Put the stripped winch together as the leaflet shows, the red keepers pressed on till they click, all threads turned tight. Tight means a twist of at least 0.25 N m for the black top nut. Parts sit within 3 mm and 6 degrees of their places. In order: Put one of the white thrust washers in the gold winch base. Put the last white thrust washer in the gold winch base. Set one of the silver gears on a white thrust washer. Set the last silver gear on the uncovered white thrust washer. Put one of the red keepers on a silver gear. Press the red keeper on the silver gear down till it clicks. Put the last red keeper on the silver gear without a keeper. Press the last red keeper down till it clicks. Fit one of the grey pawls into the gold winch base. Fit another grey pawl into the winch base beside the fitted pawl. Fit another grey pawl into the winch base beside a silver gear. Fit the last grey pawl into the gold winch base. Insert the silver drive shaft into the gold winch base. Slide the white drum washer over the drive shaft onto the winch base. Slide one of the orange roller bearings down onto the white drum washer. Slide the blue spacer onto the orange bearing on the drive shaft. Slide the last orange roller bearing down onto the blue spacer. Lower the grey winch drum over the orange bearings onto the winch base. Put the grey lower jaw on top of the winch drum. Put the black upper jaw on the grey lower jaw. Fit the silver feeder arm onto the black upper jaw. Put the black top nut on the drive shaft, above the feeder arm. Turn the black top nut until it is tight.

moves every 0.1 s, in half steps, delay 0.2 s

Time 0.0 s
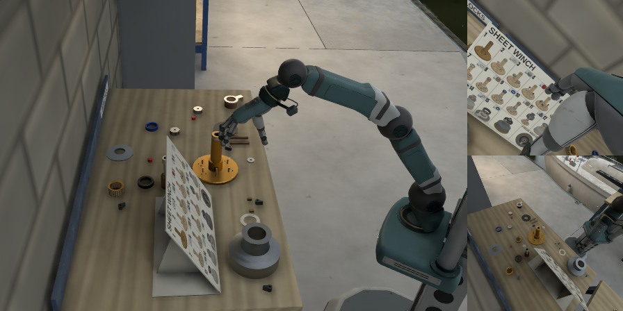C537 R521698534500600499400500490096t515488623i521606624m504606625e629685550

hold
Rm500498500
Ri498500500m500481499
Ri496500500m500456485
Ri495500500m501445462
Rm502460457
Ri498500500m502483469
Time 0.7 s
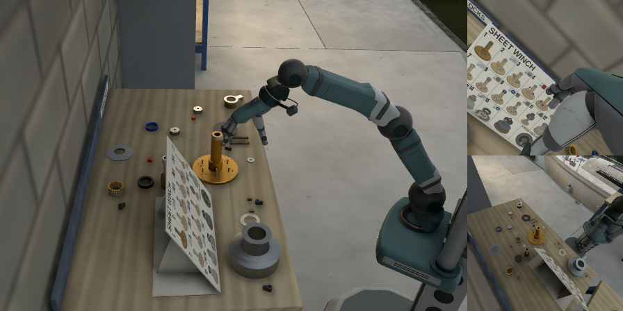C537 R521698534500600499400500490086t515488623i518605624m504572617e629685550

Rm501496487
Rm500499493
hold
Rm500500497
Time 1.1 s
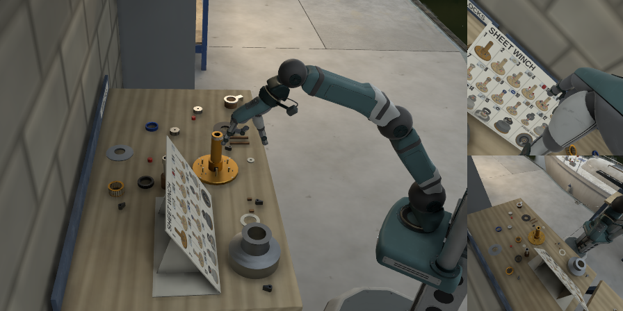C537 R521698534500600499400500490072t515488623i516605624m506544578e629685550

hold
Re506488501
Re510478501
Re512472501
R500502500e512472501
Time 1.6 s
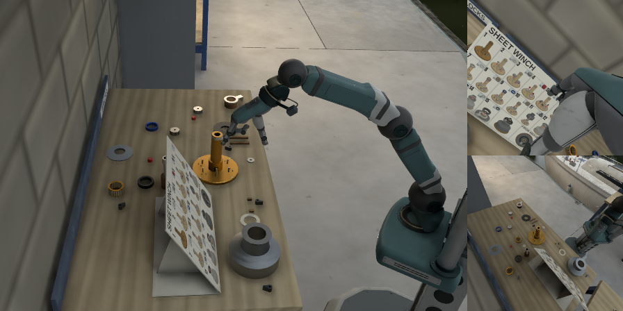C537 R521698534500600499400500490072t515488623i516605624m506544575e630684550

Re514470501
Re514464501
Re514460501
Re514458501
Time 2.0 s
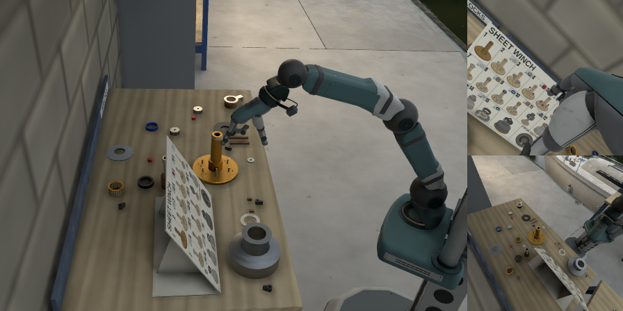C537 R521698534500600499400500490072t515488623i516605624m506544574e632678550

Re514456501
Re514454501
Re512452501
Re510452501
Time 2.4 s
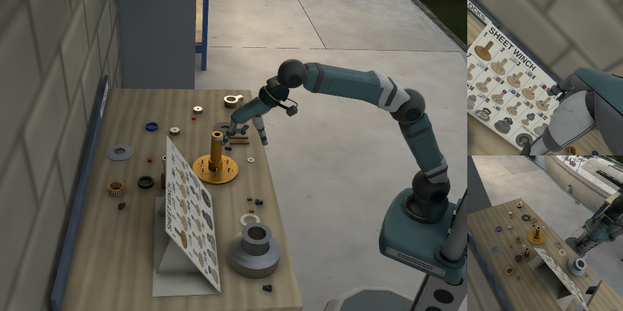C537 R521698534500600499400500490072t515488623i516605624m506544574e635669551

Re510452501
Re508452501
Re506452501
Re504452502
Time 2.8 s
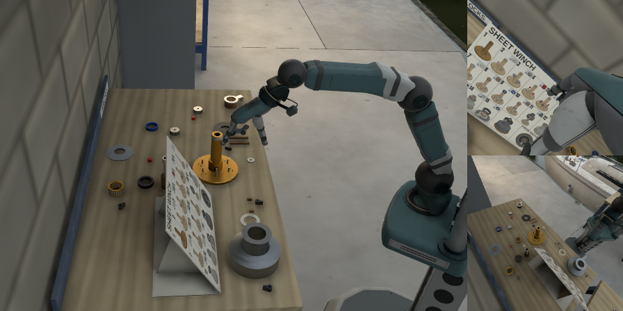C537 R521698534500600499400500490072t515488623i516605624m506544574e637660551

Re504454500
Re502456500
Re500456500
Re500456500
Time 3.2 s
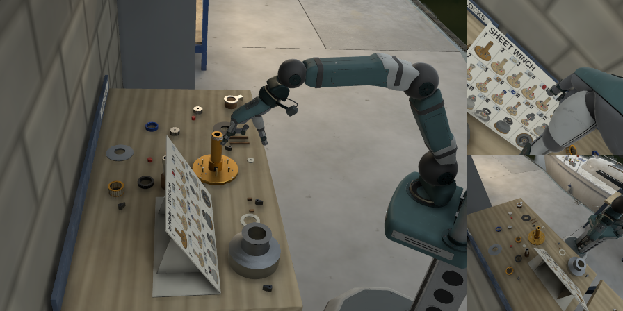C537 R521698534500600499400500490072t515488623i516605624m506544574e638650551

Re498456500
Re498456500
Re496456500
Re496458500
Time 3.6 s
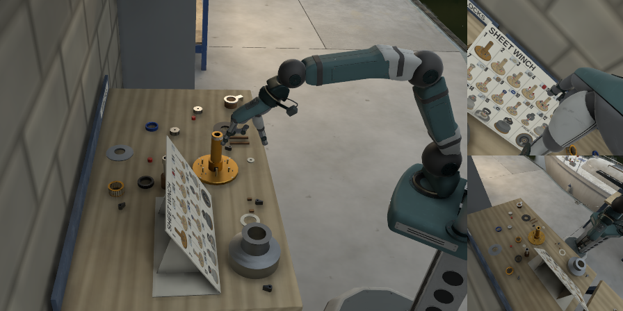C537 R521698534500600499400500490072t515488623i516605624m506544574e638641551

Re494460501
Re496464500
Re496470500
Re496476500
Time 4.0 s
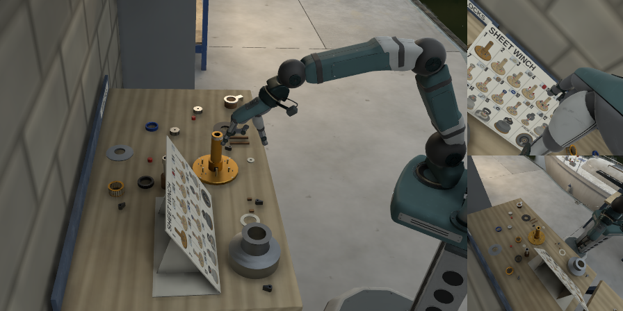C537 R521698534500600499400500490072t515488623i516605624m506544574e637632551

Re496478500
Re496482500
R502498502
Re498490500
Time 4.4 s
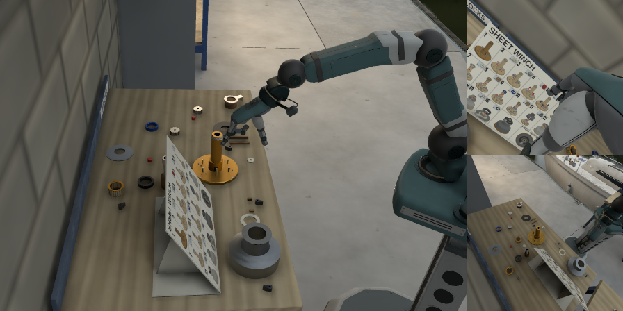C537 R521698534500600499400500490072t515488623i516605624m506544574e635626551

hold
hold
hold
hold
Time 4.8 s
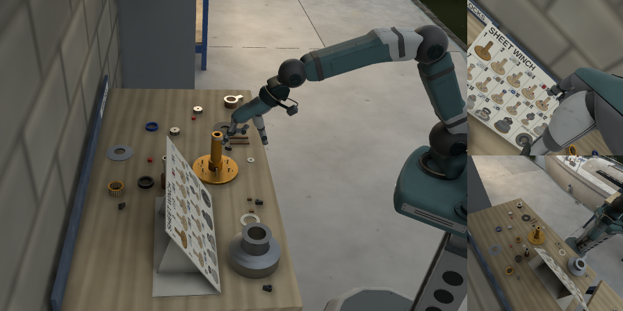C537 R521698534500600499400500490072t515488623i516605624m506544574e635624551

R504516522500504500500t500503501i500497501
R506534546498510500500t500512501i500489501
R511554567496516500500i500489501
R514562581496520500500t500511500i500487496
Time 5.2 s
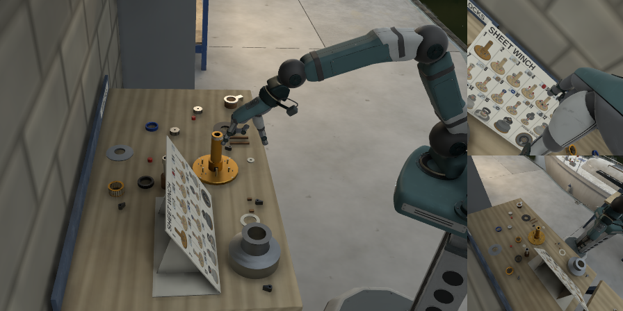C537 R522699536500600499400500491071t515488623i516605624m506544574e635624551

R515568589496522500500t500509496i499487489
R515570591498522500500t500511489i500486483
R515570591498522500500t501512483i501489487
R515570593498522500500t501509486i501496493
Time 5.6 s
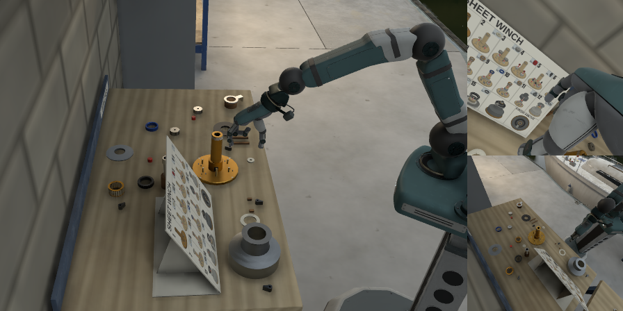C537 R524711551500600497400500505047t515503624i515586621m506544574e634624555

R515570593498522500500t500506492i500497498
R515570593498522500500i500498500
R515570593498522502500t500503499i500499500
R515570593498522502500t500505499i500496499m500500499
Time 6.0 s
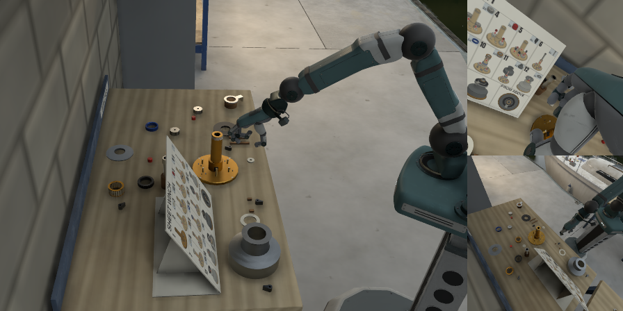C537 R526726569499600494402500520028t516517607i516576607m506544574e630627561

R515568593498522502500t500502500i500499500m500500499
R515568593498522500500t500504500i500495499m500500499
R517570593498522500500t500499500i500501500m500500501
R517570591498522502500m500500501
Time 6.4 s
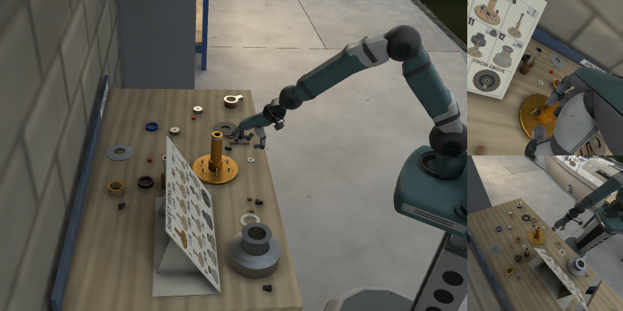C537 R529741587497600492406500535023t516521606i517572607m506544574e624632568

R517570591498522502500
R517570591498520502500
R515570593498520502500
R517570591498520502500
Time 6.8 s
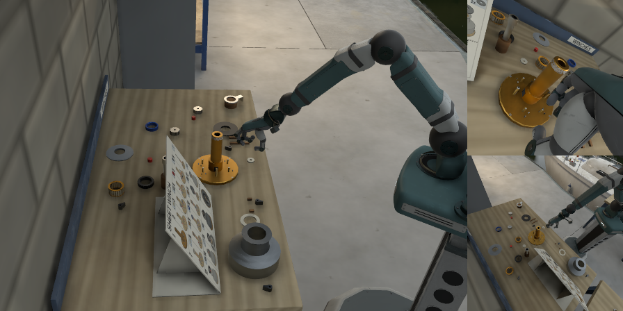C537 R531755606495599491413500549023t516520606i517573607m506544574e618640578

R517570589498520502500
R516572581498518502500
R512564559498512502500
R507550533500506502500
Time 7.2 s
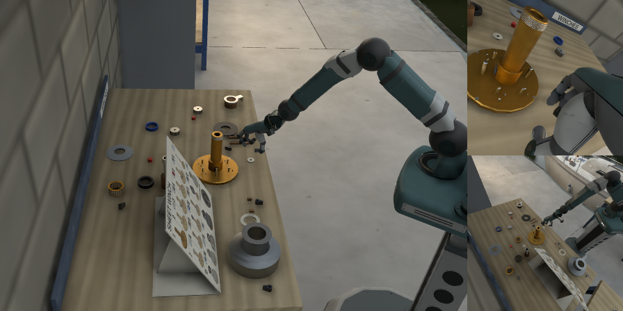C537 R534770624492599489421500561024t516520606i517573607m506544574e613651588

R504530516
R503514508500502500500
hold
hold
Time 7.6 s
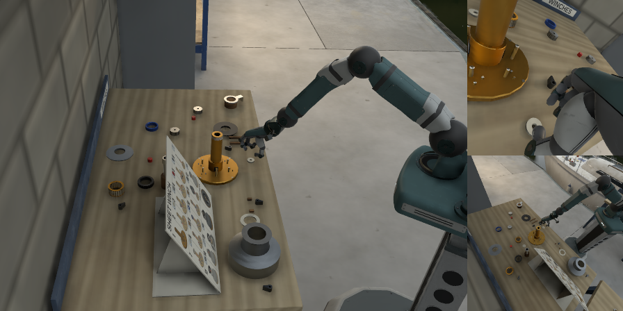C537 R535781632491599489425500566024t516520606i517573607m506544574e611660594

hold
R502514500
R506528499
R504538500
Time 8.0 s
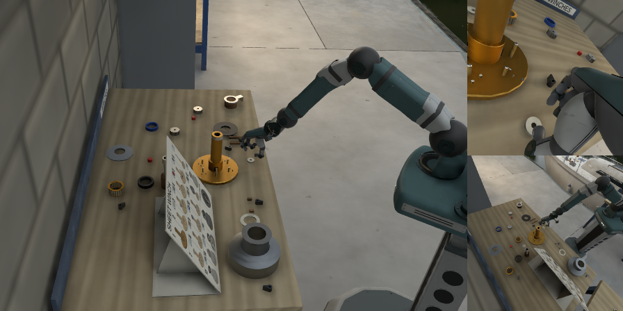C537 R535782633491599489425500566024t516520606i517573607m506544574e611660594

R502536500t501505500i501495500
R500526498t501511501i501489501
R500512500i501489501
R500502500t501508500i501495500
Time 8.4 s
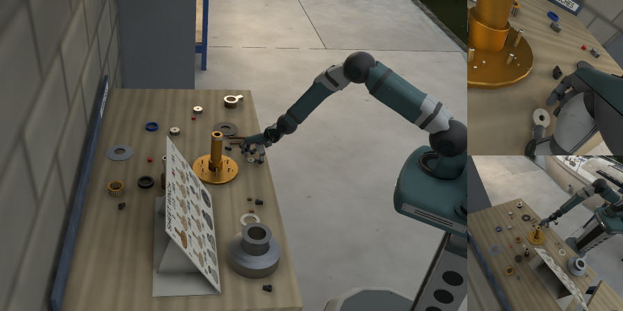C537 R536789633491599489425501566020t517522606i517571607m506544574e609665595

Rt500499500i500499499
R500502500t499497498i500496497m500500498
Rt499498498i500494497m500500497
R500496500i501497499m500500497
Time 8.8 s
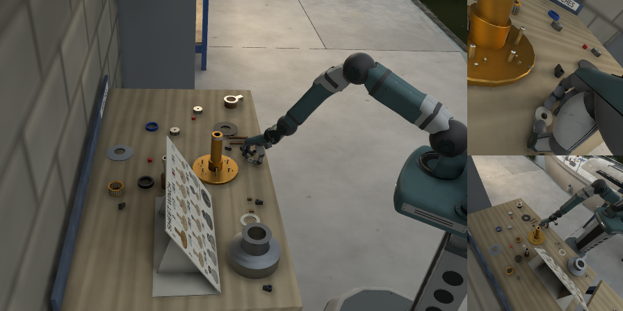C537 R536790632491599489425500566012t517528607i518566608m506544574e608666596

R500484500t501504499i501496500m500500497
R500472500m500500497
R500466500i500495499m500500497
R500470500m500500497
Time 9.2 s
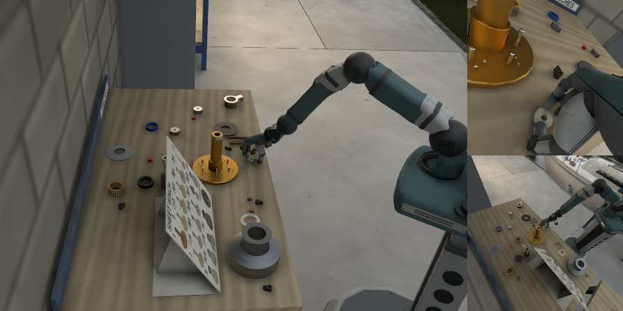C537 R536788633491599489425500566013t517526606i518564608m506544570e609665595

R500484500i501494497m500500497
Rt499502498m500500497
hold
Rm500500497
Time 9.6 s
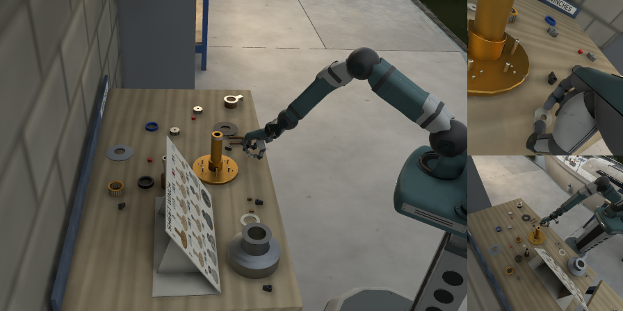C537 R536783632491599489425500566012t518527607i518564609m506544566e610661594

R494490499
R482476496500498502500
R457466494502496504500m500501499
R431466495500494504500
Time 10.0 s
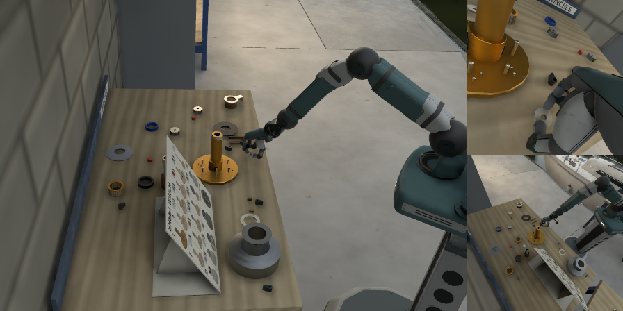C537 R535782632491599489425500566013t518527607i518564609m506544563e610661594

R413470494500494504500
R403470495501494506500
R403474491500494504500
R404482485500492502500
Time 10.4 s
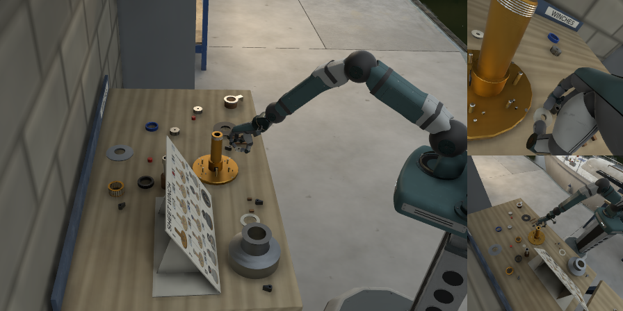C537 R520775631489599489422498563013t518527607i518564609m506545563e608663592

R420498484498494500500
R448518487
R475524494500498502500
R492516497
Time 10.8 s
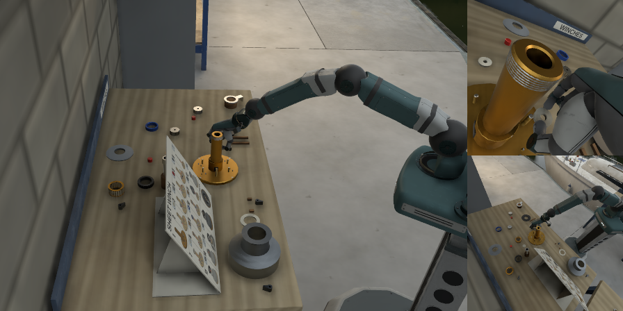C537 R502773628489599488420498560013t518527607i518564609m506545563e602673589

hold
hold
R500500500
hold
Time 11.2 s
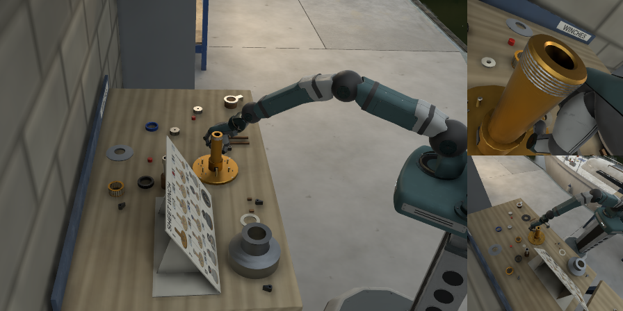C537 R500776627488599488419497559013t518527607i518564609m506545563e600678589

hold
R500504500500502502500
R500506500501502506500
R500508500
R500506500
R500510500
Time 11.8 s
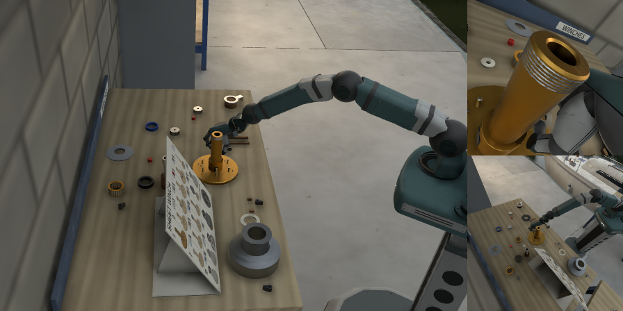C537 R500776627486598488420496560013t518527607i518564609m506545563e600678589

R500518500
R500530500
R502540500
R500538502
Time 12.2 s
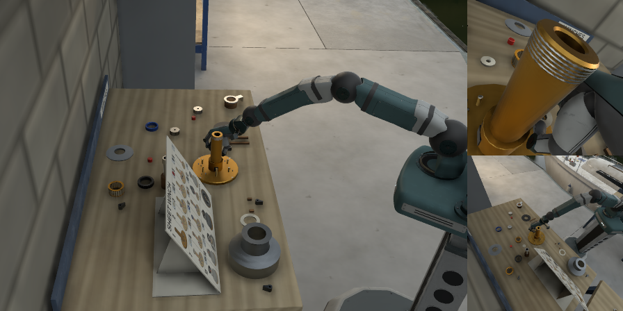C537 R500778627485598489420495560013t518527607i518564608m506545563e600680589

R500528500t499502499i500495498
R500516500t500501500i500498500
Rt500499500i500501500
Rt499496500i500503500
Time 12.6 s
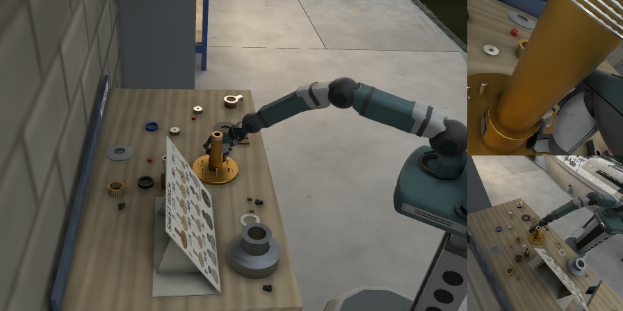C537 R500786627485598489420495560013t518527607i518564608m506545563e599685590

Rt499494501i500506500
Rt499496500i499506500m500500501
Rt500500499m500499505
Ri500502499m500499505
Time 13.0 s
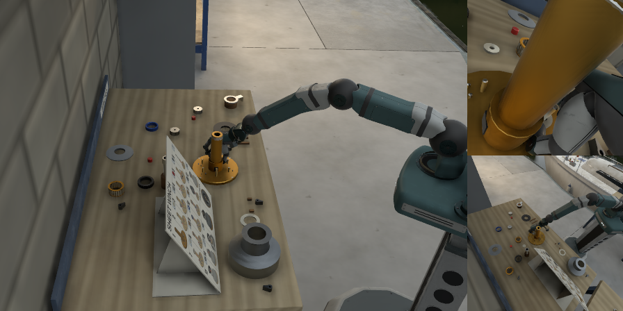C537 R500787627485598489420495560018t517523607i518567609m506545563e599686590

hold
hold
hold
R500474500
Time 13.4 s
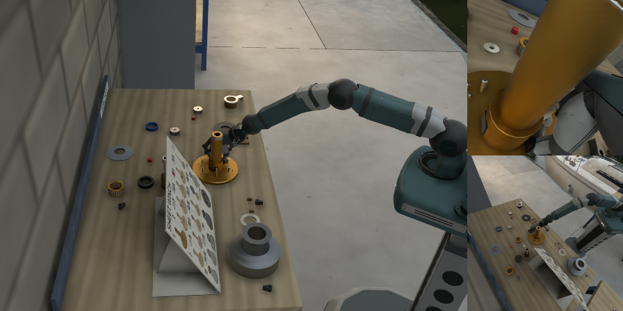C537 R500787627485598489420495560019t517523606i517571608m506544568e599686590

R500446500
R500422500m500500502
R500412500i500499500m500500504
R500404500m500500505
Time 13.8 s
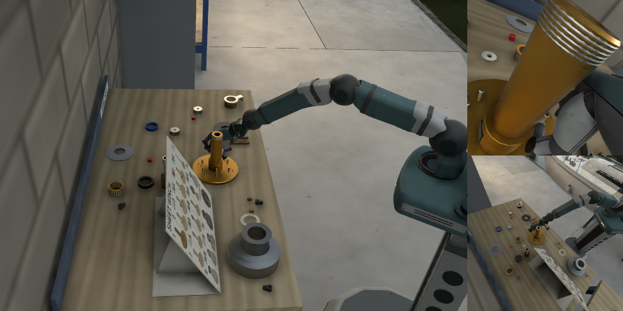C537 R500780627485598489420495560020t517523606i517571608m506544568e600682589

R500402500m500500504
R500402500
R504406498
R527424493m500500501
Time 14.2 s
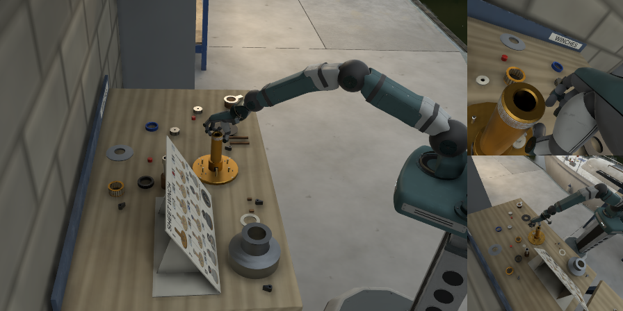C537 R500760627485598489420494560019t517523606i517570608m506544573e603669588

R551446485
R556474478
R546494475
R526504481
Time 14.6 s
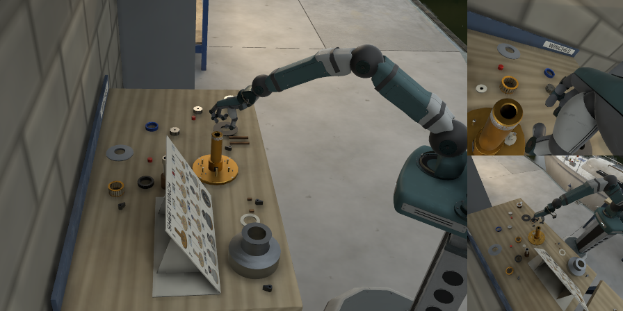C537 R507746625485598489420494560019t517523606i517570608m506544574e609655585

hold
hold
hold
hold
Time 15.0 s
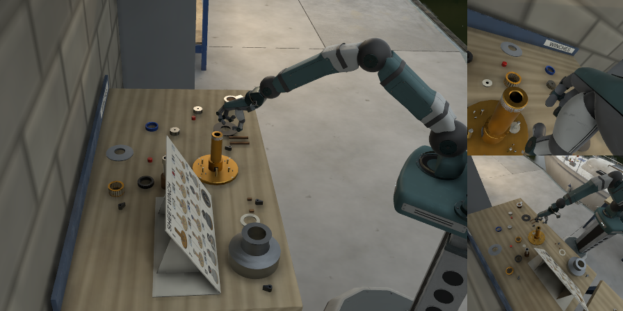C537 R512746623485598489420495560019t517523606i517570608m506544574e613649583

B506500498
B517500495
B530500491
B542499487
B552499483
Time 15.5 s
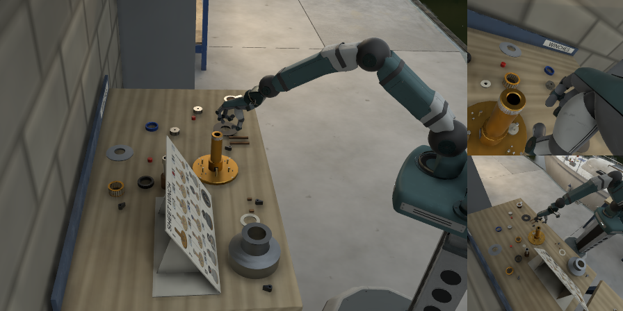C537 R510745624485598489420494560019t517523606i517570608m506544574e611649585

B559499482
B564499482
B567499480
R500502502 B567499479
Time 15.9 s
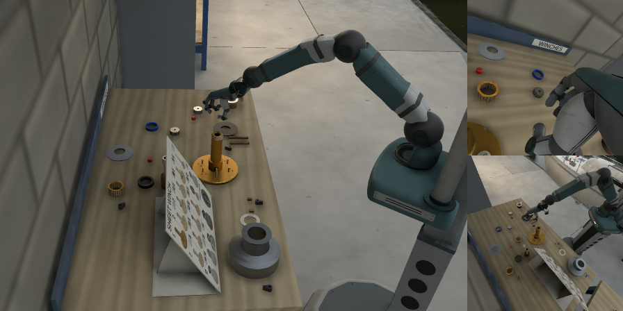C537 R496746643484598490423495564019t517523606i517570608m506544574e595649599

R502500502 B565499479
B560499481
R502498498 B554499483
B545499486
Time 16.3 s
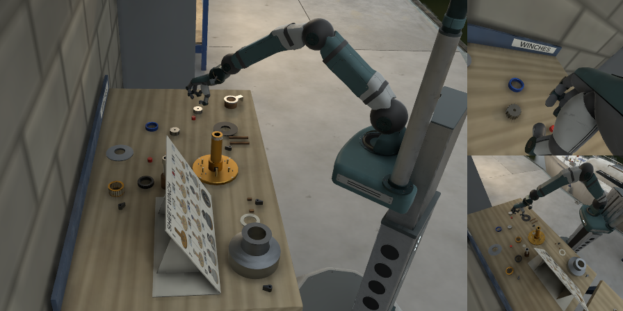C537 R478746668484598490427495568019t517523606i517570608m506544574e574649618

B533499490
B521500494
B509500498
hold
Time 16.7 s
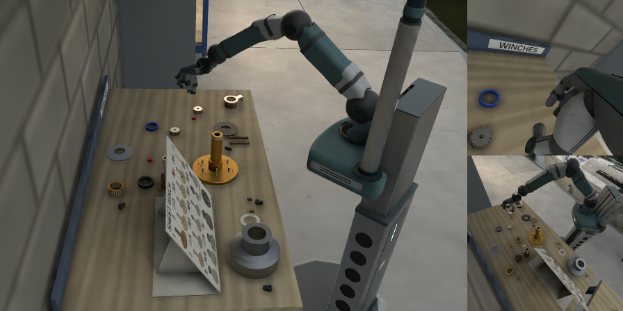C537 R467746687484598491430495571019t517523606i517570608m506544574e561649633

R502498500
hold
hold
hold
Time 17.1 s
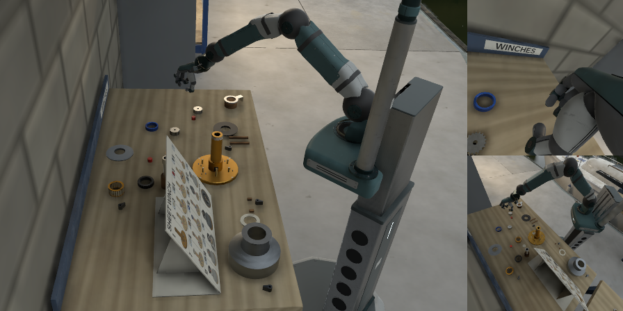C537 R466746688484598491430495572019t517523606i517570608m506544574e559649634

hold
R500494480500496498500t499497500i499503500
R498492458502490498500
R497508430504484496500
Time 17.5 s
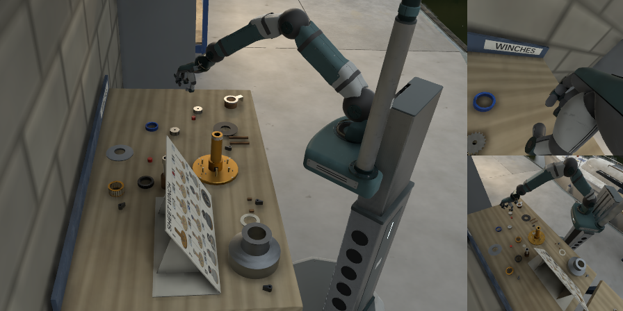C537 R466746689484598491430495572019t517523606i517570608m506544574e559649635

R495530410504480496500
R496544400503478494500
R494544398503478494500
R494544398504476496500
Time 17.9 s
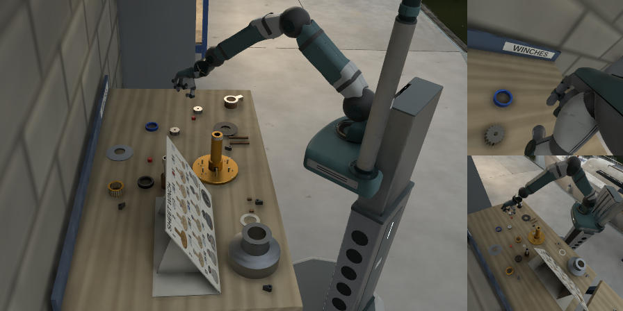C537 R466748676487599492423495564023t516520606i516573608m506544574e559646630

R496544398506476495500
R496544398504476496500
R494544396504476496500
R494546396504474496500
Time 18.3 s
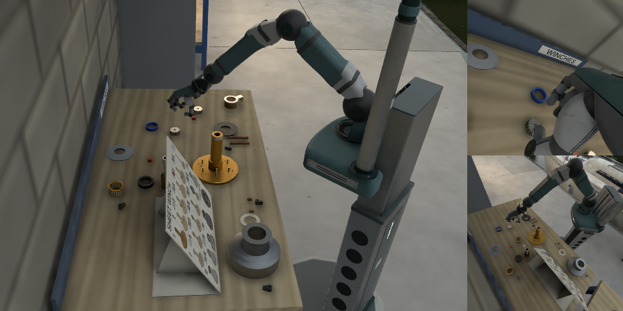C537 R465757655492599493413496550023t516520606i516573608m506544574e556646623

R496546396506474495500
R496544396506474495500
R496544396504474496500
R494546398504474496500
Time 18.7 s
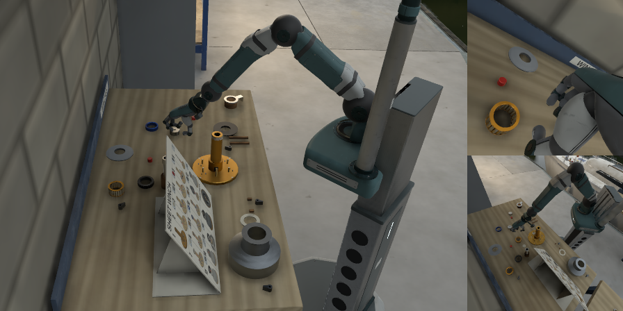C537 R465767635496600496406498533023t516520606i516573608m506544574e551648615

R495548404504476496500
R497548432504482498500
R498542462502490500500
R500528484
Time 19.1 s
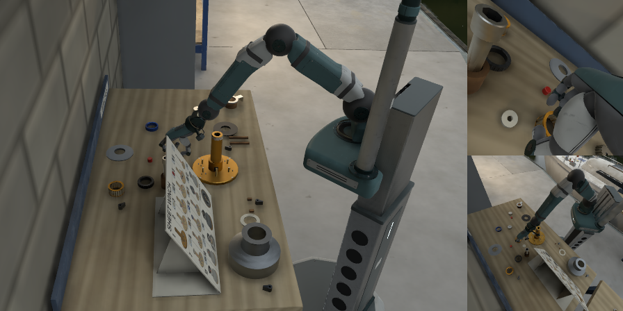C537 R465776615500600499401500516023t516520606i516573608m506544574e546653607

R501512492
R500502496
hold
hold
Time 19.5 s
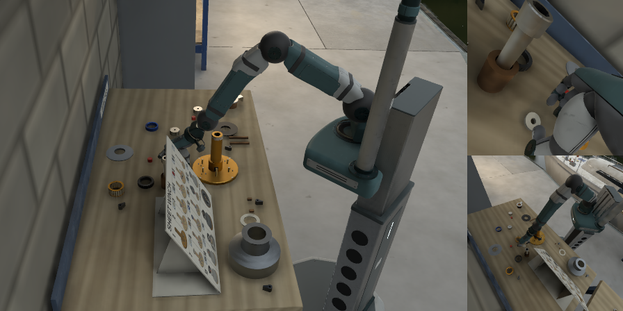C537 R465782610500600500401500511023t516520606i516573608m506544574e543657605

hold
R500514502
R500528502
R500536502
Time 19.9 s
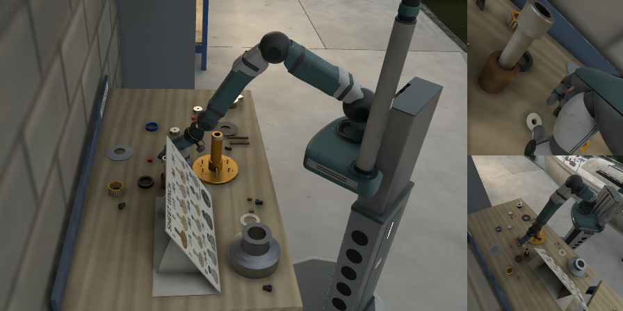C537 R465783609500600500401500511023t516520606i516573608m506544574e543657605

R500530500t501506500i501494500
R500520500t501512500i501488500
R500510500i501489500
Ri501495500
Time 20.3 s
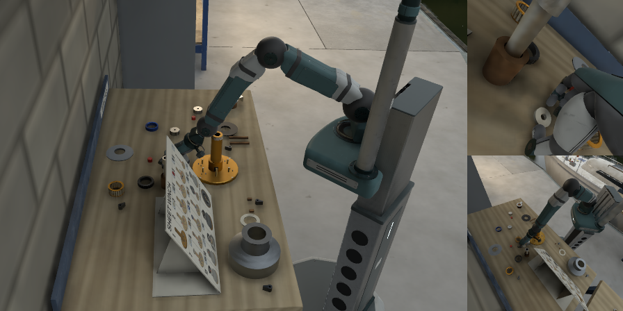C537 R465789610500600500401500511019t517523606i517570608m506544574e541662605

Rt499496499i500498499
Rt500497498i501496497m500500498
Rt500499498m500500497
R500498500t501502499i501497499m500500497
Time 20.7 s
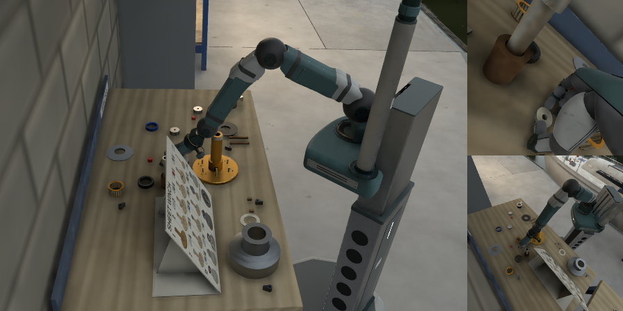C537 R465790610500600500401500511013t517526607i517565608m506544574e540663605

R500488500t500503500i500497500m500500497
R500478500t500504499m500500497
R502470500i500495499m500500497
R500466500i501494498m500500497
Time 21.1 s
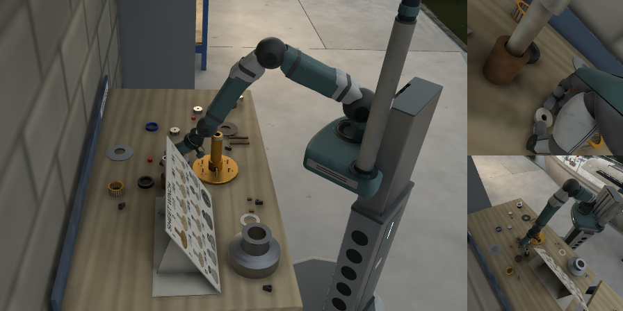C537 R465789610500600500401500511013t517526606i518564608m506544570e541662605

R500476500m500500497
hold
Rm500500497
hold
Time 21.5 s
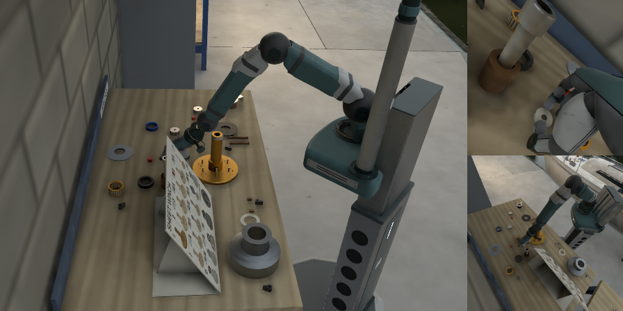C537 R465783610500600500401500511012t518527607i517565609m506544566e543658605

R500496500
R504474500498502498500m500501498
R514452497498502496500
R535436485496502496500
R555434471
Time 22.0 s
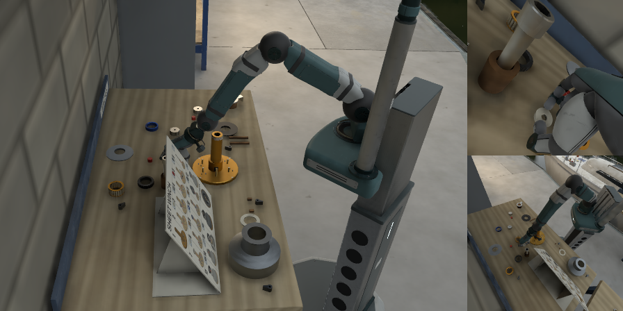C537 R465782609501600499401501512013t518527607i517565609m506544563e544656605

R574446459498496502500
R586464452501492508500
R594480453503490508500
R597494462503490508500
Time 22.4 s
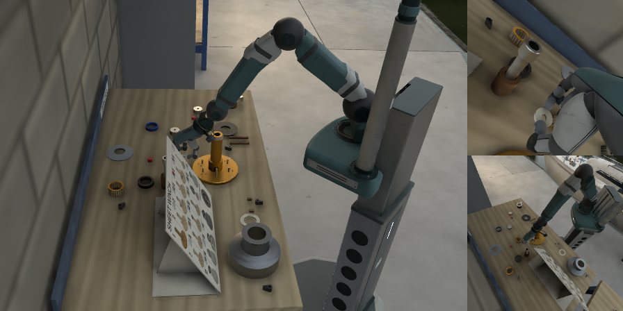C537 R475769604501600498401501511013t518527607i517565609m506545562e553643602

R594516493503496510500
R584534520503502512500
R557542525503504510500
R530542517
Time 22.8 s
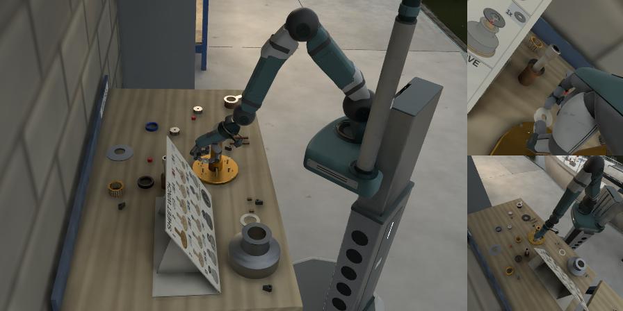C537 R495768598494600500400494506013t518527607i517565609m506545562e560635599

R513530507
R504514504500500500500
hold
hold
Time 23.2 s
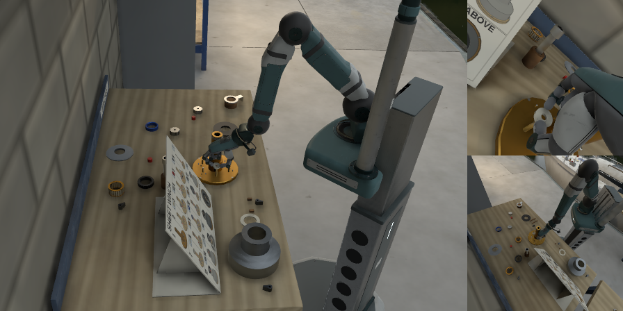C537 R503775602489599501401489508013t518527607i517565609m506545562e556640602

R500500502500500500500
hold
R502502500
R500506500
R500510500498502500500
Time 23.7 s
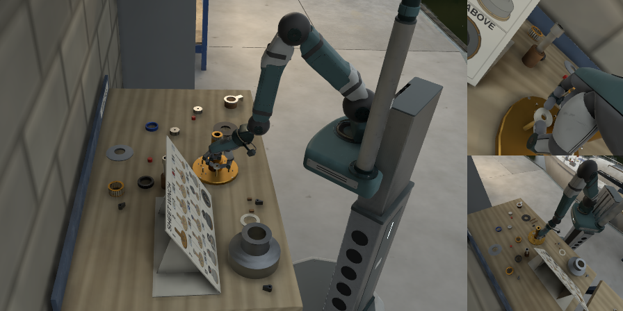C537 R503776603489599502401489508013t518527607i517565609m506545562e555640602

R500514502
R500518502
R500528500
R500538500
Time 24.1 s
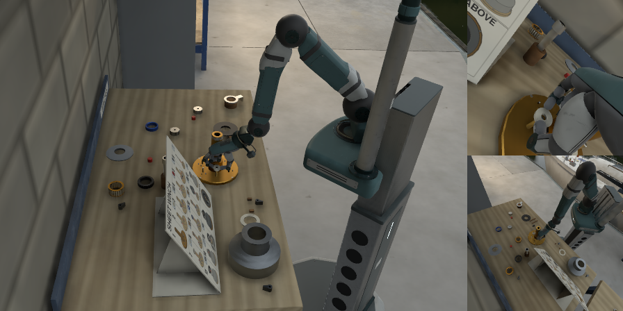C537 R503778603489599501401489509013t518527607i517565609m506545562e554642602

R500538500
R500530500t500502499i501495498
Rt500501499i500498499
R502506500t500499500i500501500
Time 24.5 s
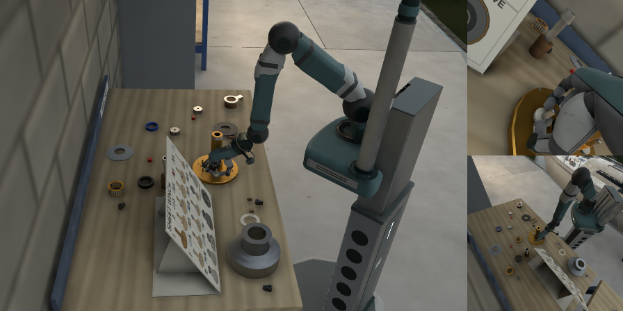C537 R503785603489599501401489509013t518527607i517565609m506545562e549648603

Rt499496500i499504500
Rt499494501i499506500
Rt499497500
Ri500502500
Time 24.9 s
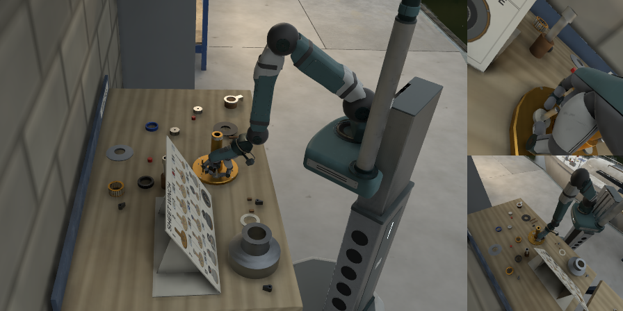C537 R503786603488599500401488509017t518525607i517567609m506545561e548649603

hold
Rm500499502
R502506500
hold
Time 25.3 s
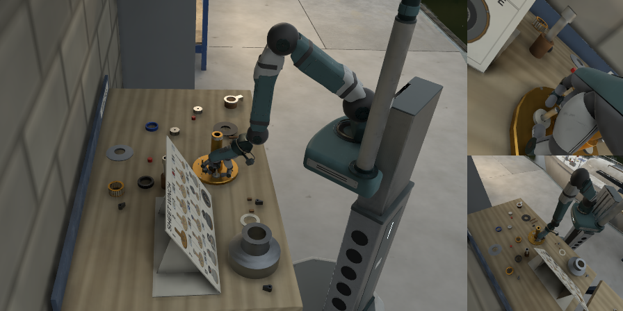C537 R503786603488599500401489510021t517522607i517570609m506545561e548649602

Rm501499503
hold
R505506506m501498503
R505486506
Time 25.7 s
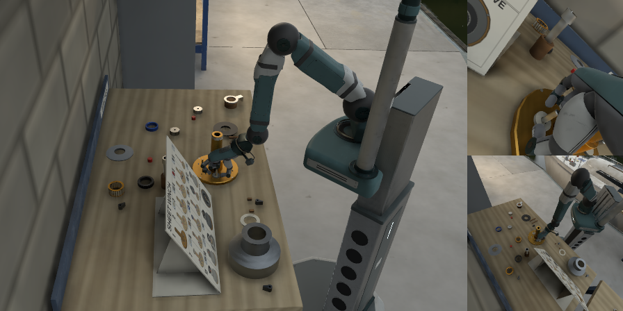C537 R502785602488599499401488509020t517523607i517570609m506545561e548649602

R505460508m500498503
R501428508i500501500m500499502
R501412506i500501499m500500505
R500420504m500500506
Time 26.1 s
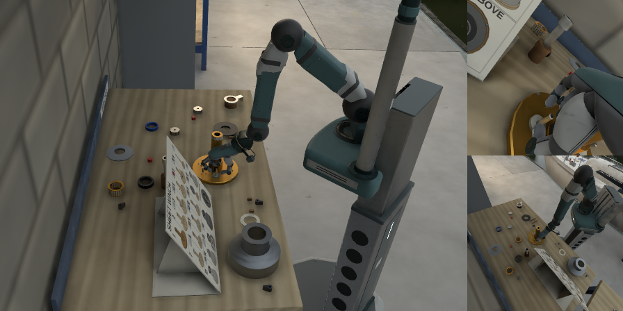C537 R503780602489599500401489509019t517523607i517570609m507543564e551645602

R500440502m500500506
R500468502t500501500m499500505
R500488502
R500498500i500499500m500501502
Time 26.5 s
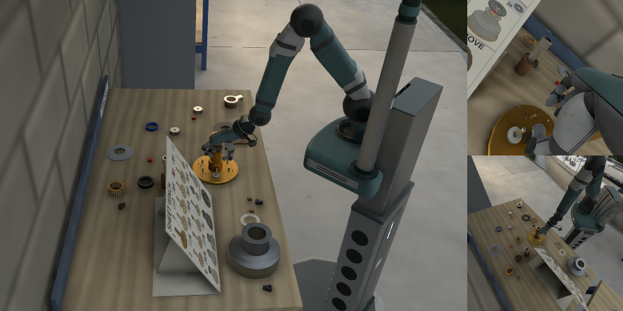C537 R503765602489599501401489509020t517523607i517571608m507543571e563633601

hold
Rm500500501
Rt500498504i500504506m500500505
Rt501489513i501515515m499505523
Rt501476517i503527516m499529544
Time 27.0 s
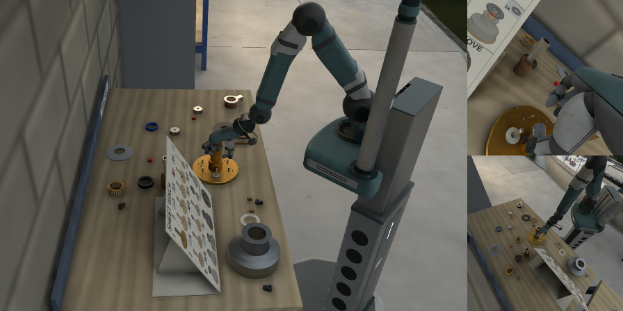C537 R503764603489599501401489509019t517523607i517570608m506544574e565632601

Rt499471511i504526509m499554543
Rt499476503i506518501m500551525
Rt498487499m502536506
Rm502516500
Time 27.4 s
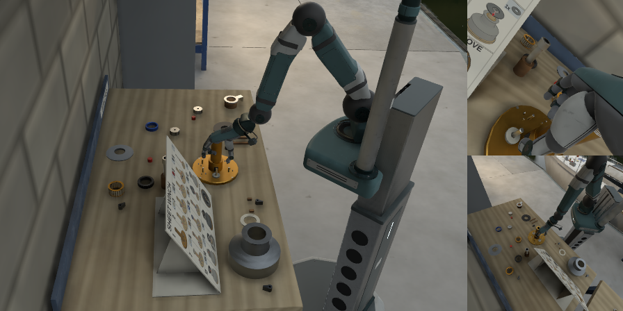C537 R503764603489599501401489509068t518501624i519598625m504570619e565632601

Rm501507500
hold
Ri500501500
hold
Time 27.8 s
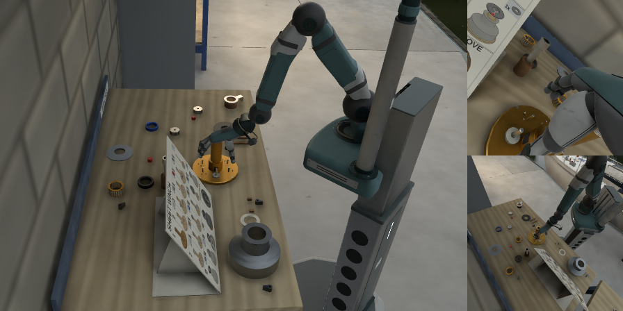C537 R503764603489599501401489509096t516488623i524606624m506606625e565632601

hold
R499476508t500511501i500490501m500493500
R498448518502502502500t500516501i500484501m500488500
R497422532502504502500t499514501i500486501m500488500
R494410545504506502500t499512500i500488500m500488500
R490414561504510500500t500511500i500489500m500488500
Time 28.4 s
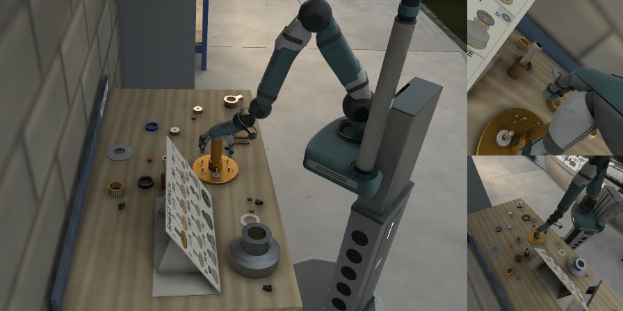C537 R503758605488599502401488510080t516501624i523593625m506597625e569628601

R485432578502516498500t500505500i500496500m500488500
R481462594500522496500t500504500i500496500m500495500
R478492607498524496500t500499500i500499500m501500500
R476518609495526494500t501510499i500494499m500497499
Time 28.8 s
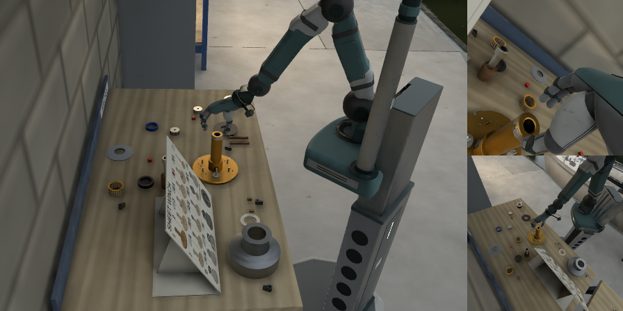C537 R500742618489599504402488518057t515511625i523583625m506583625e583621603

R474532609493526495500t500502500i500499500m500498500
R474540607493524495500t500512499i500494500m500493499
R476544607493524495500t500497500i500501500m500500501
R476544607493522495500
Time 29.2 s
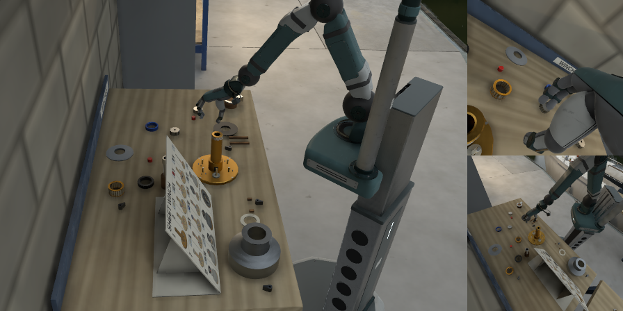C537 R494745639493600502407493536049t515516624i523579625m506581625e578624611

R476542605494522497500
R474538605494520497500
R474536607496520498500
R472532607496518500500
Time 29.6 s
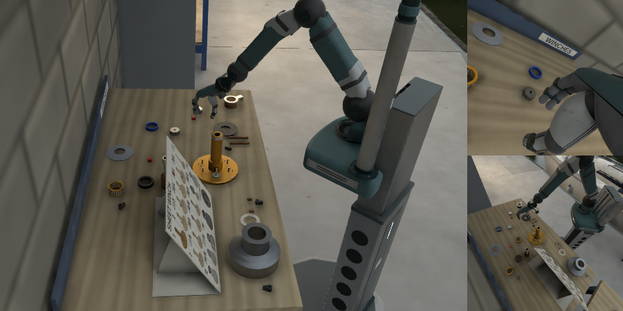C537 R489754660498600498414499551052t515514624i523580625m506580626e568634622

R472530607496518500500
R476528607496518502500
R482530608496520504500
R491532609497522506500
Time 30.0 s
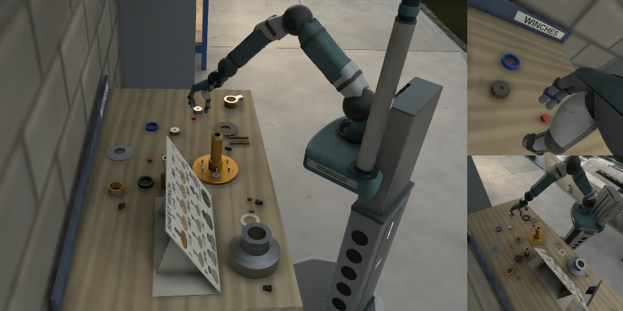C537 R482760681498600494422502562052t515513624i523580625m506581626e562645633

R496536609497522506500
R502542604497522508500
R503546596499522508500
R503546572499516508500
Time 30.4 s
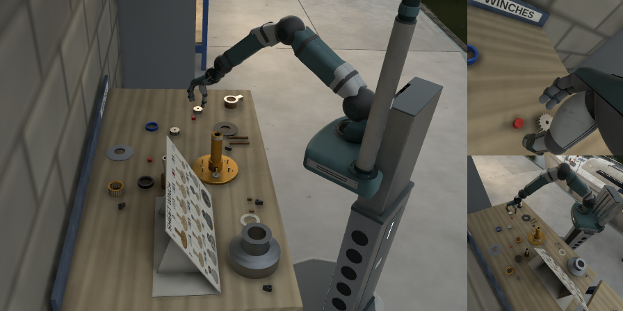C537 R479767703494599492432502573052t515513624i523580625m506581626e559659644

R504540544500510504500
R502526520
R501512508500502502500
hold
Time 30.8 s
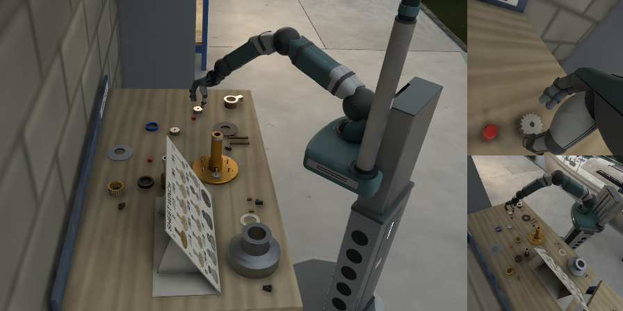C537 R479776716490599491440501580052t515513624i523580625m506581626e558672651

hold
hold
R500516500
R500530500
R500538500
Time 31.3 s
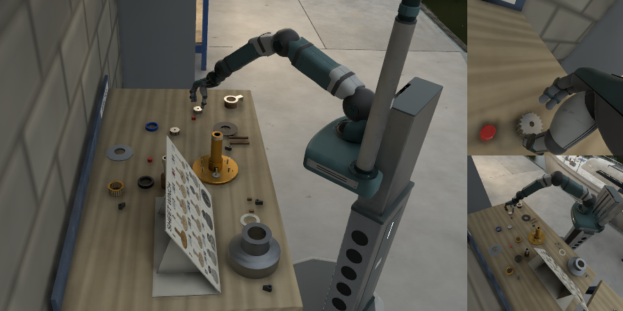C537 R479777717489599491441500580052t515513624i523580625m506581626e557673652

R500532500
R502520500
hold
R500500500
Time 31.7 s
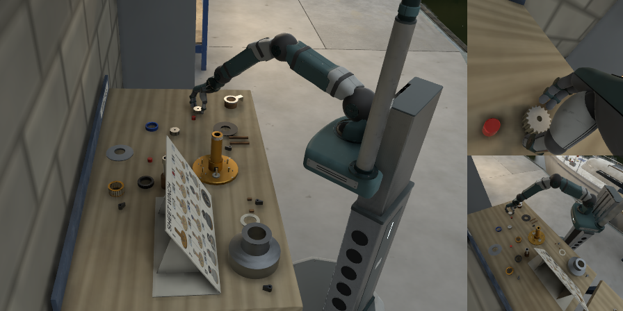C537 R479784717489599491441501580052t515513624i523580625m506581626e556678653

Rt500505500i500495500m500494499
hold
Rt500505500
Rt500504500i500496500m500495500
Rt500504500i500496500
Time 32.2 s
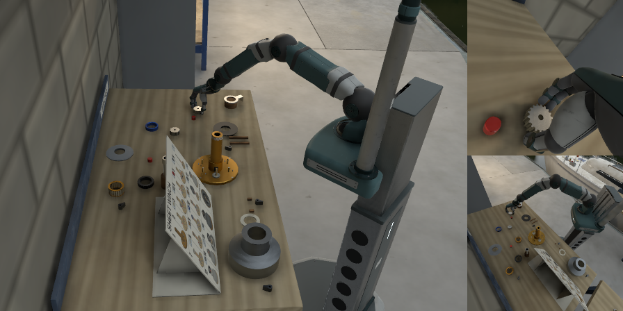C537 R479785717489599491441501580045t516516624i523576625m506576625e556679653

Ri500496500m500496500
Rt499504500i500496500m500501500
Rt499500500i500501500m500499500
Rt500507499i500498500m500496499
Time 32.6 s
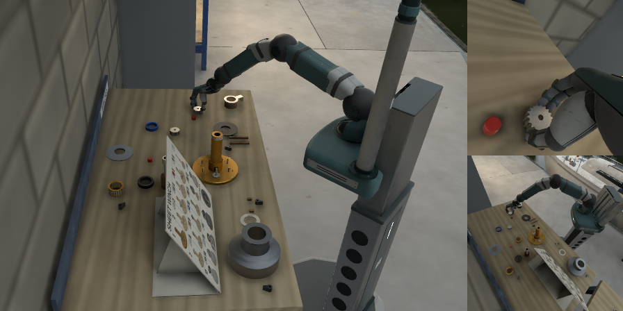C537 R479784717489599491441500580037t516520624i523572625m506572625e556679653

Rt501514497i499494499m500493498
R500498500t502517497i499492499m500492498
R500490500t502517496i499492498m500491498
R500478500i499491498
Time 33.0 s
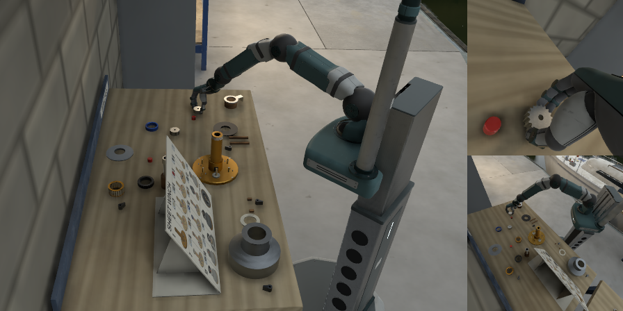C537 R479784717489599491441501580034t515522624i523571625m506572625e556679653

R500468500t501517496m500490497
R502468500
R500478500t501519495i499490498
hold
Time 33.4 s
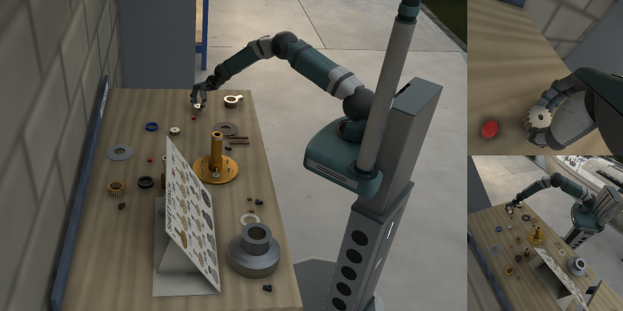C537 R479780717489599491441500580034t516523624i524571625m507571625e557676653

hold
hold
R506482481500498500500
R512468459500496500500
R519468426500492498500
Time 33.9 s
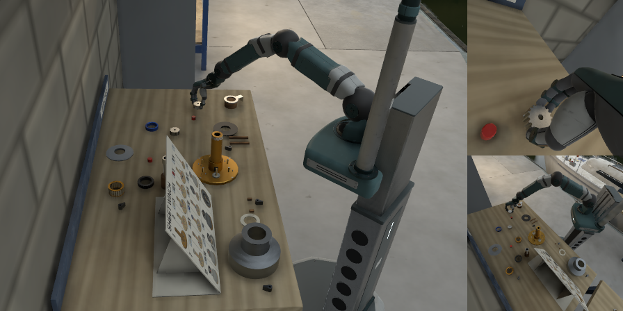C537 R479778717489599491441501580033t515523624i524571625m507571625e557674652

R525480401500490498500
R525488389500488498500
R523488387500486498500
R521488385500486500500
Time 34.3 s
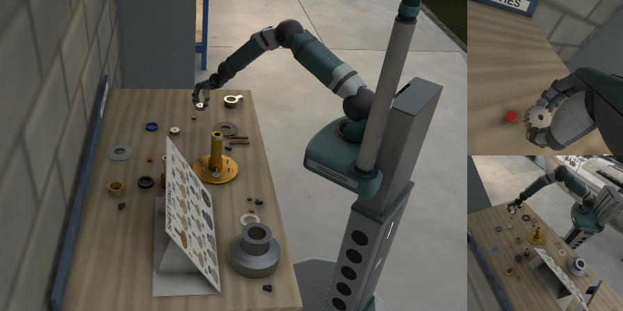C537 R483773703490599491437501577033t515523624i524571625m507571625e559661646

R523488385500486500500
R525490383500484500500
R525488385500484500500
R527488387500484500500
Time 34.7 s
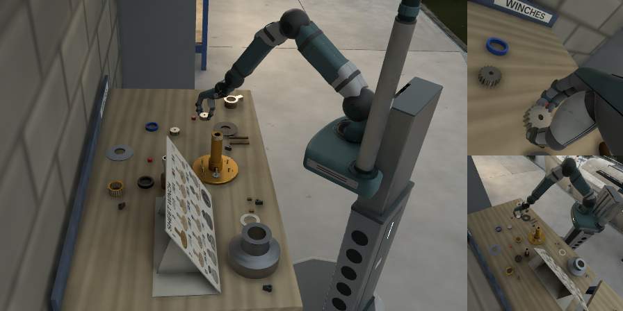C537 R489771680491599491429500571033t515523624i524571625m507571625e561649637

R527488387500484500500
R527488385500482498500
R525488385500480498500
R521490383500478498500
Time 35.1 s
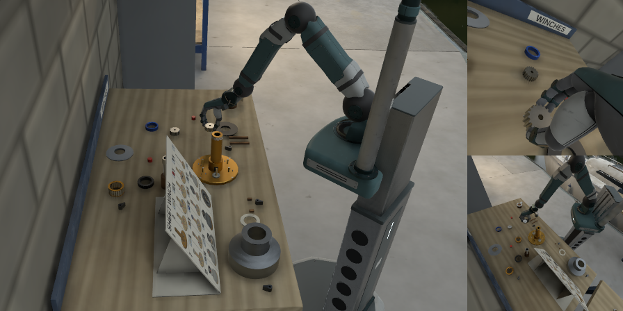C537 R495768658491599491422499562033t515523624i524571625m507571625e563640627

R513496388500478498500
R506512415500482498500t503519496m499490497
R501526448500488498500
R497524474
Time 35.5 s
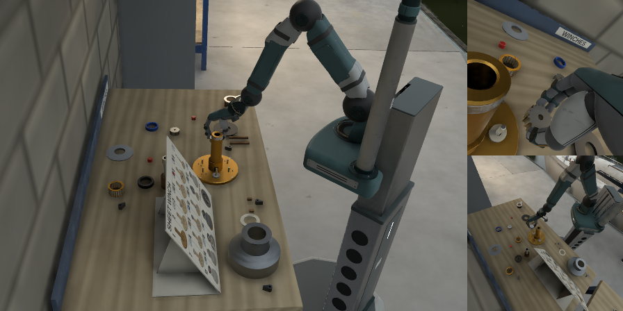C537 R501767635493599490413499550033t515523624i524571625m507571625e565635616

R499510486
R499502494
R500500498500500500500
Rt500519495
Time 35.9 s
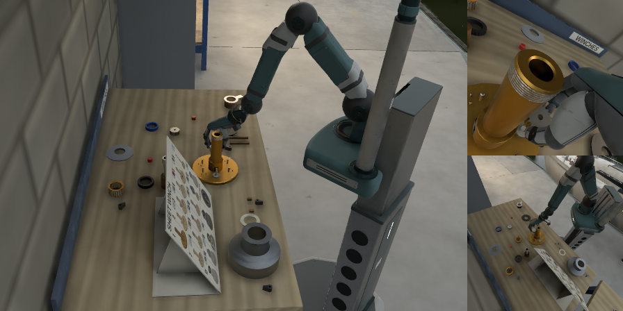C537 R501771628495599489411500545033t517523625i524571625m506570625e562637614

hold
hold
R500502500
R500508500
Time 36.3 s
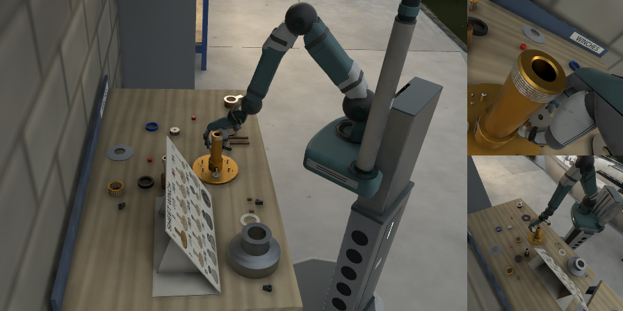C537 R501771628495599489410500545033t516523625i524571625m506571625e561637614

R500514500
R500518500
R500524500
R500530500
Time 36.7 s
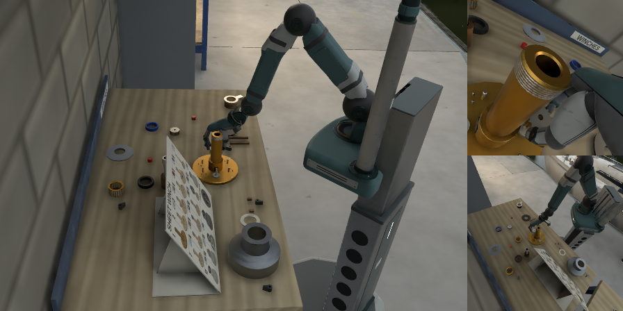C537 R501773627495599489410500545033t516523625i524571625m506571625e560638615

R500528502
R500524502t501514497i499493499m500493498
R500514500t500505499i500497499m500498499
Rt500499500i500501500m500501500
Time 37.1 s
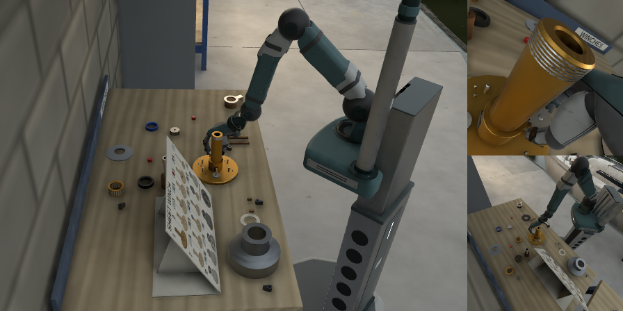C537 R501778627495599489410500545033t516523625i524571625m506570625e556642616

Rt500497500i500503500m500503500
Rt500496500i500505500m500505500
Rt500493500i500508500m500508500
Rt499495500i500505500m500505500
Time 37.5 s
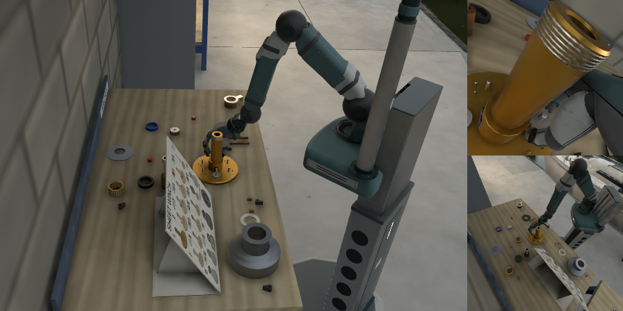C537 R501780627495599489410500545037t516520625i524572625m506572625e555644616

Rt499498500i500502500
Rm501500500
hold
hold
R500476500t500498500i500502500m500502500
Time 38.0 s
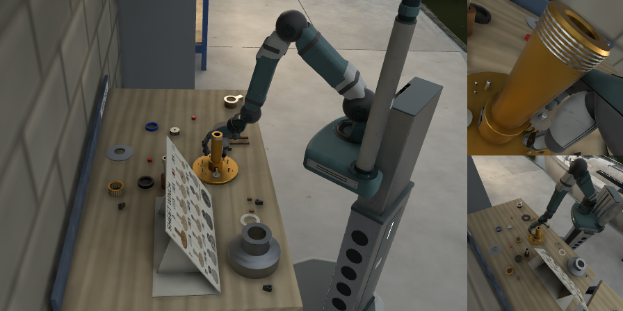C537 R501780627495599489410500545049t515515625i524579625m506579625e555644616

R501452506
R495444529502502496500
R485456554501504494500
R467476576503504494500
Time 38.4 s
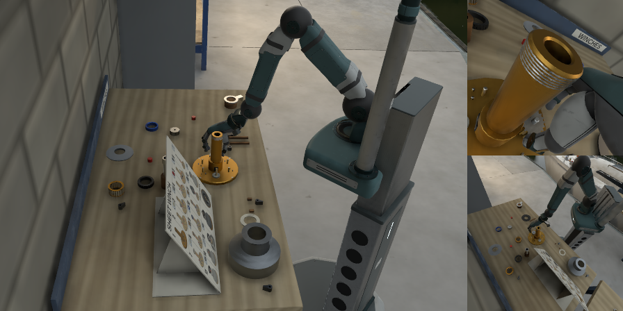C537 R501774628495599490411500545052t515514625i524580625m507580625e558640615

R452492583507502493500
R437504580510496497500
R427508575510494499500
R424510570514490501500
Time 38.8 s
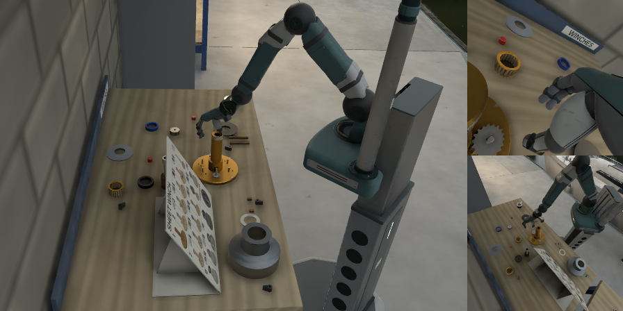C537 R493770643500600493411503546052t515513625i524580625m507581625e561639619

R422510568516484500500
R422512564520480500500
R422512564520480500500
R422508564516482496500
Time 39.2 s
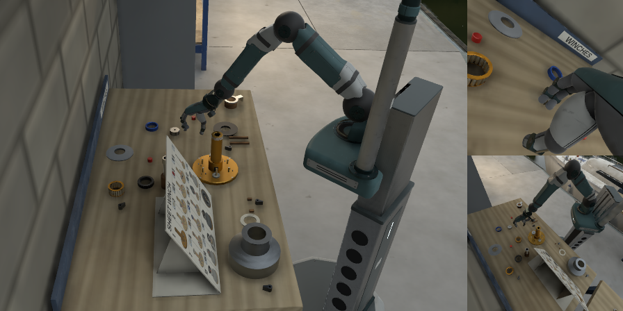C537 R477772658500600503408499538052t515513625i524580625m507581625e555648625

R425504559512488495500
R446512543506492495500
R470524525
R487520511
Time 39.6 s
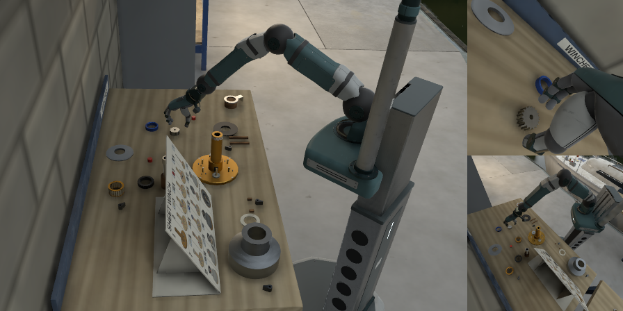C537 R461773670503599513404499528052t515513625i524580625m507581625e548661630

R494512505500500500500
hold
hold
hold
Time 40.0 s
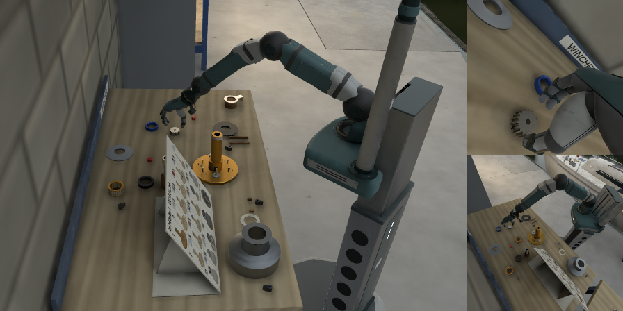C537 R458777672504599513404500527052t515513625i524580625m507581625e546668632

R502514500
R502530500
R502538500
R500532500
R500518500
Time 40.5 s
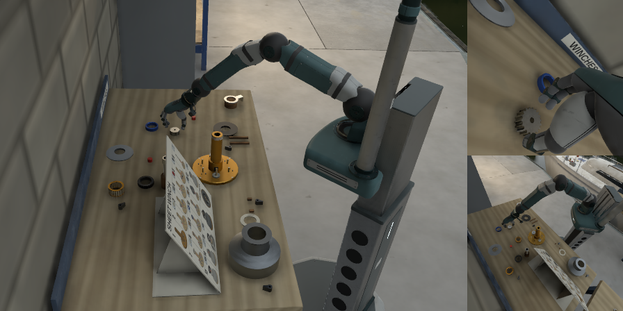C537 R458780672504599513404500527052t515513625i524580625m507581625e545670632

hold
R500502500
Rt500506500i500495500m500495500
hold
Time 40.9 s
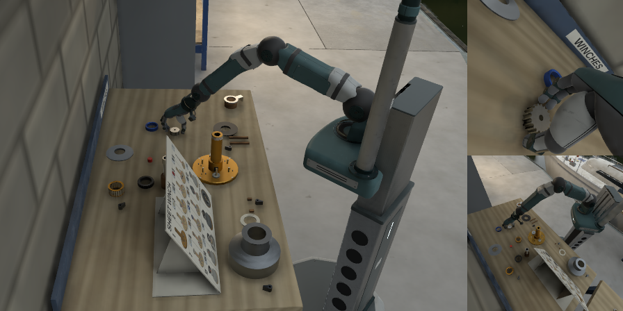C537 R458784672504599513404500527052t515513625i524580625m507581625e544673632

Ri500495500m500495500
Rt500505500i500495500m500495500
Rt500504500i500495500m500495500
Rt500504500i500495500m500495500
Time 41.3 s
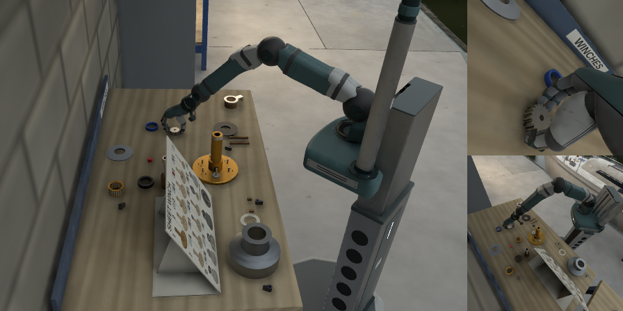C537 R458785672504599513404500527043t515518625i524576625m506576625e544673632

Rt500499500i500498500m500495500
Rt500507498i499497499m500497499
Rt501516497i499494499m500495498
Rt502522495i499491498m500493497
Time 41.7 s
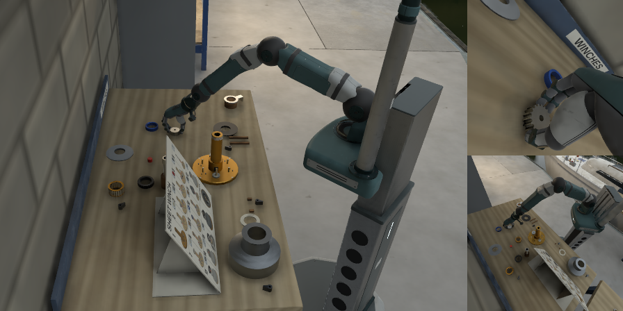C537 R458784672504599514404500527037t515519625i524571626m506571626e544673632

R500496500m499492497
R500488500t501520495i499489498m499490497
R500478500
R502470500
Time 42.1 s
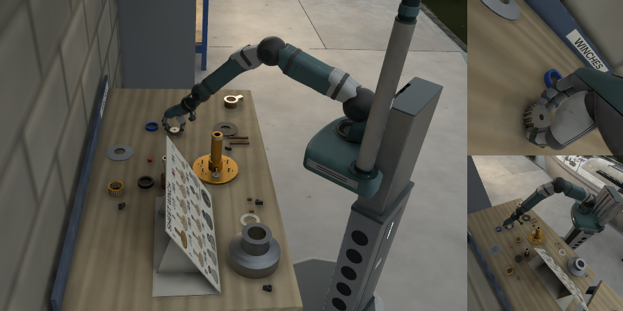C537 R458784672504599513404500527033t515523624i524571625m506571625e544673632

R500466500
R500476500
hold
hold
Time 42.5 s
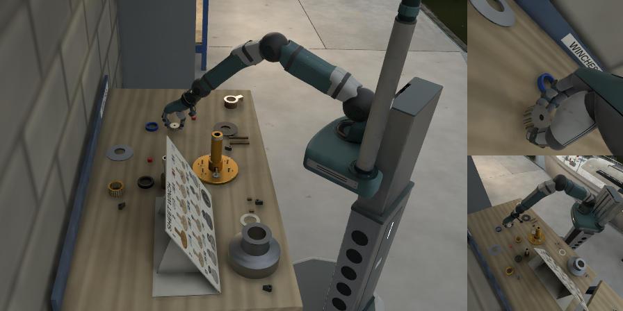C537 R458778672503599514404500527033t515523624i524571626m506570625e545669632

hold
R495476486502496502500
R489450469504490504500
R480430444511482505500
R475424426513476507500
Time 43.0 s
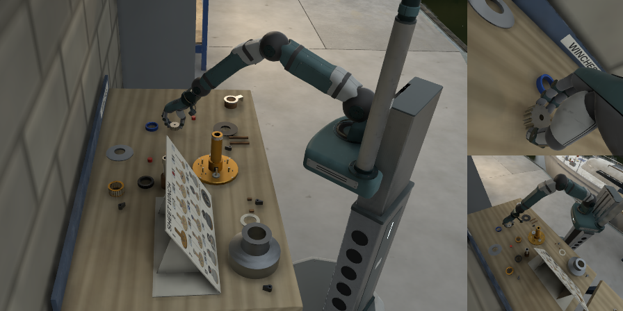C537 R458777672503599514403499526033t515522624i524571626m506570625e546667631

R470422417515474509500
R474422414515474511500
R485422411513476509500
R499424412511478507500
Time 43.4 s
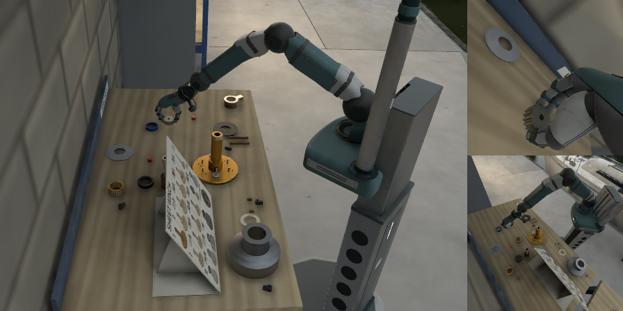C537 R453762658495597522401493511033t515522624i524571626m506570625e548656623

R520426414506482503500
R542432418502486498500
R561446420495492494500
R571462421491496491500
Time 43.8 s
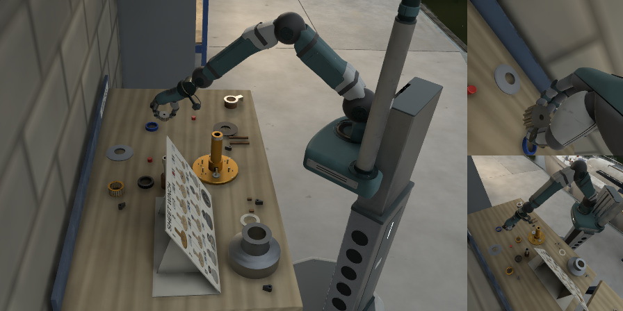C537 R453746641486595528401487494033t515522624i524571626m506570625e555643613

R572486417485502487500
R570508413481506486500
R564528409479508486500
R558540410478510484500
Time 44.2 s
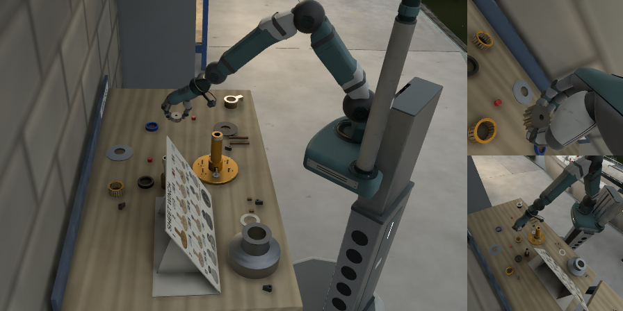C537 R467738624490597523401492491033t515522624i524571626m506570625e566631606

R556548414478510484500
R559554420483508486500
R568562437489504491500
R579568460496500496500
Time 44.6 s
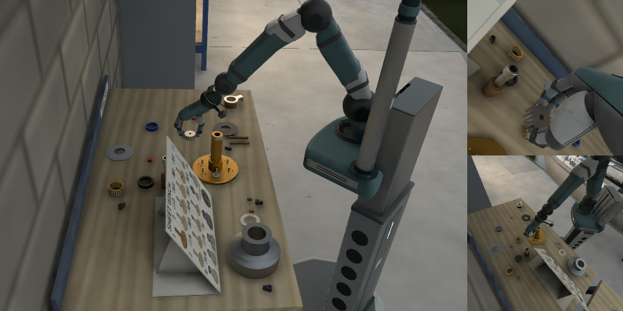C537 R480745606501600509400501497033t515523624i524571626m506570625e569629601

R580572496504494504500
R575572523511490509500
R555564527511492507500
R532552519506494503500
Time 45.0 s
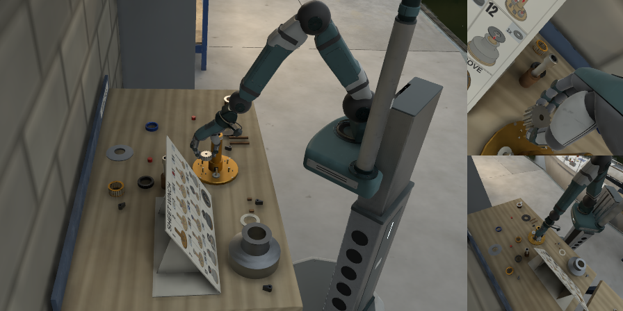C537 R496759598503600505400503497033t515523624i524571626m506570625e567630599

R513530509504498502500
R506514503
hold
hold
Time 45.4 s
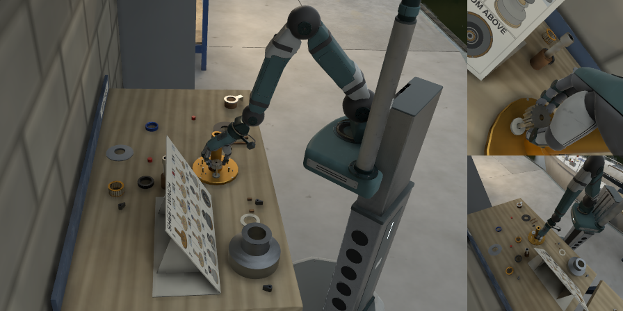C537 R503770602499599511400500493033t515522624i524571626m506570625e561634601

hold
R500504502
R502508502
R502514500
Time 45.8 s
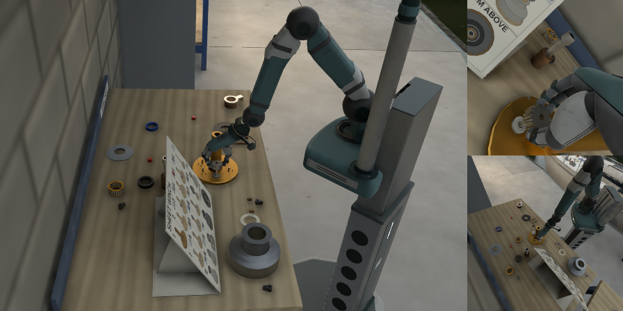C537 R503771603499599511400500493033t515522624i524571626m506570625e561635601

R500518500
R500524500t502520495i498489497m500491497
R500530500
R500530500500500502500
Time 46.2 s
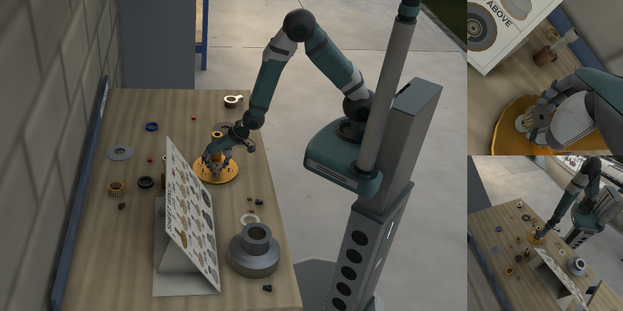C537 R504774603499599511400500493033t515523624i524571626m506570625e559637601

R502524500t501515497i499491498m500493498
R502514500t500505499i500497499m500498499
Rt500499500i500501500m500501500
Rt500497500i500503500m500503500
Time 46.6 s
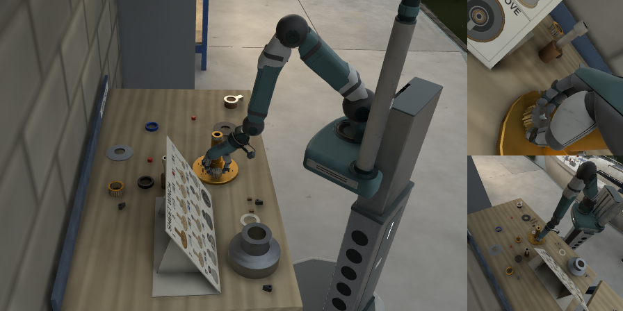C537 R504780603498599511400499493034t515522624i524571625m506570625e554642601

Rt500495500i500505500m500505500
Rt500493500i500507500m500507500
Rt500496500i500505500m500505500
Ri500502500m500502500
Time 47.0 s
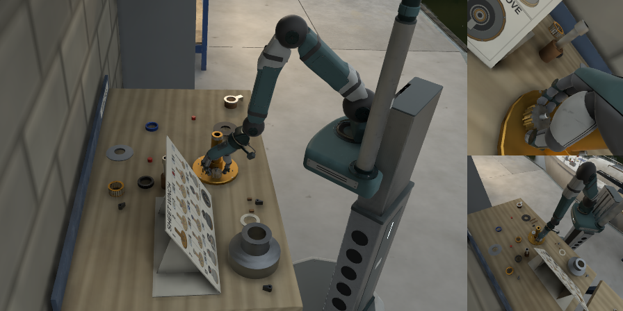C537 R504780603498599511400499493042t515518625i524575625m506575625e554642601

hold
hold
R500472500t500506500i500489500m500495500
R494444499
R463434488498498496500i500494500m500495500
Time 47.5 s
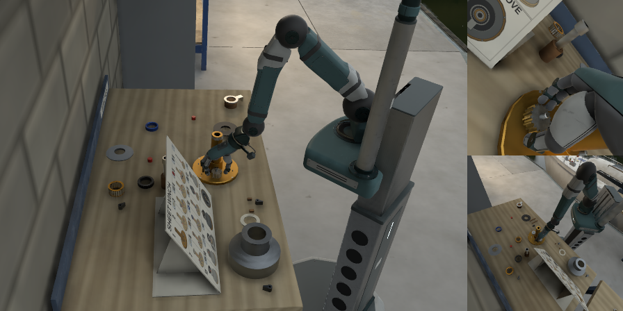C537 R504780603498599511400499493048t515515624i524578625m506578625e554642601

R430444479497496494500t500505500i500498500m500495500
R403456491496500496500t500504500i500499500m500495500
R395466514496508498500t501500500m500499500
R395474532494512501500t501508498i499495499m500496499
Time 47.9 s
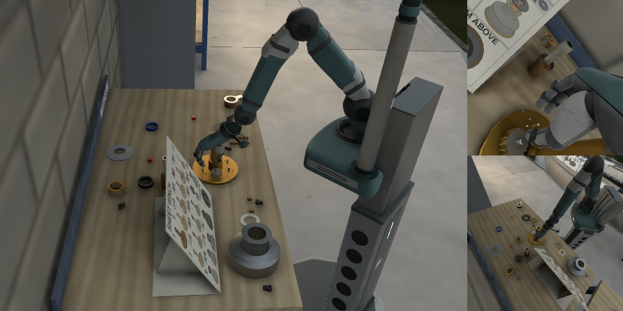C537 R494768600500600510400501491033t515522625i524569626m506571625e560635599

R396482542494514503500t500501500i500499500m500499500
R400500550494518505500t500508499i500497499m500496499
R405518555493520507500t499499500i500502500m501500500
R411536559493520507500t500498500m500501500
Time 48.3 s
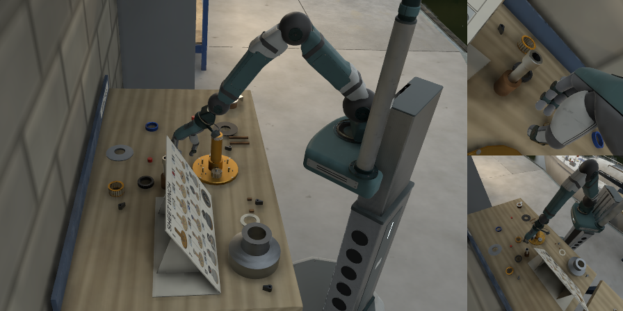C537 R472763606501600506400501500026t516526624i524566625m506568625e556640601

R413546559494518505500t500497501
R409546555496514502500
R410540549498508500500
R431538537500506500500
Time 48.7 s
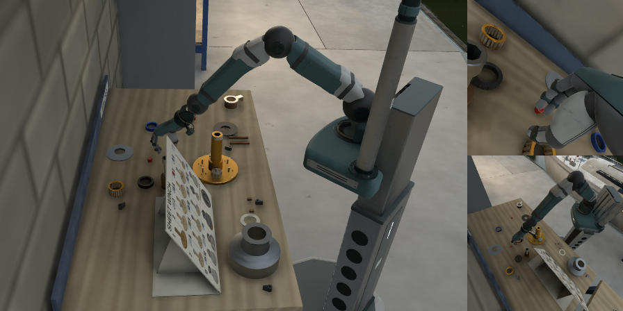C537 R453770617499600501401499514028t515525624i524568625m506568625e546653607

R460538522
R483526510
R494512505500500500500
hold
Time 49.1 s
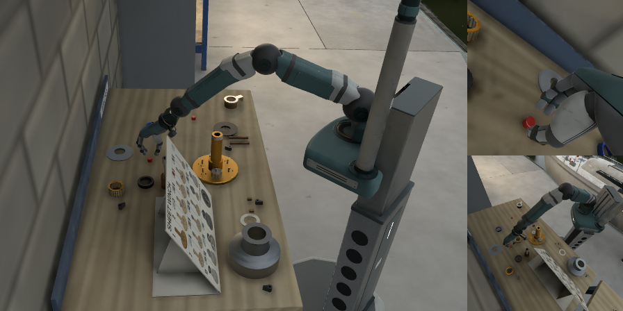C537 R440778623500600500401500517028t515526625i524568625m506569625e538670610

hold
hold
R500514500500500502500
R500528502
R500534502
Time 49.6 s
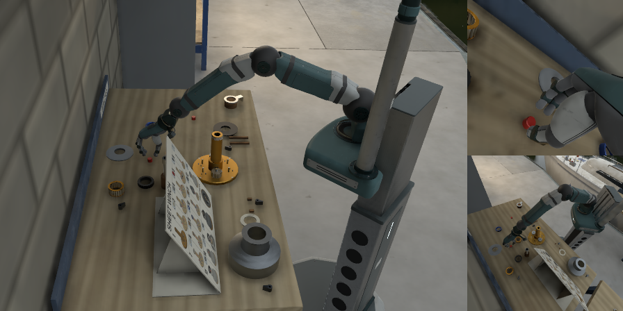C537 R440779623501600500401501517028t515526625i524568625m506569625e537672610

R500528500
R500516500
hold
hold
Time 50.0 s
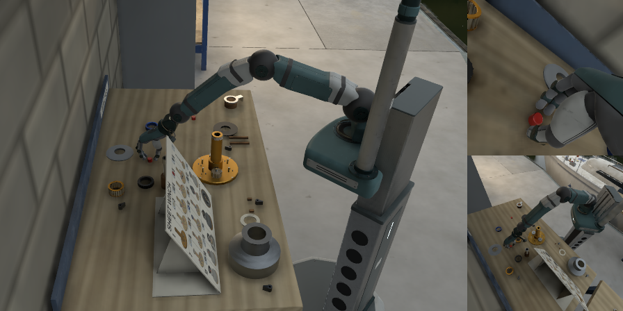C537 R440785624500600500401500517028t515526625i524568625m506569625e536676611

Rt500506499i500496500m500496500
hold
Rt500506500i500496500m500496500
Ri500496500m500496500
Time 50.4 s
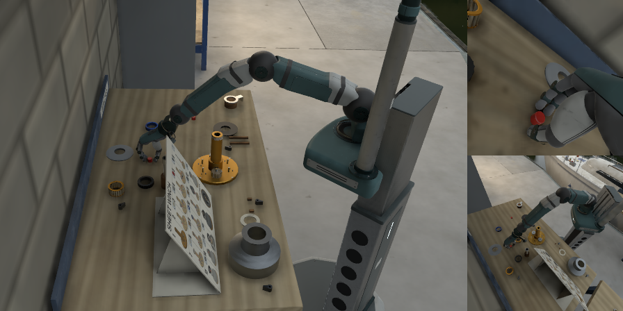C537 R440785624500600500401500517023t515528624i524566625m506567625e536677611

Rt500503500i500496500m500496500
Rt500504500i500496500m500496500
Rt500504500i500496500m500496500
Rt500499500i500501500m500496500
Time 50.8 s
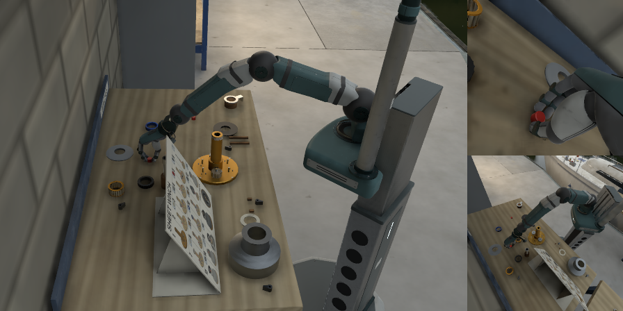C537 R440785624500600500401500517014t515533624i524561625m506562625e536677611

Rt500501500i500499500m501500500
Rt501507498i499497499m500499499
Rt501512496i499494498m500497498
Rt501510497i499495498
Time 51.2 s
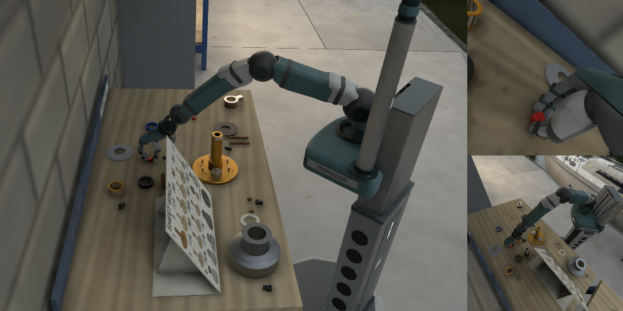C537 R440785624500600500401500517013t515532625i524561626m507560625e536677611

hold
R500490500
R500478500
R500470500
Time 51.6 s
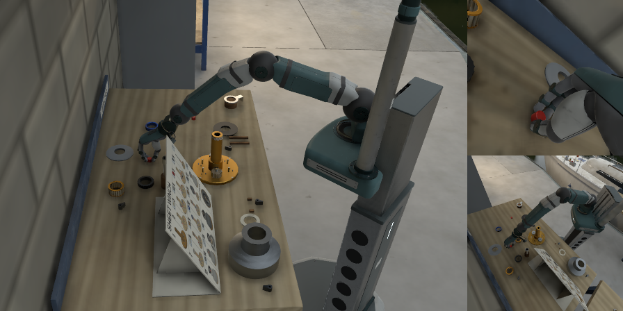C537 R440785624500600500401500517010t515535624i524560625m506560625e536677611

R502470500
R500480500
hold
hold
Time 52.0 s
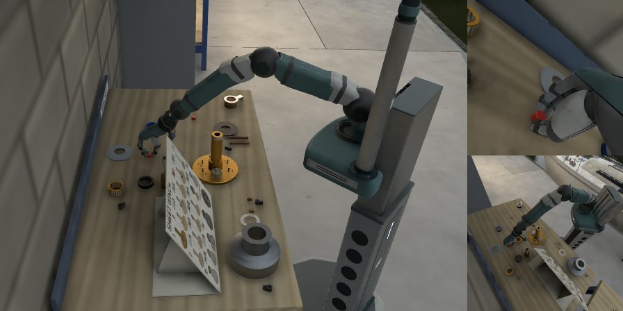C537 R440779623500600500401500517010t515535624i524560625m506560625e537673611

hold
R494476499500498498500
R490450497502496496500
R492430499501496492500
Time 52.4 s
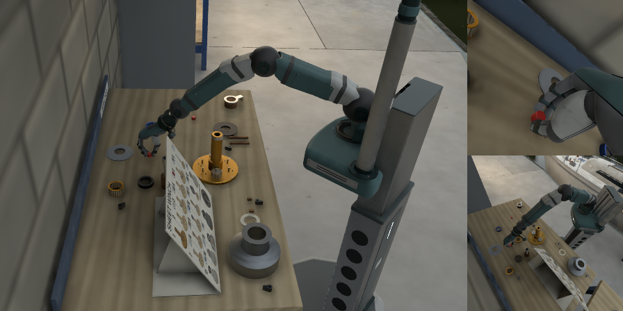C537 R440779623500600500401500517010t515535624i524560625m506560625e537672610

R506430501499500492500
R542452514494510497500
R581482524490520501500
R603500530490524505500
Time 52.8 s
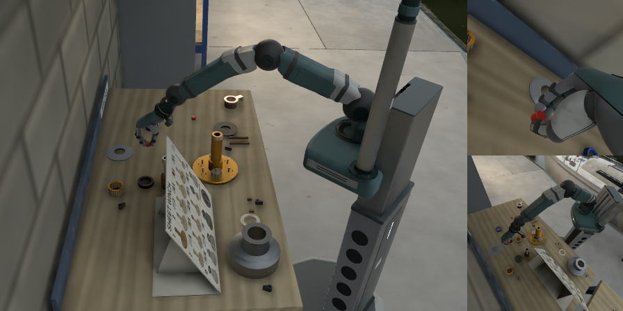C537 R440766623504600500401504516010t515535624i524560625m506560625e539666610

R605506530491524507500t501510497i499494498m500496498
R605508528494520505500t501511497m500495498
R605506526498514504500t501513496i499493498
R605504524502508502500m499495498
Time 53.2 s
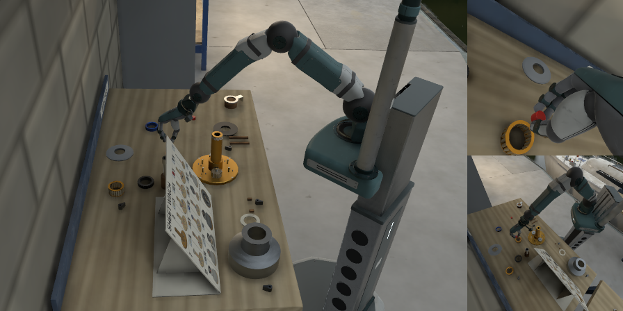C537 R460766629499600493405502532010t515535624i524560625m506559625e548652613

R606502520504504502500
R606500516506502501500t501512496
R603500506508498501500
R593504483510492499500
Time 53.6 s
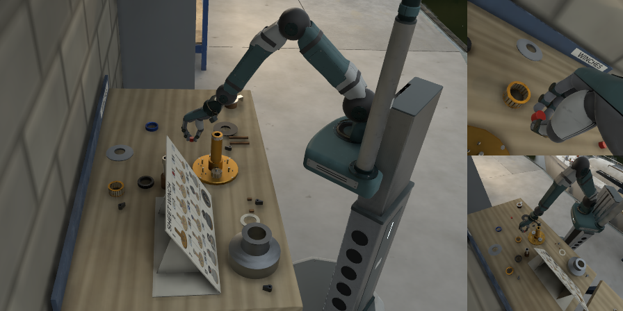C537 R482766634496600495407499538010t515535624i524560625m506559625e557642615

R577512460508486497500
R548524459506488497500
R523532472502492500500t502507498i499495499m500496499
R507526487
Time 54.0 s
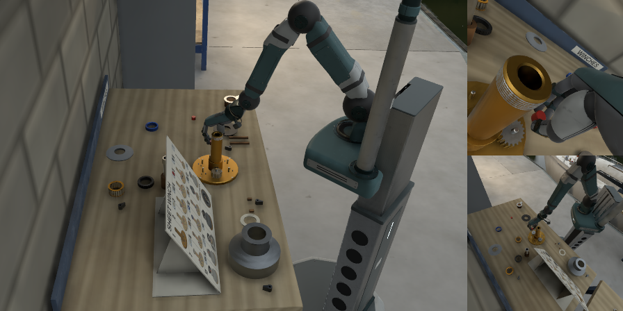C537 R500768630496600500405496531009t515536624i524560625m506559625e563635614

R501512494500498498500i499494498
Rt501508498
hold
hold
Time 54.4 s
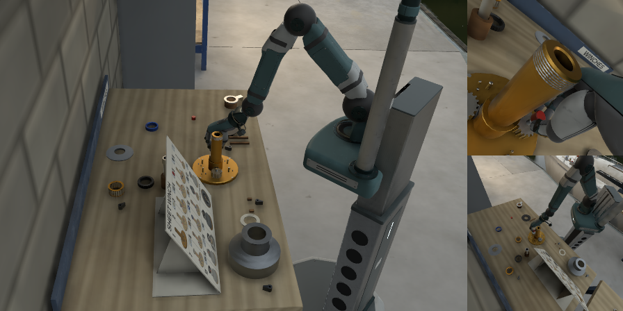C537 R502772627497600501404496529010t515535624i524560625m506559625e560637614

hold
hold
R500504500
R498510502
R498516502
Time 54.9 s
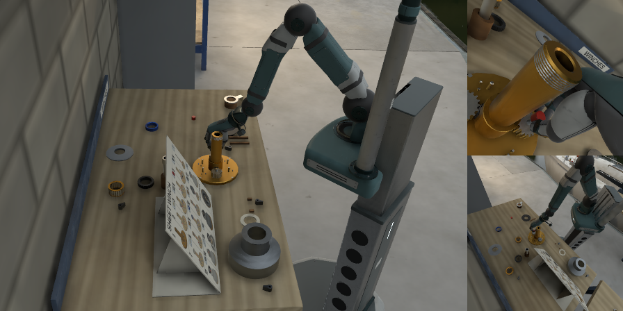C537 R501772627497600501404497529010t515534624i524560625m506559625e560637614

R500518500
R502518500
R500514500t501507498i499497499m500498499
R500508500t500502500i500499500m500499500
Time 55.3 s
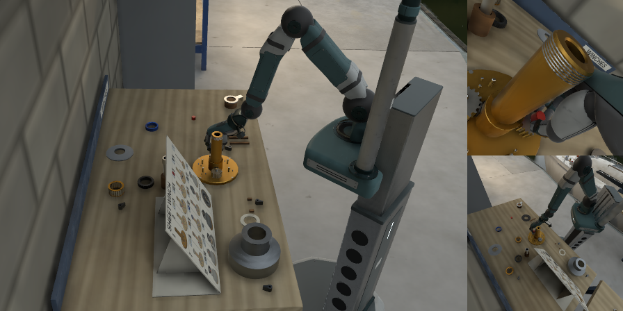C537 R501775627497600501404497529010t515534624i524560625m506559625e558639614

Rt500499500i500501500m500501500
Rt500497500i500503500m500503500
Rt500495500i500505500m500505500
Rt500493500i500506500m500507500
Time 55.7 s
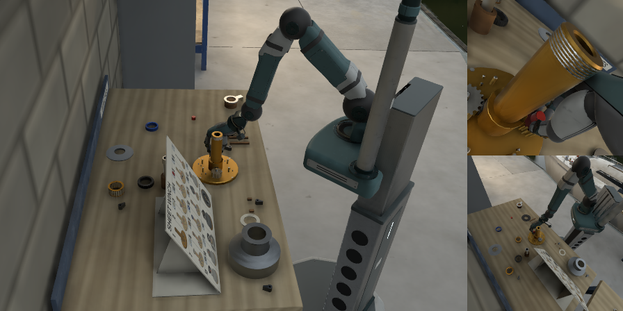C537 R501776627497600501404497529013t515533625i524561625m506560625e557641615

Rt500496500i500503500m500505500
hold
Rm501500500
hold
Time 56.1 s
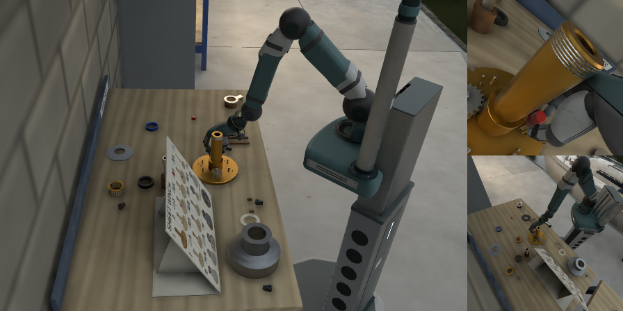C537 R501776627497600501404497529024t515527625i524566625m506567625e557641615

hold
R498484500
R498472500t500506500i499495500m500495500
R498476498
R500490500t500506500i500495500m500495500
Rt500505500i500495500m500495500
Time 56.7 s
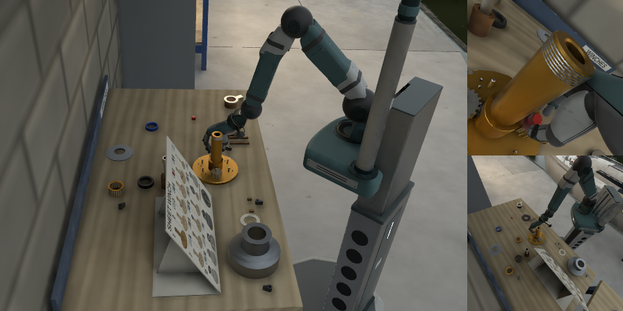C537 R501774627497600501404497529022t515528625i524565625m507565625e559639614

R500500500t500505500i500495500m500495500
Rt500504498i500498499m500498499
Rt500501500i500499500m500499500
Rt500505498i500497499m500498499
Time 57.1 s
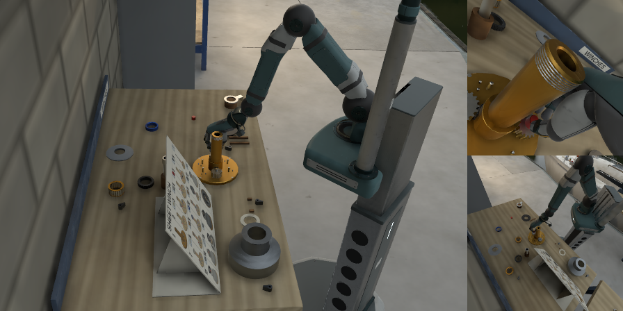C537 R501772627497600501404497529008t515535625i524558626m507558625e560638614

Rt501509498i499495499m499496499
Rt501512496i499494498m499494498
R500502500t500498501i500501501m500501501
R500508500t499493502
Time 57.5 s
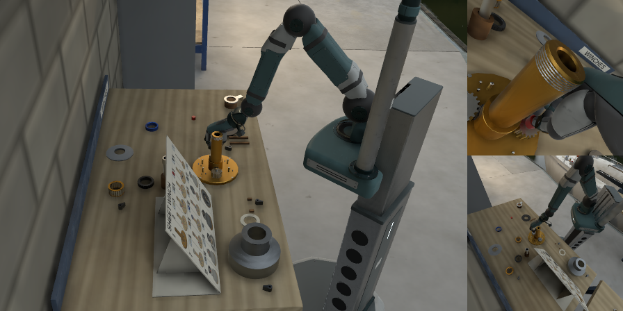C537 R501772627497600501404497529000t516543623i523554624m506555624e560638614

R500514500i500502501
R500518500
R502522500t500498501
R502530500
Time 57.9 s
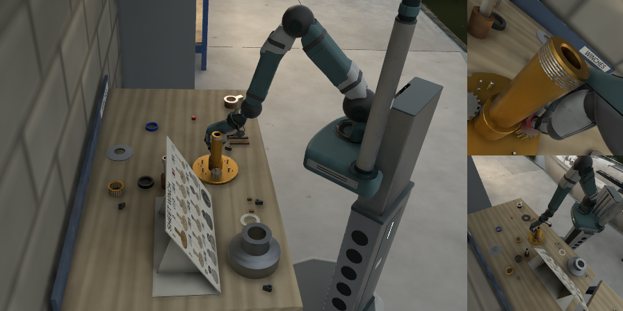C537 R501773627496600501404496529002t515539624i523556625m506555624e559639614

R502534500t500498501m500503503
R502534500m500504503
R500530500t501497501
R500512500m501505504
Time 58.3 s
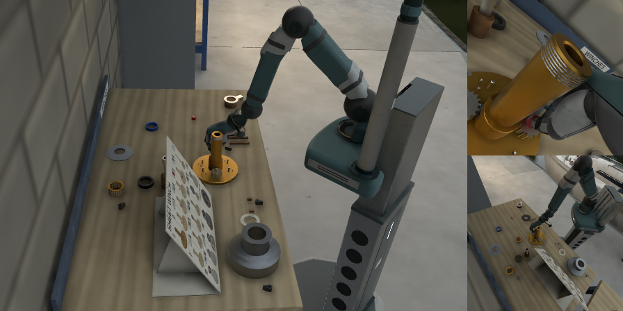C537 R501774627496600501404495529001t515539624i523556626m506554623e558640614

R502490500t501496501
R502470500
R502458500t500498501
R500468498t500501500m500499499
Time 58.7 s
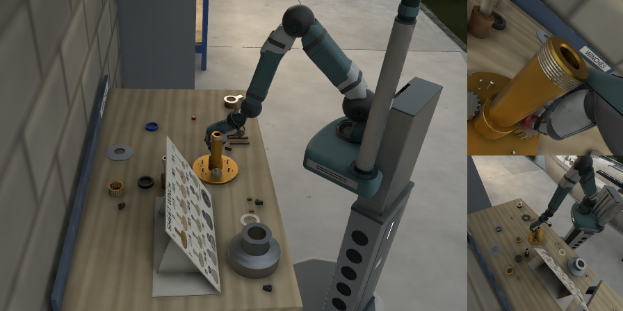C537 R501772627497600501404497529005t515537624i523556626m507558626e559638614

Rm499498499
R498500500m499498499
Rm500499499
R500496500m500499499
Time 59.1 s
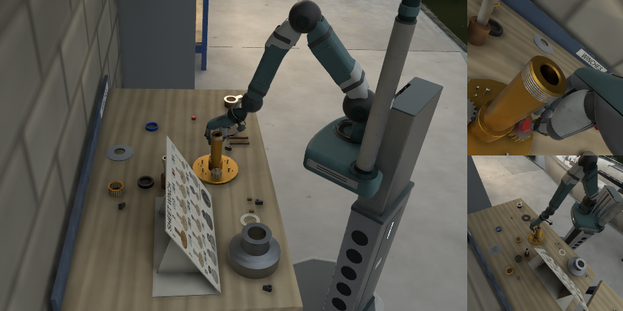C537 R501767627497600501404497529006t515536625i523556626m506557626e564634613

R500482500
R500468500
R500462500
R500466500
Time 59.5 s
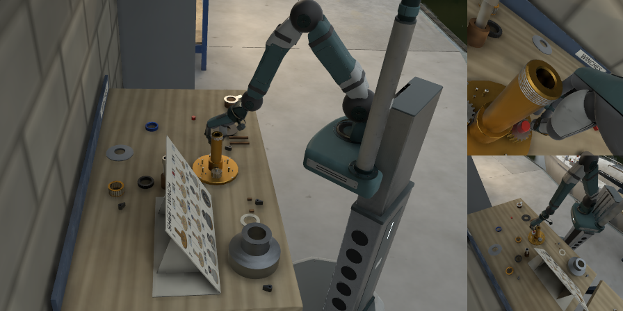C537 R501765627497600501404497529005t516537625i523556626m506556625e565633612

R500480500
hold
hold
hold
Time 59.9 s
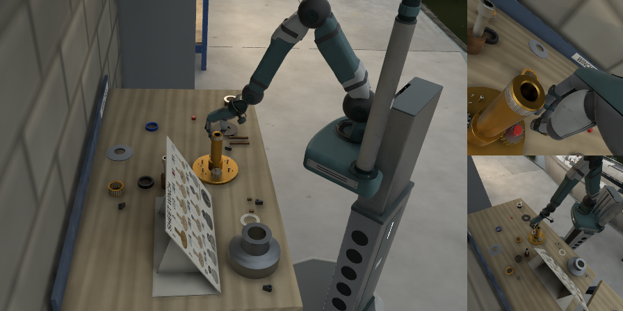C537 R501759627497600501404497529005t516537625i523556626m506556625e570629611

Rt500499500i501503500
Rt499489502i500515503m499494494
Rt499474503i497531503m499484475
Rt500462500i494539499m500486459
Rt501467497i492530496m501495460
Rt501475495i495520495m501502477
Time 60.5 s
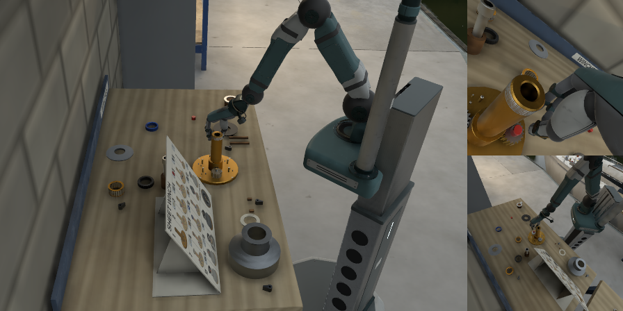C537 R501759627497600501404497529019t515526627i523572629m505548616e570629611

Rt500486497i497509497
Rm500501497
Rm500501498
hold
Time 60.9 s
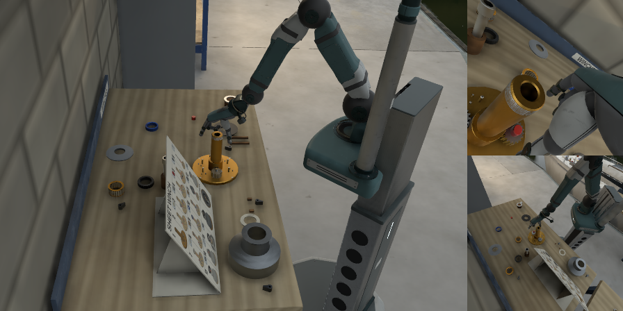C537 R501759627497600501404497529069t515490623i516605624m506543576e570629611

hold
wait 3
R494490521504500500500t500511502i500482502
R486484544508500499500
R477496573510500497500t500514501i500486501
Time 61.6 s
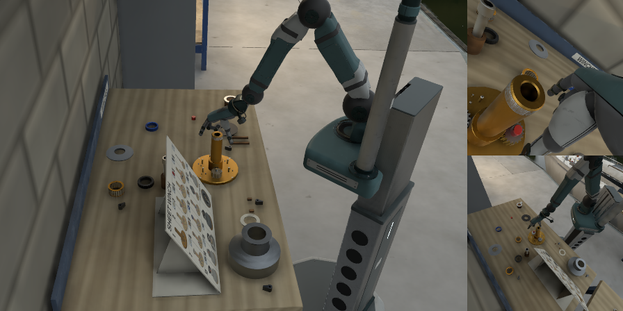C537 R501759627497600501404497529071t515488623i515604624m506544574e570629611

R469514593514500497500t500510500i500489500
R466526606514500497500t500509500i500489500
R466528608516498496500t500509500i500490500
R468526608516498496500t500509500i500488500
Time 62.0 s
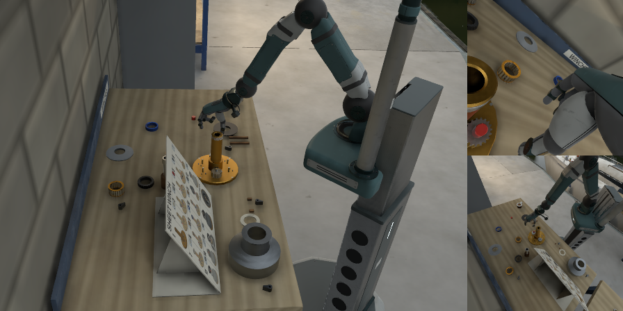C537 R495760643498600509404496528044t515504625i515583626m506544574e568632616

R466526608516496494500t500509500i500494500
R466526608516496494500t500509499i500494499
R466526608516496494500t500509500
R468526608516494494500t500499500
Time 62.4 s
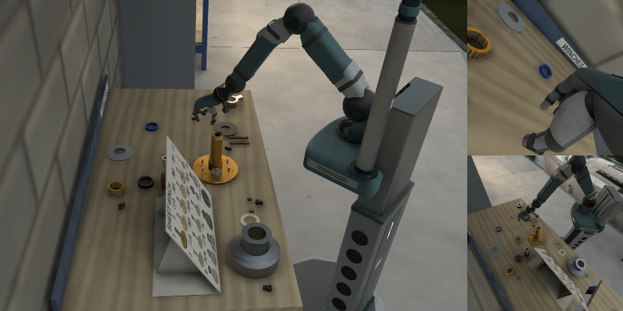C537 R487765665502598519403497525028t515515625i516572626m506544574e561641626

R466526608516494494500t500509498i501487497m500500498
R466528606516494494500t500505500i500499501m500501500
R469530597514494495500t501515497i501491498m500500499
R479536570510496497500t503529491i504477491m500500497
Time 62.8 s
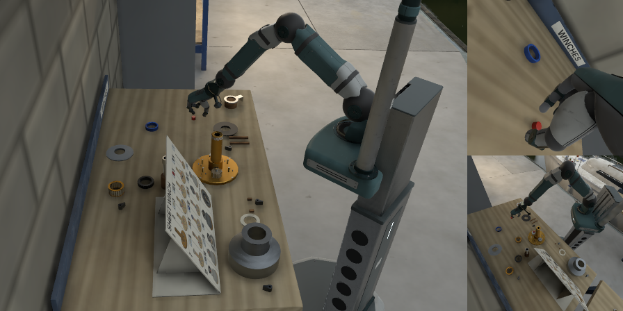C537 R480771687505596529402499521016t515523624i516563624m506544573e557653636

R488540541506496499500t500498501i499504501m500500501
R496528518504498500500t499489503m500500502
R499514506i496516504
hold
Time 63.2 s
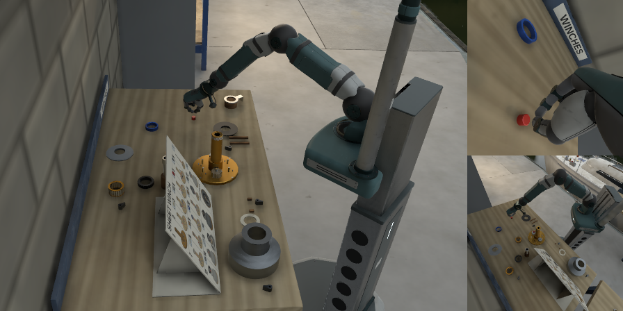C537 R476778700507594535402500518001t516535622i519558624m506544573e553666643

Ri499502500
hold
R500500500
R500502500
R500514500
R500526500
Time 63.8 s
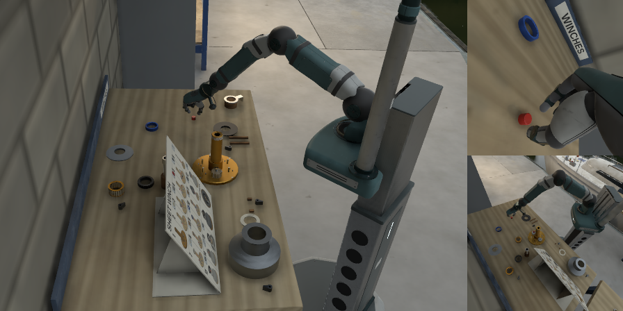C537 R476779701506593535402500518016t515525624i515568625m506544574e553668643

R500530500
R500526500
R500516498
hold
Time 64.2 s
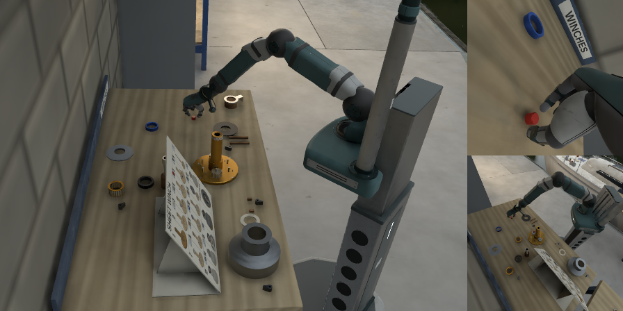C537 R476783701507593535402500518016t515525624i515568625m506544574e552671644

R500502500
Rt500506500i500495500
hold
Rt500506500i500494500
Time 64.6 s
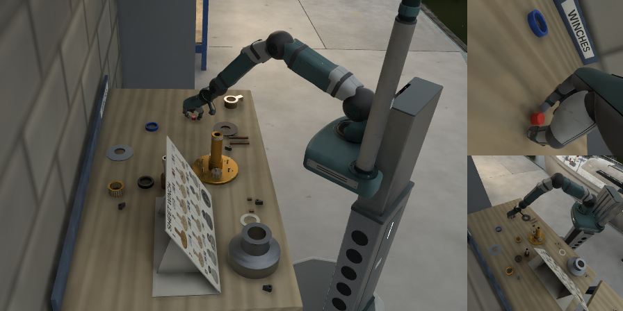C537 R475785701506593535402500518016t515525624i515568625m506544574e551672644

Rt500505500i500494500
Rt501505500i501494500
Rt500505500i501493500
Rt501503499i501495499
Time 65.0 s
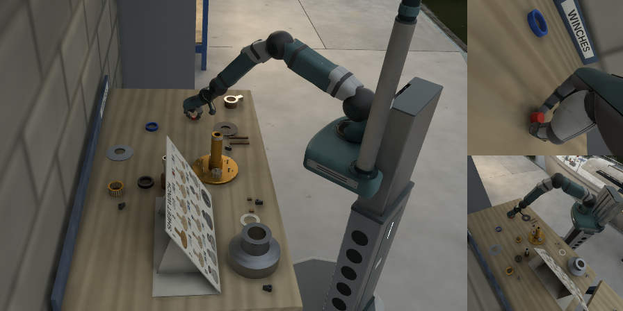C537 R475785701506593535402500518007t515532625i515562626m506544574e551672644

Rt501506498i502492497m500500498
Rt501510496i502488495m500500497
Rt501511496m500500497
R502500500t501512497m500500497
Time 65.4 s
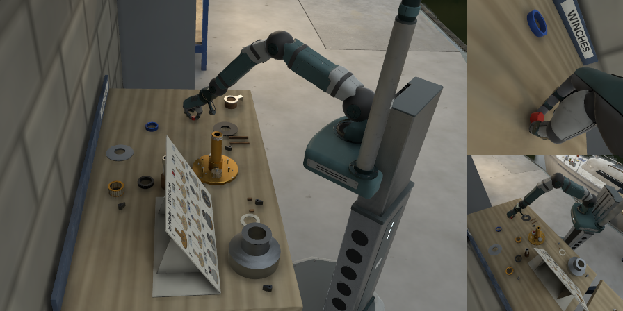C537 R475785701506593535402500518005t515532625i516560626m506544573e551672644

R502490500m500500497
R500480500t501510498i502491498m500500497
R500470500t501506499i501494499m500500497
R498468500i501495499m500500497
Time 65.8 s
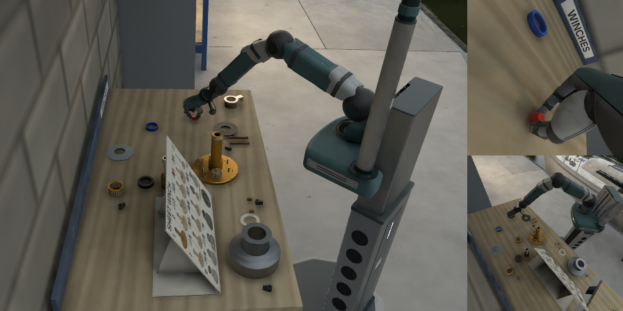C537 R476784701506593535402500518005t515533625i516560625m506544570e552672644

R500478500i500494498
hold
hold
hold
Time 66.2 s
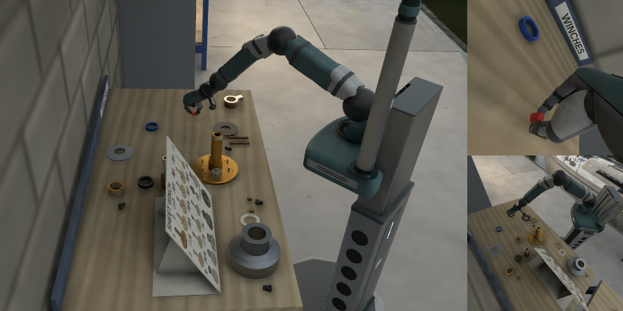C537 R476779701506593535402500518005t515532625i516560626m506544566e553668643

R497476490500498500500
R496450474500496498500
R492428455500492498500
R490420439498490496500
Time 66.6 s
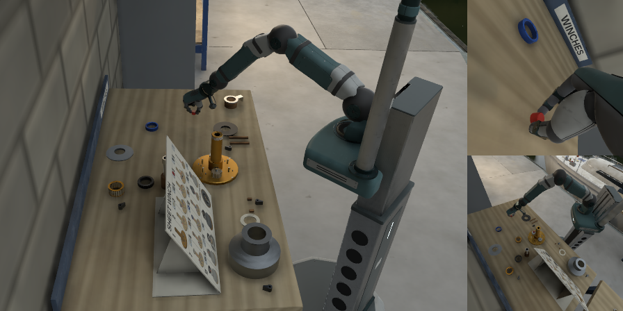C537 R475776699506593535402500517005t515532625i515560626m506544566e553666643

R489416431498488496500t501507498
R489416427500486496500t501508497i501493498
R494420420502484496500t500509497i501492498m500500499
R500424416502482496500t501510497i502491497m500500498
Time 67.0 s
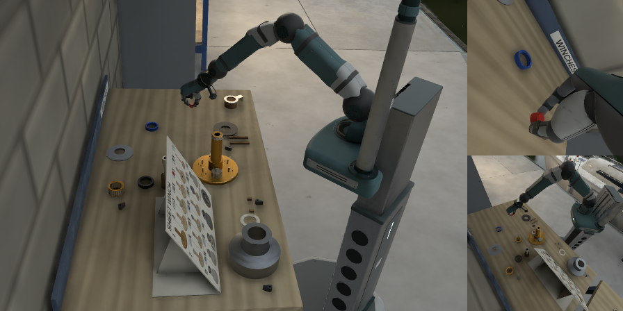C537 R474760687505593535401502510005t515532625i515560626m506544566e556653635

R511432410506480497500t501510497i502489497m500501497
R521442406510476501500t501511497i502488496
R527458401510476501500
R528472397508476501500
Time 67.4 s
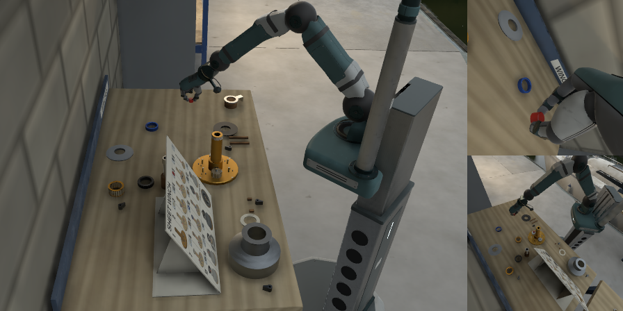C537 R475745669502592539400504496005t515533624i516560626m507545564e563639624

R528482393504480502500i501489497
R525488389500482502500
R523494387496484502500
R521498387494486501500
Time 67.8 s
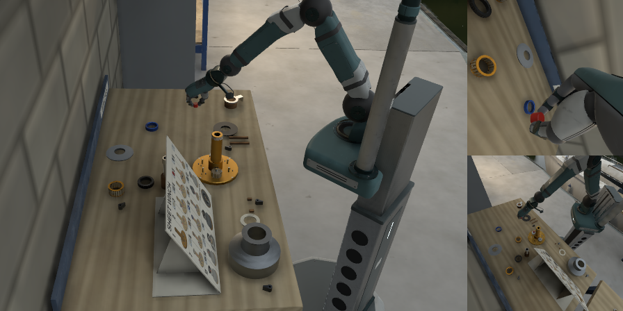C537 R481739648493590544402502480005t515533624i515560626m507545563e571629614

R519500390494486501500
R519502390494486501500
R521506387492486501500
R525514389492484499500
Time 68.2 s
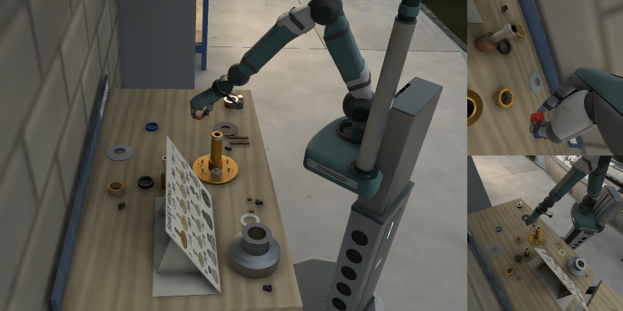C537 R486738626488591540405500470005t515533624i515560626m507545563e577624606

R530530397494486499500
R536546410494488499500
R541570442494492501500
R544588476
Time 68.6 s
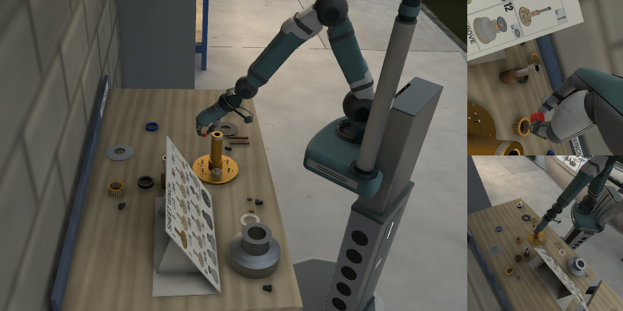C537 R492743605484592535408499460005t515533624i515560626m507545563e579623599

R540598502498502502500t502510498i502490497m500500499
R536598515498504502500t501509498i501491497
R525580514500504500500t501505498i501495498m500500501
R515558509500502500500t501506498m500499502
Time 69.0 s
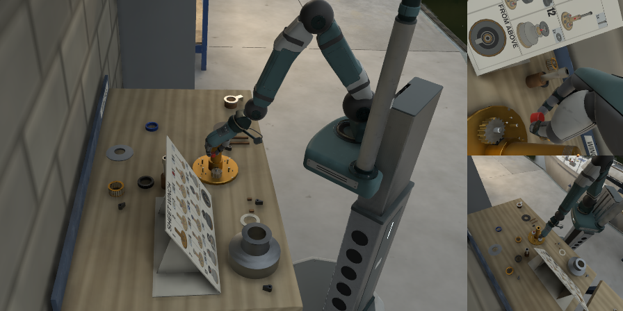C537 R500761601483593533409498459005t515533625i516560626m507545563e569628598

R509532505m500499503
R504514502
R500504500
hold
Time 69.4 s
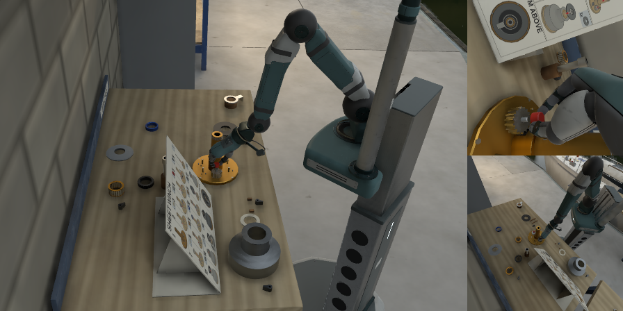C537 R503771603483593533408497461005t515532624i516561626m507544565e559636599

hold
hold
R502502502
R502506502498502502500
R500508502
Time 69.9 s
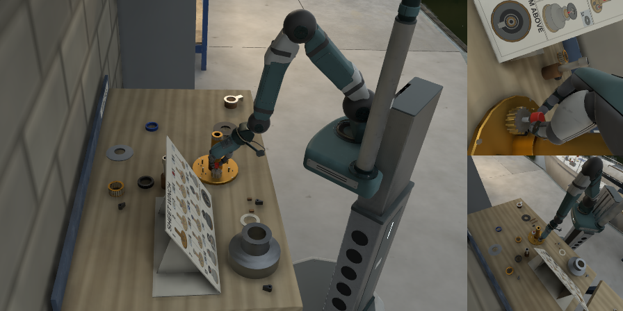C537 R503772602483593533408497460005t515532624i516561626m507544566e559637599

R500506500
R500510500
R500516500
R500518500
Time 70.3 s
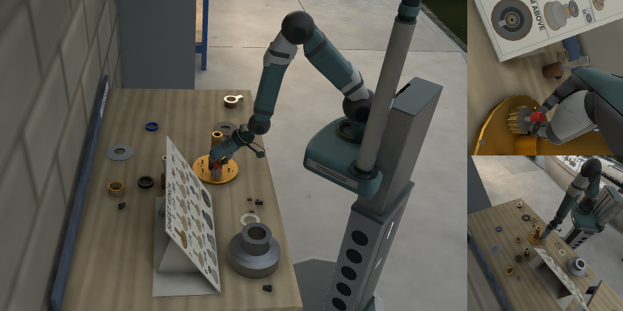C537 R503773603483593533408496461005t515532624i516561626m507544566e557638599

R500514500t501504499i501496499m500500501
Rt500501500i500499500
Rt500499500i500501500m500500499
Rt500497500i499503500m500500499
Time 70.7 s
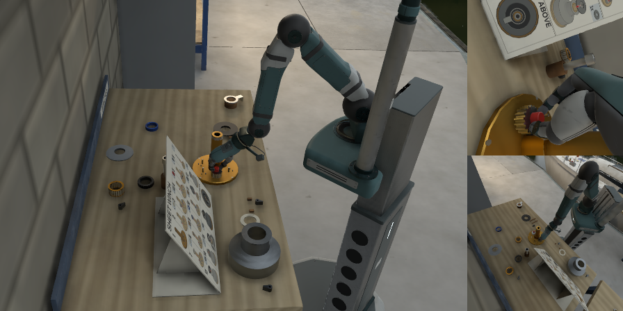C537 R503776603483593533408496461005t515532624i516561626m507544566e555641599

Rt500495500i500504500
Ri500504500
Rm500500501
Rm500501503
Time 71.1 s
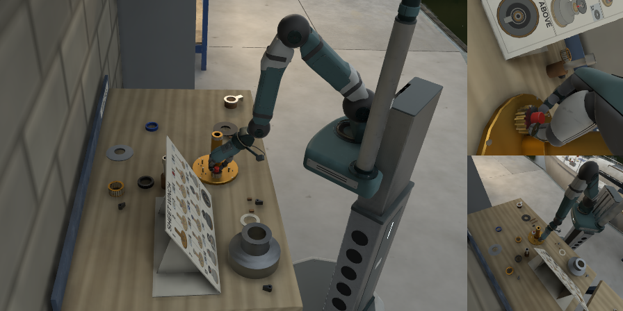C537 R503776603483593533408496461011t515529624i516565626m507544565e555641599

Rm500500504
Rm500500504
Rm499501503
Rm500500502
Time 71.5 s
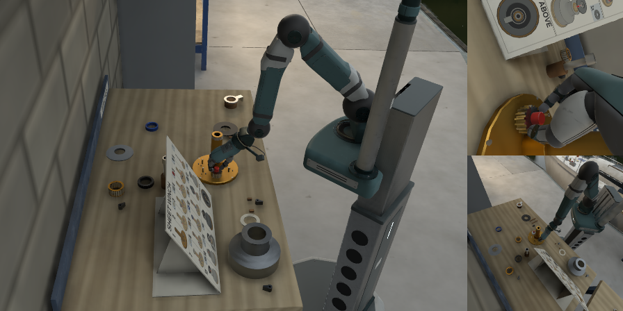C537 R503776603483593533408496461014t515527624i516567626m507544569e555641599

Rm500500502
R500498500m500500502
R500484500m500500502
R502472500
R502478500m500500501
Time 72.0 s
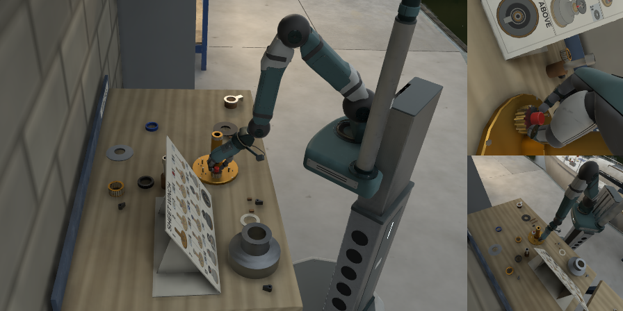C537 R503776602483593533408496461014t515527624i516567626m506544572e555641599

Rm500499501
hold
Rt500505500i500494500
Rm500500501
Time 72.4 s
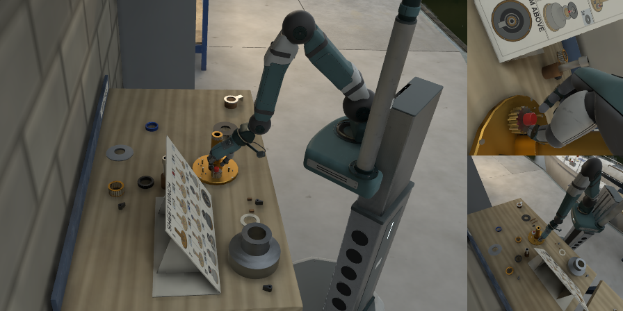C537 R504773602483593533408496461014t515527624i516567626m507544574e558637599

Rt500505500i500493500
Rt500505500i500494500
Rt500504500
Rt500505500i500497499
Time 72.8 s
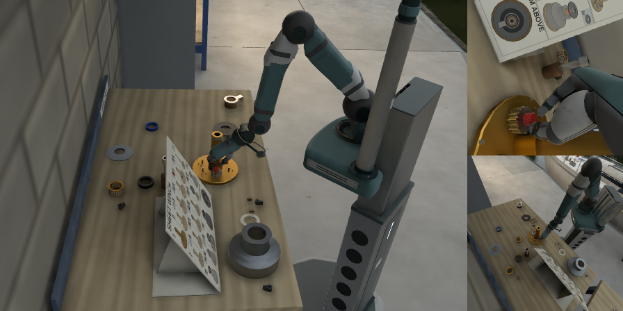C537 R504773602483593533408496461005t515532624i516560626m507543574e558638599

Rt500503499i501495498m500500499
R500506500t500502500i500500499m499500500
R500514500i500501500
R500518500
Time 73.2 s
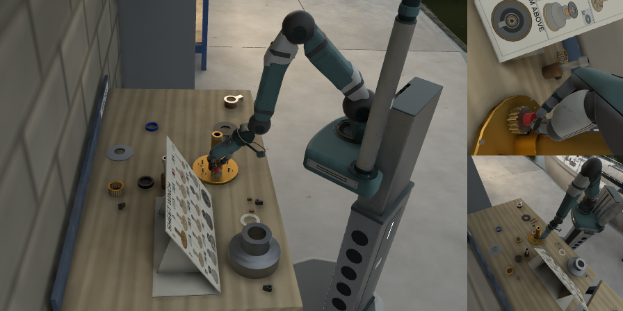C537 R504773602483593533408496461000t515537624i516554625m506544574e558638599

R502520500i500502501
R502528500t501504499i500498500m501500499
R500532502t502508497i501494498m501500497
R502532502t502509497i501493497
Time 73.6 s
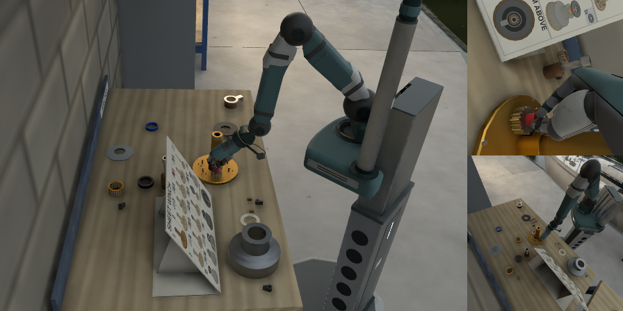C537 R504774602482593533408495461000t514538624i516555625m506544574e556639599

R502528502i501494498m500500497
R502510502i501493498m500500497
R502488502t503508498m500500497
R502468502m500500497
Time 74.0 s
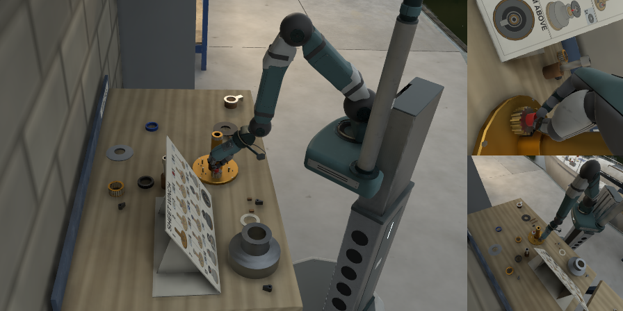C537 R503774602481593533408495461000t513540623i516554624m507544571e556640599

R502456500t502505498i501495498m500500497
R502468500t500495501i499504501m500500502
hold
hold
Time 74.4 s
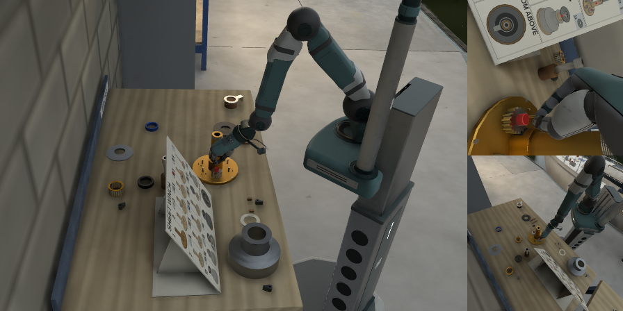C537 R504768602482593533408496461000t515541623i517553624m507544567e561635599

Rm500500502
R500496498t500492500i499507500m500500502
R500478484498498500500t500490500i499510500m500500502
R499458464498494500500i499509500m500500502
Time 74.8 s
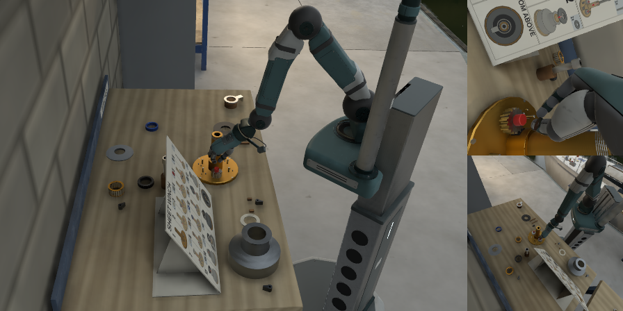C537 R504768602483593533408496461000t515537624i516557625m507544571e562634599

R502446436496490500500
R502446413492486499500m500500502
R504450399490486497500
R506456393488488497500
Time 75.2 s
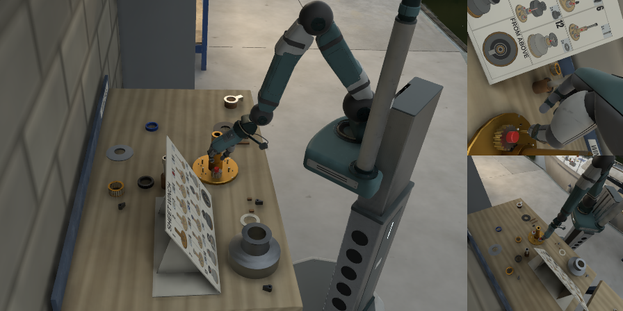C537 R504759593481594529410495457012t515528624i515566625m507544573e569629596

R509462391484490498500
R513466388482492496500
R517470386481494494500
R519474386481494492500
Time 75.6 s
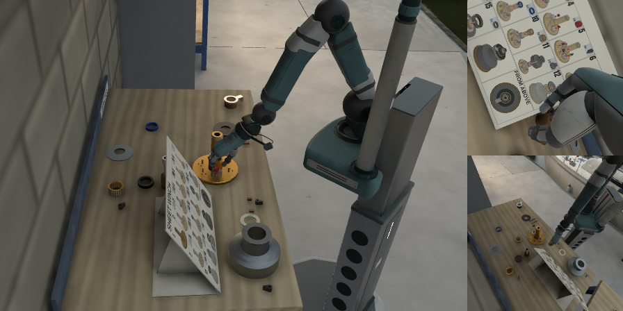C537 R505750571481596519414493450013t515527624i515567625m507544575e578623589

R523478387481494492500
R531484386481494492500
R539488388483494492500
R544492389483492492500
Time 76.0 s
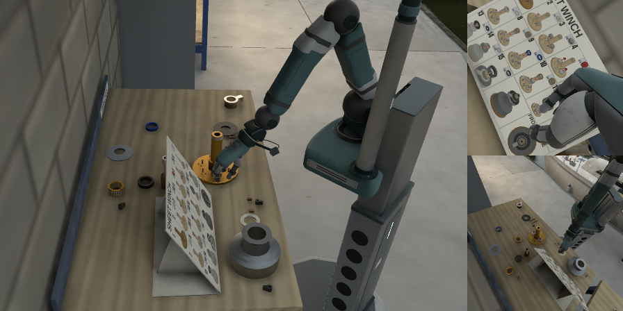C537 R510745549486599506415491447013t515527624i515567625m507544575e584621583

R548496391485492489500
R552502392487492489500
R556504394487492489500
R560508398487490491500
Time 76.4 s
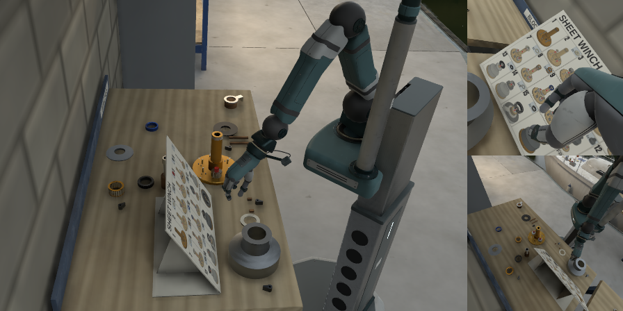C537 R519744527493600496418491444013t515527624i515567625m507544575e587621577

R562514398489490489500
R560520398489492489500
R557532400491492489500
R553544404493494489500
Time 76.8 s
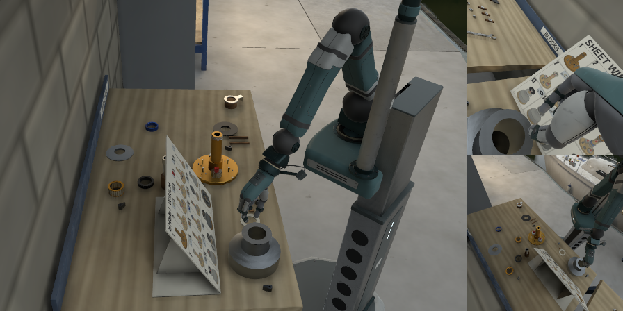C537 R532746506501599488421493439013t515527624i515567625m507544575e588623570

R544564417495496488500
R533582430497498490500
R521598446499498492500
R510604461499500494500
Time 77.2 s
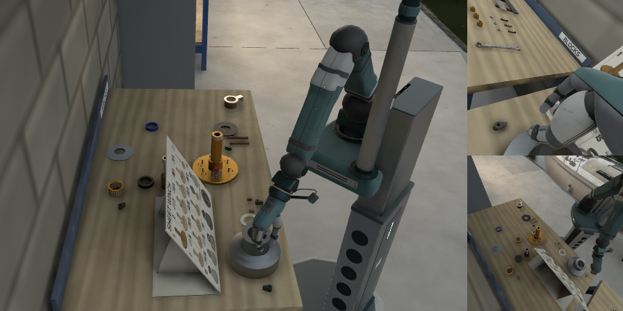C537 R542756488509598484423497436013t515527624i515567625m507544575e586630557

R506588477500500496500
R503564490
R502534496
R500516500500500500500
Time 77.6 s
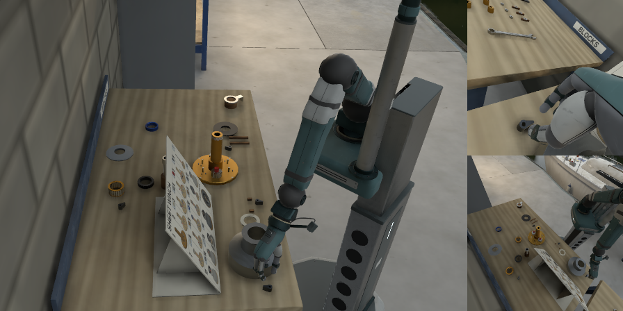C537 R544775481513598484423500436013t515527624i515567625m507544575e580644543

R500504500
hold
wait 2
R484504483502498502500
R469510469
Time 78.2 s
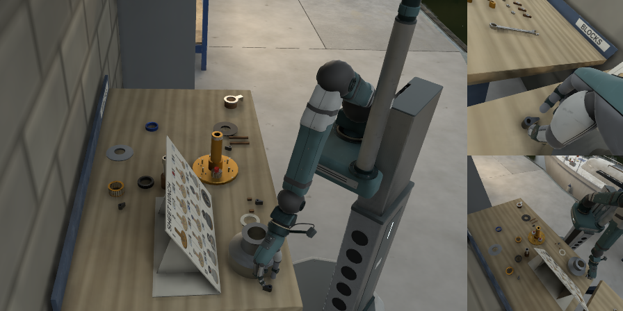C537 R544779481514598485423501436013t515527624i515567625m507544575e578648540

R462514461502496504500
R465512467502496504500
R480520482
R491526495
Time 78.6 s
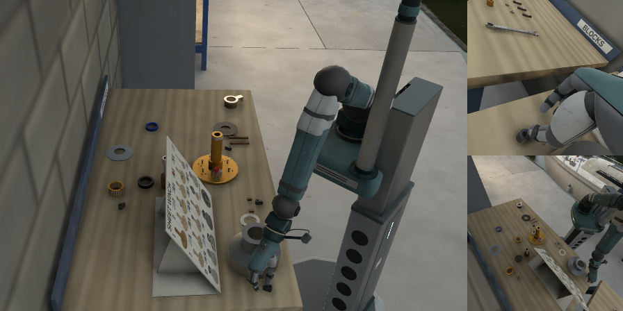C537 R539780475513598486424500435013t515527624i515567625m507544575e576652538

R498522504
R501510508
R501502512
R499500512500502500500
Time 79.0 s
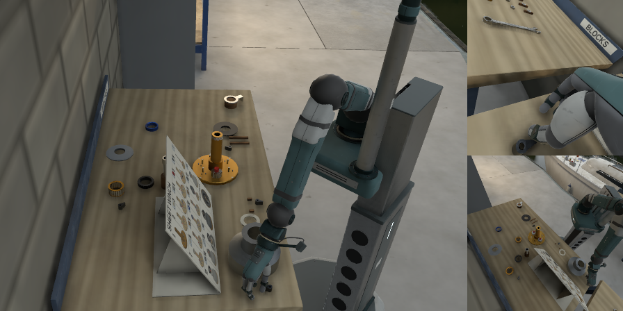C537 R537785473512598487425500434013t515527624i515567625m507544575e574656536

R497500512
R499500510
R498496504
R498492498
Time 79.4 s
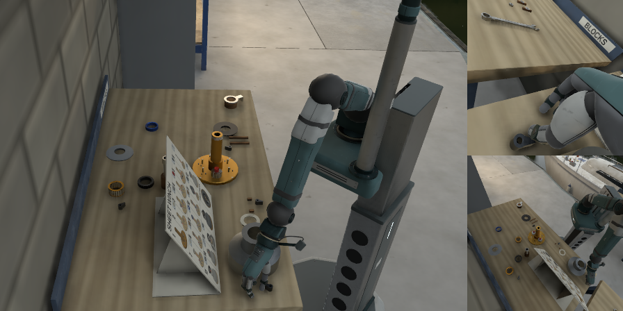C537 R536785475512598487424500435013t515527624i515567625m507544575e574656537

R498480498
R504472502
R525474512500498500500
R548482521500494500500
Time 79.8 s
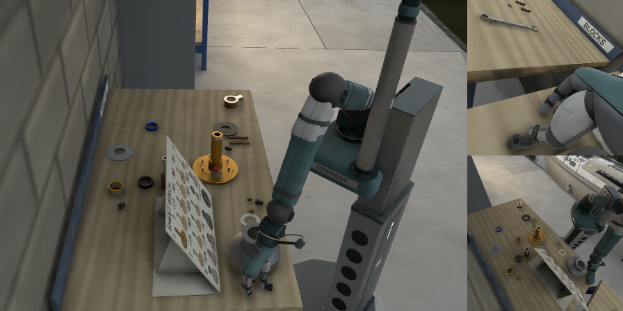C537 R536783476512598487424500435013t515527624i515567625m507544575e574654538

R557488527500494500500
R553492525500494500500
R534496517
hold
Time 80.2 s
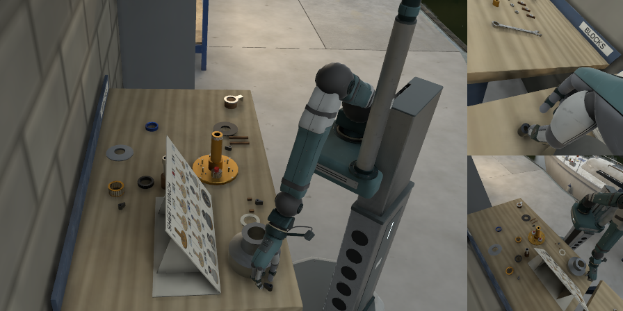C537 R544779479512598487426500433013t515527624i515567625m507544575e578649540

R502500500
hold
hold
hold
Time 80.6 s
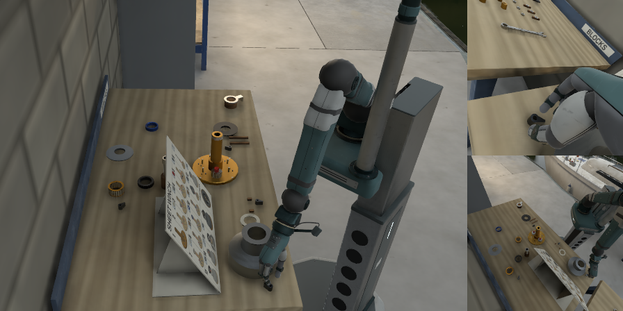C537 R548779482512598487427500431013t515527624i515567625m507544575e580647540

R495508494
R489518487
R491530489
R496534496
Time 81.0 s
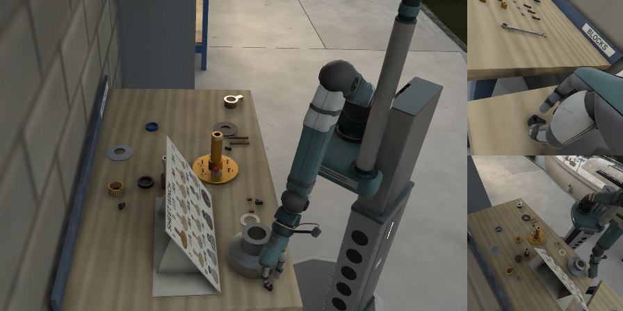C537 R547780481512598487427500431013t515527624i515567625m507544575e579647540

R500524502
hold
hold
Rt500504500i500496500
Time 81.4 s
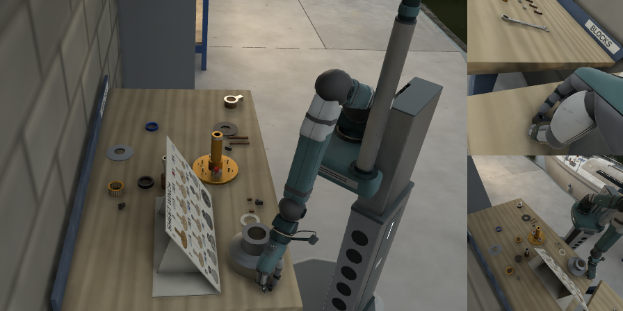C537 R546785480512598488427500431013t515527624i515567625m507544575e577652537

hold
Ri500496500
Rt500503500i500496500
Ri500496500
Rt500503500i500495500
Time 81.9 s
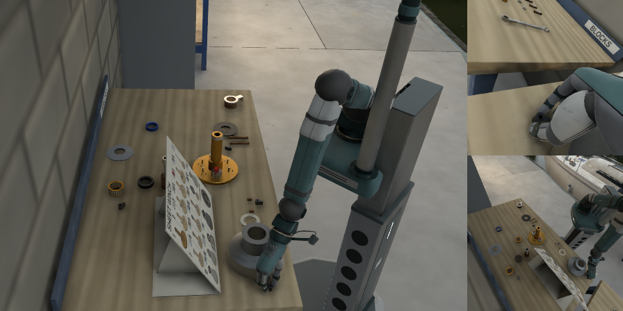C537 R546785480512598488427500431007t515531624i515563625m507544575e577652537

Ri500495500
Rt501500500i500499499
Rt501504499i501496498m500500498
Rt501507498i501494498m500500497
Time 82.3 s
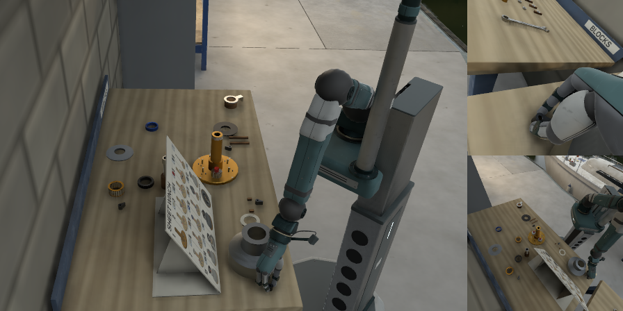C537 R546785480512598487427500431004t515533624i516559626m507544575e577652537

R500496500i501494498m500500497
R500480500t500507498i501494498m500500497
R500460500i501493498m500500497
R500430500i501494498m500500497
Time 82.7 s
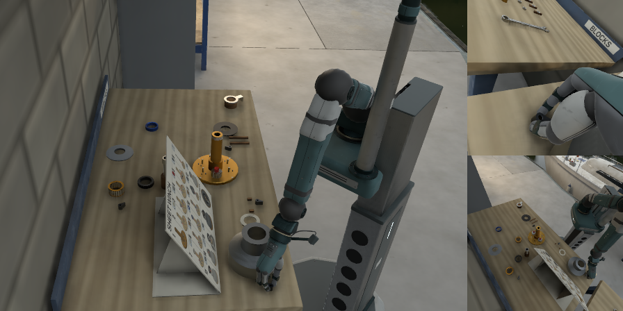C537 R546785480512598488427500431003t515533624i516558625m507544572e577652537

R502406500m500500497
R500390500
R500390502m500500497
R500408500
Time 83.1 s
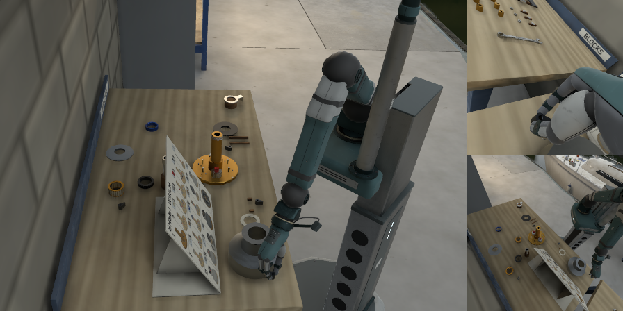C537 R546769480512598487427500431003t515533624i516558625m507544568e581643543

R502434500t501507498m500500497
R502464500
Rm500501497
hold
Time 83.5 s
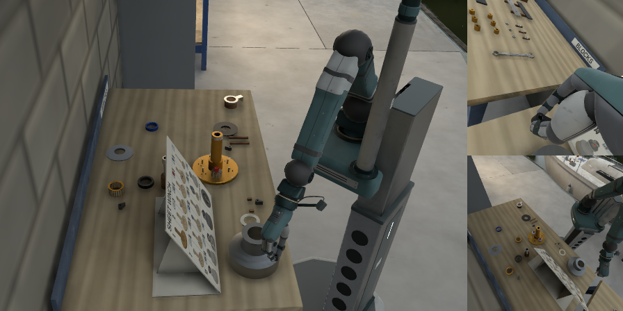C537 R546752480512598487427500431003t515534624i516558625m507544565e588631553

hold
hold
R500500500
B509500499
B521500496
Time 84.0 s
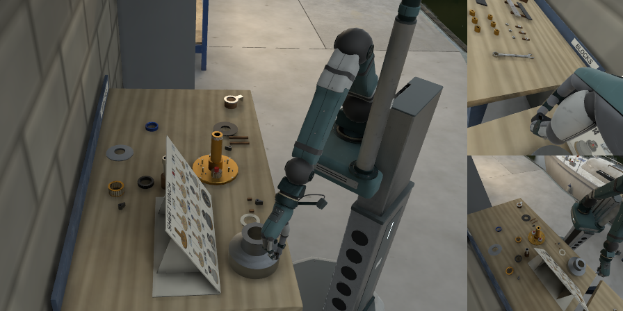C537 R547751480512598488427500431003t515534624i516558625m507545563e589631554

B530500494
B526500494
hold
hold
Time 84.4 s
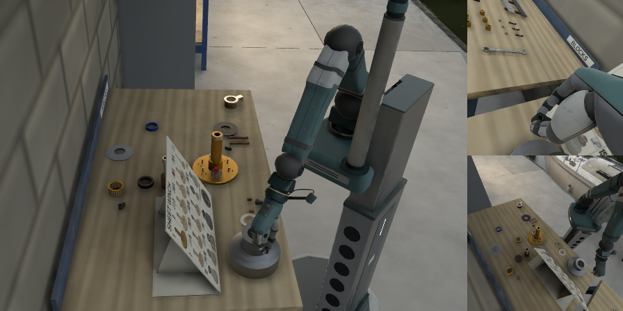C537 R538751486512598487427500432003t515534624i516558625m507545563e583631559

hold
hold
hold
hold
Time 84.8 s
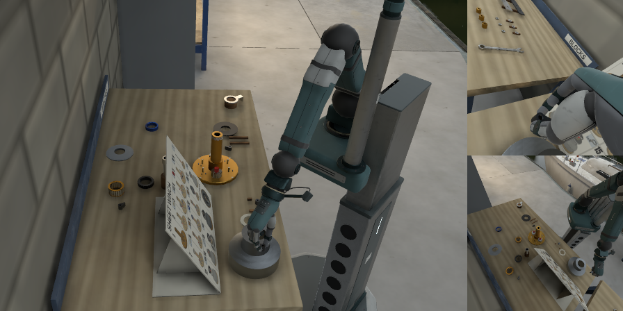C537 R537751487512599487426500432003t515534624i516558625m507545563e580631561

hold
hold
hold
R491488507506494503500
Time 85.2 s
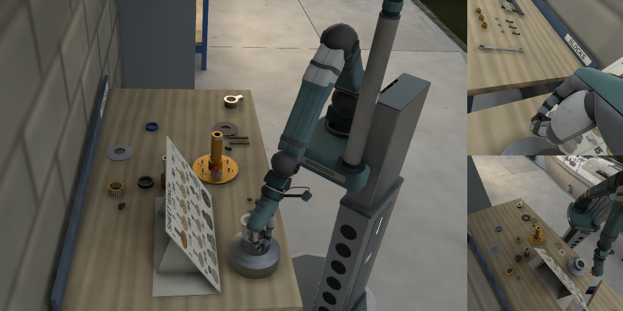C537 R537751487512598487426500432003t515534624i516558625m507545563e580631561

R481478516513488507500
R470476525519482508500
R465482530523478510500
R461486532525474510500
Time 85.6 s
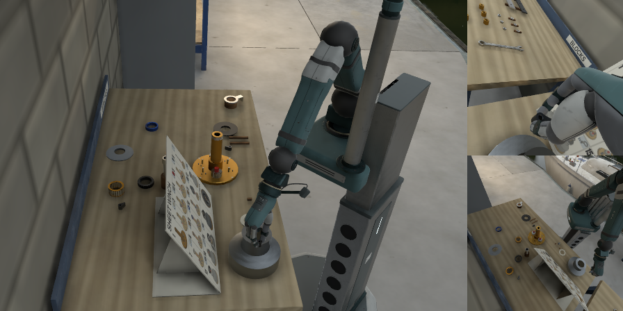C537 R534749489509599494430502428003t515534624i516558625m507545563e580630562

R459492534525474510500
R459494534525472508500
R461494536525472508500
R463496538525472506500
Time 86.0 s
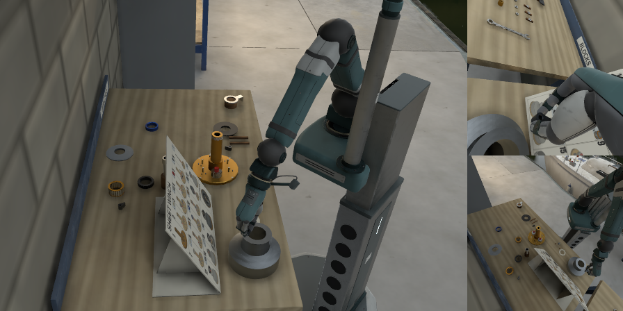C537 R526746497502599512444511418003t515534624i516558625m507545563e579629565

R464496540524472504500
R466496541522470504500
R468496543522470502500
R472496545522470500500
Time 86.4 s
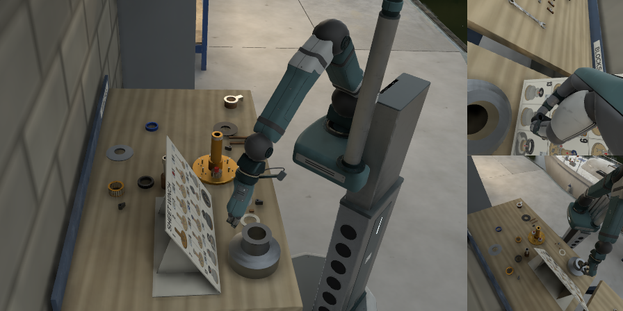C537 R518745505494596529461524411003t515534624i516558625m507545563e575630566

R472496547522470498500t502507498
R475496549522468498500
R477496550520468496500
R479496554520470494500
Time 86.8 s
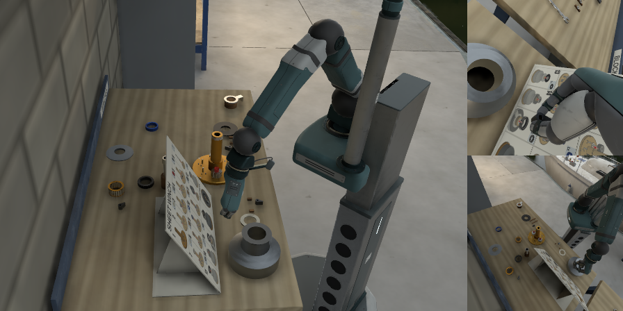C537 R512744514486590541481538409003t516534624i516558625m507545563e572631567

R479498556519470492500
R480498560519468492500
R482500562517468490500
R482502564517468488500
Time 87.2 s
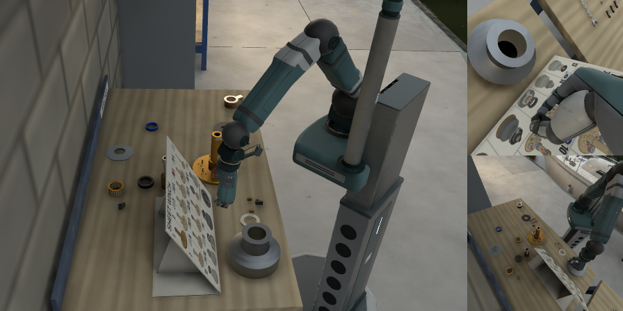C537 R507744525479584549503551414003t516534624i516558625m507545563e569631569

R480504566515468487500
R481506570515468485500
R481506574512470483500
R483508578510470481500
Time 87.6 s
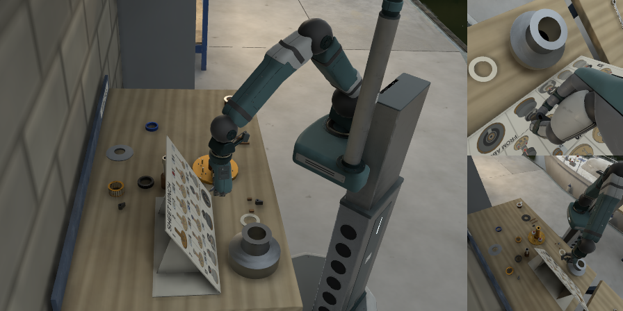C537 R503744539473580553527559424003t516534624i516558625m507545563e565633572

R482510580508470479500
R482512582506470477500
R482514582504472478500
R484516582502472476500
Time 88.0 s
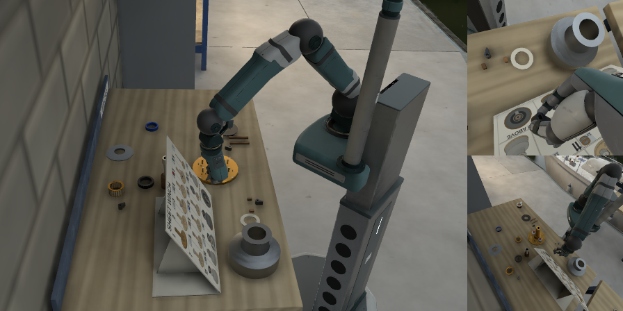C537 R499746555473580553551559437003t516534624i516558625m507545563e560635576

R486518582499472474500
R486520580496474474500
R487522578494474475500
R489526571492474475500
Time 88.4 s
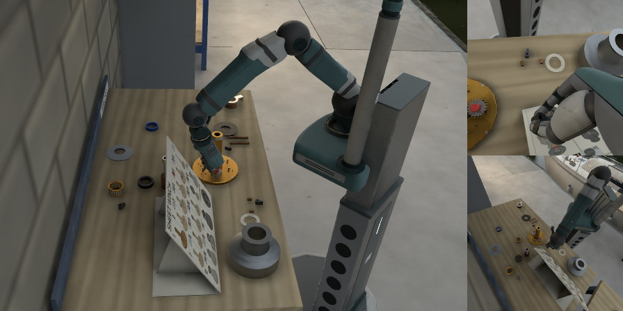C537 R495750573477584548572548450003t516534624i516558625m507545563e552639582

R490528567488474475500
R490532563486476477500
R492534561484476477500
R495538557482476478500
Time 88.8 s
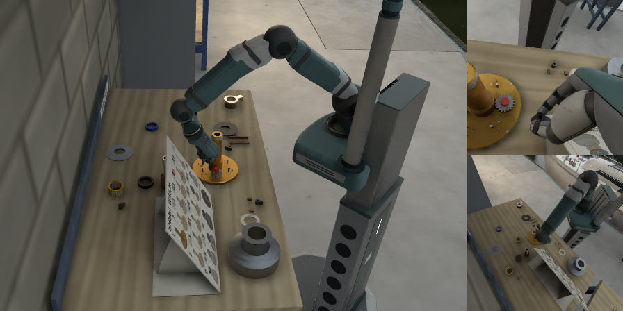C537 R492755588485591538588530462003t516534624i516558625m507545563e544646589

R497542553480476480500
R497548551480478480500
R497552549478480482500
R498550538483484486500
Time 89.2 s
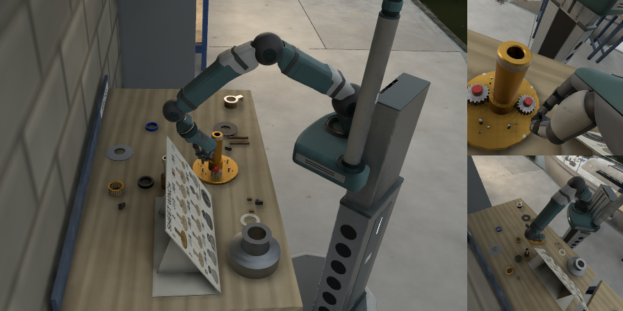C537 R491764600494597524596512476003t516534624i516558625m507545563e536655596

R500544524489490491500
R501528510494496497500
R500514502
hold
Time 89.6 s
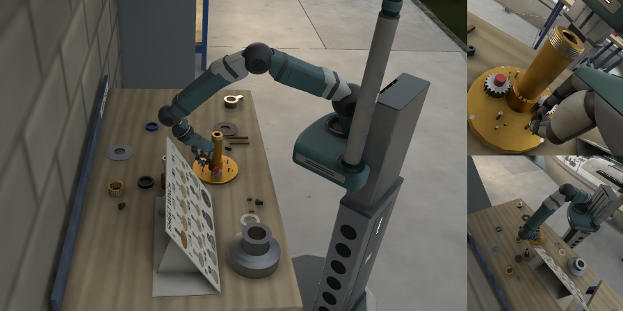C537 R491774607502599512599500484003t516534624i516558625m507545563e530666602

R500500498500500500500
Rt500506498
hold
R500500500
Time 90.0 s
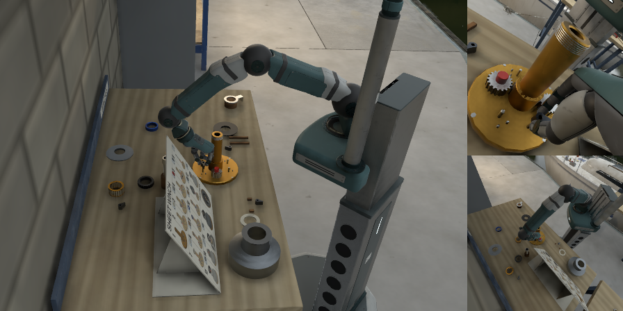C537 R491775607502599512599500485003t516534624i516558625m507545563e530667602

R500502500498498498500
R500504500
R500506500498498498500
R500506500
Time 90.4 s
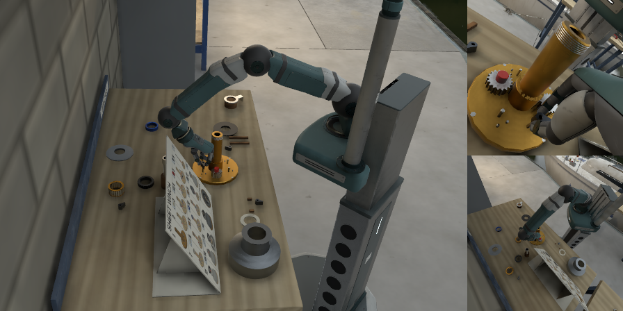C537 R491775607503599511599499486003t515534623i516558625m507545563e530668602

R500510500
R500514500
R500518500
R500518500498498500500
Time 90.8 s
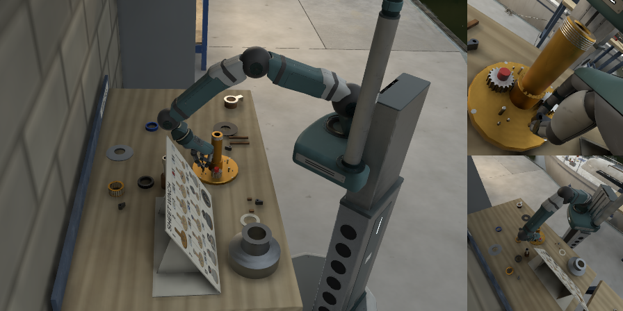C537 R491777607503599511599498486003t515534623i516558625m507545563e529669602

R500518500
R500518500t500505499i500495499
Rt500502500i500498500
Rt500499500i500501500
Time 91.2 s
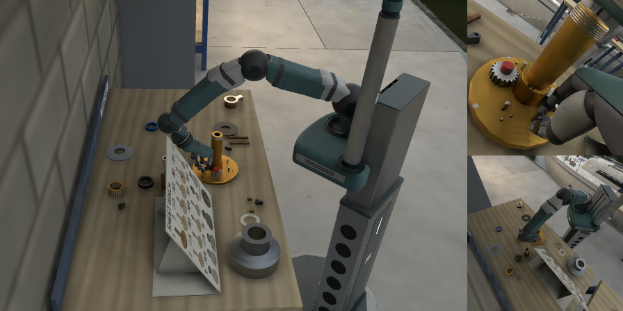C537 R491781607503599510599498487003t515534623i516558625m507545563e528672602

Rt500497500i500502500
hold
hold
Rt500501500
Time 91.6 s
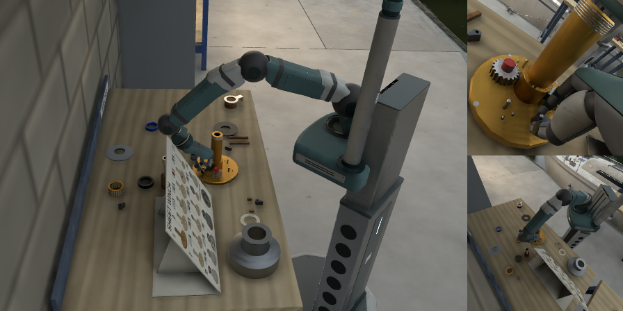C537 R491782607503599510599498487006t515532624i516561625m507545563e528673602

Rt500501500i500502500m500500502
Rt500499501i500503500m500497504
Rm499499505
Rt500498500m500498505
Rt500499500i499501500m500500506
Rm500500505
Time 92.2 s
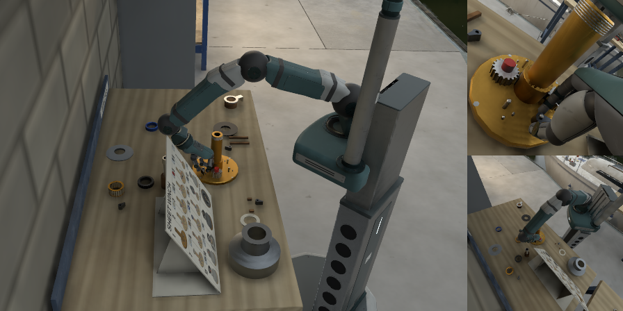C537 R491782607503599510599498487008t515530624i516563625m507543566e528673602

R500496502m499501504
R500472502
R500444500m500500502
R500416500m500500501
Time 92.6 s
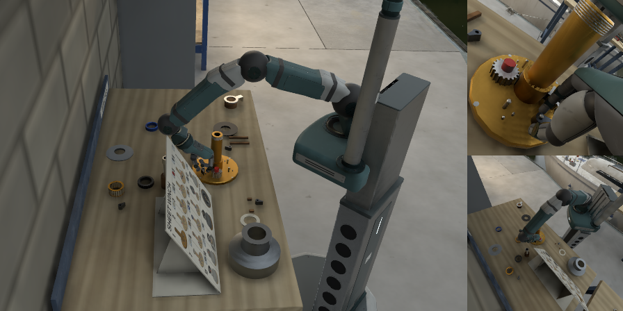C537 R491782607503599510599498487010t515529624i515564626m506543572e528673602

R502402500t500494500i500505500
R500394500t500492500i500508500
R498396498502502500500
R487406489510510499500
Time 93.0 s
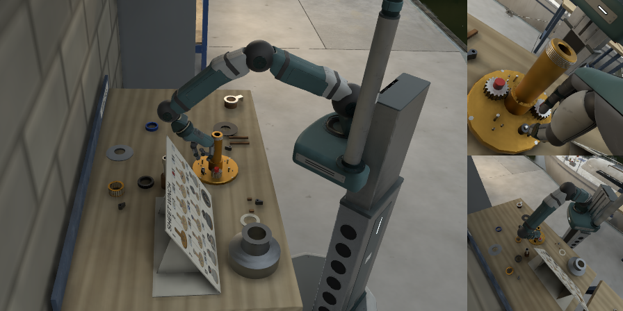C537 R491766607503599510599498487011t515528624i515565626m506543574e532662602

R478420480520520498500
R472436477526526497500
R474448478528528497500
R481462486526528497500
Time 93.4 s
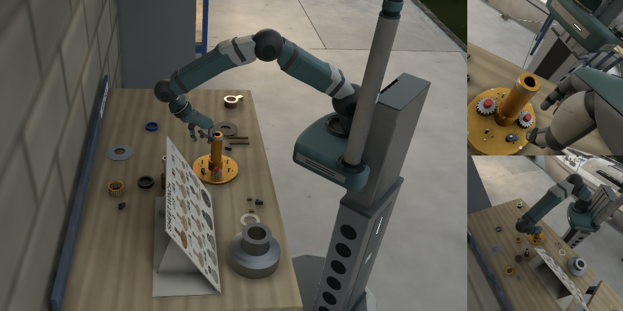C537 R489747605504599517598500481021t515522624i515572626m506543574e537654601

R489474493526528499500
R494480499524530500500
R498482502524530502500
R500486504524530502500
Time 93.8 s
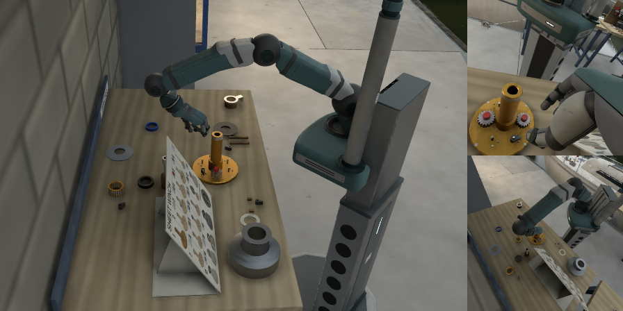C537 R485738603510594534592504462021t515522624i515572626m506543574e535657598

R503488506524530500500
R503488508522530500500
R505490510522530502500
R505490510522530502500
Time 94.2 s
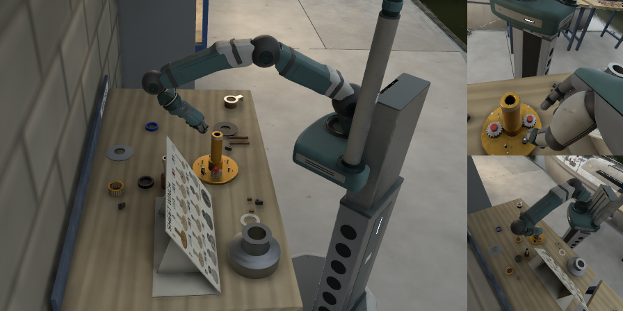C537 R485734604518586547582514444021t515522624i515572626m506543574e534658598

R507490509522530500500
R505492510522530500500
R505494512522532502500
R507494511522532502500
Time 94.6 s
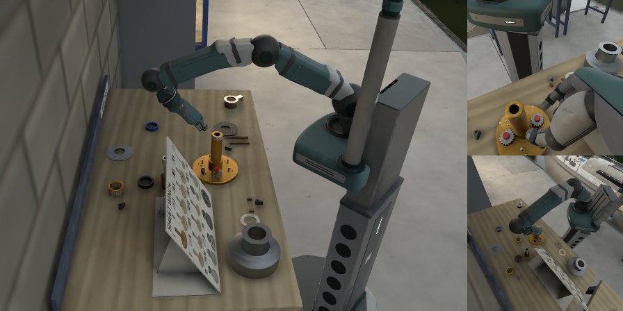C537 R486731606528578556568525431021t515522624i515572626m506543574e534658599

R507492511522530500500
R507492511522530500500
R505494514522532500500
R507494513522532500500
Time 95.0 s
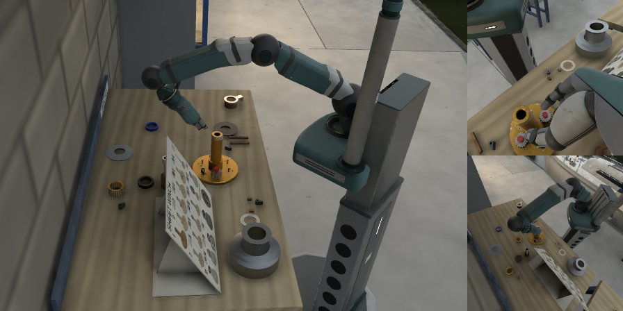C537 R488730608540569560552538423021t515522624i515572626m506543574e534658601

R507496513522530500500
R507496513522530500500
R508496515522532500500
R508494515522532500500
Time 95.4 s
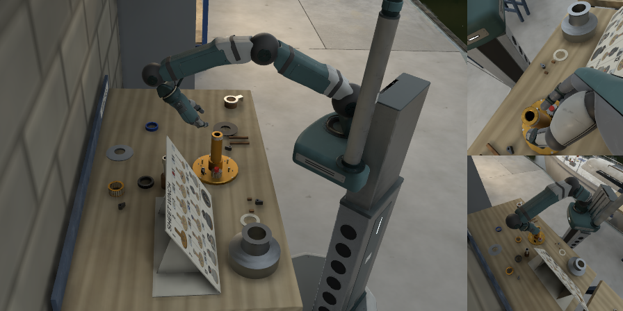C537 R490728611554559560534550420021t515522624i515572626m506543574e534658603

R508494515522532500500
R508496515520530500500
R508496515520530500500
R510496515520532498500
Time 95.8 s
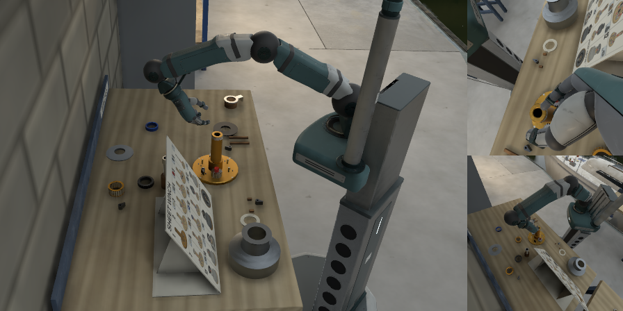C537 R492727614567550555515563424021t515522624i515572626m506543574e535658606

R510496515522532498500
R508496515522532498500
R508496515520532498500
R508496515520532498500
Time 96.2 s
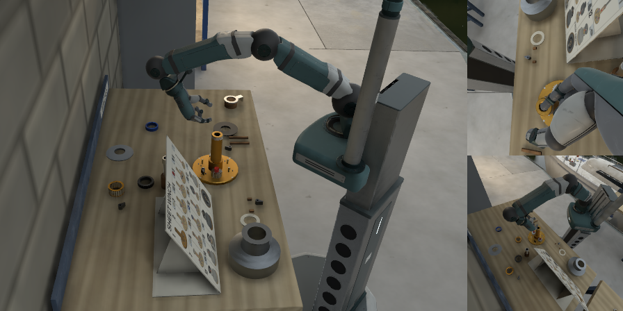C537 R494726617579542545499574433021t515522624i515572626m506543574e535657609

R510498515520532498500
R510498515520532498500
R508498515520532498500
R508498515520532498500
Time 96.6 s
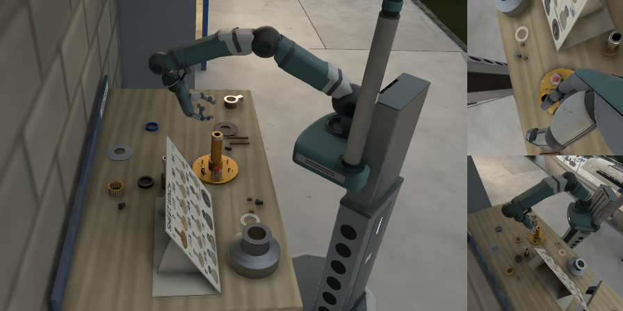C537 R496725619588535531486583446021t515522624i515572626m506543574e536656612

R508498515520532498500
R510498515520532498500
R510498515520532496500
R510498515520532496500
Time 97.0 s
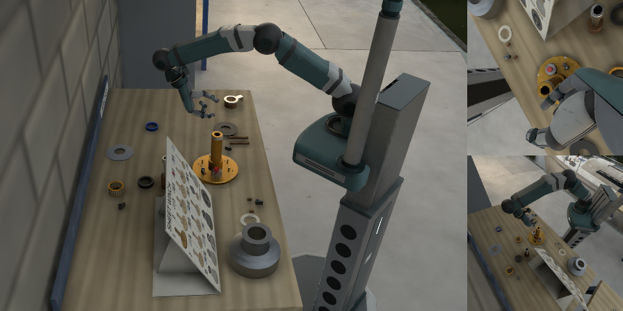C537 R498724622594530515477590464021t515522624i515572626m506543574e537654615

R507498513520530496500
R505498510512520499500
hold
R500500498500500500500
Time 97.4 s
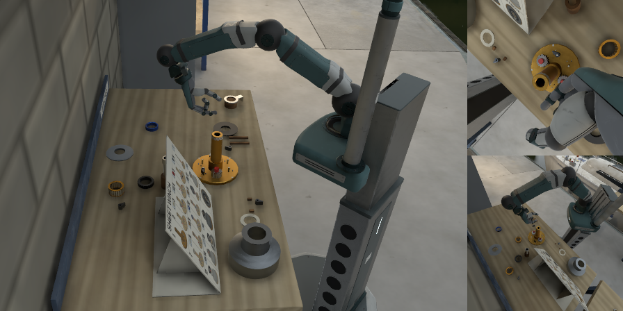C537 R499724625596527497473595483021t515522624i515572626m506543574e539652618

hold
R500500500502502500500
R505500508508512499500
R507500513516524496500
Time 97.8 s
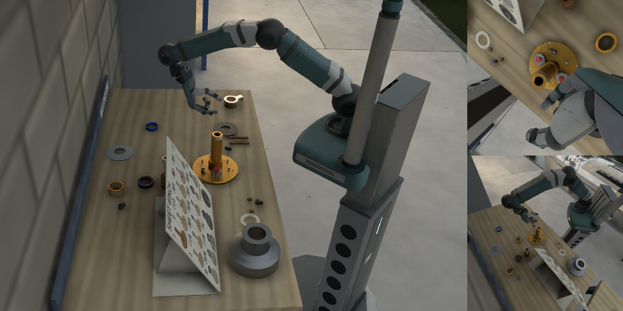C537 R500724625596527495473595486021t515522624i515572626m506543574e539652618

R510500515520532496500
R510500515520532496500
R509500513520532496500
R509500513520532494500
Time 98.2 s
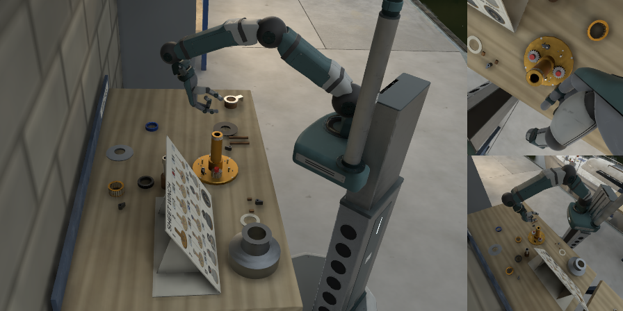C537 R501724627595526483473596499021t515522624i515572626m506543574e541651620

R509500513520532494500
R509500513520532494500
R509500513520532496500
R509500513520532496500
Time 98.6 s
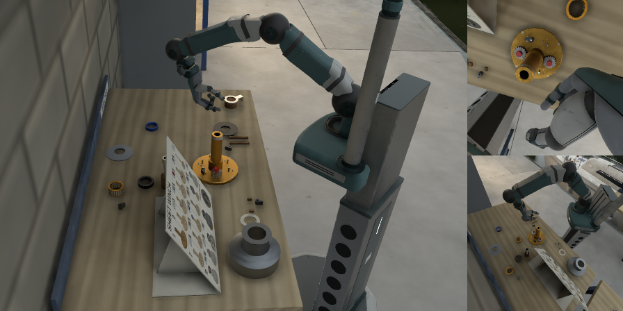C537 R502724629590527465478596518021t515522624i515572626m506543574e543649622

R511502511520532494500
R511502511520532494500
R509502511520532494500
R509502509520532494500
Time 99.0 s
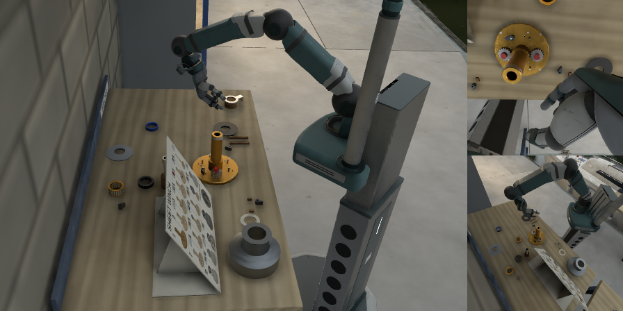C537 R504724631581530449488593536021t515522624i515572626m506543574e546646624

R509504509520532494500
R509504509520532494500
R509504509520532494500
R509504507520532494500
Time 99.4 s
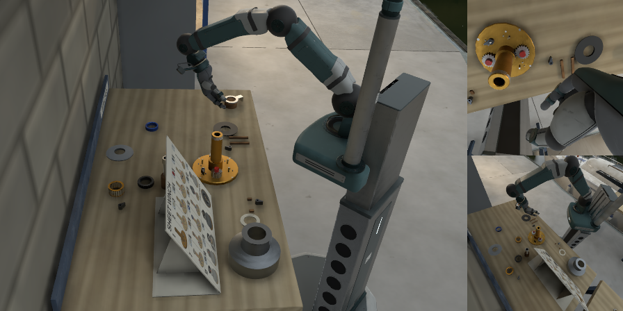C537 R506725633568535436502586550021t515522624i515572626m506543574e548644626

R509506507519532492500
R509506507519530492500
R509508507520530494500
R509508507520532494500
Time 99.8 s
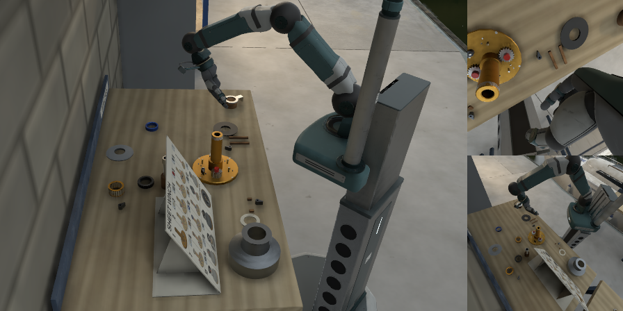C537 R507726635554542427519578560021t515522624i515572626m506543574e551641627

R509510507519532492500
R509510507519532492500
R509512507519532492500
R509512507519532492500
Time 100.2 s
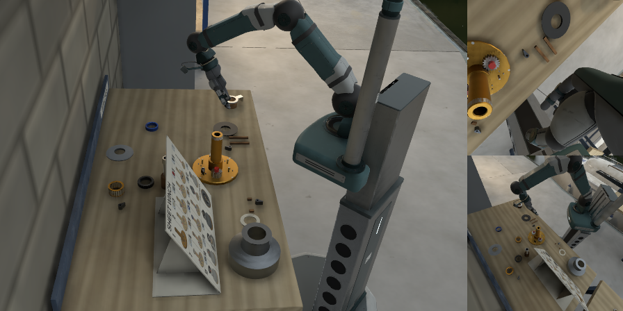C537 R508729636539551423537568564021t515522624i515572626m506543574e553639627

R509514507519532492500
R509516507519532492500
R509516505519532492500
R509518505519530490500
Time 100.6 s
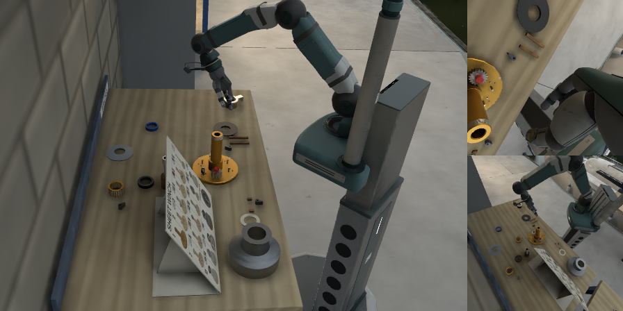C537 R510732638524560424555556562021t515522624i515572626m506543574e555638628

R507520505519530490500
R507524507519532490500
R507526507519532490500
R507528507519532490500
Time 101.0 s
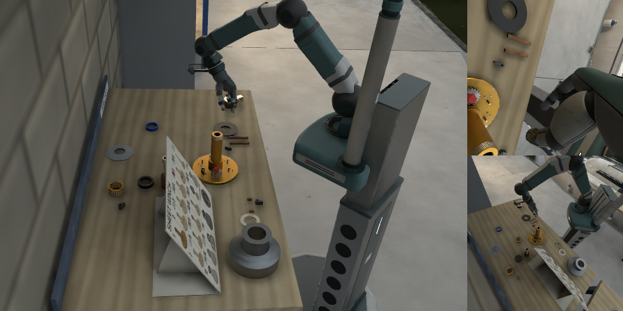C537 R511736640512569429571544554021t515522624i515572626m506543574e555638628

R507530507519530490500
R507530505517528490500
R502520504511518493500
hold
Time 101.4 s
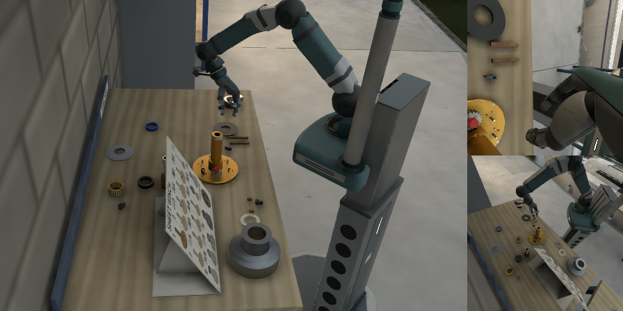C537 R512742642501578438585532542021t515522624i515572626m506543574e554639629

hold
hold
R502516504508512495500
R505534508515526490500
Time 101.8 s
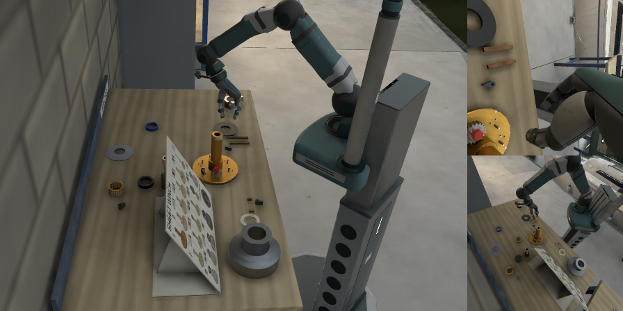C537 R512745643499581442589527536021t515522624i515572626m506543574e554640629

R505546510519532488500
R505548510519530488500
R505550508519530488500
R503552508519530488500
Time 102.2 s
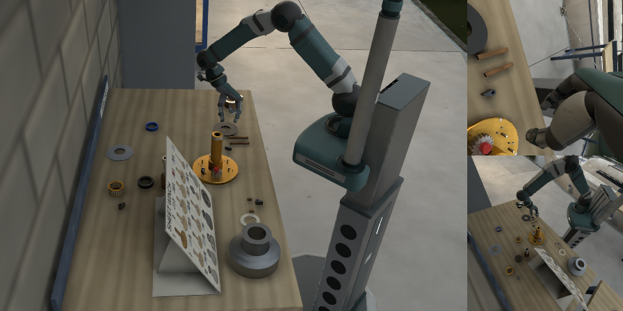C537 R512751644495586449595520525021t515522624i515572626m506543574e551642631

R503554508521530488500
R503556508521530488500
R503560510519530488500
R503562510519528486500
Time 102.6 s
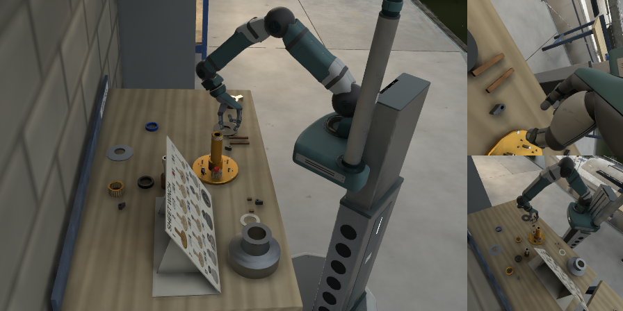C537 R513762647494593463599509505021t515522624i515572626m506543574e547649633

R503558508515524490500
R500548504511516493500
R500528502506508497500
R500512500
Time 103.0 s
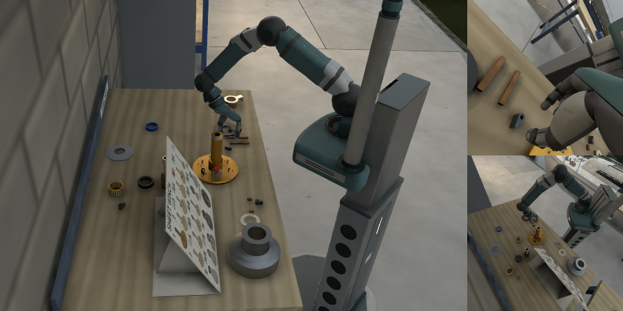C537 R514775649496597477599501486021t515522624i515572626m506543574e542658635

R500504500
R500502500500500500500
R500500500
hold
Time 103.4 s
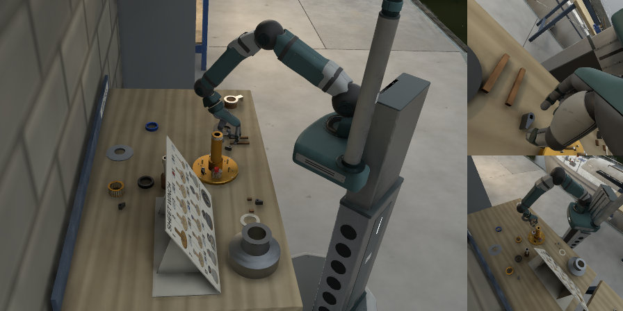C537 R514779649496598480598500483021t515522624i515572626m506543574e540660636

hold
hold
R500512500
R500526500498498500500
R500532500
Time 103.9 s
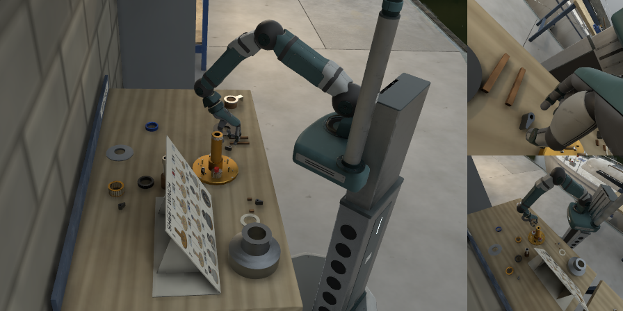C537 R514779649496598480598500482021t515522624i515572626m506543574e540660636

R500528500
R500516500
R500506500
hold
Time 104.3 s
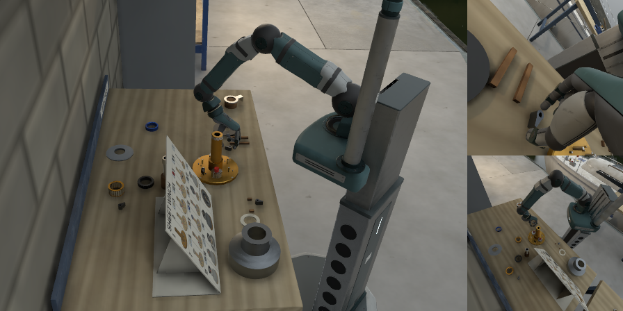C537 R514784649497598479599500483021t515522624i515572626m506543574e539665637

Rt500506500i500494500
hold
Rt500506500i500494500
Rt500505500i500494500
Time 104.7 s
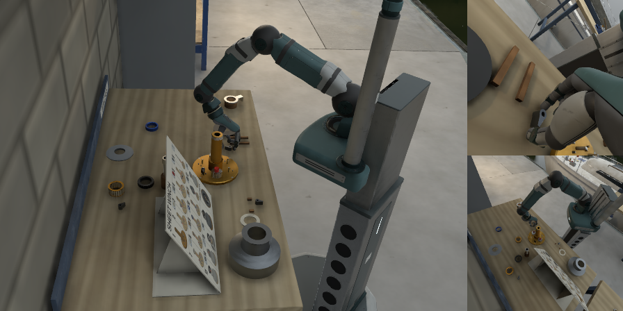C537 R514785649496598479599500483017t515524624i515570626m506543574e538665637

Rt500501500i500498500
Rt501504498i501494498m500500499
Rt501509497i501491497m500500497
Ri501491497
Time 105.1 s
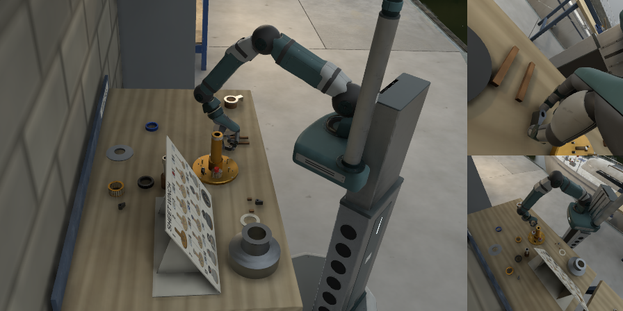C537 R514785649496598479599500483013t515527625i515567626m506543574e538665637

R500498500i501492498m500500497
R500484500m500500497
R502468498m500500497
R503454486500496500500m500500497
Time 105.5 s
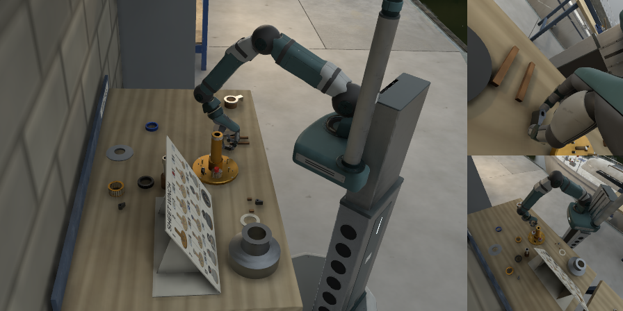C537 R514785649497598479599500483012t515528624i515565625m506543571e538665637

R501450470500492500500
R502464458500490500500m500500497
R502482456500488500500
R503494472m500500497
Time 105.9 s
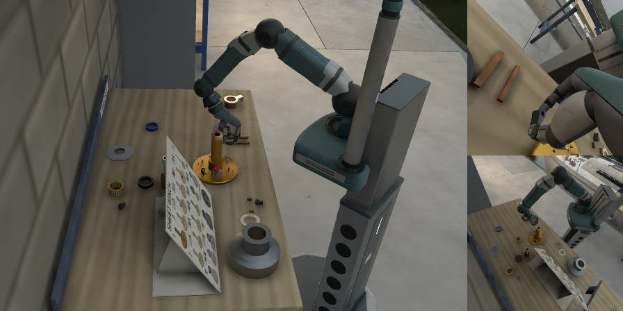C537 R514776645497598479599500487012t515528624i515565625m506543567e541658634

hold
hold
Rm500501499
B501500499
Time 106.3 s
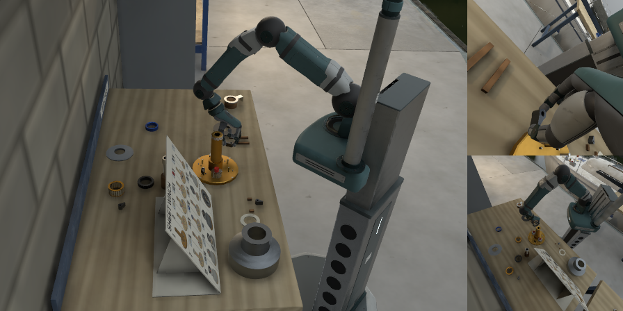C537 R515774640498598479600500491012t515528624i515565625m506543564e541655629

B507500492
B519500479
B534499463
R497502506 B547498448
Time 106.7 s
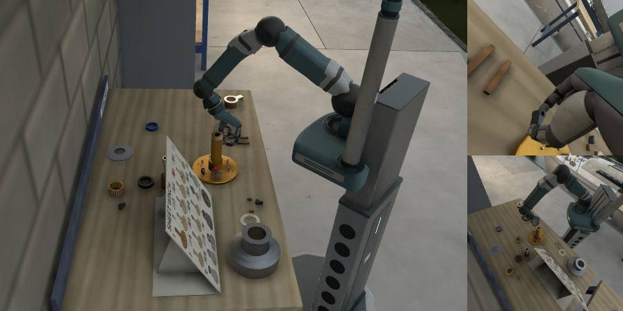C537 R514774642497598479600501490012t515528624i515565625m506544563e540655630

B556497437
B561496432
R502500502 B564495430
B563496433
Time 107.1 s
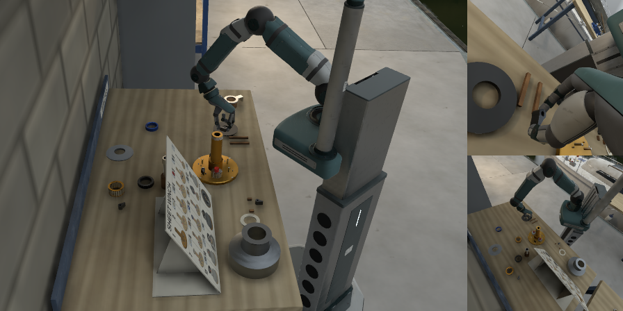C537 R507774671494598479597500475012t515528624i515565625m506544563e533655652

B558496440
B549497448
R502498498500500500500 B537498460
B523499477
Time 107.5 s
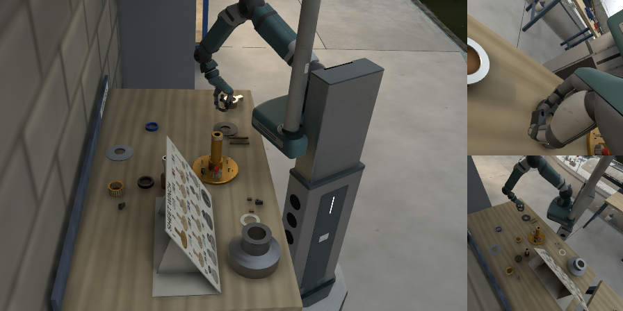C537 R506775709491598480591500458012t515528624i515565625m506544563e527655686

R499498494 B510499492
B503499506
B502499519
B504499532
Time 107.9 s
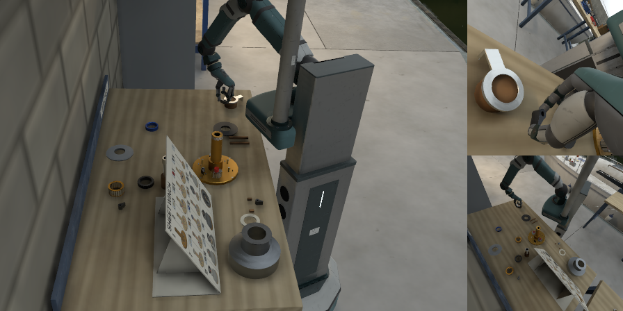C537 R507775721490598481588500452012t515528624i515565625m506544563e527655701

R496500500 B507499543
B509499554
B510500563
R500500498 B511500571
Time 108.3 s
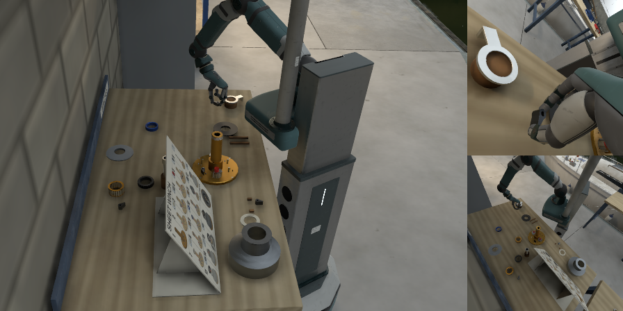C537 R498774715491598480592500461012t515528624i515565625m506544563e521655697

R500500496500500500500 B512500577
B513500581
B513500584
B513500584
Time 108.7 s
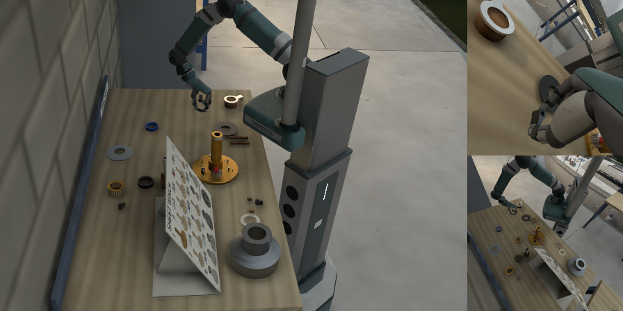C537 R481774699496598479598500481012t515528624i515565625m506544563e508655687

B512500582
B512500578
B511500571
B510500563
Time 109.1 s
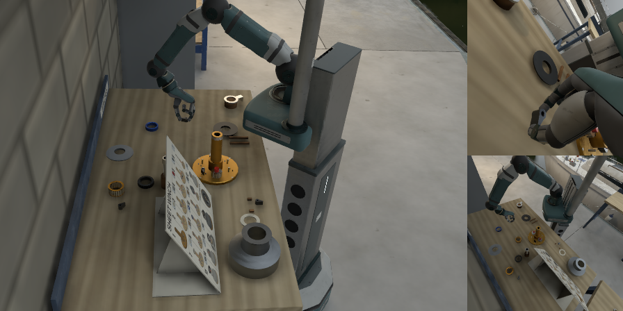C537 R466775677501598479600500504012t515528624i515565625m506544563e495655672

B509500554
R500498502 B507500543
B505500530
B503499516
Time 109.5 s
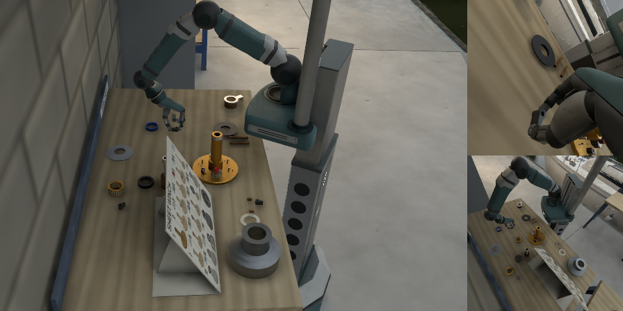C537 R459774659504598479598500520012t515528624i515565625m506544563e488655658

R502500504
hold
hold
hold
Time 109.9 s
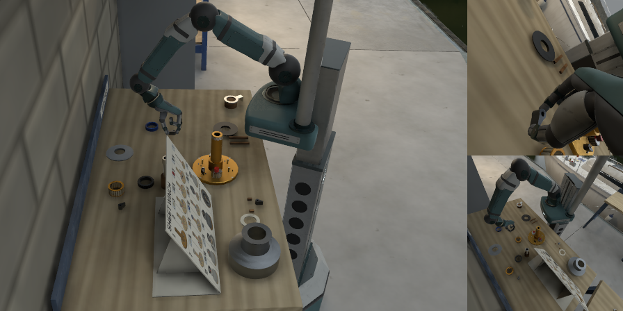C537 R458774655505598479597500525012t515528624i515565625m506544563e486655653

hold
hold
R507486487500496500500 B500500500
R515476468500492498500
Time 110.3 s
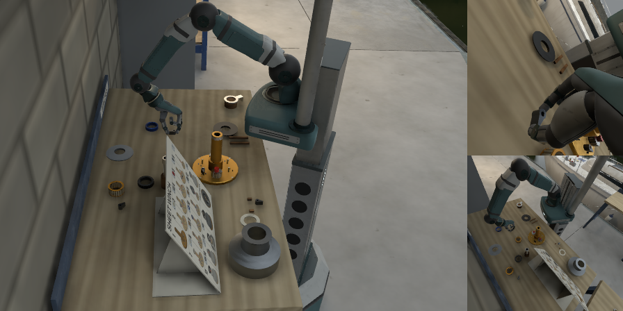C537 R458774655505598479597500524012t515528624i515565625m506544563e486655654

R533480445500484498500
R549494429500478500500
R561498424498474500500
R567498427496472500500
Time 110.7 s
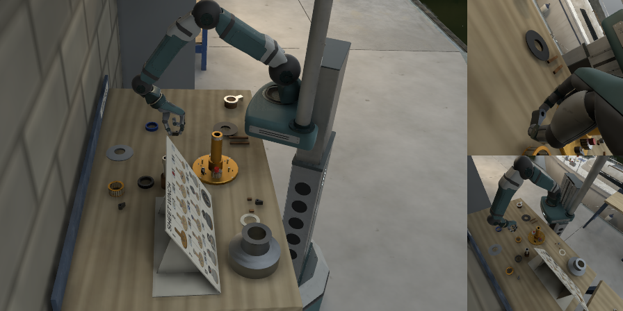C537 R463771647508598480595499532012t515528624i515565625m506544563e488651649

R567500429496470498500
R565500429498468496500
R563498428498468496500
R558498432500470498500
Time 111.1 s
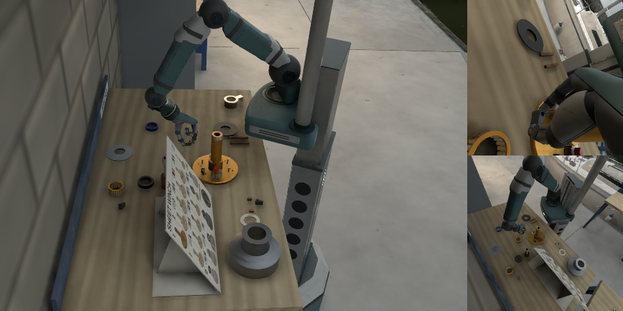C537 R477771632512597480586500551012t515528624i515565625m506544563e494645637

R542510454500478498500
R522524478500488498500
R508522495
R502512502
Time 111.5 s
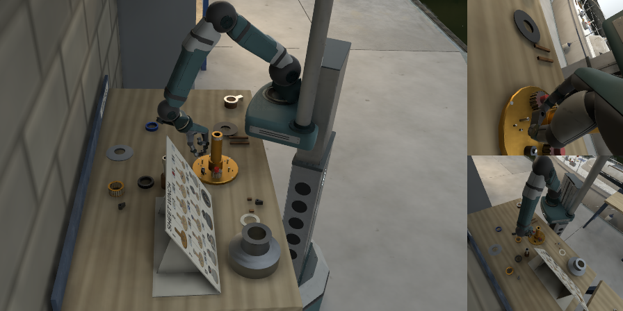C537 R488773619517597483575499566012t515528624i515565625m506544563e500643625

hold
hold
R498500500
hold
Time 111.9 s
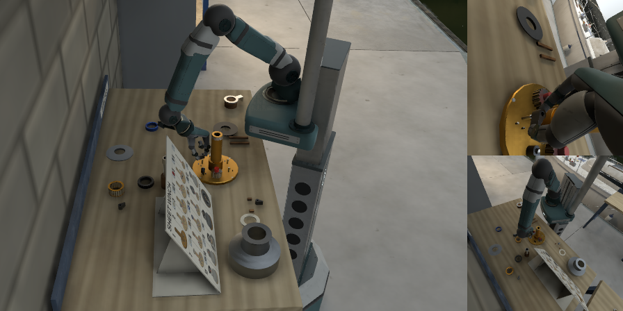C537 R489775619517597483574498567012t515528624i515565625m506544563e499646623

hold
hold
R500504500
R500510500
R500516500
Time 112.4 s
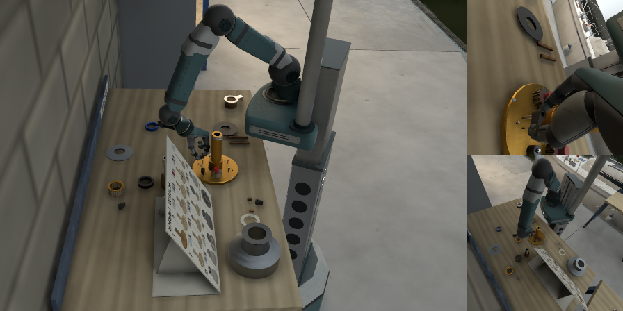C537 R488775619517597483574498567012t515528624i515565625m506544563e499646624

R500518500
R502518502498498500500
R500516500496496498500
R500518500
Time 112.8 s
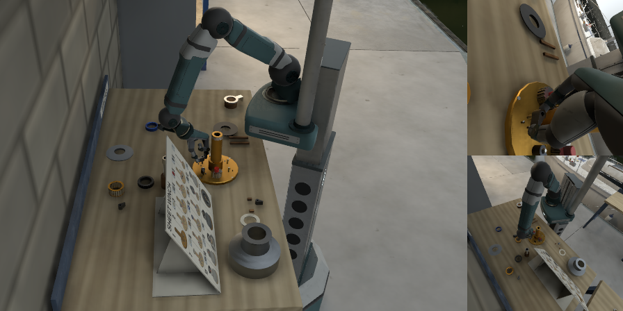C537 R488778619517597483574498567012t515528624i515565625m506544563e497648623

R500518500t500506499i501494499
R500512500t500502500i500498500
Rt500499500i500501500
Rt500497500i500503500
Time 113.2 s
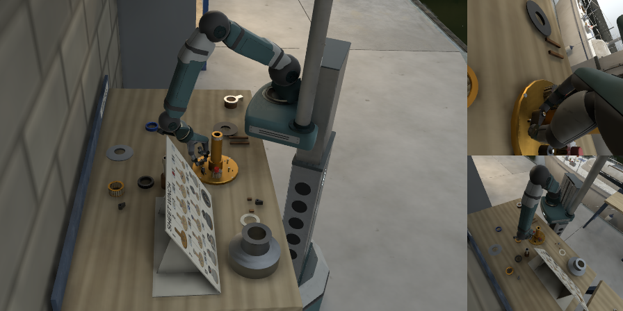C537 R488782619518597482573499569013t515528624i515566625m506544563e495650622

Rt500497500
hold
Ri500502500m500499504
Rm500500506
Rt501499500m500500506
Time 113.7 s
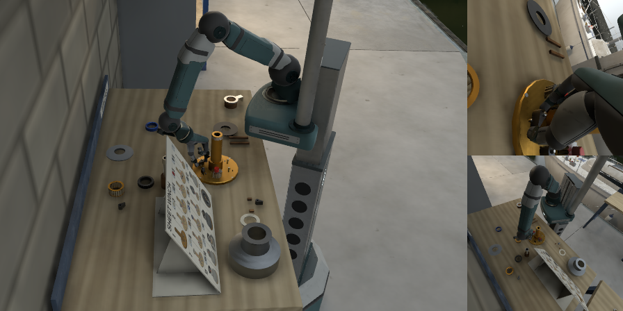C537 R488782619518597482573499568017t515524624i515569626m506544563e495651622

Ri500501500m500500506
Rt500499500m500500502
Rm500500502
Rm500500502
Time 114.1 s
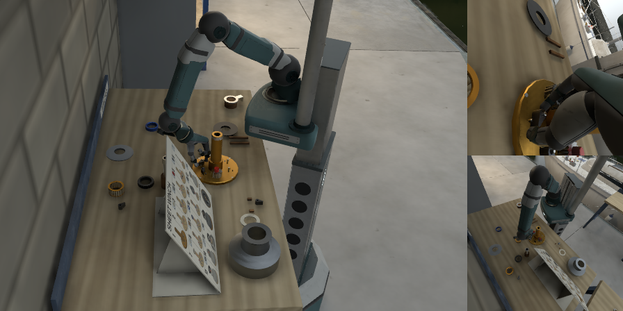C537 R488782619518597482573499568019t515524624i515571626m506544571e495651622

hold
Rm500500502
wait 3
R502500500
hold
hold
R500498500500500500500
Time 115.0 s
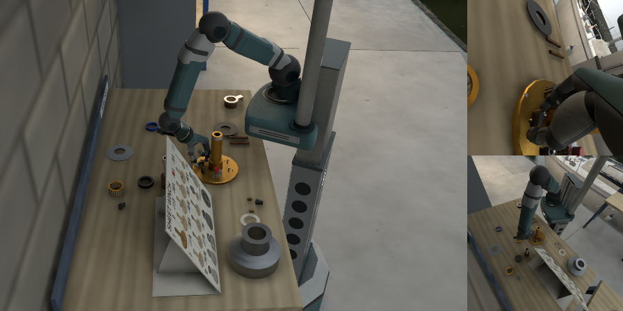C537 R489782619518597482573499569019t515523624i515571626m506544574e495651622

hold
R500486500
R500462500
R487448489
R461450472500498502500
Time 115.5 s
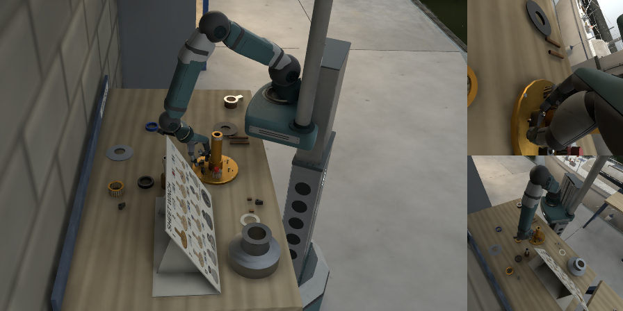C537 R489781619518597482573499569019t515523624i515571626m506544574e496650622

R448468457500494500500
R455490454500492498500
R477504466500492498500
R490506485
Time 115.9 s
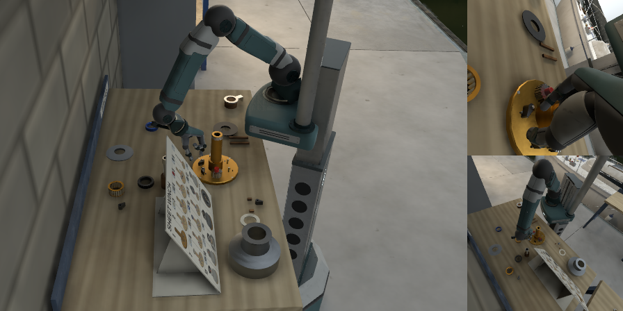C537 R482772614518597483571499570019t515523624i515571626m506544574e499646622

hold
R500500502
hold
B502500495
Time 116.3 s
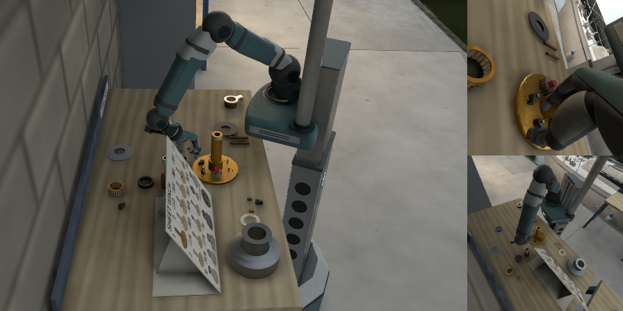C537 R479773609520597483569499572019t515523624i515571626m506544574e498649619

B509500481
B518499463
R494502505 B524499452
B524499455
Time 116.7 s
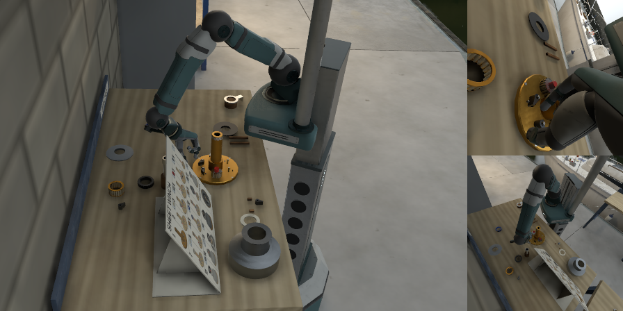C537 R478772611519597483570499571019t515523624i515571626m506544574e496649621

B517500468
hold
R506498495
hold
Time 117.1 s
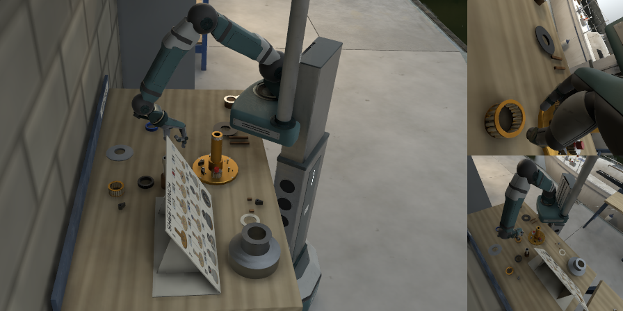C537 R465773628517597480579499562019t515523624i515571626m506544574e485649635

hold
hold
hold
hold
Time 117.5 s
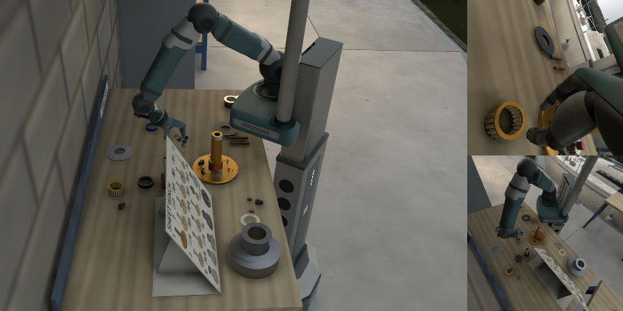C537 R466772628517597481579499562019t515523624i515571626m506544574e485649634

R493488491494494503500t500501500i500498500
R484476481491488507500t501511498i501488497m500500499
R477476468485480510500t500503500i500496500m500500501
R472486461481476512500t501513497i501488497m500500499
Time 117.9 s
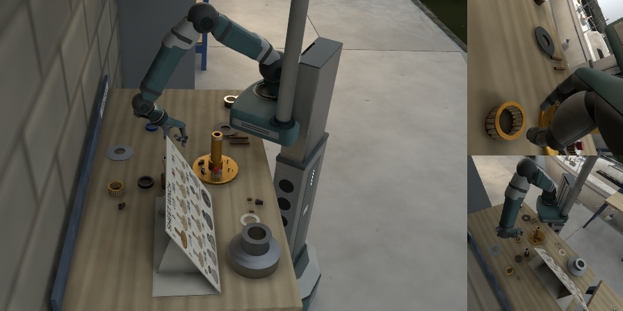C537 R465772627516597480578500563019t515523624i515571626m506544574e486648635

R470494459479472514500t499497501i499503501m500500501
R470496461479472514500
R472498464479472514500
R475498468479472516500
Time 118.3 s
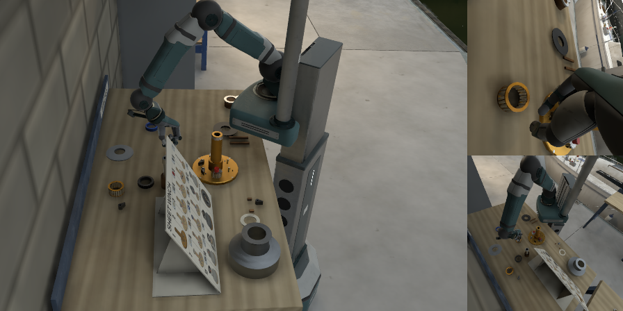C537 R460768619513595470566514574004t516533623i516560624m506543573e489645633

R477500470481472516500
R479498472481472516500
R479500472481472516500
R479500474483470516500
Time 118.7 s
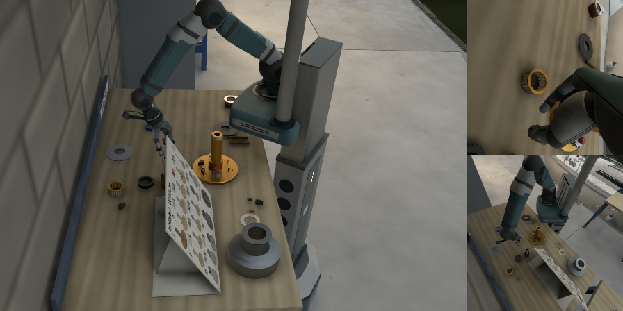C537 R454768611511591459548531582013t515527624i515566625m507544574e491643631

R482500478483470516500
R482500478485470515500
R482500478485470515500
R482500476488470517500
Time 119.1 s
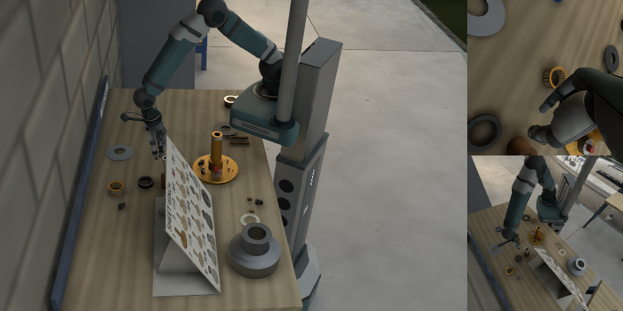C537 R450768605511586450526546585013t515527624i515566625m507544574e493642631

R482500476488470517500
R482500476488470517500
R480500476490470519500
R480500476490470519500
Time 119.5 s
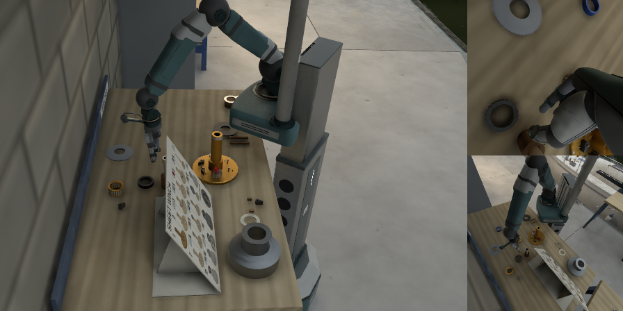C537 R447768600513582444501556583013t515527624i515566625m507544574e495641630

R482500476490470519500
R481500474492470519500
R481500474492470519500
R479500474494470521500
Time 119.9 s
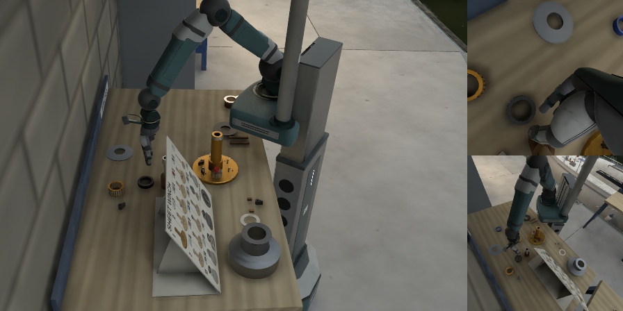C537 R443768594515580441476561576013t515527624i515566625m507544574e495640630

R479500472494470521500
R479500472494470521500
R479500470496472522500
R479500470496472522500
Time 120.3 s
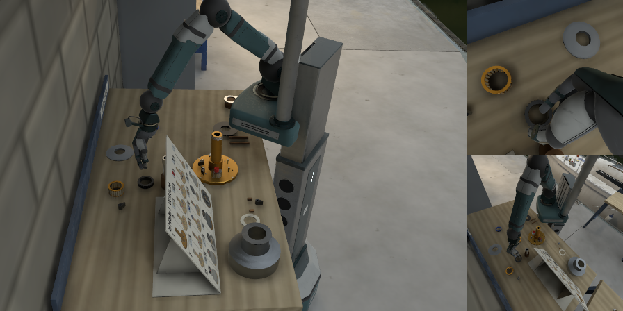C537 R438768589517579441452559565013t515527624i515566625m507544574e495641628

R479502470496472522500
R479502472498472524500
R479502470498472524500
R481500470498472524500
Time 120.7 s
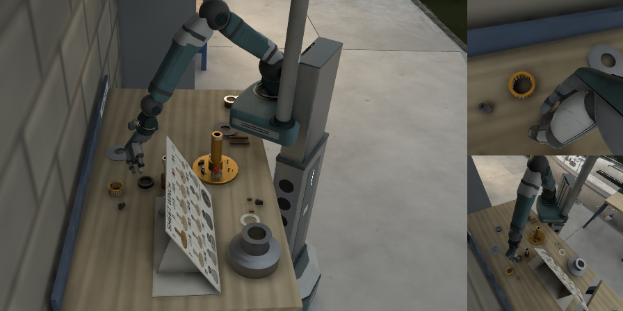C537 R434768582517580442431551551013t515527624i515566625m507544574e495642626

R481500468500472524500
R479502468501472526500
R479504468501472526500
R481504468503474526500
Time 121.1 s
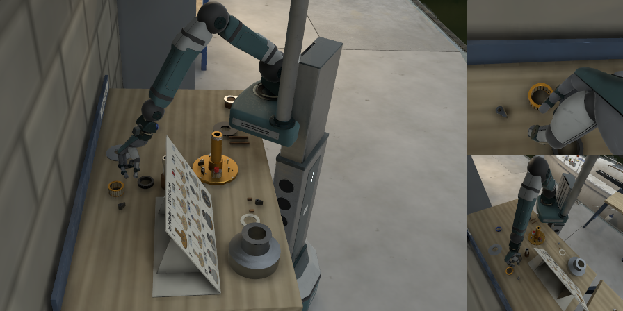C537 R430768576515582445414538534013t515527624i515566625m507544574e494645624

R483506468503474526500
R481508468503474526500
R481512466504474526500
R483518468504476526500
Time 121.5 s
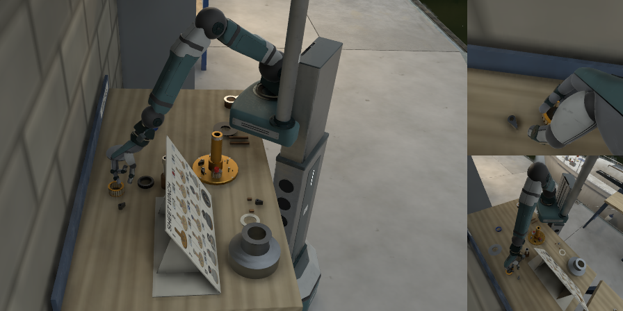C537 R426770569510585449404521516013t515527624i515566625m507544574e492648621

R487526473504482520500
R492532483501488514500
R495524490
R498512496
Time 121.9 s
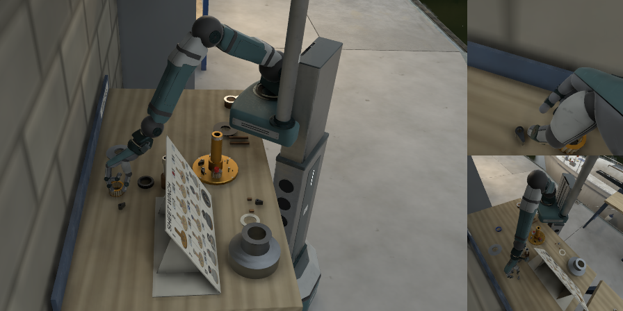C537 R422773563503588453400504500013t515527624i515566625m507544574e490654618

R500502500500500502500
hold
R500500502500500500500
hold
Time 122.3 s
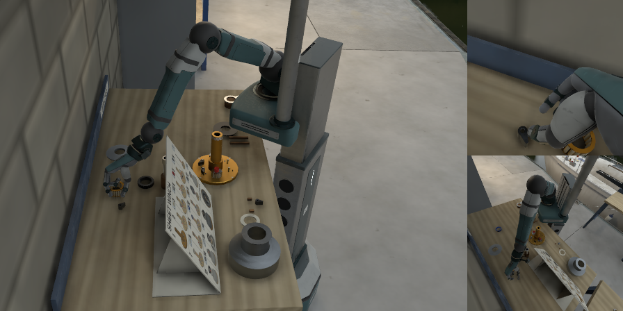C537 R421777561502588453400500497013t515527624i515566625m507544574e488658616

R502500498
R509508491504494500500
R517518484508488501500
R520522482510486501500
R518522482508488501500
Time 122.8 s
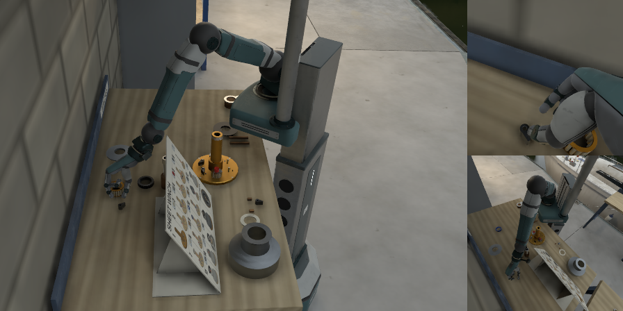C537 R422778560503589455400500495013t515527624i515566625m507544574e489658616

R511524491
R504528498502498500500
R498522502
R495510507
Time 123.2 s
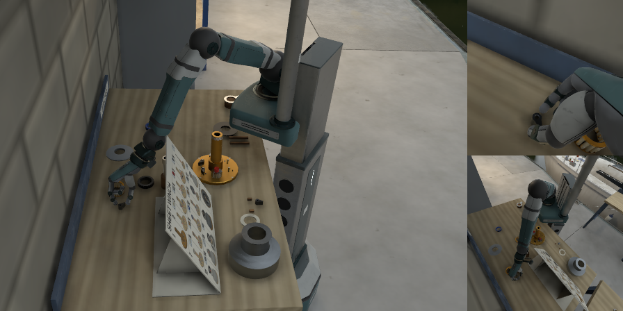C537 R425783558505591459401500488013t515527624i515566625m507544574e488661613

R493502511500502500500
R491500513500504500500
R489500513
R487500513500504500500
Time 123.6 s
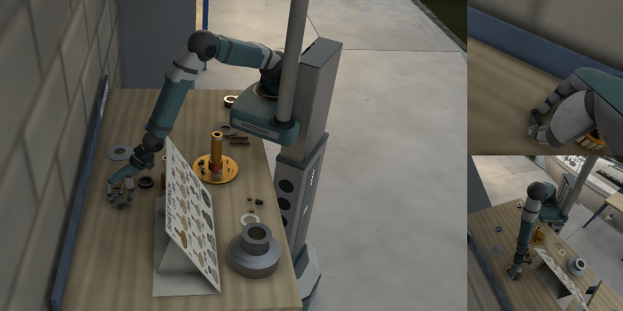C537 R424785559505591460401500489013t515527624i515566625m507544574e487663613

R487500511
R487500509500502500500
R484498506500502500500
R482498504500502500500
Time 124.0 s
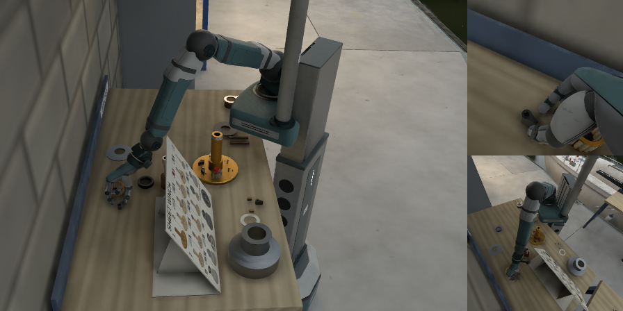C537 R422785562504591459400500491014t515526624i515566625m507544574e486663614

R482500502500502500500
R486500501
R494496503
R500492504
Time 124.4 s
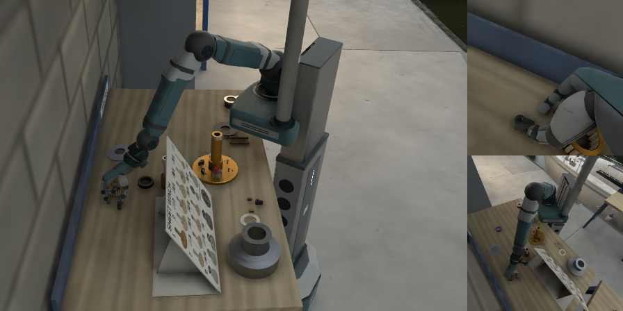C537 R418785562504591459400501492014t515526624i515566625m507544574e485665615

R502482504
R504470500
R518468494500498500500
R531476491500496500500
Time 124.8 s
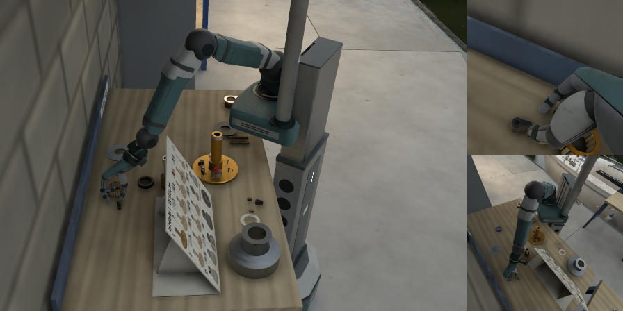C537 R418783563503591459400500493014t515526624i515566625m507544574e485663616

R535480491500496500500
R533482491500496500500
R522488494
R508496499
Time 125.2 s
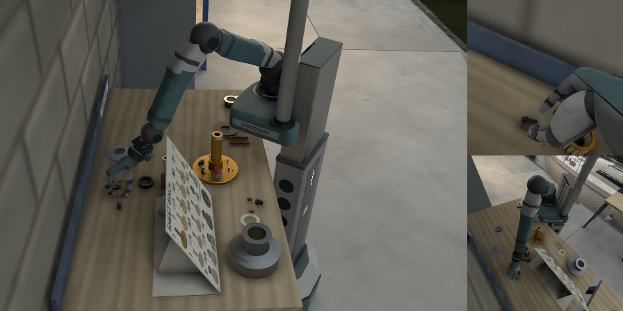C537 R424778561504591459401500490014t515526624i515566625m507544574e489658616

hold
hold
R495508490
R490516483500498500500
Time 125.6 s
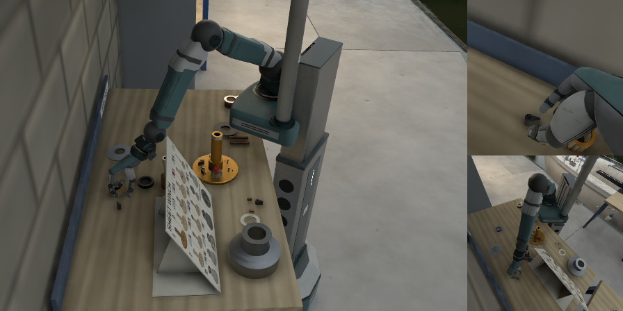C537 R425777561505591459401500489014t515526624i515566625m507544574e490656616

R490520479
R490520483500498500500
R495528490
R498534498
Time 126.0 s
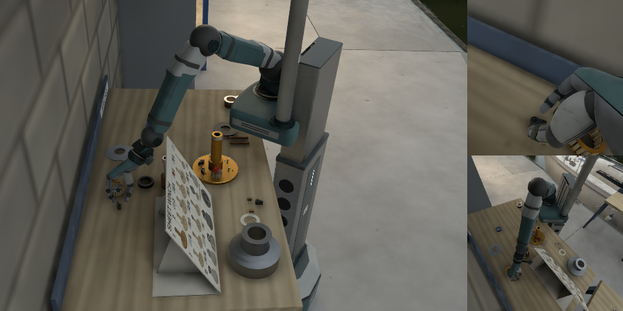C537 R424780558505591460401501488014t515526624i515566625m507544574e489659614

R498524500
hold
R502500500
Rt500506500i500496500
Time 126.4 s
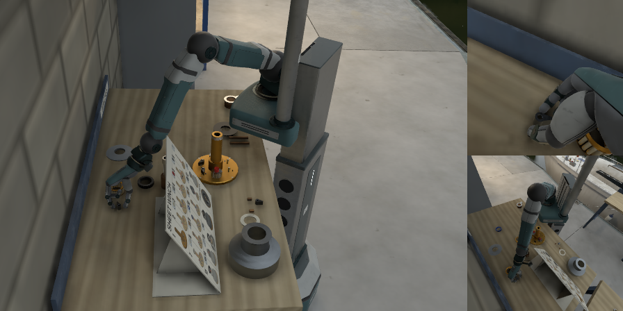C537 R423785557505591460401501488014t515526624i515566625m507544574e487664612

hold
Ri500496500
Rt500504500i500495500
Rt500504500
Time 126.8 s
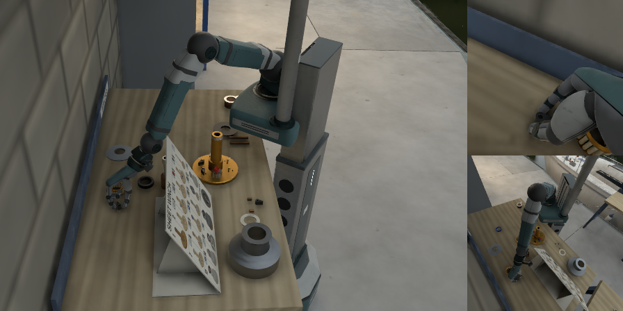C537 R423785557505591460401501488007t515531624i515563625m507544574e487664612

R498500502t500504500i500495500
Rt500501499i500498499
Rt501505498i501494498m500500498
R502496500t501508497i501493497m500500497
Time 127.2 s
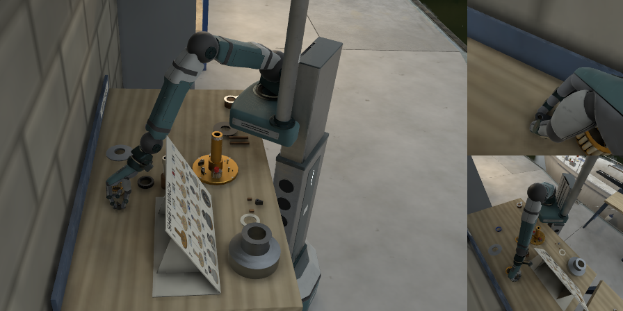C537 R423785557505591460401500488003t515534625i515560626m507544574e487664612

R500482500m500500497
R500464504i501493498m500500497
R498444520500504500500m500500497
R498432542500506500500m500500497
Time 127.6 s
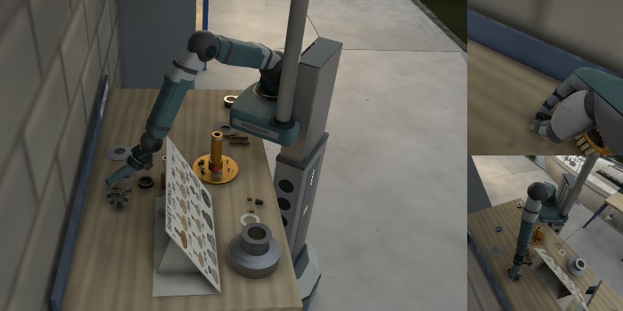C537 R423783557505591460401500488002t515534624i516559625m507544572e488663613

R497440571500510500500m500500497
R499456593502514500500
R502470604502516498500m500500497
R504476608504516498500
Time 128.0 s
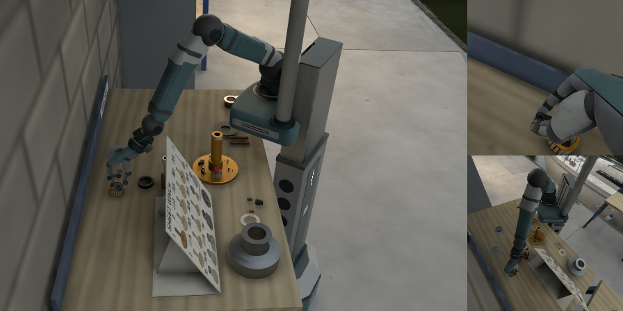C537 R422771568503591459400500494002t515535624i516559625m507544568e491652619

R507480610504514498500m500500497
R507482610506516497500
R509484612504516498500
R509486612504516498500m500501498
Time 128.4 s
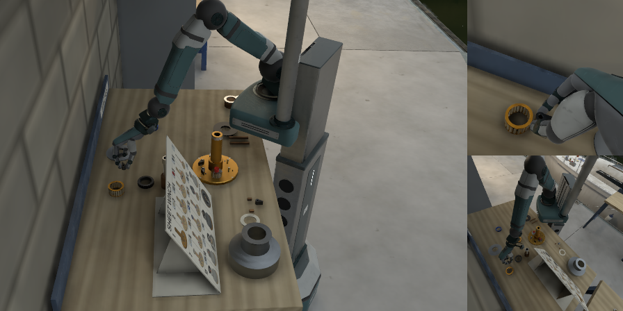C537 R423766590499592461400501505002t515535624i516559625m507544565e492643629

R511486611504518498500
R513486611504518498500
R517486613504520498500
R519486613504520498500
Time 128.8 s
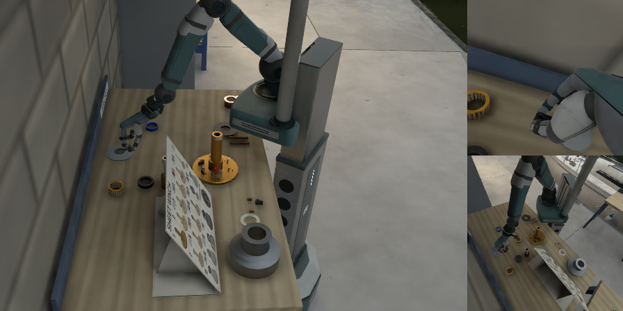C537 R425763612496593464402503517003t515535624i516559625m507545563e495637640

R521486613504520498500
R523486610504522498500
R525488610502522498500
R527488610502524500500
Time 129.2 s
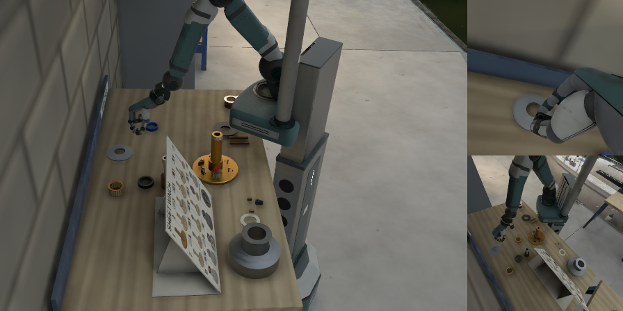C537 R428760635492594466405503532003t515535624i516559625m507545563e498632650

R531488612502526500500
R533490609500526502500
R538492605498528504500
R540496599499530508500
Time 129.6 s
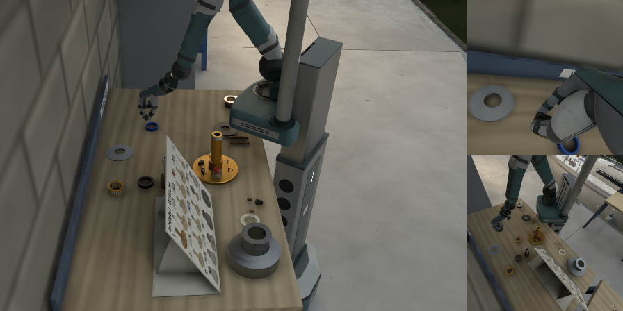C537 R434758657487594469412503548003t515535624i516559625m507545563e503628659

R536498579499526508500
R529502555499520506500
R517502531498510504500
R507502513500504502500
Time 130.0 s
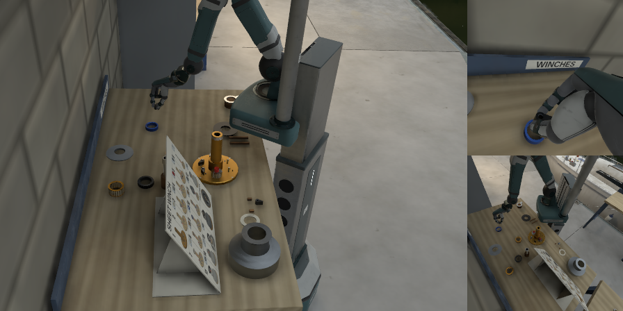C537 R441757674476592470423500563003t515535624i516559625m507545563e506626667

hold
hold
hold
hold
R498500502
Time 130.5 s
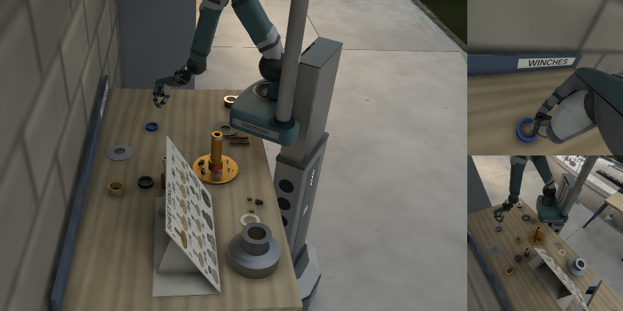C537 R442757677474592471425499566003t515535624i516559625m507545563e507627669

hold
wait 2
B499500502
B497500508
B494500516
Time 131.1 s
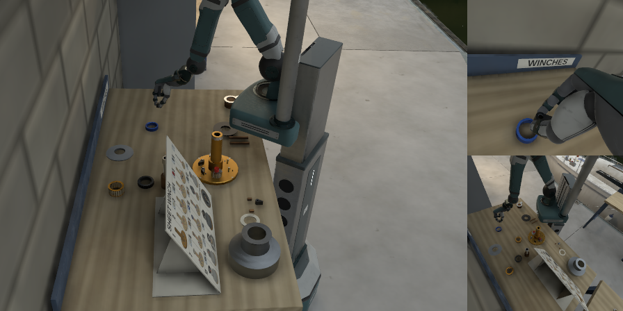C537 R442757677474592471425499566003t515535624i516559625m507545563e507627669

B491500526
R500498498 B487500536
B484499545
B481499553
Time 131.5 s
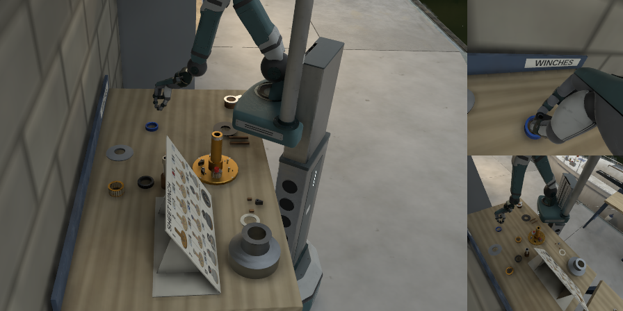C537 R443757670475592470422499563003t515535624i516559625m507545563e508627666

B479499560
B477498567
Rt500506499 B474498574
R502500498 B472497579
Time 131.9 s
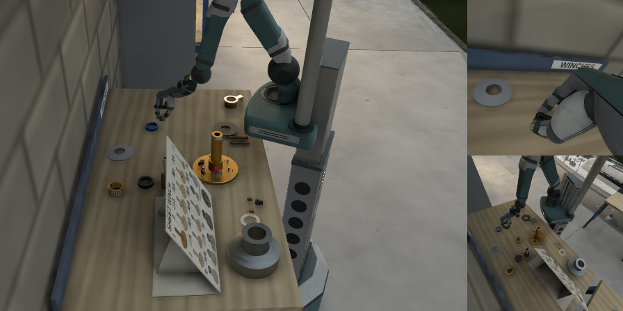C537 R449757650480592467414499551003t515535624i516559625m507545563e513627655

B470497584
B468496588
B467496589
B466496590
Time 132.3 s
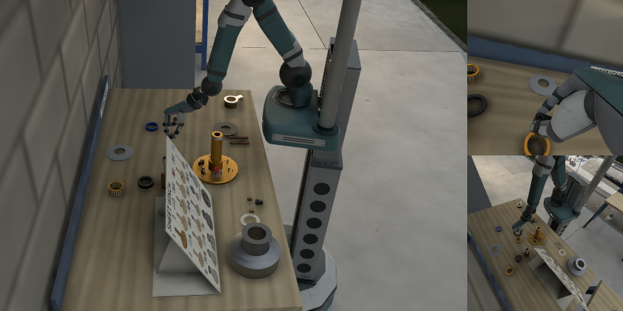C537 R462757621487592463405499532003t515534624i516559625m507545563e523627640

B466496589
B466496590
B466496588
B466496586
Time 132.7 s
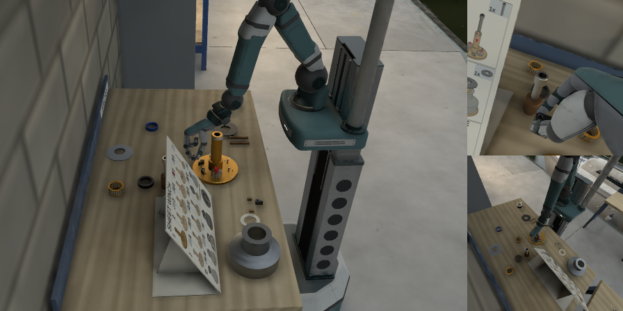C537 R486757591497592461400499506003t515534624i516559625m507545563e540627626

B467496583
B469496579
B470496574
B472497569
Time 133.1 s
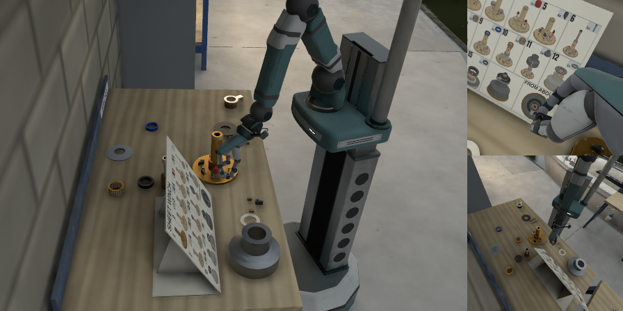C537 R517757568507592462402499481003t515534624i516559625m507545563e560627615

B474497563
B476497558
R498500500 B479497553
B482498546
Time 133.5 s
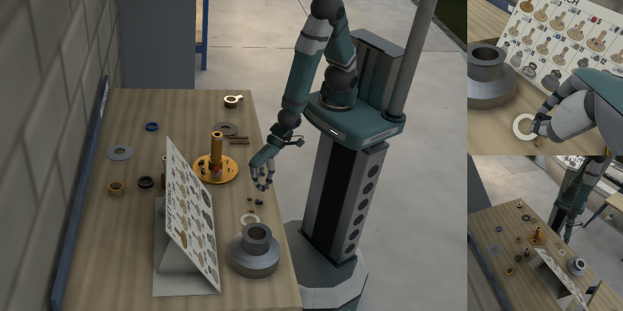C537 R545757556514592464408499462003t515534624i516559625m507545563e579627611

B485498539
B487498532
Rt502507498 B490498525
B494498517
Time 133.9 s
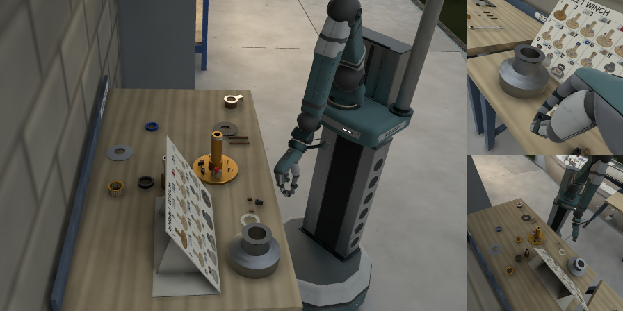C537 R564757552519592466413499450003t515534624i516559625m507545563e591627610

R498500500 B498498508
hold
R498500500
hold
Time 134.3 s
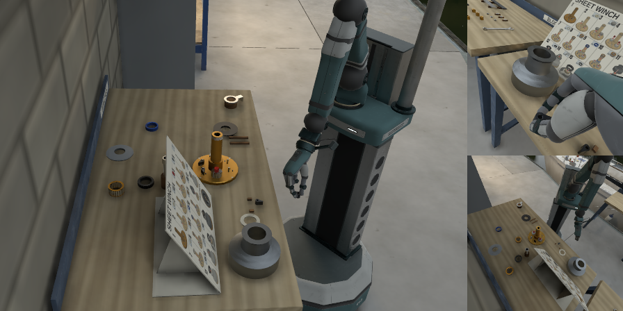C537 R569757551520592467415499447003t516534624i516559625m507545563e596627611

hold
hold
hold
hold
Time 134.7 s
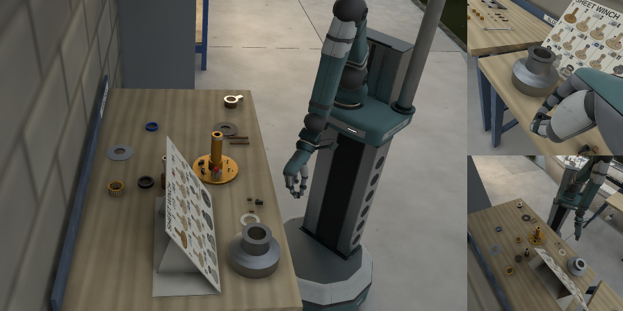C537 R570757551520592467415499447003t516534624i516559625m507545563e596627611

R485482511498504500500 B500500500
R468464523498510502500
R444460542496518502500
R425472557494526503500
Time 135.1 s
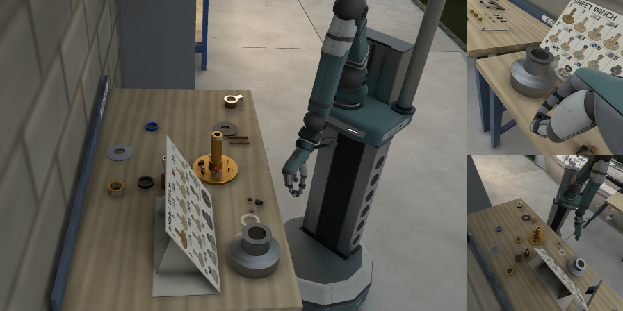C537 R568755552519592466414499448003t516534624i516559625m507545563e596626612

R412490567494532503500
R408502571496534500500
R411512573496536496500
R413520577496536496500t499507498
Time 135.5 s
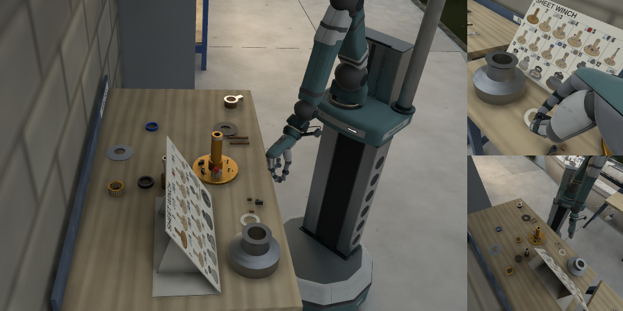C537 R552750562511591459406496465003t516534624i516559625m507545563e594623620

R420524582498534496500
R428526589502532496500
R443524600506528495500
R456526607508524497500
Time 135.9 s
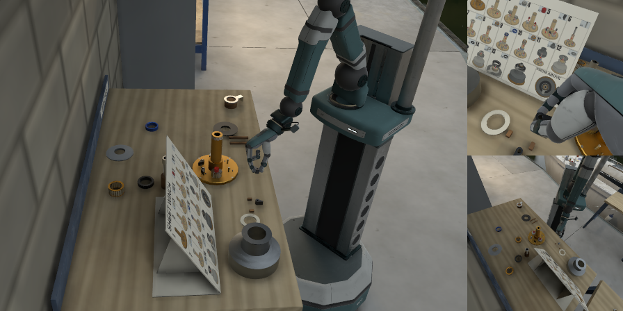C537 R535754577504589455401499489003t515534624i516559625m507545563e586625623

R466526610510522497500
R473526611512520495500
R475528613514520497500
R470532609512518499500t502507498
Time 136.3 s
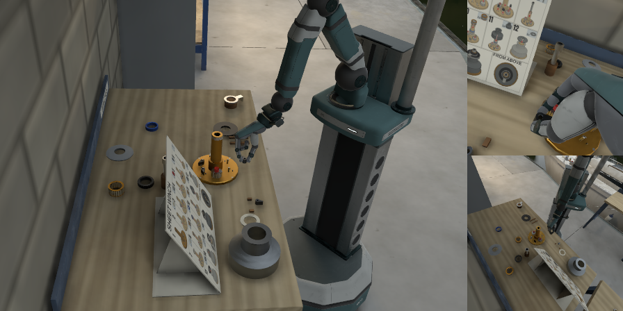C537 R527759598499592460400502506003t514534624i516559625m507545563e578627629

R457542595508518503500
R447552577505516508500
R455554553503512508500
R473548531501506506500
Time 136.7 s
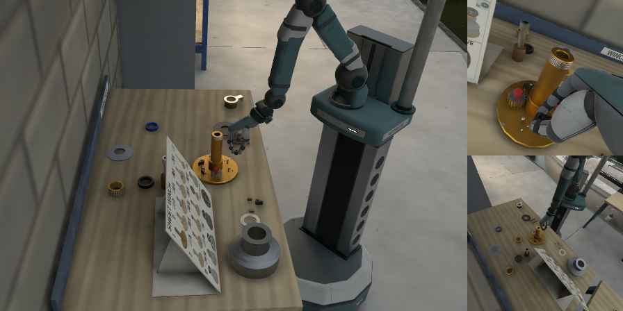C537 R519766617494594466402501519003t515534624i516559625m507545563e570630637

R489532515
R495516509500502502500
hold
hold
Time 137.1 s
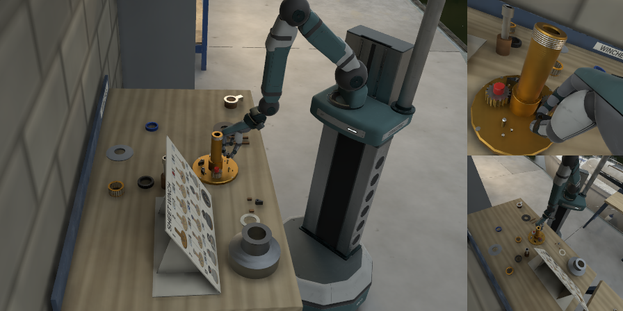C537 R514775622489594467403497523003t515534624i516559625m507545563e559640638

hold
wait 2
R500502500502498500500
R502506500
R502506498502498498500
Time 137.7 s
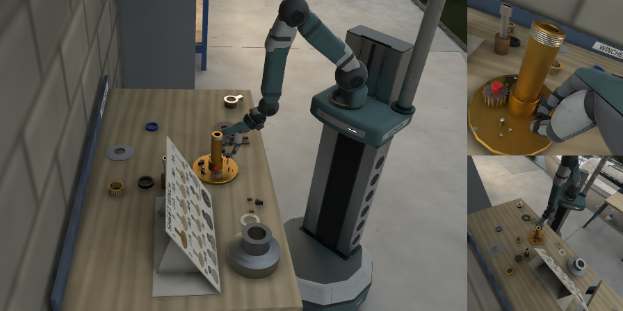C537 R513775623489594467403497524003t515534624i516559625m507545563e558640639

R500506498
R498510500
R500516500
R500514500504496500500
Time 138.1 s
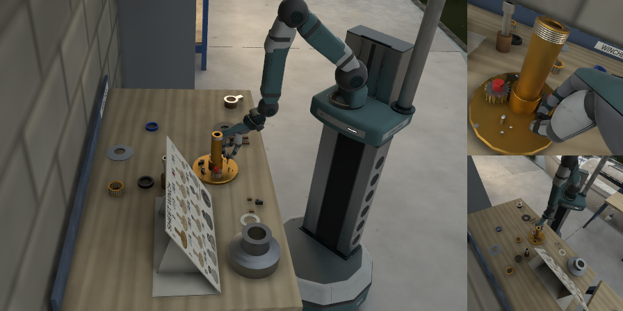C537 R514776623490594468403497522003t515534624i516559625m507545563e558641638

R500510500508492499500
R498508500508490499500
R498508498508492499500
R500512498
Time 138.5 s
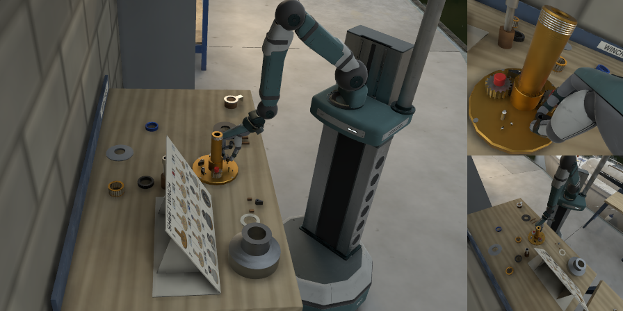C537 R514779623491595470402497519003t515534624i516559625m507545563e556643638

R500516500502498500500t500505498i501495498
R500512500t500502500i500498500
Rt500499500i500501500
Rt500497500i499503500
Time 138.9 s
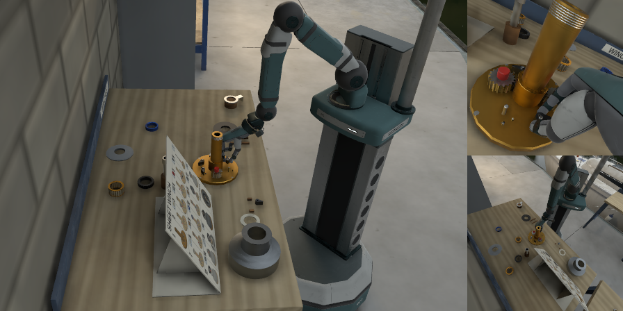C537 R513782623493596473401497515003t515534624i516559625m507545563e554645638

Rt500496500i499504500
Ri500503500
Rm500499504
Ri500501500
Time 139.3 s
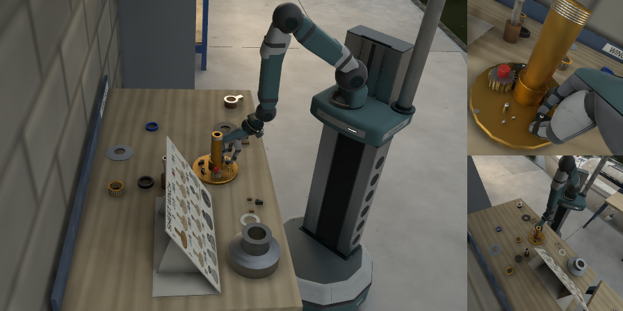C537 R513782623493596473401497515007t515531624i515562625m507545563e554646637

Rm500499508
Rm499500505
hold
Rm500500502
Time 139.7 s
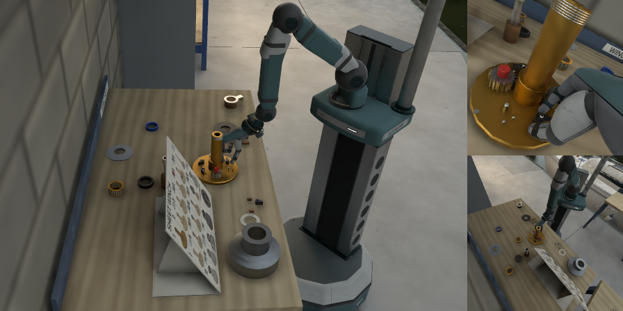C537 R513782623493596473401497515009t515530624i515564626m507544567e554646637

Rm500500502
R500496500m500500502
R500472500m500500502
R502444502t500494500i500505500m500500502
R515418509506496499500t500492500i500508500m500500502
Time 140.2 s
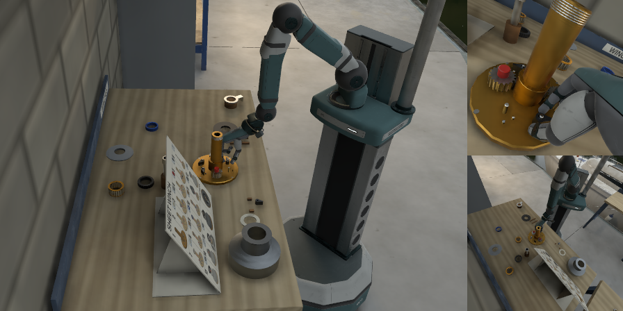C537 R513782623493596473401497515009t515530624i515564626m506544572e554645637

R528406515512488499500t500493500
R533408511518480500500
R532418497520474500500
R524428478520468502500
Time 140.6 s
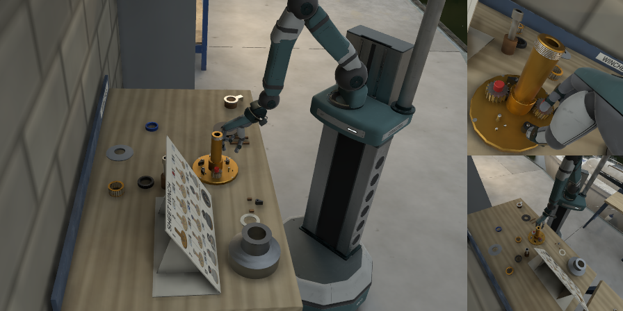C537 R516767625494597477401496512020t515523625i515571626m506544574e567632640

R512436463518466504500
R505438449517466504500
R501440444515466505500
R502444440513466507500
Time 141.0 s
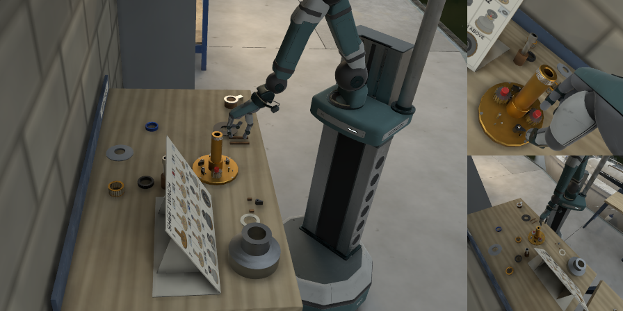C537 R521751622495599490401494490021t515522624i515572626m506544574e586620642

R504450435513466507500
R509460431513464507500
R515470428513464505500
R523484423510464503500
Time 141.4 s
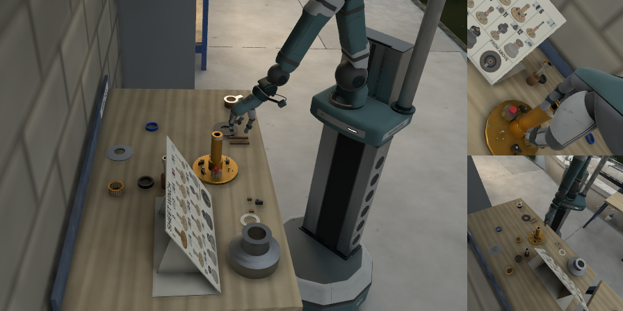C537 R522740611492600498407492465021t515522624i515572626m506544574e598617642

R530496421510464503500
R540516416510464501500
R548532415510464499500
R548548419510464501500
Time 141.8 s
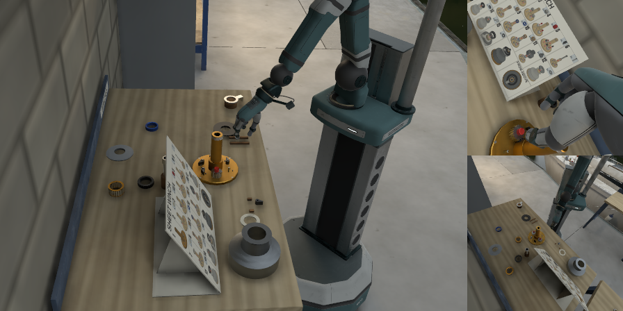C537 R526736597488599505419493441021t515522624i515572626m506544574e601616640

R545558427510464503500
R540568438509466507500
R535574450509466511500
R531580463509466513500
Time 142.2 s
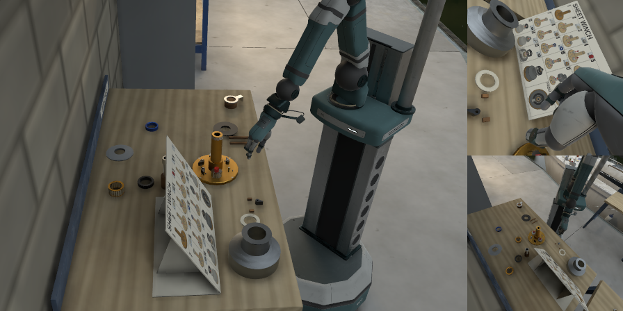C537 R535744581485598509437498422021t515522624i515572626m506544574e596619631

R523584472510468515500
R520590478510468517500
R516594482508470519500
R513580487505478514500
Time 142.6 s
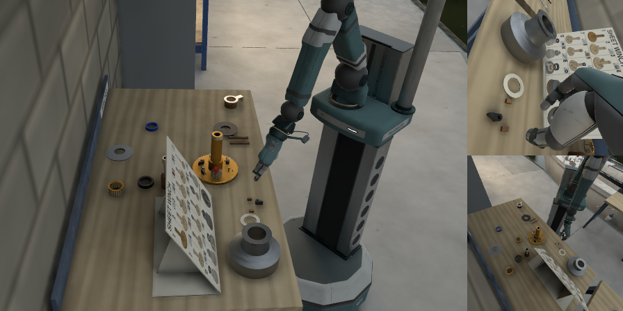C537 R540760574473596511458499409021t515522624i515572626m506544574e586627618

R509562493503486508500
R506536497502494504500
R502516498
hold
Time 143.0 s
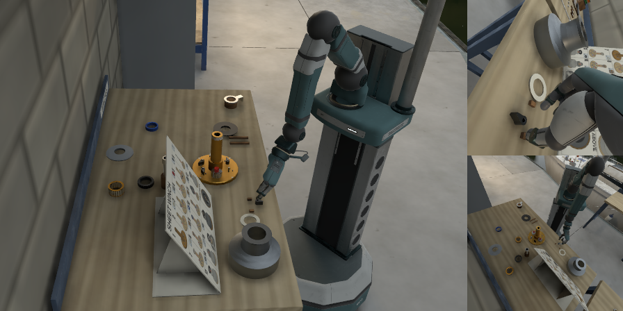C537 R542777571462592511473500404021t515522624i515572626m506544574e577640605

hold
hold
R511504505498502498500
R521510510498502496500
R523510512497504494500
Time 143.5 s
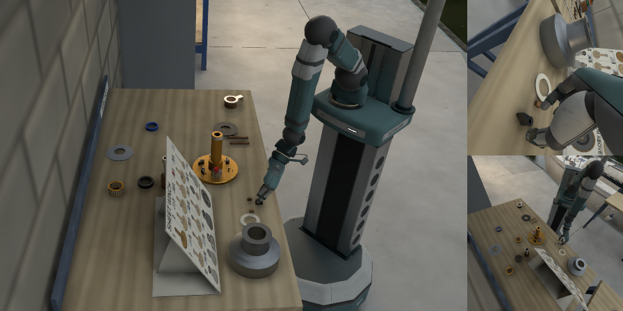C537 R542779571461591511474500403021t515522624i515572626m506544574e576642603

R519512510499504494500
R513520507
R504526504
R500520502
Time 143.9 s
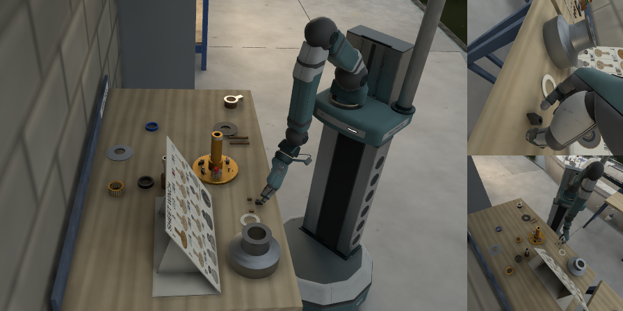C537 R547781573464593510472500404021t515522624i515572626m506544574e576643602

R503512508
R505504514500502500500
R508500515
R506500518500502500500
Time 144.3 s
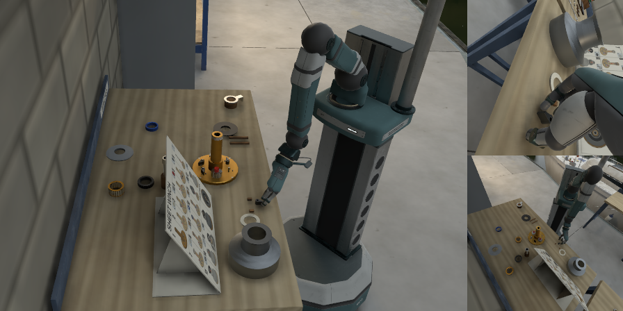C537 R547785574465593511472500404021t515522624i515572626m506544574e574646600

R502500518500504500500
R500500518500504500500
R498500518500504500500
R494500519500504500500
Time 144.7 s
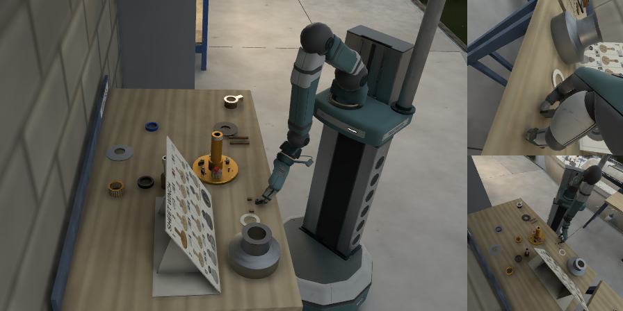C537 R549785577465593511470500405021t515522624i515572626m506544574e573646601

R492500517500506500500
R489500515
R489500513500504500500
R495496509
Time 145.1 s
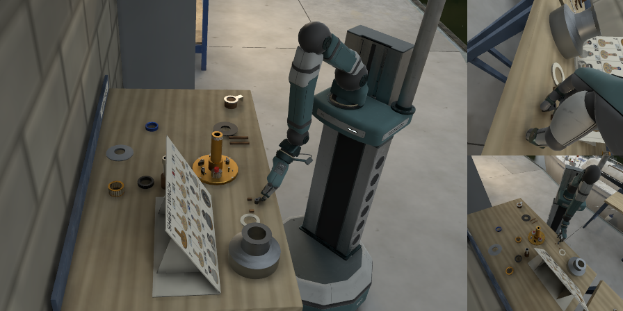C537 R548785581466593512467500406021t515522624i515572626m506544574e571646602

R500492502
R504482500
R500472496
R489474485500498500500
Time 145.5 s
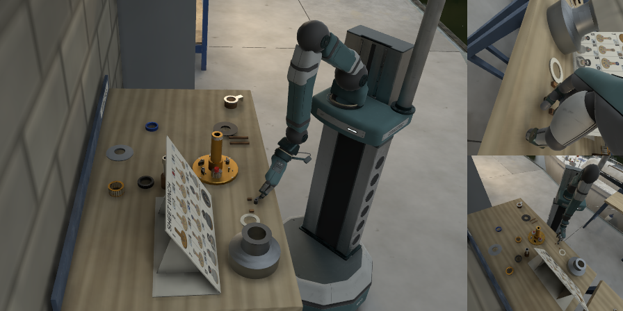C537 R546784582466593513465500406021t515522624i515572626m506544574e571646604

R477484470
R474490464500498500500
R477492466500498500500
R486494479
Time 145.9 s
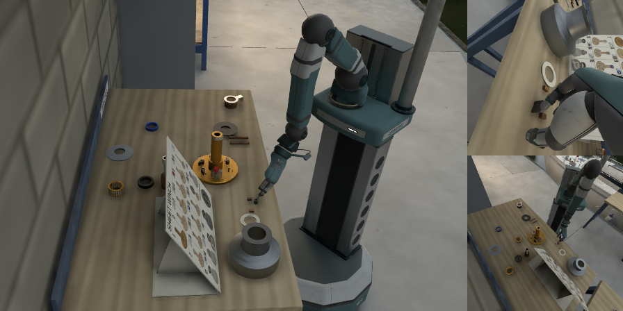C537 R545780579466593513466500406021t515522624i515572626m506544574e574642606

hold
hold
hold
R497508494
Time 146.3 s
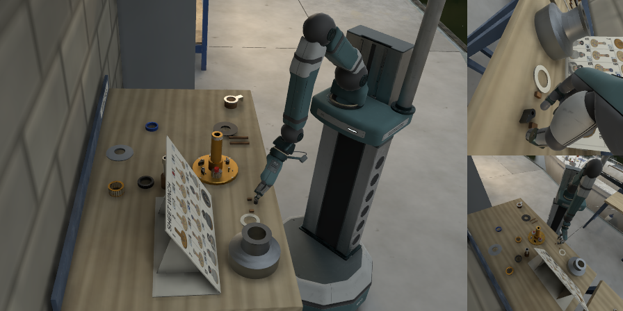C537 R541779575466593512467500406021t515522624i515572626m506544574e575641606

R495520486500498500500
R495530488
R498534496
R500524500
hold
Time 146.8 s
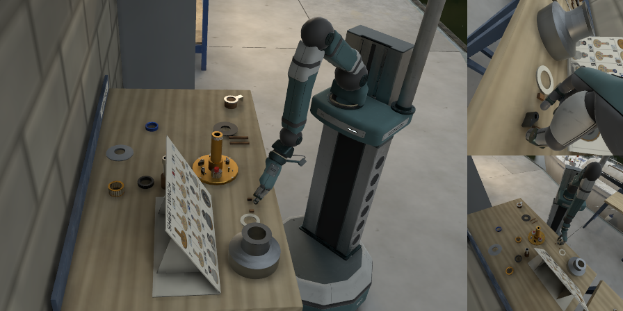C537 R541782573465593512467500405021t515522624i515572626m506544574e573644603

hold
Rt500506500i500494500
hold
Rt500506500i500494500
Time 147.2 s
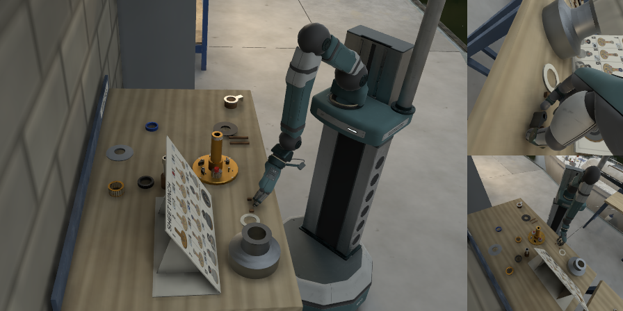C537 R541785573465593512467500405021t515522624i515572626m506544574e571647602

Rt500505500i500494500
Rt500501500i500498500
Rt500504498i500495498m500500499
Rt501508497i501491497m500500497
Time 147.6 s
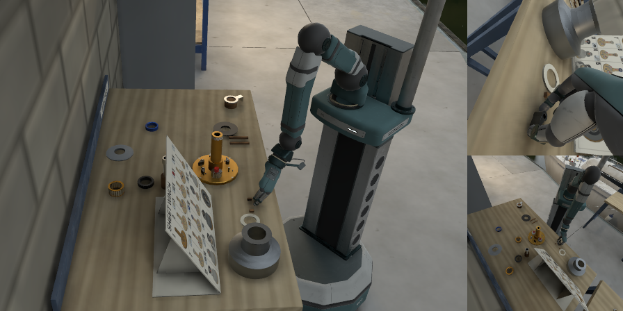C537 R541785573465593512467500405013t515527625i515566626m506544574e571647602

Rt501510497i501491497
R500498500m500500497
R500490500m500500497
R500478500m500500497
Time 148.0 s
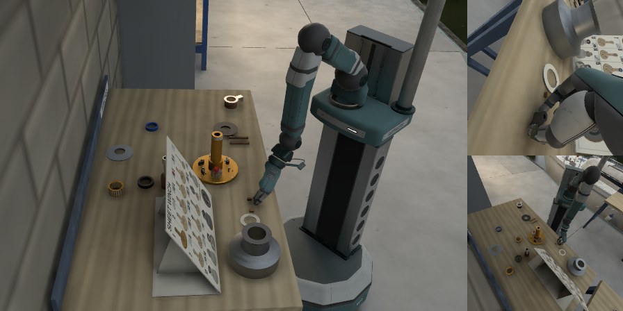C537 R541785573465593512467500405012t515528624i515565625m506544572e571647602

R500470500t500509498m500500497
R500468500
R500480500m500500497
hold
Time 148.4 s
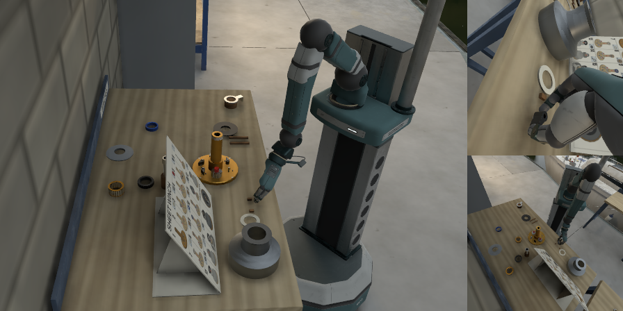C537 R541781573465593512468500405012t515528624i515565625m507544568e573644604

Rm500500497
hold
R496498504
R485484515500506500500m500501498
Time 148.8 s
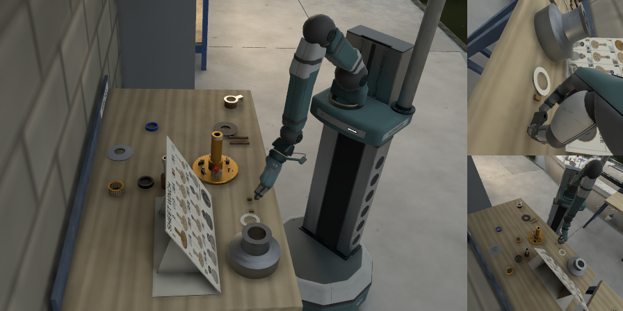C537 R541779573465593512468500405012t515528624i515565625m507544565e575642605

R473470533502510500500
R458470562502518500500
R448478585502522502500
R443486600503524506500
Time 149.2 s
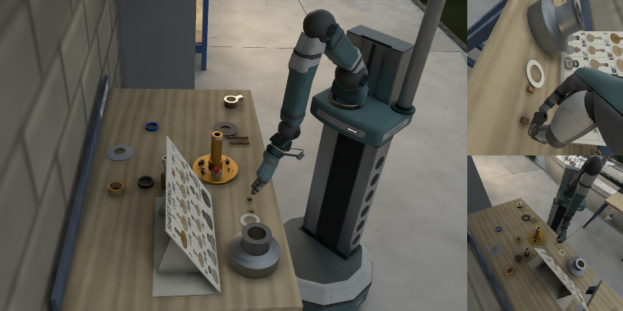C537 R537775577466593514463501407012t515528624i515565625m507545563e575639608

R442486604503524506500
R440486604503526506500
R439490598502526504500
R453510573502518502500
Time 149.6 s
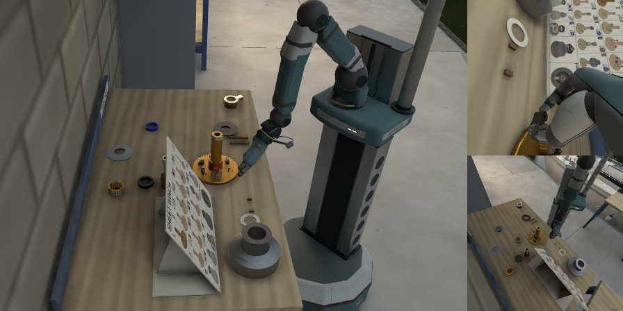C537 R525772597467592521447500415012t515528624i515565625m507545563e570636619

R468526545502512500500
R484524522
R493512511
hold
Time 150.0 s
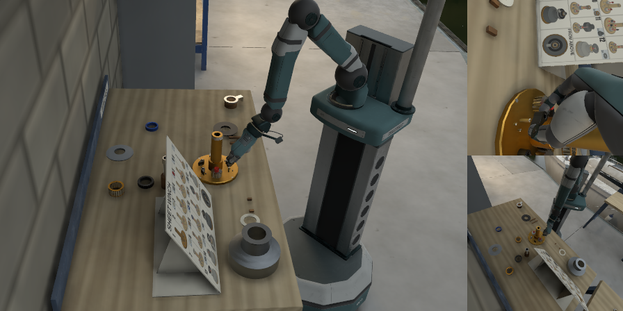C537 R517774609469591526437501422012t515528624i515565625m507545563e565637627

hold
R500500500500500500500
hold
R500502502
R500506502
R500510500
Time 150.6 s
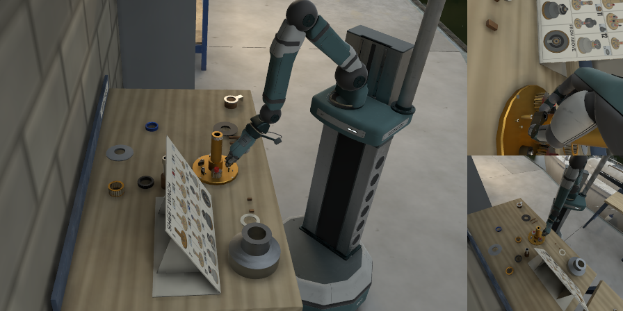C537 R517775610469591526437501422012t515528624i515565625m507545563e563639627

R500514500
R500516500500498502500
R500516500505494506500
R502514500507488509500
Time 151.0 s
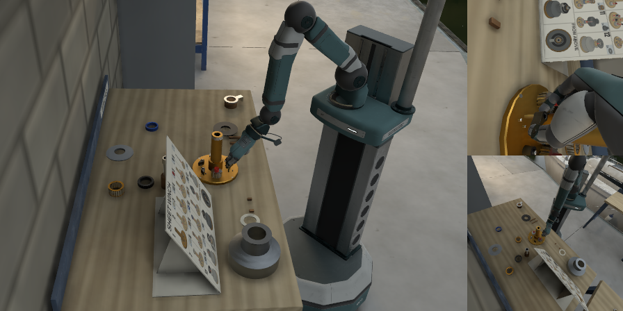C537 R517777610469591527437501422012t515528624i515565625m507545563e562640626

R502510500507488511500
R502510500507490509500
R500514500505494506500
R500516502t500506499i501494499
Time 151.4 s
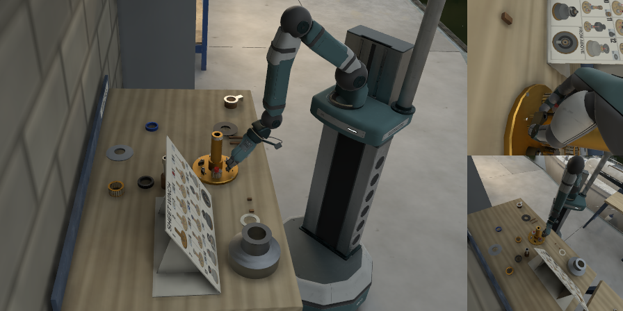C537 R517780610462588528442501418012t515528624i515565625m507545563e559644625

R500512500t500502500i500498500
Rt500499500i500501500
R500500500t500497500i500503500
Rt500497500i500503500
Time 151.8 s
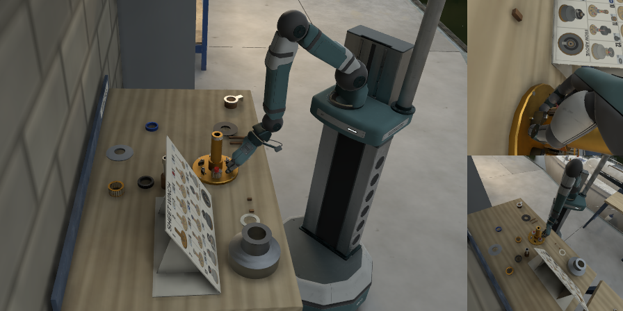C537 R517783610459587528444501417013t515528624i515565625m507545563e557647624

hold
Ri500502500
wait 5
R500478500
R498454500
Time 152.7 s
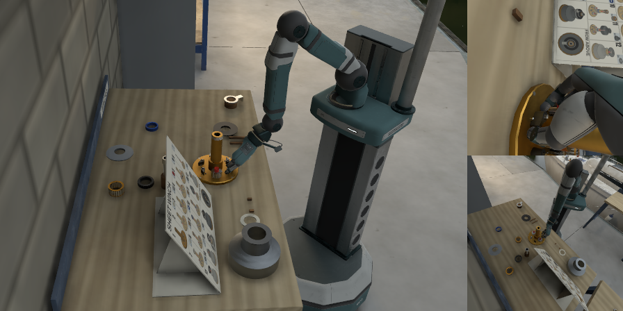C537 R517783610459587528444501417018t515524624i515569625m507545563e557647624

R481438494496504496500m500499504
R465440487493510495500t500499500i500501500m500499506
R456460486491512493500m500500506
R461484488491512493500m500500506
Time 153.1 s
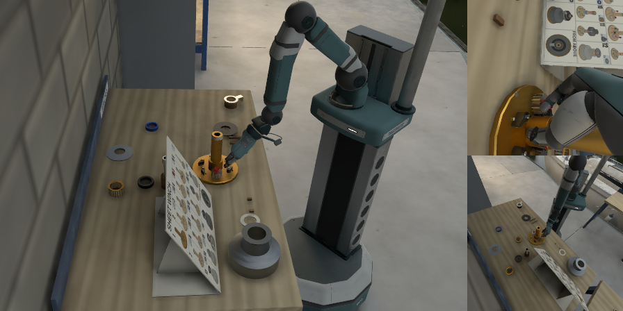C537 R514773609461588528443500418018t515524624i515569625m507544565e562640626

R475496492m500500502
Rm500500502
Rm500500502
hold
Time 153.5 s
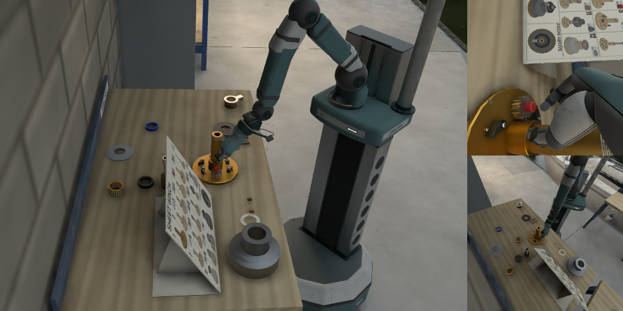C537 R508770607466590526437499422019t515523624i515571625m507544571e565637628

hold
Rt500496501i501506501m499500505
Rt500485502i502516502m499503521
Rt500474501i504526501m498523543
Rt501471498i505527498m500554545
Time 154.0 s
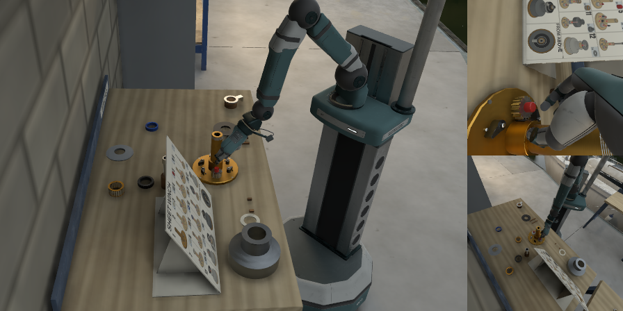C537 R508770607466590526438499422020t514523624i515572626m506543574e565637628

Rt501479497i507518497m500553529
Rm502539508
Ri503503499m501518500
hold
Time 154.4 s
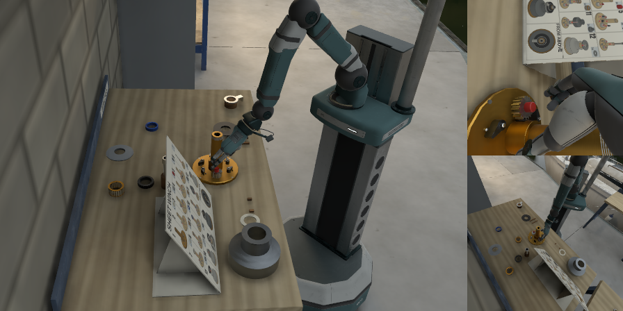C537 R508770607466590526438499422088t515492624i521603625m505589625e565637628

hold
hold
R500474498498502500500t500510501i500495500m500494500
R500446498t500516501i500488500m500488500
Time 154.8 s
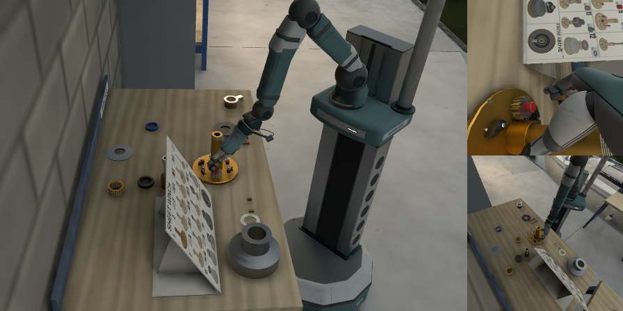C537 R508770607466590526438499422096t515488623i524604625m506606625e565637628

R500416496t500514501m500488500
R497400494498502500500t500511500i500494499m500488500
R491392493496504500500t500512500i500491499m500488500
R481396490494506499500t500512500i500489500m500488500
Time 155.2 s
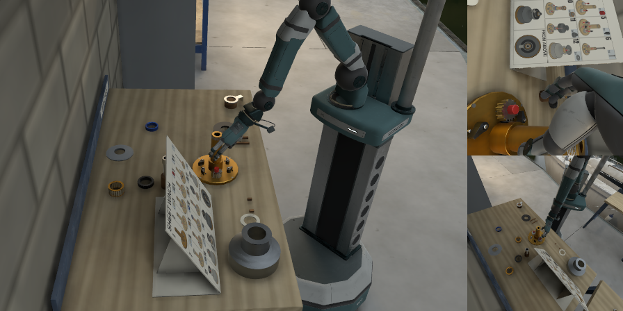C537 R508757606466591525437498422075t515503625i524591626m506594625e573630631

R456412484491512493500t500511500i500489500m500488500
R432436480487520487500t500503500i500490500m500490500
R415466478484526483500t500502500i500495500m500495500
R409490477484526481500t500498500i500499500m501500500
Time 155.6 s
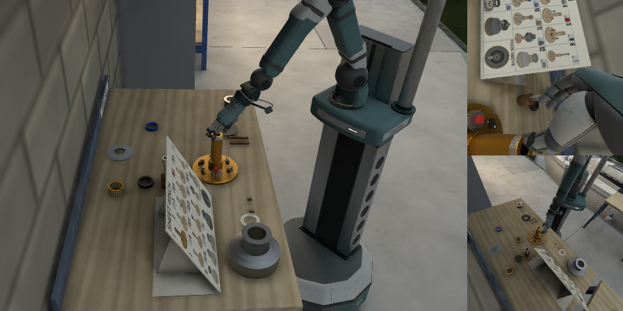C537 R502737604470593522432496427048t515517625i524580626m506579625e587621637

R407506475484526481500t500510498i500496499m500495499
R407512473484528483500t500503500i500498500m500498500
R407520471483528486500t500511498i500493499m500494499
R409528469481528490500t500497500i500501500m500501500
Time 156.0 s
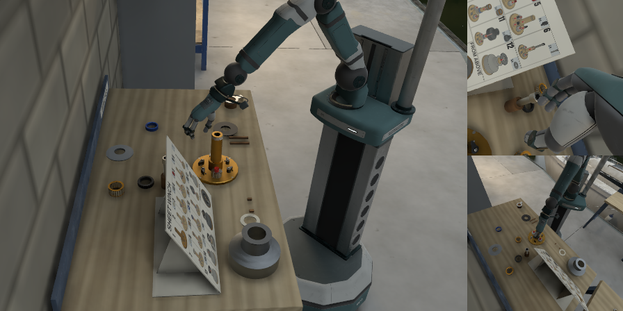C537 R484736598487598516419499442039t515521624i524574625m506574625e577626634

R413542468481528492500
R419550472481526494500t500495501
R442552480487518495500
R467546489492510499500
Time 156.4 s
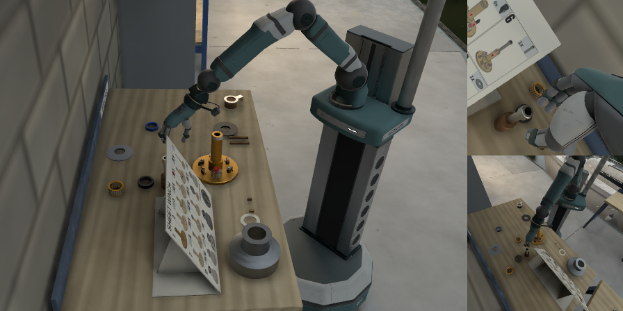C537 R466742591499600505409501460039t515521624i524574625m506574625e562639629

R487530495
R498514498498502502500
hold
hold
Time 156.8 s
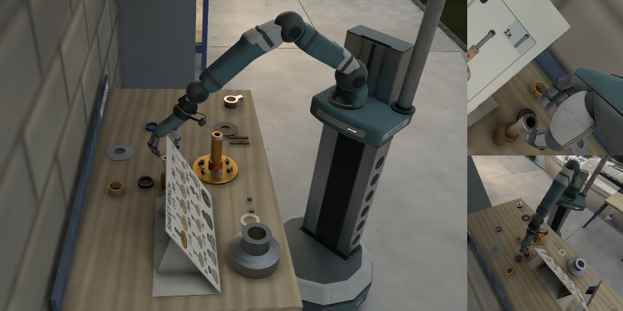C537 R460750588501600500406501466040t515520624i524575625m506574625e554649626

R500500500
hold
R500502500
R500516500
R500530500
R500536500
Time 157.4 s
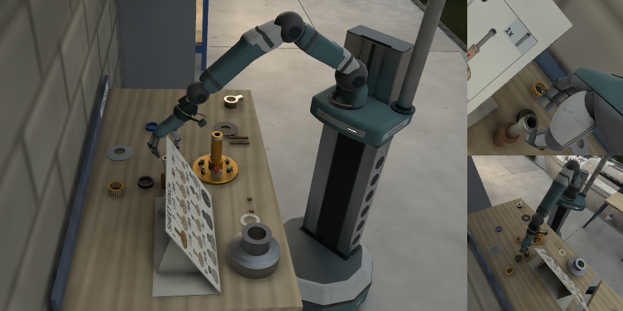C537 R460751588500600500406500466040t515520624i524575625m506574625e554649626

R500532500
R500520500
hold
hold
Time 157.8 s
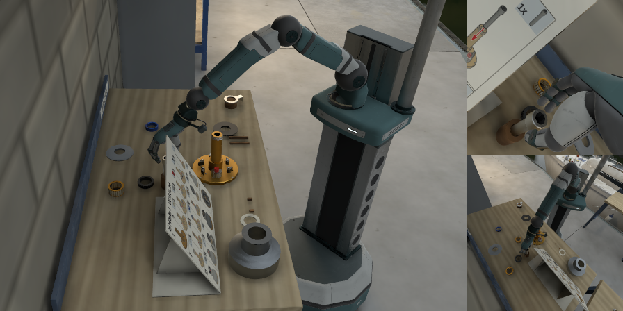C537 R460757588500600500406500466040t515520624i524575625m506574625e552652626

Rt500506500i500496500m500496500
hold
Rt500505500i500496500m500496500
Rt500504500i500496500m500496500
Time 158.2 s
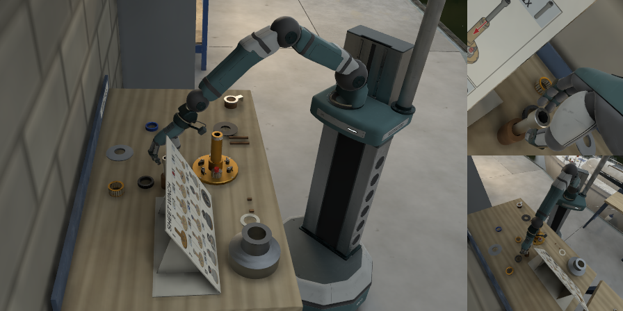C537 R459758588500600500406500466035t515522624i524573625m506572625e552653625

Rt500504500i500496500m500496500
Rt500504500i500496500m500496500
Rt500504500i500496500m500496500
Rt500499500i500496500m500496500
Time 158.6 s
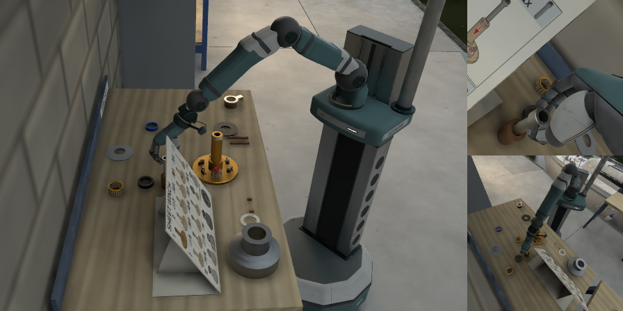C537 R459758588500600500406500466025t516527624i524568625m506567625e552653625

Rt500503499i500499500m500499500
Rt501512497i500497499m500497499
Rt501520494i499495498m500494497
Rt501520494i499492498m500492497
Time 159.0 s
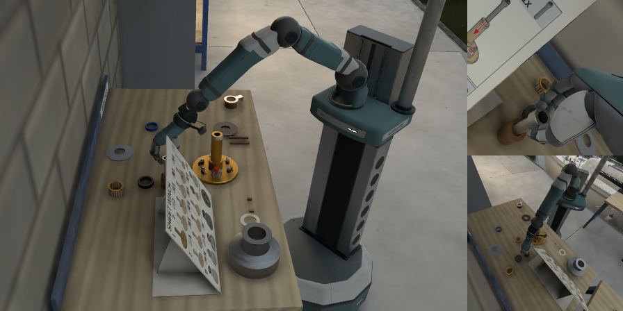C537 R459758588500600500406500466023t515527625i524565625m506565625e552653625

R500498500i499491497m500491496
R500486500m500490496
R500470500
R500446500
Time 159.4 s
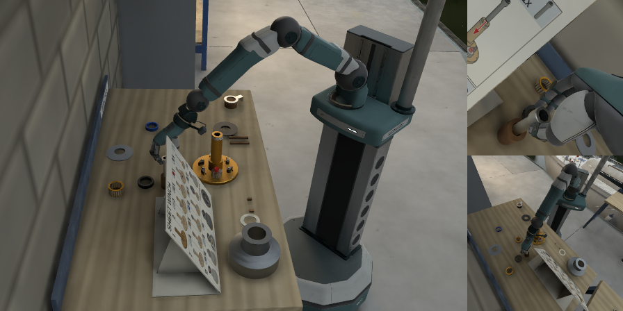C537 R460758588500600500406500466020t515530624i524565625m507565625e552653625

R502430500
R500432500
R500448500
R500470500
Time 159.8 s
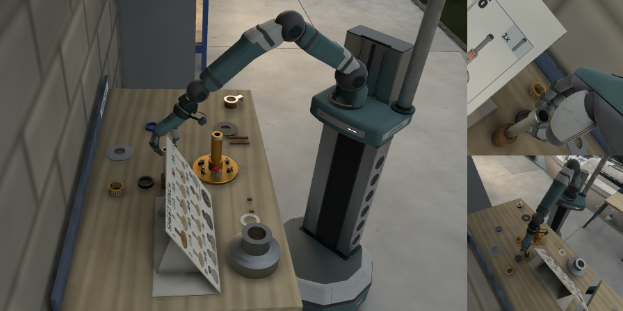C537 R460747588500600500406500466020t515530624i524565625m507565625e555648627

hold
hold
hold
R509478509t503519494
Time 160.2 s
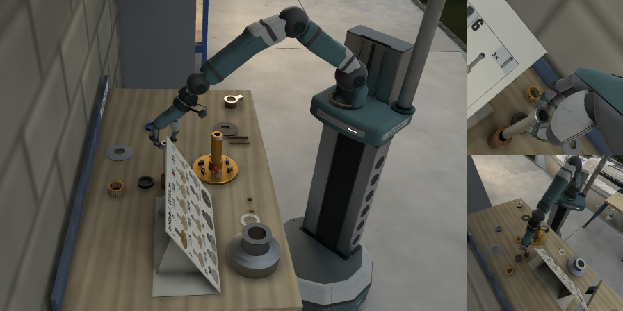C537 R460742588500600500406500466020t515530624i524565625m507565625e557645627

R520458518500502500500
R543448534498506500500
R565448546498506500500
R577448549498506500500
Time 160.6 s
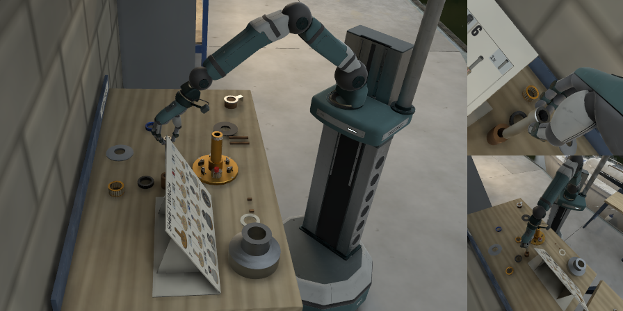C537 R462737591500600500405500467020t516530624i524565625m507565625e559642629

R581448546498506500500
R578444543500504502500
R574438541500502504500
R571432543500502504500
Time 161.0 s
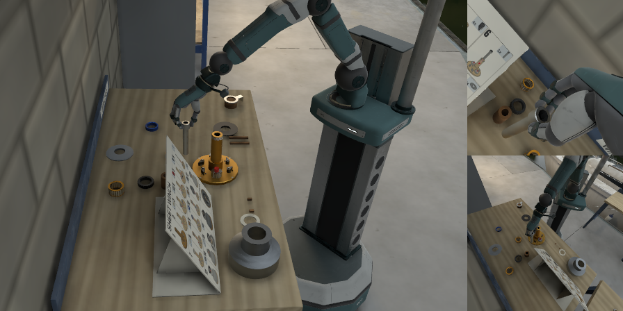C537 R478727600499600498404498472020t516530624i524565625m507565625e573628635

R569434546502502504500
R573446545504502500500
R576466541503502494500
R557496529501504492500
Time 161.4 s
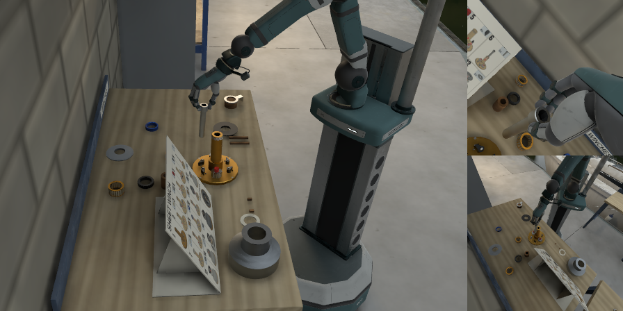C537 R492714609495600499404495473020t516530624i524565625m507565625e592618642

R532518517
R511522507
R504510504502500498500
hold
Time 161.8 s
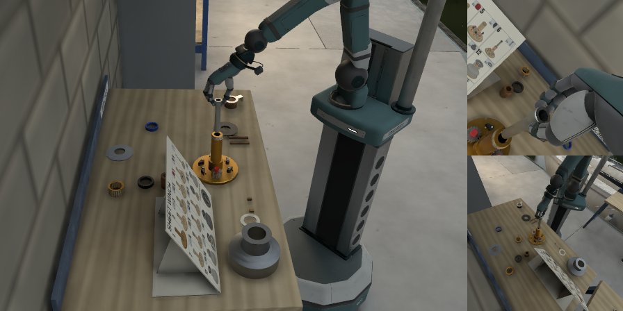C537 R502714615498600499403498475020t516530624i524565625m507565625e602615645

hold
hold
R500502500
R502504500502498500500
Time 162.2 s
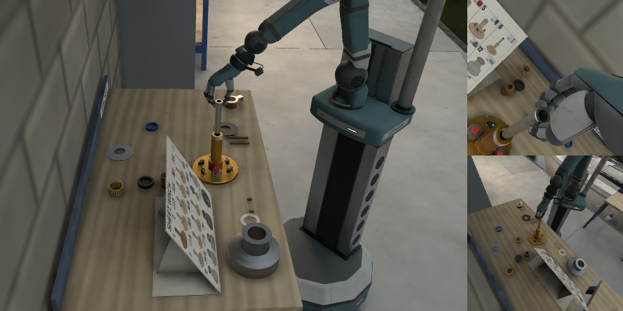C537 R503715615499600500403499474020t516530624i524565625m507565625e602615645

R502504500
R500504500
R500508500
R500516500
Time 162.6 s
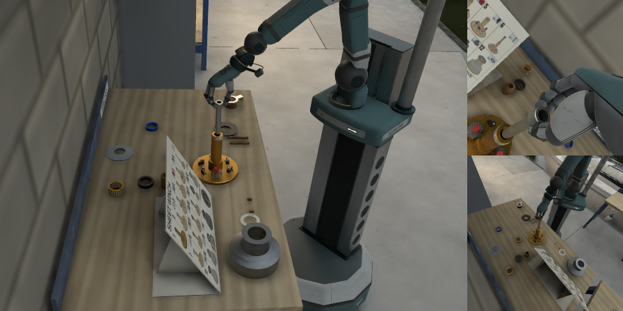C537 R503716615499600501404500473020t516530624i524565625m507565625e602615645

R500534500
R500550500
R500564500
R500570500
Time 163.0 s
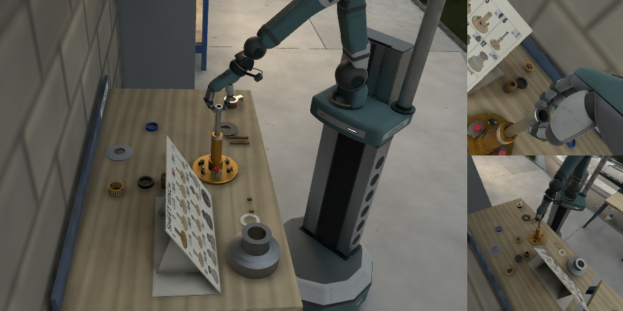C537 R503721615499600501404500474020t516530624i524565625m507565625e599616644

R500572500
R502570500
R502556502
R500542500t501514496i498493498m499493497
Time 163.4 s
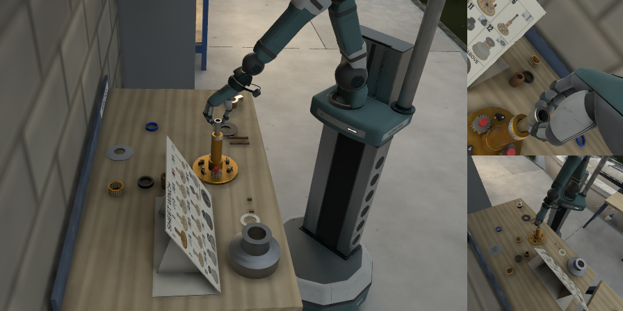C537 R502736615500600501404500474020t517530624i524565625m507565625e590619642

R500522500t500505499i499498500m500497499
Rt500499500i500501500m500501500
Rt500497500i501503500m500503500
Rt500495500i501505500m500505500
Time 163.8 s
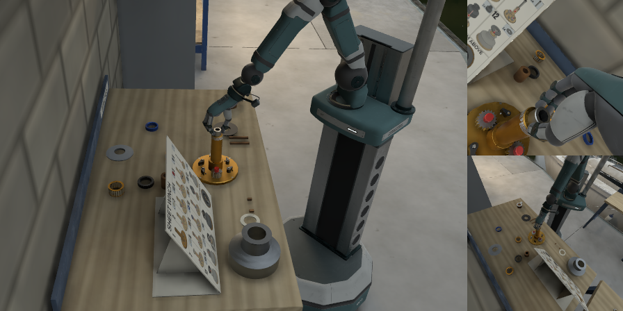C537 R502744615499600501404500474022t516529624i524566625m507565625e583622640

Rt499491500i500508500m500508500
Rt499494500i499504500m500505500
hold
hold
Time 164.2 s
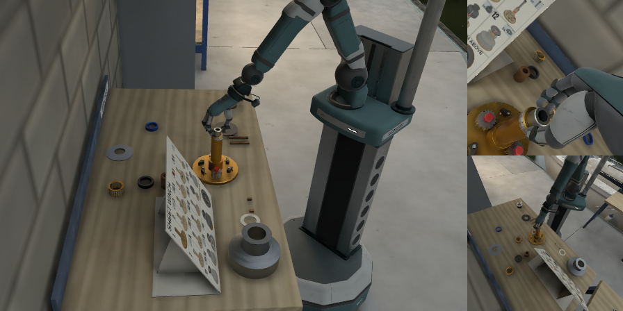C537 R503744615499600501404500474036t516522624i525573625m507572625e583622640

hold
R500488500
R500478500
R500474500
R502480500
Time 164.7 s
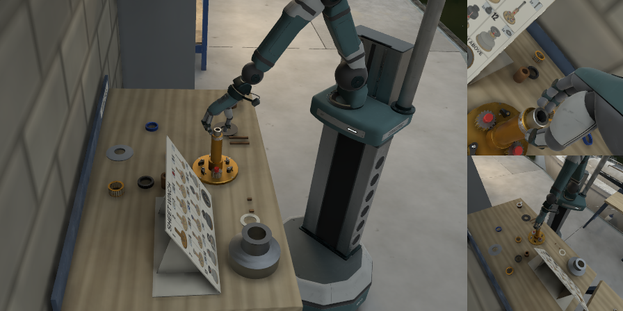C537 R502742615499600501404499474038t516521624i524573625m507573625e583622640

R500488500
hold
hold
hold
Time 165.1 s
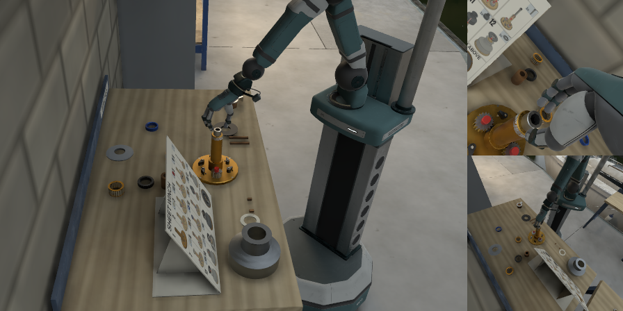C537 R503739615499600501404500474038t516521624i524573625m507573625e587620641

Rt500499500i500502501m500499500
Rt499492501i498510502m499492496
Rt499481501i495521501m498478480
Rt500473499i495527498m499473461
Rt500475498i494522497m501481457
Rm501493472
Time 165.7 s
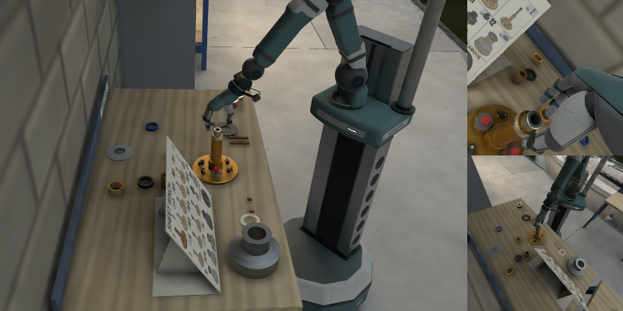C537 R503739615499600501404500474050t515508626i521589627m505556611e587620641

Ri497504499m501499489
Rm500500496
hold
Rm500500499
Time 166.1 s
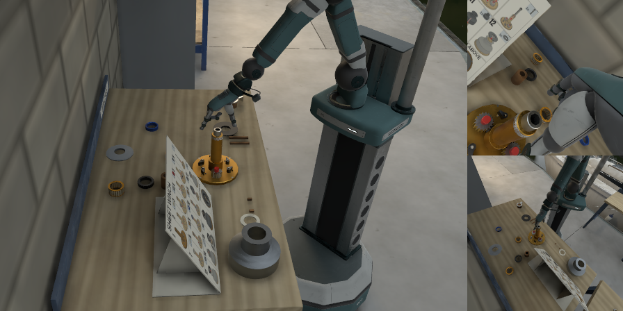C537 R503739615499600501404500474072t515488623i516606624m506543576e587620641

R505498489500498500500t500515501i500489501
R515498470500492502500t501516501i500488502
R529510447500486500500t500513498i500487499
R541534428500480500500t500509493i500488490
R548554413500478500500t500511486i500488485
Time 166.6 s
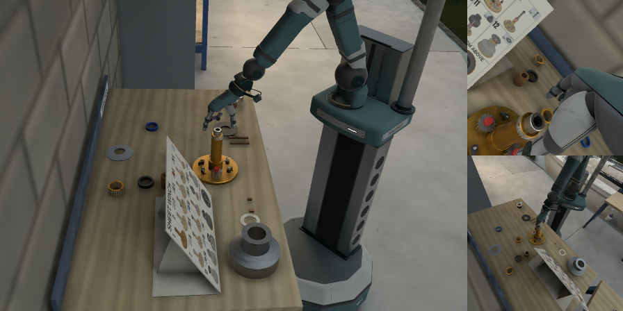C537 R504739613499600501404499471055t515500625i515596625m506544574e587620641

R549562409500476500500t501510485i501489485
R551562407500476498500t501511489i501490491
R551560407498476498500t501511495i501490497
R551560407498476500500t501509498i501494499
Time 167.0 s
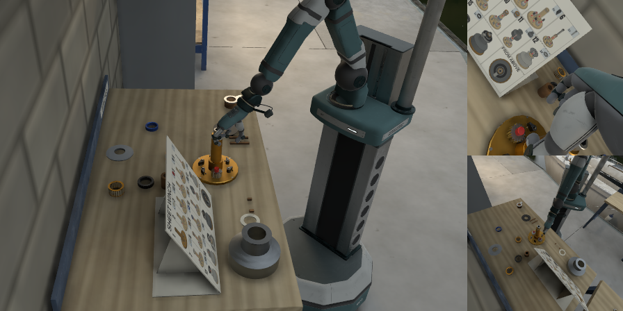C537 R513748597499600501410499457033t516514612i516579611m506544574e584623633

R551560405498476500500t501503499i501495500
R553560404498476498500
R553560406498478498500t500499500i500498500
R551560409498478500500t500502500
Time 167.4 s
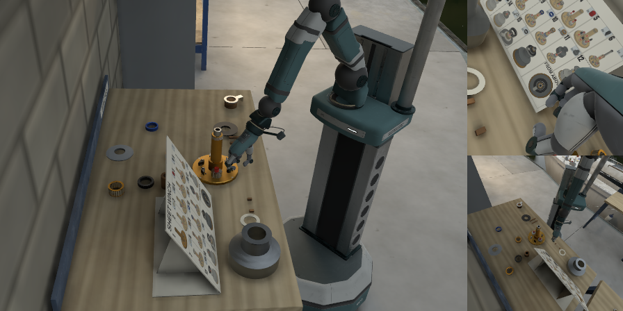C537 R524760579499600501419500442018t517524607i517570608m506544574e578630621

R551562409500478500500t499500500
R543560424500482500500t500503499i501496499m500500499
R529556451500488500500t500502500i500499500m500500501
R516542474t500504499i500497499m500500499
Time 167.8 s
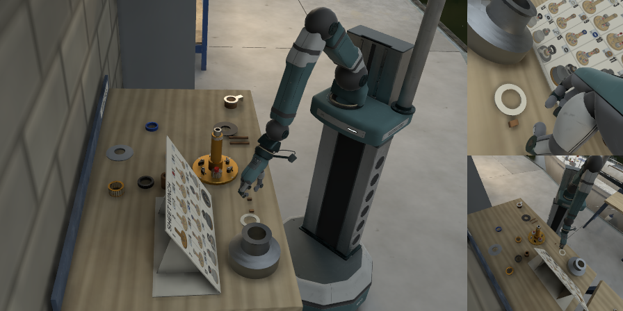C537 R534773561500600500429500430016t517525606i517568608m506543574e576639607

R507522489t500500501i499502500m500500501
R504508496498500500500
hold
hold
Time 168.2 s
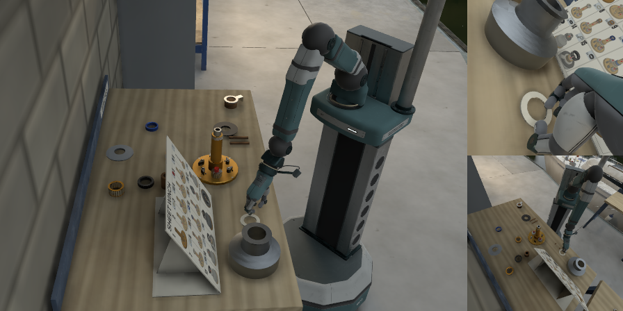C537 R538782554500600500433500426012t517527606i517566607m506543574e574646600

hold
R500516500
R500530502
R500536500
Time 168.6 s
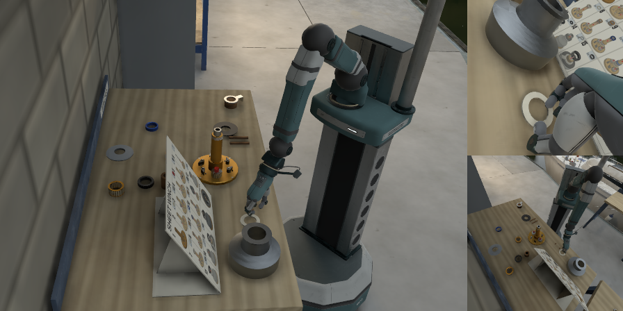C537 R538782554500600500433500426015t517526607i517568607m506543575e574647600

R500532500t501505499i501495500
R500522500
R500512500
Rt500502500i500497500
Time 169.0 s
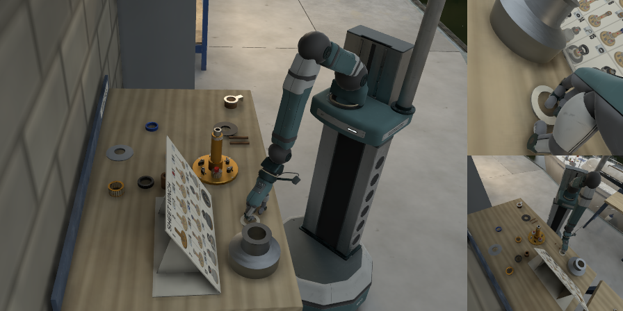C537 R538790554500600500433500426011t517528606i518565607m506543575e572652597

hold
Rt500502500i500496500
Rt500503500i500496500
Rt500503500i500496500
Rt500503500i501496500
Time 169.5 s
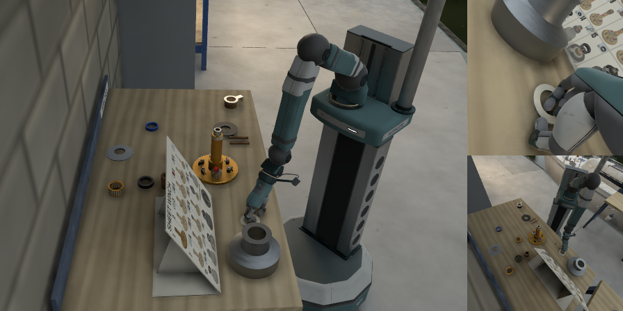C537 R538790554500600500433500426006t518532606i518561607m506543575e571653596

Rt500503500i501496500
Rt500499500i500500501
Rt500500499i500499499m500500499
Rt500502498i500497498m500500497
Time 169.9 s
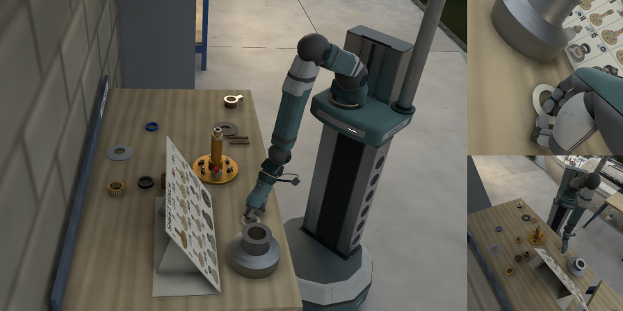C537 R538790554500600500433500426001t518535607i519557608m506543575e571653596

R500500502
R500490502t501503499i501496499m500500497
R500478500t501504499m500500497
R500468500i501496498m500500497
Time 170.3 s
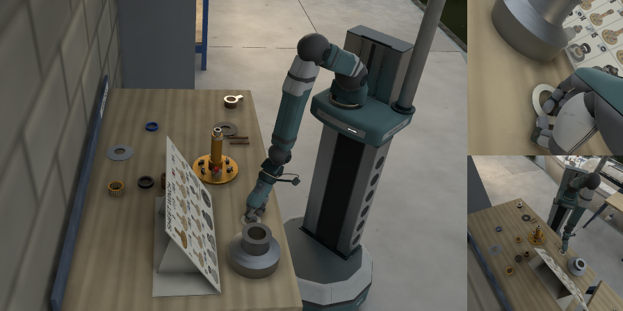C537 R538790554500600500433500426001t517534606i519557607m506543572e571653596

R500466500t500505498i500495498m500500497
R500476500m500500497
hold
Rt501505498m500500497
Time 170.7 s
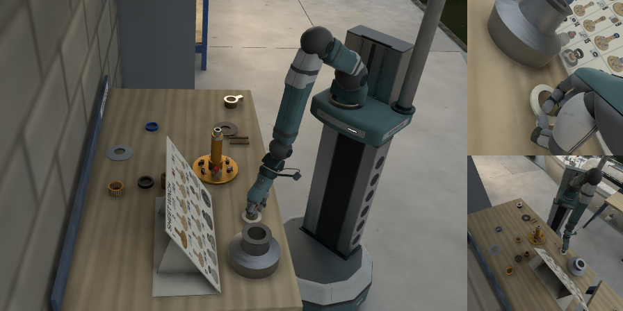C537 R538784554500600500433500426001t517535606i518557608m506544568e573648598

hold
R498498502i501495497m500500497
R499486512500502500500
R499474526498506500500
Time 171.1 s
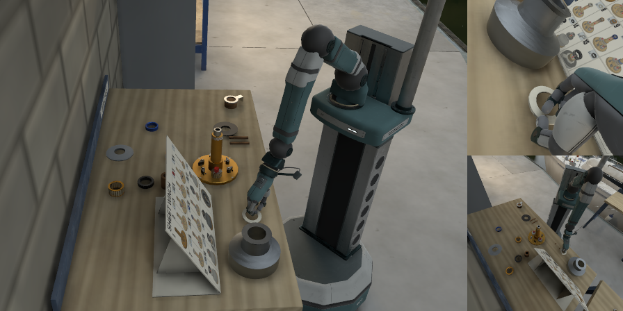C537 R538784554500600500433500426000t517535606i518557609m506544565e574647599

R503480556492514503500m500501499
R506498580490520503500
R506520578490518503500
R504532558494514503500
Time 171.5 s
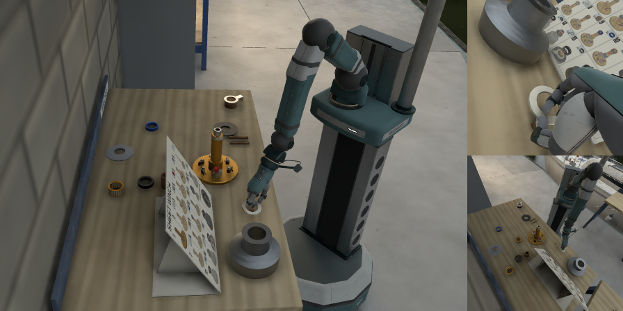C537 R539780562499600496428497430001t518535607i518556608m506544563e574644603

R501538532
R499534514t501504499i501496498
R498522504t500501499i500499499
Rt500499500i500501500
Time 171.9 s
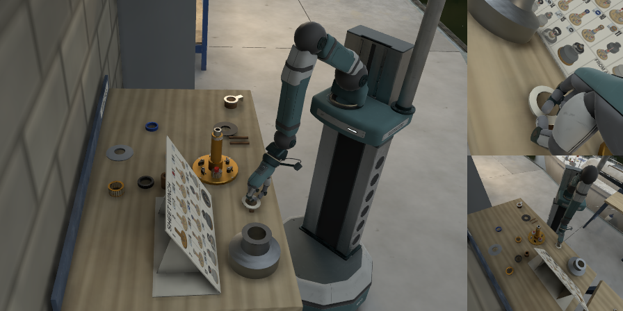C537 R539786572497600493423493437001t518535607i518556608m506545563e569647604

Rt500496501i500504500
Rt500494501i499506500
Rt500493501i499509500m500499505
Rt500496500m500498507
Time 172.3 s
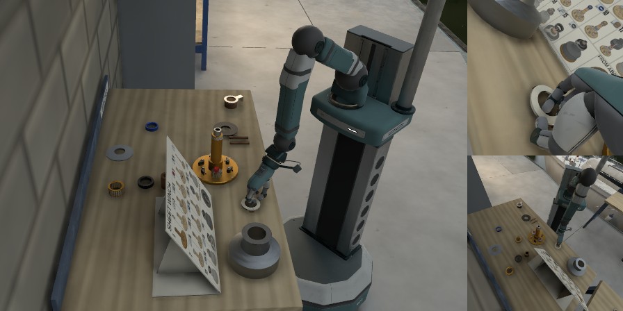C537 R539788572497600493423493437005t518532607i518559608m506545563e567650603

Rt500498499m500499508
Rm500500506
Ri500500499m500501504
hold
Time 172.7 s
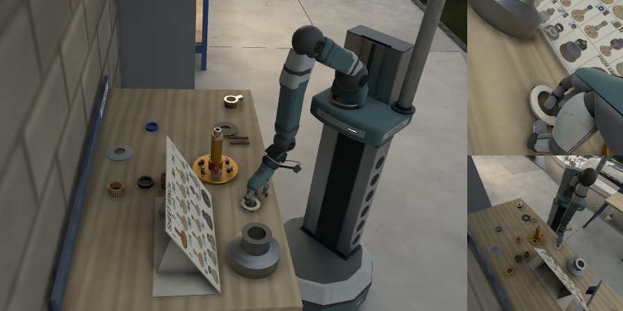C537 R539788572497600493423493437013t518527607i517567608m506543571e567650603

hold
R500478500m500500501
R500458500498502500500
R498456502492510497500
R496470502487516495500
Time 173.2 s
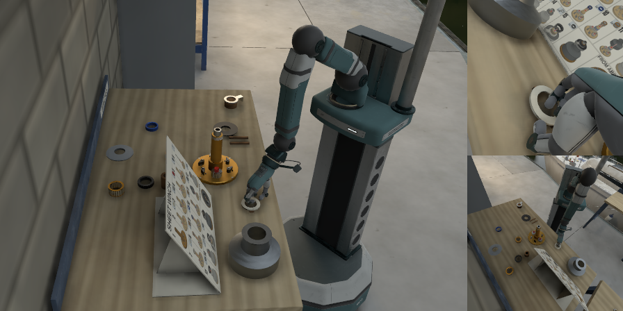C537 R539787572497600493423493437013t518527607i518566607m506544574e568649604

R496486500487516495500
R498500500490512497500
hold
hold
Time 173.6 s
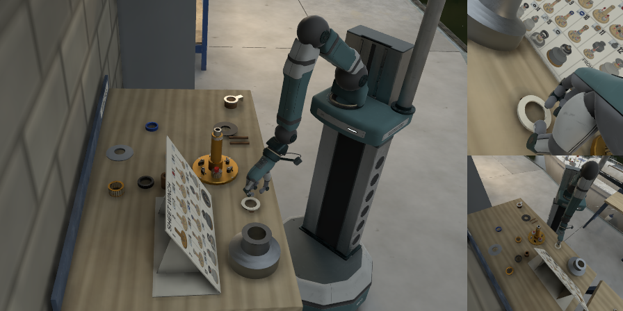C537 R538780572499599486417491444013t518527607i518566607m506543574e570643607

hold
Ri500500501
Rt500498504i499504506
Rt500488513i497516515
Rt499473517i497530516
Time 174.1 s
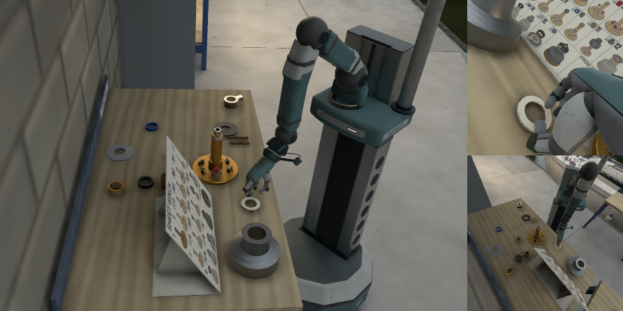C537 R538780572499599484416490447013t518527607i517567608m506543574e570644606

Rt498466511i499532508
Rt498474503
Ri501508498
Rt499495499
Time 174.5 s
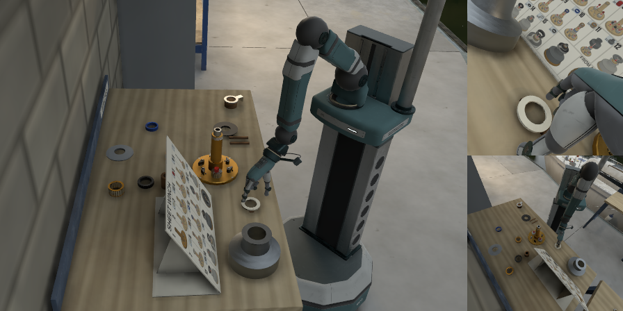C537 R538780572499599484416490447061t516497624i514601625m506544574e570644606

hold
hold
Rt500499500
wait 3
R498484500496506498500t500510502i500488502
R498470502491510495500
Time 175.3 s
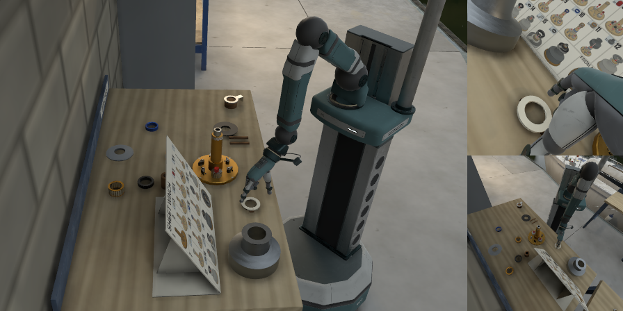C537 R538780572499599484416490447072t515487623i515605623m506544574e570644606

R496472502485518493500
R496486502481522492500t500505500i500496500
R494496501479524492500
R494498501477524492500t500503500
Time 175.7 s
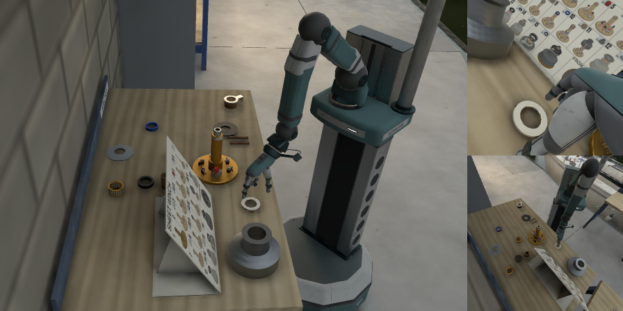C537 R538776572500598478412490453057t515496625i515594625m506544574e572641609

R494498503477524492500i500497500
R494498505477524492500t500509501i500490501m500500498
R494500505477524490500t500503500i500497500m499500500
R494498503477524490500t500500499i500503500m500500501
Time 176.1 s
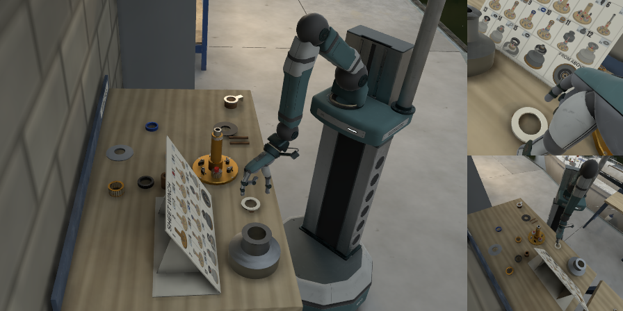C537 R537775571501593463405490471052t515500625i515591625m506544574e570643609

R492498503477524490500m500500501
R494498505477522490500
R494500505475522492500
R496504502475520494500
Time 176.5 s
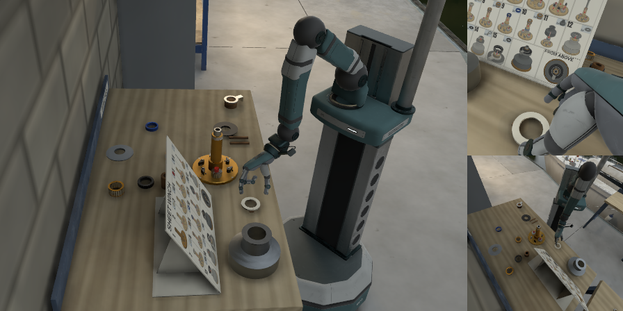C537 R536774571500585448401494489049t515503624i515590626m506544574e568645608

R498518502482514496500
R498528502490508497500
R500524500494504499500
R500512500
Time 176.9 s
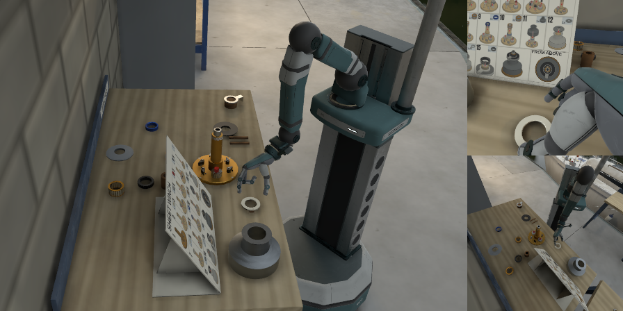C537 R535775571497576435400498503050t515502624i515591626m506544574e564650606

hold
hold
hold
hold
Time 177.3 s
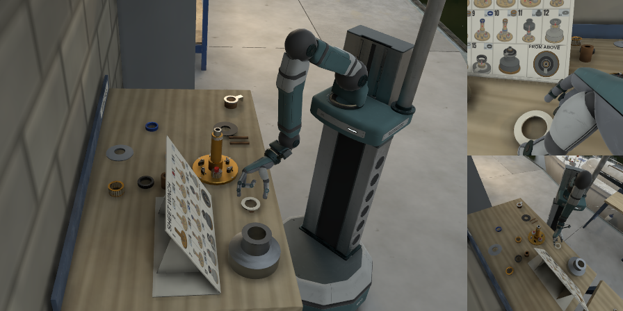C537 R535779571496574433400499505050t515502624i515591626m506544574e562654605

R499514490
R496528482500498500500
R496534484500498500500
R499530494
R500520500
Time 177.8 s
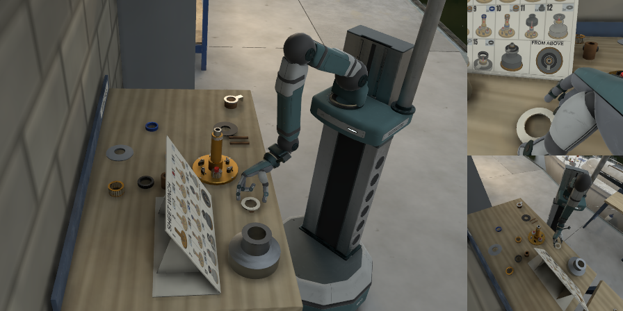C537 R534782569497574433400499504050t515502624i515591626m506544574e562657603

hold
hold
Rt500507501i500496500
hold
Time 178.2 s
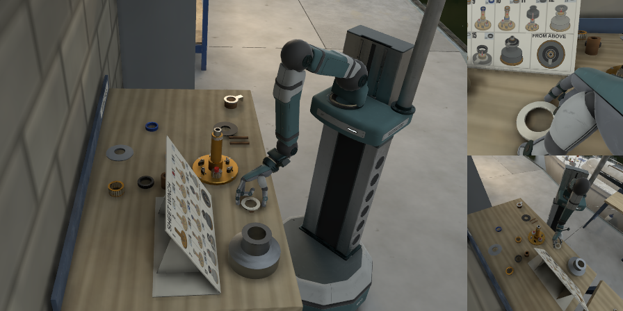C537 R534786569497574433400499504050t515502624i515591626m506544574e560661601

Rt500506500i500496500
Rt500503500i500496500
Rt500503500i500495500
Rt500501500i500498500
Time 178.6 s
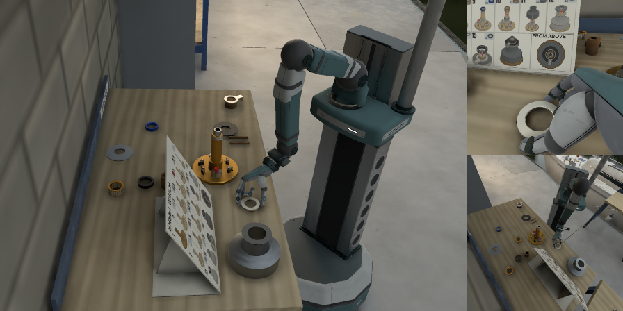C537 R534786569497574433400499504042t515508625i515587625m506544574e560661601

Rt500505500i500496500m500500497
hold
R500498500i500495500m500500497
R500488500t500505500m500500497
R500478500m500500497
R502472500m500500497
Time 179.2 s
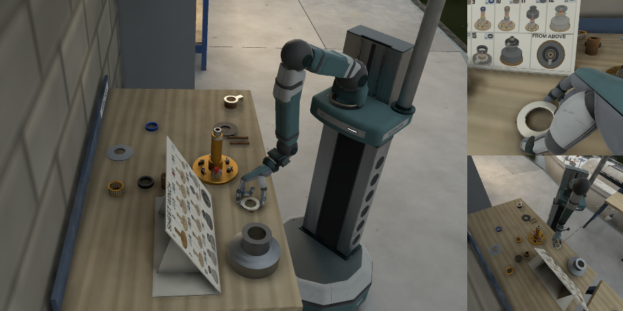C537 R534785569497574433400499504041t515509625i515585625m506544571e560661601

R502470500
R500480500
hold
hold
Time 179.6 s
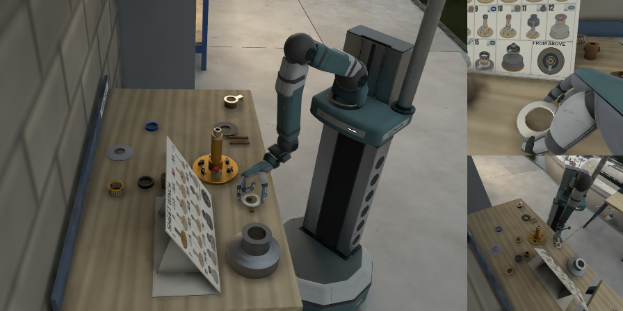C537 R534780569497574433400499504041t515509625i515585625m506544568e562656603

R495474507502502500500
R487446515
R477422528504506502500
R468412539506508501500
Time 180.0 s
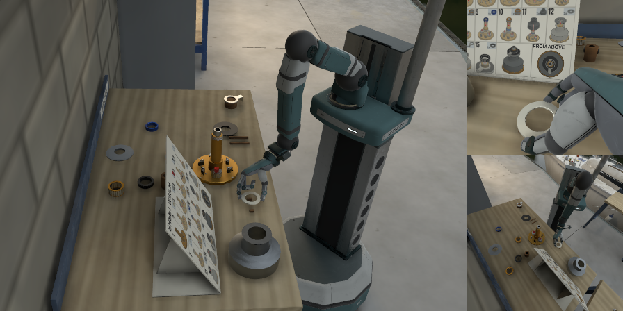C537 R534778569497575433400500504041t515509625i515585625m506544567e563653605

R462408546506510499500i501495500m500501499
R461410550506512499500
R457414556506512501500
R456416561508512501500
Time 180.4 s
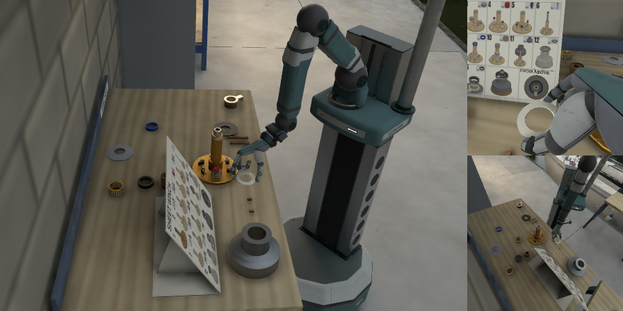C537 R528760576493577436401499510041t515509625i515585625m506544567e572636617

R454422569508514501500
R455430575508516501500
R454444583512516499500
R450456589514516495500
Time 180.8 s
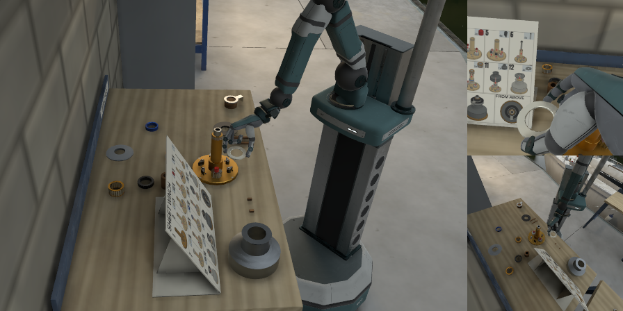C537 R518743589486580441402497519041t515509625i515585625m506545567e585623632

R447474594511518493500
R448494589509518493500
R460520564506514495500
R475536537502508498500
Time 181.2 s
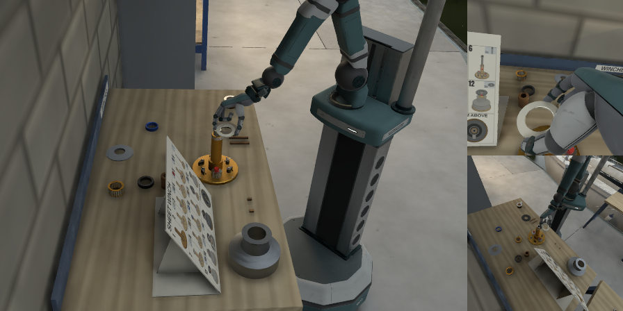C537 R508734606482584449405498530041t515509625i515585625m506545567e592618641

R489530515500504500500
R497514506
R500504504
hold
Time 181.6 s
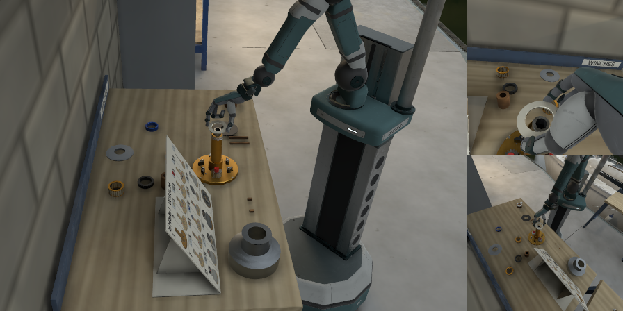C537 R502739615481586452407500537041t515509625i515585625m506545567e586621642

hold
hold
R500510500t501508500i500493500m500500499
R500522500t501509500i500492500m500500498
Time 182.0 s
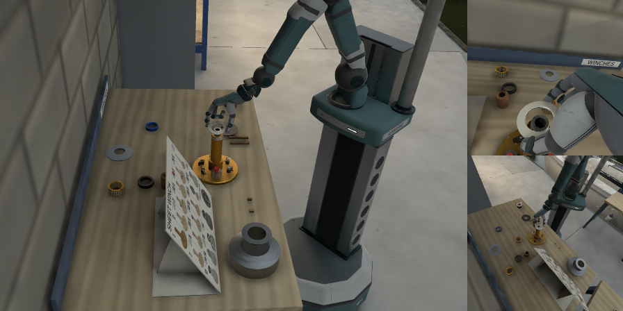C537 R502739615481586453407499537041t515509625i515585625m506545567e585621642

R498526500m500500497
R498524500500500498500i500491500
R500520502
R500516502
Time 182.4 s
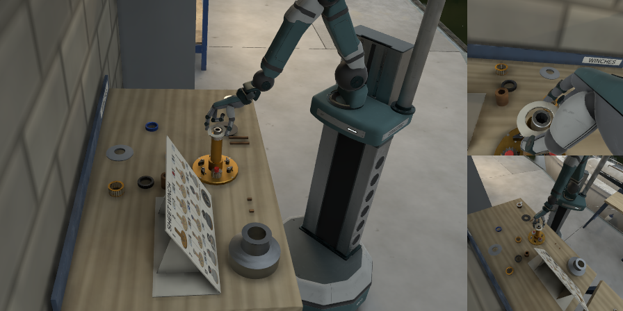C537 R502743615481586453407500537040t515510625i515585625m506545564e582623641

R500510502
R502506504498502500500
R502504504494506503500
R502504504490510505500
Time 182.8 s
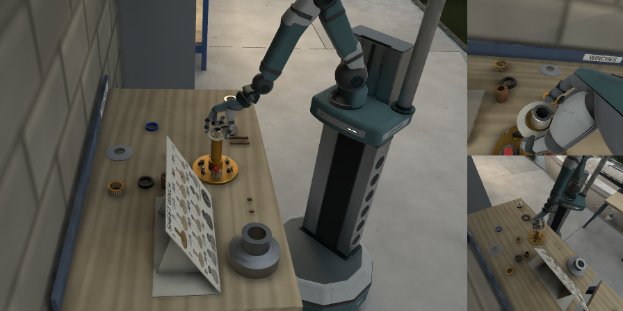C537 R502746615481586453407500537040t516509625i515585625m506545563e579624641

R502506504487512507500
R502508502485512508500
R502512502483512510500
R502518502483512510500
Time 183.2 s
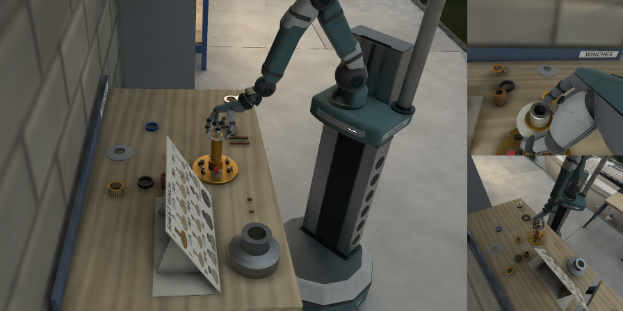C537 R502747616475581448410500543040t516509625i515585625m506545563e577625641

R502534502
R500552500
R500564500
R500570500
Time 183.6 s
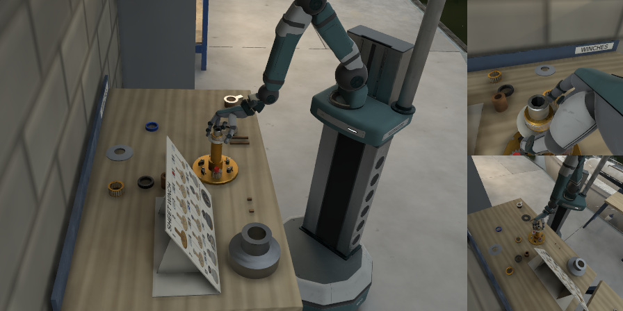C537 R503752616468575442413500549040t516509625i515585625m506545563e571629639

R500574500
R500572500
R500558500
R500542502t500507500i501494500m500500499
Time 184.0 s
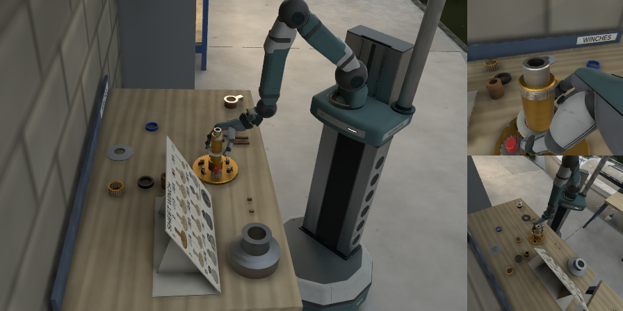C537 R503767616468575442413500549040t516509625i515585625m506545563e558641637

R500522502t500502500i500498500m500500499
Rt500499500i500501500m500500501
Rt500497500i500503500m500500501
Rt500496500i500504500
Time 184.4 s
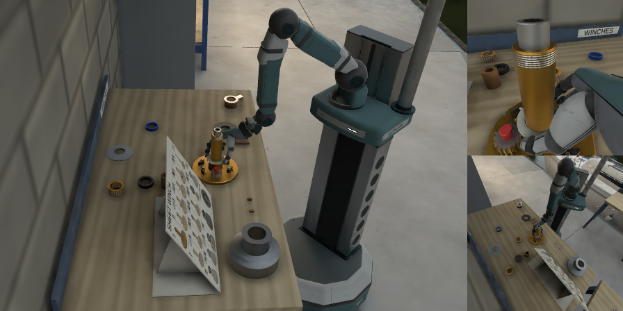C537 R502775616468575442413500549041t516509625i515585625m506545563e551649635

hold
Rt500497500i500503500m500499503
Rm500500506
Rm500500506
Rt500499500m500500506
Rm500499505
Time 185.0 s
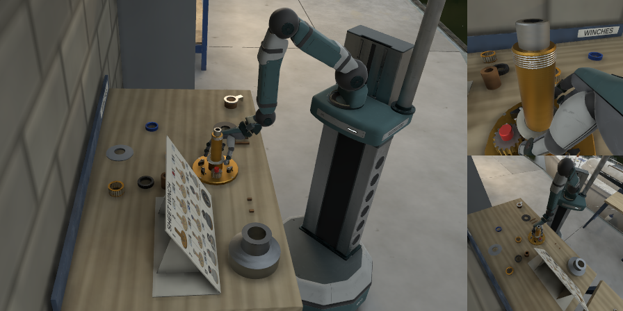C537 R502775616468575442413500549048t515504625i515590626m506544567e551649635

hold
Rm500500502
R500496500
R500472500
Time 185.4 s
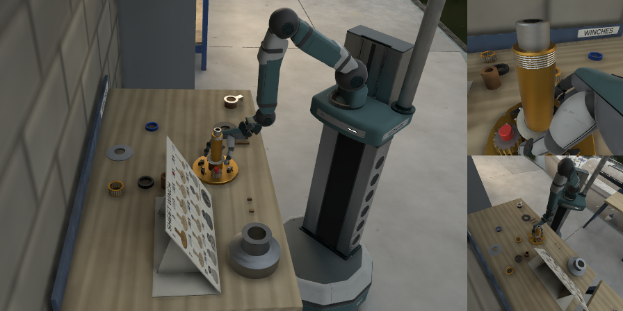C537 R502775616468575442413500549049t515503625i515591626m506543574e551649635

R500444500
R502418500
R502404500
R500398500
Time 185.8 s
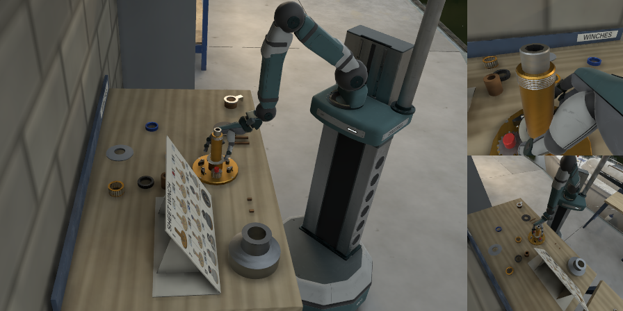C537 R502767616468575442413500549049t515503625i515591626m506544574e555644636

R496396496
R478402484501498494500
R457416472501496488500
R427454469500498484500
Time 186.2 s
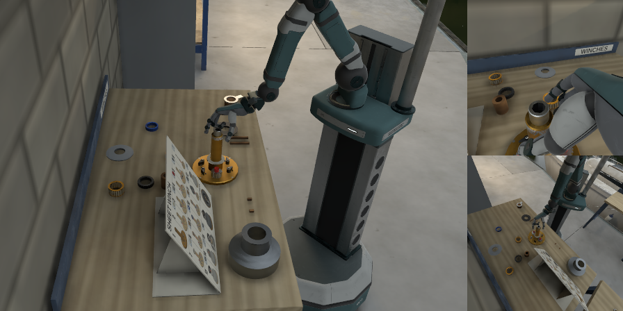C537 R502746615468575442413500549049t515503625i515591626m506544574e573628640

R403496473502500484500
R402542483507496487500
R413568492512492495500
R424582499514490503500
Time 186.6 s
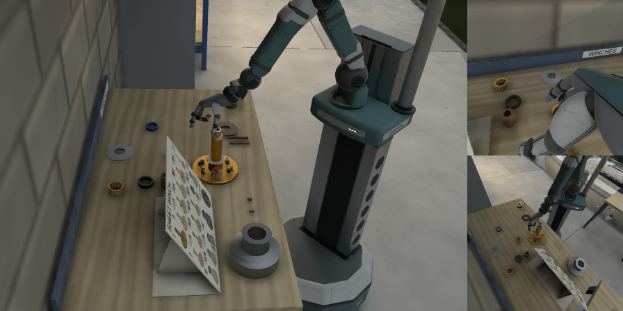C537 R486739609477579443413509548049t515503625i515591626m506544574e578625640

R428584503513490509500
R438572504509492509500
R454554506507496507500
R476528506503498506500
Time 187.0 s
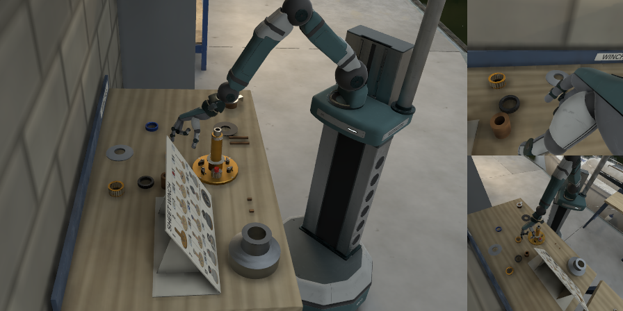C537 R471755608480584449409504542049t515503625i515591626m506544574e560638637

R492510505
R500502502500500502500
hold
hold
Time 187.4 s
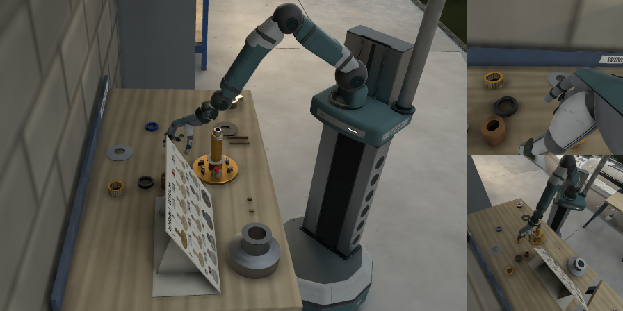C537 R466760609478584450409500541049t515503625i515591626m506544574e554646636

Rt500498500i501502500m500500504
Rt500493500i504508500m499504522
Rt500488499i506512499m499525542
Rt500488498i507512499m500549543
Rt500491498i505507499m501556526
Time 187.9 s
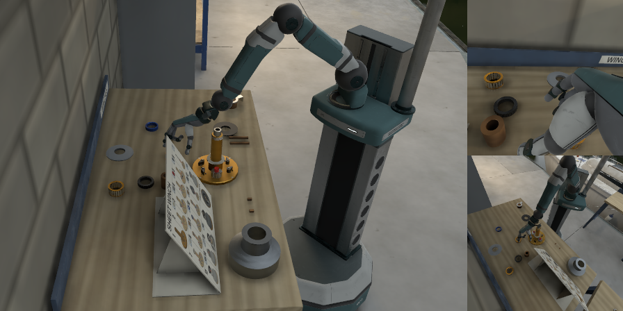C537 R466761609478584450409500541053t515501625i516594626m506543582e554646636

Rm501536508
Rm501519501
Ri501500500m501507500
hold
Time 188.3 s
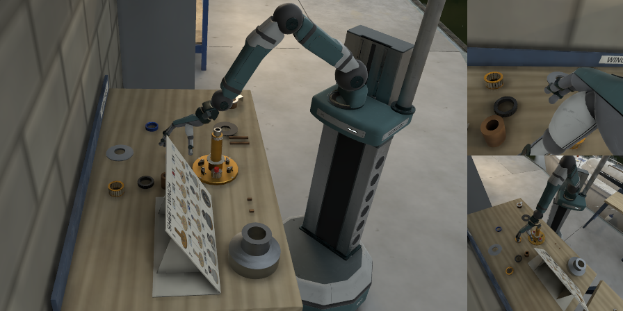C537 R466761609478584450409500541096t515488623i523606624m506599625e554646636

B504500503
B515500511
B527500519
B530501522
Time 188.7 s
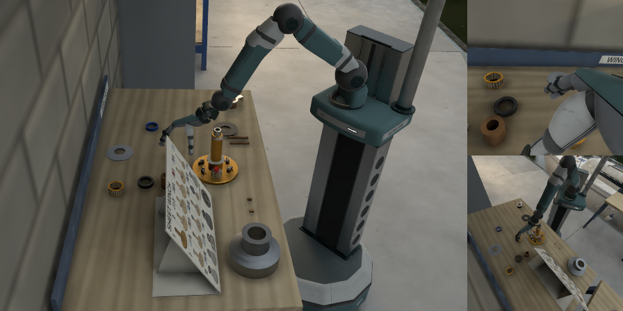C537 R466760609478584450409500541096t515487623i524605624m507606626e554646636

B521500515
hold
hold
hold
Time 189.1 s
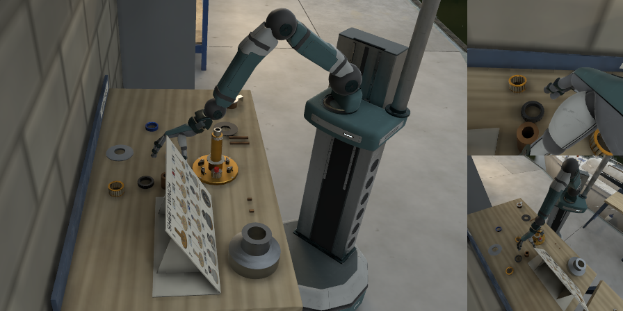C537 R461761592481584450407500536096t515487623i524605624m507606626e548646624

hold
hold
hold
hold
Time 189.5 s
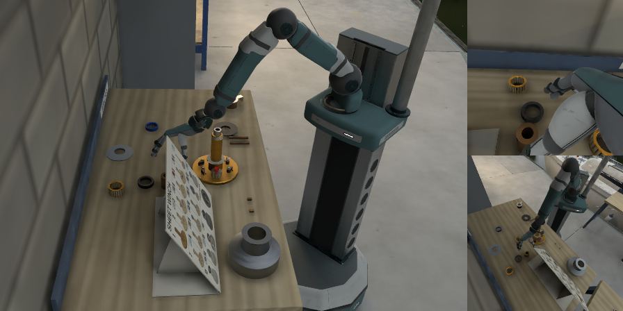C537 R462761593480584449407500536096t515487623i524605624m507606626e548646624

hold
hold
hold
hold
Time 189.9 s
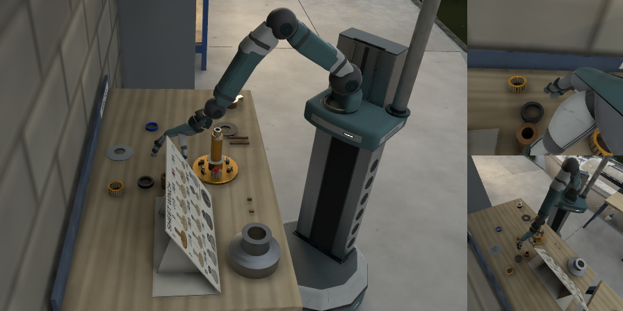C537 R462761593480584449407500536096t515487623i524605624m507606626e548646624

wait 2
R484484502t500513502i500493501m500493500
R462470502500502500500t500517502i500488501m500488500
R430470505500504500500t500515501i500489500m500489500
R406484509500504500500t500504500i500494499m500489500
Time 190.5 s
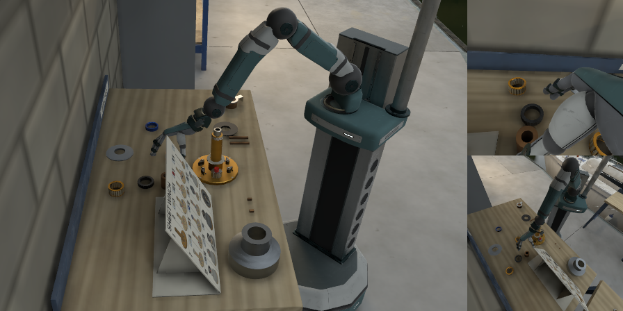C537 R460759593480584449407500536092t515494624i524600626m507602626e548645625

R396506508502504500500t500503500i500499499m500495500
R400528502504500498500i500496500m500495500
R408544483506496495500m500497500
R414552464506492495500t500503500i500499500
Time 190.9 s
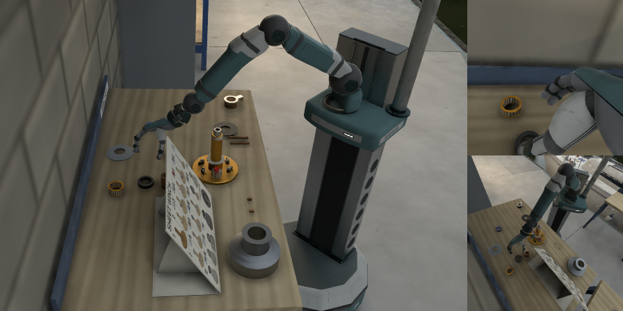C537 R441757593480585451408500538072t516504625i524592626m507590626e543652625

R421554449504492500500t500515499i500494500m500493499
R429552447502492502500t500504500i500498500m500497500
R450548459t500497500m500501500
R471542475498498504500i500502500
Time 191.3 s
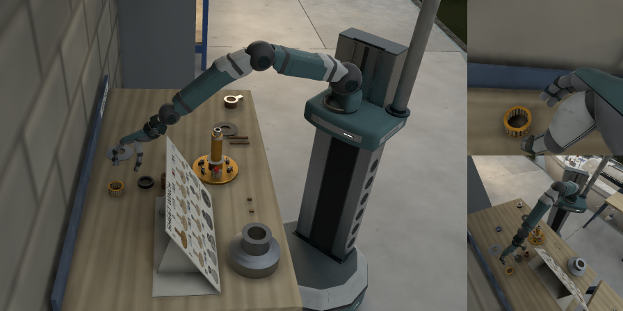C537 R424767585485587453406502534057t516513625i524586626m507585625e533673622

R487528489
R493514495500500502500
hold
hold
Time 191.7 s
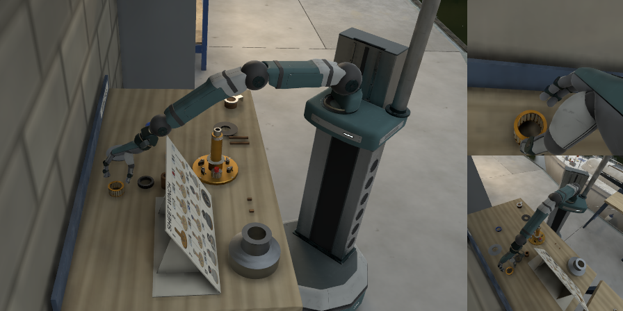C537 R418775580484587452405500532065t515507625i524587626m507587625e531690619

hold
hold
R497512492500500500500
R494524484500498500500
R497530486
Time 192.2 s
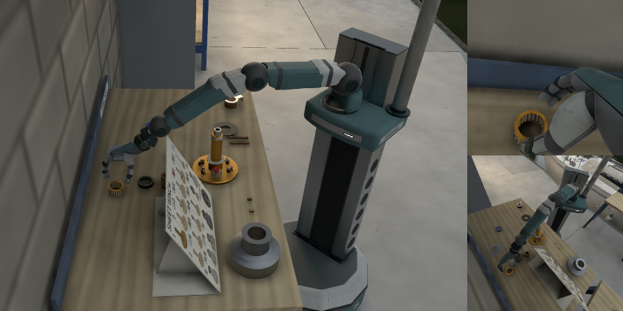C537 R418775580484587452405500532065t515507625i524587626m507587625e530691619

R499528494
R500526500
R500522500
R500516500
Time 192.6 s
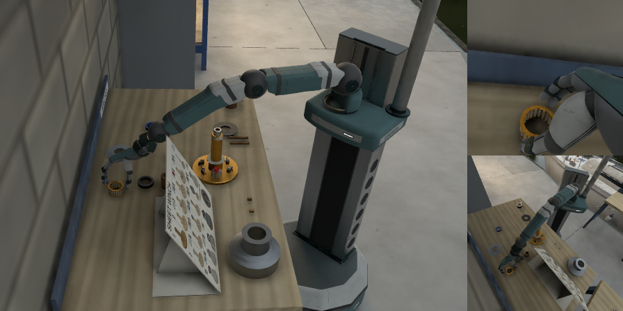C537 R417780578485587452405501531065t515507625i524587626m507587625e530698618

hold
hold
Rt500504500i500496500m500495500
hold
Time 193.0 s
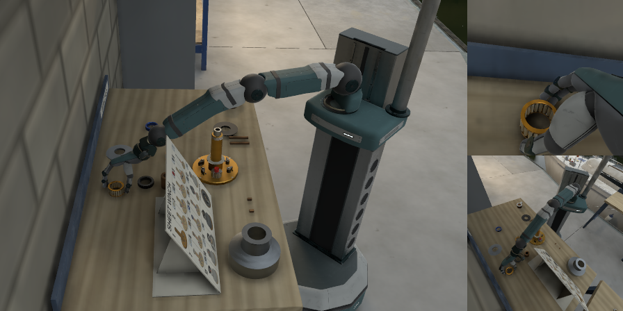C537 R417783578485587452405500531065t515507625i524587626m507587625e530701618

Ri500496500m500495500
Rt500504500i500496500m500495500
Ri500495500m500495500
Rt500504500i500495500m500495500
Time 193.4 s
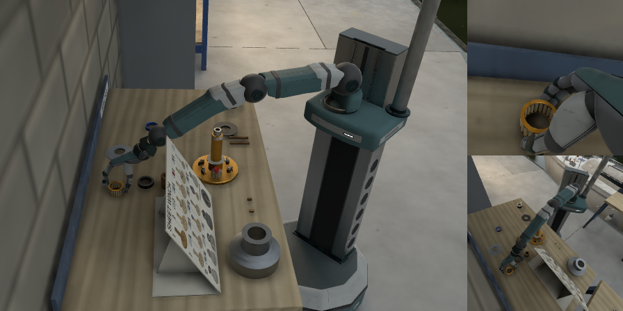C537 R417783578485587452405500531057t516511625i524583626m507582625e530701618

Rt500503500i500495500m500495500
Rt499499500i500495500m500501500
Rt500501500i500499500m500499500
Rt500508499i500498499m500496499
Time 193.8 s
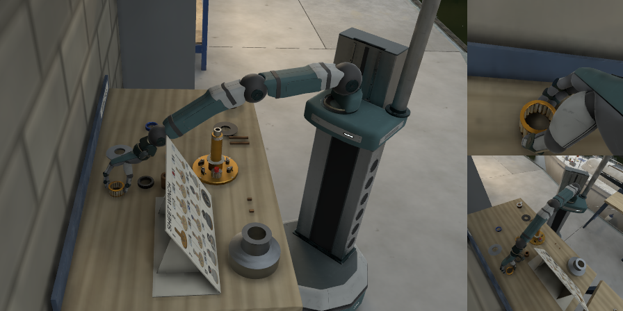C537 R417783578485587452405500531050t516513625i524578626m507578626e530701618

Rt501515498i499495499m500493498
Rt501517498i499493499m500492498
R500498500
R500488500t501517498i499491499m499491498
R500478500
R500468500
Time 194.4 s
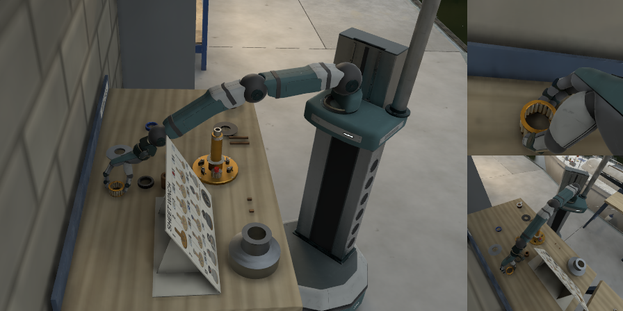C537 R417784578485587452405500531048t516514625i524577625m507577625e530701618

R500468500
R500478500
hold
hold
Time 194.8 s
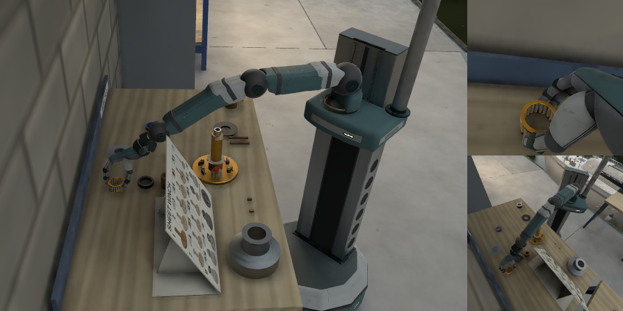C537 R417778578485587452405500531048t516514625i523576625m506577625e530696618

hold
R507474505
R515446513
R527418526498502502500
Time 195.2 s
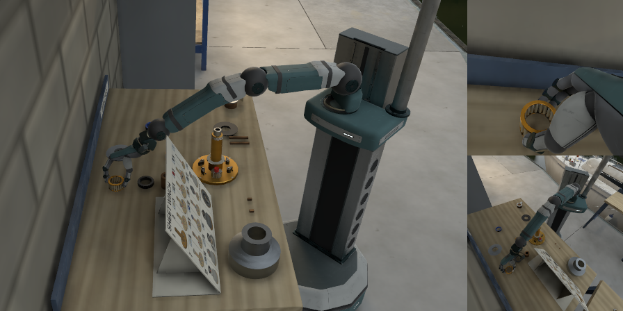C537 R418777578485587452405500531048t516514625i523576625m506577625e530695618

R538410535498504502500
R544404538498504500500
R550408539500504500500
R560414538500504500500
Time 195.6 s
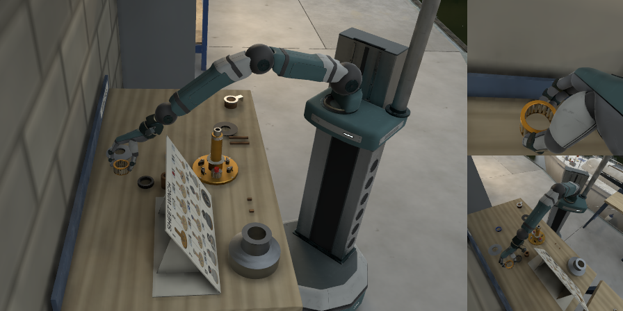C537 R423761584482586452406499533048t516514625i523576625m506577625e533675621

R572422539
R584438536502500500500
R594452535504500498500
R602466532
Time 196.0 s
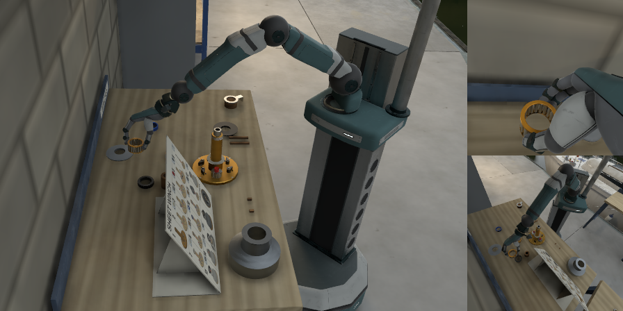C537 R436743592480586452407498536048t516514625i523576625m506577625e543652625

R603470530502500498500
R605472530500502498500t500517497
R605470530498504498500
R604472532498506496500
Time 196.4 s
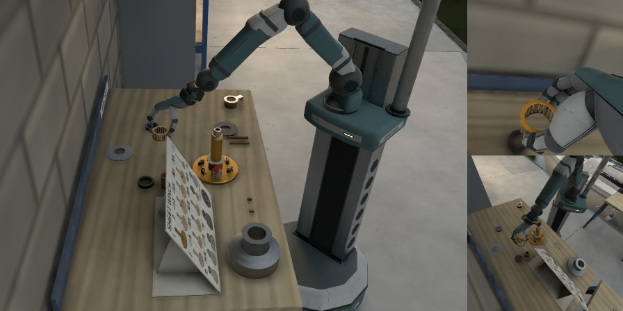C537 R457736599480586454407498536048t516514625i523576625m506577625e557635629

R604472534498506496500
R604478534498506496500
R606486536498506498500
R604500536502504498500
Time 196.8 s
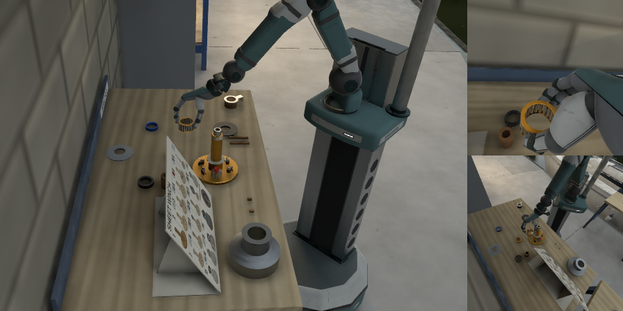C537 R478730607479586453408500540047t515514624i523576625m506577625e573624634

R596514535
R571528525504500498500
R544534516
R519526506502500498500
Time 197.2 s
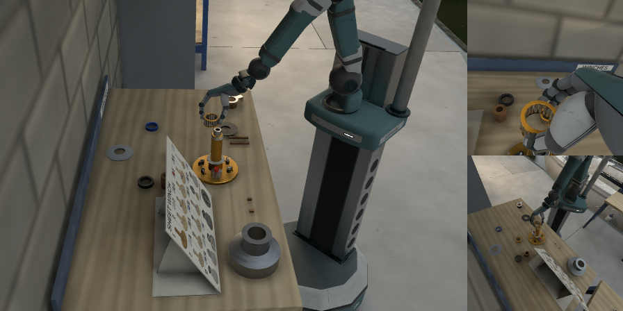C537 R498731615478586454409500542047t515514624i523576625m506577625e588617637

R506514501
hold
hold
hold
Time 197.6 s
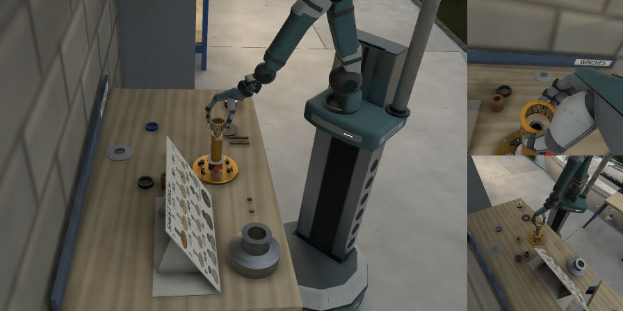C537 R502735616479587455409500542047t515514624i523576625m506577625e588617638

R500512500
R500524500
R500530500
R500528498
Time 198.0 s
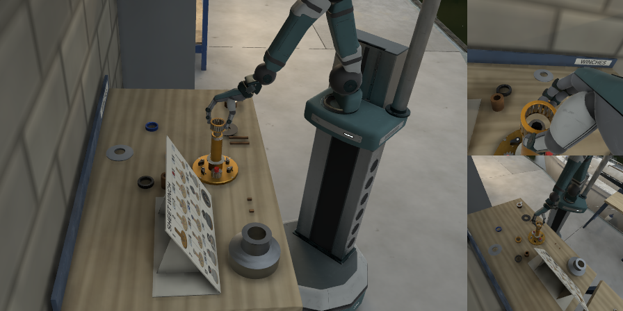C537 R502737616479587455409500542047t515514624i523576625m506577625e587618637

R500524500
R500524500
R500536500
R500552500
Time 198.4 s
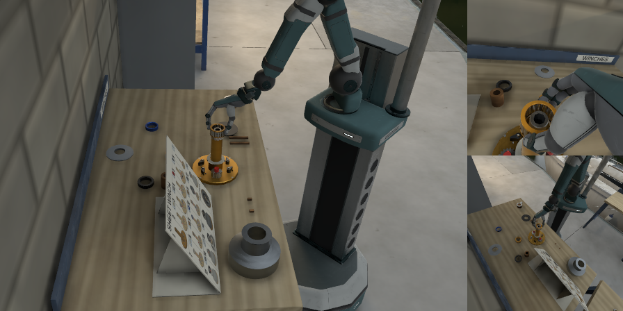C537 R502743616479587455409500542047t515514624i523576625m506577625e581620636

R500566500
R500572500
R500574500
R500570500
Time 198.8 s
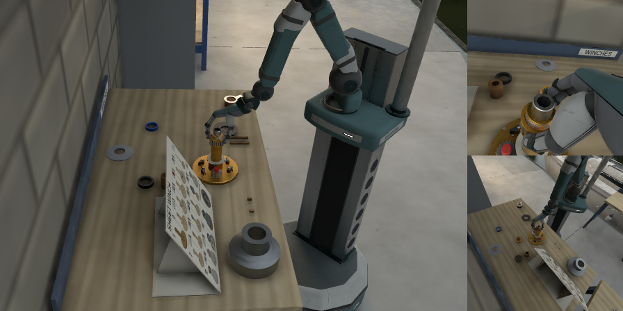C537 R502754616479587455409500542047t515514624i523576625m506577625e570625635

R500558500
R500542502t501513498i500494499m500493498
R500522502t500504500i500498500m500498500
Rt500499500i500501500m500501500
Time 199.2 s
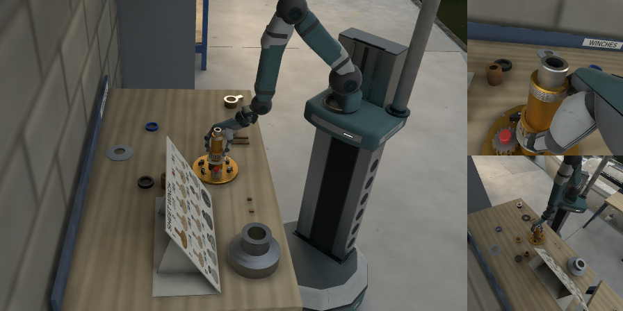C537 R502768616479587455409500542048t515514624i523576625m506577625e556636633

R502500500t500497500i500503500m500503500
Rt500496500i500505500m500505500
Rt500494500i500508500m500508500
R500500500t500497500i500506500m500506500
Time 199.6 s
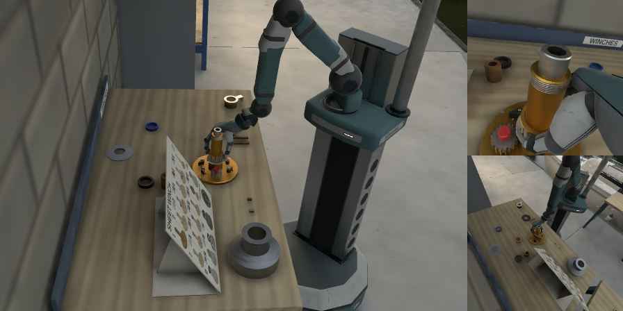C537 R502769616479587455409500542053t515511624i524579625m506579625e553638632

hold
hold
hold
R500474500
R500444502i500501500m500501500
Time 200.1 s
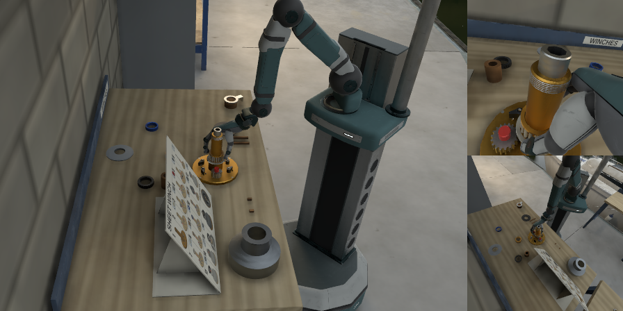C537 R502769616479587455409500542063t515508624i524585625m506586625e553638632

R505414508500502498500
R510400515500504496500
R512394525502506496500
R509396533502508496500
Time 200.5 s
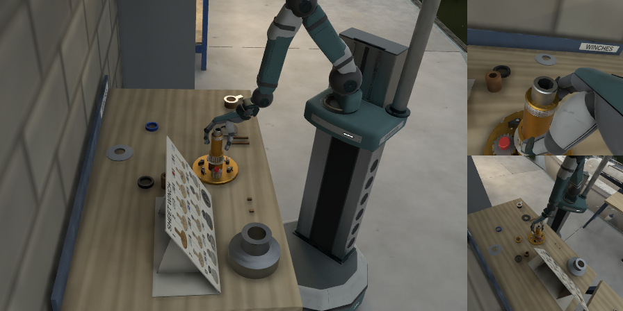C537 R503757617479587455410501543064t514508624i524586625m506586625e563630634

R488402541502510496500
R464414546501510494500
R434432547504508496500
R414452547504508498500
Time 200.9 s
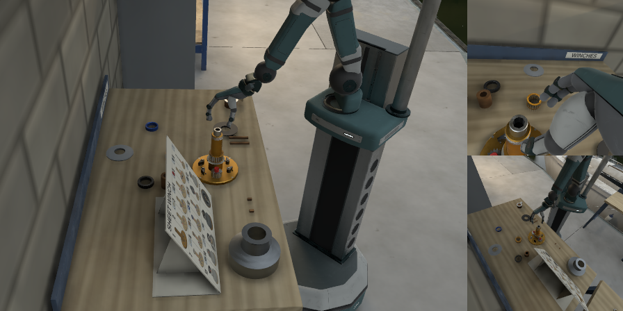C537 R502736624479588457413503548064t514508624i524586625m506586625e586618639

R402468546504506498500
R398478546506504497500
R399482552506504497500
R405486559504506498500
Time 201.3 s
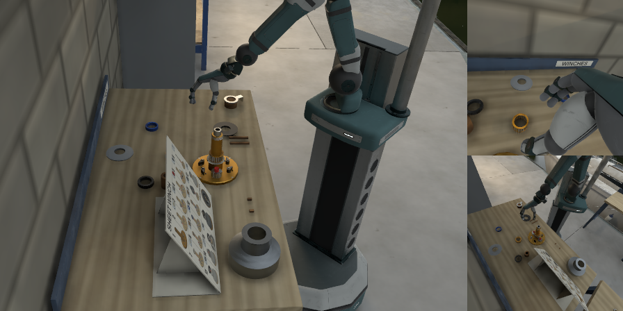C537 R484726633479589460415504553064t515508624i524586625m506586625e586618641

R412490571504508498500
R421494580504510498500
R434500591502512496500
R445508598502514496500
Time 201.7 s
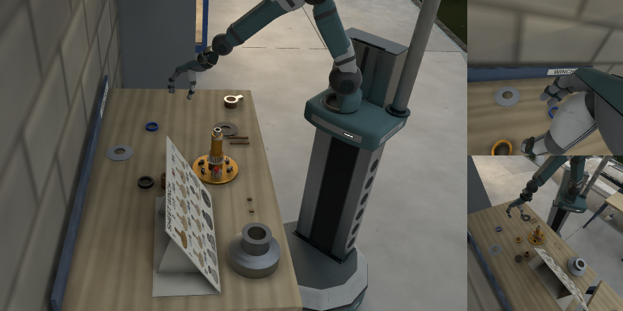C537 R465724645480591464418505557064t515508624i524586625m506586625e573623644

R451526597502512496500
R455546591502512498500
R455568577502508500500
R458582560502506502500
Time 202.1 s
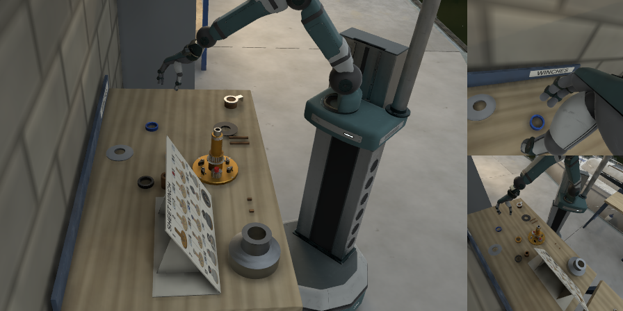C537 R453727664481592467423507564064t515508624i524586625m506586625e563630650

R460594546504502504500
R463600534
R466604525505500506500
R468606519
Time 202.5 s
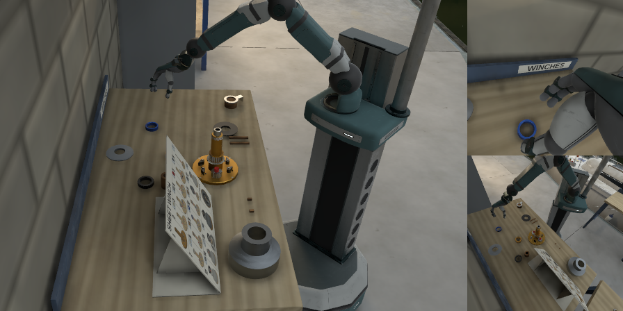C537 R444744675480593469425506566064t515508624i524586625m506586625e550643657

R469606517503500506500
R471604515503500506500
R479586512
R488560505502498504500
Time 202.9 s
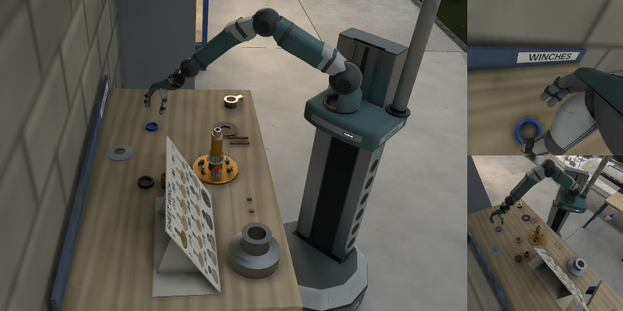C537 R437766679477593471425502566064t515508624i524586625m506586625e539659660

R496532502
R500514500
R500504502
hold
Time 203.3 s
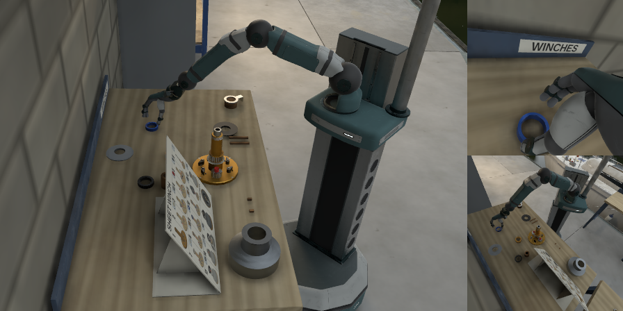C537 R434777680476593472425500566064t515508624i524586625m506586625e535671662

R500500500
hold
R500502498
R500514500
R500530500
R500536500
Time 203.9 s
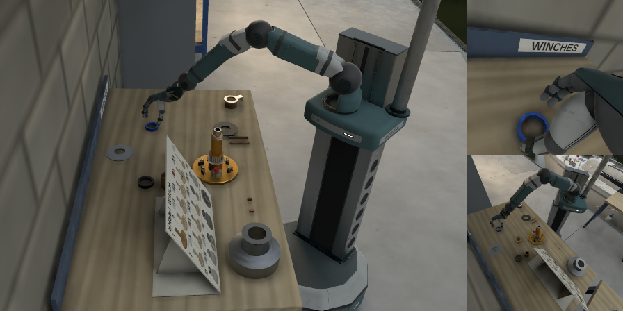C537 R434778680475593472425500566064t515508624i524586625m506586625e534671662

R500534500
R500518500
R500506500
hold
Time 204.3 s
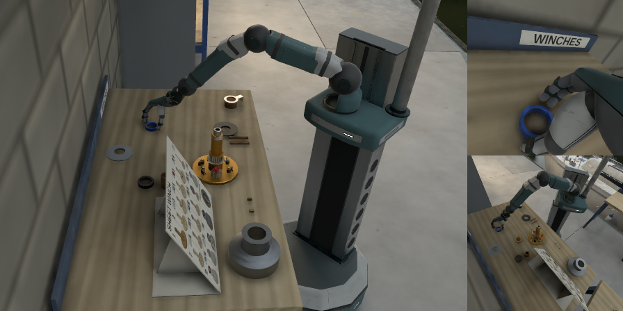C537 R434784680475593472425500566064t515508624i524586625m506586625e533676662

Rt501505500i500495500m500495500
hold
Rt500505500i500495500m500495500
Rt500504500i500495500m500495500
Rt500504500i500495500m500495500
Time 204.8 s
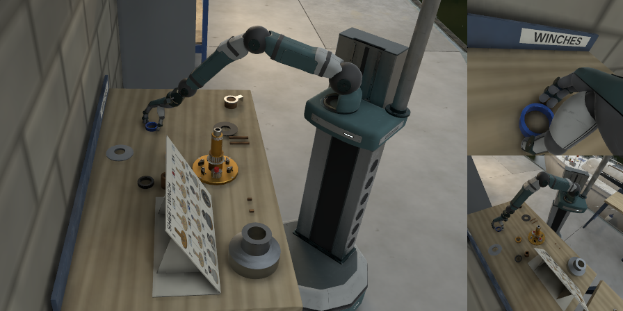C537 R434785681475593472425500566057t515511624i524582625m506584625e533677662

Rt500504500i500495500m500495500
Rt500499500i500500499m500495500
Ri500501500m500495500
Rt500501500i500499500m499500500
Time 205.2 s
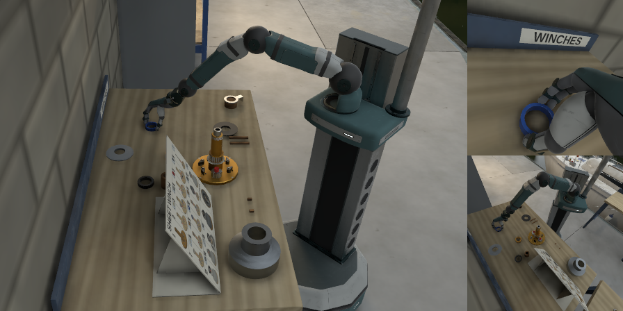C537 R434785681475593472425500566050t515514624i524578626m507579625e533677662

Rt500509499i500496500m500498500
Rt501515498i499492499m499496499
Rt501517498i499492499m500493499
R500496498i499492499
R500486498t501516498i499490499m500492499
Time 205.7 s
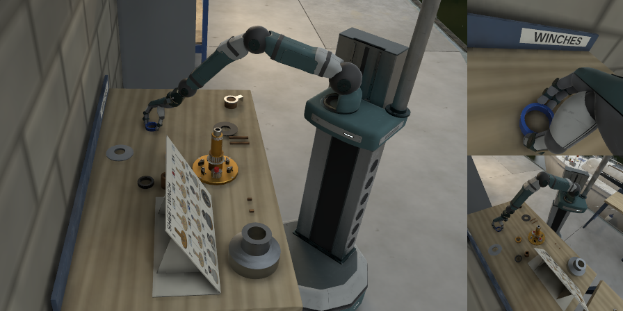C537 R434785680475593472425500566047t515515624i524577625m507578625e533677662

R500474498m500492498
R500468500
R500474500
hold
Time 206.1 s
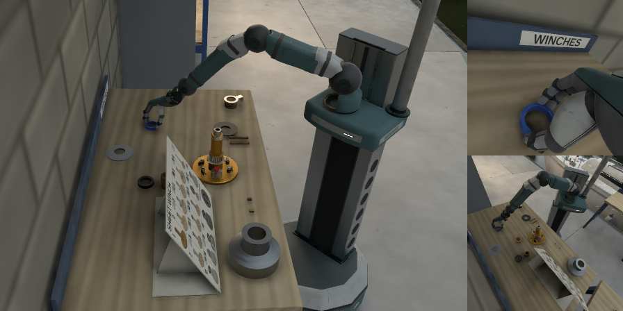C537 R434782680475593472425500566046t515516624i524577626m507577625e533675662

R500496500
hold
hold
R509476489
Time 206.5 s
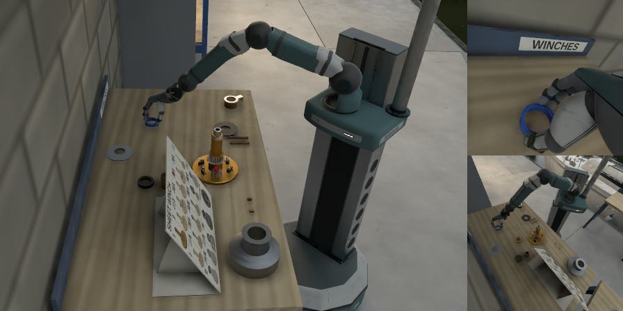C537 R434779680475593472425500566046t515516624i524576626m507577625e534672662

R520452476500498500500
R538432454500496500500
R552430439500494500500
R562432430498492500500
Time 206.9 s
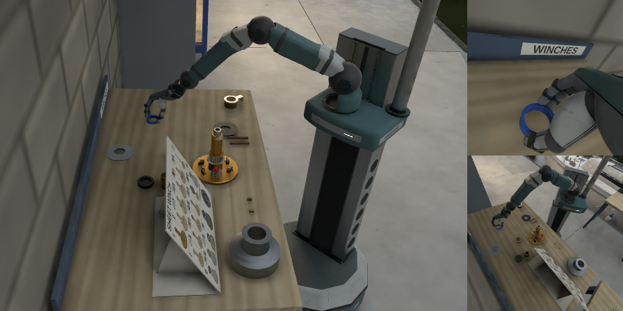C537 R437772677475593471424500565046t515516624i524576626m507577625e536667661

R565438425498492500500
R569444423498492502500
R571446421496492502500
R573448421496492502500
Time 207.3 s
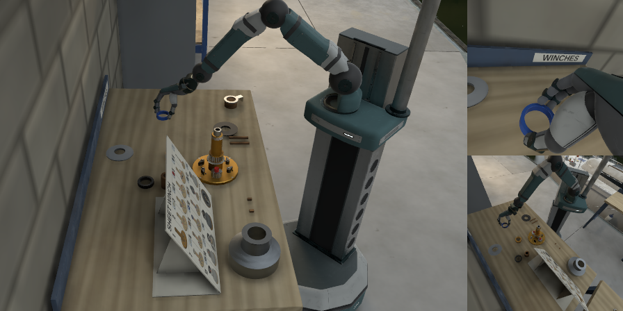C537 R450759663476592469421499561046t515516624i524576626m507577625e545649655

R573448421496492502500
R571448421496490504500
R571448421496488502500
R573450421498486500500
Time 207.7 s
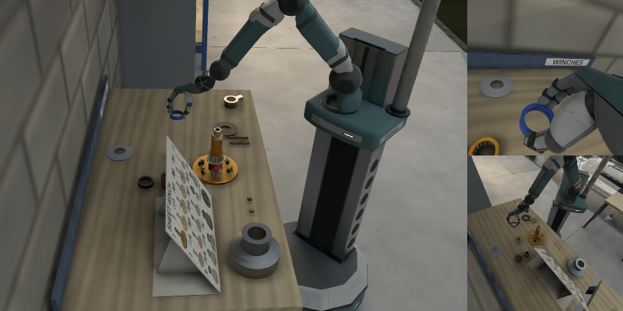C537 R465748648475591466418498557046t515516624i524576626m507577625e557635648

R575452420498486500500
R577454420500484500500
R579460422502482498500
R585472423504478496500
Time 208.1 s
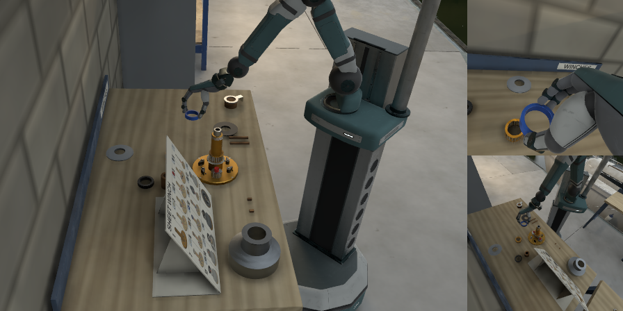C537 R481738633476590463413497549046t515516624i524576626m507577625e572624642

R585488427504478496500
R567508443504482496500
R541524464504486496500
R518522480
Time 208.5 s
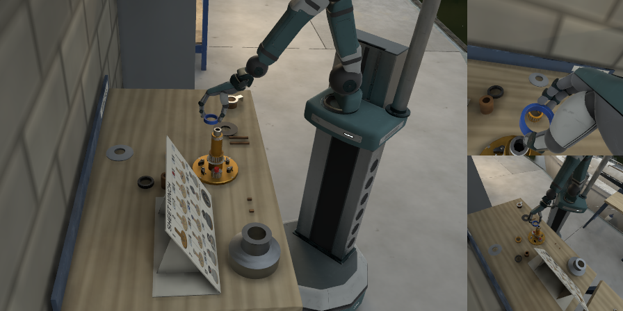C537 R498733619483591462407498536046t515516624i524576626m507577625e587617639

R507512489
hold
hold
hold
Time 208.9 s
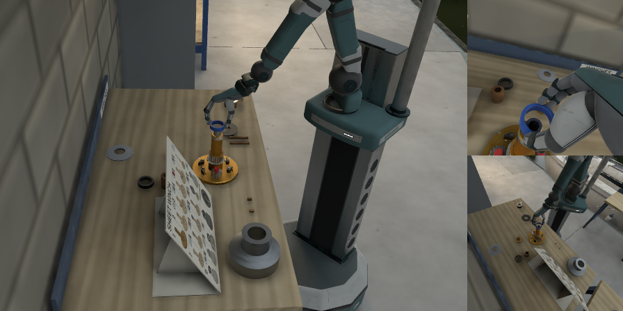C537 R502737616486592463405499532046t515516624i524576626m507577625e587617637

hold
R500512498
R500524498
R500530498
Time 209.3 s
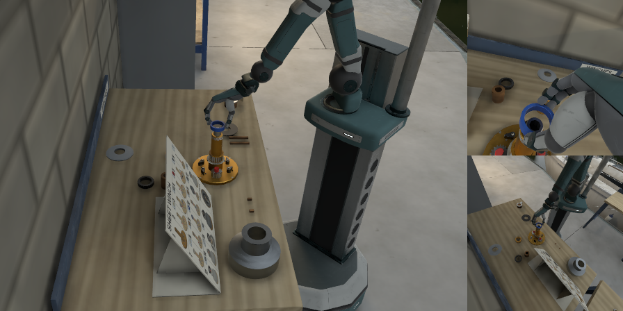C537 R502737616486592463405499532046t515516624i524576626m507577625e587617637

R500528500
R500524500
R500522500
R500530500
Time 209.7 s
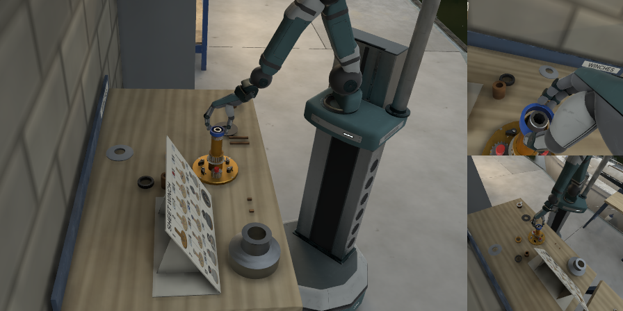C537 R502743616487592463405499531046t515516624i524576626m507577625e582619636

R500540500
R500550500
R500554500
R500556500
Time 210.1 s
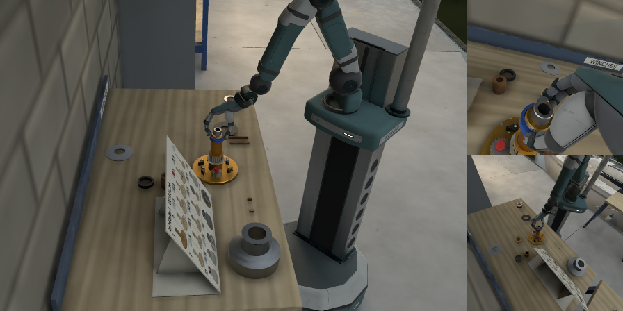C537 R502749616487592463405499531046t515516624i524576626m507577625e575622635

R500552500
R500542500
R500530500t501512498i499493499m500494499
R500516500t500504500i500498500m500498500
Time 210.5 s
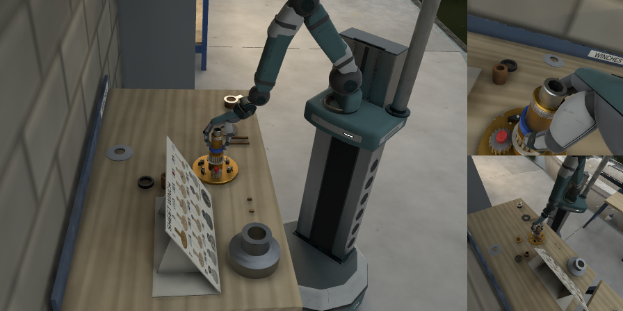C537 R502761616487592463405499531046t515516624i524576626m507577625e564629634

Rt500499500i500501500m500501500
Rt500497500i500503500m500503500
Rt500496500i500505500m500505500
Rt501494500i500508500m500507500
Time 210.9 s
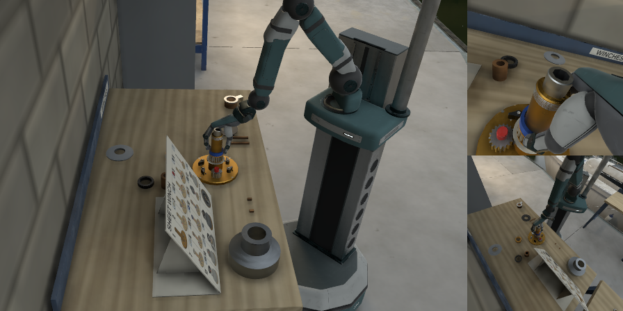C537 R502764616487592463405499531049t515514625i524577626m507578625e560632633

Rt501496500i500505500m500504500
Rt500498500
hold
Rt500501500
Rt500501500
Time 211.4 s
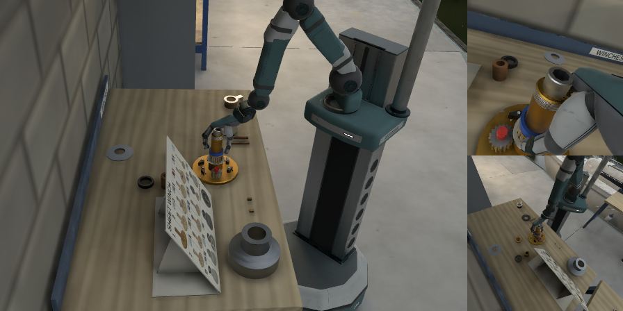C537 R502764616487592463405499531060t515509624i524584626m507584625e560632633

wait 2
R500472500t500497500i500503500m500503500
R500442498502498500500
R494416482502494504500
R487404465503488506500
R476396456505484508500
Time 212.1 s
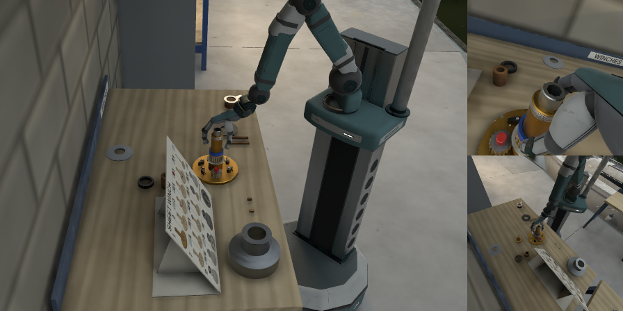C537 R502756615487592463405499530065t515507625i524587626m507587625e566628634

R472400461509480507500
R466420481518478504500
R458444506524478502500
R455470529528478499500
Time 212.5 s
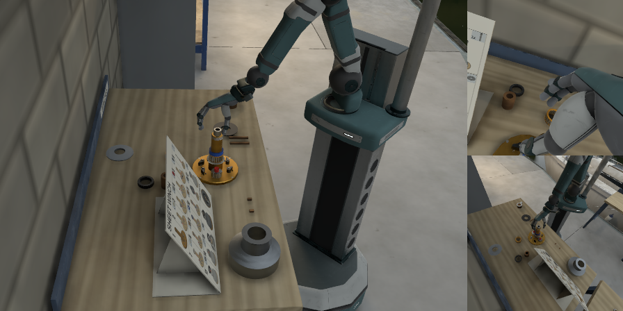C537 R497735608486593466402492519066t515507625i524587626m507587625e582619635

R454490543530478499500
R451508551532480497500
R441522554530480497500
R429538555528482497500
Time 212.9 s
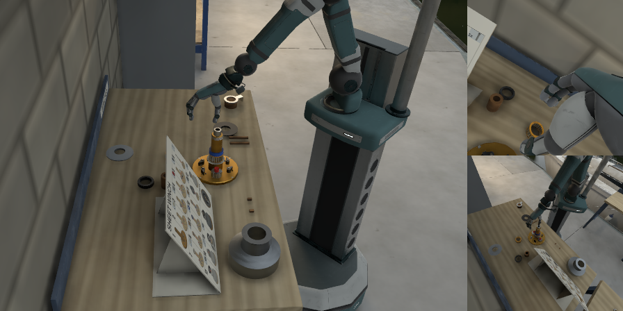C537 R488730614490598485400490501066t515506625i524587626m507587625e584619636

R421552554524484500500
R418564546520488500500
R421572540516490500500
R432584529514490501500
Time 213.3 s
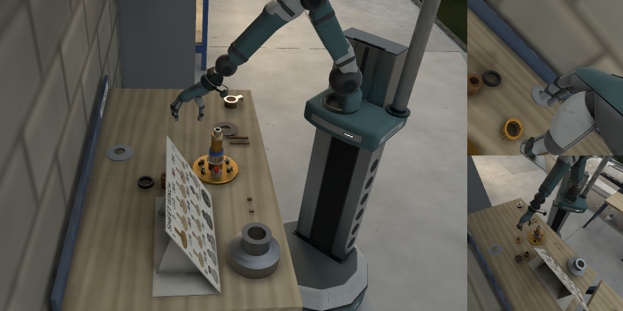C537 R473739625493600503401493487066t515506625i524587626m507587625e570625637

R448594519514488499500
R472604503512486497500
R491606491510486495500
R503588488508488497500
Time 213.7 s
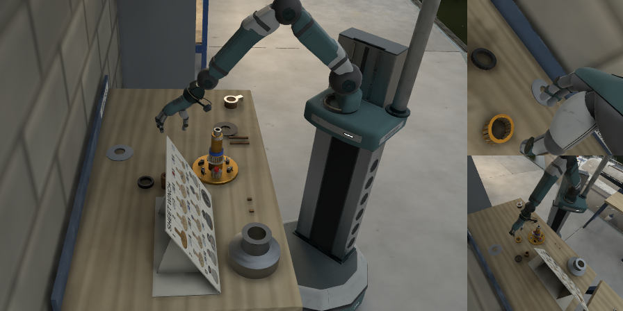C537 R460757631494599512403497478066t515506625i524587626m507587625e552639638

R505564493
R504536498502498500500
R500516498
R500504498
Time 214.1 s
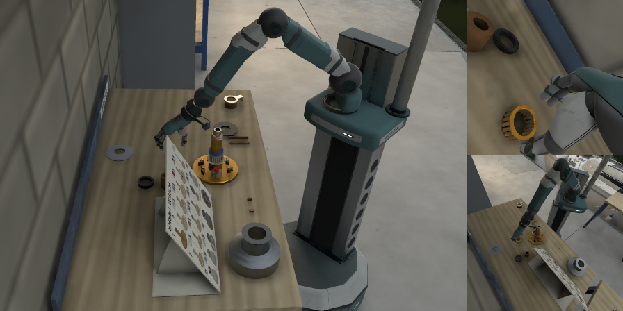C537 R461774629495599516404500471066t515506625i524587626m507587625e543650636

R502500500500500500500
hold
hold
R500518500
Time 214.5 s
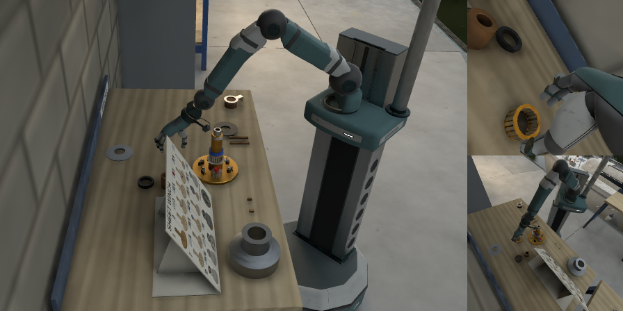C537 R461775629495599516404500471066t515506625i524587626m507587625e542651636

R500534500
R500542500
R500536500
R500522500
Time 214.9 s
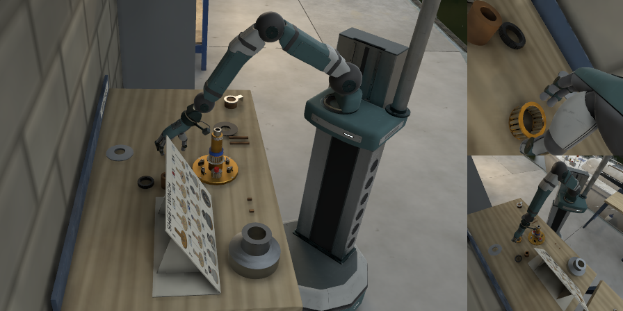C537 R460779629495599516404500471066t515506625i524587626m507587625e540654636

hold
hold
Rt500505500i500496500m500495500
hold
Ri500496500m500495500
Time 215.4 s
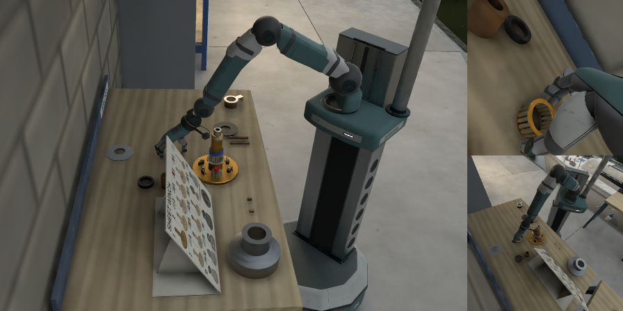C537 R460783629495599516404500471066t515506625i524587626m507587625e538657636

Rt500504500i500496500m500495500
Rt500504500i500495500m500495500
Rt500504500i500495500m500495500
Rt500504500i500495500m500495500
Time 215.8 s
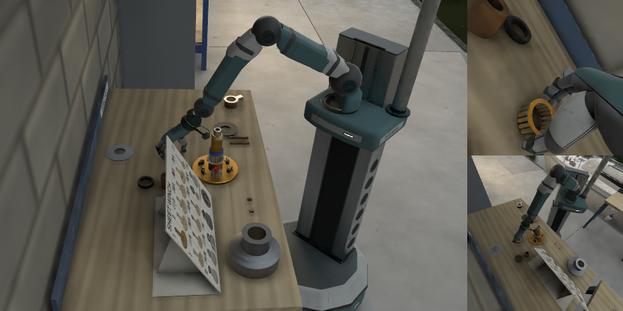C537 R460783629495599516404500471055t515511625i524582626m507581625e538657636

Rt500499500i500494500m500500499
Rt500503499i499498499m500498499
Rt501510499i499497499m500496499
Rt501517498i499494499m500493499
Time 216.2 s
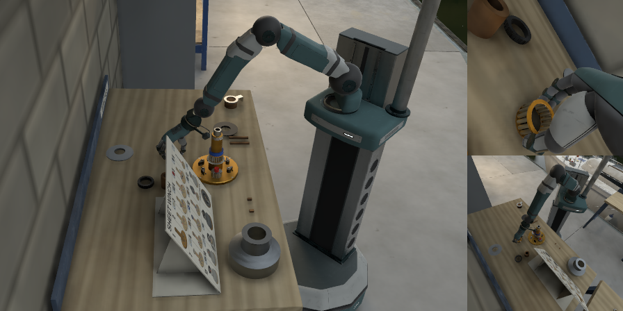C537 R460783629495599516404500471050t515513625i524577626m507577626e538657636

Rt501517498i499493499m500493499
R500498500t501517498i499491499m500491498
R500486500
R500472500
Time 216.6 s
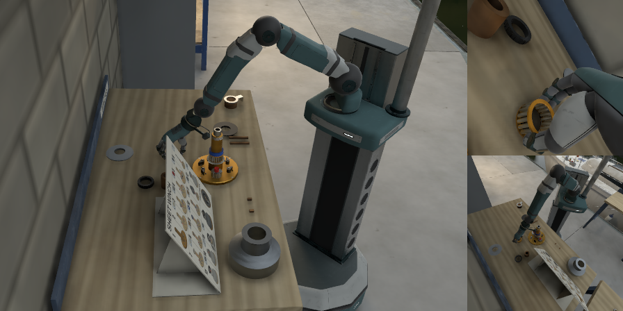C537 R460783629495599516404500471048t515515624i524577625m507577625e538657636

R500460500
R500460500
R500472500
hold
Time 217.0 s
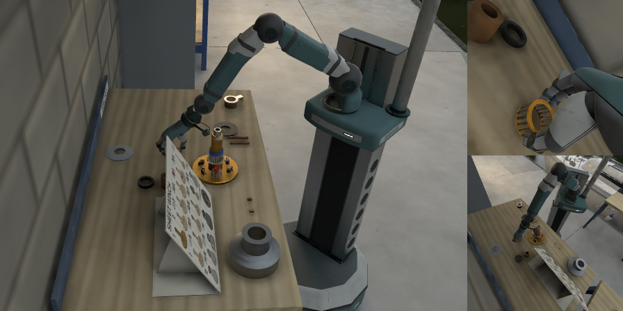C537 R460778629495599516404500471047t515515624i524577625m507576625e540654636

hold
hold
R502476500
R506450499500500498500
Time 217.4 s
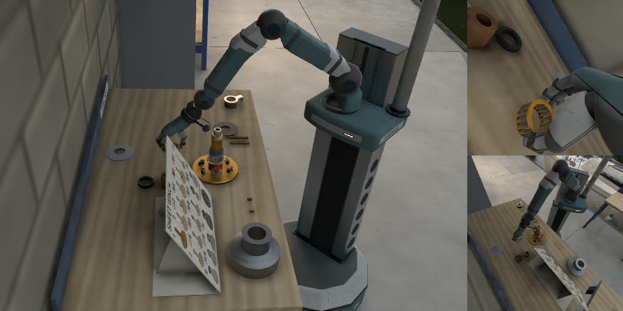C537 R460775629495599516404500471047t515515624i524577625m507576625e542651636

R512422499500500496500
R516408496502498496500
R526400496502498496500
R538404494
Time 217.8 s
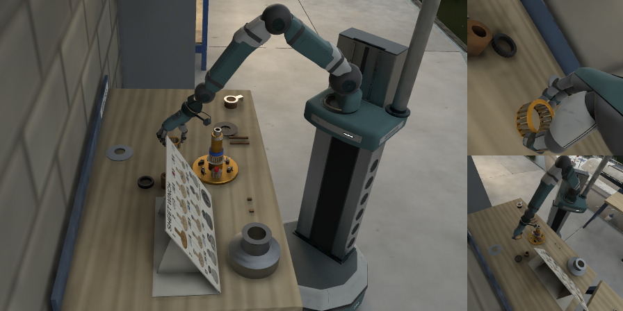C537 R462766629496599516404501471047t515515624i524577625m507576625e546645637

R555414491500498502500
R569428485501496506500
R580438480501492506500
R586444472503490506500
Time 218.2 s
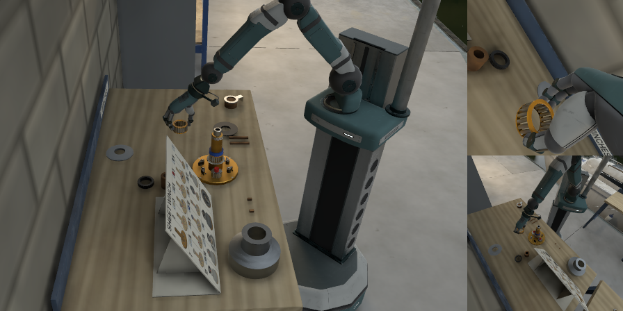C537 R469746628497599517405502469047t515515624i524577625m507576625e560632637

R581446462504484504500
R574450453504482500500
R576468452502486496500
R576492458497492492500t500517497
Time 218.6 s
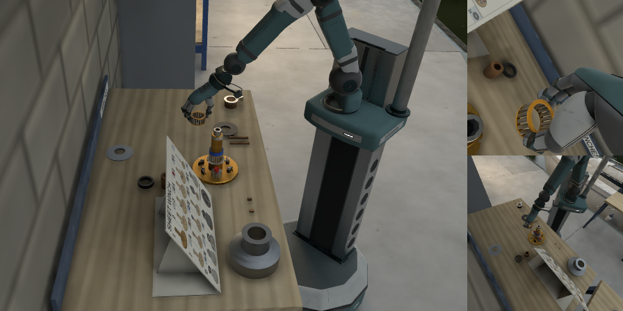C537 R486734623490598518408498462047t515515624i524577625m507576625e579621637

R556516473495498494500
R529530487
R510526495
R504514498500500498500
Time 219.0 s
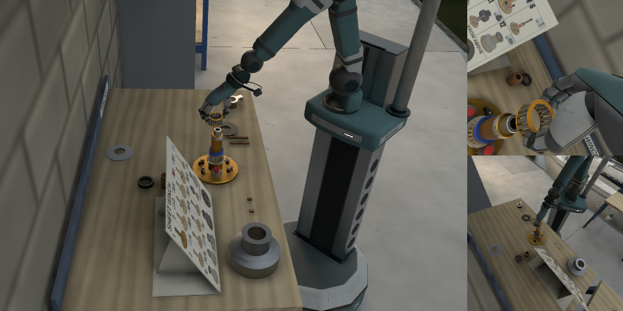C537 R501731616492598517410500456047t515515624i524577625m507576625e590617636

hold
hold
hold
R500512498498502500500
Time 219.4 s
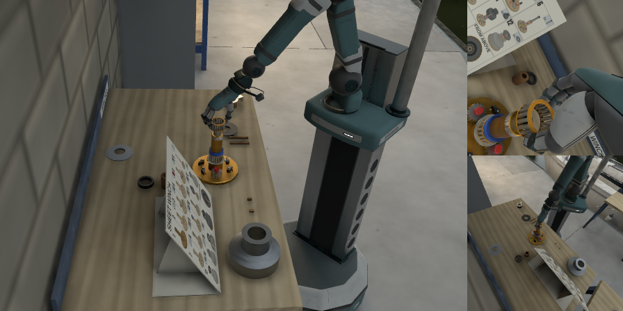C537 R502735615493598516410501456047t515515624i524577625m507576625e588617636

R500524498
R500530500
R500528500
R502524500
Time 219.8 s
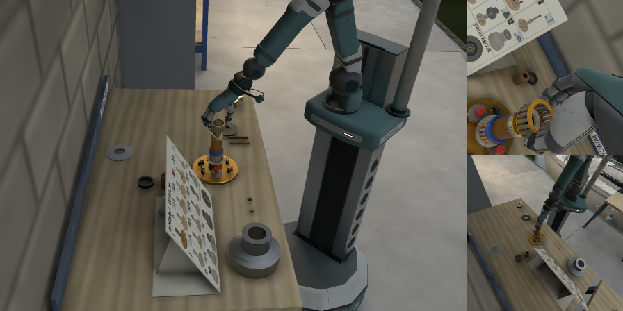C537 R502737615493599515410500457047t515515624i524577625m507576625e586618635

R502522500
R500532500
R500546500
R500556500
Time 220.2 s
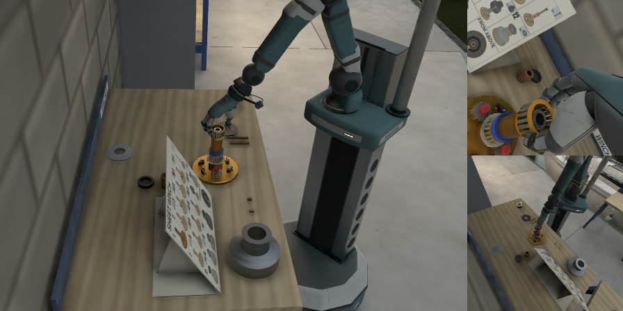C537 R502743615493599515410500457047t515515624i524577625m507577625e582620634

R500558500
R500550500
R500536500t501512498i500494499m499493498
R500518500t500504500i500498500m500498500
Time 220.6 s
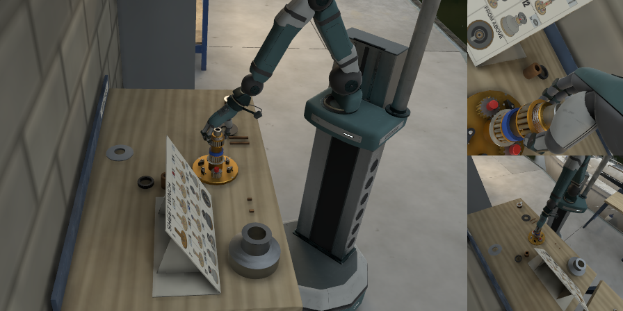C537 R502753615493599515410500457047t514515624i524577625m507577625e572624632

Rt500499500i500501500m500501500
Rt500497500i500504500m500503500
Rt500496500i500505500m500505500
Rt500494500i500507500m500508500
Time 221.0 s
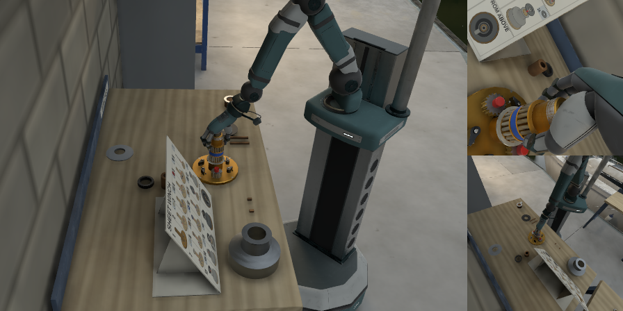C537 R502758615493599515410500457049t514513624i524577626m506577625e568627631

Rt501496500m500506500
Rt501499500
hold
hold
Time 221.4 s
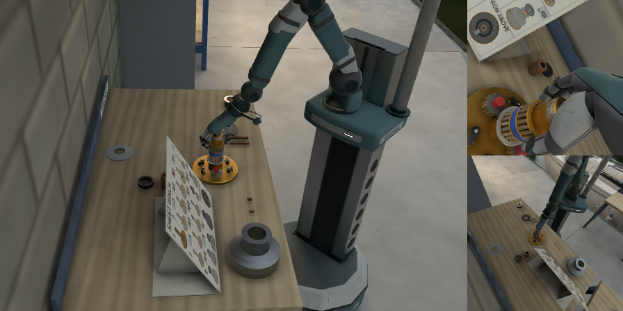C537 R502758615493599515410500457062t515508624i524584626m506585625e568627631

R500472500t500489500i499512500m500512500
R503448494500498500500t500479499i499518500m500521500
R518452460500490500500
R535474422498482500500i500509498
R538494398496476500500
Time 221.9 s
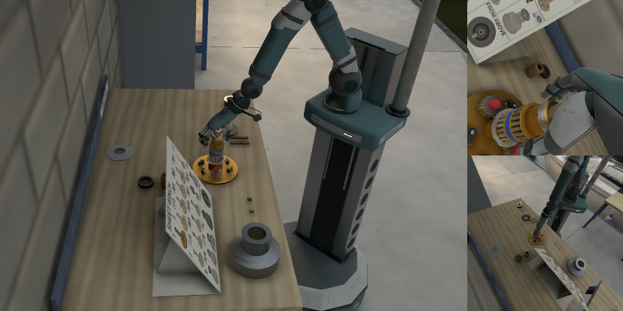C537 R502753614493599515410500456084t515498625i524597626m506597626e573624632

R540500390496476500500
R535500386494478499500
R529496383492480499500
R524494379492482499500
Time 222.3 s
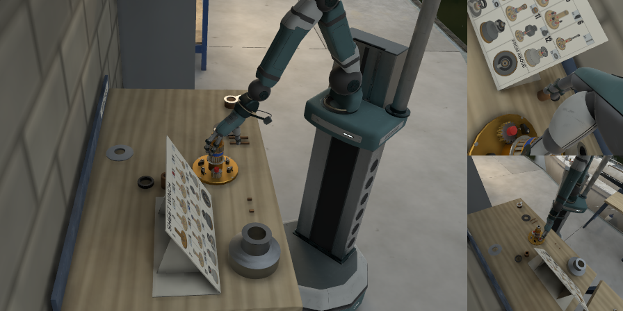C537 R510750596490599513418499443096t515487623i524604625m506606625e578622627

R524492379492482497500
R524494379493484495500
R526494379495484492500
R528498379497484490500
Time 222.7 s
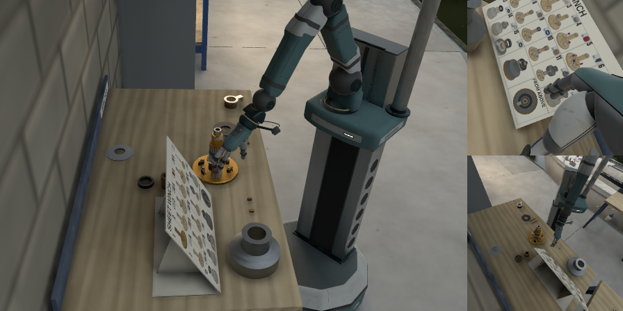C537 R515749573490599507426497433096t515487623i524604625m506606625e579624619

R528502379501486488500
R533504380501486488500
R535504382501486490500
R537502384499486494500
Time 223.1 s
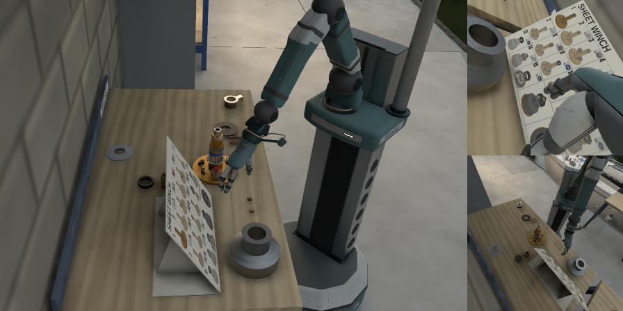C537 R521748549496600505434501425096t515487623i524604625m506606625e579627609

R539502386496486496500
R541502387492486499500
R542506393490488501500
R532518419492492501500
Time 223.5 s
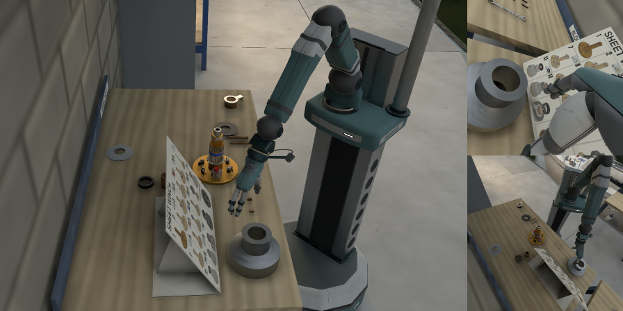C537 R528749526501600505442505419096t515487623i524604625m506606625e579633598

R521526448494494501500
R512520475
R505510489
hold
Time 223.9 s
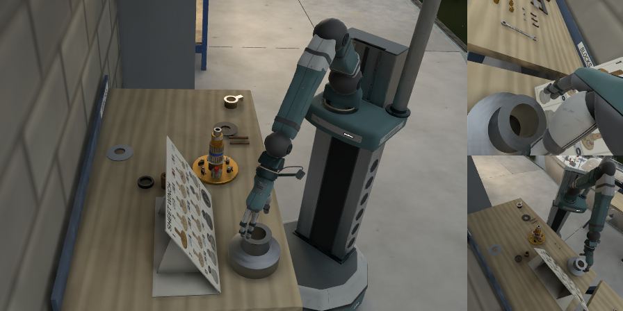C537 R535752509501600501447501415096t515487623i524604625m506606625e580639590

R502502500
hold
hold
hold
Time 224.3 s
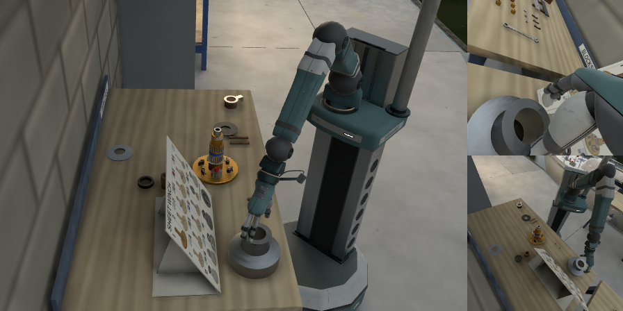C537 R535754507500600500448500415096t515487623i524604625m506606625e580640588

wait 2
R500510504
R499522506
R498530504
R498528500
R500526500
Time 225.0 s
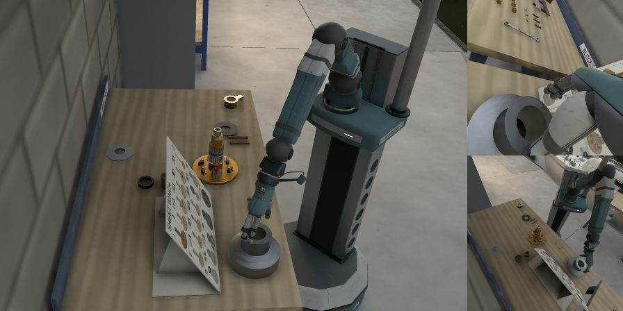C537 R535756508500600500448500415096t515487623i524604625m506606625e580641588

R500524500
R500514500
hold
hold
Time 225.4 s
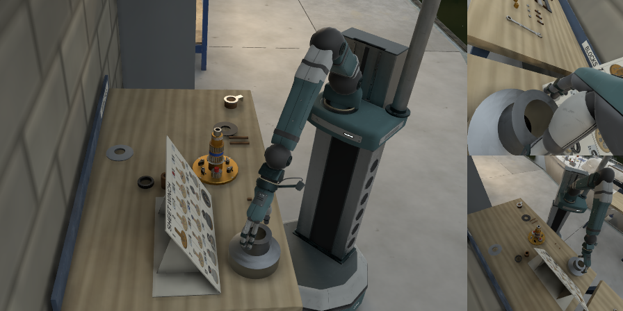C537 R535761508500600500448500415096t515487623i524604625m506606625e578644586

Rt500510502i500495501m500495500
Ri500495501
Rt500509501i500497500m500495500
Rt500505500i501505499m500495500
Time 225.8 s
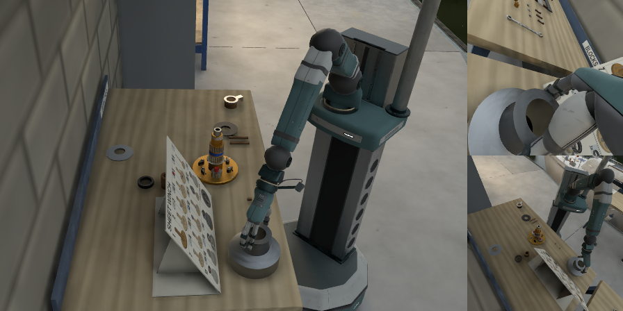C537 R535762508500600500448500415095t515492624i523600626m506604625e578644585

Rt500504500i501507498m500495500
Rt500504500m500495500
Rt500504500i500504499m500495500
Rt500504500m500495500
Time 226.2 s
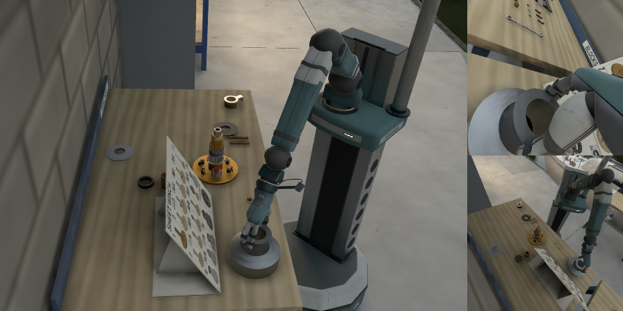C537 R535762508500600500448500415084t515500625i524601626m506597625e578644585

Rt500499500m500495500
Rt500501500m500499500
Rt501520500i499491503m500492500
Rt502540495i499481504m500483498
R500500500t503552488i499475503m500475495
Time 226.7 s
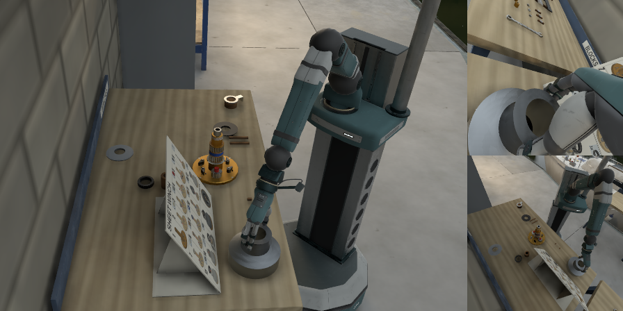C537 R535762508500600500448500415082t515501624i524603625m506593625e578644585

Rm500474495
R500494498t503550487i499480501m500472495
R500484498
R500472498
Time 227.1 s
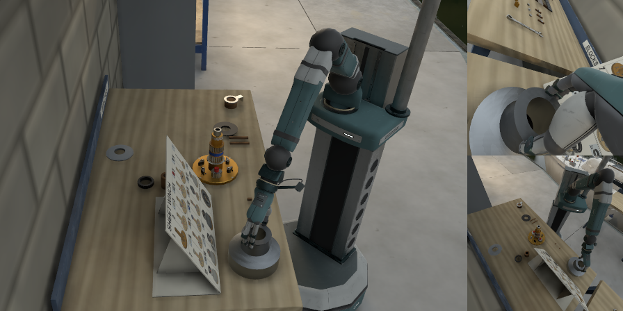C537 R535762508501600500447501415073t516506625i524594627m506593625e578644585

R500460498m499471494
R500460500
R500466502
hold
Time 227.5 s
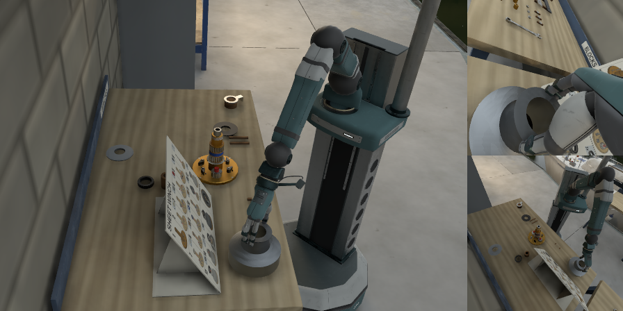C537 R535758508501600500448501415073t516506625i524594627m506593625e579643587

hold
hold
hold
hold
hold
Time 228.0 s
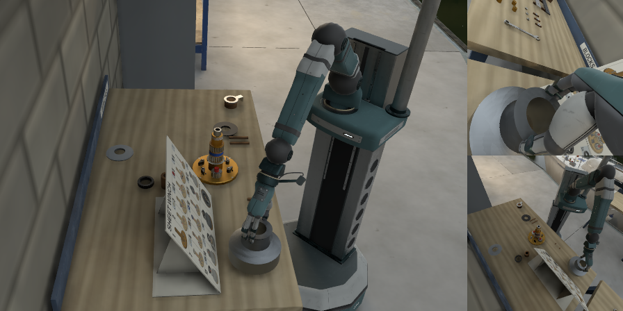C537 R535756508500600500448501415073t516506625i524594627m505593625e580641588

hold
R498466516500500500500
R493440533502502500500
R487418555504504500500
R483412572506506499500
R477410579508506499500
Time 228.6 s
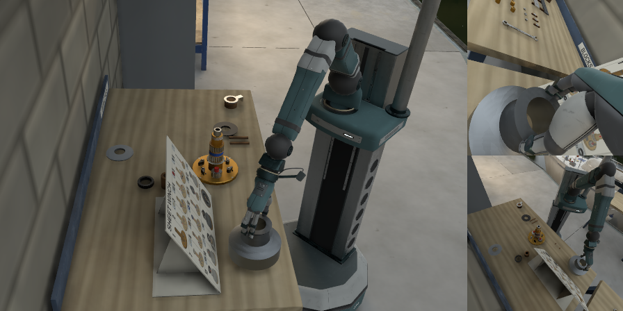C537 R534751511500600501447501415073t516506625i524595627m505593625e581637591

R476412583508506499500
R476414587508508499500
R476416589506510499500
R473420593504510502500
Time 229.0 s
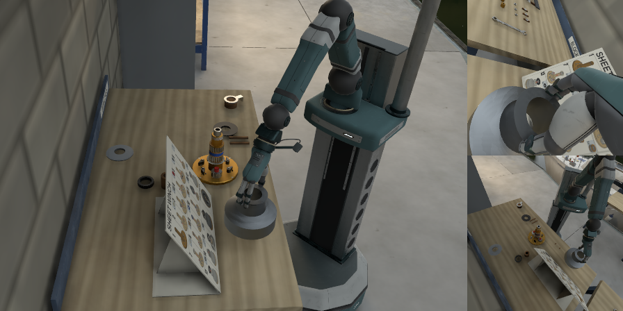C537 R530735526501600506443505418073t516506625i524595627m505593625e585627605

R471426595504512502500
R467432600502514502500
R466438602502516502500
R464444604500520504500t501549487m501471495
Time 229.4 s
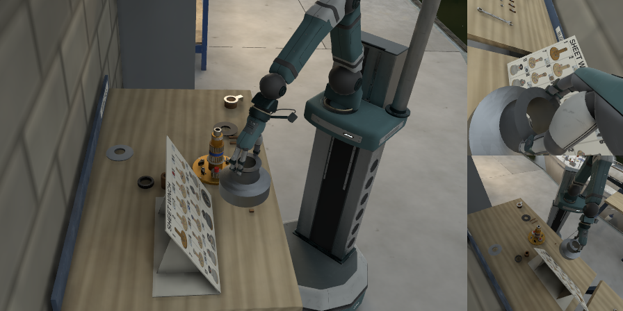C537 R525720544500600509437507422073t516506625i524595627m505593625e592619619

R460448606498522504500
R458454611498526502500
R457462613498532500500
R457470613498534496500
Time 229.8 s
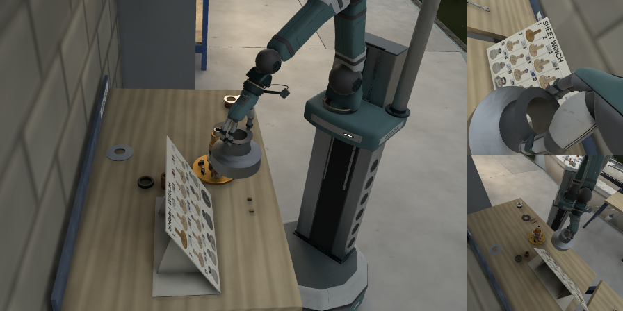C537 R518710564499600508427505432073t515506625i524594627m507593625e599615631

R459480613496536496500
R463488616496538498500
R469498620496538500500
R478510621496534502500t504549487i497480501m499470494
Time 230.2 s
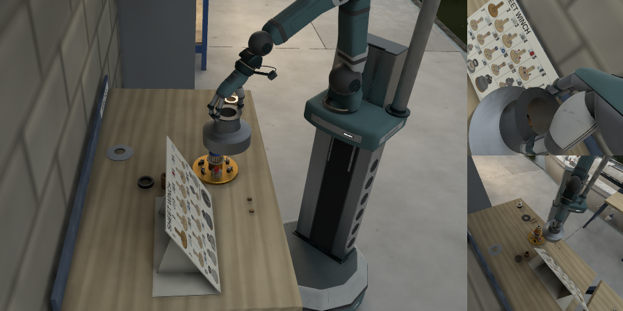C537 R509705585503600505413505451073t514506625i524594627m507594626e603614637

R483522614496532504500
R490532587498524504500
R493532555498514502500
R497522528
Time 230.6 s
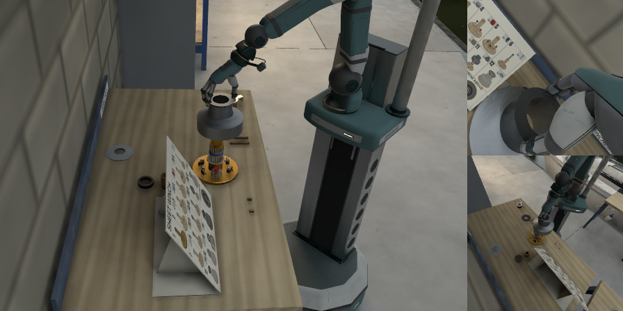C537 R504708608502600501404503473073t514506625i524594627m506593625e605614639

R497506512500502500500
hold
R502492504
hold
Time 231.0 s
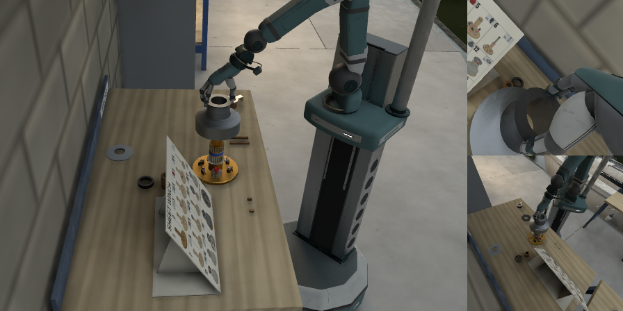C537 R503714615502600500402502480073t514506625i523594627m506593625e603614639

hold
R500508502t505549487
R500524502
R502534500
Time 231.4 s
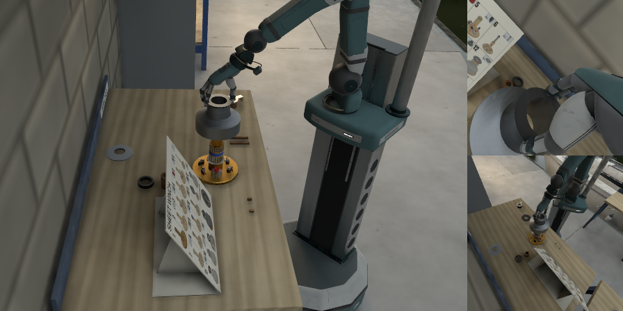C537 R503714615502600501402502480073t514506625i523594627m506593625e603614639

R500534500500498502500
R502534500
R502534500
R502532500
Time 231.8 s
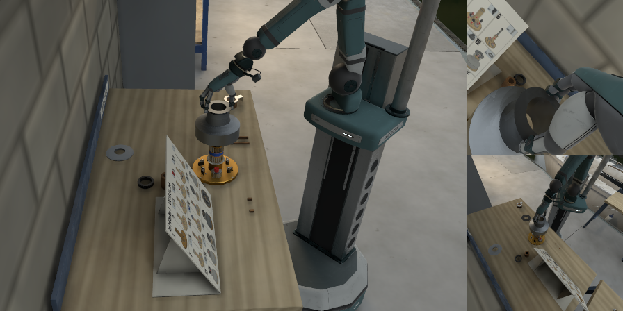C537 R503721615501600501402502480073t516506625i523594627m506593625e598615639

R502532500
R502534500
R502534500500498502500
R502532500
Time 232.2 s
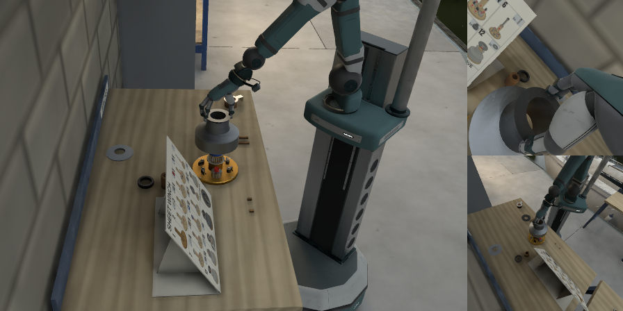C537 R503730615501600501402501479073t516506625i523594627m506593625e592616637

R502526500
R502514502500500500500
R502504502
R502502500
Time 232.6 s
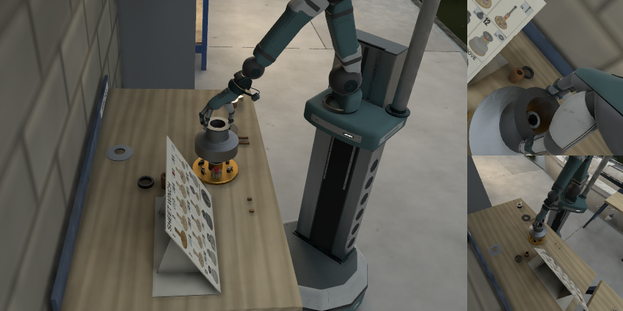C537 R503738615500600501402501479073t516506625i523594627m506593625e586618636

R502510500
R502526500
R500540500
R500552500
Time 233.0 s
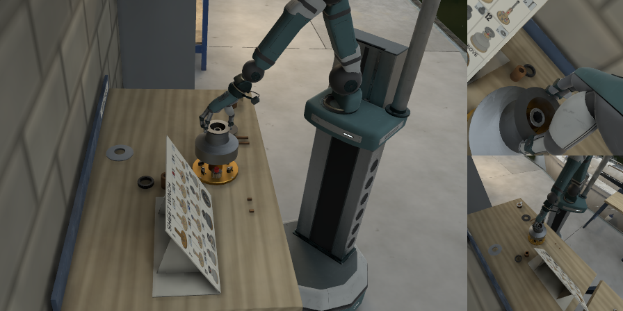C537 R503741615501600501402501479073t516506625i523594627m506593625e583619635

R500556500
R502546500
R502536500t501538494i499485502m500478497
R502516500t500513500i500495501m500492500
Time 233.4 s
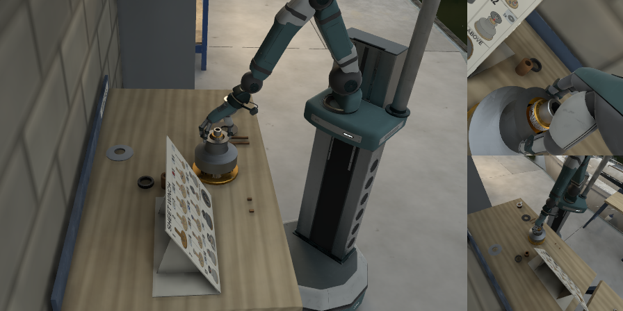C537 R503753615501600501402501479073t516506625i523594627m506593625e573624633

R502502500t500499500i500501500m500501500
Rt500497500i500503500m500503500
Rt500496499i500504499m500505500
Rt500480496i500506498m500513499
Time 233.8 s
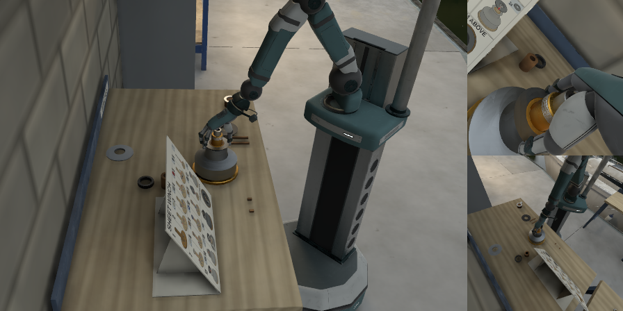C537 R503758615500600501402501479076t516504625i524596627m506594626e568626632

Rt500484498i500507498m500510500
Rt500491499i500509497
Rt500501501m500498500
Rt500503501i500503499
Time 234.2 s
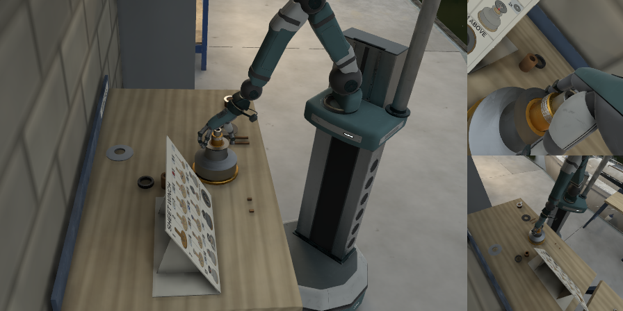C537 R503758615501600501402501479096t516488623i523600626m506605625e569626632

Ri500501500
Rt499502501
hold
Ri500497501
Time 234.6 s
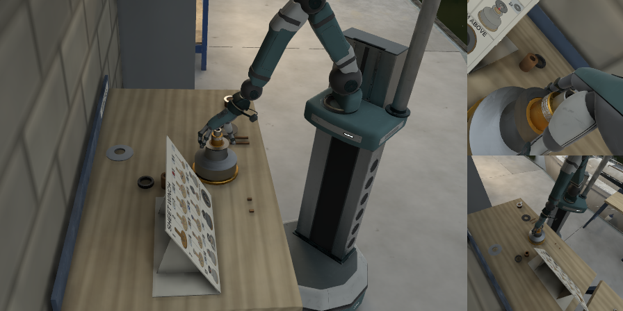C537 R503758615501600501402501479096t516489624i524606624m506604625e569626632

hold
R500496500
R500476500
R498450502
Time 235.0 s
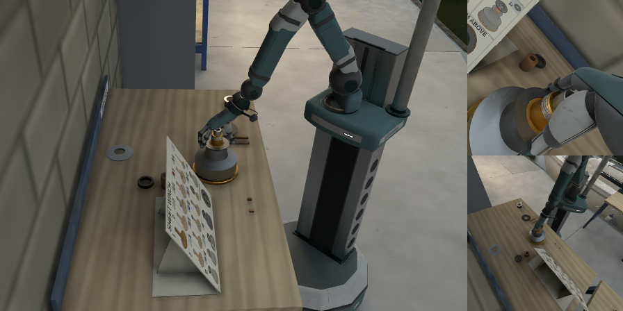C537 R503758615501600501402501479096t515491624i523603625m506604625e569626632

R491424511502500500500
R480408518502502500500
R468404523502506500500
R460410526500508500500
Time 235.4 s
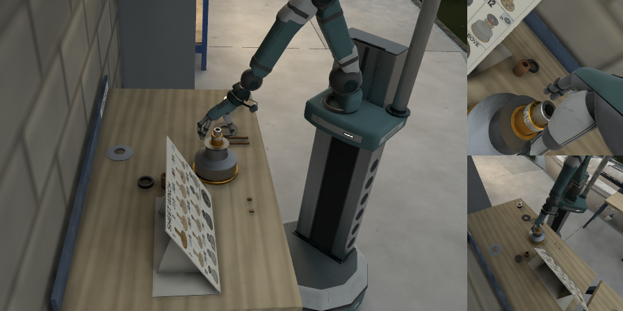C537 R502746617500600502402501479096t515491624i523603625m506604625e576622634

R444440520496512502500
R427474513492516503500
R417518512496510502500
R415548516502502502500
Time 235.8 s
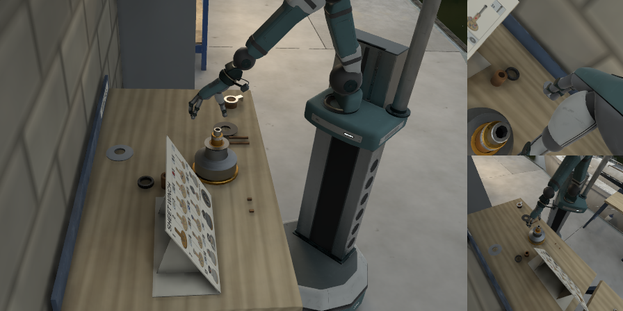C537 R492731621500600500401500486096t515491624i523603625m506604625e585618637

R431574515504498502500
R449588509
R468600503502500500500
R484600500
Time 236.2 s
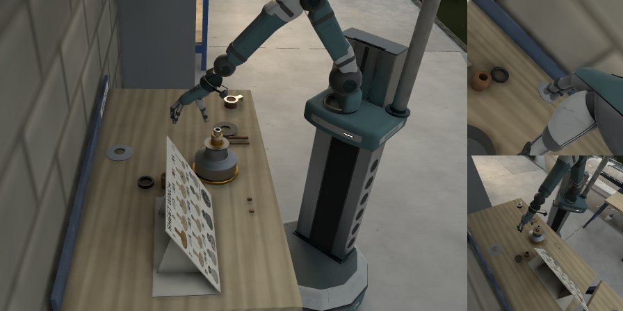C537 R476741623500600501401500488096t515491624i523603625m506604625e569625637

R494584499500500500500
R500562498
R500532498
R500512500500502500500
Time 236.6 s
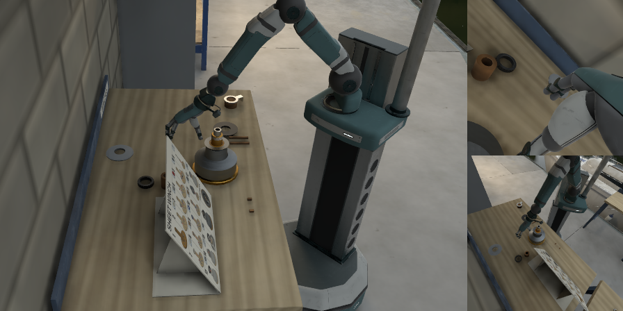C537 R473760623500600501401500488096t515491624i523603625m506604625e555636635

R500500500
R502500500500500500500
hold
Ri499501500m500493500
Rt500499500i496501500m499474494
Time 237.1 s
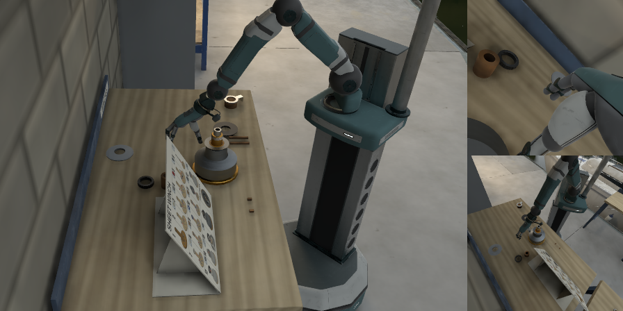C537 R473763623500600501401500488096t515491624i523603625m506604625e552639635

Rt501498499i494502499m499451475
Rt500497499i493502499m500451455
Rm501471461
Rm501490479
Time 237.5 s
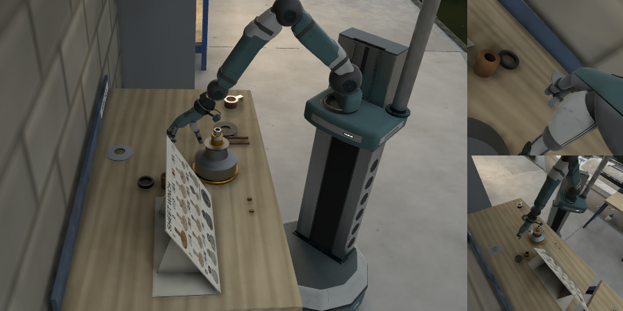C537 R473763623500600501401500488085t515489623i520604625m505573617e552639635

Rm501498493
Rm500499494
hold
hold
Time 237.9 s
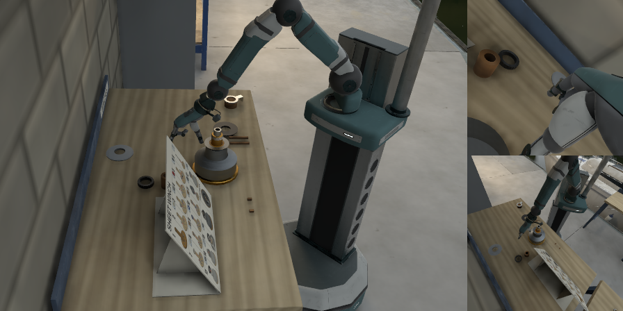C537 R473763623500600501401500488072t515488623i515605624m506544579e552639635

hold
hold
hold
R482494504t500513501i500492501
R463492508500502502500t501517500i500488501
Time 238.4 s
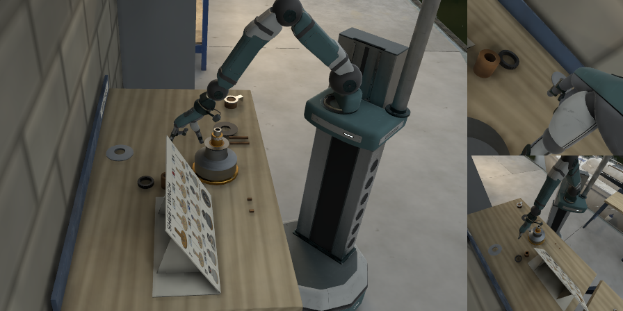C537 R473763623500600501401500488072t515487623i515605624m506544574e552639635

R437506512500504502500t500515498i500488501
R419524518500506502500t500511492i500493498
R408530523500506500500t500512484i500492489
R404522527500506500500t501509486i501489483
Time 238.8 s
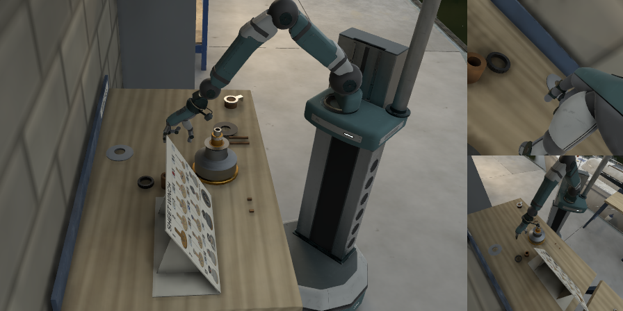C537 R464763624500600501401500490048t515505622i515591626m506544574e550642635

R404516527498508502500t500504492i501490485
R402516526498508502500t500503498i500497499
R402520522498506502500t501513497i501491501m500500498
R404526521500504502500t500503500i500498498m501500500
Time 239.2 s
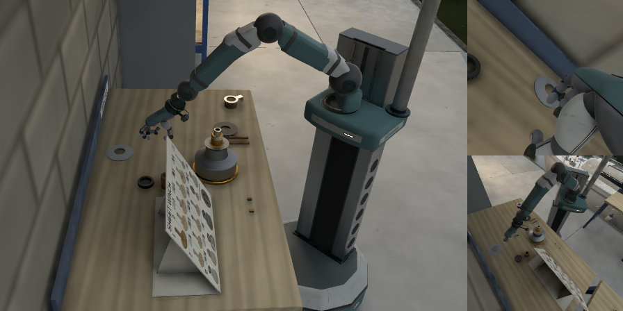C537 R444768629500600500400500495031t516515608i516577609m506544574e539655637

R410534523500504502500t501510498i502489492m500500498
R420542520t500495500i500504497m500500501
R443544514
R471540507500500500500m500500502
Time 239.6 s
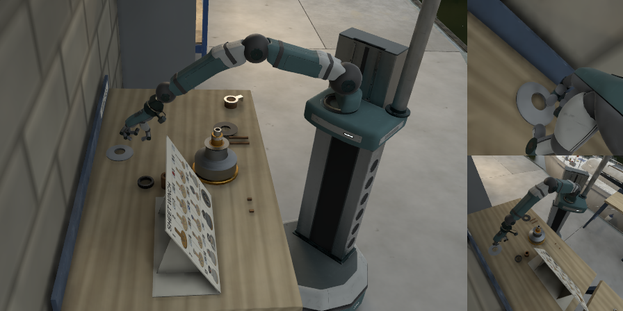C537 R424774633500600499400500498018t517524607i517570607m506544573e531675639

R488526503i499502500
R496512502
R498504502500500502500
R500500500
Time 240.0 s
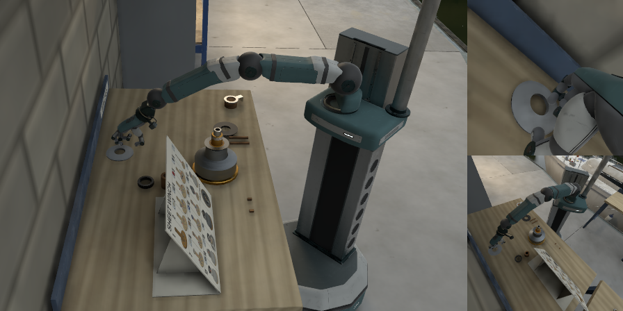C537 R418781634501600500400501499027t516518607i516576608m506544574e527691640

hold
hold
hold
R500518500
R500534500
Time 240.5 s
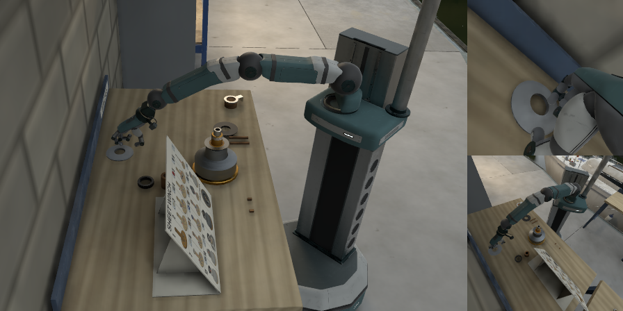C537 R418781634500600500400500499027t517518607i516576608m506544574e527692640

R500544500
R500538500t500505500i501494500
R500526500t501512500i502488500
R500514500i502488500
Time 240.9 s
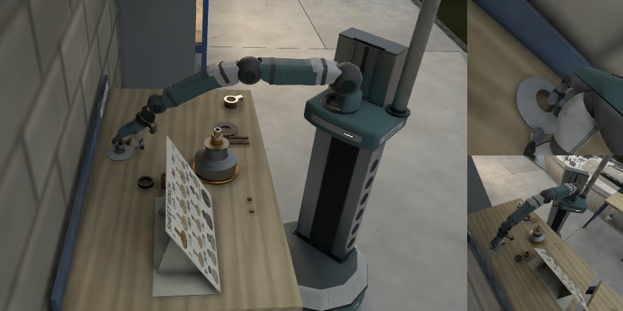C537 R418787634500600500400500499027t517518607i516576608m506544574e527697640

Ri501495500
Rt500497499i500499499
Rt499496498i500497498m500500498
Rt499499498i500495497m500500497
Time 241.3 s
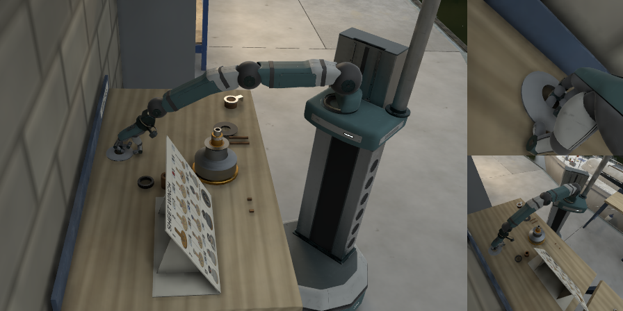C537 R418790634500600500400500499015t517526608i518567609m506544574e527700640

R500498500i501495498m500500497
R500488500t501504499i501494499m500500497
R500474500t501505499m500500497
R500460500t500502499i500495499m500500497
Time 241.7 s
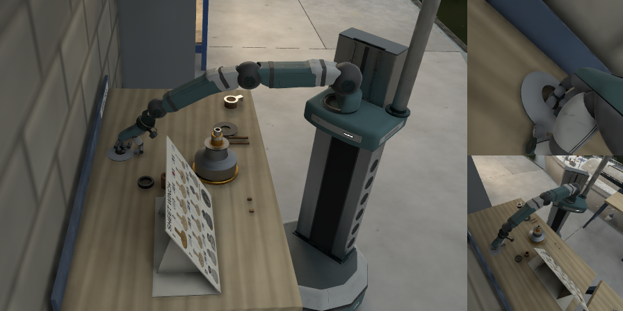C537 R418790634500600500400500499016t516523606i518565607m506544572e527701640

R500456500t499500499i500496499m500500497
R500468500t499501499i501495498m500500497
Rm500500497
Rt500503499i501495498
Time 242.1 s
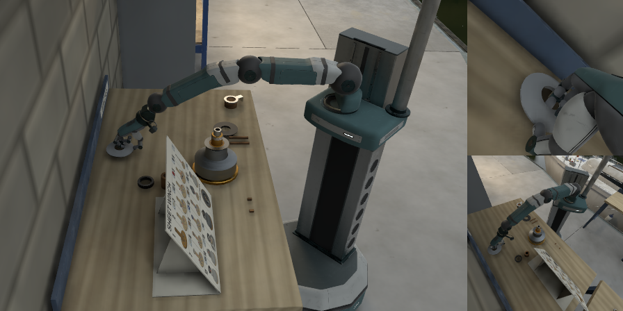C537 R418784634500600500400500499016t517524607i517565608m506544568e527694640

Rm500501498
Rt500504498i501494497m500501498
Rm500501498
Ri501493497 B497500502
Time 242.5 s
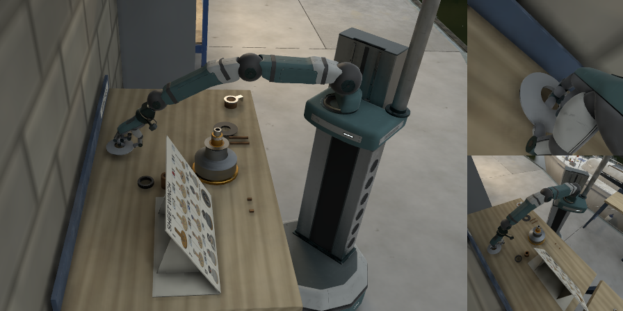C537 R418782634500600500400500499016t517524607i518565608m506544565e527693640

B487500506
B472500513
B458500517
B448499520
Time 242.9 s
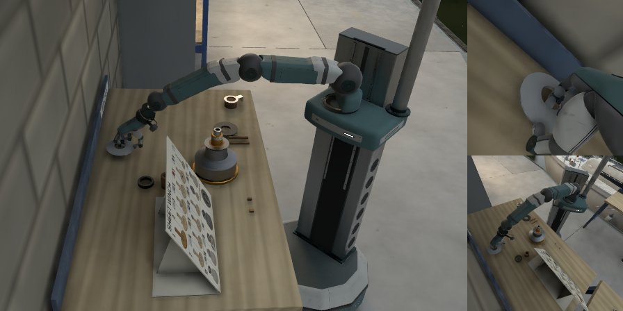C537 R419783633500600500400500497016t517525608i518565608m506545563e529693640

R502498498 B441499525
B437499528
B437499528
B442499528
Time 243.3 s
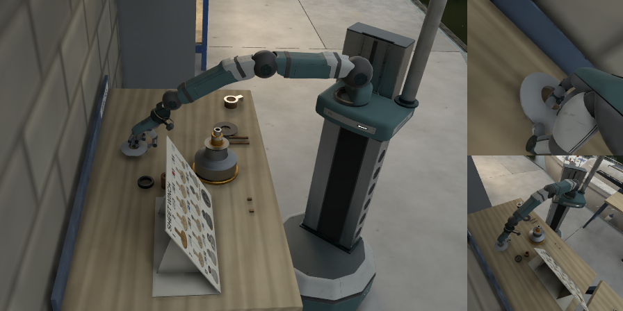C537 R434782635500600500400500490016t517525608i518565608m506545563e543693649

B450499525
B461500519
R498500500 B475500512
B489500505
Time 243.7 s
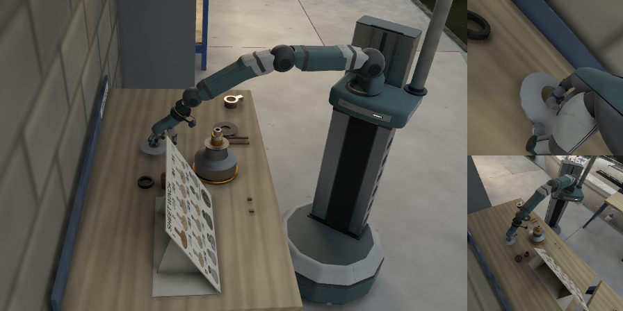C537 R452782638500600500402500482016t517525608i518565608m506545563e558692662

hold
hold
R500500500
hold
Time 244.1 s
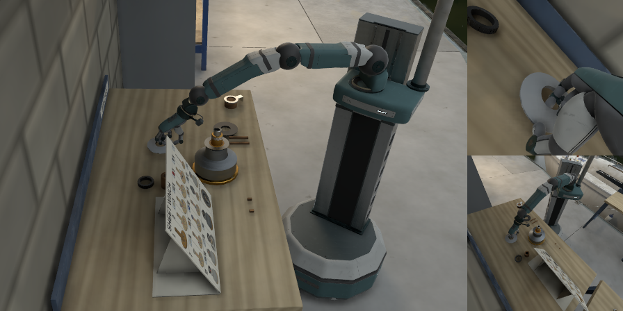C537 R456782641500600500402500481016t517525608i518565608m506545563e562692666

hold
hold
hold
hold
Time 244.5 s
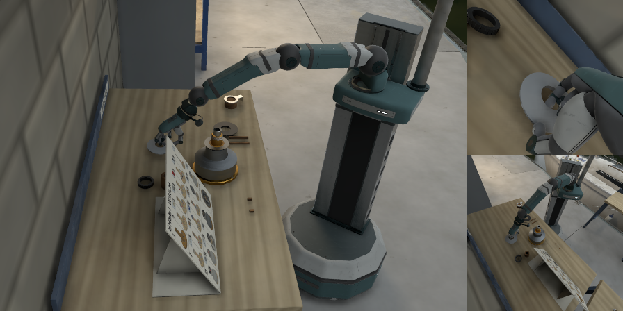C537 R456782640500600500402500481016t517525608i518565608m506545563e562693666

R517486506
R540474514500502500500
R569476527498504500500
R592492537498506500500
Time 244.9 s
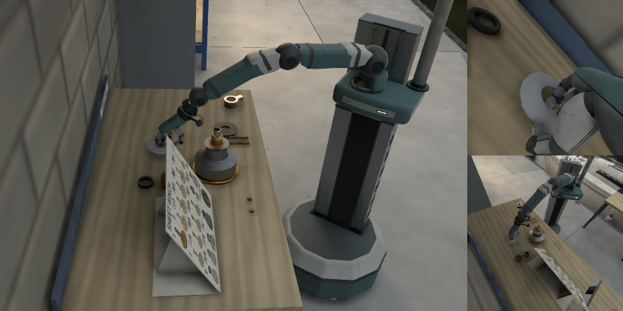C537 R457782640500600500402500480016t517525608i518565608m506545563e563690666

R603500542498508498500
R603502544496510498500
R603502544496510498500
R605504544498510498500
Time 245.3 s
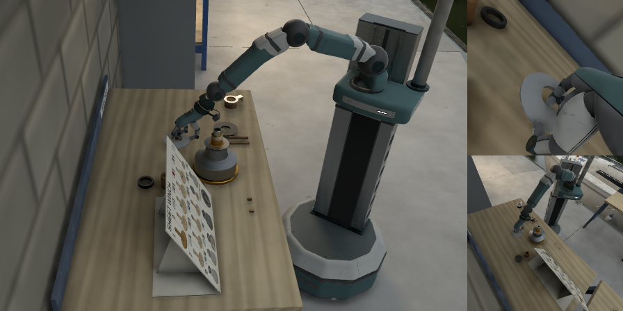C537 R474779647499600498401499484016t517525608i518565608m506545563e568668668

R606504540498508498500
R606502534498506500500
R607502528498504500500
R609502526500504500500
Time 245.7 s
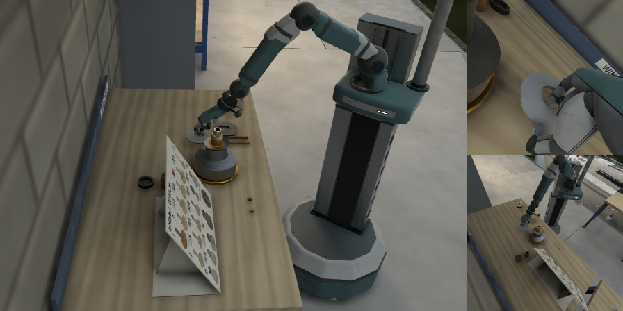C537 R495779656499600496400499491016t517525608i518565608m506545563e574654672

R609502524500504500500t498503497
R607506522500504498500
R592518519500504496500
R574532517499504494500
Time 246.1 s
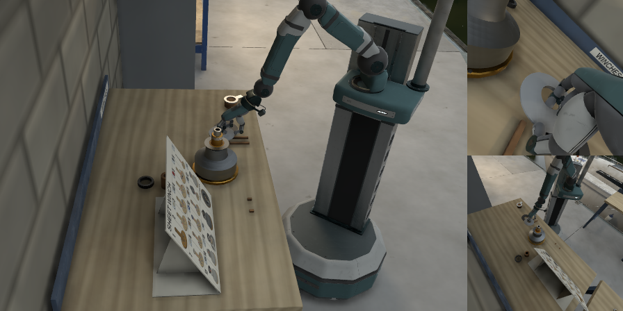C537 R518779662497600495400497494016t517525607i518565608m506545563e580646674

R543540512
R517540504t500502499i501494498
R500524500t500501499i500498499
Rt500499500i500501500
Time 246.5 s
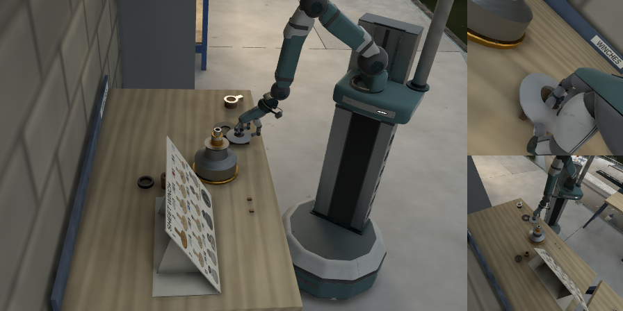C537 R533785666500600495400500497016t516525607i517566608m506545563e579646675

Rt500496500i500503500
Rt499494501i499506500
Rt500495499i499509499m500499505
Rt500498499i499506499m500500506
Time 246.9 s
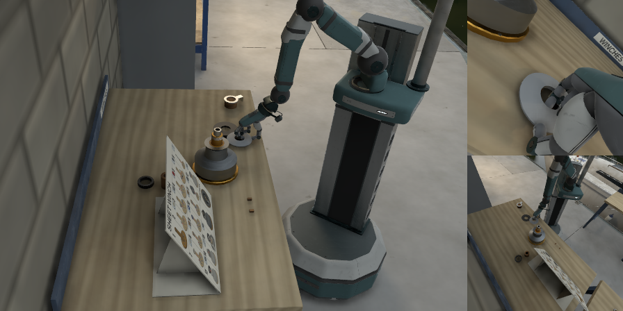C537 R533788666500600495400500497018t516523607i517567608m506545563e577649675

Rm500500506
Rm500500506
Rm500499505
hold
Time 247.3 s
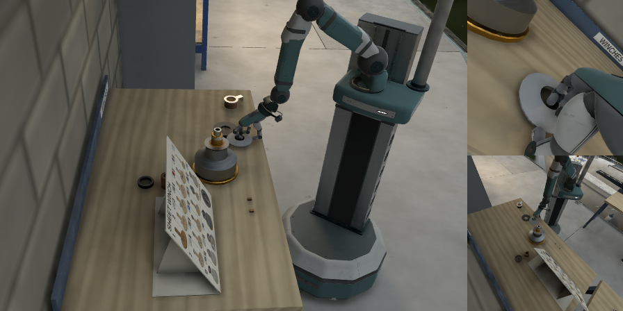C537 R533788666500600495400500497026t516519607i516574608m506545569e577649675

hold
R500484500m500500501
R498468500
R488458499502498502500
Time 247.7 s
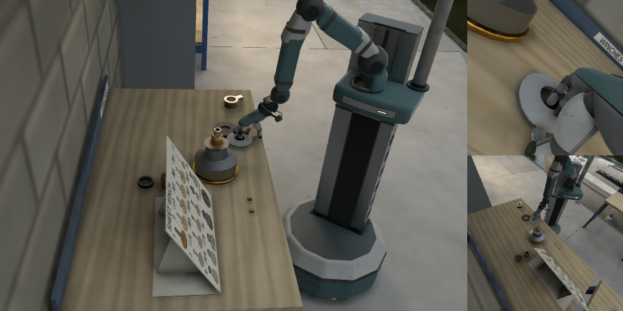C537 R533788666500600495400500497025t516519606i516575608m506544573e577649675

R478462496504494504500
R469478493504492504500
R469494493504492504500
R482502496504494502500
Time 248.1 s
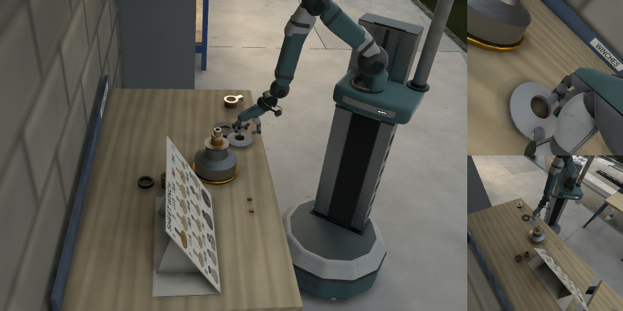C537 R531781666499600496400499495026t516519606i516575608m506544574e582643676

R492502499
hold
hold
hold
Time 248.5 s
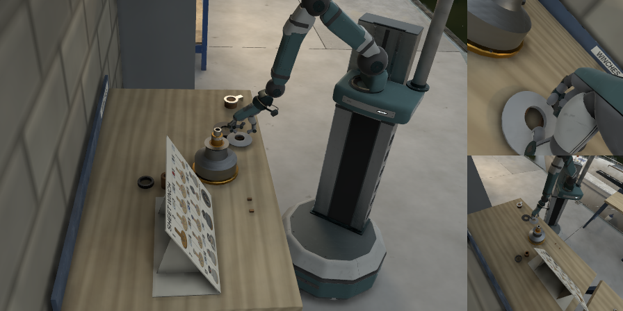C537 R527780665498600498400498490026t516519606i516575608m506544574e581644675

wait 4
Rt500500501i500502501m500500501
Rt501491509i499514505m499503511
Rt501474514i501535506m498527535
Rt500459507i503545500m498565538
Rt497456492i506538494m499578520
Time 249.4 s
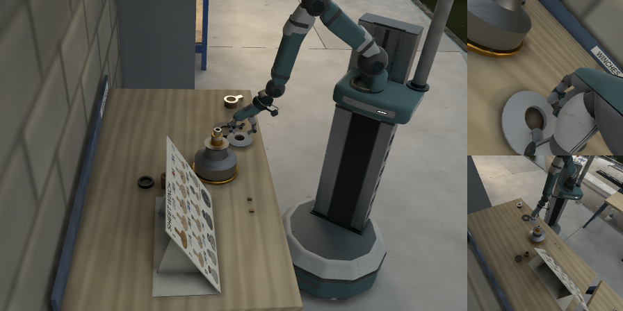C537 R527780665498600498400497490036t517514613i516584612m506545582e581644675

Rt498470486i505521493m500556500
Rm500527493
Rm500511495
Rt500499498i500501499
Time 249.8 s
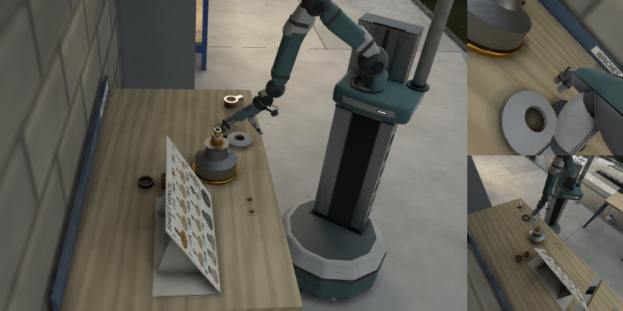C537 R527780665498600498400497490096t515466610i521628608m504623612e581644675

R496490500t501507508i500488510m500488510
R490470499502498502500t500512510m500488510
R490474499i500487510m500487509
R494502499t500509505
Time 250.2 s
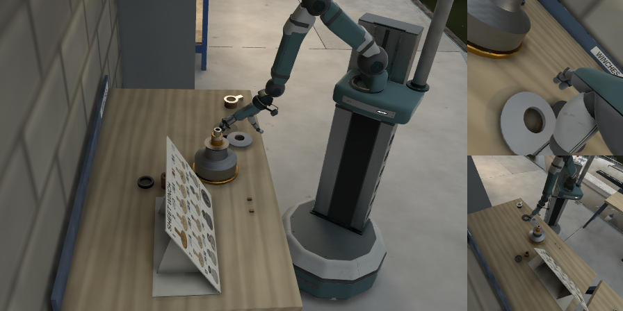C537 R526779665497600499401497490096t515468611i521624613m504624615e582643675

R496520498500500502500i500493504m500494503
R496518500t500504503m500496503
Rt500503502
Rt500503502i500497501m500499500
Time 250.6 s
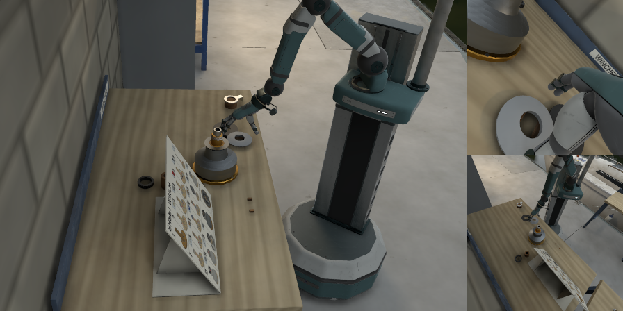C537 R525779665496600499401496489096t515479618i521613620m504613621e582643675

Rt500511503i499488504m500493502
Rt500499500i500501500m500499500
Rt500499500i500504499m500501500
R500508500
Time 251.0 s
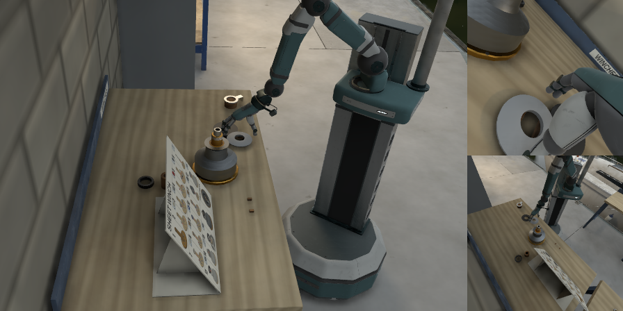C537 R525779665496600499401496489096t515486621i521605623m504609623e581644675

R500522498
R500534498500498500500
R500536500
R502526500
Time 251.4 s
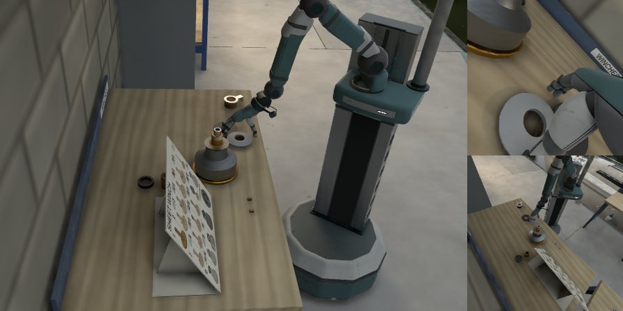C537 R525782665496600499401496489096t515483621i521611622m504611623e580645675

R500512500500500500500
hold
hold
Rt500513504i500487504m500488503
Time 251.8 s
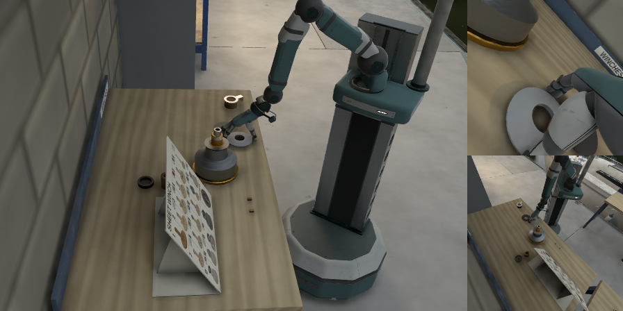C537 R525786665496600499401496489096t515483621i521611622m504611623e577650674

hold
Rm500490502
Rt500498499i500497501m500487500
R500504500t500500499i500495501m500499500
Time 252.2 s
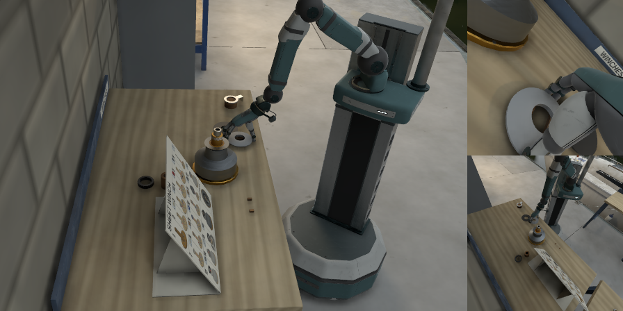C537 R525786665496600499401496489096t515487622i521602625m504602625e577649674

Rt500505501i500493501
Rt500510503m500501501
hold
R500502500i499494501m500499500
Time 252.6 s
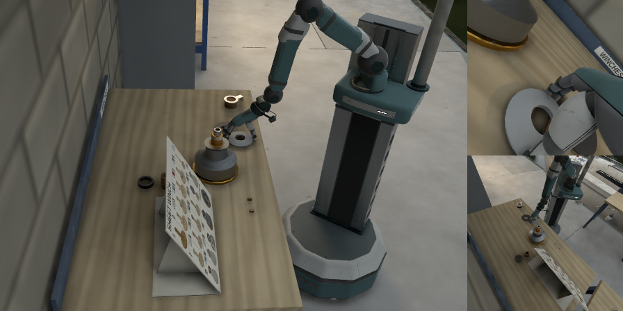C537 R525786665496600499401496489096t515485621i521599625m504600625e577650674

hold
R500494500
R500484500
R500476500
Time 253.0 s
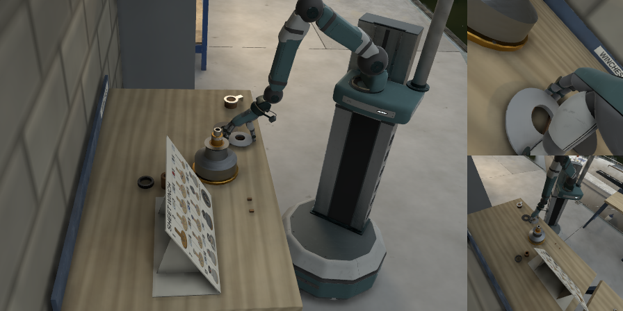C537 R525786665496600499401496489096t515487622i521600625m504600625e577649675

R500472500
R500476500
R500488500
hold
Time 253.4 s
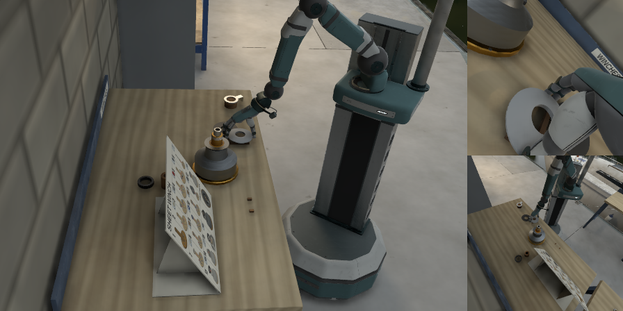C537 R525781665496600499401496489096t515487622i521600625m504600625e579646675

hold
hold
R497474490502496500500
R494448478504490502500
R490424463506484503500
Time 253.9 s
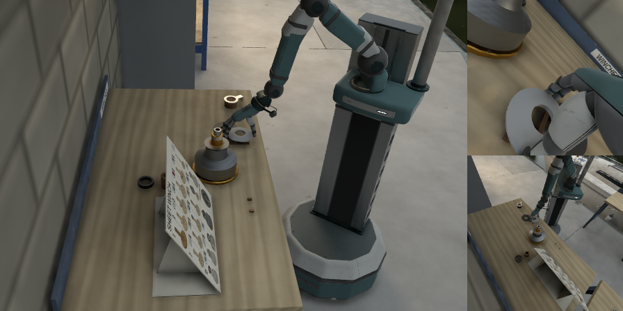C537 R525780665496600499401496489096t515487622i521600625m504600625e580645675

R487412451507480505500
R484408443509476505500
R484408441509476505500
R484406439509478505500
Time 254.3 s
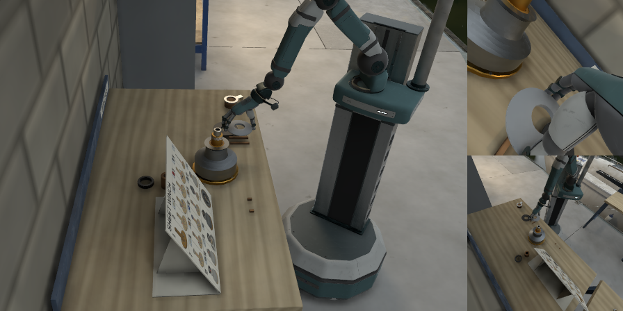C537 R523767658494600503403494478096t515487622i521600625m504600625e590635673

R482406441506480503500
R481404446504484504500
R477406448500488502500
R470418439503486506500
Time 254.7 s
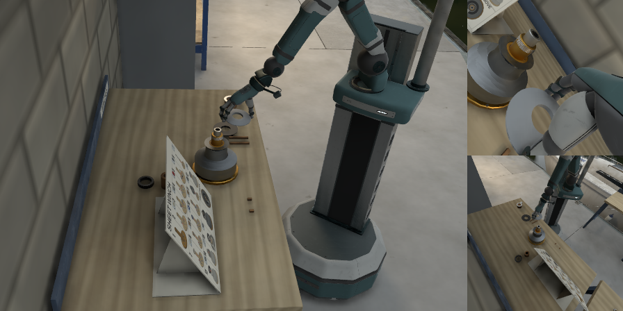C537 R519747646489599507408493462096t515487622i521600625m504600625e602627671

R461438429505480510500
R456466418509474511500
R456494416511472509500
R454524416510478499500
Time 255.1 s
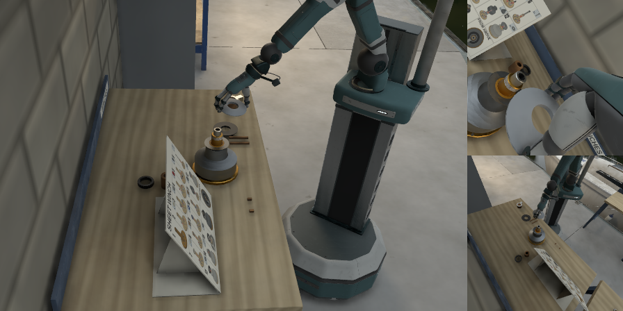C537 R513730634484598508413490452096t515487622i521600625m504600625e608624669

R458544422505488489500
R471552445503496488500
R485548471
R497530488500500498500
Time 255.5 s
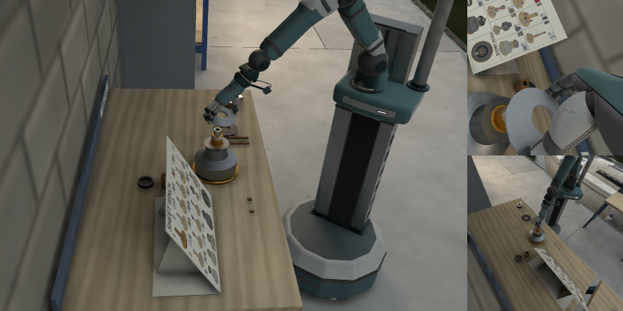C537 R504733618483598512421494439096t515487622i521600625m504600625e598631661

R502514496
hold
hold
hold
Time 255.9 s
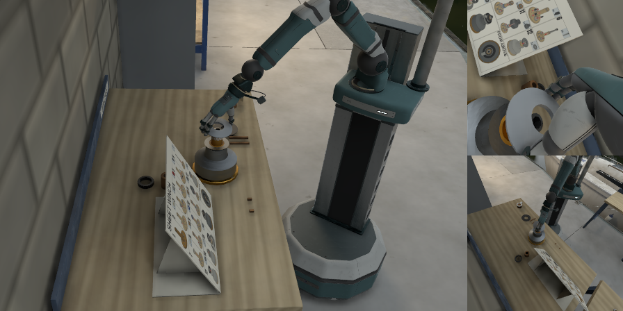C537 R502740614486598513422497438096t515487622i521600625m504600625e594636658

R500510500
R500520500
R500524500t499508502i500493502m500497501
R500522500
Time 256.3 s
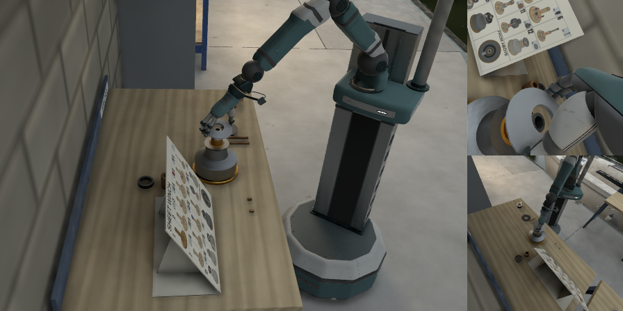C537 R502742614486598512422497438096t515487622i521600625m504600625e593636658

R500520500
R500516502
R498510502
R498504504500502500500
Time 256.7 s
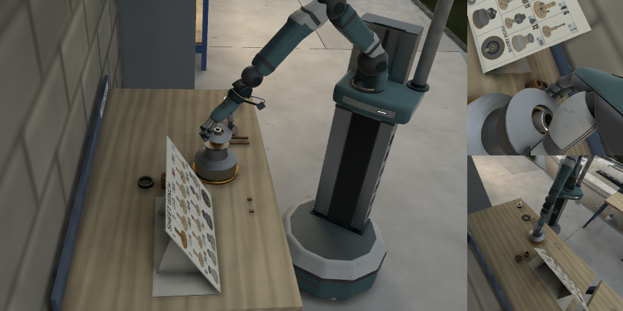C537 R502746614486598512422497438096t514487622i521601625m504600626e591638657

R498502504496508496500
R498502502491516493500
R496504502487520491500
R496504502485524491500
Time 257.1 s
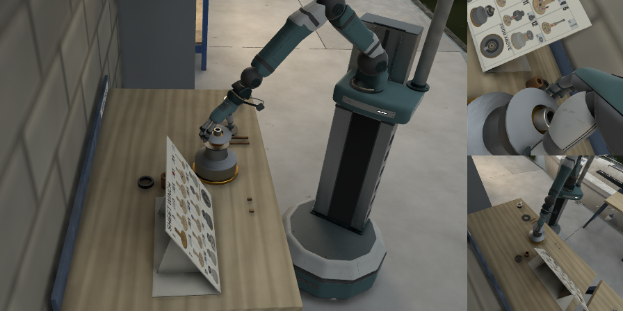C537 R502748614489599511419497441096t514487622i522601625m504600626e591639657

R498508504483526492500
R498514504483524492500
R500524502489516495500
R500532500
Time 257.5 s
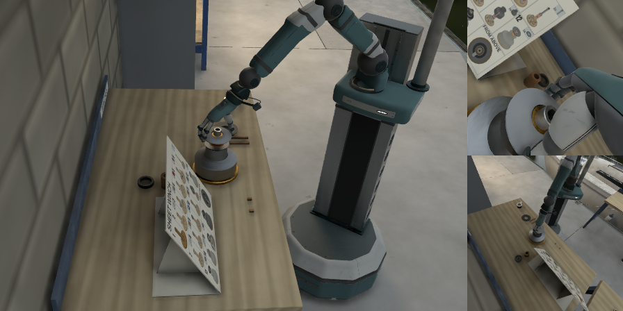C537 R502749614496600501410497456096t514487622i522601625m504600626e590640657

R500532500
R500526500t500506502i499494501m500498500
R500516500t500502501i500498501m500499500
Rt500499500i500501500m500501500
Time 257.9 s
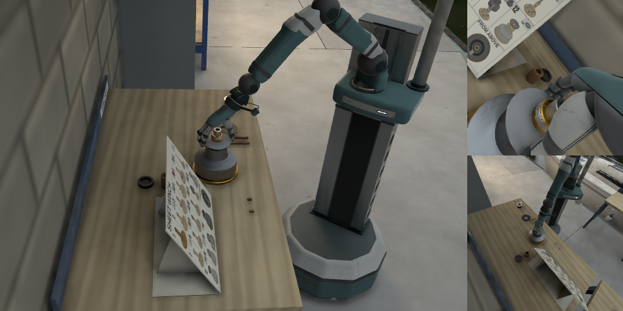C537 R502755614498600498408497461096t514487622i522601625m504600626e587643656

Rt500498499i500503499m500504500
Rt500497499i500505499m500506500
Rt501493497i500511496m500510497
Rt501497498i500507497m500507497
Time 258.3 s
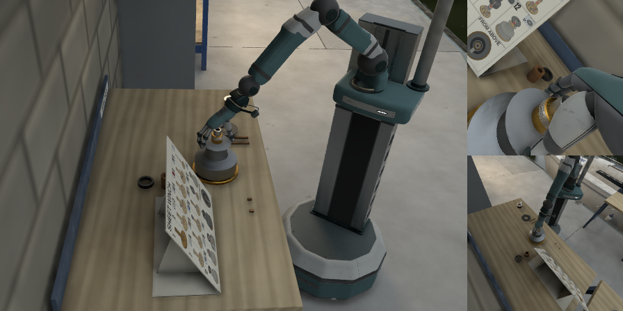C537 R502756614498600498408497460096t514484622i521603625m504603626e586644656

Rt501500499
hold
Rt500502501i500503498
hold
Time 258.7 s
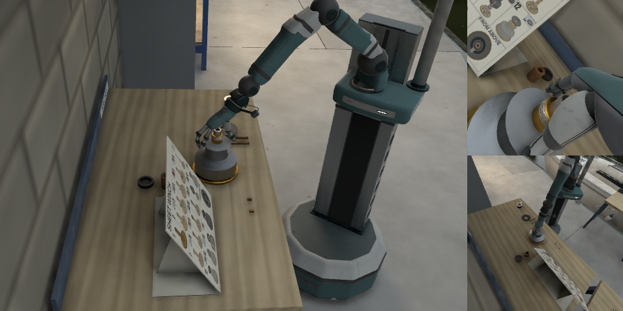C537 R502757614498600498408497460096t515480619i521608623m504611623e586644656

Rt500501500
hold
hold
R500474500
R499452506500502500500
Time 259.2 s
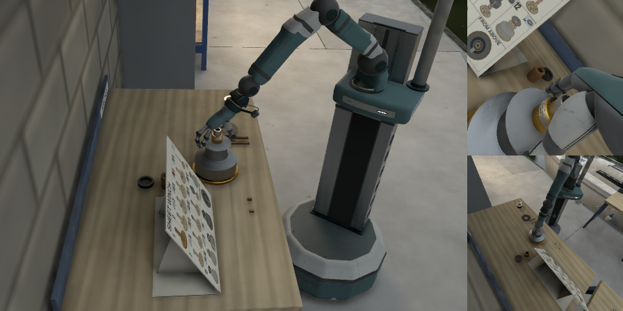C537 R502757614498600498408497460096t515483620i521607624m504611623e586644656

R495450535496508504500
R492468567495516507500
R493492591492522505500
R498512601494524503500
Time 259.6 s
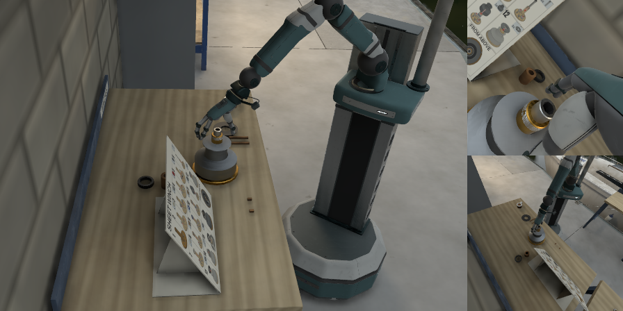C537 R501749619496600497407495464096t516483620i521607624m504611623e589640658

R506528602496522498500
R514538601497522494500
R518546599499522494500
R517550597499520494500
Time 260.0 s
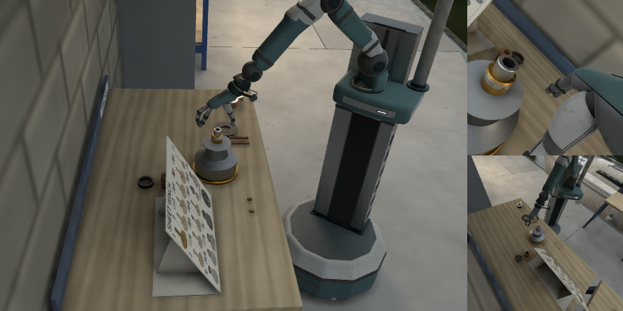C537 R501752638494600494402493480096t515483620i521607624m504611623e590637666

R515552593502518496500
R515554591502516498500
R517556593504514498500
R517552593504512500500
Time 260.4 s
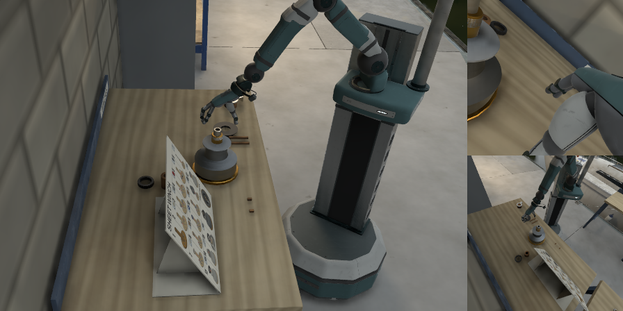C537 R504762657497600493400496494096t515483620i521607624m504611623e586639673

R523548594506510501500
R527542588508508501500
R522538564
R514536537504502500500
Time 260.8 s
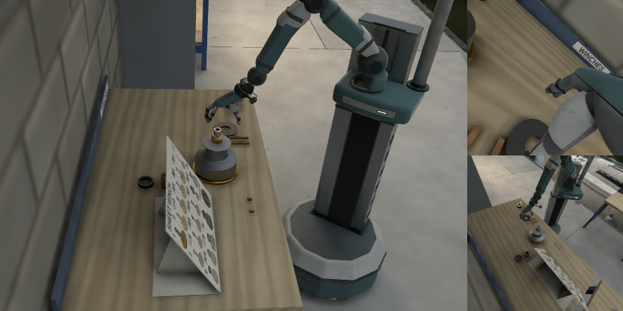C537 R508773676496600497400496502096t515483620i521607624m504611623e581643680

R506526518
R501512510
hold
hold
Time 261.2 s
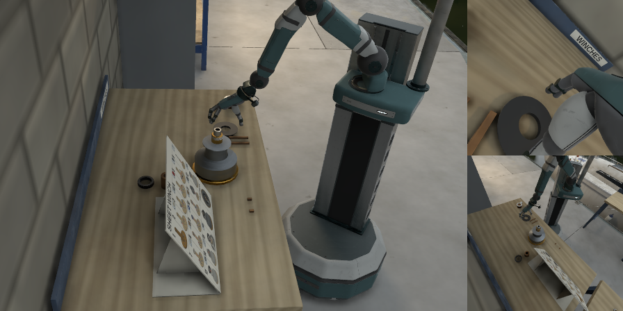C537 R510779683497600500400497504096t515483620i521607624m504611623e578647685

hold
R500516500
R500532500500500502500
R498538500
R498532498500500500500
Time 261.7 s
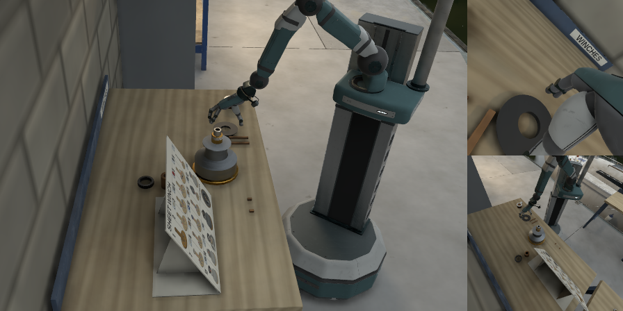C537 R510780684497600500400497504096t515483620i521607624m504611623e577648685

R500520500
hold
hold
Rt499504502i500494501m500494502
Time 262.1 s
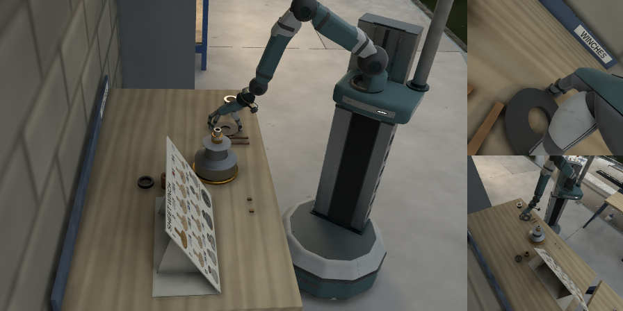C537 R510786683496600500400496504096t515483620i521607624m504611623e574653685

Rt499512504i500487502m500488503
Ri500487501m500489502
Rt500501500i500503499m500489501
Rm500487500
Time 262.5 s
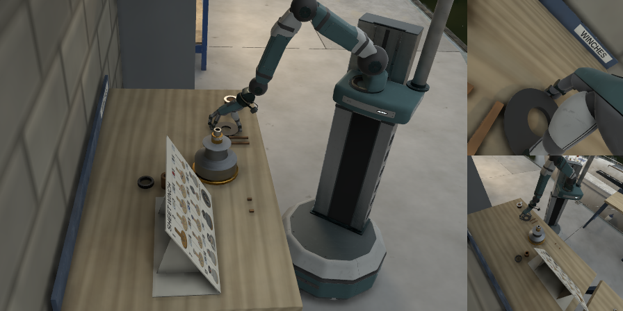C537 R510786684496600500400496504096t515484621i521601626m504605624e574653685

Rm500487500
Rt500505502i500494501m500501500
Rt499511503i500490501m500502500
R502502498t499513503i500491501m500501500
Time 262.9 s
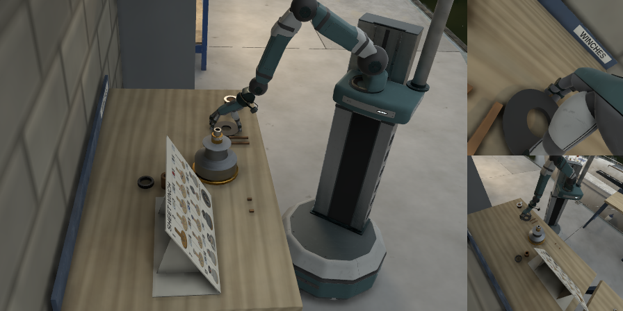C537 R510786684496600500400496504096t516484621i521604625m504597625e574653685

Rt499510503m500498501
R500498498m500496501
R500490500i500492502
R500480500
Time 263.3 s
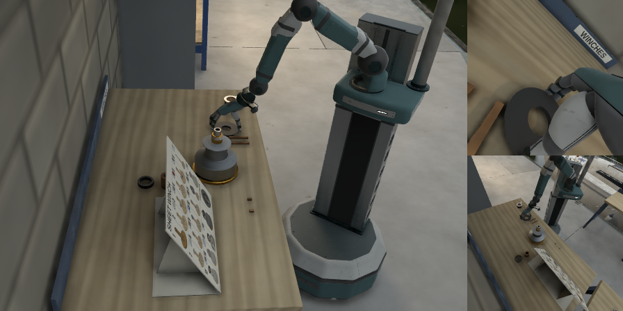C537 R510786684496600500400496504096t515487622i521600625m504600625e574653685

R500470500
R500470500
R500482500
hold
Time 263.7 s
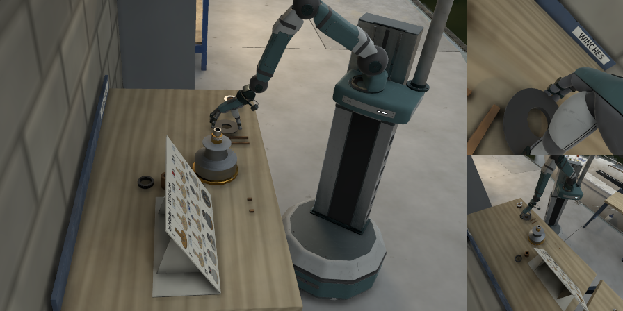C537 R510783684496600500400496504096t515485622i521599626m504599625e576650685

Rt501510503i499494501
hold
R500496498
R497476488502496500500
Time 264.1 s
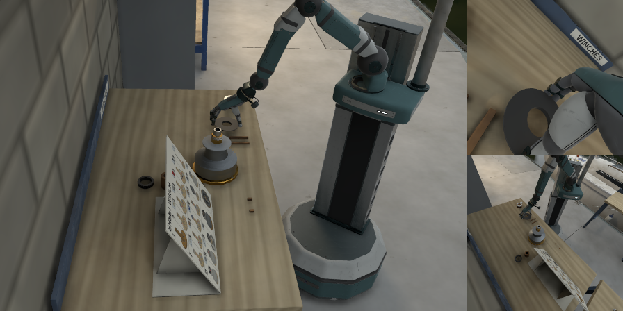C537 R510780684496600500400496504096t515485622i521599626m504599625e577648685

R494452476504490502500
R488430461508482501500
R485420445510474501500
R481414433512470503500
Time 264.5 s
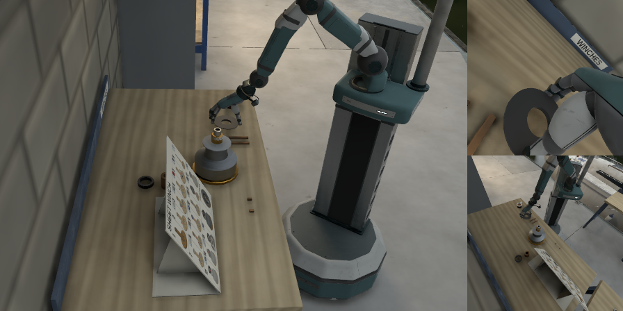C537 R509776681496600501400496500096t515485622i521599625m504599625e580645684

R483414429512470503500
R487416431511472505500
R493416428511472505500
R505418427509474505500
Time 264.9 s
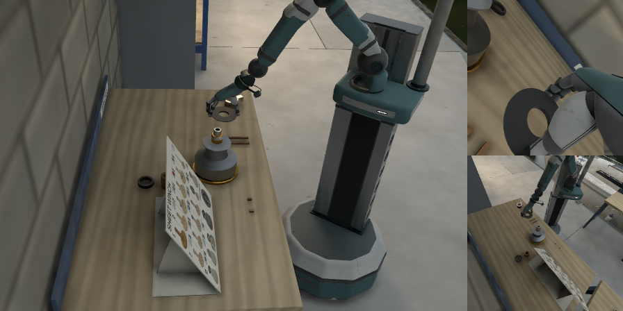C537 R506759669493599509402495480096t515485622i521599625m504599625e589636678

R515422424505478508500
R520430420503480506500
R520440412500480504500
R517454402498482500500
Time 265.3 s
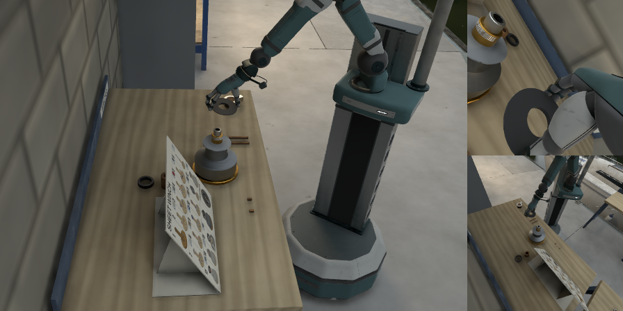C537 R507742655486598513408492463096t515485622i521599625m504599625e599628674

R512464396498482498500
R502474391500482496500
R492486392501482494500
R470510402505482491500
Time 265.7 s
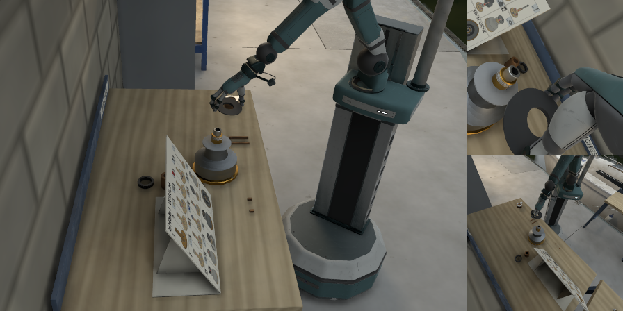C537 R510731636483598511414491450096t515485622i521599625m504599625e606625669

R454530420509482491500
R461542448507488493500
R477542472504494498500t499509502i500493501
R493528489502498500500
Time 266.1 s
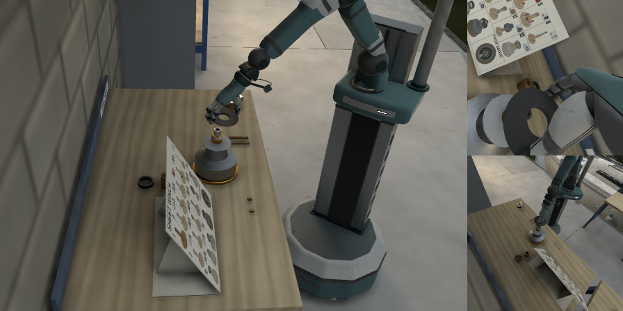C537 R505732617487598513421498439096t515485622i521599625m504599625e599631661

R498512496
hold
hold
R500500500500500500500
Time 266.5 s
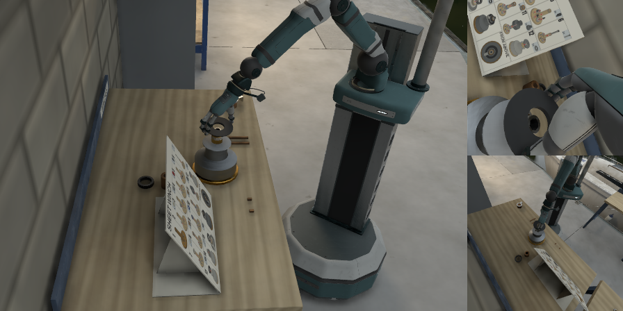C537 R502738613489598515423501437096t515486622i521599625m504599625e594636658

R500500500
R500502500
R500510502500498502500
R502520502502496502500
R502524500502496502500
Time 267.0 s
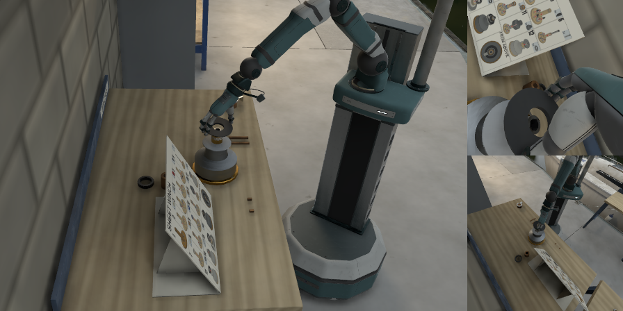C537 R502739613489598515423500437096t515486622i521599625m504599625e594636658

R500522500502496502500
R500518500
R500516502
R498510502
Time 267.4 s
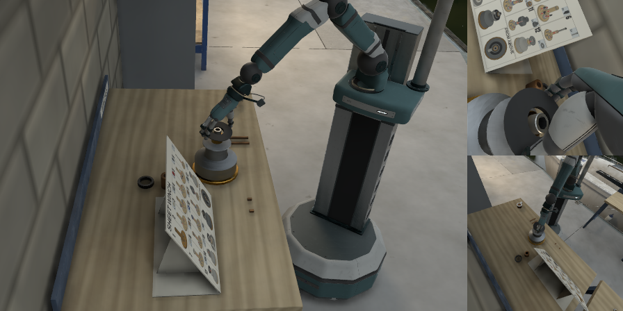C537 R502744613487598516424500434096t515486622i521599625m504599625e592638657

R498506504500502498500
R496502504496508496500
R496502504491516493500
R496504504487522491500
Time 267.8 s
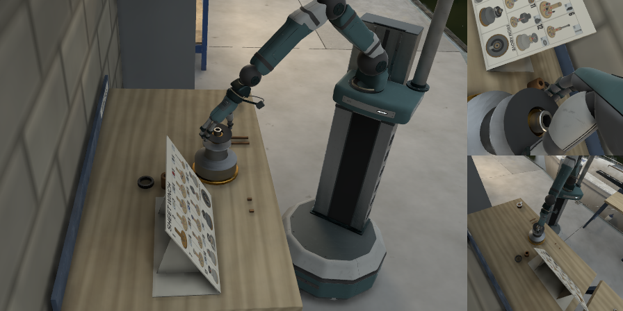C537 R502746614488598516424501435096t515486622i521599625m504599625e591639657

R496504504485526489500
R496508504483528490500
R498512504483526492500
R498518502489516495500
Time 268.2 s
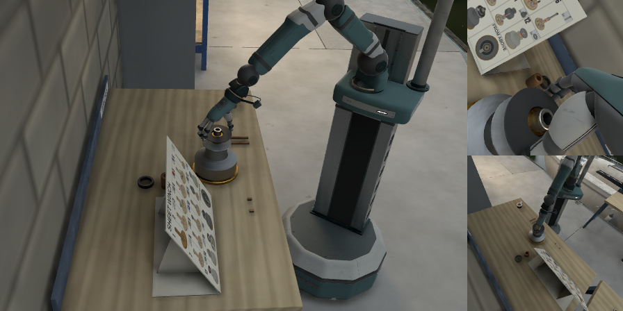C537 R501747614496600508414501449096t515486622i521599625m504599625e590640657

R500522500
R500522500
R500518500t500506502i500494501m500498500
Rt500502501i500498501m500499500
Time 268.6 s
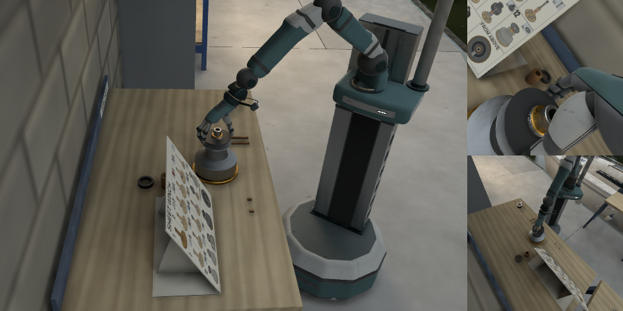C537 R501751614500600502410501457096t515486622i521599625m504599625e588641657

Rt500499500i500501500m500501500
Rt500498499i500504500m500504500
Rt500497499i500505499m500506500
Rt500495497i500509496m500510498
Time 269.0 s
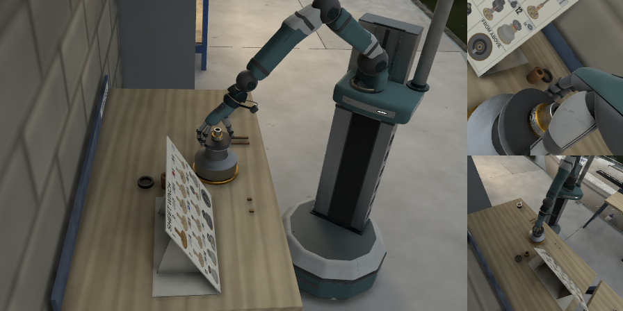C537 R501752614500600502410501457096t515484622i521600625m504600625e587643656

Rt500498499
Rt500501500i500506497
Rt500503501
hold
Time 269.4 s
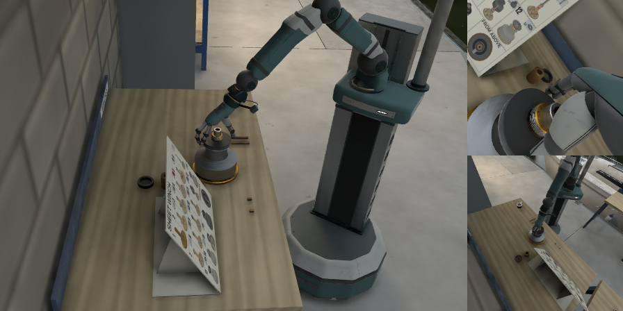C537 R501752614500600502410501457096t515481620i521606624m504609624e587643656

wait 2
R500478500
R501456506500502500500
R505450536500504500500
R513462569502510500500
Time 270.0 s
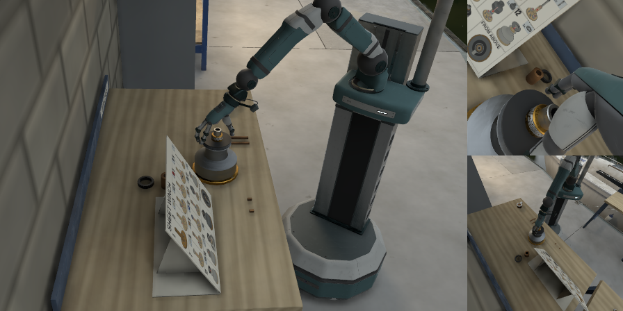C537 R501750614500600502410501457096t515483621i521606624m504610624e588642657

R515478591498516500500
R517496597498518502500
R512514599500518500500
R505526598502518498500
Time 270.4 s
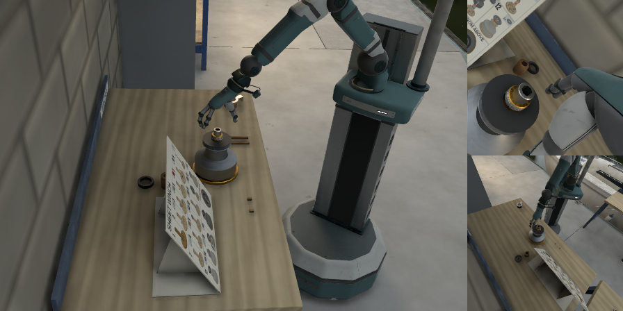C537 R503743629500600501406500465096t515483621i521606624m504610624e593635663

R505540592502516496500
R508550582502514498500
R514548563500512500500
R514536543500508502500
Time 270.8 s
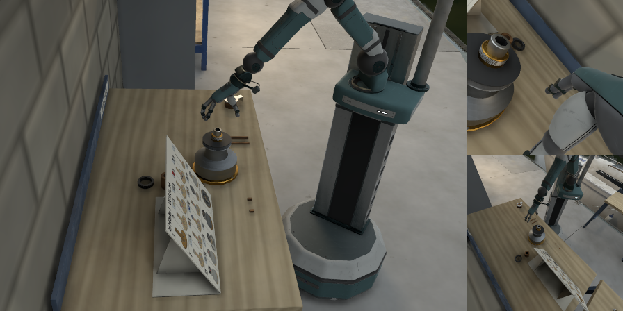C537 R505749647501600502403502476096t515483621i521606624m504610624e593633670

R508520523500504502500
R503508510500502500500
hold
hold
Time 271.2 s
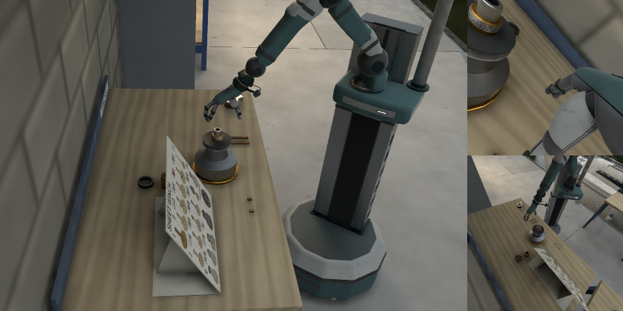C537 R507756655500600501402500481096t515483621i521606624m504610624e590635673

hold
Rt500501501i501503499
Rt500502501i502502499m501499500
Rt500504502i502500500m502498501
Ri502498501m502497502
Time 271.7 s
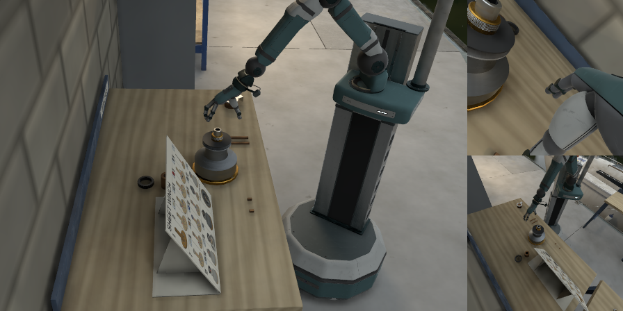C537 R507756655501600501402501482096t515483621i521607624m504610624e590635673

Rm502497502
Rm501498501
hold
hold
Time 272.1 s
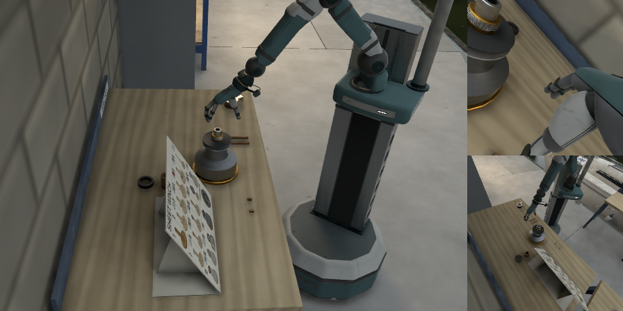C537 R507756655500600501402501482096t515487623i524606624m506607625e590635673

R502490522500504500500t500506502i500495501m500494500
R505484548500508500500t500512502i500488501m500488500
R510496579500514500500i500494500m500488500
R512514601500520498500t500505500i500496500m500495500
R513524613500524498500t500502500i500498500m500497500
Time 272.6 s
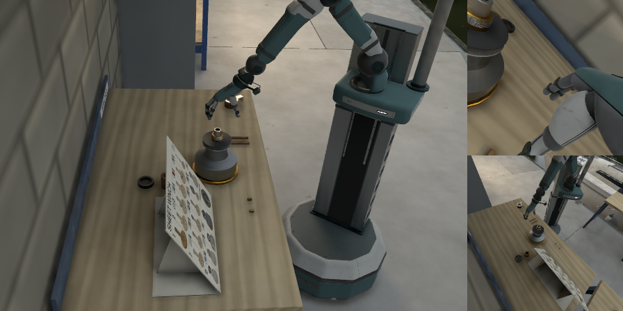C537 R507754660500600501401501485092t515493624i524599626m506600625e591634675

R513526615500524498500
R513524617500526500500t500514501i500492501m500492500
R513522617498526500500t500504501i500498501m500497500
R514522619498528498500t501515500i500493500m500493499
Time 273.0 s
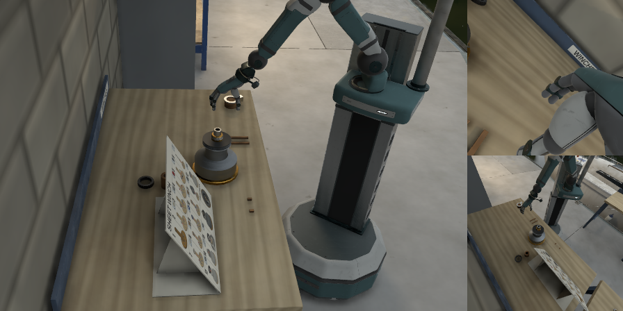C537 R509758681502600501400502500080t515499625i524594626m506594625e590634683

R514520619498528496500t500494499i500503499m500504500
R516518621498528498500
R518518621500526500500
R519522617502522502500t500496499
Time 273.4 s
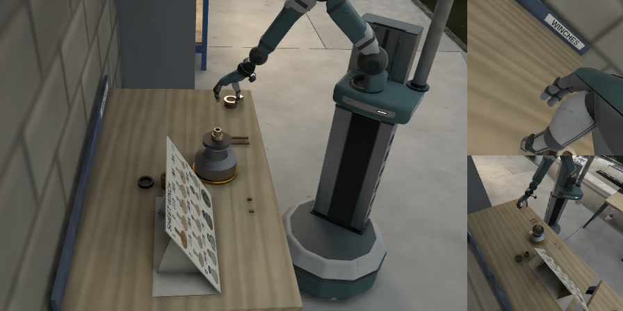C537 R512762704503600499402503520064t516510626i523588626m506588625e589637693

R517526609504520504500
R514534583504514504500
R511536551502508504500
R506526524502504502500
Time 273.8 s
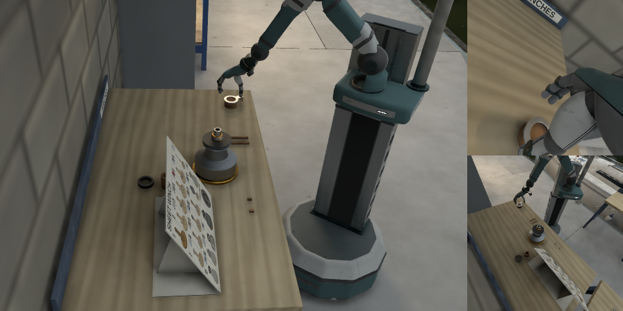C537 R514767728502600498407502536078t515501624i524593625m506593625e588640704

R503512510
hold
R500502502
hold
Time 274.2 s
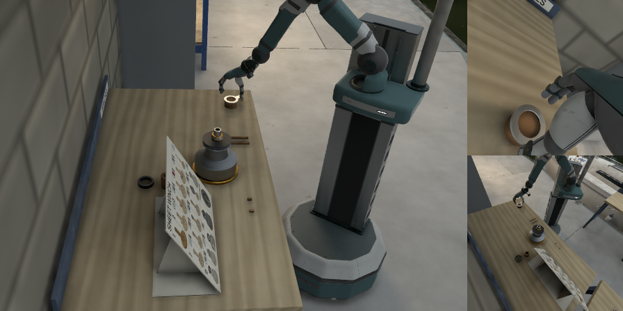C537 R516772734500600500408500540078t515500624i524593625m506593625e586644708

R500500500
R500502500
R500514500
R498528498
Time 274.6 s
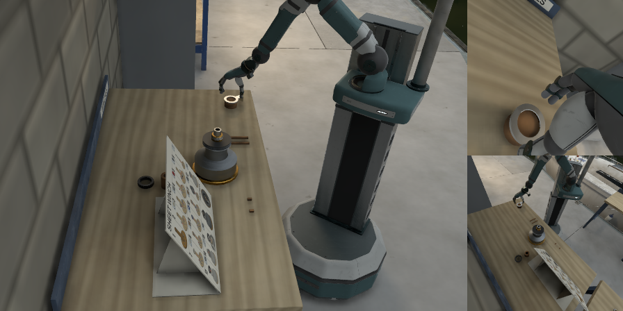C537 R516773735500600500408500540078t515500624i524593625m506593625e585645709

R498534498
R500530498
R500518500
hold
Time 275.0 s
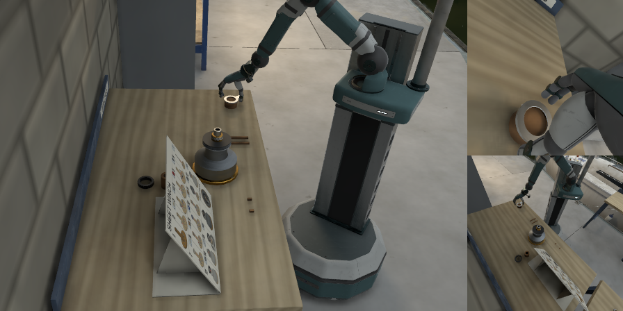C537 R515778734500600500408501540078t515500624i524593625m506593625e583648709

hold
Rt500506500i500495500m500495500
hold
Rt500506500i500495500m500495500
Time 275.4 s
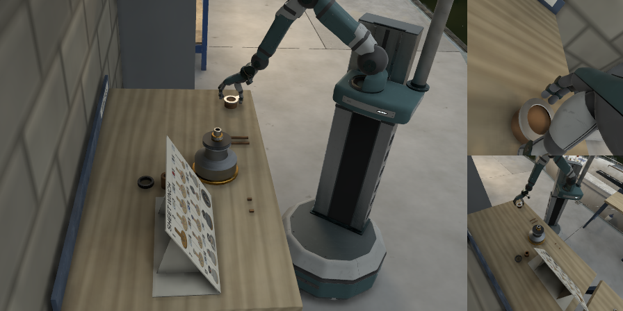C537 R515780734500600500408500540077t515501624i524593625m506593625e582650710

Rt500505500i500495500m500495500
Rt500505500i500495500m500495500
Rt500505500i500495500m500495500
Rt500500501i500495500m500495500
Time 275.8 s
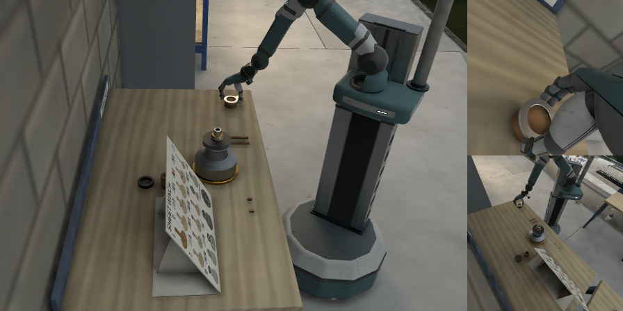C537 R515780734500600500408500540063t515508624i523586625m506586626e582650710

Rt500504500i500498500m500498499
Rt501516499i500494500m500494499
Rt502527496i499490499m500491498
R500498500t502528496i499488499m500488498
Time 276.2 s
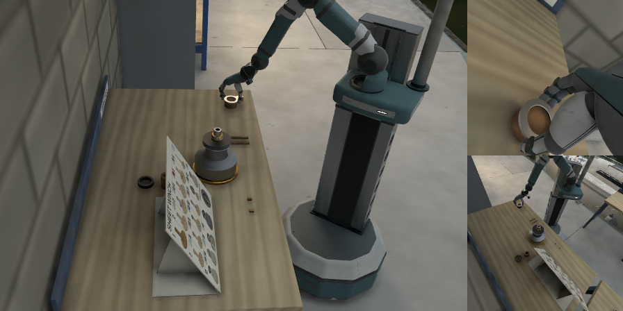C537 R515780734500600500408500540059t515509625i524583625m506583625e582650710

R500484500t502528495i499486498m500486497
R500468500i499485498
R500456500
R502456500t501528495
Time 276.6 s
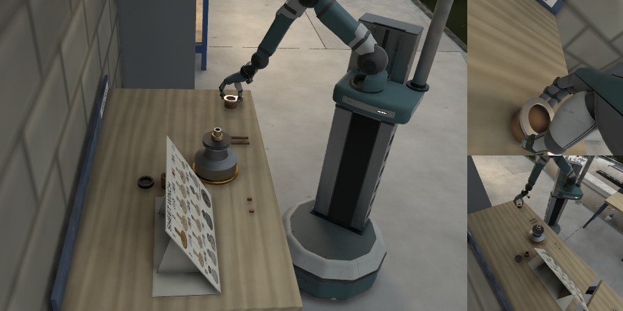C537 R515778734500600500408500540056t516511625i524583625m506583625e582649710

R502470500
hold
hold
hold
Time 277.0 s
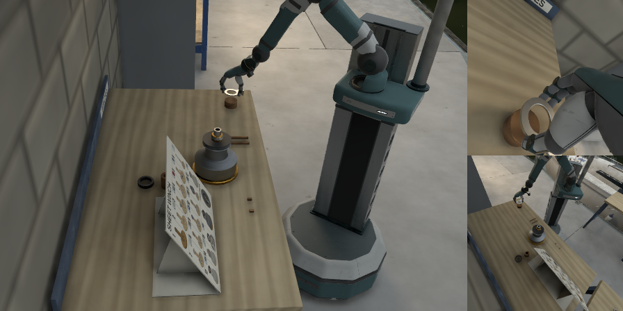C537 R515771734500600500408500540056t515511625i525582625m506583625e586643708

R492480485500496500500
R485462465500492500500
R476454434500486500500
R471460410500480500500
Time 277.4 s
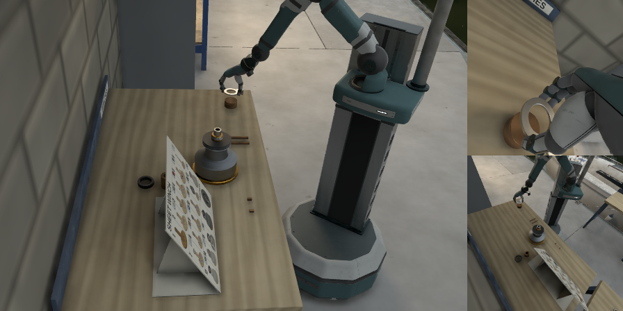C537 R514768732500600500408500538056t515511625i525582625m506583625e587643707

R472466396500478500500
R477468392500476500500
R483468387500476500500
R485468387500476500500t503528495i497486499
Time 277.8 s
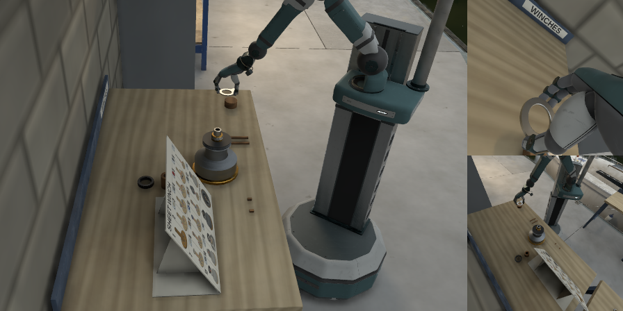C537 R509760714500600500403500525056t515511625i525582625m506583625e589637699

R487468387502476500500
R487468387502474502500
R487466387502474502500
R487466387500476500500
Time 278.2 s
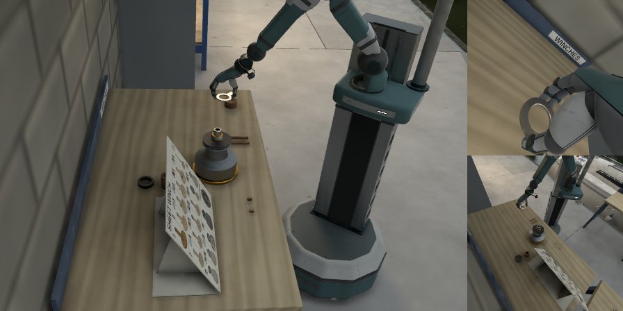C537 R507754692500600501400500508056t516511625i524583625m506583625e591634689

R487462389500476500500
R487460389500476500500
R487458391502476502500
R487458391502476502500
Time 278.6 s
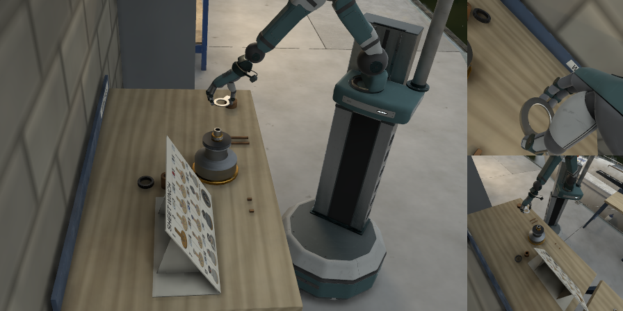C537 R505746669499600503401499490056t516511625i524583625m506583625e594631680

R489458389502478500500
R491460388500478500500
R491466388502478500500
R493474388502476500500
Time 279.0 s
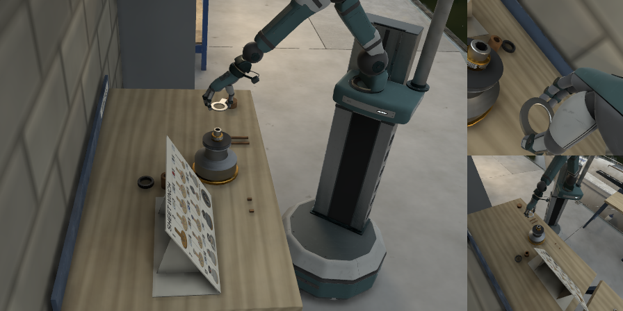C537 R502738647498600504404499473056t516511625i524583625m506582625e597630672

R497488386504476500500
R503504389504476500500
R506522417502482498500
R503530449502490500500t500528494
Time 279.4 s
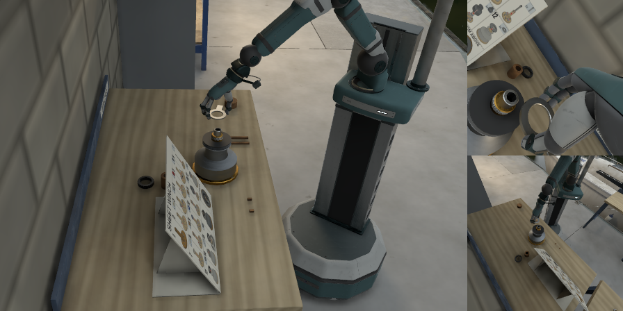C537 R502734625498600506410500457056t516511625i524583625m506582625e596632665

R502524476500496500500
R501512490
hold
hold
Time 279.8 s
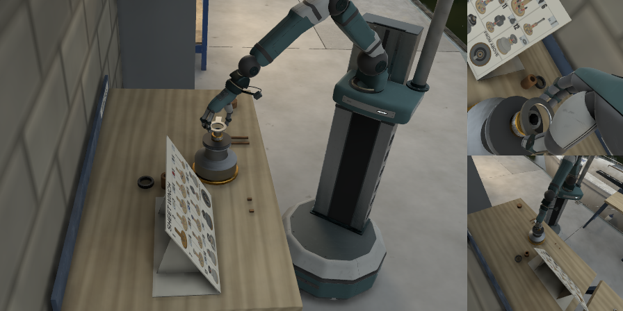C537 R502739615498600507413501451056t515512624i524583625m506583625e593636659

hold
R500510500
R500522500498502500500
R502528502496504500500
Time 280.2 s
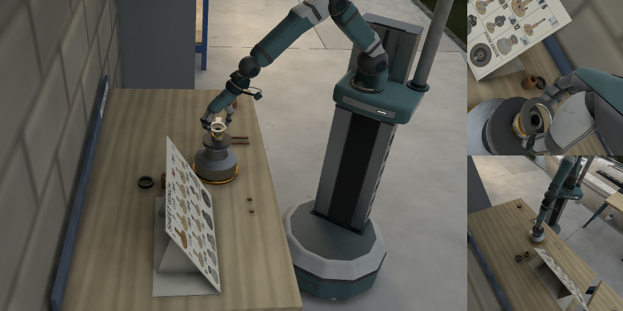C537 R502739615498600506413501451056t515512624i524583625m506583625e593636659

R500524502
R500516502498502500500
R500508500
R500510500
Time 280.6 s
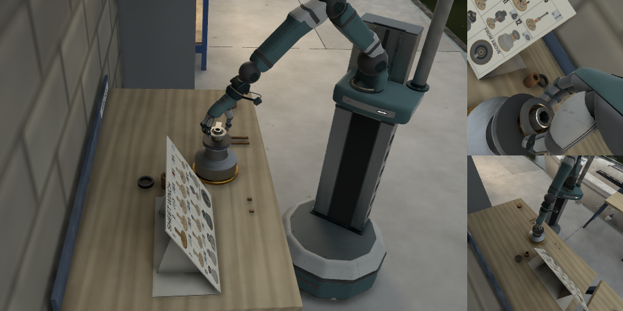C537 R502744615498600505412500453056t515512624i524583625m506583625e591638658

R500516502
R500522502
R500522500t501521497i499489499m500490498
R500514500t500507500i500496500m500496500
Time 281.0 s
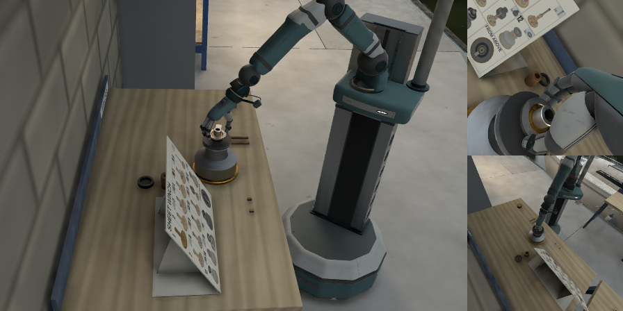C537 R502747615498600504412500453056t515512624i524583625m506583625e590639658

Rt500499500i500501500m500501500
Rt500497500i500504500m500503500
Rt500496500i500506500m500505500
Rt501490500i500511500m500510500
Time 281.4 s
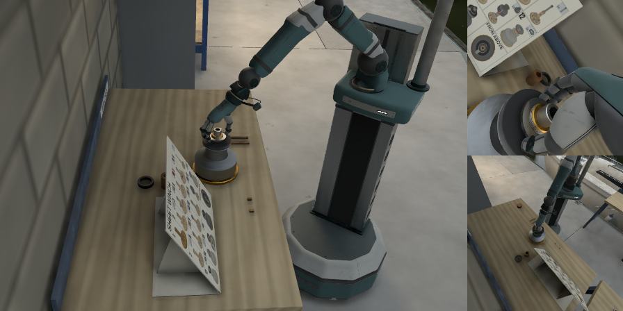C537 R502749615497600504412499453060t515509624i524584625m506584626e589640657

Ri500512500m500506500
Rt501492499i500509499
Rt500499500i500502500
Rt500502500i500496500m501501500
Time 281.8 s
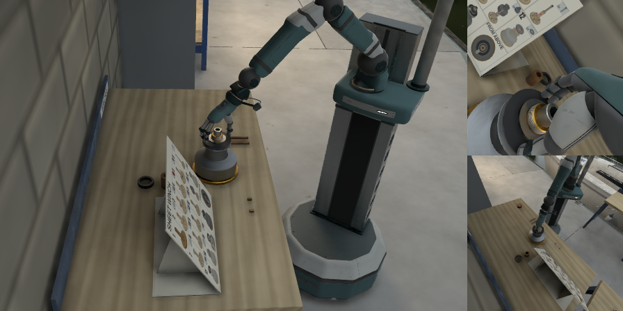C537 R502749615497600504412499453078t515500624i524596626m506591625e589640657

Ri500494501
Rt500502500i500496500
hold
R500498500t500494500i500505500m500508500
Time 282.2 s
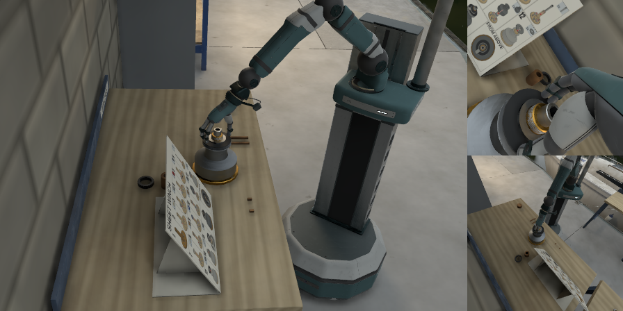C537 R502749615497600504412499453076t515501624i524593626m507591625e589640657

R500478502t500486499i500515498m500519499
R495454509500502500500m499518499
R475442533497510506500i500507499m499508500
R451450553491516513500m500499500
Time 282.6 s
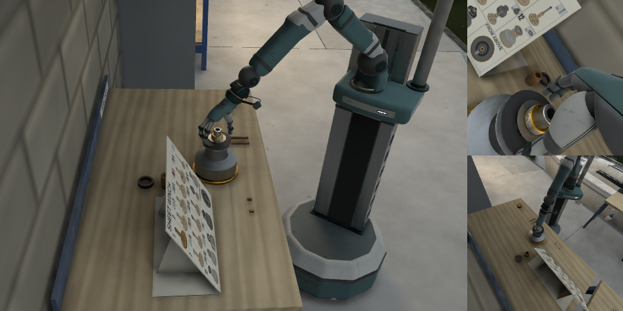C537 R502747615497600504412500453096t515491624i524603625m507604625e590640657

R425476552488520517500i500499501
R413504537488518517500m500498500
R432526523489514513500
R459538516493510509500
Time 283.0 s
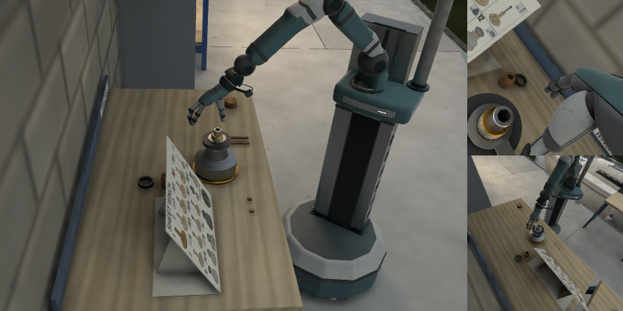C537 R490739623489599498407489464096t515488623i524606624m507607625e590637662

R485540511
R496538504
R508526499
R518512498
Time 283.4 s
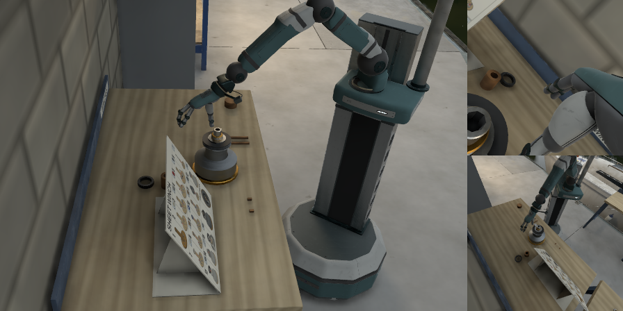C537 R483746626484599495406483470096t515488623i524604625m506606625e583644662

R528502501500498500500
R534500501
R536502499500498500500
R536500495500498500500
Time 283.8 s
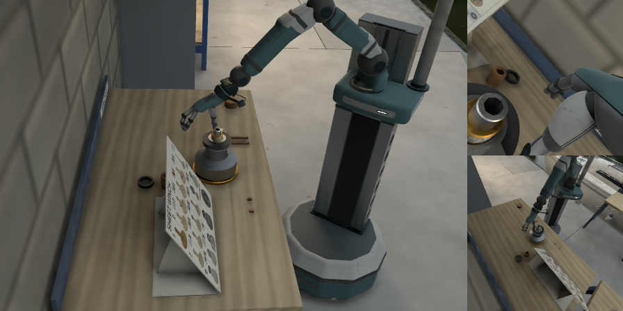C537 R487749626484598495406483469096t515488623i524604625m506606625e584644662

R535500491500496500500
R535498485500496500500
R532500481500494498500
R530500477500494500500
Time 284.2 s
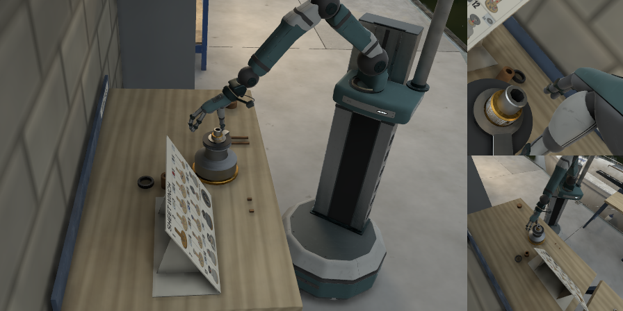C537 R494749625483598494407482467096t515488623i524604625m506606625e587641662

R528500473500494500500
R527500469500494500500
R523500468500494498500
R517500468500494500500
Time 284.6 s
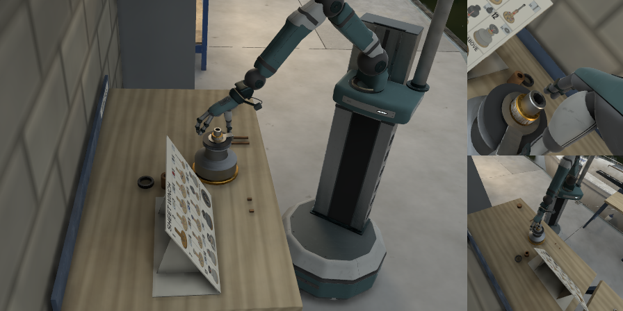C537 R500749620484598493409482463096t515488623i524604625m506606625e590638660

R510498481500496500500
R504492496
R500478504
R500468502
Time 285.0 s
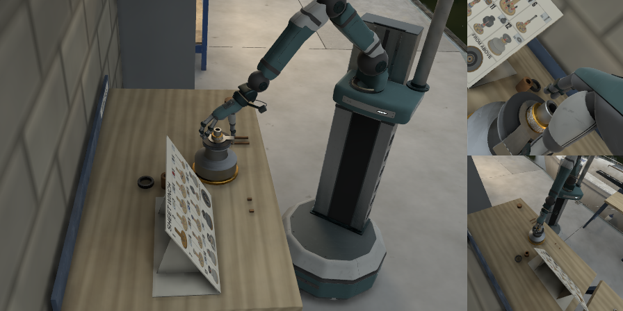C537 R503748615484598493410483460096t515488623i524604625m506606625e591638658

R500472500
R500484500
R500494500
hold
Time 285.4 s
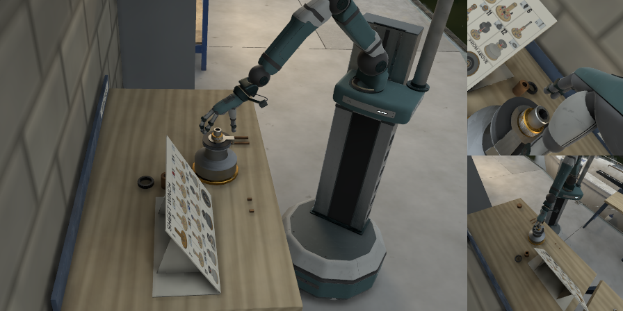C537 R503743616484598493410482460096t515488623i524604625m506606625e594635660

hold
hold
R496476496
R489454489502498498500
R471442471504496496500
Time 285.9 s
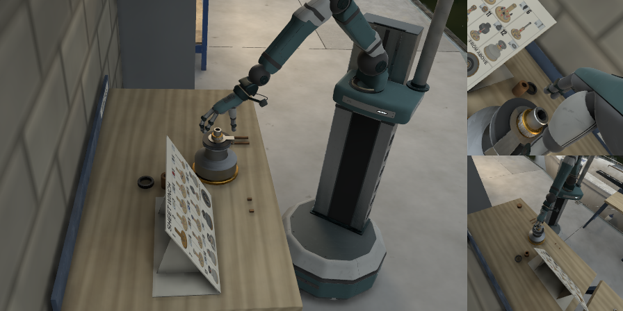C537 R503743616484598493410483460096t515488623i524604625m506606625e594635660

R449448453505494493500
R432474440505494487500
R423502435507496485500
R426532441505498485500
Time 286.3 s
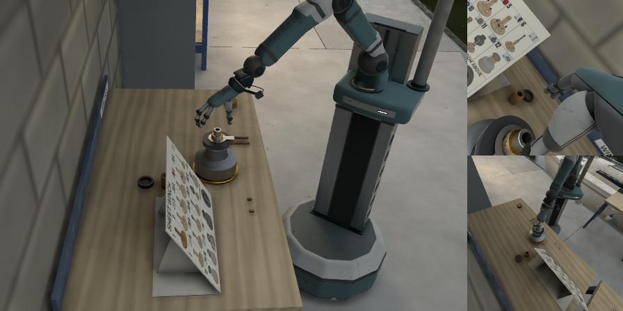C537 R498733610487599495410486458096t515488623i524604625m506606625e595635659

R433550450505498487500
R450554465503500492500
R466544477502500496500
R483524490
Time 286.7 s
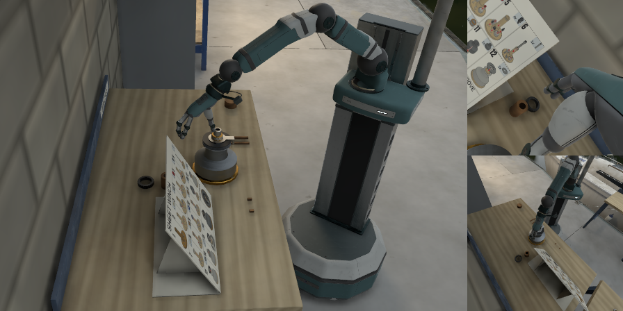C537 R484737598498600500411498455096t515488623i524604625m506606625e582652651

hold
hold
hold
hold
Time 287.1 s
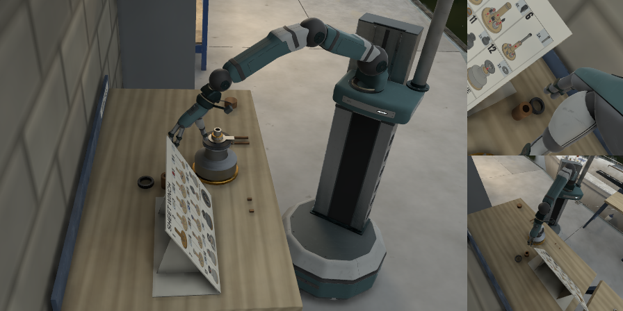C537 R479743595501600500411501455096t515488623i524604625m506606625e577661648

B501500499
R500500500 B508500495
B522500488
B538499479
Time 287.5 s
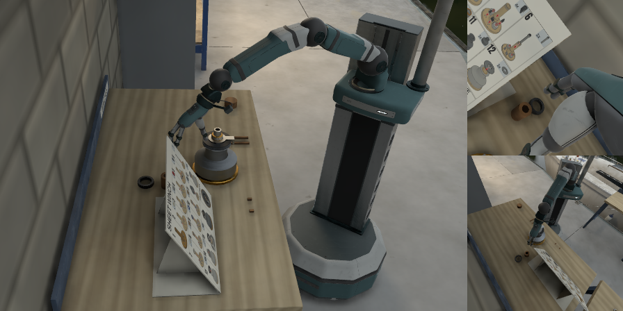C537 R479743595500600500410500455096t515488623i524604625m506606625e578661648

R496506496 B551499471
B558498468
B560498468
B556498469
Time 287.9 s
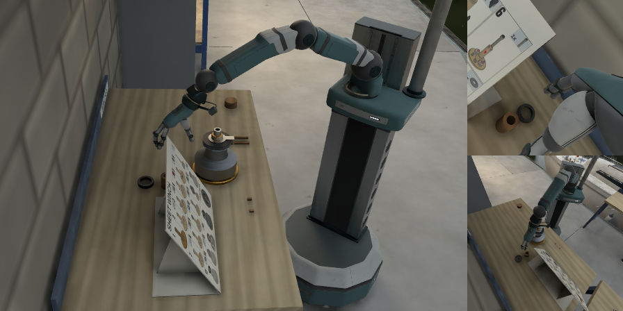C537 R464743592500600500408500461096t515488623i524604625m506606625e568661641

B549499474
B536499481
R502496500 B520500489
hold
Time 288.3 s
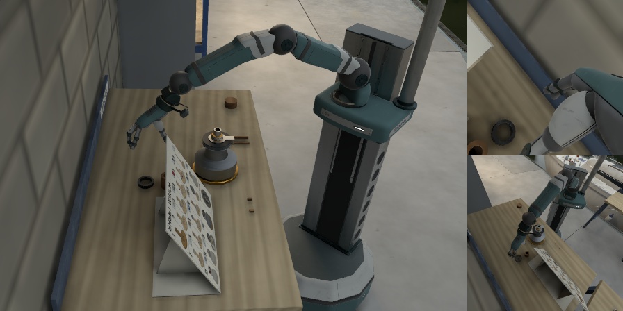C537 R443744590500600500405500469096t515488623i524604625m506606625e551661629

hold
R502498502
hold
hold
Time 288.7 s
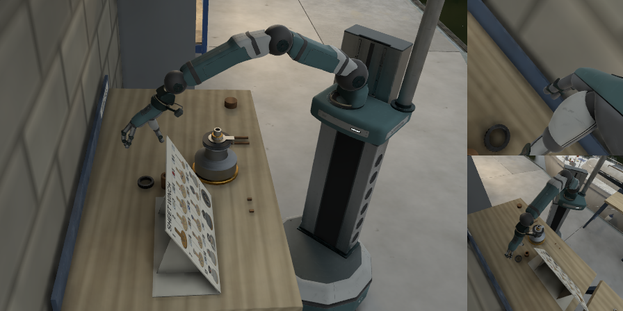C537 R441743591500600500405500470096t515488623i524604625m506606625e547661627

hold
hold
hold
R501506506t500505501i500494500m500493500
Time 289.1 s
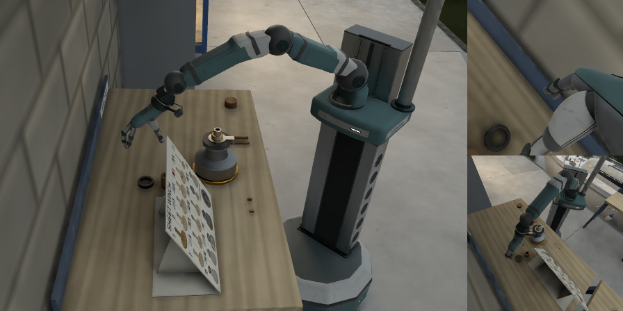C537 R441743590500600500405500470096t515488623i524604625m506606625e547661627

R501516514500502500500t500511501i500488500m500487500
R500546518500500502500t500515501i500488500m500487500
R498578520502498504500t500506501i500499500m500498500
R496598517t500522500i500491501m500490500
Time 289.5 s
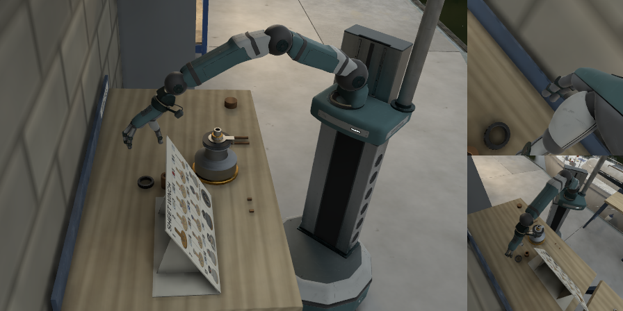C537 R441746592500600500404500471085t515496624i524594625m506597625e546661628

R497600510t500507500i500495500m500496500
R499592492498502500500t501523498i499486500m500487499
R500582476498502498500t500492499i500502499m500501500
R501566474498500498500
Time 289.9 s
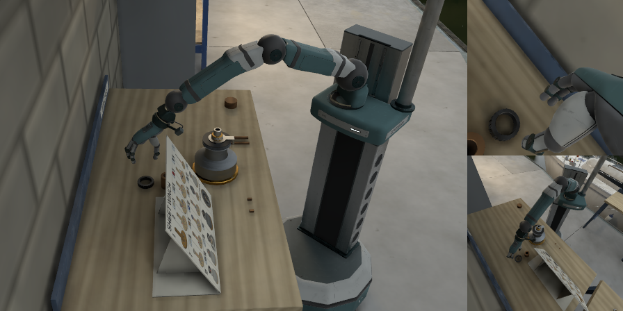C537 R440765595499600501405499470061t515512625i524587626m506589625e543669628

R502548482
R501526492
R502510496500500500500
R500502498
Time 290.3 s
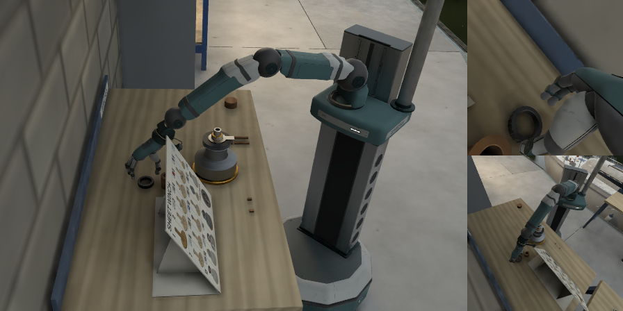C537 R441778590500600500404500470069t515505624i524589625m506589625e540680625

hold
hold
hold
R500514502
R500528502
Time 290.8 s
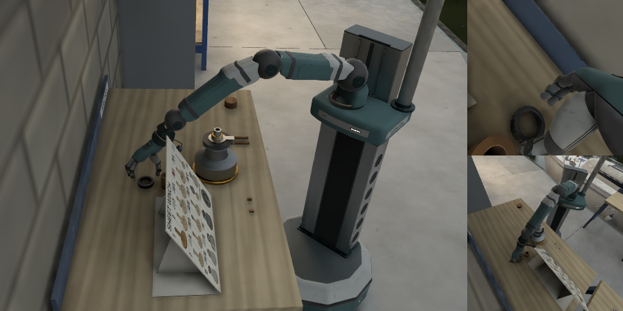C537 R441778590500600500404500470070t515504624i524589625m506590625e540681625

R500536502
R500530500
R500518500
hold
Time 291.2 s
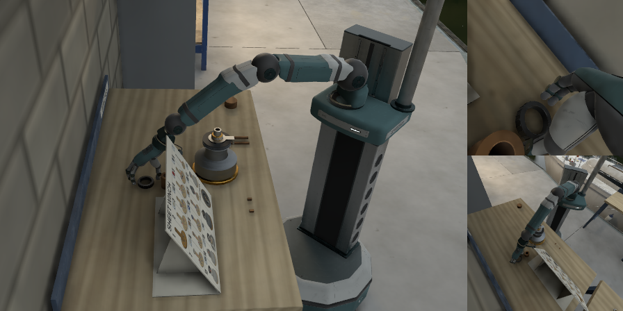C537 R441784590500600500404500470070t515504624i524589625m506590625e539685625

hold
Rt500506500i500493500m500495500
hold
Rt500506500i500494500m500495500
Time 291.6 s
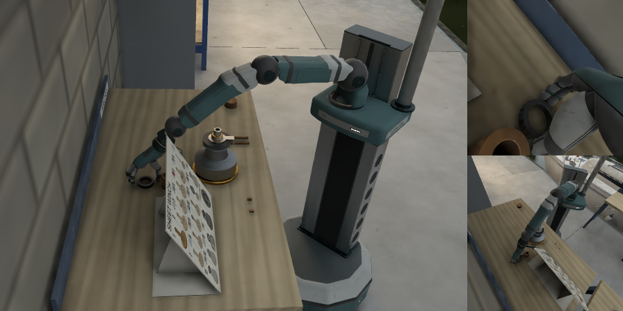C537 R441785590500600500404500470070t515504624i524589625m506590625e539687625

Rt500505500i500494500m500495500
Rt500505500i500495500m500495500
Rt500504500i500495500m500495500
Rt500499500i500501500m500495500
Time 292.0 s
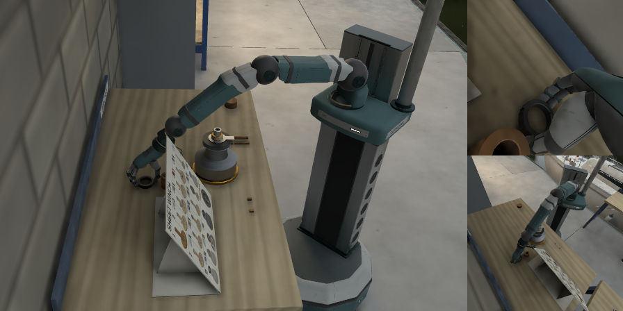C537 R441785590500600500404500470055t515511624i524580625m506583625e539687625

Ri500501500m500495500
Rt500504500i500499500m500499500
Rt500512499i500495500m500498499
Rt501518499i499492500m500495499
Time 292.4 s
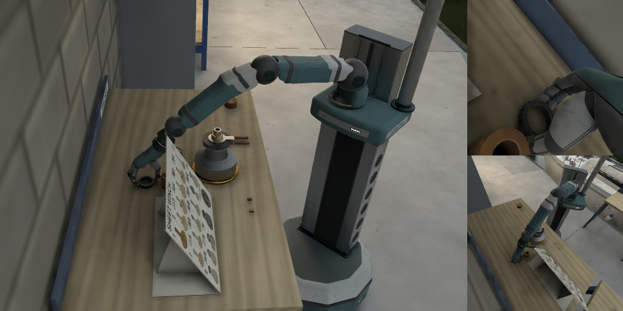C537 R441785590500600500404500470054t515510624i524580625m506578625e539687625

Rt501517498i499492499m500493498
R500496500t501516498i499490499m500491498
R500480500
R500460500t501516498
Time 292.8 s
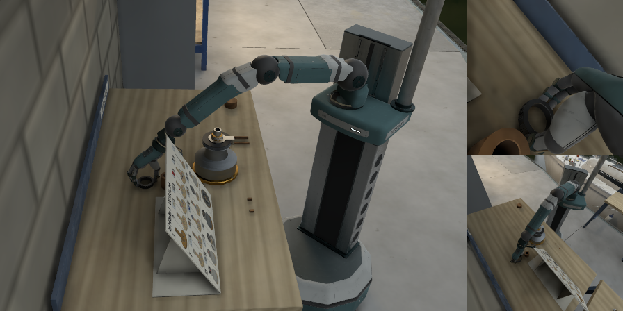C537 R441785590500600500404500470050t515514624i524579625m506579625e539687625

R500434500
R500416500
R500418500
R502434500
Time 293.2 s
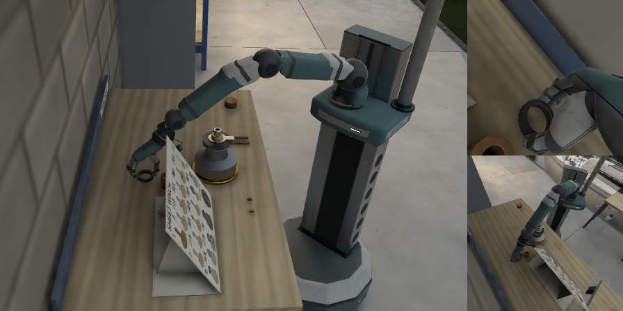C537 R441775590500600500404500470050t515513624i524579625m506578625e540681625

R500462500
hold
hold
hold
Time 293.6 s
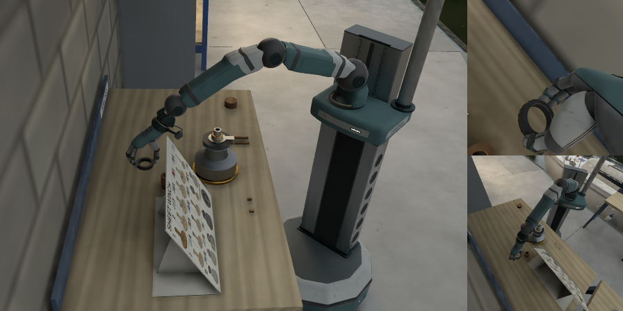C537 R441764590500600500404500470050t515513624i524579625m506578625e542672626

R517482504498504498500
R537466510494506499500
R564458520492510501500
R583462530492512501500
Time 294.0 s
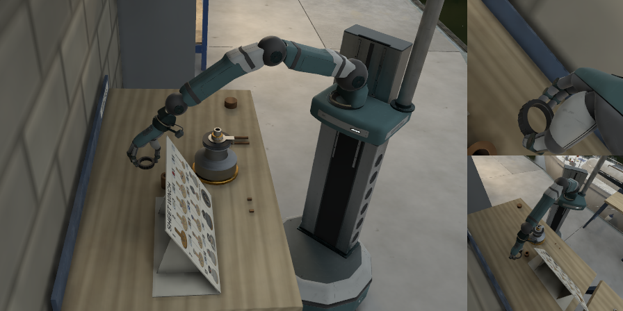C537 R443762591501600499404500472050t515513624i524579625m506578625e543670626

R588456538494510499500
R584448542498506498500
R582442540
R582440536502502498500
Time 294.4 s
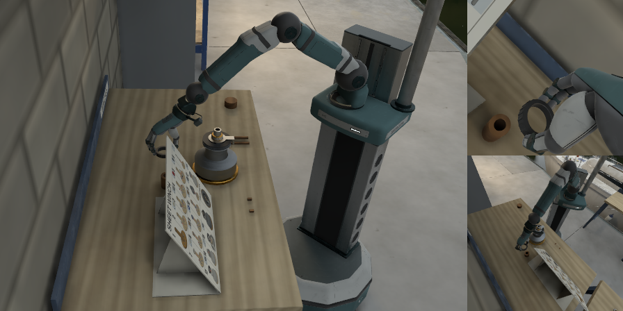C537 R459753597499600494402498479050t515513624i524579625m506578625e552650630

R583438532504500496500
R585438528504498496500
R589442528504496498500
R591450529504496498500
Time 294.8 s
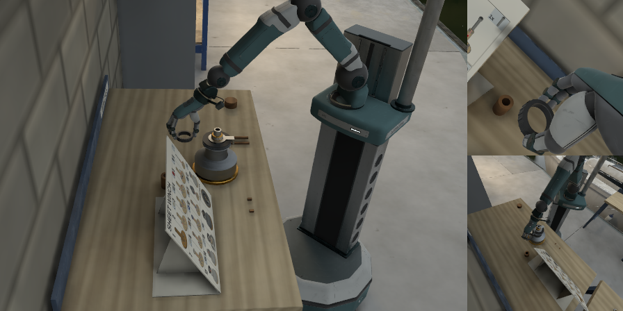C537 R476741605500600495402499479050t515513624i524579625m506578625e566634635

R592470535504498498500
R588492538
R565516528502500498500
R536530517
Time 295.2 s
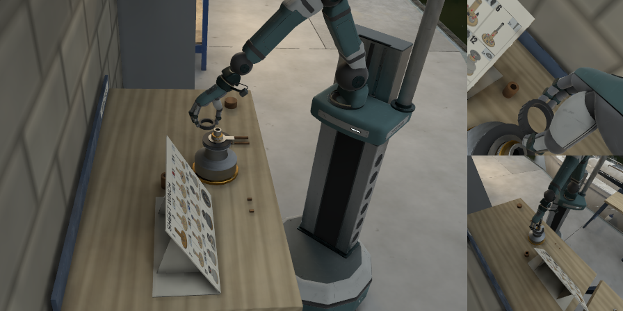C537 R495733612500600497402500478050t515513624i524579625m506578625e583622640

R513526509
R504514504
hold
hold
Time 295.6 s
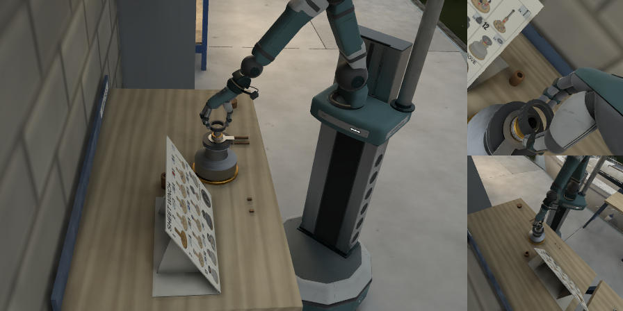C537 R502737615501600498402501478050t515513624i524579625m506578625e587620641

hold
R498512500500500500500
R500524502
R500530500
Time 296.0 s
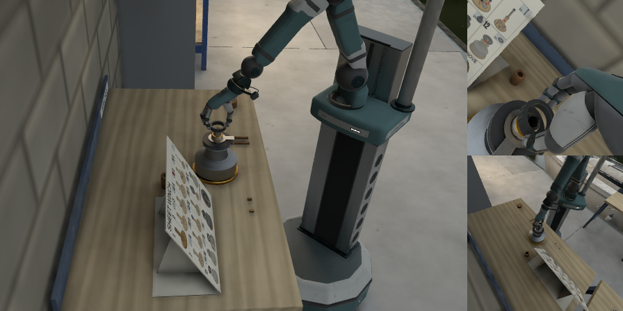C537 R502737615501600498402501478050t515513624i524579625m506578625e587620641

R500526500
R500524500
R500520500
R500516500
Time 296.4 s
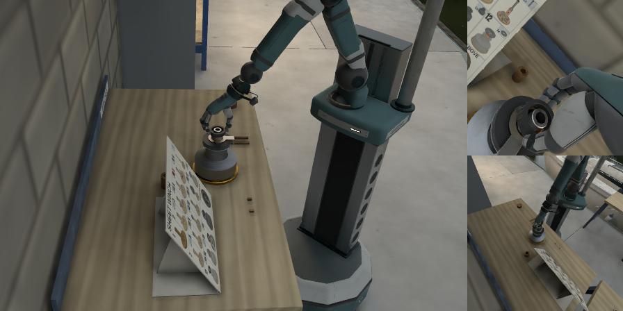C537 R502743615501600498402501478050t515513624i524579625m506578625e583622640

R500512500t501513498i499493499m500494499
Rt500504500i500498500m500498500
Rt500499500i500501500m500501500
Rt500497500i500503500m500503500
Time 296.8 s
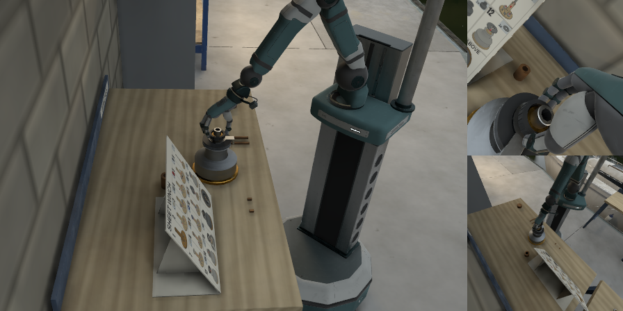C537 R502746615501600498402501478051t515513624i524579625m506578625e581624640

Rt500495500i500505500m500505500
Rt500484500i500517500m500517500
Rm500516500
hold
Rt500497500
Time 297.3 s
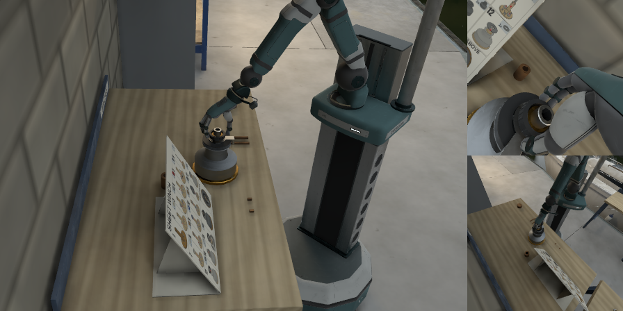C537 R502746615501600498402501478066t515506625i524587626m506587626e581624640

hold
hold
Rt500501500
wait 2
R486502519502502502500
R471502537504504502500
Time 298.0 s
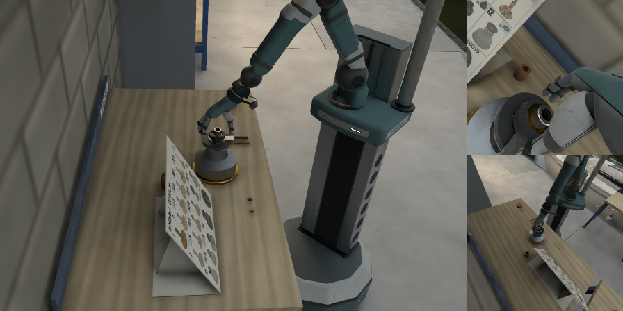C537 R502746615501600498402501478086t515496625i524597625m506597625e581624640

R454504541504506502500
R445502531502506500500
R461500508
R485500489500498500500
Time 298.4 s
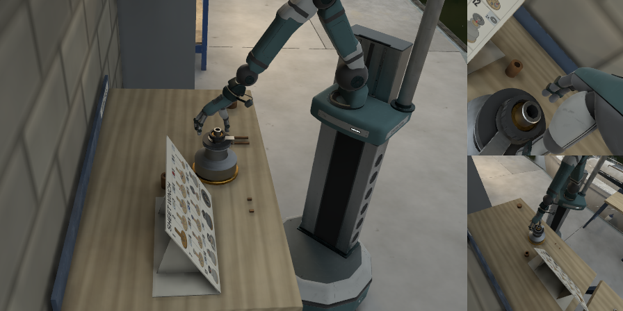C537 R497747621500600500402500480086t515497625i524597625m506597625e578625641

R506500479500496502500
R514500479500494502500
R518500480t504500500
R518500480500496500500t507501500
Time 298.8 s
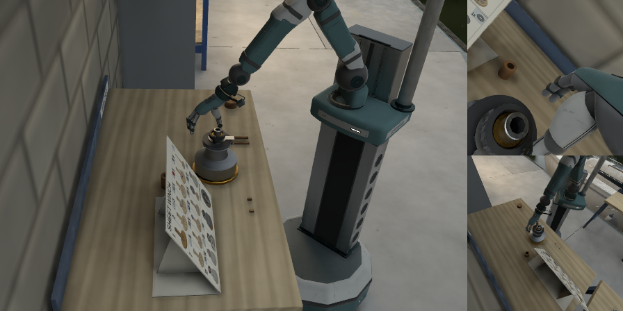C537 R492747620500600500402500480086t512496624i524597625m506597625e575627641

R516500480500496500500t509502501
R512500479500496500500t509504501
R506498477500496500500t508506502
R504498476500496500500
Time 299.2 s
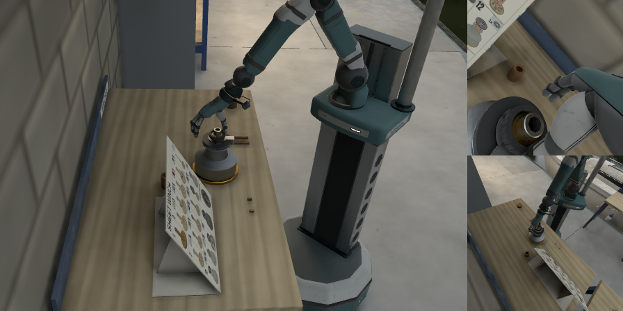C537 R496747616500600500403500476090t512492623i524597625m506597625e577626639

R497498474500496500500t504508502
R494500475500496500500t503509502
R490500477500496500500t501509502
R488500479t499509501
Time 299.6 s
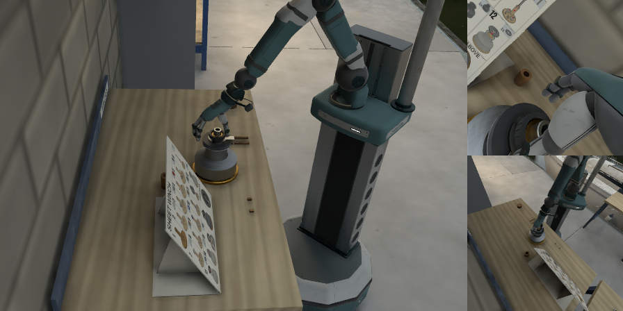C537 R497747611500600500404500473090t519493624i524597625m506597625e577626638

R484500481500498500500t496509501
R480500482500498500500t494509501
R478500484t493508501
R479500488t491508501
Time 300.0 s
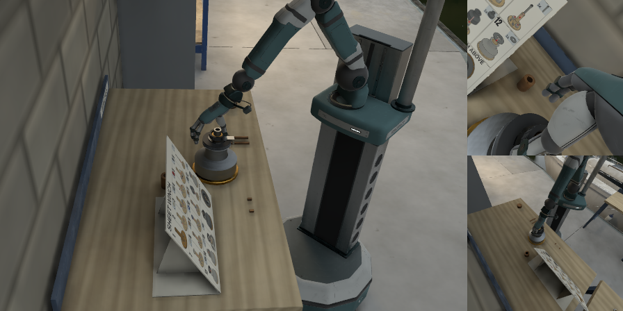C537 R496747607501600500404501471088t522495624i524597625m506597625e576627636

R477500492t489508501
R478500496t487506500
R480500498t485503500
R482502502500500502500t484500499
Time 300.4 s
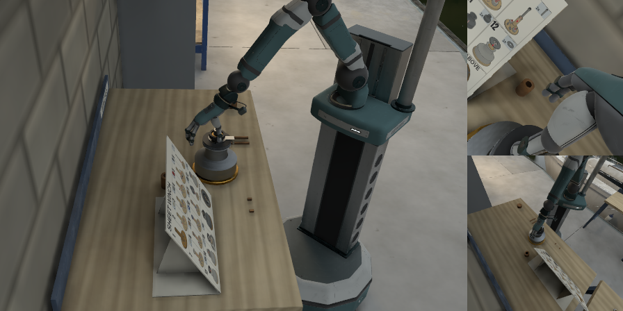C537 R491747605501600500404501471082t523500625i524597625m506597625e573629635

R482502504t483497499
R483502508500502500500t485492498
R485502513t488489497
R488500517500502500500t493488497
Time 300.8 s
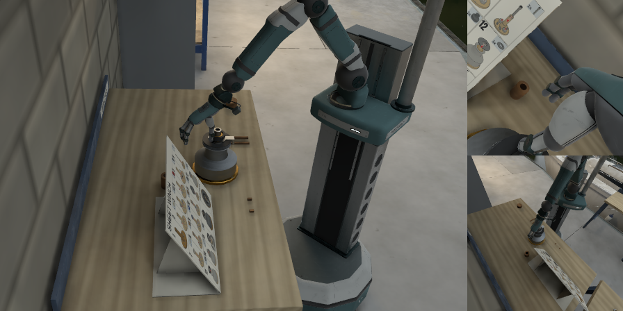C537 R486747605500600500404500472075t515508626i524597625m506597625e571630635

R492500521500504500500t497487497
R494500523500504500500t500487498
R498502524500504500500t502487498
R503500526500504500500t503487498
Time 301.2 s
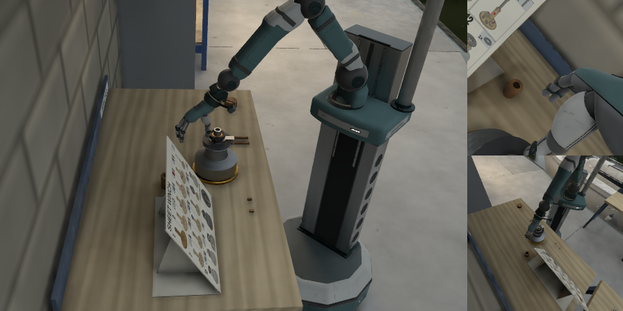C537 R483747609500600500403500474080t507503624i524597625m506597625e569631636

R508500525500504500500t504487497
R512500525500504500500t505487497
R516500523500504498500t506487497
R520500520t508487498
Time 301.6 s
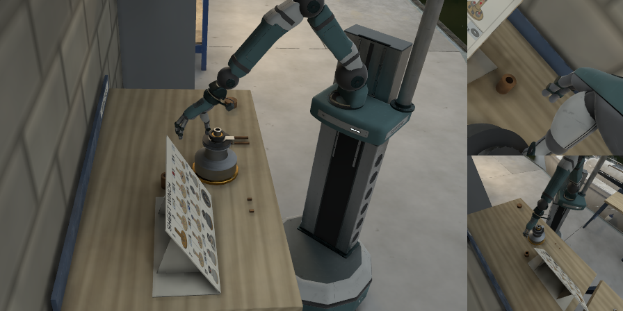C537 R482747613500600500403500477083t508499624i524597625m506597625e569631638

R524502518500502498500t509487498
R526502516500502500500t511487498
R525500514t513488498
R523500510t515490498
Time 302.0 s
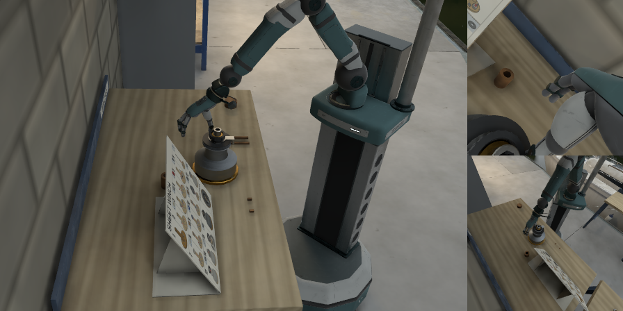C537 R485747617500600500402500479086t507497624i524597625m506597625e571630639

R523500508t517493499
R522498504t518498500
R520498502t518503501
R518498500t516506502
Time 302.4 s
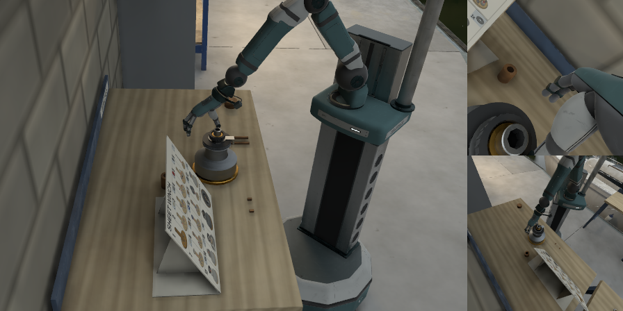C537 R489748618500600500402500479096t509486621i524597625m506597625e573628640

R516498494500500498500t514509502
R513498493t511511502
R508498495500500500500t507512502
Rt503512502
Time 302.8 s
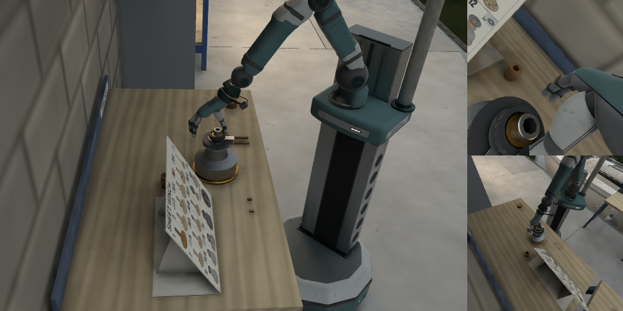C537 R494748617500600500403500478096t521486622i524597625m506597625e575627640

Rt500511502
Rt498511502
R494498501t498512502
R499498492500498500500t496513502
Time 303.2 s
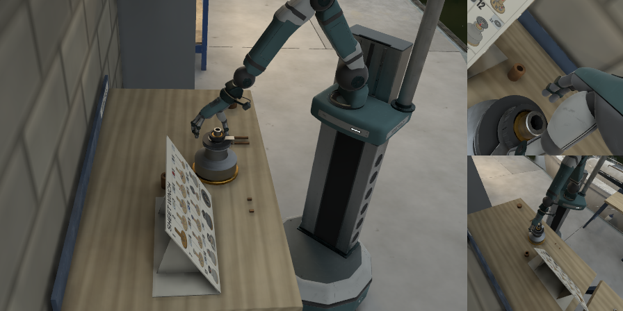C537 R496748617500600500403500477092t525491623i524597625m506597625e576626639

R502498484500496500500t494514502
R504498478500496500500t494514502
R502498476500496500500t497514502
R497498474500496500500t500514502
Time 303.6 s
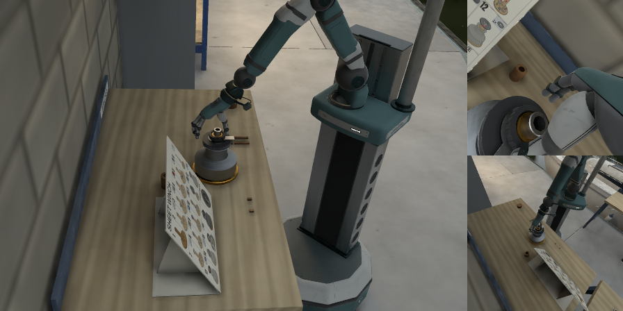C537 R497748615500600500403500476090t519493624i524597625m506597625e576626639

R491498473500496500500
R487498473500496502500t501514502
R484498475500496502500t499515502
R480498480
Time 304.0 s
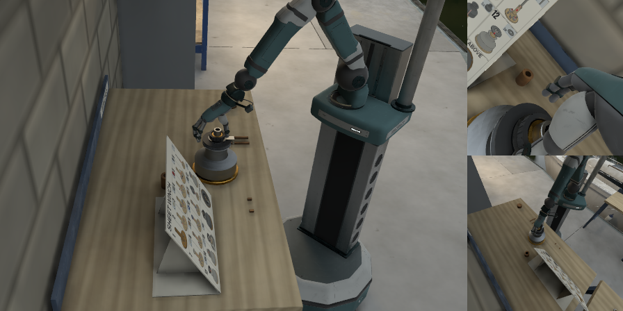C537 R498748611501600500404501472089t516494624i524597625m506597625e576626637

R478500482500498500500t494514501
R479500486t491512501
R479500488t488510501
R479500490t486506500
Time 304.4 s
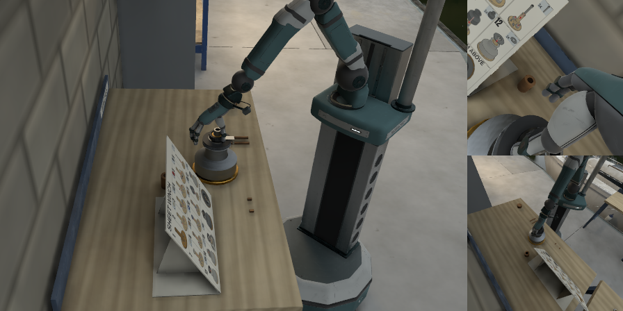C537 R495748607501600500404501471083t523499625i524597625m506597625e575628636

R479502494t485502499
R480502496t483499499
R480502500t483495498
R482502504500500500500t484491498
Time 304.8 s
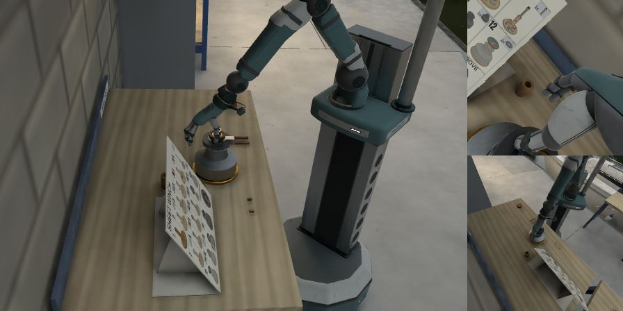C537 R490747605501600500404501471075t522508626i524597625m506597625e573629635

R485502508500502500500t488487497
R485500511t492485497
R488500517500502500500t495484497
R490500521500504500500t498484497
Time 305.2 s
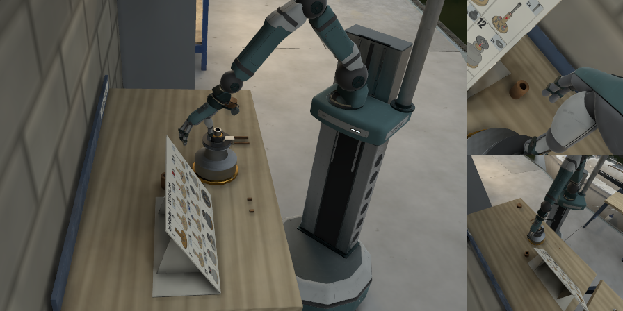C537 R486748606501600500404500472074t509508625i524597625m506597625e570631635

R494500525500504500500t500484497
R498500524500504500500t501485497
R503502526500504500500t502485497
R509500527500504500500t503485497
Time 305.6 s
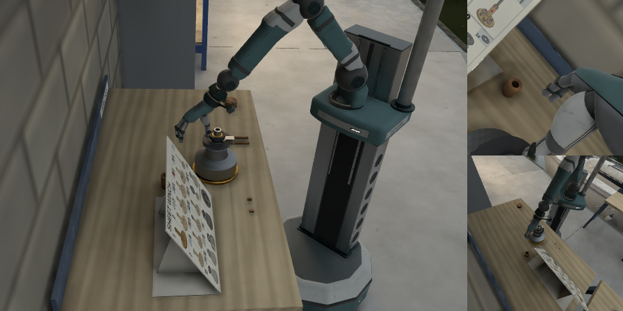C537 R482748609500600500403500475081t509501624i524597625m506597625e569632636

R515500527500504498500t505485497
R518500522500504498500t506486497
R520500520500504498500t509487498
R522502518t511488498
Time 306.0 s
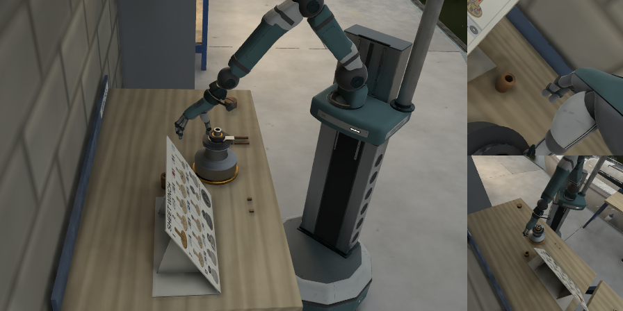C537 R482748614500600500403500478085t508498624i524597625m506597625e569631638

R524500518t513489498
R526500516500504500500t515491498
R525500512t516492499
R523500508t517495500
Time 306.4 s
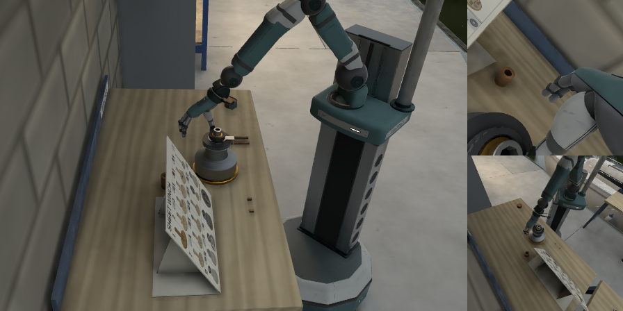C537 R485748617500600500402500479088t507495623i524597625m506597625e571630639

R521498506500502498500t516500501
R520498502t515504501
R518498500500502500500t514506502
R518498496500500500500t512507502
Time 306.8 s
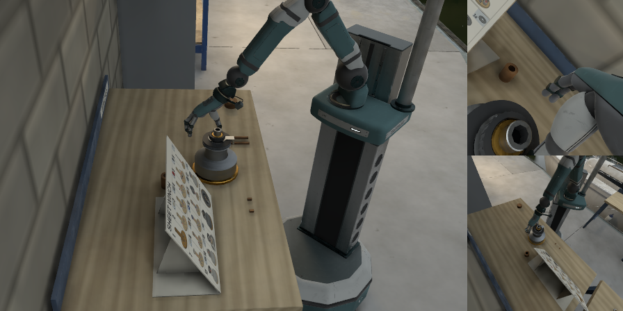C537 R490748618500600500402500479095t510487622i524597625m506597625e573628640

R515498492500500500500t510509502
R513498489500498500500t507511502
R511498485500498500500t505510501
R506498479500496500500t504510501
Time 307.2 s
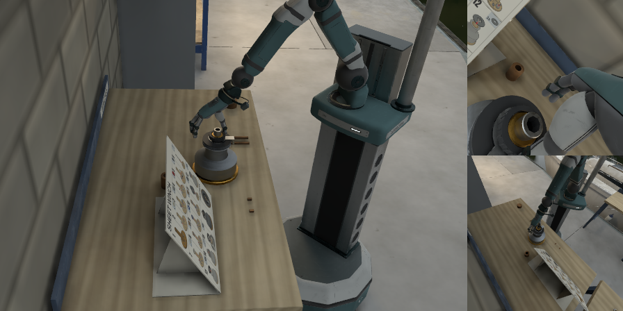C537 R495748617500600500403500477093t517490623i524597625m506597625e575627639

R502498476498496500500t502509501
R497498474498496500500t501508501
R494498475500496500500t499508501
R490498477500496500500t497508501
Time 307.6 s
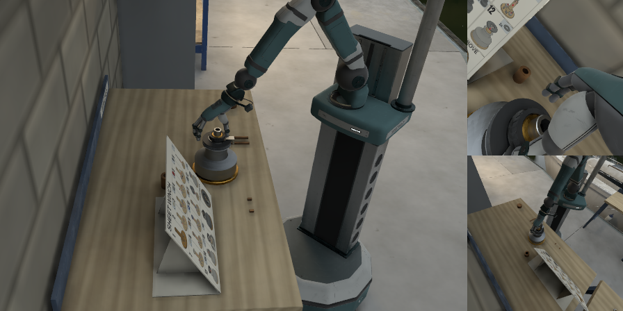C537 R498748613500600500403500474088t520495624i524597625m506597625e576626638

R486498477500496500500t496509501
R484498479t495509501
R484498481500498500500t493510501
R487498487
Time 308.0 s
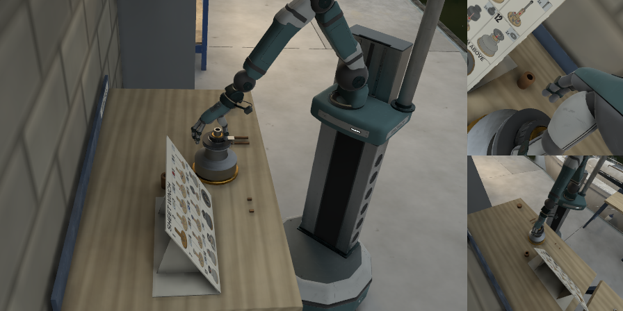C537 R497748608500600500404501471088t521495624i524597625m506597625e576627636

Rt491509502
Rt490508501
Rt489508501
Rt488507500
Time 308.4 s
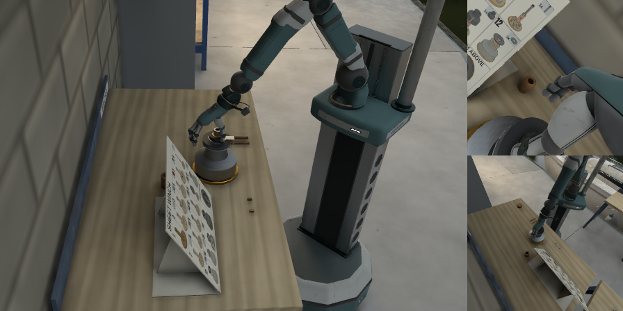C537 R495748606501600500404501471085t522498624i524597625m506597625e574628636

R491500493t487507500
R483500488500496502500t486506500
R477500486t485507500
R477500488t484506500
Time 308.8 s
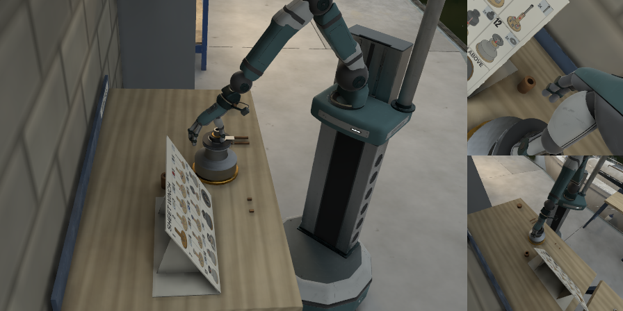C537 R494748606501600500404501471085t522498625i524597625m506597625e574628636

R479500494500498500500t483504500
R478500496t482501499
R478500500500500500500t482498498
R480502506t485494497
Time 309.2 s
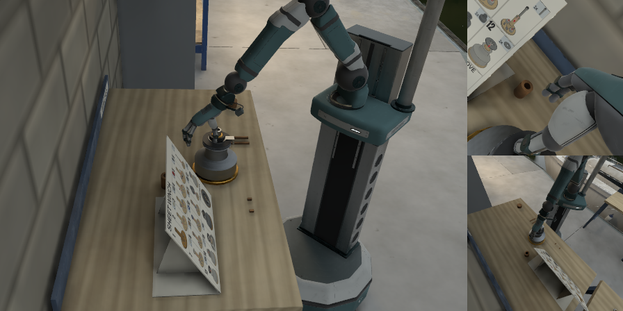C537 R489748604500600499404500471077t520505626i524597625m506597625e572630635

R483500512500502500500t490491497
R485500515500502500500t495489498
R488500519500504500500t499489498
R490500523500504500500t501490499
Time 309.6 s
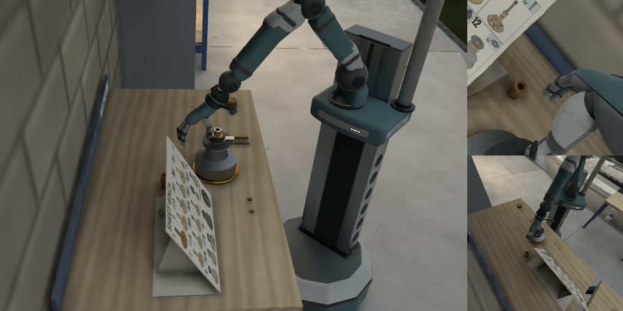C537 R484748606501600499404500473079t506504624i524597625m506597625e569631635

R495500527500504500500t503490499
R499500528500504500500t504491499
R505502530500504500500t504491498
R511502529500504500500t504491498
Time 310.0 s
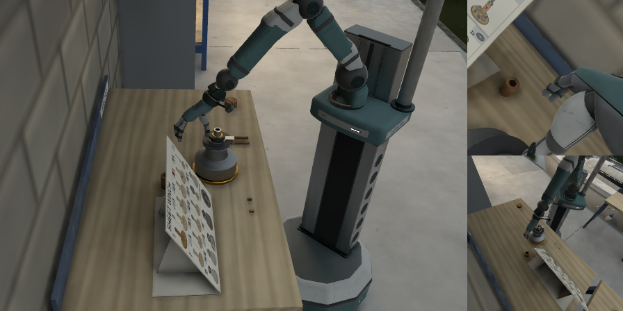C537 R481748611500600500403500476084t509499625i524597625m506597625e568632636

R515502527500504500500
R518500522500504500500t504490498
R522500520t504489498
R524500518500502498500
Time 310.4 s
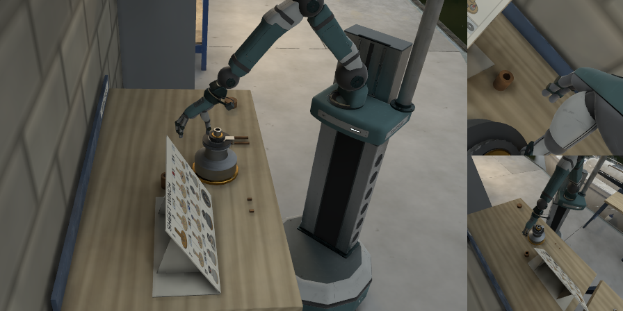C537 R482748616500600500402499479083t512500625i524597625m506597625e569631638

R519502512500502498500t505487497
Rt506489498
Rt508489498
hold
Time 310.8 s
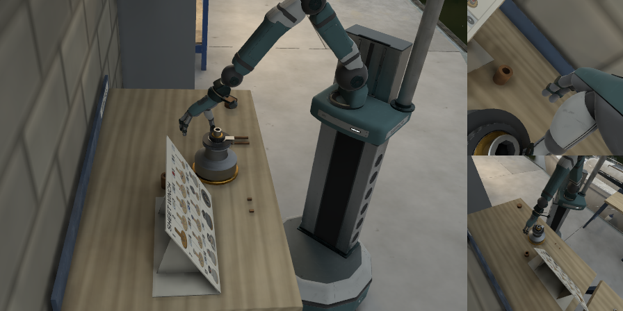C537 R485748619500600500402500480085t511497624i524597625m506597625e571630640

Rt510491498
R510500503t511491498
R515500505
R517500506
R519502506
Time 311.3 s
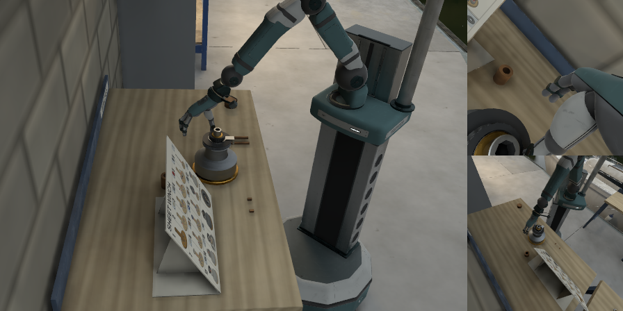C537 R485748619500600500402500480085t511497624i524597625m506597625e571630640

R517502506
hold
hold
R496498517500506500500t511480496i500505500m500505500
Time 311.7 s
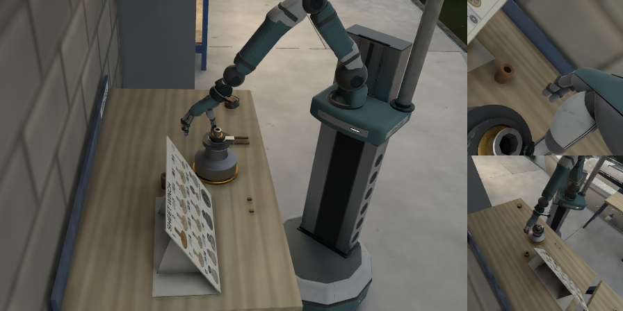C537 R487748619500600500402500480082t511501625i524597625m506597625e572629640

R487490527500508500500t511476494i500508499m500509500
R488462525t509478493
R502434516500504500500t504490495i500503499
R529420511t496504502
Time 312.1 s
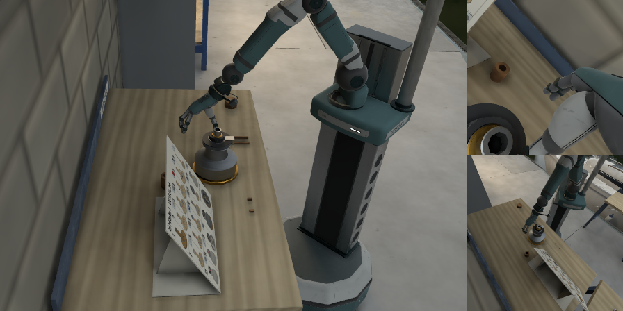C537 R485746622500600500402500482096t520483621i524604625m506604625e571629641

R553422513t494510504
R570426515t495510504
R572432515500502498500
R561444512
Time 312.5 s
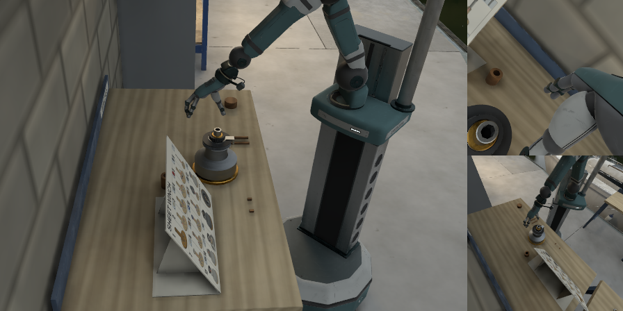C537 R492730625500600500401500483096t517484622i524606624m506606625e584622644

R545460508
R524480504
R508494501
hold
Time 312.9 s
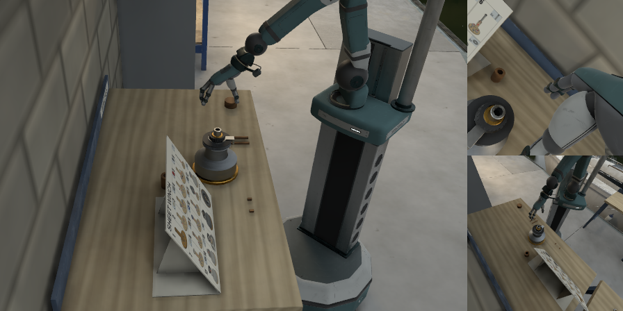C537 R504720627500600500401500484096t516487623i524606624m506606625e601616647

hold
hold
hold
hold
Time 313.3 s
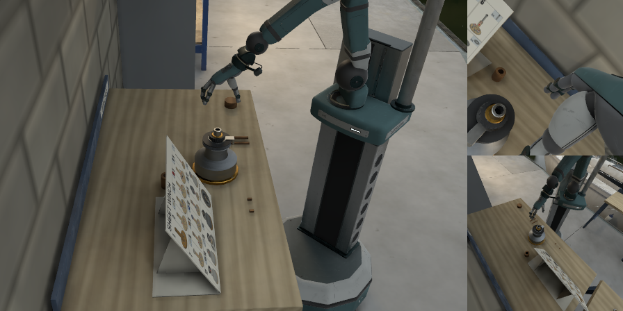C537 R504720627500600500401500484096t516487623i524606624m506606625e602615647

hold
hold
hold
hold
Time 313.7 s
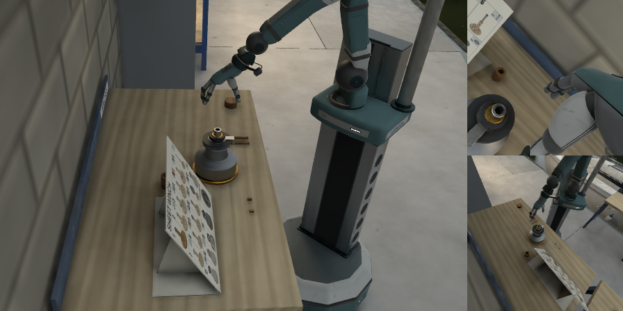C537 R504720627501600500401501484096t516487623i524606624m506606625e602615647

hold
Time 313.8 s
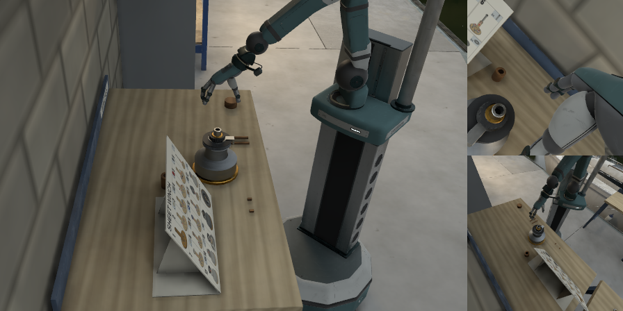C537 R504720627501600500401500484096t516487623i524606624m506606625e602615647

hold
hold
hold
hold
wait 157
done
